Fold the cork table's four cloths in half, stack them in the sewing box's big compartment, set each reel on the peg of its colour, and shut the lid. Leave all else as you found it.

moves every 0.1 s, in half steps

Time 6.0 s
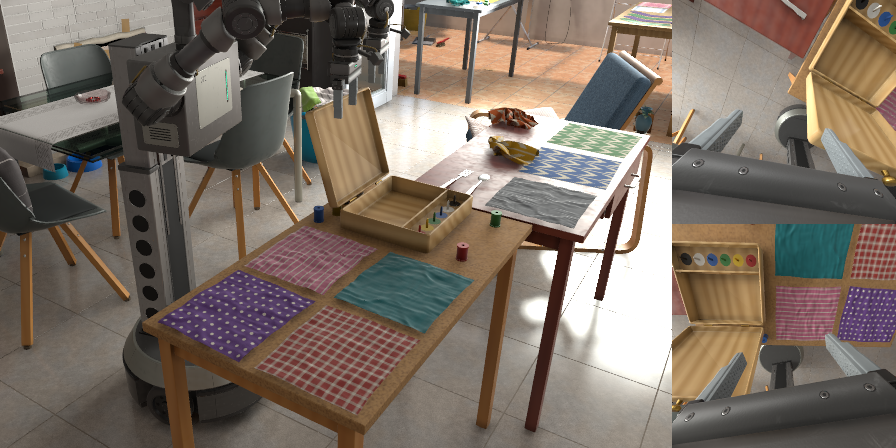C526 R505621662500600500470500405110e441562669 L529631783500600500470500405110e478560821

hold
R500496500 L500496500
R500488500e500488500 L500488500e500488500
R500476500e500474498 L500474500e500474500
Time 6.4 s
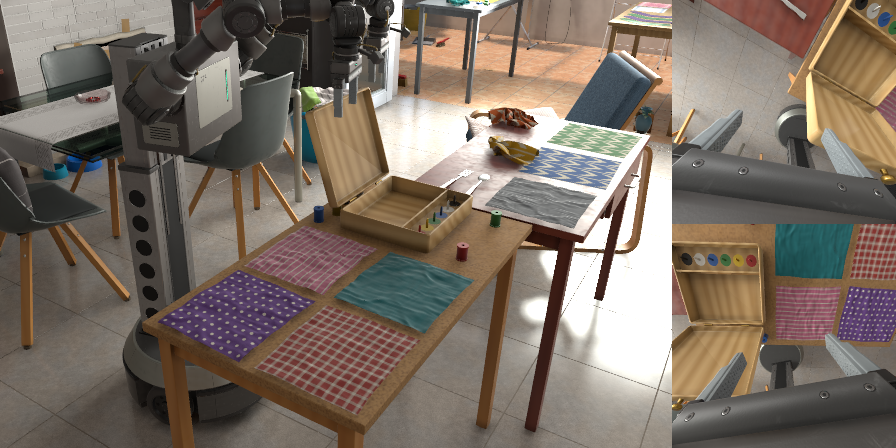C526 R505620662500600500470500405110e441562670 L529630783500600500470500405110e478559821

R498462500e500460496 L498462500e500460502
R498450500e500454504 L498452500e500454500
R498440500e501450512 L498442500e496448496
R500442500e501450514 L500440500e496448496
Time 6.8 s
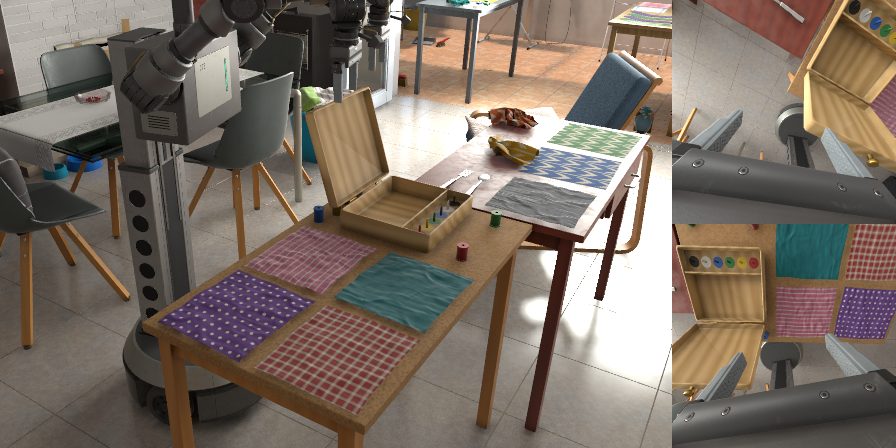C526 R504610662500600500470500405110e441553670 L529620783500600500470500405110e478550821

R500450500e502454506 L500448500e498452498
R500454500e500454502 L500454500e500454500
R500456500e500454498 L500458500e502456500
R500456500e500454498 L500456500e500456500
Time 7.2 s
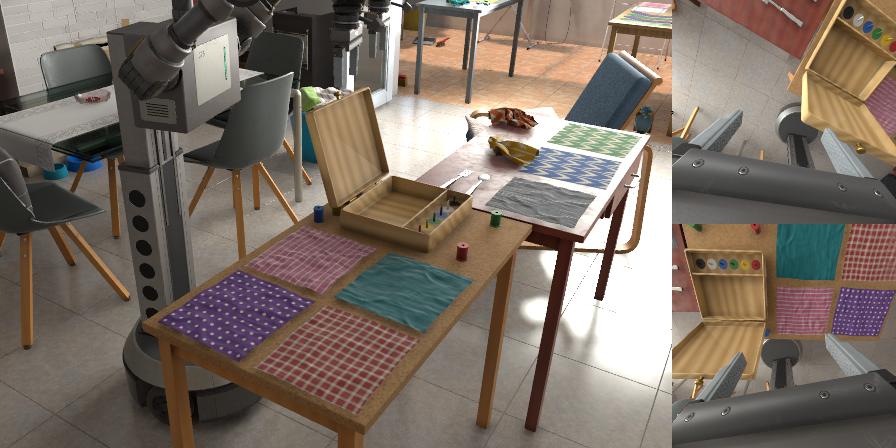C526 R505601662500600500470500405110e441544671 L529611783500600500470500405110e478541820

R500454500e500456500 L500454500e500456500
R500452500e502454502 L500452500e500454500
R500452500e500454500 L500452500e500452500
R500456500e500454498 L498456500e500454502
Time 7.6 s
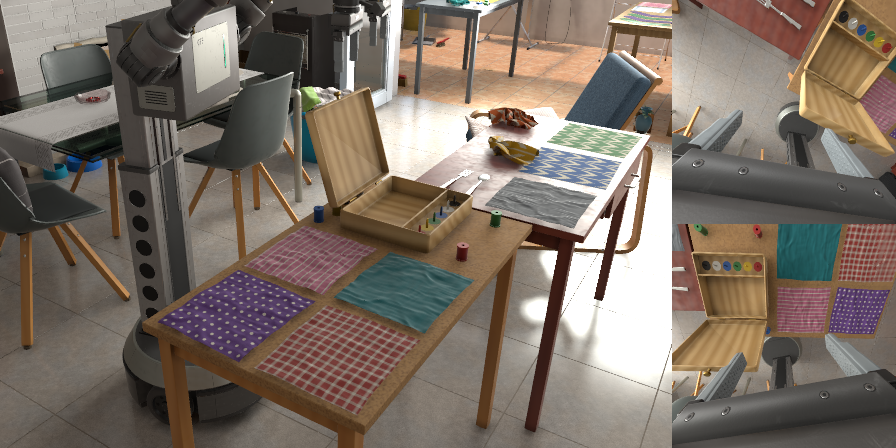C526 R505592662500600500470500405110e441535671 L529602783500600500470500405110e478532820

R500458500e500454496 L498456500e500456502
R500456500e500454498 L500456500e500456502
R498452500e500454500 L500454500e500454500
R498452500e500454500 L500454500e500454500
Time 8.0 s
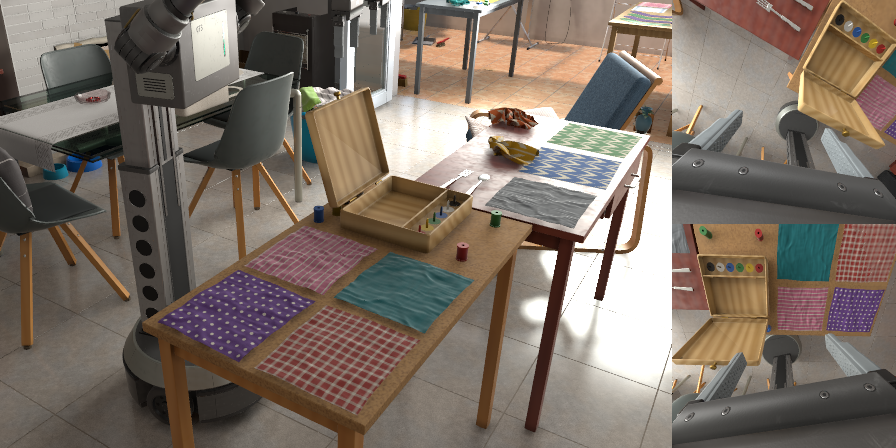C526 R504583662500600500470500405110e441526671 L529593783500600500470500405110e478523820

R500456500e500454496 L500456500e500454500
R500464500e499456486 L500462500e504458504
R500476500e499466486 L500476500e504470506
L500488500
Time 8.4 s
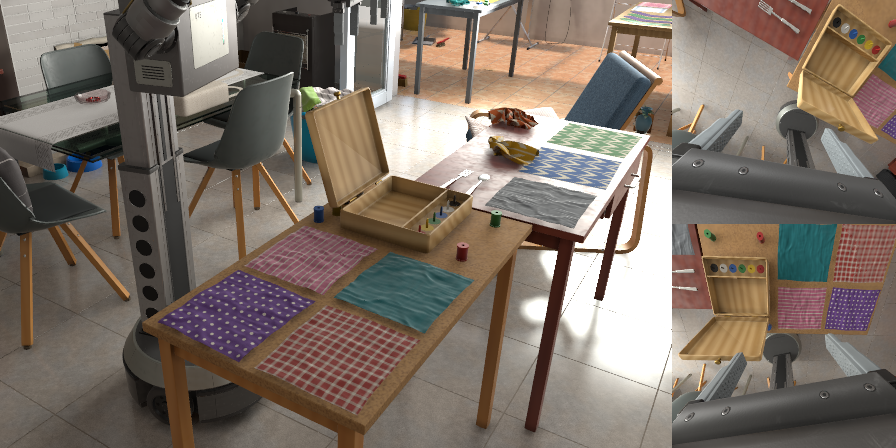C526 R504576662500600500470500405110e441517669 L529586783500600500470500405110e478515821

hold
hold
hold
hold
hold
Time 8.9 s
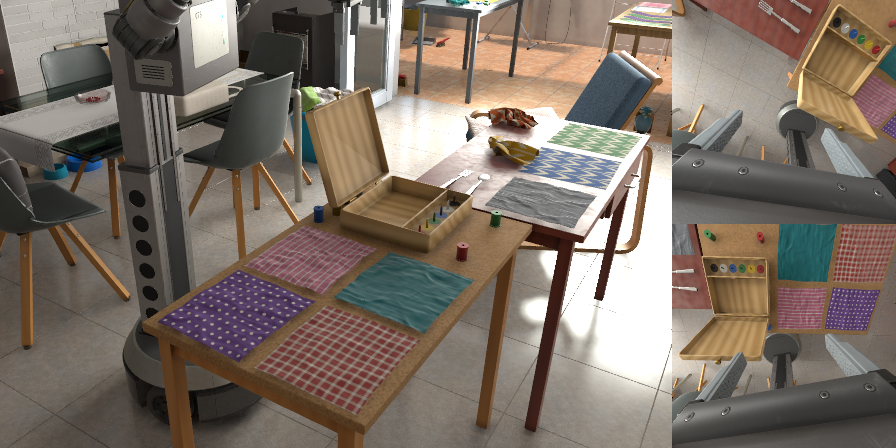C526 R505576662500600500470500405110e441517669 L529586783500600500470500405110e478515821

B500500498
B500500490
B500500479
R498500496 B500500467
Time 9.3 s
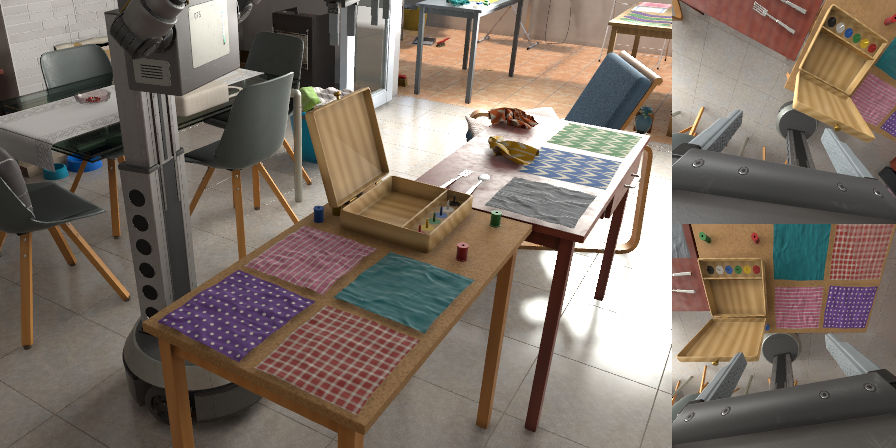C526 R501576658500600500466500406110e439517667 L530586777500600500466500406110e480515818

R496500492 L498498492 B500500457
B500500447
B500500438
B500500431
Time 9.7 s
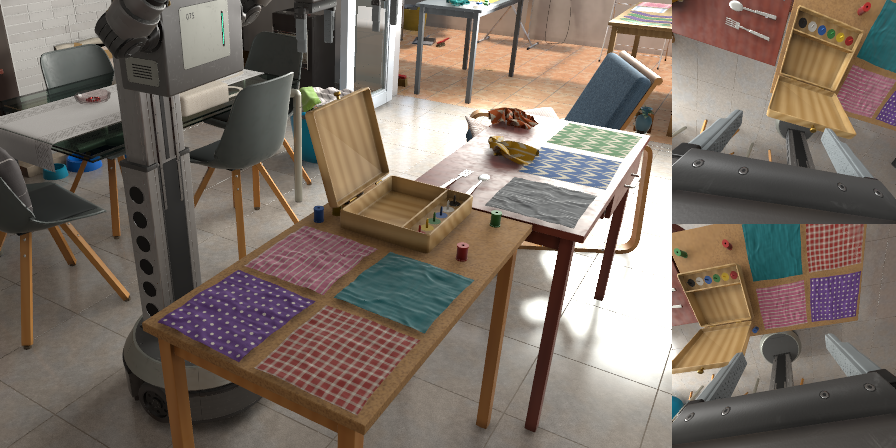C526 R487576640500600500454500411110e425517658 L532586754500600500454500411110e489515801

L498498498 B500500427
R496498500 B500500423
B500500420
B500500419
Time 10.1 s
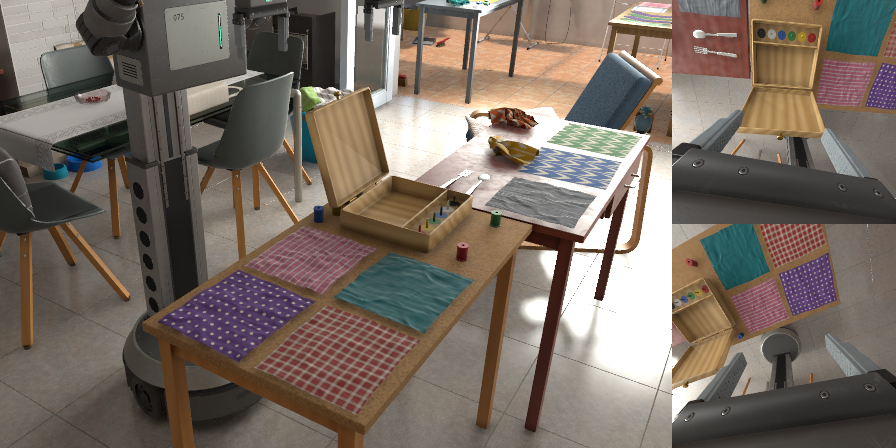C526 R459576618500600500435500424110e403517649 L529586719500600500435500424110e497515774

B500500419
B500500421
B500500425
B500500431
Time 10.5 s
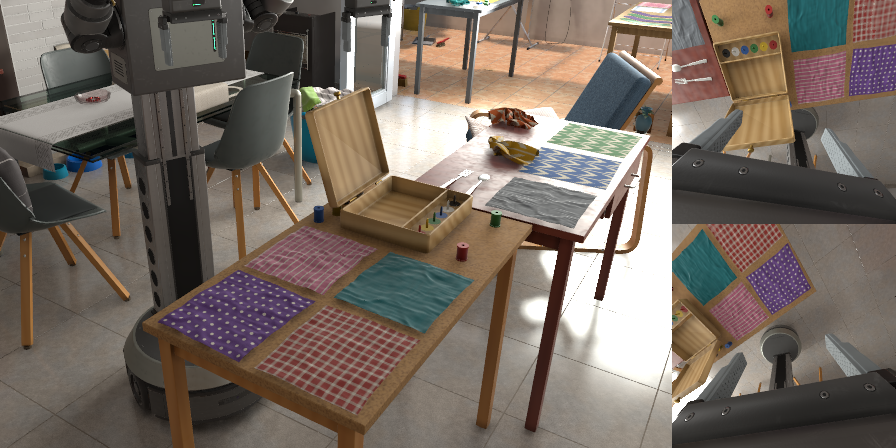C526 R426576602500600500419500441110e379517645 L517586684500600500419500441110e499515745

B500500437
B500500447
R502500502 L502500504 B500500456
R504500502 B500500466
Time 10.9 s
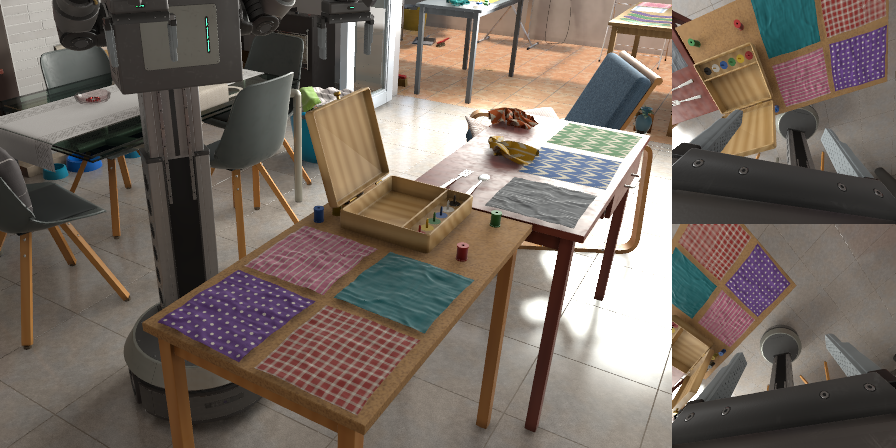C526 R400576595500600500411500455110e361517646 L504586662500600500411500455110e496515725

B500500476
R504498502 L504500502 B500500489
R506498502 L504500504 B502500498
B509500504
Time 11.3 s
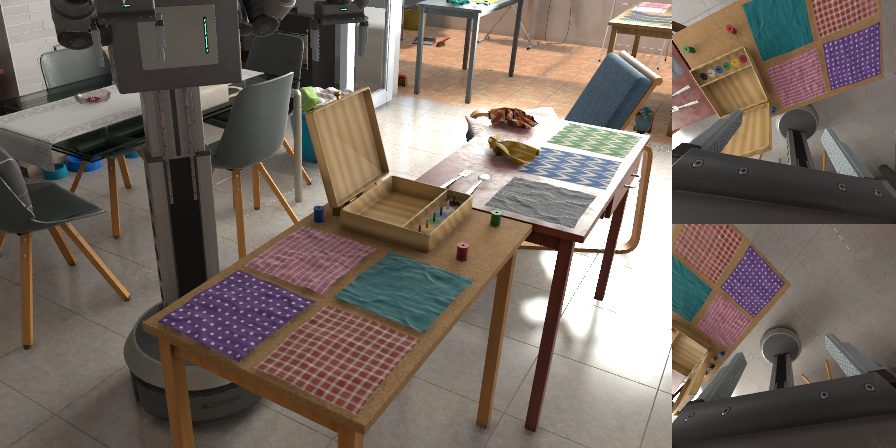C526 R394576594500600500409500459110e357517646 L500586656500600500409500459110e495515719

B518500508
B528500513
B536501516
B544501519
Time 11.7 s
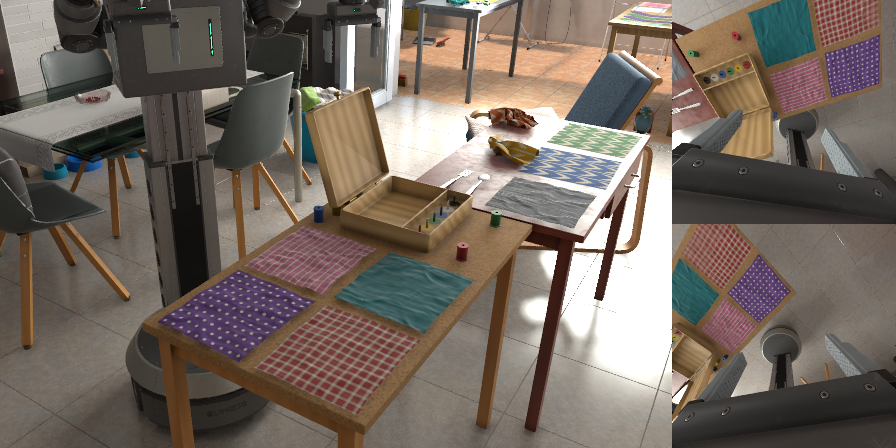C526 R403576586500600500410500456110e365517636 L507586652500600500410500456110e501515714

B551501521
L504502500 B556501523
B561501526
B564502527
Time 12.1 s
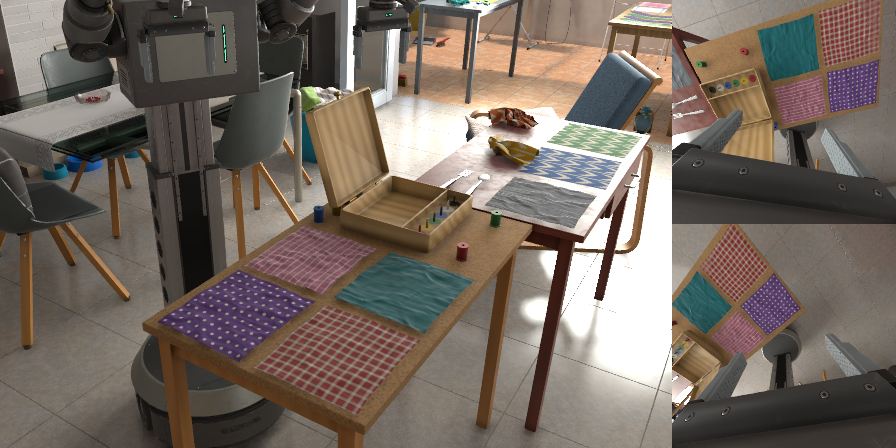C526 R425576567500600500413500450110e383517615 L524586640500600500413500450110e513515702

B567502528
B566502527
L502500500 B566501526
B564502526
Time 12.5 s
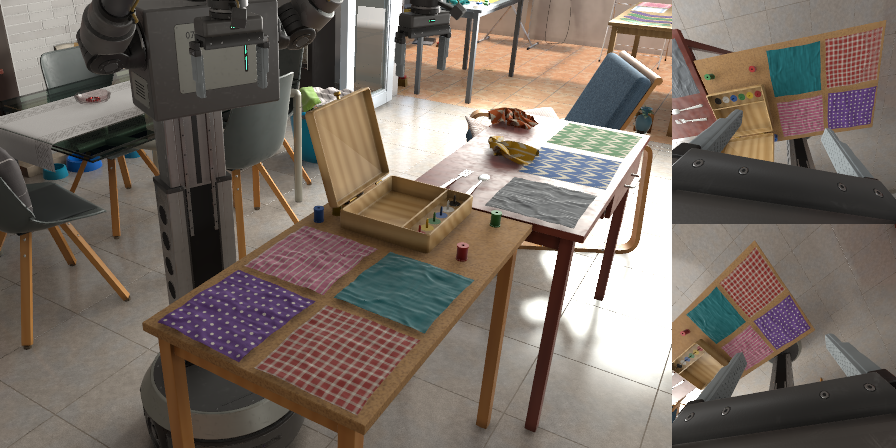C526 R457576544500600500418500442110e407517591 L549586625500600500418500442110e530515688

R498498504 B561501526
B556501524
B551501521
B545501520
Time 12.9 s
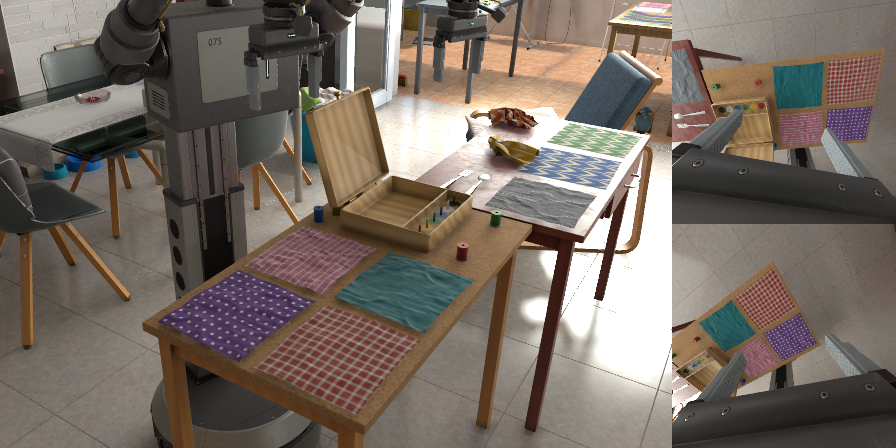C526 R481577529500600500423500437110e430517572 L568586617500600500423500437110e545515678

L496498502 B537501515
R494496504 B528500511
L494496504 B519500507
B510500504
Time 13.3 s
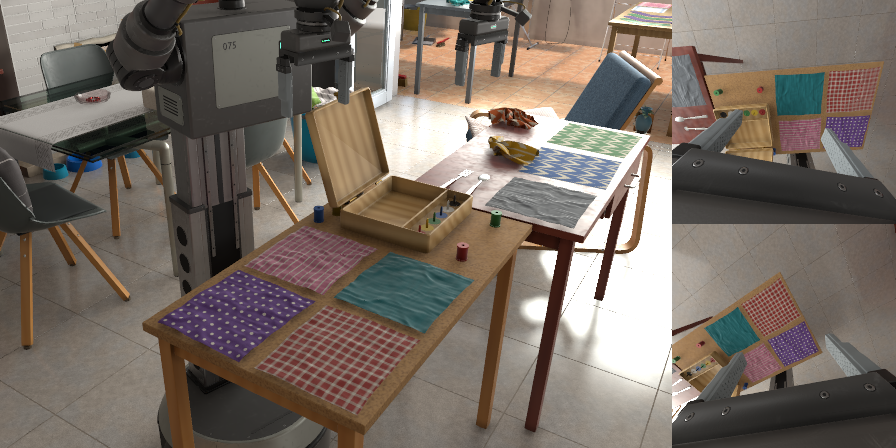C526 R493577523500600500425500434110e441517563 L577587612500600500425500434110e553515672

hold
hold
hold
hold
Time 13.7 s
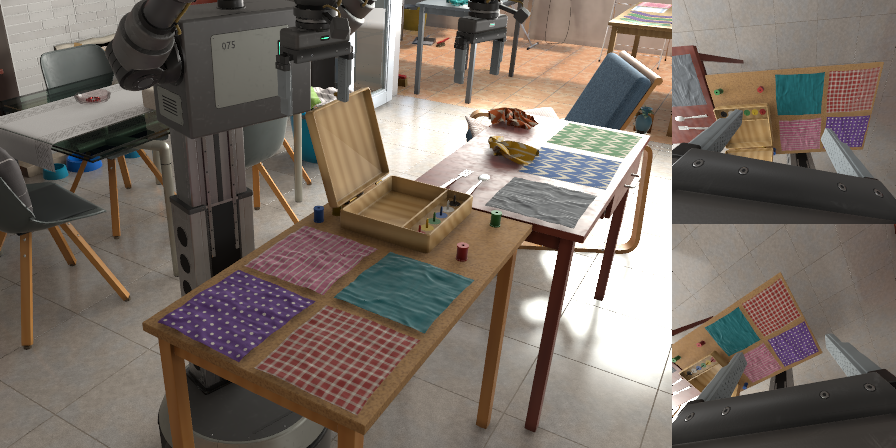C526 R492576524500600500425500434110e442517562 L576586614500600500425500434110e553515672

hold
hold
hold
hold
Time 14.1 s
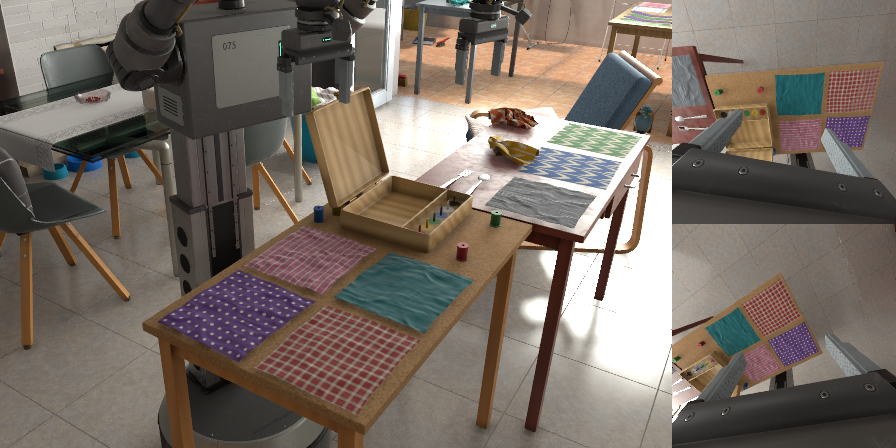C526 R492576523500600500425500434110e442517562 L576586613500600500425500434110e553515672

hold
hold
R500502500
R500508498500496500500 L496508496500502500500
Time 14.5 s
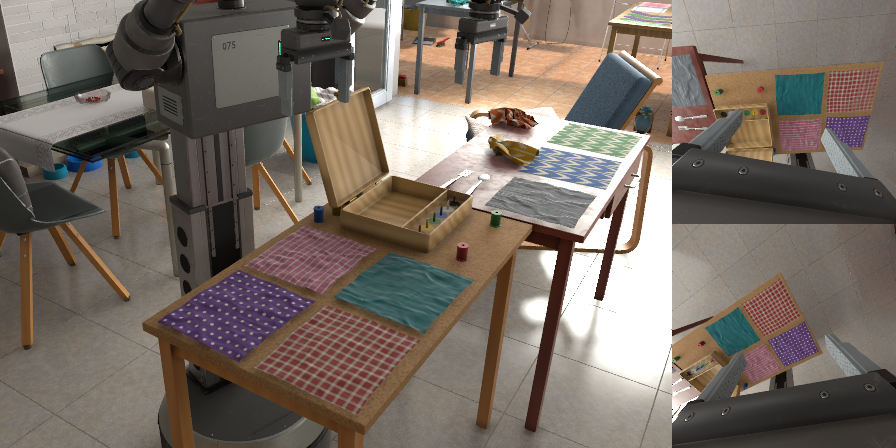C526 R492576523500600500425500434110e442517562 L576586613500600500425500434110e553515672

R498518498500492500496 L491516491500506500496
R498530498500484500500e475498478 L481528487500510500500
R498542498500478500491e467496476 L475538480500514500491
R496556498500472500500 L469552476500518500500
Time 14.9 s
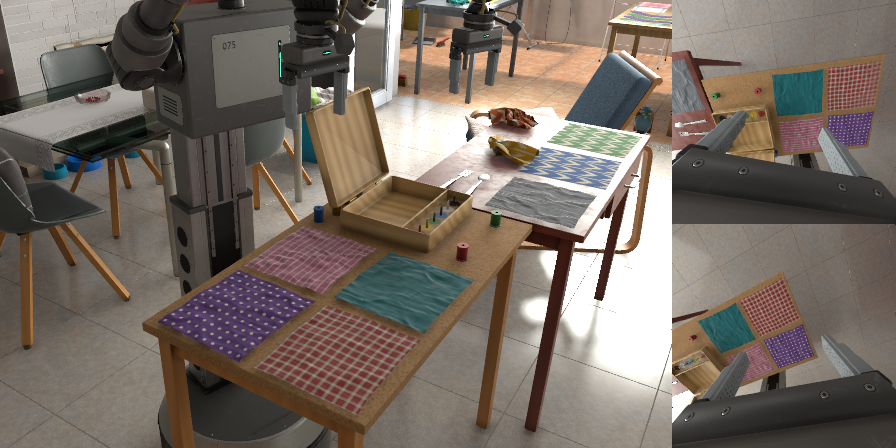C526 R492583523500600500433500426101e438517559 L572592610500600500420500440101e555517671

R496566498500468500496 L466560472500522500496
R498570496500466500500 L462564470500524500500
R498570494500466498496 L462564468500524500496
R496570494500466498500 L462564470500524500500
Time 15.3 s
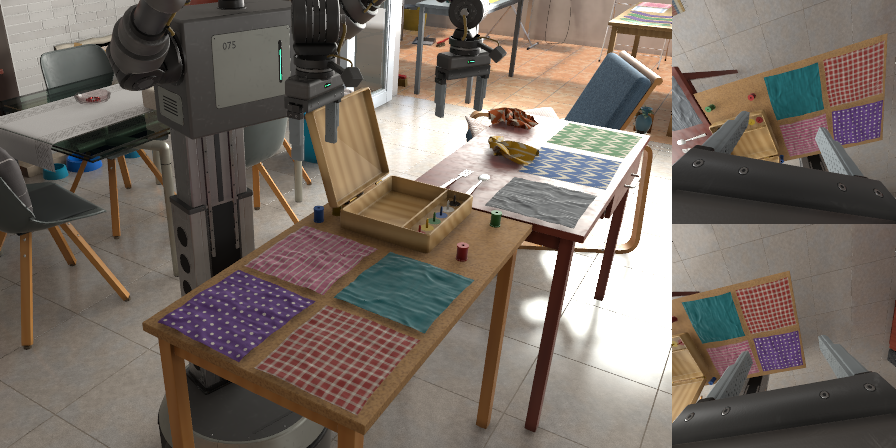C526 R492596522500600500451500413093e434521551 L566605604500600501412500453093e557522667

R496570498500466500495 L462564472500524500495e506526468
R496570498500466500500 L460564471498524500500e504526466
R496570498500466500496e494542464 L462564472498522502496e506534464
R496570496500466500500e494546464 L462564470500522502500e506540460
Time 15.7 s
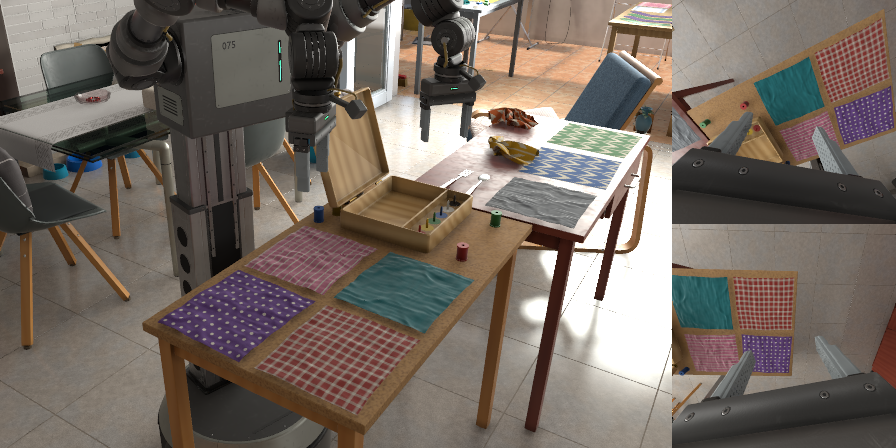C526 R491609522500600500470500405084e432527544 L559616599500600500406500466084e558528660

R496570496500466500495 L464564470500524500495
R498570496500466500500e500544470 L462564468500524500500
R496572498500466500496e500548470 L460564469498524500496
R496570498500466500500e502550472 L462562470498522500500
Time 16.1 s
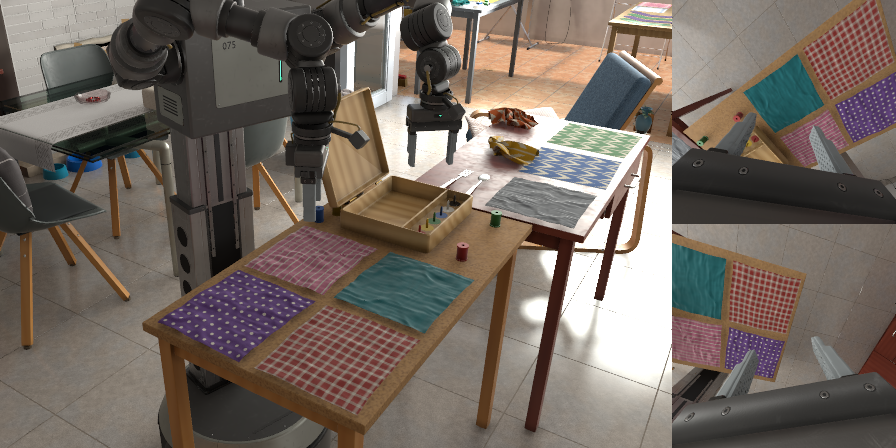C526 R490623521500600500493500400075e432536538 L551628593500600500402500482075e558535651

R496568496500466500496e500550474 L462562472500522500496
R496570496500466500500 L462564472500524500500
R496570496500466500495 L462564472500524500495
R496570496500466500500e503548482 L462564470500524500500
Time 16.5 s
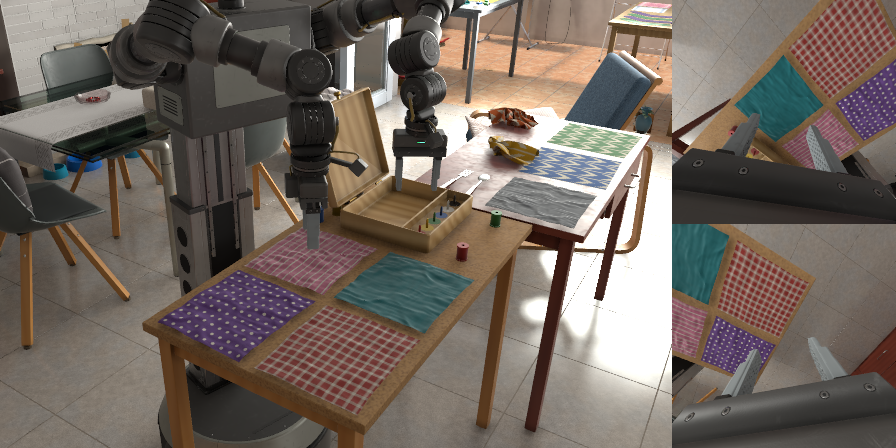C526 R490636520500600500516500401066e433545534 L544641587500600500400500497066e556543642

R498568498500466500496e503552482 L464562470500522500496
R496570498500466500500e507548486 L464562470498522500500
R496570496500466500496e505546488 L462564470498524500496
R498570496500466498500 L462564472500524500500
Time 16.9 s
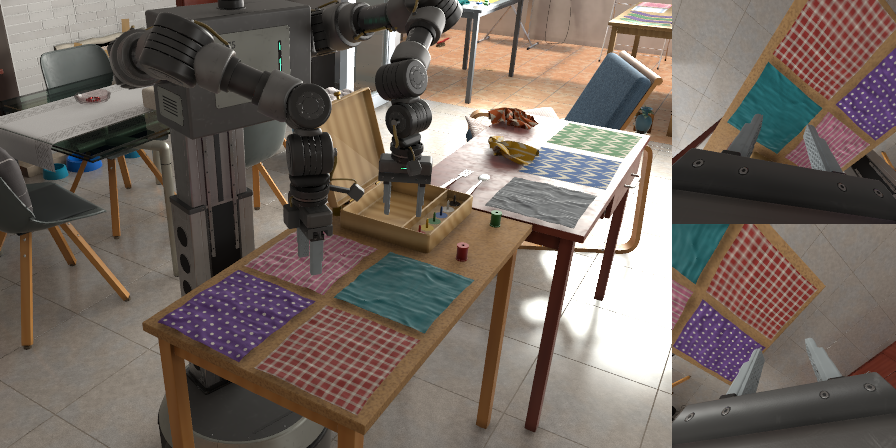C526 R489652519500600500541500409058e434555531 L536655580500600500401500515058e552551633

R498570498500466498495 L462564472500524500495e478560459
R496570496500466500500e505552490 L462562470500522500500
R496570498500466500496e505562490 L462564470498522500496
R498570498500466500500e504562492 L462564470498524500500
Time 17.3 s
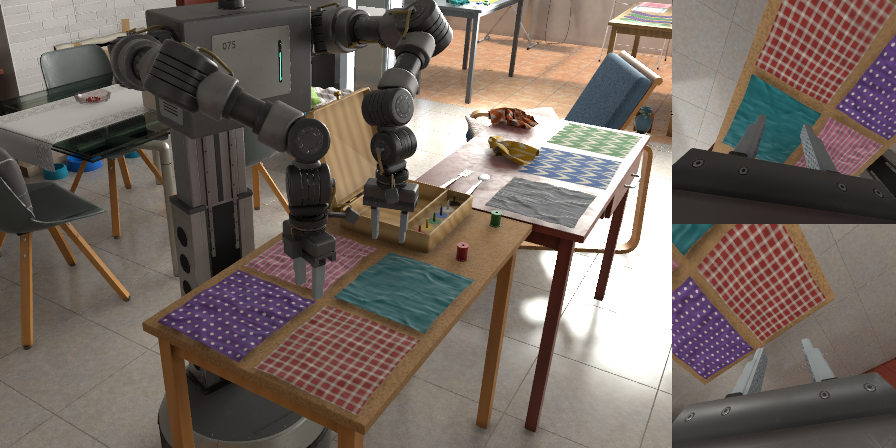C526 R489666519500600501561501421049e435565529 L529668574500600500405500530049e546562624

R496570496498466500495 L462564472500524500495e464556464
R498568496498466500500e506552498 L462562470500524500500e464562466
R496568498500466500497e506554500 L464562472498522500497e470574474
R496564498500470500500 L468556474498520500500
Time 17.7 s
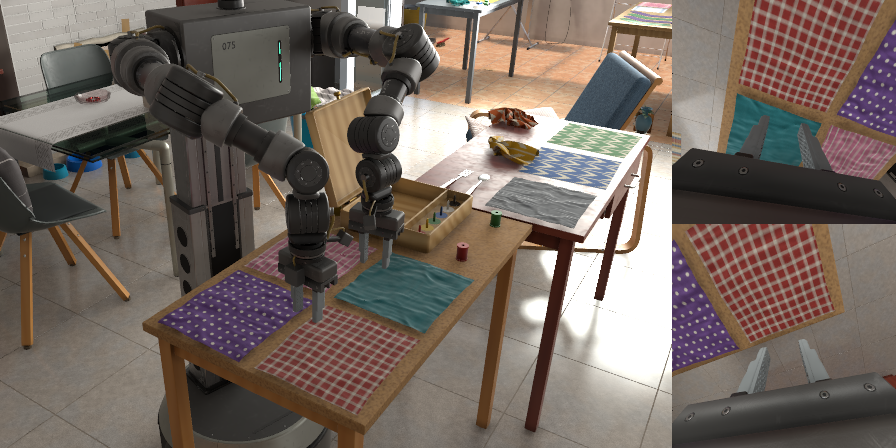C526 R488678518500600500576500435041e436576529 L522679569500600500410500544041e540574618

R498552498500474498500 L471548478500516500500
R500540498500480498500 L477536483500514500500e473540486
R498526500500486500500e502522502 L485524489498510500500e487532491
L492512496e498520496
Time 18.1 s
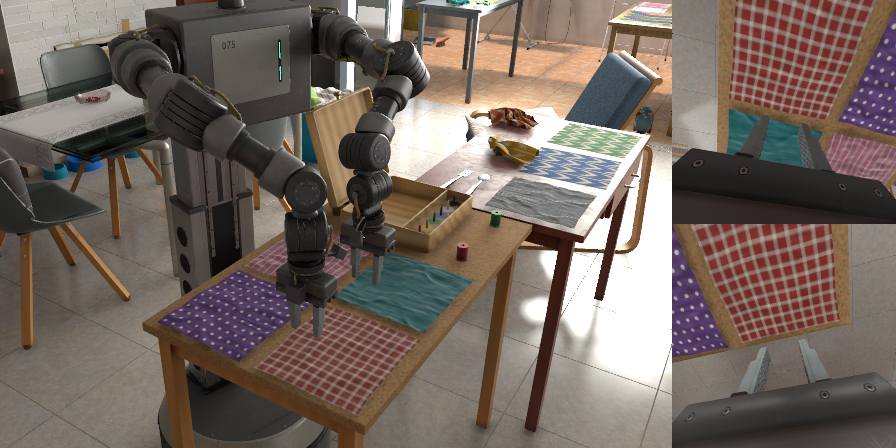C526 R487687517500600500585500447041e438582530 L517687565500600500415500553041e535583615

R500504502
hold
hold
hold
R500508500 L500508500
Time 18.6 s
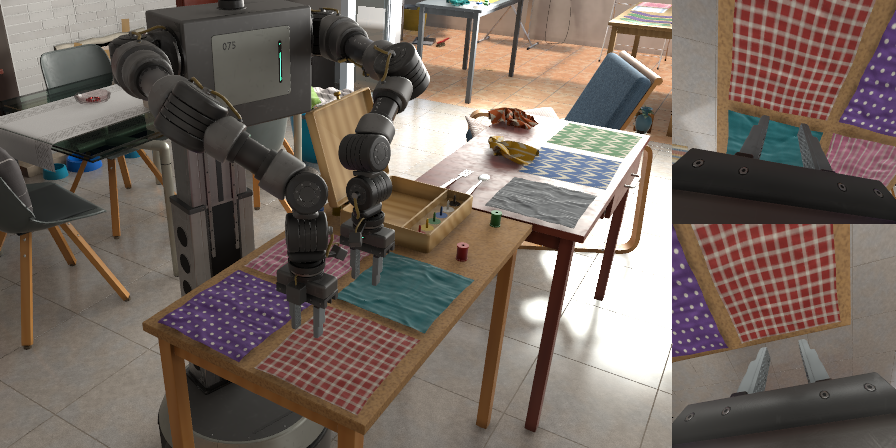C526 R488687517500600500585500447041e437583530 L517687565500600499415500553041e535584615

R502520498 L502520500
R504536498 L502538500
R504550498e505548510 L504550500
R504564498e509562513 L504564498e482560499
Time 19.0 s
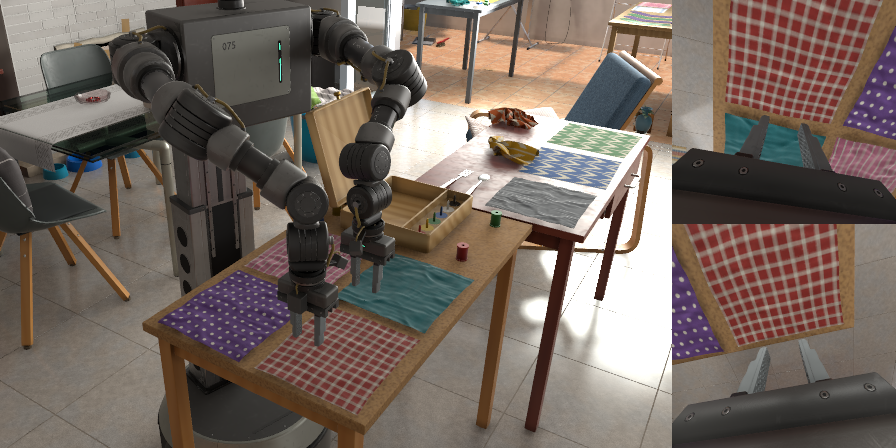C526 R488692517500600500585500447041e439588531 L518692565500600499415500553041e533589615

R502574496498500500500e515566519 L504572498502500498500e476572503
R504580496e520566527 L502580500e470582502
R506578496e522570531 L504580500e468578506
R506570496e522568535 L504572500
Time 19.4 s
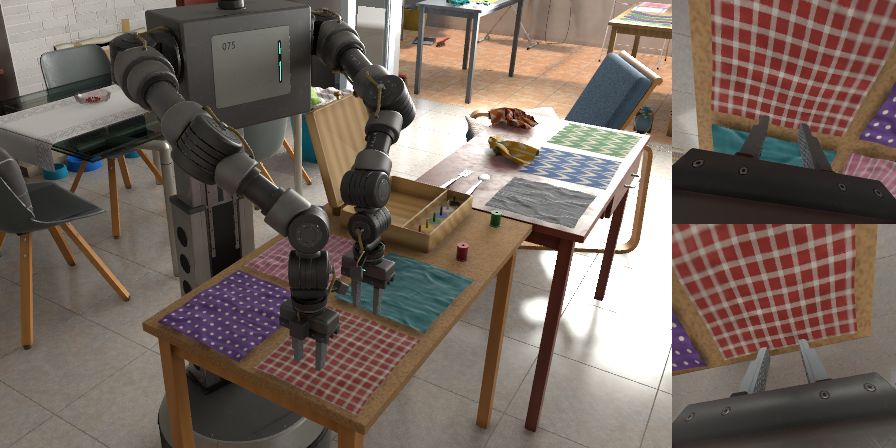C526 R489708516500600500585500447041e443602536 L518708565500600501415500553041e528603615

R506560498 L502560500
R502544498 L502542500
R500532498 L502530500e480534505
L502516500
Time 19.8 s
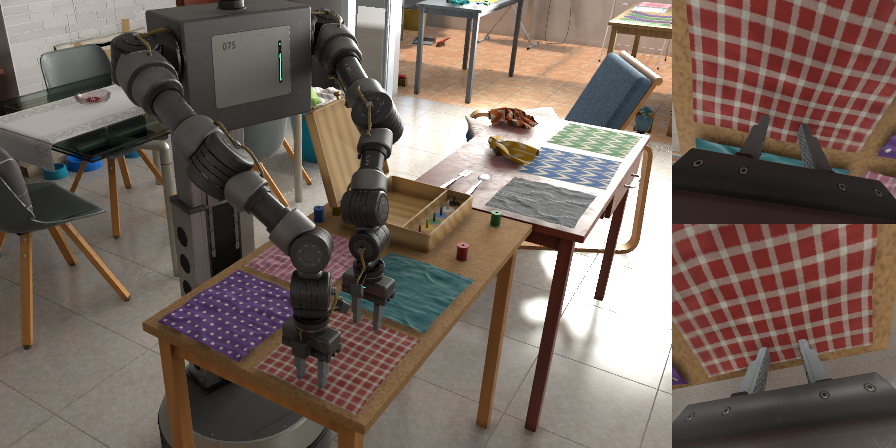C526 R490717516500600500585500447041e446611542 L519717565500600501415500553041e522612615

R500506500
hold
hold
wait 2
R500502500 L500502500
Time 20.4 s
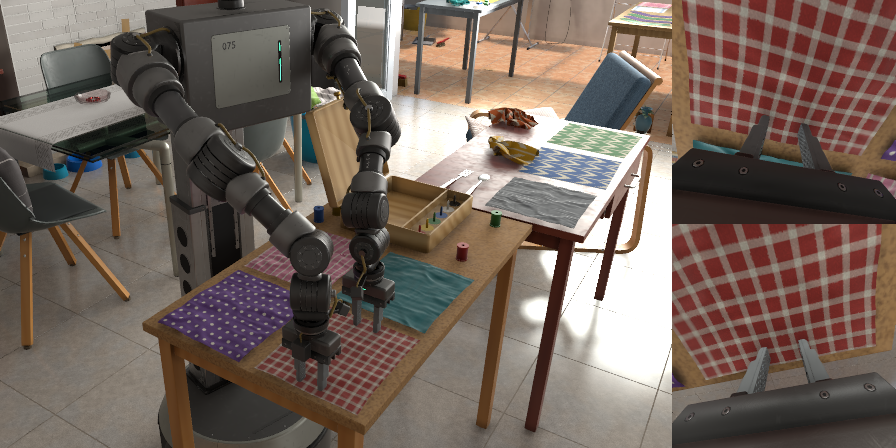C526 R490718516500600500585500447041e446612543 L519718565500600501415500553041e522613615

R500504500 L500504500
R500506500 L500506500
R500506500 L500506500
R500508502 L500506500500500500497
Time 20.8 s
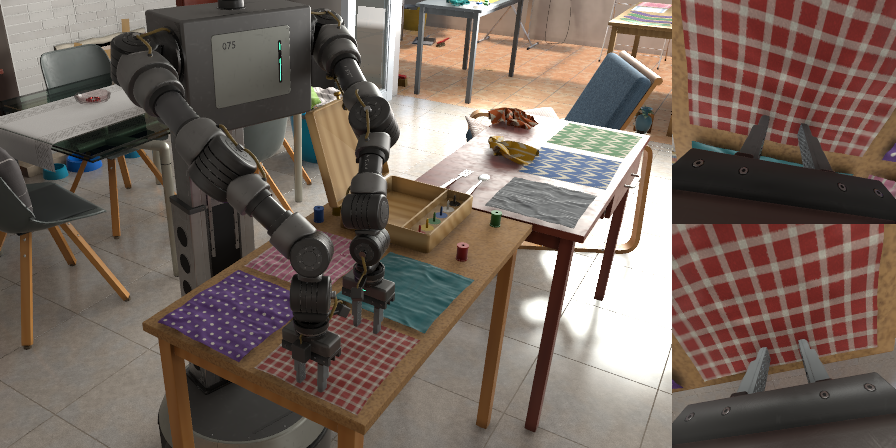C526 R490719516500600500585500447041e447613544 L519719565500600501415500553041e521614615

R500508500500500500497 L500506500500500500496
L500506500500500500509
R500508500500500500492 L500506500500500500496
hold
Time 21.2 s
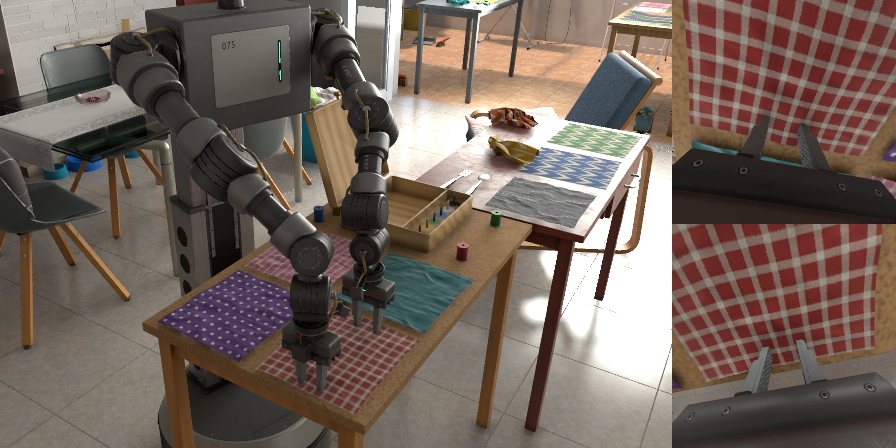C526 R489719516500600499585500448035e447613544 L519719565500600500415500552040e521614615

hold
R500506500
R500506500500500498495 L502506500500500500494
hold
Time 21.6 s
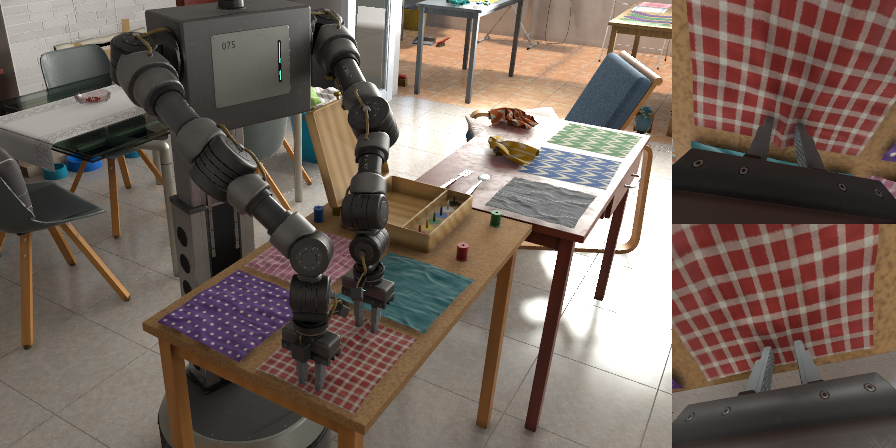C526 R489719516500600499585500448029e447613544 L519719565500600500415500553029e521614615

L502504500
R502506498500500500500
R502506498500500500495 L502506500500500500494
hold
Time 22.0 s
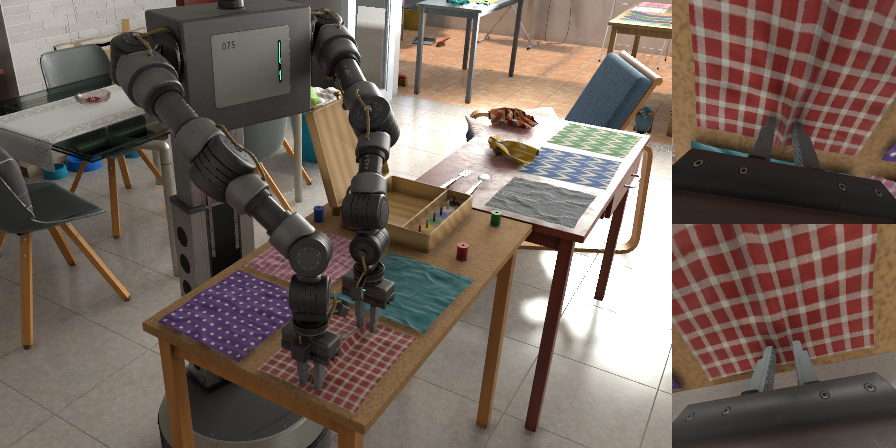C526 R489719516500600500585500448025e447613544 L519719565500600500415500553024e521614616

hold
hold
R502508498500500500494 L502506500502500500495
hold
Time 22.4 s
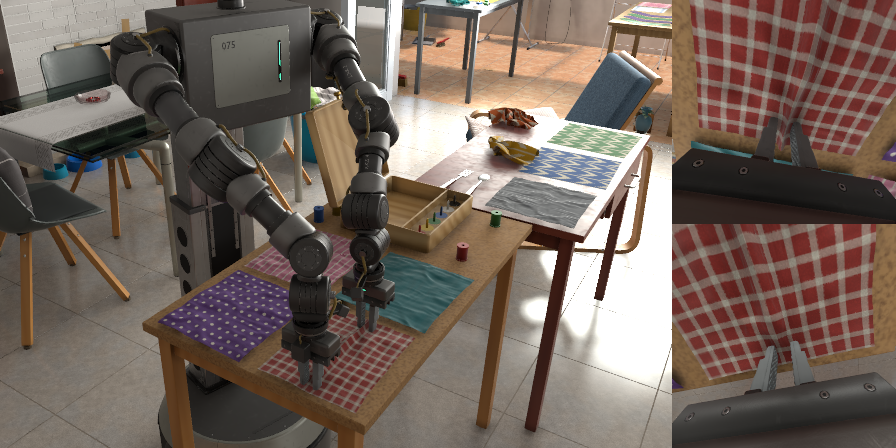C526 R489719516500600500585500448019e447613544 L519719565500600500415500553019e521614615

R502506500
hold
R502506498500500500494 L500506500500500500495
hold
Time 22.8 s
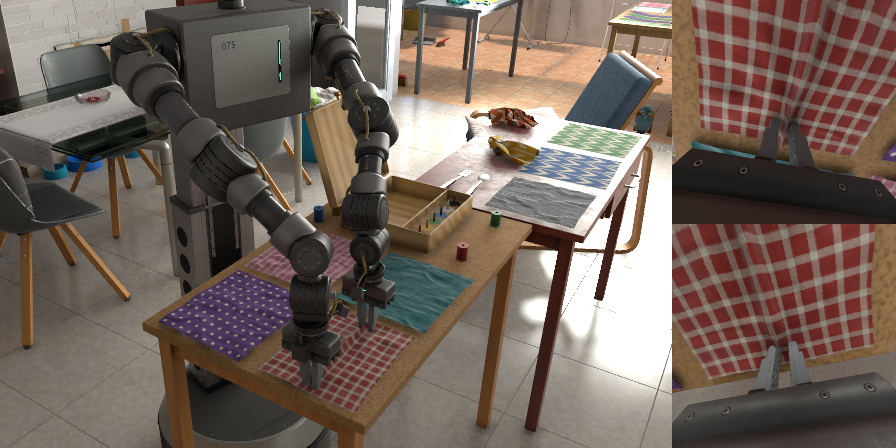C526 R490719516500600500585500448014e447613544 L519719565500600500415500552015e521614615

hold
R500508500
R500506500500500498495 L500506500500500500495
hold
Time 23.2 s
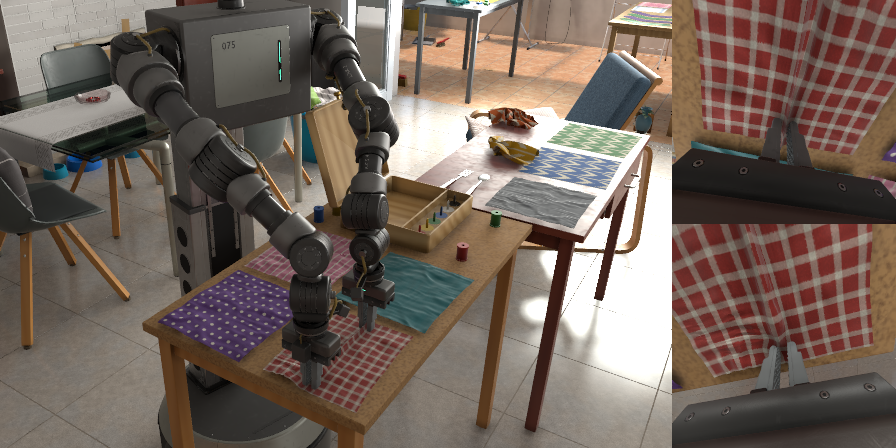C526 R490719516500600500585499448011e447613544 L519719565500600500415500553010e521614615

hold
R500508500
R500508500500500500494 L502506500500500500497
R500506500500500500494
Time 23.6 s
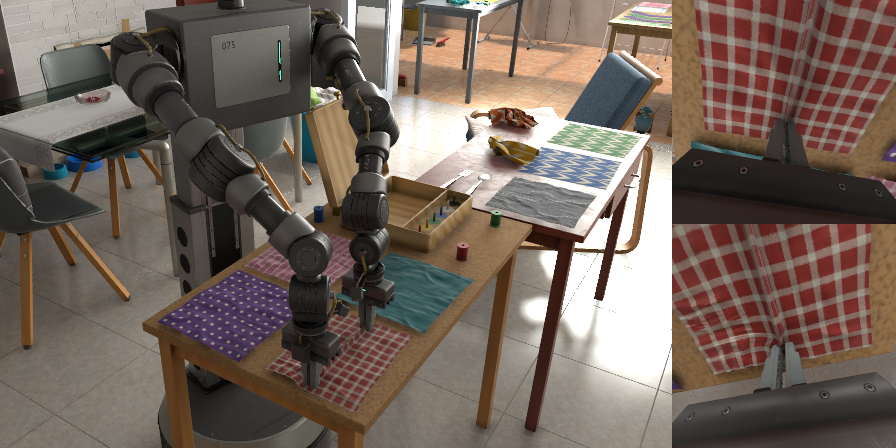C526 R490719516501600500585499448006e447613543 L519719565500600500415500553004e521614616

L502506500502500500503
hold
R500508498 L502506500500500500495
hold
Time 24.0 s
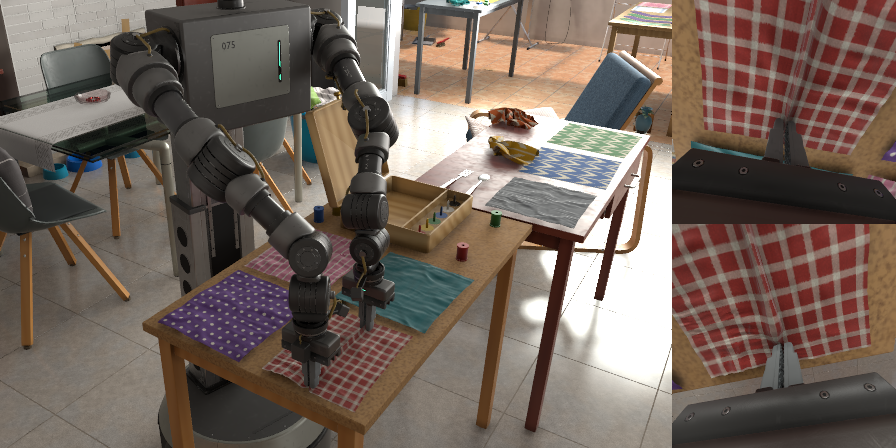C526 R490719516501600500585499448003e447613543 L519719565500600500415500553004e521614615

hold
R500506498
hold
hold
L502506500
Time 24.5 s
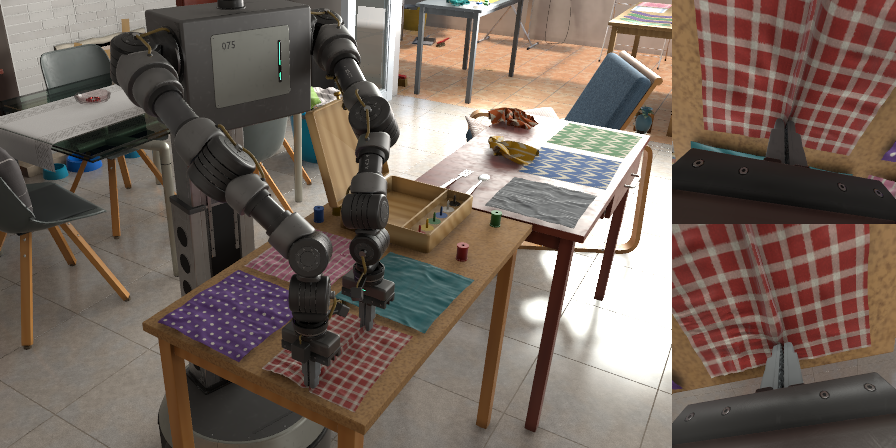C526 R490719516501600500585499448003e447613543 L519719565500600500415500553002e521614616

R500508498
hold
hold
R500506498
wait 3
R500508498
L502508500
hold
R500506498 L502506500
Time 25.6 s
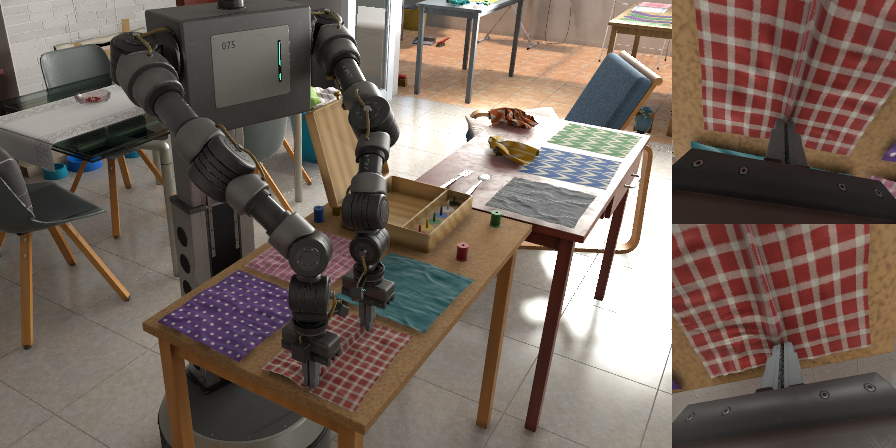C526 R490719516501600500585499448003e447613543 L519719565500600500415500553002e521614616

hold
hold
R500508498
hold
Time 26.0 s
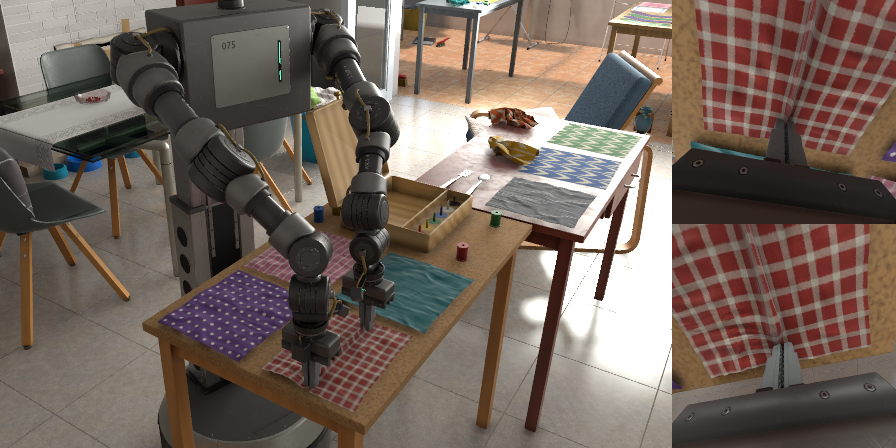C526 R490719516501600500585499448003e447613543 L519719565500600500415500553002e521614616

R500506498
hold
L502508500
R500508498
L502506500
hold
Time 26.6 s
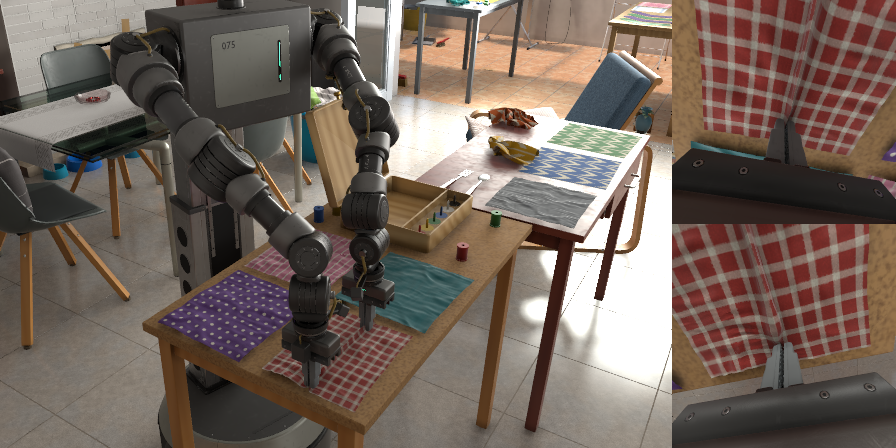C526 R490719516501600500585499448003e447613543 L519719565500600500415500553002e521614616

R500506500
hold
hold
R500508500
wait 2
R500506498
L502508500
R500508500
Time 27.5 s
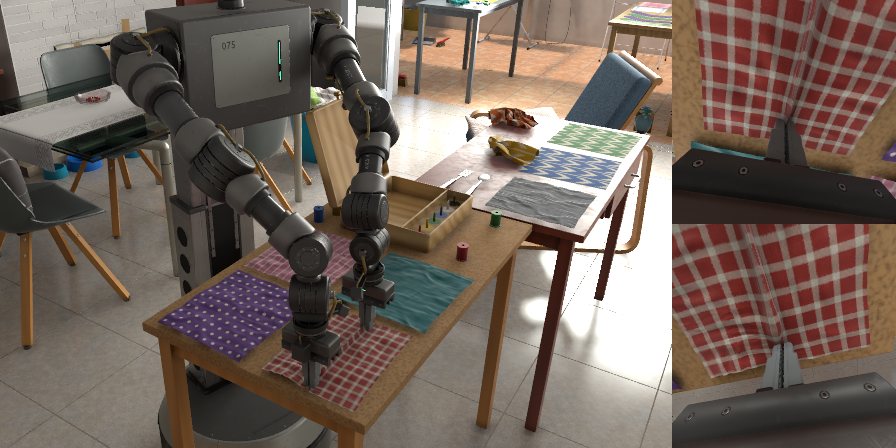C526 R490719516501600500585499448003e447613543 L519719565500600500415500553002e521614616

L502506500
hold
hold
R500506500
hold
hold
hold
R500508500
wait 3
R500506500
hold
L502508500
R500508500
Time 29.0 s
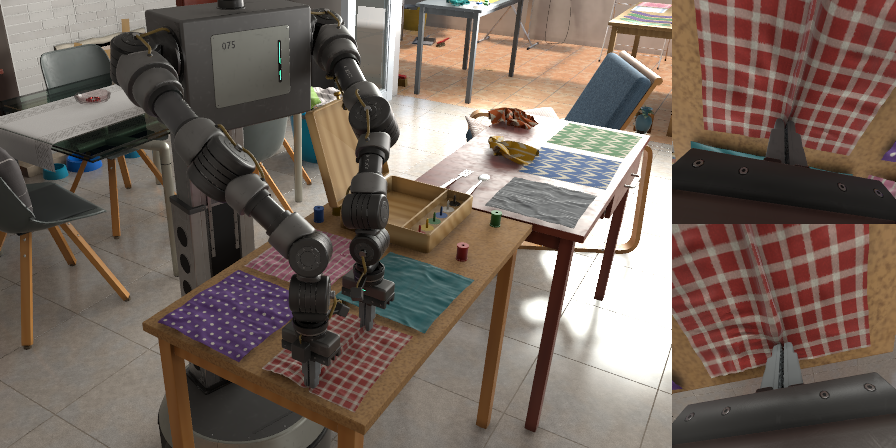C526 R490719516501600500585499448003e446613543 L519719565500600500415500553002e521614616

L502506500
hold
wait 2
R500500498 L502500500
R500492498 L502492500
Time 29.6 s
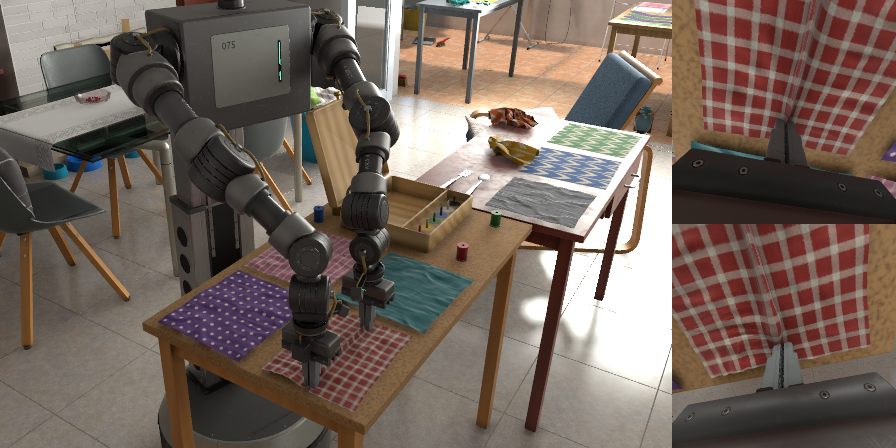C526 R490719516501600500585499448002e446613543 L519719565500600500415500553002e522614616

R500478498 L502478498
R498464500500502502500 L502464500
R498450500 L500450502
R500446502 L498444502
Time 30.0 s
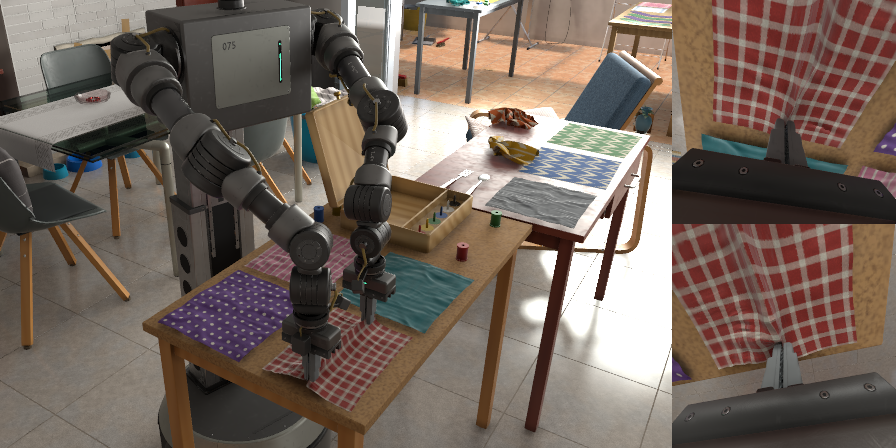C526 R490713516500600500585500447002e445607539 L519713565500600500415500553002e526609616

R500442500 L502442500
R500442500 L500444500
R498442498 L500444502
R498440500 L500442502
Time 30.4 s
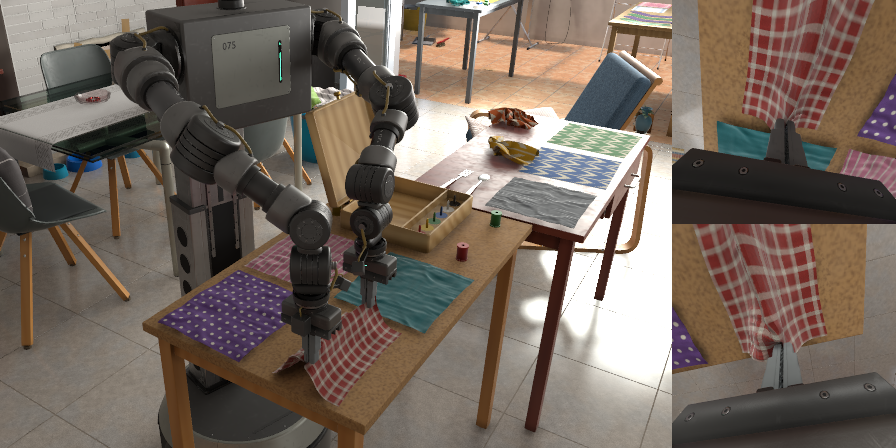C526 R490703516500600499585500447002e441599534 L519703565500600500415500553002e532601616

R498442502 L500442504
R498442504 L498442504
R496444506 L496444506e516454499
R492444507 L494444508
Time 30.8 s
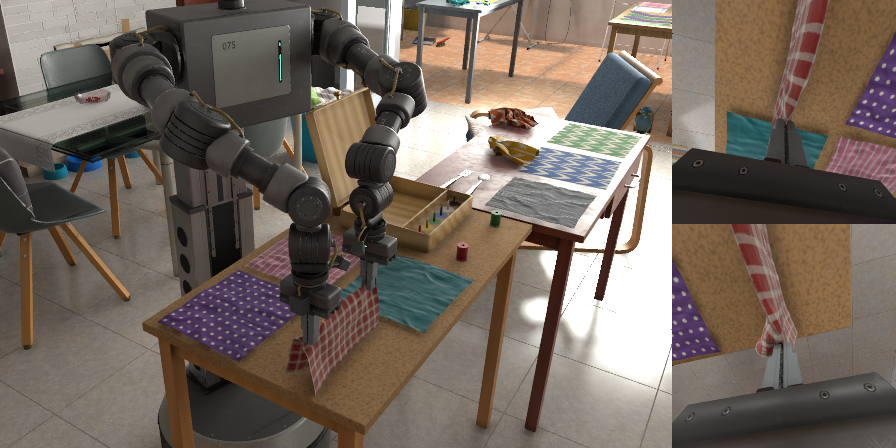C526 R489691516500600499585500447002e438590530 L519691566500600500415500552002e537593617

R489444511e481454485 L493442510
R487444511 L491444509
R489450511 L493450510
R489460511 L491460509
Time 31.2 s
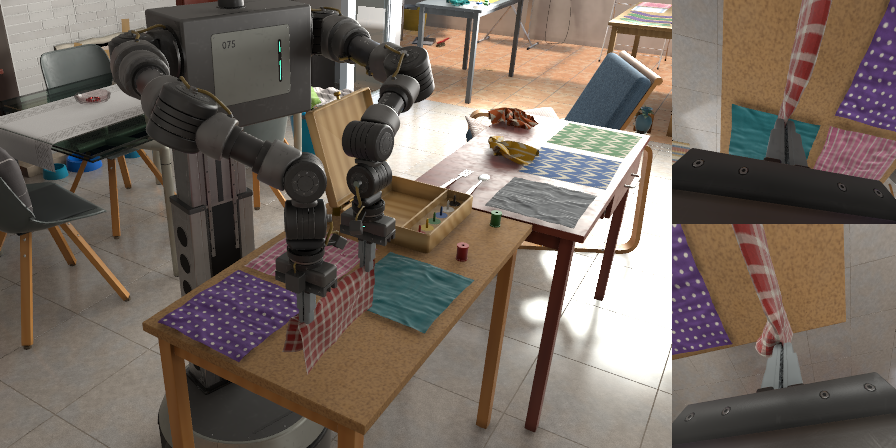C526 R487680518500600499585500447002e434582528 L517680568500600500415500553002e540585618

R494470508 L494470506
R496478504 L496480504
R498488502 L498490502
hold
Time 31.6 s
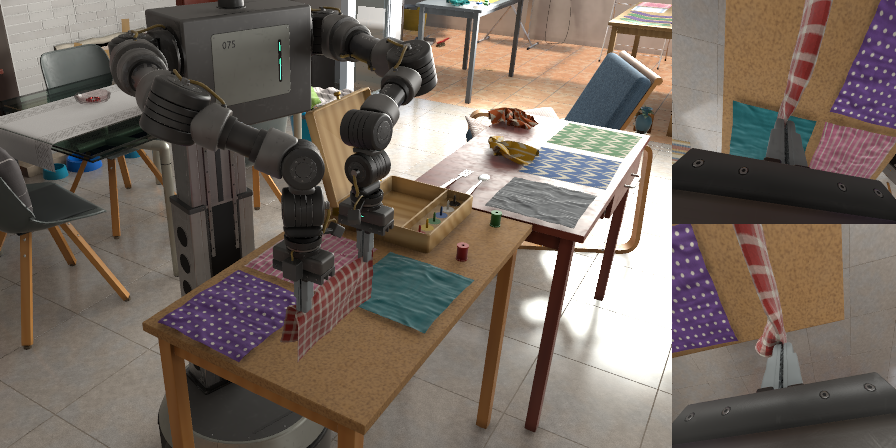C526 R486675519500600500585500447002e432579526 L516675568500600500415500552002e541582618

hold
hold
L500500500
hold
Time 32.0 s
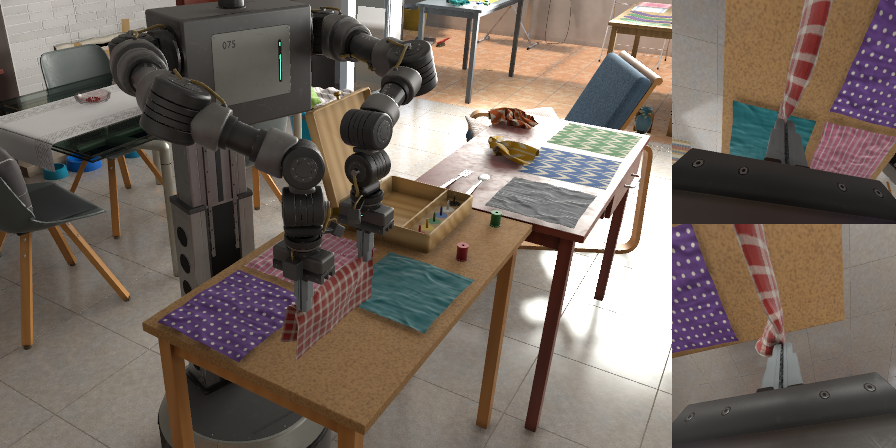C526 R486675519500600500585500447002e432579527 L516675568500600500415500553002e541582618

hold
hold
hold
hold
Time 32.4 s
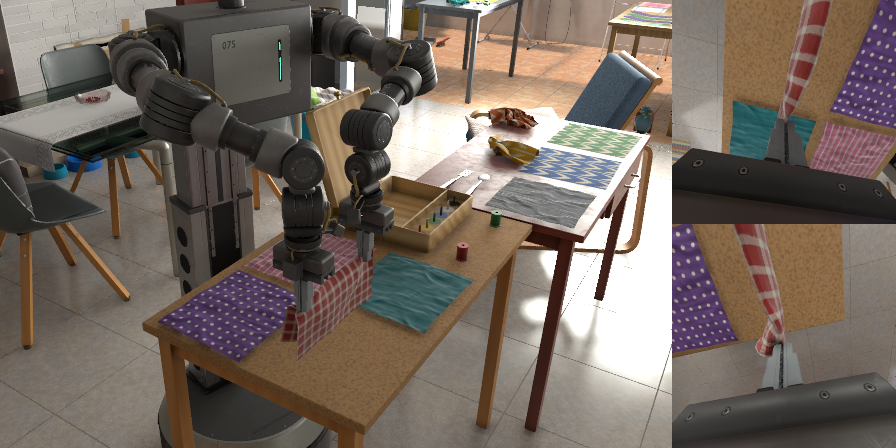C526 R486675519500600500585500447002e432579527 L516675568500600500415500553002e541582618

hold
hold
R501500510500502502500 L506498506500502500500
R505498520500506502500 L515498515500506500500
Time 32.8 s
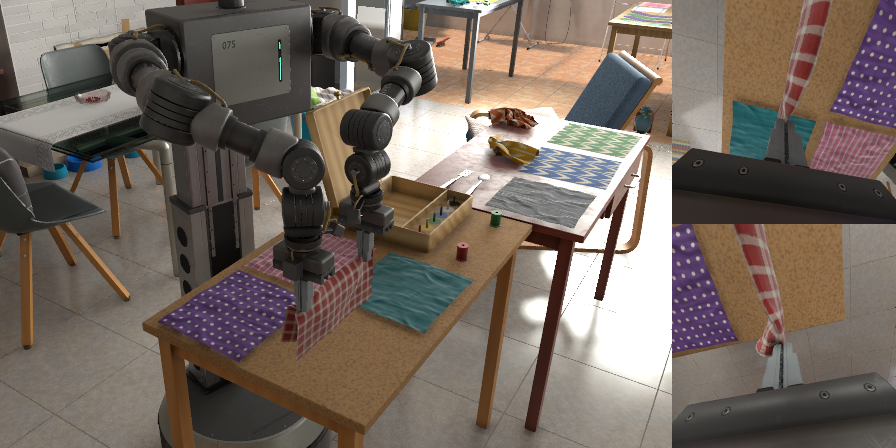C526 R486675520500600500585500447002e432579527 L516675569500600500415500553002e541582619

R510496539500510500500 L528496526500510500500
R513496553500514500500 L538496536500514500500
R514494569500518500500 L545494545500518500500
R517494577500520500500 L551494551500522500500
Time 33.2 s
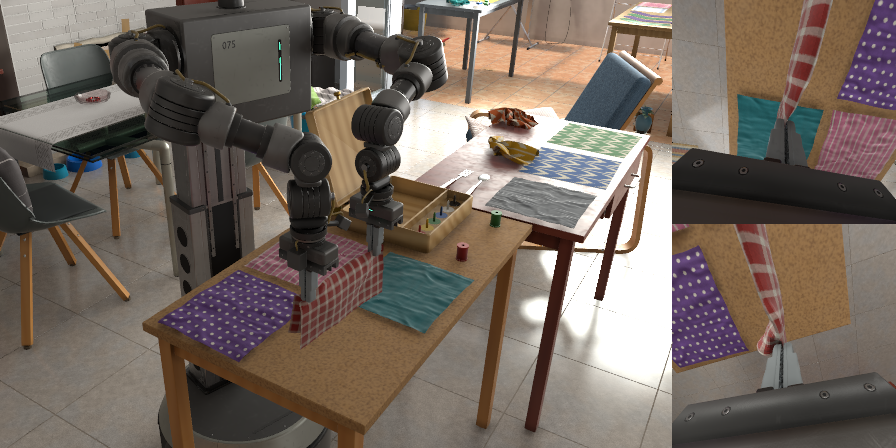C526 R488675529499600500580500439002e434580528 L523674575500600500420500560002e548581624

R521492583502522500500 L555494553502524500500
R521494583502522500500e531498516 L555494551502524500500
R521494583500524500500e537484522 L553494551502522500500
R521494583500522500500e541484525 L551494549500522500500e545484549
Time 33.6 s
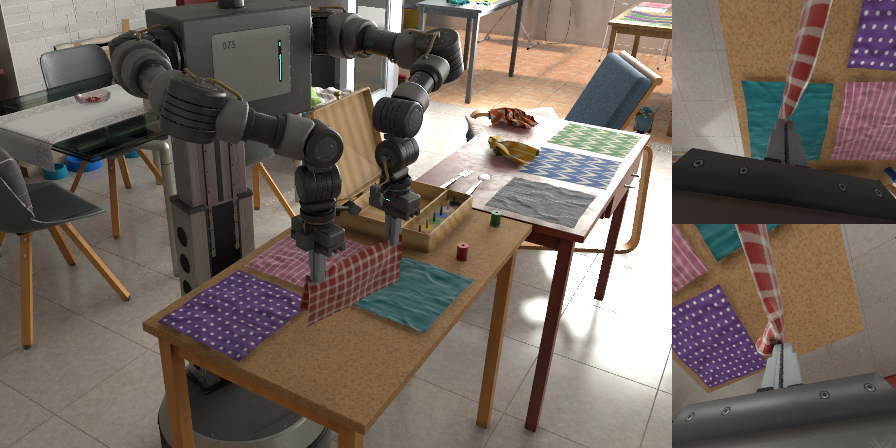C526 R492674543499600500571501430002e439579531 L532673584500600500429500571002e558578634

R521494581500522500500e540494527 L551494549500522500500e541480549
R521494581500522500500 L551492547500522500500
R521496581500522500500e546488533 L547494547500522500500
R523496582502522500500e548486537 L547494545500522500500
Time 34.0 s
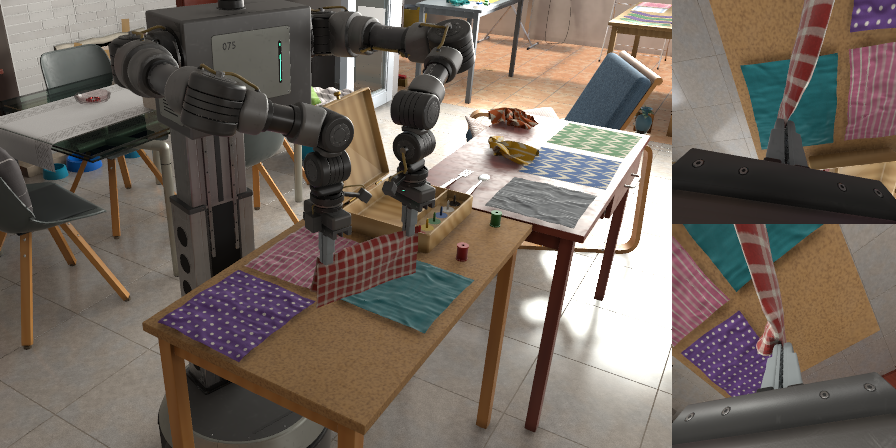C526 R496672561500600500558500418002e448578536 L543672594500600500442500582002e566575643

R525494582502522500500 L547494545500522500500
R525494582500522500500 L545494545502522500500
R523494584500522500500e549490545 L543496545500522500500
R523494582500522500500e551482551 L543494543500522500500
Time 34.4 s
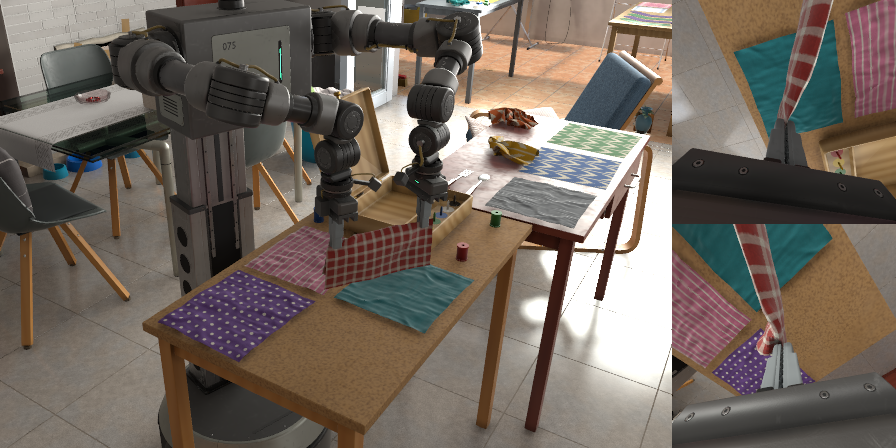C526 R500672575500600500547500412002e457577544 L551671602500600500453500588002e572573653

R525494582500520500500 L543494543500520500500
R525496582500520500500 L541494543500520500500
R525494582500520500500 L540494541500520500500
R525494578500520500500 L538496540500522500500
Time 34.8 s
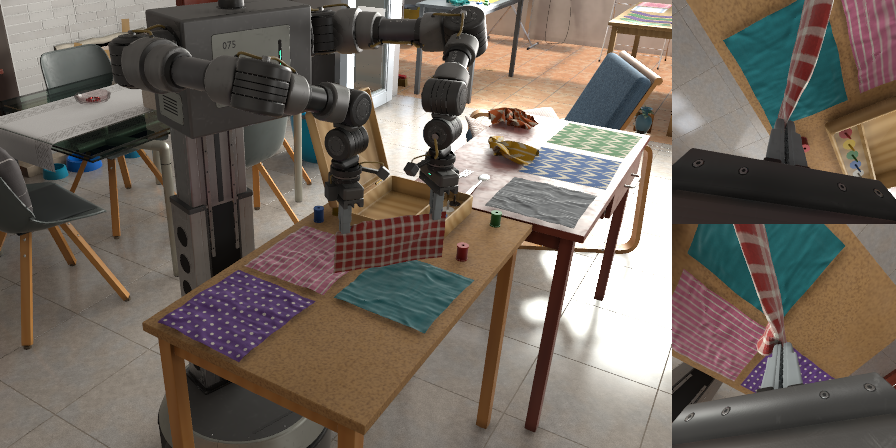C526 R505670591500600500534500406002e466576555 L559670610500600500466500594002e576571662

R524494570500518500500 L534496536500520500500
R520496559500516500500 L528496530500516498500
R515498545502512500500 L521496521502510498500
R510498531502508500500 L513496515502508500500
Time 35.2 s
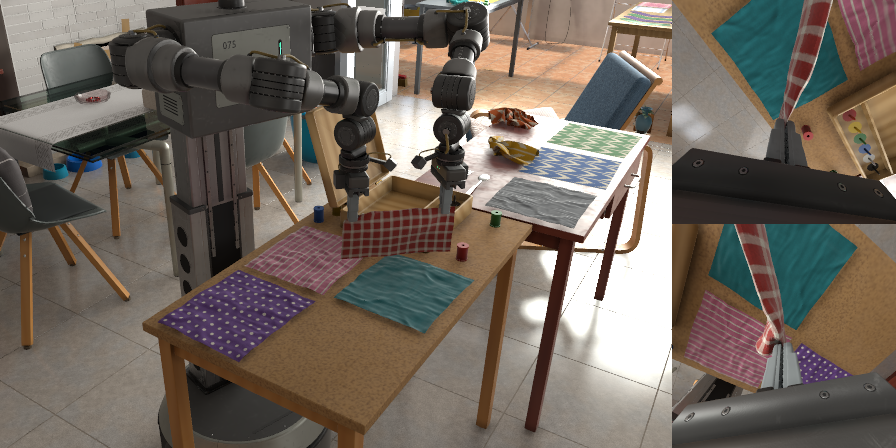C526 R510670606499600500521500402002e472578564 L566669618500600500479500598002e578570669

R505498514500504500500 L508498506
hold
R500500500
hold
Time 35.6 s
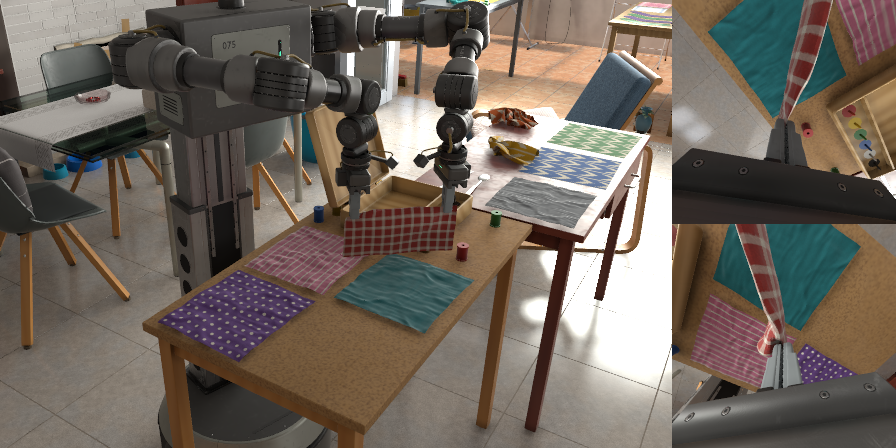C526 R511669608499600500520500402002e473578566 L567669618500600501480499598002e579570670

hold
B500500501
B500500507
B500500518
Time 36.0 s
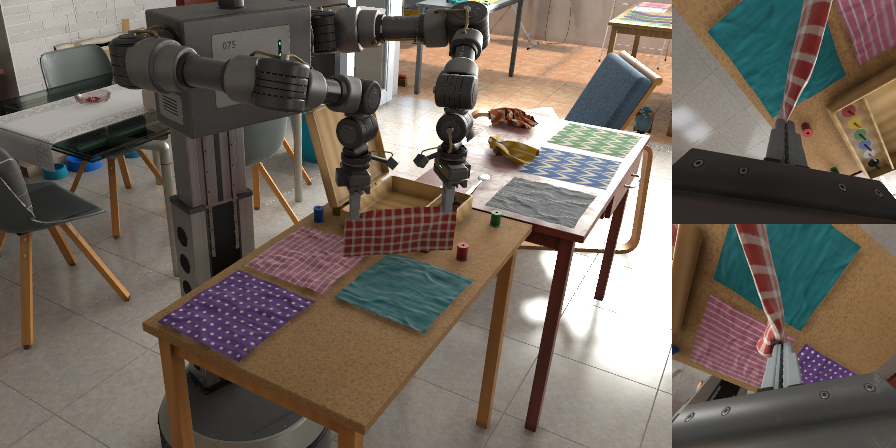C526 R511669608499600500520500402002e474578566 L567669619500600501480499598002e578570671

B500500530
R502500504 L502500506498500500500 B500500541
B500500551
B500500560
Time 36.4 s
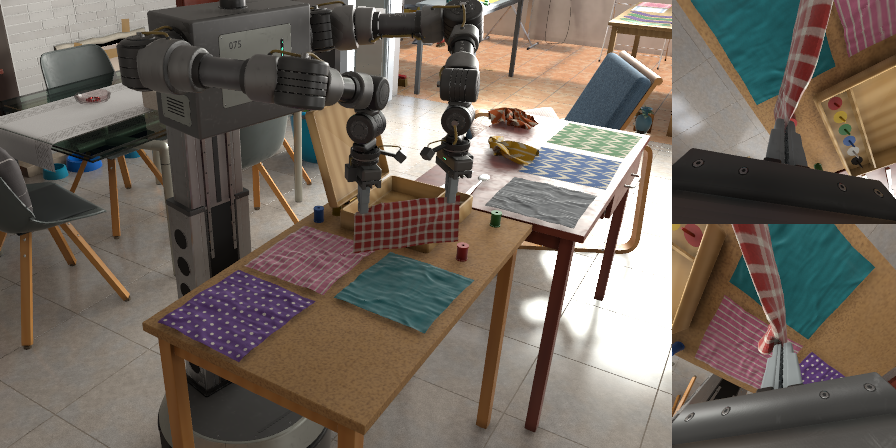C526 R517669618499600500531501405002e485578572 L572669635500600500469500595002e577570688

L500498502 B500500567
L500498502 B500500572
B500500576
R500498502 B500500579
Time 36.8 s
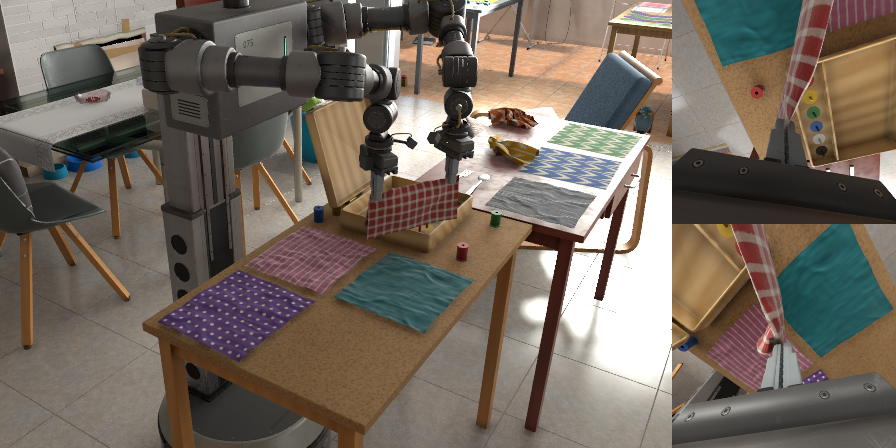C526 R526670638499600500550501414002e504578586 L576669667500600500450500586002e570570720

B500500580
B500500582
R498500500 B500500579
B500500574
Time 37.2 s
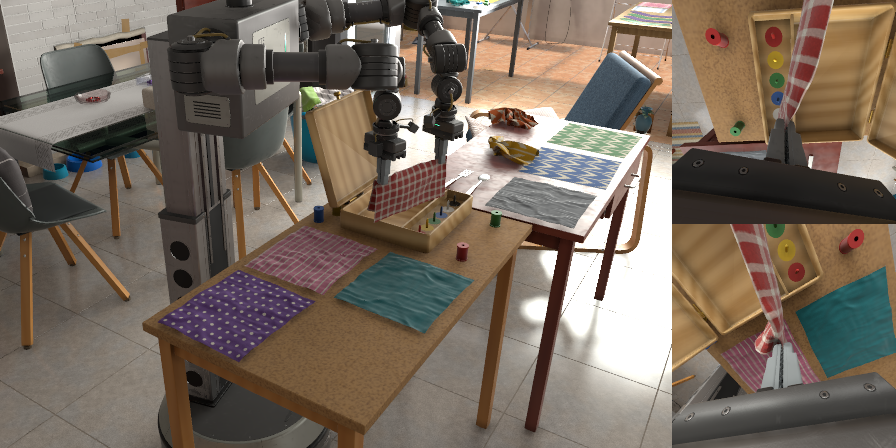C526 R530669659499600500567500426002e521578607 L573669698500600500433500574002e554570751

B500500569
B500500562
B500500554
L500500498 B500500544
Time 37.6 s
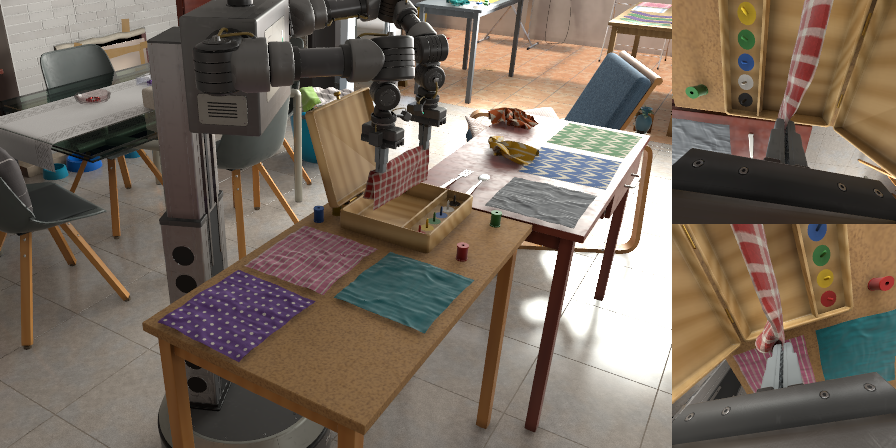C526 R530669681499600500581500442002e530578625 L563669728500600500419500558002e536570773

B500500534
R500500496 L500500496 B500500523
B500500511
R500500494 L502498494
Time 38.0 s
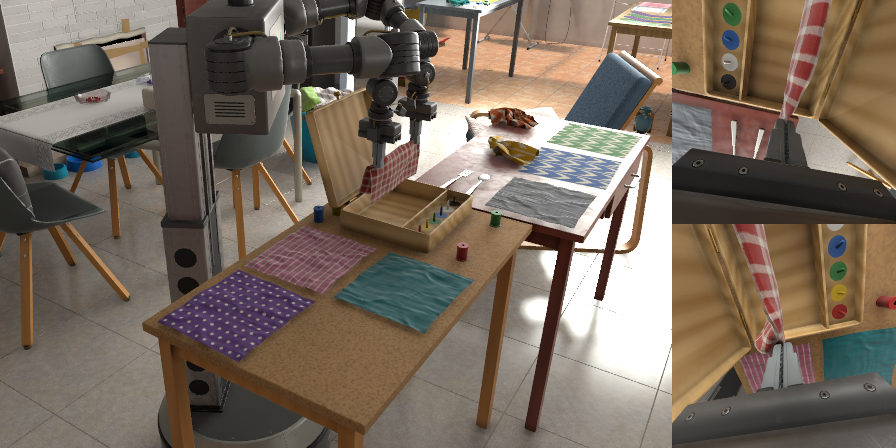C526 R528669688499600499586500448002e533578632 L558669738500600500415500552002e528570781

hold
hold
hold
L498500502
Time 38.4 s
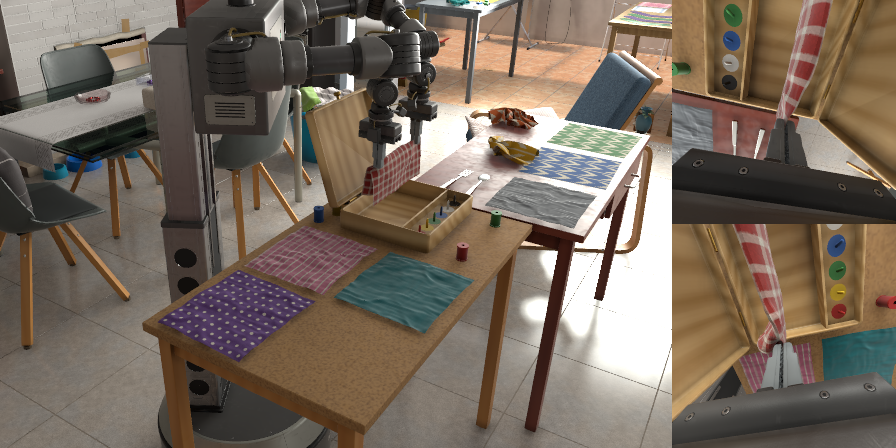C526 R528669688499600500585500448002e534578632 L559669737500600500415500552002e528570780

hold
hold
hold
hold
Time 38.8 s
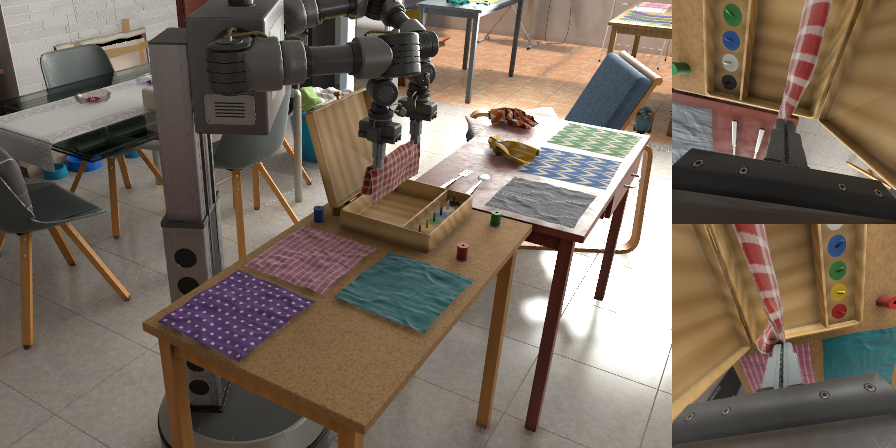C526 R528669688499600500585500448002e534578632 L558669737500600500415500552002e528570781

hold
hold
hold
hold
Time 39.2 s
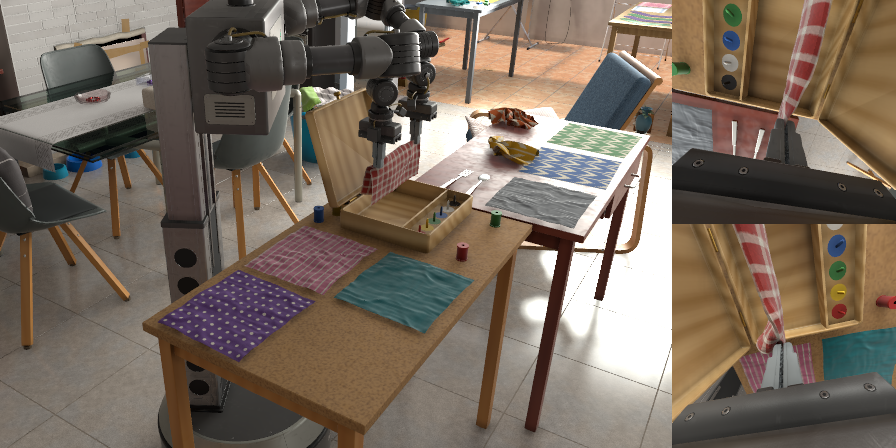C526 R528669688499600500585500448002e534578632 L558669737500600500415500552002e528570781

hold
R496504500 L496504500
R492508502e500494506 L494508502
R488514503 L488516501
R484520503 L486522503
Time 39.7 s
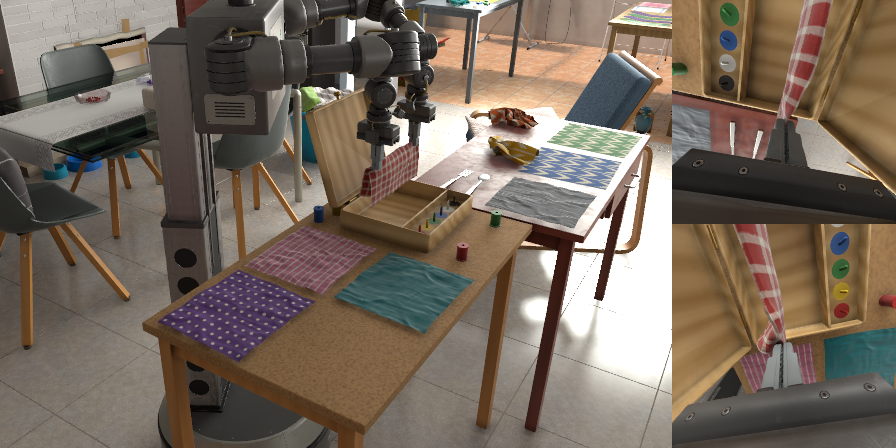C526 R527671688499600500585500448002e533578633 L557671737500600500415500552002e528571781

R480528505500502500500 L482530503
R480534505 L482534505500502500500
R482536505 L482538505
R482540505 L484540505
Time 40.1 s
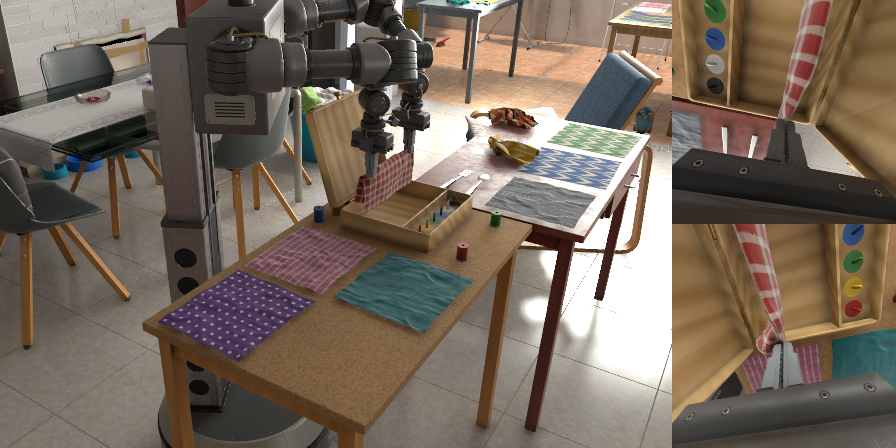C526 R523678689499600500585500447002e532583635 L554678738500600500415500553002e528575782

R484540507 L486540505
R486540507 L488540505
R490540507 L490540505
R494542504 L494542506
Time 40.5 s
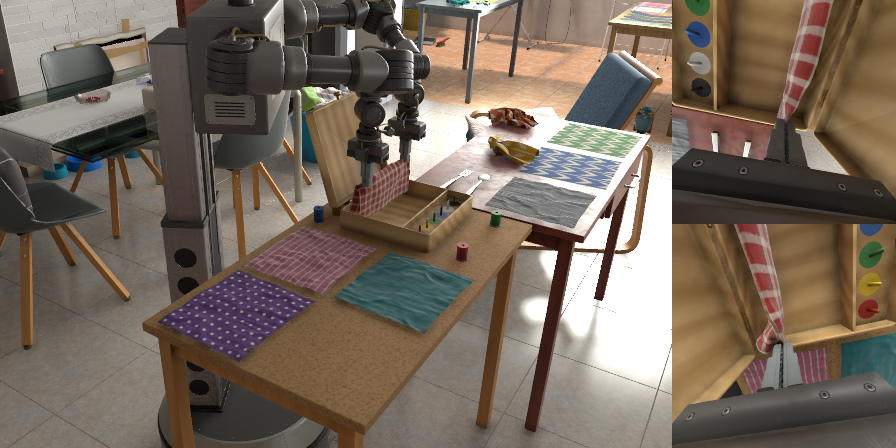C526 R521686690499600500585500447002e531589637 L551686739500600500415500553002e527581783

R502540498504500502500 L502540500502500504500
R510536493506500506500 L510536493505500508500
R521532485507502510500 L519532485507500510500
R525530482507500510500 L523530481507500508500
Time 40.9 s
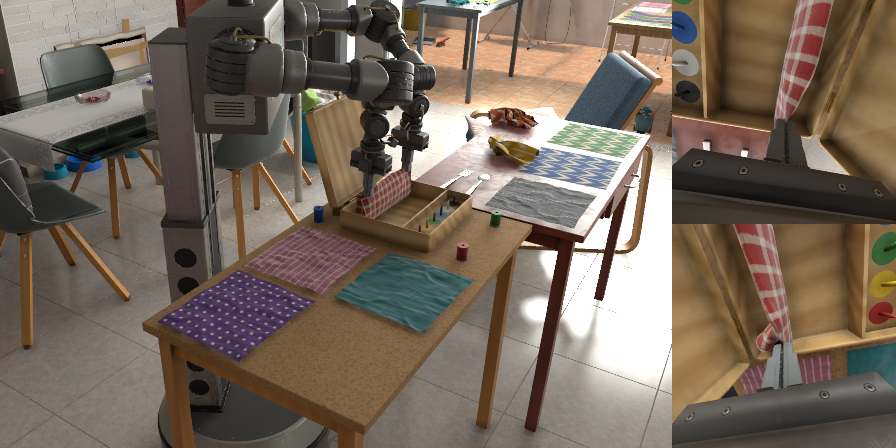C526 R523693689495600503585506447002e531595634 L554693738494600503415494553002e530586777

R527528482507500508500e508514470 L525528482505500508500
R523528485505500508500 L525528484505500508500e524514441
R525528486505500508500 L525528486506500506500e519518445
R525528486506500506500 L525526486506500506500e517522445
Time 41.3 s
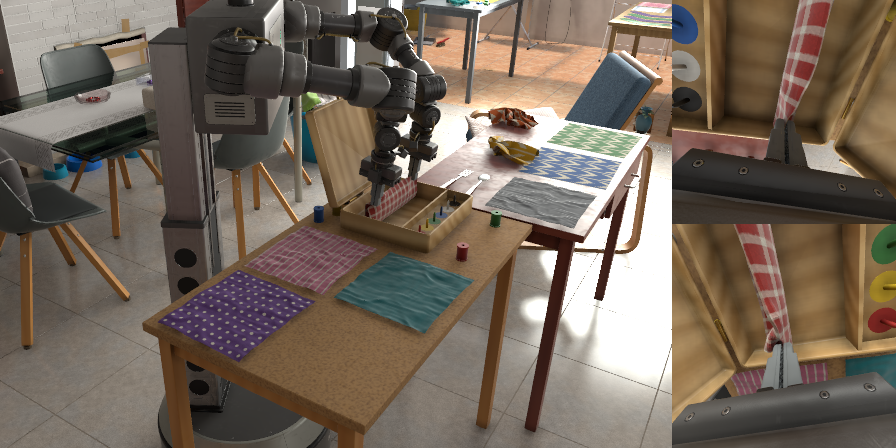C526 R528699686489599507584513448002e532598629 L558699735489599507416487553002e535589766

R527528482506500506500 L525526484506500506500e515526445
R525528482504500506500 L525528482506500506500
R525528482504500506500 L525530482504500506500
R525528486504500506500 L525528484504500506500
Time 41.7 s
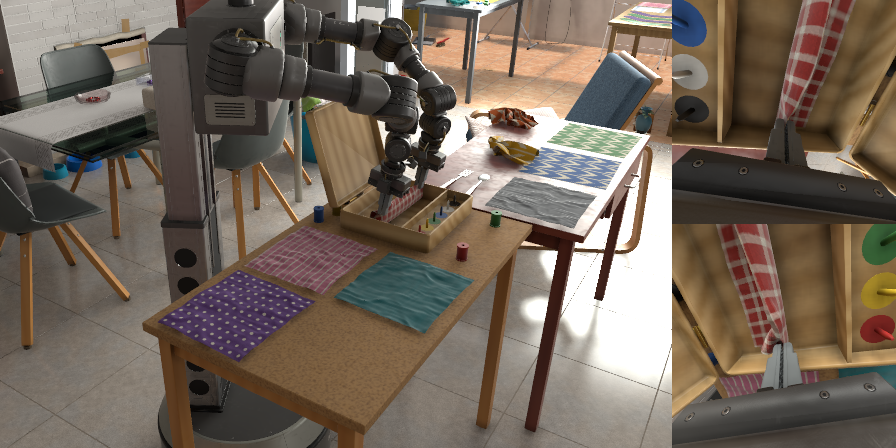C526 R532704683485598509584518448002e532602626 L563704732485598510417482552002e538595755

R525530486504500506500 L525528486504500506500e504544440
R523530483504500506500 L525530486504500504500
R525530484504500504500 L523532485504500504500
R523530485504500504500 L523532485504500504500
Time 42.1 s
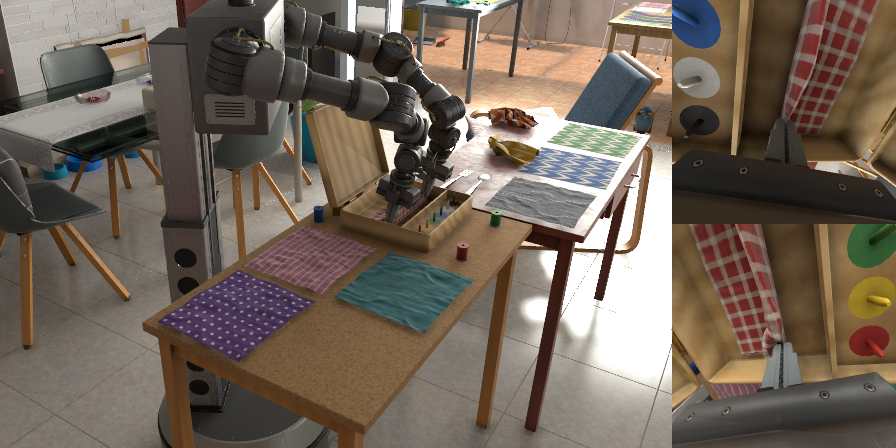C526 R538710680481597512583523449002e531606625 L568710729481597512417478552002e538603743

R521526487504500504500 L521528485504500504500
R517522489 L519522487504500504500e483552417
R513518491502500502500 L513516491e484548429
R508512495 L508512495e485538445
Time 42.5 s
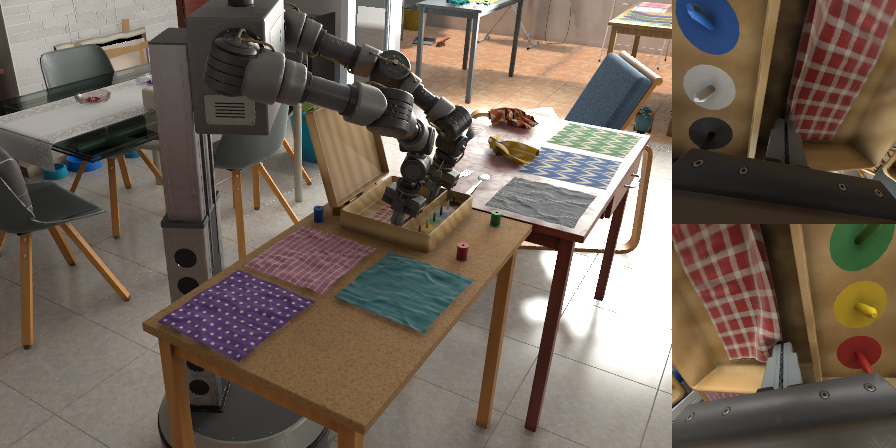C526 R541714678479597514582525449002e530610625 L571714726478597513418474551002e536613728

R504506496 L506506498e492518471
Le497506488
R500500500
hold
hold
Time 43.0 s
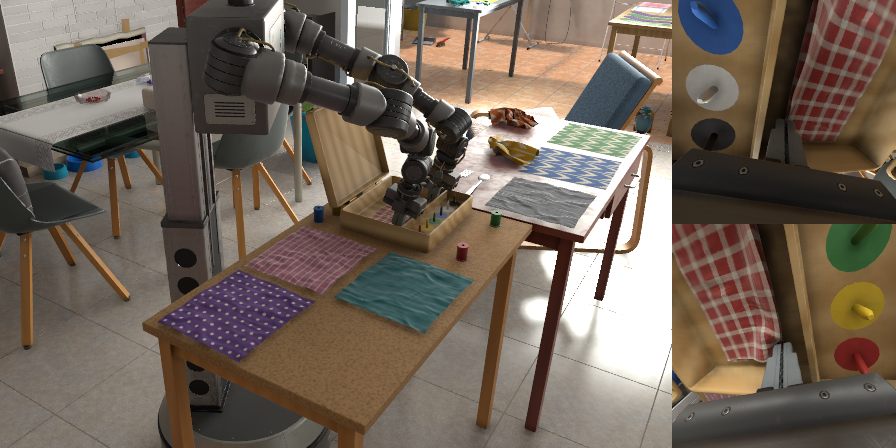C526 R541715677479597514582525449002e530610626 L572715726478597513418475551002e534615724

R500500500500500502513 L500498500500500500513
hold
hold
hold
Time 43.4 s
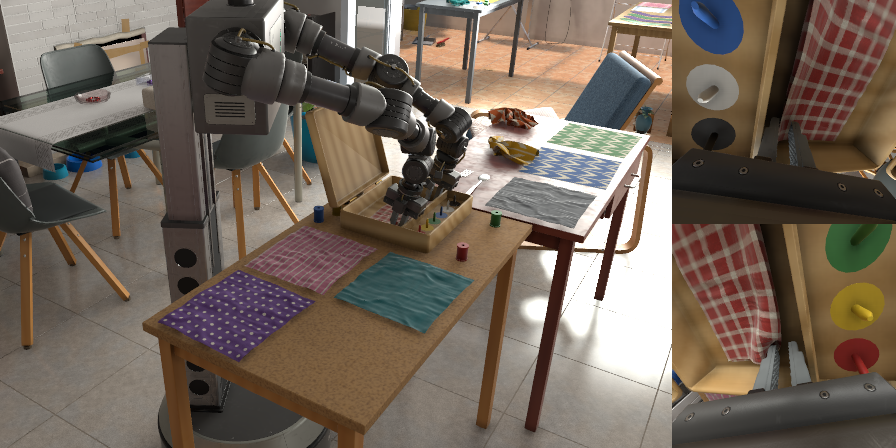C526 R542715677478597514582526449015e530610626 L572715726478597513418475551015e535615725

hold
hold
R502492498 L502492498
R504482496 L504484496
R508468495 L508468495
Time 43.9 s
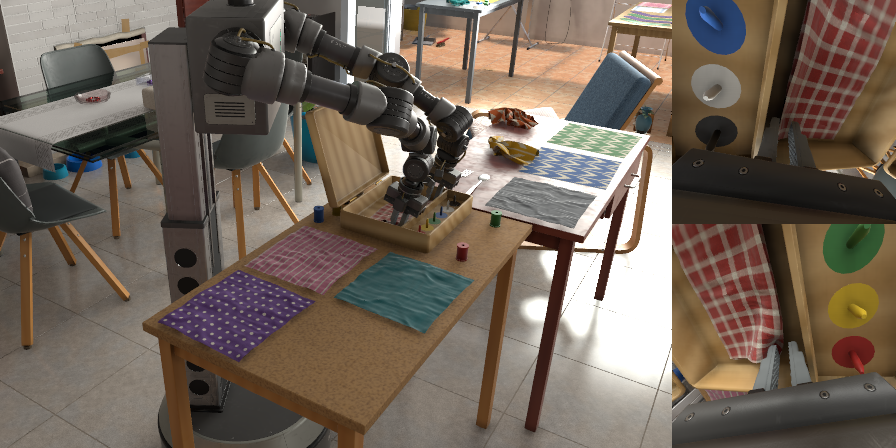C526 R542713677478597514582526449015e530609625 L573713726478597514418475551015e535614725

R510456493500502498505 L508456493500500502505
R506442496498502496500 L506442496500500498500
R500432500496500492508 L500434500496500494512
R490428505493500490500e517440489 L492428507493500490500
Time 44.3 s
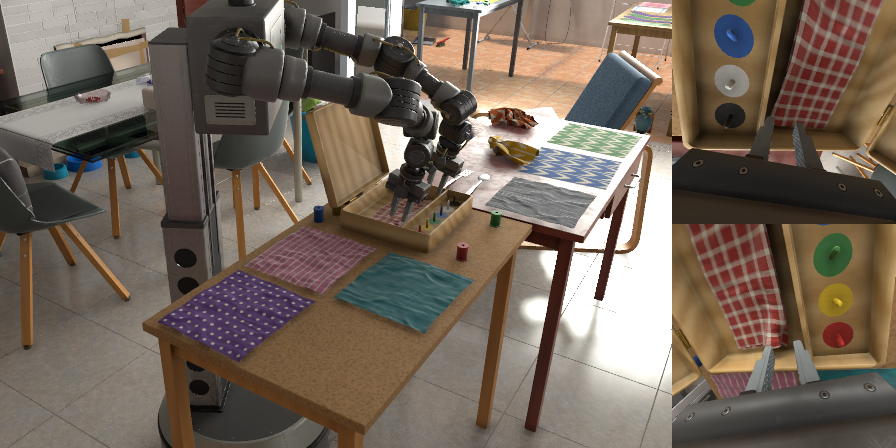C526 R543702676482597512583522448027e533602621 L574702725481597513417477552027e538604734

R483430511491500487505 L483428511491500487505
R479430515491500485500 L479428513489500485500
R479430513491500485504 L479428511489500485504e488442605
R479430511491500485500 L477430511491500487500e482446591
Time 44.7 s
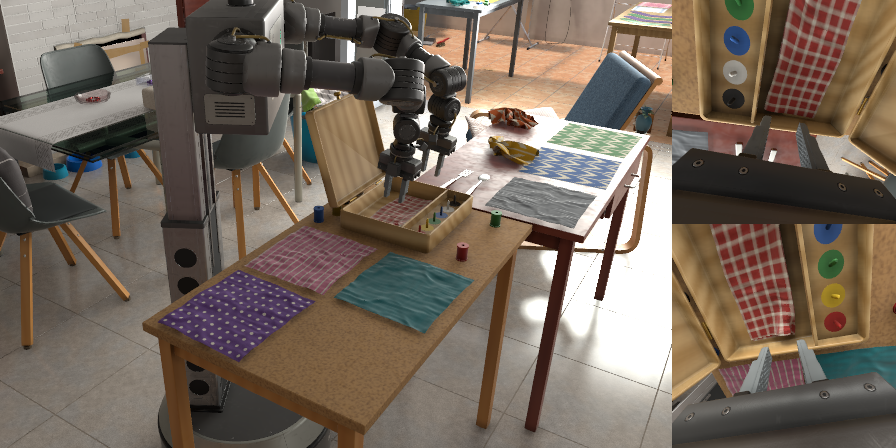C526 R539688679491599506584511447036e536591621 L570688728491599506416489553036e538592757

R479432511491500487500 L479432509491500487503e481444577
R481440511493500490500 L479440511493500490500e482454563
R483450511493500492503 L483448511493500492500e481460553
R488464507494500494500 L486464507494500494500
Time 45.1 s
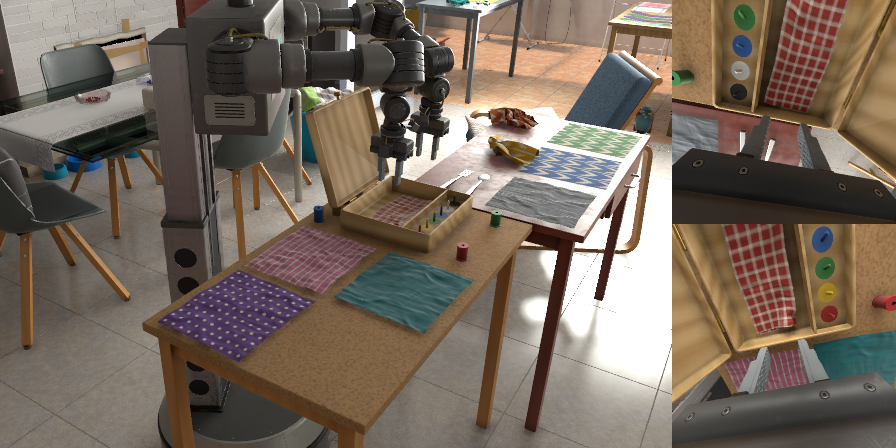C526 R536677681499600501584502446039e536582625 L566677730498600501415498553039e534583770

R492474505496500496500 L492474504
R496486500 L494488502
R498494500
L500500500500500500500
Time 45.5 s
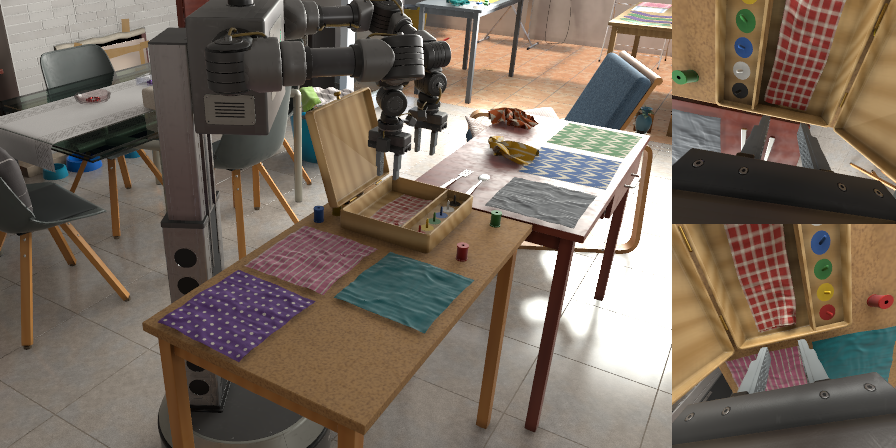C526 R535674681500600500584500446039e535579626 L565674730499600500415499553039e532580774

hold
L500500500
B500500498
B500500491
B500500480
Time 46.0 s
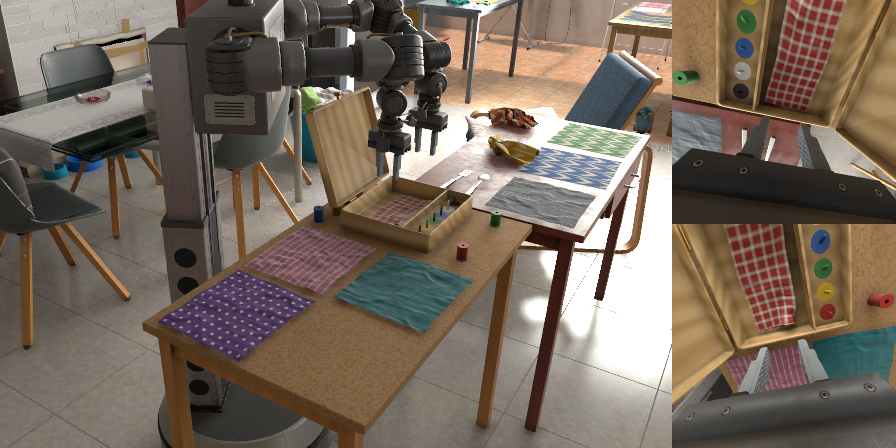C526 R535674681500600500584500446039e535579626 L566674729500600500416500554039e533580773

B500500468
L500500494 B500500458
R500500494 B500500449
L500498496 B500500441
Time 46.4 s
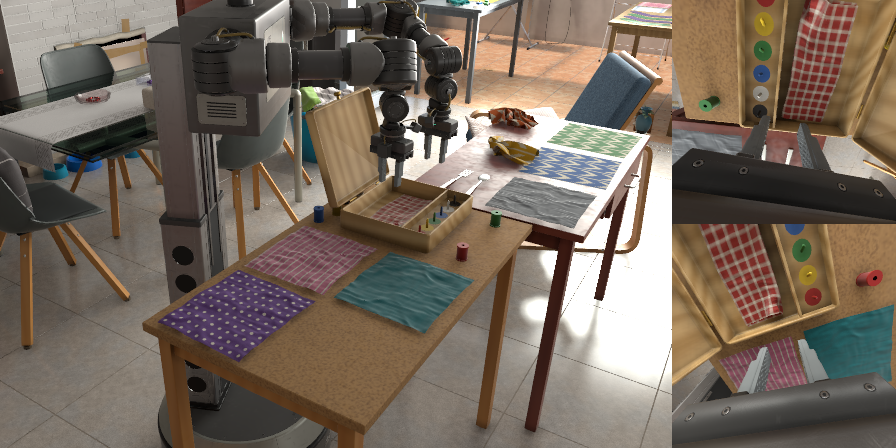C526 R536674668500600500577500436039e529579613 L572675712500600500422500563039e545580760

L500498498 B500500434
L500498498500502500500 B500500429
B500500424
B500500420
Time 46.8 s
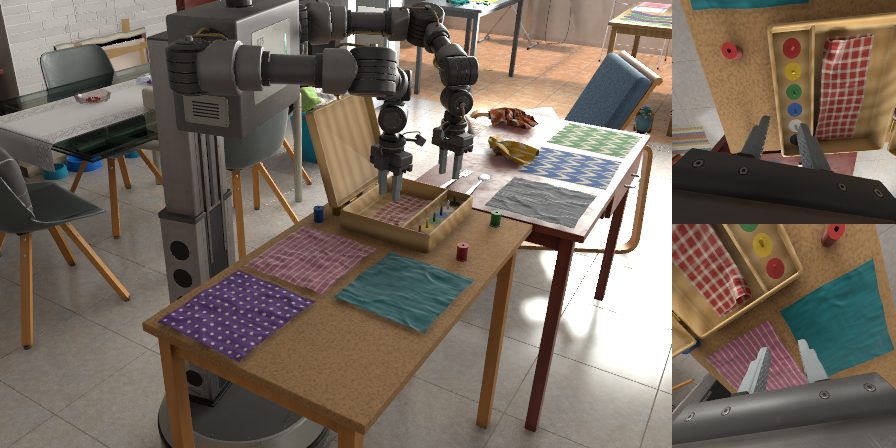C526 R533674645500600500562500422039e516579593 L579674681500600500438499578039e561580733

L498500498 B500500419
B500500419
B500500419
B500500423
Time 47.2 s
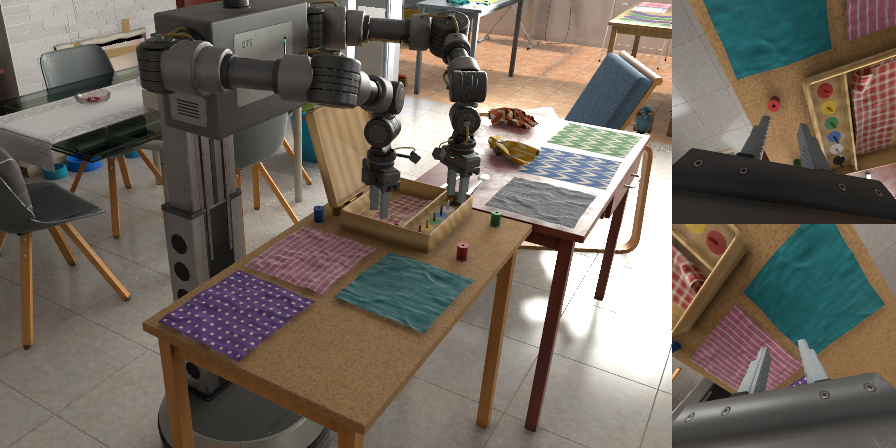C526 R526674624500600500545500411039e496579575 L578675649500600501455499590039e573580700

B500500426
B500500431
B500500438
B500500447
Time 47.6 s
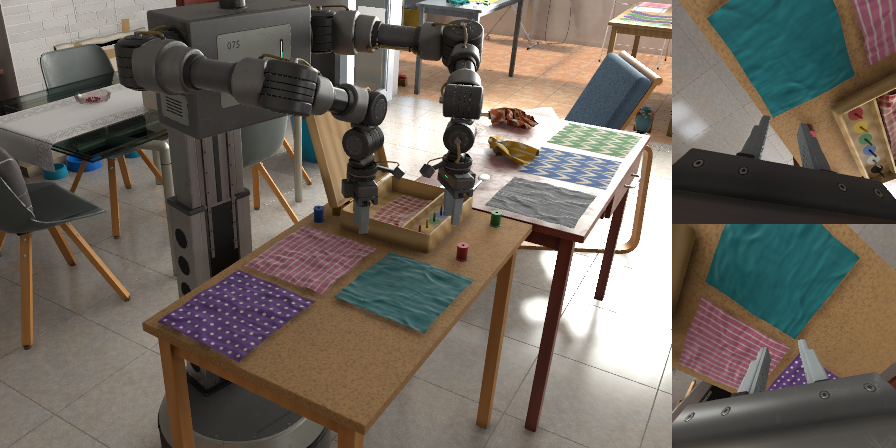C526 R513674602500600500523500403039e475579563 L569675615500600501477499597039e576580669

B500500456
L502498504 B500500465
R502500502 B500500475
B500500486
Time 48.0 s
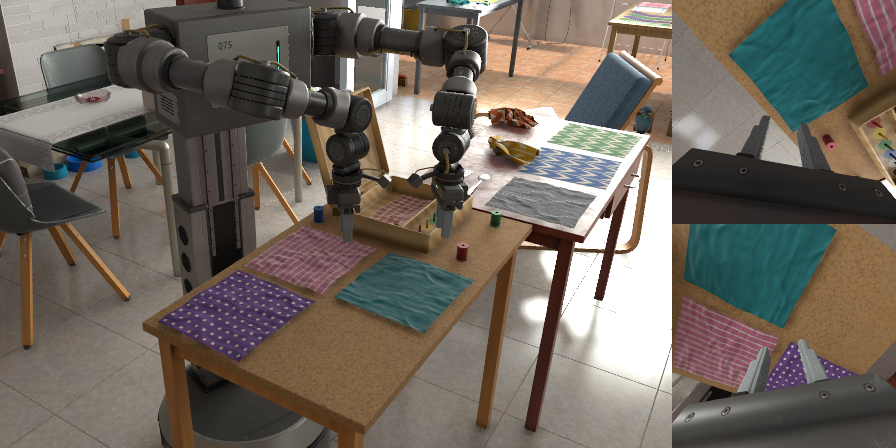C526 R506674593500600500512500401039e463579558 L563674600500600501488499599039e576580653

R502500502 L502500504500498500500
hold
hold
L500500500
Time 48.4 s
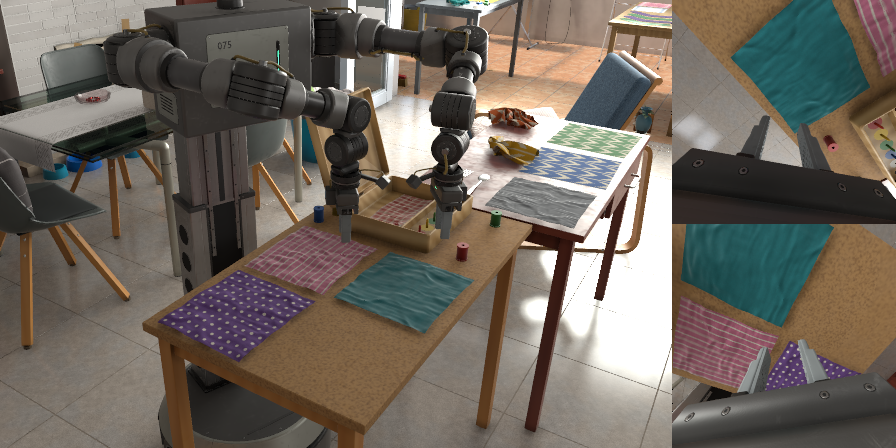C526 R505674593500600500511500401039e463579558 L563674599500600501488499599039e576580652

hold
hold
R488502495500498500500 L490502501500498500500
R477504491500494500500 L480504505500494500500
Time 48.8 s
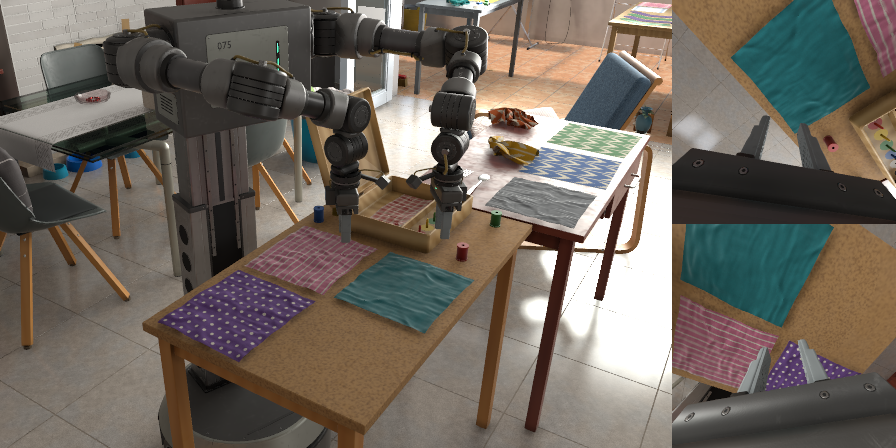C526 R505674592500600500511500401039e462579558 L563674599500600501488499599039e576580652

R459506481500488500500 L464506506500490500500
R446508473500484500500 L448508505500484500500
R428510462500480500500 L429510508500480500500
R416514457500476500500 L417512507500476500500
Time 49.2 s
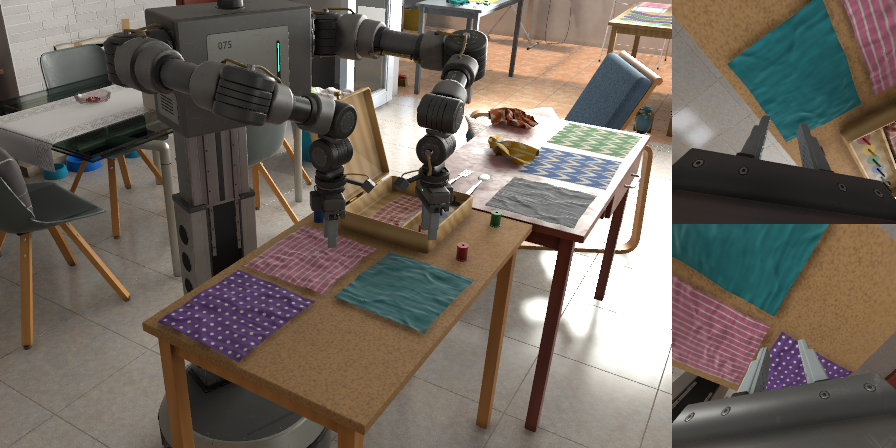C526 R495676588500600500521500402039e456580550 L553676601500600501478499598039e575583651

R411514454500474500500e439496442 L407514508498476500500e480504463
R411516456500472500500 L403516510500474500500e477498458
R416514457500474500500 L401514510500474500500e471504452
R418514457500474502500 L401514508500474500500
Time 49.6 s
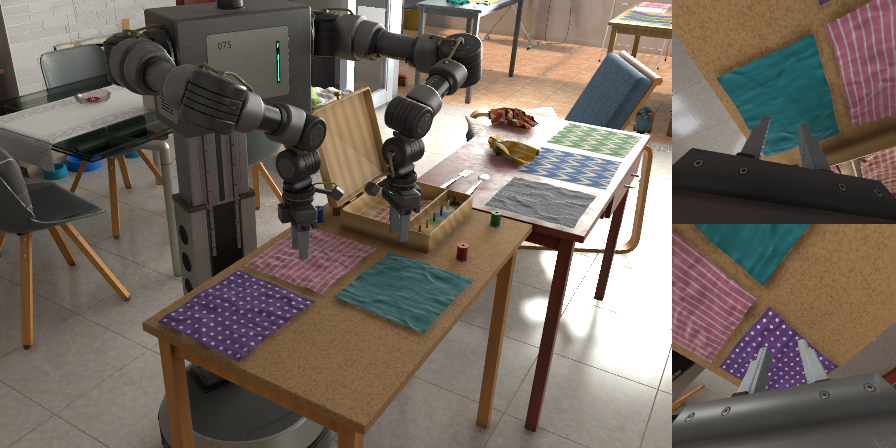C526 R478679579501600500539500408039e444579539 L535679602500600500462500592039e571584643

R424514459500476502500 L399514506500474500500e459514443
R428514460500476500500 L401514506500476500500e452506437
R428514462500476500500 L399514506500476500500e446508435
R428514462500474500500 L399514506500476502500e446516441
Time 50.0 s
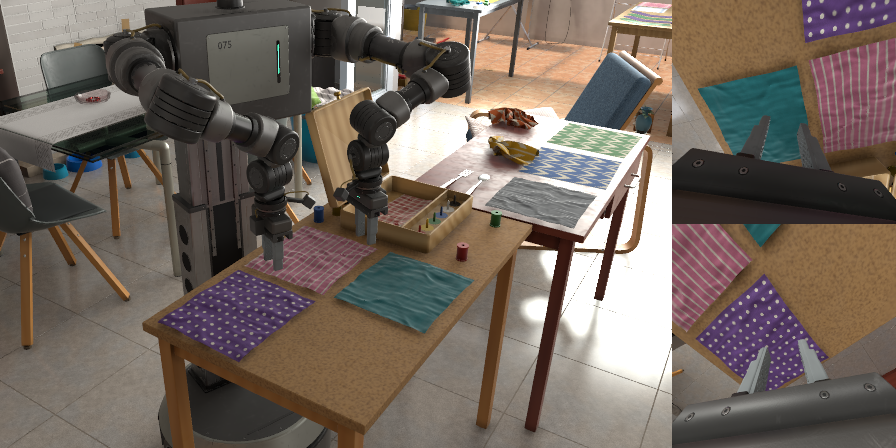C526 R464682571500600500553500415039e431580531 L515682603501600500447500585039e561586631

R430514462500476500500 L400512504500474502500e438520440
R430514464500476500500 L399514506500474502500e428508435
R434514466500476500500 L402514504500476500500e418502433
R434512466500476500500 L402512504500476500500
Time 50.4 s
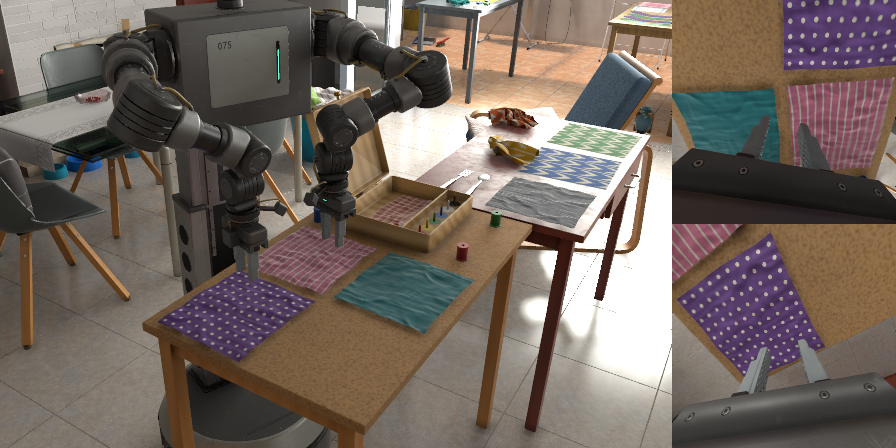C526 R451685563501600500567500426039e417581525 L496685604500600500433500574039e548588619

R436514466500476502500 L400512502500476500500
R438514466500476500500 L402514502500476500500
R440514468500476500500e417522487 L402514502500478500500
R440512470500478500500e413522489 L402512500500478500500
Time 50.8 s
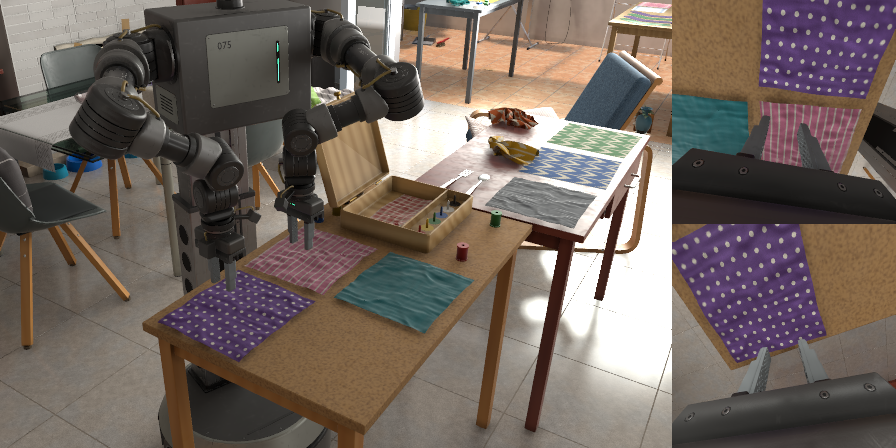C526 R438687557500600500578500437039e402583521 L477687604501600500422500563039e531594609

R445512475500480500500e426516493 L408510500500480500500
R453510477498484500500e444506497 L424510499500482500500
R467506484500488500500e458504499 L446508501500486502500
R481504491500492500500 L464504500500490502500
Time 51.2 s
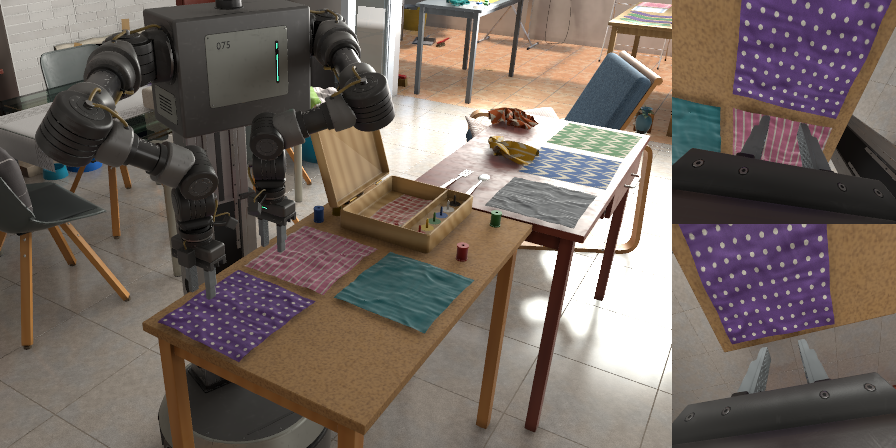C526 R429689552501600500585500447039e389586520 L461689604500600500415500553039e517598604

R492502496500494500500
R498500498 L494500500
hold
hold
hold
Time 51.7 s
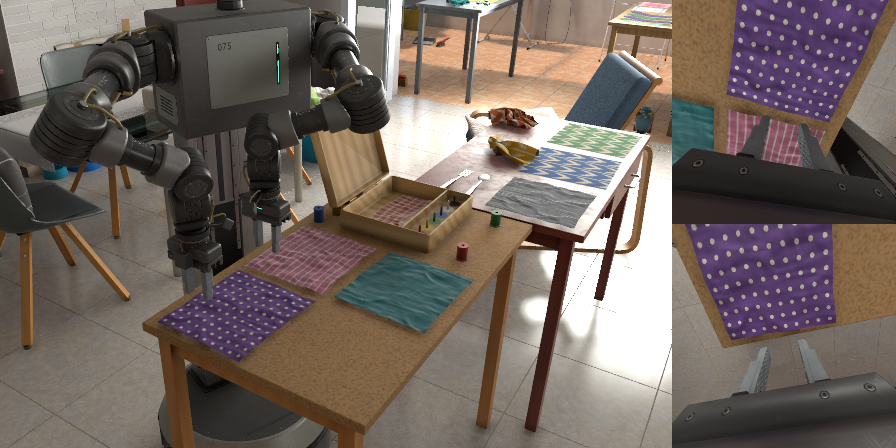C526 R428690551501600500586500449039e387586520 L459689604500600500414500551039e515598604

R500508500 L500508502
R500518500 L502518502
R498534502500502502500 L502534500500502500500
R498546502e496544504 L504546500
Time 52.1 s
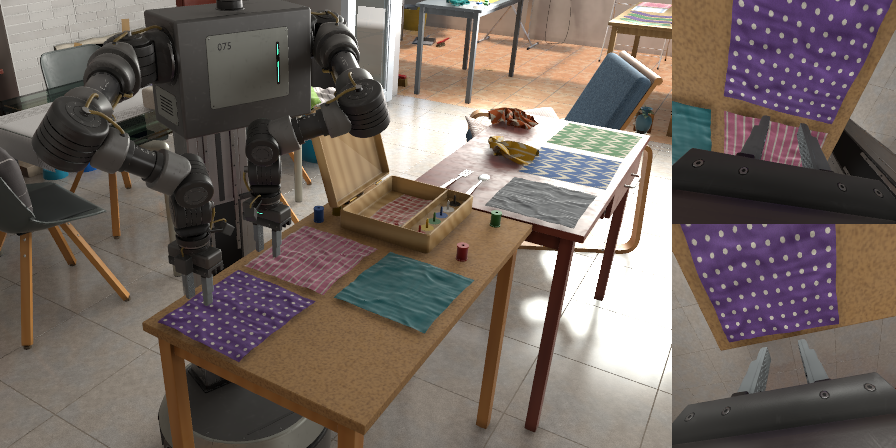C526 R427694551500600500586500449039e388588520 L459694604500600500414500552039e515601604

R498560502500504500500e489562509 L504560500
R498568502 L504568500498502500500
R496572502 L502574500
R496572500498502500500 L502572500500504500500e500566526
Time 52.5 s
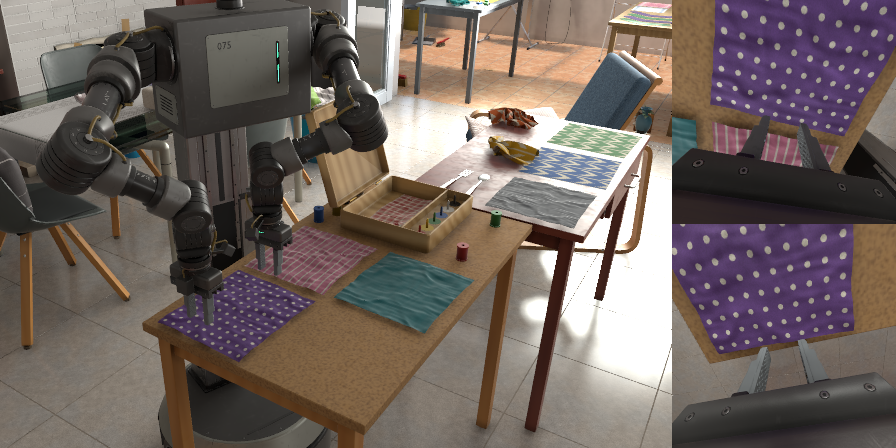C526 R427707551500600500585500447039e387600522 L460707604500600500415500553039e514610607

R498564502 L504566502e500562526
R500556502500502500500 L504556502500502500500e499550522
R500540502500502500500 L504540502e499534516
R498528500 L502528500e501528514
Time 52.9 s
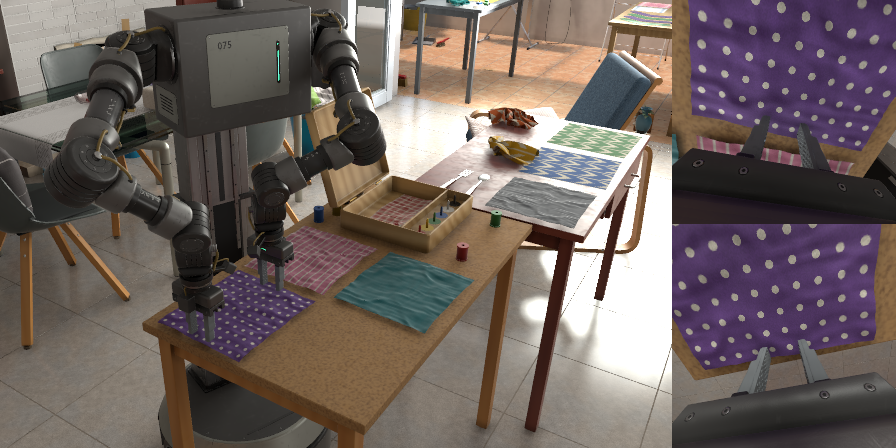C526 R427717552499600500584501446039e388608524 L460717604500600500416500554039e514620611

L500514500e501518510
hold
hold
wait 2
R500502500 L500502500
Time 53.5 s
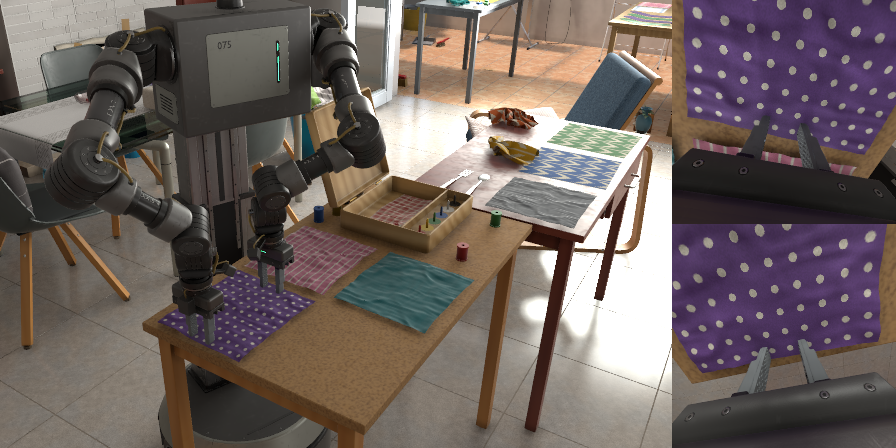C526 R427718552500600500584500446039e388609524 L460719604500600500416500554039e514622612

R500504500 L500504500
R500506502 L500506502
R500506502 L500504502
R500506500 L500506502
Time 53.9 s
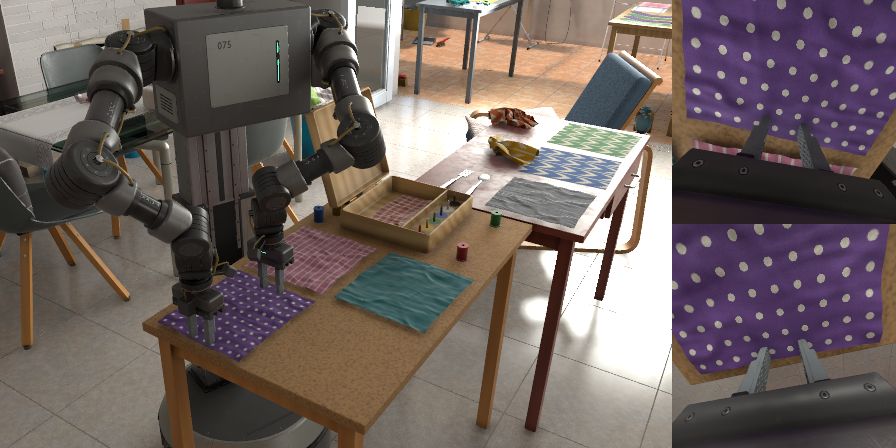C526 R426719552500600500584500446039e388609525 L460719604500600500416500554039e514623613

R500506500500500500491 L500506502500500500492
hold
L500504502
R500504500
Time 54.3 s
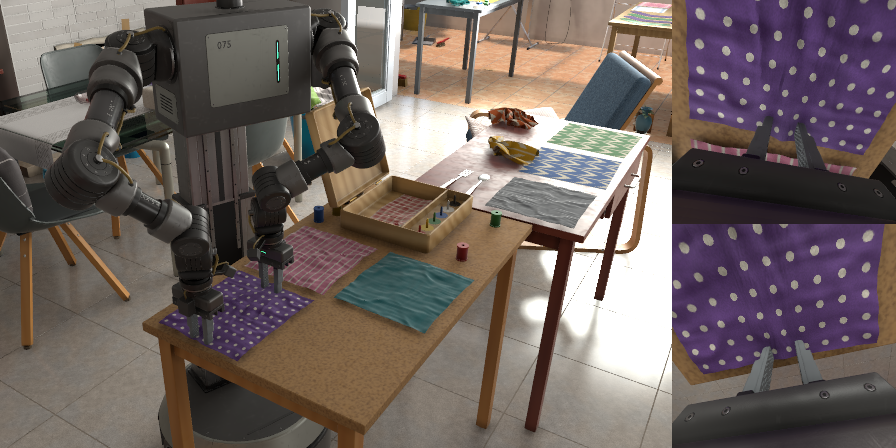C526 R426719552500600500584500446031e388609525 L460719604500600500416500554032e514623613

R500504500500500500493 L502504500500502500493
hold
R500504500500500500493 L502504500500500500493
hold
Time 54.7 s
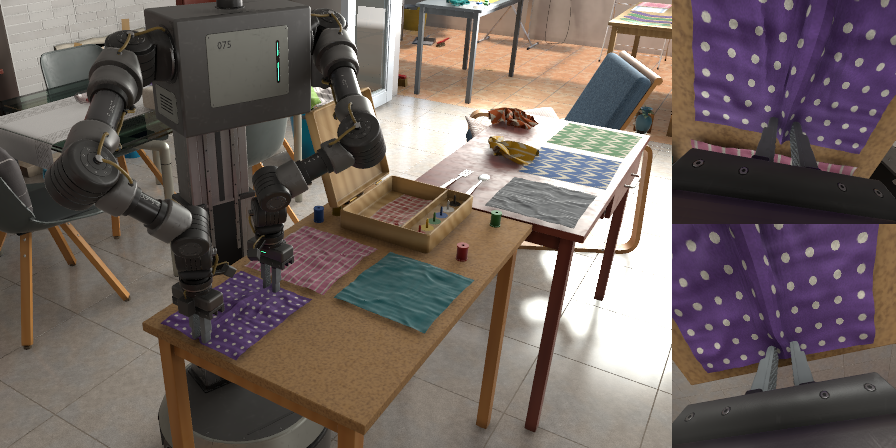C526 R426719552500600500584500446018e388609525 L460719604500600500416500554019e514623613

R502504498500500500493 L502504500500500500493
hold
R502506498500502500495 L502504500500500500495
hold
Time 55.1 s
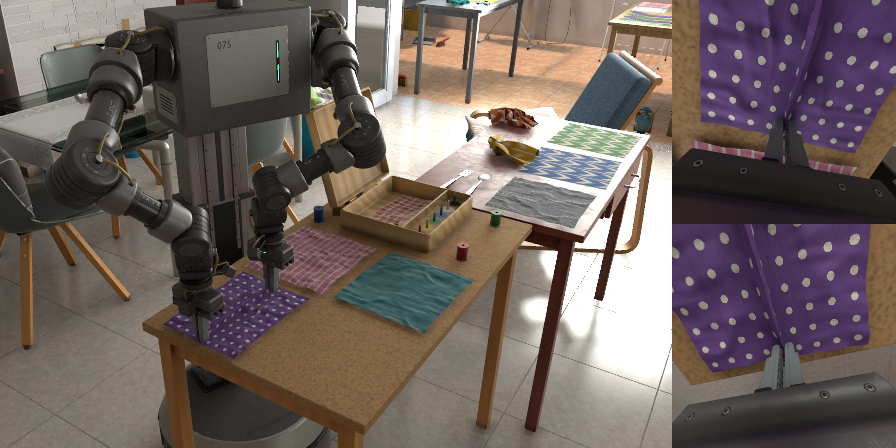C526 R427719552500600500584500446005e388609525 L460719604500600499416500554005e514623613

R500504500500500500495 L500506498500500498495
hold
hold
L502504498
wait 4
R500496500 L502496500
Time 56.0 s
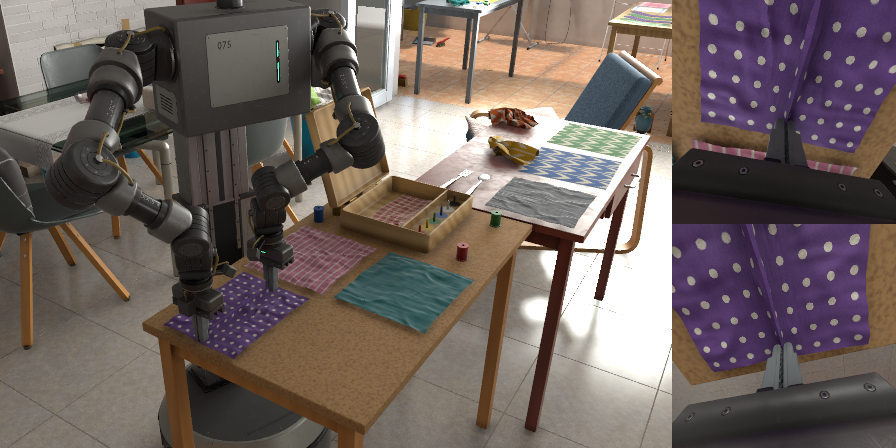C526 R427719552500600500584500446002e388609525 L460719604500600500416501554002e514623613

R500486500 L502484500
R500468498 L500466500
R500450500 L500450500
R500434500 L500436500502500502500
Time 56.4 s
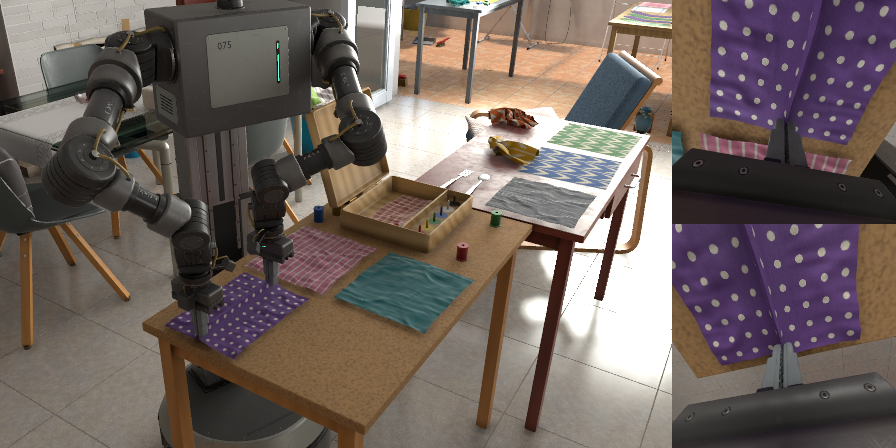C526 R427715552500600500584500446002e387606524 L460715604500600499416501554002e515620611

R500426502 L500426500e511450481
R502422500 L502422500e506428472
R504420500 L504420500e502416470
R510422501500500500500 L510422501e505418476
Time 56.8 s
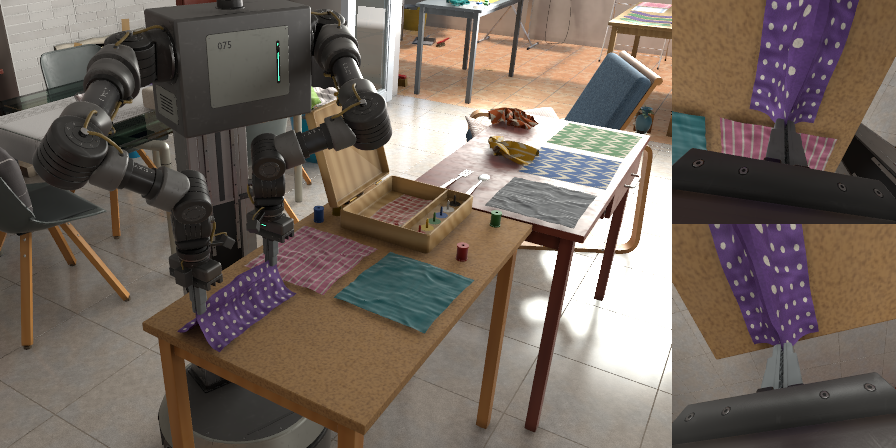C526 R427701552500600500584500446002e385596521 L461700604500600500416500554002e517607607

R518424501 L518424501e511410481
R528430504500504500500 L530430502500502500500e523416489
R536436508500508500500 L544438505500506500500e542434503
R543448515500512502500 L558448506500512500500
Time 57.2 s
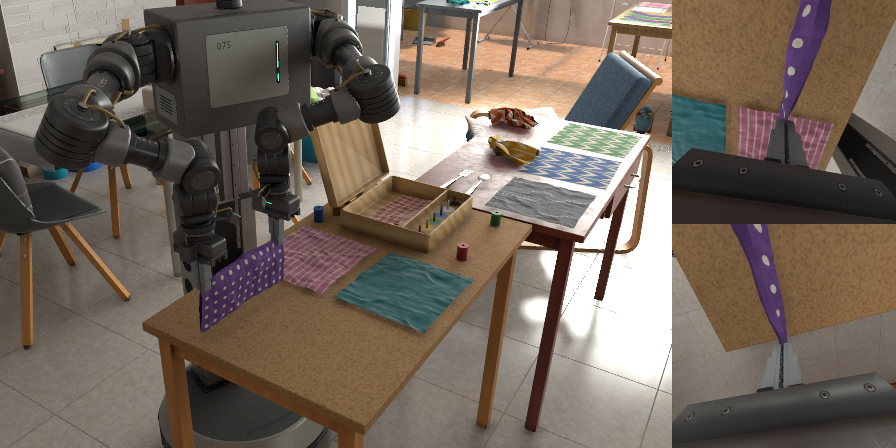C526 R431685552501600500583499444002e389586520 L466685604500600500417500556002e521592604

R547460523500514502500 L570460506500516500500e569470524
R546470531500516500500 L576470507500516500500e574478531
R546476533500516500500 L578478509502516500500e578484537
R544480535500516500500 L576480509502516500500e572480538
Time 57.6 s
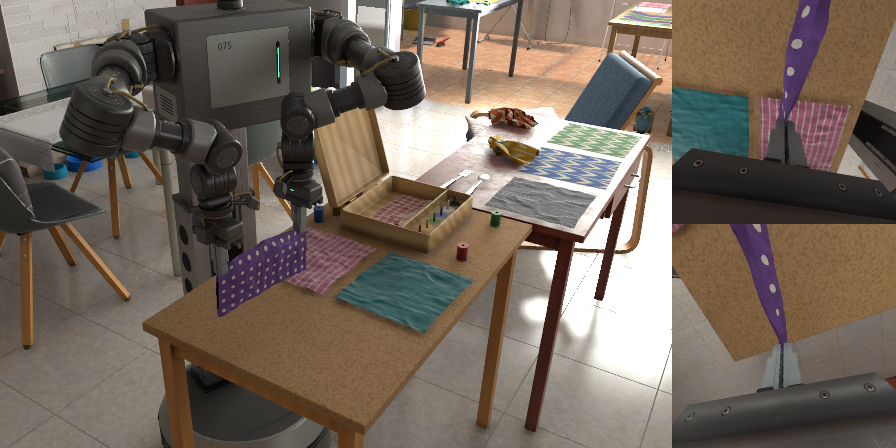C526 R440678558500600500577500436002e401582521 L480678606500600500423500564002e535586610

R546484533500516500500 L576484509500516500500
R548488535500516500500 L578488507500516500500
R552490535500518500500e569490516 L580492507500518500500
R554492535500518500500e569490518 L582494507500518498500
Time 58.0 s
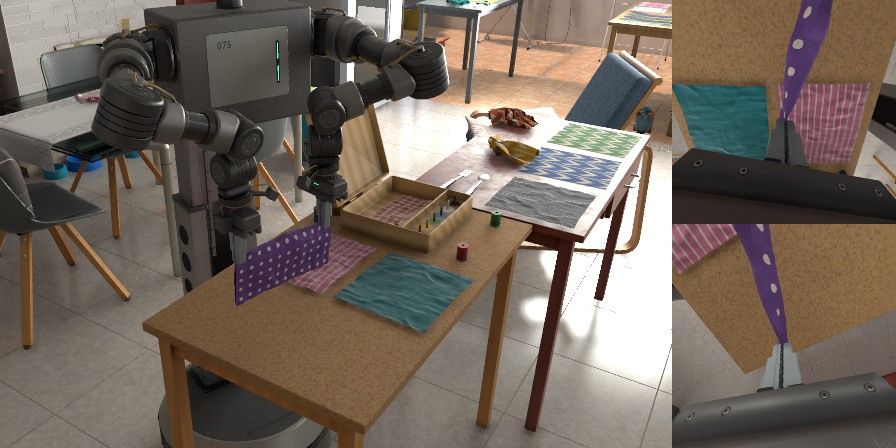C526 R449675564500600500569500428002e414580524 L495675607499600500431499572002e549583619

R554494535500520500500 L582494507500518498500
R554496537500520500500 L580494505500518500500
R554496537500518500500 L580494505500520500500
R556496537500518500500 L580496505500520500500
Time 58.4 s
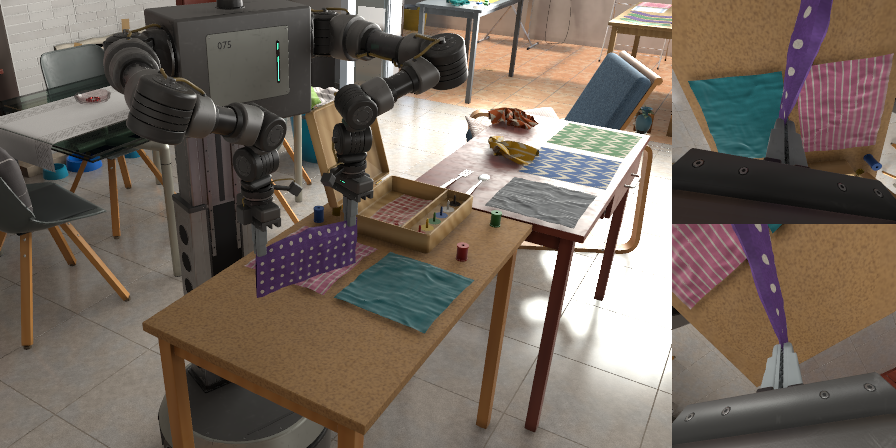C526 R460674571500600500559500419002e427579529 L510674608499600500440500580002e561580630

R558494538500520500500 L582496505500520498500
R558494540500520498500 L580494503500518498500
R558494540500520498500e564484540 L580494503500518500500e539480556
R558494540500518500500e565472544 L578494503500520500500
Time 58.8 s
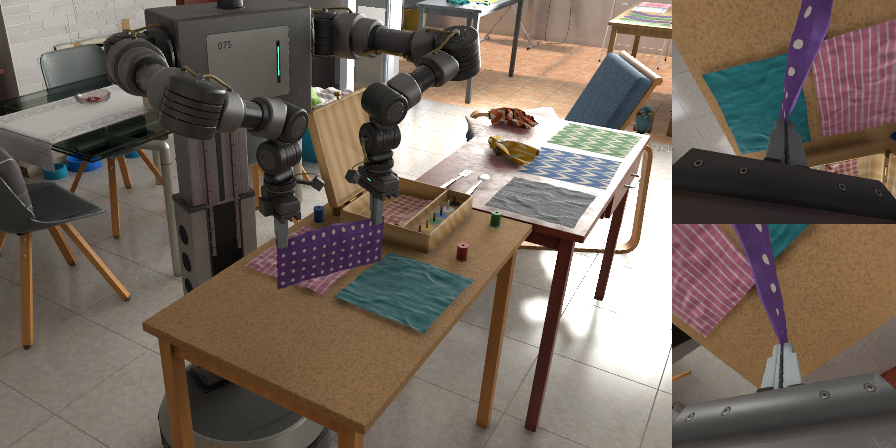C526 R471673579500600500548500412002e439579535 L526673609500600500451500587002e570578642

R560492540500520500500e565476550 L580494503500520500500
R562494542500520500500e557490546 L580494503500520500500
R564494542500520500500 L580494503498520500500
R564494542500520500500 L578494503500520498500
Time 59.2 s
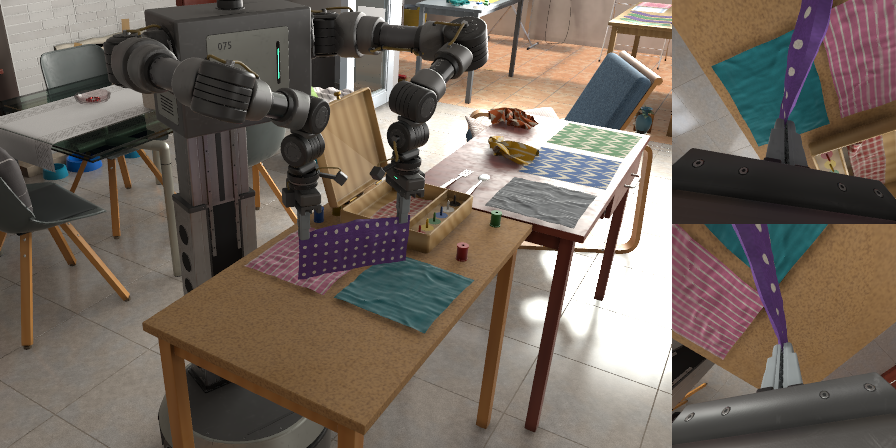C526 R484672587500600500536500407002e451576545 L542672610499600500463500593002e575575652

R564492542500520500500 L580492501500520498500
R565494544500520498500 L578492501500520498500
R564494542500520498500 L576494501500520500500
R560494538500518500500 L568494502500518500500
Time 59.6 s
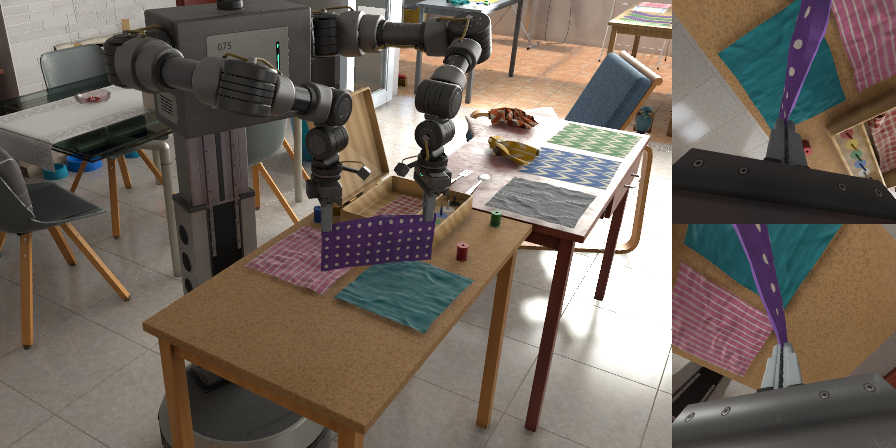C526 R495671595500600500524500403002e460577554 L555671610500600500475500597002e579573659

R550494533500514500500 L558496502500516500500
R537498524500510500500 L540496500498512498500
R523498515500508498500 L526498500500508498500
R512498507 L512498499
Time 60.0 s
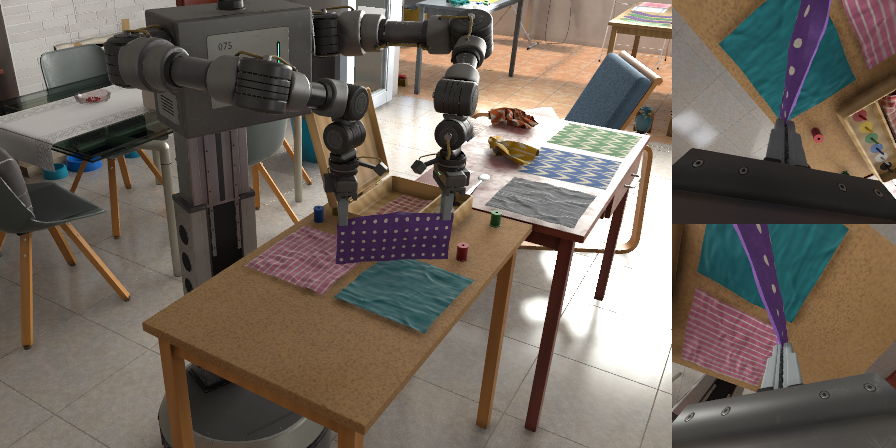C526 R504670601500600500515500401002e465578561 L566670611500600500485500599002e580573663

L504498498
hold
hold
hold
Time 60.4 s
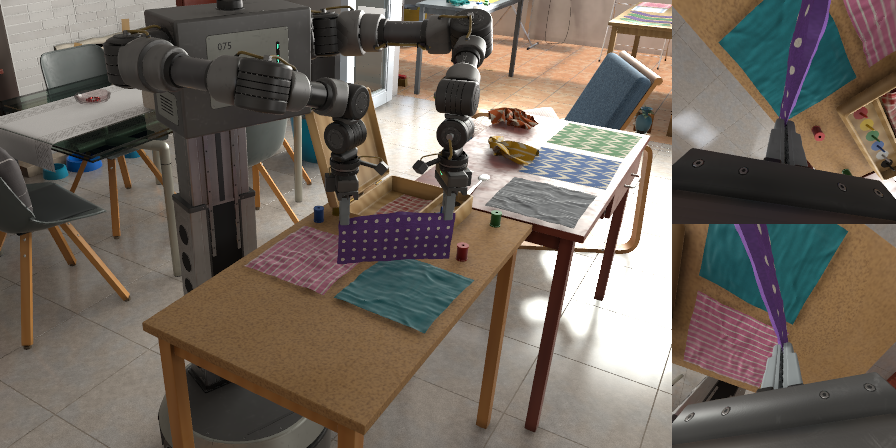C526 R505670601500600500514500401002e465578562 L567670610500600500485500599002e580573663

B500500501
B500500508
B500500518
B500500530
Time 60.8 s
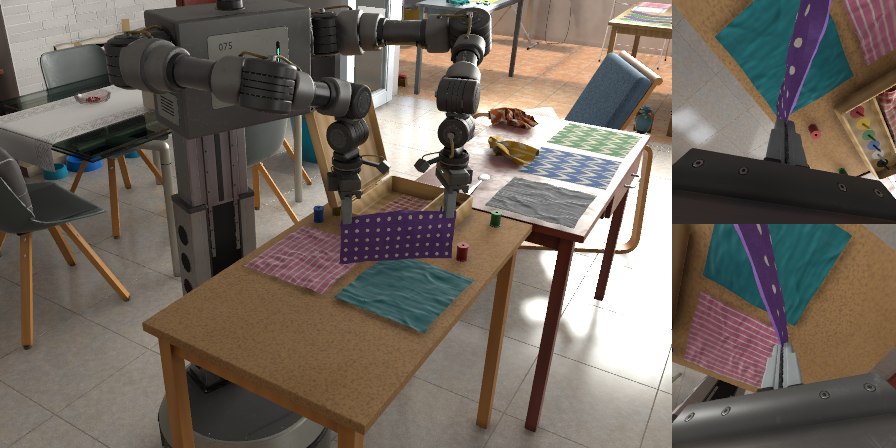C526 R506670603501600500516500401002e468578563 L568670613500600501483500599002e580573666

R502500504 L502500504 B500500541
L502500506 B500500550
L502500506e502494504 B500500559
Le500492500 B500500565
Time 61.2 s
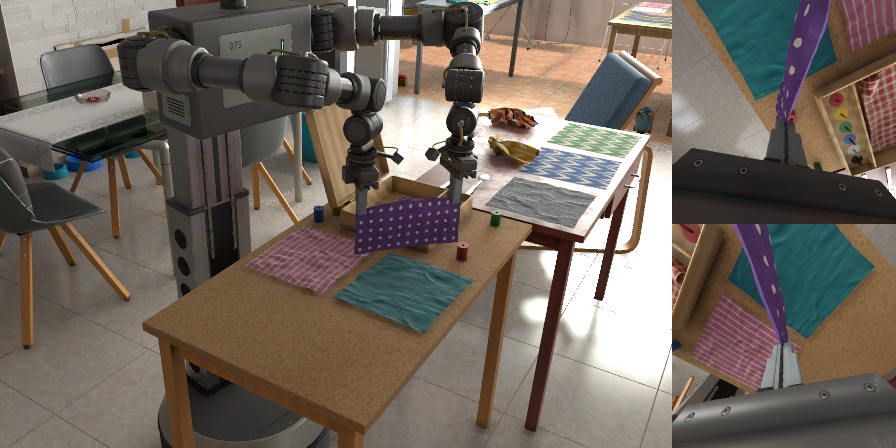C526 R516670617500600500532500405002e482578569 L575670638500600500467500594002e578572688

B500500572
R498500502 B500500577
B500500580
B500500582
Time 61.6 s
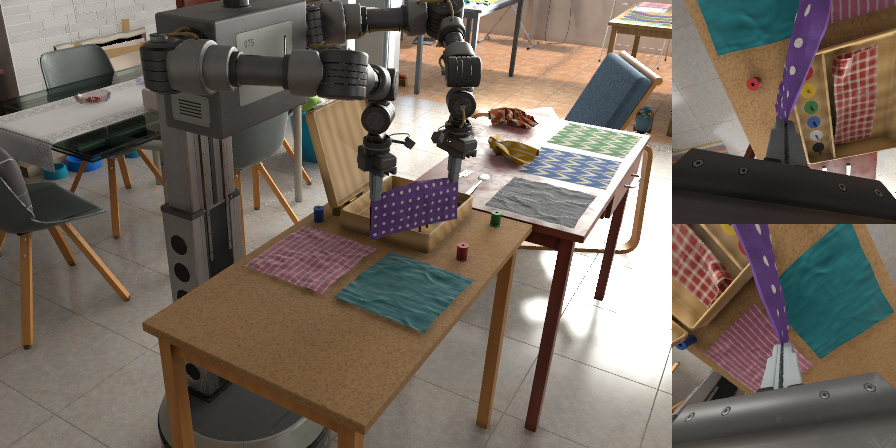C526 R525670638500600500553500415002e502578584 L578670672500600500447500585002e570572720

B500500582
B500500581
L498498500 B500500578
B500500573
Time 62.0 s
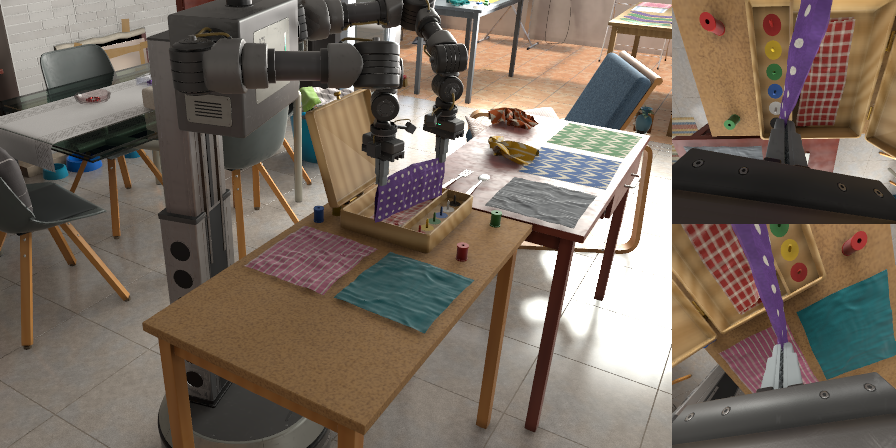C526 R529670662500600500571500430002e520578604 L573670707500600500429500570002e554572752

B500500568
B500500560
R500500498 L500500498 B500500552
B500500543
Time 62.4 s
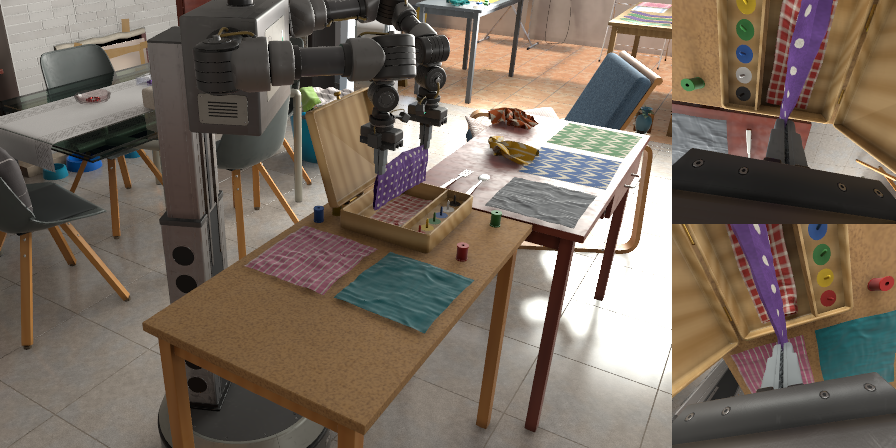C526 R529670680500600500582500443002e530578622 L564670731500600500418500557002e537572774

R500500496 B500500532
L500498496500500500500 B500500521
B500500511
R500500496 L502500496
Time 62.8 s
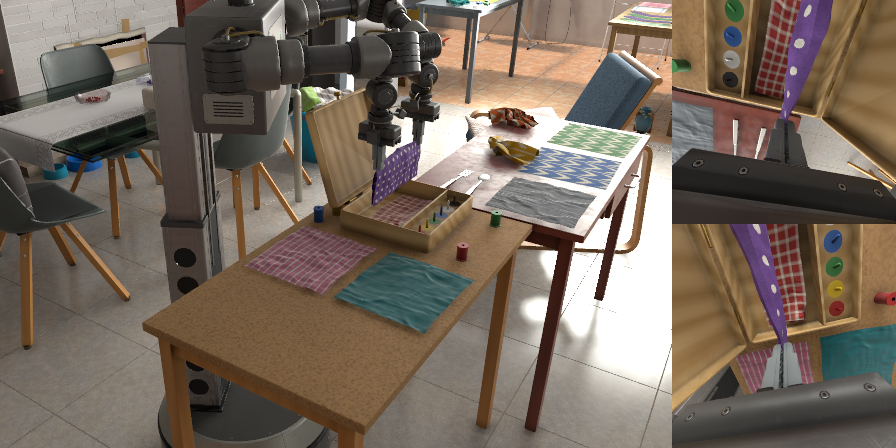C526 R528670685500600500585500447002e533578629 L560670738500600500415500552002e529572781

L502500496
hold
hold
hold
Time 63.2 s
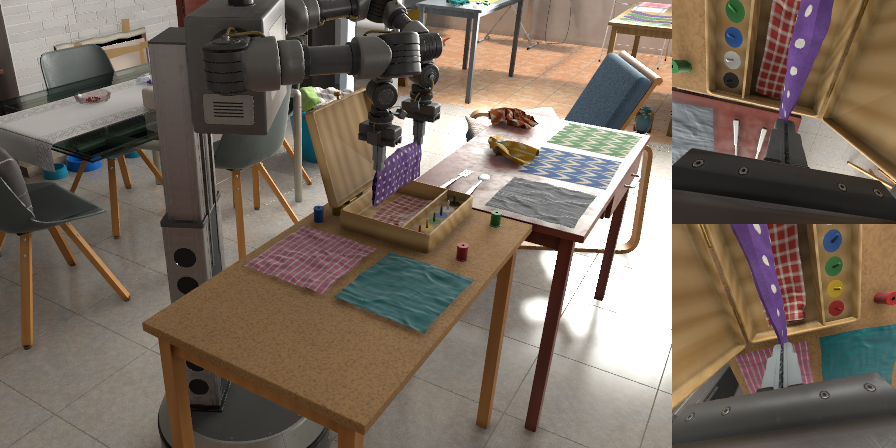C526 R528670684500600500585500447002e533578629 L561670738500600500415500552002e529572781

hold
hold
hold
hold
R496502502 L496502502
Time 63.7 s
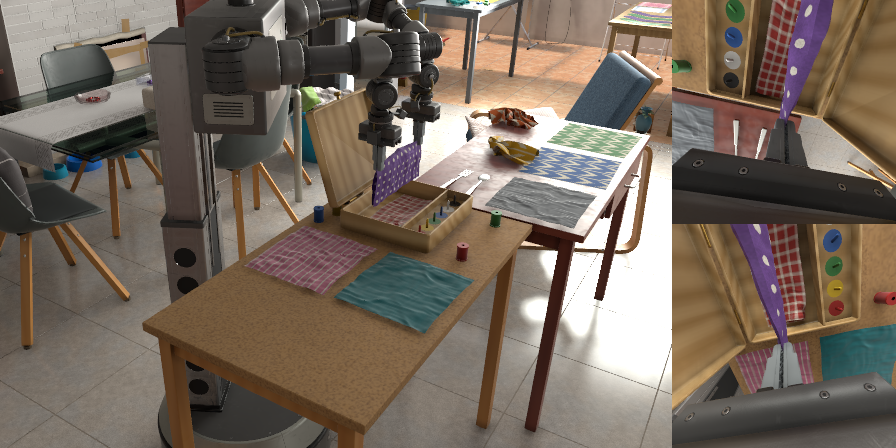C526 R528670684500600500585500447002e533578629 L561670738500600500415500552002e529572781

R490506503 L490506503
R482514507 L484514505
R475520509 L480520507
R473526510 L475528511500502500500
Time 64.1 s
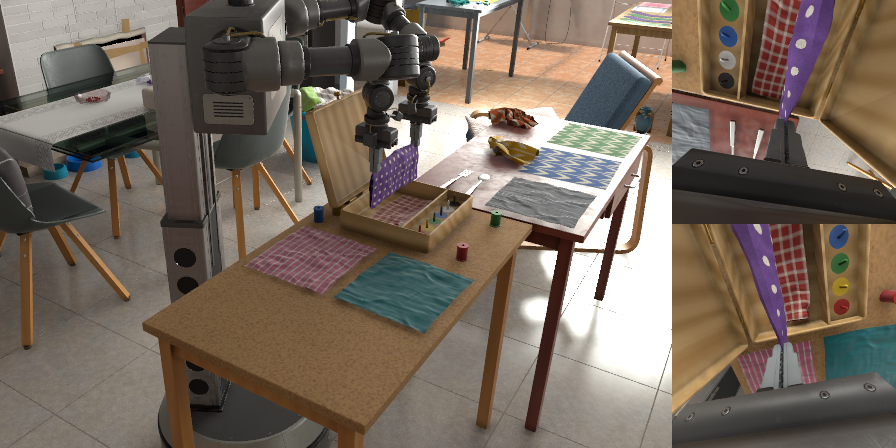C526 R526672685500600500585500447002e533580630 L559672738500600500415500552002e529573782

R471532510 L473534510
R473540510 L475540511
R479544511 L479544509
R485546509 L485546509
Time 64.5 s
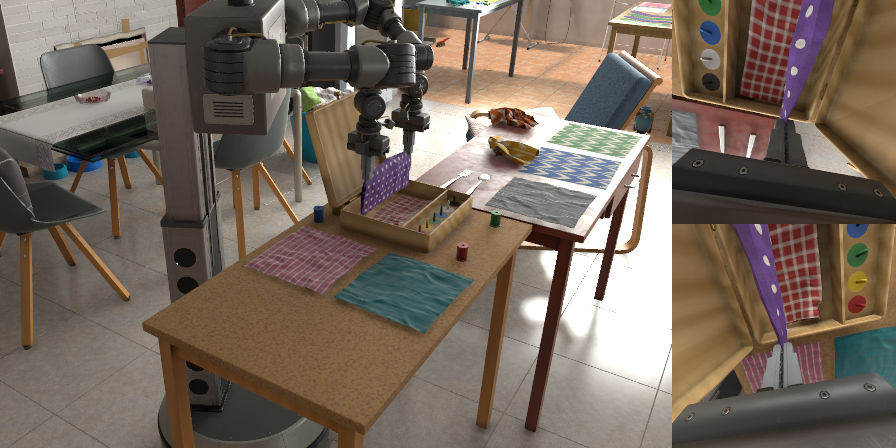C526 R520680688500600500585500447002e531586634 L554680740500600500415500553002e527578785

R490546505500500502500 L490546507
R496546502502500504500 L498546502502500502500
R508544495504500506500 L508544495504500506500
R519540487507500508500 L519540487507500510500
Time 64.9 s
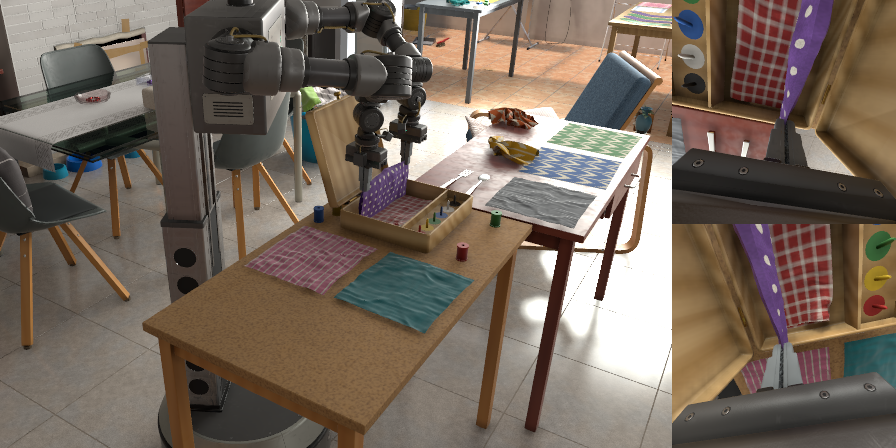C526 R520689688498600501585502447002e530593634 L553689741498600501415498553002e528584783

R525536482507500510500 L525534482507500510500
R529534478507500510500e508516468 L529532480507500510500
R529532480505500510500e506516470 L529532480507500508500e526520433
R529532482505500508500e504520472 L529532482505500508500e526520433
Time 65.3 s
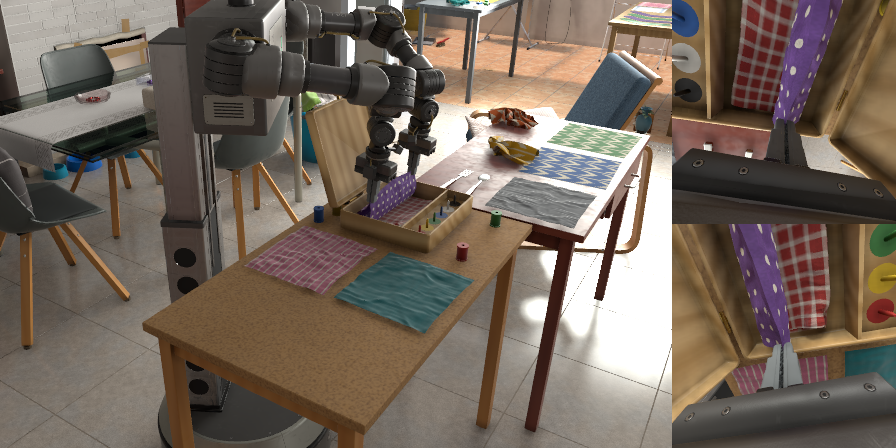C526 R525696685491599505584511448002e532597628 L558696738490599506416489553002e534589771

R529532482505500508500e501522476 L529530482506500506500
R529532482505500508500 L529532482506500506500
R529532480505500508500 L529532480505500508500
R527532482505500508500 L529534482506500506500
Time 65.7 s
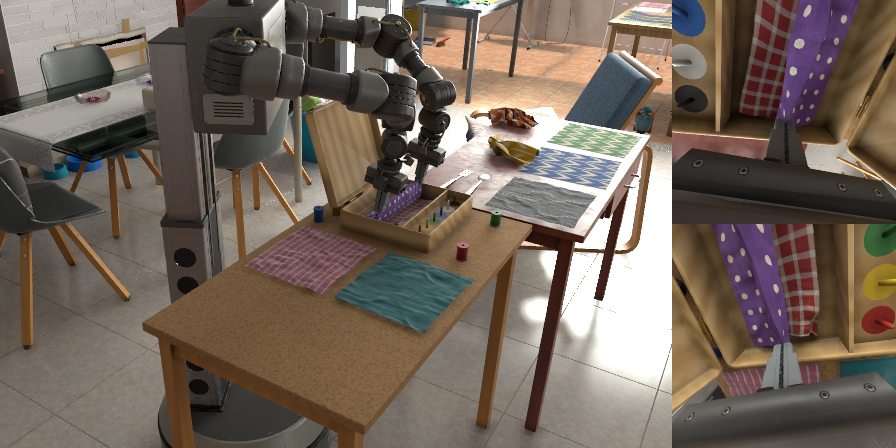C526 R530701682486599508584517448002e532601624 L563701734486599509416484552002e538594758

R529534482506500506500 L529534484506500506500
R527534484506500506500 L529536484506500506500
R527534482504500506500 L527534484504500506500e499554420
R523532483 L523532483504500504500
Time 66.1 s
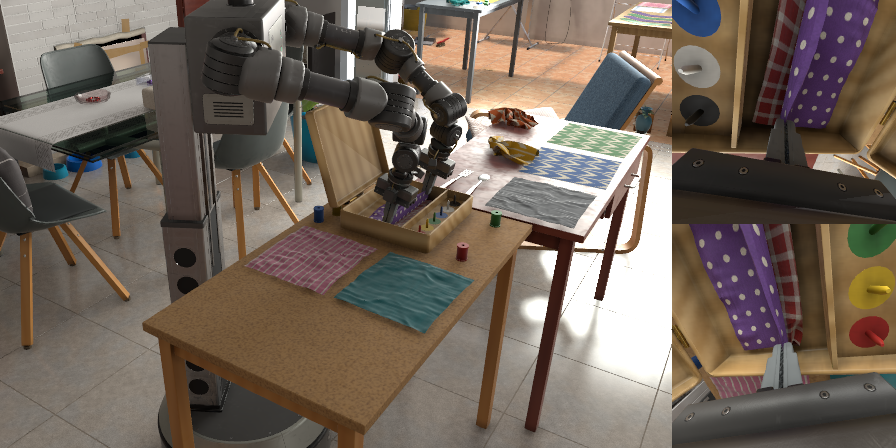C526 R536709678480597512583523449002e531606622 L570709731480597512418477552002e539603743

R519528487502500504500 L519528487504500502500
R513520491 L515522491504500502500
R508514495502500502500 L510514495
hold
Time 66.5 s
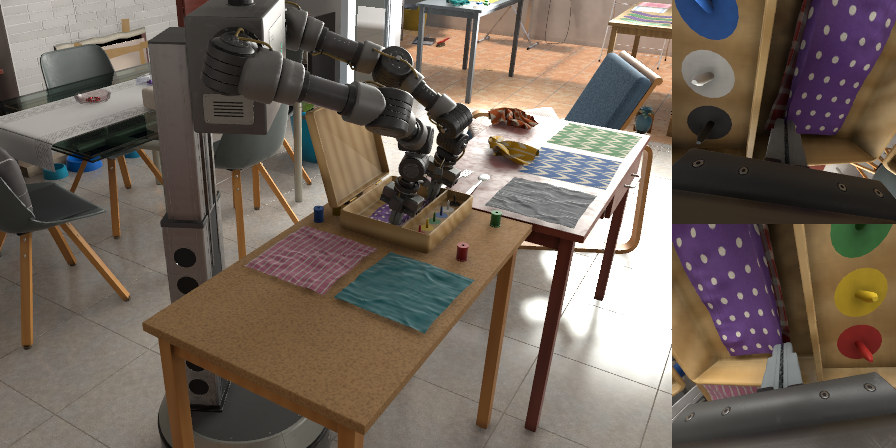C526 R539713676478597513582525449002e529609623 L573714729478597514418474551002e537611730

R502502498
hold
R500500500
hold
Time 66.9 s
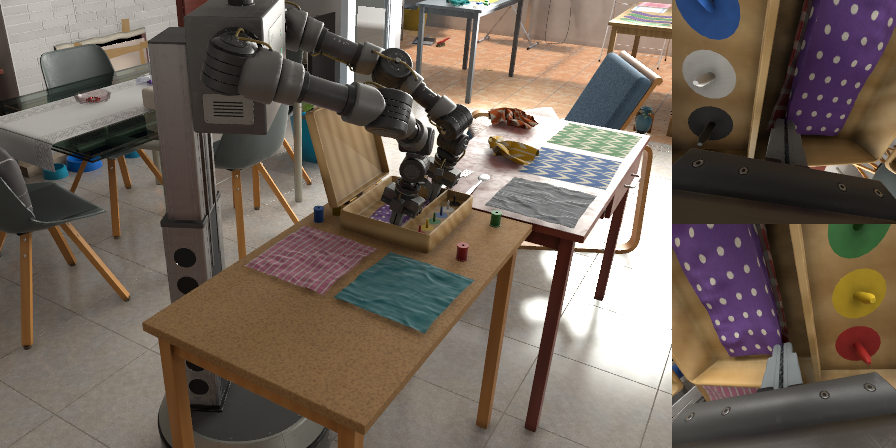C526 R540714676478597513582526449002e529610623 L573714729478597514418474551002e537611729

R500500500500500500513 L500500500500500500513
hold
L500500500
hold
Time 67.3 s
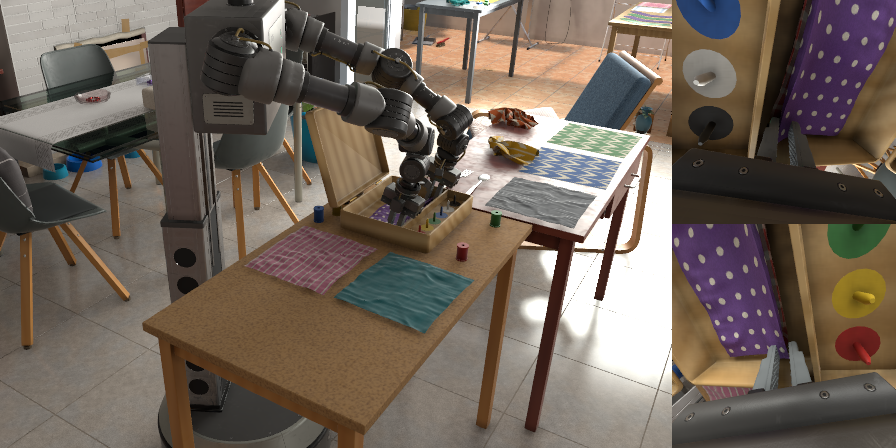C526 R540714676478597513582526449015e529610623 L573714729478597514418474551015e537611729

hold
hold
R502492498 L502492498
R504484496 L504482496
R508470495 L508468493
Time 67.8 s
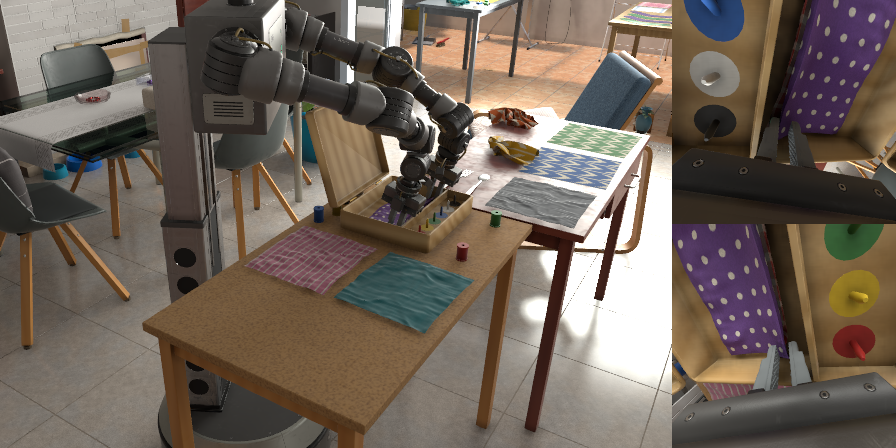C526 R540712675478597513582526449015e530609623 L573713728478597514418474551015e538610730

R510458493500500500504 L508456493500500502504
R506444494498500498500 L506444496498500498500
R502434496496502494512 L502434500496500494509
R494430506495502490500e517442487 L494430506493500490500
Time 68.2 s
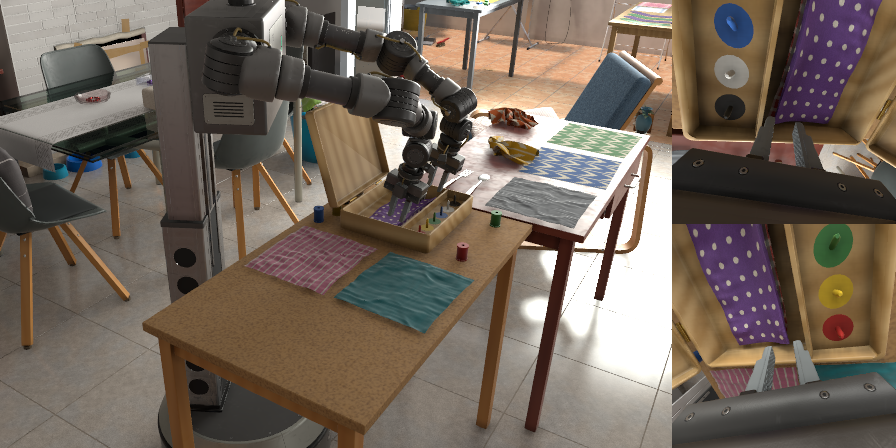C526 R542701674481597512582523448027e533602619 L575701727481597512417477552027e540601737

R485432511493500488505 L485432509491500487506
R481432511491498485500 L481430511489500485500
R479434511489500485504 L481432511491500487504
R481432511491500485500 L481432511491500487500
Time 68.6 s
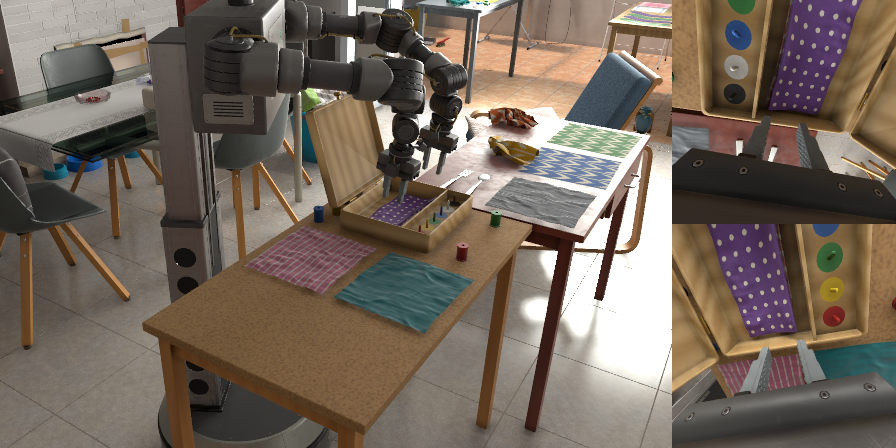C526 R538687677491599506584511447036e535591619 L571687730490599506416489553037e539589758

R479436511491500487503 L479436511491500487500
R481442511493500490500 L479442511493500490500
R481452513493500492500 L481452511493500492504
R487464509494500494500 L485466509494500494500
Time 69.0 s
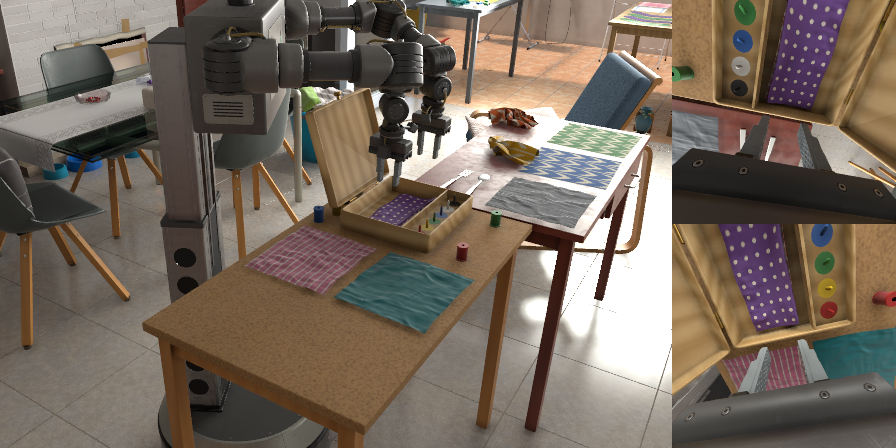C526 R535677679498600501585502447039e535582622 L568677732498600501415498553041e535581771

R492476505496500496500 L492476505496500496500
R496488502 L496488500
hold
L500498498500500500500
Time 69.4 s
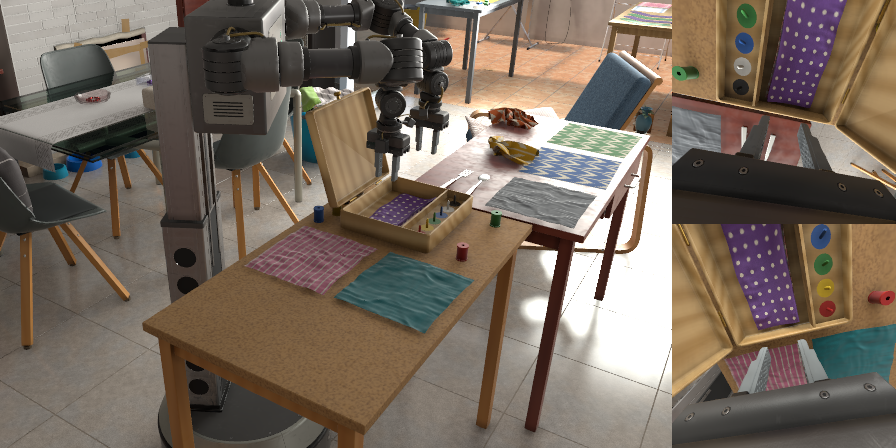C526 R534674679500600500585501447039e534580624 L567674732499600500415499553041e533580775

hold
hold
B500500497
B500500486
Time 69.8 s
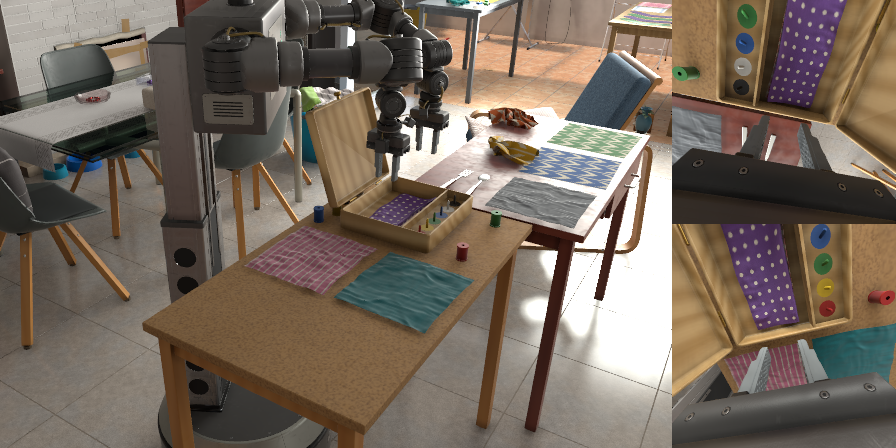C526 R534674679499600500584501446039e534580624 L567674732500600500415500553041e533579775

B500500470
R500500496 L500500494 B500500454
B500500441
R500500494 L500500492 B500500432
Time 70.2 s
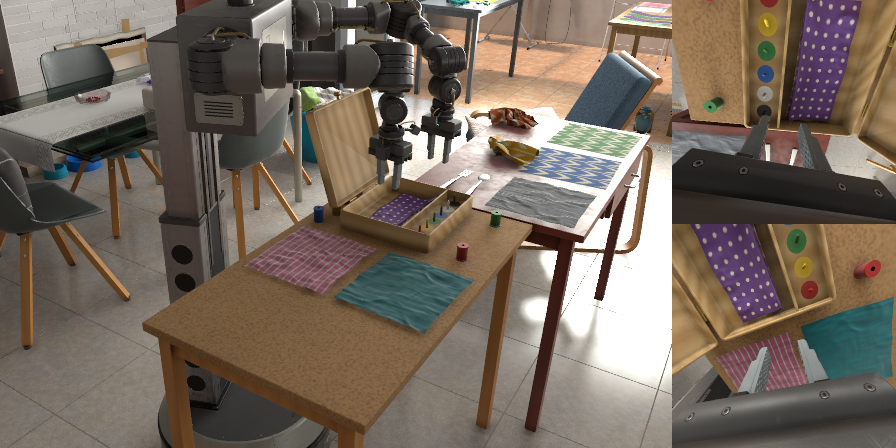C526 R534675663499600500576501435039e528580611 L575674711499600500424500565041e545580761

R498500496500500498500 B500500428
R498498498 B500500428
B500500430
B500500437
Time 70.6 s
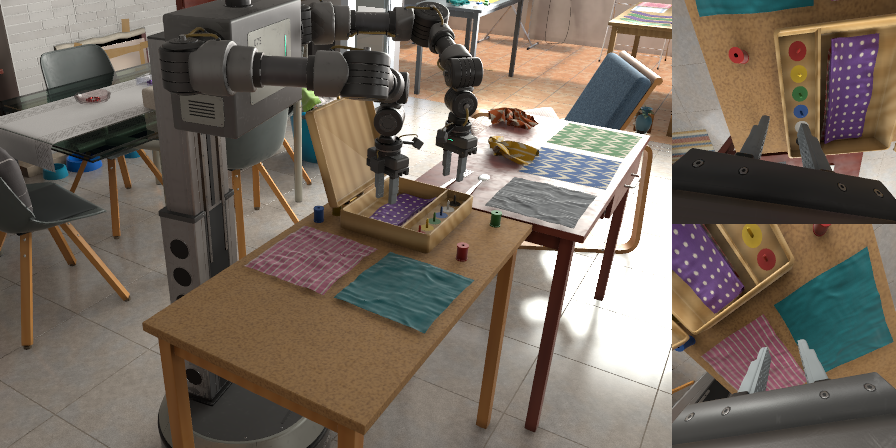C526 R531674641500600500560500420039e514580591 L581674679499600500439499579041e562580734

B500500446
R500500502 B500500459
L500500504 B500500474
hold
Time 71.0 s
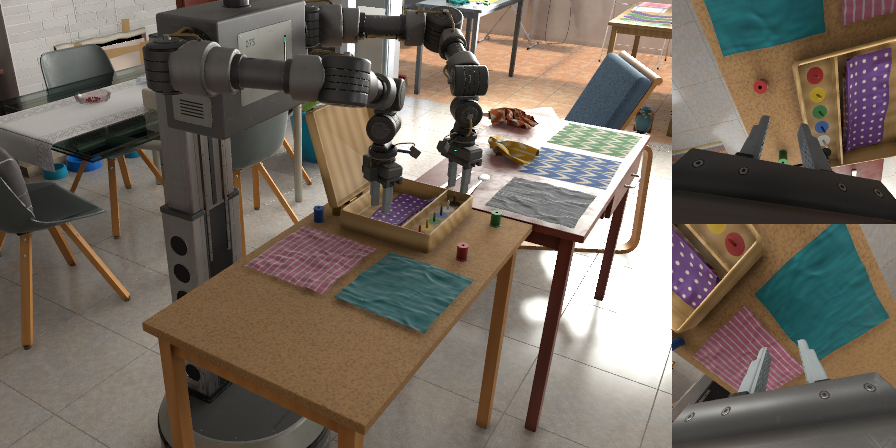C526 R528674630500600500552500414039e504580581 L581674662500600501448499585041e570580716

R502500506 L502500508
hold
R500500502
hold
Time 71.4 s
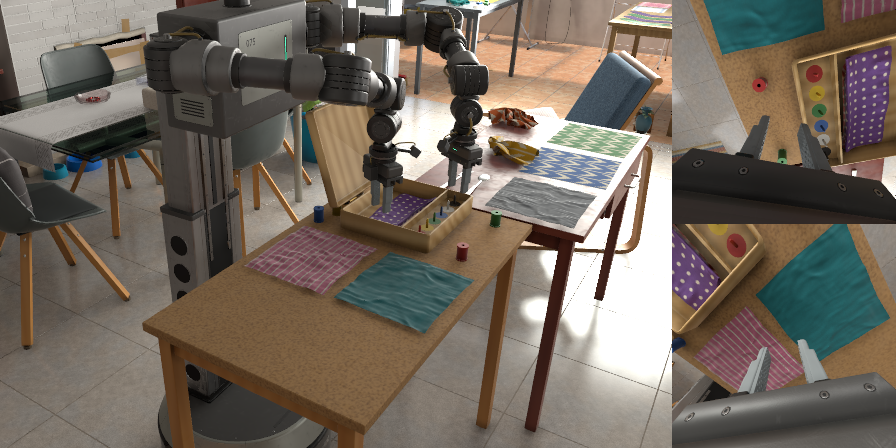C526 R528674631500600500552500414039e504580581 L581674664499600500448500585041e570580717

L498498496
hold
hold
hold
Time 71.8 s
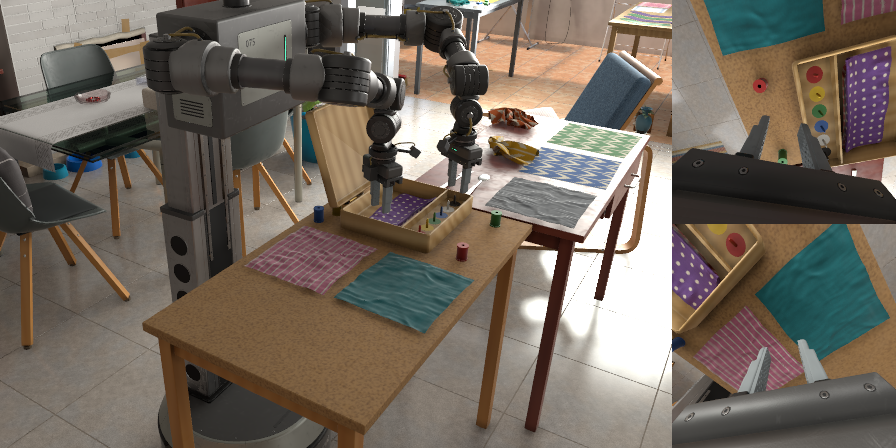C526 R528674631500600500552500414039e504580581 L581674663500600500448500585041e570580717

R501502490500498500500 L496502496500498500500
R499506478500494500500 L491506487500494500500
R500512460500490500500 L484512475500490500500
R499516446500486500500 L478516467500486500500
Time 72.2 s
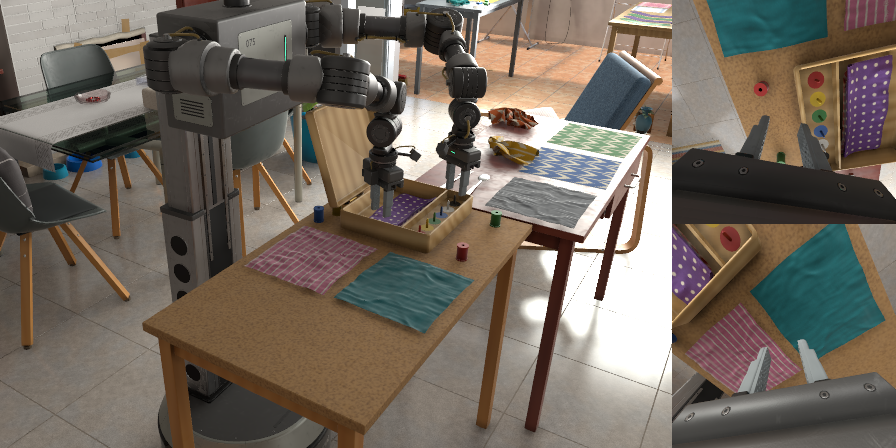C526 R528676627500600500555500416039e503580578 L580675661500600500445500583041e570581715

R500520430500482500500 L473520458500482500500
R501522422500478500500 L469524454500478500500
R499524416500476502500 L469524452500478498500
R499524416500476500500 L467526452500478498500
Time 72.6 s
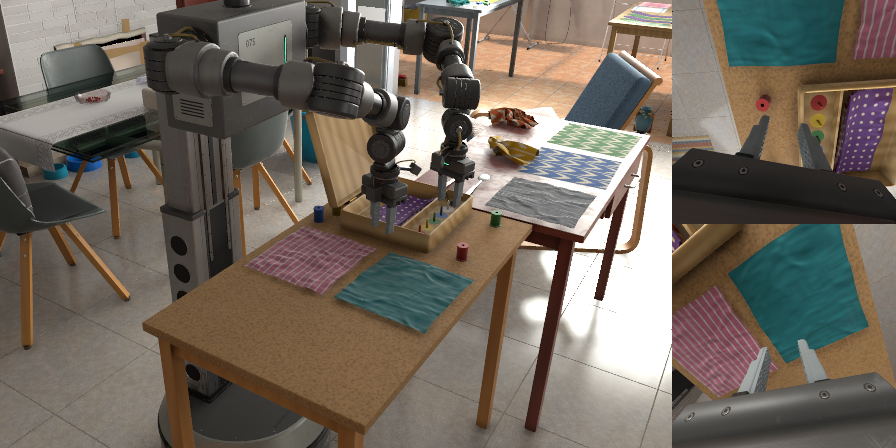C526 R528680610500600500567500426039e499581568 L573680651500600500433500574041e569585707

R499526414500478500500e479500449 L467524450498478500500
R501526414500478500500 L465526450498476500500
R503524414500476500500 L465524448500476500500
R503524418500476500500 L465526448500478500500
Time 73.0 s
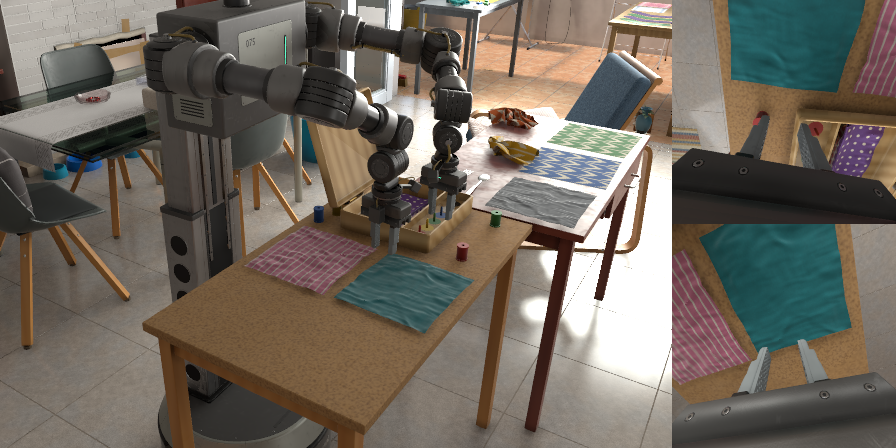C526 R529685594500600500578500438039e495582558 L567685641500600500422500562041e567590698

R503522424500480500500 L469522450500480500500
R502520436500484500500 L472520460500482500500
R503514454500486500500 L478514471500486500500
R502510470500490500500 L485510481500490500500
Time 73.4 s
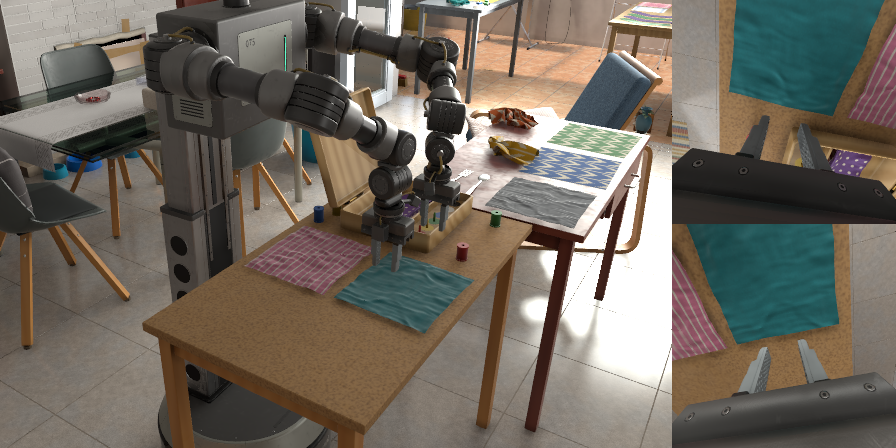C526 R529689582500600500585501447039e491583551 L562689634500600500415500553041e564595689

R501504484 L493504490
hold
hold
hold
R500508502 L500508500
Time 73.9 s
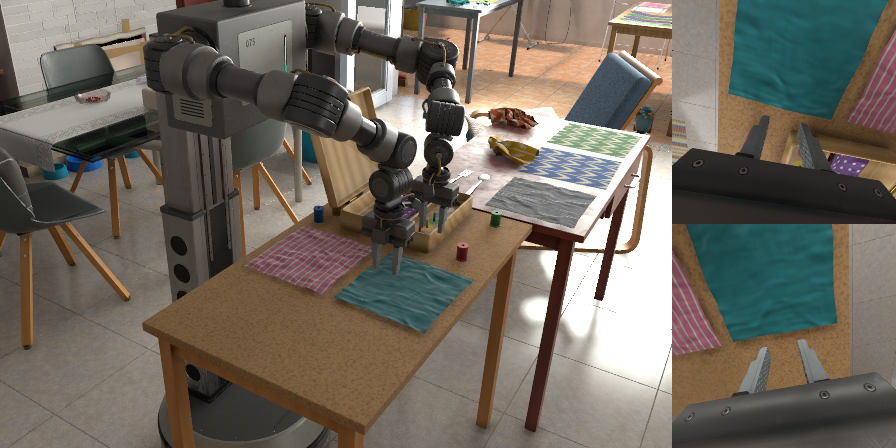C526 R529689581500600500585501448039e491583551 L561689633500600500415500552041e564595688

R500518502 L500518500e498504500
R498534500 L500534500
R498544498 L500546498500502500500
R498560500500502498500e503540512 L500560498
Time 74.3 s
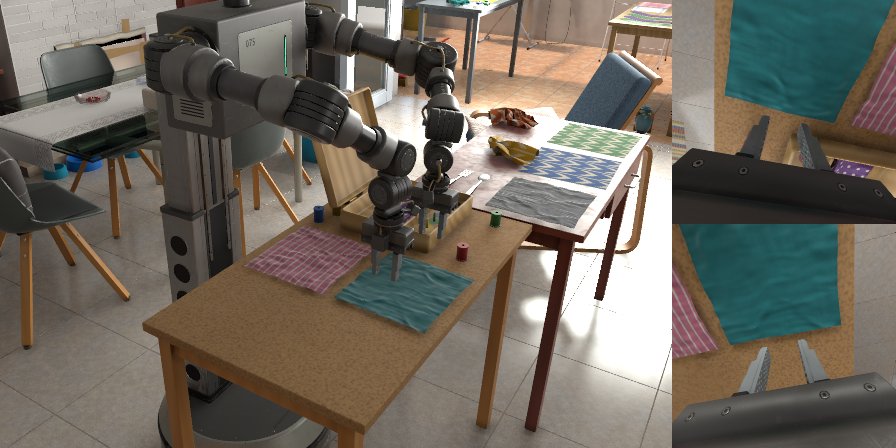C526 R529695581499600500585501448039e491588551 L561695633500600500415500552041e563598686

R498568500e497556510 L500570498
R498574500e495568512 L500574498498502500500
R498574498498502500500e491570513 L498574498
R498566498 L498564498
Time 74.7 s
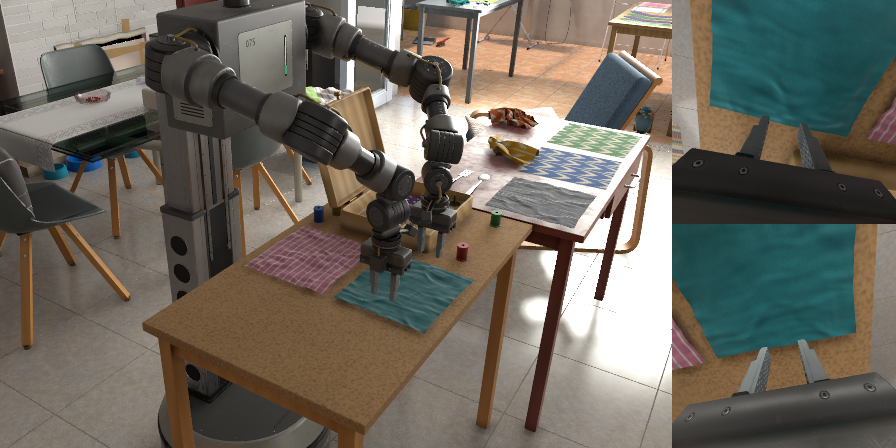C526 R529709581500600500585500447039e490599554 L561709632500600500416500554041e559607684

R498556498 L500554498
R498540500e490540507 L500540498500502498500
R498528502 L500528500
R498514500500502498500 L500514500
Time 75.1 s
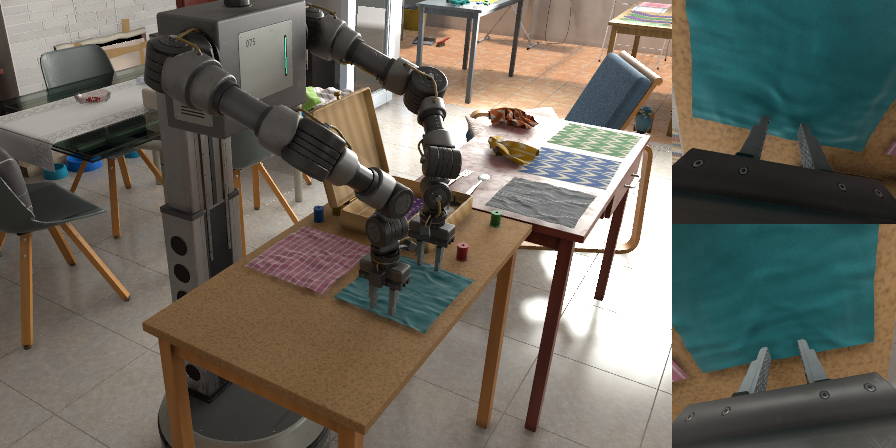C526 R528718580500600500584500446039e489608556 L561718632500600500416500554041e556613682

L500506500
hold
hold
hold
R500500500
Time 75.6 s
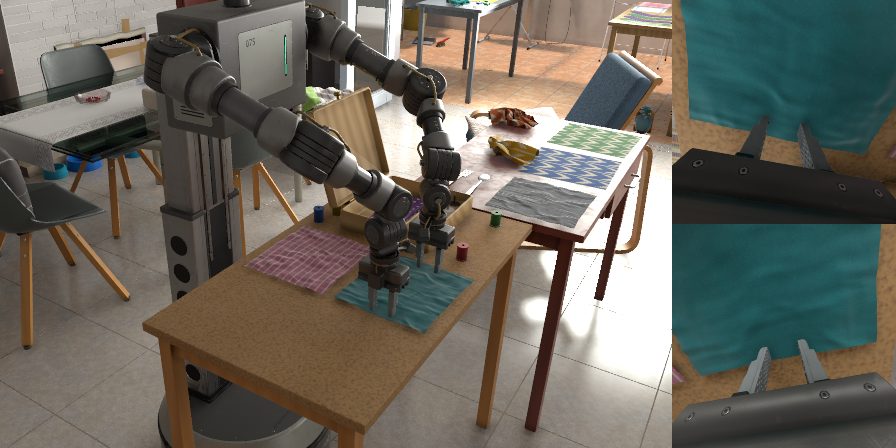C526 R528718580501600499584499446039e489608556 L561719632500600500416500554041e556614681

R500502500 L500502500
R500506500 L500504500
L500506500
R500506500 L500506500
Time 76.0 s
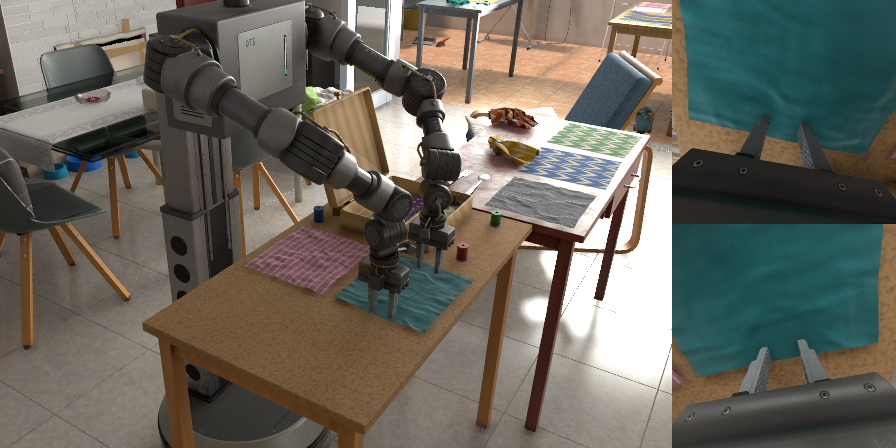C526 R528719580501600499584499446039e489609557 L561719632500600500416500554041e556614681

R500506500
R500506500500500500494 L500506500500500500490
L500504500500500500490
L500506500500500500490
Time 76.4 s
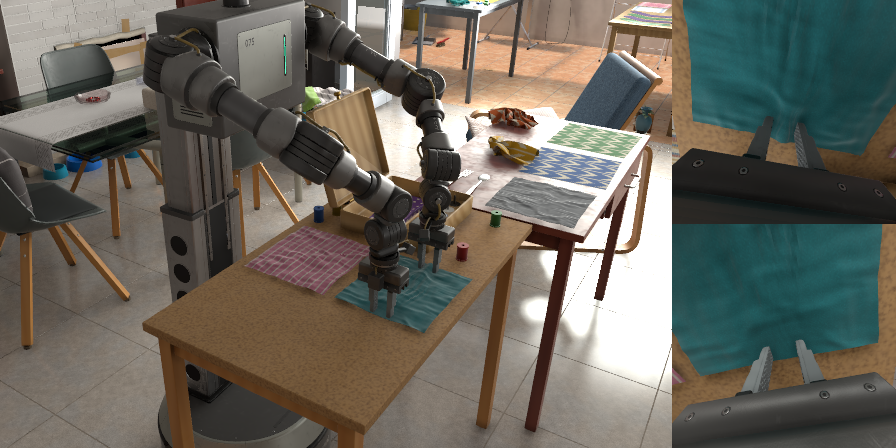C526 R528719581500600500584499446033e489609557 L561719632500600500416500554031e556614681

R502506498500500500500
R502506498500500500490 L500504500500500500494
R502504498500500500490
R502506498 L500506500
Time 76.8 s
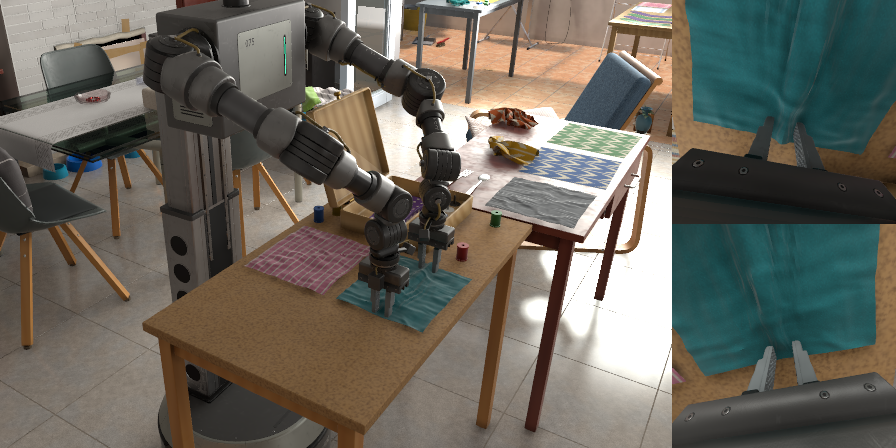C526 R528719581500600500584500446024e489609557 L561719632500600500416500554026e556614681

R502506498498500500503
hold
R500504500
R500504500500500500490 L502506500500500500493
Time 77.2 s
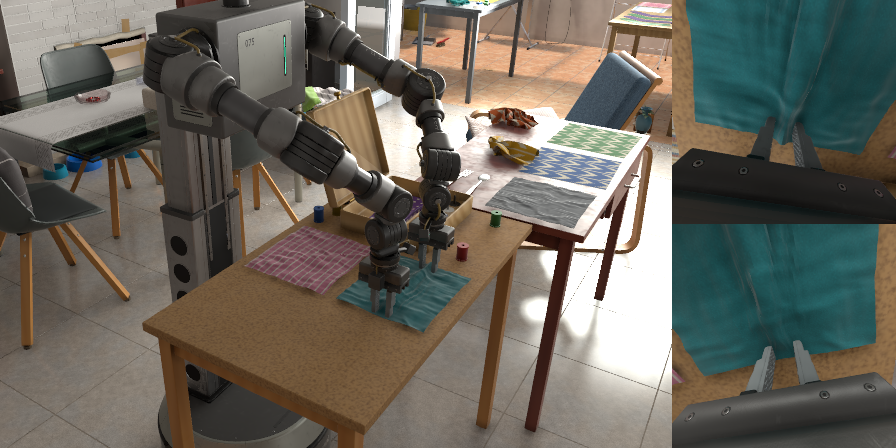C526 R528719580500600499584499446027e489609557 L561719632500600500416500554020e556614681

R500506500500500500490
R500506500500500500490 L502504500
hold
R502506498500500500494 L502506500500500500493
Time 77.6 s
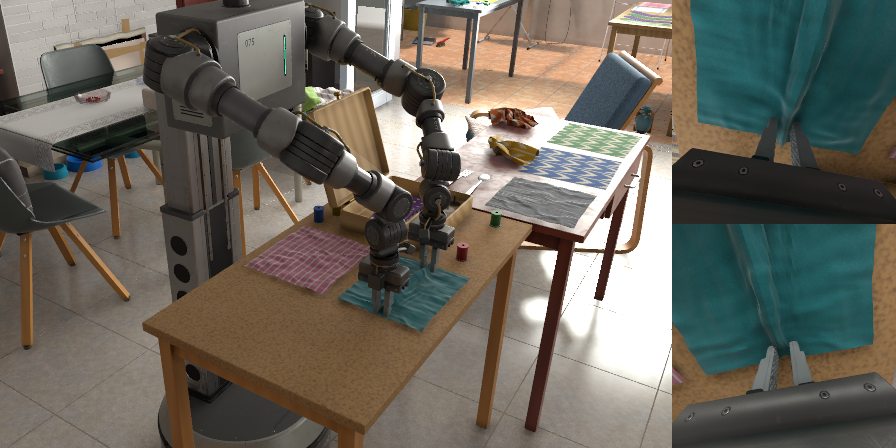C526 R528719581500600500584500446017e489609557 L561719632500600500416500555019e556614681

hold
hold
R500504498500502498493
R500506498 L500506500500500500495
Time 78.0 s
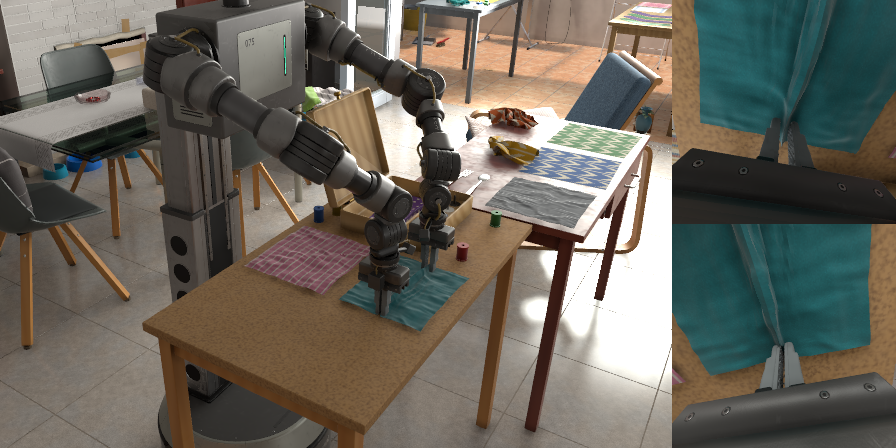C526 R528719581501600500584499446004e489609557 L561719632500600500416500555006e556614681

R500506498500500500504
L500504500500500500503
hold
R500506498500500500495 L500506500500500500495
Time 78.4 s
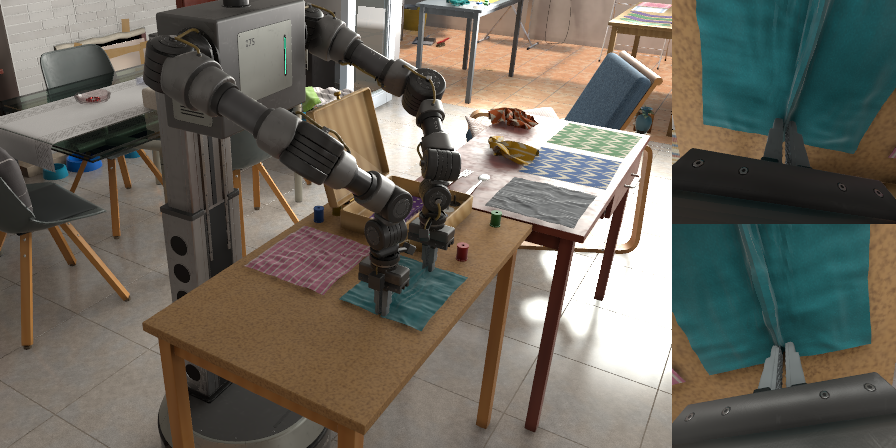C526 R528719581500600500584500446006e489609557 L561719632500600500416500555006e556614681

hold
hold
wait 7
R500496498 L502496500
R500486498 L502486500
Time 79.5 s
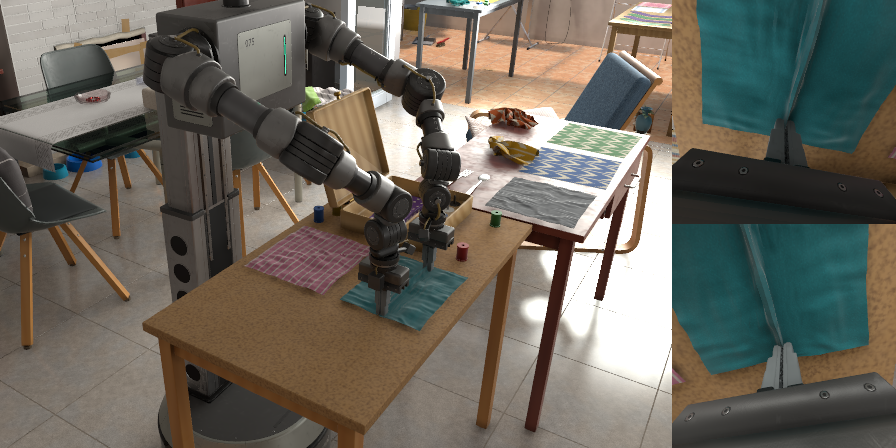C526 R528719581501600500584499446001e488609556 L561719632500600500416500555002e556614681

R500468498 L502468500500498500500
R500452500 L500452500
R500436500 L498438500
R498428500 L498428500
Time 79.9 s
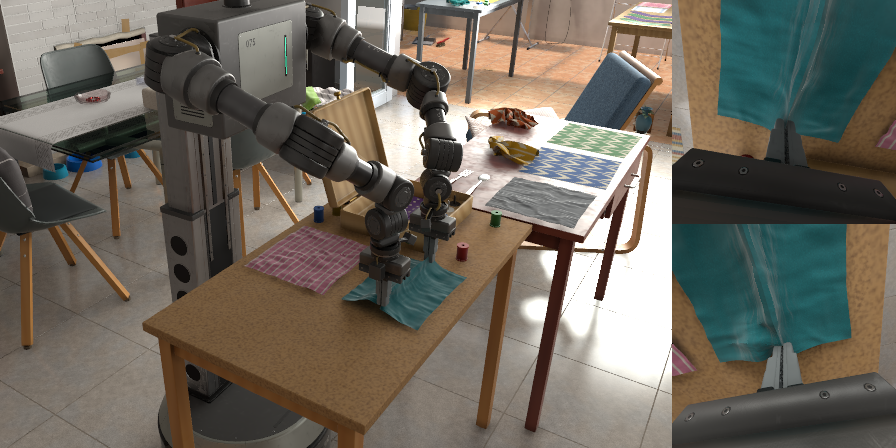C526 R528711580501600500584499446001e488603553 L561711632500600499416501554002e559609684

R500422500500500502500 L500424502
R500422500e503442484 L500424500502500502500
R498424502e503440486 L498424502
R496424504 L496422504
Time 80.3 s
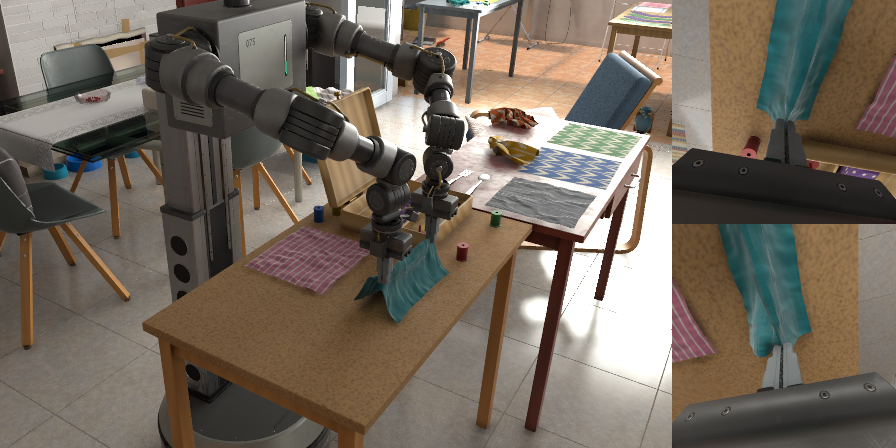C526 R528696581500600500584500446001e488592549 L561696632500600500416500554002e562600686

R496424506 L494424508e515442511
R495424510500502500500 L496424508e514430507
R493432522500506500500 L501432516500506500500e513432515
R492442536500512500500 L508440527500512500500
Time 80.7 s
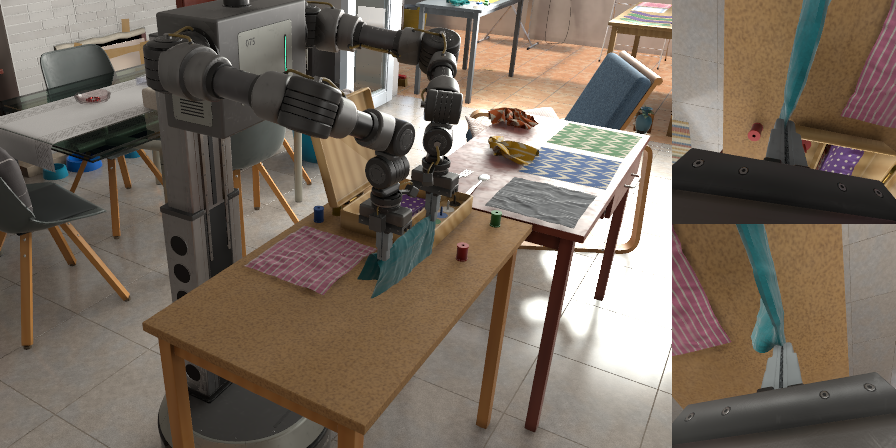C526 R527681582500600500583500445001e488582547 L561681634500600500416500555002e565587689

R493454556500516500500 L516454539500516500500
R494466568500516502500 L521468547500516502500
R497476574500516502500 L525476552500516502500
R497480576500514500500 L523482552500514500500
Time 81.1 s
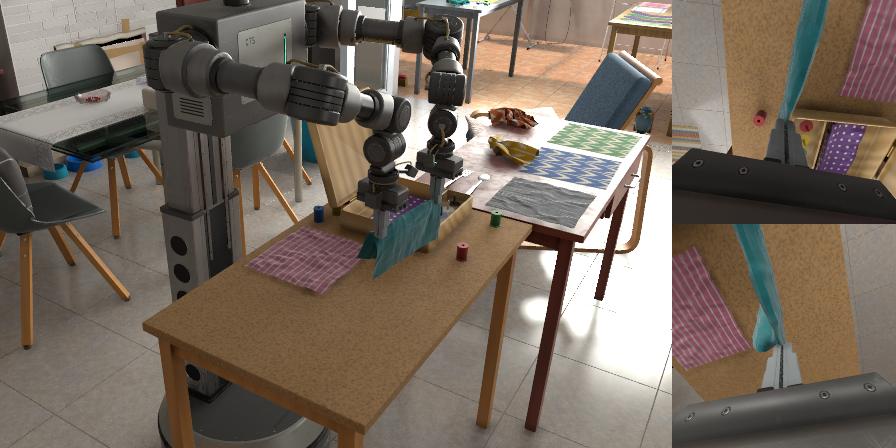C526 R526673594500600500577500436001e492579552 L564674642499600500423500563002e568581698

R497484576500514500500e531480552 L523484552500514500500
R495486576500514500500e531476556 L523486552502514500500
R495490576500516500500e529486558 L521488551502516500500
R495492578500518500500e526494560 L523490552500518500500
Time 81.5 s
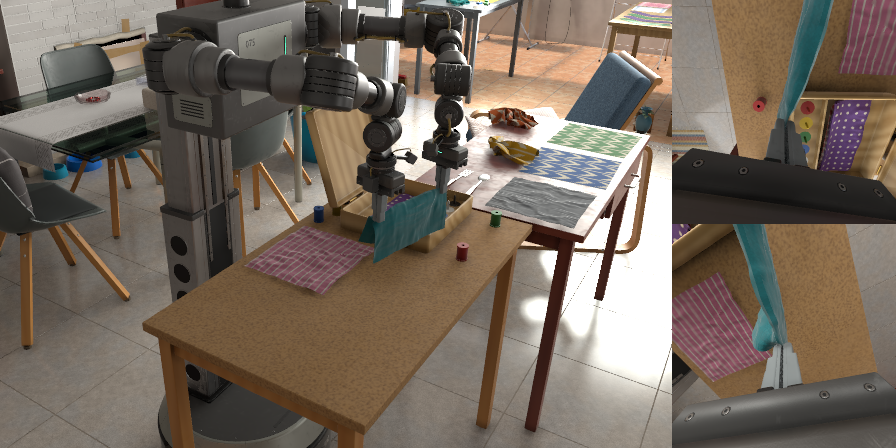C526 R526671607500600500571500430001e497576563 L568671651500600500428500570002e569579708

R497492576500518500500e526484566 L523492550500518500500
R497494576500518500500e524484566 L521494549500518500500
R497496576500516500500e522494565 L519496547500518500500e499490544
R499494576502516500500e518502561 L519494545500516500500e499484542
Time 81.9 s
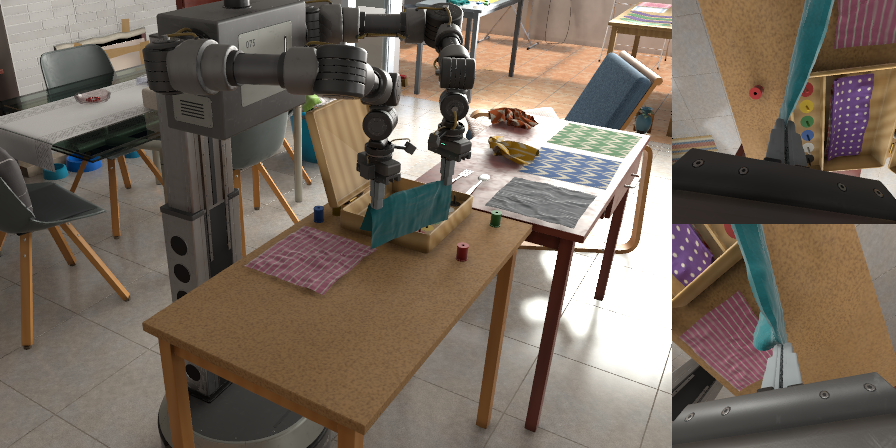C526 R525670624500600499561500421001e502574575 L573669662500600500439500579002e570577718

R498496568500516500500 L518496541500514500500
R498498558500514500500 L514498535500512500500
R499498542500510500500 L511498525500510500500
R500500530 L507498518500508500500
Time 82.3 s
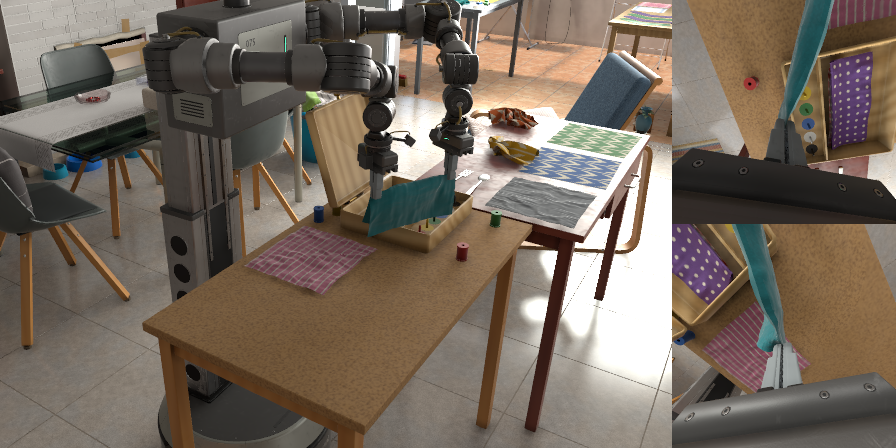C526 R525669636500600499553500415001e504575585 L576669669499600500445500584002e569575724

R499500514
R498500504500502500500
hold
hold
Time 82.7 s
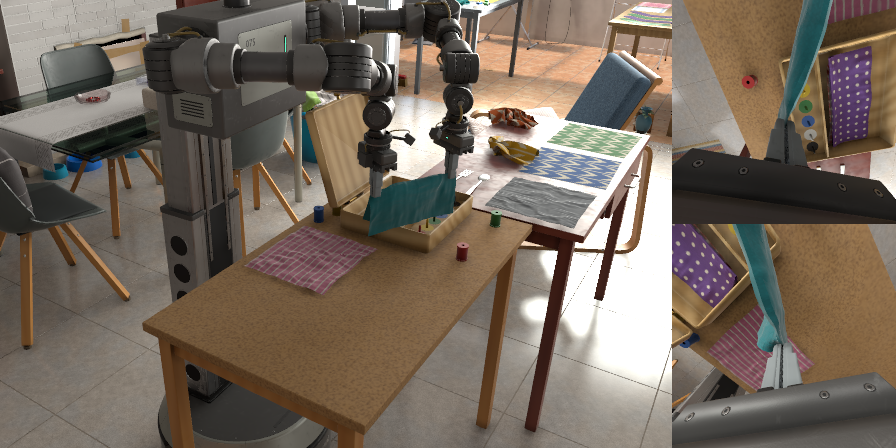C526 R525669638500600499552500415001e505575587 L576669670499600500447500585002e569575725

R500500500
B500500502
B500500511
B500500525
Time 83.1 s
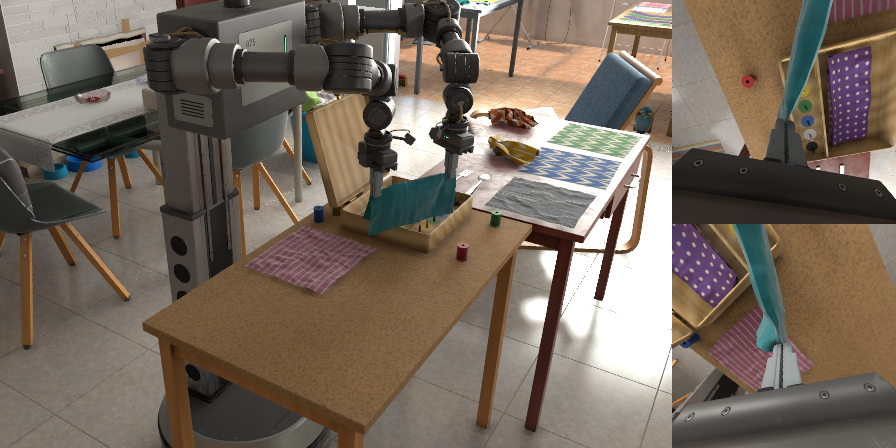C526 R525669639500600500553500415001e506575588 L576669671499600500446500584002e569575726

R500500502 L500500504 B500500542
B500500555
L500500508 B500500565
R500500504 B500500570
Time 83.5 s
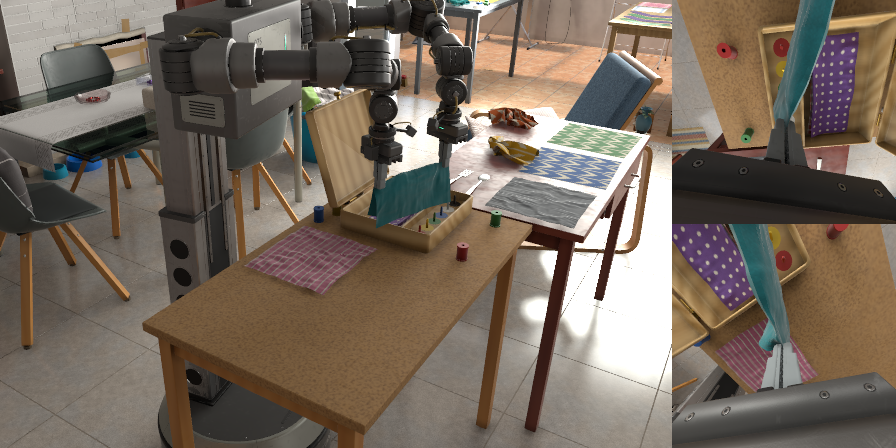C526 R528669651500600500563500422001e517575600 L575669690499600500436500577002e558575747

B500500572
B500500571
B500500565
B500500555
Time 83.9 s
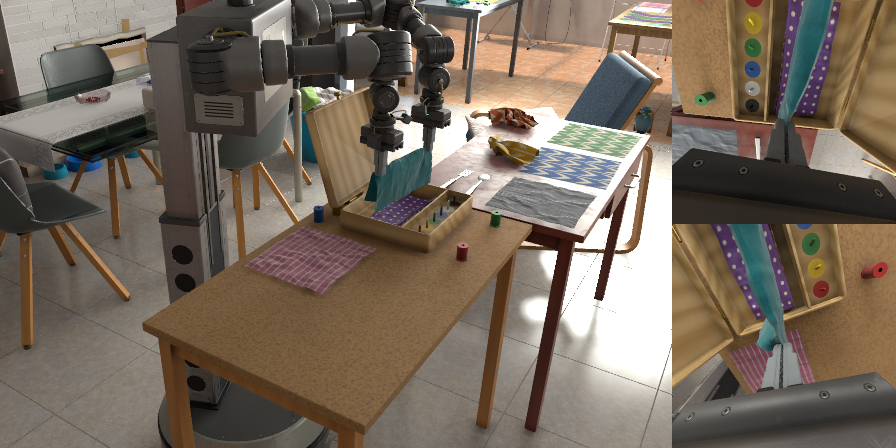C526 R529669673500600499578500437001e529575620 L567669721500600499422500562002e539575772

B500500542
B500500527
L500500494
R500498494 L502500492502500500500
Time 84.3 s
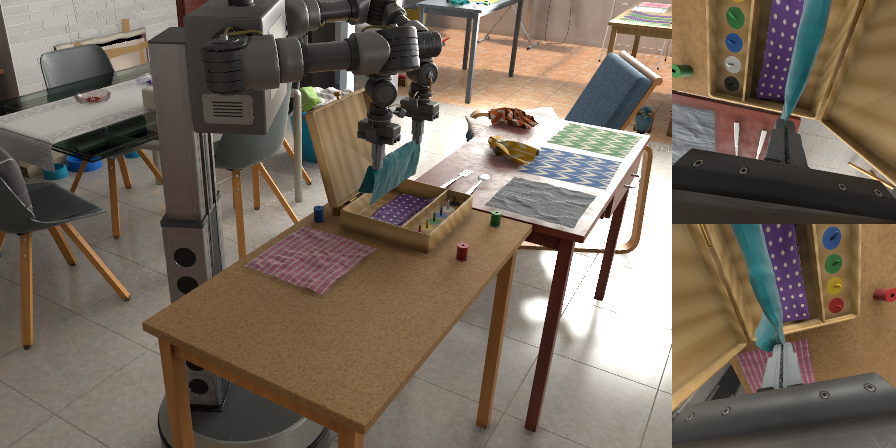C526 R528669685500600499584500446001e532575630 L560669736500600499415500553002e529575782

hold
hold
hold
hold
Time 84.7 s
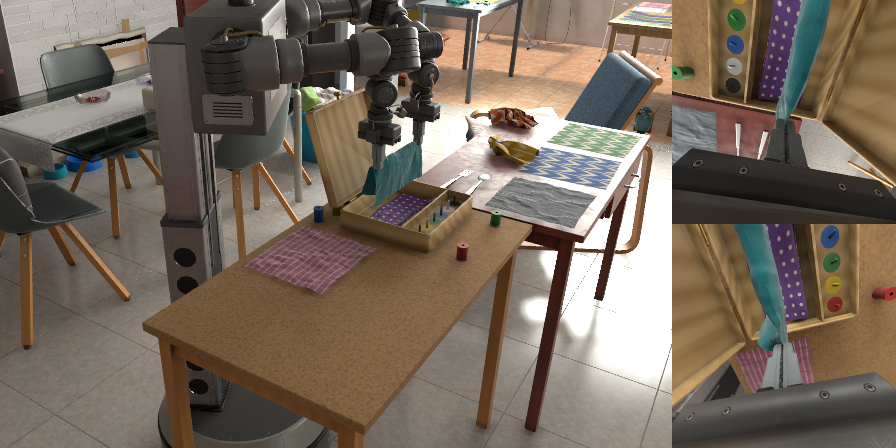C526 R528669683500600499584500446001e532575629 L560669735500600500415500553002e530575781

hold
hold
hold
hold
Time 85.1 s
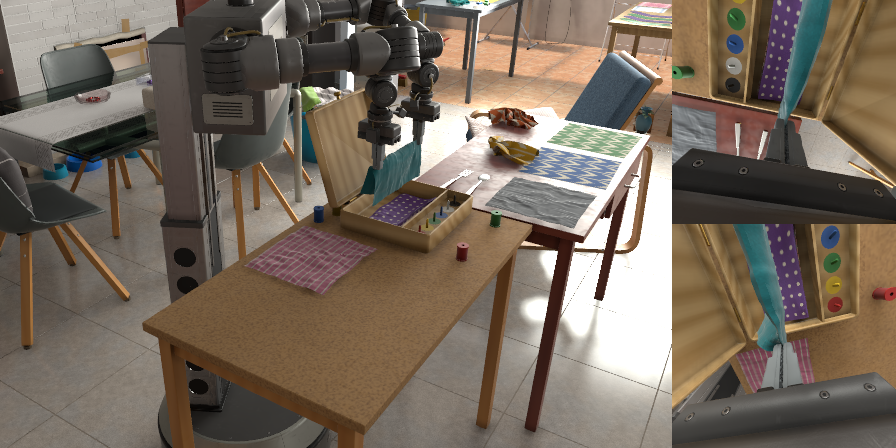C526 R528669684500600499584500446001e532575629 L560669735500600500415500553002e530575781

hold
hold
hold
hold
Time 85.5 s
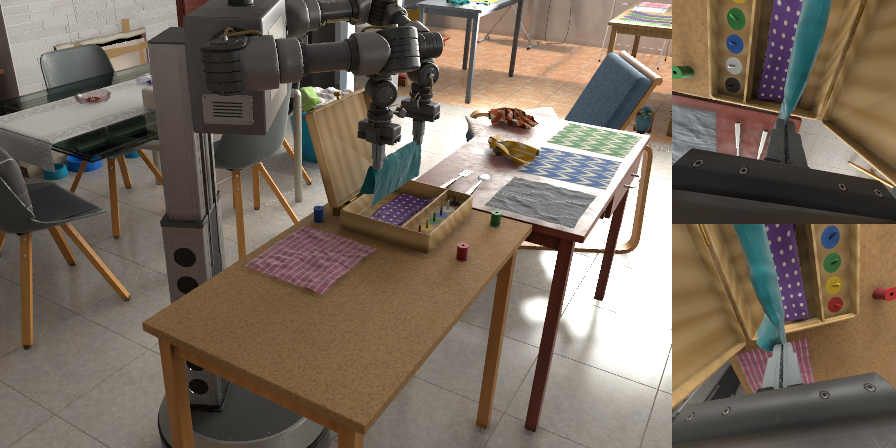C526 R528669684500600499584500446001e532575629 L560669735500600500415500553002e530575781

R496504502 L496504502
R492508505 L492508505
R487516509 L485514509
R483520513 L481520513
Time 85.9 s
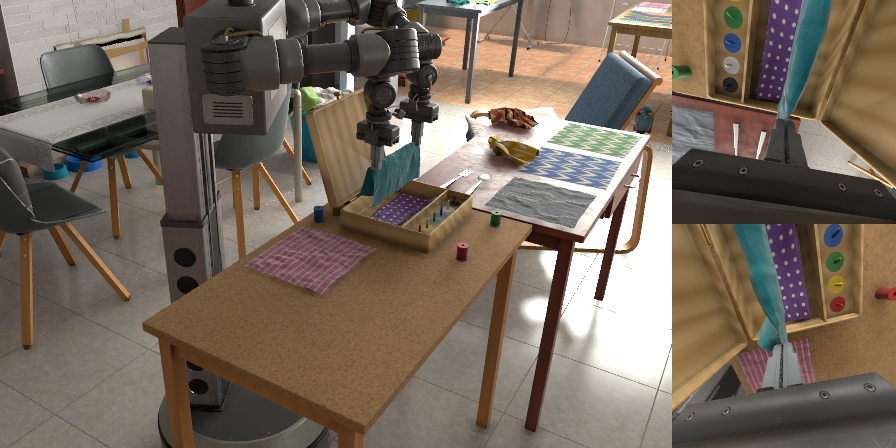C526 R527670684500600499584500446001e532576630 L559670736500600500415500553002e529576782

R479530515502498500500 L479530515
R479536515 L479538515
R481542511 L479542513
R483544509 L483544511
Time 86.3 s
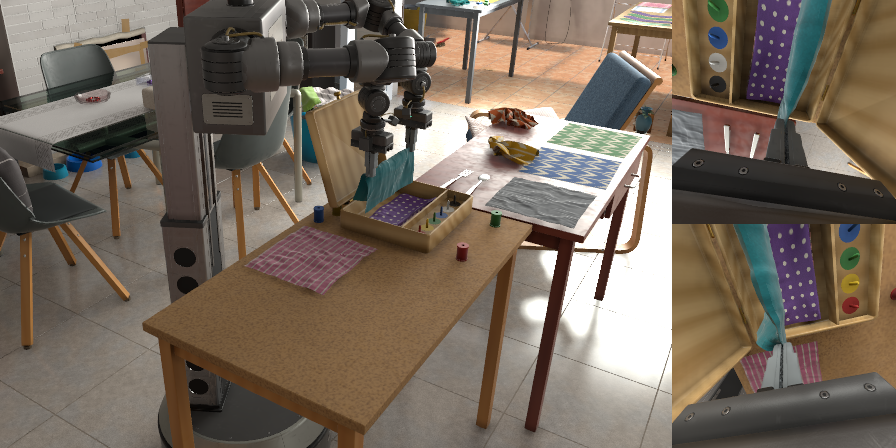C526 R523677687500600500585500447001e531582633 L555677739500600500415500553002e527580785

R486546507 L485546509
R492546505 L490546505
R500546500504500502500 L500546500504500502500
R510542495506500506500 L510542493506500506500
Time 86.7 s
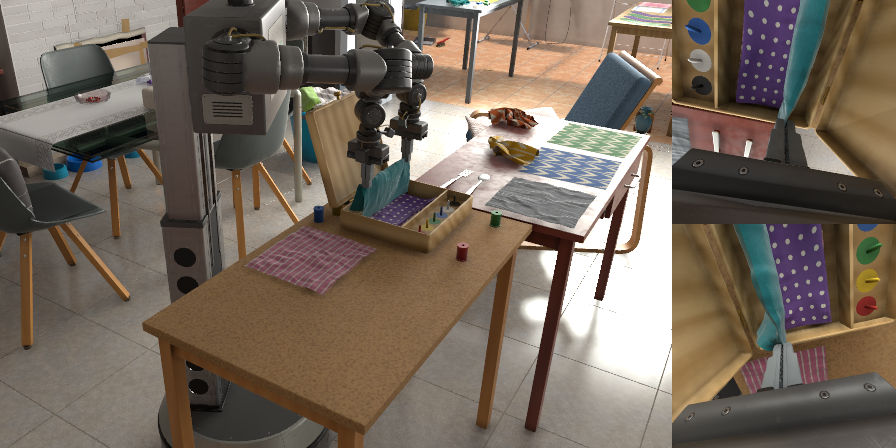C526 R521686689499600501585501447001e530589635 L553686740499600501415499553002e527586785

R521538485507500510500 L521536485507500510500
R527534480507498512500 L527532480507500510500
R529532480507498510500e506520466 L529532480507498510500
R527532482505500508500e504516474 L527532482505498508500
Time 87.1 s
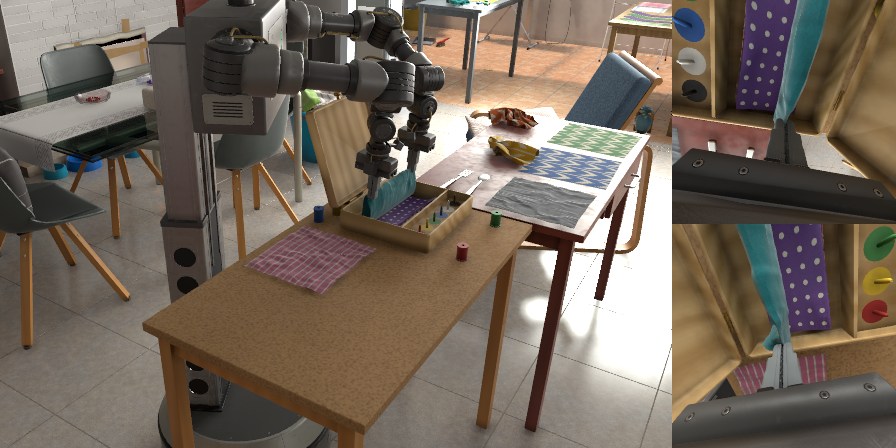C526 R526693685492600505585510448001e531595629 L558693737492600505416490553002e533591774

R527532484505500508500 L527532484505500508500
R527532484505500508500 L527532484505500508500
R529532480505500508500 L529532480505500508500
R531532478505500508500 L531532480506500506500
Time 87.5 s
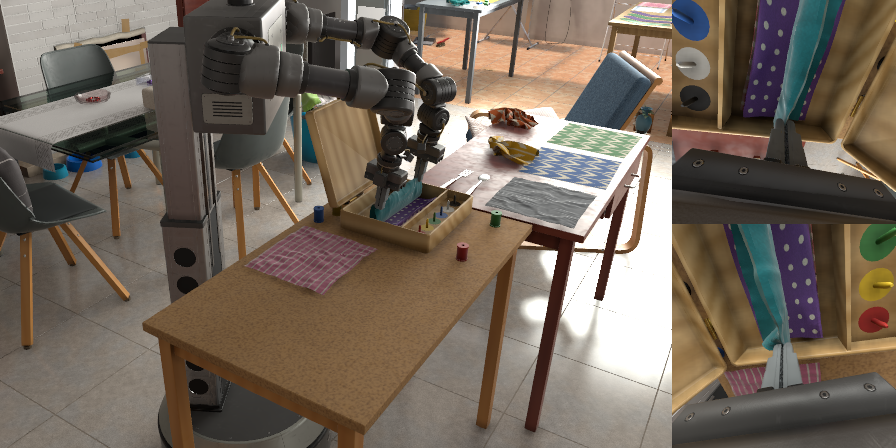C526 R530699683487599508584515448001e531599625 L562699734487599508416484552002e537596762

R529532480506500506500 L529532480506500506500
R527532484506500506500 L527532484506500506500
R525534484504500504500 L525536484504500506500
R525534484504500504500 L525536486504500504500
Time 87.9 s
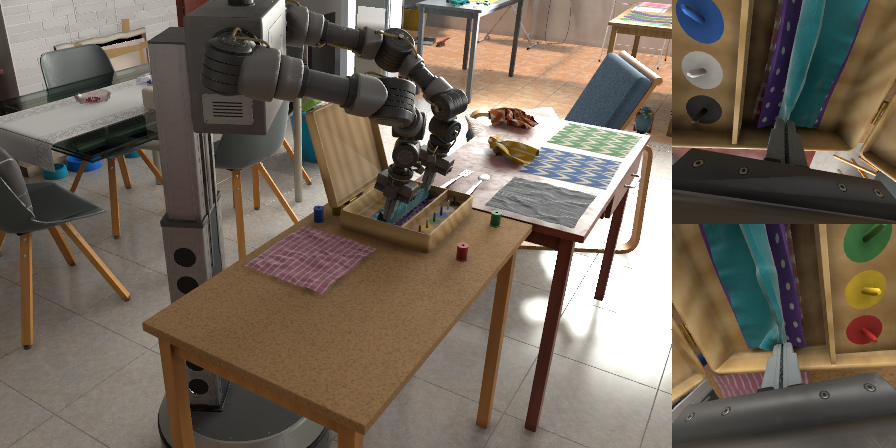C526 R536705679482598512583521448001e531603623 L568705730482598511417478552002e540602747

R523532485504500504500 L523532485504500504500
R521528487504500504500 L521526487504500504500
R515520491502500504500 L515520489
R510512495 L510512493
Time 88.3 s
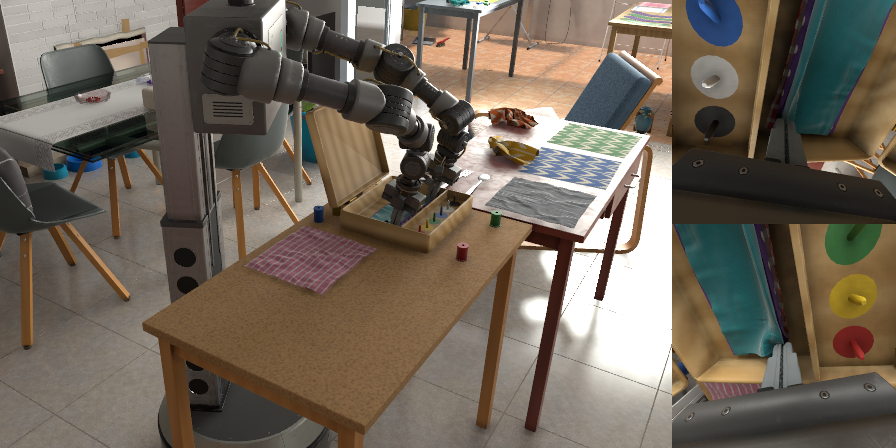C526 R540711676479597514582525449001e529608623 L572711728478597513418475551002e539610732

R504506498
R500502500500500500500 L502502500
hold
hold
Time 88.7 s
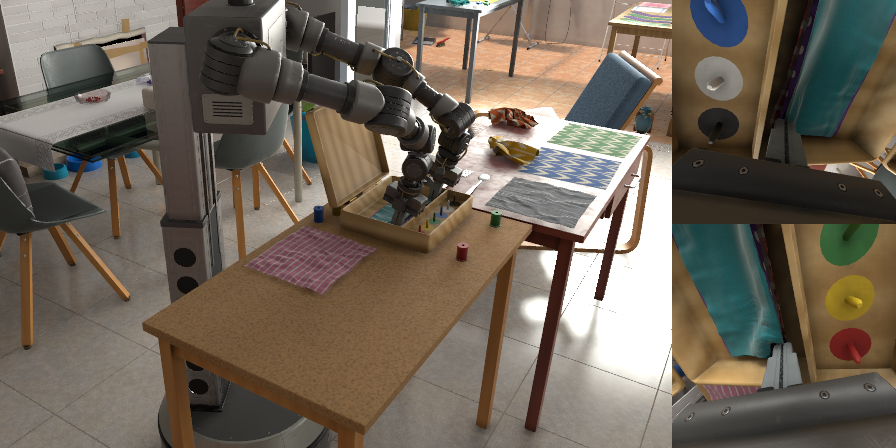C526 R541713676478597514582526449001e529608624 L574713727478597513418475551002e538611729

hold
R500500500500500500513 L500500500502500500513
hold
hold
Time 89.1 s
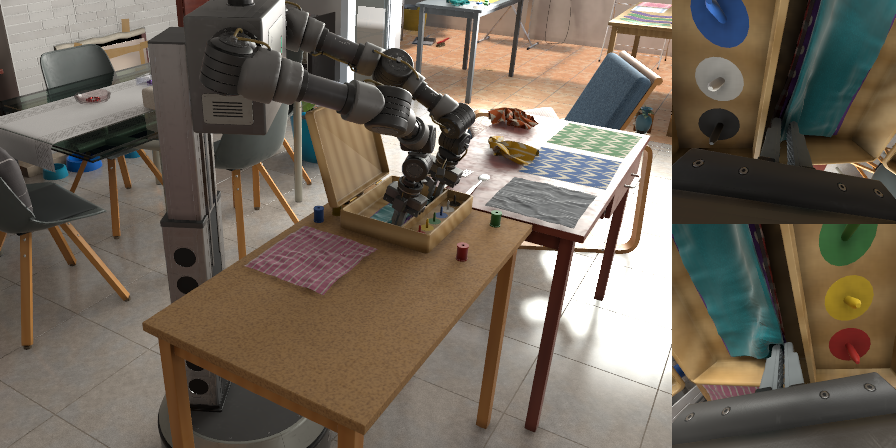C526 R541713676478597514582526449011e529608624 L574713727478597514418474551015e538611728

hold
hold
R498500500
hold
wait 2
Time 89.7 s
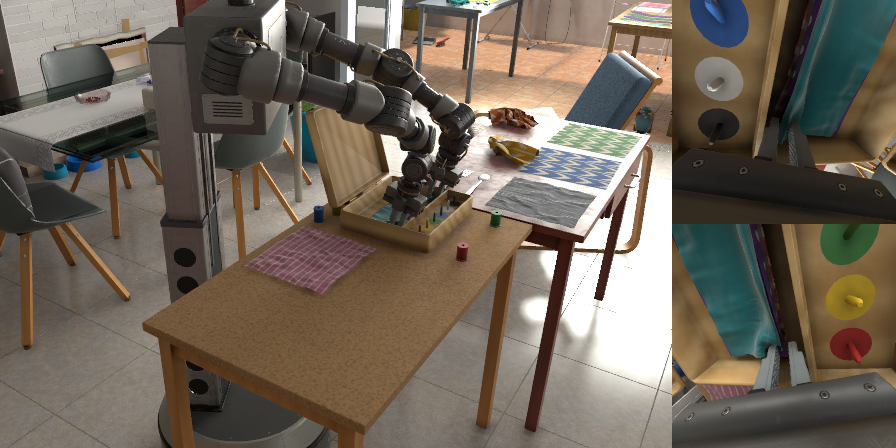C526 R541713676478597514582526449014e529608624 L574713727478597514418474551015e538611728

R504492498 L502492498
R506484496 L504484496
R510470495 L508468495
R508458493500500500505 L510458495498502500505
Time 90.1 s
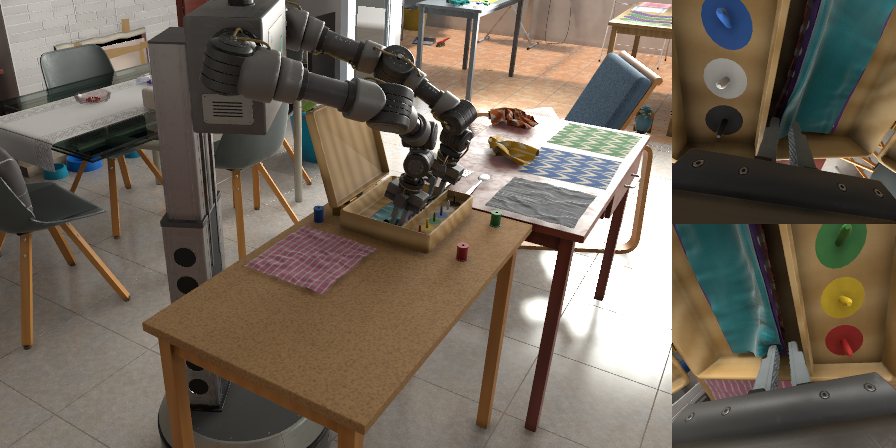C526 R542709675478597514582526449014e530606623 L575709726478597514418474551015e539609729

R508444496498500498500e517452487 L506444498496500498500
R500436500496500494512 L498438502494500496512
R490434507493500490500 L490434507493500490500e509428607
R479434513491500487506 L481434513491500487505
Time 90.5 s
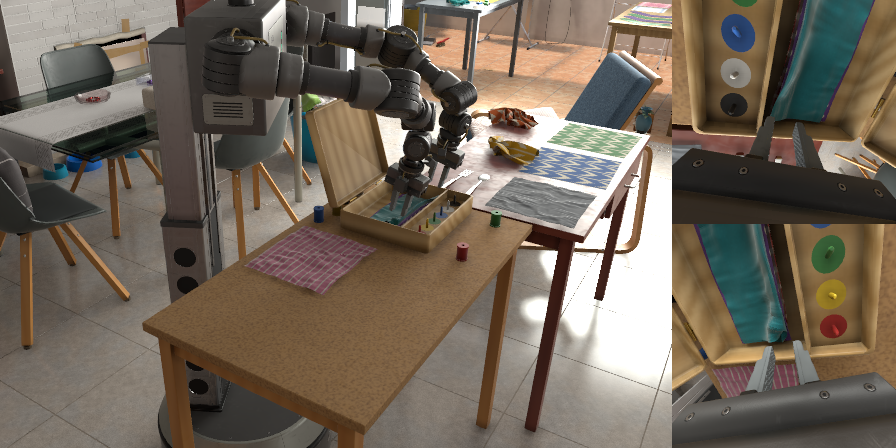C526 R543698675482598512583521448026e533597619 L575699727482598511417479552027e541598742

R475436516491500485500 L475434514491500485500
R477436515491500485504 L475434514491500485504
R479436513491500487500 L477436513491500487500
R479438513491500487500 L479438511491500487503
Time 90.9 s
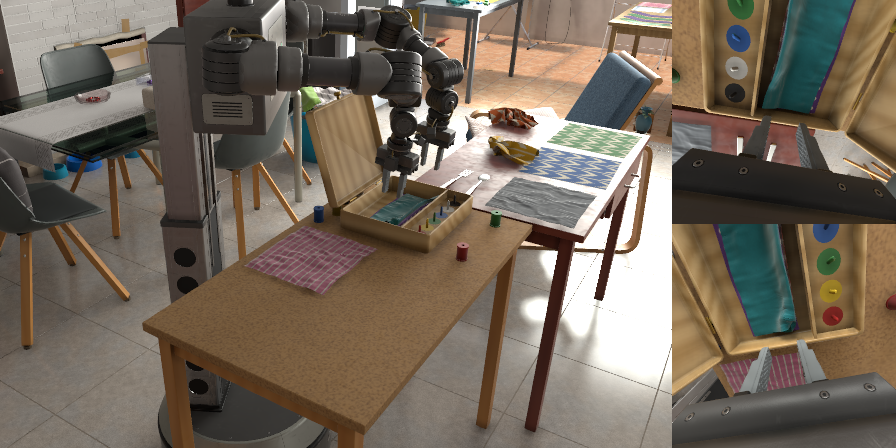C526 R538686678492599506584510447036e534587621 L570686730492600505416490553036e538587763

R481444511493500490500 L481444511491500489500
R483450511493500490503e497456524 L483450509493500492500
R488464507494500494500e497464520 L486464507494500494500
R490476505496500496500 L492474504
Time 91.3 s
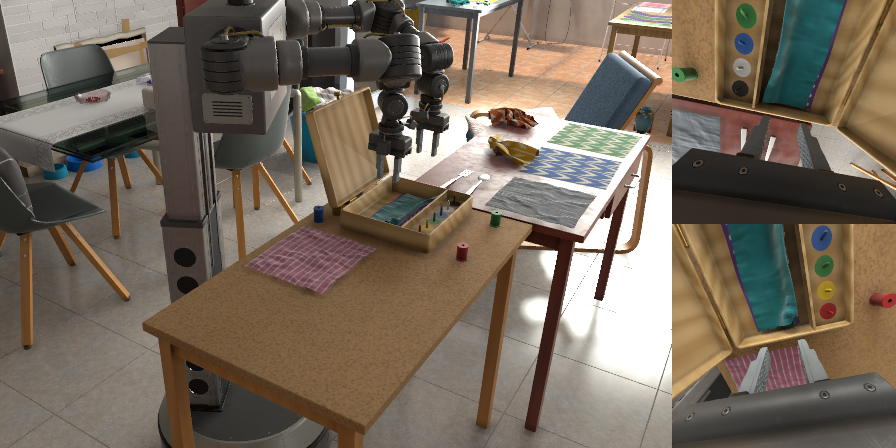C526 R535676680499600501585501447039e534579625 L567676731499600500415499553039e534581774

R496488500498500498500
L500496500500500500500
hold
L498500500
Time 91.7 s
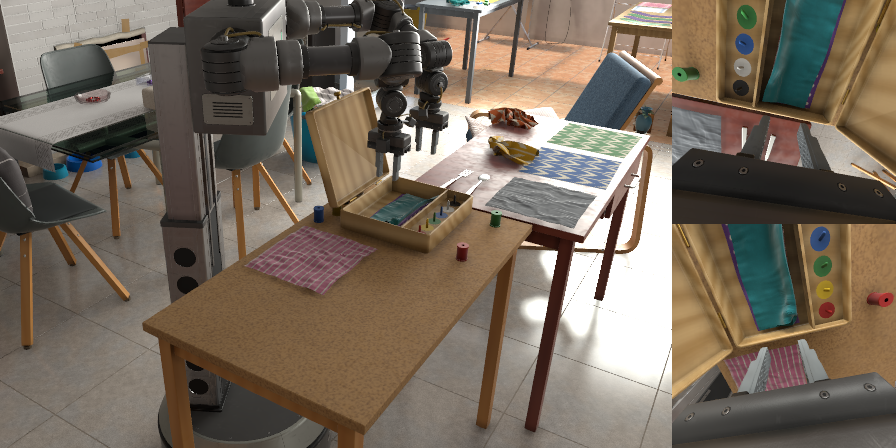C526 R535674680500600500585500447039e533577626 L567674732500600500415500553039e533580776

hold
B500500496
B500500484
B500500467
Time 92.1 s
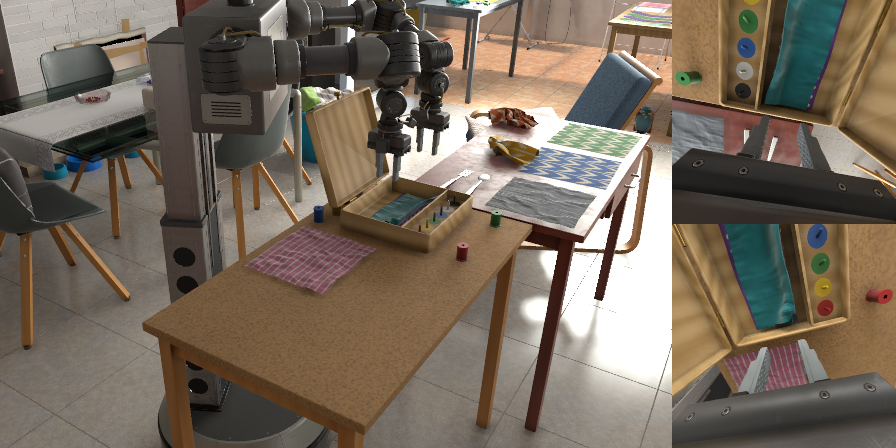C526 R535674678500600500583500444039e533577624 L568674728500600500417500555039e535580774

L502500494 B500500450
L502500492500502500500 B500500438
R500500494 L500498492 B500500432
L498498496 B500500432
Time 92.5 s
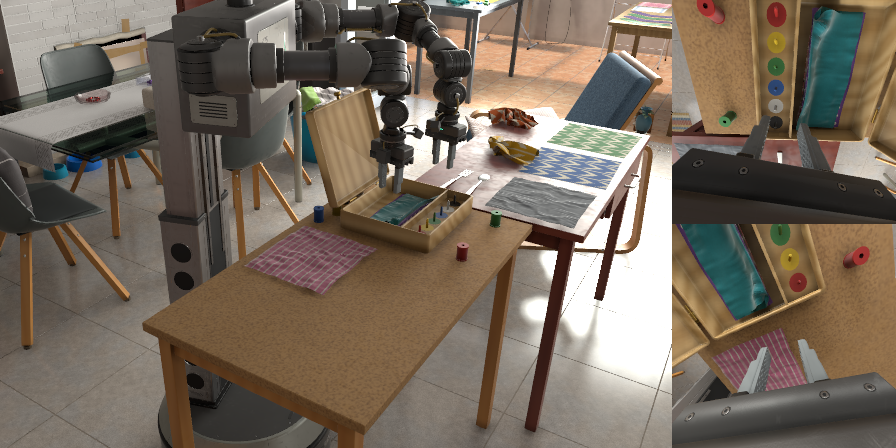C526 R535674660500600500574500432039e524577607 L576675705500600500427500568039e551580754

B500500436
B500500445
B500500459
L500500504 B500500475
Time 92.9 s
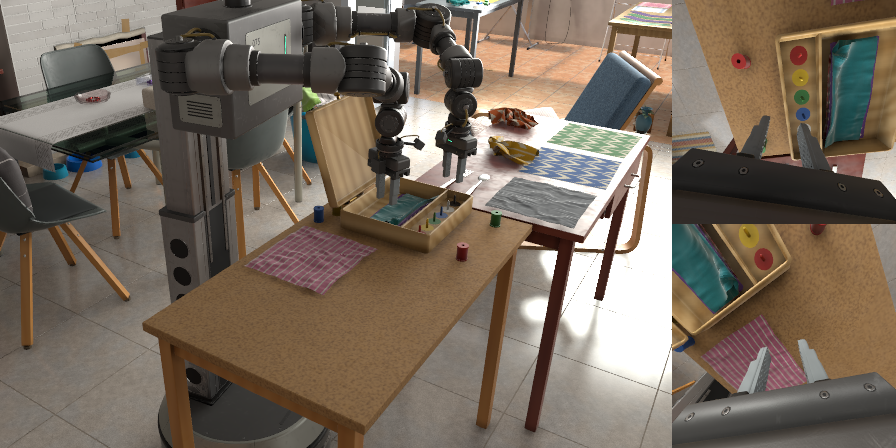C526 R532674641500600500561500421039e513578592 L580674678500600500440500580039e564580733

hold
R500500506 L500500508
L500500506
hold
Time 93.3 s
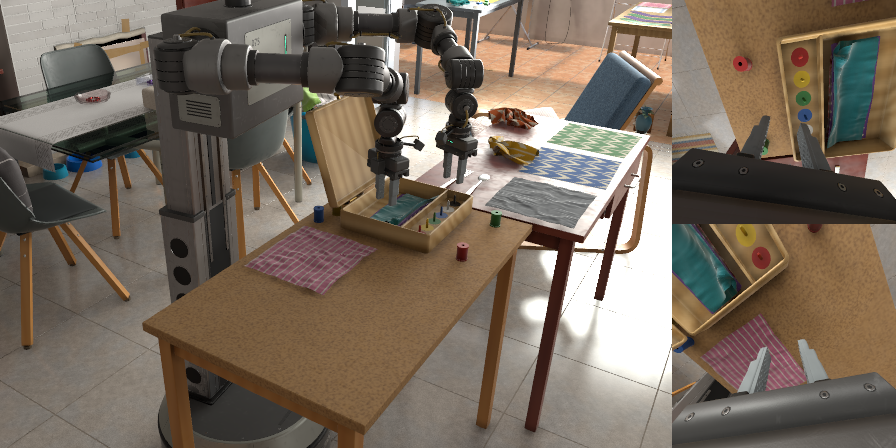C526 R532674642500600500560500420039e511578591 L580674678500600500440500580039e565580731

hold
hold
R490502495500498500500 L488502497500498500500
R480504495 L476504499500496500500
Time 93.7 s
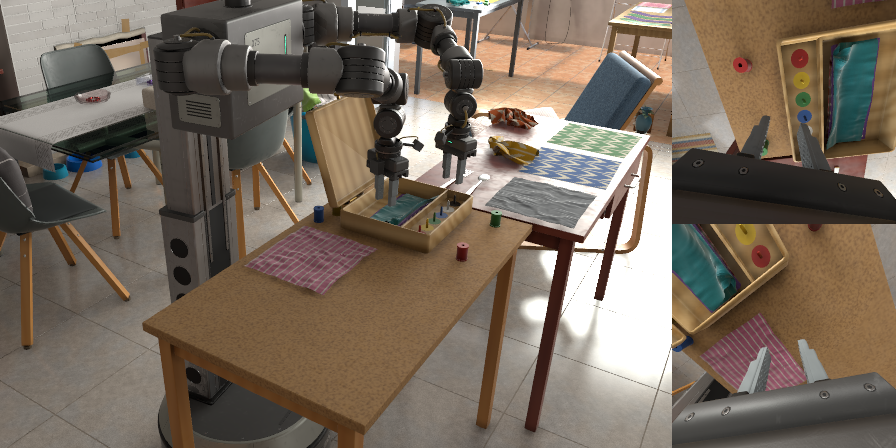C526 R531675641500600500561500421039e511578591 L579675678500600500440500580039e564581731

R467506490500494500500 L458508497500494500500
R455510483500492500500 L442510494500492500500
R439514476500490500500 L424512491500490500500
R431516474500488500500 L415514489502488500500
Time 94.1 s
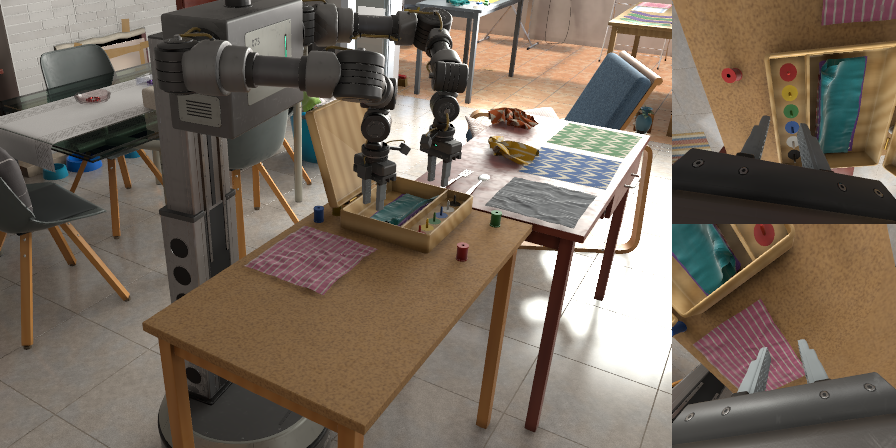C526 R522677637500600500565500424039e511579586 L567677677500600500435500576039e564583732

R425516473500486500500 L409516488502486500500
R425516473500488500500 L408518490500488500500e502506472
R426518471500488500500 L406516490500488500500e504496468
R426518471500488500500 L406516490500488500500e503504458
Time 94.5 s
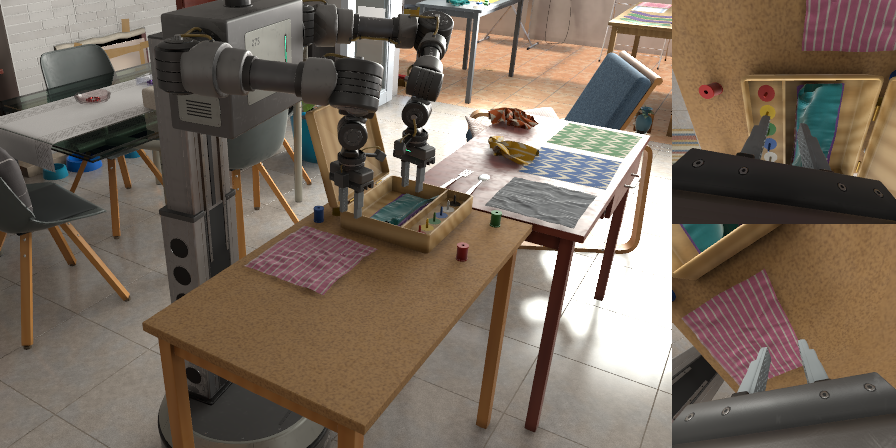C526 R507680632500600500571500430039e509582579 L549680675500600500429500570039e565585728

R424518471500488500500 L406516490500488500500e501518456
R426516471500488500500 L406516490500488500500
R425518473500488502500 L406518490500488502500
R427518474500488502500e497520490 L406518490500488502500e494518430
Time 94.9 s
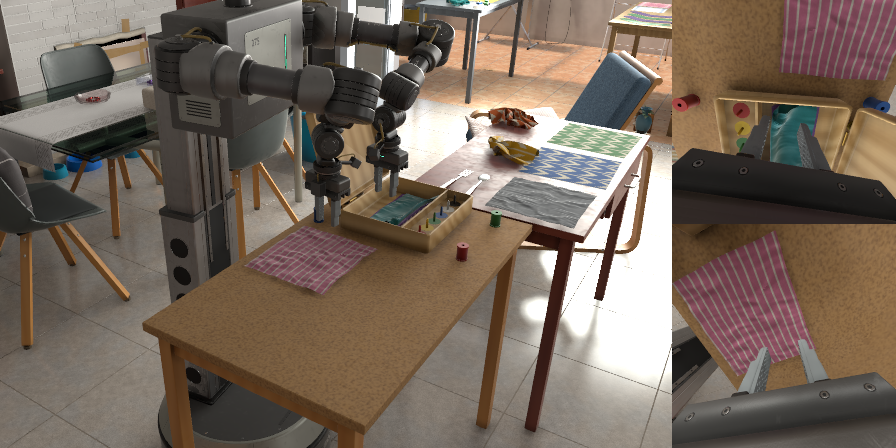C526 R493684627500600500577500436039e508586575 L531683673500600500423500564039e565589718

R427516474500488500500 L408518490500488502500e489510413
R427516474500488500500 L409516488500488500500e486514405
R425516475500488500500 L407516488500488500500
R427516476500488502500 L407516488500488500500
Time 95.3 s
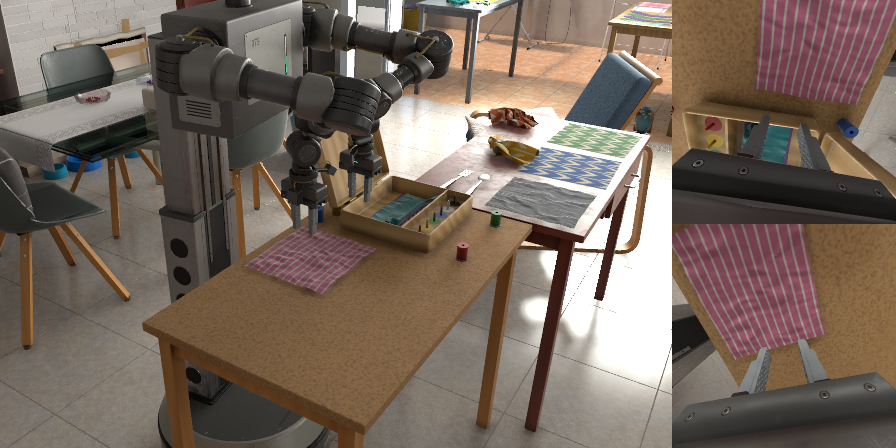C526 R478687621501600500582500442039e507591574 L513687670500600500418500558039e562593700

R435514478500490500500 L418514491500490500500e466516396
R447512481500492500500 L430512492500490502500e464504406
R461510488500494500500 L450508493
R473508490498496502500 L464506496500496502500
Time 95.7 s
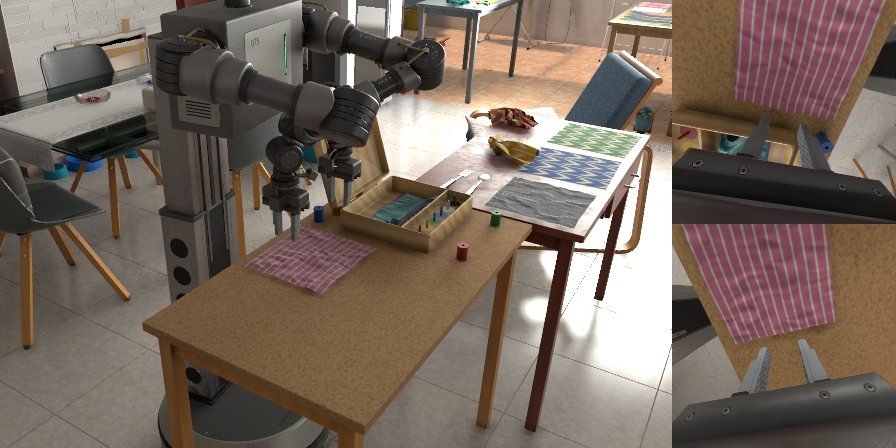C526 R469689618500600501584500446039e507597575 L501689669500600500415500553039e556596682

L482504499500498500500
R496500500500498500500
hold
R498500500500500500500
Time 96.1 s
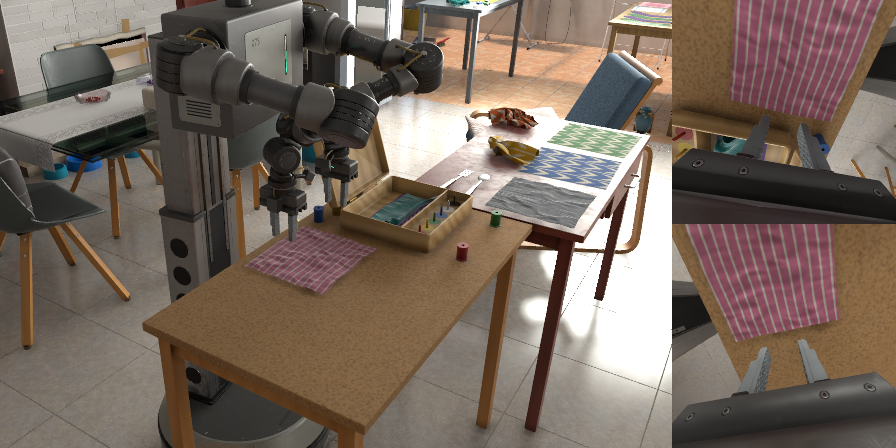C526 R468689618500600500585500448039e507598576 L499689669500600500415500553039e554597680

hold
R500500500
R500502500 L500502500
R502508500 L500506500
R500512500 L500510502502500500500
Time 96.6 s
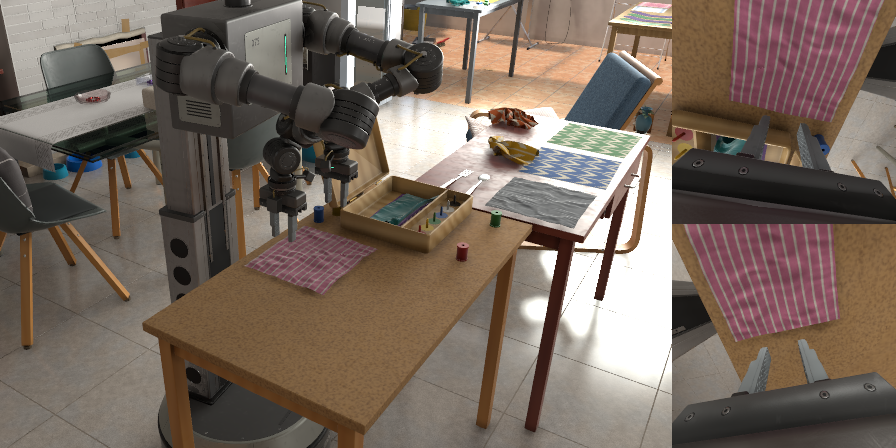C526 R467690618500600500585500448039e507599576 L499690669500600500415500553039e554597680

R500512500 L500512502
R500512500 L500512500
R500512500 L500512500500500498500
R500512500 L502512500
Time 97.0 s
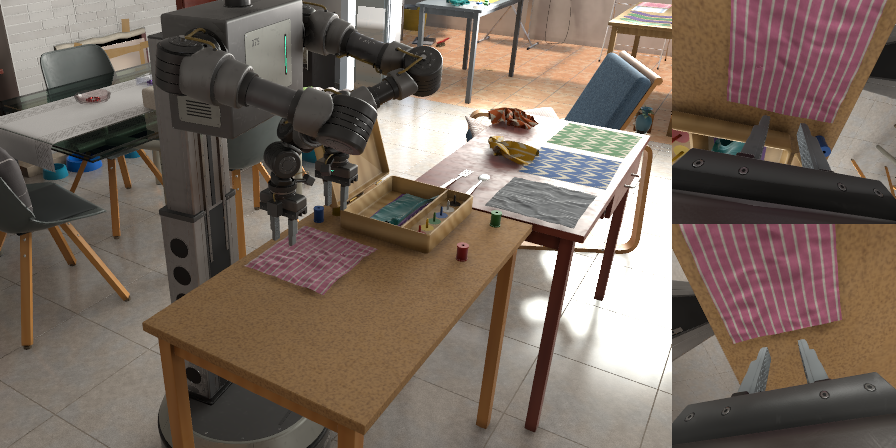C526 R468693618500600500585500447039e506601575 L499692669500600501415500553039e554600680

R500512500 L500514502
R500514500 L500514502
R500514500 L500512502502500500500
R500512500 L502512500
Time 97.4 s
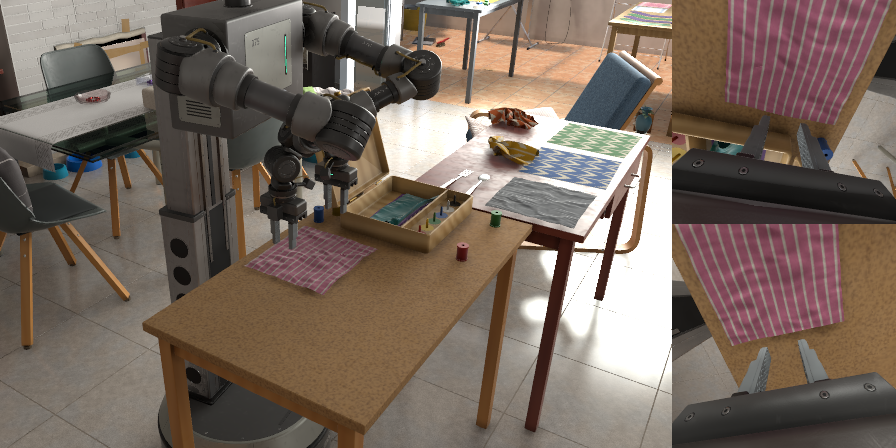C526 R468695618500600500585500447039e505604574 L499695669501600501415500553039e553602681

R500512500 L500512500
R500512500 L500512500
R500512500 L500512500
R502512500 L500512502500498498500
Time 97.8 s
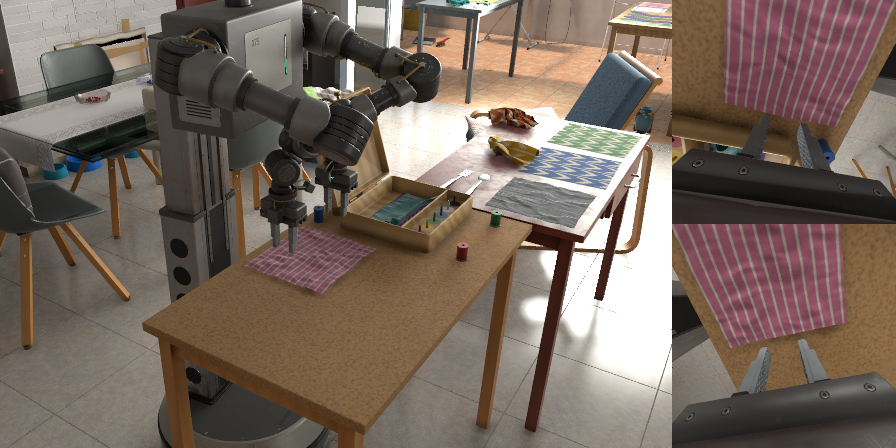C526 R468697618500600500585500447039e504606573 L499697669501600502415500553039e553604682

R502512500 L500512502
R500512500 L500512500
R498512500500498500500 L500512500502500500500
R500512500 L500512500
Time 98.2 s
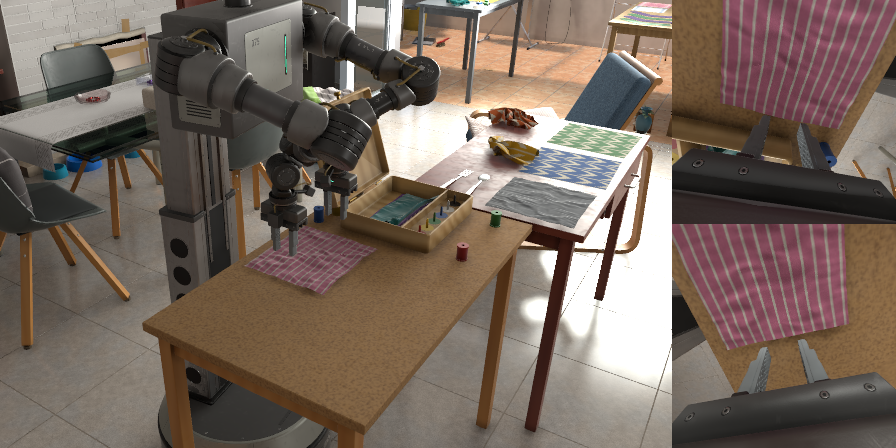C526 R468700617500600500585500448039e503608572 L499700669501600502414500552039e553606682

R502514500 L500512500
R502514500 L500512500
R500512502 L500512502
R500512500 L500514502
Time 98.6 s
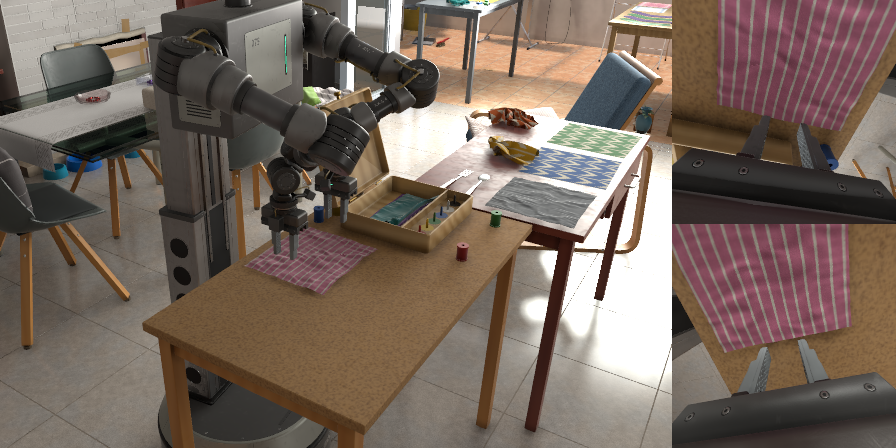C526 R468703618500600500585500448039e501610571 L499702669501600503414500552039e552608682

R500512500 L500514502502500498500
R500512500 L500512500
R500512500 L500512500
R500512500 L500512500
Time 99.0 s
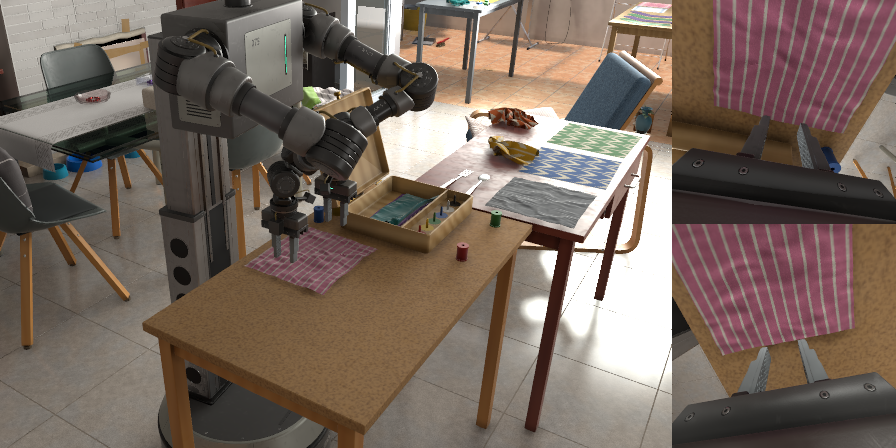C526 R468705618500600500586500448039e500613570 L499705669502600504415500552039e551610682

R500512500 L502512502
R500512502 L500512500
R500514500 L500512500
R500514500 L500512500
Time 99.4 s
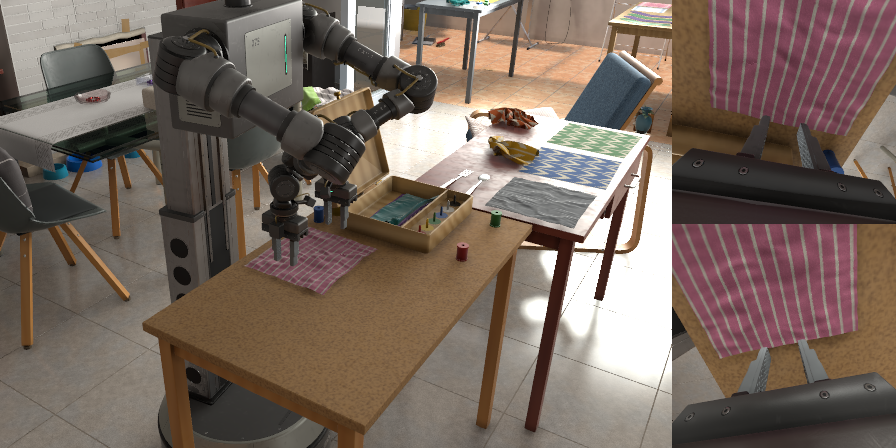C526 R468707618500600500586500448039e499615570 L499707669502600504415500552039e551612684

R500512498 L500512500502500498500
R500512500 L500512500
R500512500 L500512500
R500512500e488516493 L500514502
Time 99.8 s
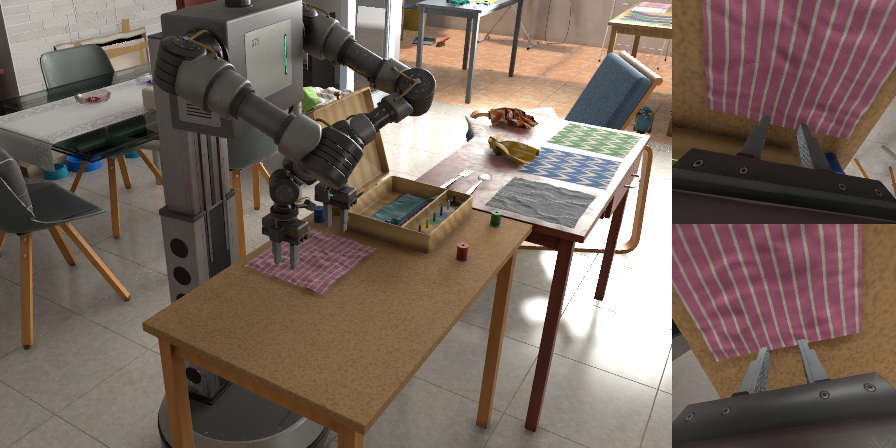C526 R468710618500600500586500448039e498617569 L499710669503600505415500552039e550614684

R502512500e487518491 L500514502
R500512502e487520491 L500512502
R500512500e488516493 L500512500
R500512500e488516493 L500512500
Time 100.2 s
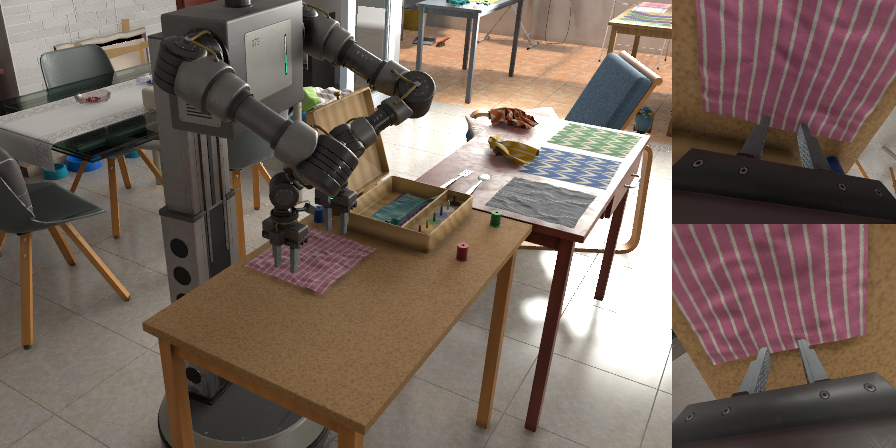C526 R468712618500600500586500448039e495620567 L500712670503600505415500552039e550616685

R500514500e488514493 L500512500502498500500
R500514502e490514495 L500512500
R500512500 L500512500
R500512500 L500512502500500498500
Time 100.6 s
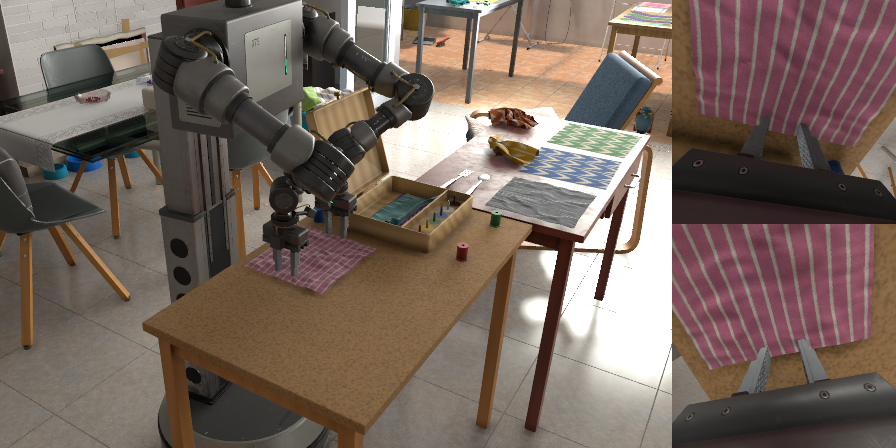C526 R468715618500600500586500448039e494623566 L500715670503600506414499551039e549618685

R500512500 L500512502
R500512500 L498512500
R500512500e486514493 L500512500
R500512500e485518491 L502512500e496514508
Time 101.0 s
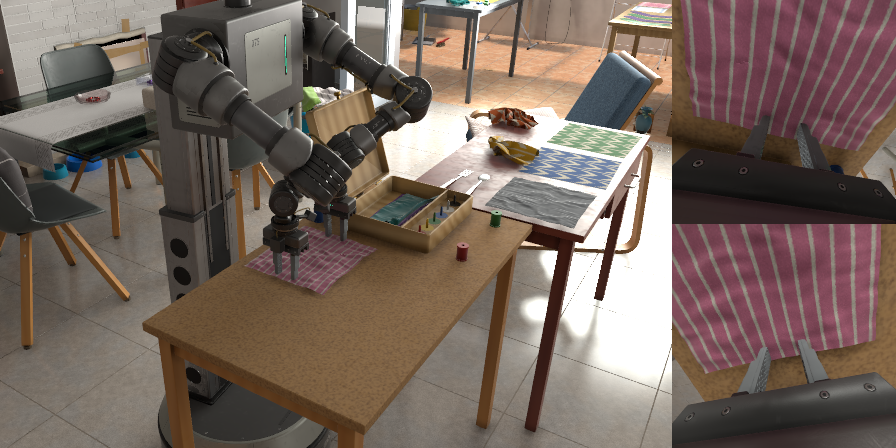C526 R468718618500600500585500448039e492625565 L499717670504600506414500551039e548620685

R500508500e488512493 L502508500502500500500e498512508
Re496506498
L500500500
R500500500
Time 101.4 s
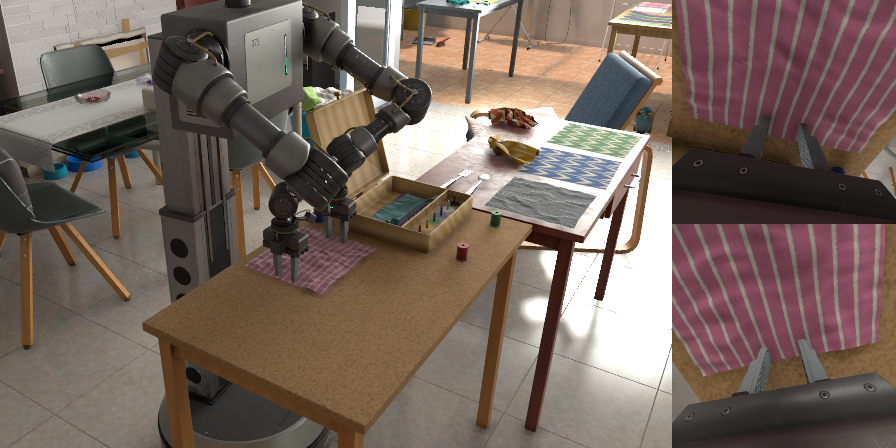C526 R468719618500600500585500448039e491626564 L500718670503600507414500551039e548621686

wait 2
R500502500 L500502500
R500504500 L500504500
R500506500 L500506502
R500506500
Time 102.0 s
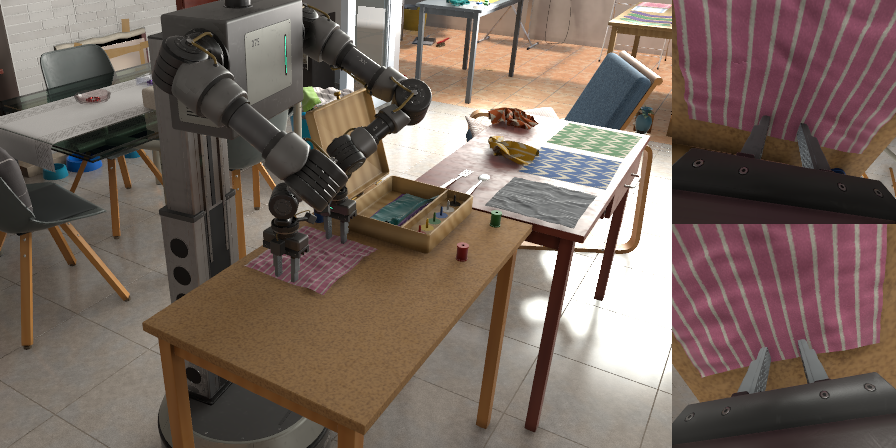C526 R468719618500600500586500448039e490627564 L500719670503600507414500551039e548622687

R500506500 L500504502
R500506500500500500491 L500506500500500500492
hold
R500504500 L500504502
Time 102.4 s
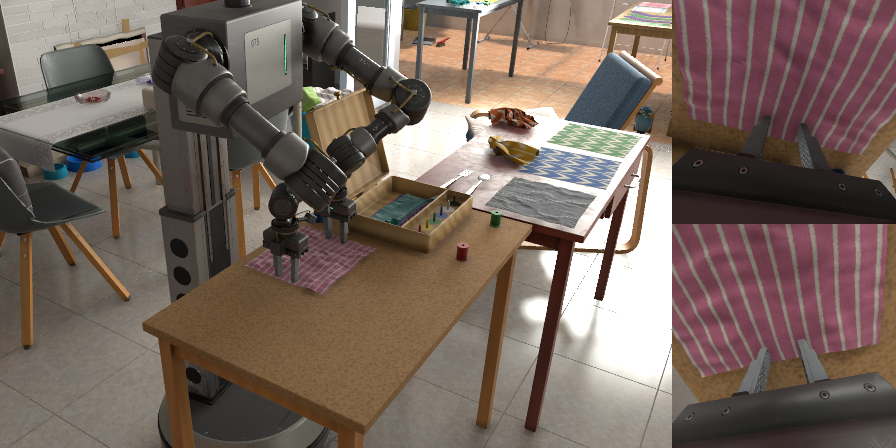C526 R468719618500600500586500448036e490627564 L500719670504600506414500551038e548622687

hold
hold
hold
R500504500500500500494 L502502500500500500493
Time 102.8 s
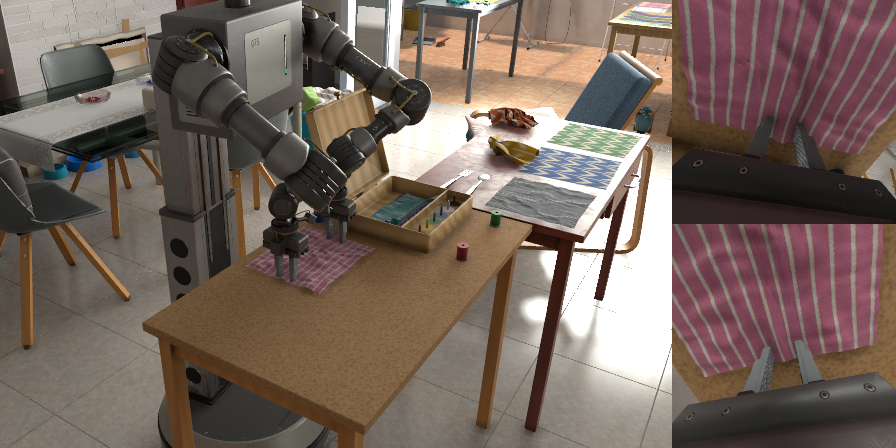C526 R468719618500600500586500448031e490627564 L500719670504600506414500551032e548622687

hold
L502504500
hold
R500504498500500500492 L500504500500500500493
hold
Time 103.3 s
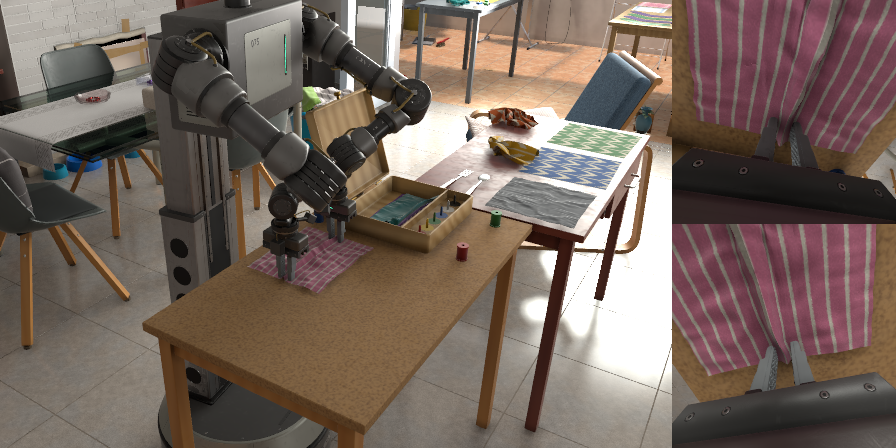C526 R468719618500600500586500449018e490627564 L500719670503600506414500551019e548622687

R502504498
hold
R502504498498500500493 L500502500502500500493
hold
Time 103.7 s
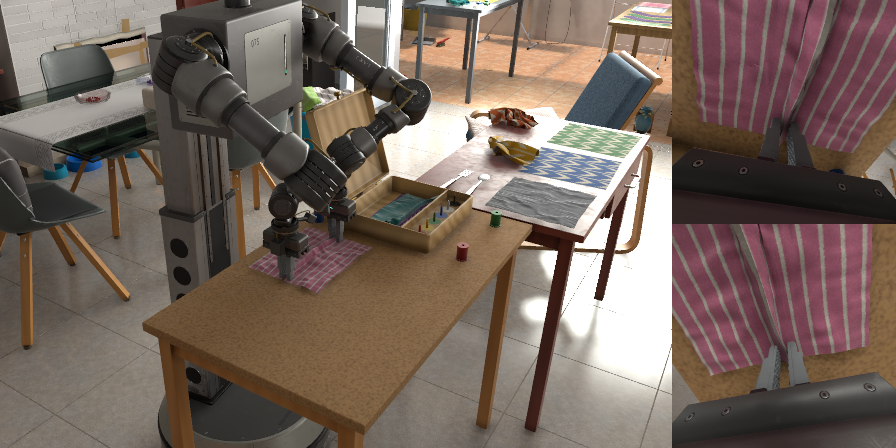C526 R468719618500600500586500449012e490627564 L499719670503600506414500551012e548622687

L502504500
hold
R500504498500500500496 L502504500500500500496
hold
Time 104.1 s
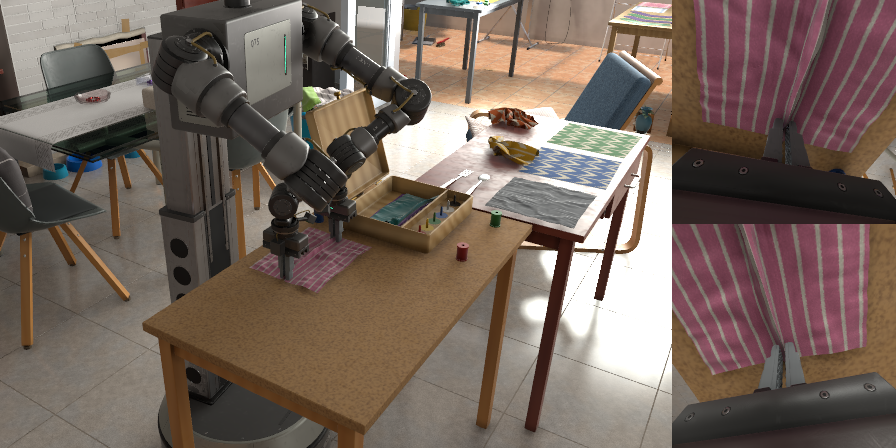C526 R468719618500600500586500449006e490627564 L500719670503600506414500551006e548622687

hold
L500504502
R502504498500502500495 L500504502500500500495
hold
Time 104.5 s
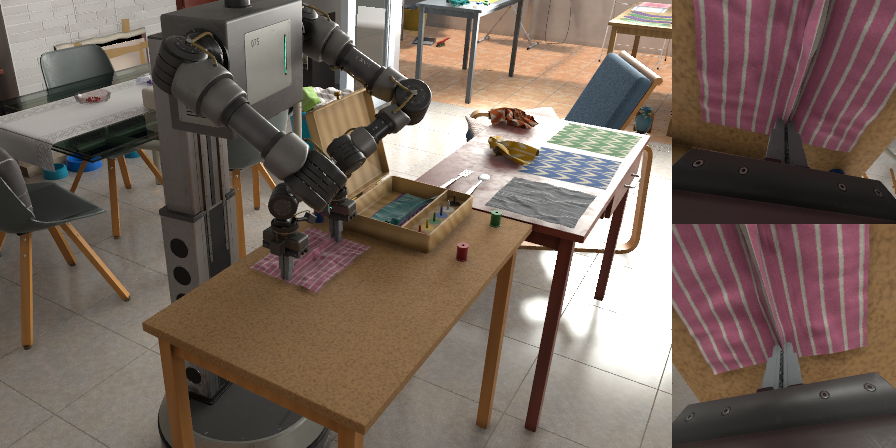C526 R468719618500600500586500448002e490627564 L499719670503600506414500551002e548622687

R502506498
R502504498498500500500
hold
hold
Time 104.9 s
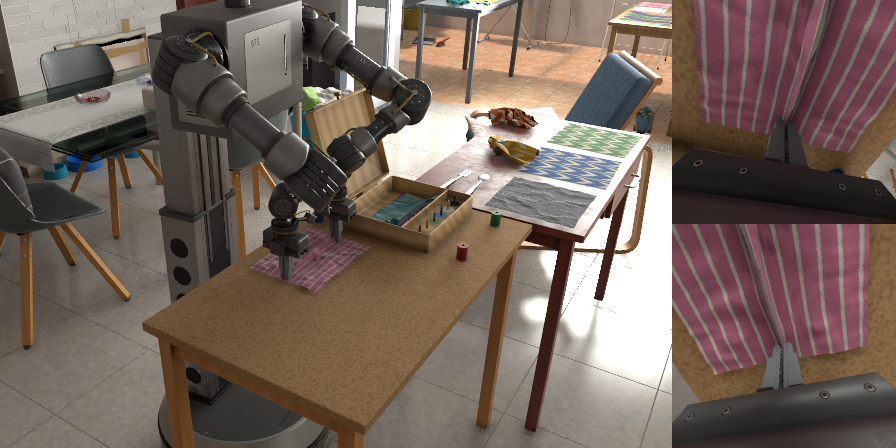C526 R468719618500600500586500449002e490627564 L499719670503600506414500551002e548622687

hold
R502506498
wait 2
R502496498 L502496500
R502486498 L502486500500500500500
R502468500 L500468500498500502500
R500452500 L498452500496500502500
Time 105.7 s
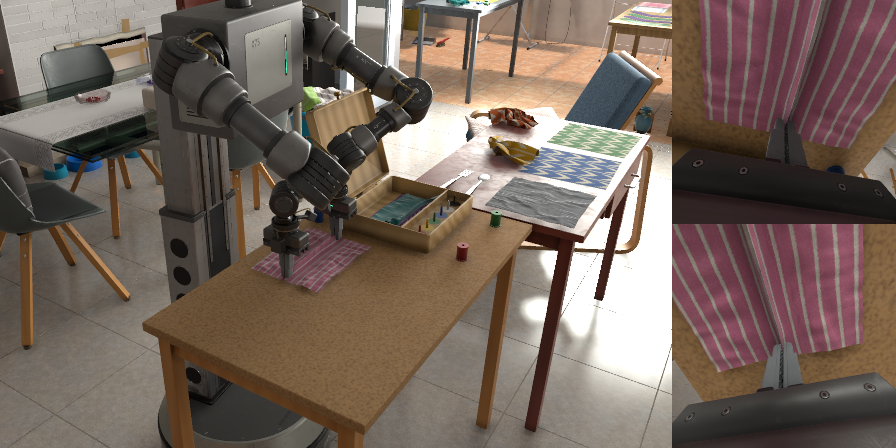C526 R469716618500600500586500448002e492625565 L500716670503600505414500551002e549620687

R498438500 L498440500494500504500
R500430500e539442520 L500430498494500504500
R504426498e548422529 L502426494496500504500
R508426493e547410525 L509426491
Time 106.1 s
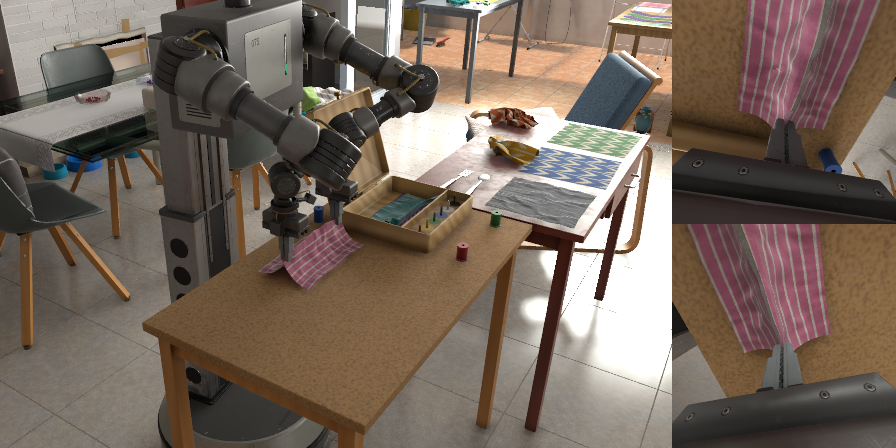C526 R469705618500600500586500448002e499614568 L500705670501600501414500551002e553611687

R519432485e532414504 L517432485
R527436480 L527436480500502500500
R537438478 L538440476
R541442480 L543442479
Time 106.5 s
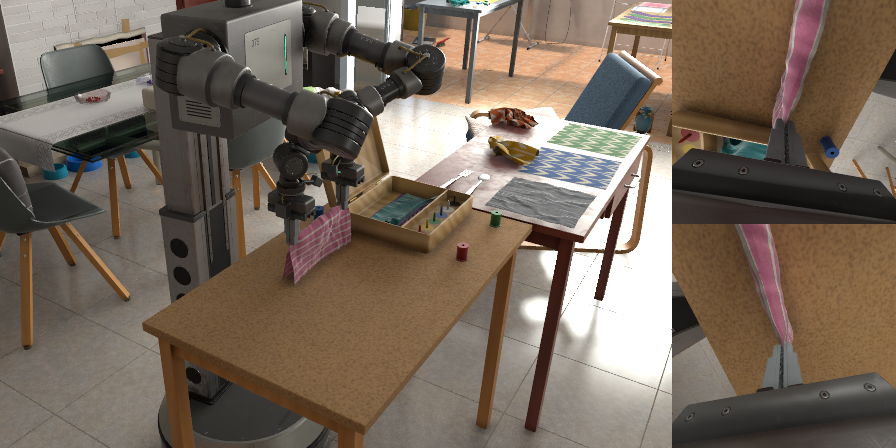C526 R474690614500600500586500448002e503598567 L505690666501600501414500552002e556598685

R547444487500502500500 L549444483500502502500
R549448493500504500500 L553446489500504502500e524430540
R550452499500506500500 L559452494500506500500
R552456503500506500500 L560456496498506500500
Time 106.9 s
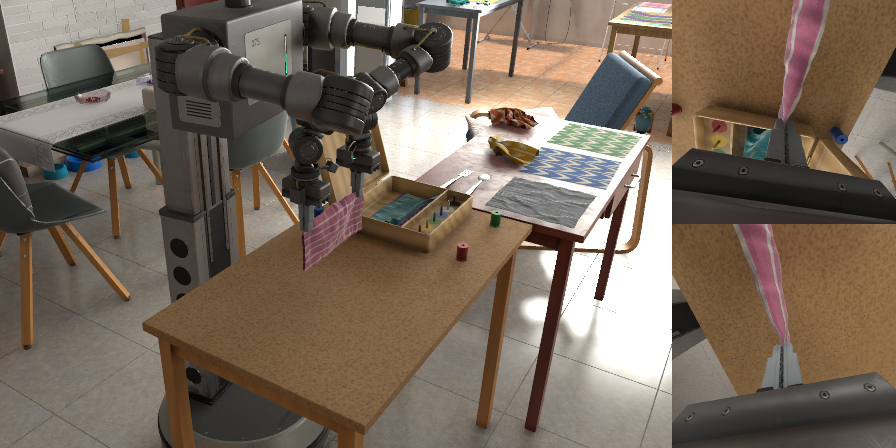C526 R483680612500600500584500447002e503585562 L515680663500600501416500554002e561585692

R554464507500508500500 L564466498500506500500
R553472513500508500500 L570472500500508500500
R553482523500512500500 L573480511500512500500
R552486533500512498500 L575486519500512500500
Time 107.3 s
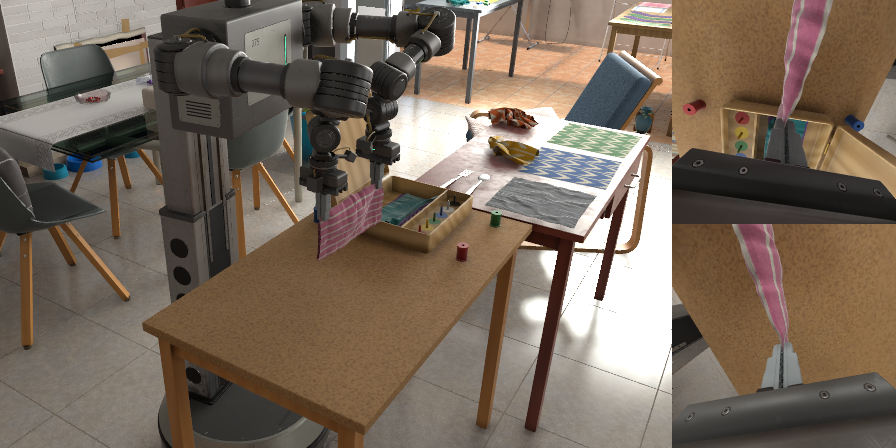C526 R493674615500600500581500442002e504578562 L528674664500600501419499558002e564578704

R549490543500514498500 L572490528500512498500
R547490549500512500500e519484549 L570492532500512498500
R547492551500512500500e517488549 L568492532500514498500
R549492551500512498500 L566492532500514500500e500486558
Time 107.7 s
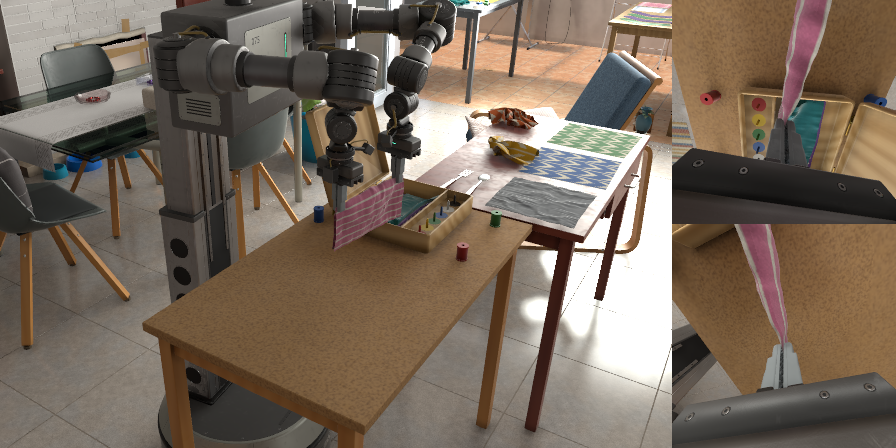C526 R503672624500600499576500435002e507575571 L542672669501600501424500565002e565575717

R547494549500514500500 L566492530500514500500e499486554
R551488547500514500500 L573486526500512500500e499480552
R549492547500514500500 L571490526500512500500e497488546
R551488547502514498500 L571488526500514500500e496486536
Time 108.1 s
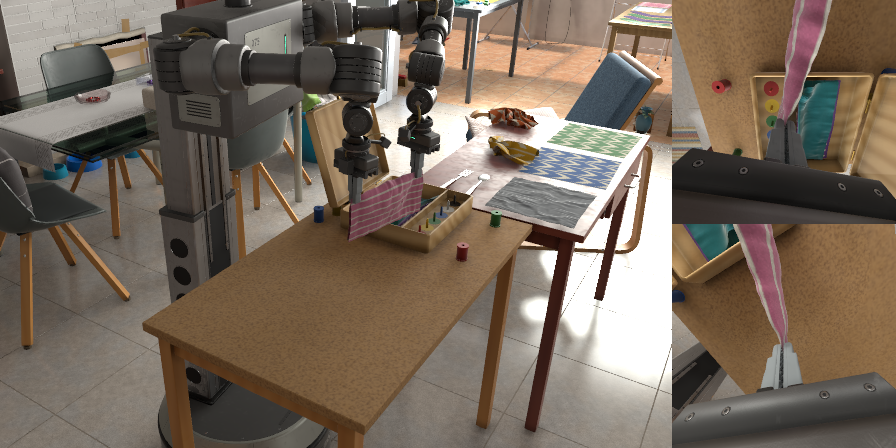C526 R513670633500600499570500428002e509574580 L555670675500600501430499571002e565572727

R551488547502514498500 L571490526500514498500
R551488545500514498500 L569490524500514498500
R546492541500512500500 L561490522500512500500
R540492535500510500500 L553490519500510500500
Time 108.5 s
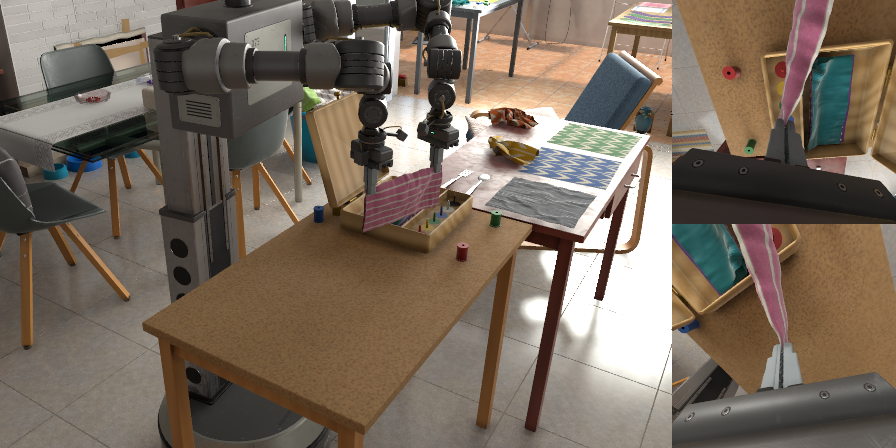C526 R522668642500600500563500422002e511574589 L569668680500600501437500578002e564570733

R528494526 L539494514500508500500
R519496517500504498500 L526496508
R509498509 L512498505
R504500502500502500500 L504498500
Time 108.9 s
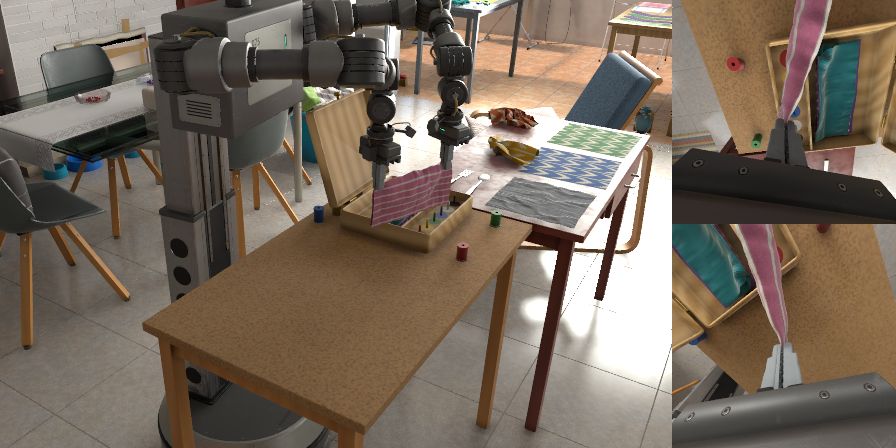C526 R527668647500600500560500420002e512574593 L575667682500600500440500580002e564569735

R500500500
hold
hold
B500500502
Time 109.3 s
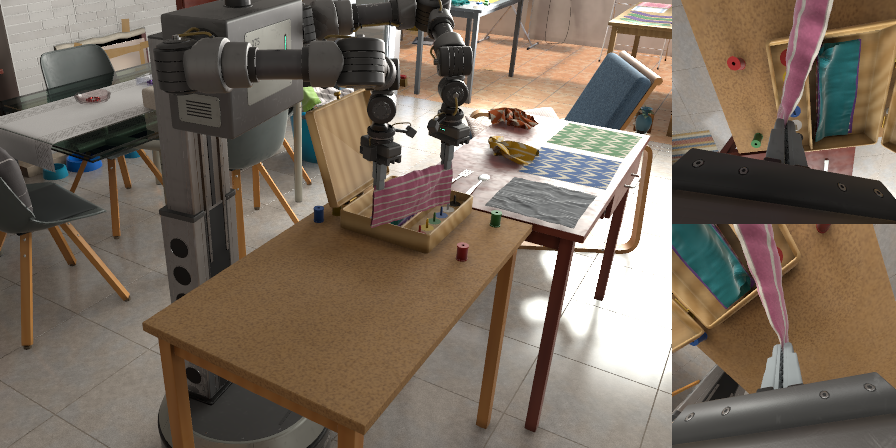C526 R527668647500600500560500420002e512574594 L575667682500600501440500580002e564569735

B500500512
B500500528
L500500504 B500500545
R500500506 L500500508 B500500558
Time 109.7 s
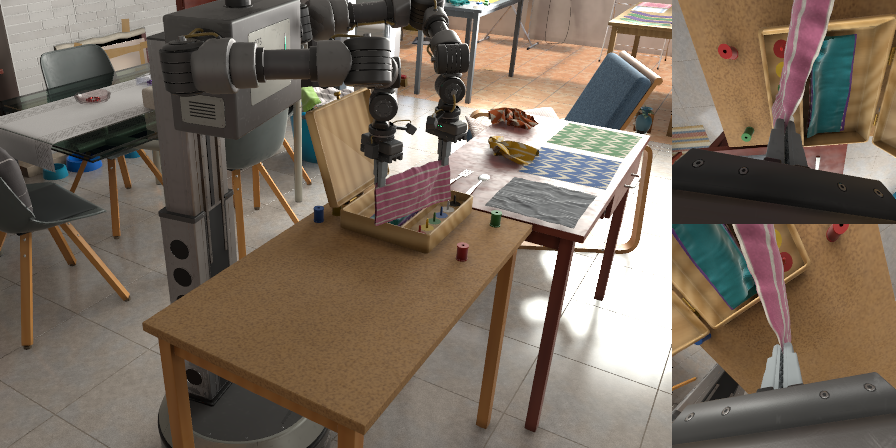C526 R528668651500600500564500423002e517574599 L574667689500600501436499577002e558569744

R500500508 B500500567
L498500506 B500500569
B500500566
L498498498 B500500558
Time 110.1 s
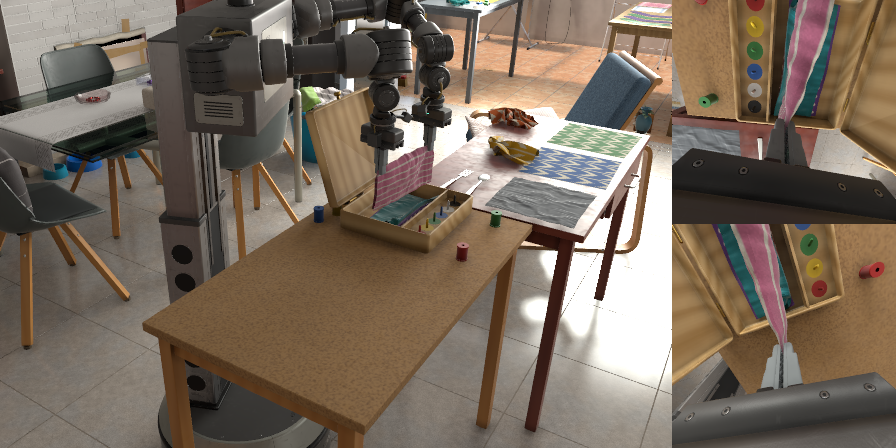C526 R529668674500600500579500439002e528574619 L565667722500600500421500561002e541569769

B500500544
L500498496 B500500528
L502500494
R500500494 L502500492
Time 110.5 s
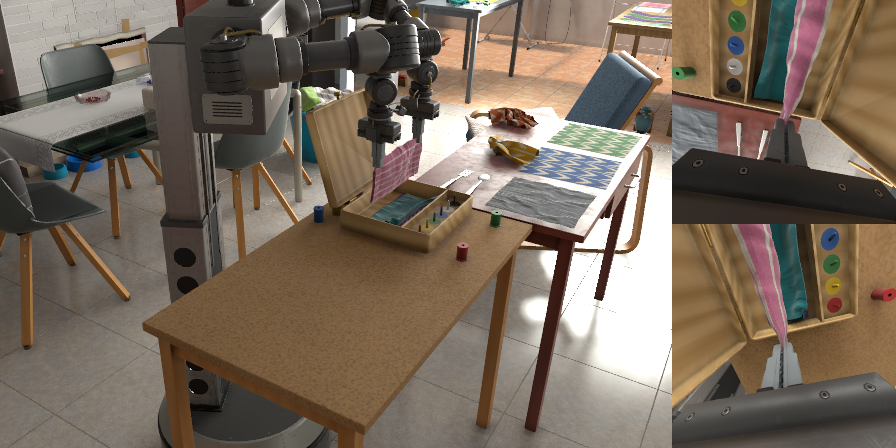C526 R528668684500600499584500446002e532574629 L560667735500600500415500553002e531569779

hold
R500498496
hold
hold
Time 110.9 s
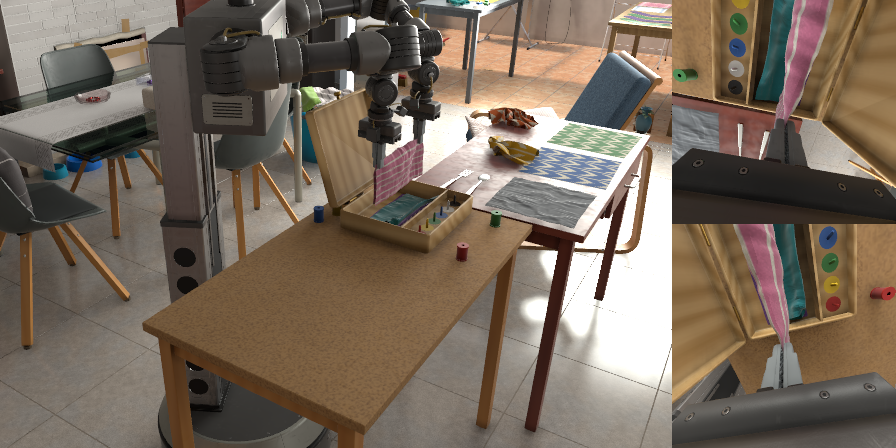C526 R528667683500600500584500446002e532574628 L560667733500600501416500554002e531569778

hold
hold
hold
hold
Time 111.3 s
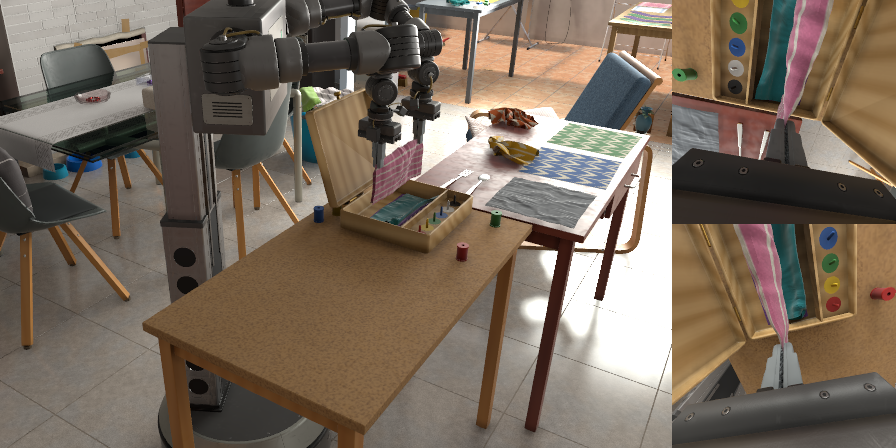C526 R528667683500600500584500446002e532574628 L560667733500600501416500554002e531569778

hold
hold
hold
hold
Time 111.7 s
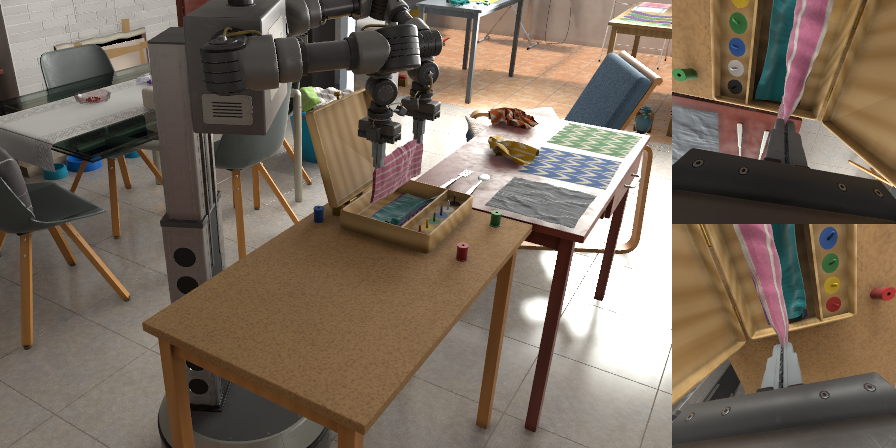C526 R528667683500600500584500446002e532574628 L560667733500600501416500554002e531569778

hold
R496502502 L496502502
R492506505 L492506507
R485512511 L485514513
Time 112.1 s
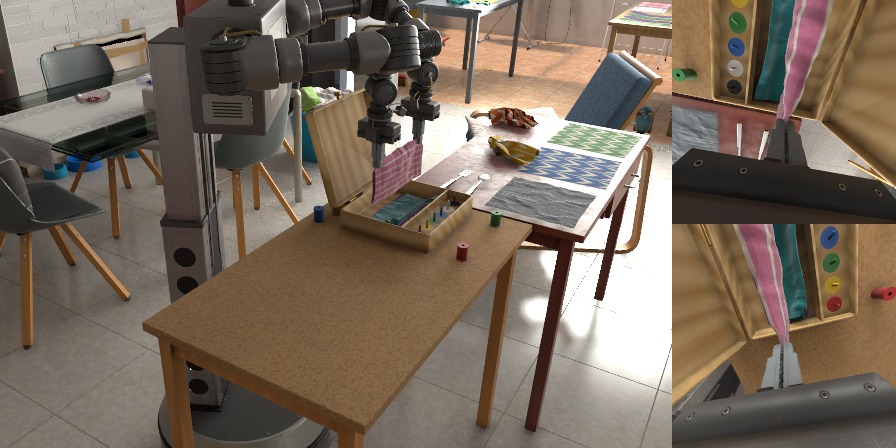C526 R527668683500600500584500446002e532574628 L560668734500600501416500554002e531570779

R481518515 L479520517
R479528519500498500500 L475528518
R477534519 L475532518500498500500
R479540517 L475540516
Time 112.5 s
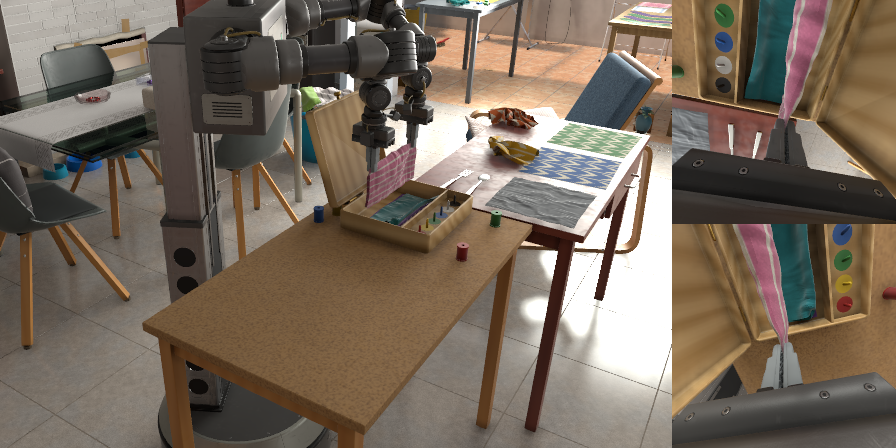C526 R523673686500600500585500447002e531578632 L555673737500600501415500553002e529573782

R481542513 L479544513
R483546509 L485546509
R488548507 L488548507
R496548502504500502500 L496546502500500502500
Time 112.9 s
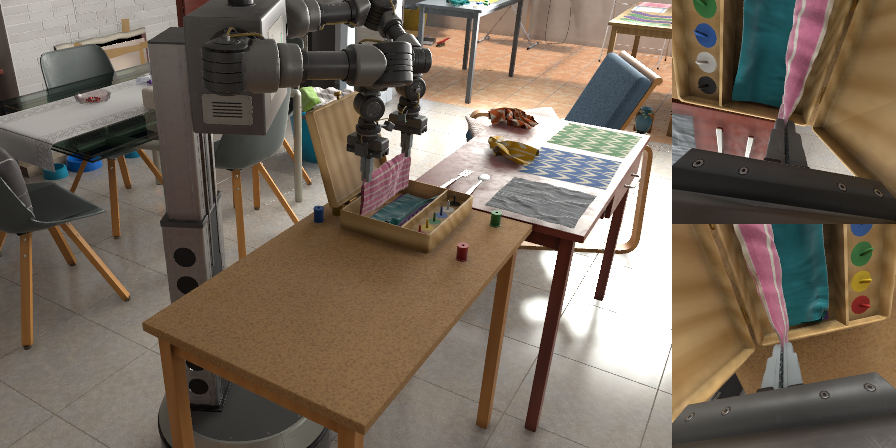C526 R520682689500600500585500447002e530586636 L552682739500600501415500553002e528579784

R504546496506500506500 L504544498504500506500
R517540489507500508500 L515540489505500510500
R525536484507500510500 L525536482507500510500
R529534480507500510500e508518470 L529534480507500510500
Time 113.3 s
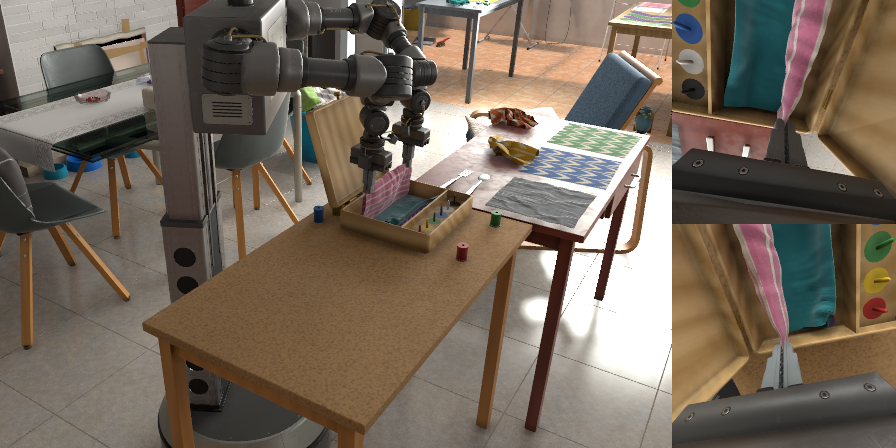C526 R523690687495600503585506447002e530592631 L554690738494600503415493553002e532585777

R529534480507500510500e506518472 L529534480507500508500e530520436
R529532482505498508500 L529532482505500508500
R529530482505500508500 L529530482506500506500
R529532480505500508500 L529532482505500508500
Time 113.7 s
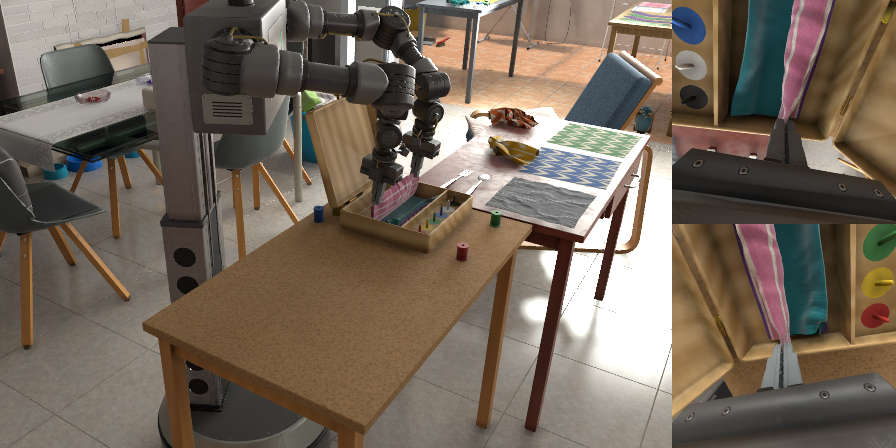C526 R528696684489599507584513448002e531596626 L559696735489599507416487553002e537589765

R529532480505500508500 L529532480505500508500
R529534480505500508500 L529534480505500508500
R529534482506500506500 L529536482506500506500
R527536482504500506500 L529536484504500504500
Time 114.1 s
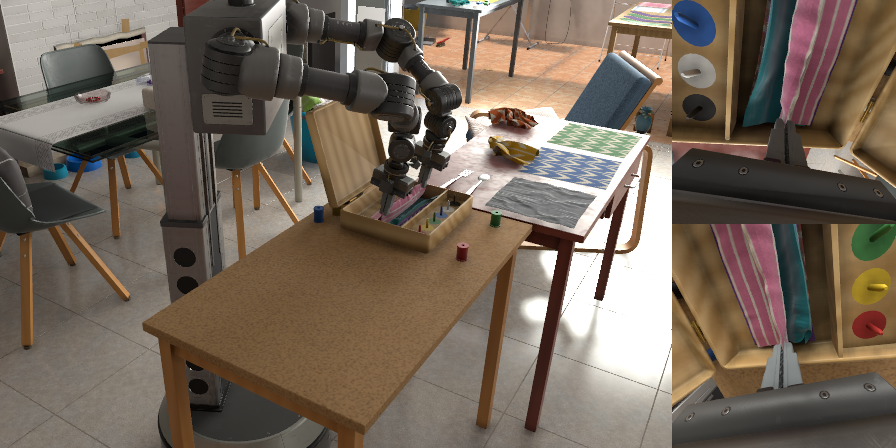C526 R534702680483598510583520448002e531601623 L565702731483598511417480552002e540596751

R527534484504500504500 L527534484504500504500e502550432
R523532485504500504500 L523532485504500504500
R521528487504500504500 L519530485504500504500
R517520491 L515520489
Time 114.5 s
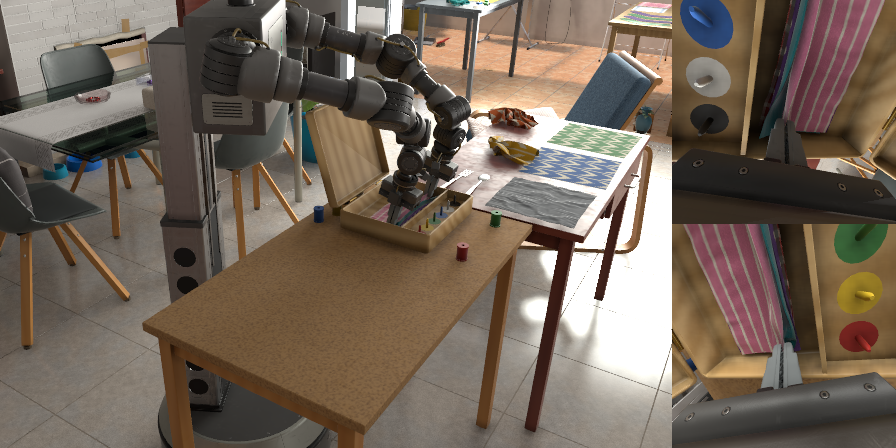C526 R539710677479597513582525449002e530606623 L571710728479597513418476551002e540605738

R510516493502500502500 L510514493502500502500
hold
hold
L500500500
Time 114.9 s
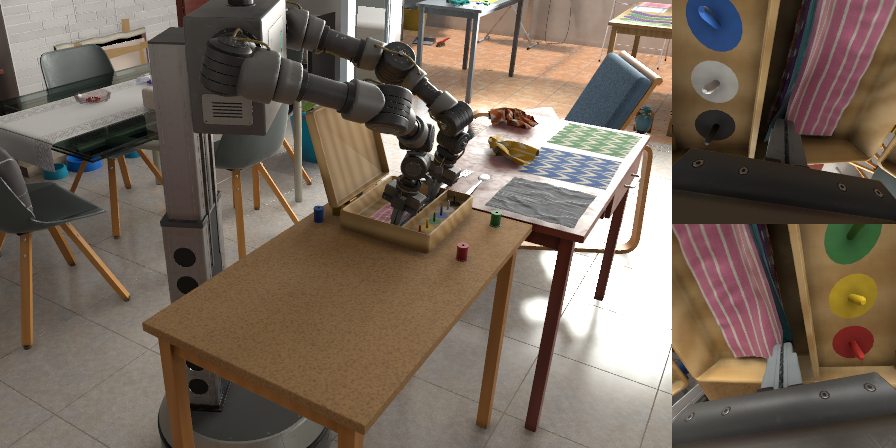C526 R540712676478597514582526449002e529607623 L572711727478597514418474551002e540608733

hold
hold
R500500500500500502513 L500500500500500500513
hold
hold
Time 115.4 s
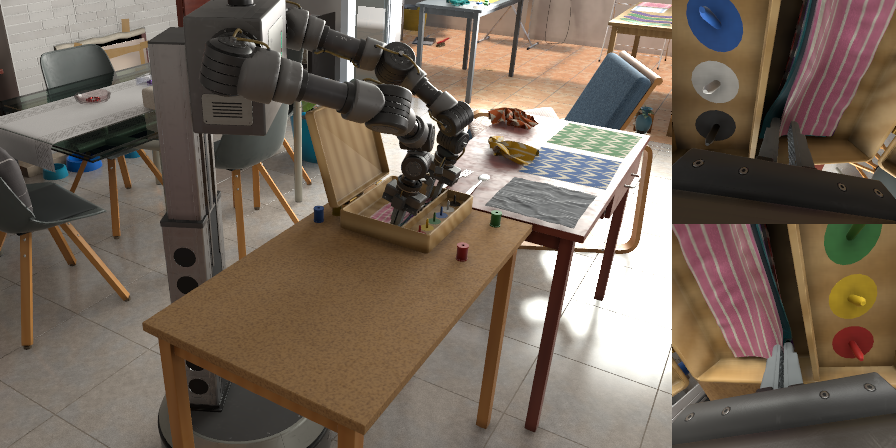C526 R541712676478596514582526449009e529607624 L572712727478597514418474551015e540608733

hold
hold
hold
R502492498 L502490498
R506480496 L506480494
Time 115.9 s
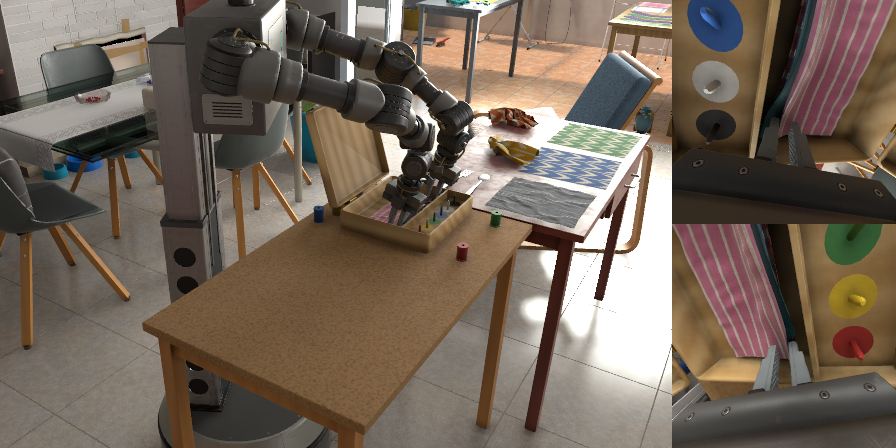C526 R541711676478596514582526449015e529607624 L573711727478597514418474551015e540608733

R510464493 L510464493
R508452493498500498507 L508452493500500500507
R502438496496500494500 L502436498498500496500
R494426504493500488516e517436487 L494426506495500490516
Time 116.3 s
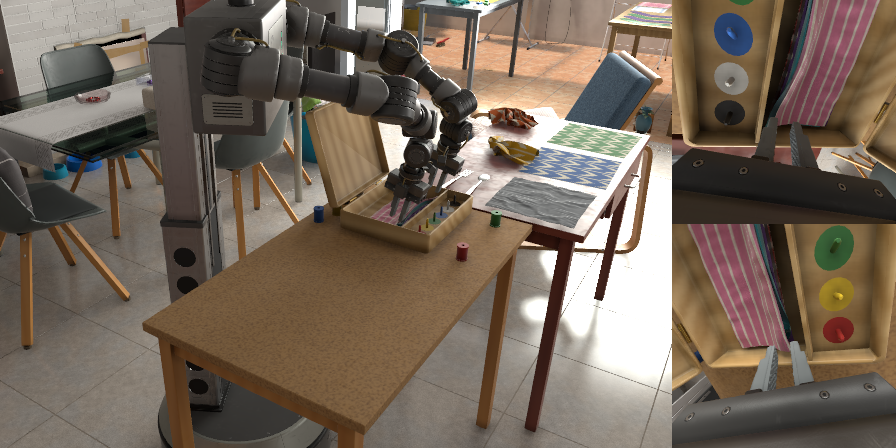C526 R542701675480597512583523449026e532601620 L574701725480597513418476551026e541600736

R483422511489500483500e512432497 L485422511489500485500
R477424517487500483504e507436512 L479424515487500483504
R475426518489500483500e503440514 L475424514489500483500
R475428514489500483504e501440522 L475426513489500483503
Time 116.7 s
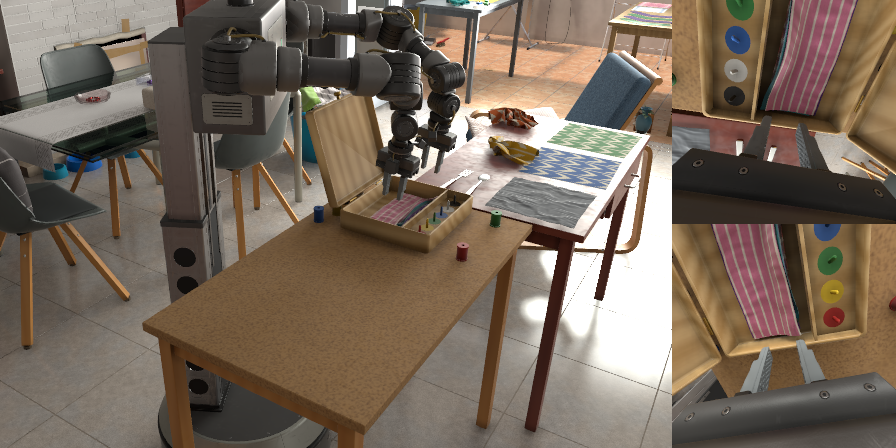C526 R538686678492600505584509447039e534588621 L570686728492599506416490553038e540587759

R477434511491500485500e499444524 L477432511491500487500
R481442509493500490500 L479442509493500490500
R485458509494500494500 L486458507495500492500
R490472507496500496500 L490474505
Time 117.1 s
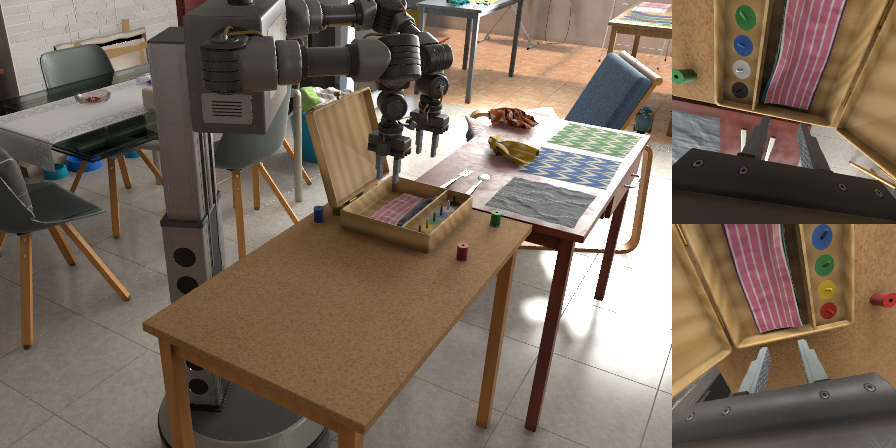C526 R535676680499600501585501447039e533579625 L567676730499600502415498553038e535579772

R496486504 L496486504498500498500
L498496502498500500503
R500500498500500500500
hold
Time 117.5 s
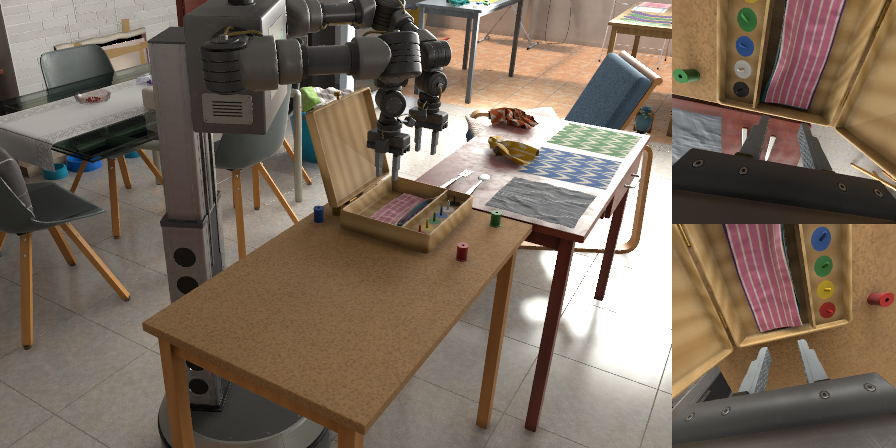C526 R534674680500600500585500447039e533577626 L566674731500600500415500553041e534578774

hold
hold
hold
hold
R508504493502500498500
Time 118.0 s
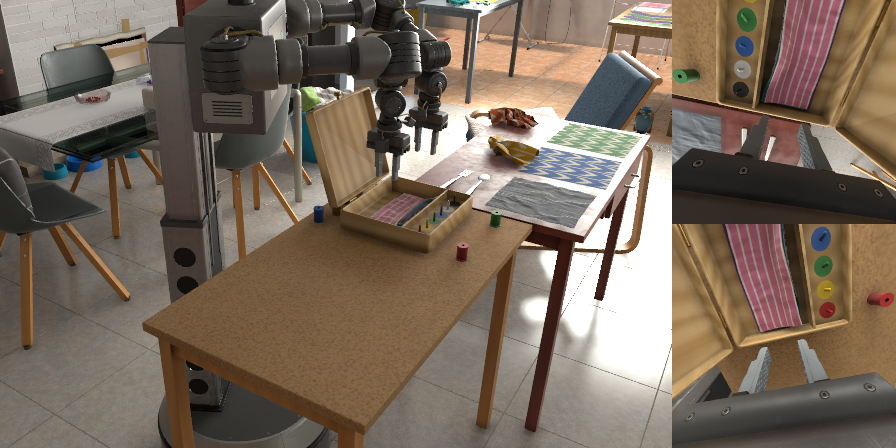C526 R534674680500600500585500447039e533577626 L566674731500600500415500553041e534578774

R517510485504500498503
R532516474506500496500
R544522465508500495500
R559528452513500491500
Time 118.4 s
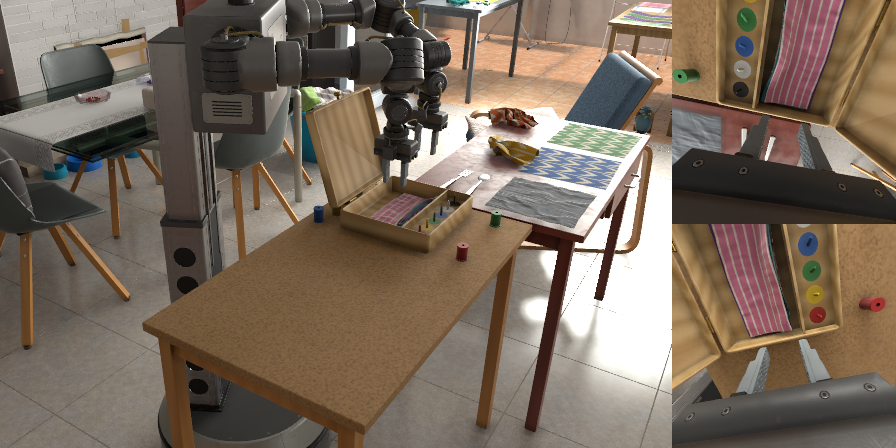C526 R541678675503600505585500447042e534579620 L566674731500600500415500553041e534578774

R568534444515500491504
R574536440517500491500
R574536442517500489500e503526420
R572534442515500489500e499524424
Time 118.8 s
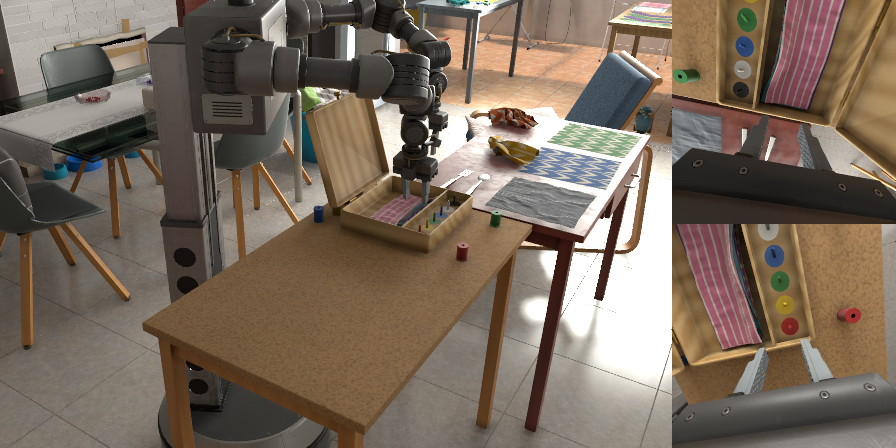C526 R554684665509599514585500447046e536585604 L566674731500600500415500553041e534578774

R572534442515500489505e496522432
R574534442517500491500 L500498500
R574534442517500489500
R572536440517500489500
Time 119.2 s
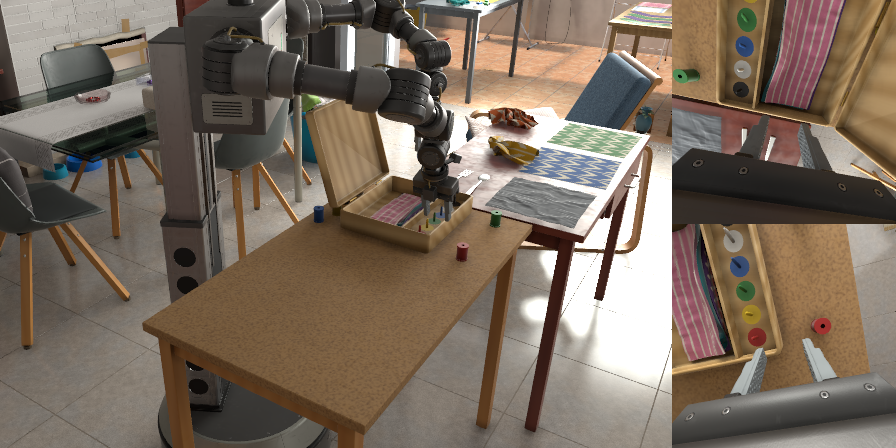C526 R568691654515596524585500447051e535590591 L566674731500600500415500553041e534578774

R572534442515500489503
R563530448515500491500
R555524457512500493500
R540518468508500495500
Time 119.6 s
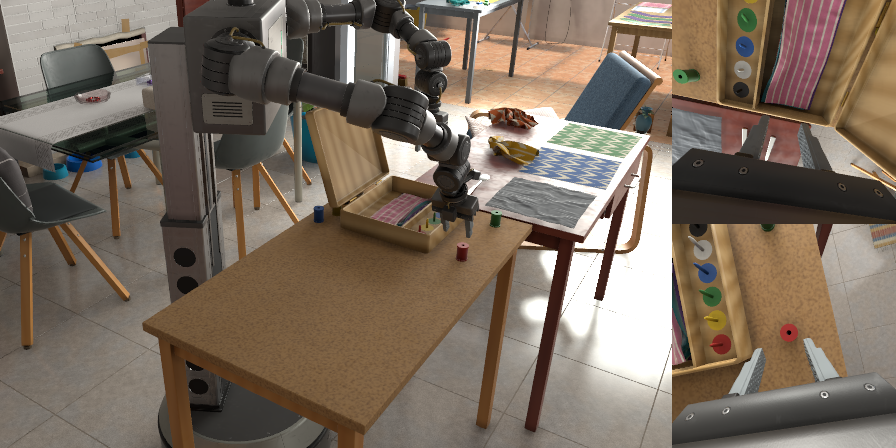C526 R582698643521592534585500447054e532597582 L566674730500600500415500553041e534578774

R527512480506500494500
R515506489
hold
hold
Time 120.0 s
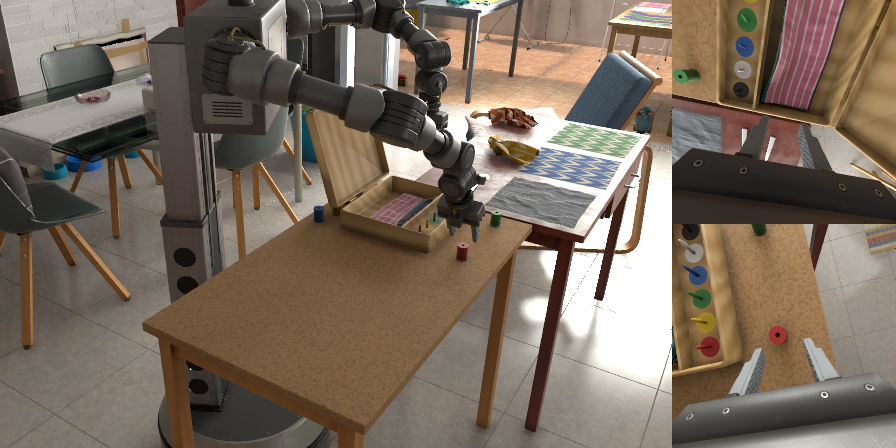C526 R585699641523591536585500447054e532599581 L566674730500600500415500553041e534578774

hold
hold
R500506502
R500514506
R501526510
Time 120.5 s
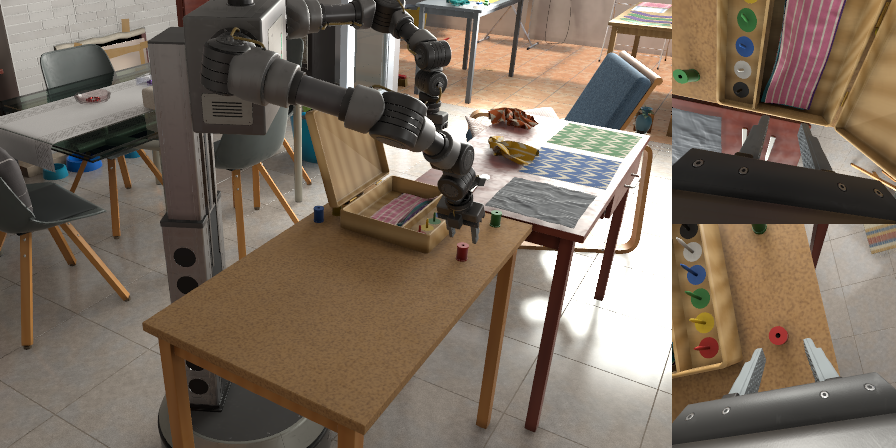C526 R585701641523591536585500447054e531600582 L566674730500600500415500553041e534578774

R503536514500500500496e500524528
R505546516e500532538
R505552518500500500495
R505550518
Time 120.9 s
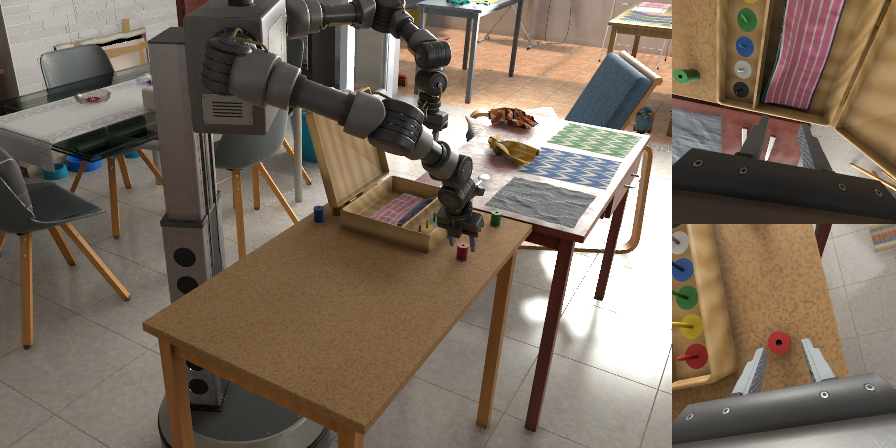C526 R586709645522591536585500447049e531606588 L566674731500600500415500553041e534578774

R503544514500502500500
R503532510
R502520508
R502510504
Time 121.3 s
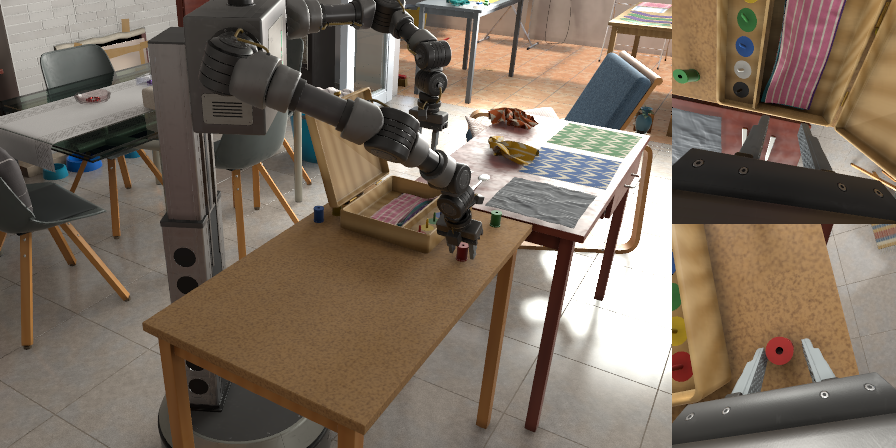C526 R586715647522591536585500447049e530612594 L566674731500600500415500553041e534578774

hold
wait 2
R500500500500500500494
hold
hold
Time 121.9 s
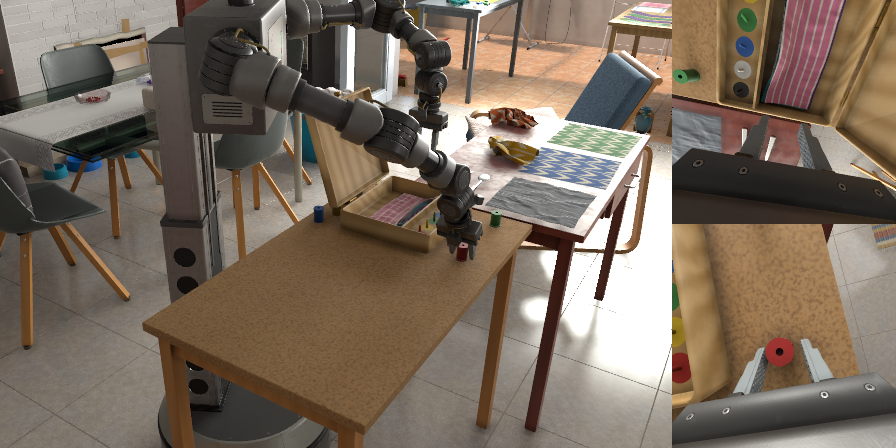C526 R586716647522591536585500447043e529613595 L566674730500600500415500553041e534578774

R500500500500500500494
hold
R500498500500500500494
hold
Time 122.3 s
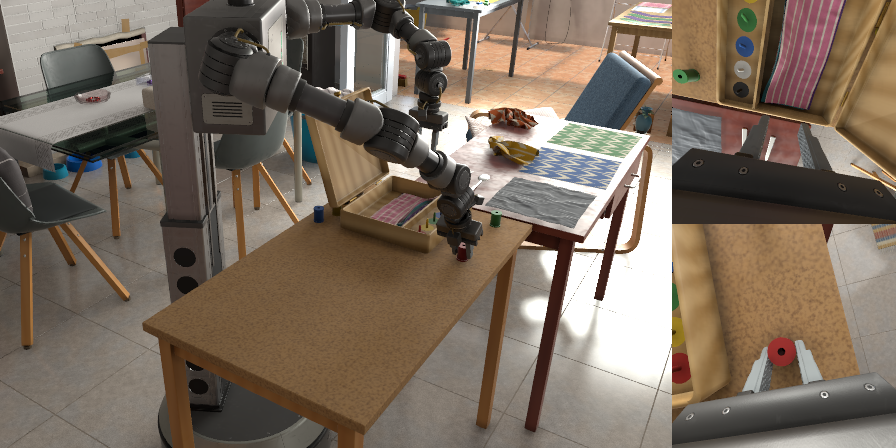C526 R586716647522591536585500447031e529613595 L566674731500600500415500553041e534578774

R500498498500500500494
hold
R498500500500500500494
hold
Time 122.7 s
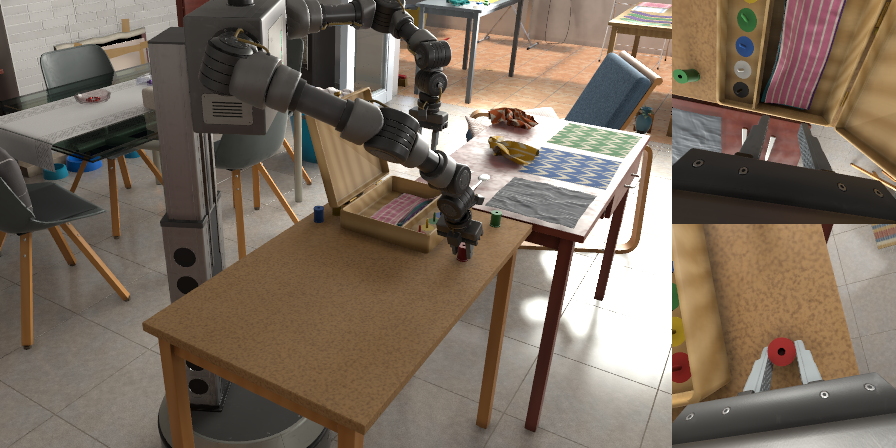C526 R586716647522591536585500447030e529613594 L566674731500600500415500553041e534578774

hold
hold
R500492500
R500482500
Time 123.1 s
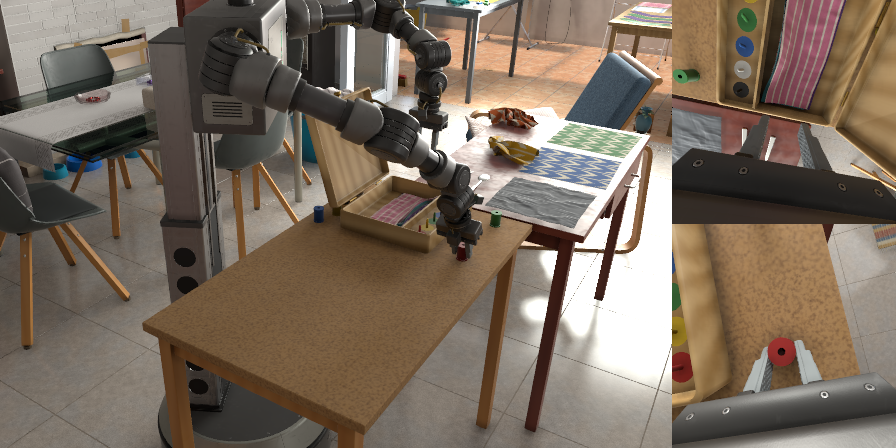C526 R586715647522591536585500447030e530613594 L566674731500600500415500553041e534578774

R500466500
R498456500
R496444502500498500500
R494436506e513446477
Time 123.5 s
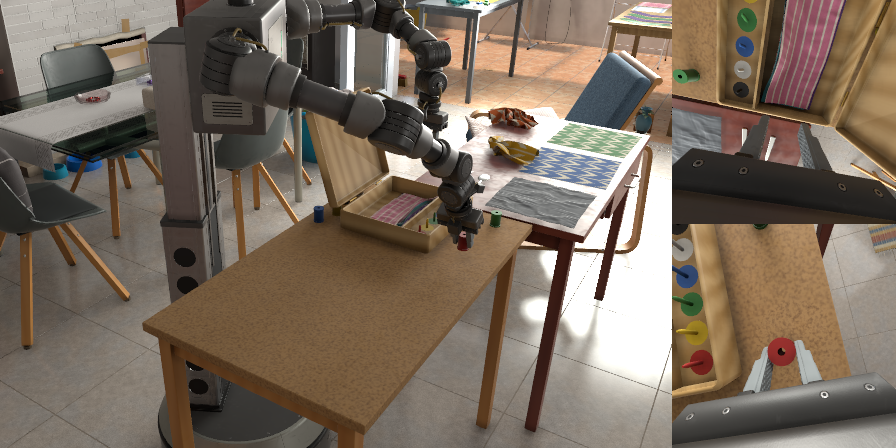C526 R586706647523591536585500447030e531607590 L566674730500600500415500553041e534578774

R481438515
R466448524
R454460533500500502500
R450472537
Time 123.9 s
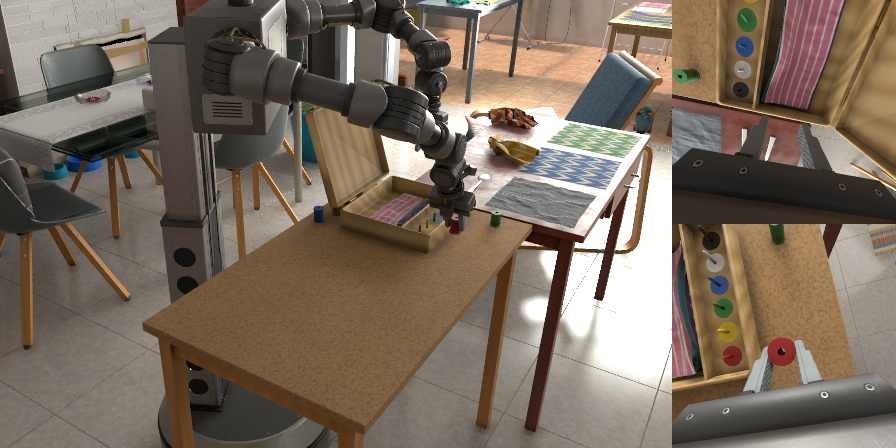C526 R579696652522591536585500447030e533598586 L566674731500600500415500553041e534578774

R445484541
R443496541
R441502540e501502510
R443502541e501502512
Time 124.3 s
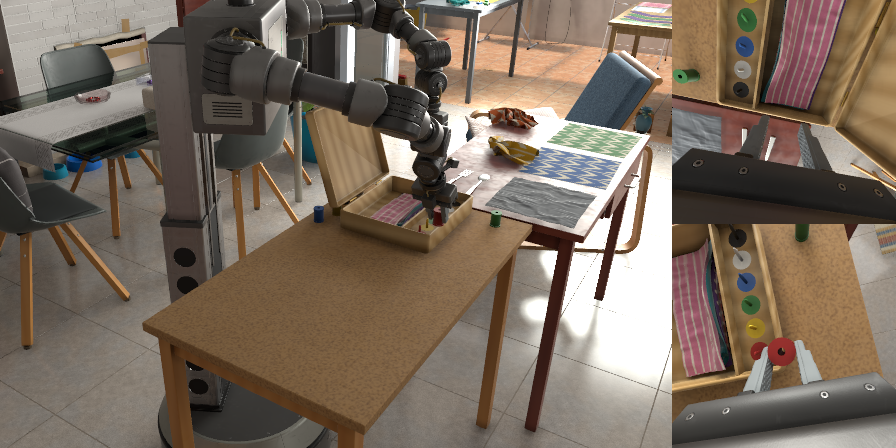C526 R568695660522591536585500447030e533597587 L566674730500600500415500553041e534578774

R448502537e501502512
R456502531e501506514
R467504522e501504512
R477502515
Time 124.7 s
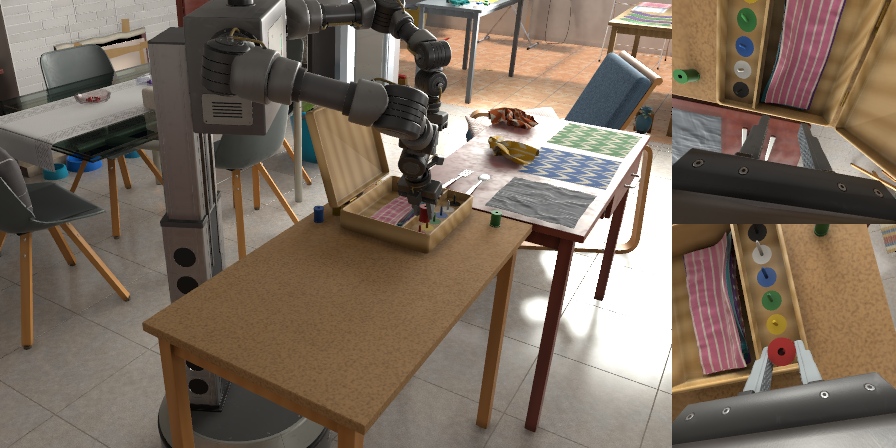C526 R560696665522591536585500447030e533598589 L566674731500600500415500553041e534578774

R488502507
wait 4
R500498500
hold
hold
R500500500
R500502500
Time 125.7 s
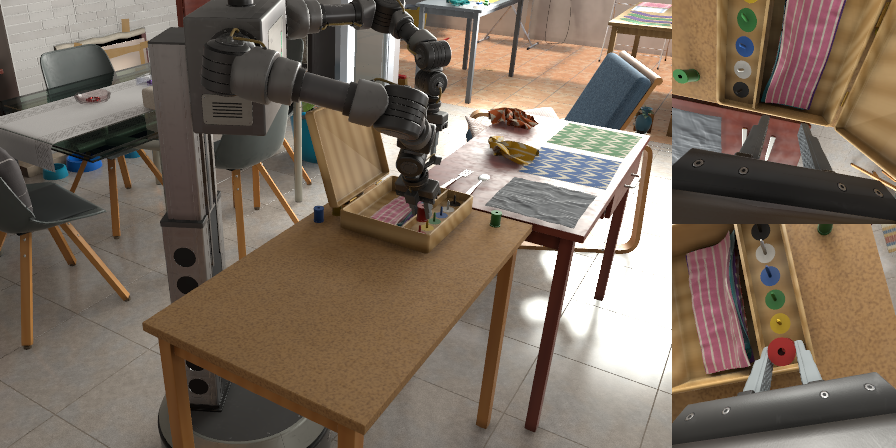C526 R559696666522591536585500447030e533598590 L566674731500600500415500553041e534578774

R498506500
R498510502
R498512502
R498512502
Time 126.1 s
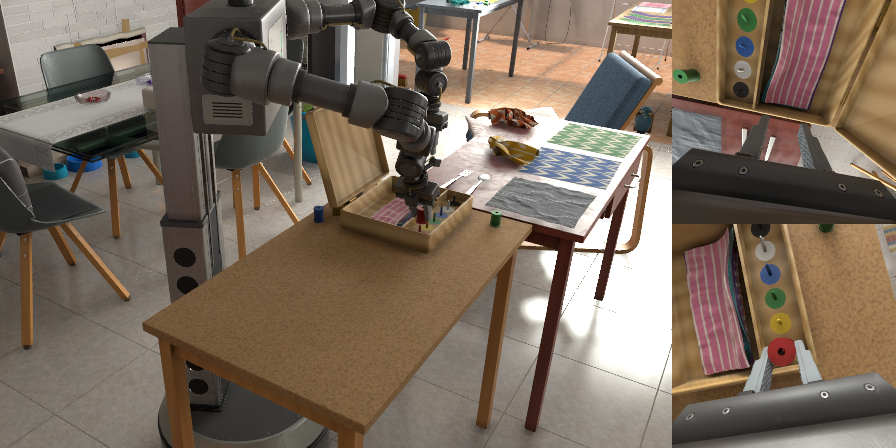C526 R559698666522591536585500447030e533600590 L566674731500600500415500553041e534578774

R498512500
R498510500500500498500
R498508500
R498506500
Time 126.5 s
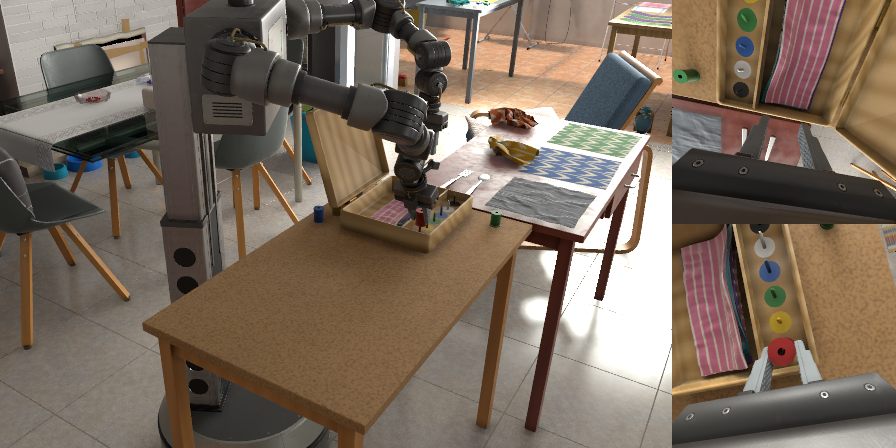C526 R559700666523591536585500447030e533601590 L566674731500600500415500553041e534578774

R500506500
R500506500
R500506502
R500506500
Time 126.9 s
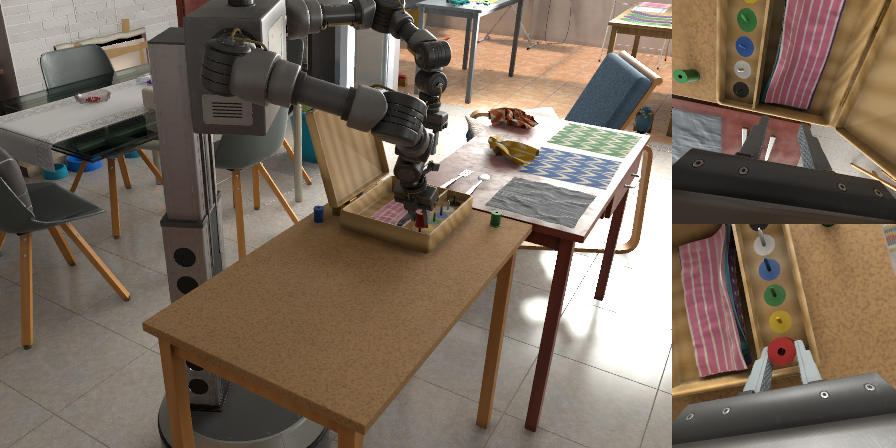C526 R558701666522591536585500447030e533602591 L566674730500600500415500553041e534578774

R500506500
R500506500
R502508500 L500500500
R502506502
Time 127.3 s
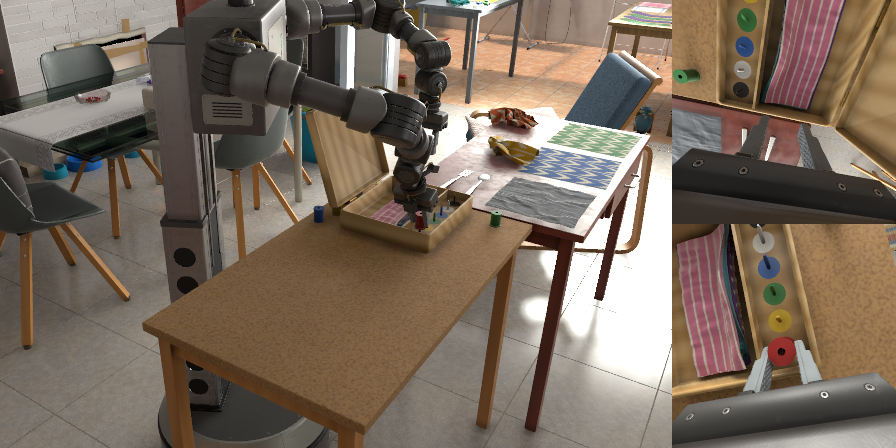C526 R558702666522591536585500447030e532603591 L566674730500600500415500553041e534578774

R502506502
R502506502
R502506502
R502506502
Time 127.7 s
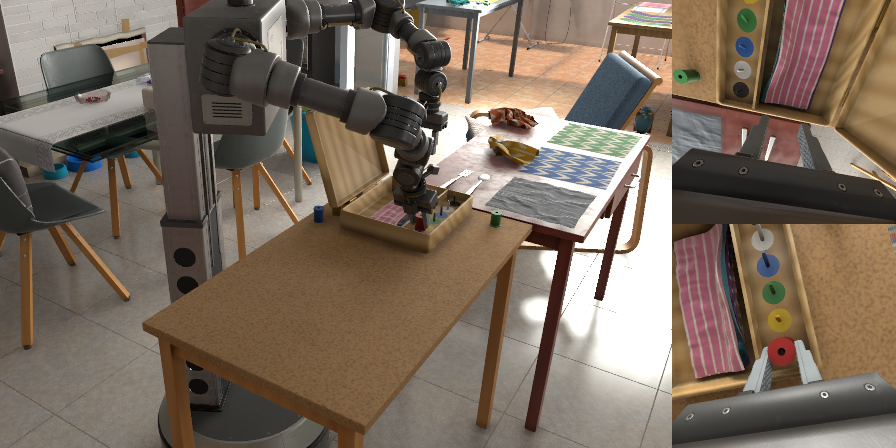C526 R558703666522591536585500447030e532604591 L566674730500600500415500553041e534578774

R502506502
R500498500
hold
hold
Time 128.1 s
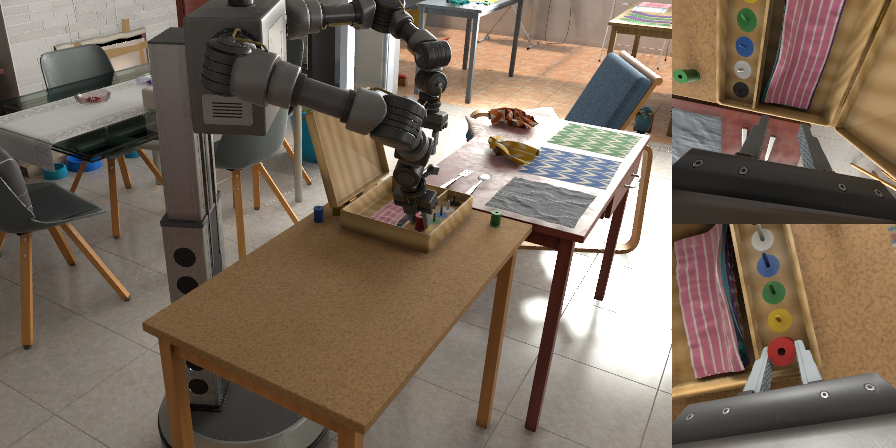C526 R558703666522591536585500447030e532604591 L566674731500600500415500553041e534578774

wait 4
R500502500
R500504500
R500506500
R500506500502502502500
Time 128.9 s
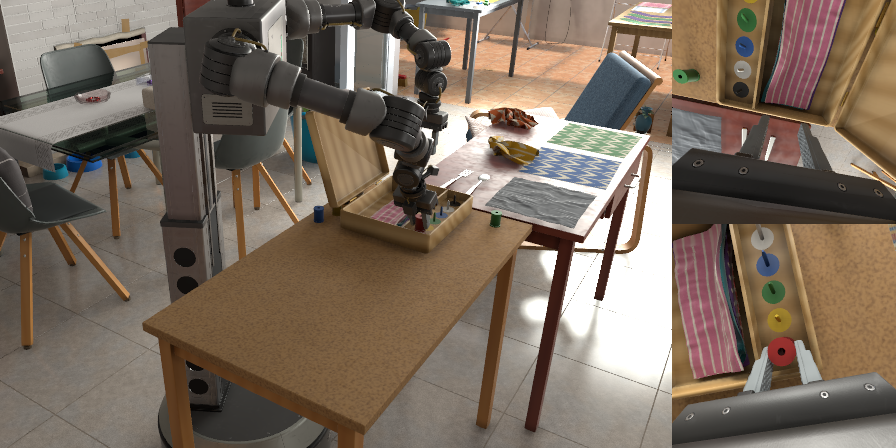C526 R558704666522591536585500447030e532605591 L566674731500600500415500553041e534578774

R500506500
R500506500500500500500
hold
R500504500
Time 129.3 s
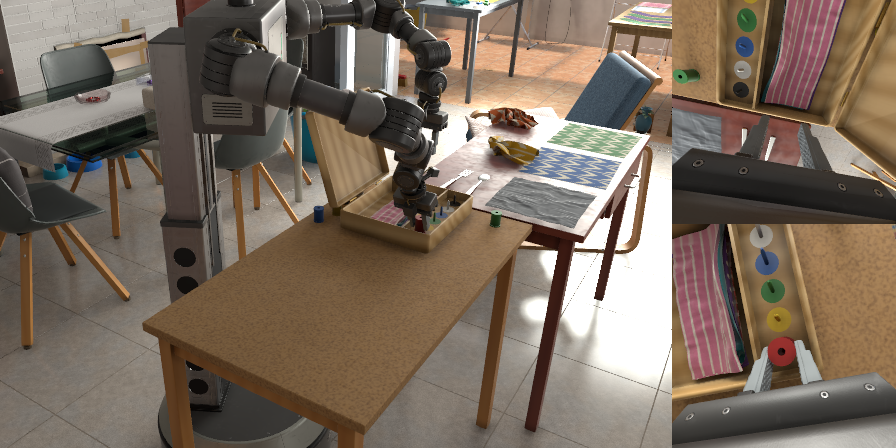C526 R558705666522591536585500447030e532606591 L566674730500600500415500553041e534578774

R500504500
R500506500
R500506500
R500506500
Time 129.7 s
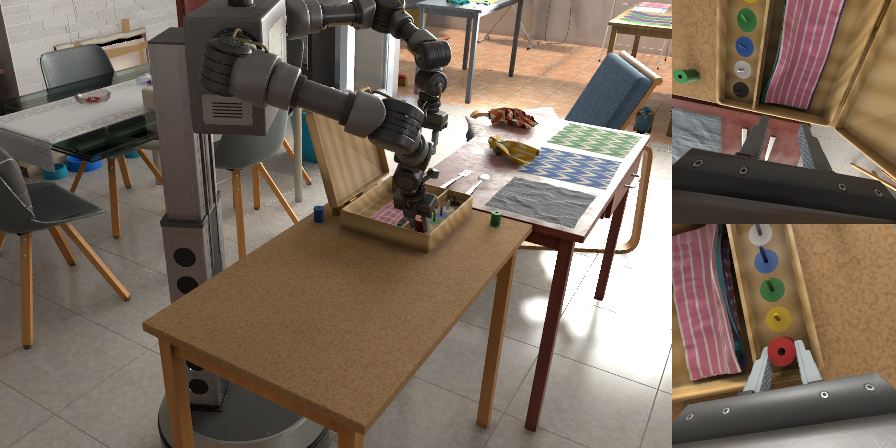C526 R558706666522591536585500447030e531607591 L566674730500600500415500553041e534578774

R500504500
R500504500
R500504500
R500506500
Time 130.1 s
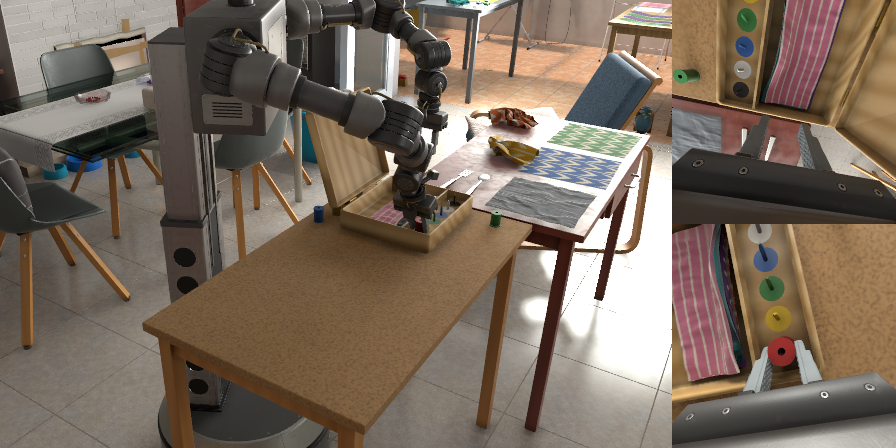C526 R558707666522591536585500447030e531607591 L566674731500600500415500553041e534578774

R500506500
R500506500
R500508500
R500500500500500500500
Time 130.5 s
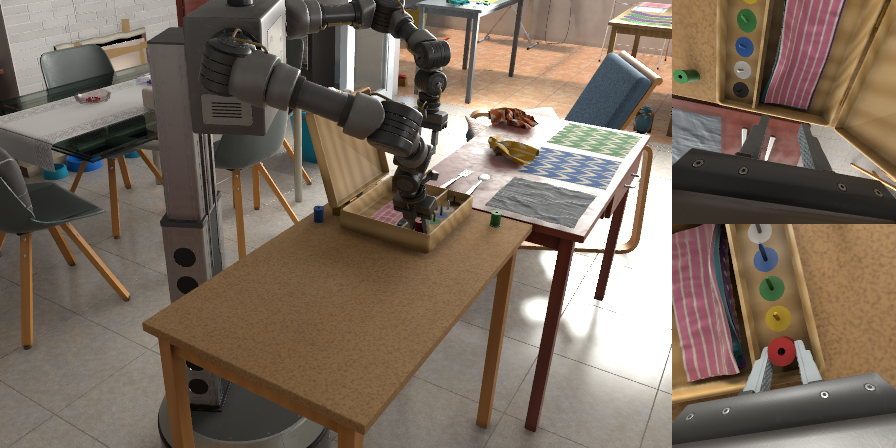C526 R558707666523590536585500447030e531608591 L566674730500600500415500553041e534578774

hold
hold
hold
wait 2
R500500500500500500510
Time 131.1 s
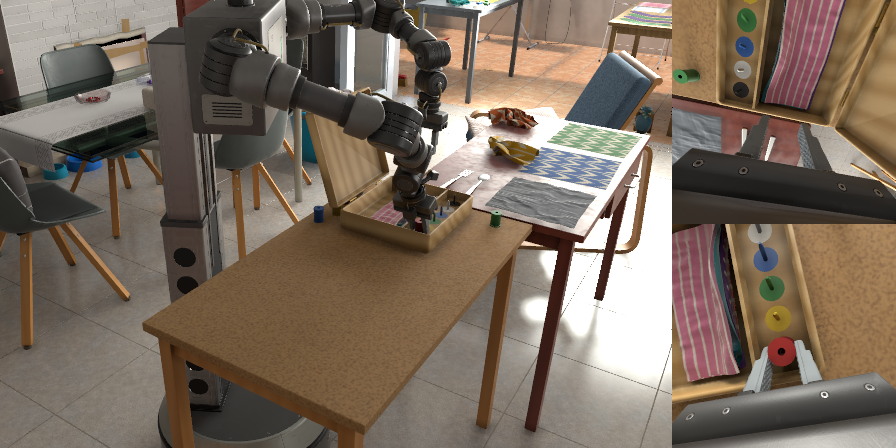C526 R558707666522590536585500447030e531608591 L566674730500600500415500553041e534578774

hold
hold
hold
R498500500500500502500
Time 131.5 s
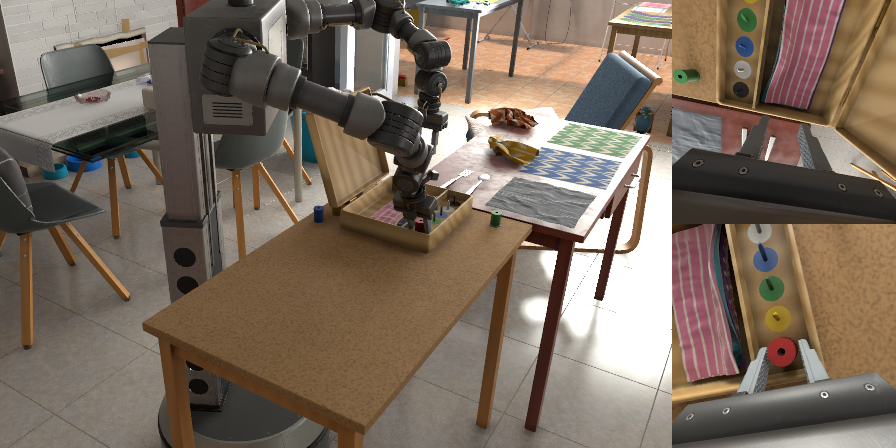C526 R558707666522590536585500447040e531608591 L566674731500600500415500553041e534578774

hold
hold
hold
R500492500 L498494500498496500500
R500484500 L496490500498492500500
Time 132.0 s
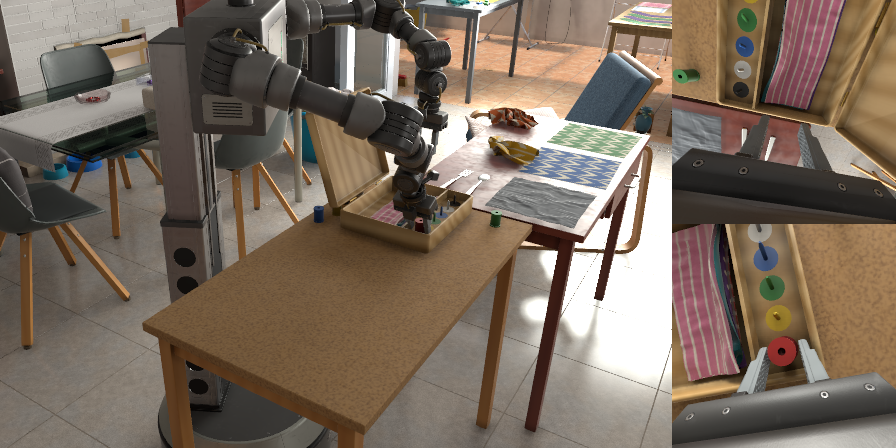C526 R558707666522591536585501447040e531608591 L566674730500600500415500552041e534578775

R498472498 L494480502496486498500
R496462498 L490474501494480498500
R494450494 L488464503492472498500
R494442494 L486462503490468499503
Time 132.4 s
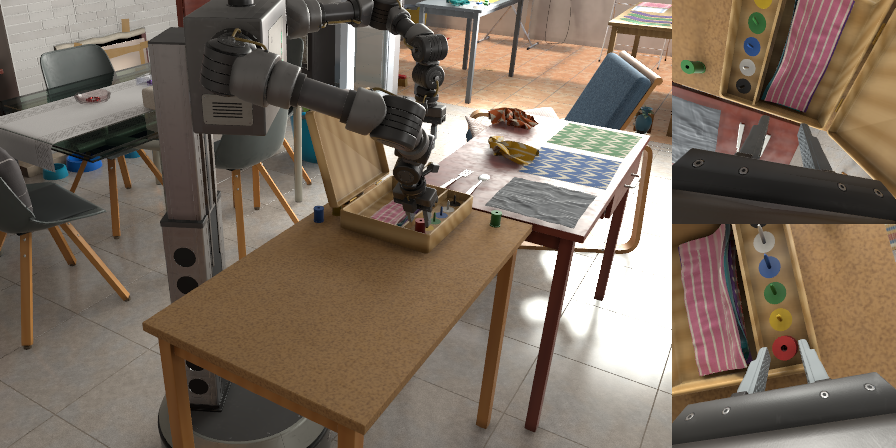C526 R558701666522591536585501447040e532603589 L565670731501600497410502543041e531576779

R495436490e509448483 L486458503490468497500
R495434490500502500503 L486458503490468497500
R495436484500506500500 L488458503490468497500
R493436482500510500504 L486458503490466499500
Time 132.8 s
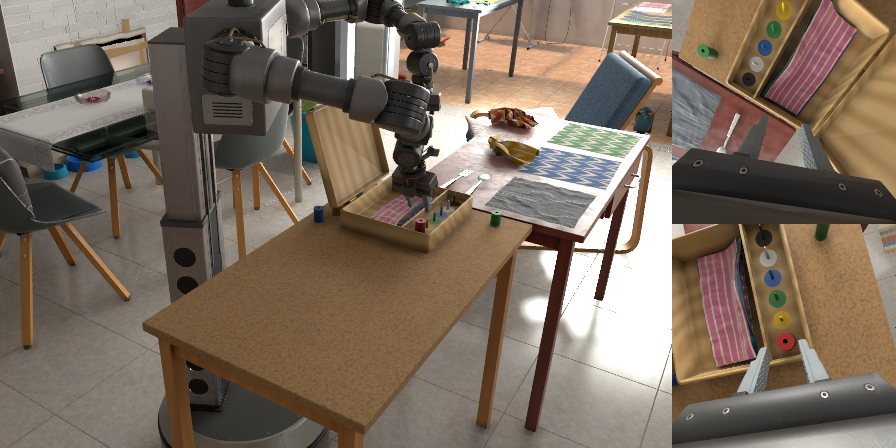C526 R557687664523591536584501446040e533594585 L562661731505599490402507519044e527574786

R493436476500512500500 L486458501490466497500
R492434471500512500500 L486458501490466497500
R490434465500512500500e496446468 L488458503490466497503
R488436463500512500500 L486458505490468499500
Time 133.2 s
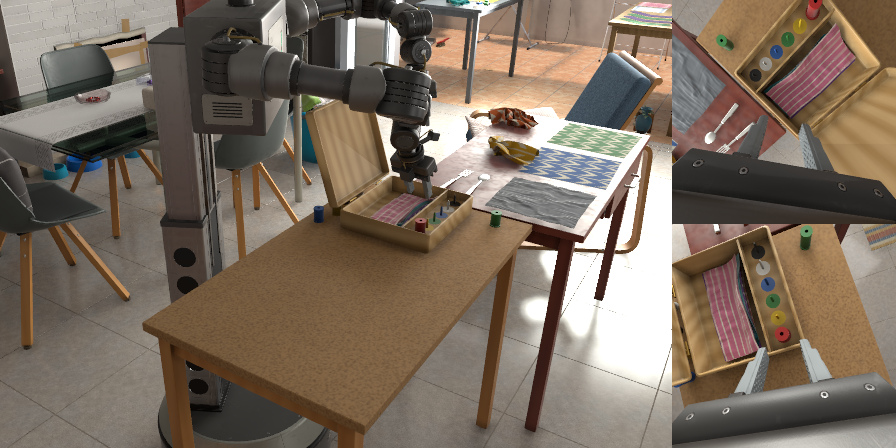C526 R555675658526590534579501439044e533585579 L559653732509598485400509496044e522571792

R489436457498512500500 L486458503490468497500
R487436453498512500503 L486460503490468497500
R485434447500512500500 L488458503490466497500
R483434443500512500505e479444453 L488458503490466497500
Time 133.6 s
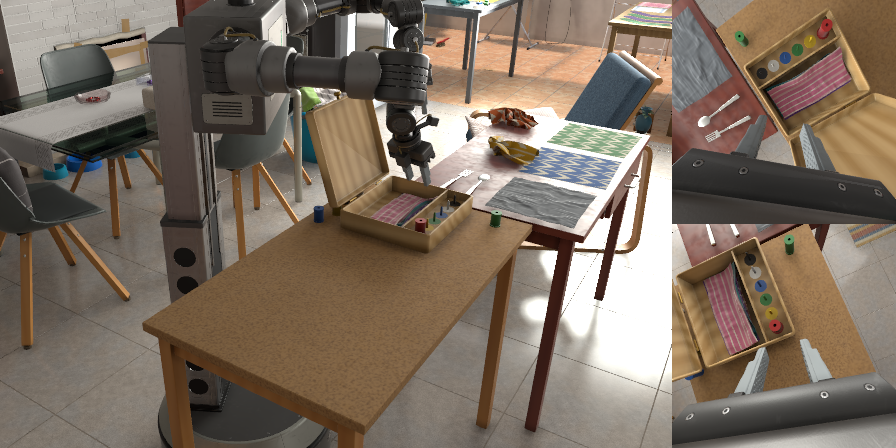C526 R553664651529591531574500433045e531574571 L557646733514597482403510476047e517569797

R482434439500512500500e473440448 L488456503490468497500e475478520
R482434435500512500500e467440444 L486458503490468497503
R480436431500512502500 L486458505490468499500
R480436429500512502500 L488458503490468497504e477478517
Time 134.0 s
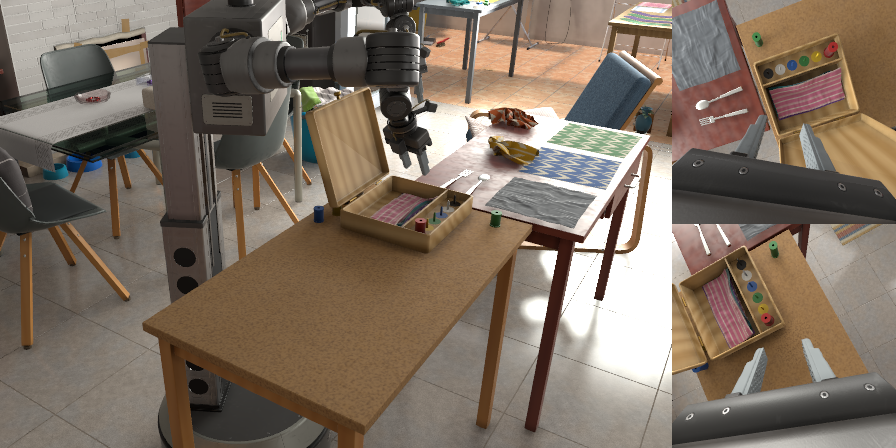C526 R550651638531590529569500427049e525563559 L554638733520596479411509455047e512565801

R481436425498512500500 L488460503490468497500e477476515
R479438425498510500503 L488462503490470497500
R479440423500510500500 L488462505492470500500
R479440425500510500503 L490462505492472500500e481476509
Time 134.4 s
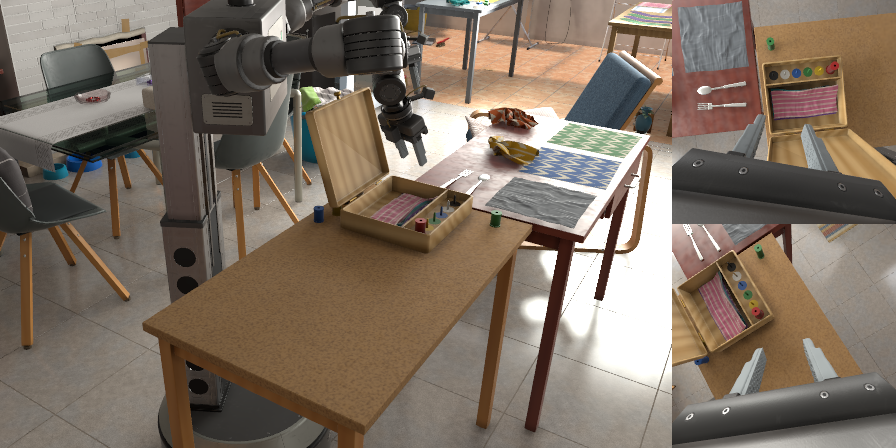C526 R546638624533590527563500422052e514554546 L552630734527594478423507436051e508561804

R479442421500512500500 L490464503492472498500e482472507
R479444421500510500500 L490466503492472498503e482472505
R479446421500510500500 L490466503492472498500e482474507
R479446421500510500500 L490466505492474498500e480472505
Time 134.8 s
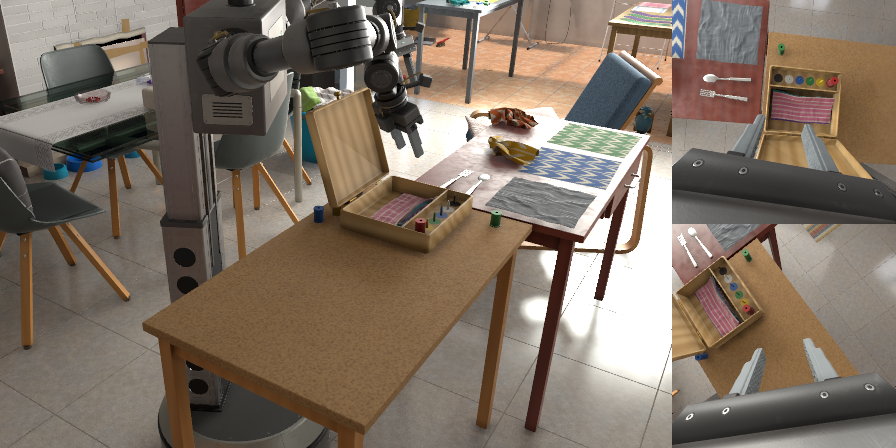C526 R542627609535590525557500418053e499549533 L550623735532592479437504422052e504555806

R480452429498508502500 L490470503492478500500e484478503
R484460439498506502500 L492474504494482500500e488482503
R489472455498506500500 L496482504496486500500e490482501
R494482470 L498490504498490500500
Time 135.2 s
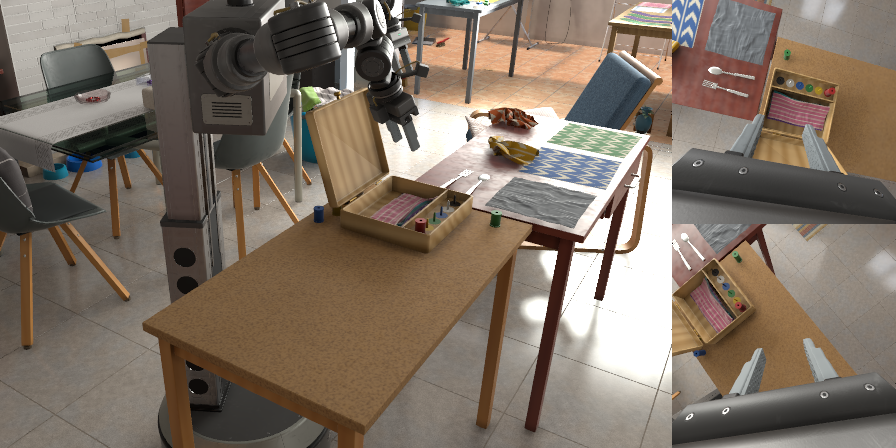C526 R538618595536590522553500415053e487548525 L548617736536591479449501414054e501551806

R497490484500502500500 L500494502
L500498500
hold
hold
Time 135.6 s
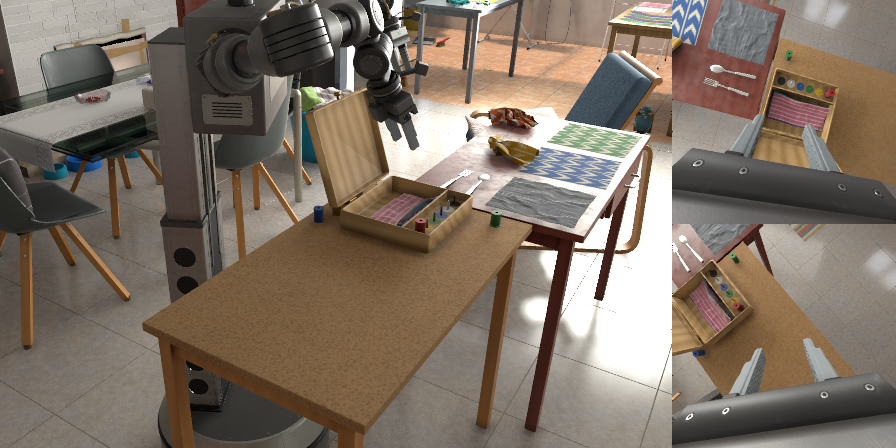C526 R538616592537590522552500414053e484548523 L548616736537591480452500412054e501550806

B500500498
B500500493
B499500485
B498500476
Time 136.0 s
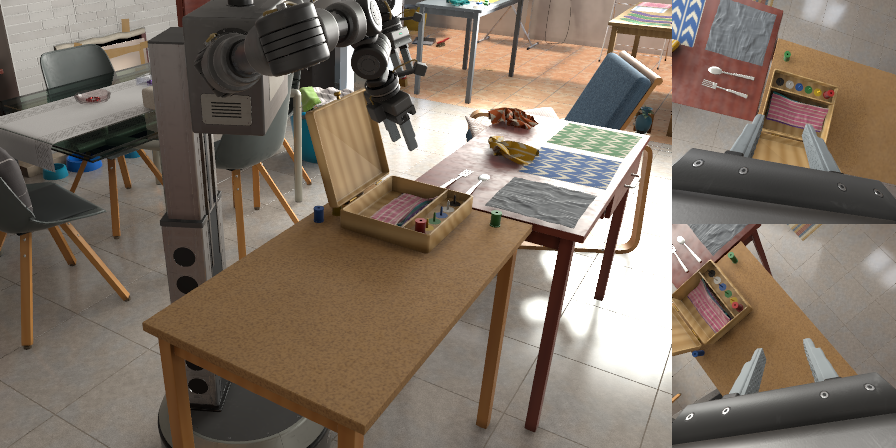C526 R536616590537591521550500413053e482548522 L549616734536591479450500413054e503550805

L500498496 B498500468
B498500461
R498500498 B497500454
L500500498 B496500448
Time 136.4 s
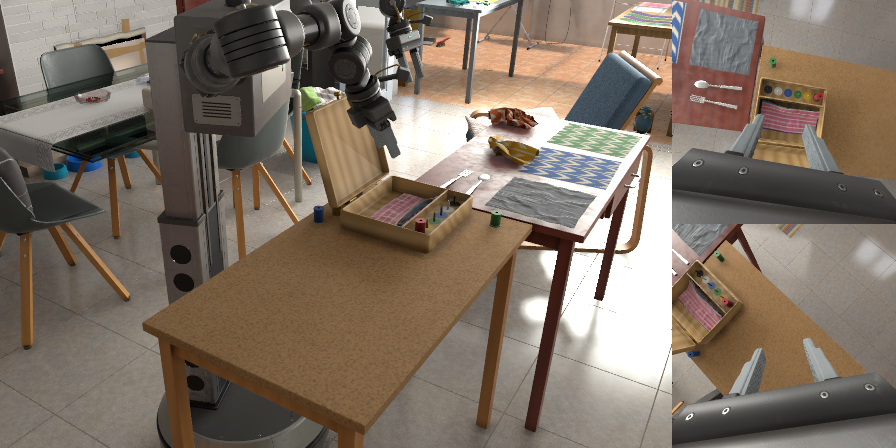C526 R526616579539590517540500408053e464548517 L555616720534591475441500419054e517550795

B496500441
B496500435
R498500498 B495500430
R498500498 B495500426
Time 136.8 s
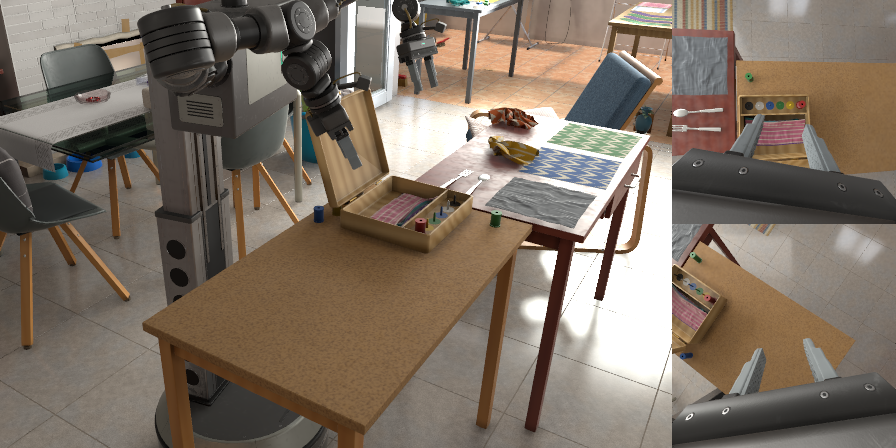C526 R509616565541590510525500403053e434548513 L560616699529591470429500430054e537550777

B495500422
L498500498 B495500420
B494500416
R498498500 B494500415
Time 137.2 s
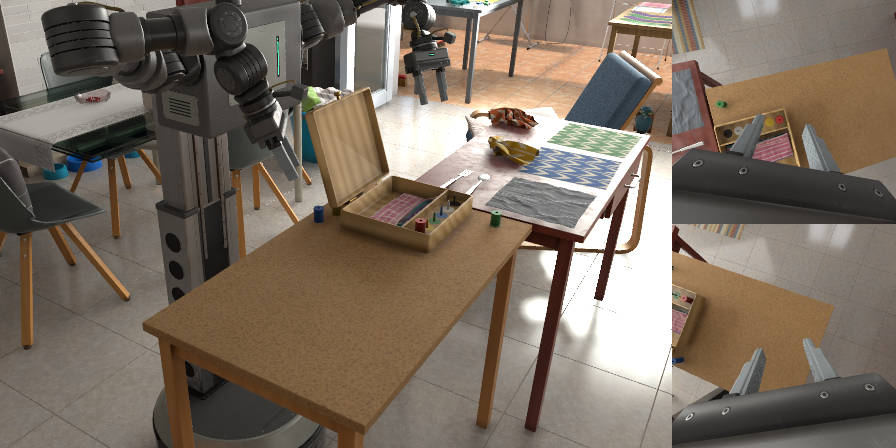C526 R477616547543590499499500400053e395548517 L561616664520591464413500451054e558550748

B494500414
B494500413
B494500415
B495500417
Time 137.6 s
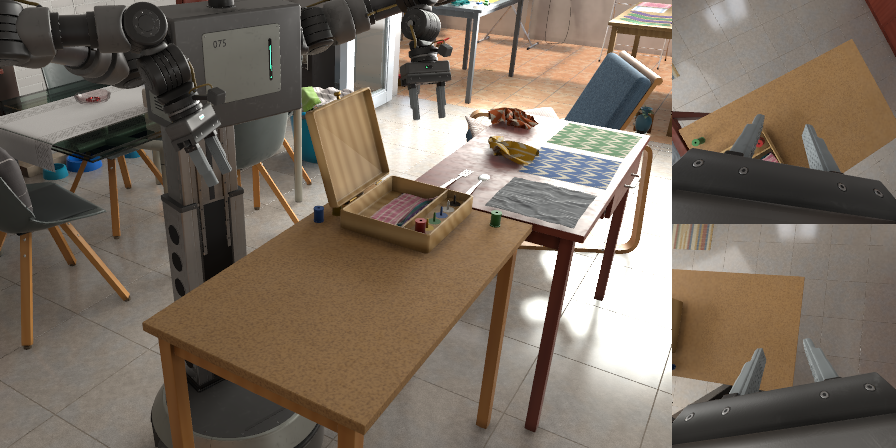C526 R442616539541590489474500403053e355548530 L553616631511591460403500474054e571550714

B495500419
B495500421
B495500425
L500498502498500500500 B495500430
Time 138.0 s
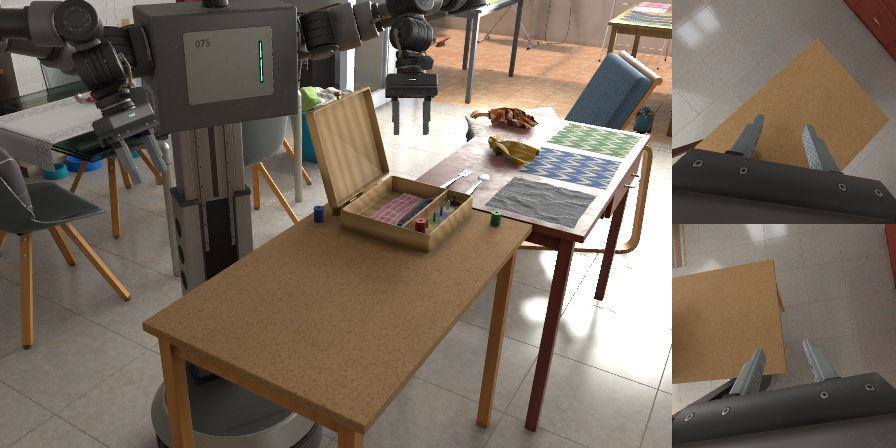C526 R410616540537590480453500412053e324548551 L539616603501591458400500497054e576550679

B495500435
R502500502 B496500441
L502500502 B496500447
B497500455
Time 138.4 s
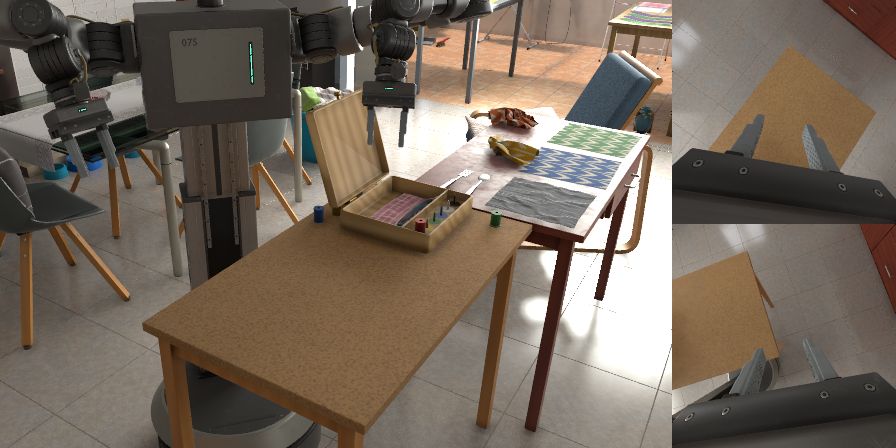C526 R386616545533590473438500422053e303548571 L524616585494591458401500515054e574550654

R502500498 B497500460
L502500502 B498500468
R502500500 B498500476
B499500485
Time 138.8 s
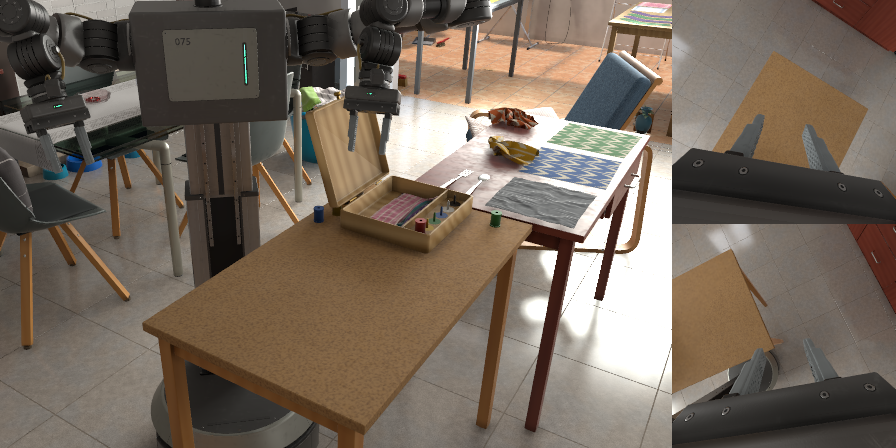C526 R374616549531590470431500428053e293548584 L516616576490591459403500524054e571551640

R504500500 L504500502 B499500493
B496500498
B487500500
B475500500
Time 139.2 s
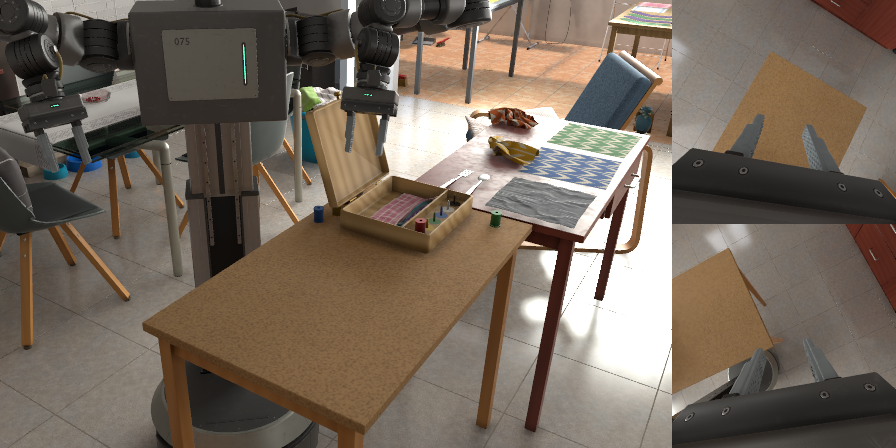C526 R372617551530591470429500429053e292548588 L514616576489591459403500526054e571551641

B464500499
B454500498
B445500498
B439500499
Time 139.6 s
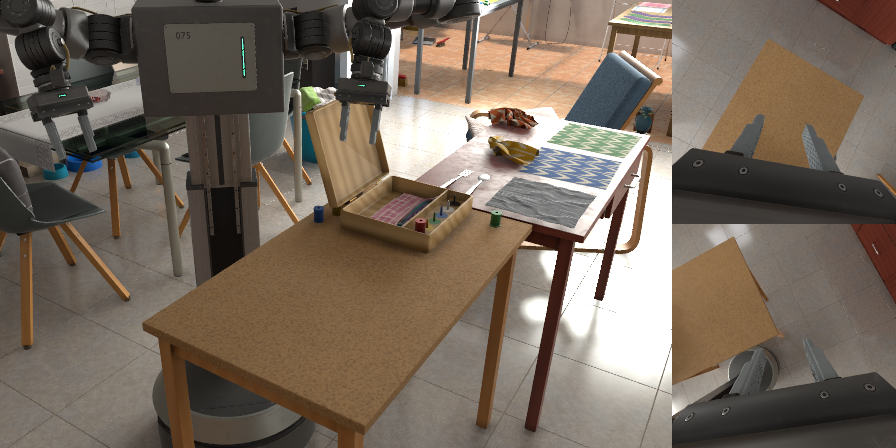C526 R368616570530591470429500429053e289548606 L510616595489591459403500526054e567551659

B434500499
L500500500 B432500499
B433500499
B435500500
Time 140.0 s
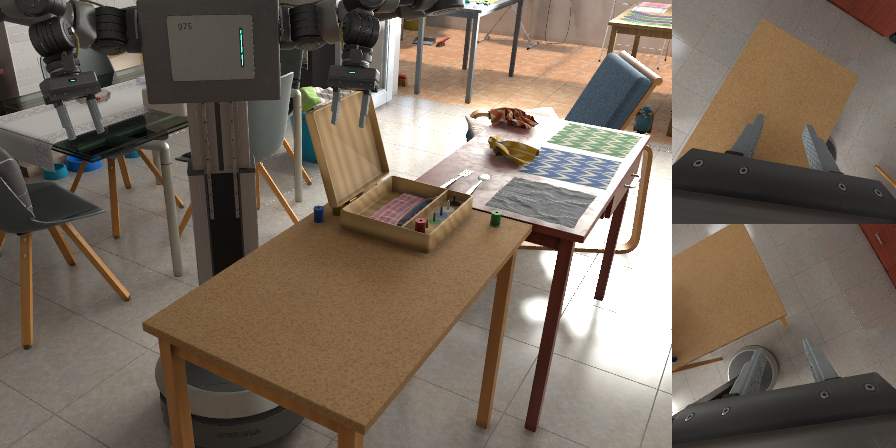C526 R363616599530590470429500429053e283548634 L505616623489591459403500526054e562551686

B439500500
B446500500
B454500500
B465500500
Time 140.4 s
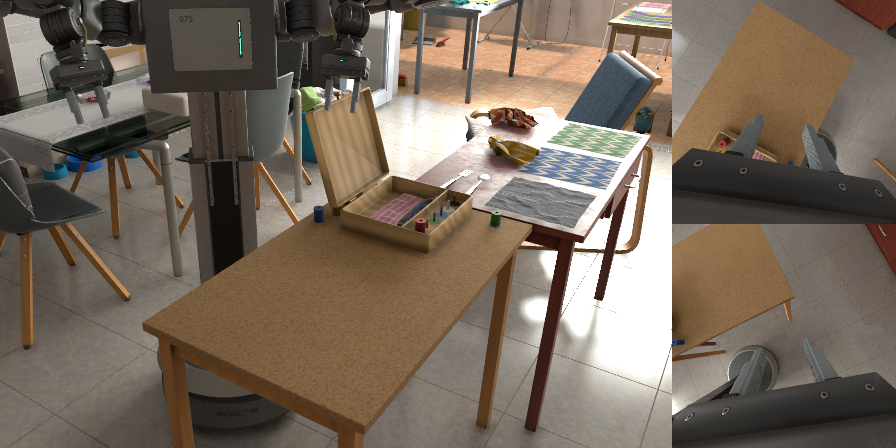C526 R359616622530590469429499429053e279548657 L501616647489590459403500526054e558551709

B475500500
B487500500
B496500503
B499500512
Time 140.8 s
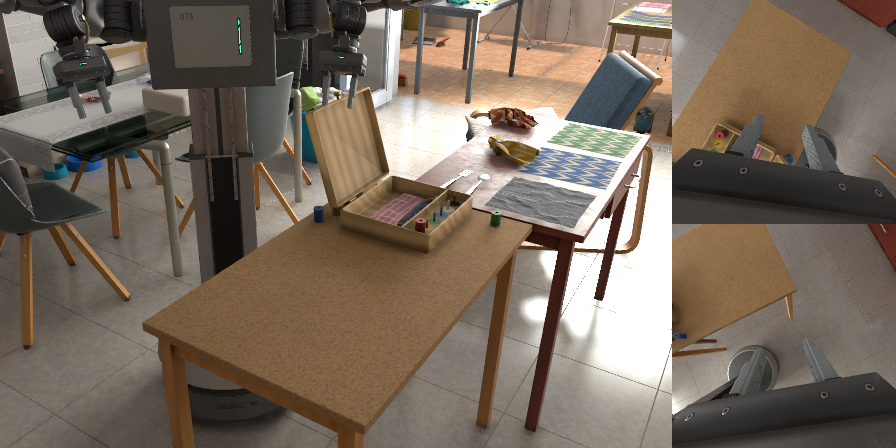C526 R357616629530590469429499429053e278548664 L499616653489590459403500526054e556551716

B497500525
R504498500 L504500502 B494500537
B492500546
B491500554
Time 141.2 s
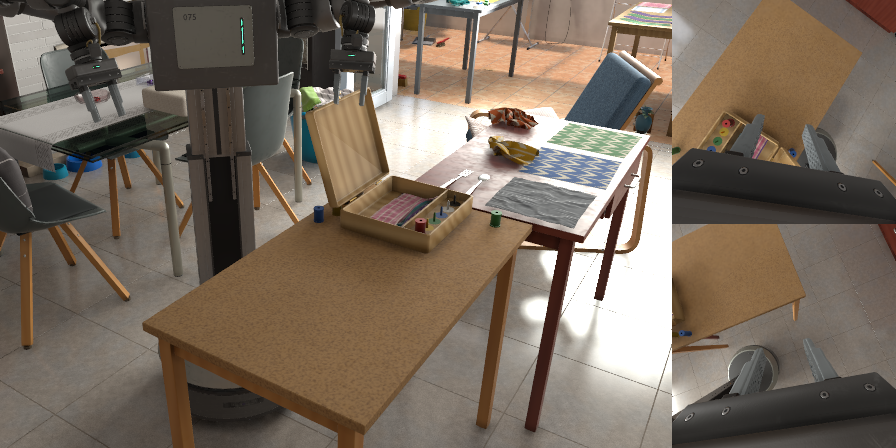C526 R366617626532591472435500424053e286548654 L506616661492591459402500519054e559551732

R502498502 B489500563
L500500500 B489500569
B488499574
R502500500 L500500502500498500500 B487499578
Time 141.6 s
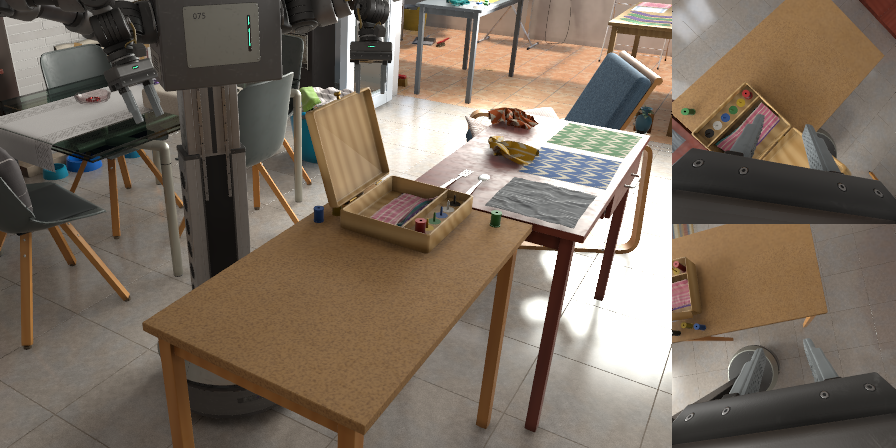C526 R393616626537590480453500412053e307548637 L522616691501591458400500497054e559551768

B486499581
B486499581
L500498502 B486499581
B487499576
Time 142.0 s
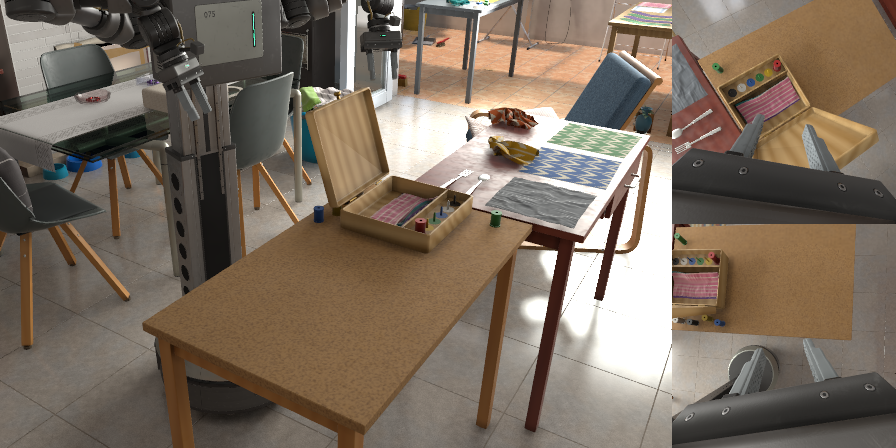C526 R419616632541590488472500404053e336548623 L532616722510591459403500475054e549551810

B488499572
B489499566
R498500500 B490499559
R498500500 B492500550
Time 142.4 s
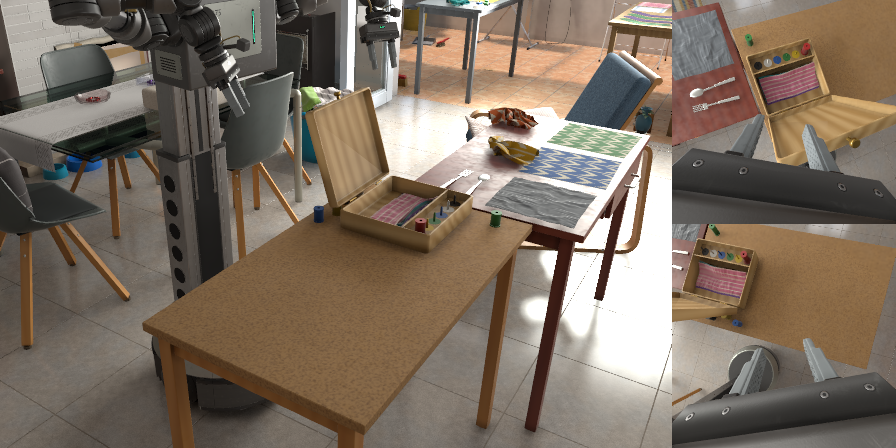C526 R445616644542591497494500400053e362548617 L534616757519591462411500454054e534551842

L498500498 B493500541
B495500530
R496502496 B497500519
L500500496 B499500508
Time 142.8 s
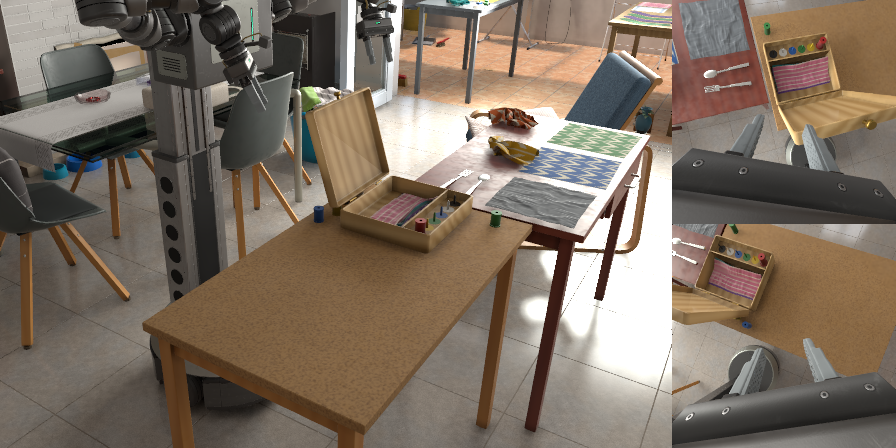C526 R454616650543590501504500400053e374548615 L532616771523590464416500446054e524551856

L500500494
L500500496
L500500498500502500500
L500500502
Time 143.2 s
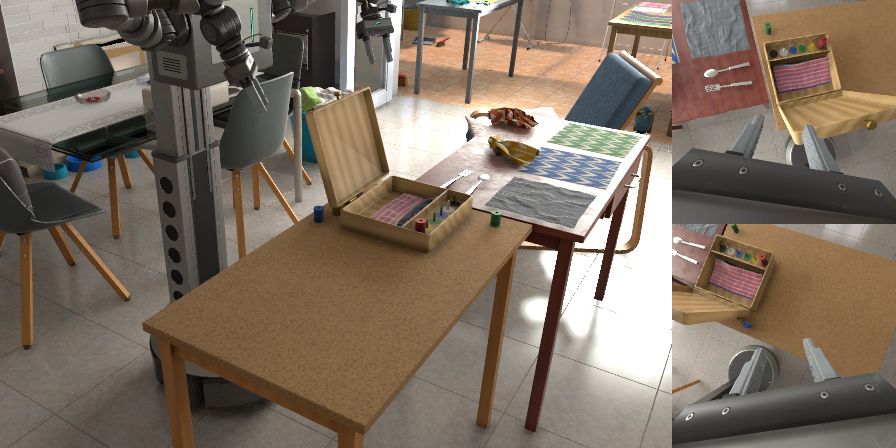C526 R454616650543590502504500400053e374548615 L532616771523591464416500446054e524551856

hold
hold
hold
hold
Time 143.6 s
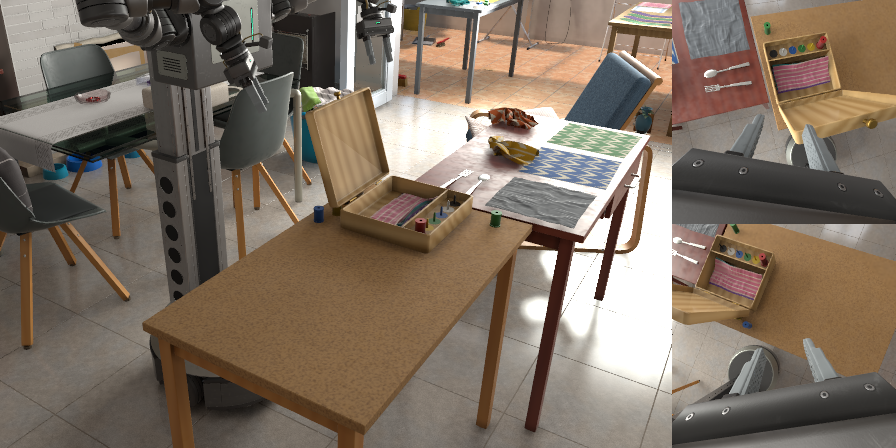C526 R454616650543590501504500400053e374548615 L532616771523591464416500446054e524551856

R500508504 L504504508
R500518508 L507510522
R501534516 L512518541498500500500
R503546522 L515526553
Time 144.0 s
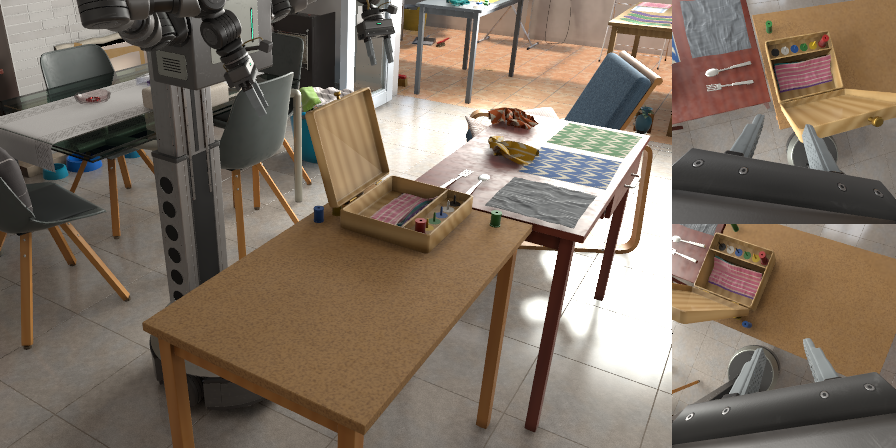C526 R454620651543590501504500400053e376549615 L533618775523590464416500446054e523554860

R504560530 L518536567498498498500
R504572534500500498500 L520544573498498498500
R506582538 L518554573496498498500
R506584540e562540498 L514560565496498498500
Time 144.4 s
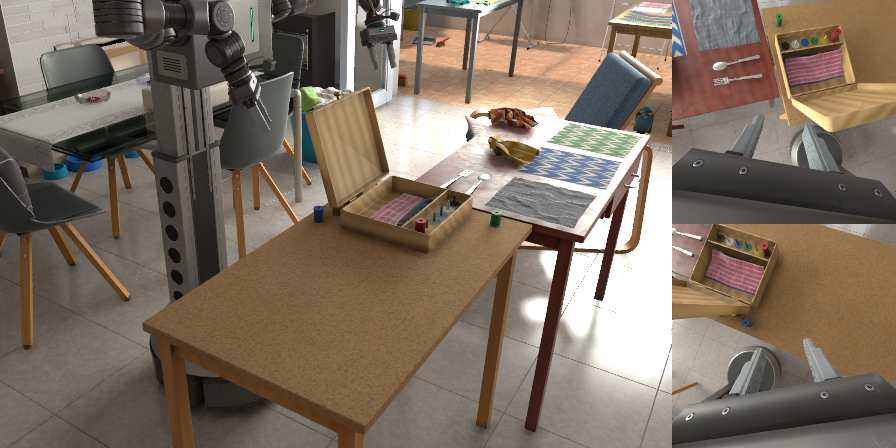C526 R455633658543590501504500400053e385556614 L537626788524589462416500446054e516565874

R507584543e570546500 L507566547496498496500
R511584545500502498500e574554503 L500568528496498496500
R513584545e574556507 L483572511496496496500
R513584543502500496500 L470578504496496498500
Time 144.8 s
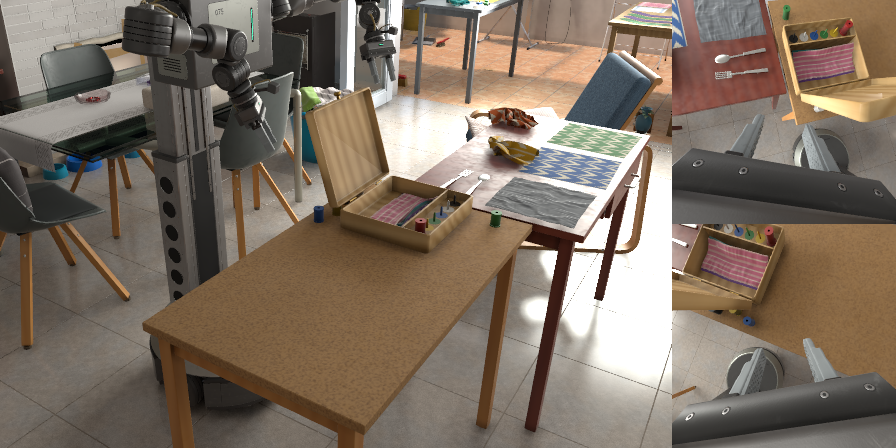C526 R457650666544590501503500400053e400565615 L537639795527588460417500444054e510574882

R514578541 L456582499494494498500
R512570541500502498500 L450580497494494496500
R512566541500502498500 L444576495494494496500
R514564541 L444578491494496496500
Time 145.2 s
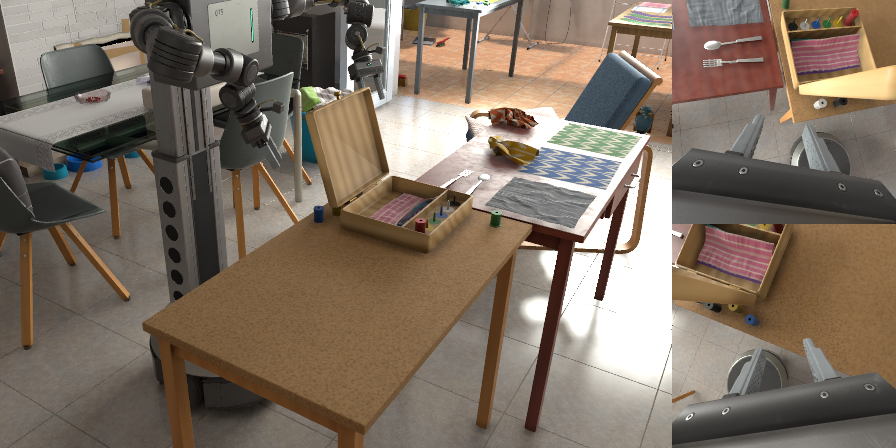C526 R459664674545589501503500400053e412578618 L527655794531586459419500441054e509579883

R514564539500500498500 L449578485494496498500e515526487
R516562541500500496500 L453580479494496498500
R517564545500502496500 L466578470494494496500
R519564547500504496500e550562539 L474580462494494496500
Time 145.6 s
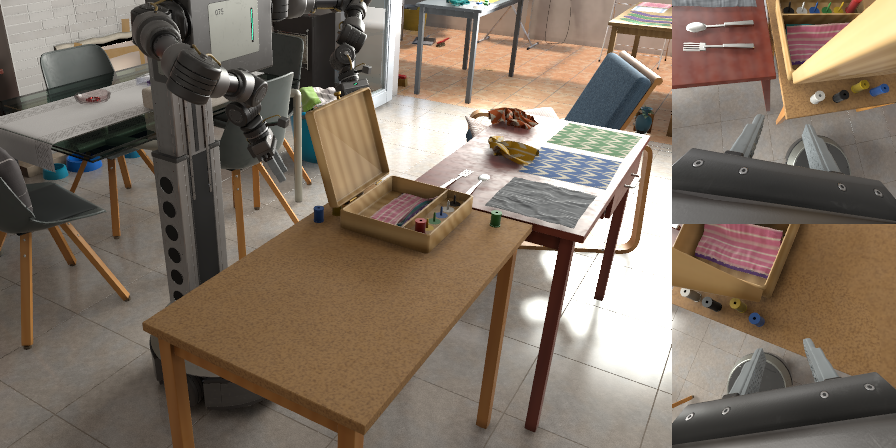C526 R462675681547588501502500400053e420592623 L519669791533584457421500439054e513586879

R525562548e547560543 L481576449494494496500
R529556546500504496500e540558541 L484572439494494496500
R533550542 L484562429494494496500
R534546538500504496500 L483558421494496496500
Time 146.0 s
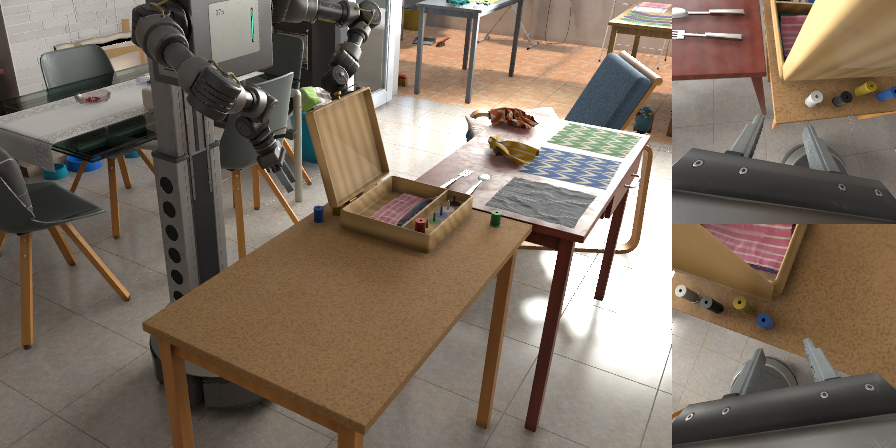C526 R468688692549587500500500400053e428603631 L515685780538581456424500435054e520602866

R536540534500502496500 L483550417494496496500
R536534532500502496500 L483546419494496496500e511582415
R532528528500502496500 L487538423494496496500e507568418
R528522526 L490530433e502554430
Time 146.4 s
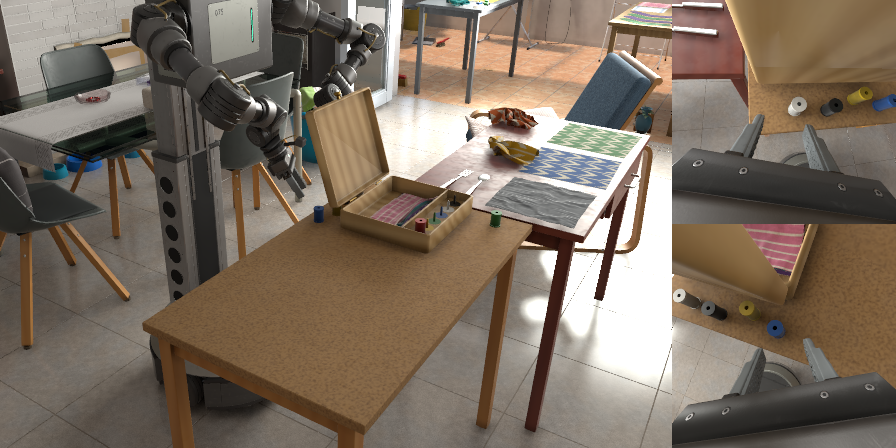C526 R475696698551586499498500400053e433611637 L512695764542579455426500433054e523617850

R519516517500502498500 L493520449498498498500e499538450
R515510511 L494514466498498498500e500526464
L495506482e501512480
R502500502 L498502494e500504494
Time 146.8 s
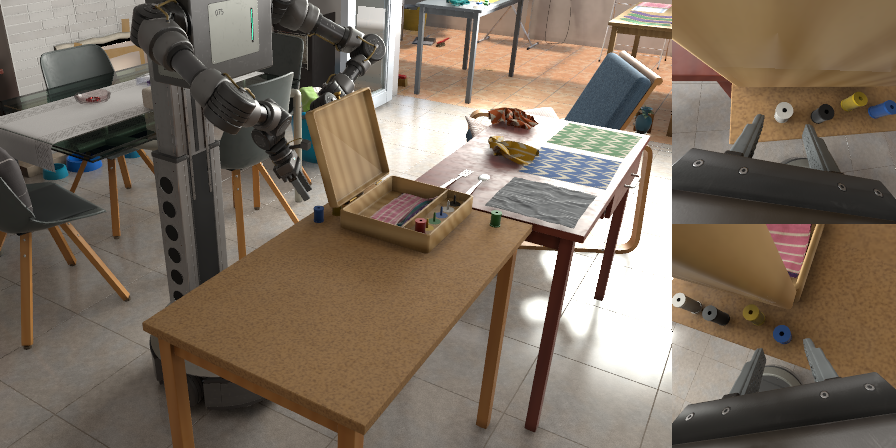C526 R478698700551586499497500400053e434613640 L511698757543578454427500432054e523623842

L500498498500500500500
hold
L500500500
hold
hold
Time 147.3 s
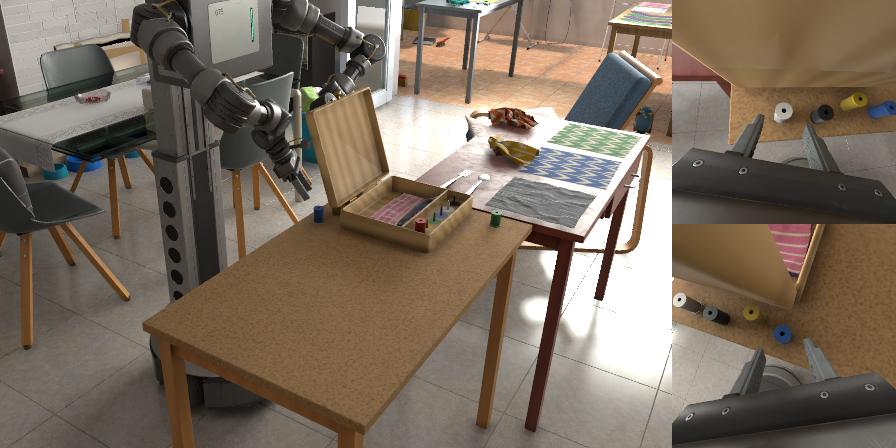C526 R478698701551586499497500400053e435613640 L511698756543578454427500432054e523623842

R502504500 L502502498
R504510500 L504508496
R506518500 L508516493
R510522501 L509522491500500500497
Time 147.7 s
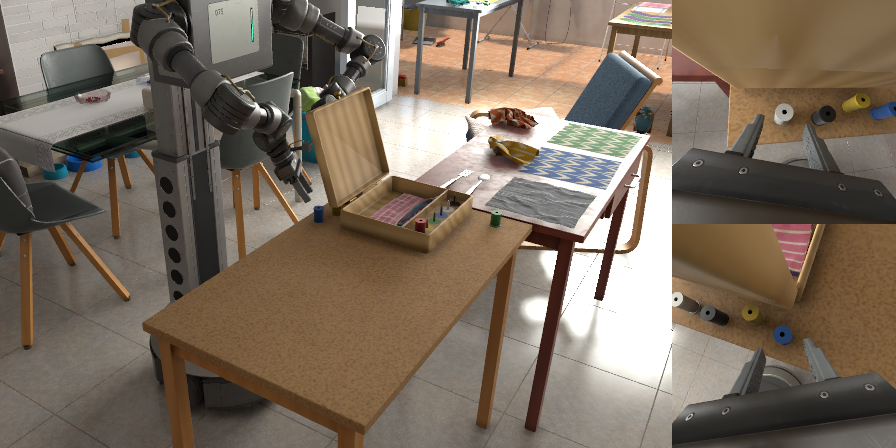C526 R479700701551586499497500400053e434614641 L512700756543578454427500432054e523623841

R512528501 L513528487
R514532501500500500497e501514510 L513532485500500500496
R514536501e503512510 L517536485
R516534501 L515534485
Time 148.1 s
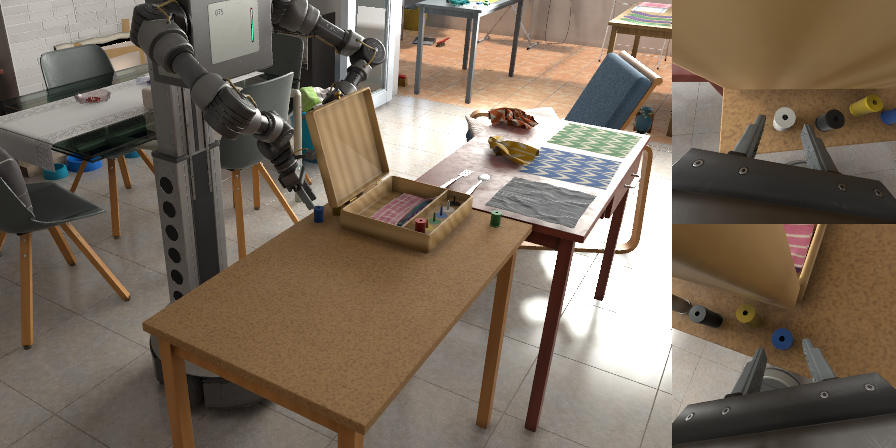C526 R482707701551586498497500400050e434617642 L515706753543578454427500432050e523626838

R516534501 L517534485
R516534501500500498497 L515534485
R512532501 L513532487
R510526501 L511526489500500500497e499508482
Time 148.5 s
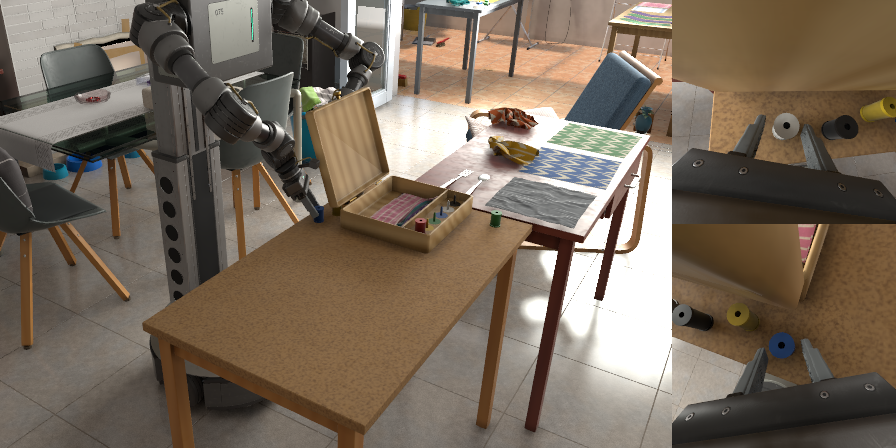C526 R485713701552586498497500400047e434621644 L518713750543578454427500431050e522628834

R510518501 L509518491
R506514500 L506512492
hold
hold
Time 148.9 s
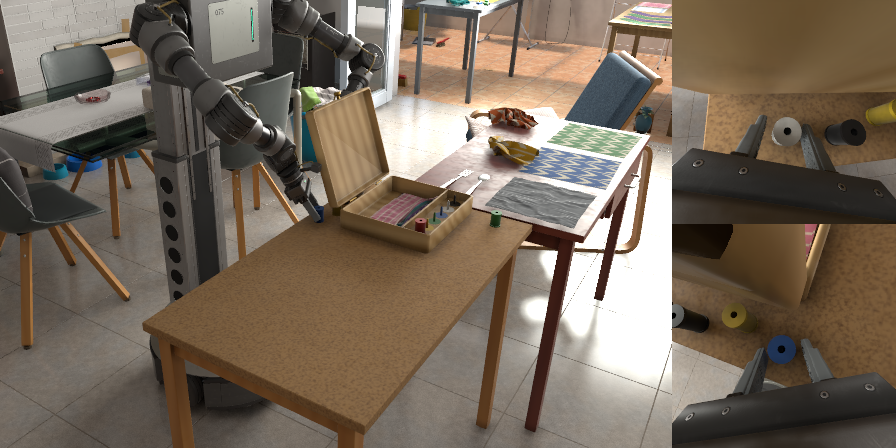C526 R486716701552586498497500400047e434622646 L519715749543578454427500431047e522629832

L500500500
hold
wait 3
R500500500500500500494 L500500502500500500494
hold
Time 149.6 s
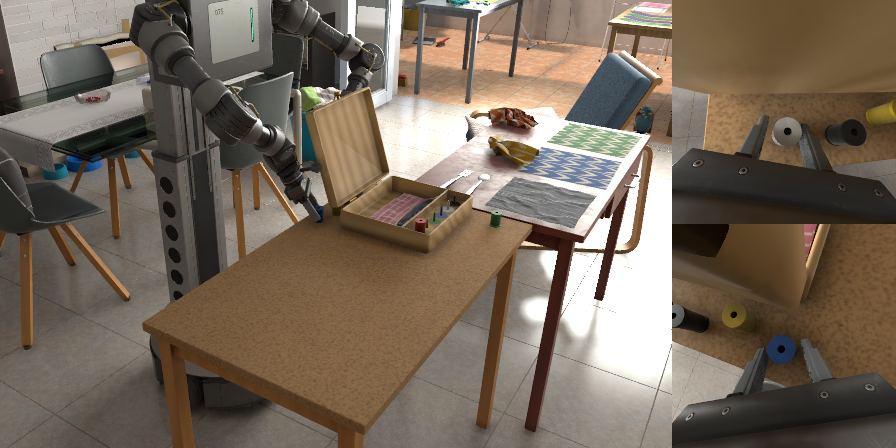C526 R486716701552585498497500400047e434622646 L519715749543578454427500432042e522629832

L500500500500500500494
R500500500
R500500500500500500494 L498500500500500500494
hold
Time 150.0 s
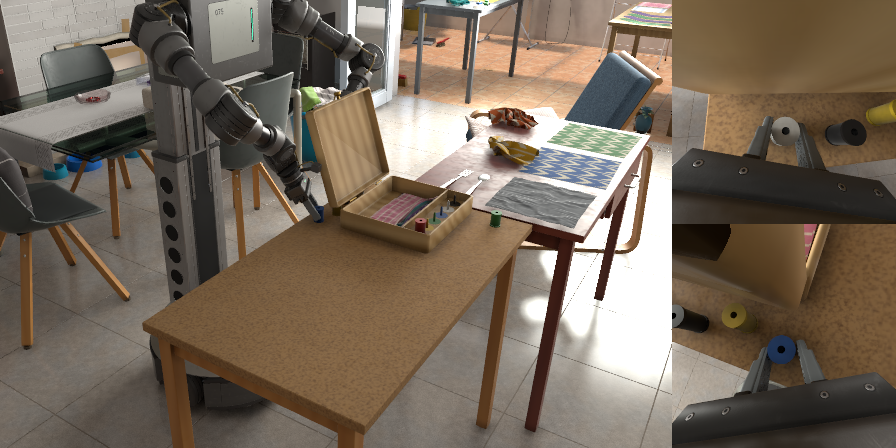C526 R486716701552585498497500400035e434622646 L519715749543578454427500432031e522629832

R500500500500500500494 L500500500500500500494
L500500500
R500500500500500500494 L500500500500500500494
hold
R500500500500500500494
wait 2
R496492500 L496492502
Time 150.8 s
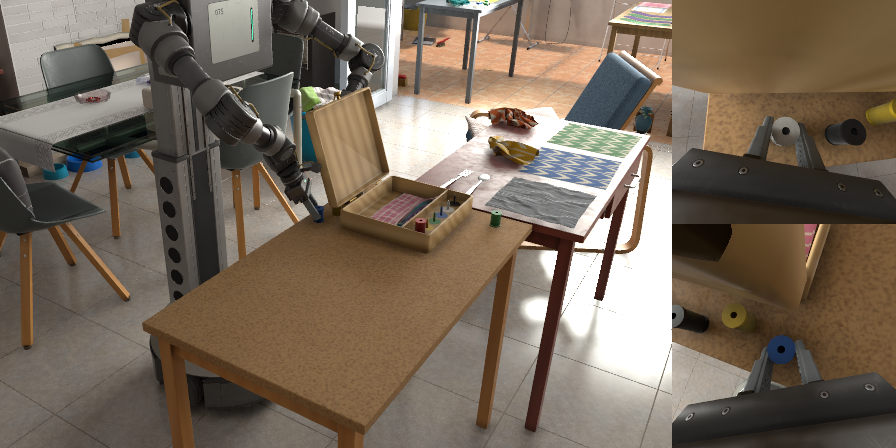C526 R486716701552585498497500400031e434622646 L519715749543578454427500432030e522629832

R492484500 L490482505
R486470499500498500500e501482488 L483468513
R480460501500496500500e501474484 L477456519
R474448496500496500500e497468478 L476442529
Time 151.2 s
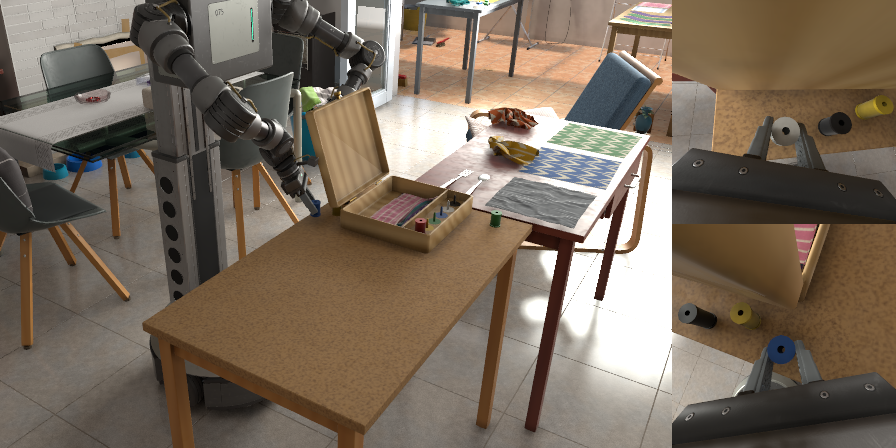C526 R483711701552585499498500400031e434619643 L516710751543578454427500432030e522628835

R472442492500494500500 L482436535500502500500
R475446486500488500500 L493436544500510500500
R481452481500480500500 L505442550500520500500e510434571
R484460475500478500500 L514448559500524500500e505422582
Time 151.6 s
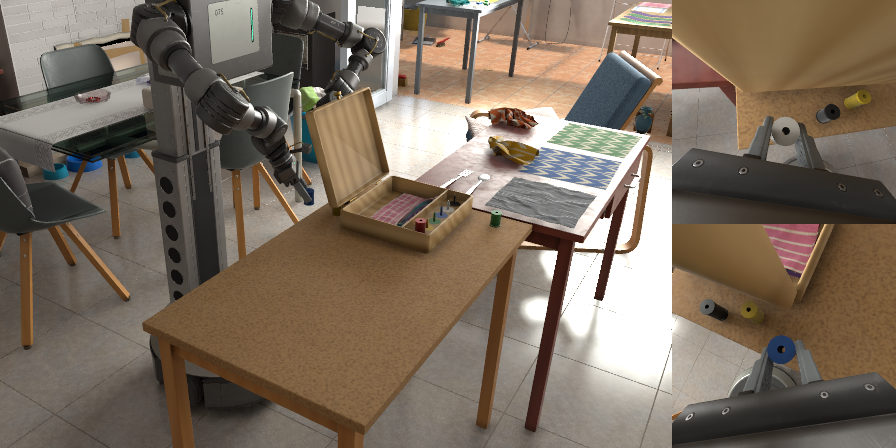C526 R478699698552585504508500400031e431612637 L514696760539578451421500438030e524619846

R484466471500478500500 L516454565500524500500e495422588
R482470469500478500500 L516458567500524502500
R484470469500478500500 L516462569500524500500
R484472469500476500500 L516464567500526500500
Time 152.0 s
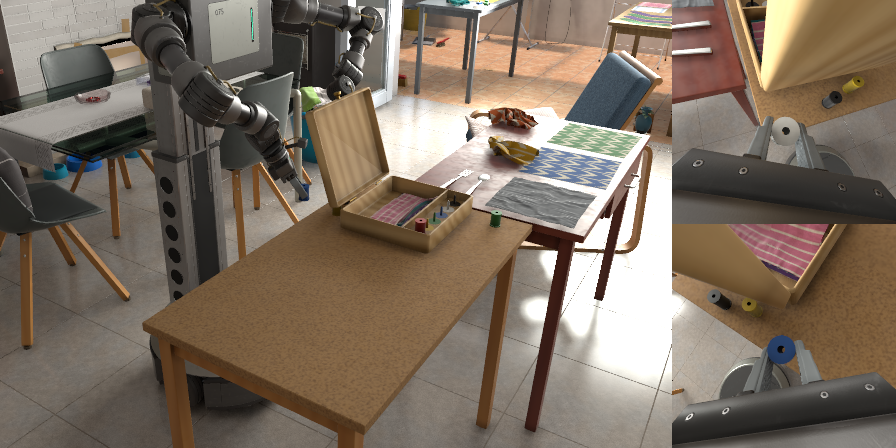C526 R475693692551585512523500403031e423605628 L518688774530578445412500452030e521604864

R488474469500474500500 L516470563500530500500
R490478473500474500500 L515478549500532500500
R495478478500474500500 L518484539500534500500
R499482480500474502500 L522486529500534500500
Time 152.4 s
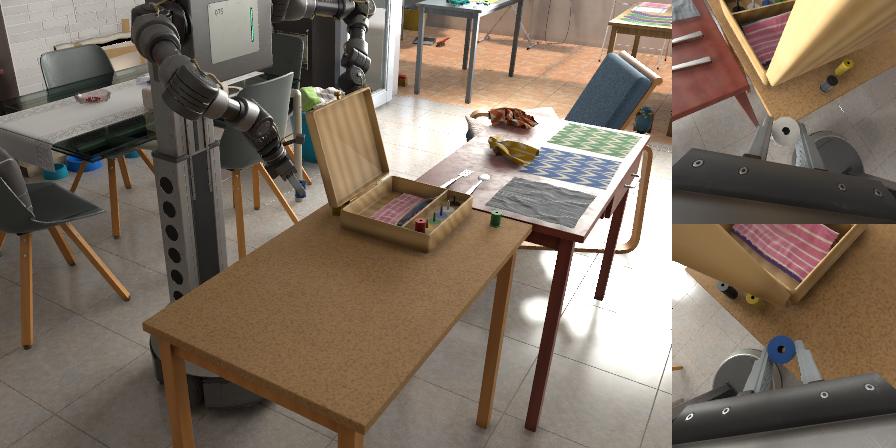C526 R473689687548585519538500407031e416599622 L520684782520578440405500469030e514594876

R503482478500474502500e487468487 L528488526500534500500
R507484478500476500500e491468489 L535490522500534500500
R511484481500476500500 L539490518500534500500
R513486481500476500500 L545490515500534502500
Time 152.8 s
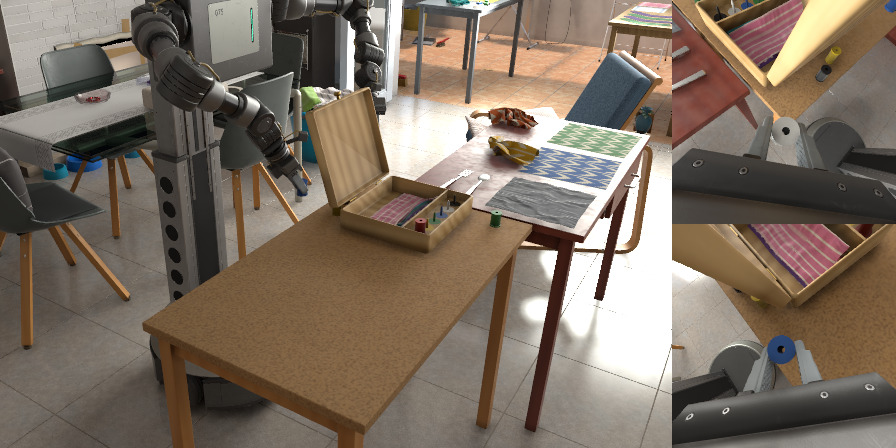C526 R475685683543586528555500416031e414593620 L527682788504578437400500495030e512589880

R517486481500474500500 L549492511500532500500
R519490481500474500500 L554494505500532500500
R523490481500476500500 L554496499500532500500
R523494485500478500500 L550496495500530500500e539494454
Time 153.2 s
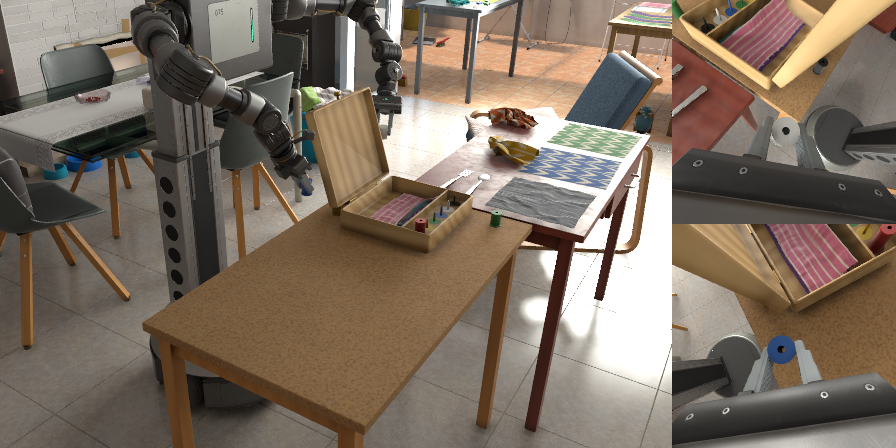C526 R479683679538586535568500427031e414589619 L538681789489577437401500517030e516588875

R523496489500482500500 L545496493500526500500
R516498493500486500500 L532498494502520500500
R510498497500490500500 L520498495502512500500
L510498497
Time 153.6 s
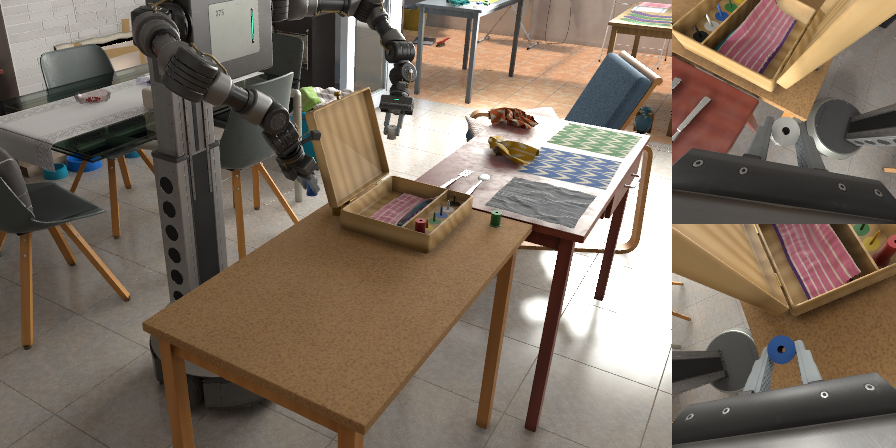C526 R482683678534586538574500433031e416588620 L544680787482578440404499528030e522587868

R500500500 L504498498500502498500
hold
hold
B501500500
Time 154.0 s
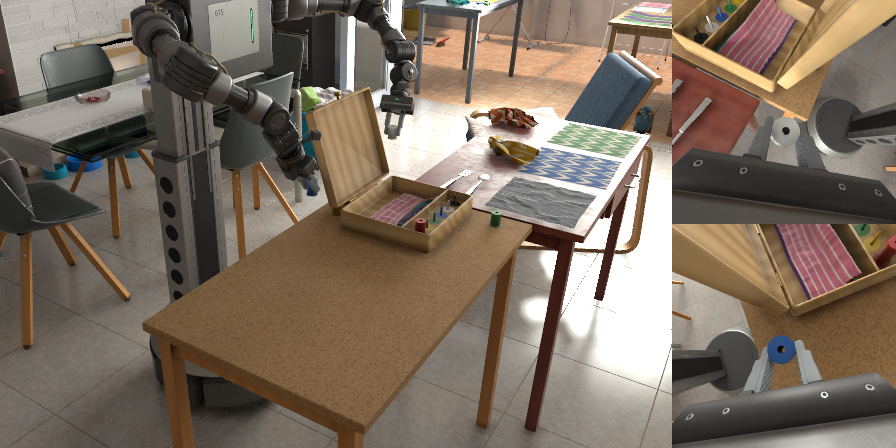C526 R482683678534586538574500433031e417588621 L544680787482578440404500529030e522587867

B507500500
B519500500
B533500500
L506504494500500502500 B545500500
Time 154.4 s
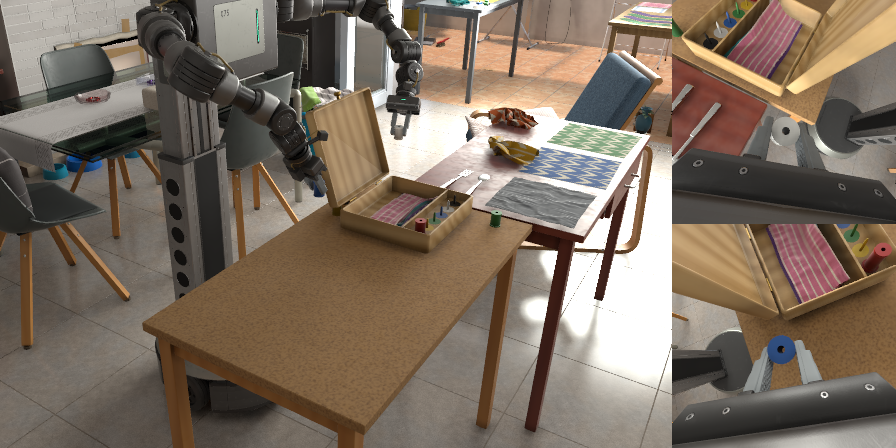C526 R489682674535586538574499433031e423588617 L551680783483578440404501529030e528587864

B554500500
L506504496 B560500500
B564500500
B563500499
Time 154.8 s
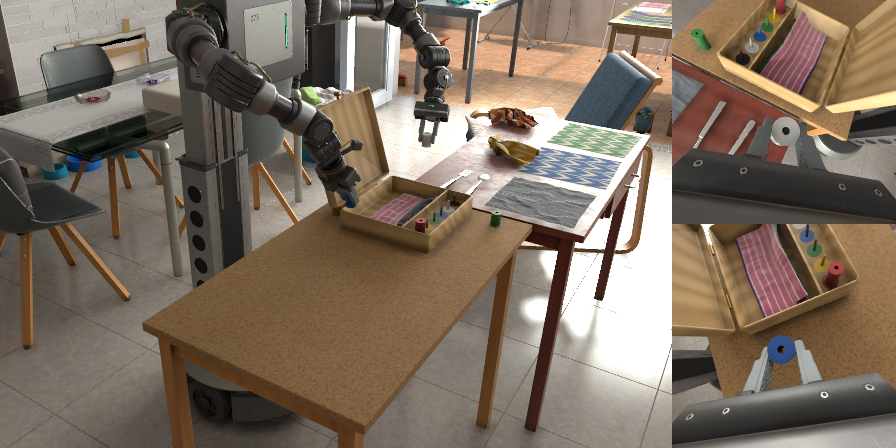C526 R512683659534586538574500433031e444588604 L574680768482578440404500529030e549587850

B559500499
B552500500
B544500500
B532500500
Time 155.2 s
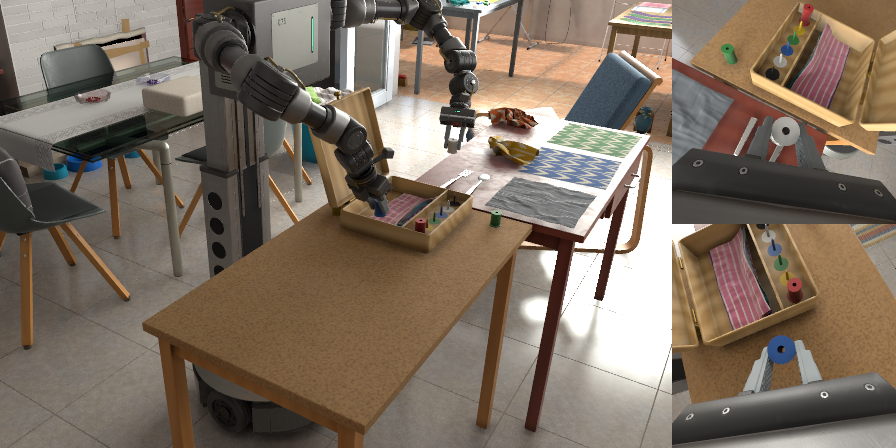C526 R529684649534586538574500433031e463588591 L591681758481578440404500529030e568587838

B518500500
hold
hold
hold
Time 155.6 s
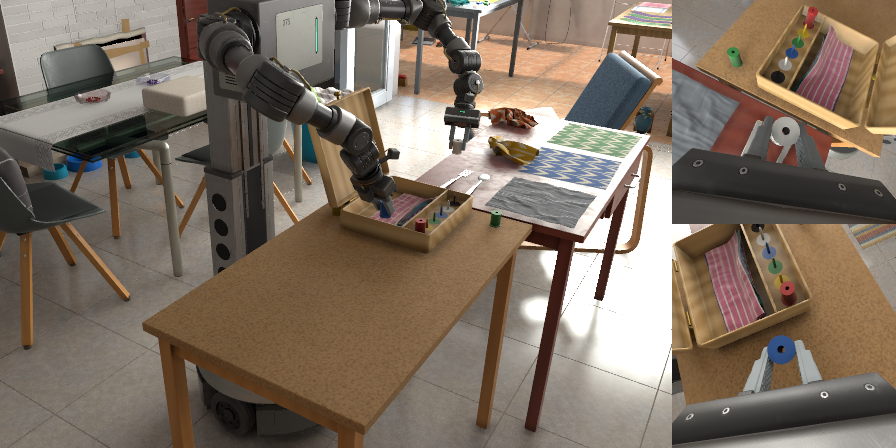C526 R532683647535586538574500433031e467588589 L594680756482578440404500529030e572587836

hold
hold
hold
hold
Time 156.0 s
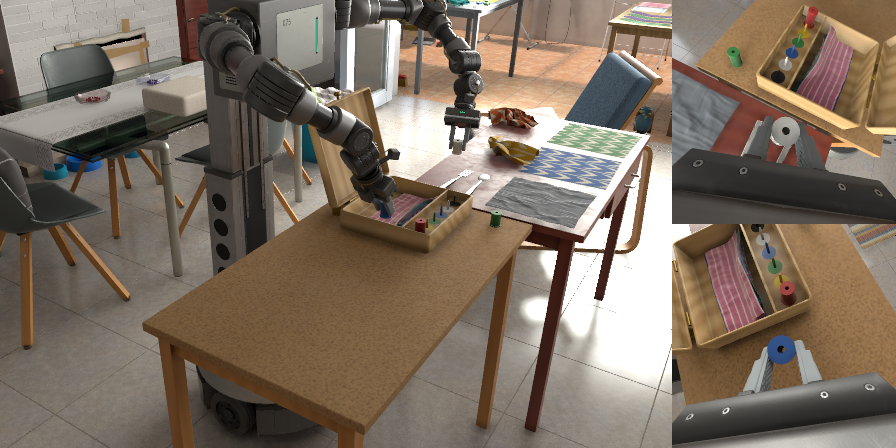C526 R532683646534586538574500433031e467588589 L594681756482578440404500529030e572587836

hold
R505498508
R515500515500498500500
R530502528500496500500
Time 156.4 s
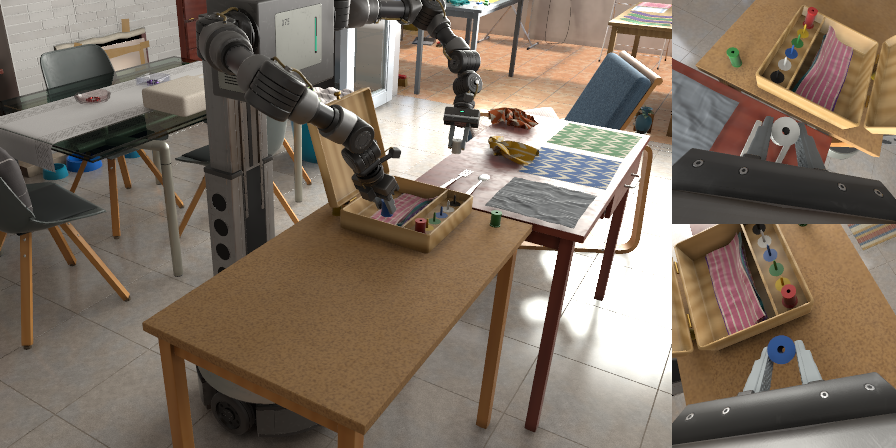C526 R533683648534586538575500433031e468588590 L594680756482578440404500529030e572587836

R542504539500494500500
R551506551500492500500
R558506560500492500500e571508548
R560506564500490500500
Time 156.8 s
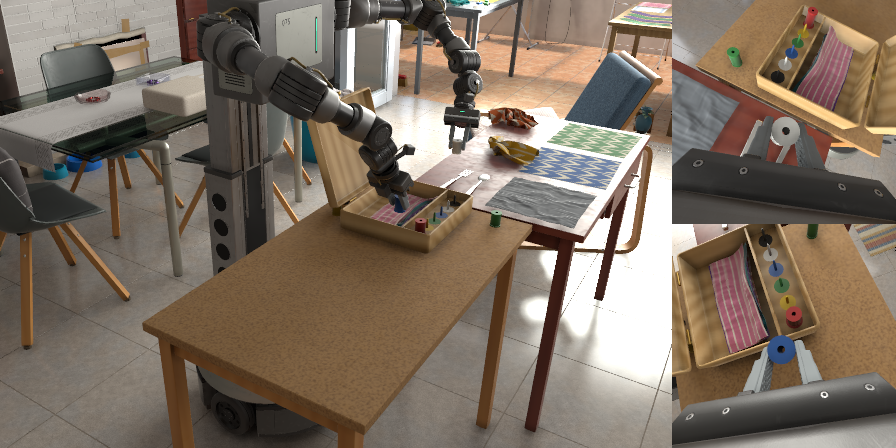C526 R542684657532586540578500437031e479590597 L594680756482578440404500529030e572587836

R560506564500490498500
R560508564500490498500
R558510564500492500500
R558510566500492500500e558512564
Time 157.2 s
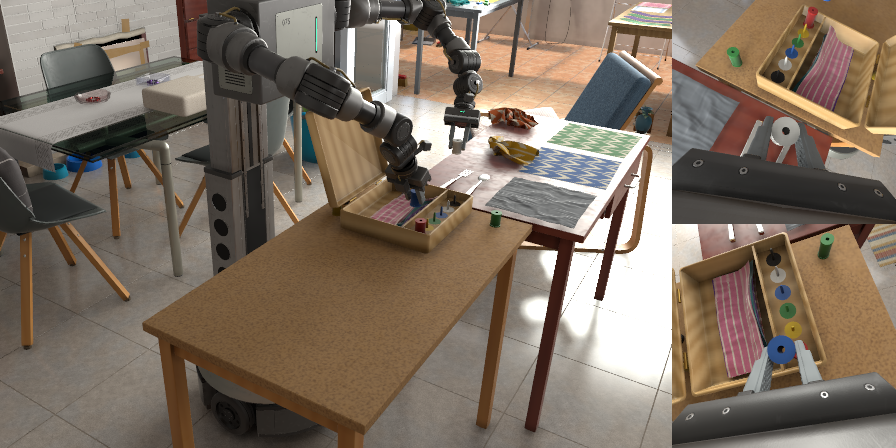C526 R556686671529586543582500443031e491593608 L594680756482578440404500529030e572587836

R558510566500494500500e556512568
R556512568500496498500e556514572
R556514568500496498500
R554518567
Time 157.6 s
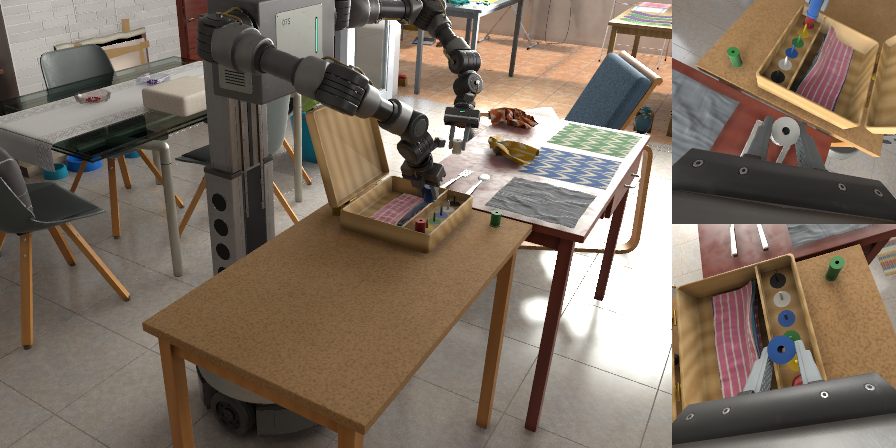C526 R565689683528585544584500446031e502596622 L594680756482578440404500529030e572587836

R554518567500498500500
R546516561
R539514552500498500500
R528510538
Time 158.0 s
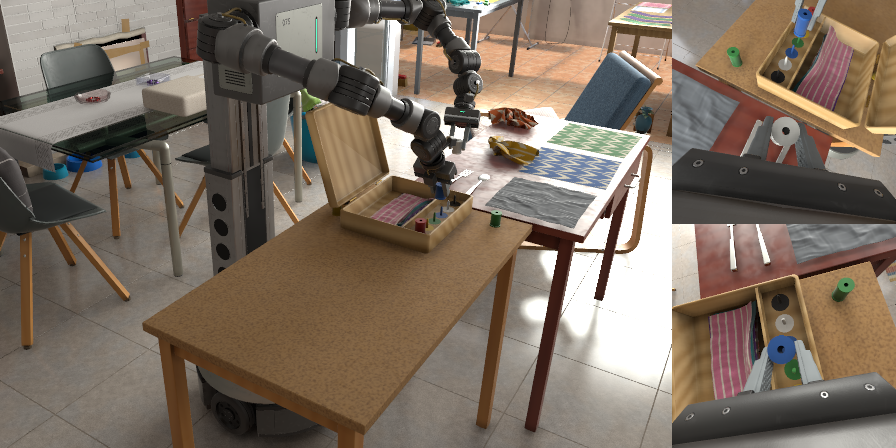C526 R575692695527585544585500447031e509600637 L594680756482578440404500529030e572587836

R518508525
R509504513
hold
hold
hold
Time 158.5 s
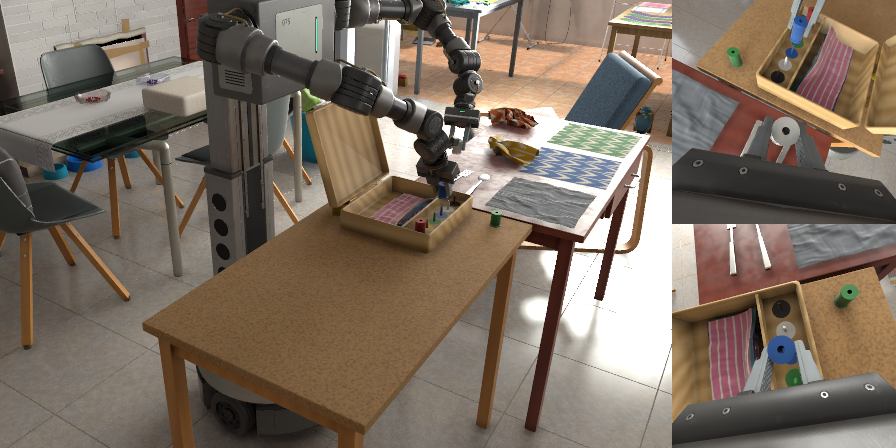C526 R577693699527585544585500447031e510602641 L594680756482578440404500529030e572587836

hold
R500502498
R500506496
R500510496
R498512498
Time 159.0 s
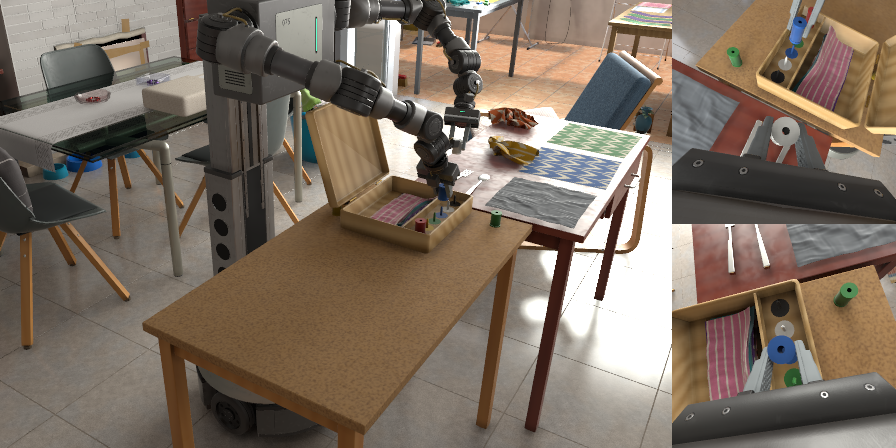C526 R578694698527585544585500447031e510603642 L594680756482578440404500529030e572587836

R498512498
R500510496
R500510496
R500510496500498500500
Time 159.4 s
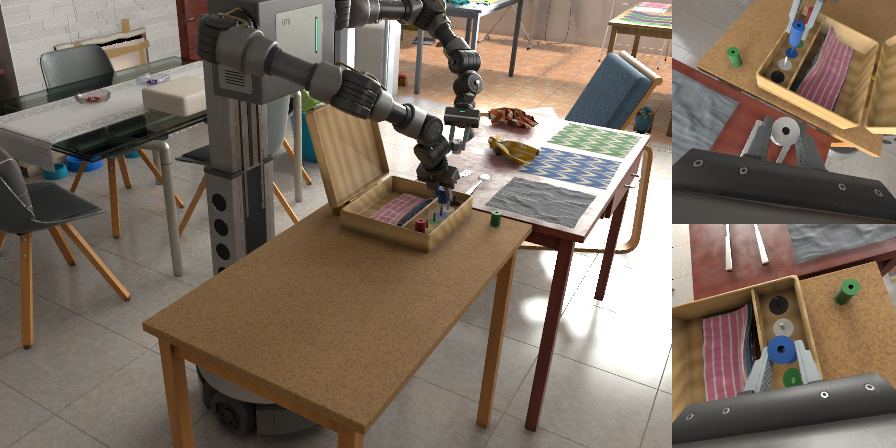C526 R578696698527585544585500447031e510604642 L594680756482578440404500529030e572587836

R500512498
R500510496
R500510498
R500508498
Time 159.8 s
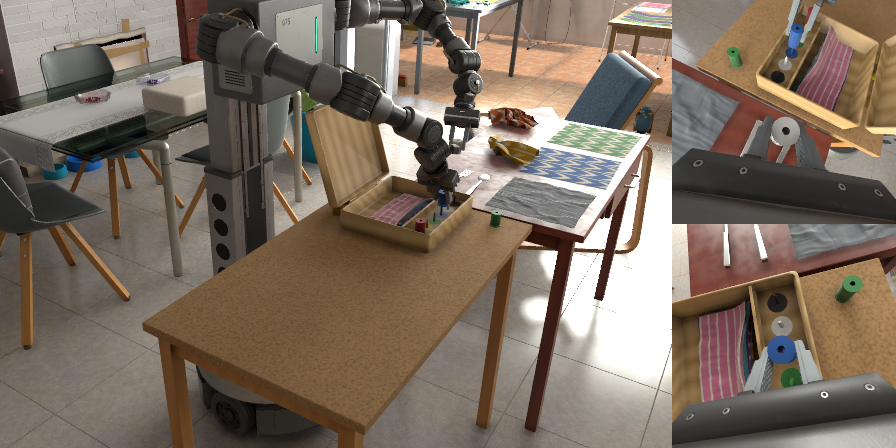C526 R578699697527585544585500448031e510606643 L594680756482578440404500529030e572587836

R500508500
R500506500
R500506500
R500506500
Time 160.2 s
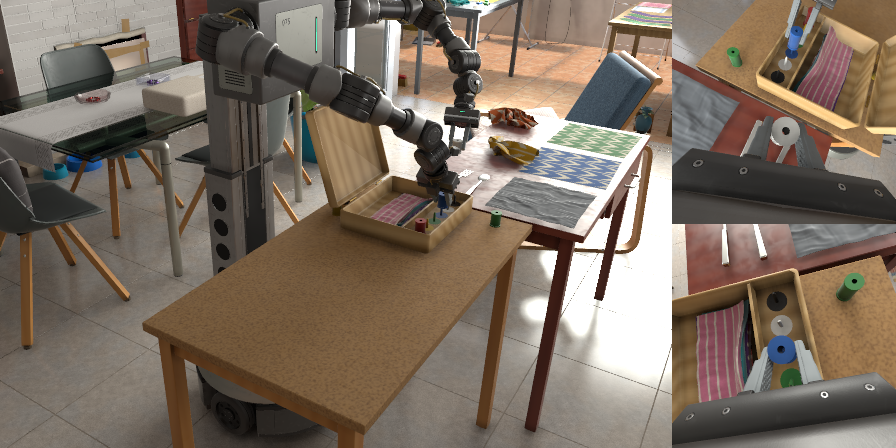C526 R578700697527585544585500448031e510607644 L594680756482578440404500529030e572587836

R500506500
R500508500
R500508500
R502508502
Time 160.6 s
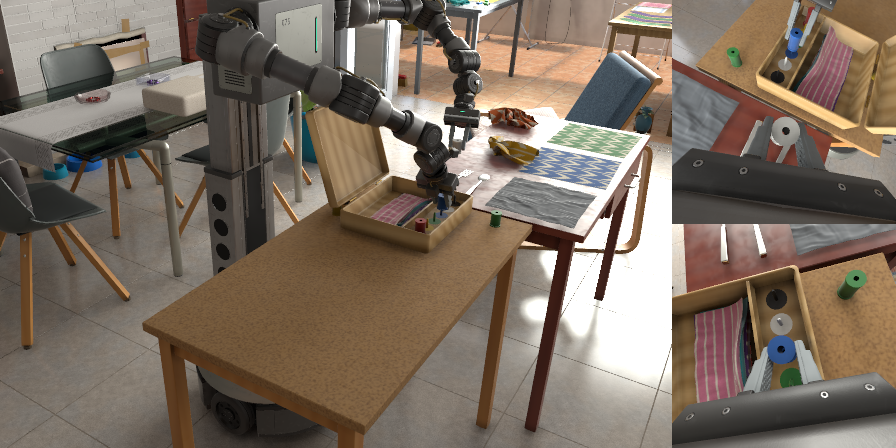C526 R577702697527586544585500448031e510608644 L594680756482578440404500529030e572587836

R502508502
R502508502
R502508500
R502508500
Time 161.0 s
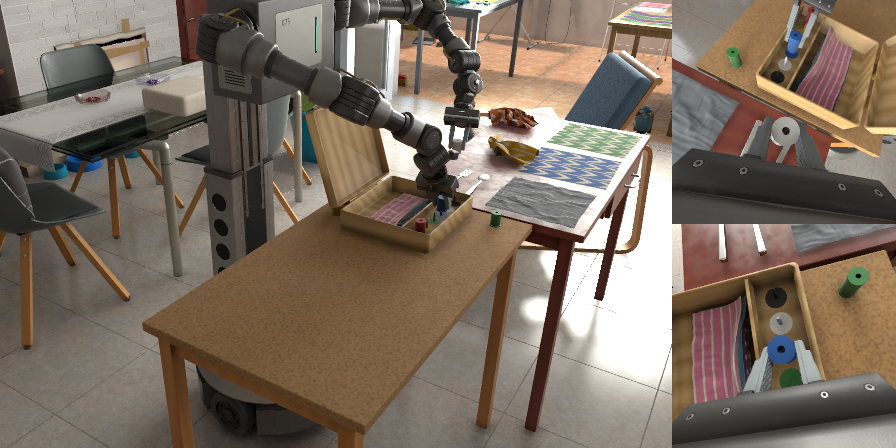C526 R577703697527586544585501448031e510609645 L594680756482578440404500529030e572587836

R502508500
R502508502
R502506502
R502506500
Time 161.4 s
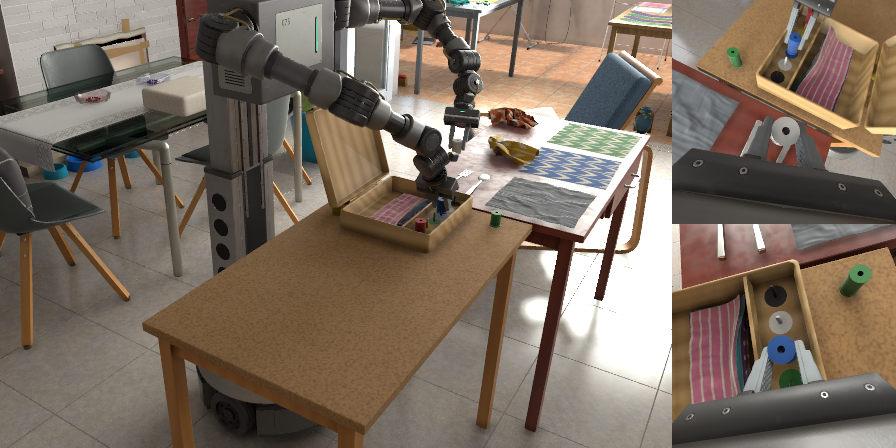C526 R577704697527586544585501448031e509610646 L594680756482578440404500529030e572587836

R502508500
R502508500
R502508502
R502506502
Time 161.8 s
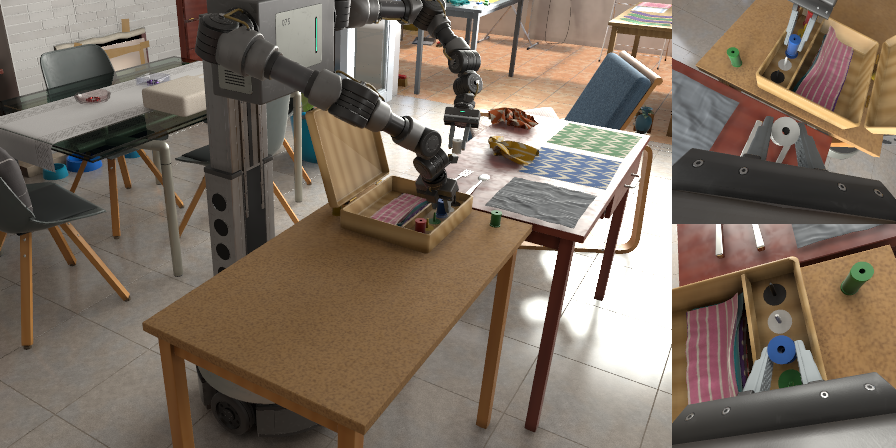C526 R577706697527586544585500448031e509611647 L594680756482578440404500529030e572587836

R502508502
R502508500
R502508500
R502506500
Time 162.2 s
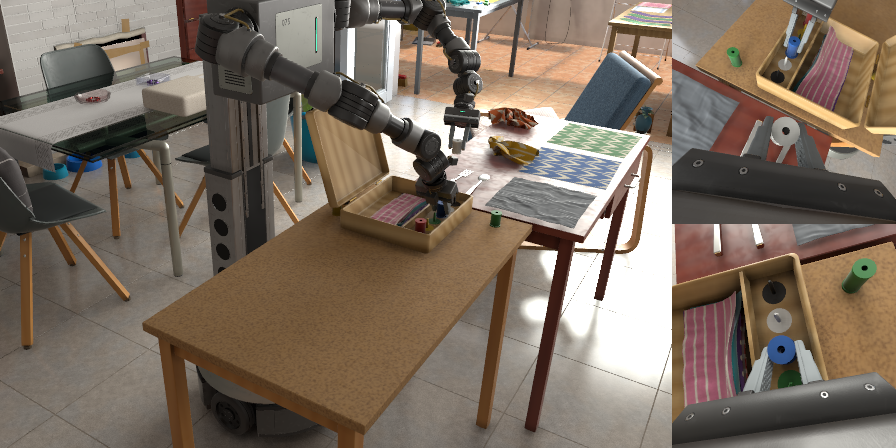C526 R577707697527586544585500448031e509612647 L594680756482578440404500529030e572587836

R502506500
R502500500
hold
hold
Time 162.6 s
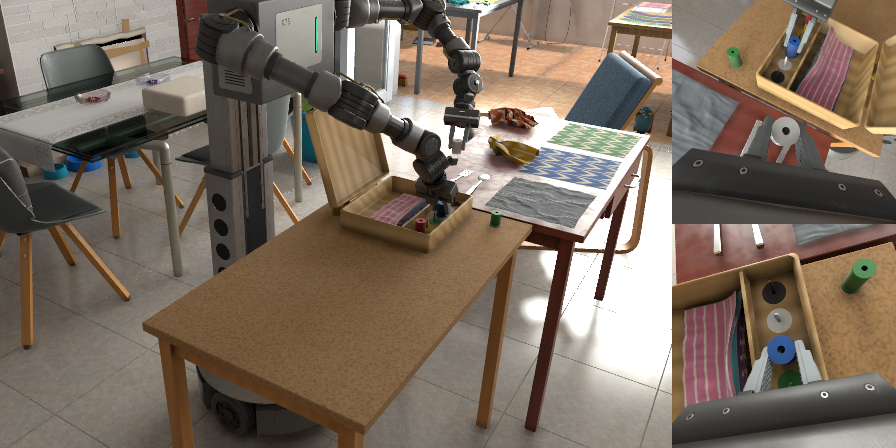C526 R577707697527585544585500448031e509613647 L594680756482578440404500529030e572587836

hold
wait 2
R502500500500500500510
hold
hold
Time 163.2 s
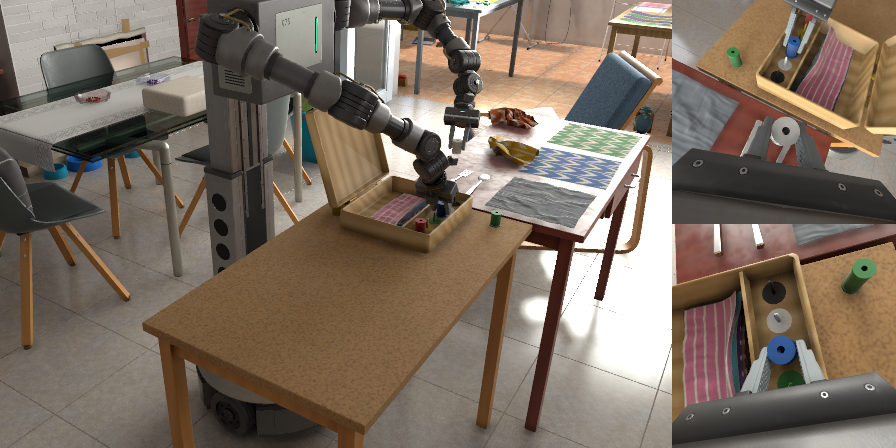C526 R578707697527585544585500448040e509613648 L594680756482578440404500529030e572587836

hold
hold
hold
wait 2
R500490500 L500500498
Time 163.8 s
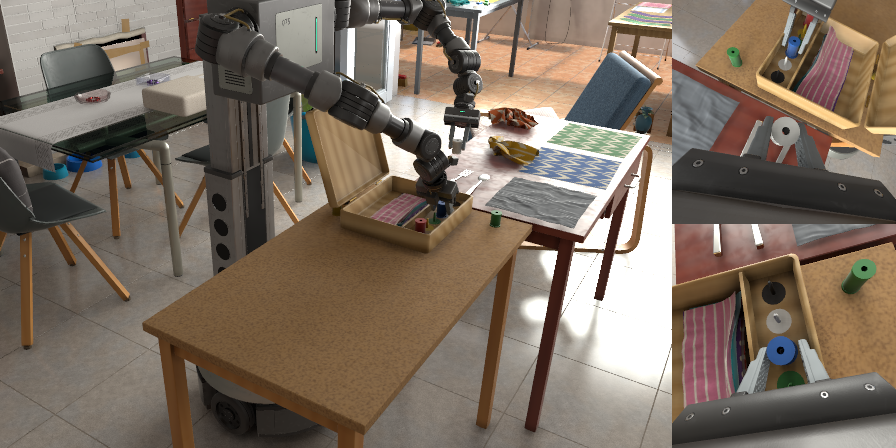C526 R578707697527585544585500448041e509613648 L594680756482578440404500529030e572587836

R498478498 L498500494500502500500
R496460496 L499502490
R493450490 L497502484500504500500
R489436483 L495504476500504500500
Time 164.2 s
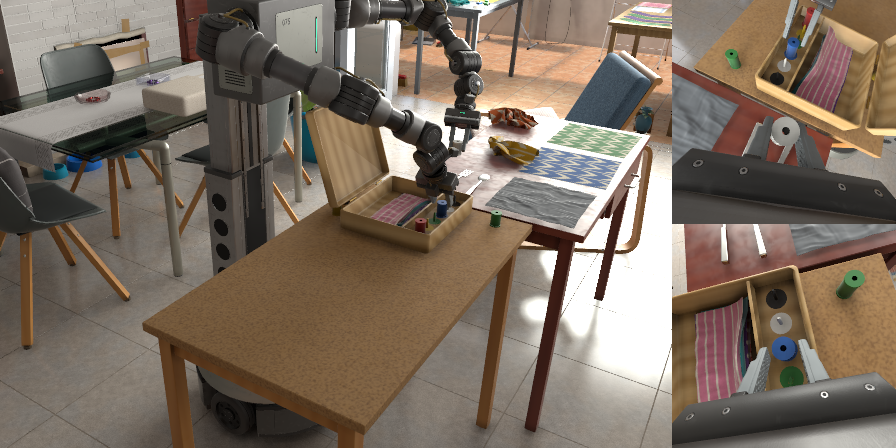C526 R577699696527585544585500448041e509608643 L594681754481577440405500531030e573587834

R484430475500500500504 L494506468500506500500
R472438460500504500500 L494508460500508500500
R461452448500506498506e471458420 L495508454500510500500
R450466439502506500500 L495508454500510498500
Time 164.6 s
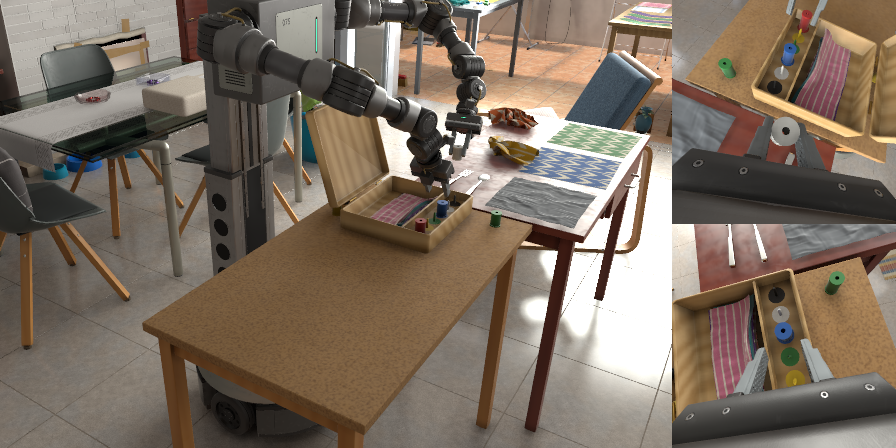C526 R572689689529586543584499446047e506599630 L593682747478577441406500535030e577589828

R446476439502506500500 L497508456500510498500
R446482439502506500500 L497508458500510500500
R444486438500506500503 L495508458500508500500
R444488438500506500500e448486435 L493508455500508500500
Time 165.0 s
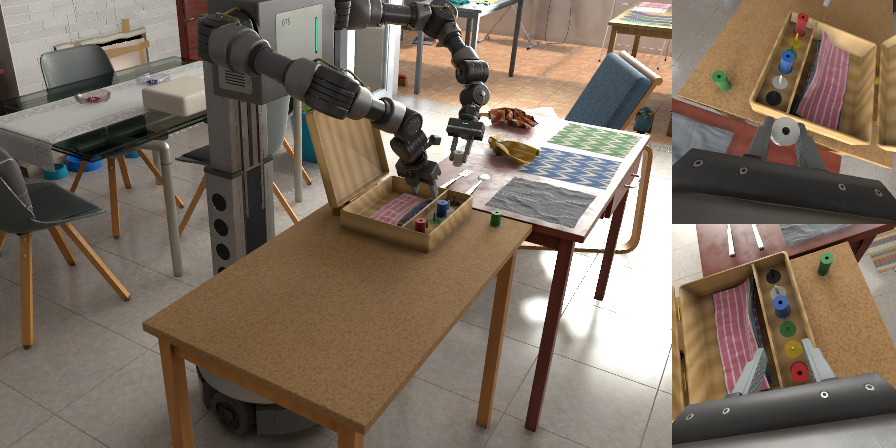C526 R562685677531585543582500442050e497595614 L593684738474578442409500541030e580591820

R444490438500506500500e444484436 L489510453500508500500
R444490436502506498500e444486440 L485510447500508500500
R442490436502508500503 L481514443500506498500
R442490436502508500500 L478514435500506498500
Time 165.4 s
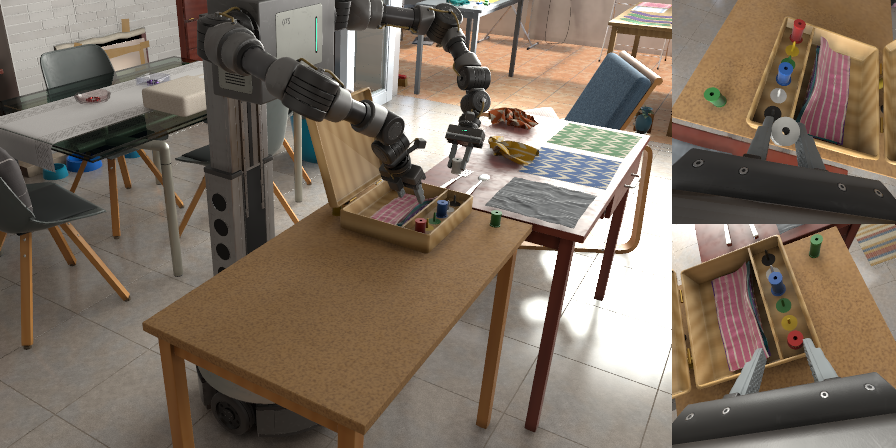C526 R550682663534585541578499438053e485592602 L589687727471578444411500546030e583593811

R442492438502510500500 L476516430500506500500
R444494440502510498500 L474516426500508500500e514514429
R445494443500508498500 L472516426500508500500
R451496449500508500500 L472514432
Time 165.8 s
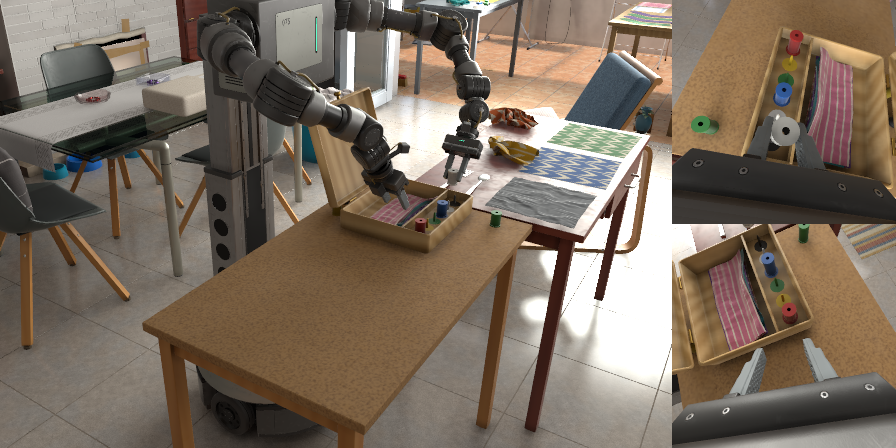C526 R540681653537584540575499434053e471592592 L585689714468578445414500550030e586596799

R461496458502506500503e452488473 L475512442500504500500
R472498470502504500500 L482510459
R481498481500502500500 L490506471500502500500
L495504486
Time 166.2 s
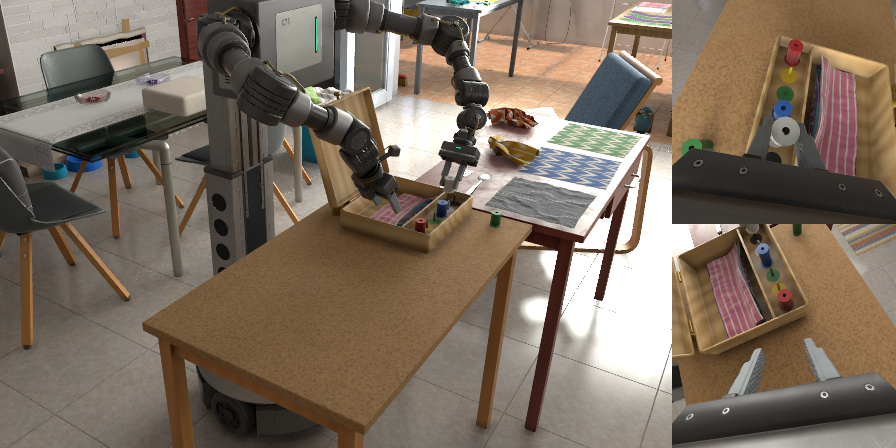C526 R533681646538584539572500431056e464590588 L581692705467578446415500552030e586599790

R496500498
hold
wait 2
L500502500
L500506500
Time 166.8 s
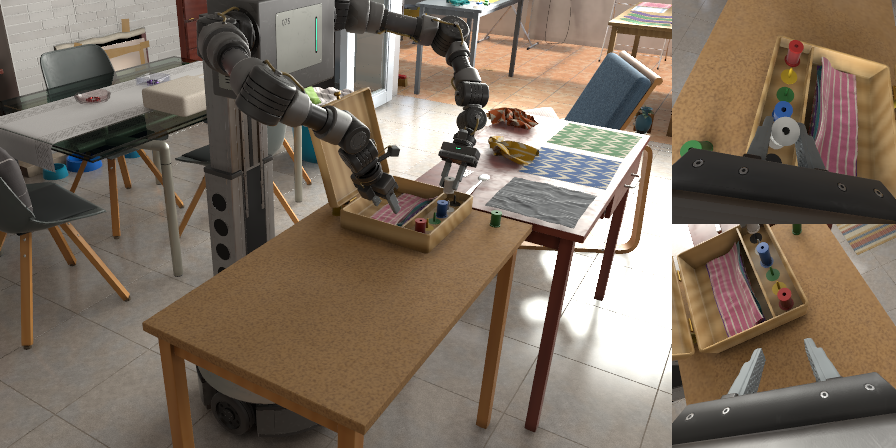C526 R533681646538584539572500431056e463590588 L581692704467578446415500552030e586599790

L500510500
L500510502
L500510500
L502510500
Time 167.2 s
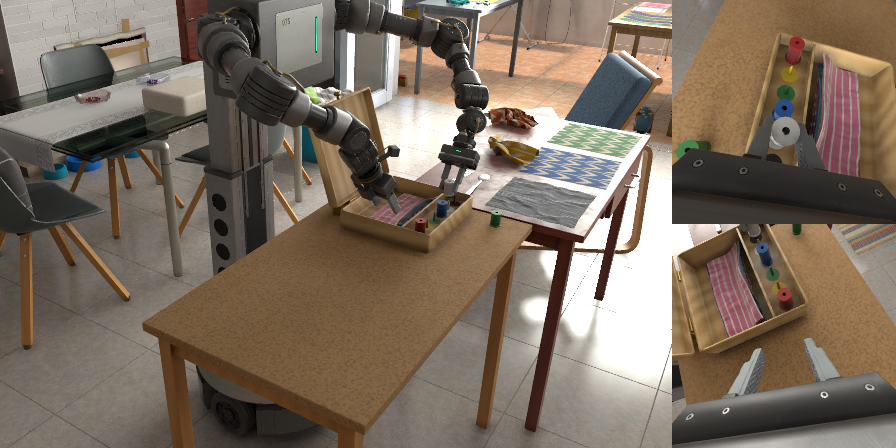C526 R533681646538584539572500431056e463590588 L581694704467578446415500552030e586600789

L502512500
L502512502500502500500
L500512500
L500510500
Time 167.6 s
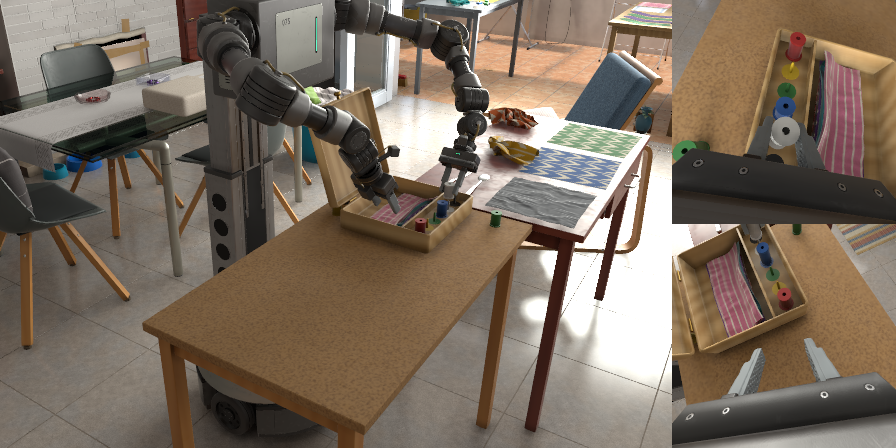C526 R533681646538584539572500431056e463590588 L582696704467578447415500553030e585602788

L500510500
L500510500
L500510500
L500508500
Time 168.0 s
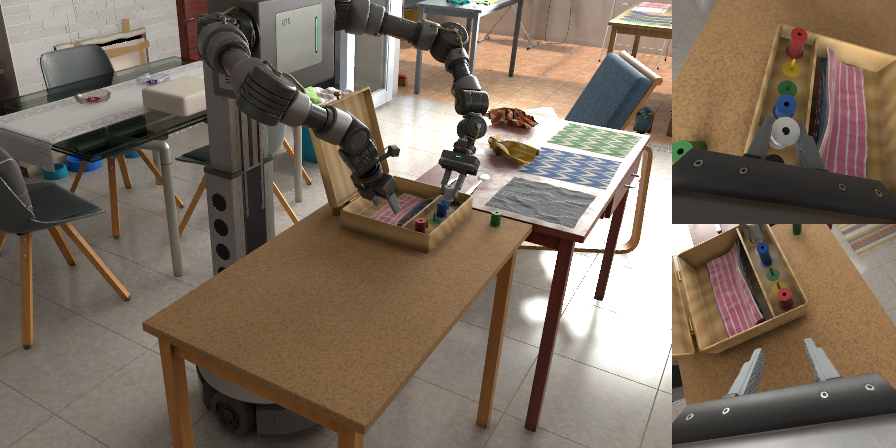C526 R533681646538584539572500431056e463590588 L582698704467578447415500553030e585603787

L500508500
L500508500
L500508500
L500506500
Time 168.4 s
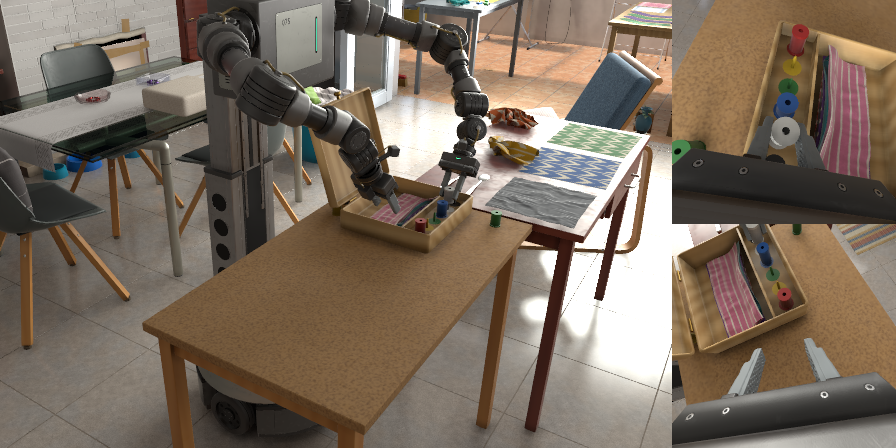C526 R533681646538584539572500431056e463590588 L582700704467578447415500553030e585604787

L498506500
L498506500
L498508498
L498508498
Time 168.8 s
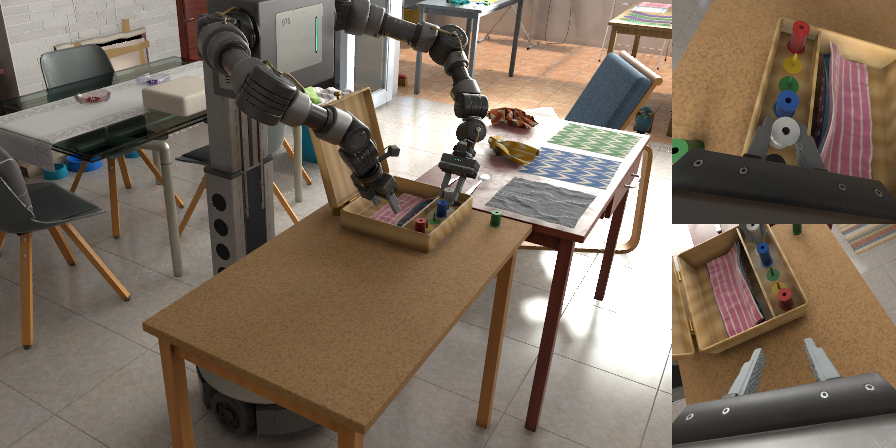C526 R533681646538584539572500431056e463590588 L582701705467578447415500553030e585605787

L498508498
L498506498
L498506498
L498506498
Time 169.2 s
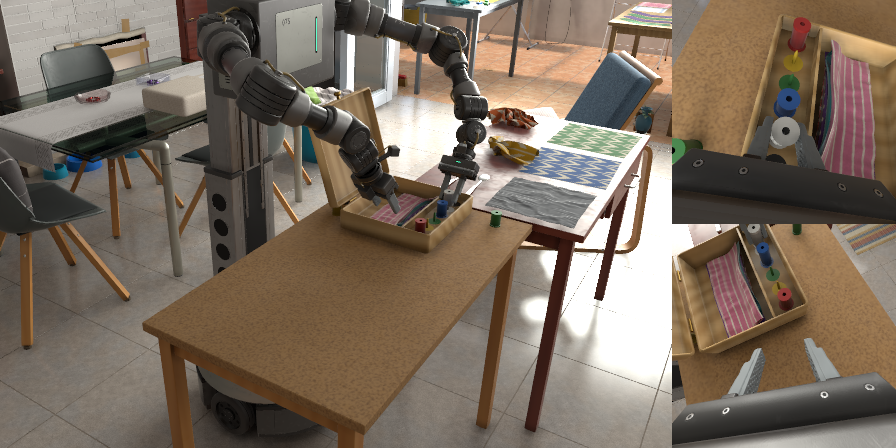C526 R533681646538584539572500431056e463590588 L582703705467578447415500553030e584606786

L498506498
L498508498
L498508498
L498508498
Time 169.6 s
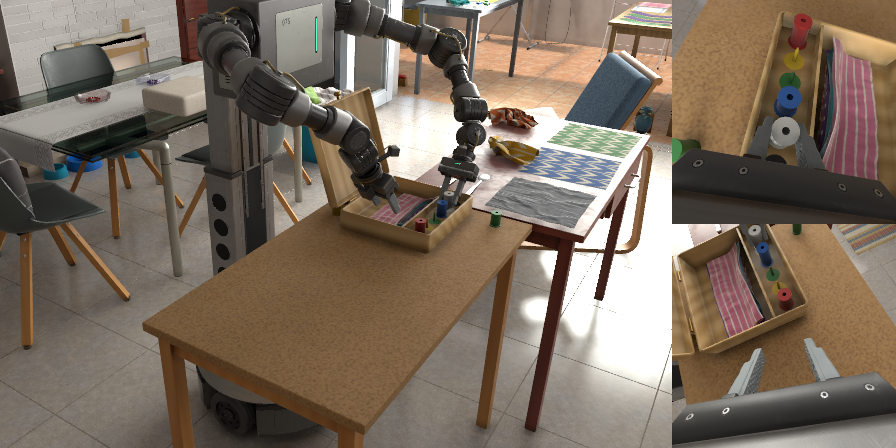C526 R533681646538584539572500431056e463590588 L582704705467578447415500553030e584607786

L498506498
L498506498
L498506498
L498508498
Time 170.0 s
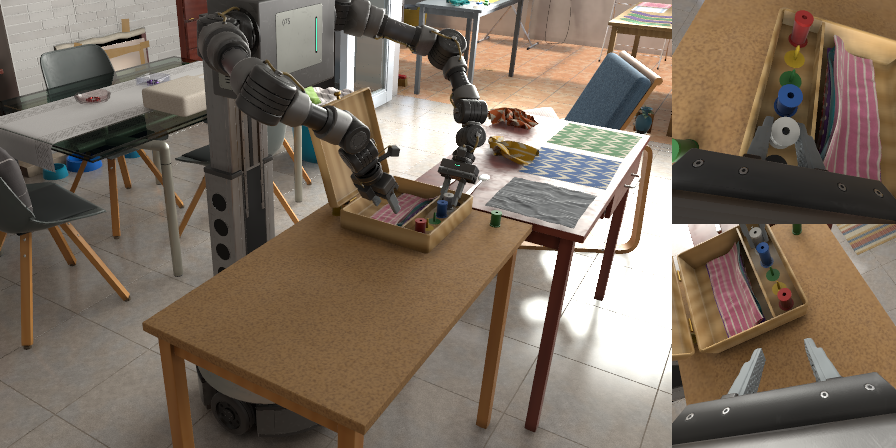C526 R533681646538584539572500431056e463590588 L582705705467578447415500553030e584608785

L498508498
L498506498
L498506498
L498508498
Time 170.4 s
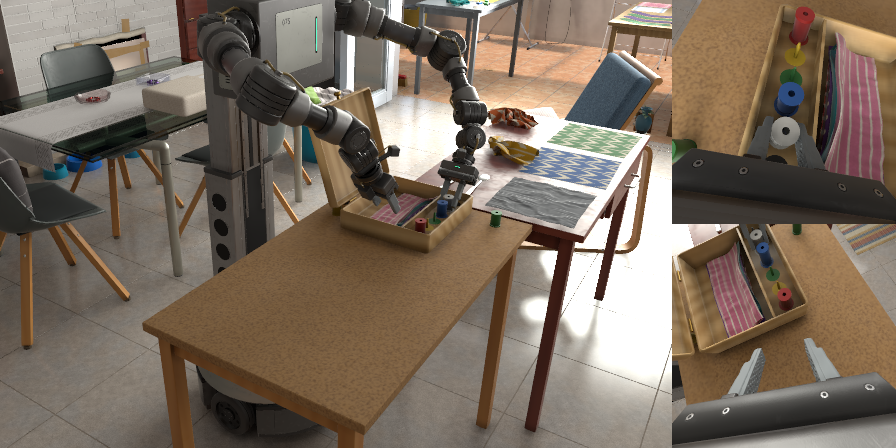C526 R533681646538584539572500431056e463590588 L582707705467578447415500553030e583609785

hold
L500500500
L498500498
hold
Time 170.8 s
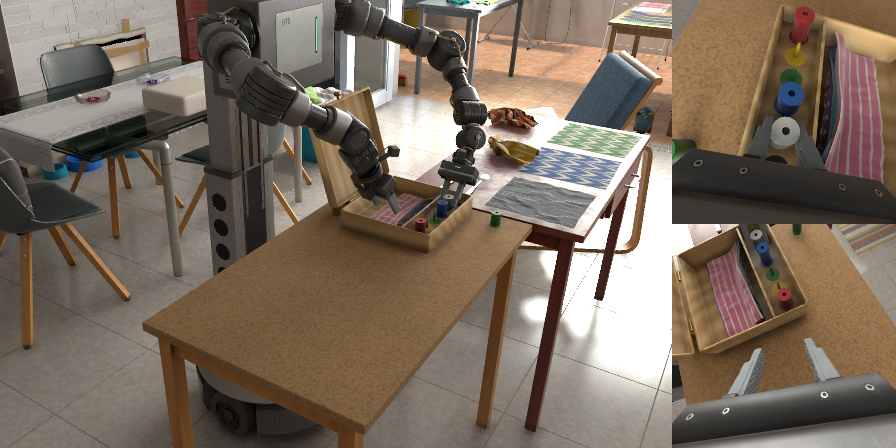C526 R533681646538584539572500431056e463590588 L582707705467578447415500553030e583609785

hold
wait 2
L498500498500500500510
hold
hold
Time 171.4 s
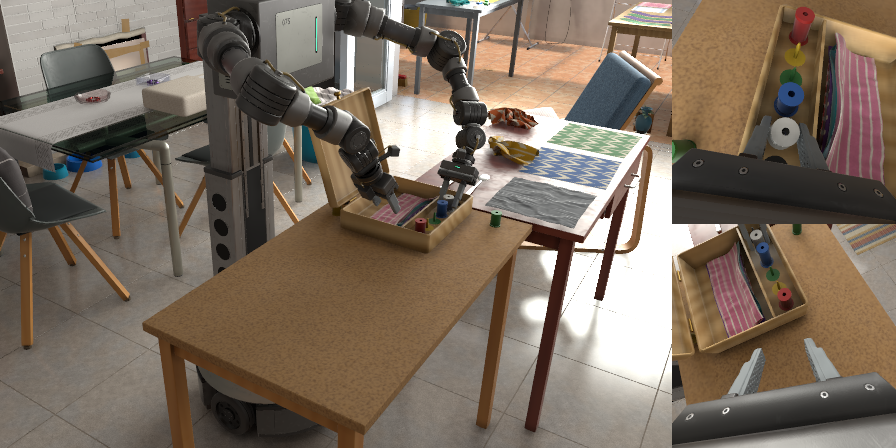C526 R533681646538584539572500431056e463590588 L582707704467578447415500553040e583609785

hold
hold
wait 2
L500498500
L500492502
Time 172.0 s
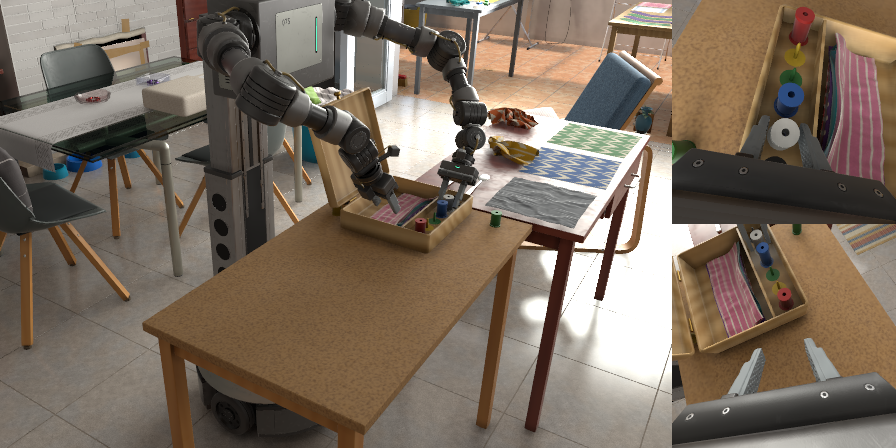C526 R533681646538584539572500431056e463590588 L582707704467578447415500553040e583609785

L502482504
L504468506
L504454508
L507442512
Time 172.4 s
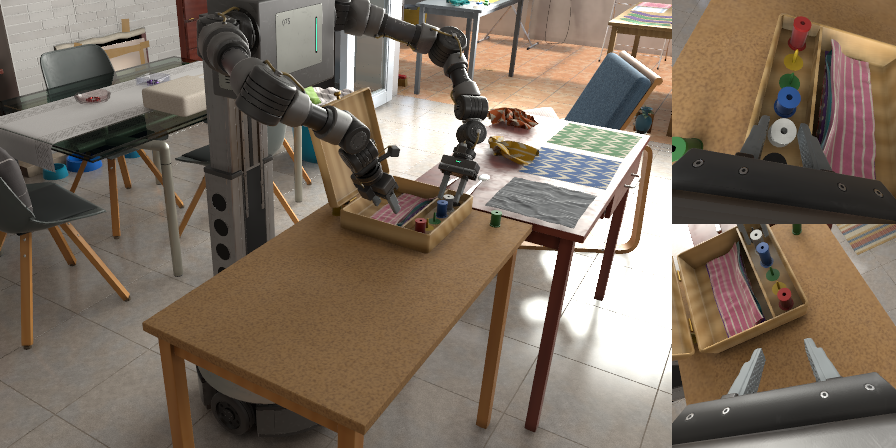C526 R533681646538584539572500431056e463590588 L582701705467578447415500553040e584606787

L511438517500498500504
L521452513502488498500
L529472510506476498506
L540488504508468498500
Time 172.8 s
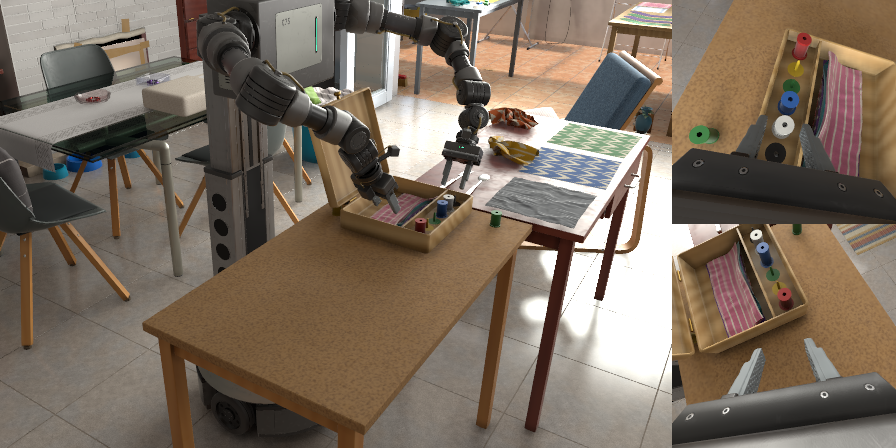C526 R533681646538584539572500431056e463590588 L586692708472579446411500546046e585600794

L548490499508466498503
L556492497508466496500
L558496496508466496500e502490494
L555498491508468496500
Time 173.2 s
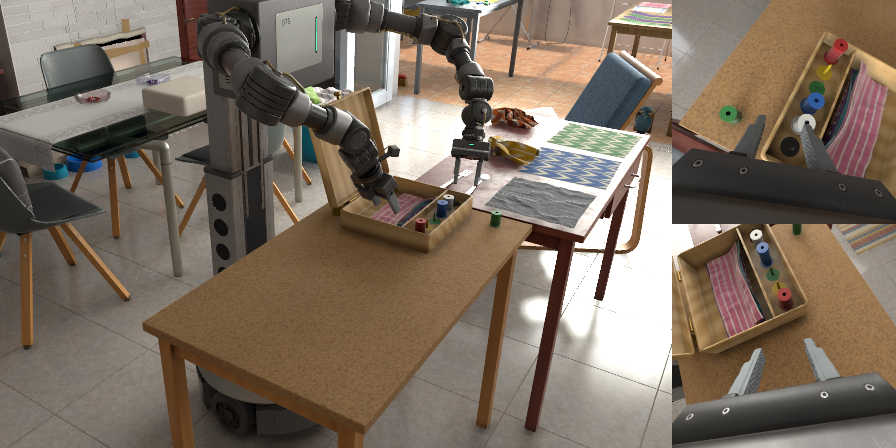C526 R533681646538584539572500431056e463590588 L595691708484582445404499527049e586598795

L551502489508468498503
L547510491510468499500
L545516489510466499500
L547522489508466498500
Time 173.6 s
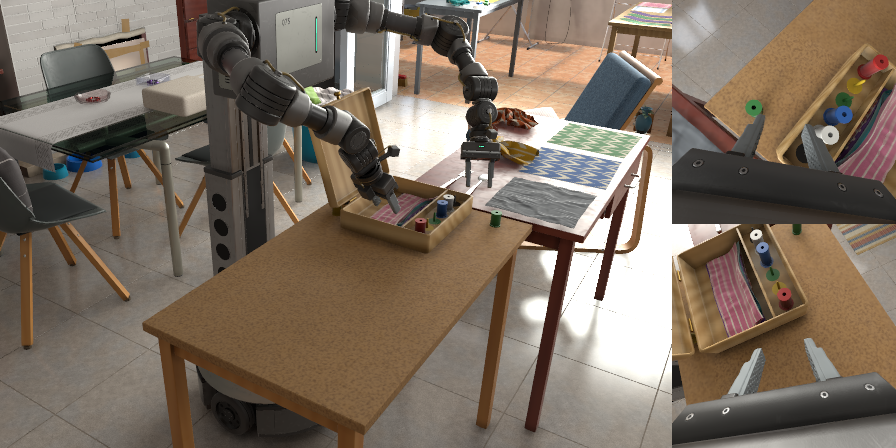C526 R533681646538584539572500431056e463590588 L606692706498586449400500503052e586599790

L547528491508468500500
L543528491508470500500
L537526490506474500503
L526520494504480498500
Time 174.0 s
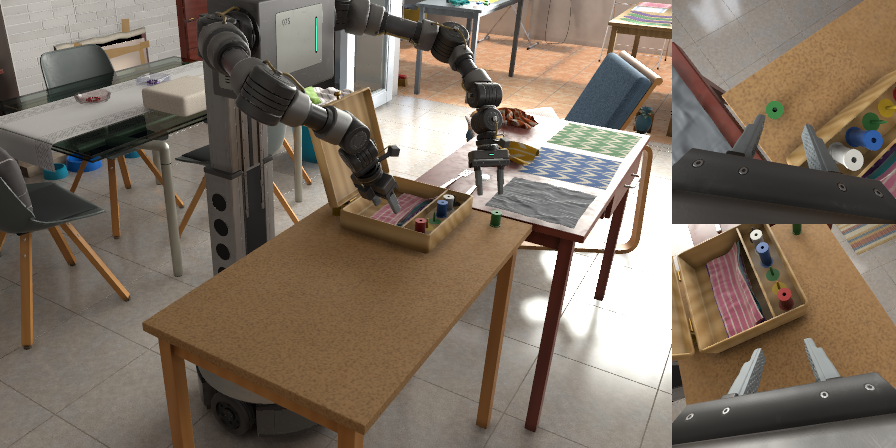C526 R533681646538584539572500431056e463590588 L613697704507588453401499484052e585603784

L518516497504488498500
hold
L504502500500498500500
L500500500
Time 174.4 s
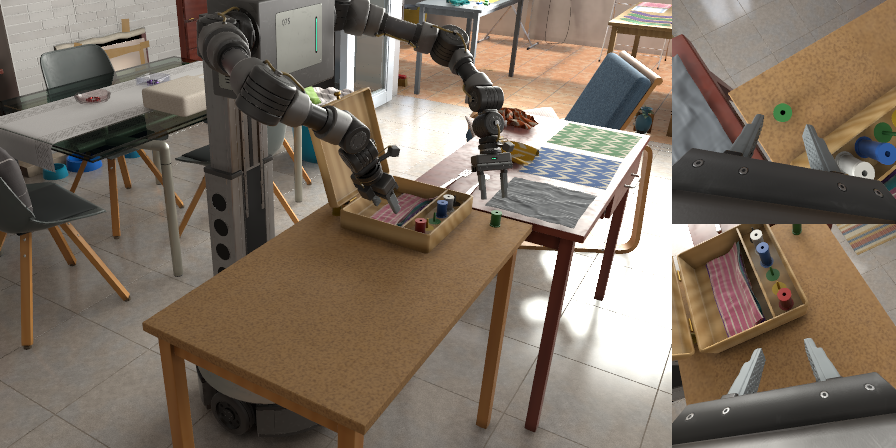C526 R533681646538584539572500431056e463590588 L617700704511589456403500477055e585604782

hold
hold
hold
L500504498
L502510496500500500497
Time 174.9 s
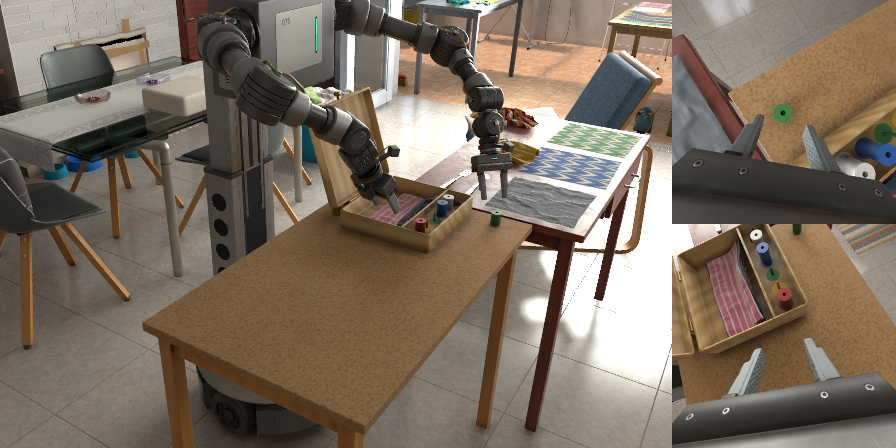C526 R533681646538584539572500431056e463590588 L617700703511589455403500477055e585605782

L502518492
L503524490
L503532486502500500500
L503538484502500500497
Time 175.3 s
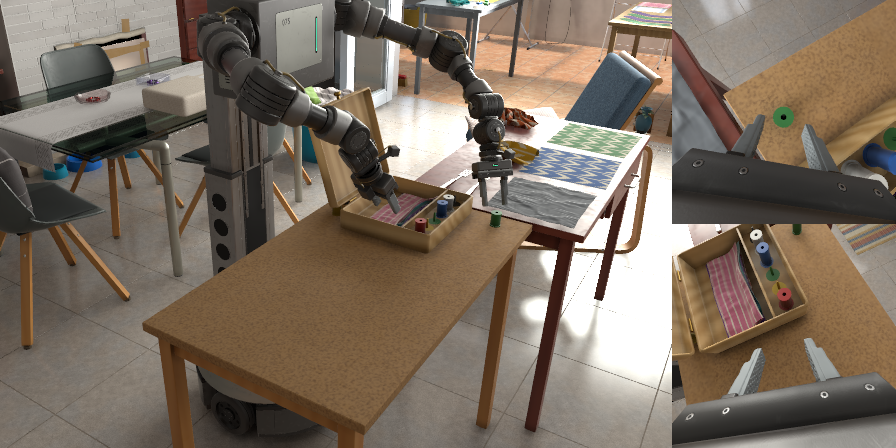C526 R533681646538584539572500431056e463590588 L617705701510589456403500477049e584608778

L505540482
L505538484
L505536486
L505530488
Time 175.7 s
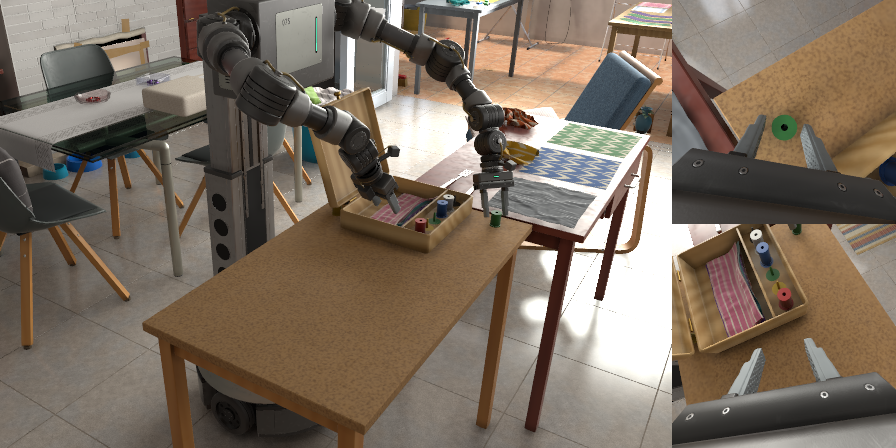C526 R533681646538584539572500431056e463590588 L619713698510589456403500477049e581614771

L502522492
L502514494500500500497
hold
hold
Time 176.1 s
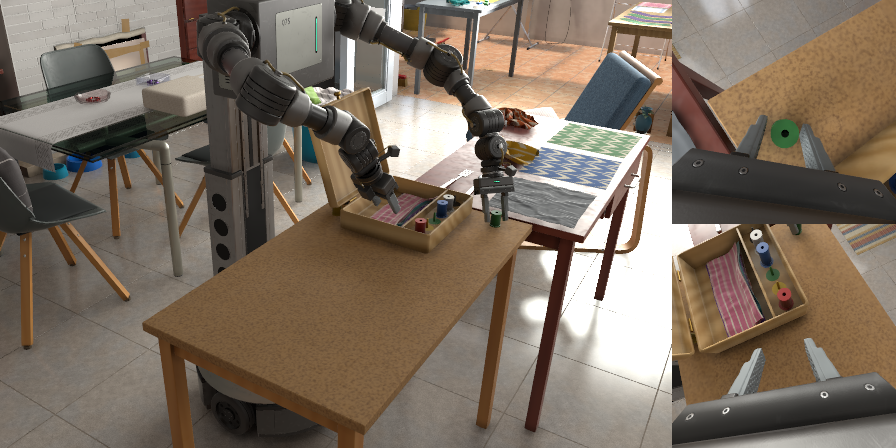C526 R533681646538584539572500431056e463590588 L619715697510589456403500477046e579616767

L500500500
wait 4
L500500500500500500494
hold
hold
L498500500500500500494
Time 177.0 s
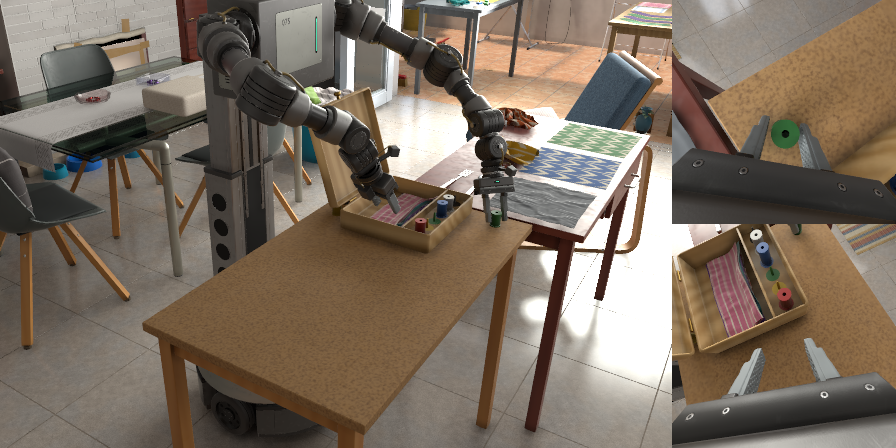C526 R533681646538584539572500431056e463590588 L619715697510589456403500477040e579616767

hold
L500500500500500500494
hold
L500500500500500500494
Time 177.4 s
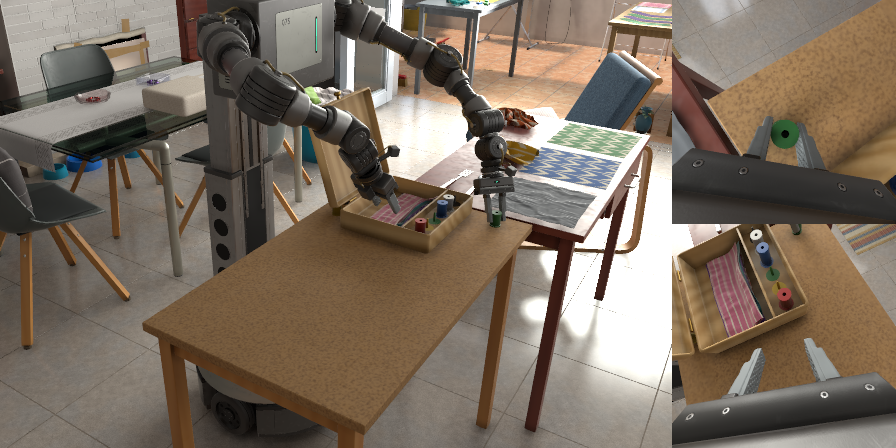C526 R533681646538584539572500431056e463590588 L619715697510589456403500477031e579616767

hold
L500500500500500500494
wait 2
L500490502
L498480502e511480511
L500464500e515468515
L498452500500502500500
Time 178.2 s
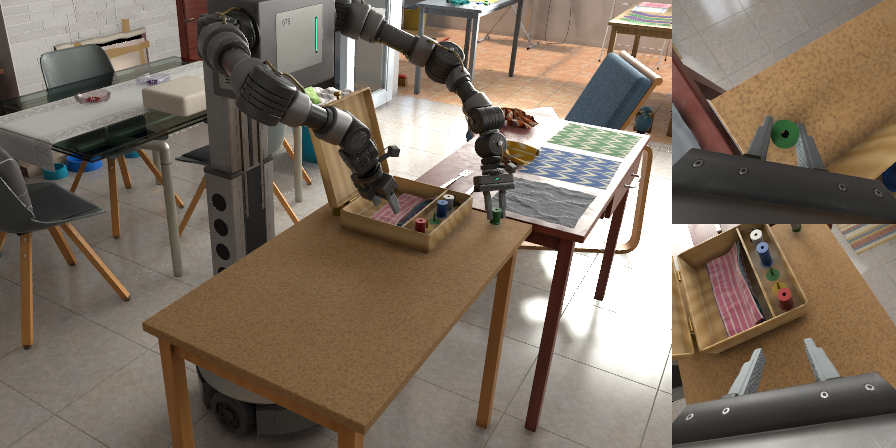C526 R533681646538584539572500431056e463590588 L619713697510589456403500477031e581613768

L494436498
L488430495500506500500
L476434493500516500500
L463444490500526500500
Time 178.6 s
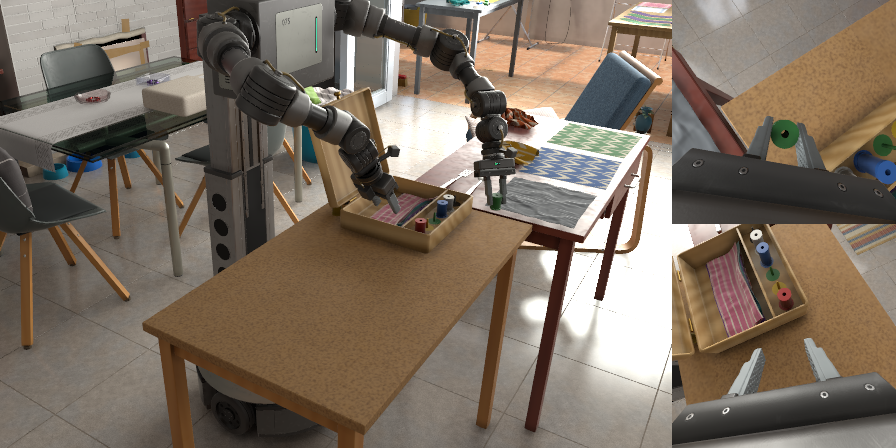C526 R533681646538584539572500431056e463590588 L617701696509589456402500480031e584605774

L447454485500530500500
L437462480500530500500
L429472480500532502500e506472494
L425480477500532502500
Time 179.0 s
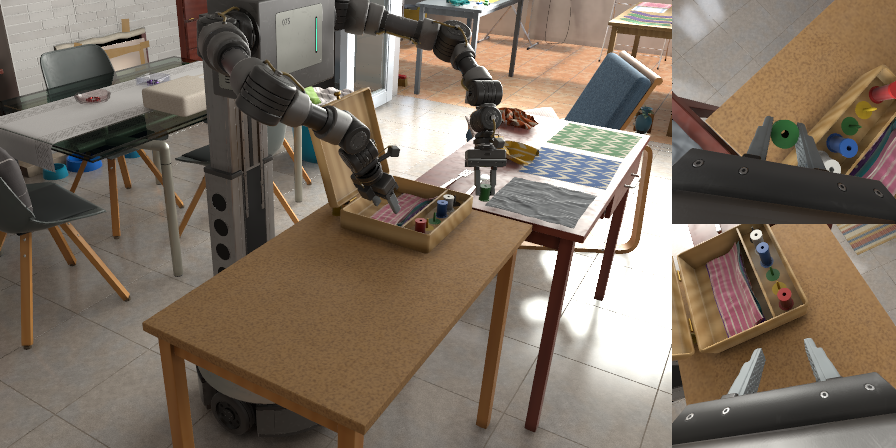C526 R533681646538584539572500431056e463590588 L607693693501589455400501499031e586599775

L423490479500534502500
L423496479500534500500
L423500481500534500500
L423502483500532500500
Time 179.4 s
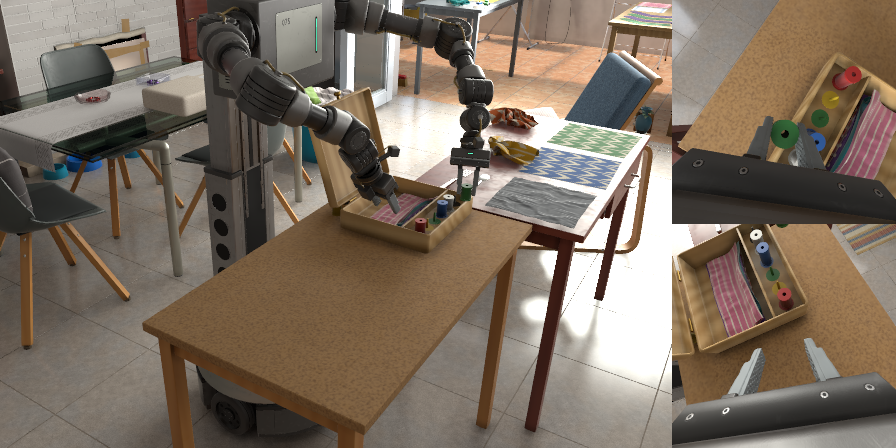C526 R533681646538584539572500431056e463590588 L591691689489589456403500524031e586597772

L421504483500534500500
L423504483500532500500
L431506486500528500500e496496470
L441506488500524500500
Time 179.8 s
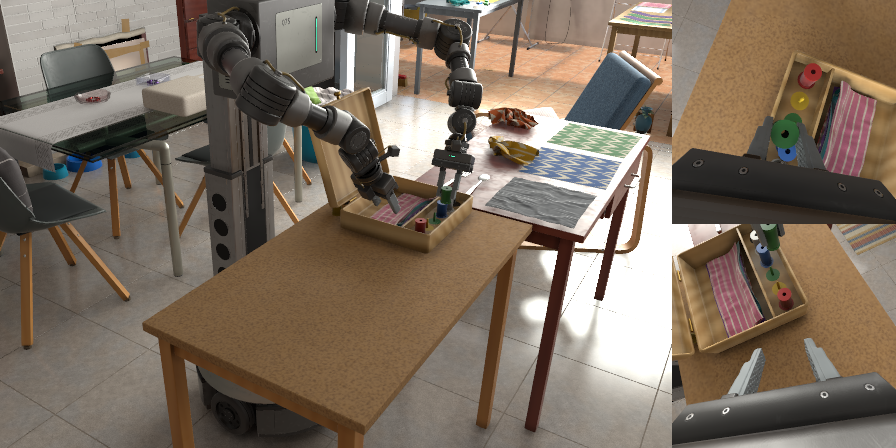C526 R533681646538584539572500431056e463590588 L577691686481589459409500542031e585597767

L456504491500518500500
L470502494500512502500
L484502497
hold
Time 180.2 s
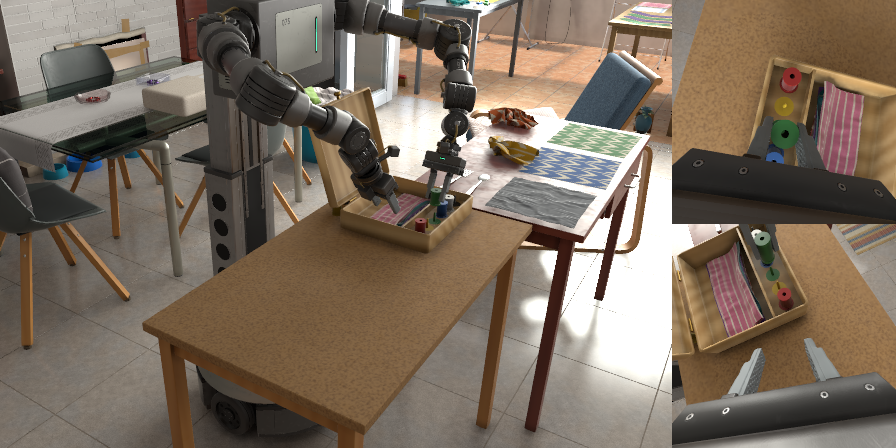C526 R533681646538584539572500431056e463590588 L569692684476589461415500552031e584597764

hold
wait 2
L500502500
L502506502
L502510502
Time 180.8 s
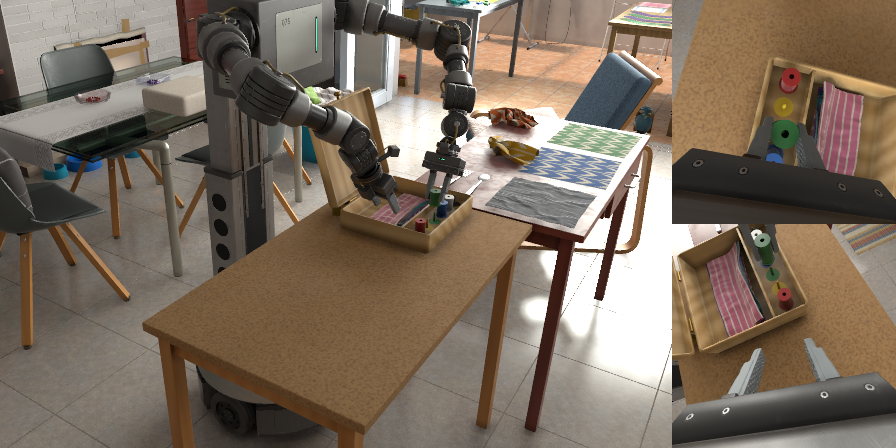C526 R533681646538584539572500431056e463590588 L569693684476589461415500552031e584597764

L502512502
L500512502
L498512502
L500512502500500498500
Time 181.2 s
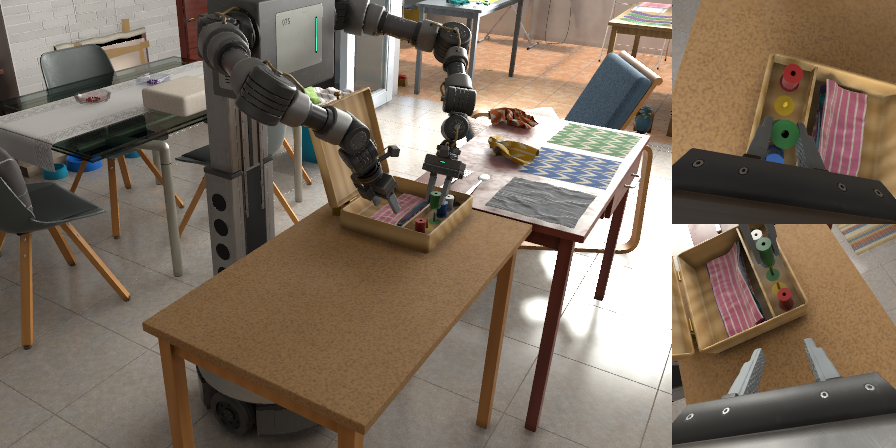C526 R533681646538584539572500431056e463590588 L569695684476589461415500552031e584599764

L500512500
L500512500
L500512500
L502512502
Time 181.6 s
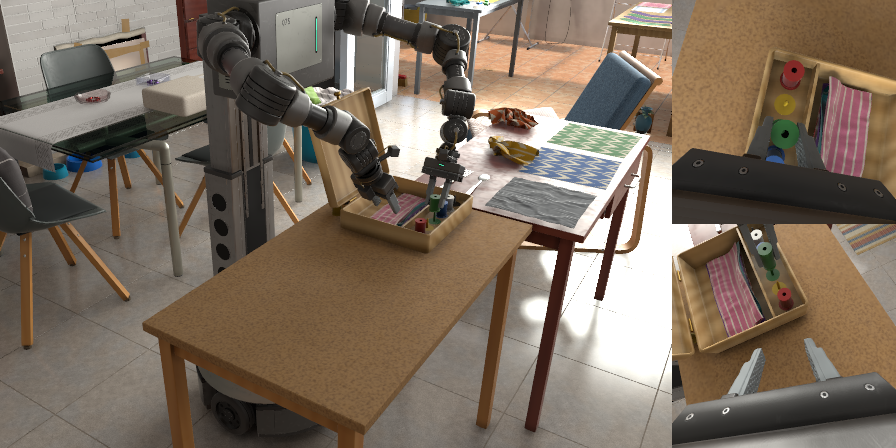C526 R533681646538584539572500431056e463590588 L569698684477589461415500552031e584601763

L500510502
L500508502
L498506500
L500506500
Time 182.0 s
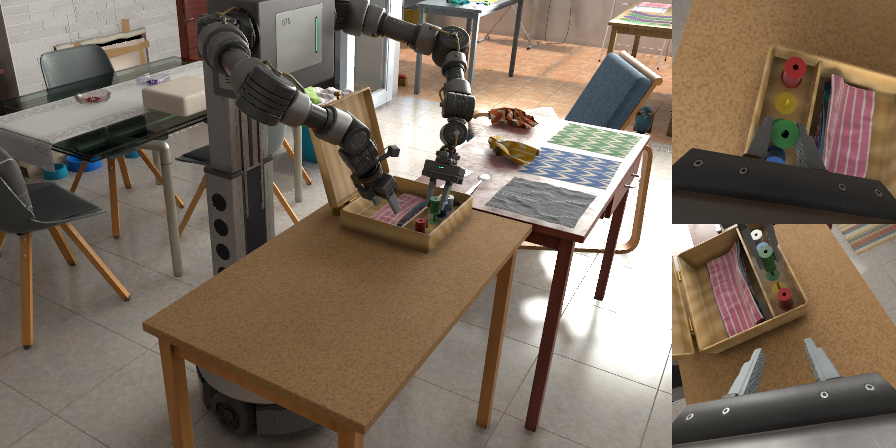C526 R533681646538584539572500431056e463590588 L569700685477589461415500552031e583602763

L500508500
L500508500
L500506500
L498506500
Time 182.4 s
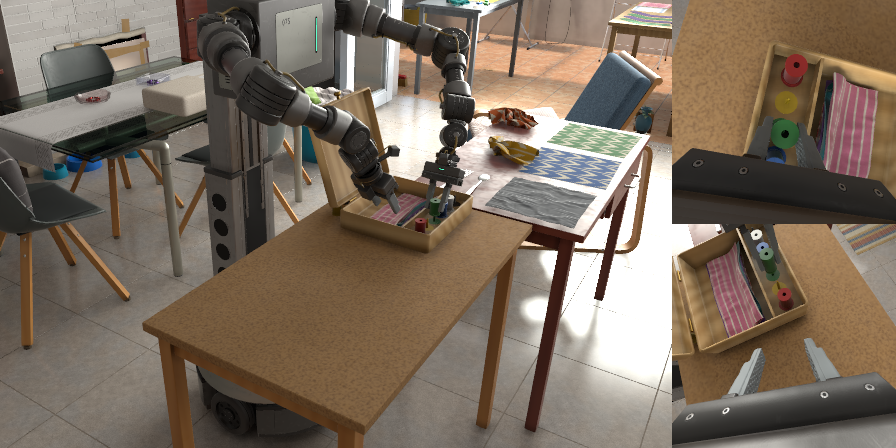C526 R533681646538584539572500431056e463590588 L569701685477589462415501552031e583603763

L498508498
L498508498
L498508498
L498508500
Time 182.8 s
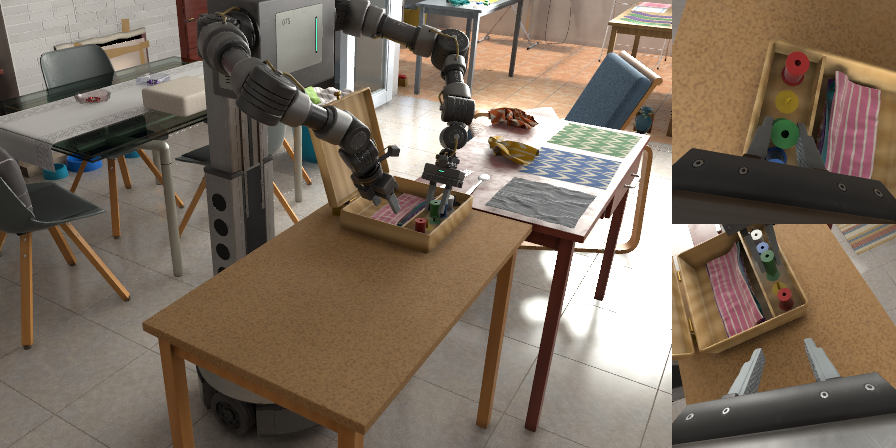C526 R533681646538584539572500431056e463590588 L570702685477589462415501552031e583604763

L498508500
L498506498
L498506498
L498506498
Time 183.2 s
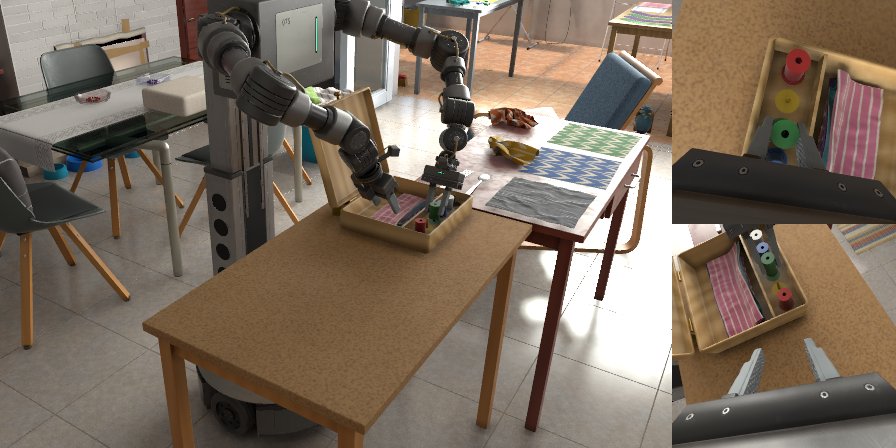C526 R533681646538584539572500431056e463590588 L570704685477589462415501552031e582605762

L498508498
L498508498
L498508498
L498506498
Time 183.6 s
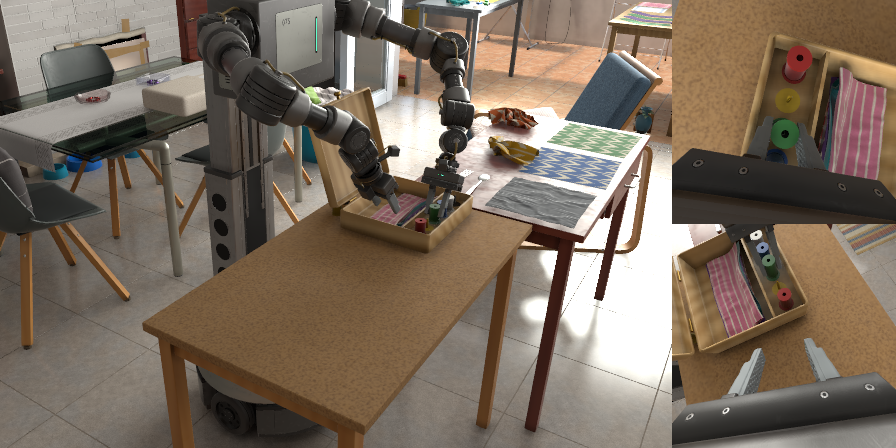C526 R533681646538584539572500431056e463590588 L570705685477589462415500552031e582606762

L498506498
L498506498
L498508498
L498506498
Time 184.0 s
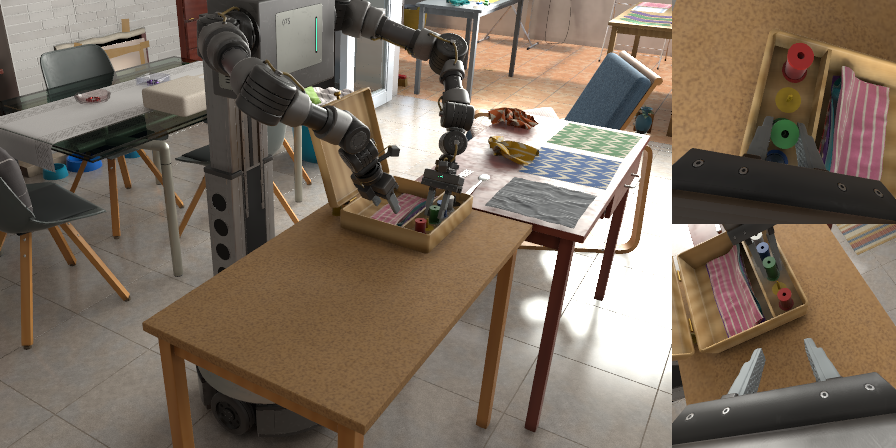C526 R533681646538584539572500431056e463590588 L570707685477589462415500552031e581607762

hold
hold
L498502500502502500510
hold
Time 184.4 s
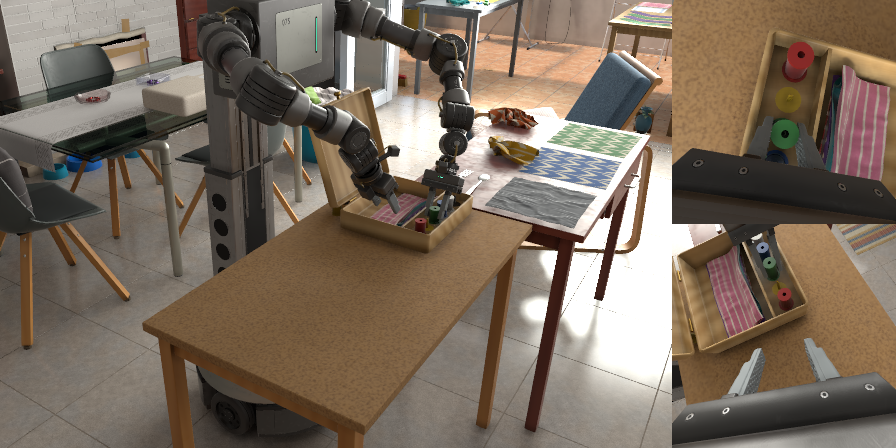C526 R533681646538584539572500431056e463590588 L570707685477590462415500553031e581607761

L498502498500500500500
hold
hold
hold
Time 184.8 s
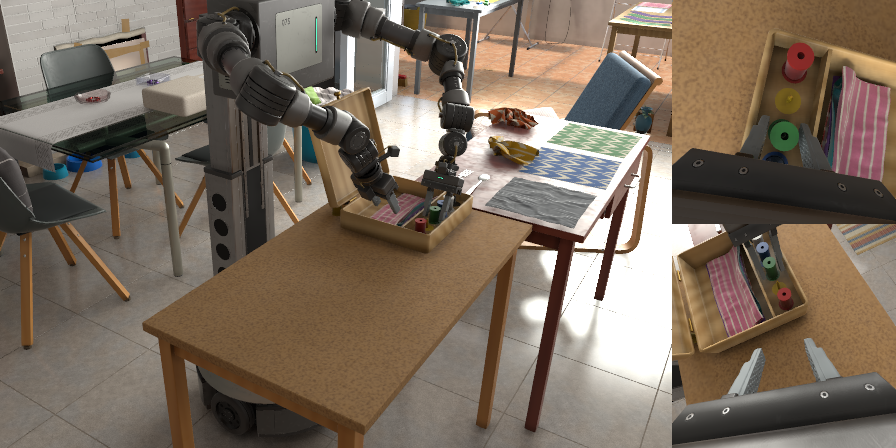C526 R533681646538584539572500431056e463590588 L569707684477589462415500552041e581607761

hold
hold
L500488502
L502476502
L504458506
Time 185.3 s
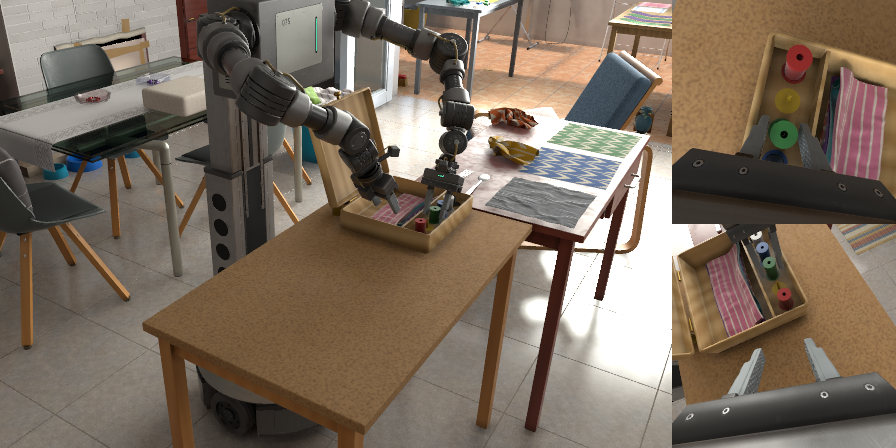C526 R533681646538584539572500431056e463590588 L569706685477589462415500552041e582606762

L507444510500500500503e517454517
L513430521
L518426533500500502504
L527436554498496502500
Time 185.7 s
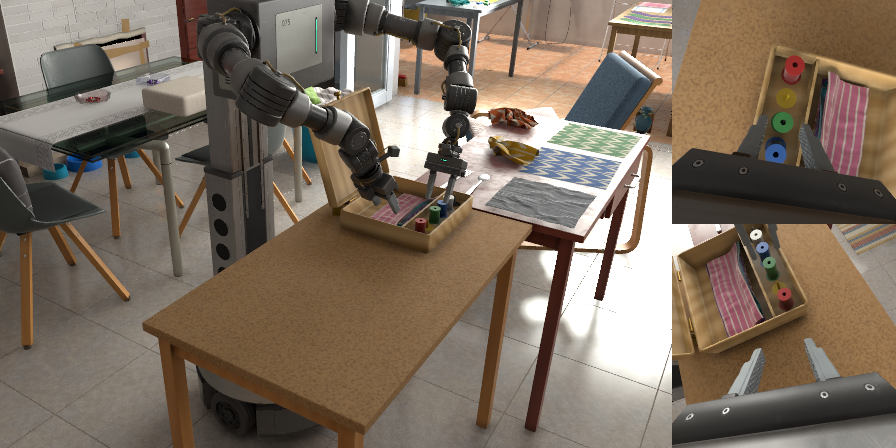C526 R533681646538584539572500431056e463590588 L571695687477589462415501552045e585597768

L536454570496494504500
L539472581494494504500
L539480583494494504504
L535484584496494504500e501482584
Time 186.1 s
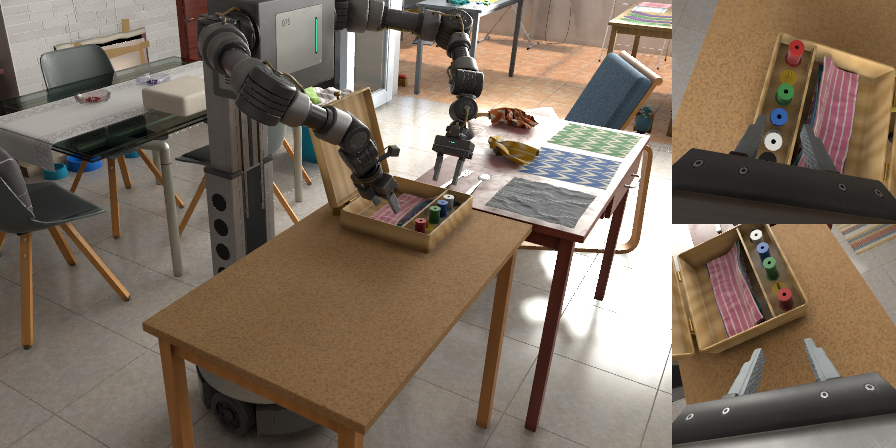C526 R533681646538584539572500431056e463590588 L578686701477588458413500549049e587592785

L533486584498494504500
L531488584496496502500
L531490586496494502503
L531490588494488504500
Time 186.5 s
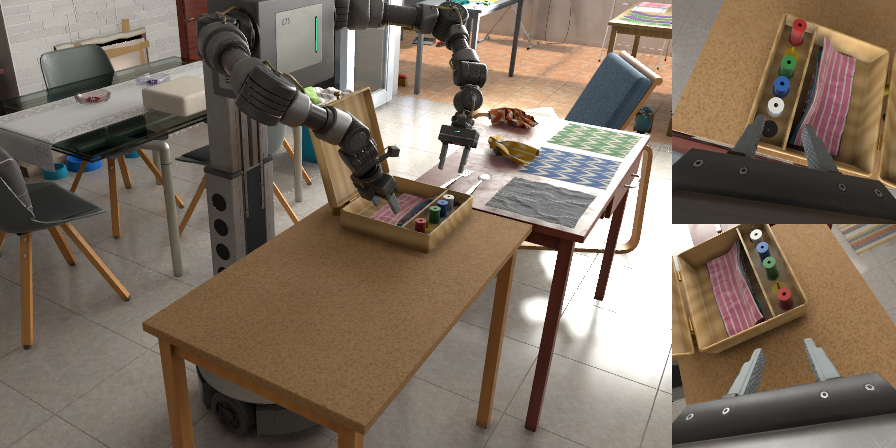C526 R533681646538584539572500431056e463590588 L585683719477586454411500545052e586589802

L529490588492484504500
L525490588492482504500
L523490590492482504500e466490592
L521492587492482504500
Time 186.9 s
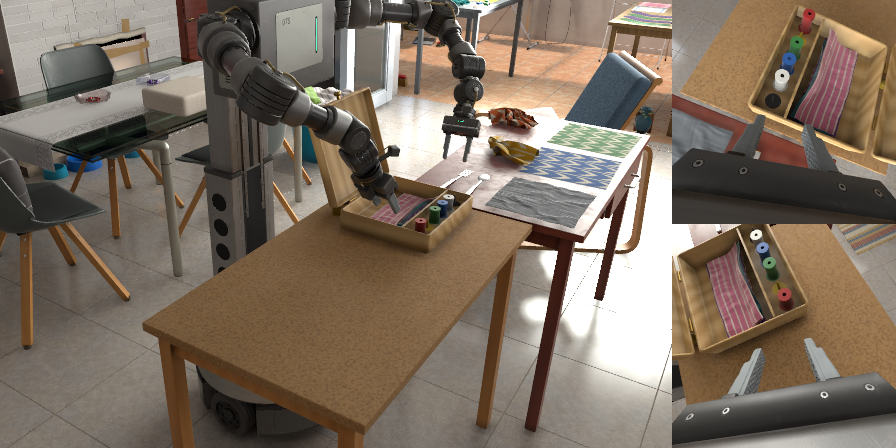C526 R533681646538584539572500431056e463590588 L590681737481583447406500535052e580588821

L521492587492480504503
L517494579494482502500
L514496569494486502500
L509498551496490502500
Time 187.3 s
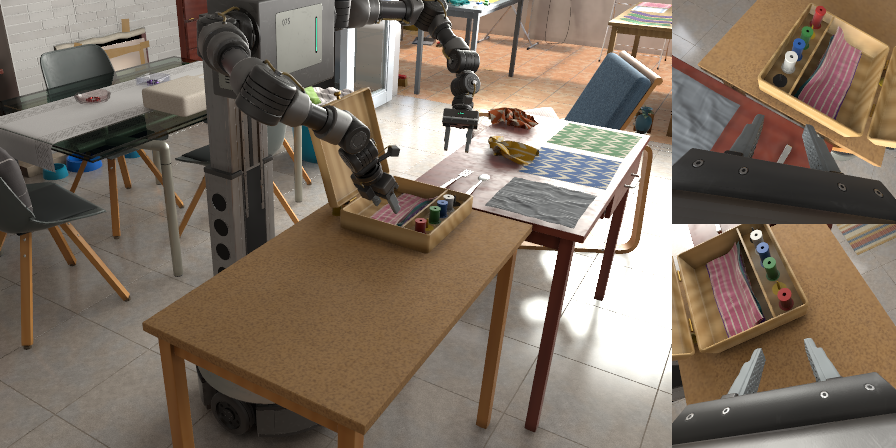C526 R533681646538584539572500431056e463590588 L593680751486580442403500524055e572588835

L506498534496492502500
L503500516
L502500506
hold
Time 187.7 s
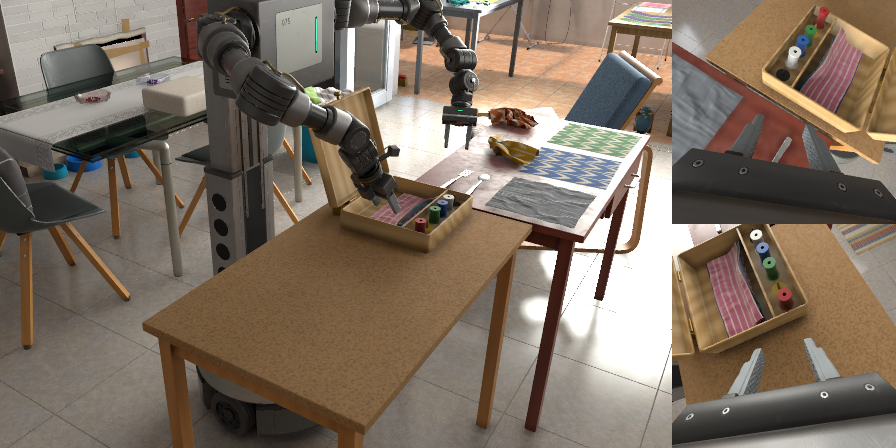C526 R533681646538584539572500431056e463590588 L594680757488579440402500520055e570588839

hold
hold
B497500500
B488500500
B475500500
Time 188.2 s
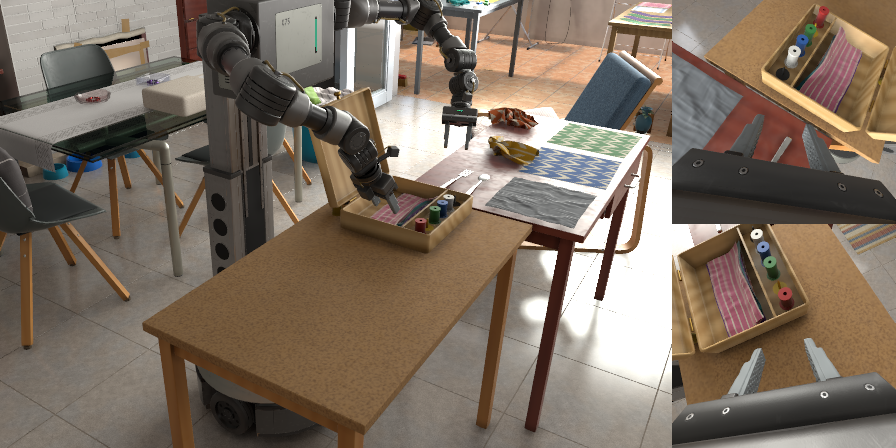C526 R533681646538584539572500431056e462590589 L594680757488579440402500520055e568588840

B461500500
B451500500
B442500500
B438500500
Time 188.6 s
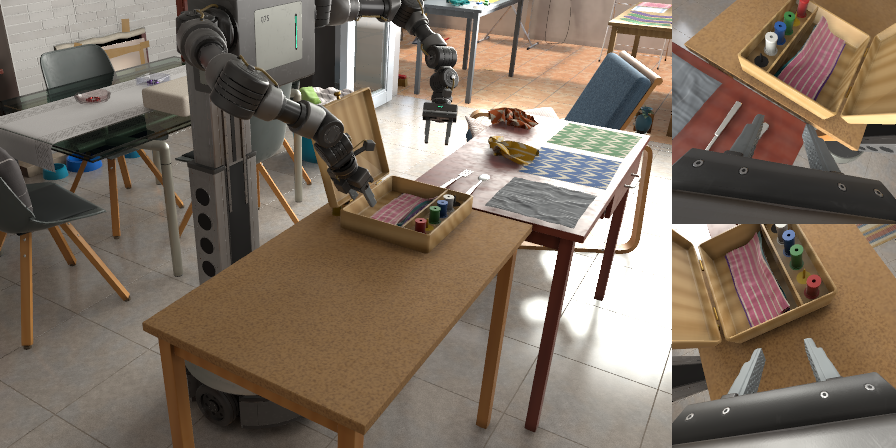C526 R515681657538584539572500431056e445590599 L576680769488579440402500520055e552588850

B435500499
B437500499
B441500499
B449500500
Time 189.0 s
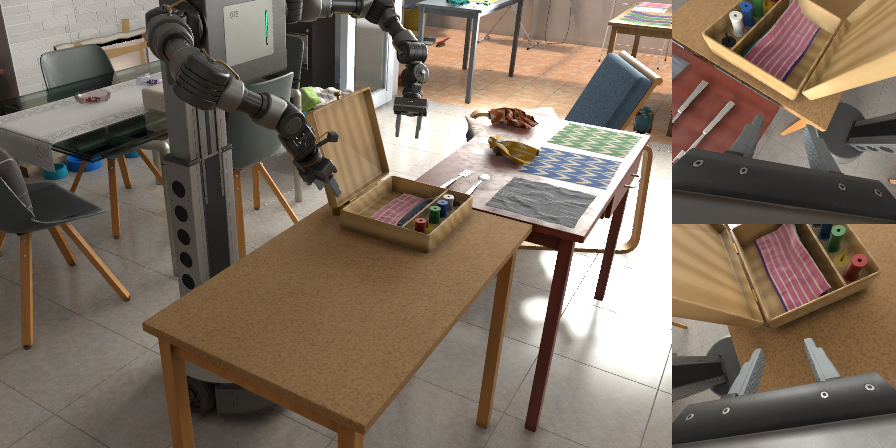C526 R495681670538584539572500431056e422590613 L556680781488579440402500520055e529588864

B458500500
B470500500
B484500500
hold
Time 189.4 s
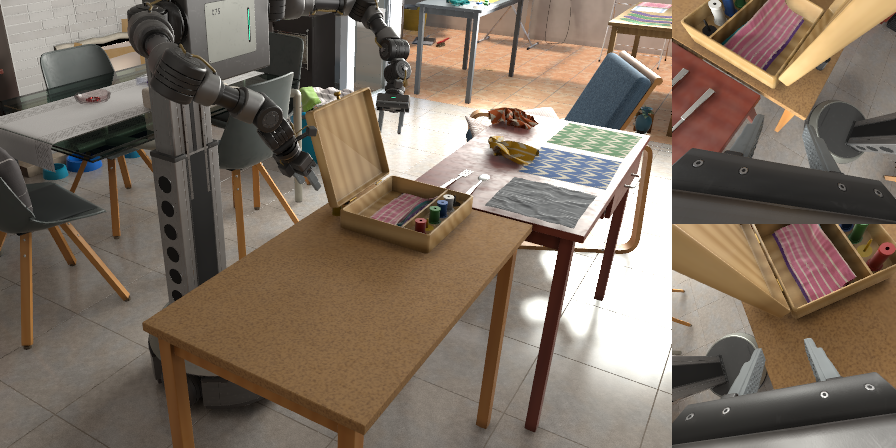C526 R480680679538584539572499431056e411590620 L542680790488579440402501520055e518588872

hold
hold
hold
hold
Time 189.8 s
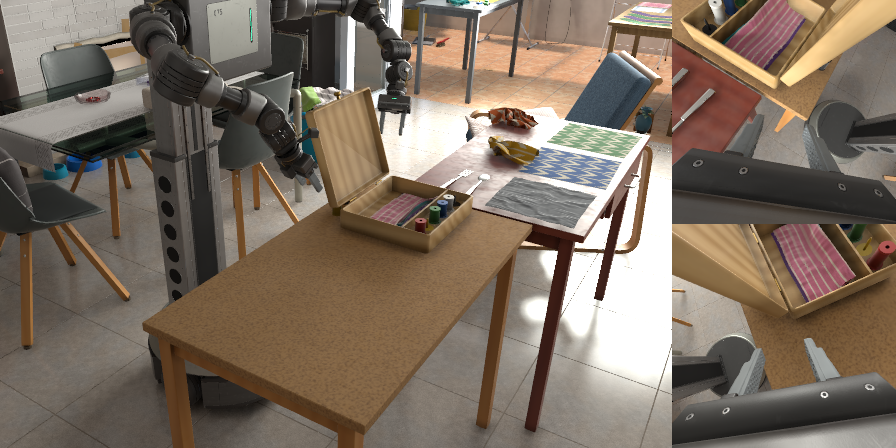C526 R482681678538584539572500431056e411590620 L543680789487579440402500520055e518588871

R492498505500504498500 L494498502500498500500
R489504509500508498500 L494502500500496500500
R483508517502516498500 L490504499500492500500
R476510525502522496500 L486502501498488500500
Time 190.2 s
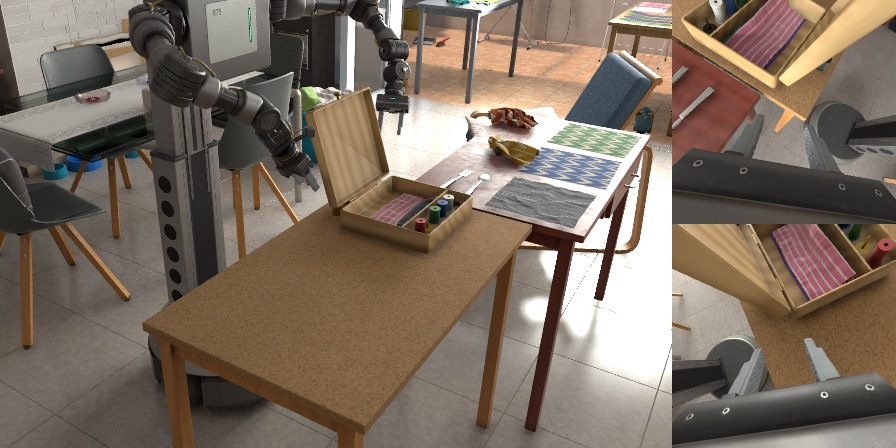C526 R480681679540583538570499428056e409591620 L542680789489579440402500519055e517588872

R470510532502528494500 L480502503498486500500
R466512538504532494500 L478504505498484500500
R471514542504534494500 L476504503500484500500
R479516541504534494500 L476506503500482500500
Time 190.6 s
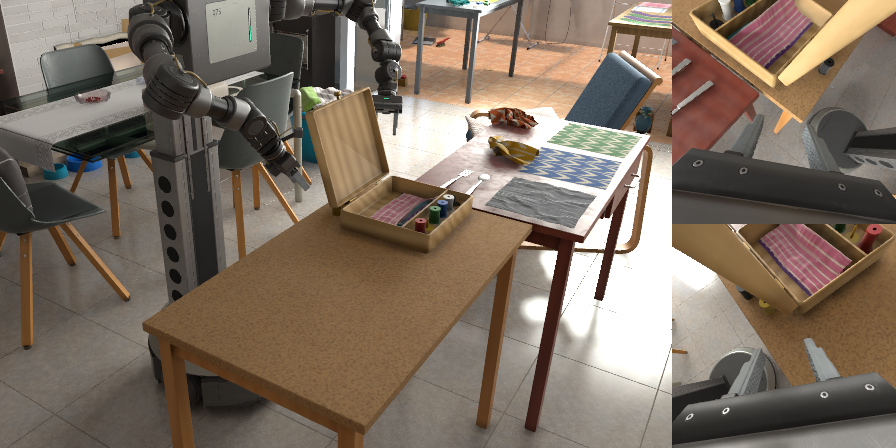C526 R474684687551581530552499415056e405599619 L537681790495578438400500508055e514588876

R488516539504534494500e507548516 L478506501498482500500
R494516538504534494500e513550521 L478506501498482500500
R502516538502534494500e520552525 L478506503498482500500
R508518537502534494500e528556534 L478506503498484500500
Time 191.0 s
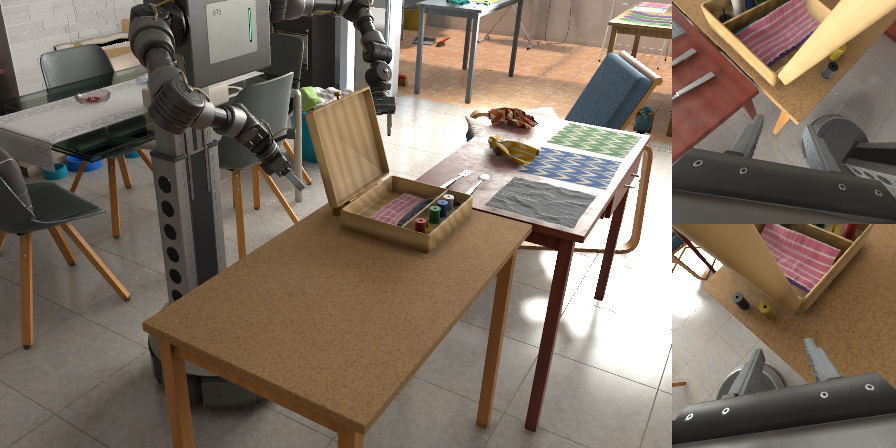C526 R472687694559578519531500405056e407609623 L533682790503578437400500495055e512589879

R514520535500534494500 L478506501498484500500
R516522537500536496500 L480506499500484500500
R520520539500536496500 L480506499500484500500
R524520540500536496500 L480506499498484500500
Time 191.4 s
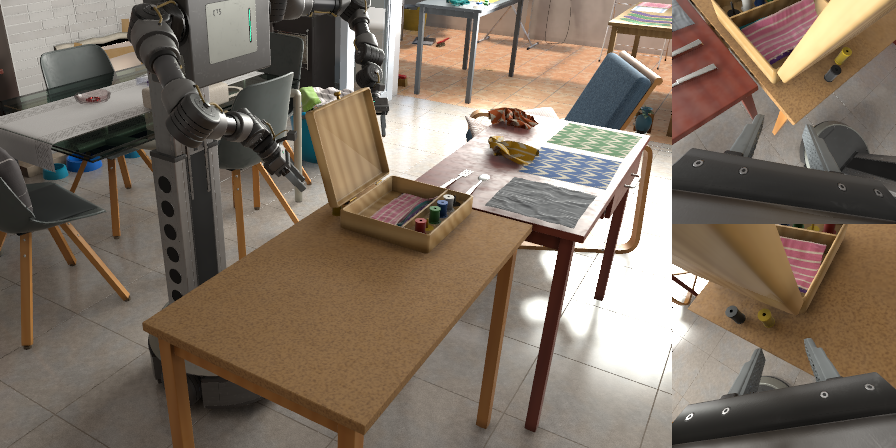C526 R475691701564576505508500400056e415620632 L529684790510577438401500484055e510590881

R527520542498534496500 L478506499498486500500
R529520542498534496500 L480506499498486500500
R533522542500534496500 L478506499500484500500
R538522540500536496500 L478506497500484500500
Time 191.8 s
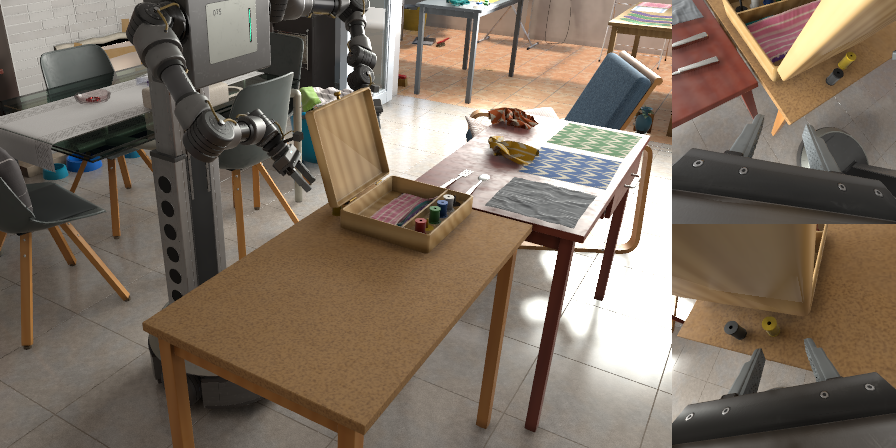C526 R481695710566575489484500401056e419636646 L525685790517577438403500474055e509592882

R538520536500532496500 L482506497500486500500
R534518532500526496500 L486506497498488500500
R531512524500520498500 L490504499498490500500
R523508515498514498500 L492502498
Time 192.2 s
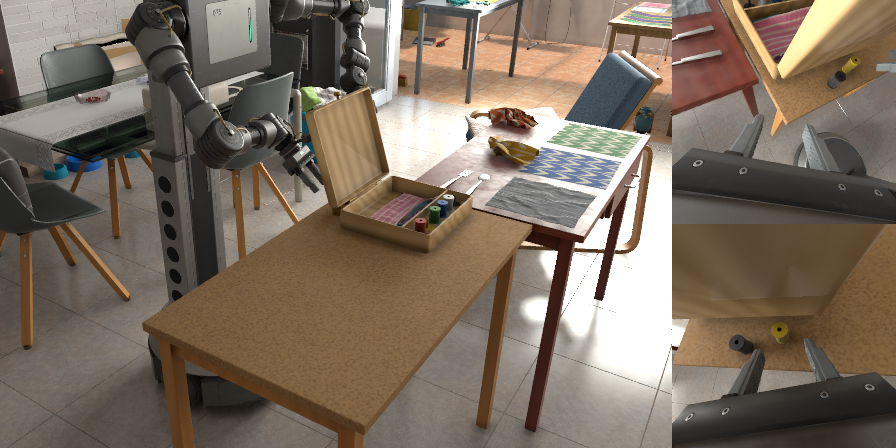C526 R488699716564573477466500406056e423644659 L522686789522576439406500466055e509593882

R511504509 L496500498500498500500
L498500500
L500500500
hold
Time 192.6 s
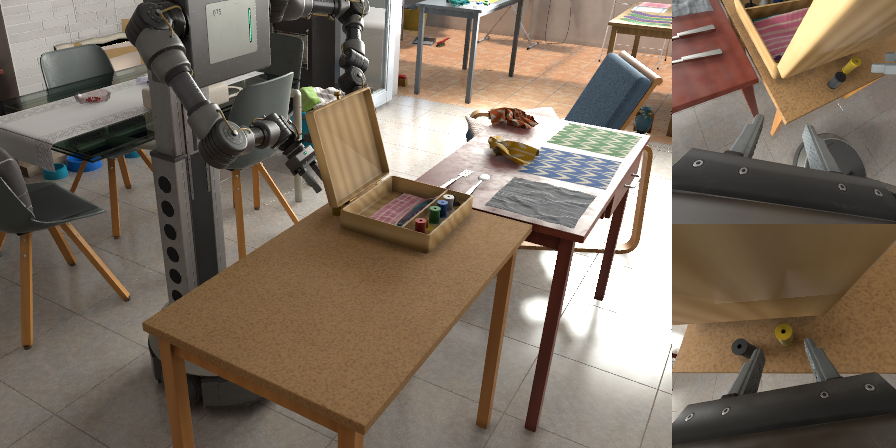C526 R489699717564573475463500407056e425645662 L522686789522576440406500465055e509594882

hold
R500502500
R504506498
R506510496500500500497
R508510496
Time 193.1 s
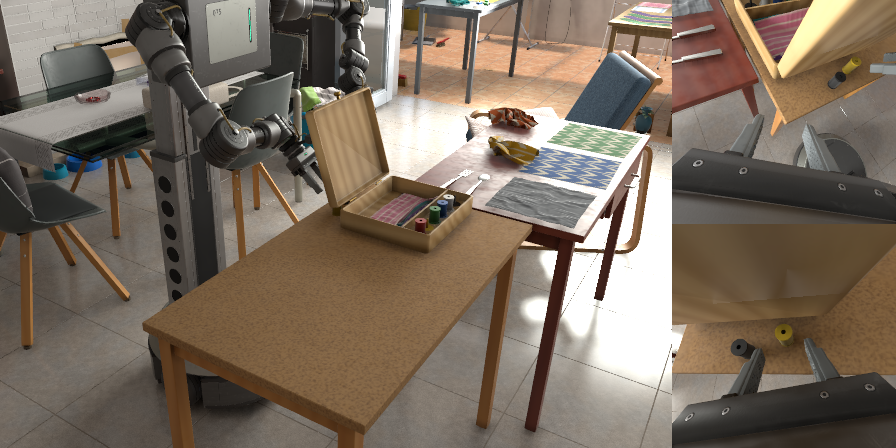C526 R490700717564573475463500407056e425644662 L522686789522576440406500465055e509594882

R506510496
R506510496
R506510496
R506510496
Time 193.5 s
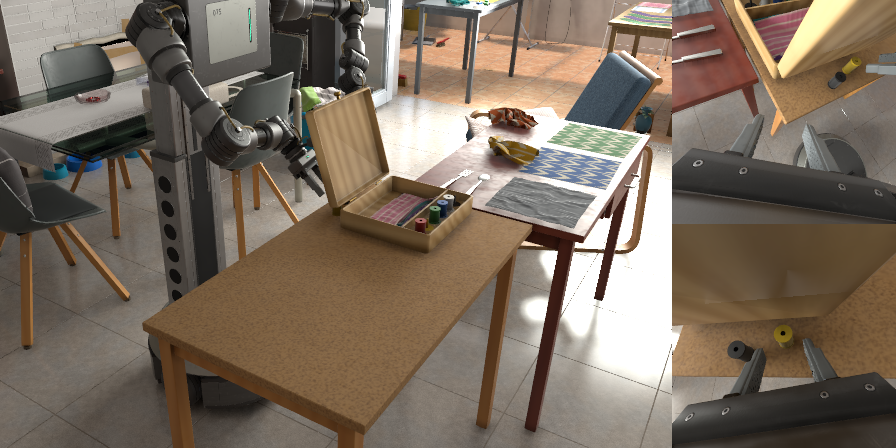C526 R491702716564573475463500407053e427643662 L522686789522576440406500465055e509594882

R506510498
R506510498
R506510498502500500500
R506510496
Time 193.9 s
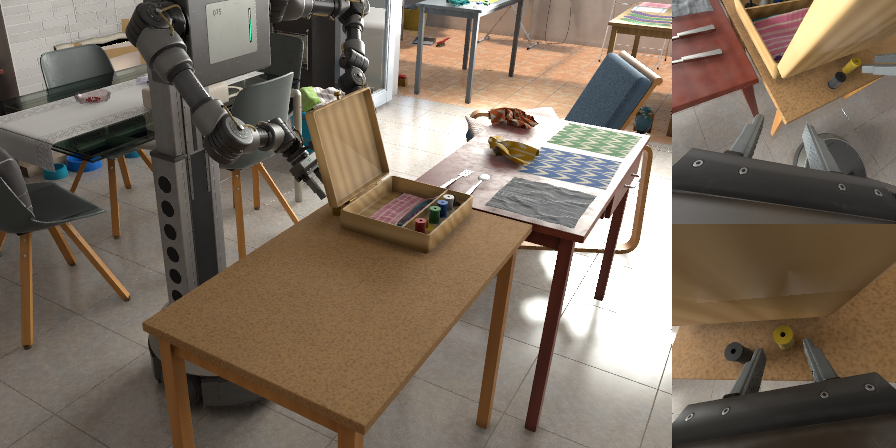C526 R493705716564573475463500407053e428642662 L522686789522576440406500465055e509594882

R506510496
R508510498
R508510498
R506510496500500500496
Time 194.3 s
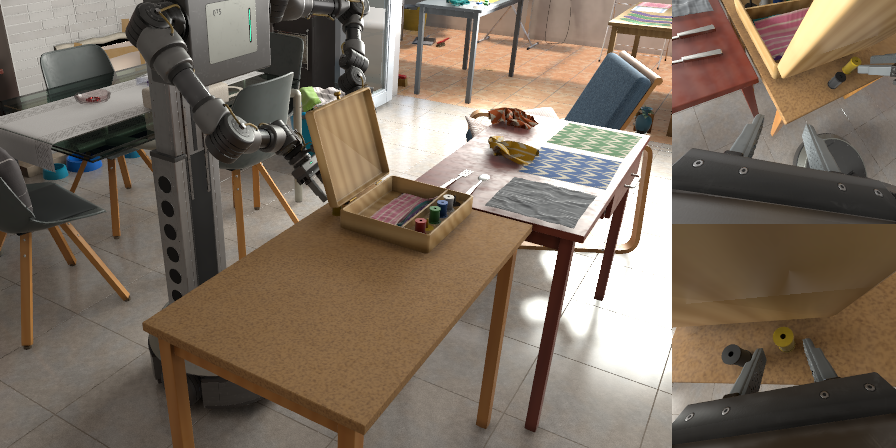C526 R494706715564573475463500407053e429641663 L522686789522576440406500465055e509594882

R504510496
R506510496e510492503
R506510496e512492505
R508510496
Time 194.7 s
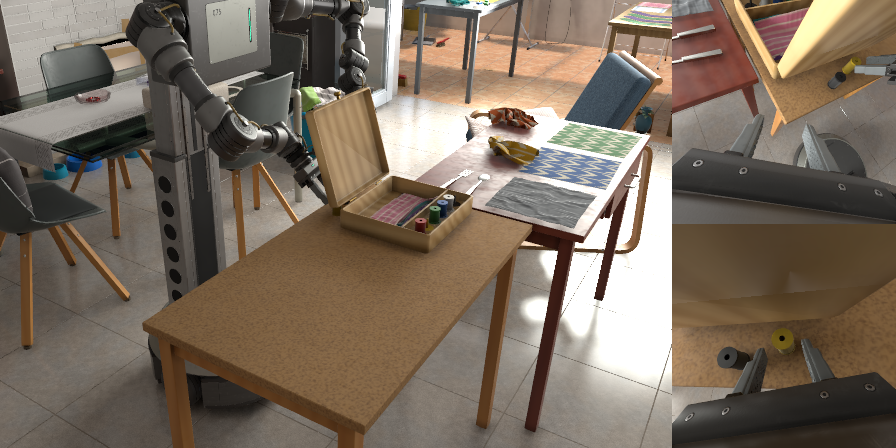C526 R495708715564573475463500407049e431640663 L522686789522576440406500465055e509593882

R506510498
R508510496
R506510496
R506510496
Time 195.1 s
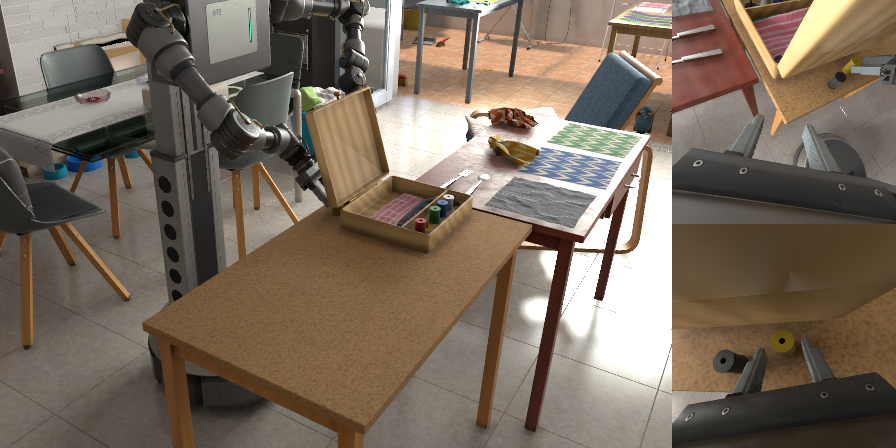C526 R497710714564573475463500407049e433639664 L522686789522576440406500465055e509594882

R504510498
R506510496
R506510498
R506510496
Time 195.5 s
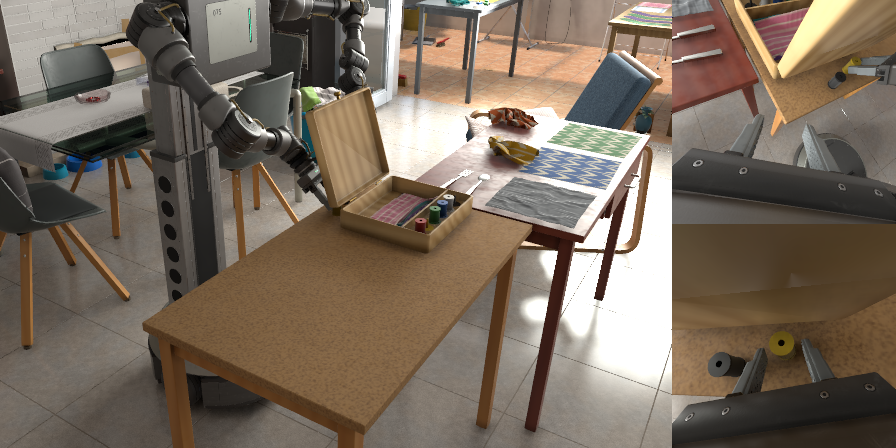C526 R498712714564573475463500407049e433639665 L522686789522576440406500465055e509594882

R506510498
R506510496
R506510498
R506506498
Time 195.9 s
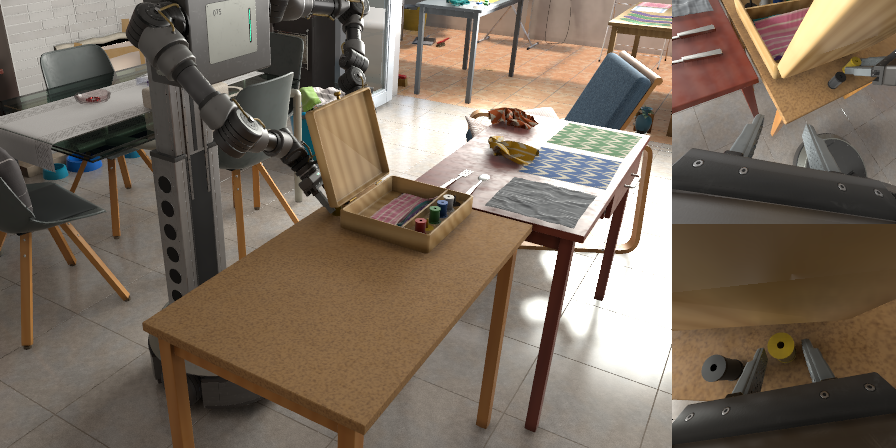C526 R499715713564573475463500407049e434639666 L522686789522576440406500465055e509594882

hold
R500500498
hold
hold
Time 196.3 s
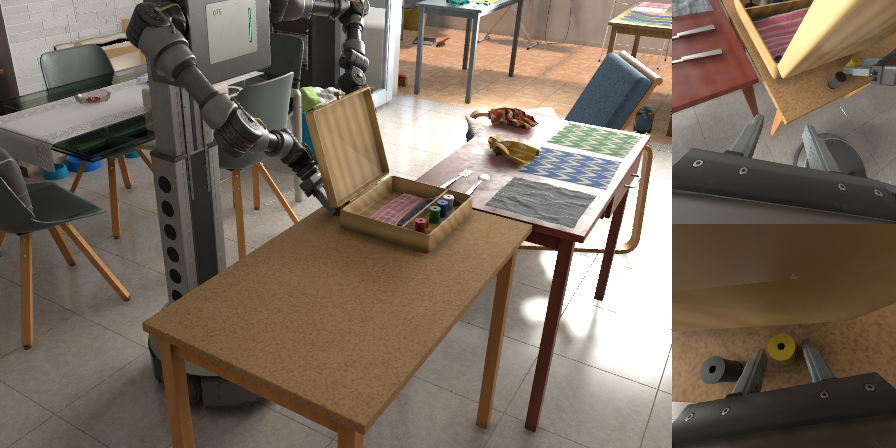C526 R500715713564573475463500407049e434638666 L522686789522576440406500465055e509594882

R500500500
R500500500500498500494
hold
hold
R500500500500500500494
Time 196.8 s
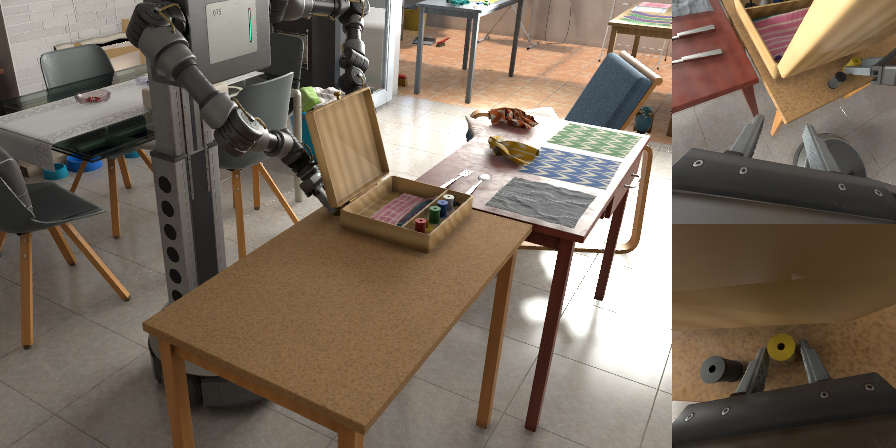C526 R500715713564573476464500407043e435638665 L522686789522576440406500465055e509594882

hold
R500500500500500500494
hold
R498500500500500500494
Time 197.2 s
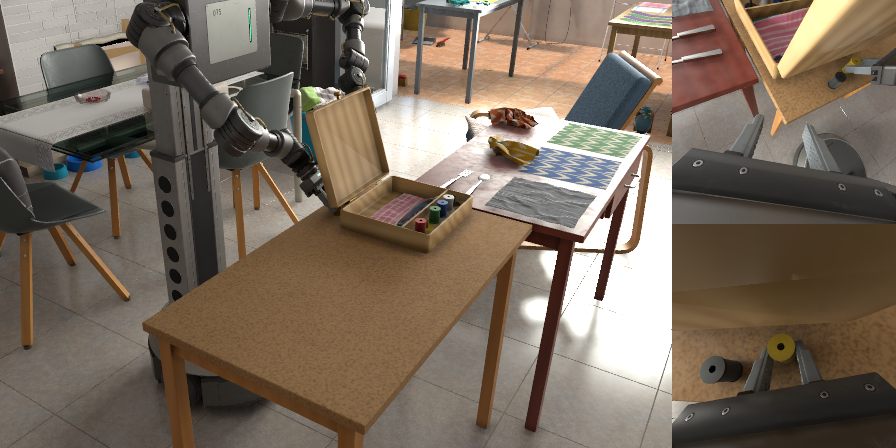C526 R500715713564573476464500407031e435638666 L522686789522576440406500465055e509594882

hold
R500500500500500500494
R500500500
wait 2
R494492502 L496500496
R488484507 L494502494500498500500
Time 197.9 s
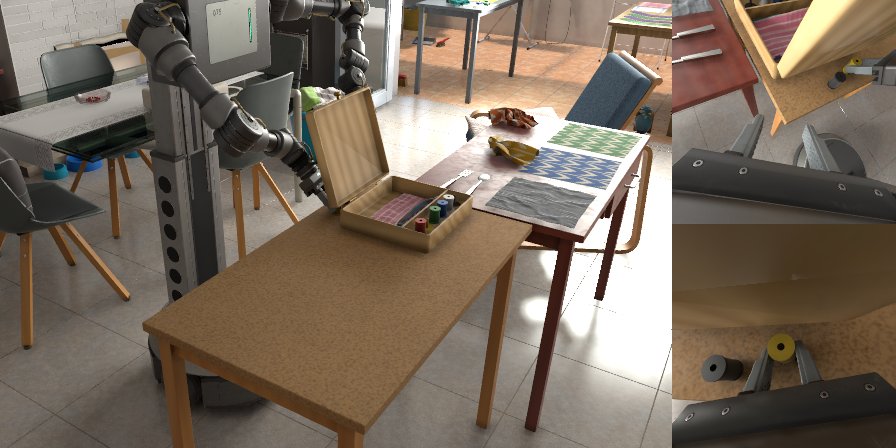C526 R499714713564573476464500407030e434638665 L521686789522576440406500465055e509594882

R475472513500502500500 L489502487500496500500
R467460516 L485504481500494500500
R457450515500498500500 L480506471500492500500
R453444513500494500500 L474508462500492500500
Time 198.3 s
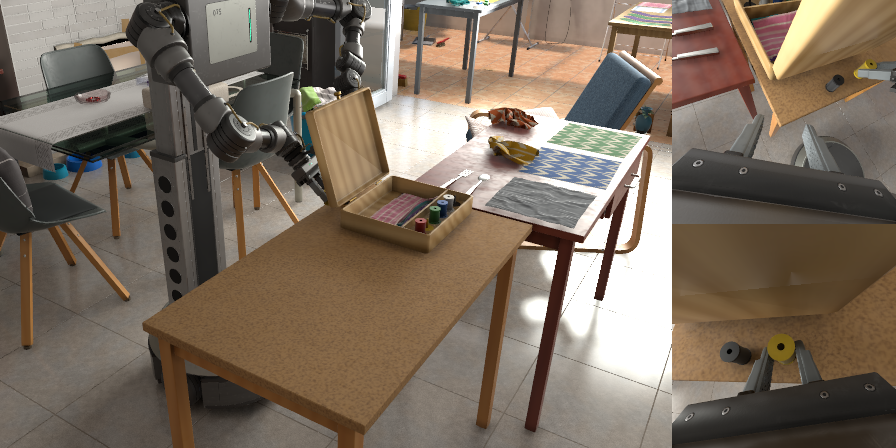C526 R492706716564573476465500406030e430641663 L518687785525576441408500461055e511596879

R452448503500482500500 L471510458500492500500e527530458
R454456491500472500500 L469510456500492498500
R456462473500466500500 L469510454500492498500
R456468465500464500500e535382424 L467512454500492500500
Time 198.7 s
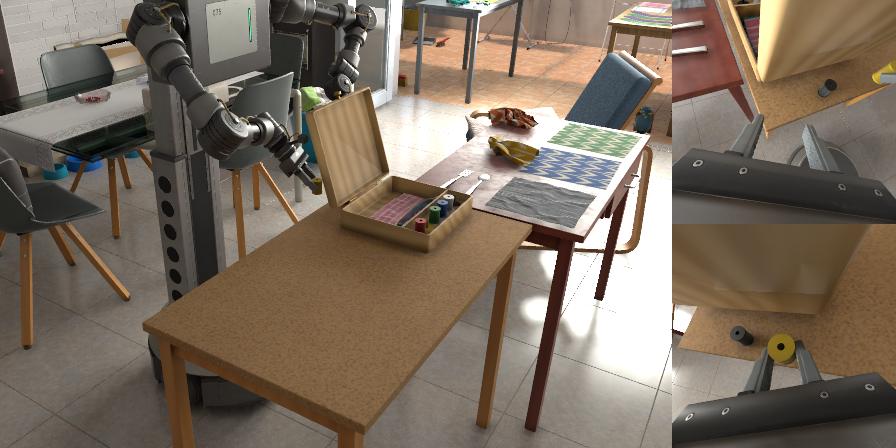C526 R483698714567573488482501402030e427635652 L513689776529576442410501456055e516603871

R453472453500464500500e554346433 L469510452498492500500
R455476445500464502500e540350440 L469510452498492500500
R458478439500466504500e488398435 L473512452498492500500
R466476440500466500500e439446424 L475510452500492500500
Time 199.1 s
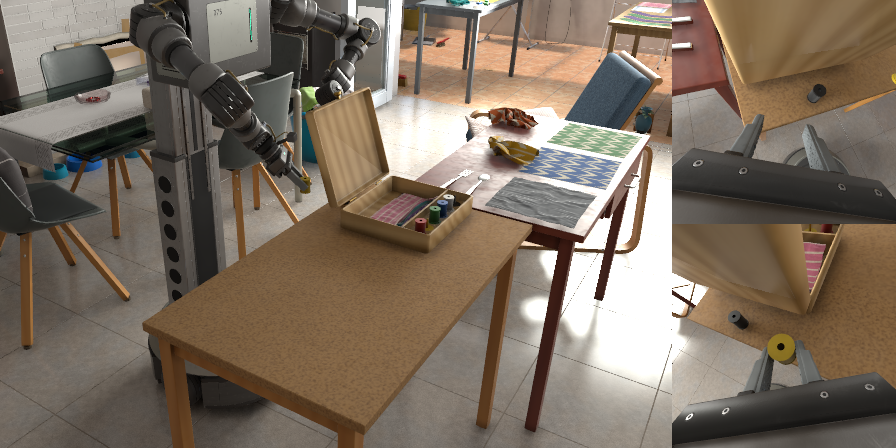C526 R476693705567574502503500400030e433609640 L508691768531576443412500452055e518613861

R473476446500464498500e417466423 L479510453500492498500
R483478455500464498500e416470431 L481510453500494498500
R492480461500464500500e425466443 L485512457500494500500
R498482464500466500500e435462452 L488512459498494500500
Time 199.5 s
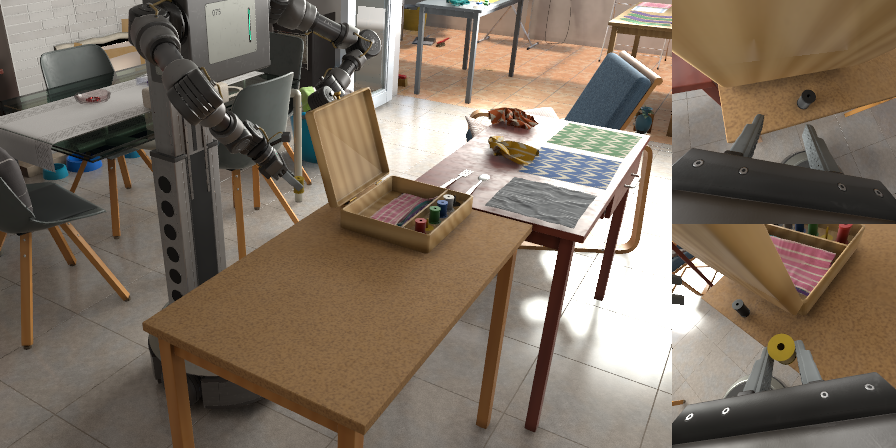C526 R472688695565573520529500404030e418603626 L504694758535576445415500447055e519621851

R502482464500464500500e444462463 L490512461498494500500
R506484464500464500500e452466469 L488512461500496500500
R512484463500464500500e459470475 L488510459500494500500
R518486461500466500500e469474482 L488510459
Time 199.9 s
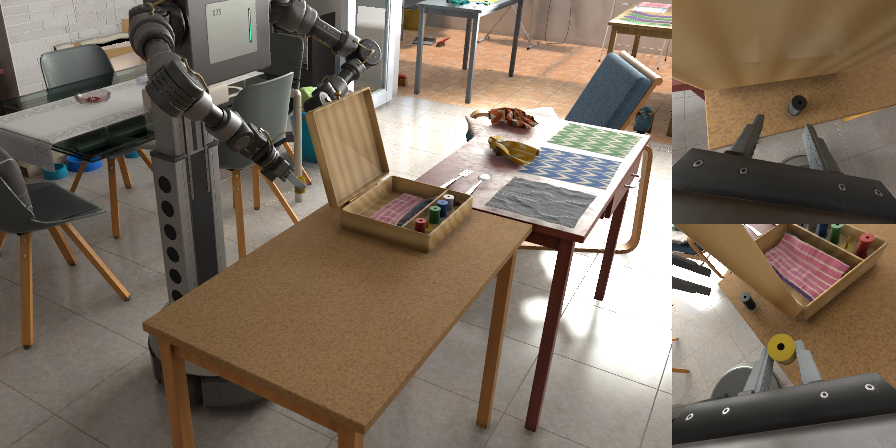C526 R473686689560573533549500413030e408596620 L502696751536575445417500445055e519627842

R524488461500466500500e479482489 L488512463500494500500
R528488462500466502500e488486493 L490512465500494500500
R530490468500470502500e498492498 L492512471
R528492472502474500500e502496500 L494508474500496500500
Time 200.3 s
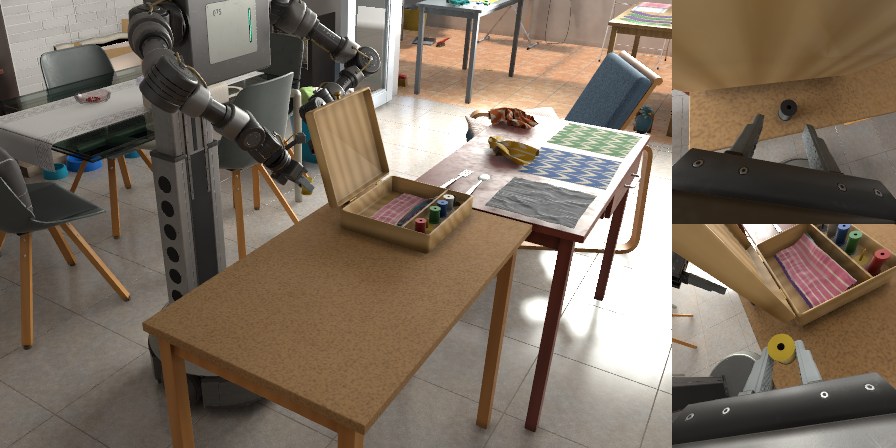C526 R479683681550573546567500426030e405593618 L500698744538575447419500442055e518632834

R521496479502480500500e506500502 L495506482
R515498485500486500500 L495504488500498500500
R510498493 L498500494
hold
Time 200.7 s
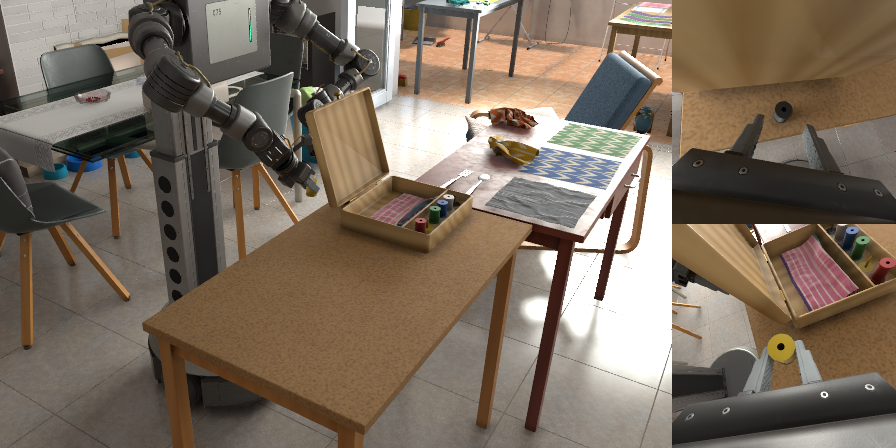C526 R482683678545573551575501433030e406593619 L499699741539576447420500440055e518634831

hold
hold
L500500500
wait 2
L502504498
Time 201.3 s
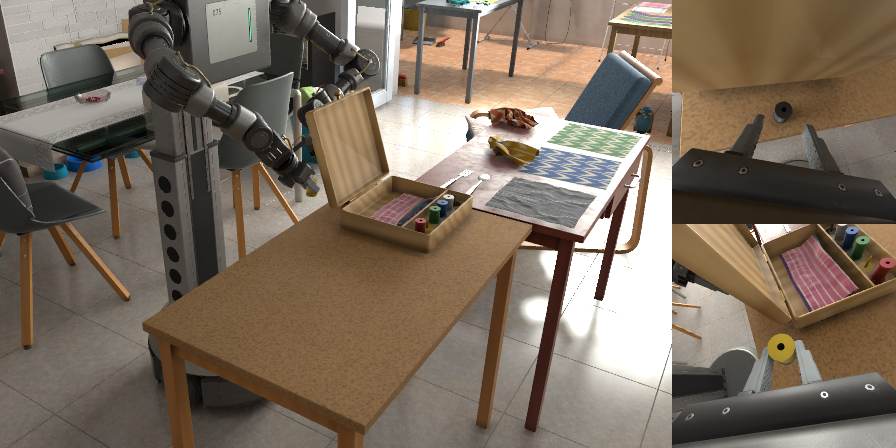C526 R482683678545573551574501433030e407593619 L499699741539575447420500441055e518634831

L504508496
L506514492
L509520489500500500497
L511526485
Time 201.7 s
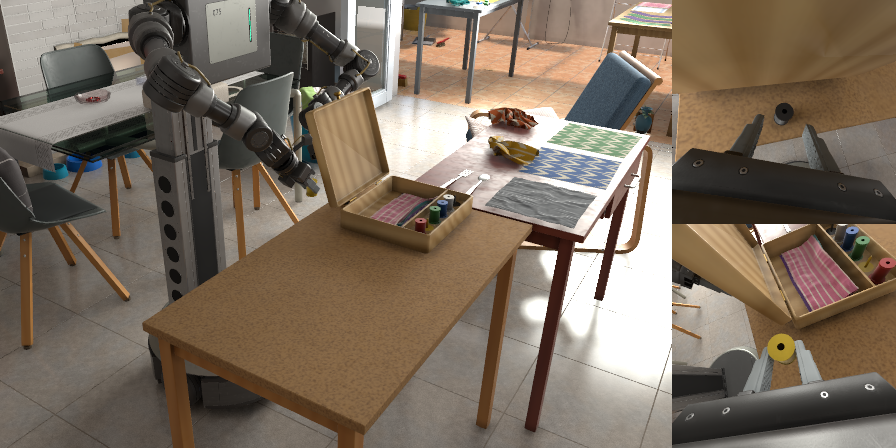C526 R482683678545573551574501433030e407593619 L500702740539575447420500440055e517635830

L513530483
L513532483
L513532483
L515532481
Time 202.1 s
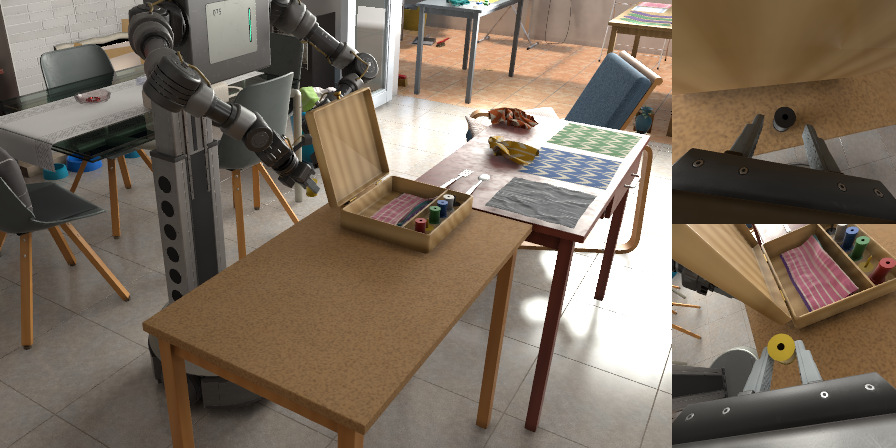C526 R482683678545573551574501433030e407593619 L503707737539575447420500440055e516637828

L515532481500500500495
L513530483e497508480
L509524487
L507516488
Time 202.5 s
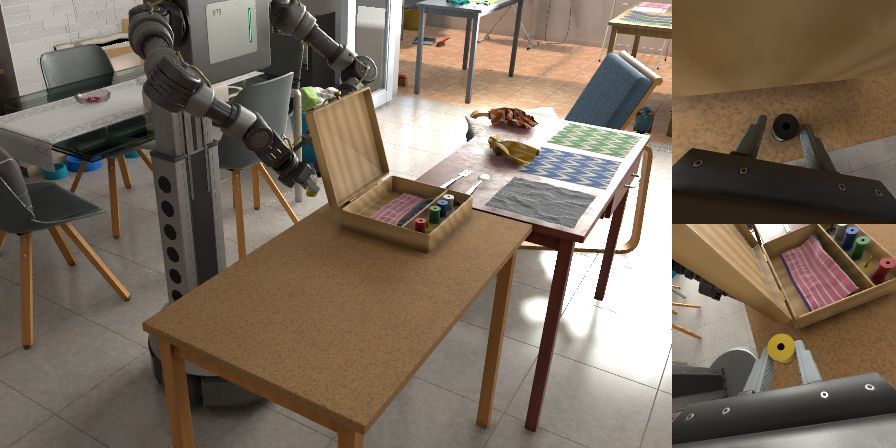C526 R482683678545573551574501433030e407593619 L506714733539575447420500440048e515639824

L506512494
hold
L500502500
hold
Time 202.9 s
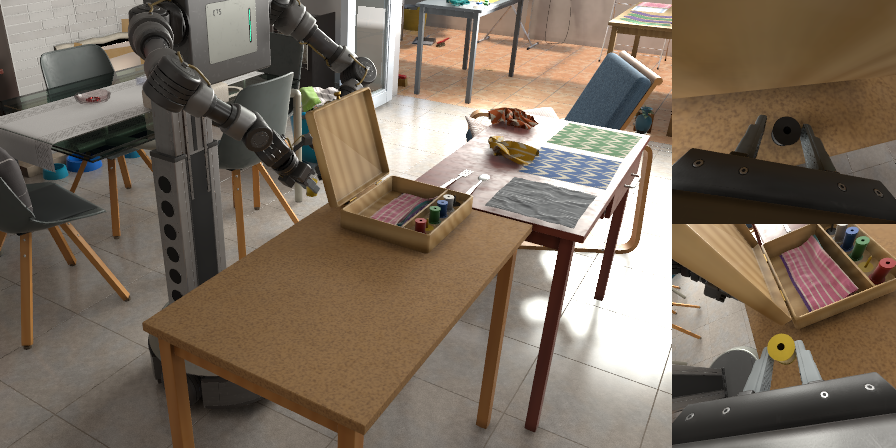C526 R482683678545573551574501433030e407593619 L507715732539575447420500440048e515639824

hold
hold
L500500500500500500494
hold
L500500500500500500494
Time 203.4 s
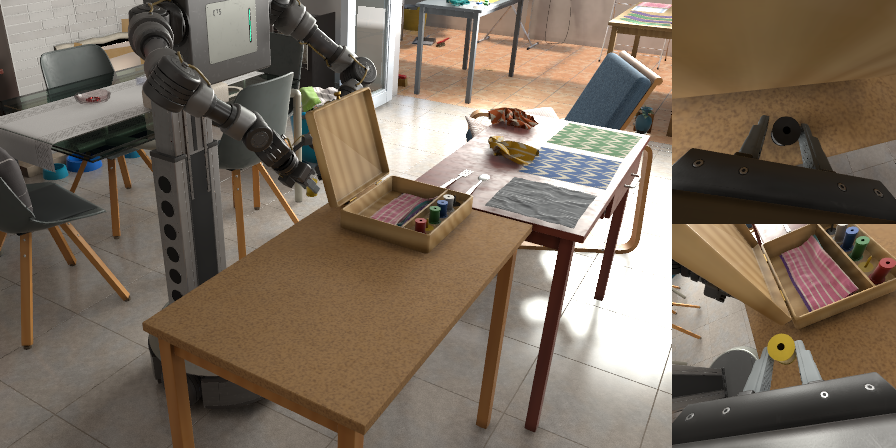C526 R482683678545573551574501433030e407593619 L506715732539575447420500440042e515639823

L500500500500500500494
L500500500500500500494
L500500500500500500494
L500500500500500500494
hold
L500500500500500500494
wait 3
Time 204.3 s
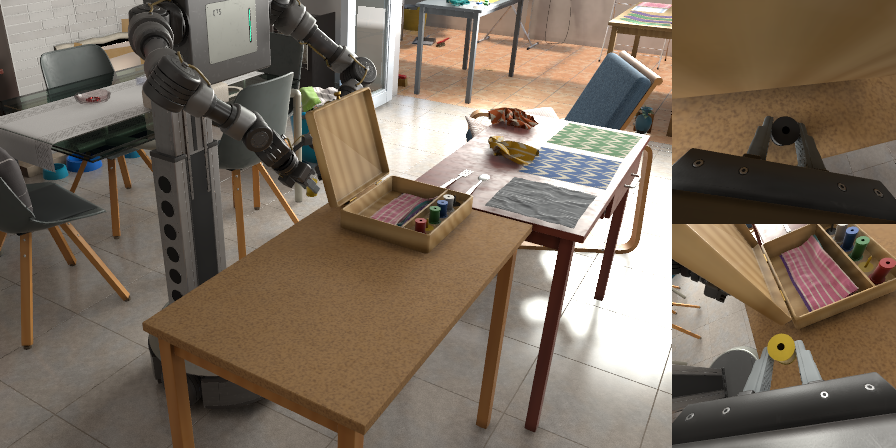C526 R482683678545573551574501433030e407593619 L506715732539575447420500440031e515639823

L494492504
L489482509
L481470519
L476460529
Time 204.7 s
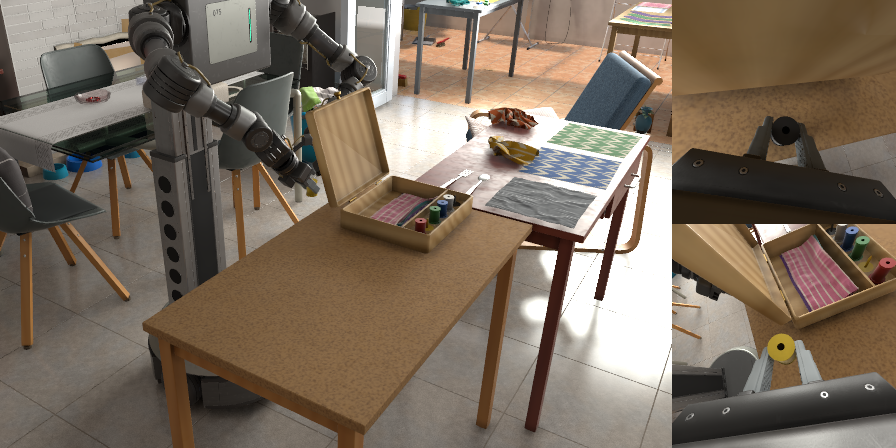C526 R482683678545573551574501433030e407593619 L504711734539576447420500440031e515639825

L477448541e512478529
L483442549e516470537
L498442558500504500500e519458555
L512448565500508500500e518450571
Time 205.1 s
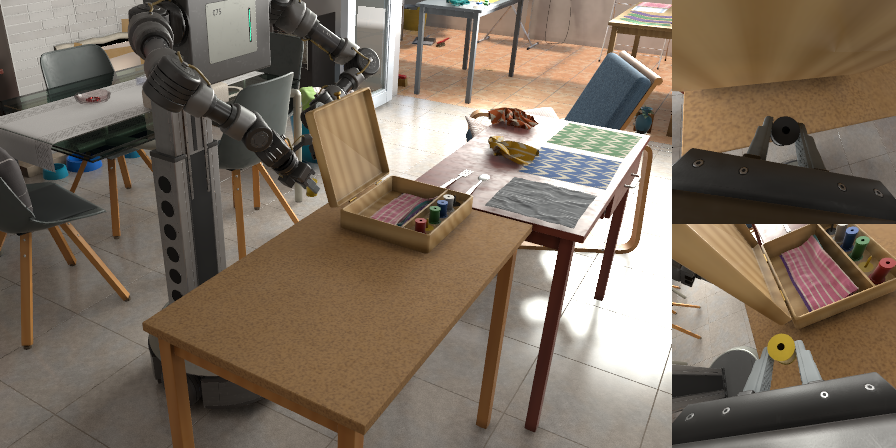C526 R482683678545573551574501433030e407593619 L502700744538576447419500442031e518633833

L522454571500512500500e515442583
L524462574500512500500e509438587
L523466576500510500500e503436588
L523470578500510500500e497434588
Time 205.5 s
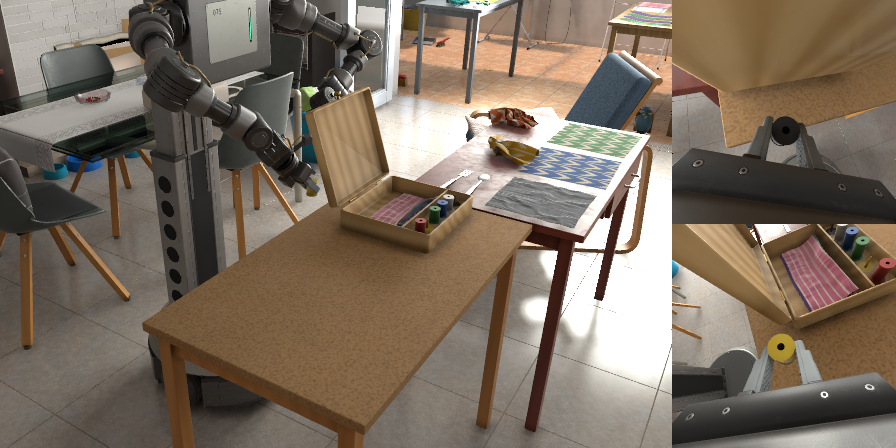C526 R482683678545573551574501433030e407593619 L506694757535576445415500447031e520621850

L525470576500512500500e491430588
L527472576500514500500e485426587
L534472574500520500500e481416585
L540476571500526500500
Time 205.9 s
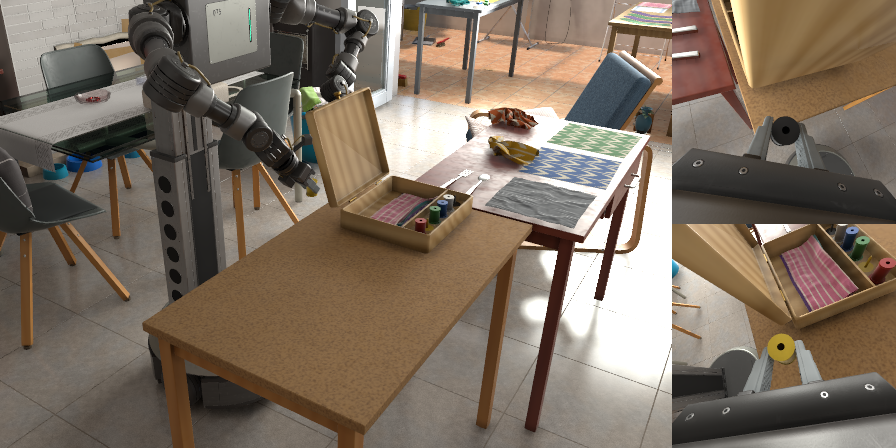C526 R482683678545573551574501433030e407593619 L511688771529575441410500456031e517607866

L546476567500530500500
L550478561500530500500
L553480551500530500500
L554484541500532500500
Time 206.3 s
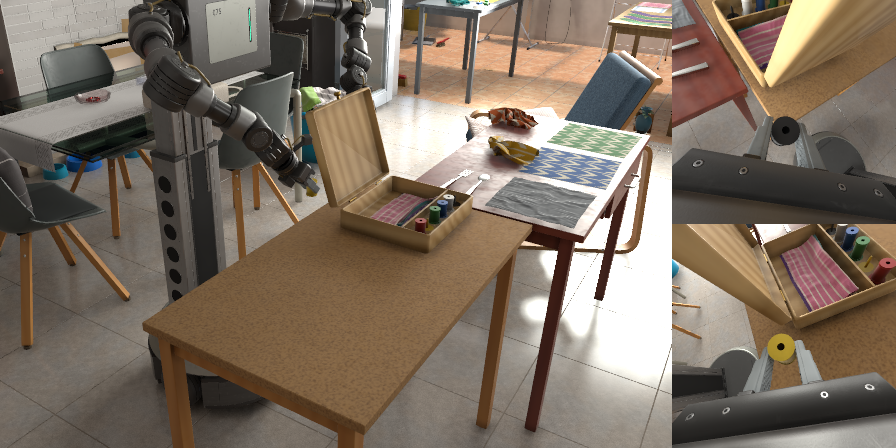C526 R482683678545573551574501433030e407593619 L521683785515575436403501477031e511594879

L550488529502532500500
L549490519502532500500
L549492513500534500500
L549492511500534502500
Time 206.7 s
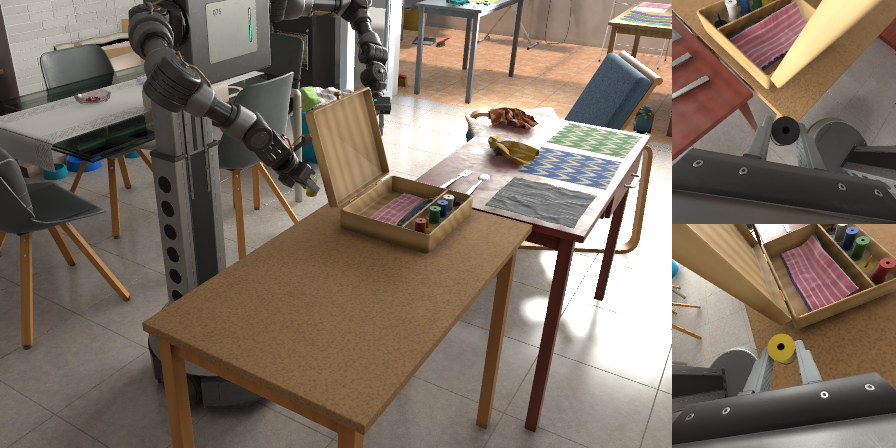C526 R482683678545573551574501433030e407593619 L531681789501575434400501500031e511590880

L548492507500534500500
L548492503500532500500
L544494499500530500500
L538496496500524500500
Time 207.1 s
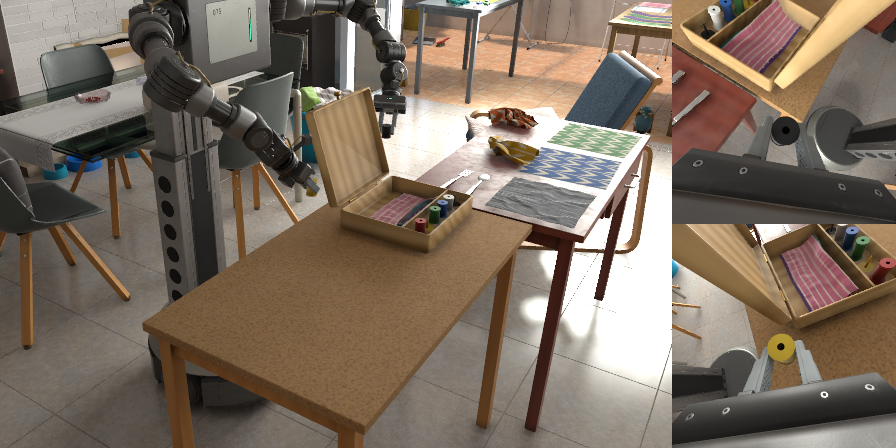C526 R482683678545573551574501433030e407593619 L540680790486575436402500521031e515589875

L528498496500518500500
L518500495500512500500
hold
hold
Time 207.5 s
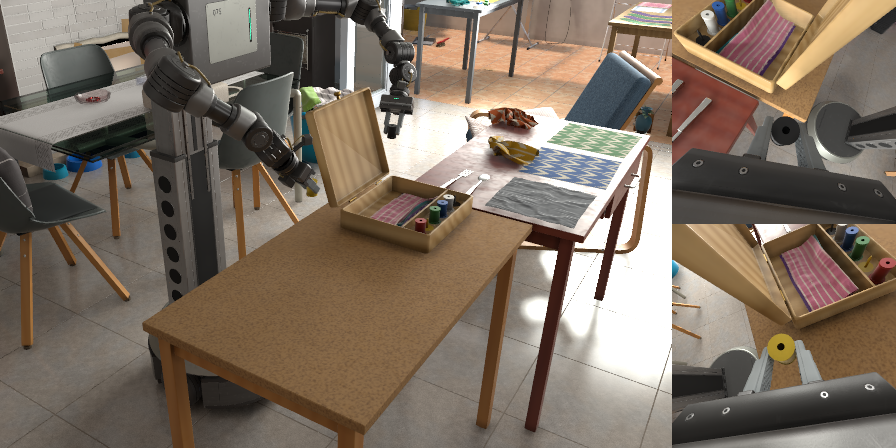C526 R482683678545573551574501433030e407593619 L544680789482575437404500528031e519589870

hold
B501500500
B507500500
B519500500
L504502498502502500500 B532500500
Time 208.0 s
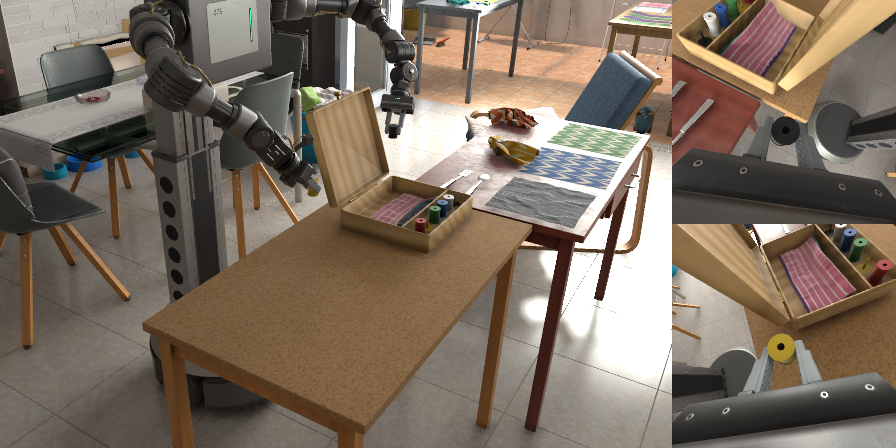C526 R484682677546573551574500433030e409593617 L545679788482575436404501528031e522589868

B545500500
B554500500
B560500500
B564500500
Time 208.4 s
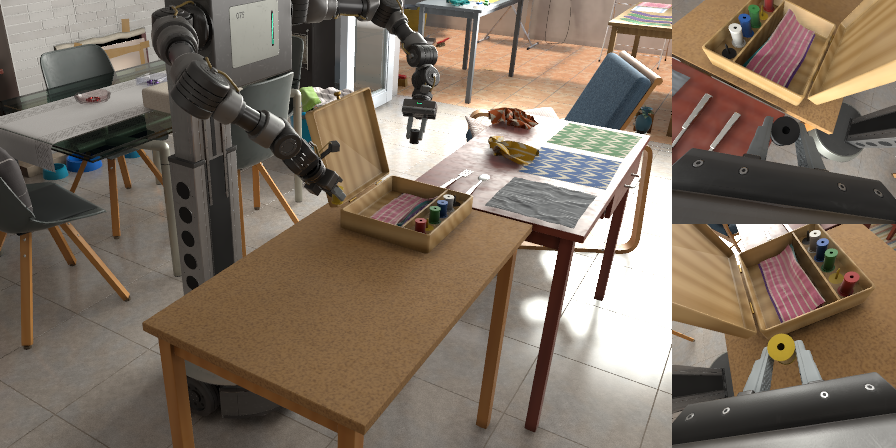C526 R503683665545573551574501433030e428593606 L565680775481576437404500529031e540589856

R498498502 B564500500
B562500500
B555500500
B546500501
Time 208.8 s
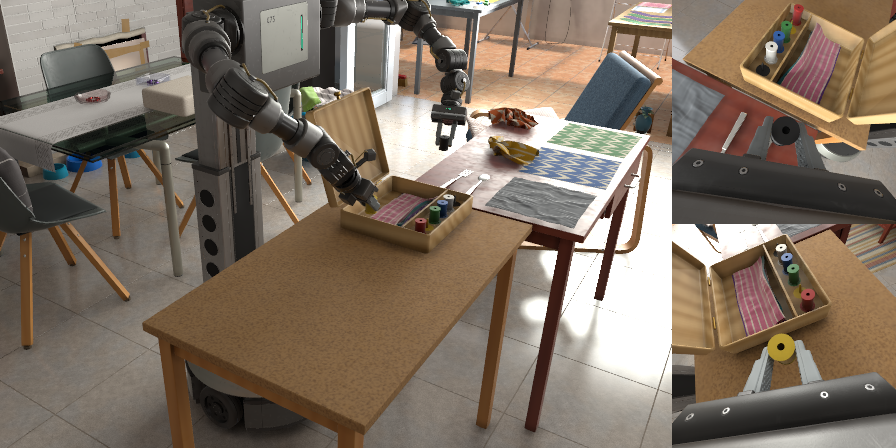C526 R525683651545573551574501433030e450593592 L587680761481576438404500529031e562589842

B535500501
B521500500
B509500500
hold
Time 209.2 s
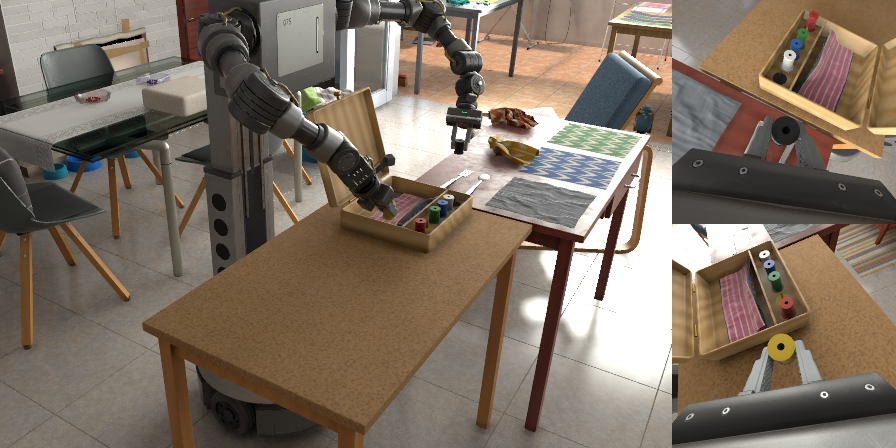C526 R534683645545573551575501433030e459593586 L596681756481576438404500529031e571589837

hold
hold
hold
hold
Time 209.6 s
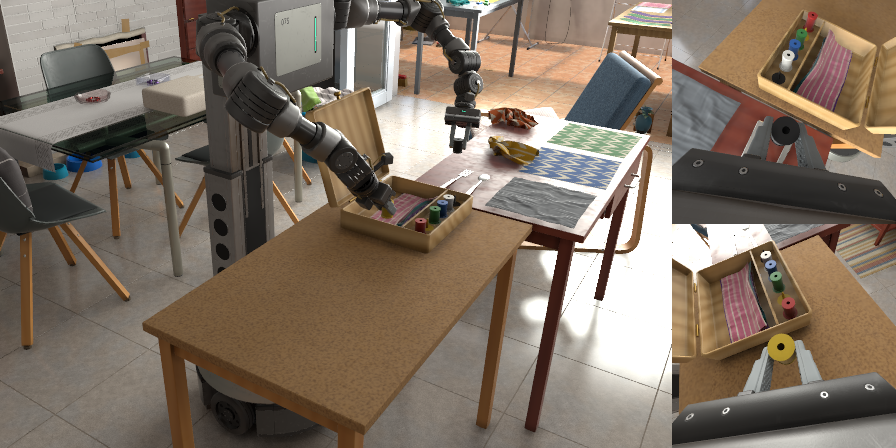C526 R534683646545573551574501433030e458593586 L595680757482576437404500528031e571589837

R508500506500498500500
R513500515
R524502526500496500500
R534506532500494500500
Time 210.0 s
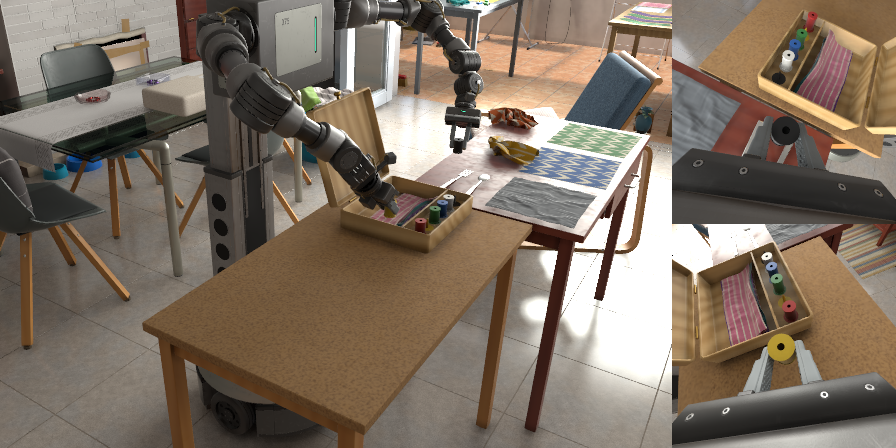C526 R536683648544573552575501434030e461594588 L595680756482576437404500528031e571589837

R547508543500490500500
R553510549500488500500
R555510553500488500500e570510542
R555510555500490498500e567510544
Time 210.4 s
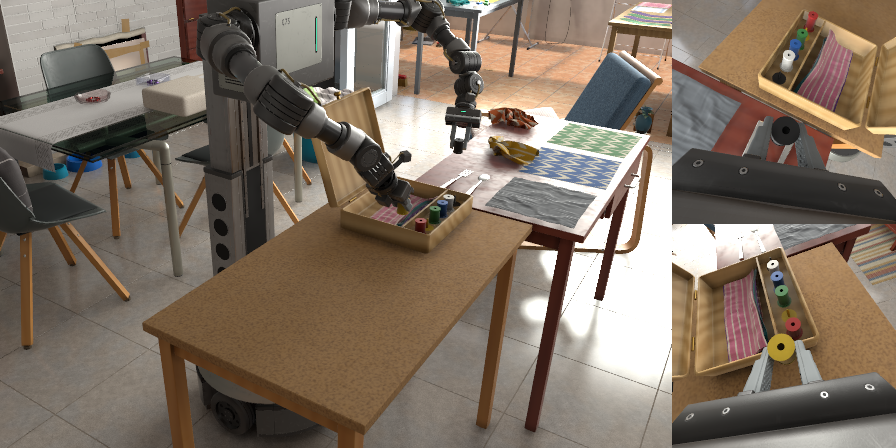C526 R546685657540573555580501440030e473596594 L595680756482576437404500528031e571589837

R555510555498492498500
R555514553498494500500
R555514553500494500500
R553514553500494500500
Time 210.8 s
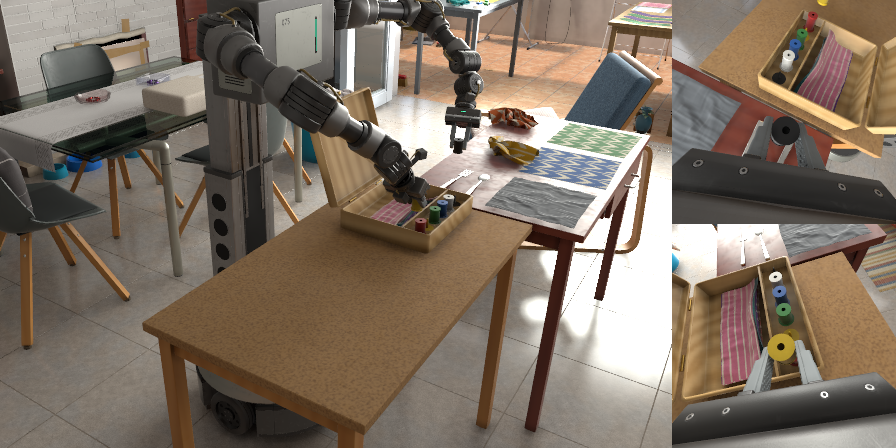C526 R557687668538573557583500444030e485599604 L595680756482576437404500528031e571589837

R547514549500494500500
R537512542500496500500
R528510532500496500500
R519506521
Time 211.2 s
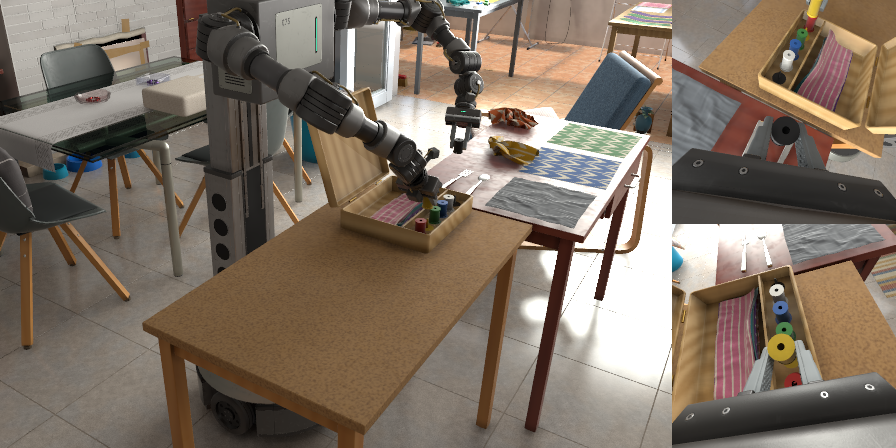C526 R564690676536573558585501447030e493603613 L595680757482576437404500528031e571589837

R509502509
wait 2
R500500500
R500500500
hold
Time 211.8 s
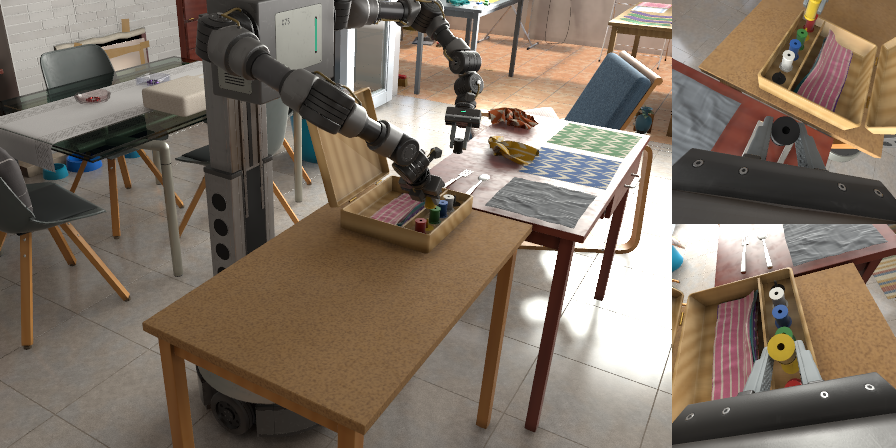C526 R566690678535573558585501448030e494603614 L595680756482576437404500528031e571589837

hold
R500502498
R498506498
R498510500
R498512500e502502504
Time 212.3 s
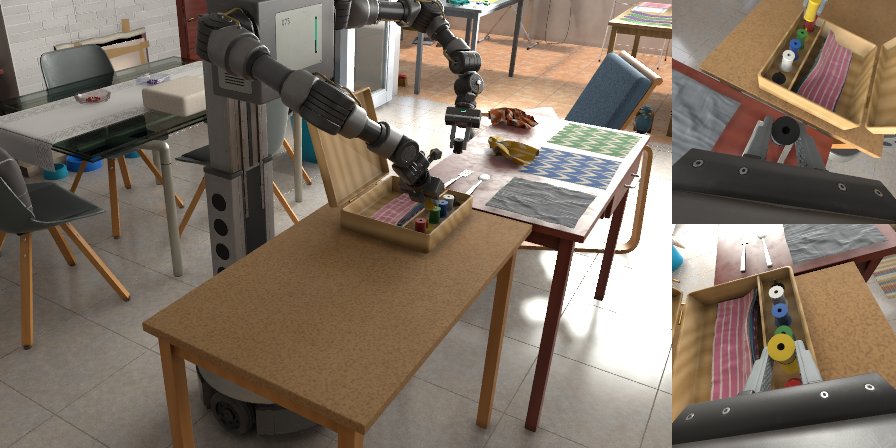C526 R566691678535573558585501448030e494604615 L595680756482576437404500528031e571589837

R500510500
R500510498
R498510498
R498512498500500498500
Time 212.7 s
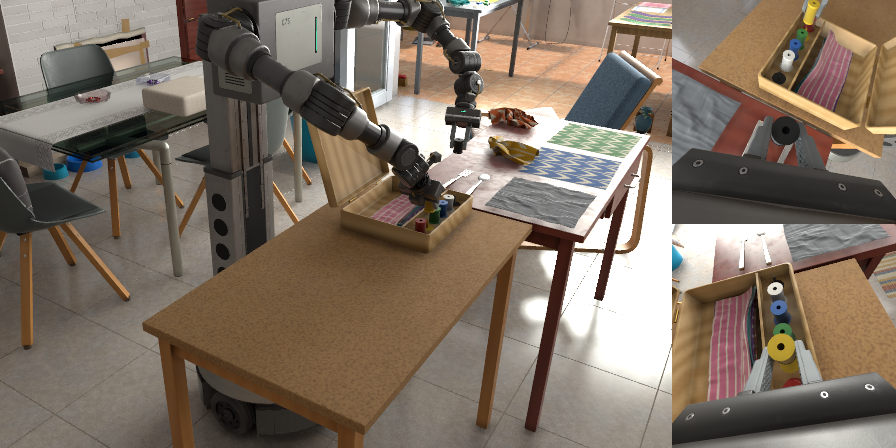C526 R566694678535573558585501448030e494605615 L595680757482576437404500528031e571589837

R498512498
R498512498
R500510500
R500510500
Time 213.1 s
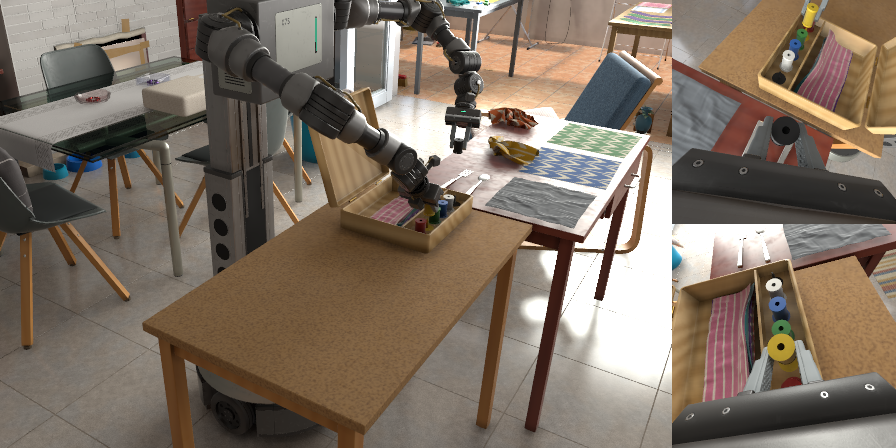C526 R565696677536573559585500448030e494607616 L595680756482576437404500528031e571589837

R500510500
R498512498
R498510498
R498510500
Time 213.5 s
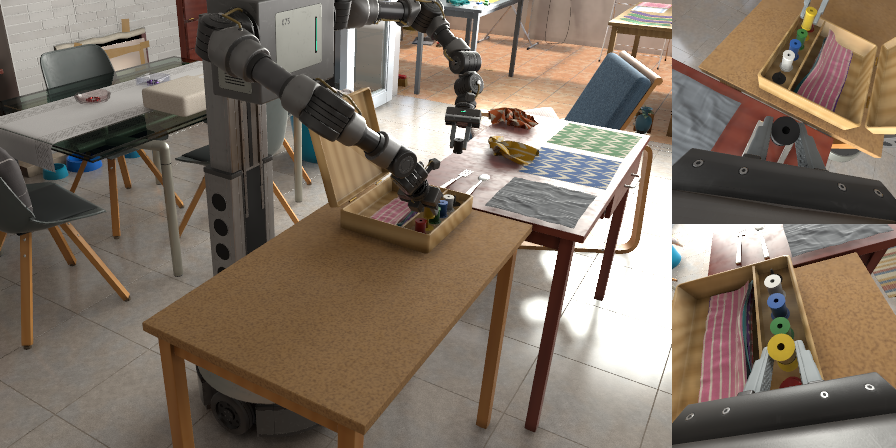C526 R565698677536573558585500448030e494609617 L595680756482576437404500528031e571589837

R500508500
R500508500
R500506500
R498508500
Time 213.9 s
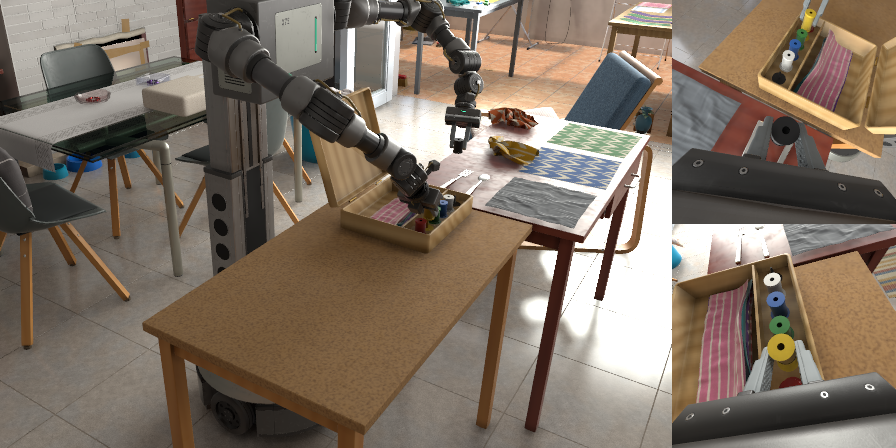C526 R565699677536573559585500448030e494609617 L595680757482576437404500528031e571589837

R500500500
hold
hold
hold
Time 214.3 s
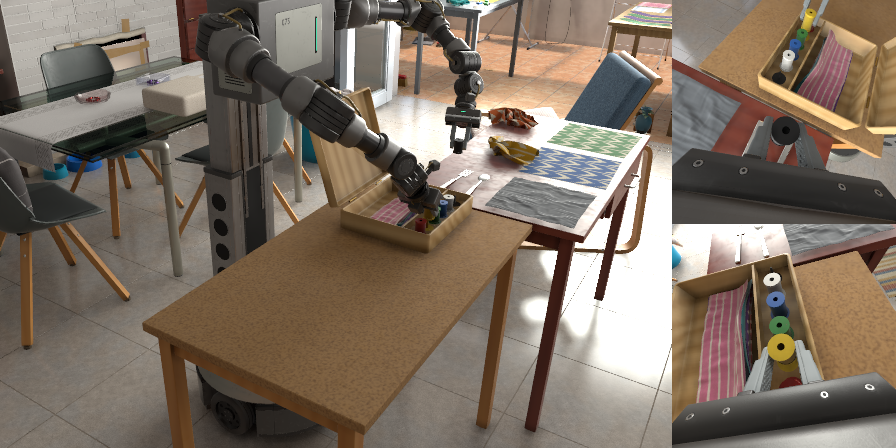C526 R566699677536573559585500448030e494609617 L595680756482576437404500528031e571589837

hold
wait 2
R498500500500498500500
R496500498
R496498498
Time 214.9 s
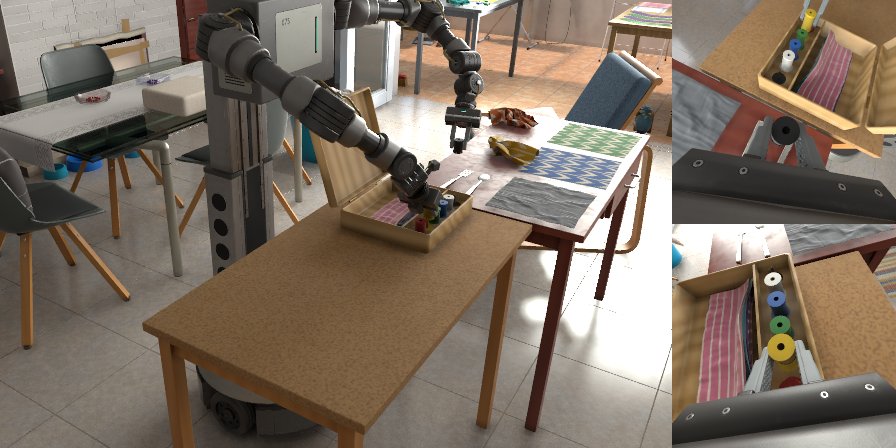C526 R565699677535573559586500449030e494609617 L595680756482576437404500528031e571589837

R494498498
R496500498
R498504500
R500506500
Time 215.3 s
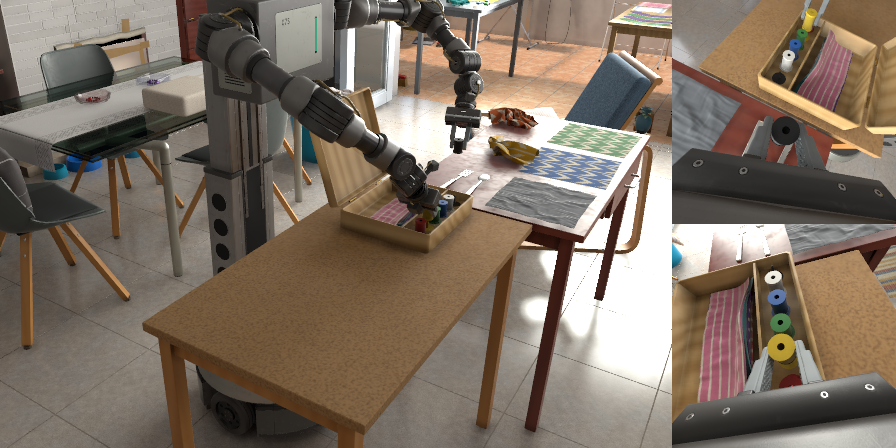C526 R565699677535573559586500448030e493609616 L595680756482576437404500528031e571589837

R500508502
R500508500
R500506500
R500506500
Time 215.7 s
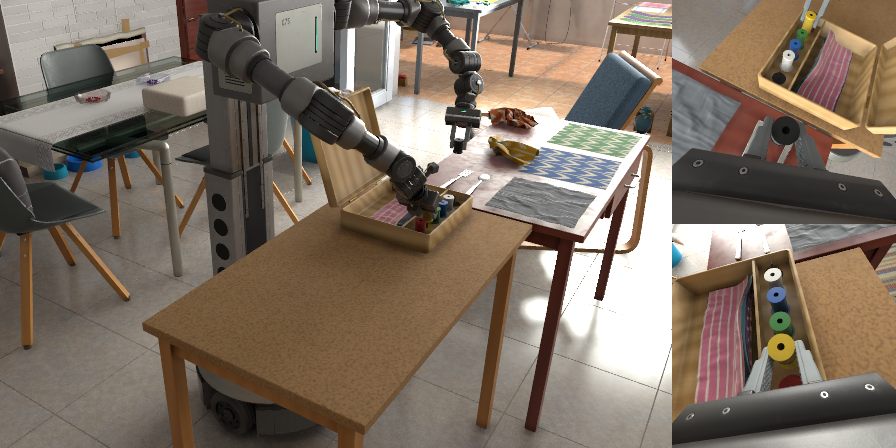C526 R565701677535573559586500449030e493610617 L595680756482576437404500528031e571589837

R500506500
R500508500
R500508500
R498508500
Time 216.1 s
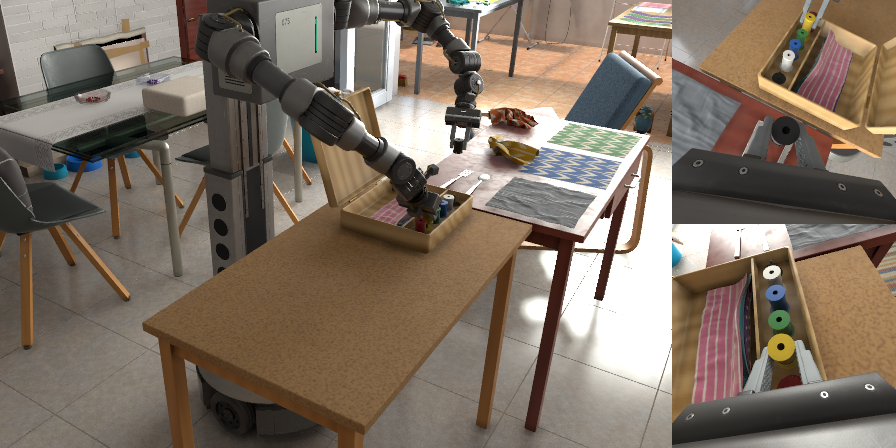C526 R565702677535573559586500449030e493612618 L595680756482576437404500528031e571589837

R498506500
R500506500
R500508500
R500508500
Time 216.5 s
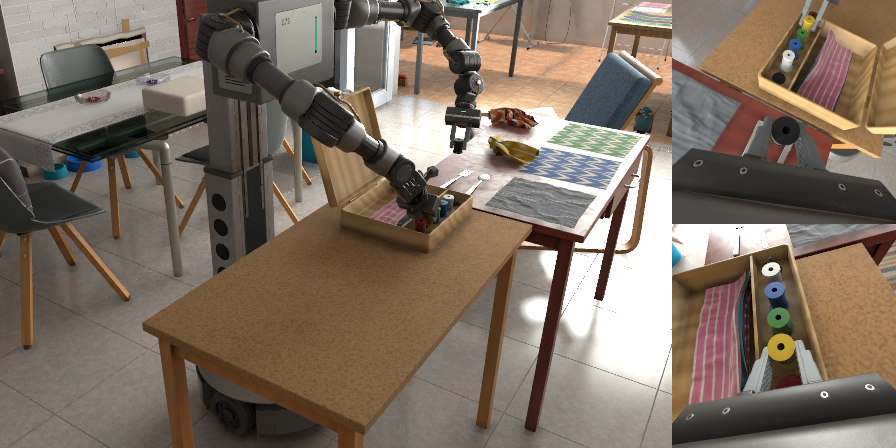C526 R565704677535573559586500449030e493613618 L595680756482576437404500528031e571589837

R500508500
R500506500
R500506500
R500506500
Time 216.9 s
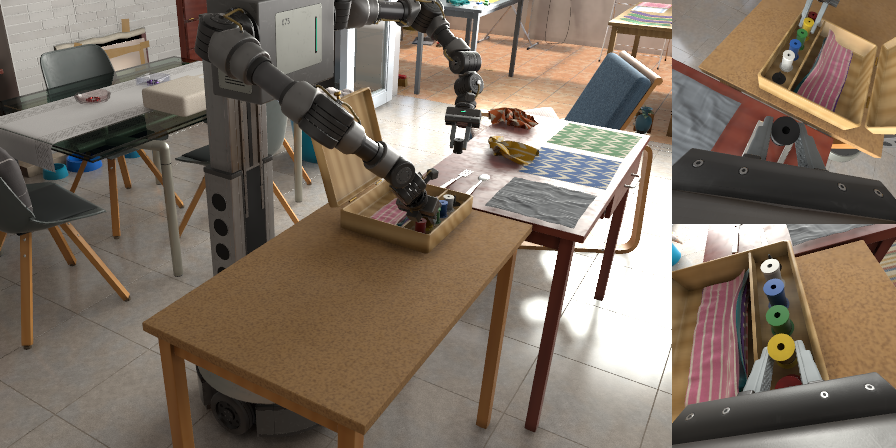C526 R565705677535573559586500449030e493614619 L595680756482576437404500528031e571589837

R500508500
R498508500
R498508500
hold
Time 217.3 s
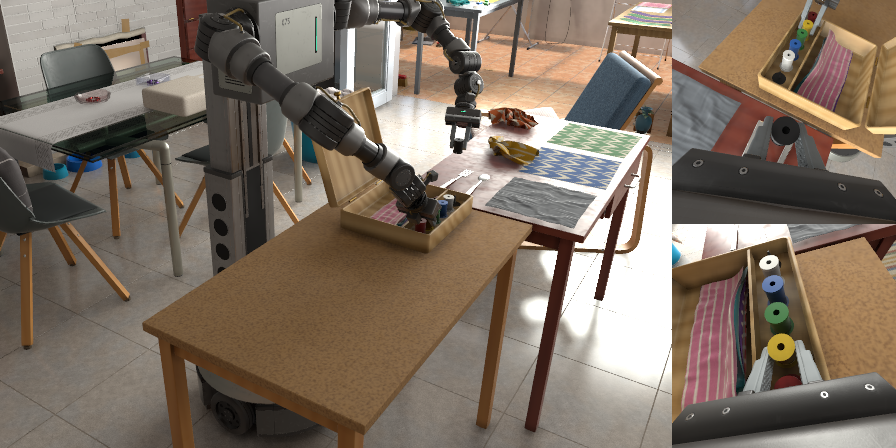C526 R565707677535573559586500449030e493615620 L595680756482576437404500528031e571589837

hold
R500502500500500502510
hold
hold
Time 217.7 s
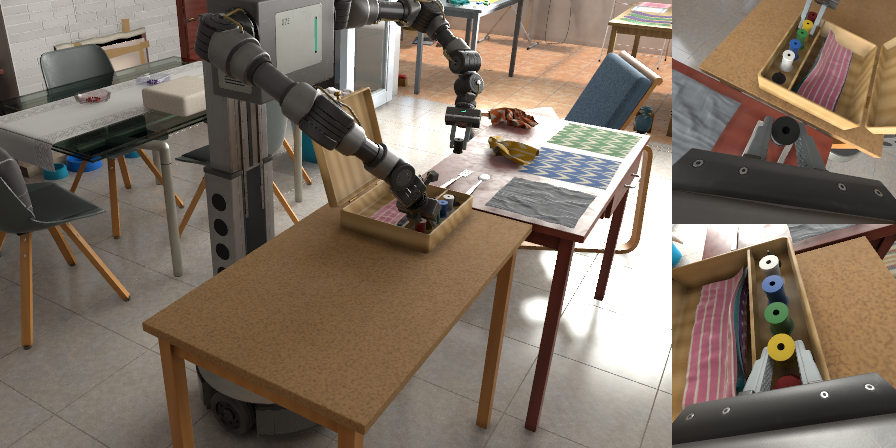C526 R565707677535573559586501449037e494615620 L595680756482576437404500528031e571589837

hold
hold
hold
R498490498 L498500494
R498478496 L497502486500502500500
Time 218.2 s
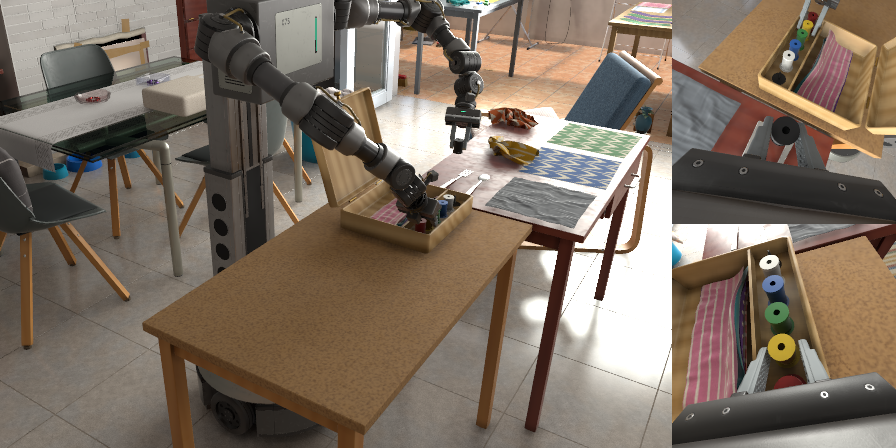C526 R565706677535573559586501449040e494615620 L595680756482576437404500528031e571589837

R497462490 L496506474500506500500
R491448487 L494510464500506500500
R485436477e487446457 L491514453500508500500
R480428473498500500504e481438453 L487516443500510500500
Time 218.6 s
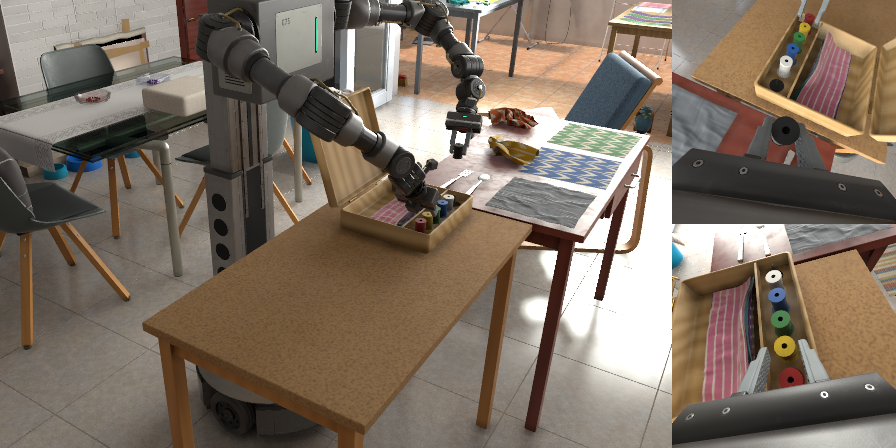C526 R563696674535573559586500448040e492608614 L594682748478576438406500533031e574591832

R470430460496504502500e475436448 L486518435500512500500
R463438454496508504507 L486520431500512500500
R451450447494510506500 L488520433500512500500
R447456445494510504500 L488516437500510500500
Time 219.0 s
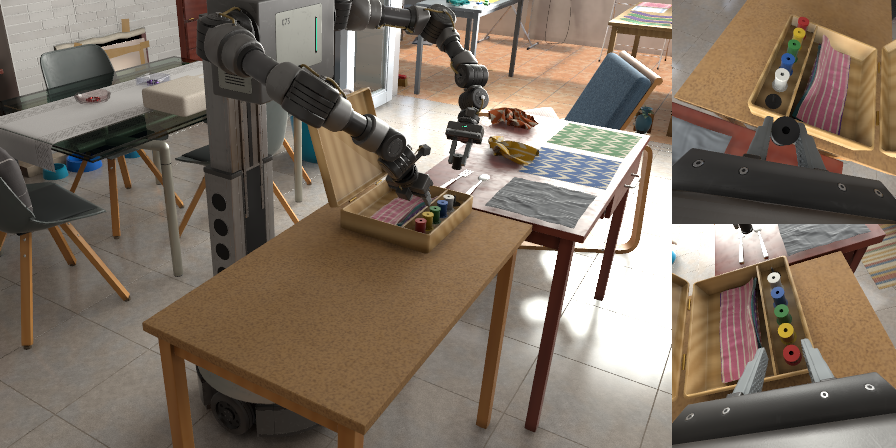C526 R555684665536576554583500444047e485596603 L592686735473575440409500541031e579595821

R443462444494510504500 L489514443500510498500
R439468446496508504504e447460455 L489514449500508498500
R437474446494508504500 L491512453500508500500
R435480446494508506500 L493512457500508500500
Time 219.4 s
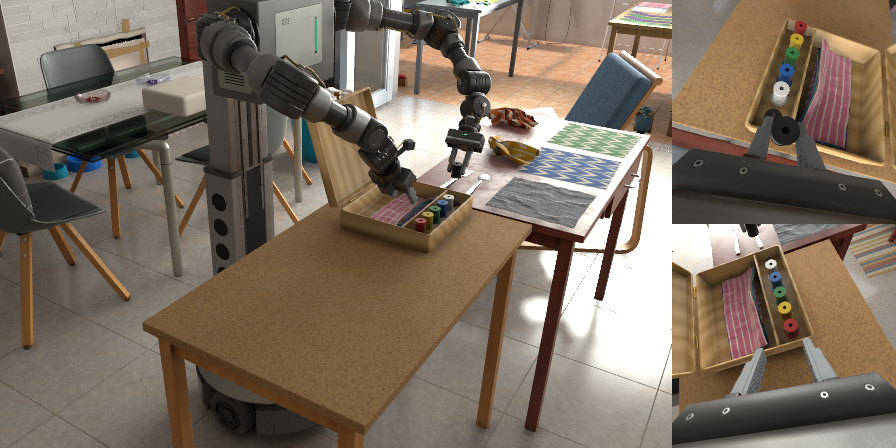C526 R544678654538579548579499439051e474588594 L590689725470576442411500546031e582598811

R433484444496508504500 L494510460500508500500
R433488446496506504503 L492510461500508500500
R439492450496506504500 L494508468500506500500
R448496461e453482479 L494506474500506500500
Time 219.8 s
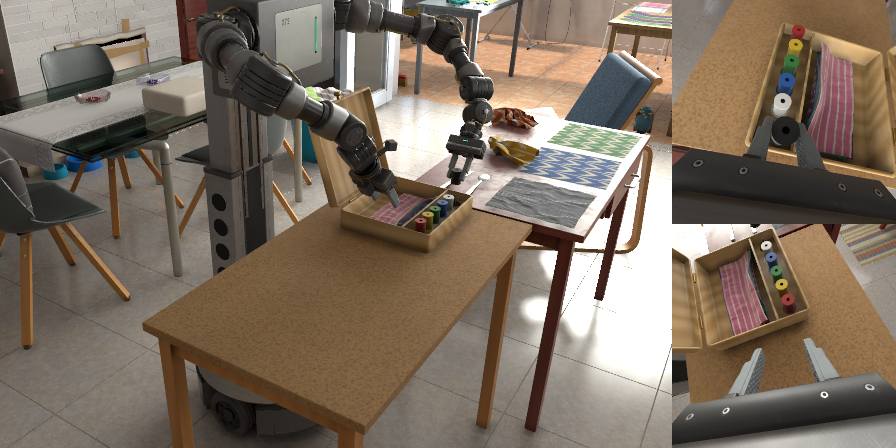C526 R531676643538581544576499435054e461584586 L589691718467576444414500550031e584600803

R462498470498504502500 L497504484e503498480
R475500480 L499504490
R489498489
hold
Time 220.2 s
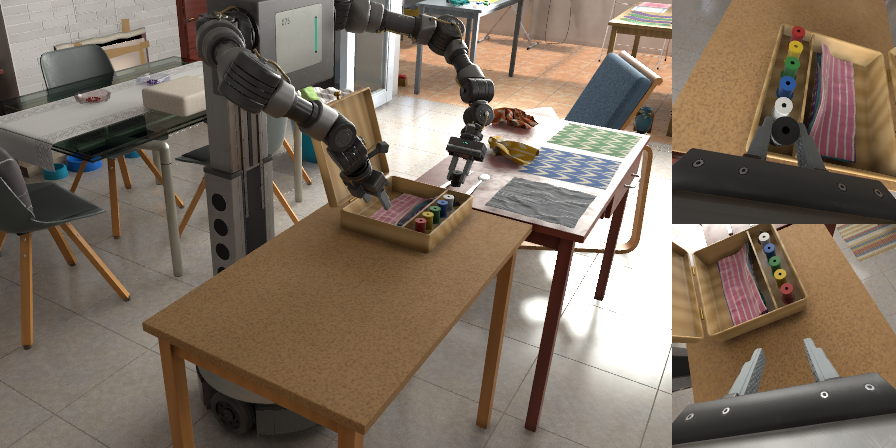C526 R527675640538582543575499434054e456582584 L588692716466576444414500552031e584600800

hold
R500500500 L500498500
hold
hold
L498500500
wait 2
L500502500
L500506500500502500500
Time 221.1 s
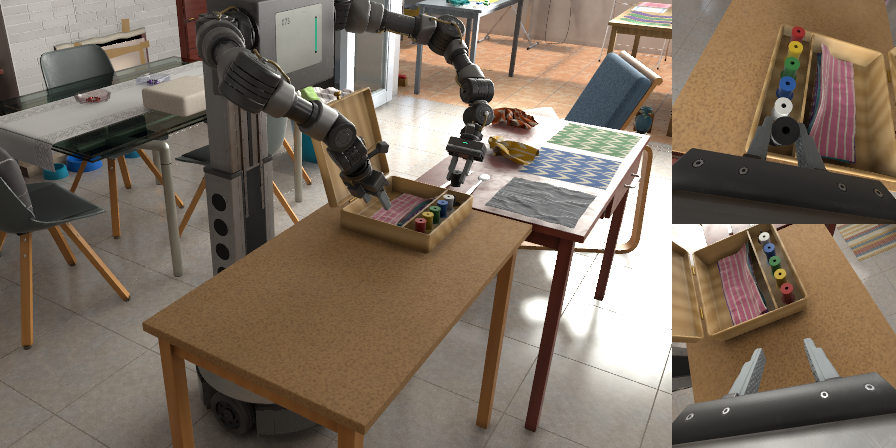C526 R527675640538582543575499434054e456582584 L588692716466576444414500552031e584600800

L500510498
L500512496
L500512496
L500512498
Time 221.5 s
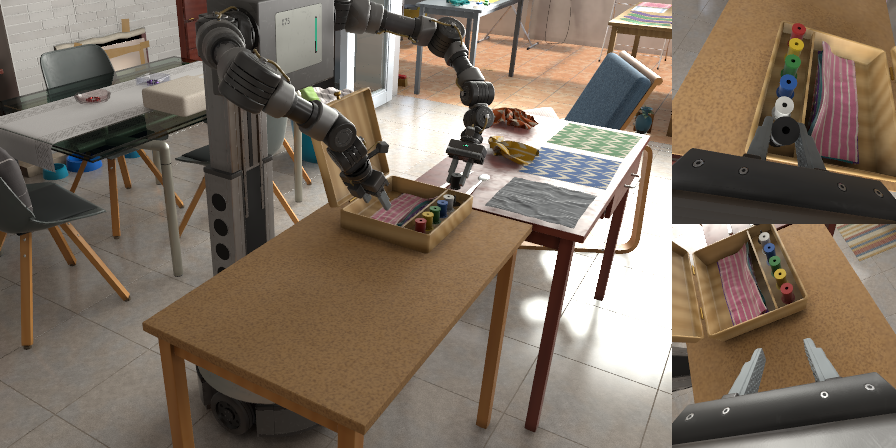C526 R527675640538582543575499434054e456582584 L588694716466576444415500552031e584601798

L500512500
L498510498
L498510498
L500510496
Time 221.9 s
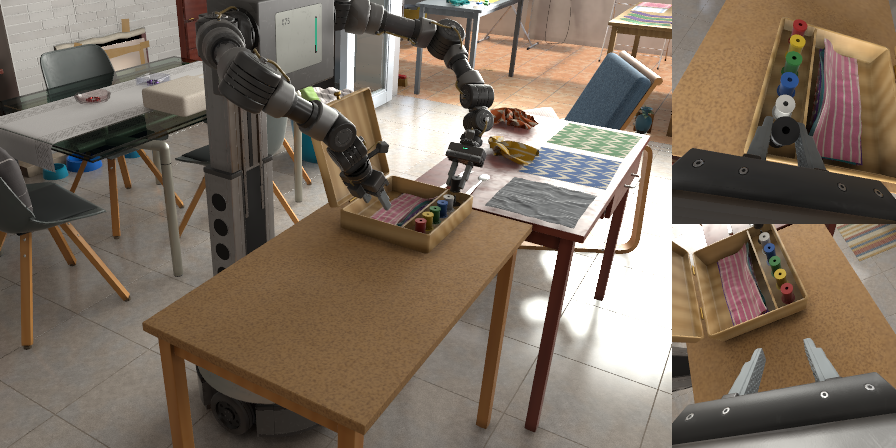C526 R527675640538582543575499434054e456582584 L588696715466576444415500552031e584603797

L500512498
L500512498
L500510498
L500508498498500500500
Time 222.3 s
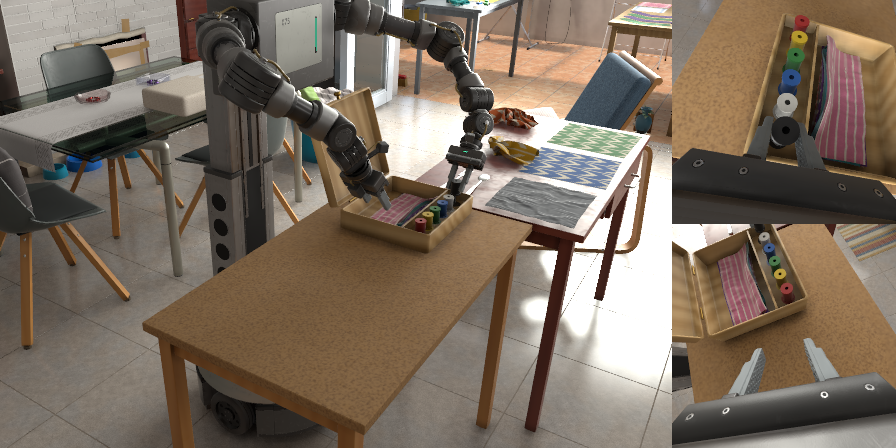C526 R527675640538582543575499434054e456582584 L588698715466576444415500552031e584605796

L500508500
L500508502
L500506500
L500506500
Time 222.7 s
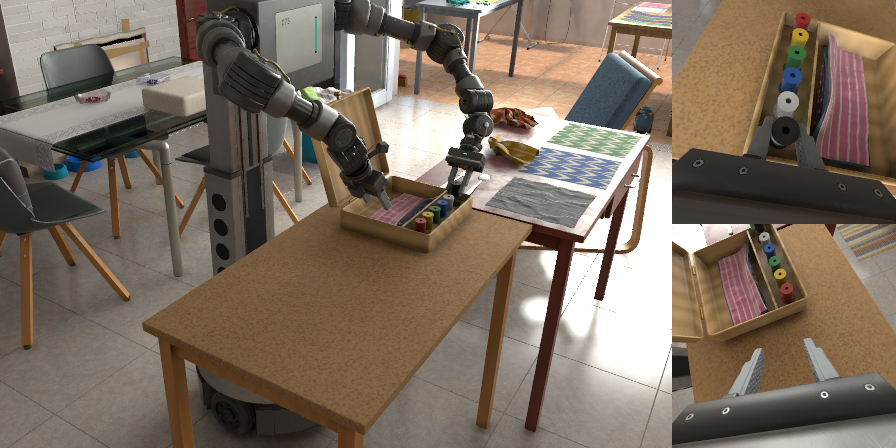C526 R527675640538582543575499434054e456582584 L588700715466575444415500552031e583606796

L498506500
L498508500
L500508500
L500508500
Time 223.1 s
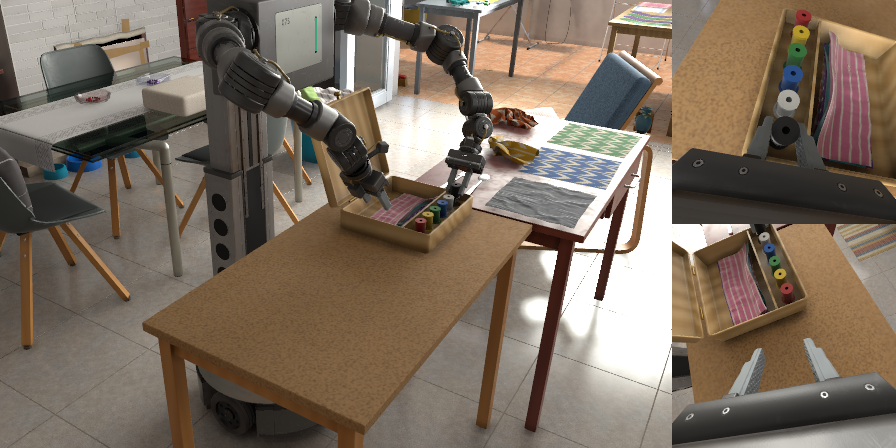C526 R527675640538582543575499434054e456582584 L588701715466575444415500552031e583607795

L500506500
L500506500
L500506500
L500508500
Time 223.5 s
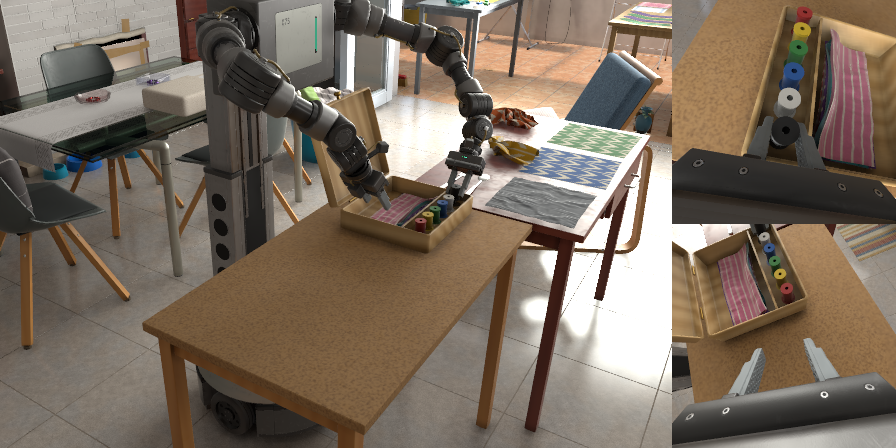C526 R527675640538582543575499434054e456582584 L588703715466575444415500552031e583608795

L500508500
L500508500
L500506500
L500506500
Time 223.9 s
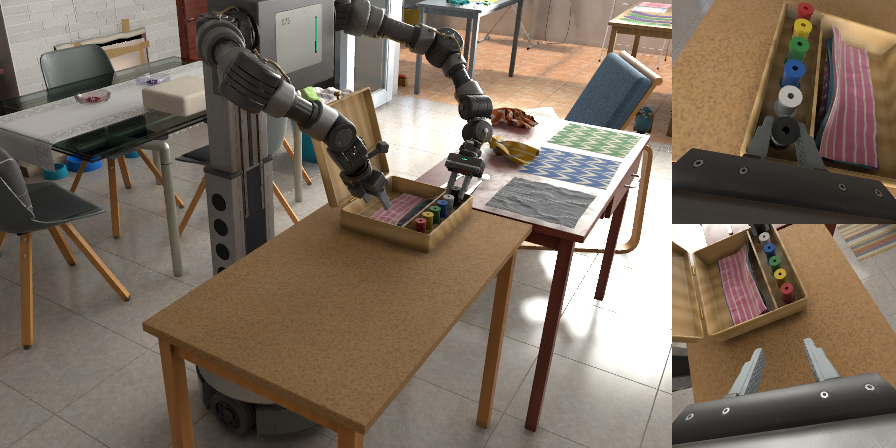C526 R527675640538582543575499434054e456582584 L588704715466575444415500552031e583609794

L500506500
L498508500
L498508500
L500508500
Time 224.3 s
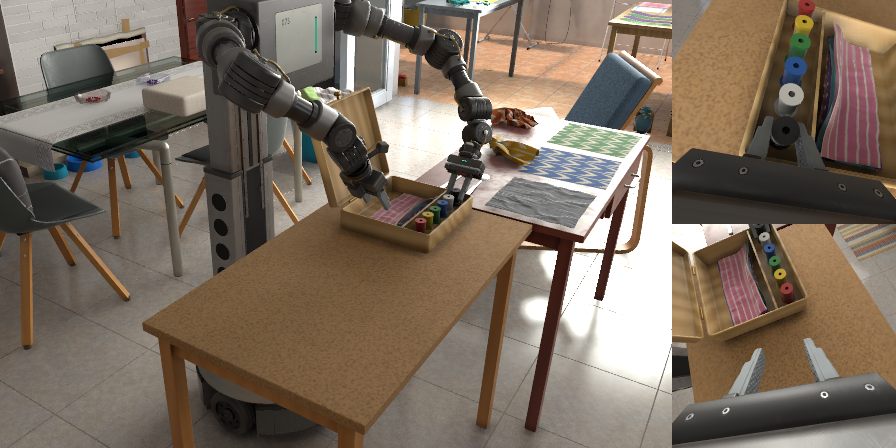C526 R527675640538582543575499434054e456582584 L588706715466575444415500552031e582610793

L500506500
L500506500
L500504500
hold
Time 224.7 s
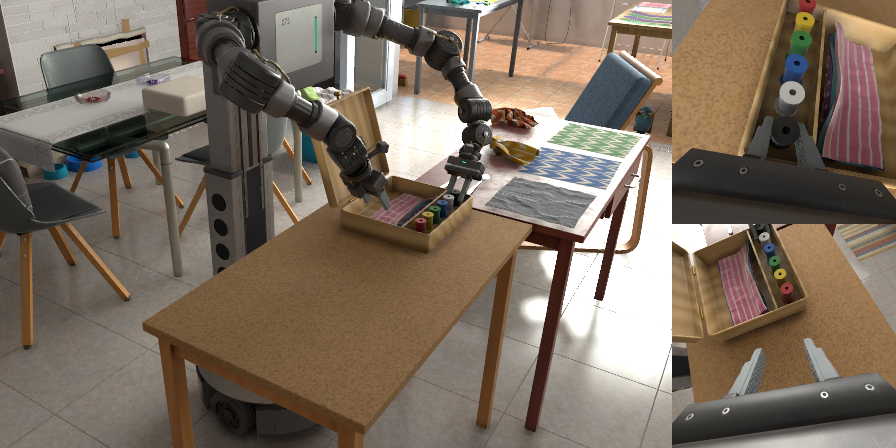C526 R527675640538582543575499434054e456582584 L588707715466575444415500552031e582611793

hold
L500504500500500500510
hold
hold
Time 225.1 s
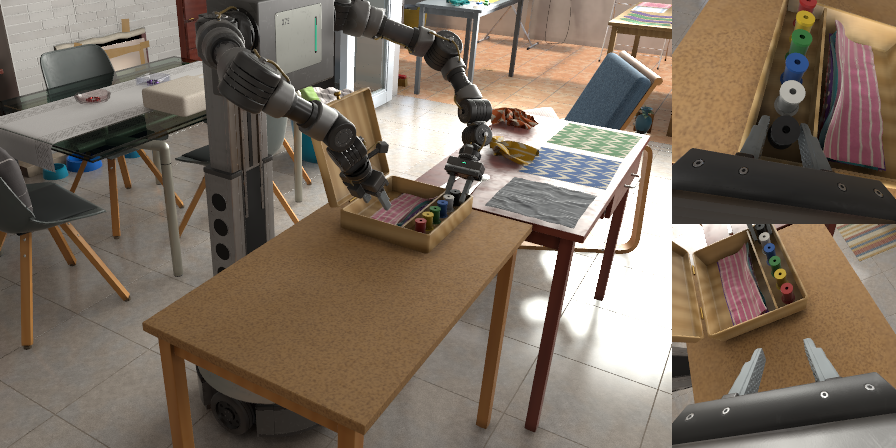C526 R527675640538582543575499434054e456582584 L588707715466575444415500552041e582611793

hold
L498498500
hold
hold
hold
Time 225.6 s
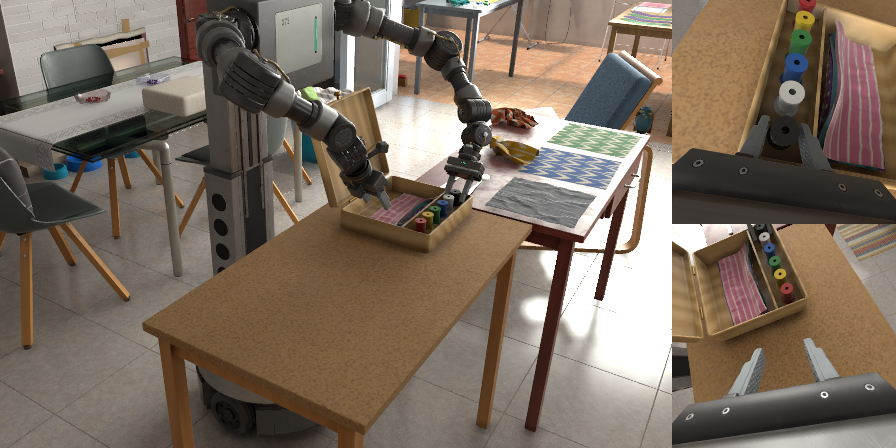C526 R527675640538582543575499434054e456582584 L588707715466575444415500552041e582611793

L504490504
L507478510
L513460517
L513448521
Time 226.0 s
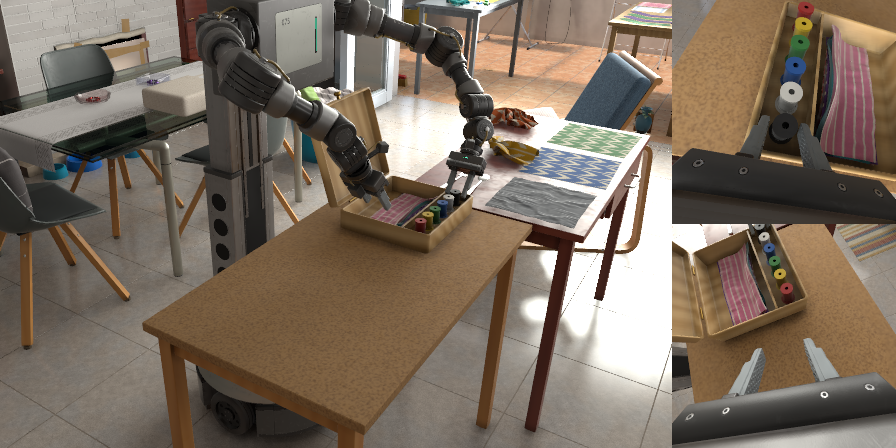C526 R527675640538582543575499434054e456582584 L590702717466575444415501552041e583608795

L513430521
L507418520500502500503e510438537
L497412512500514500500
L482414505500526502500
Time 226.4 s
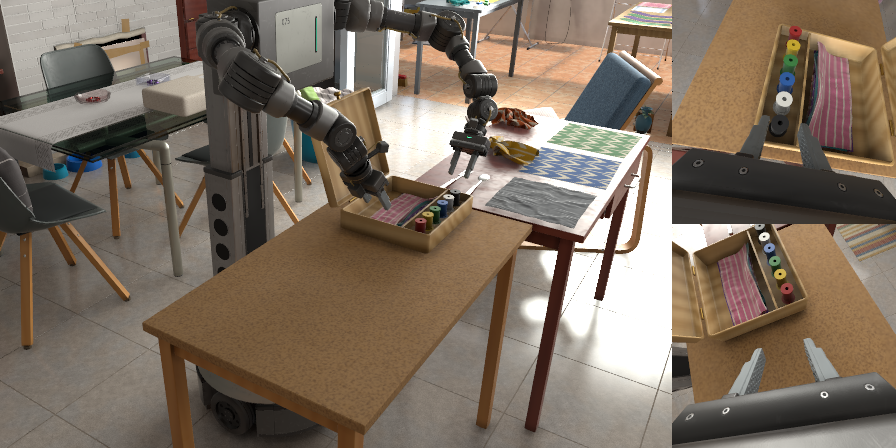C526 R527675640538582543575499434054e456582584 L590687720463575445417501556041e584597802

L464418498500532502500
L452420495500534504504
L442424496500536504500
L438426496498536502500
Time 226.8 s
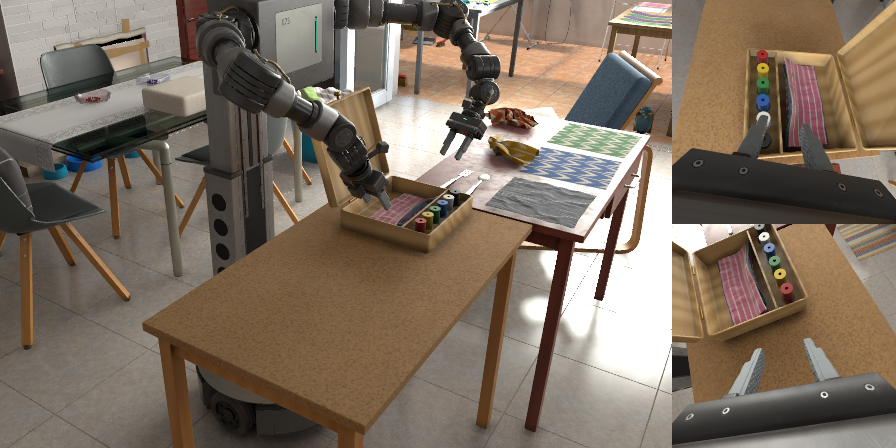C526 R527676640538582543575499434054e456582584 L581671720451574455432500574045e586587800

L436432498498536502500
L438434498498534504500
L442438500500534504500e504450474
L446442501500534504500
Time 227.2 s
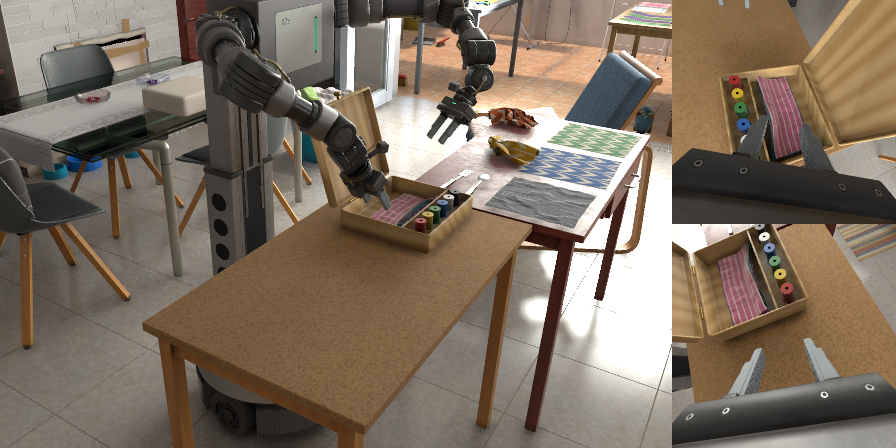C526 R527675640538582543575499434054e456582584 L571660719442573465448500586045e587578797

L448444499500536504500
L446446499500536506500
L446446499500536506500
L446450501500534504500
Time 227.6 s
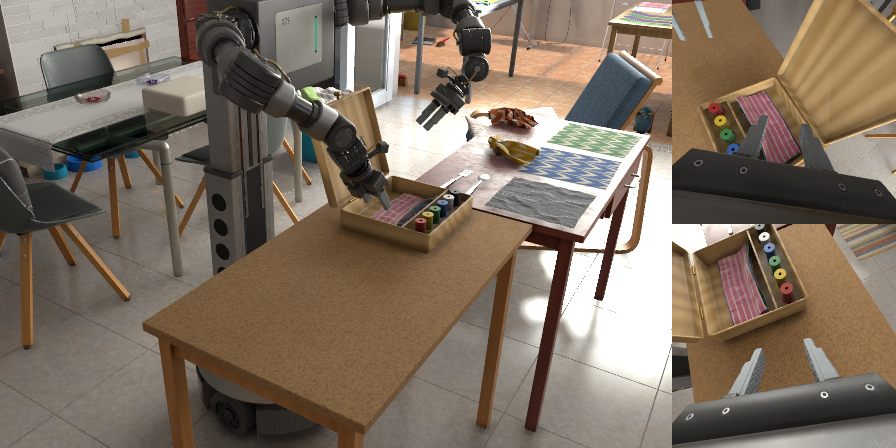C526 R527675640538582543575499434054e456582584 L559648719432571482473499596045e587570790

L446452503500534504500
L446452505500534504500
L443454507500536506500
L443458509500536504500
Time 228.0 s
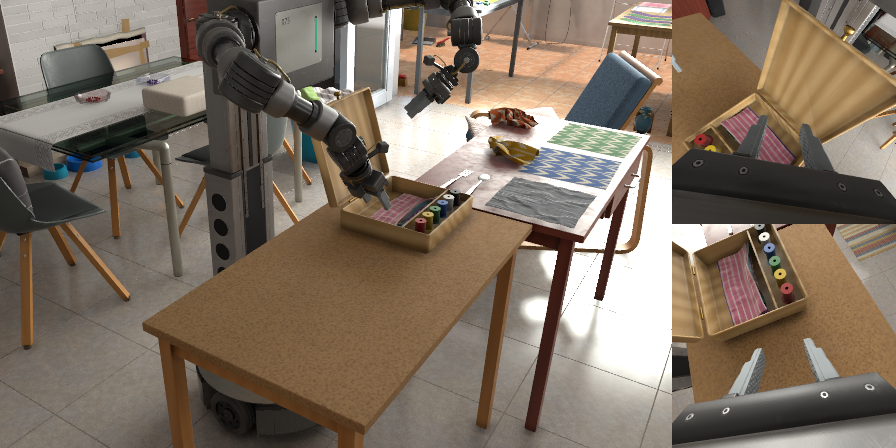C526 R527675640538582543575499434054e456582584 L548639720428569498496499600045e587563782

L441462510500534504500
L437464512500534504500
L433466518500534506500e488468461
L428468524500534506500e488470465
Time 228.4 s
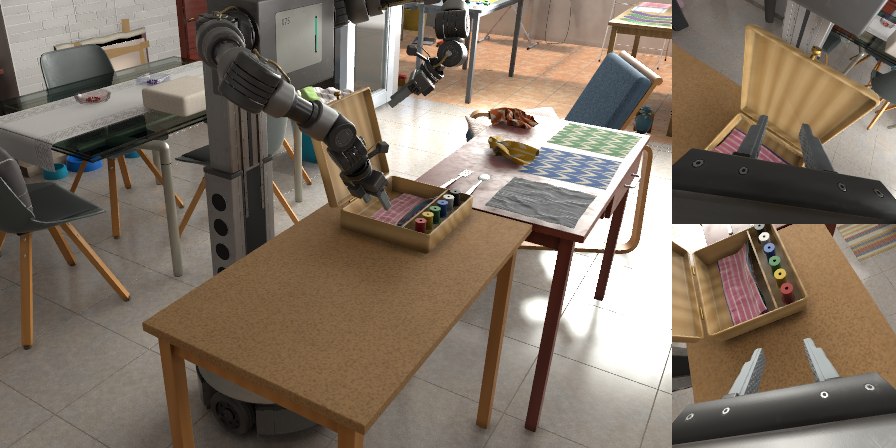C526 R527676640538582543575499434054e456582584 L536632723427567515520500598045e585557775

L422470527502534504500e490478465
L418472527502532502500e492488465
L414476527502530502500e494492466
L414480527502528504500e492496461
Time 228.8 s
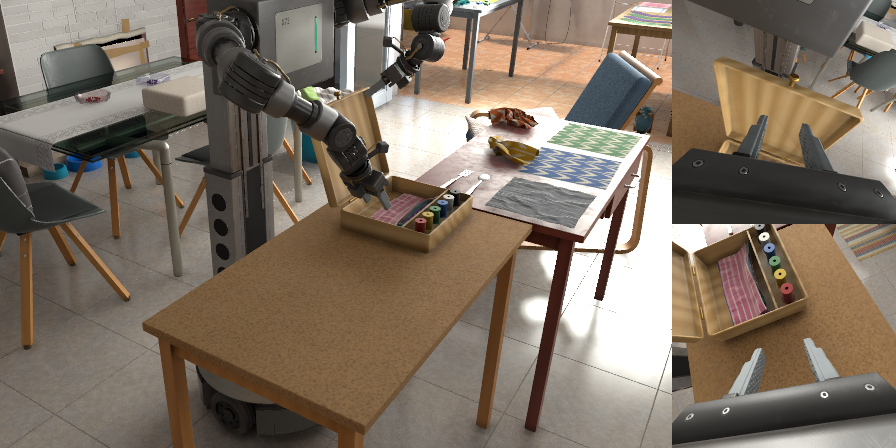C526 R527675640538582543575499434054e456582584 L520627728431566530540499592045e583553768

L422484527502524504500e492500463
L435486522500520504500e492498467
L451490517500514502500e495502476
L467494512500510502500e497504482
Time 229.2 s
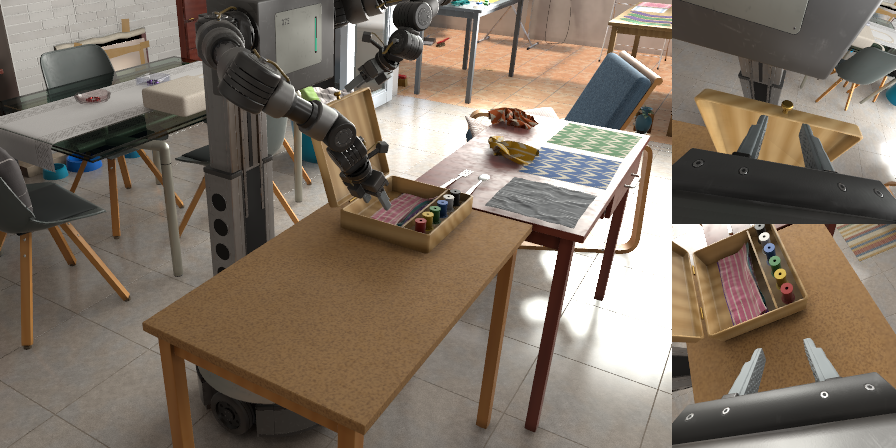C526 R527675640538582543575499434054e456582584 L508625732434565539551500586045e582553761

L484498507e499504490
hold
hold
L500500500
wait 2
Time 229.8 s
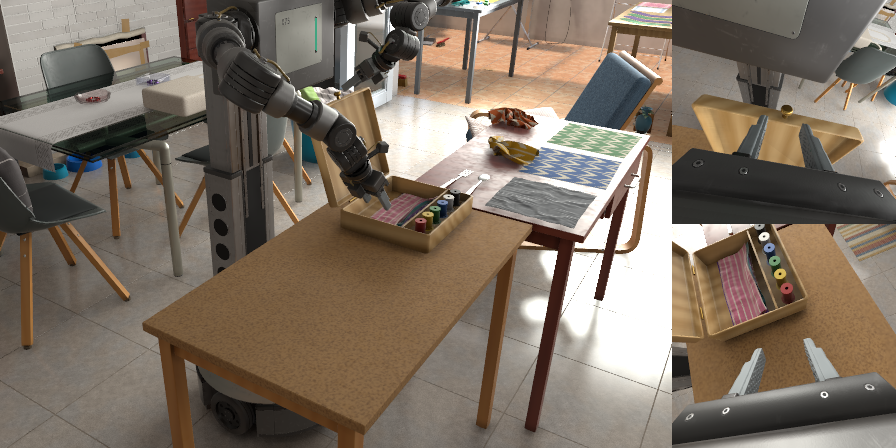C526 R527675640538582543575499434054e456582584 L506625733435564540552500585045e581553760

L496502504
L492506505500500500497
L487512511
L481518513500500500497
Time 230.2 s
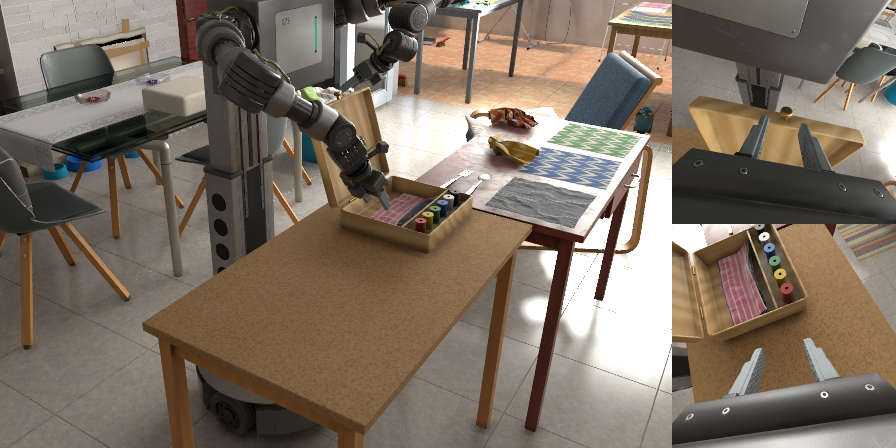C526 R527675640538582543575499434054e456582584 L505626734435564540552500585039e582555760

L477524519
L473526520
L475524520
L477522517500500500497
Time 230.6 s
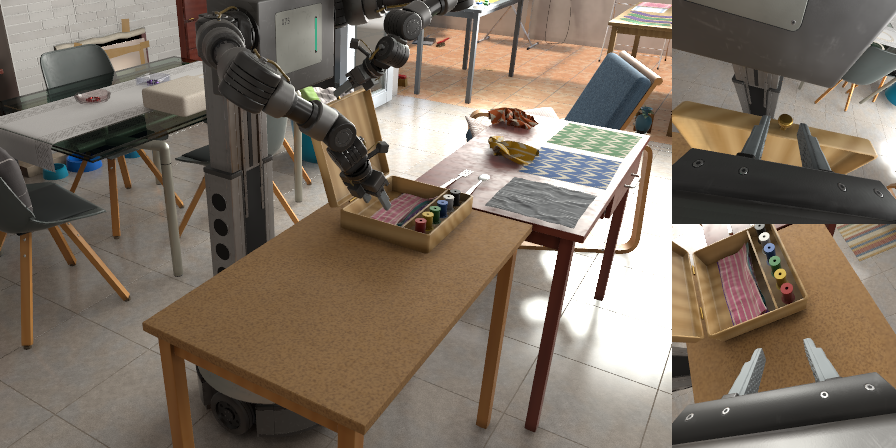C526 R527675640538582543575499434054e456582584 L500630737435564540552500585039e583560759

L483516513
L489510509
L494506504
L498502502
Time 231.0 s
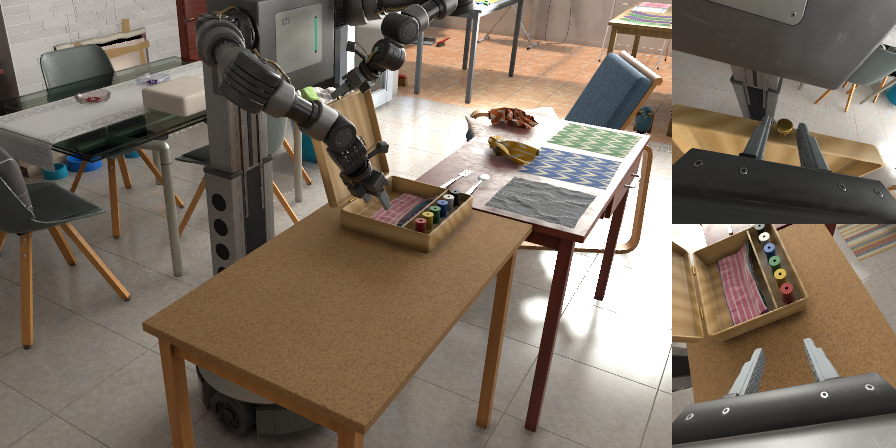C526 R527675640538582543575499434054e456582584 L497633739435564540552500585036e583562758

hold
hold
L500500500500500500495
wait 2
L500500500500500500495
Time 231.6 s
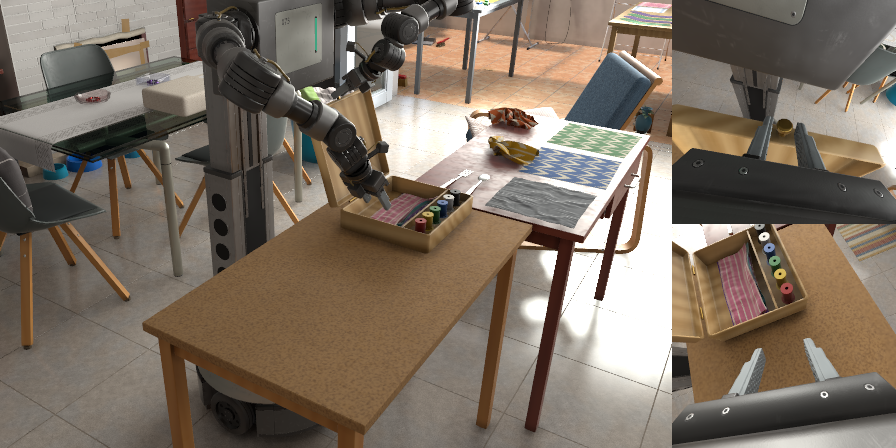C526 R527675640538582543575499434054e456582584 L498633739435564540552500585031e583562758

hold
L500500500500500500495
hold
L500500500500500500495
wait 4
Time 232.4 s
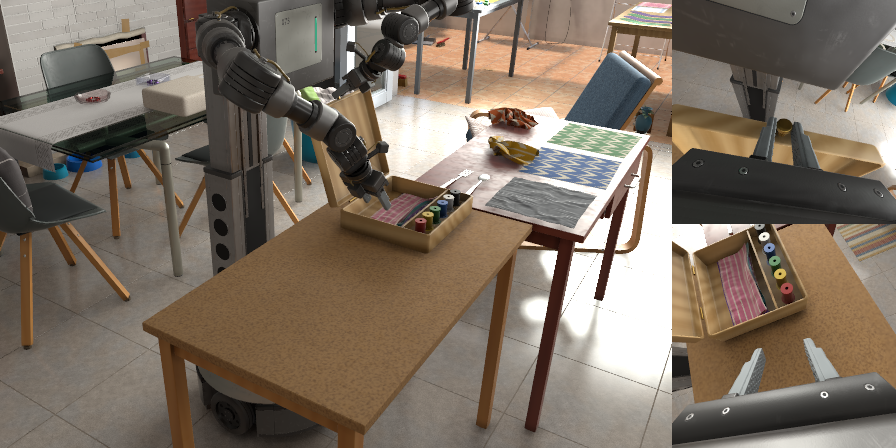C526 R527675640538582543575499434054e456582584 L498633739435564540552500585022e583562758

L504498496
L510496493498498498500
L521492485496498496500
L529490480496498494500
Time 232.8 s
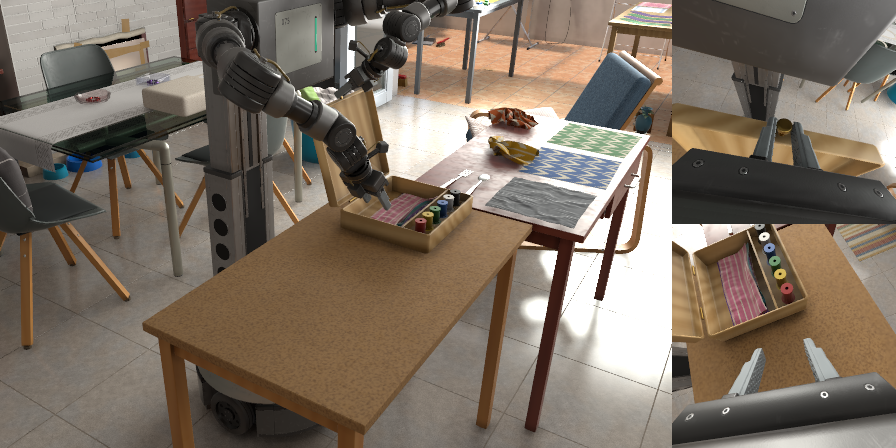C526 R527675640538582543575499434054e456582584 L499632738435565539552500585022e583561759

L538488474495500492500e496464508
L544488471495500492500e492460505
L548488469493500490500
L548492469493500490500
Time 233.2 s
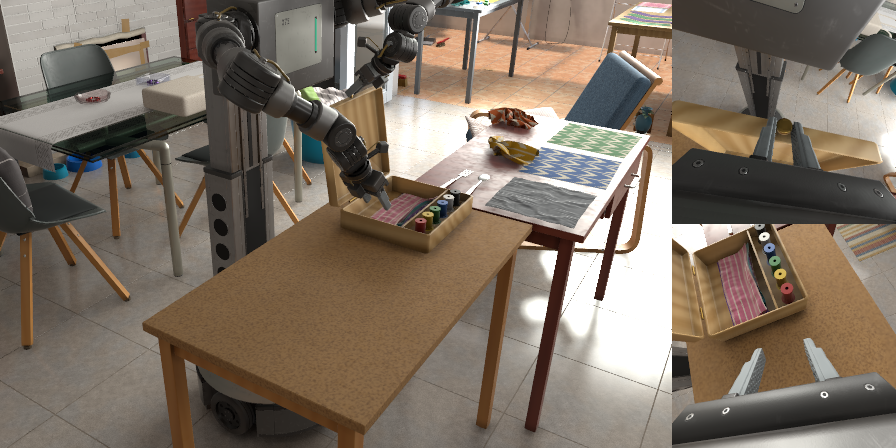C526 R527675640538582543575499434054e456582584 L508630733439570537552500585022e581554760

L550494469493500490500
L550496469495500490500
L550498469495498490500
L550500469495498490500
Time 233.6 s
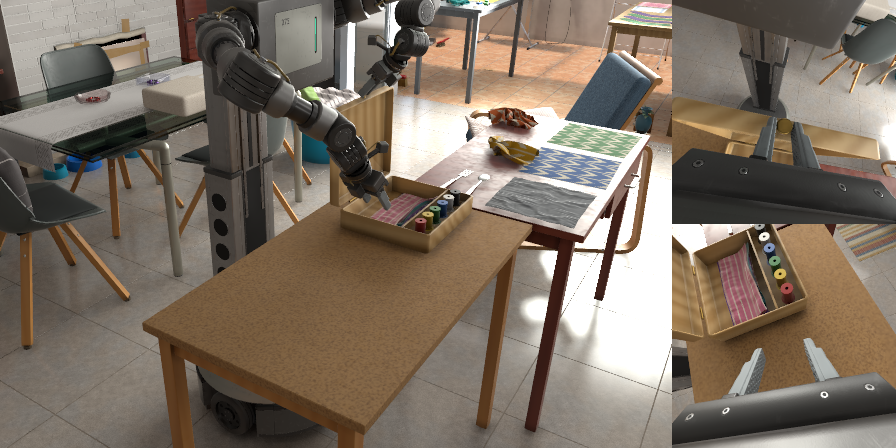C526 R527675640538582543575499434054e456582584 L518628726444575534552500585022e580549759

L552502469495500490500
L550504469495500492500
L550508471495500492500e489480487
L550510471495500490500
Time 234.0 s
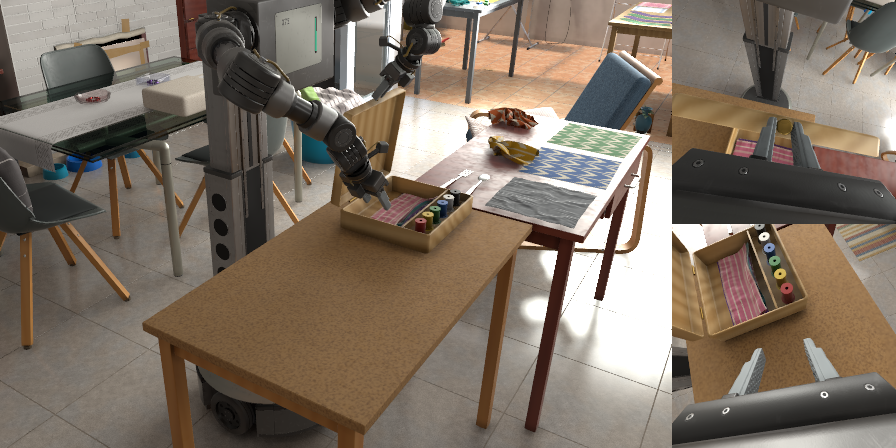C526 R527675640538582543575499434054e456582584 L528628720448580531552500585022e578545758

L550512471495500490500
L550514471495500492500
L550516471495500492500
L548518473495500492500
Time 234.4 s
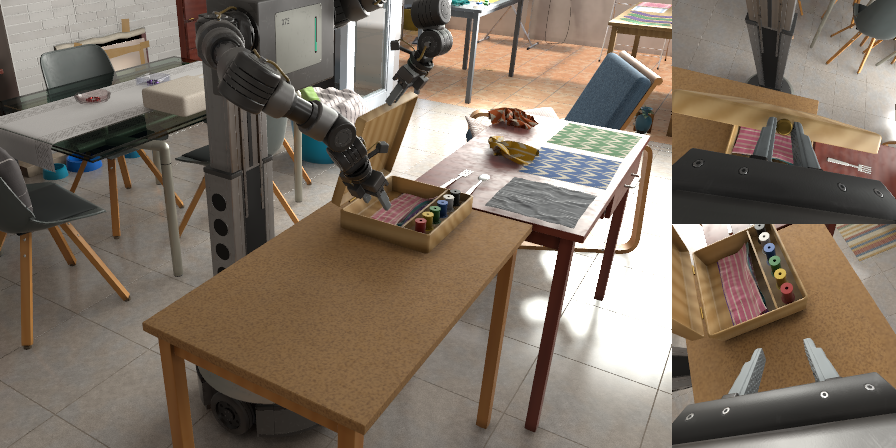C526 R527676640538582543575499434054e456582584 L537630715452583529552500585022e576543754

L546520473496500492500
L546520475496500492500
L542520477496500494500
L535520480496500494500
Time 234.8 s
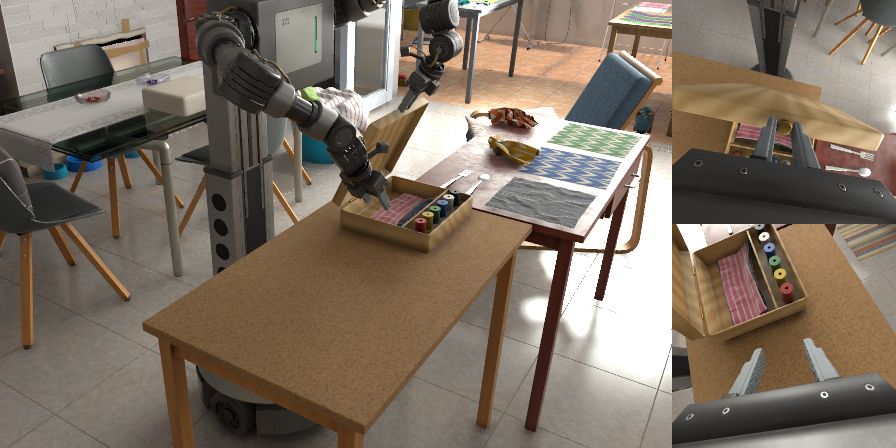C526 R527675640538582543575499434054e456582584 L545633710456586527552500585022e574543750

L527516488
L518512493498500496500
hold
hold
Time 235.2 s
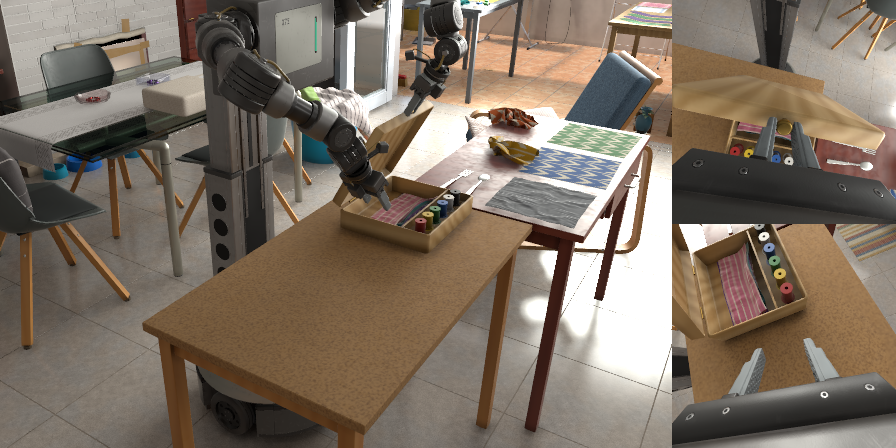C526 R527675640538582543575499434054e456582584 L549636707458587525552500585022e574544748

L500502504
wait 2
L504506500
L510510497500500498500
L519516491
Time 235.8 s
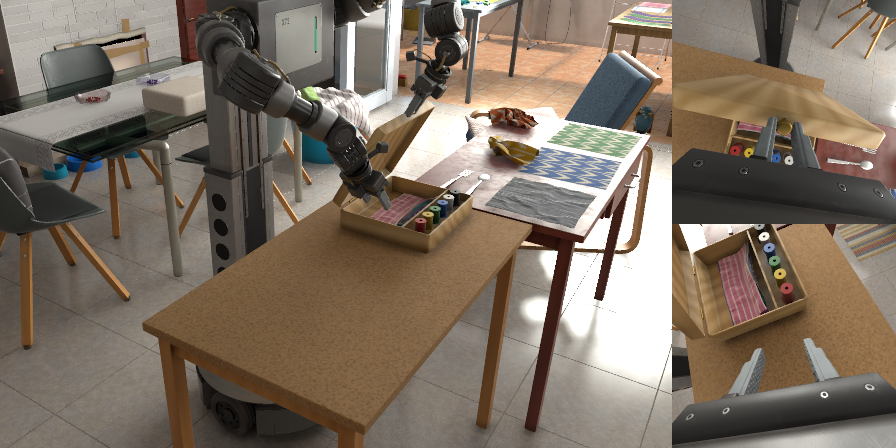C526 R527675640538582543575499434054e456582584 L550636706458587525552500585022e574544747

L527522488500500496500
L535530482498500494500
L539534478496500492500
L541538478496500492500
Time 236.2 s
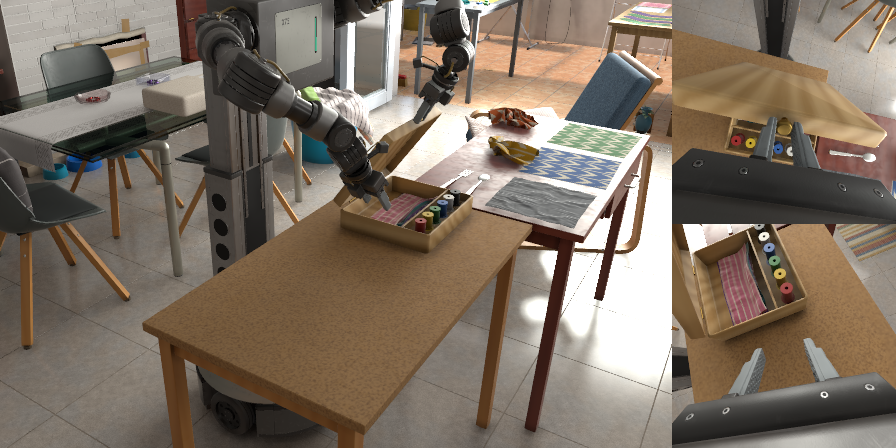C526 R527676640538582543575499434054e456582584 L557640702461589524552500586022e573547743

L541540478496502492500
L539542478496502492500
L537544480496500492500
L537544480495500492500e503540482
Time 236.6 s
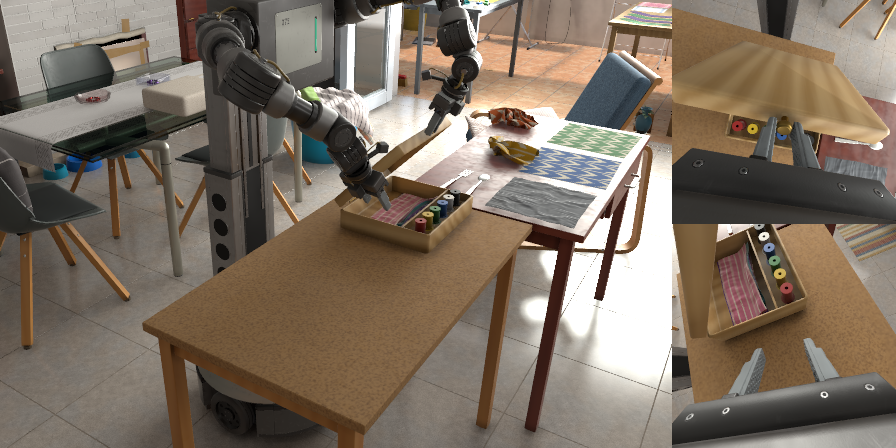C526 R527676640538582543575499434054e456582584 L565648697466592521552500585022e572552738

L537546482495500492500e505546484
L535548482495500492500e505552484
L535550484495500490500
L533550484495500490500
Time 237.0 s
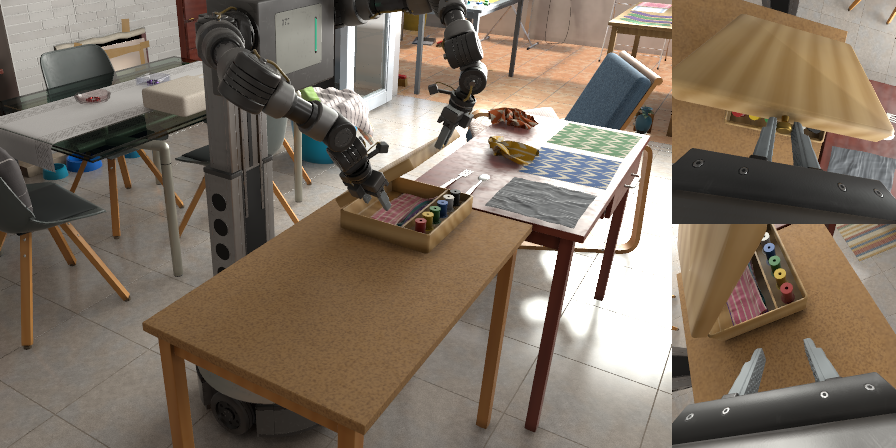C526 R527676640538582543575499434054e456582584 L571655693470594518552500585022e572560735

L531552486495500490500
L529552488497500490500e501552486
L529554488497500490500e499552486
L527556490495500492500
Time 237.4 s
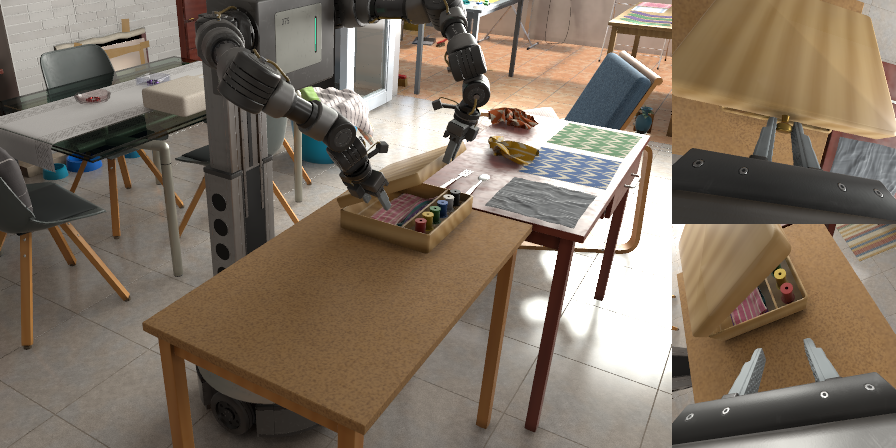C526 R527675640538582543575499434054e456582584 L578666689478596514552500585022e572569732

L527558490495500492500
L523556491496500492500e497552490
L522556493496500492500
L520556493496500492500
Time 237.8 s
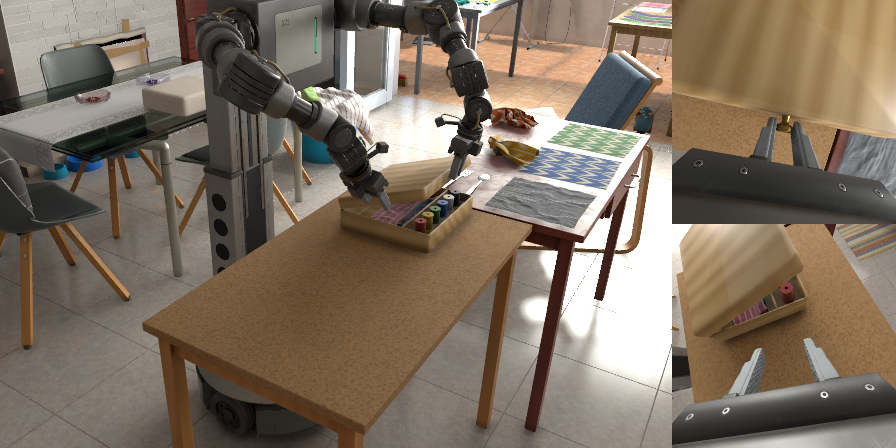C526 R527676640538582543575499434054e455582584 L582676686483598510552500585022e572578730

L518558495496500492500
L518558495496500492500
L516558497496500492500e493554492
L514552499496500494500e492552496
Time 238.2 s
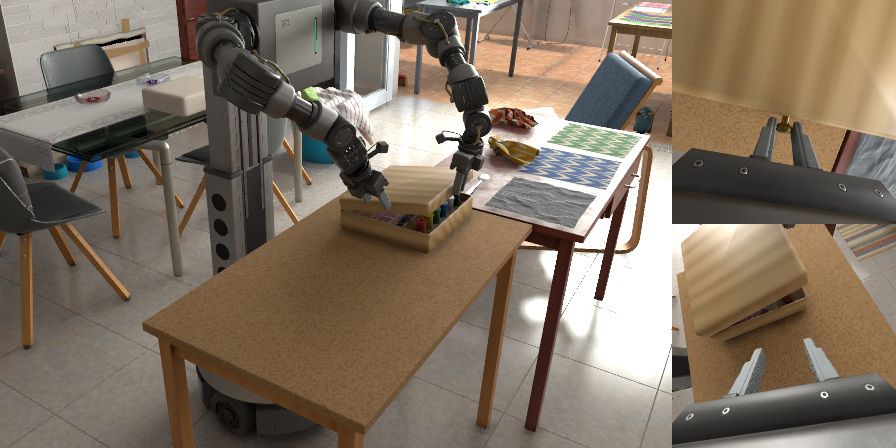C526 R527675640538582543575499434054e455582584 L585686685487599508552500585022e570587729

L510544499498500494500
L508534500498500496500
L506524502
L504512502500500498500
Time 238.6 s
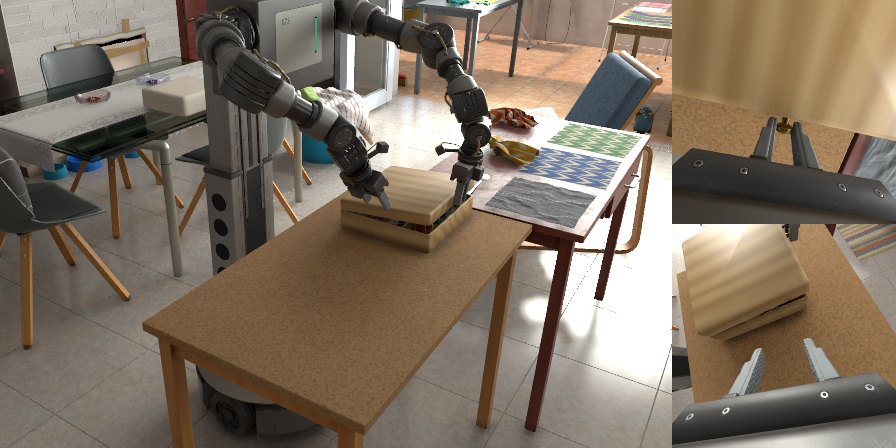C526 R527676640538582543575499434054e456582584 L587695684490599506552500585022e569593728

hold
hold
hold
L504502502500500498500
L504506500
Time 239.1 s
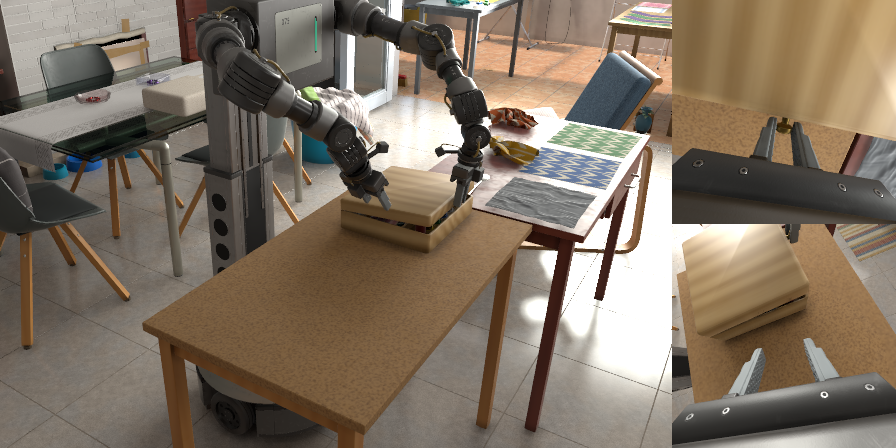C526 R527675640538582543575499434054e456582584 L587695684490599506552500585022e568594728

L506508500500500496500
L506508498
L506506498498500496500
L506506498
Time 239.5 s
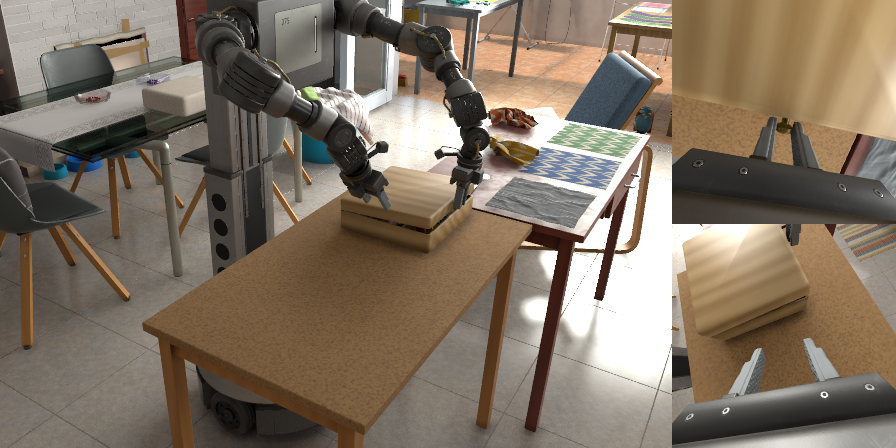C526 R527675640538582543575499434054e456582584 L587697684492599506552499585022e568595727

L506506498
L506508498
L506508498498500498500
L506508498
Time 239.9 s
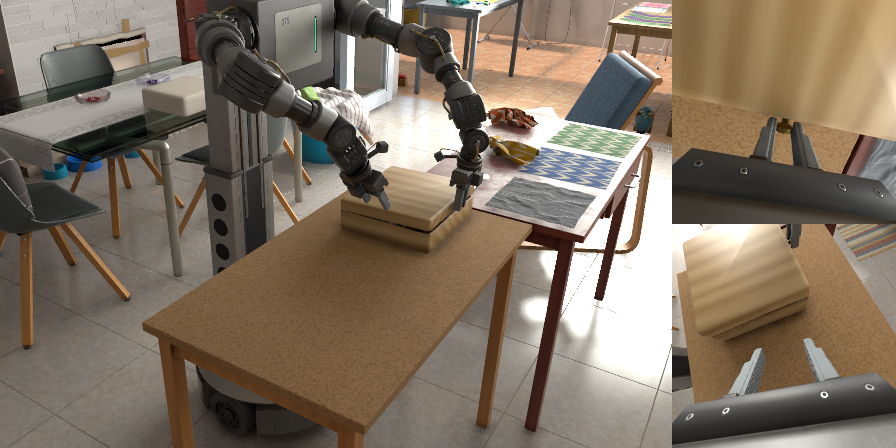C526 R527675640538582543575499434054e456582584 L587699684492600505552500585022e567597727

L506506498
L506506498498500496500e502512502
L506506498
L506508498
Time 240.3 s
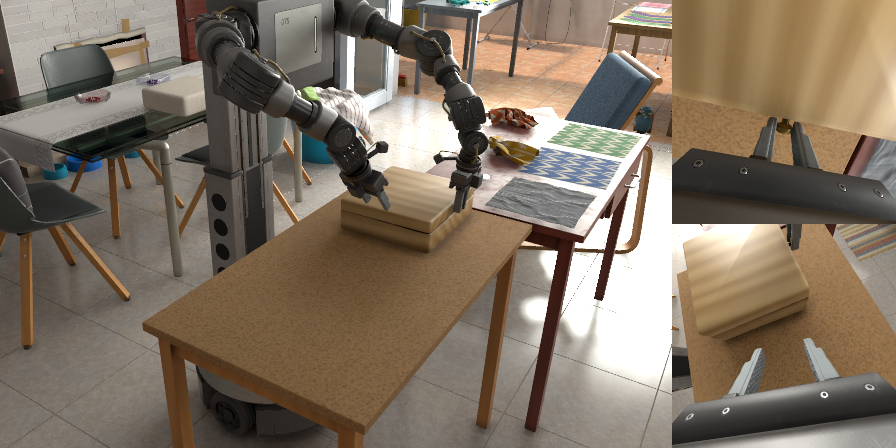C526 R527675640538582543575499434054e456582584 L587700684493600505553499585022e567599728

L506508498
L506506498
L506506498
L506508498
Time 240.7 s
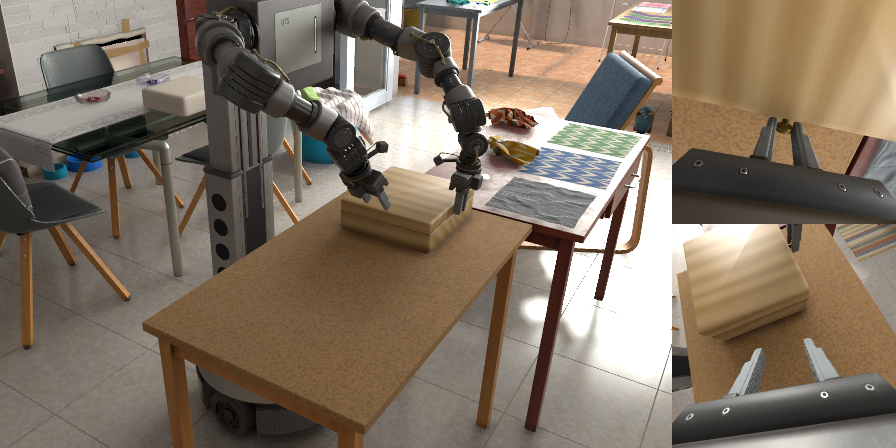C526 R527675640538582543575499434054e456582584 L588701684493600505553500585022e567600727

L502500500500500500500
L504500500500500498500
hold
hold
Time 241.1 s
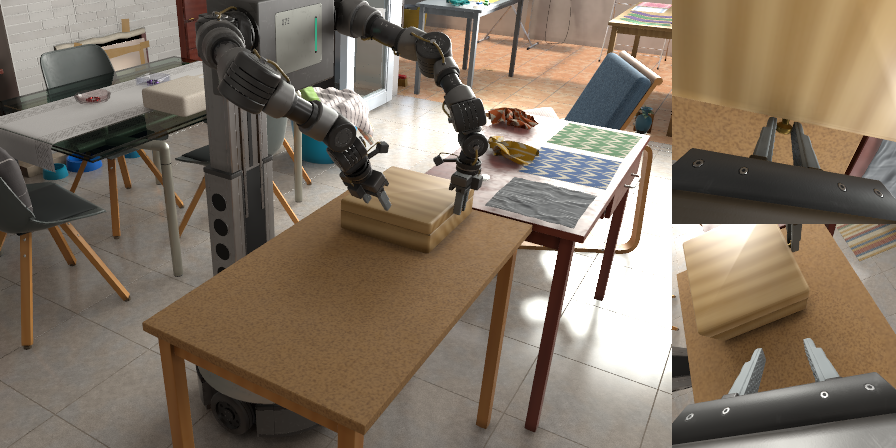C526 R527676640538582543575499434054e456582584 L588701684493600505553499585022e567599727

hold
hold
L502500500500500500500
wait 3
L502500500500500500523
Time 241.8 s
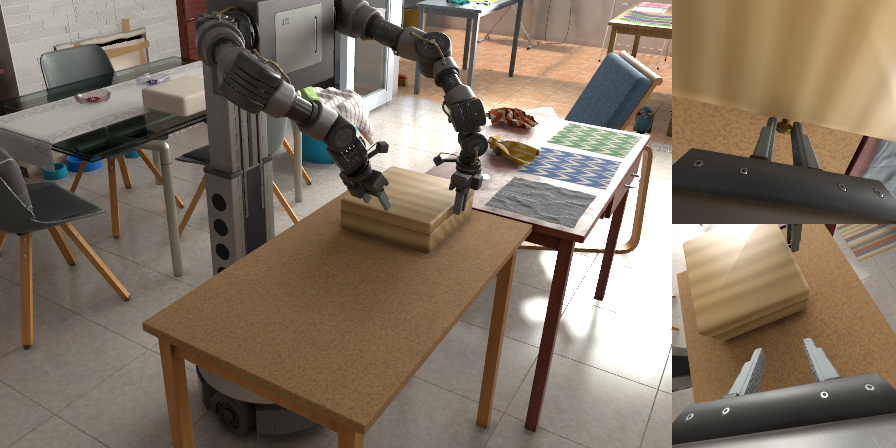C526 R527675640538582543575499434054e456582584 L588701684493600505553499585022e567600727

hold
hold
hold
L498500500
hold
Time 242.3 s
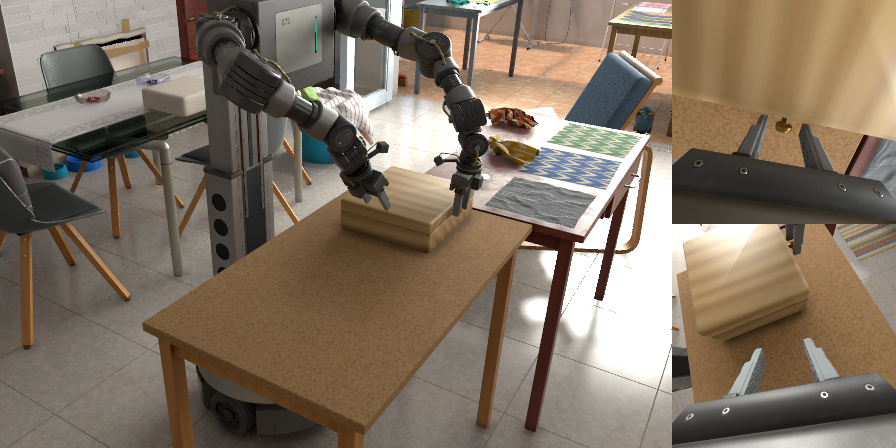C526 R527675640538582543575499434054e456582584 L588701684493600505552499585045e567600727

hold
hold
L504492498498500498503
L508480496498500498507
L510462493
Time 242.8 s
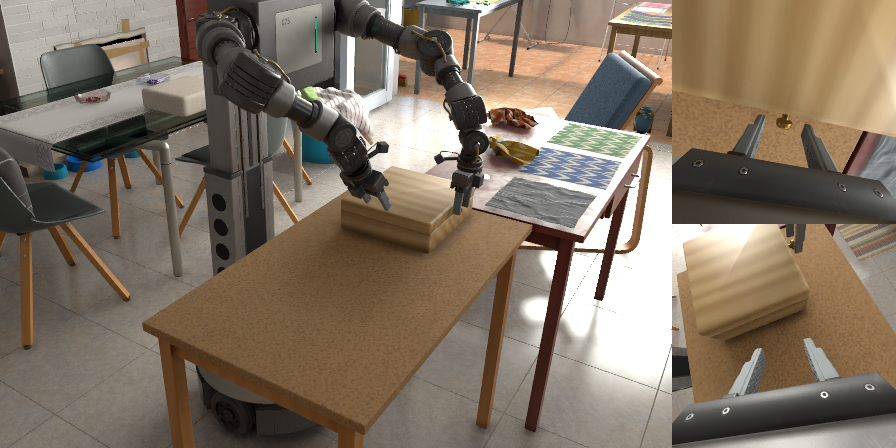C526 R527676640538582543575499434054e456582584 L588700683494600504553499585051e568598728

L510448495500498500508
L508432496500494498500
L506420502498490498508
L505416512496484496500
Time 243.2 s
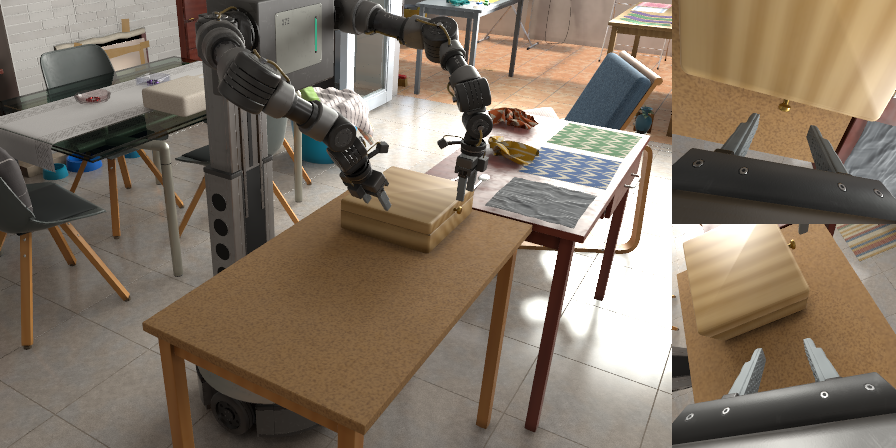C526 R527676640538582543575499434054e456582584 L590686683496600503548499587067e571589730

L504418526496480496507
L504424538496478496500
L501428546498478496504
L501442548498482496500
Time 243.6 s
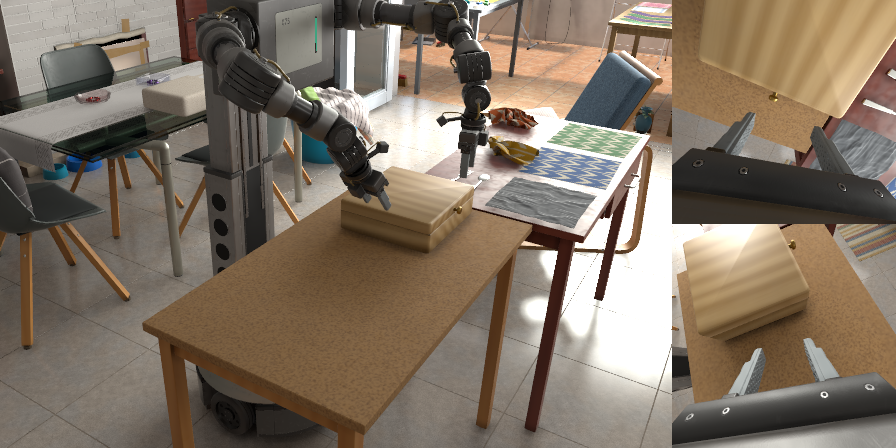C526 R527675640538582543575499434054e456582584 L591672689499600500537500593078e579578743

L499454542498484496500
L498466534498488498500
L497478524498492498500
L499488514
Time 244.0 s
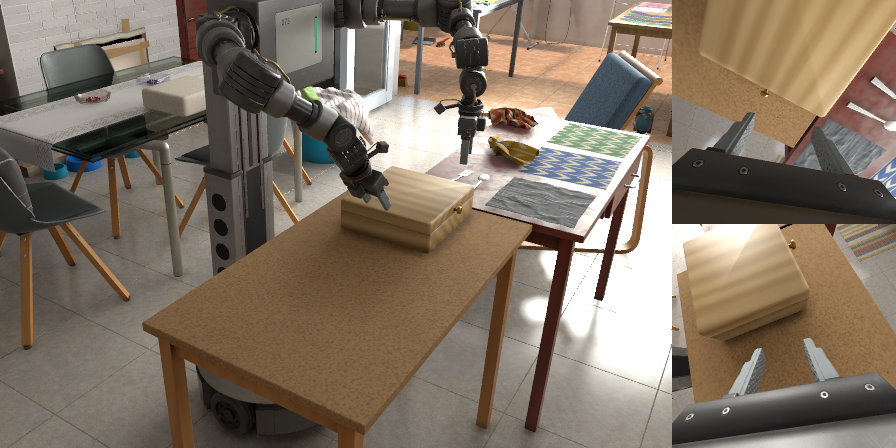C526 R527675640538582543575499434054e456582584 L591665696502600499528501596078e583574753

L500496506500500500503
hold
hold
hold
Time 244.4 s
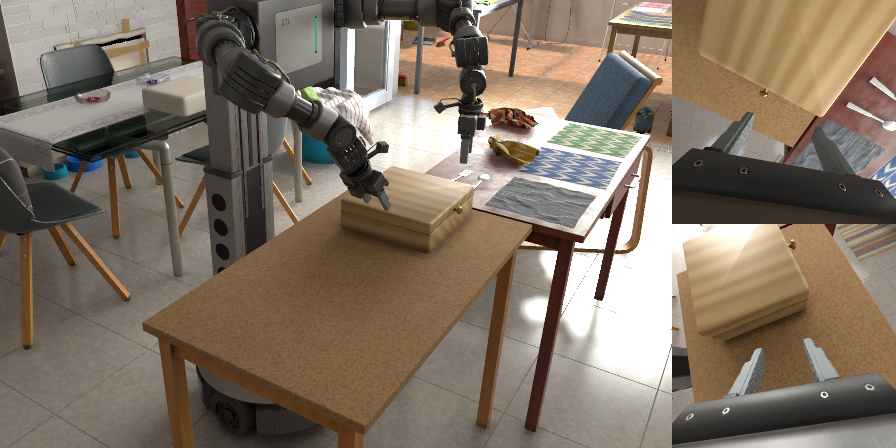C526 R527675640538582543575499434054e456582584 L591664696501600499529501596081e583573754

hold
hold
hold
hold
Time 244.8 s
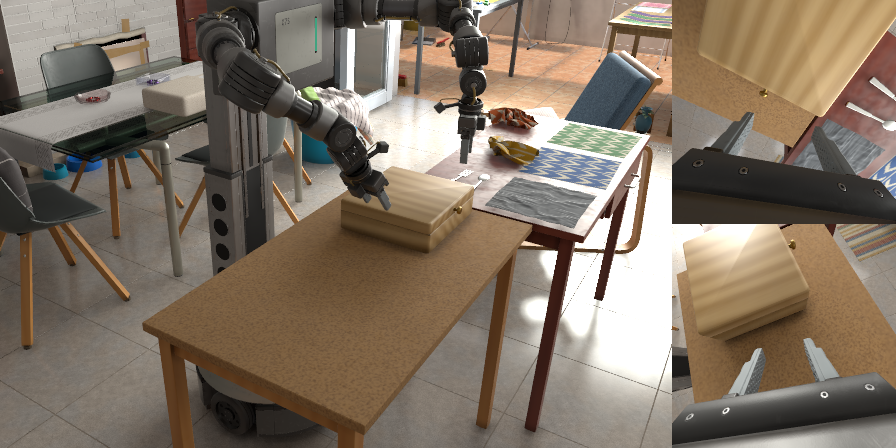C526 R527675640538582543575499434054e456582584 L591665696501600499529501596081e583573754

hold
hold
hold
hold
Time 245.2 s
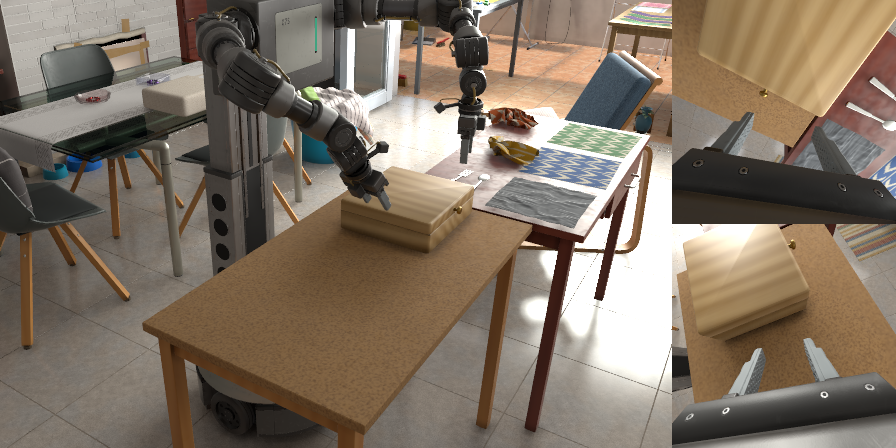C526 R527675640538582543575499434054e456582584 L591665696501600499529501596081e583573753

done
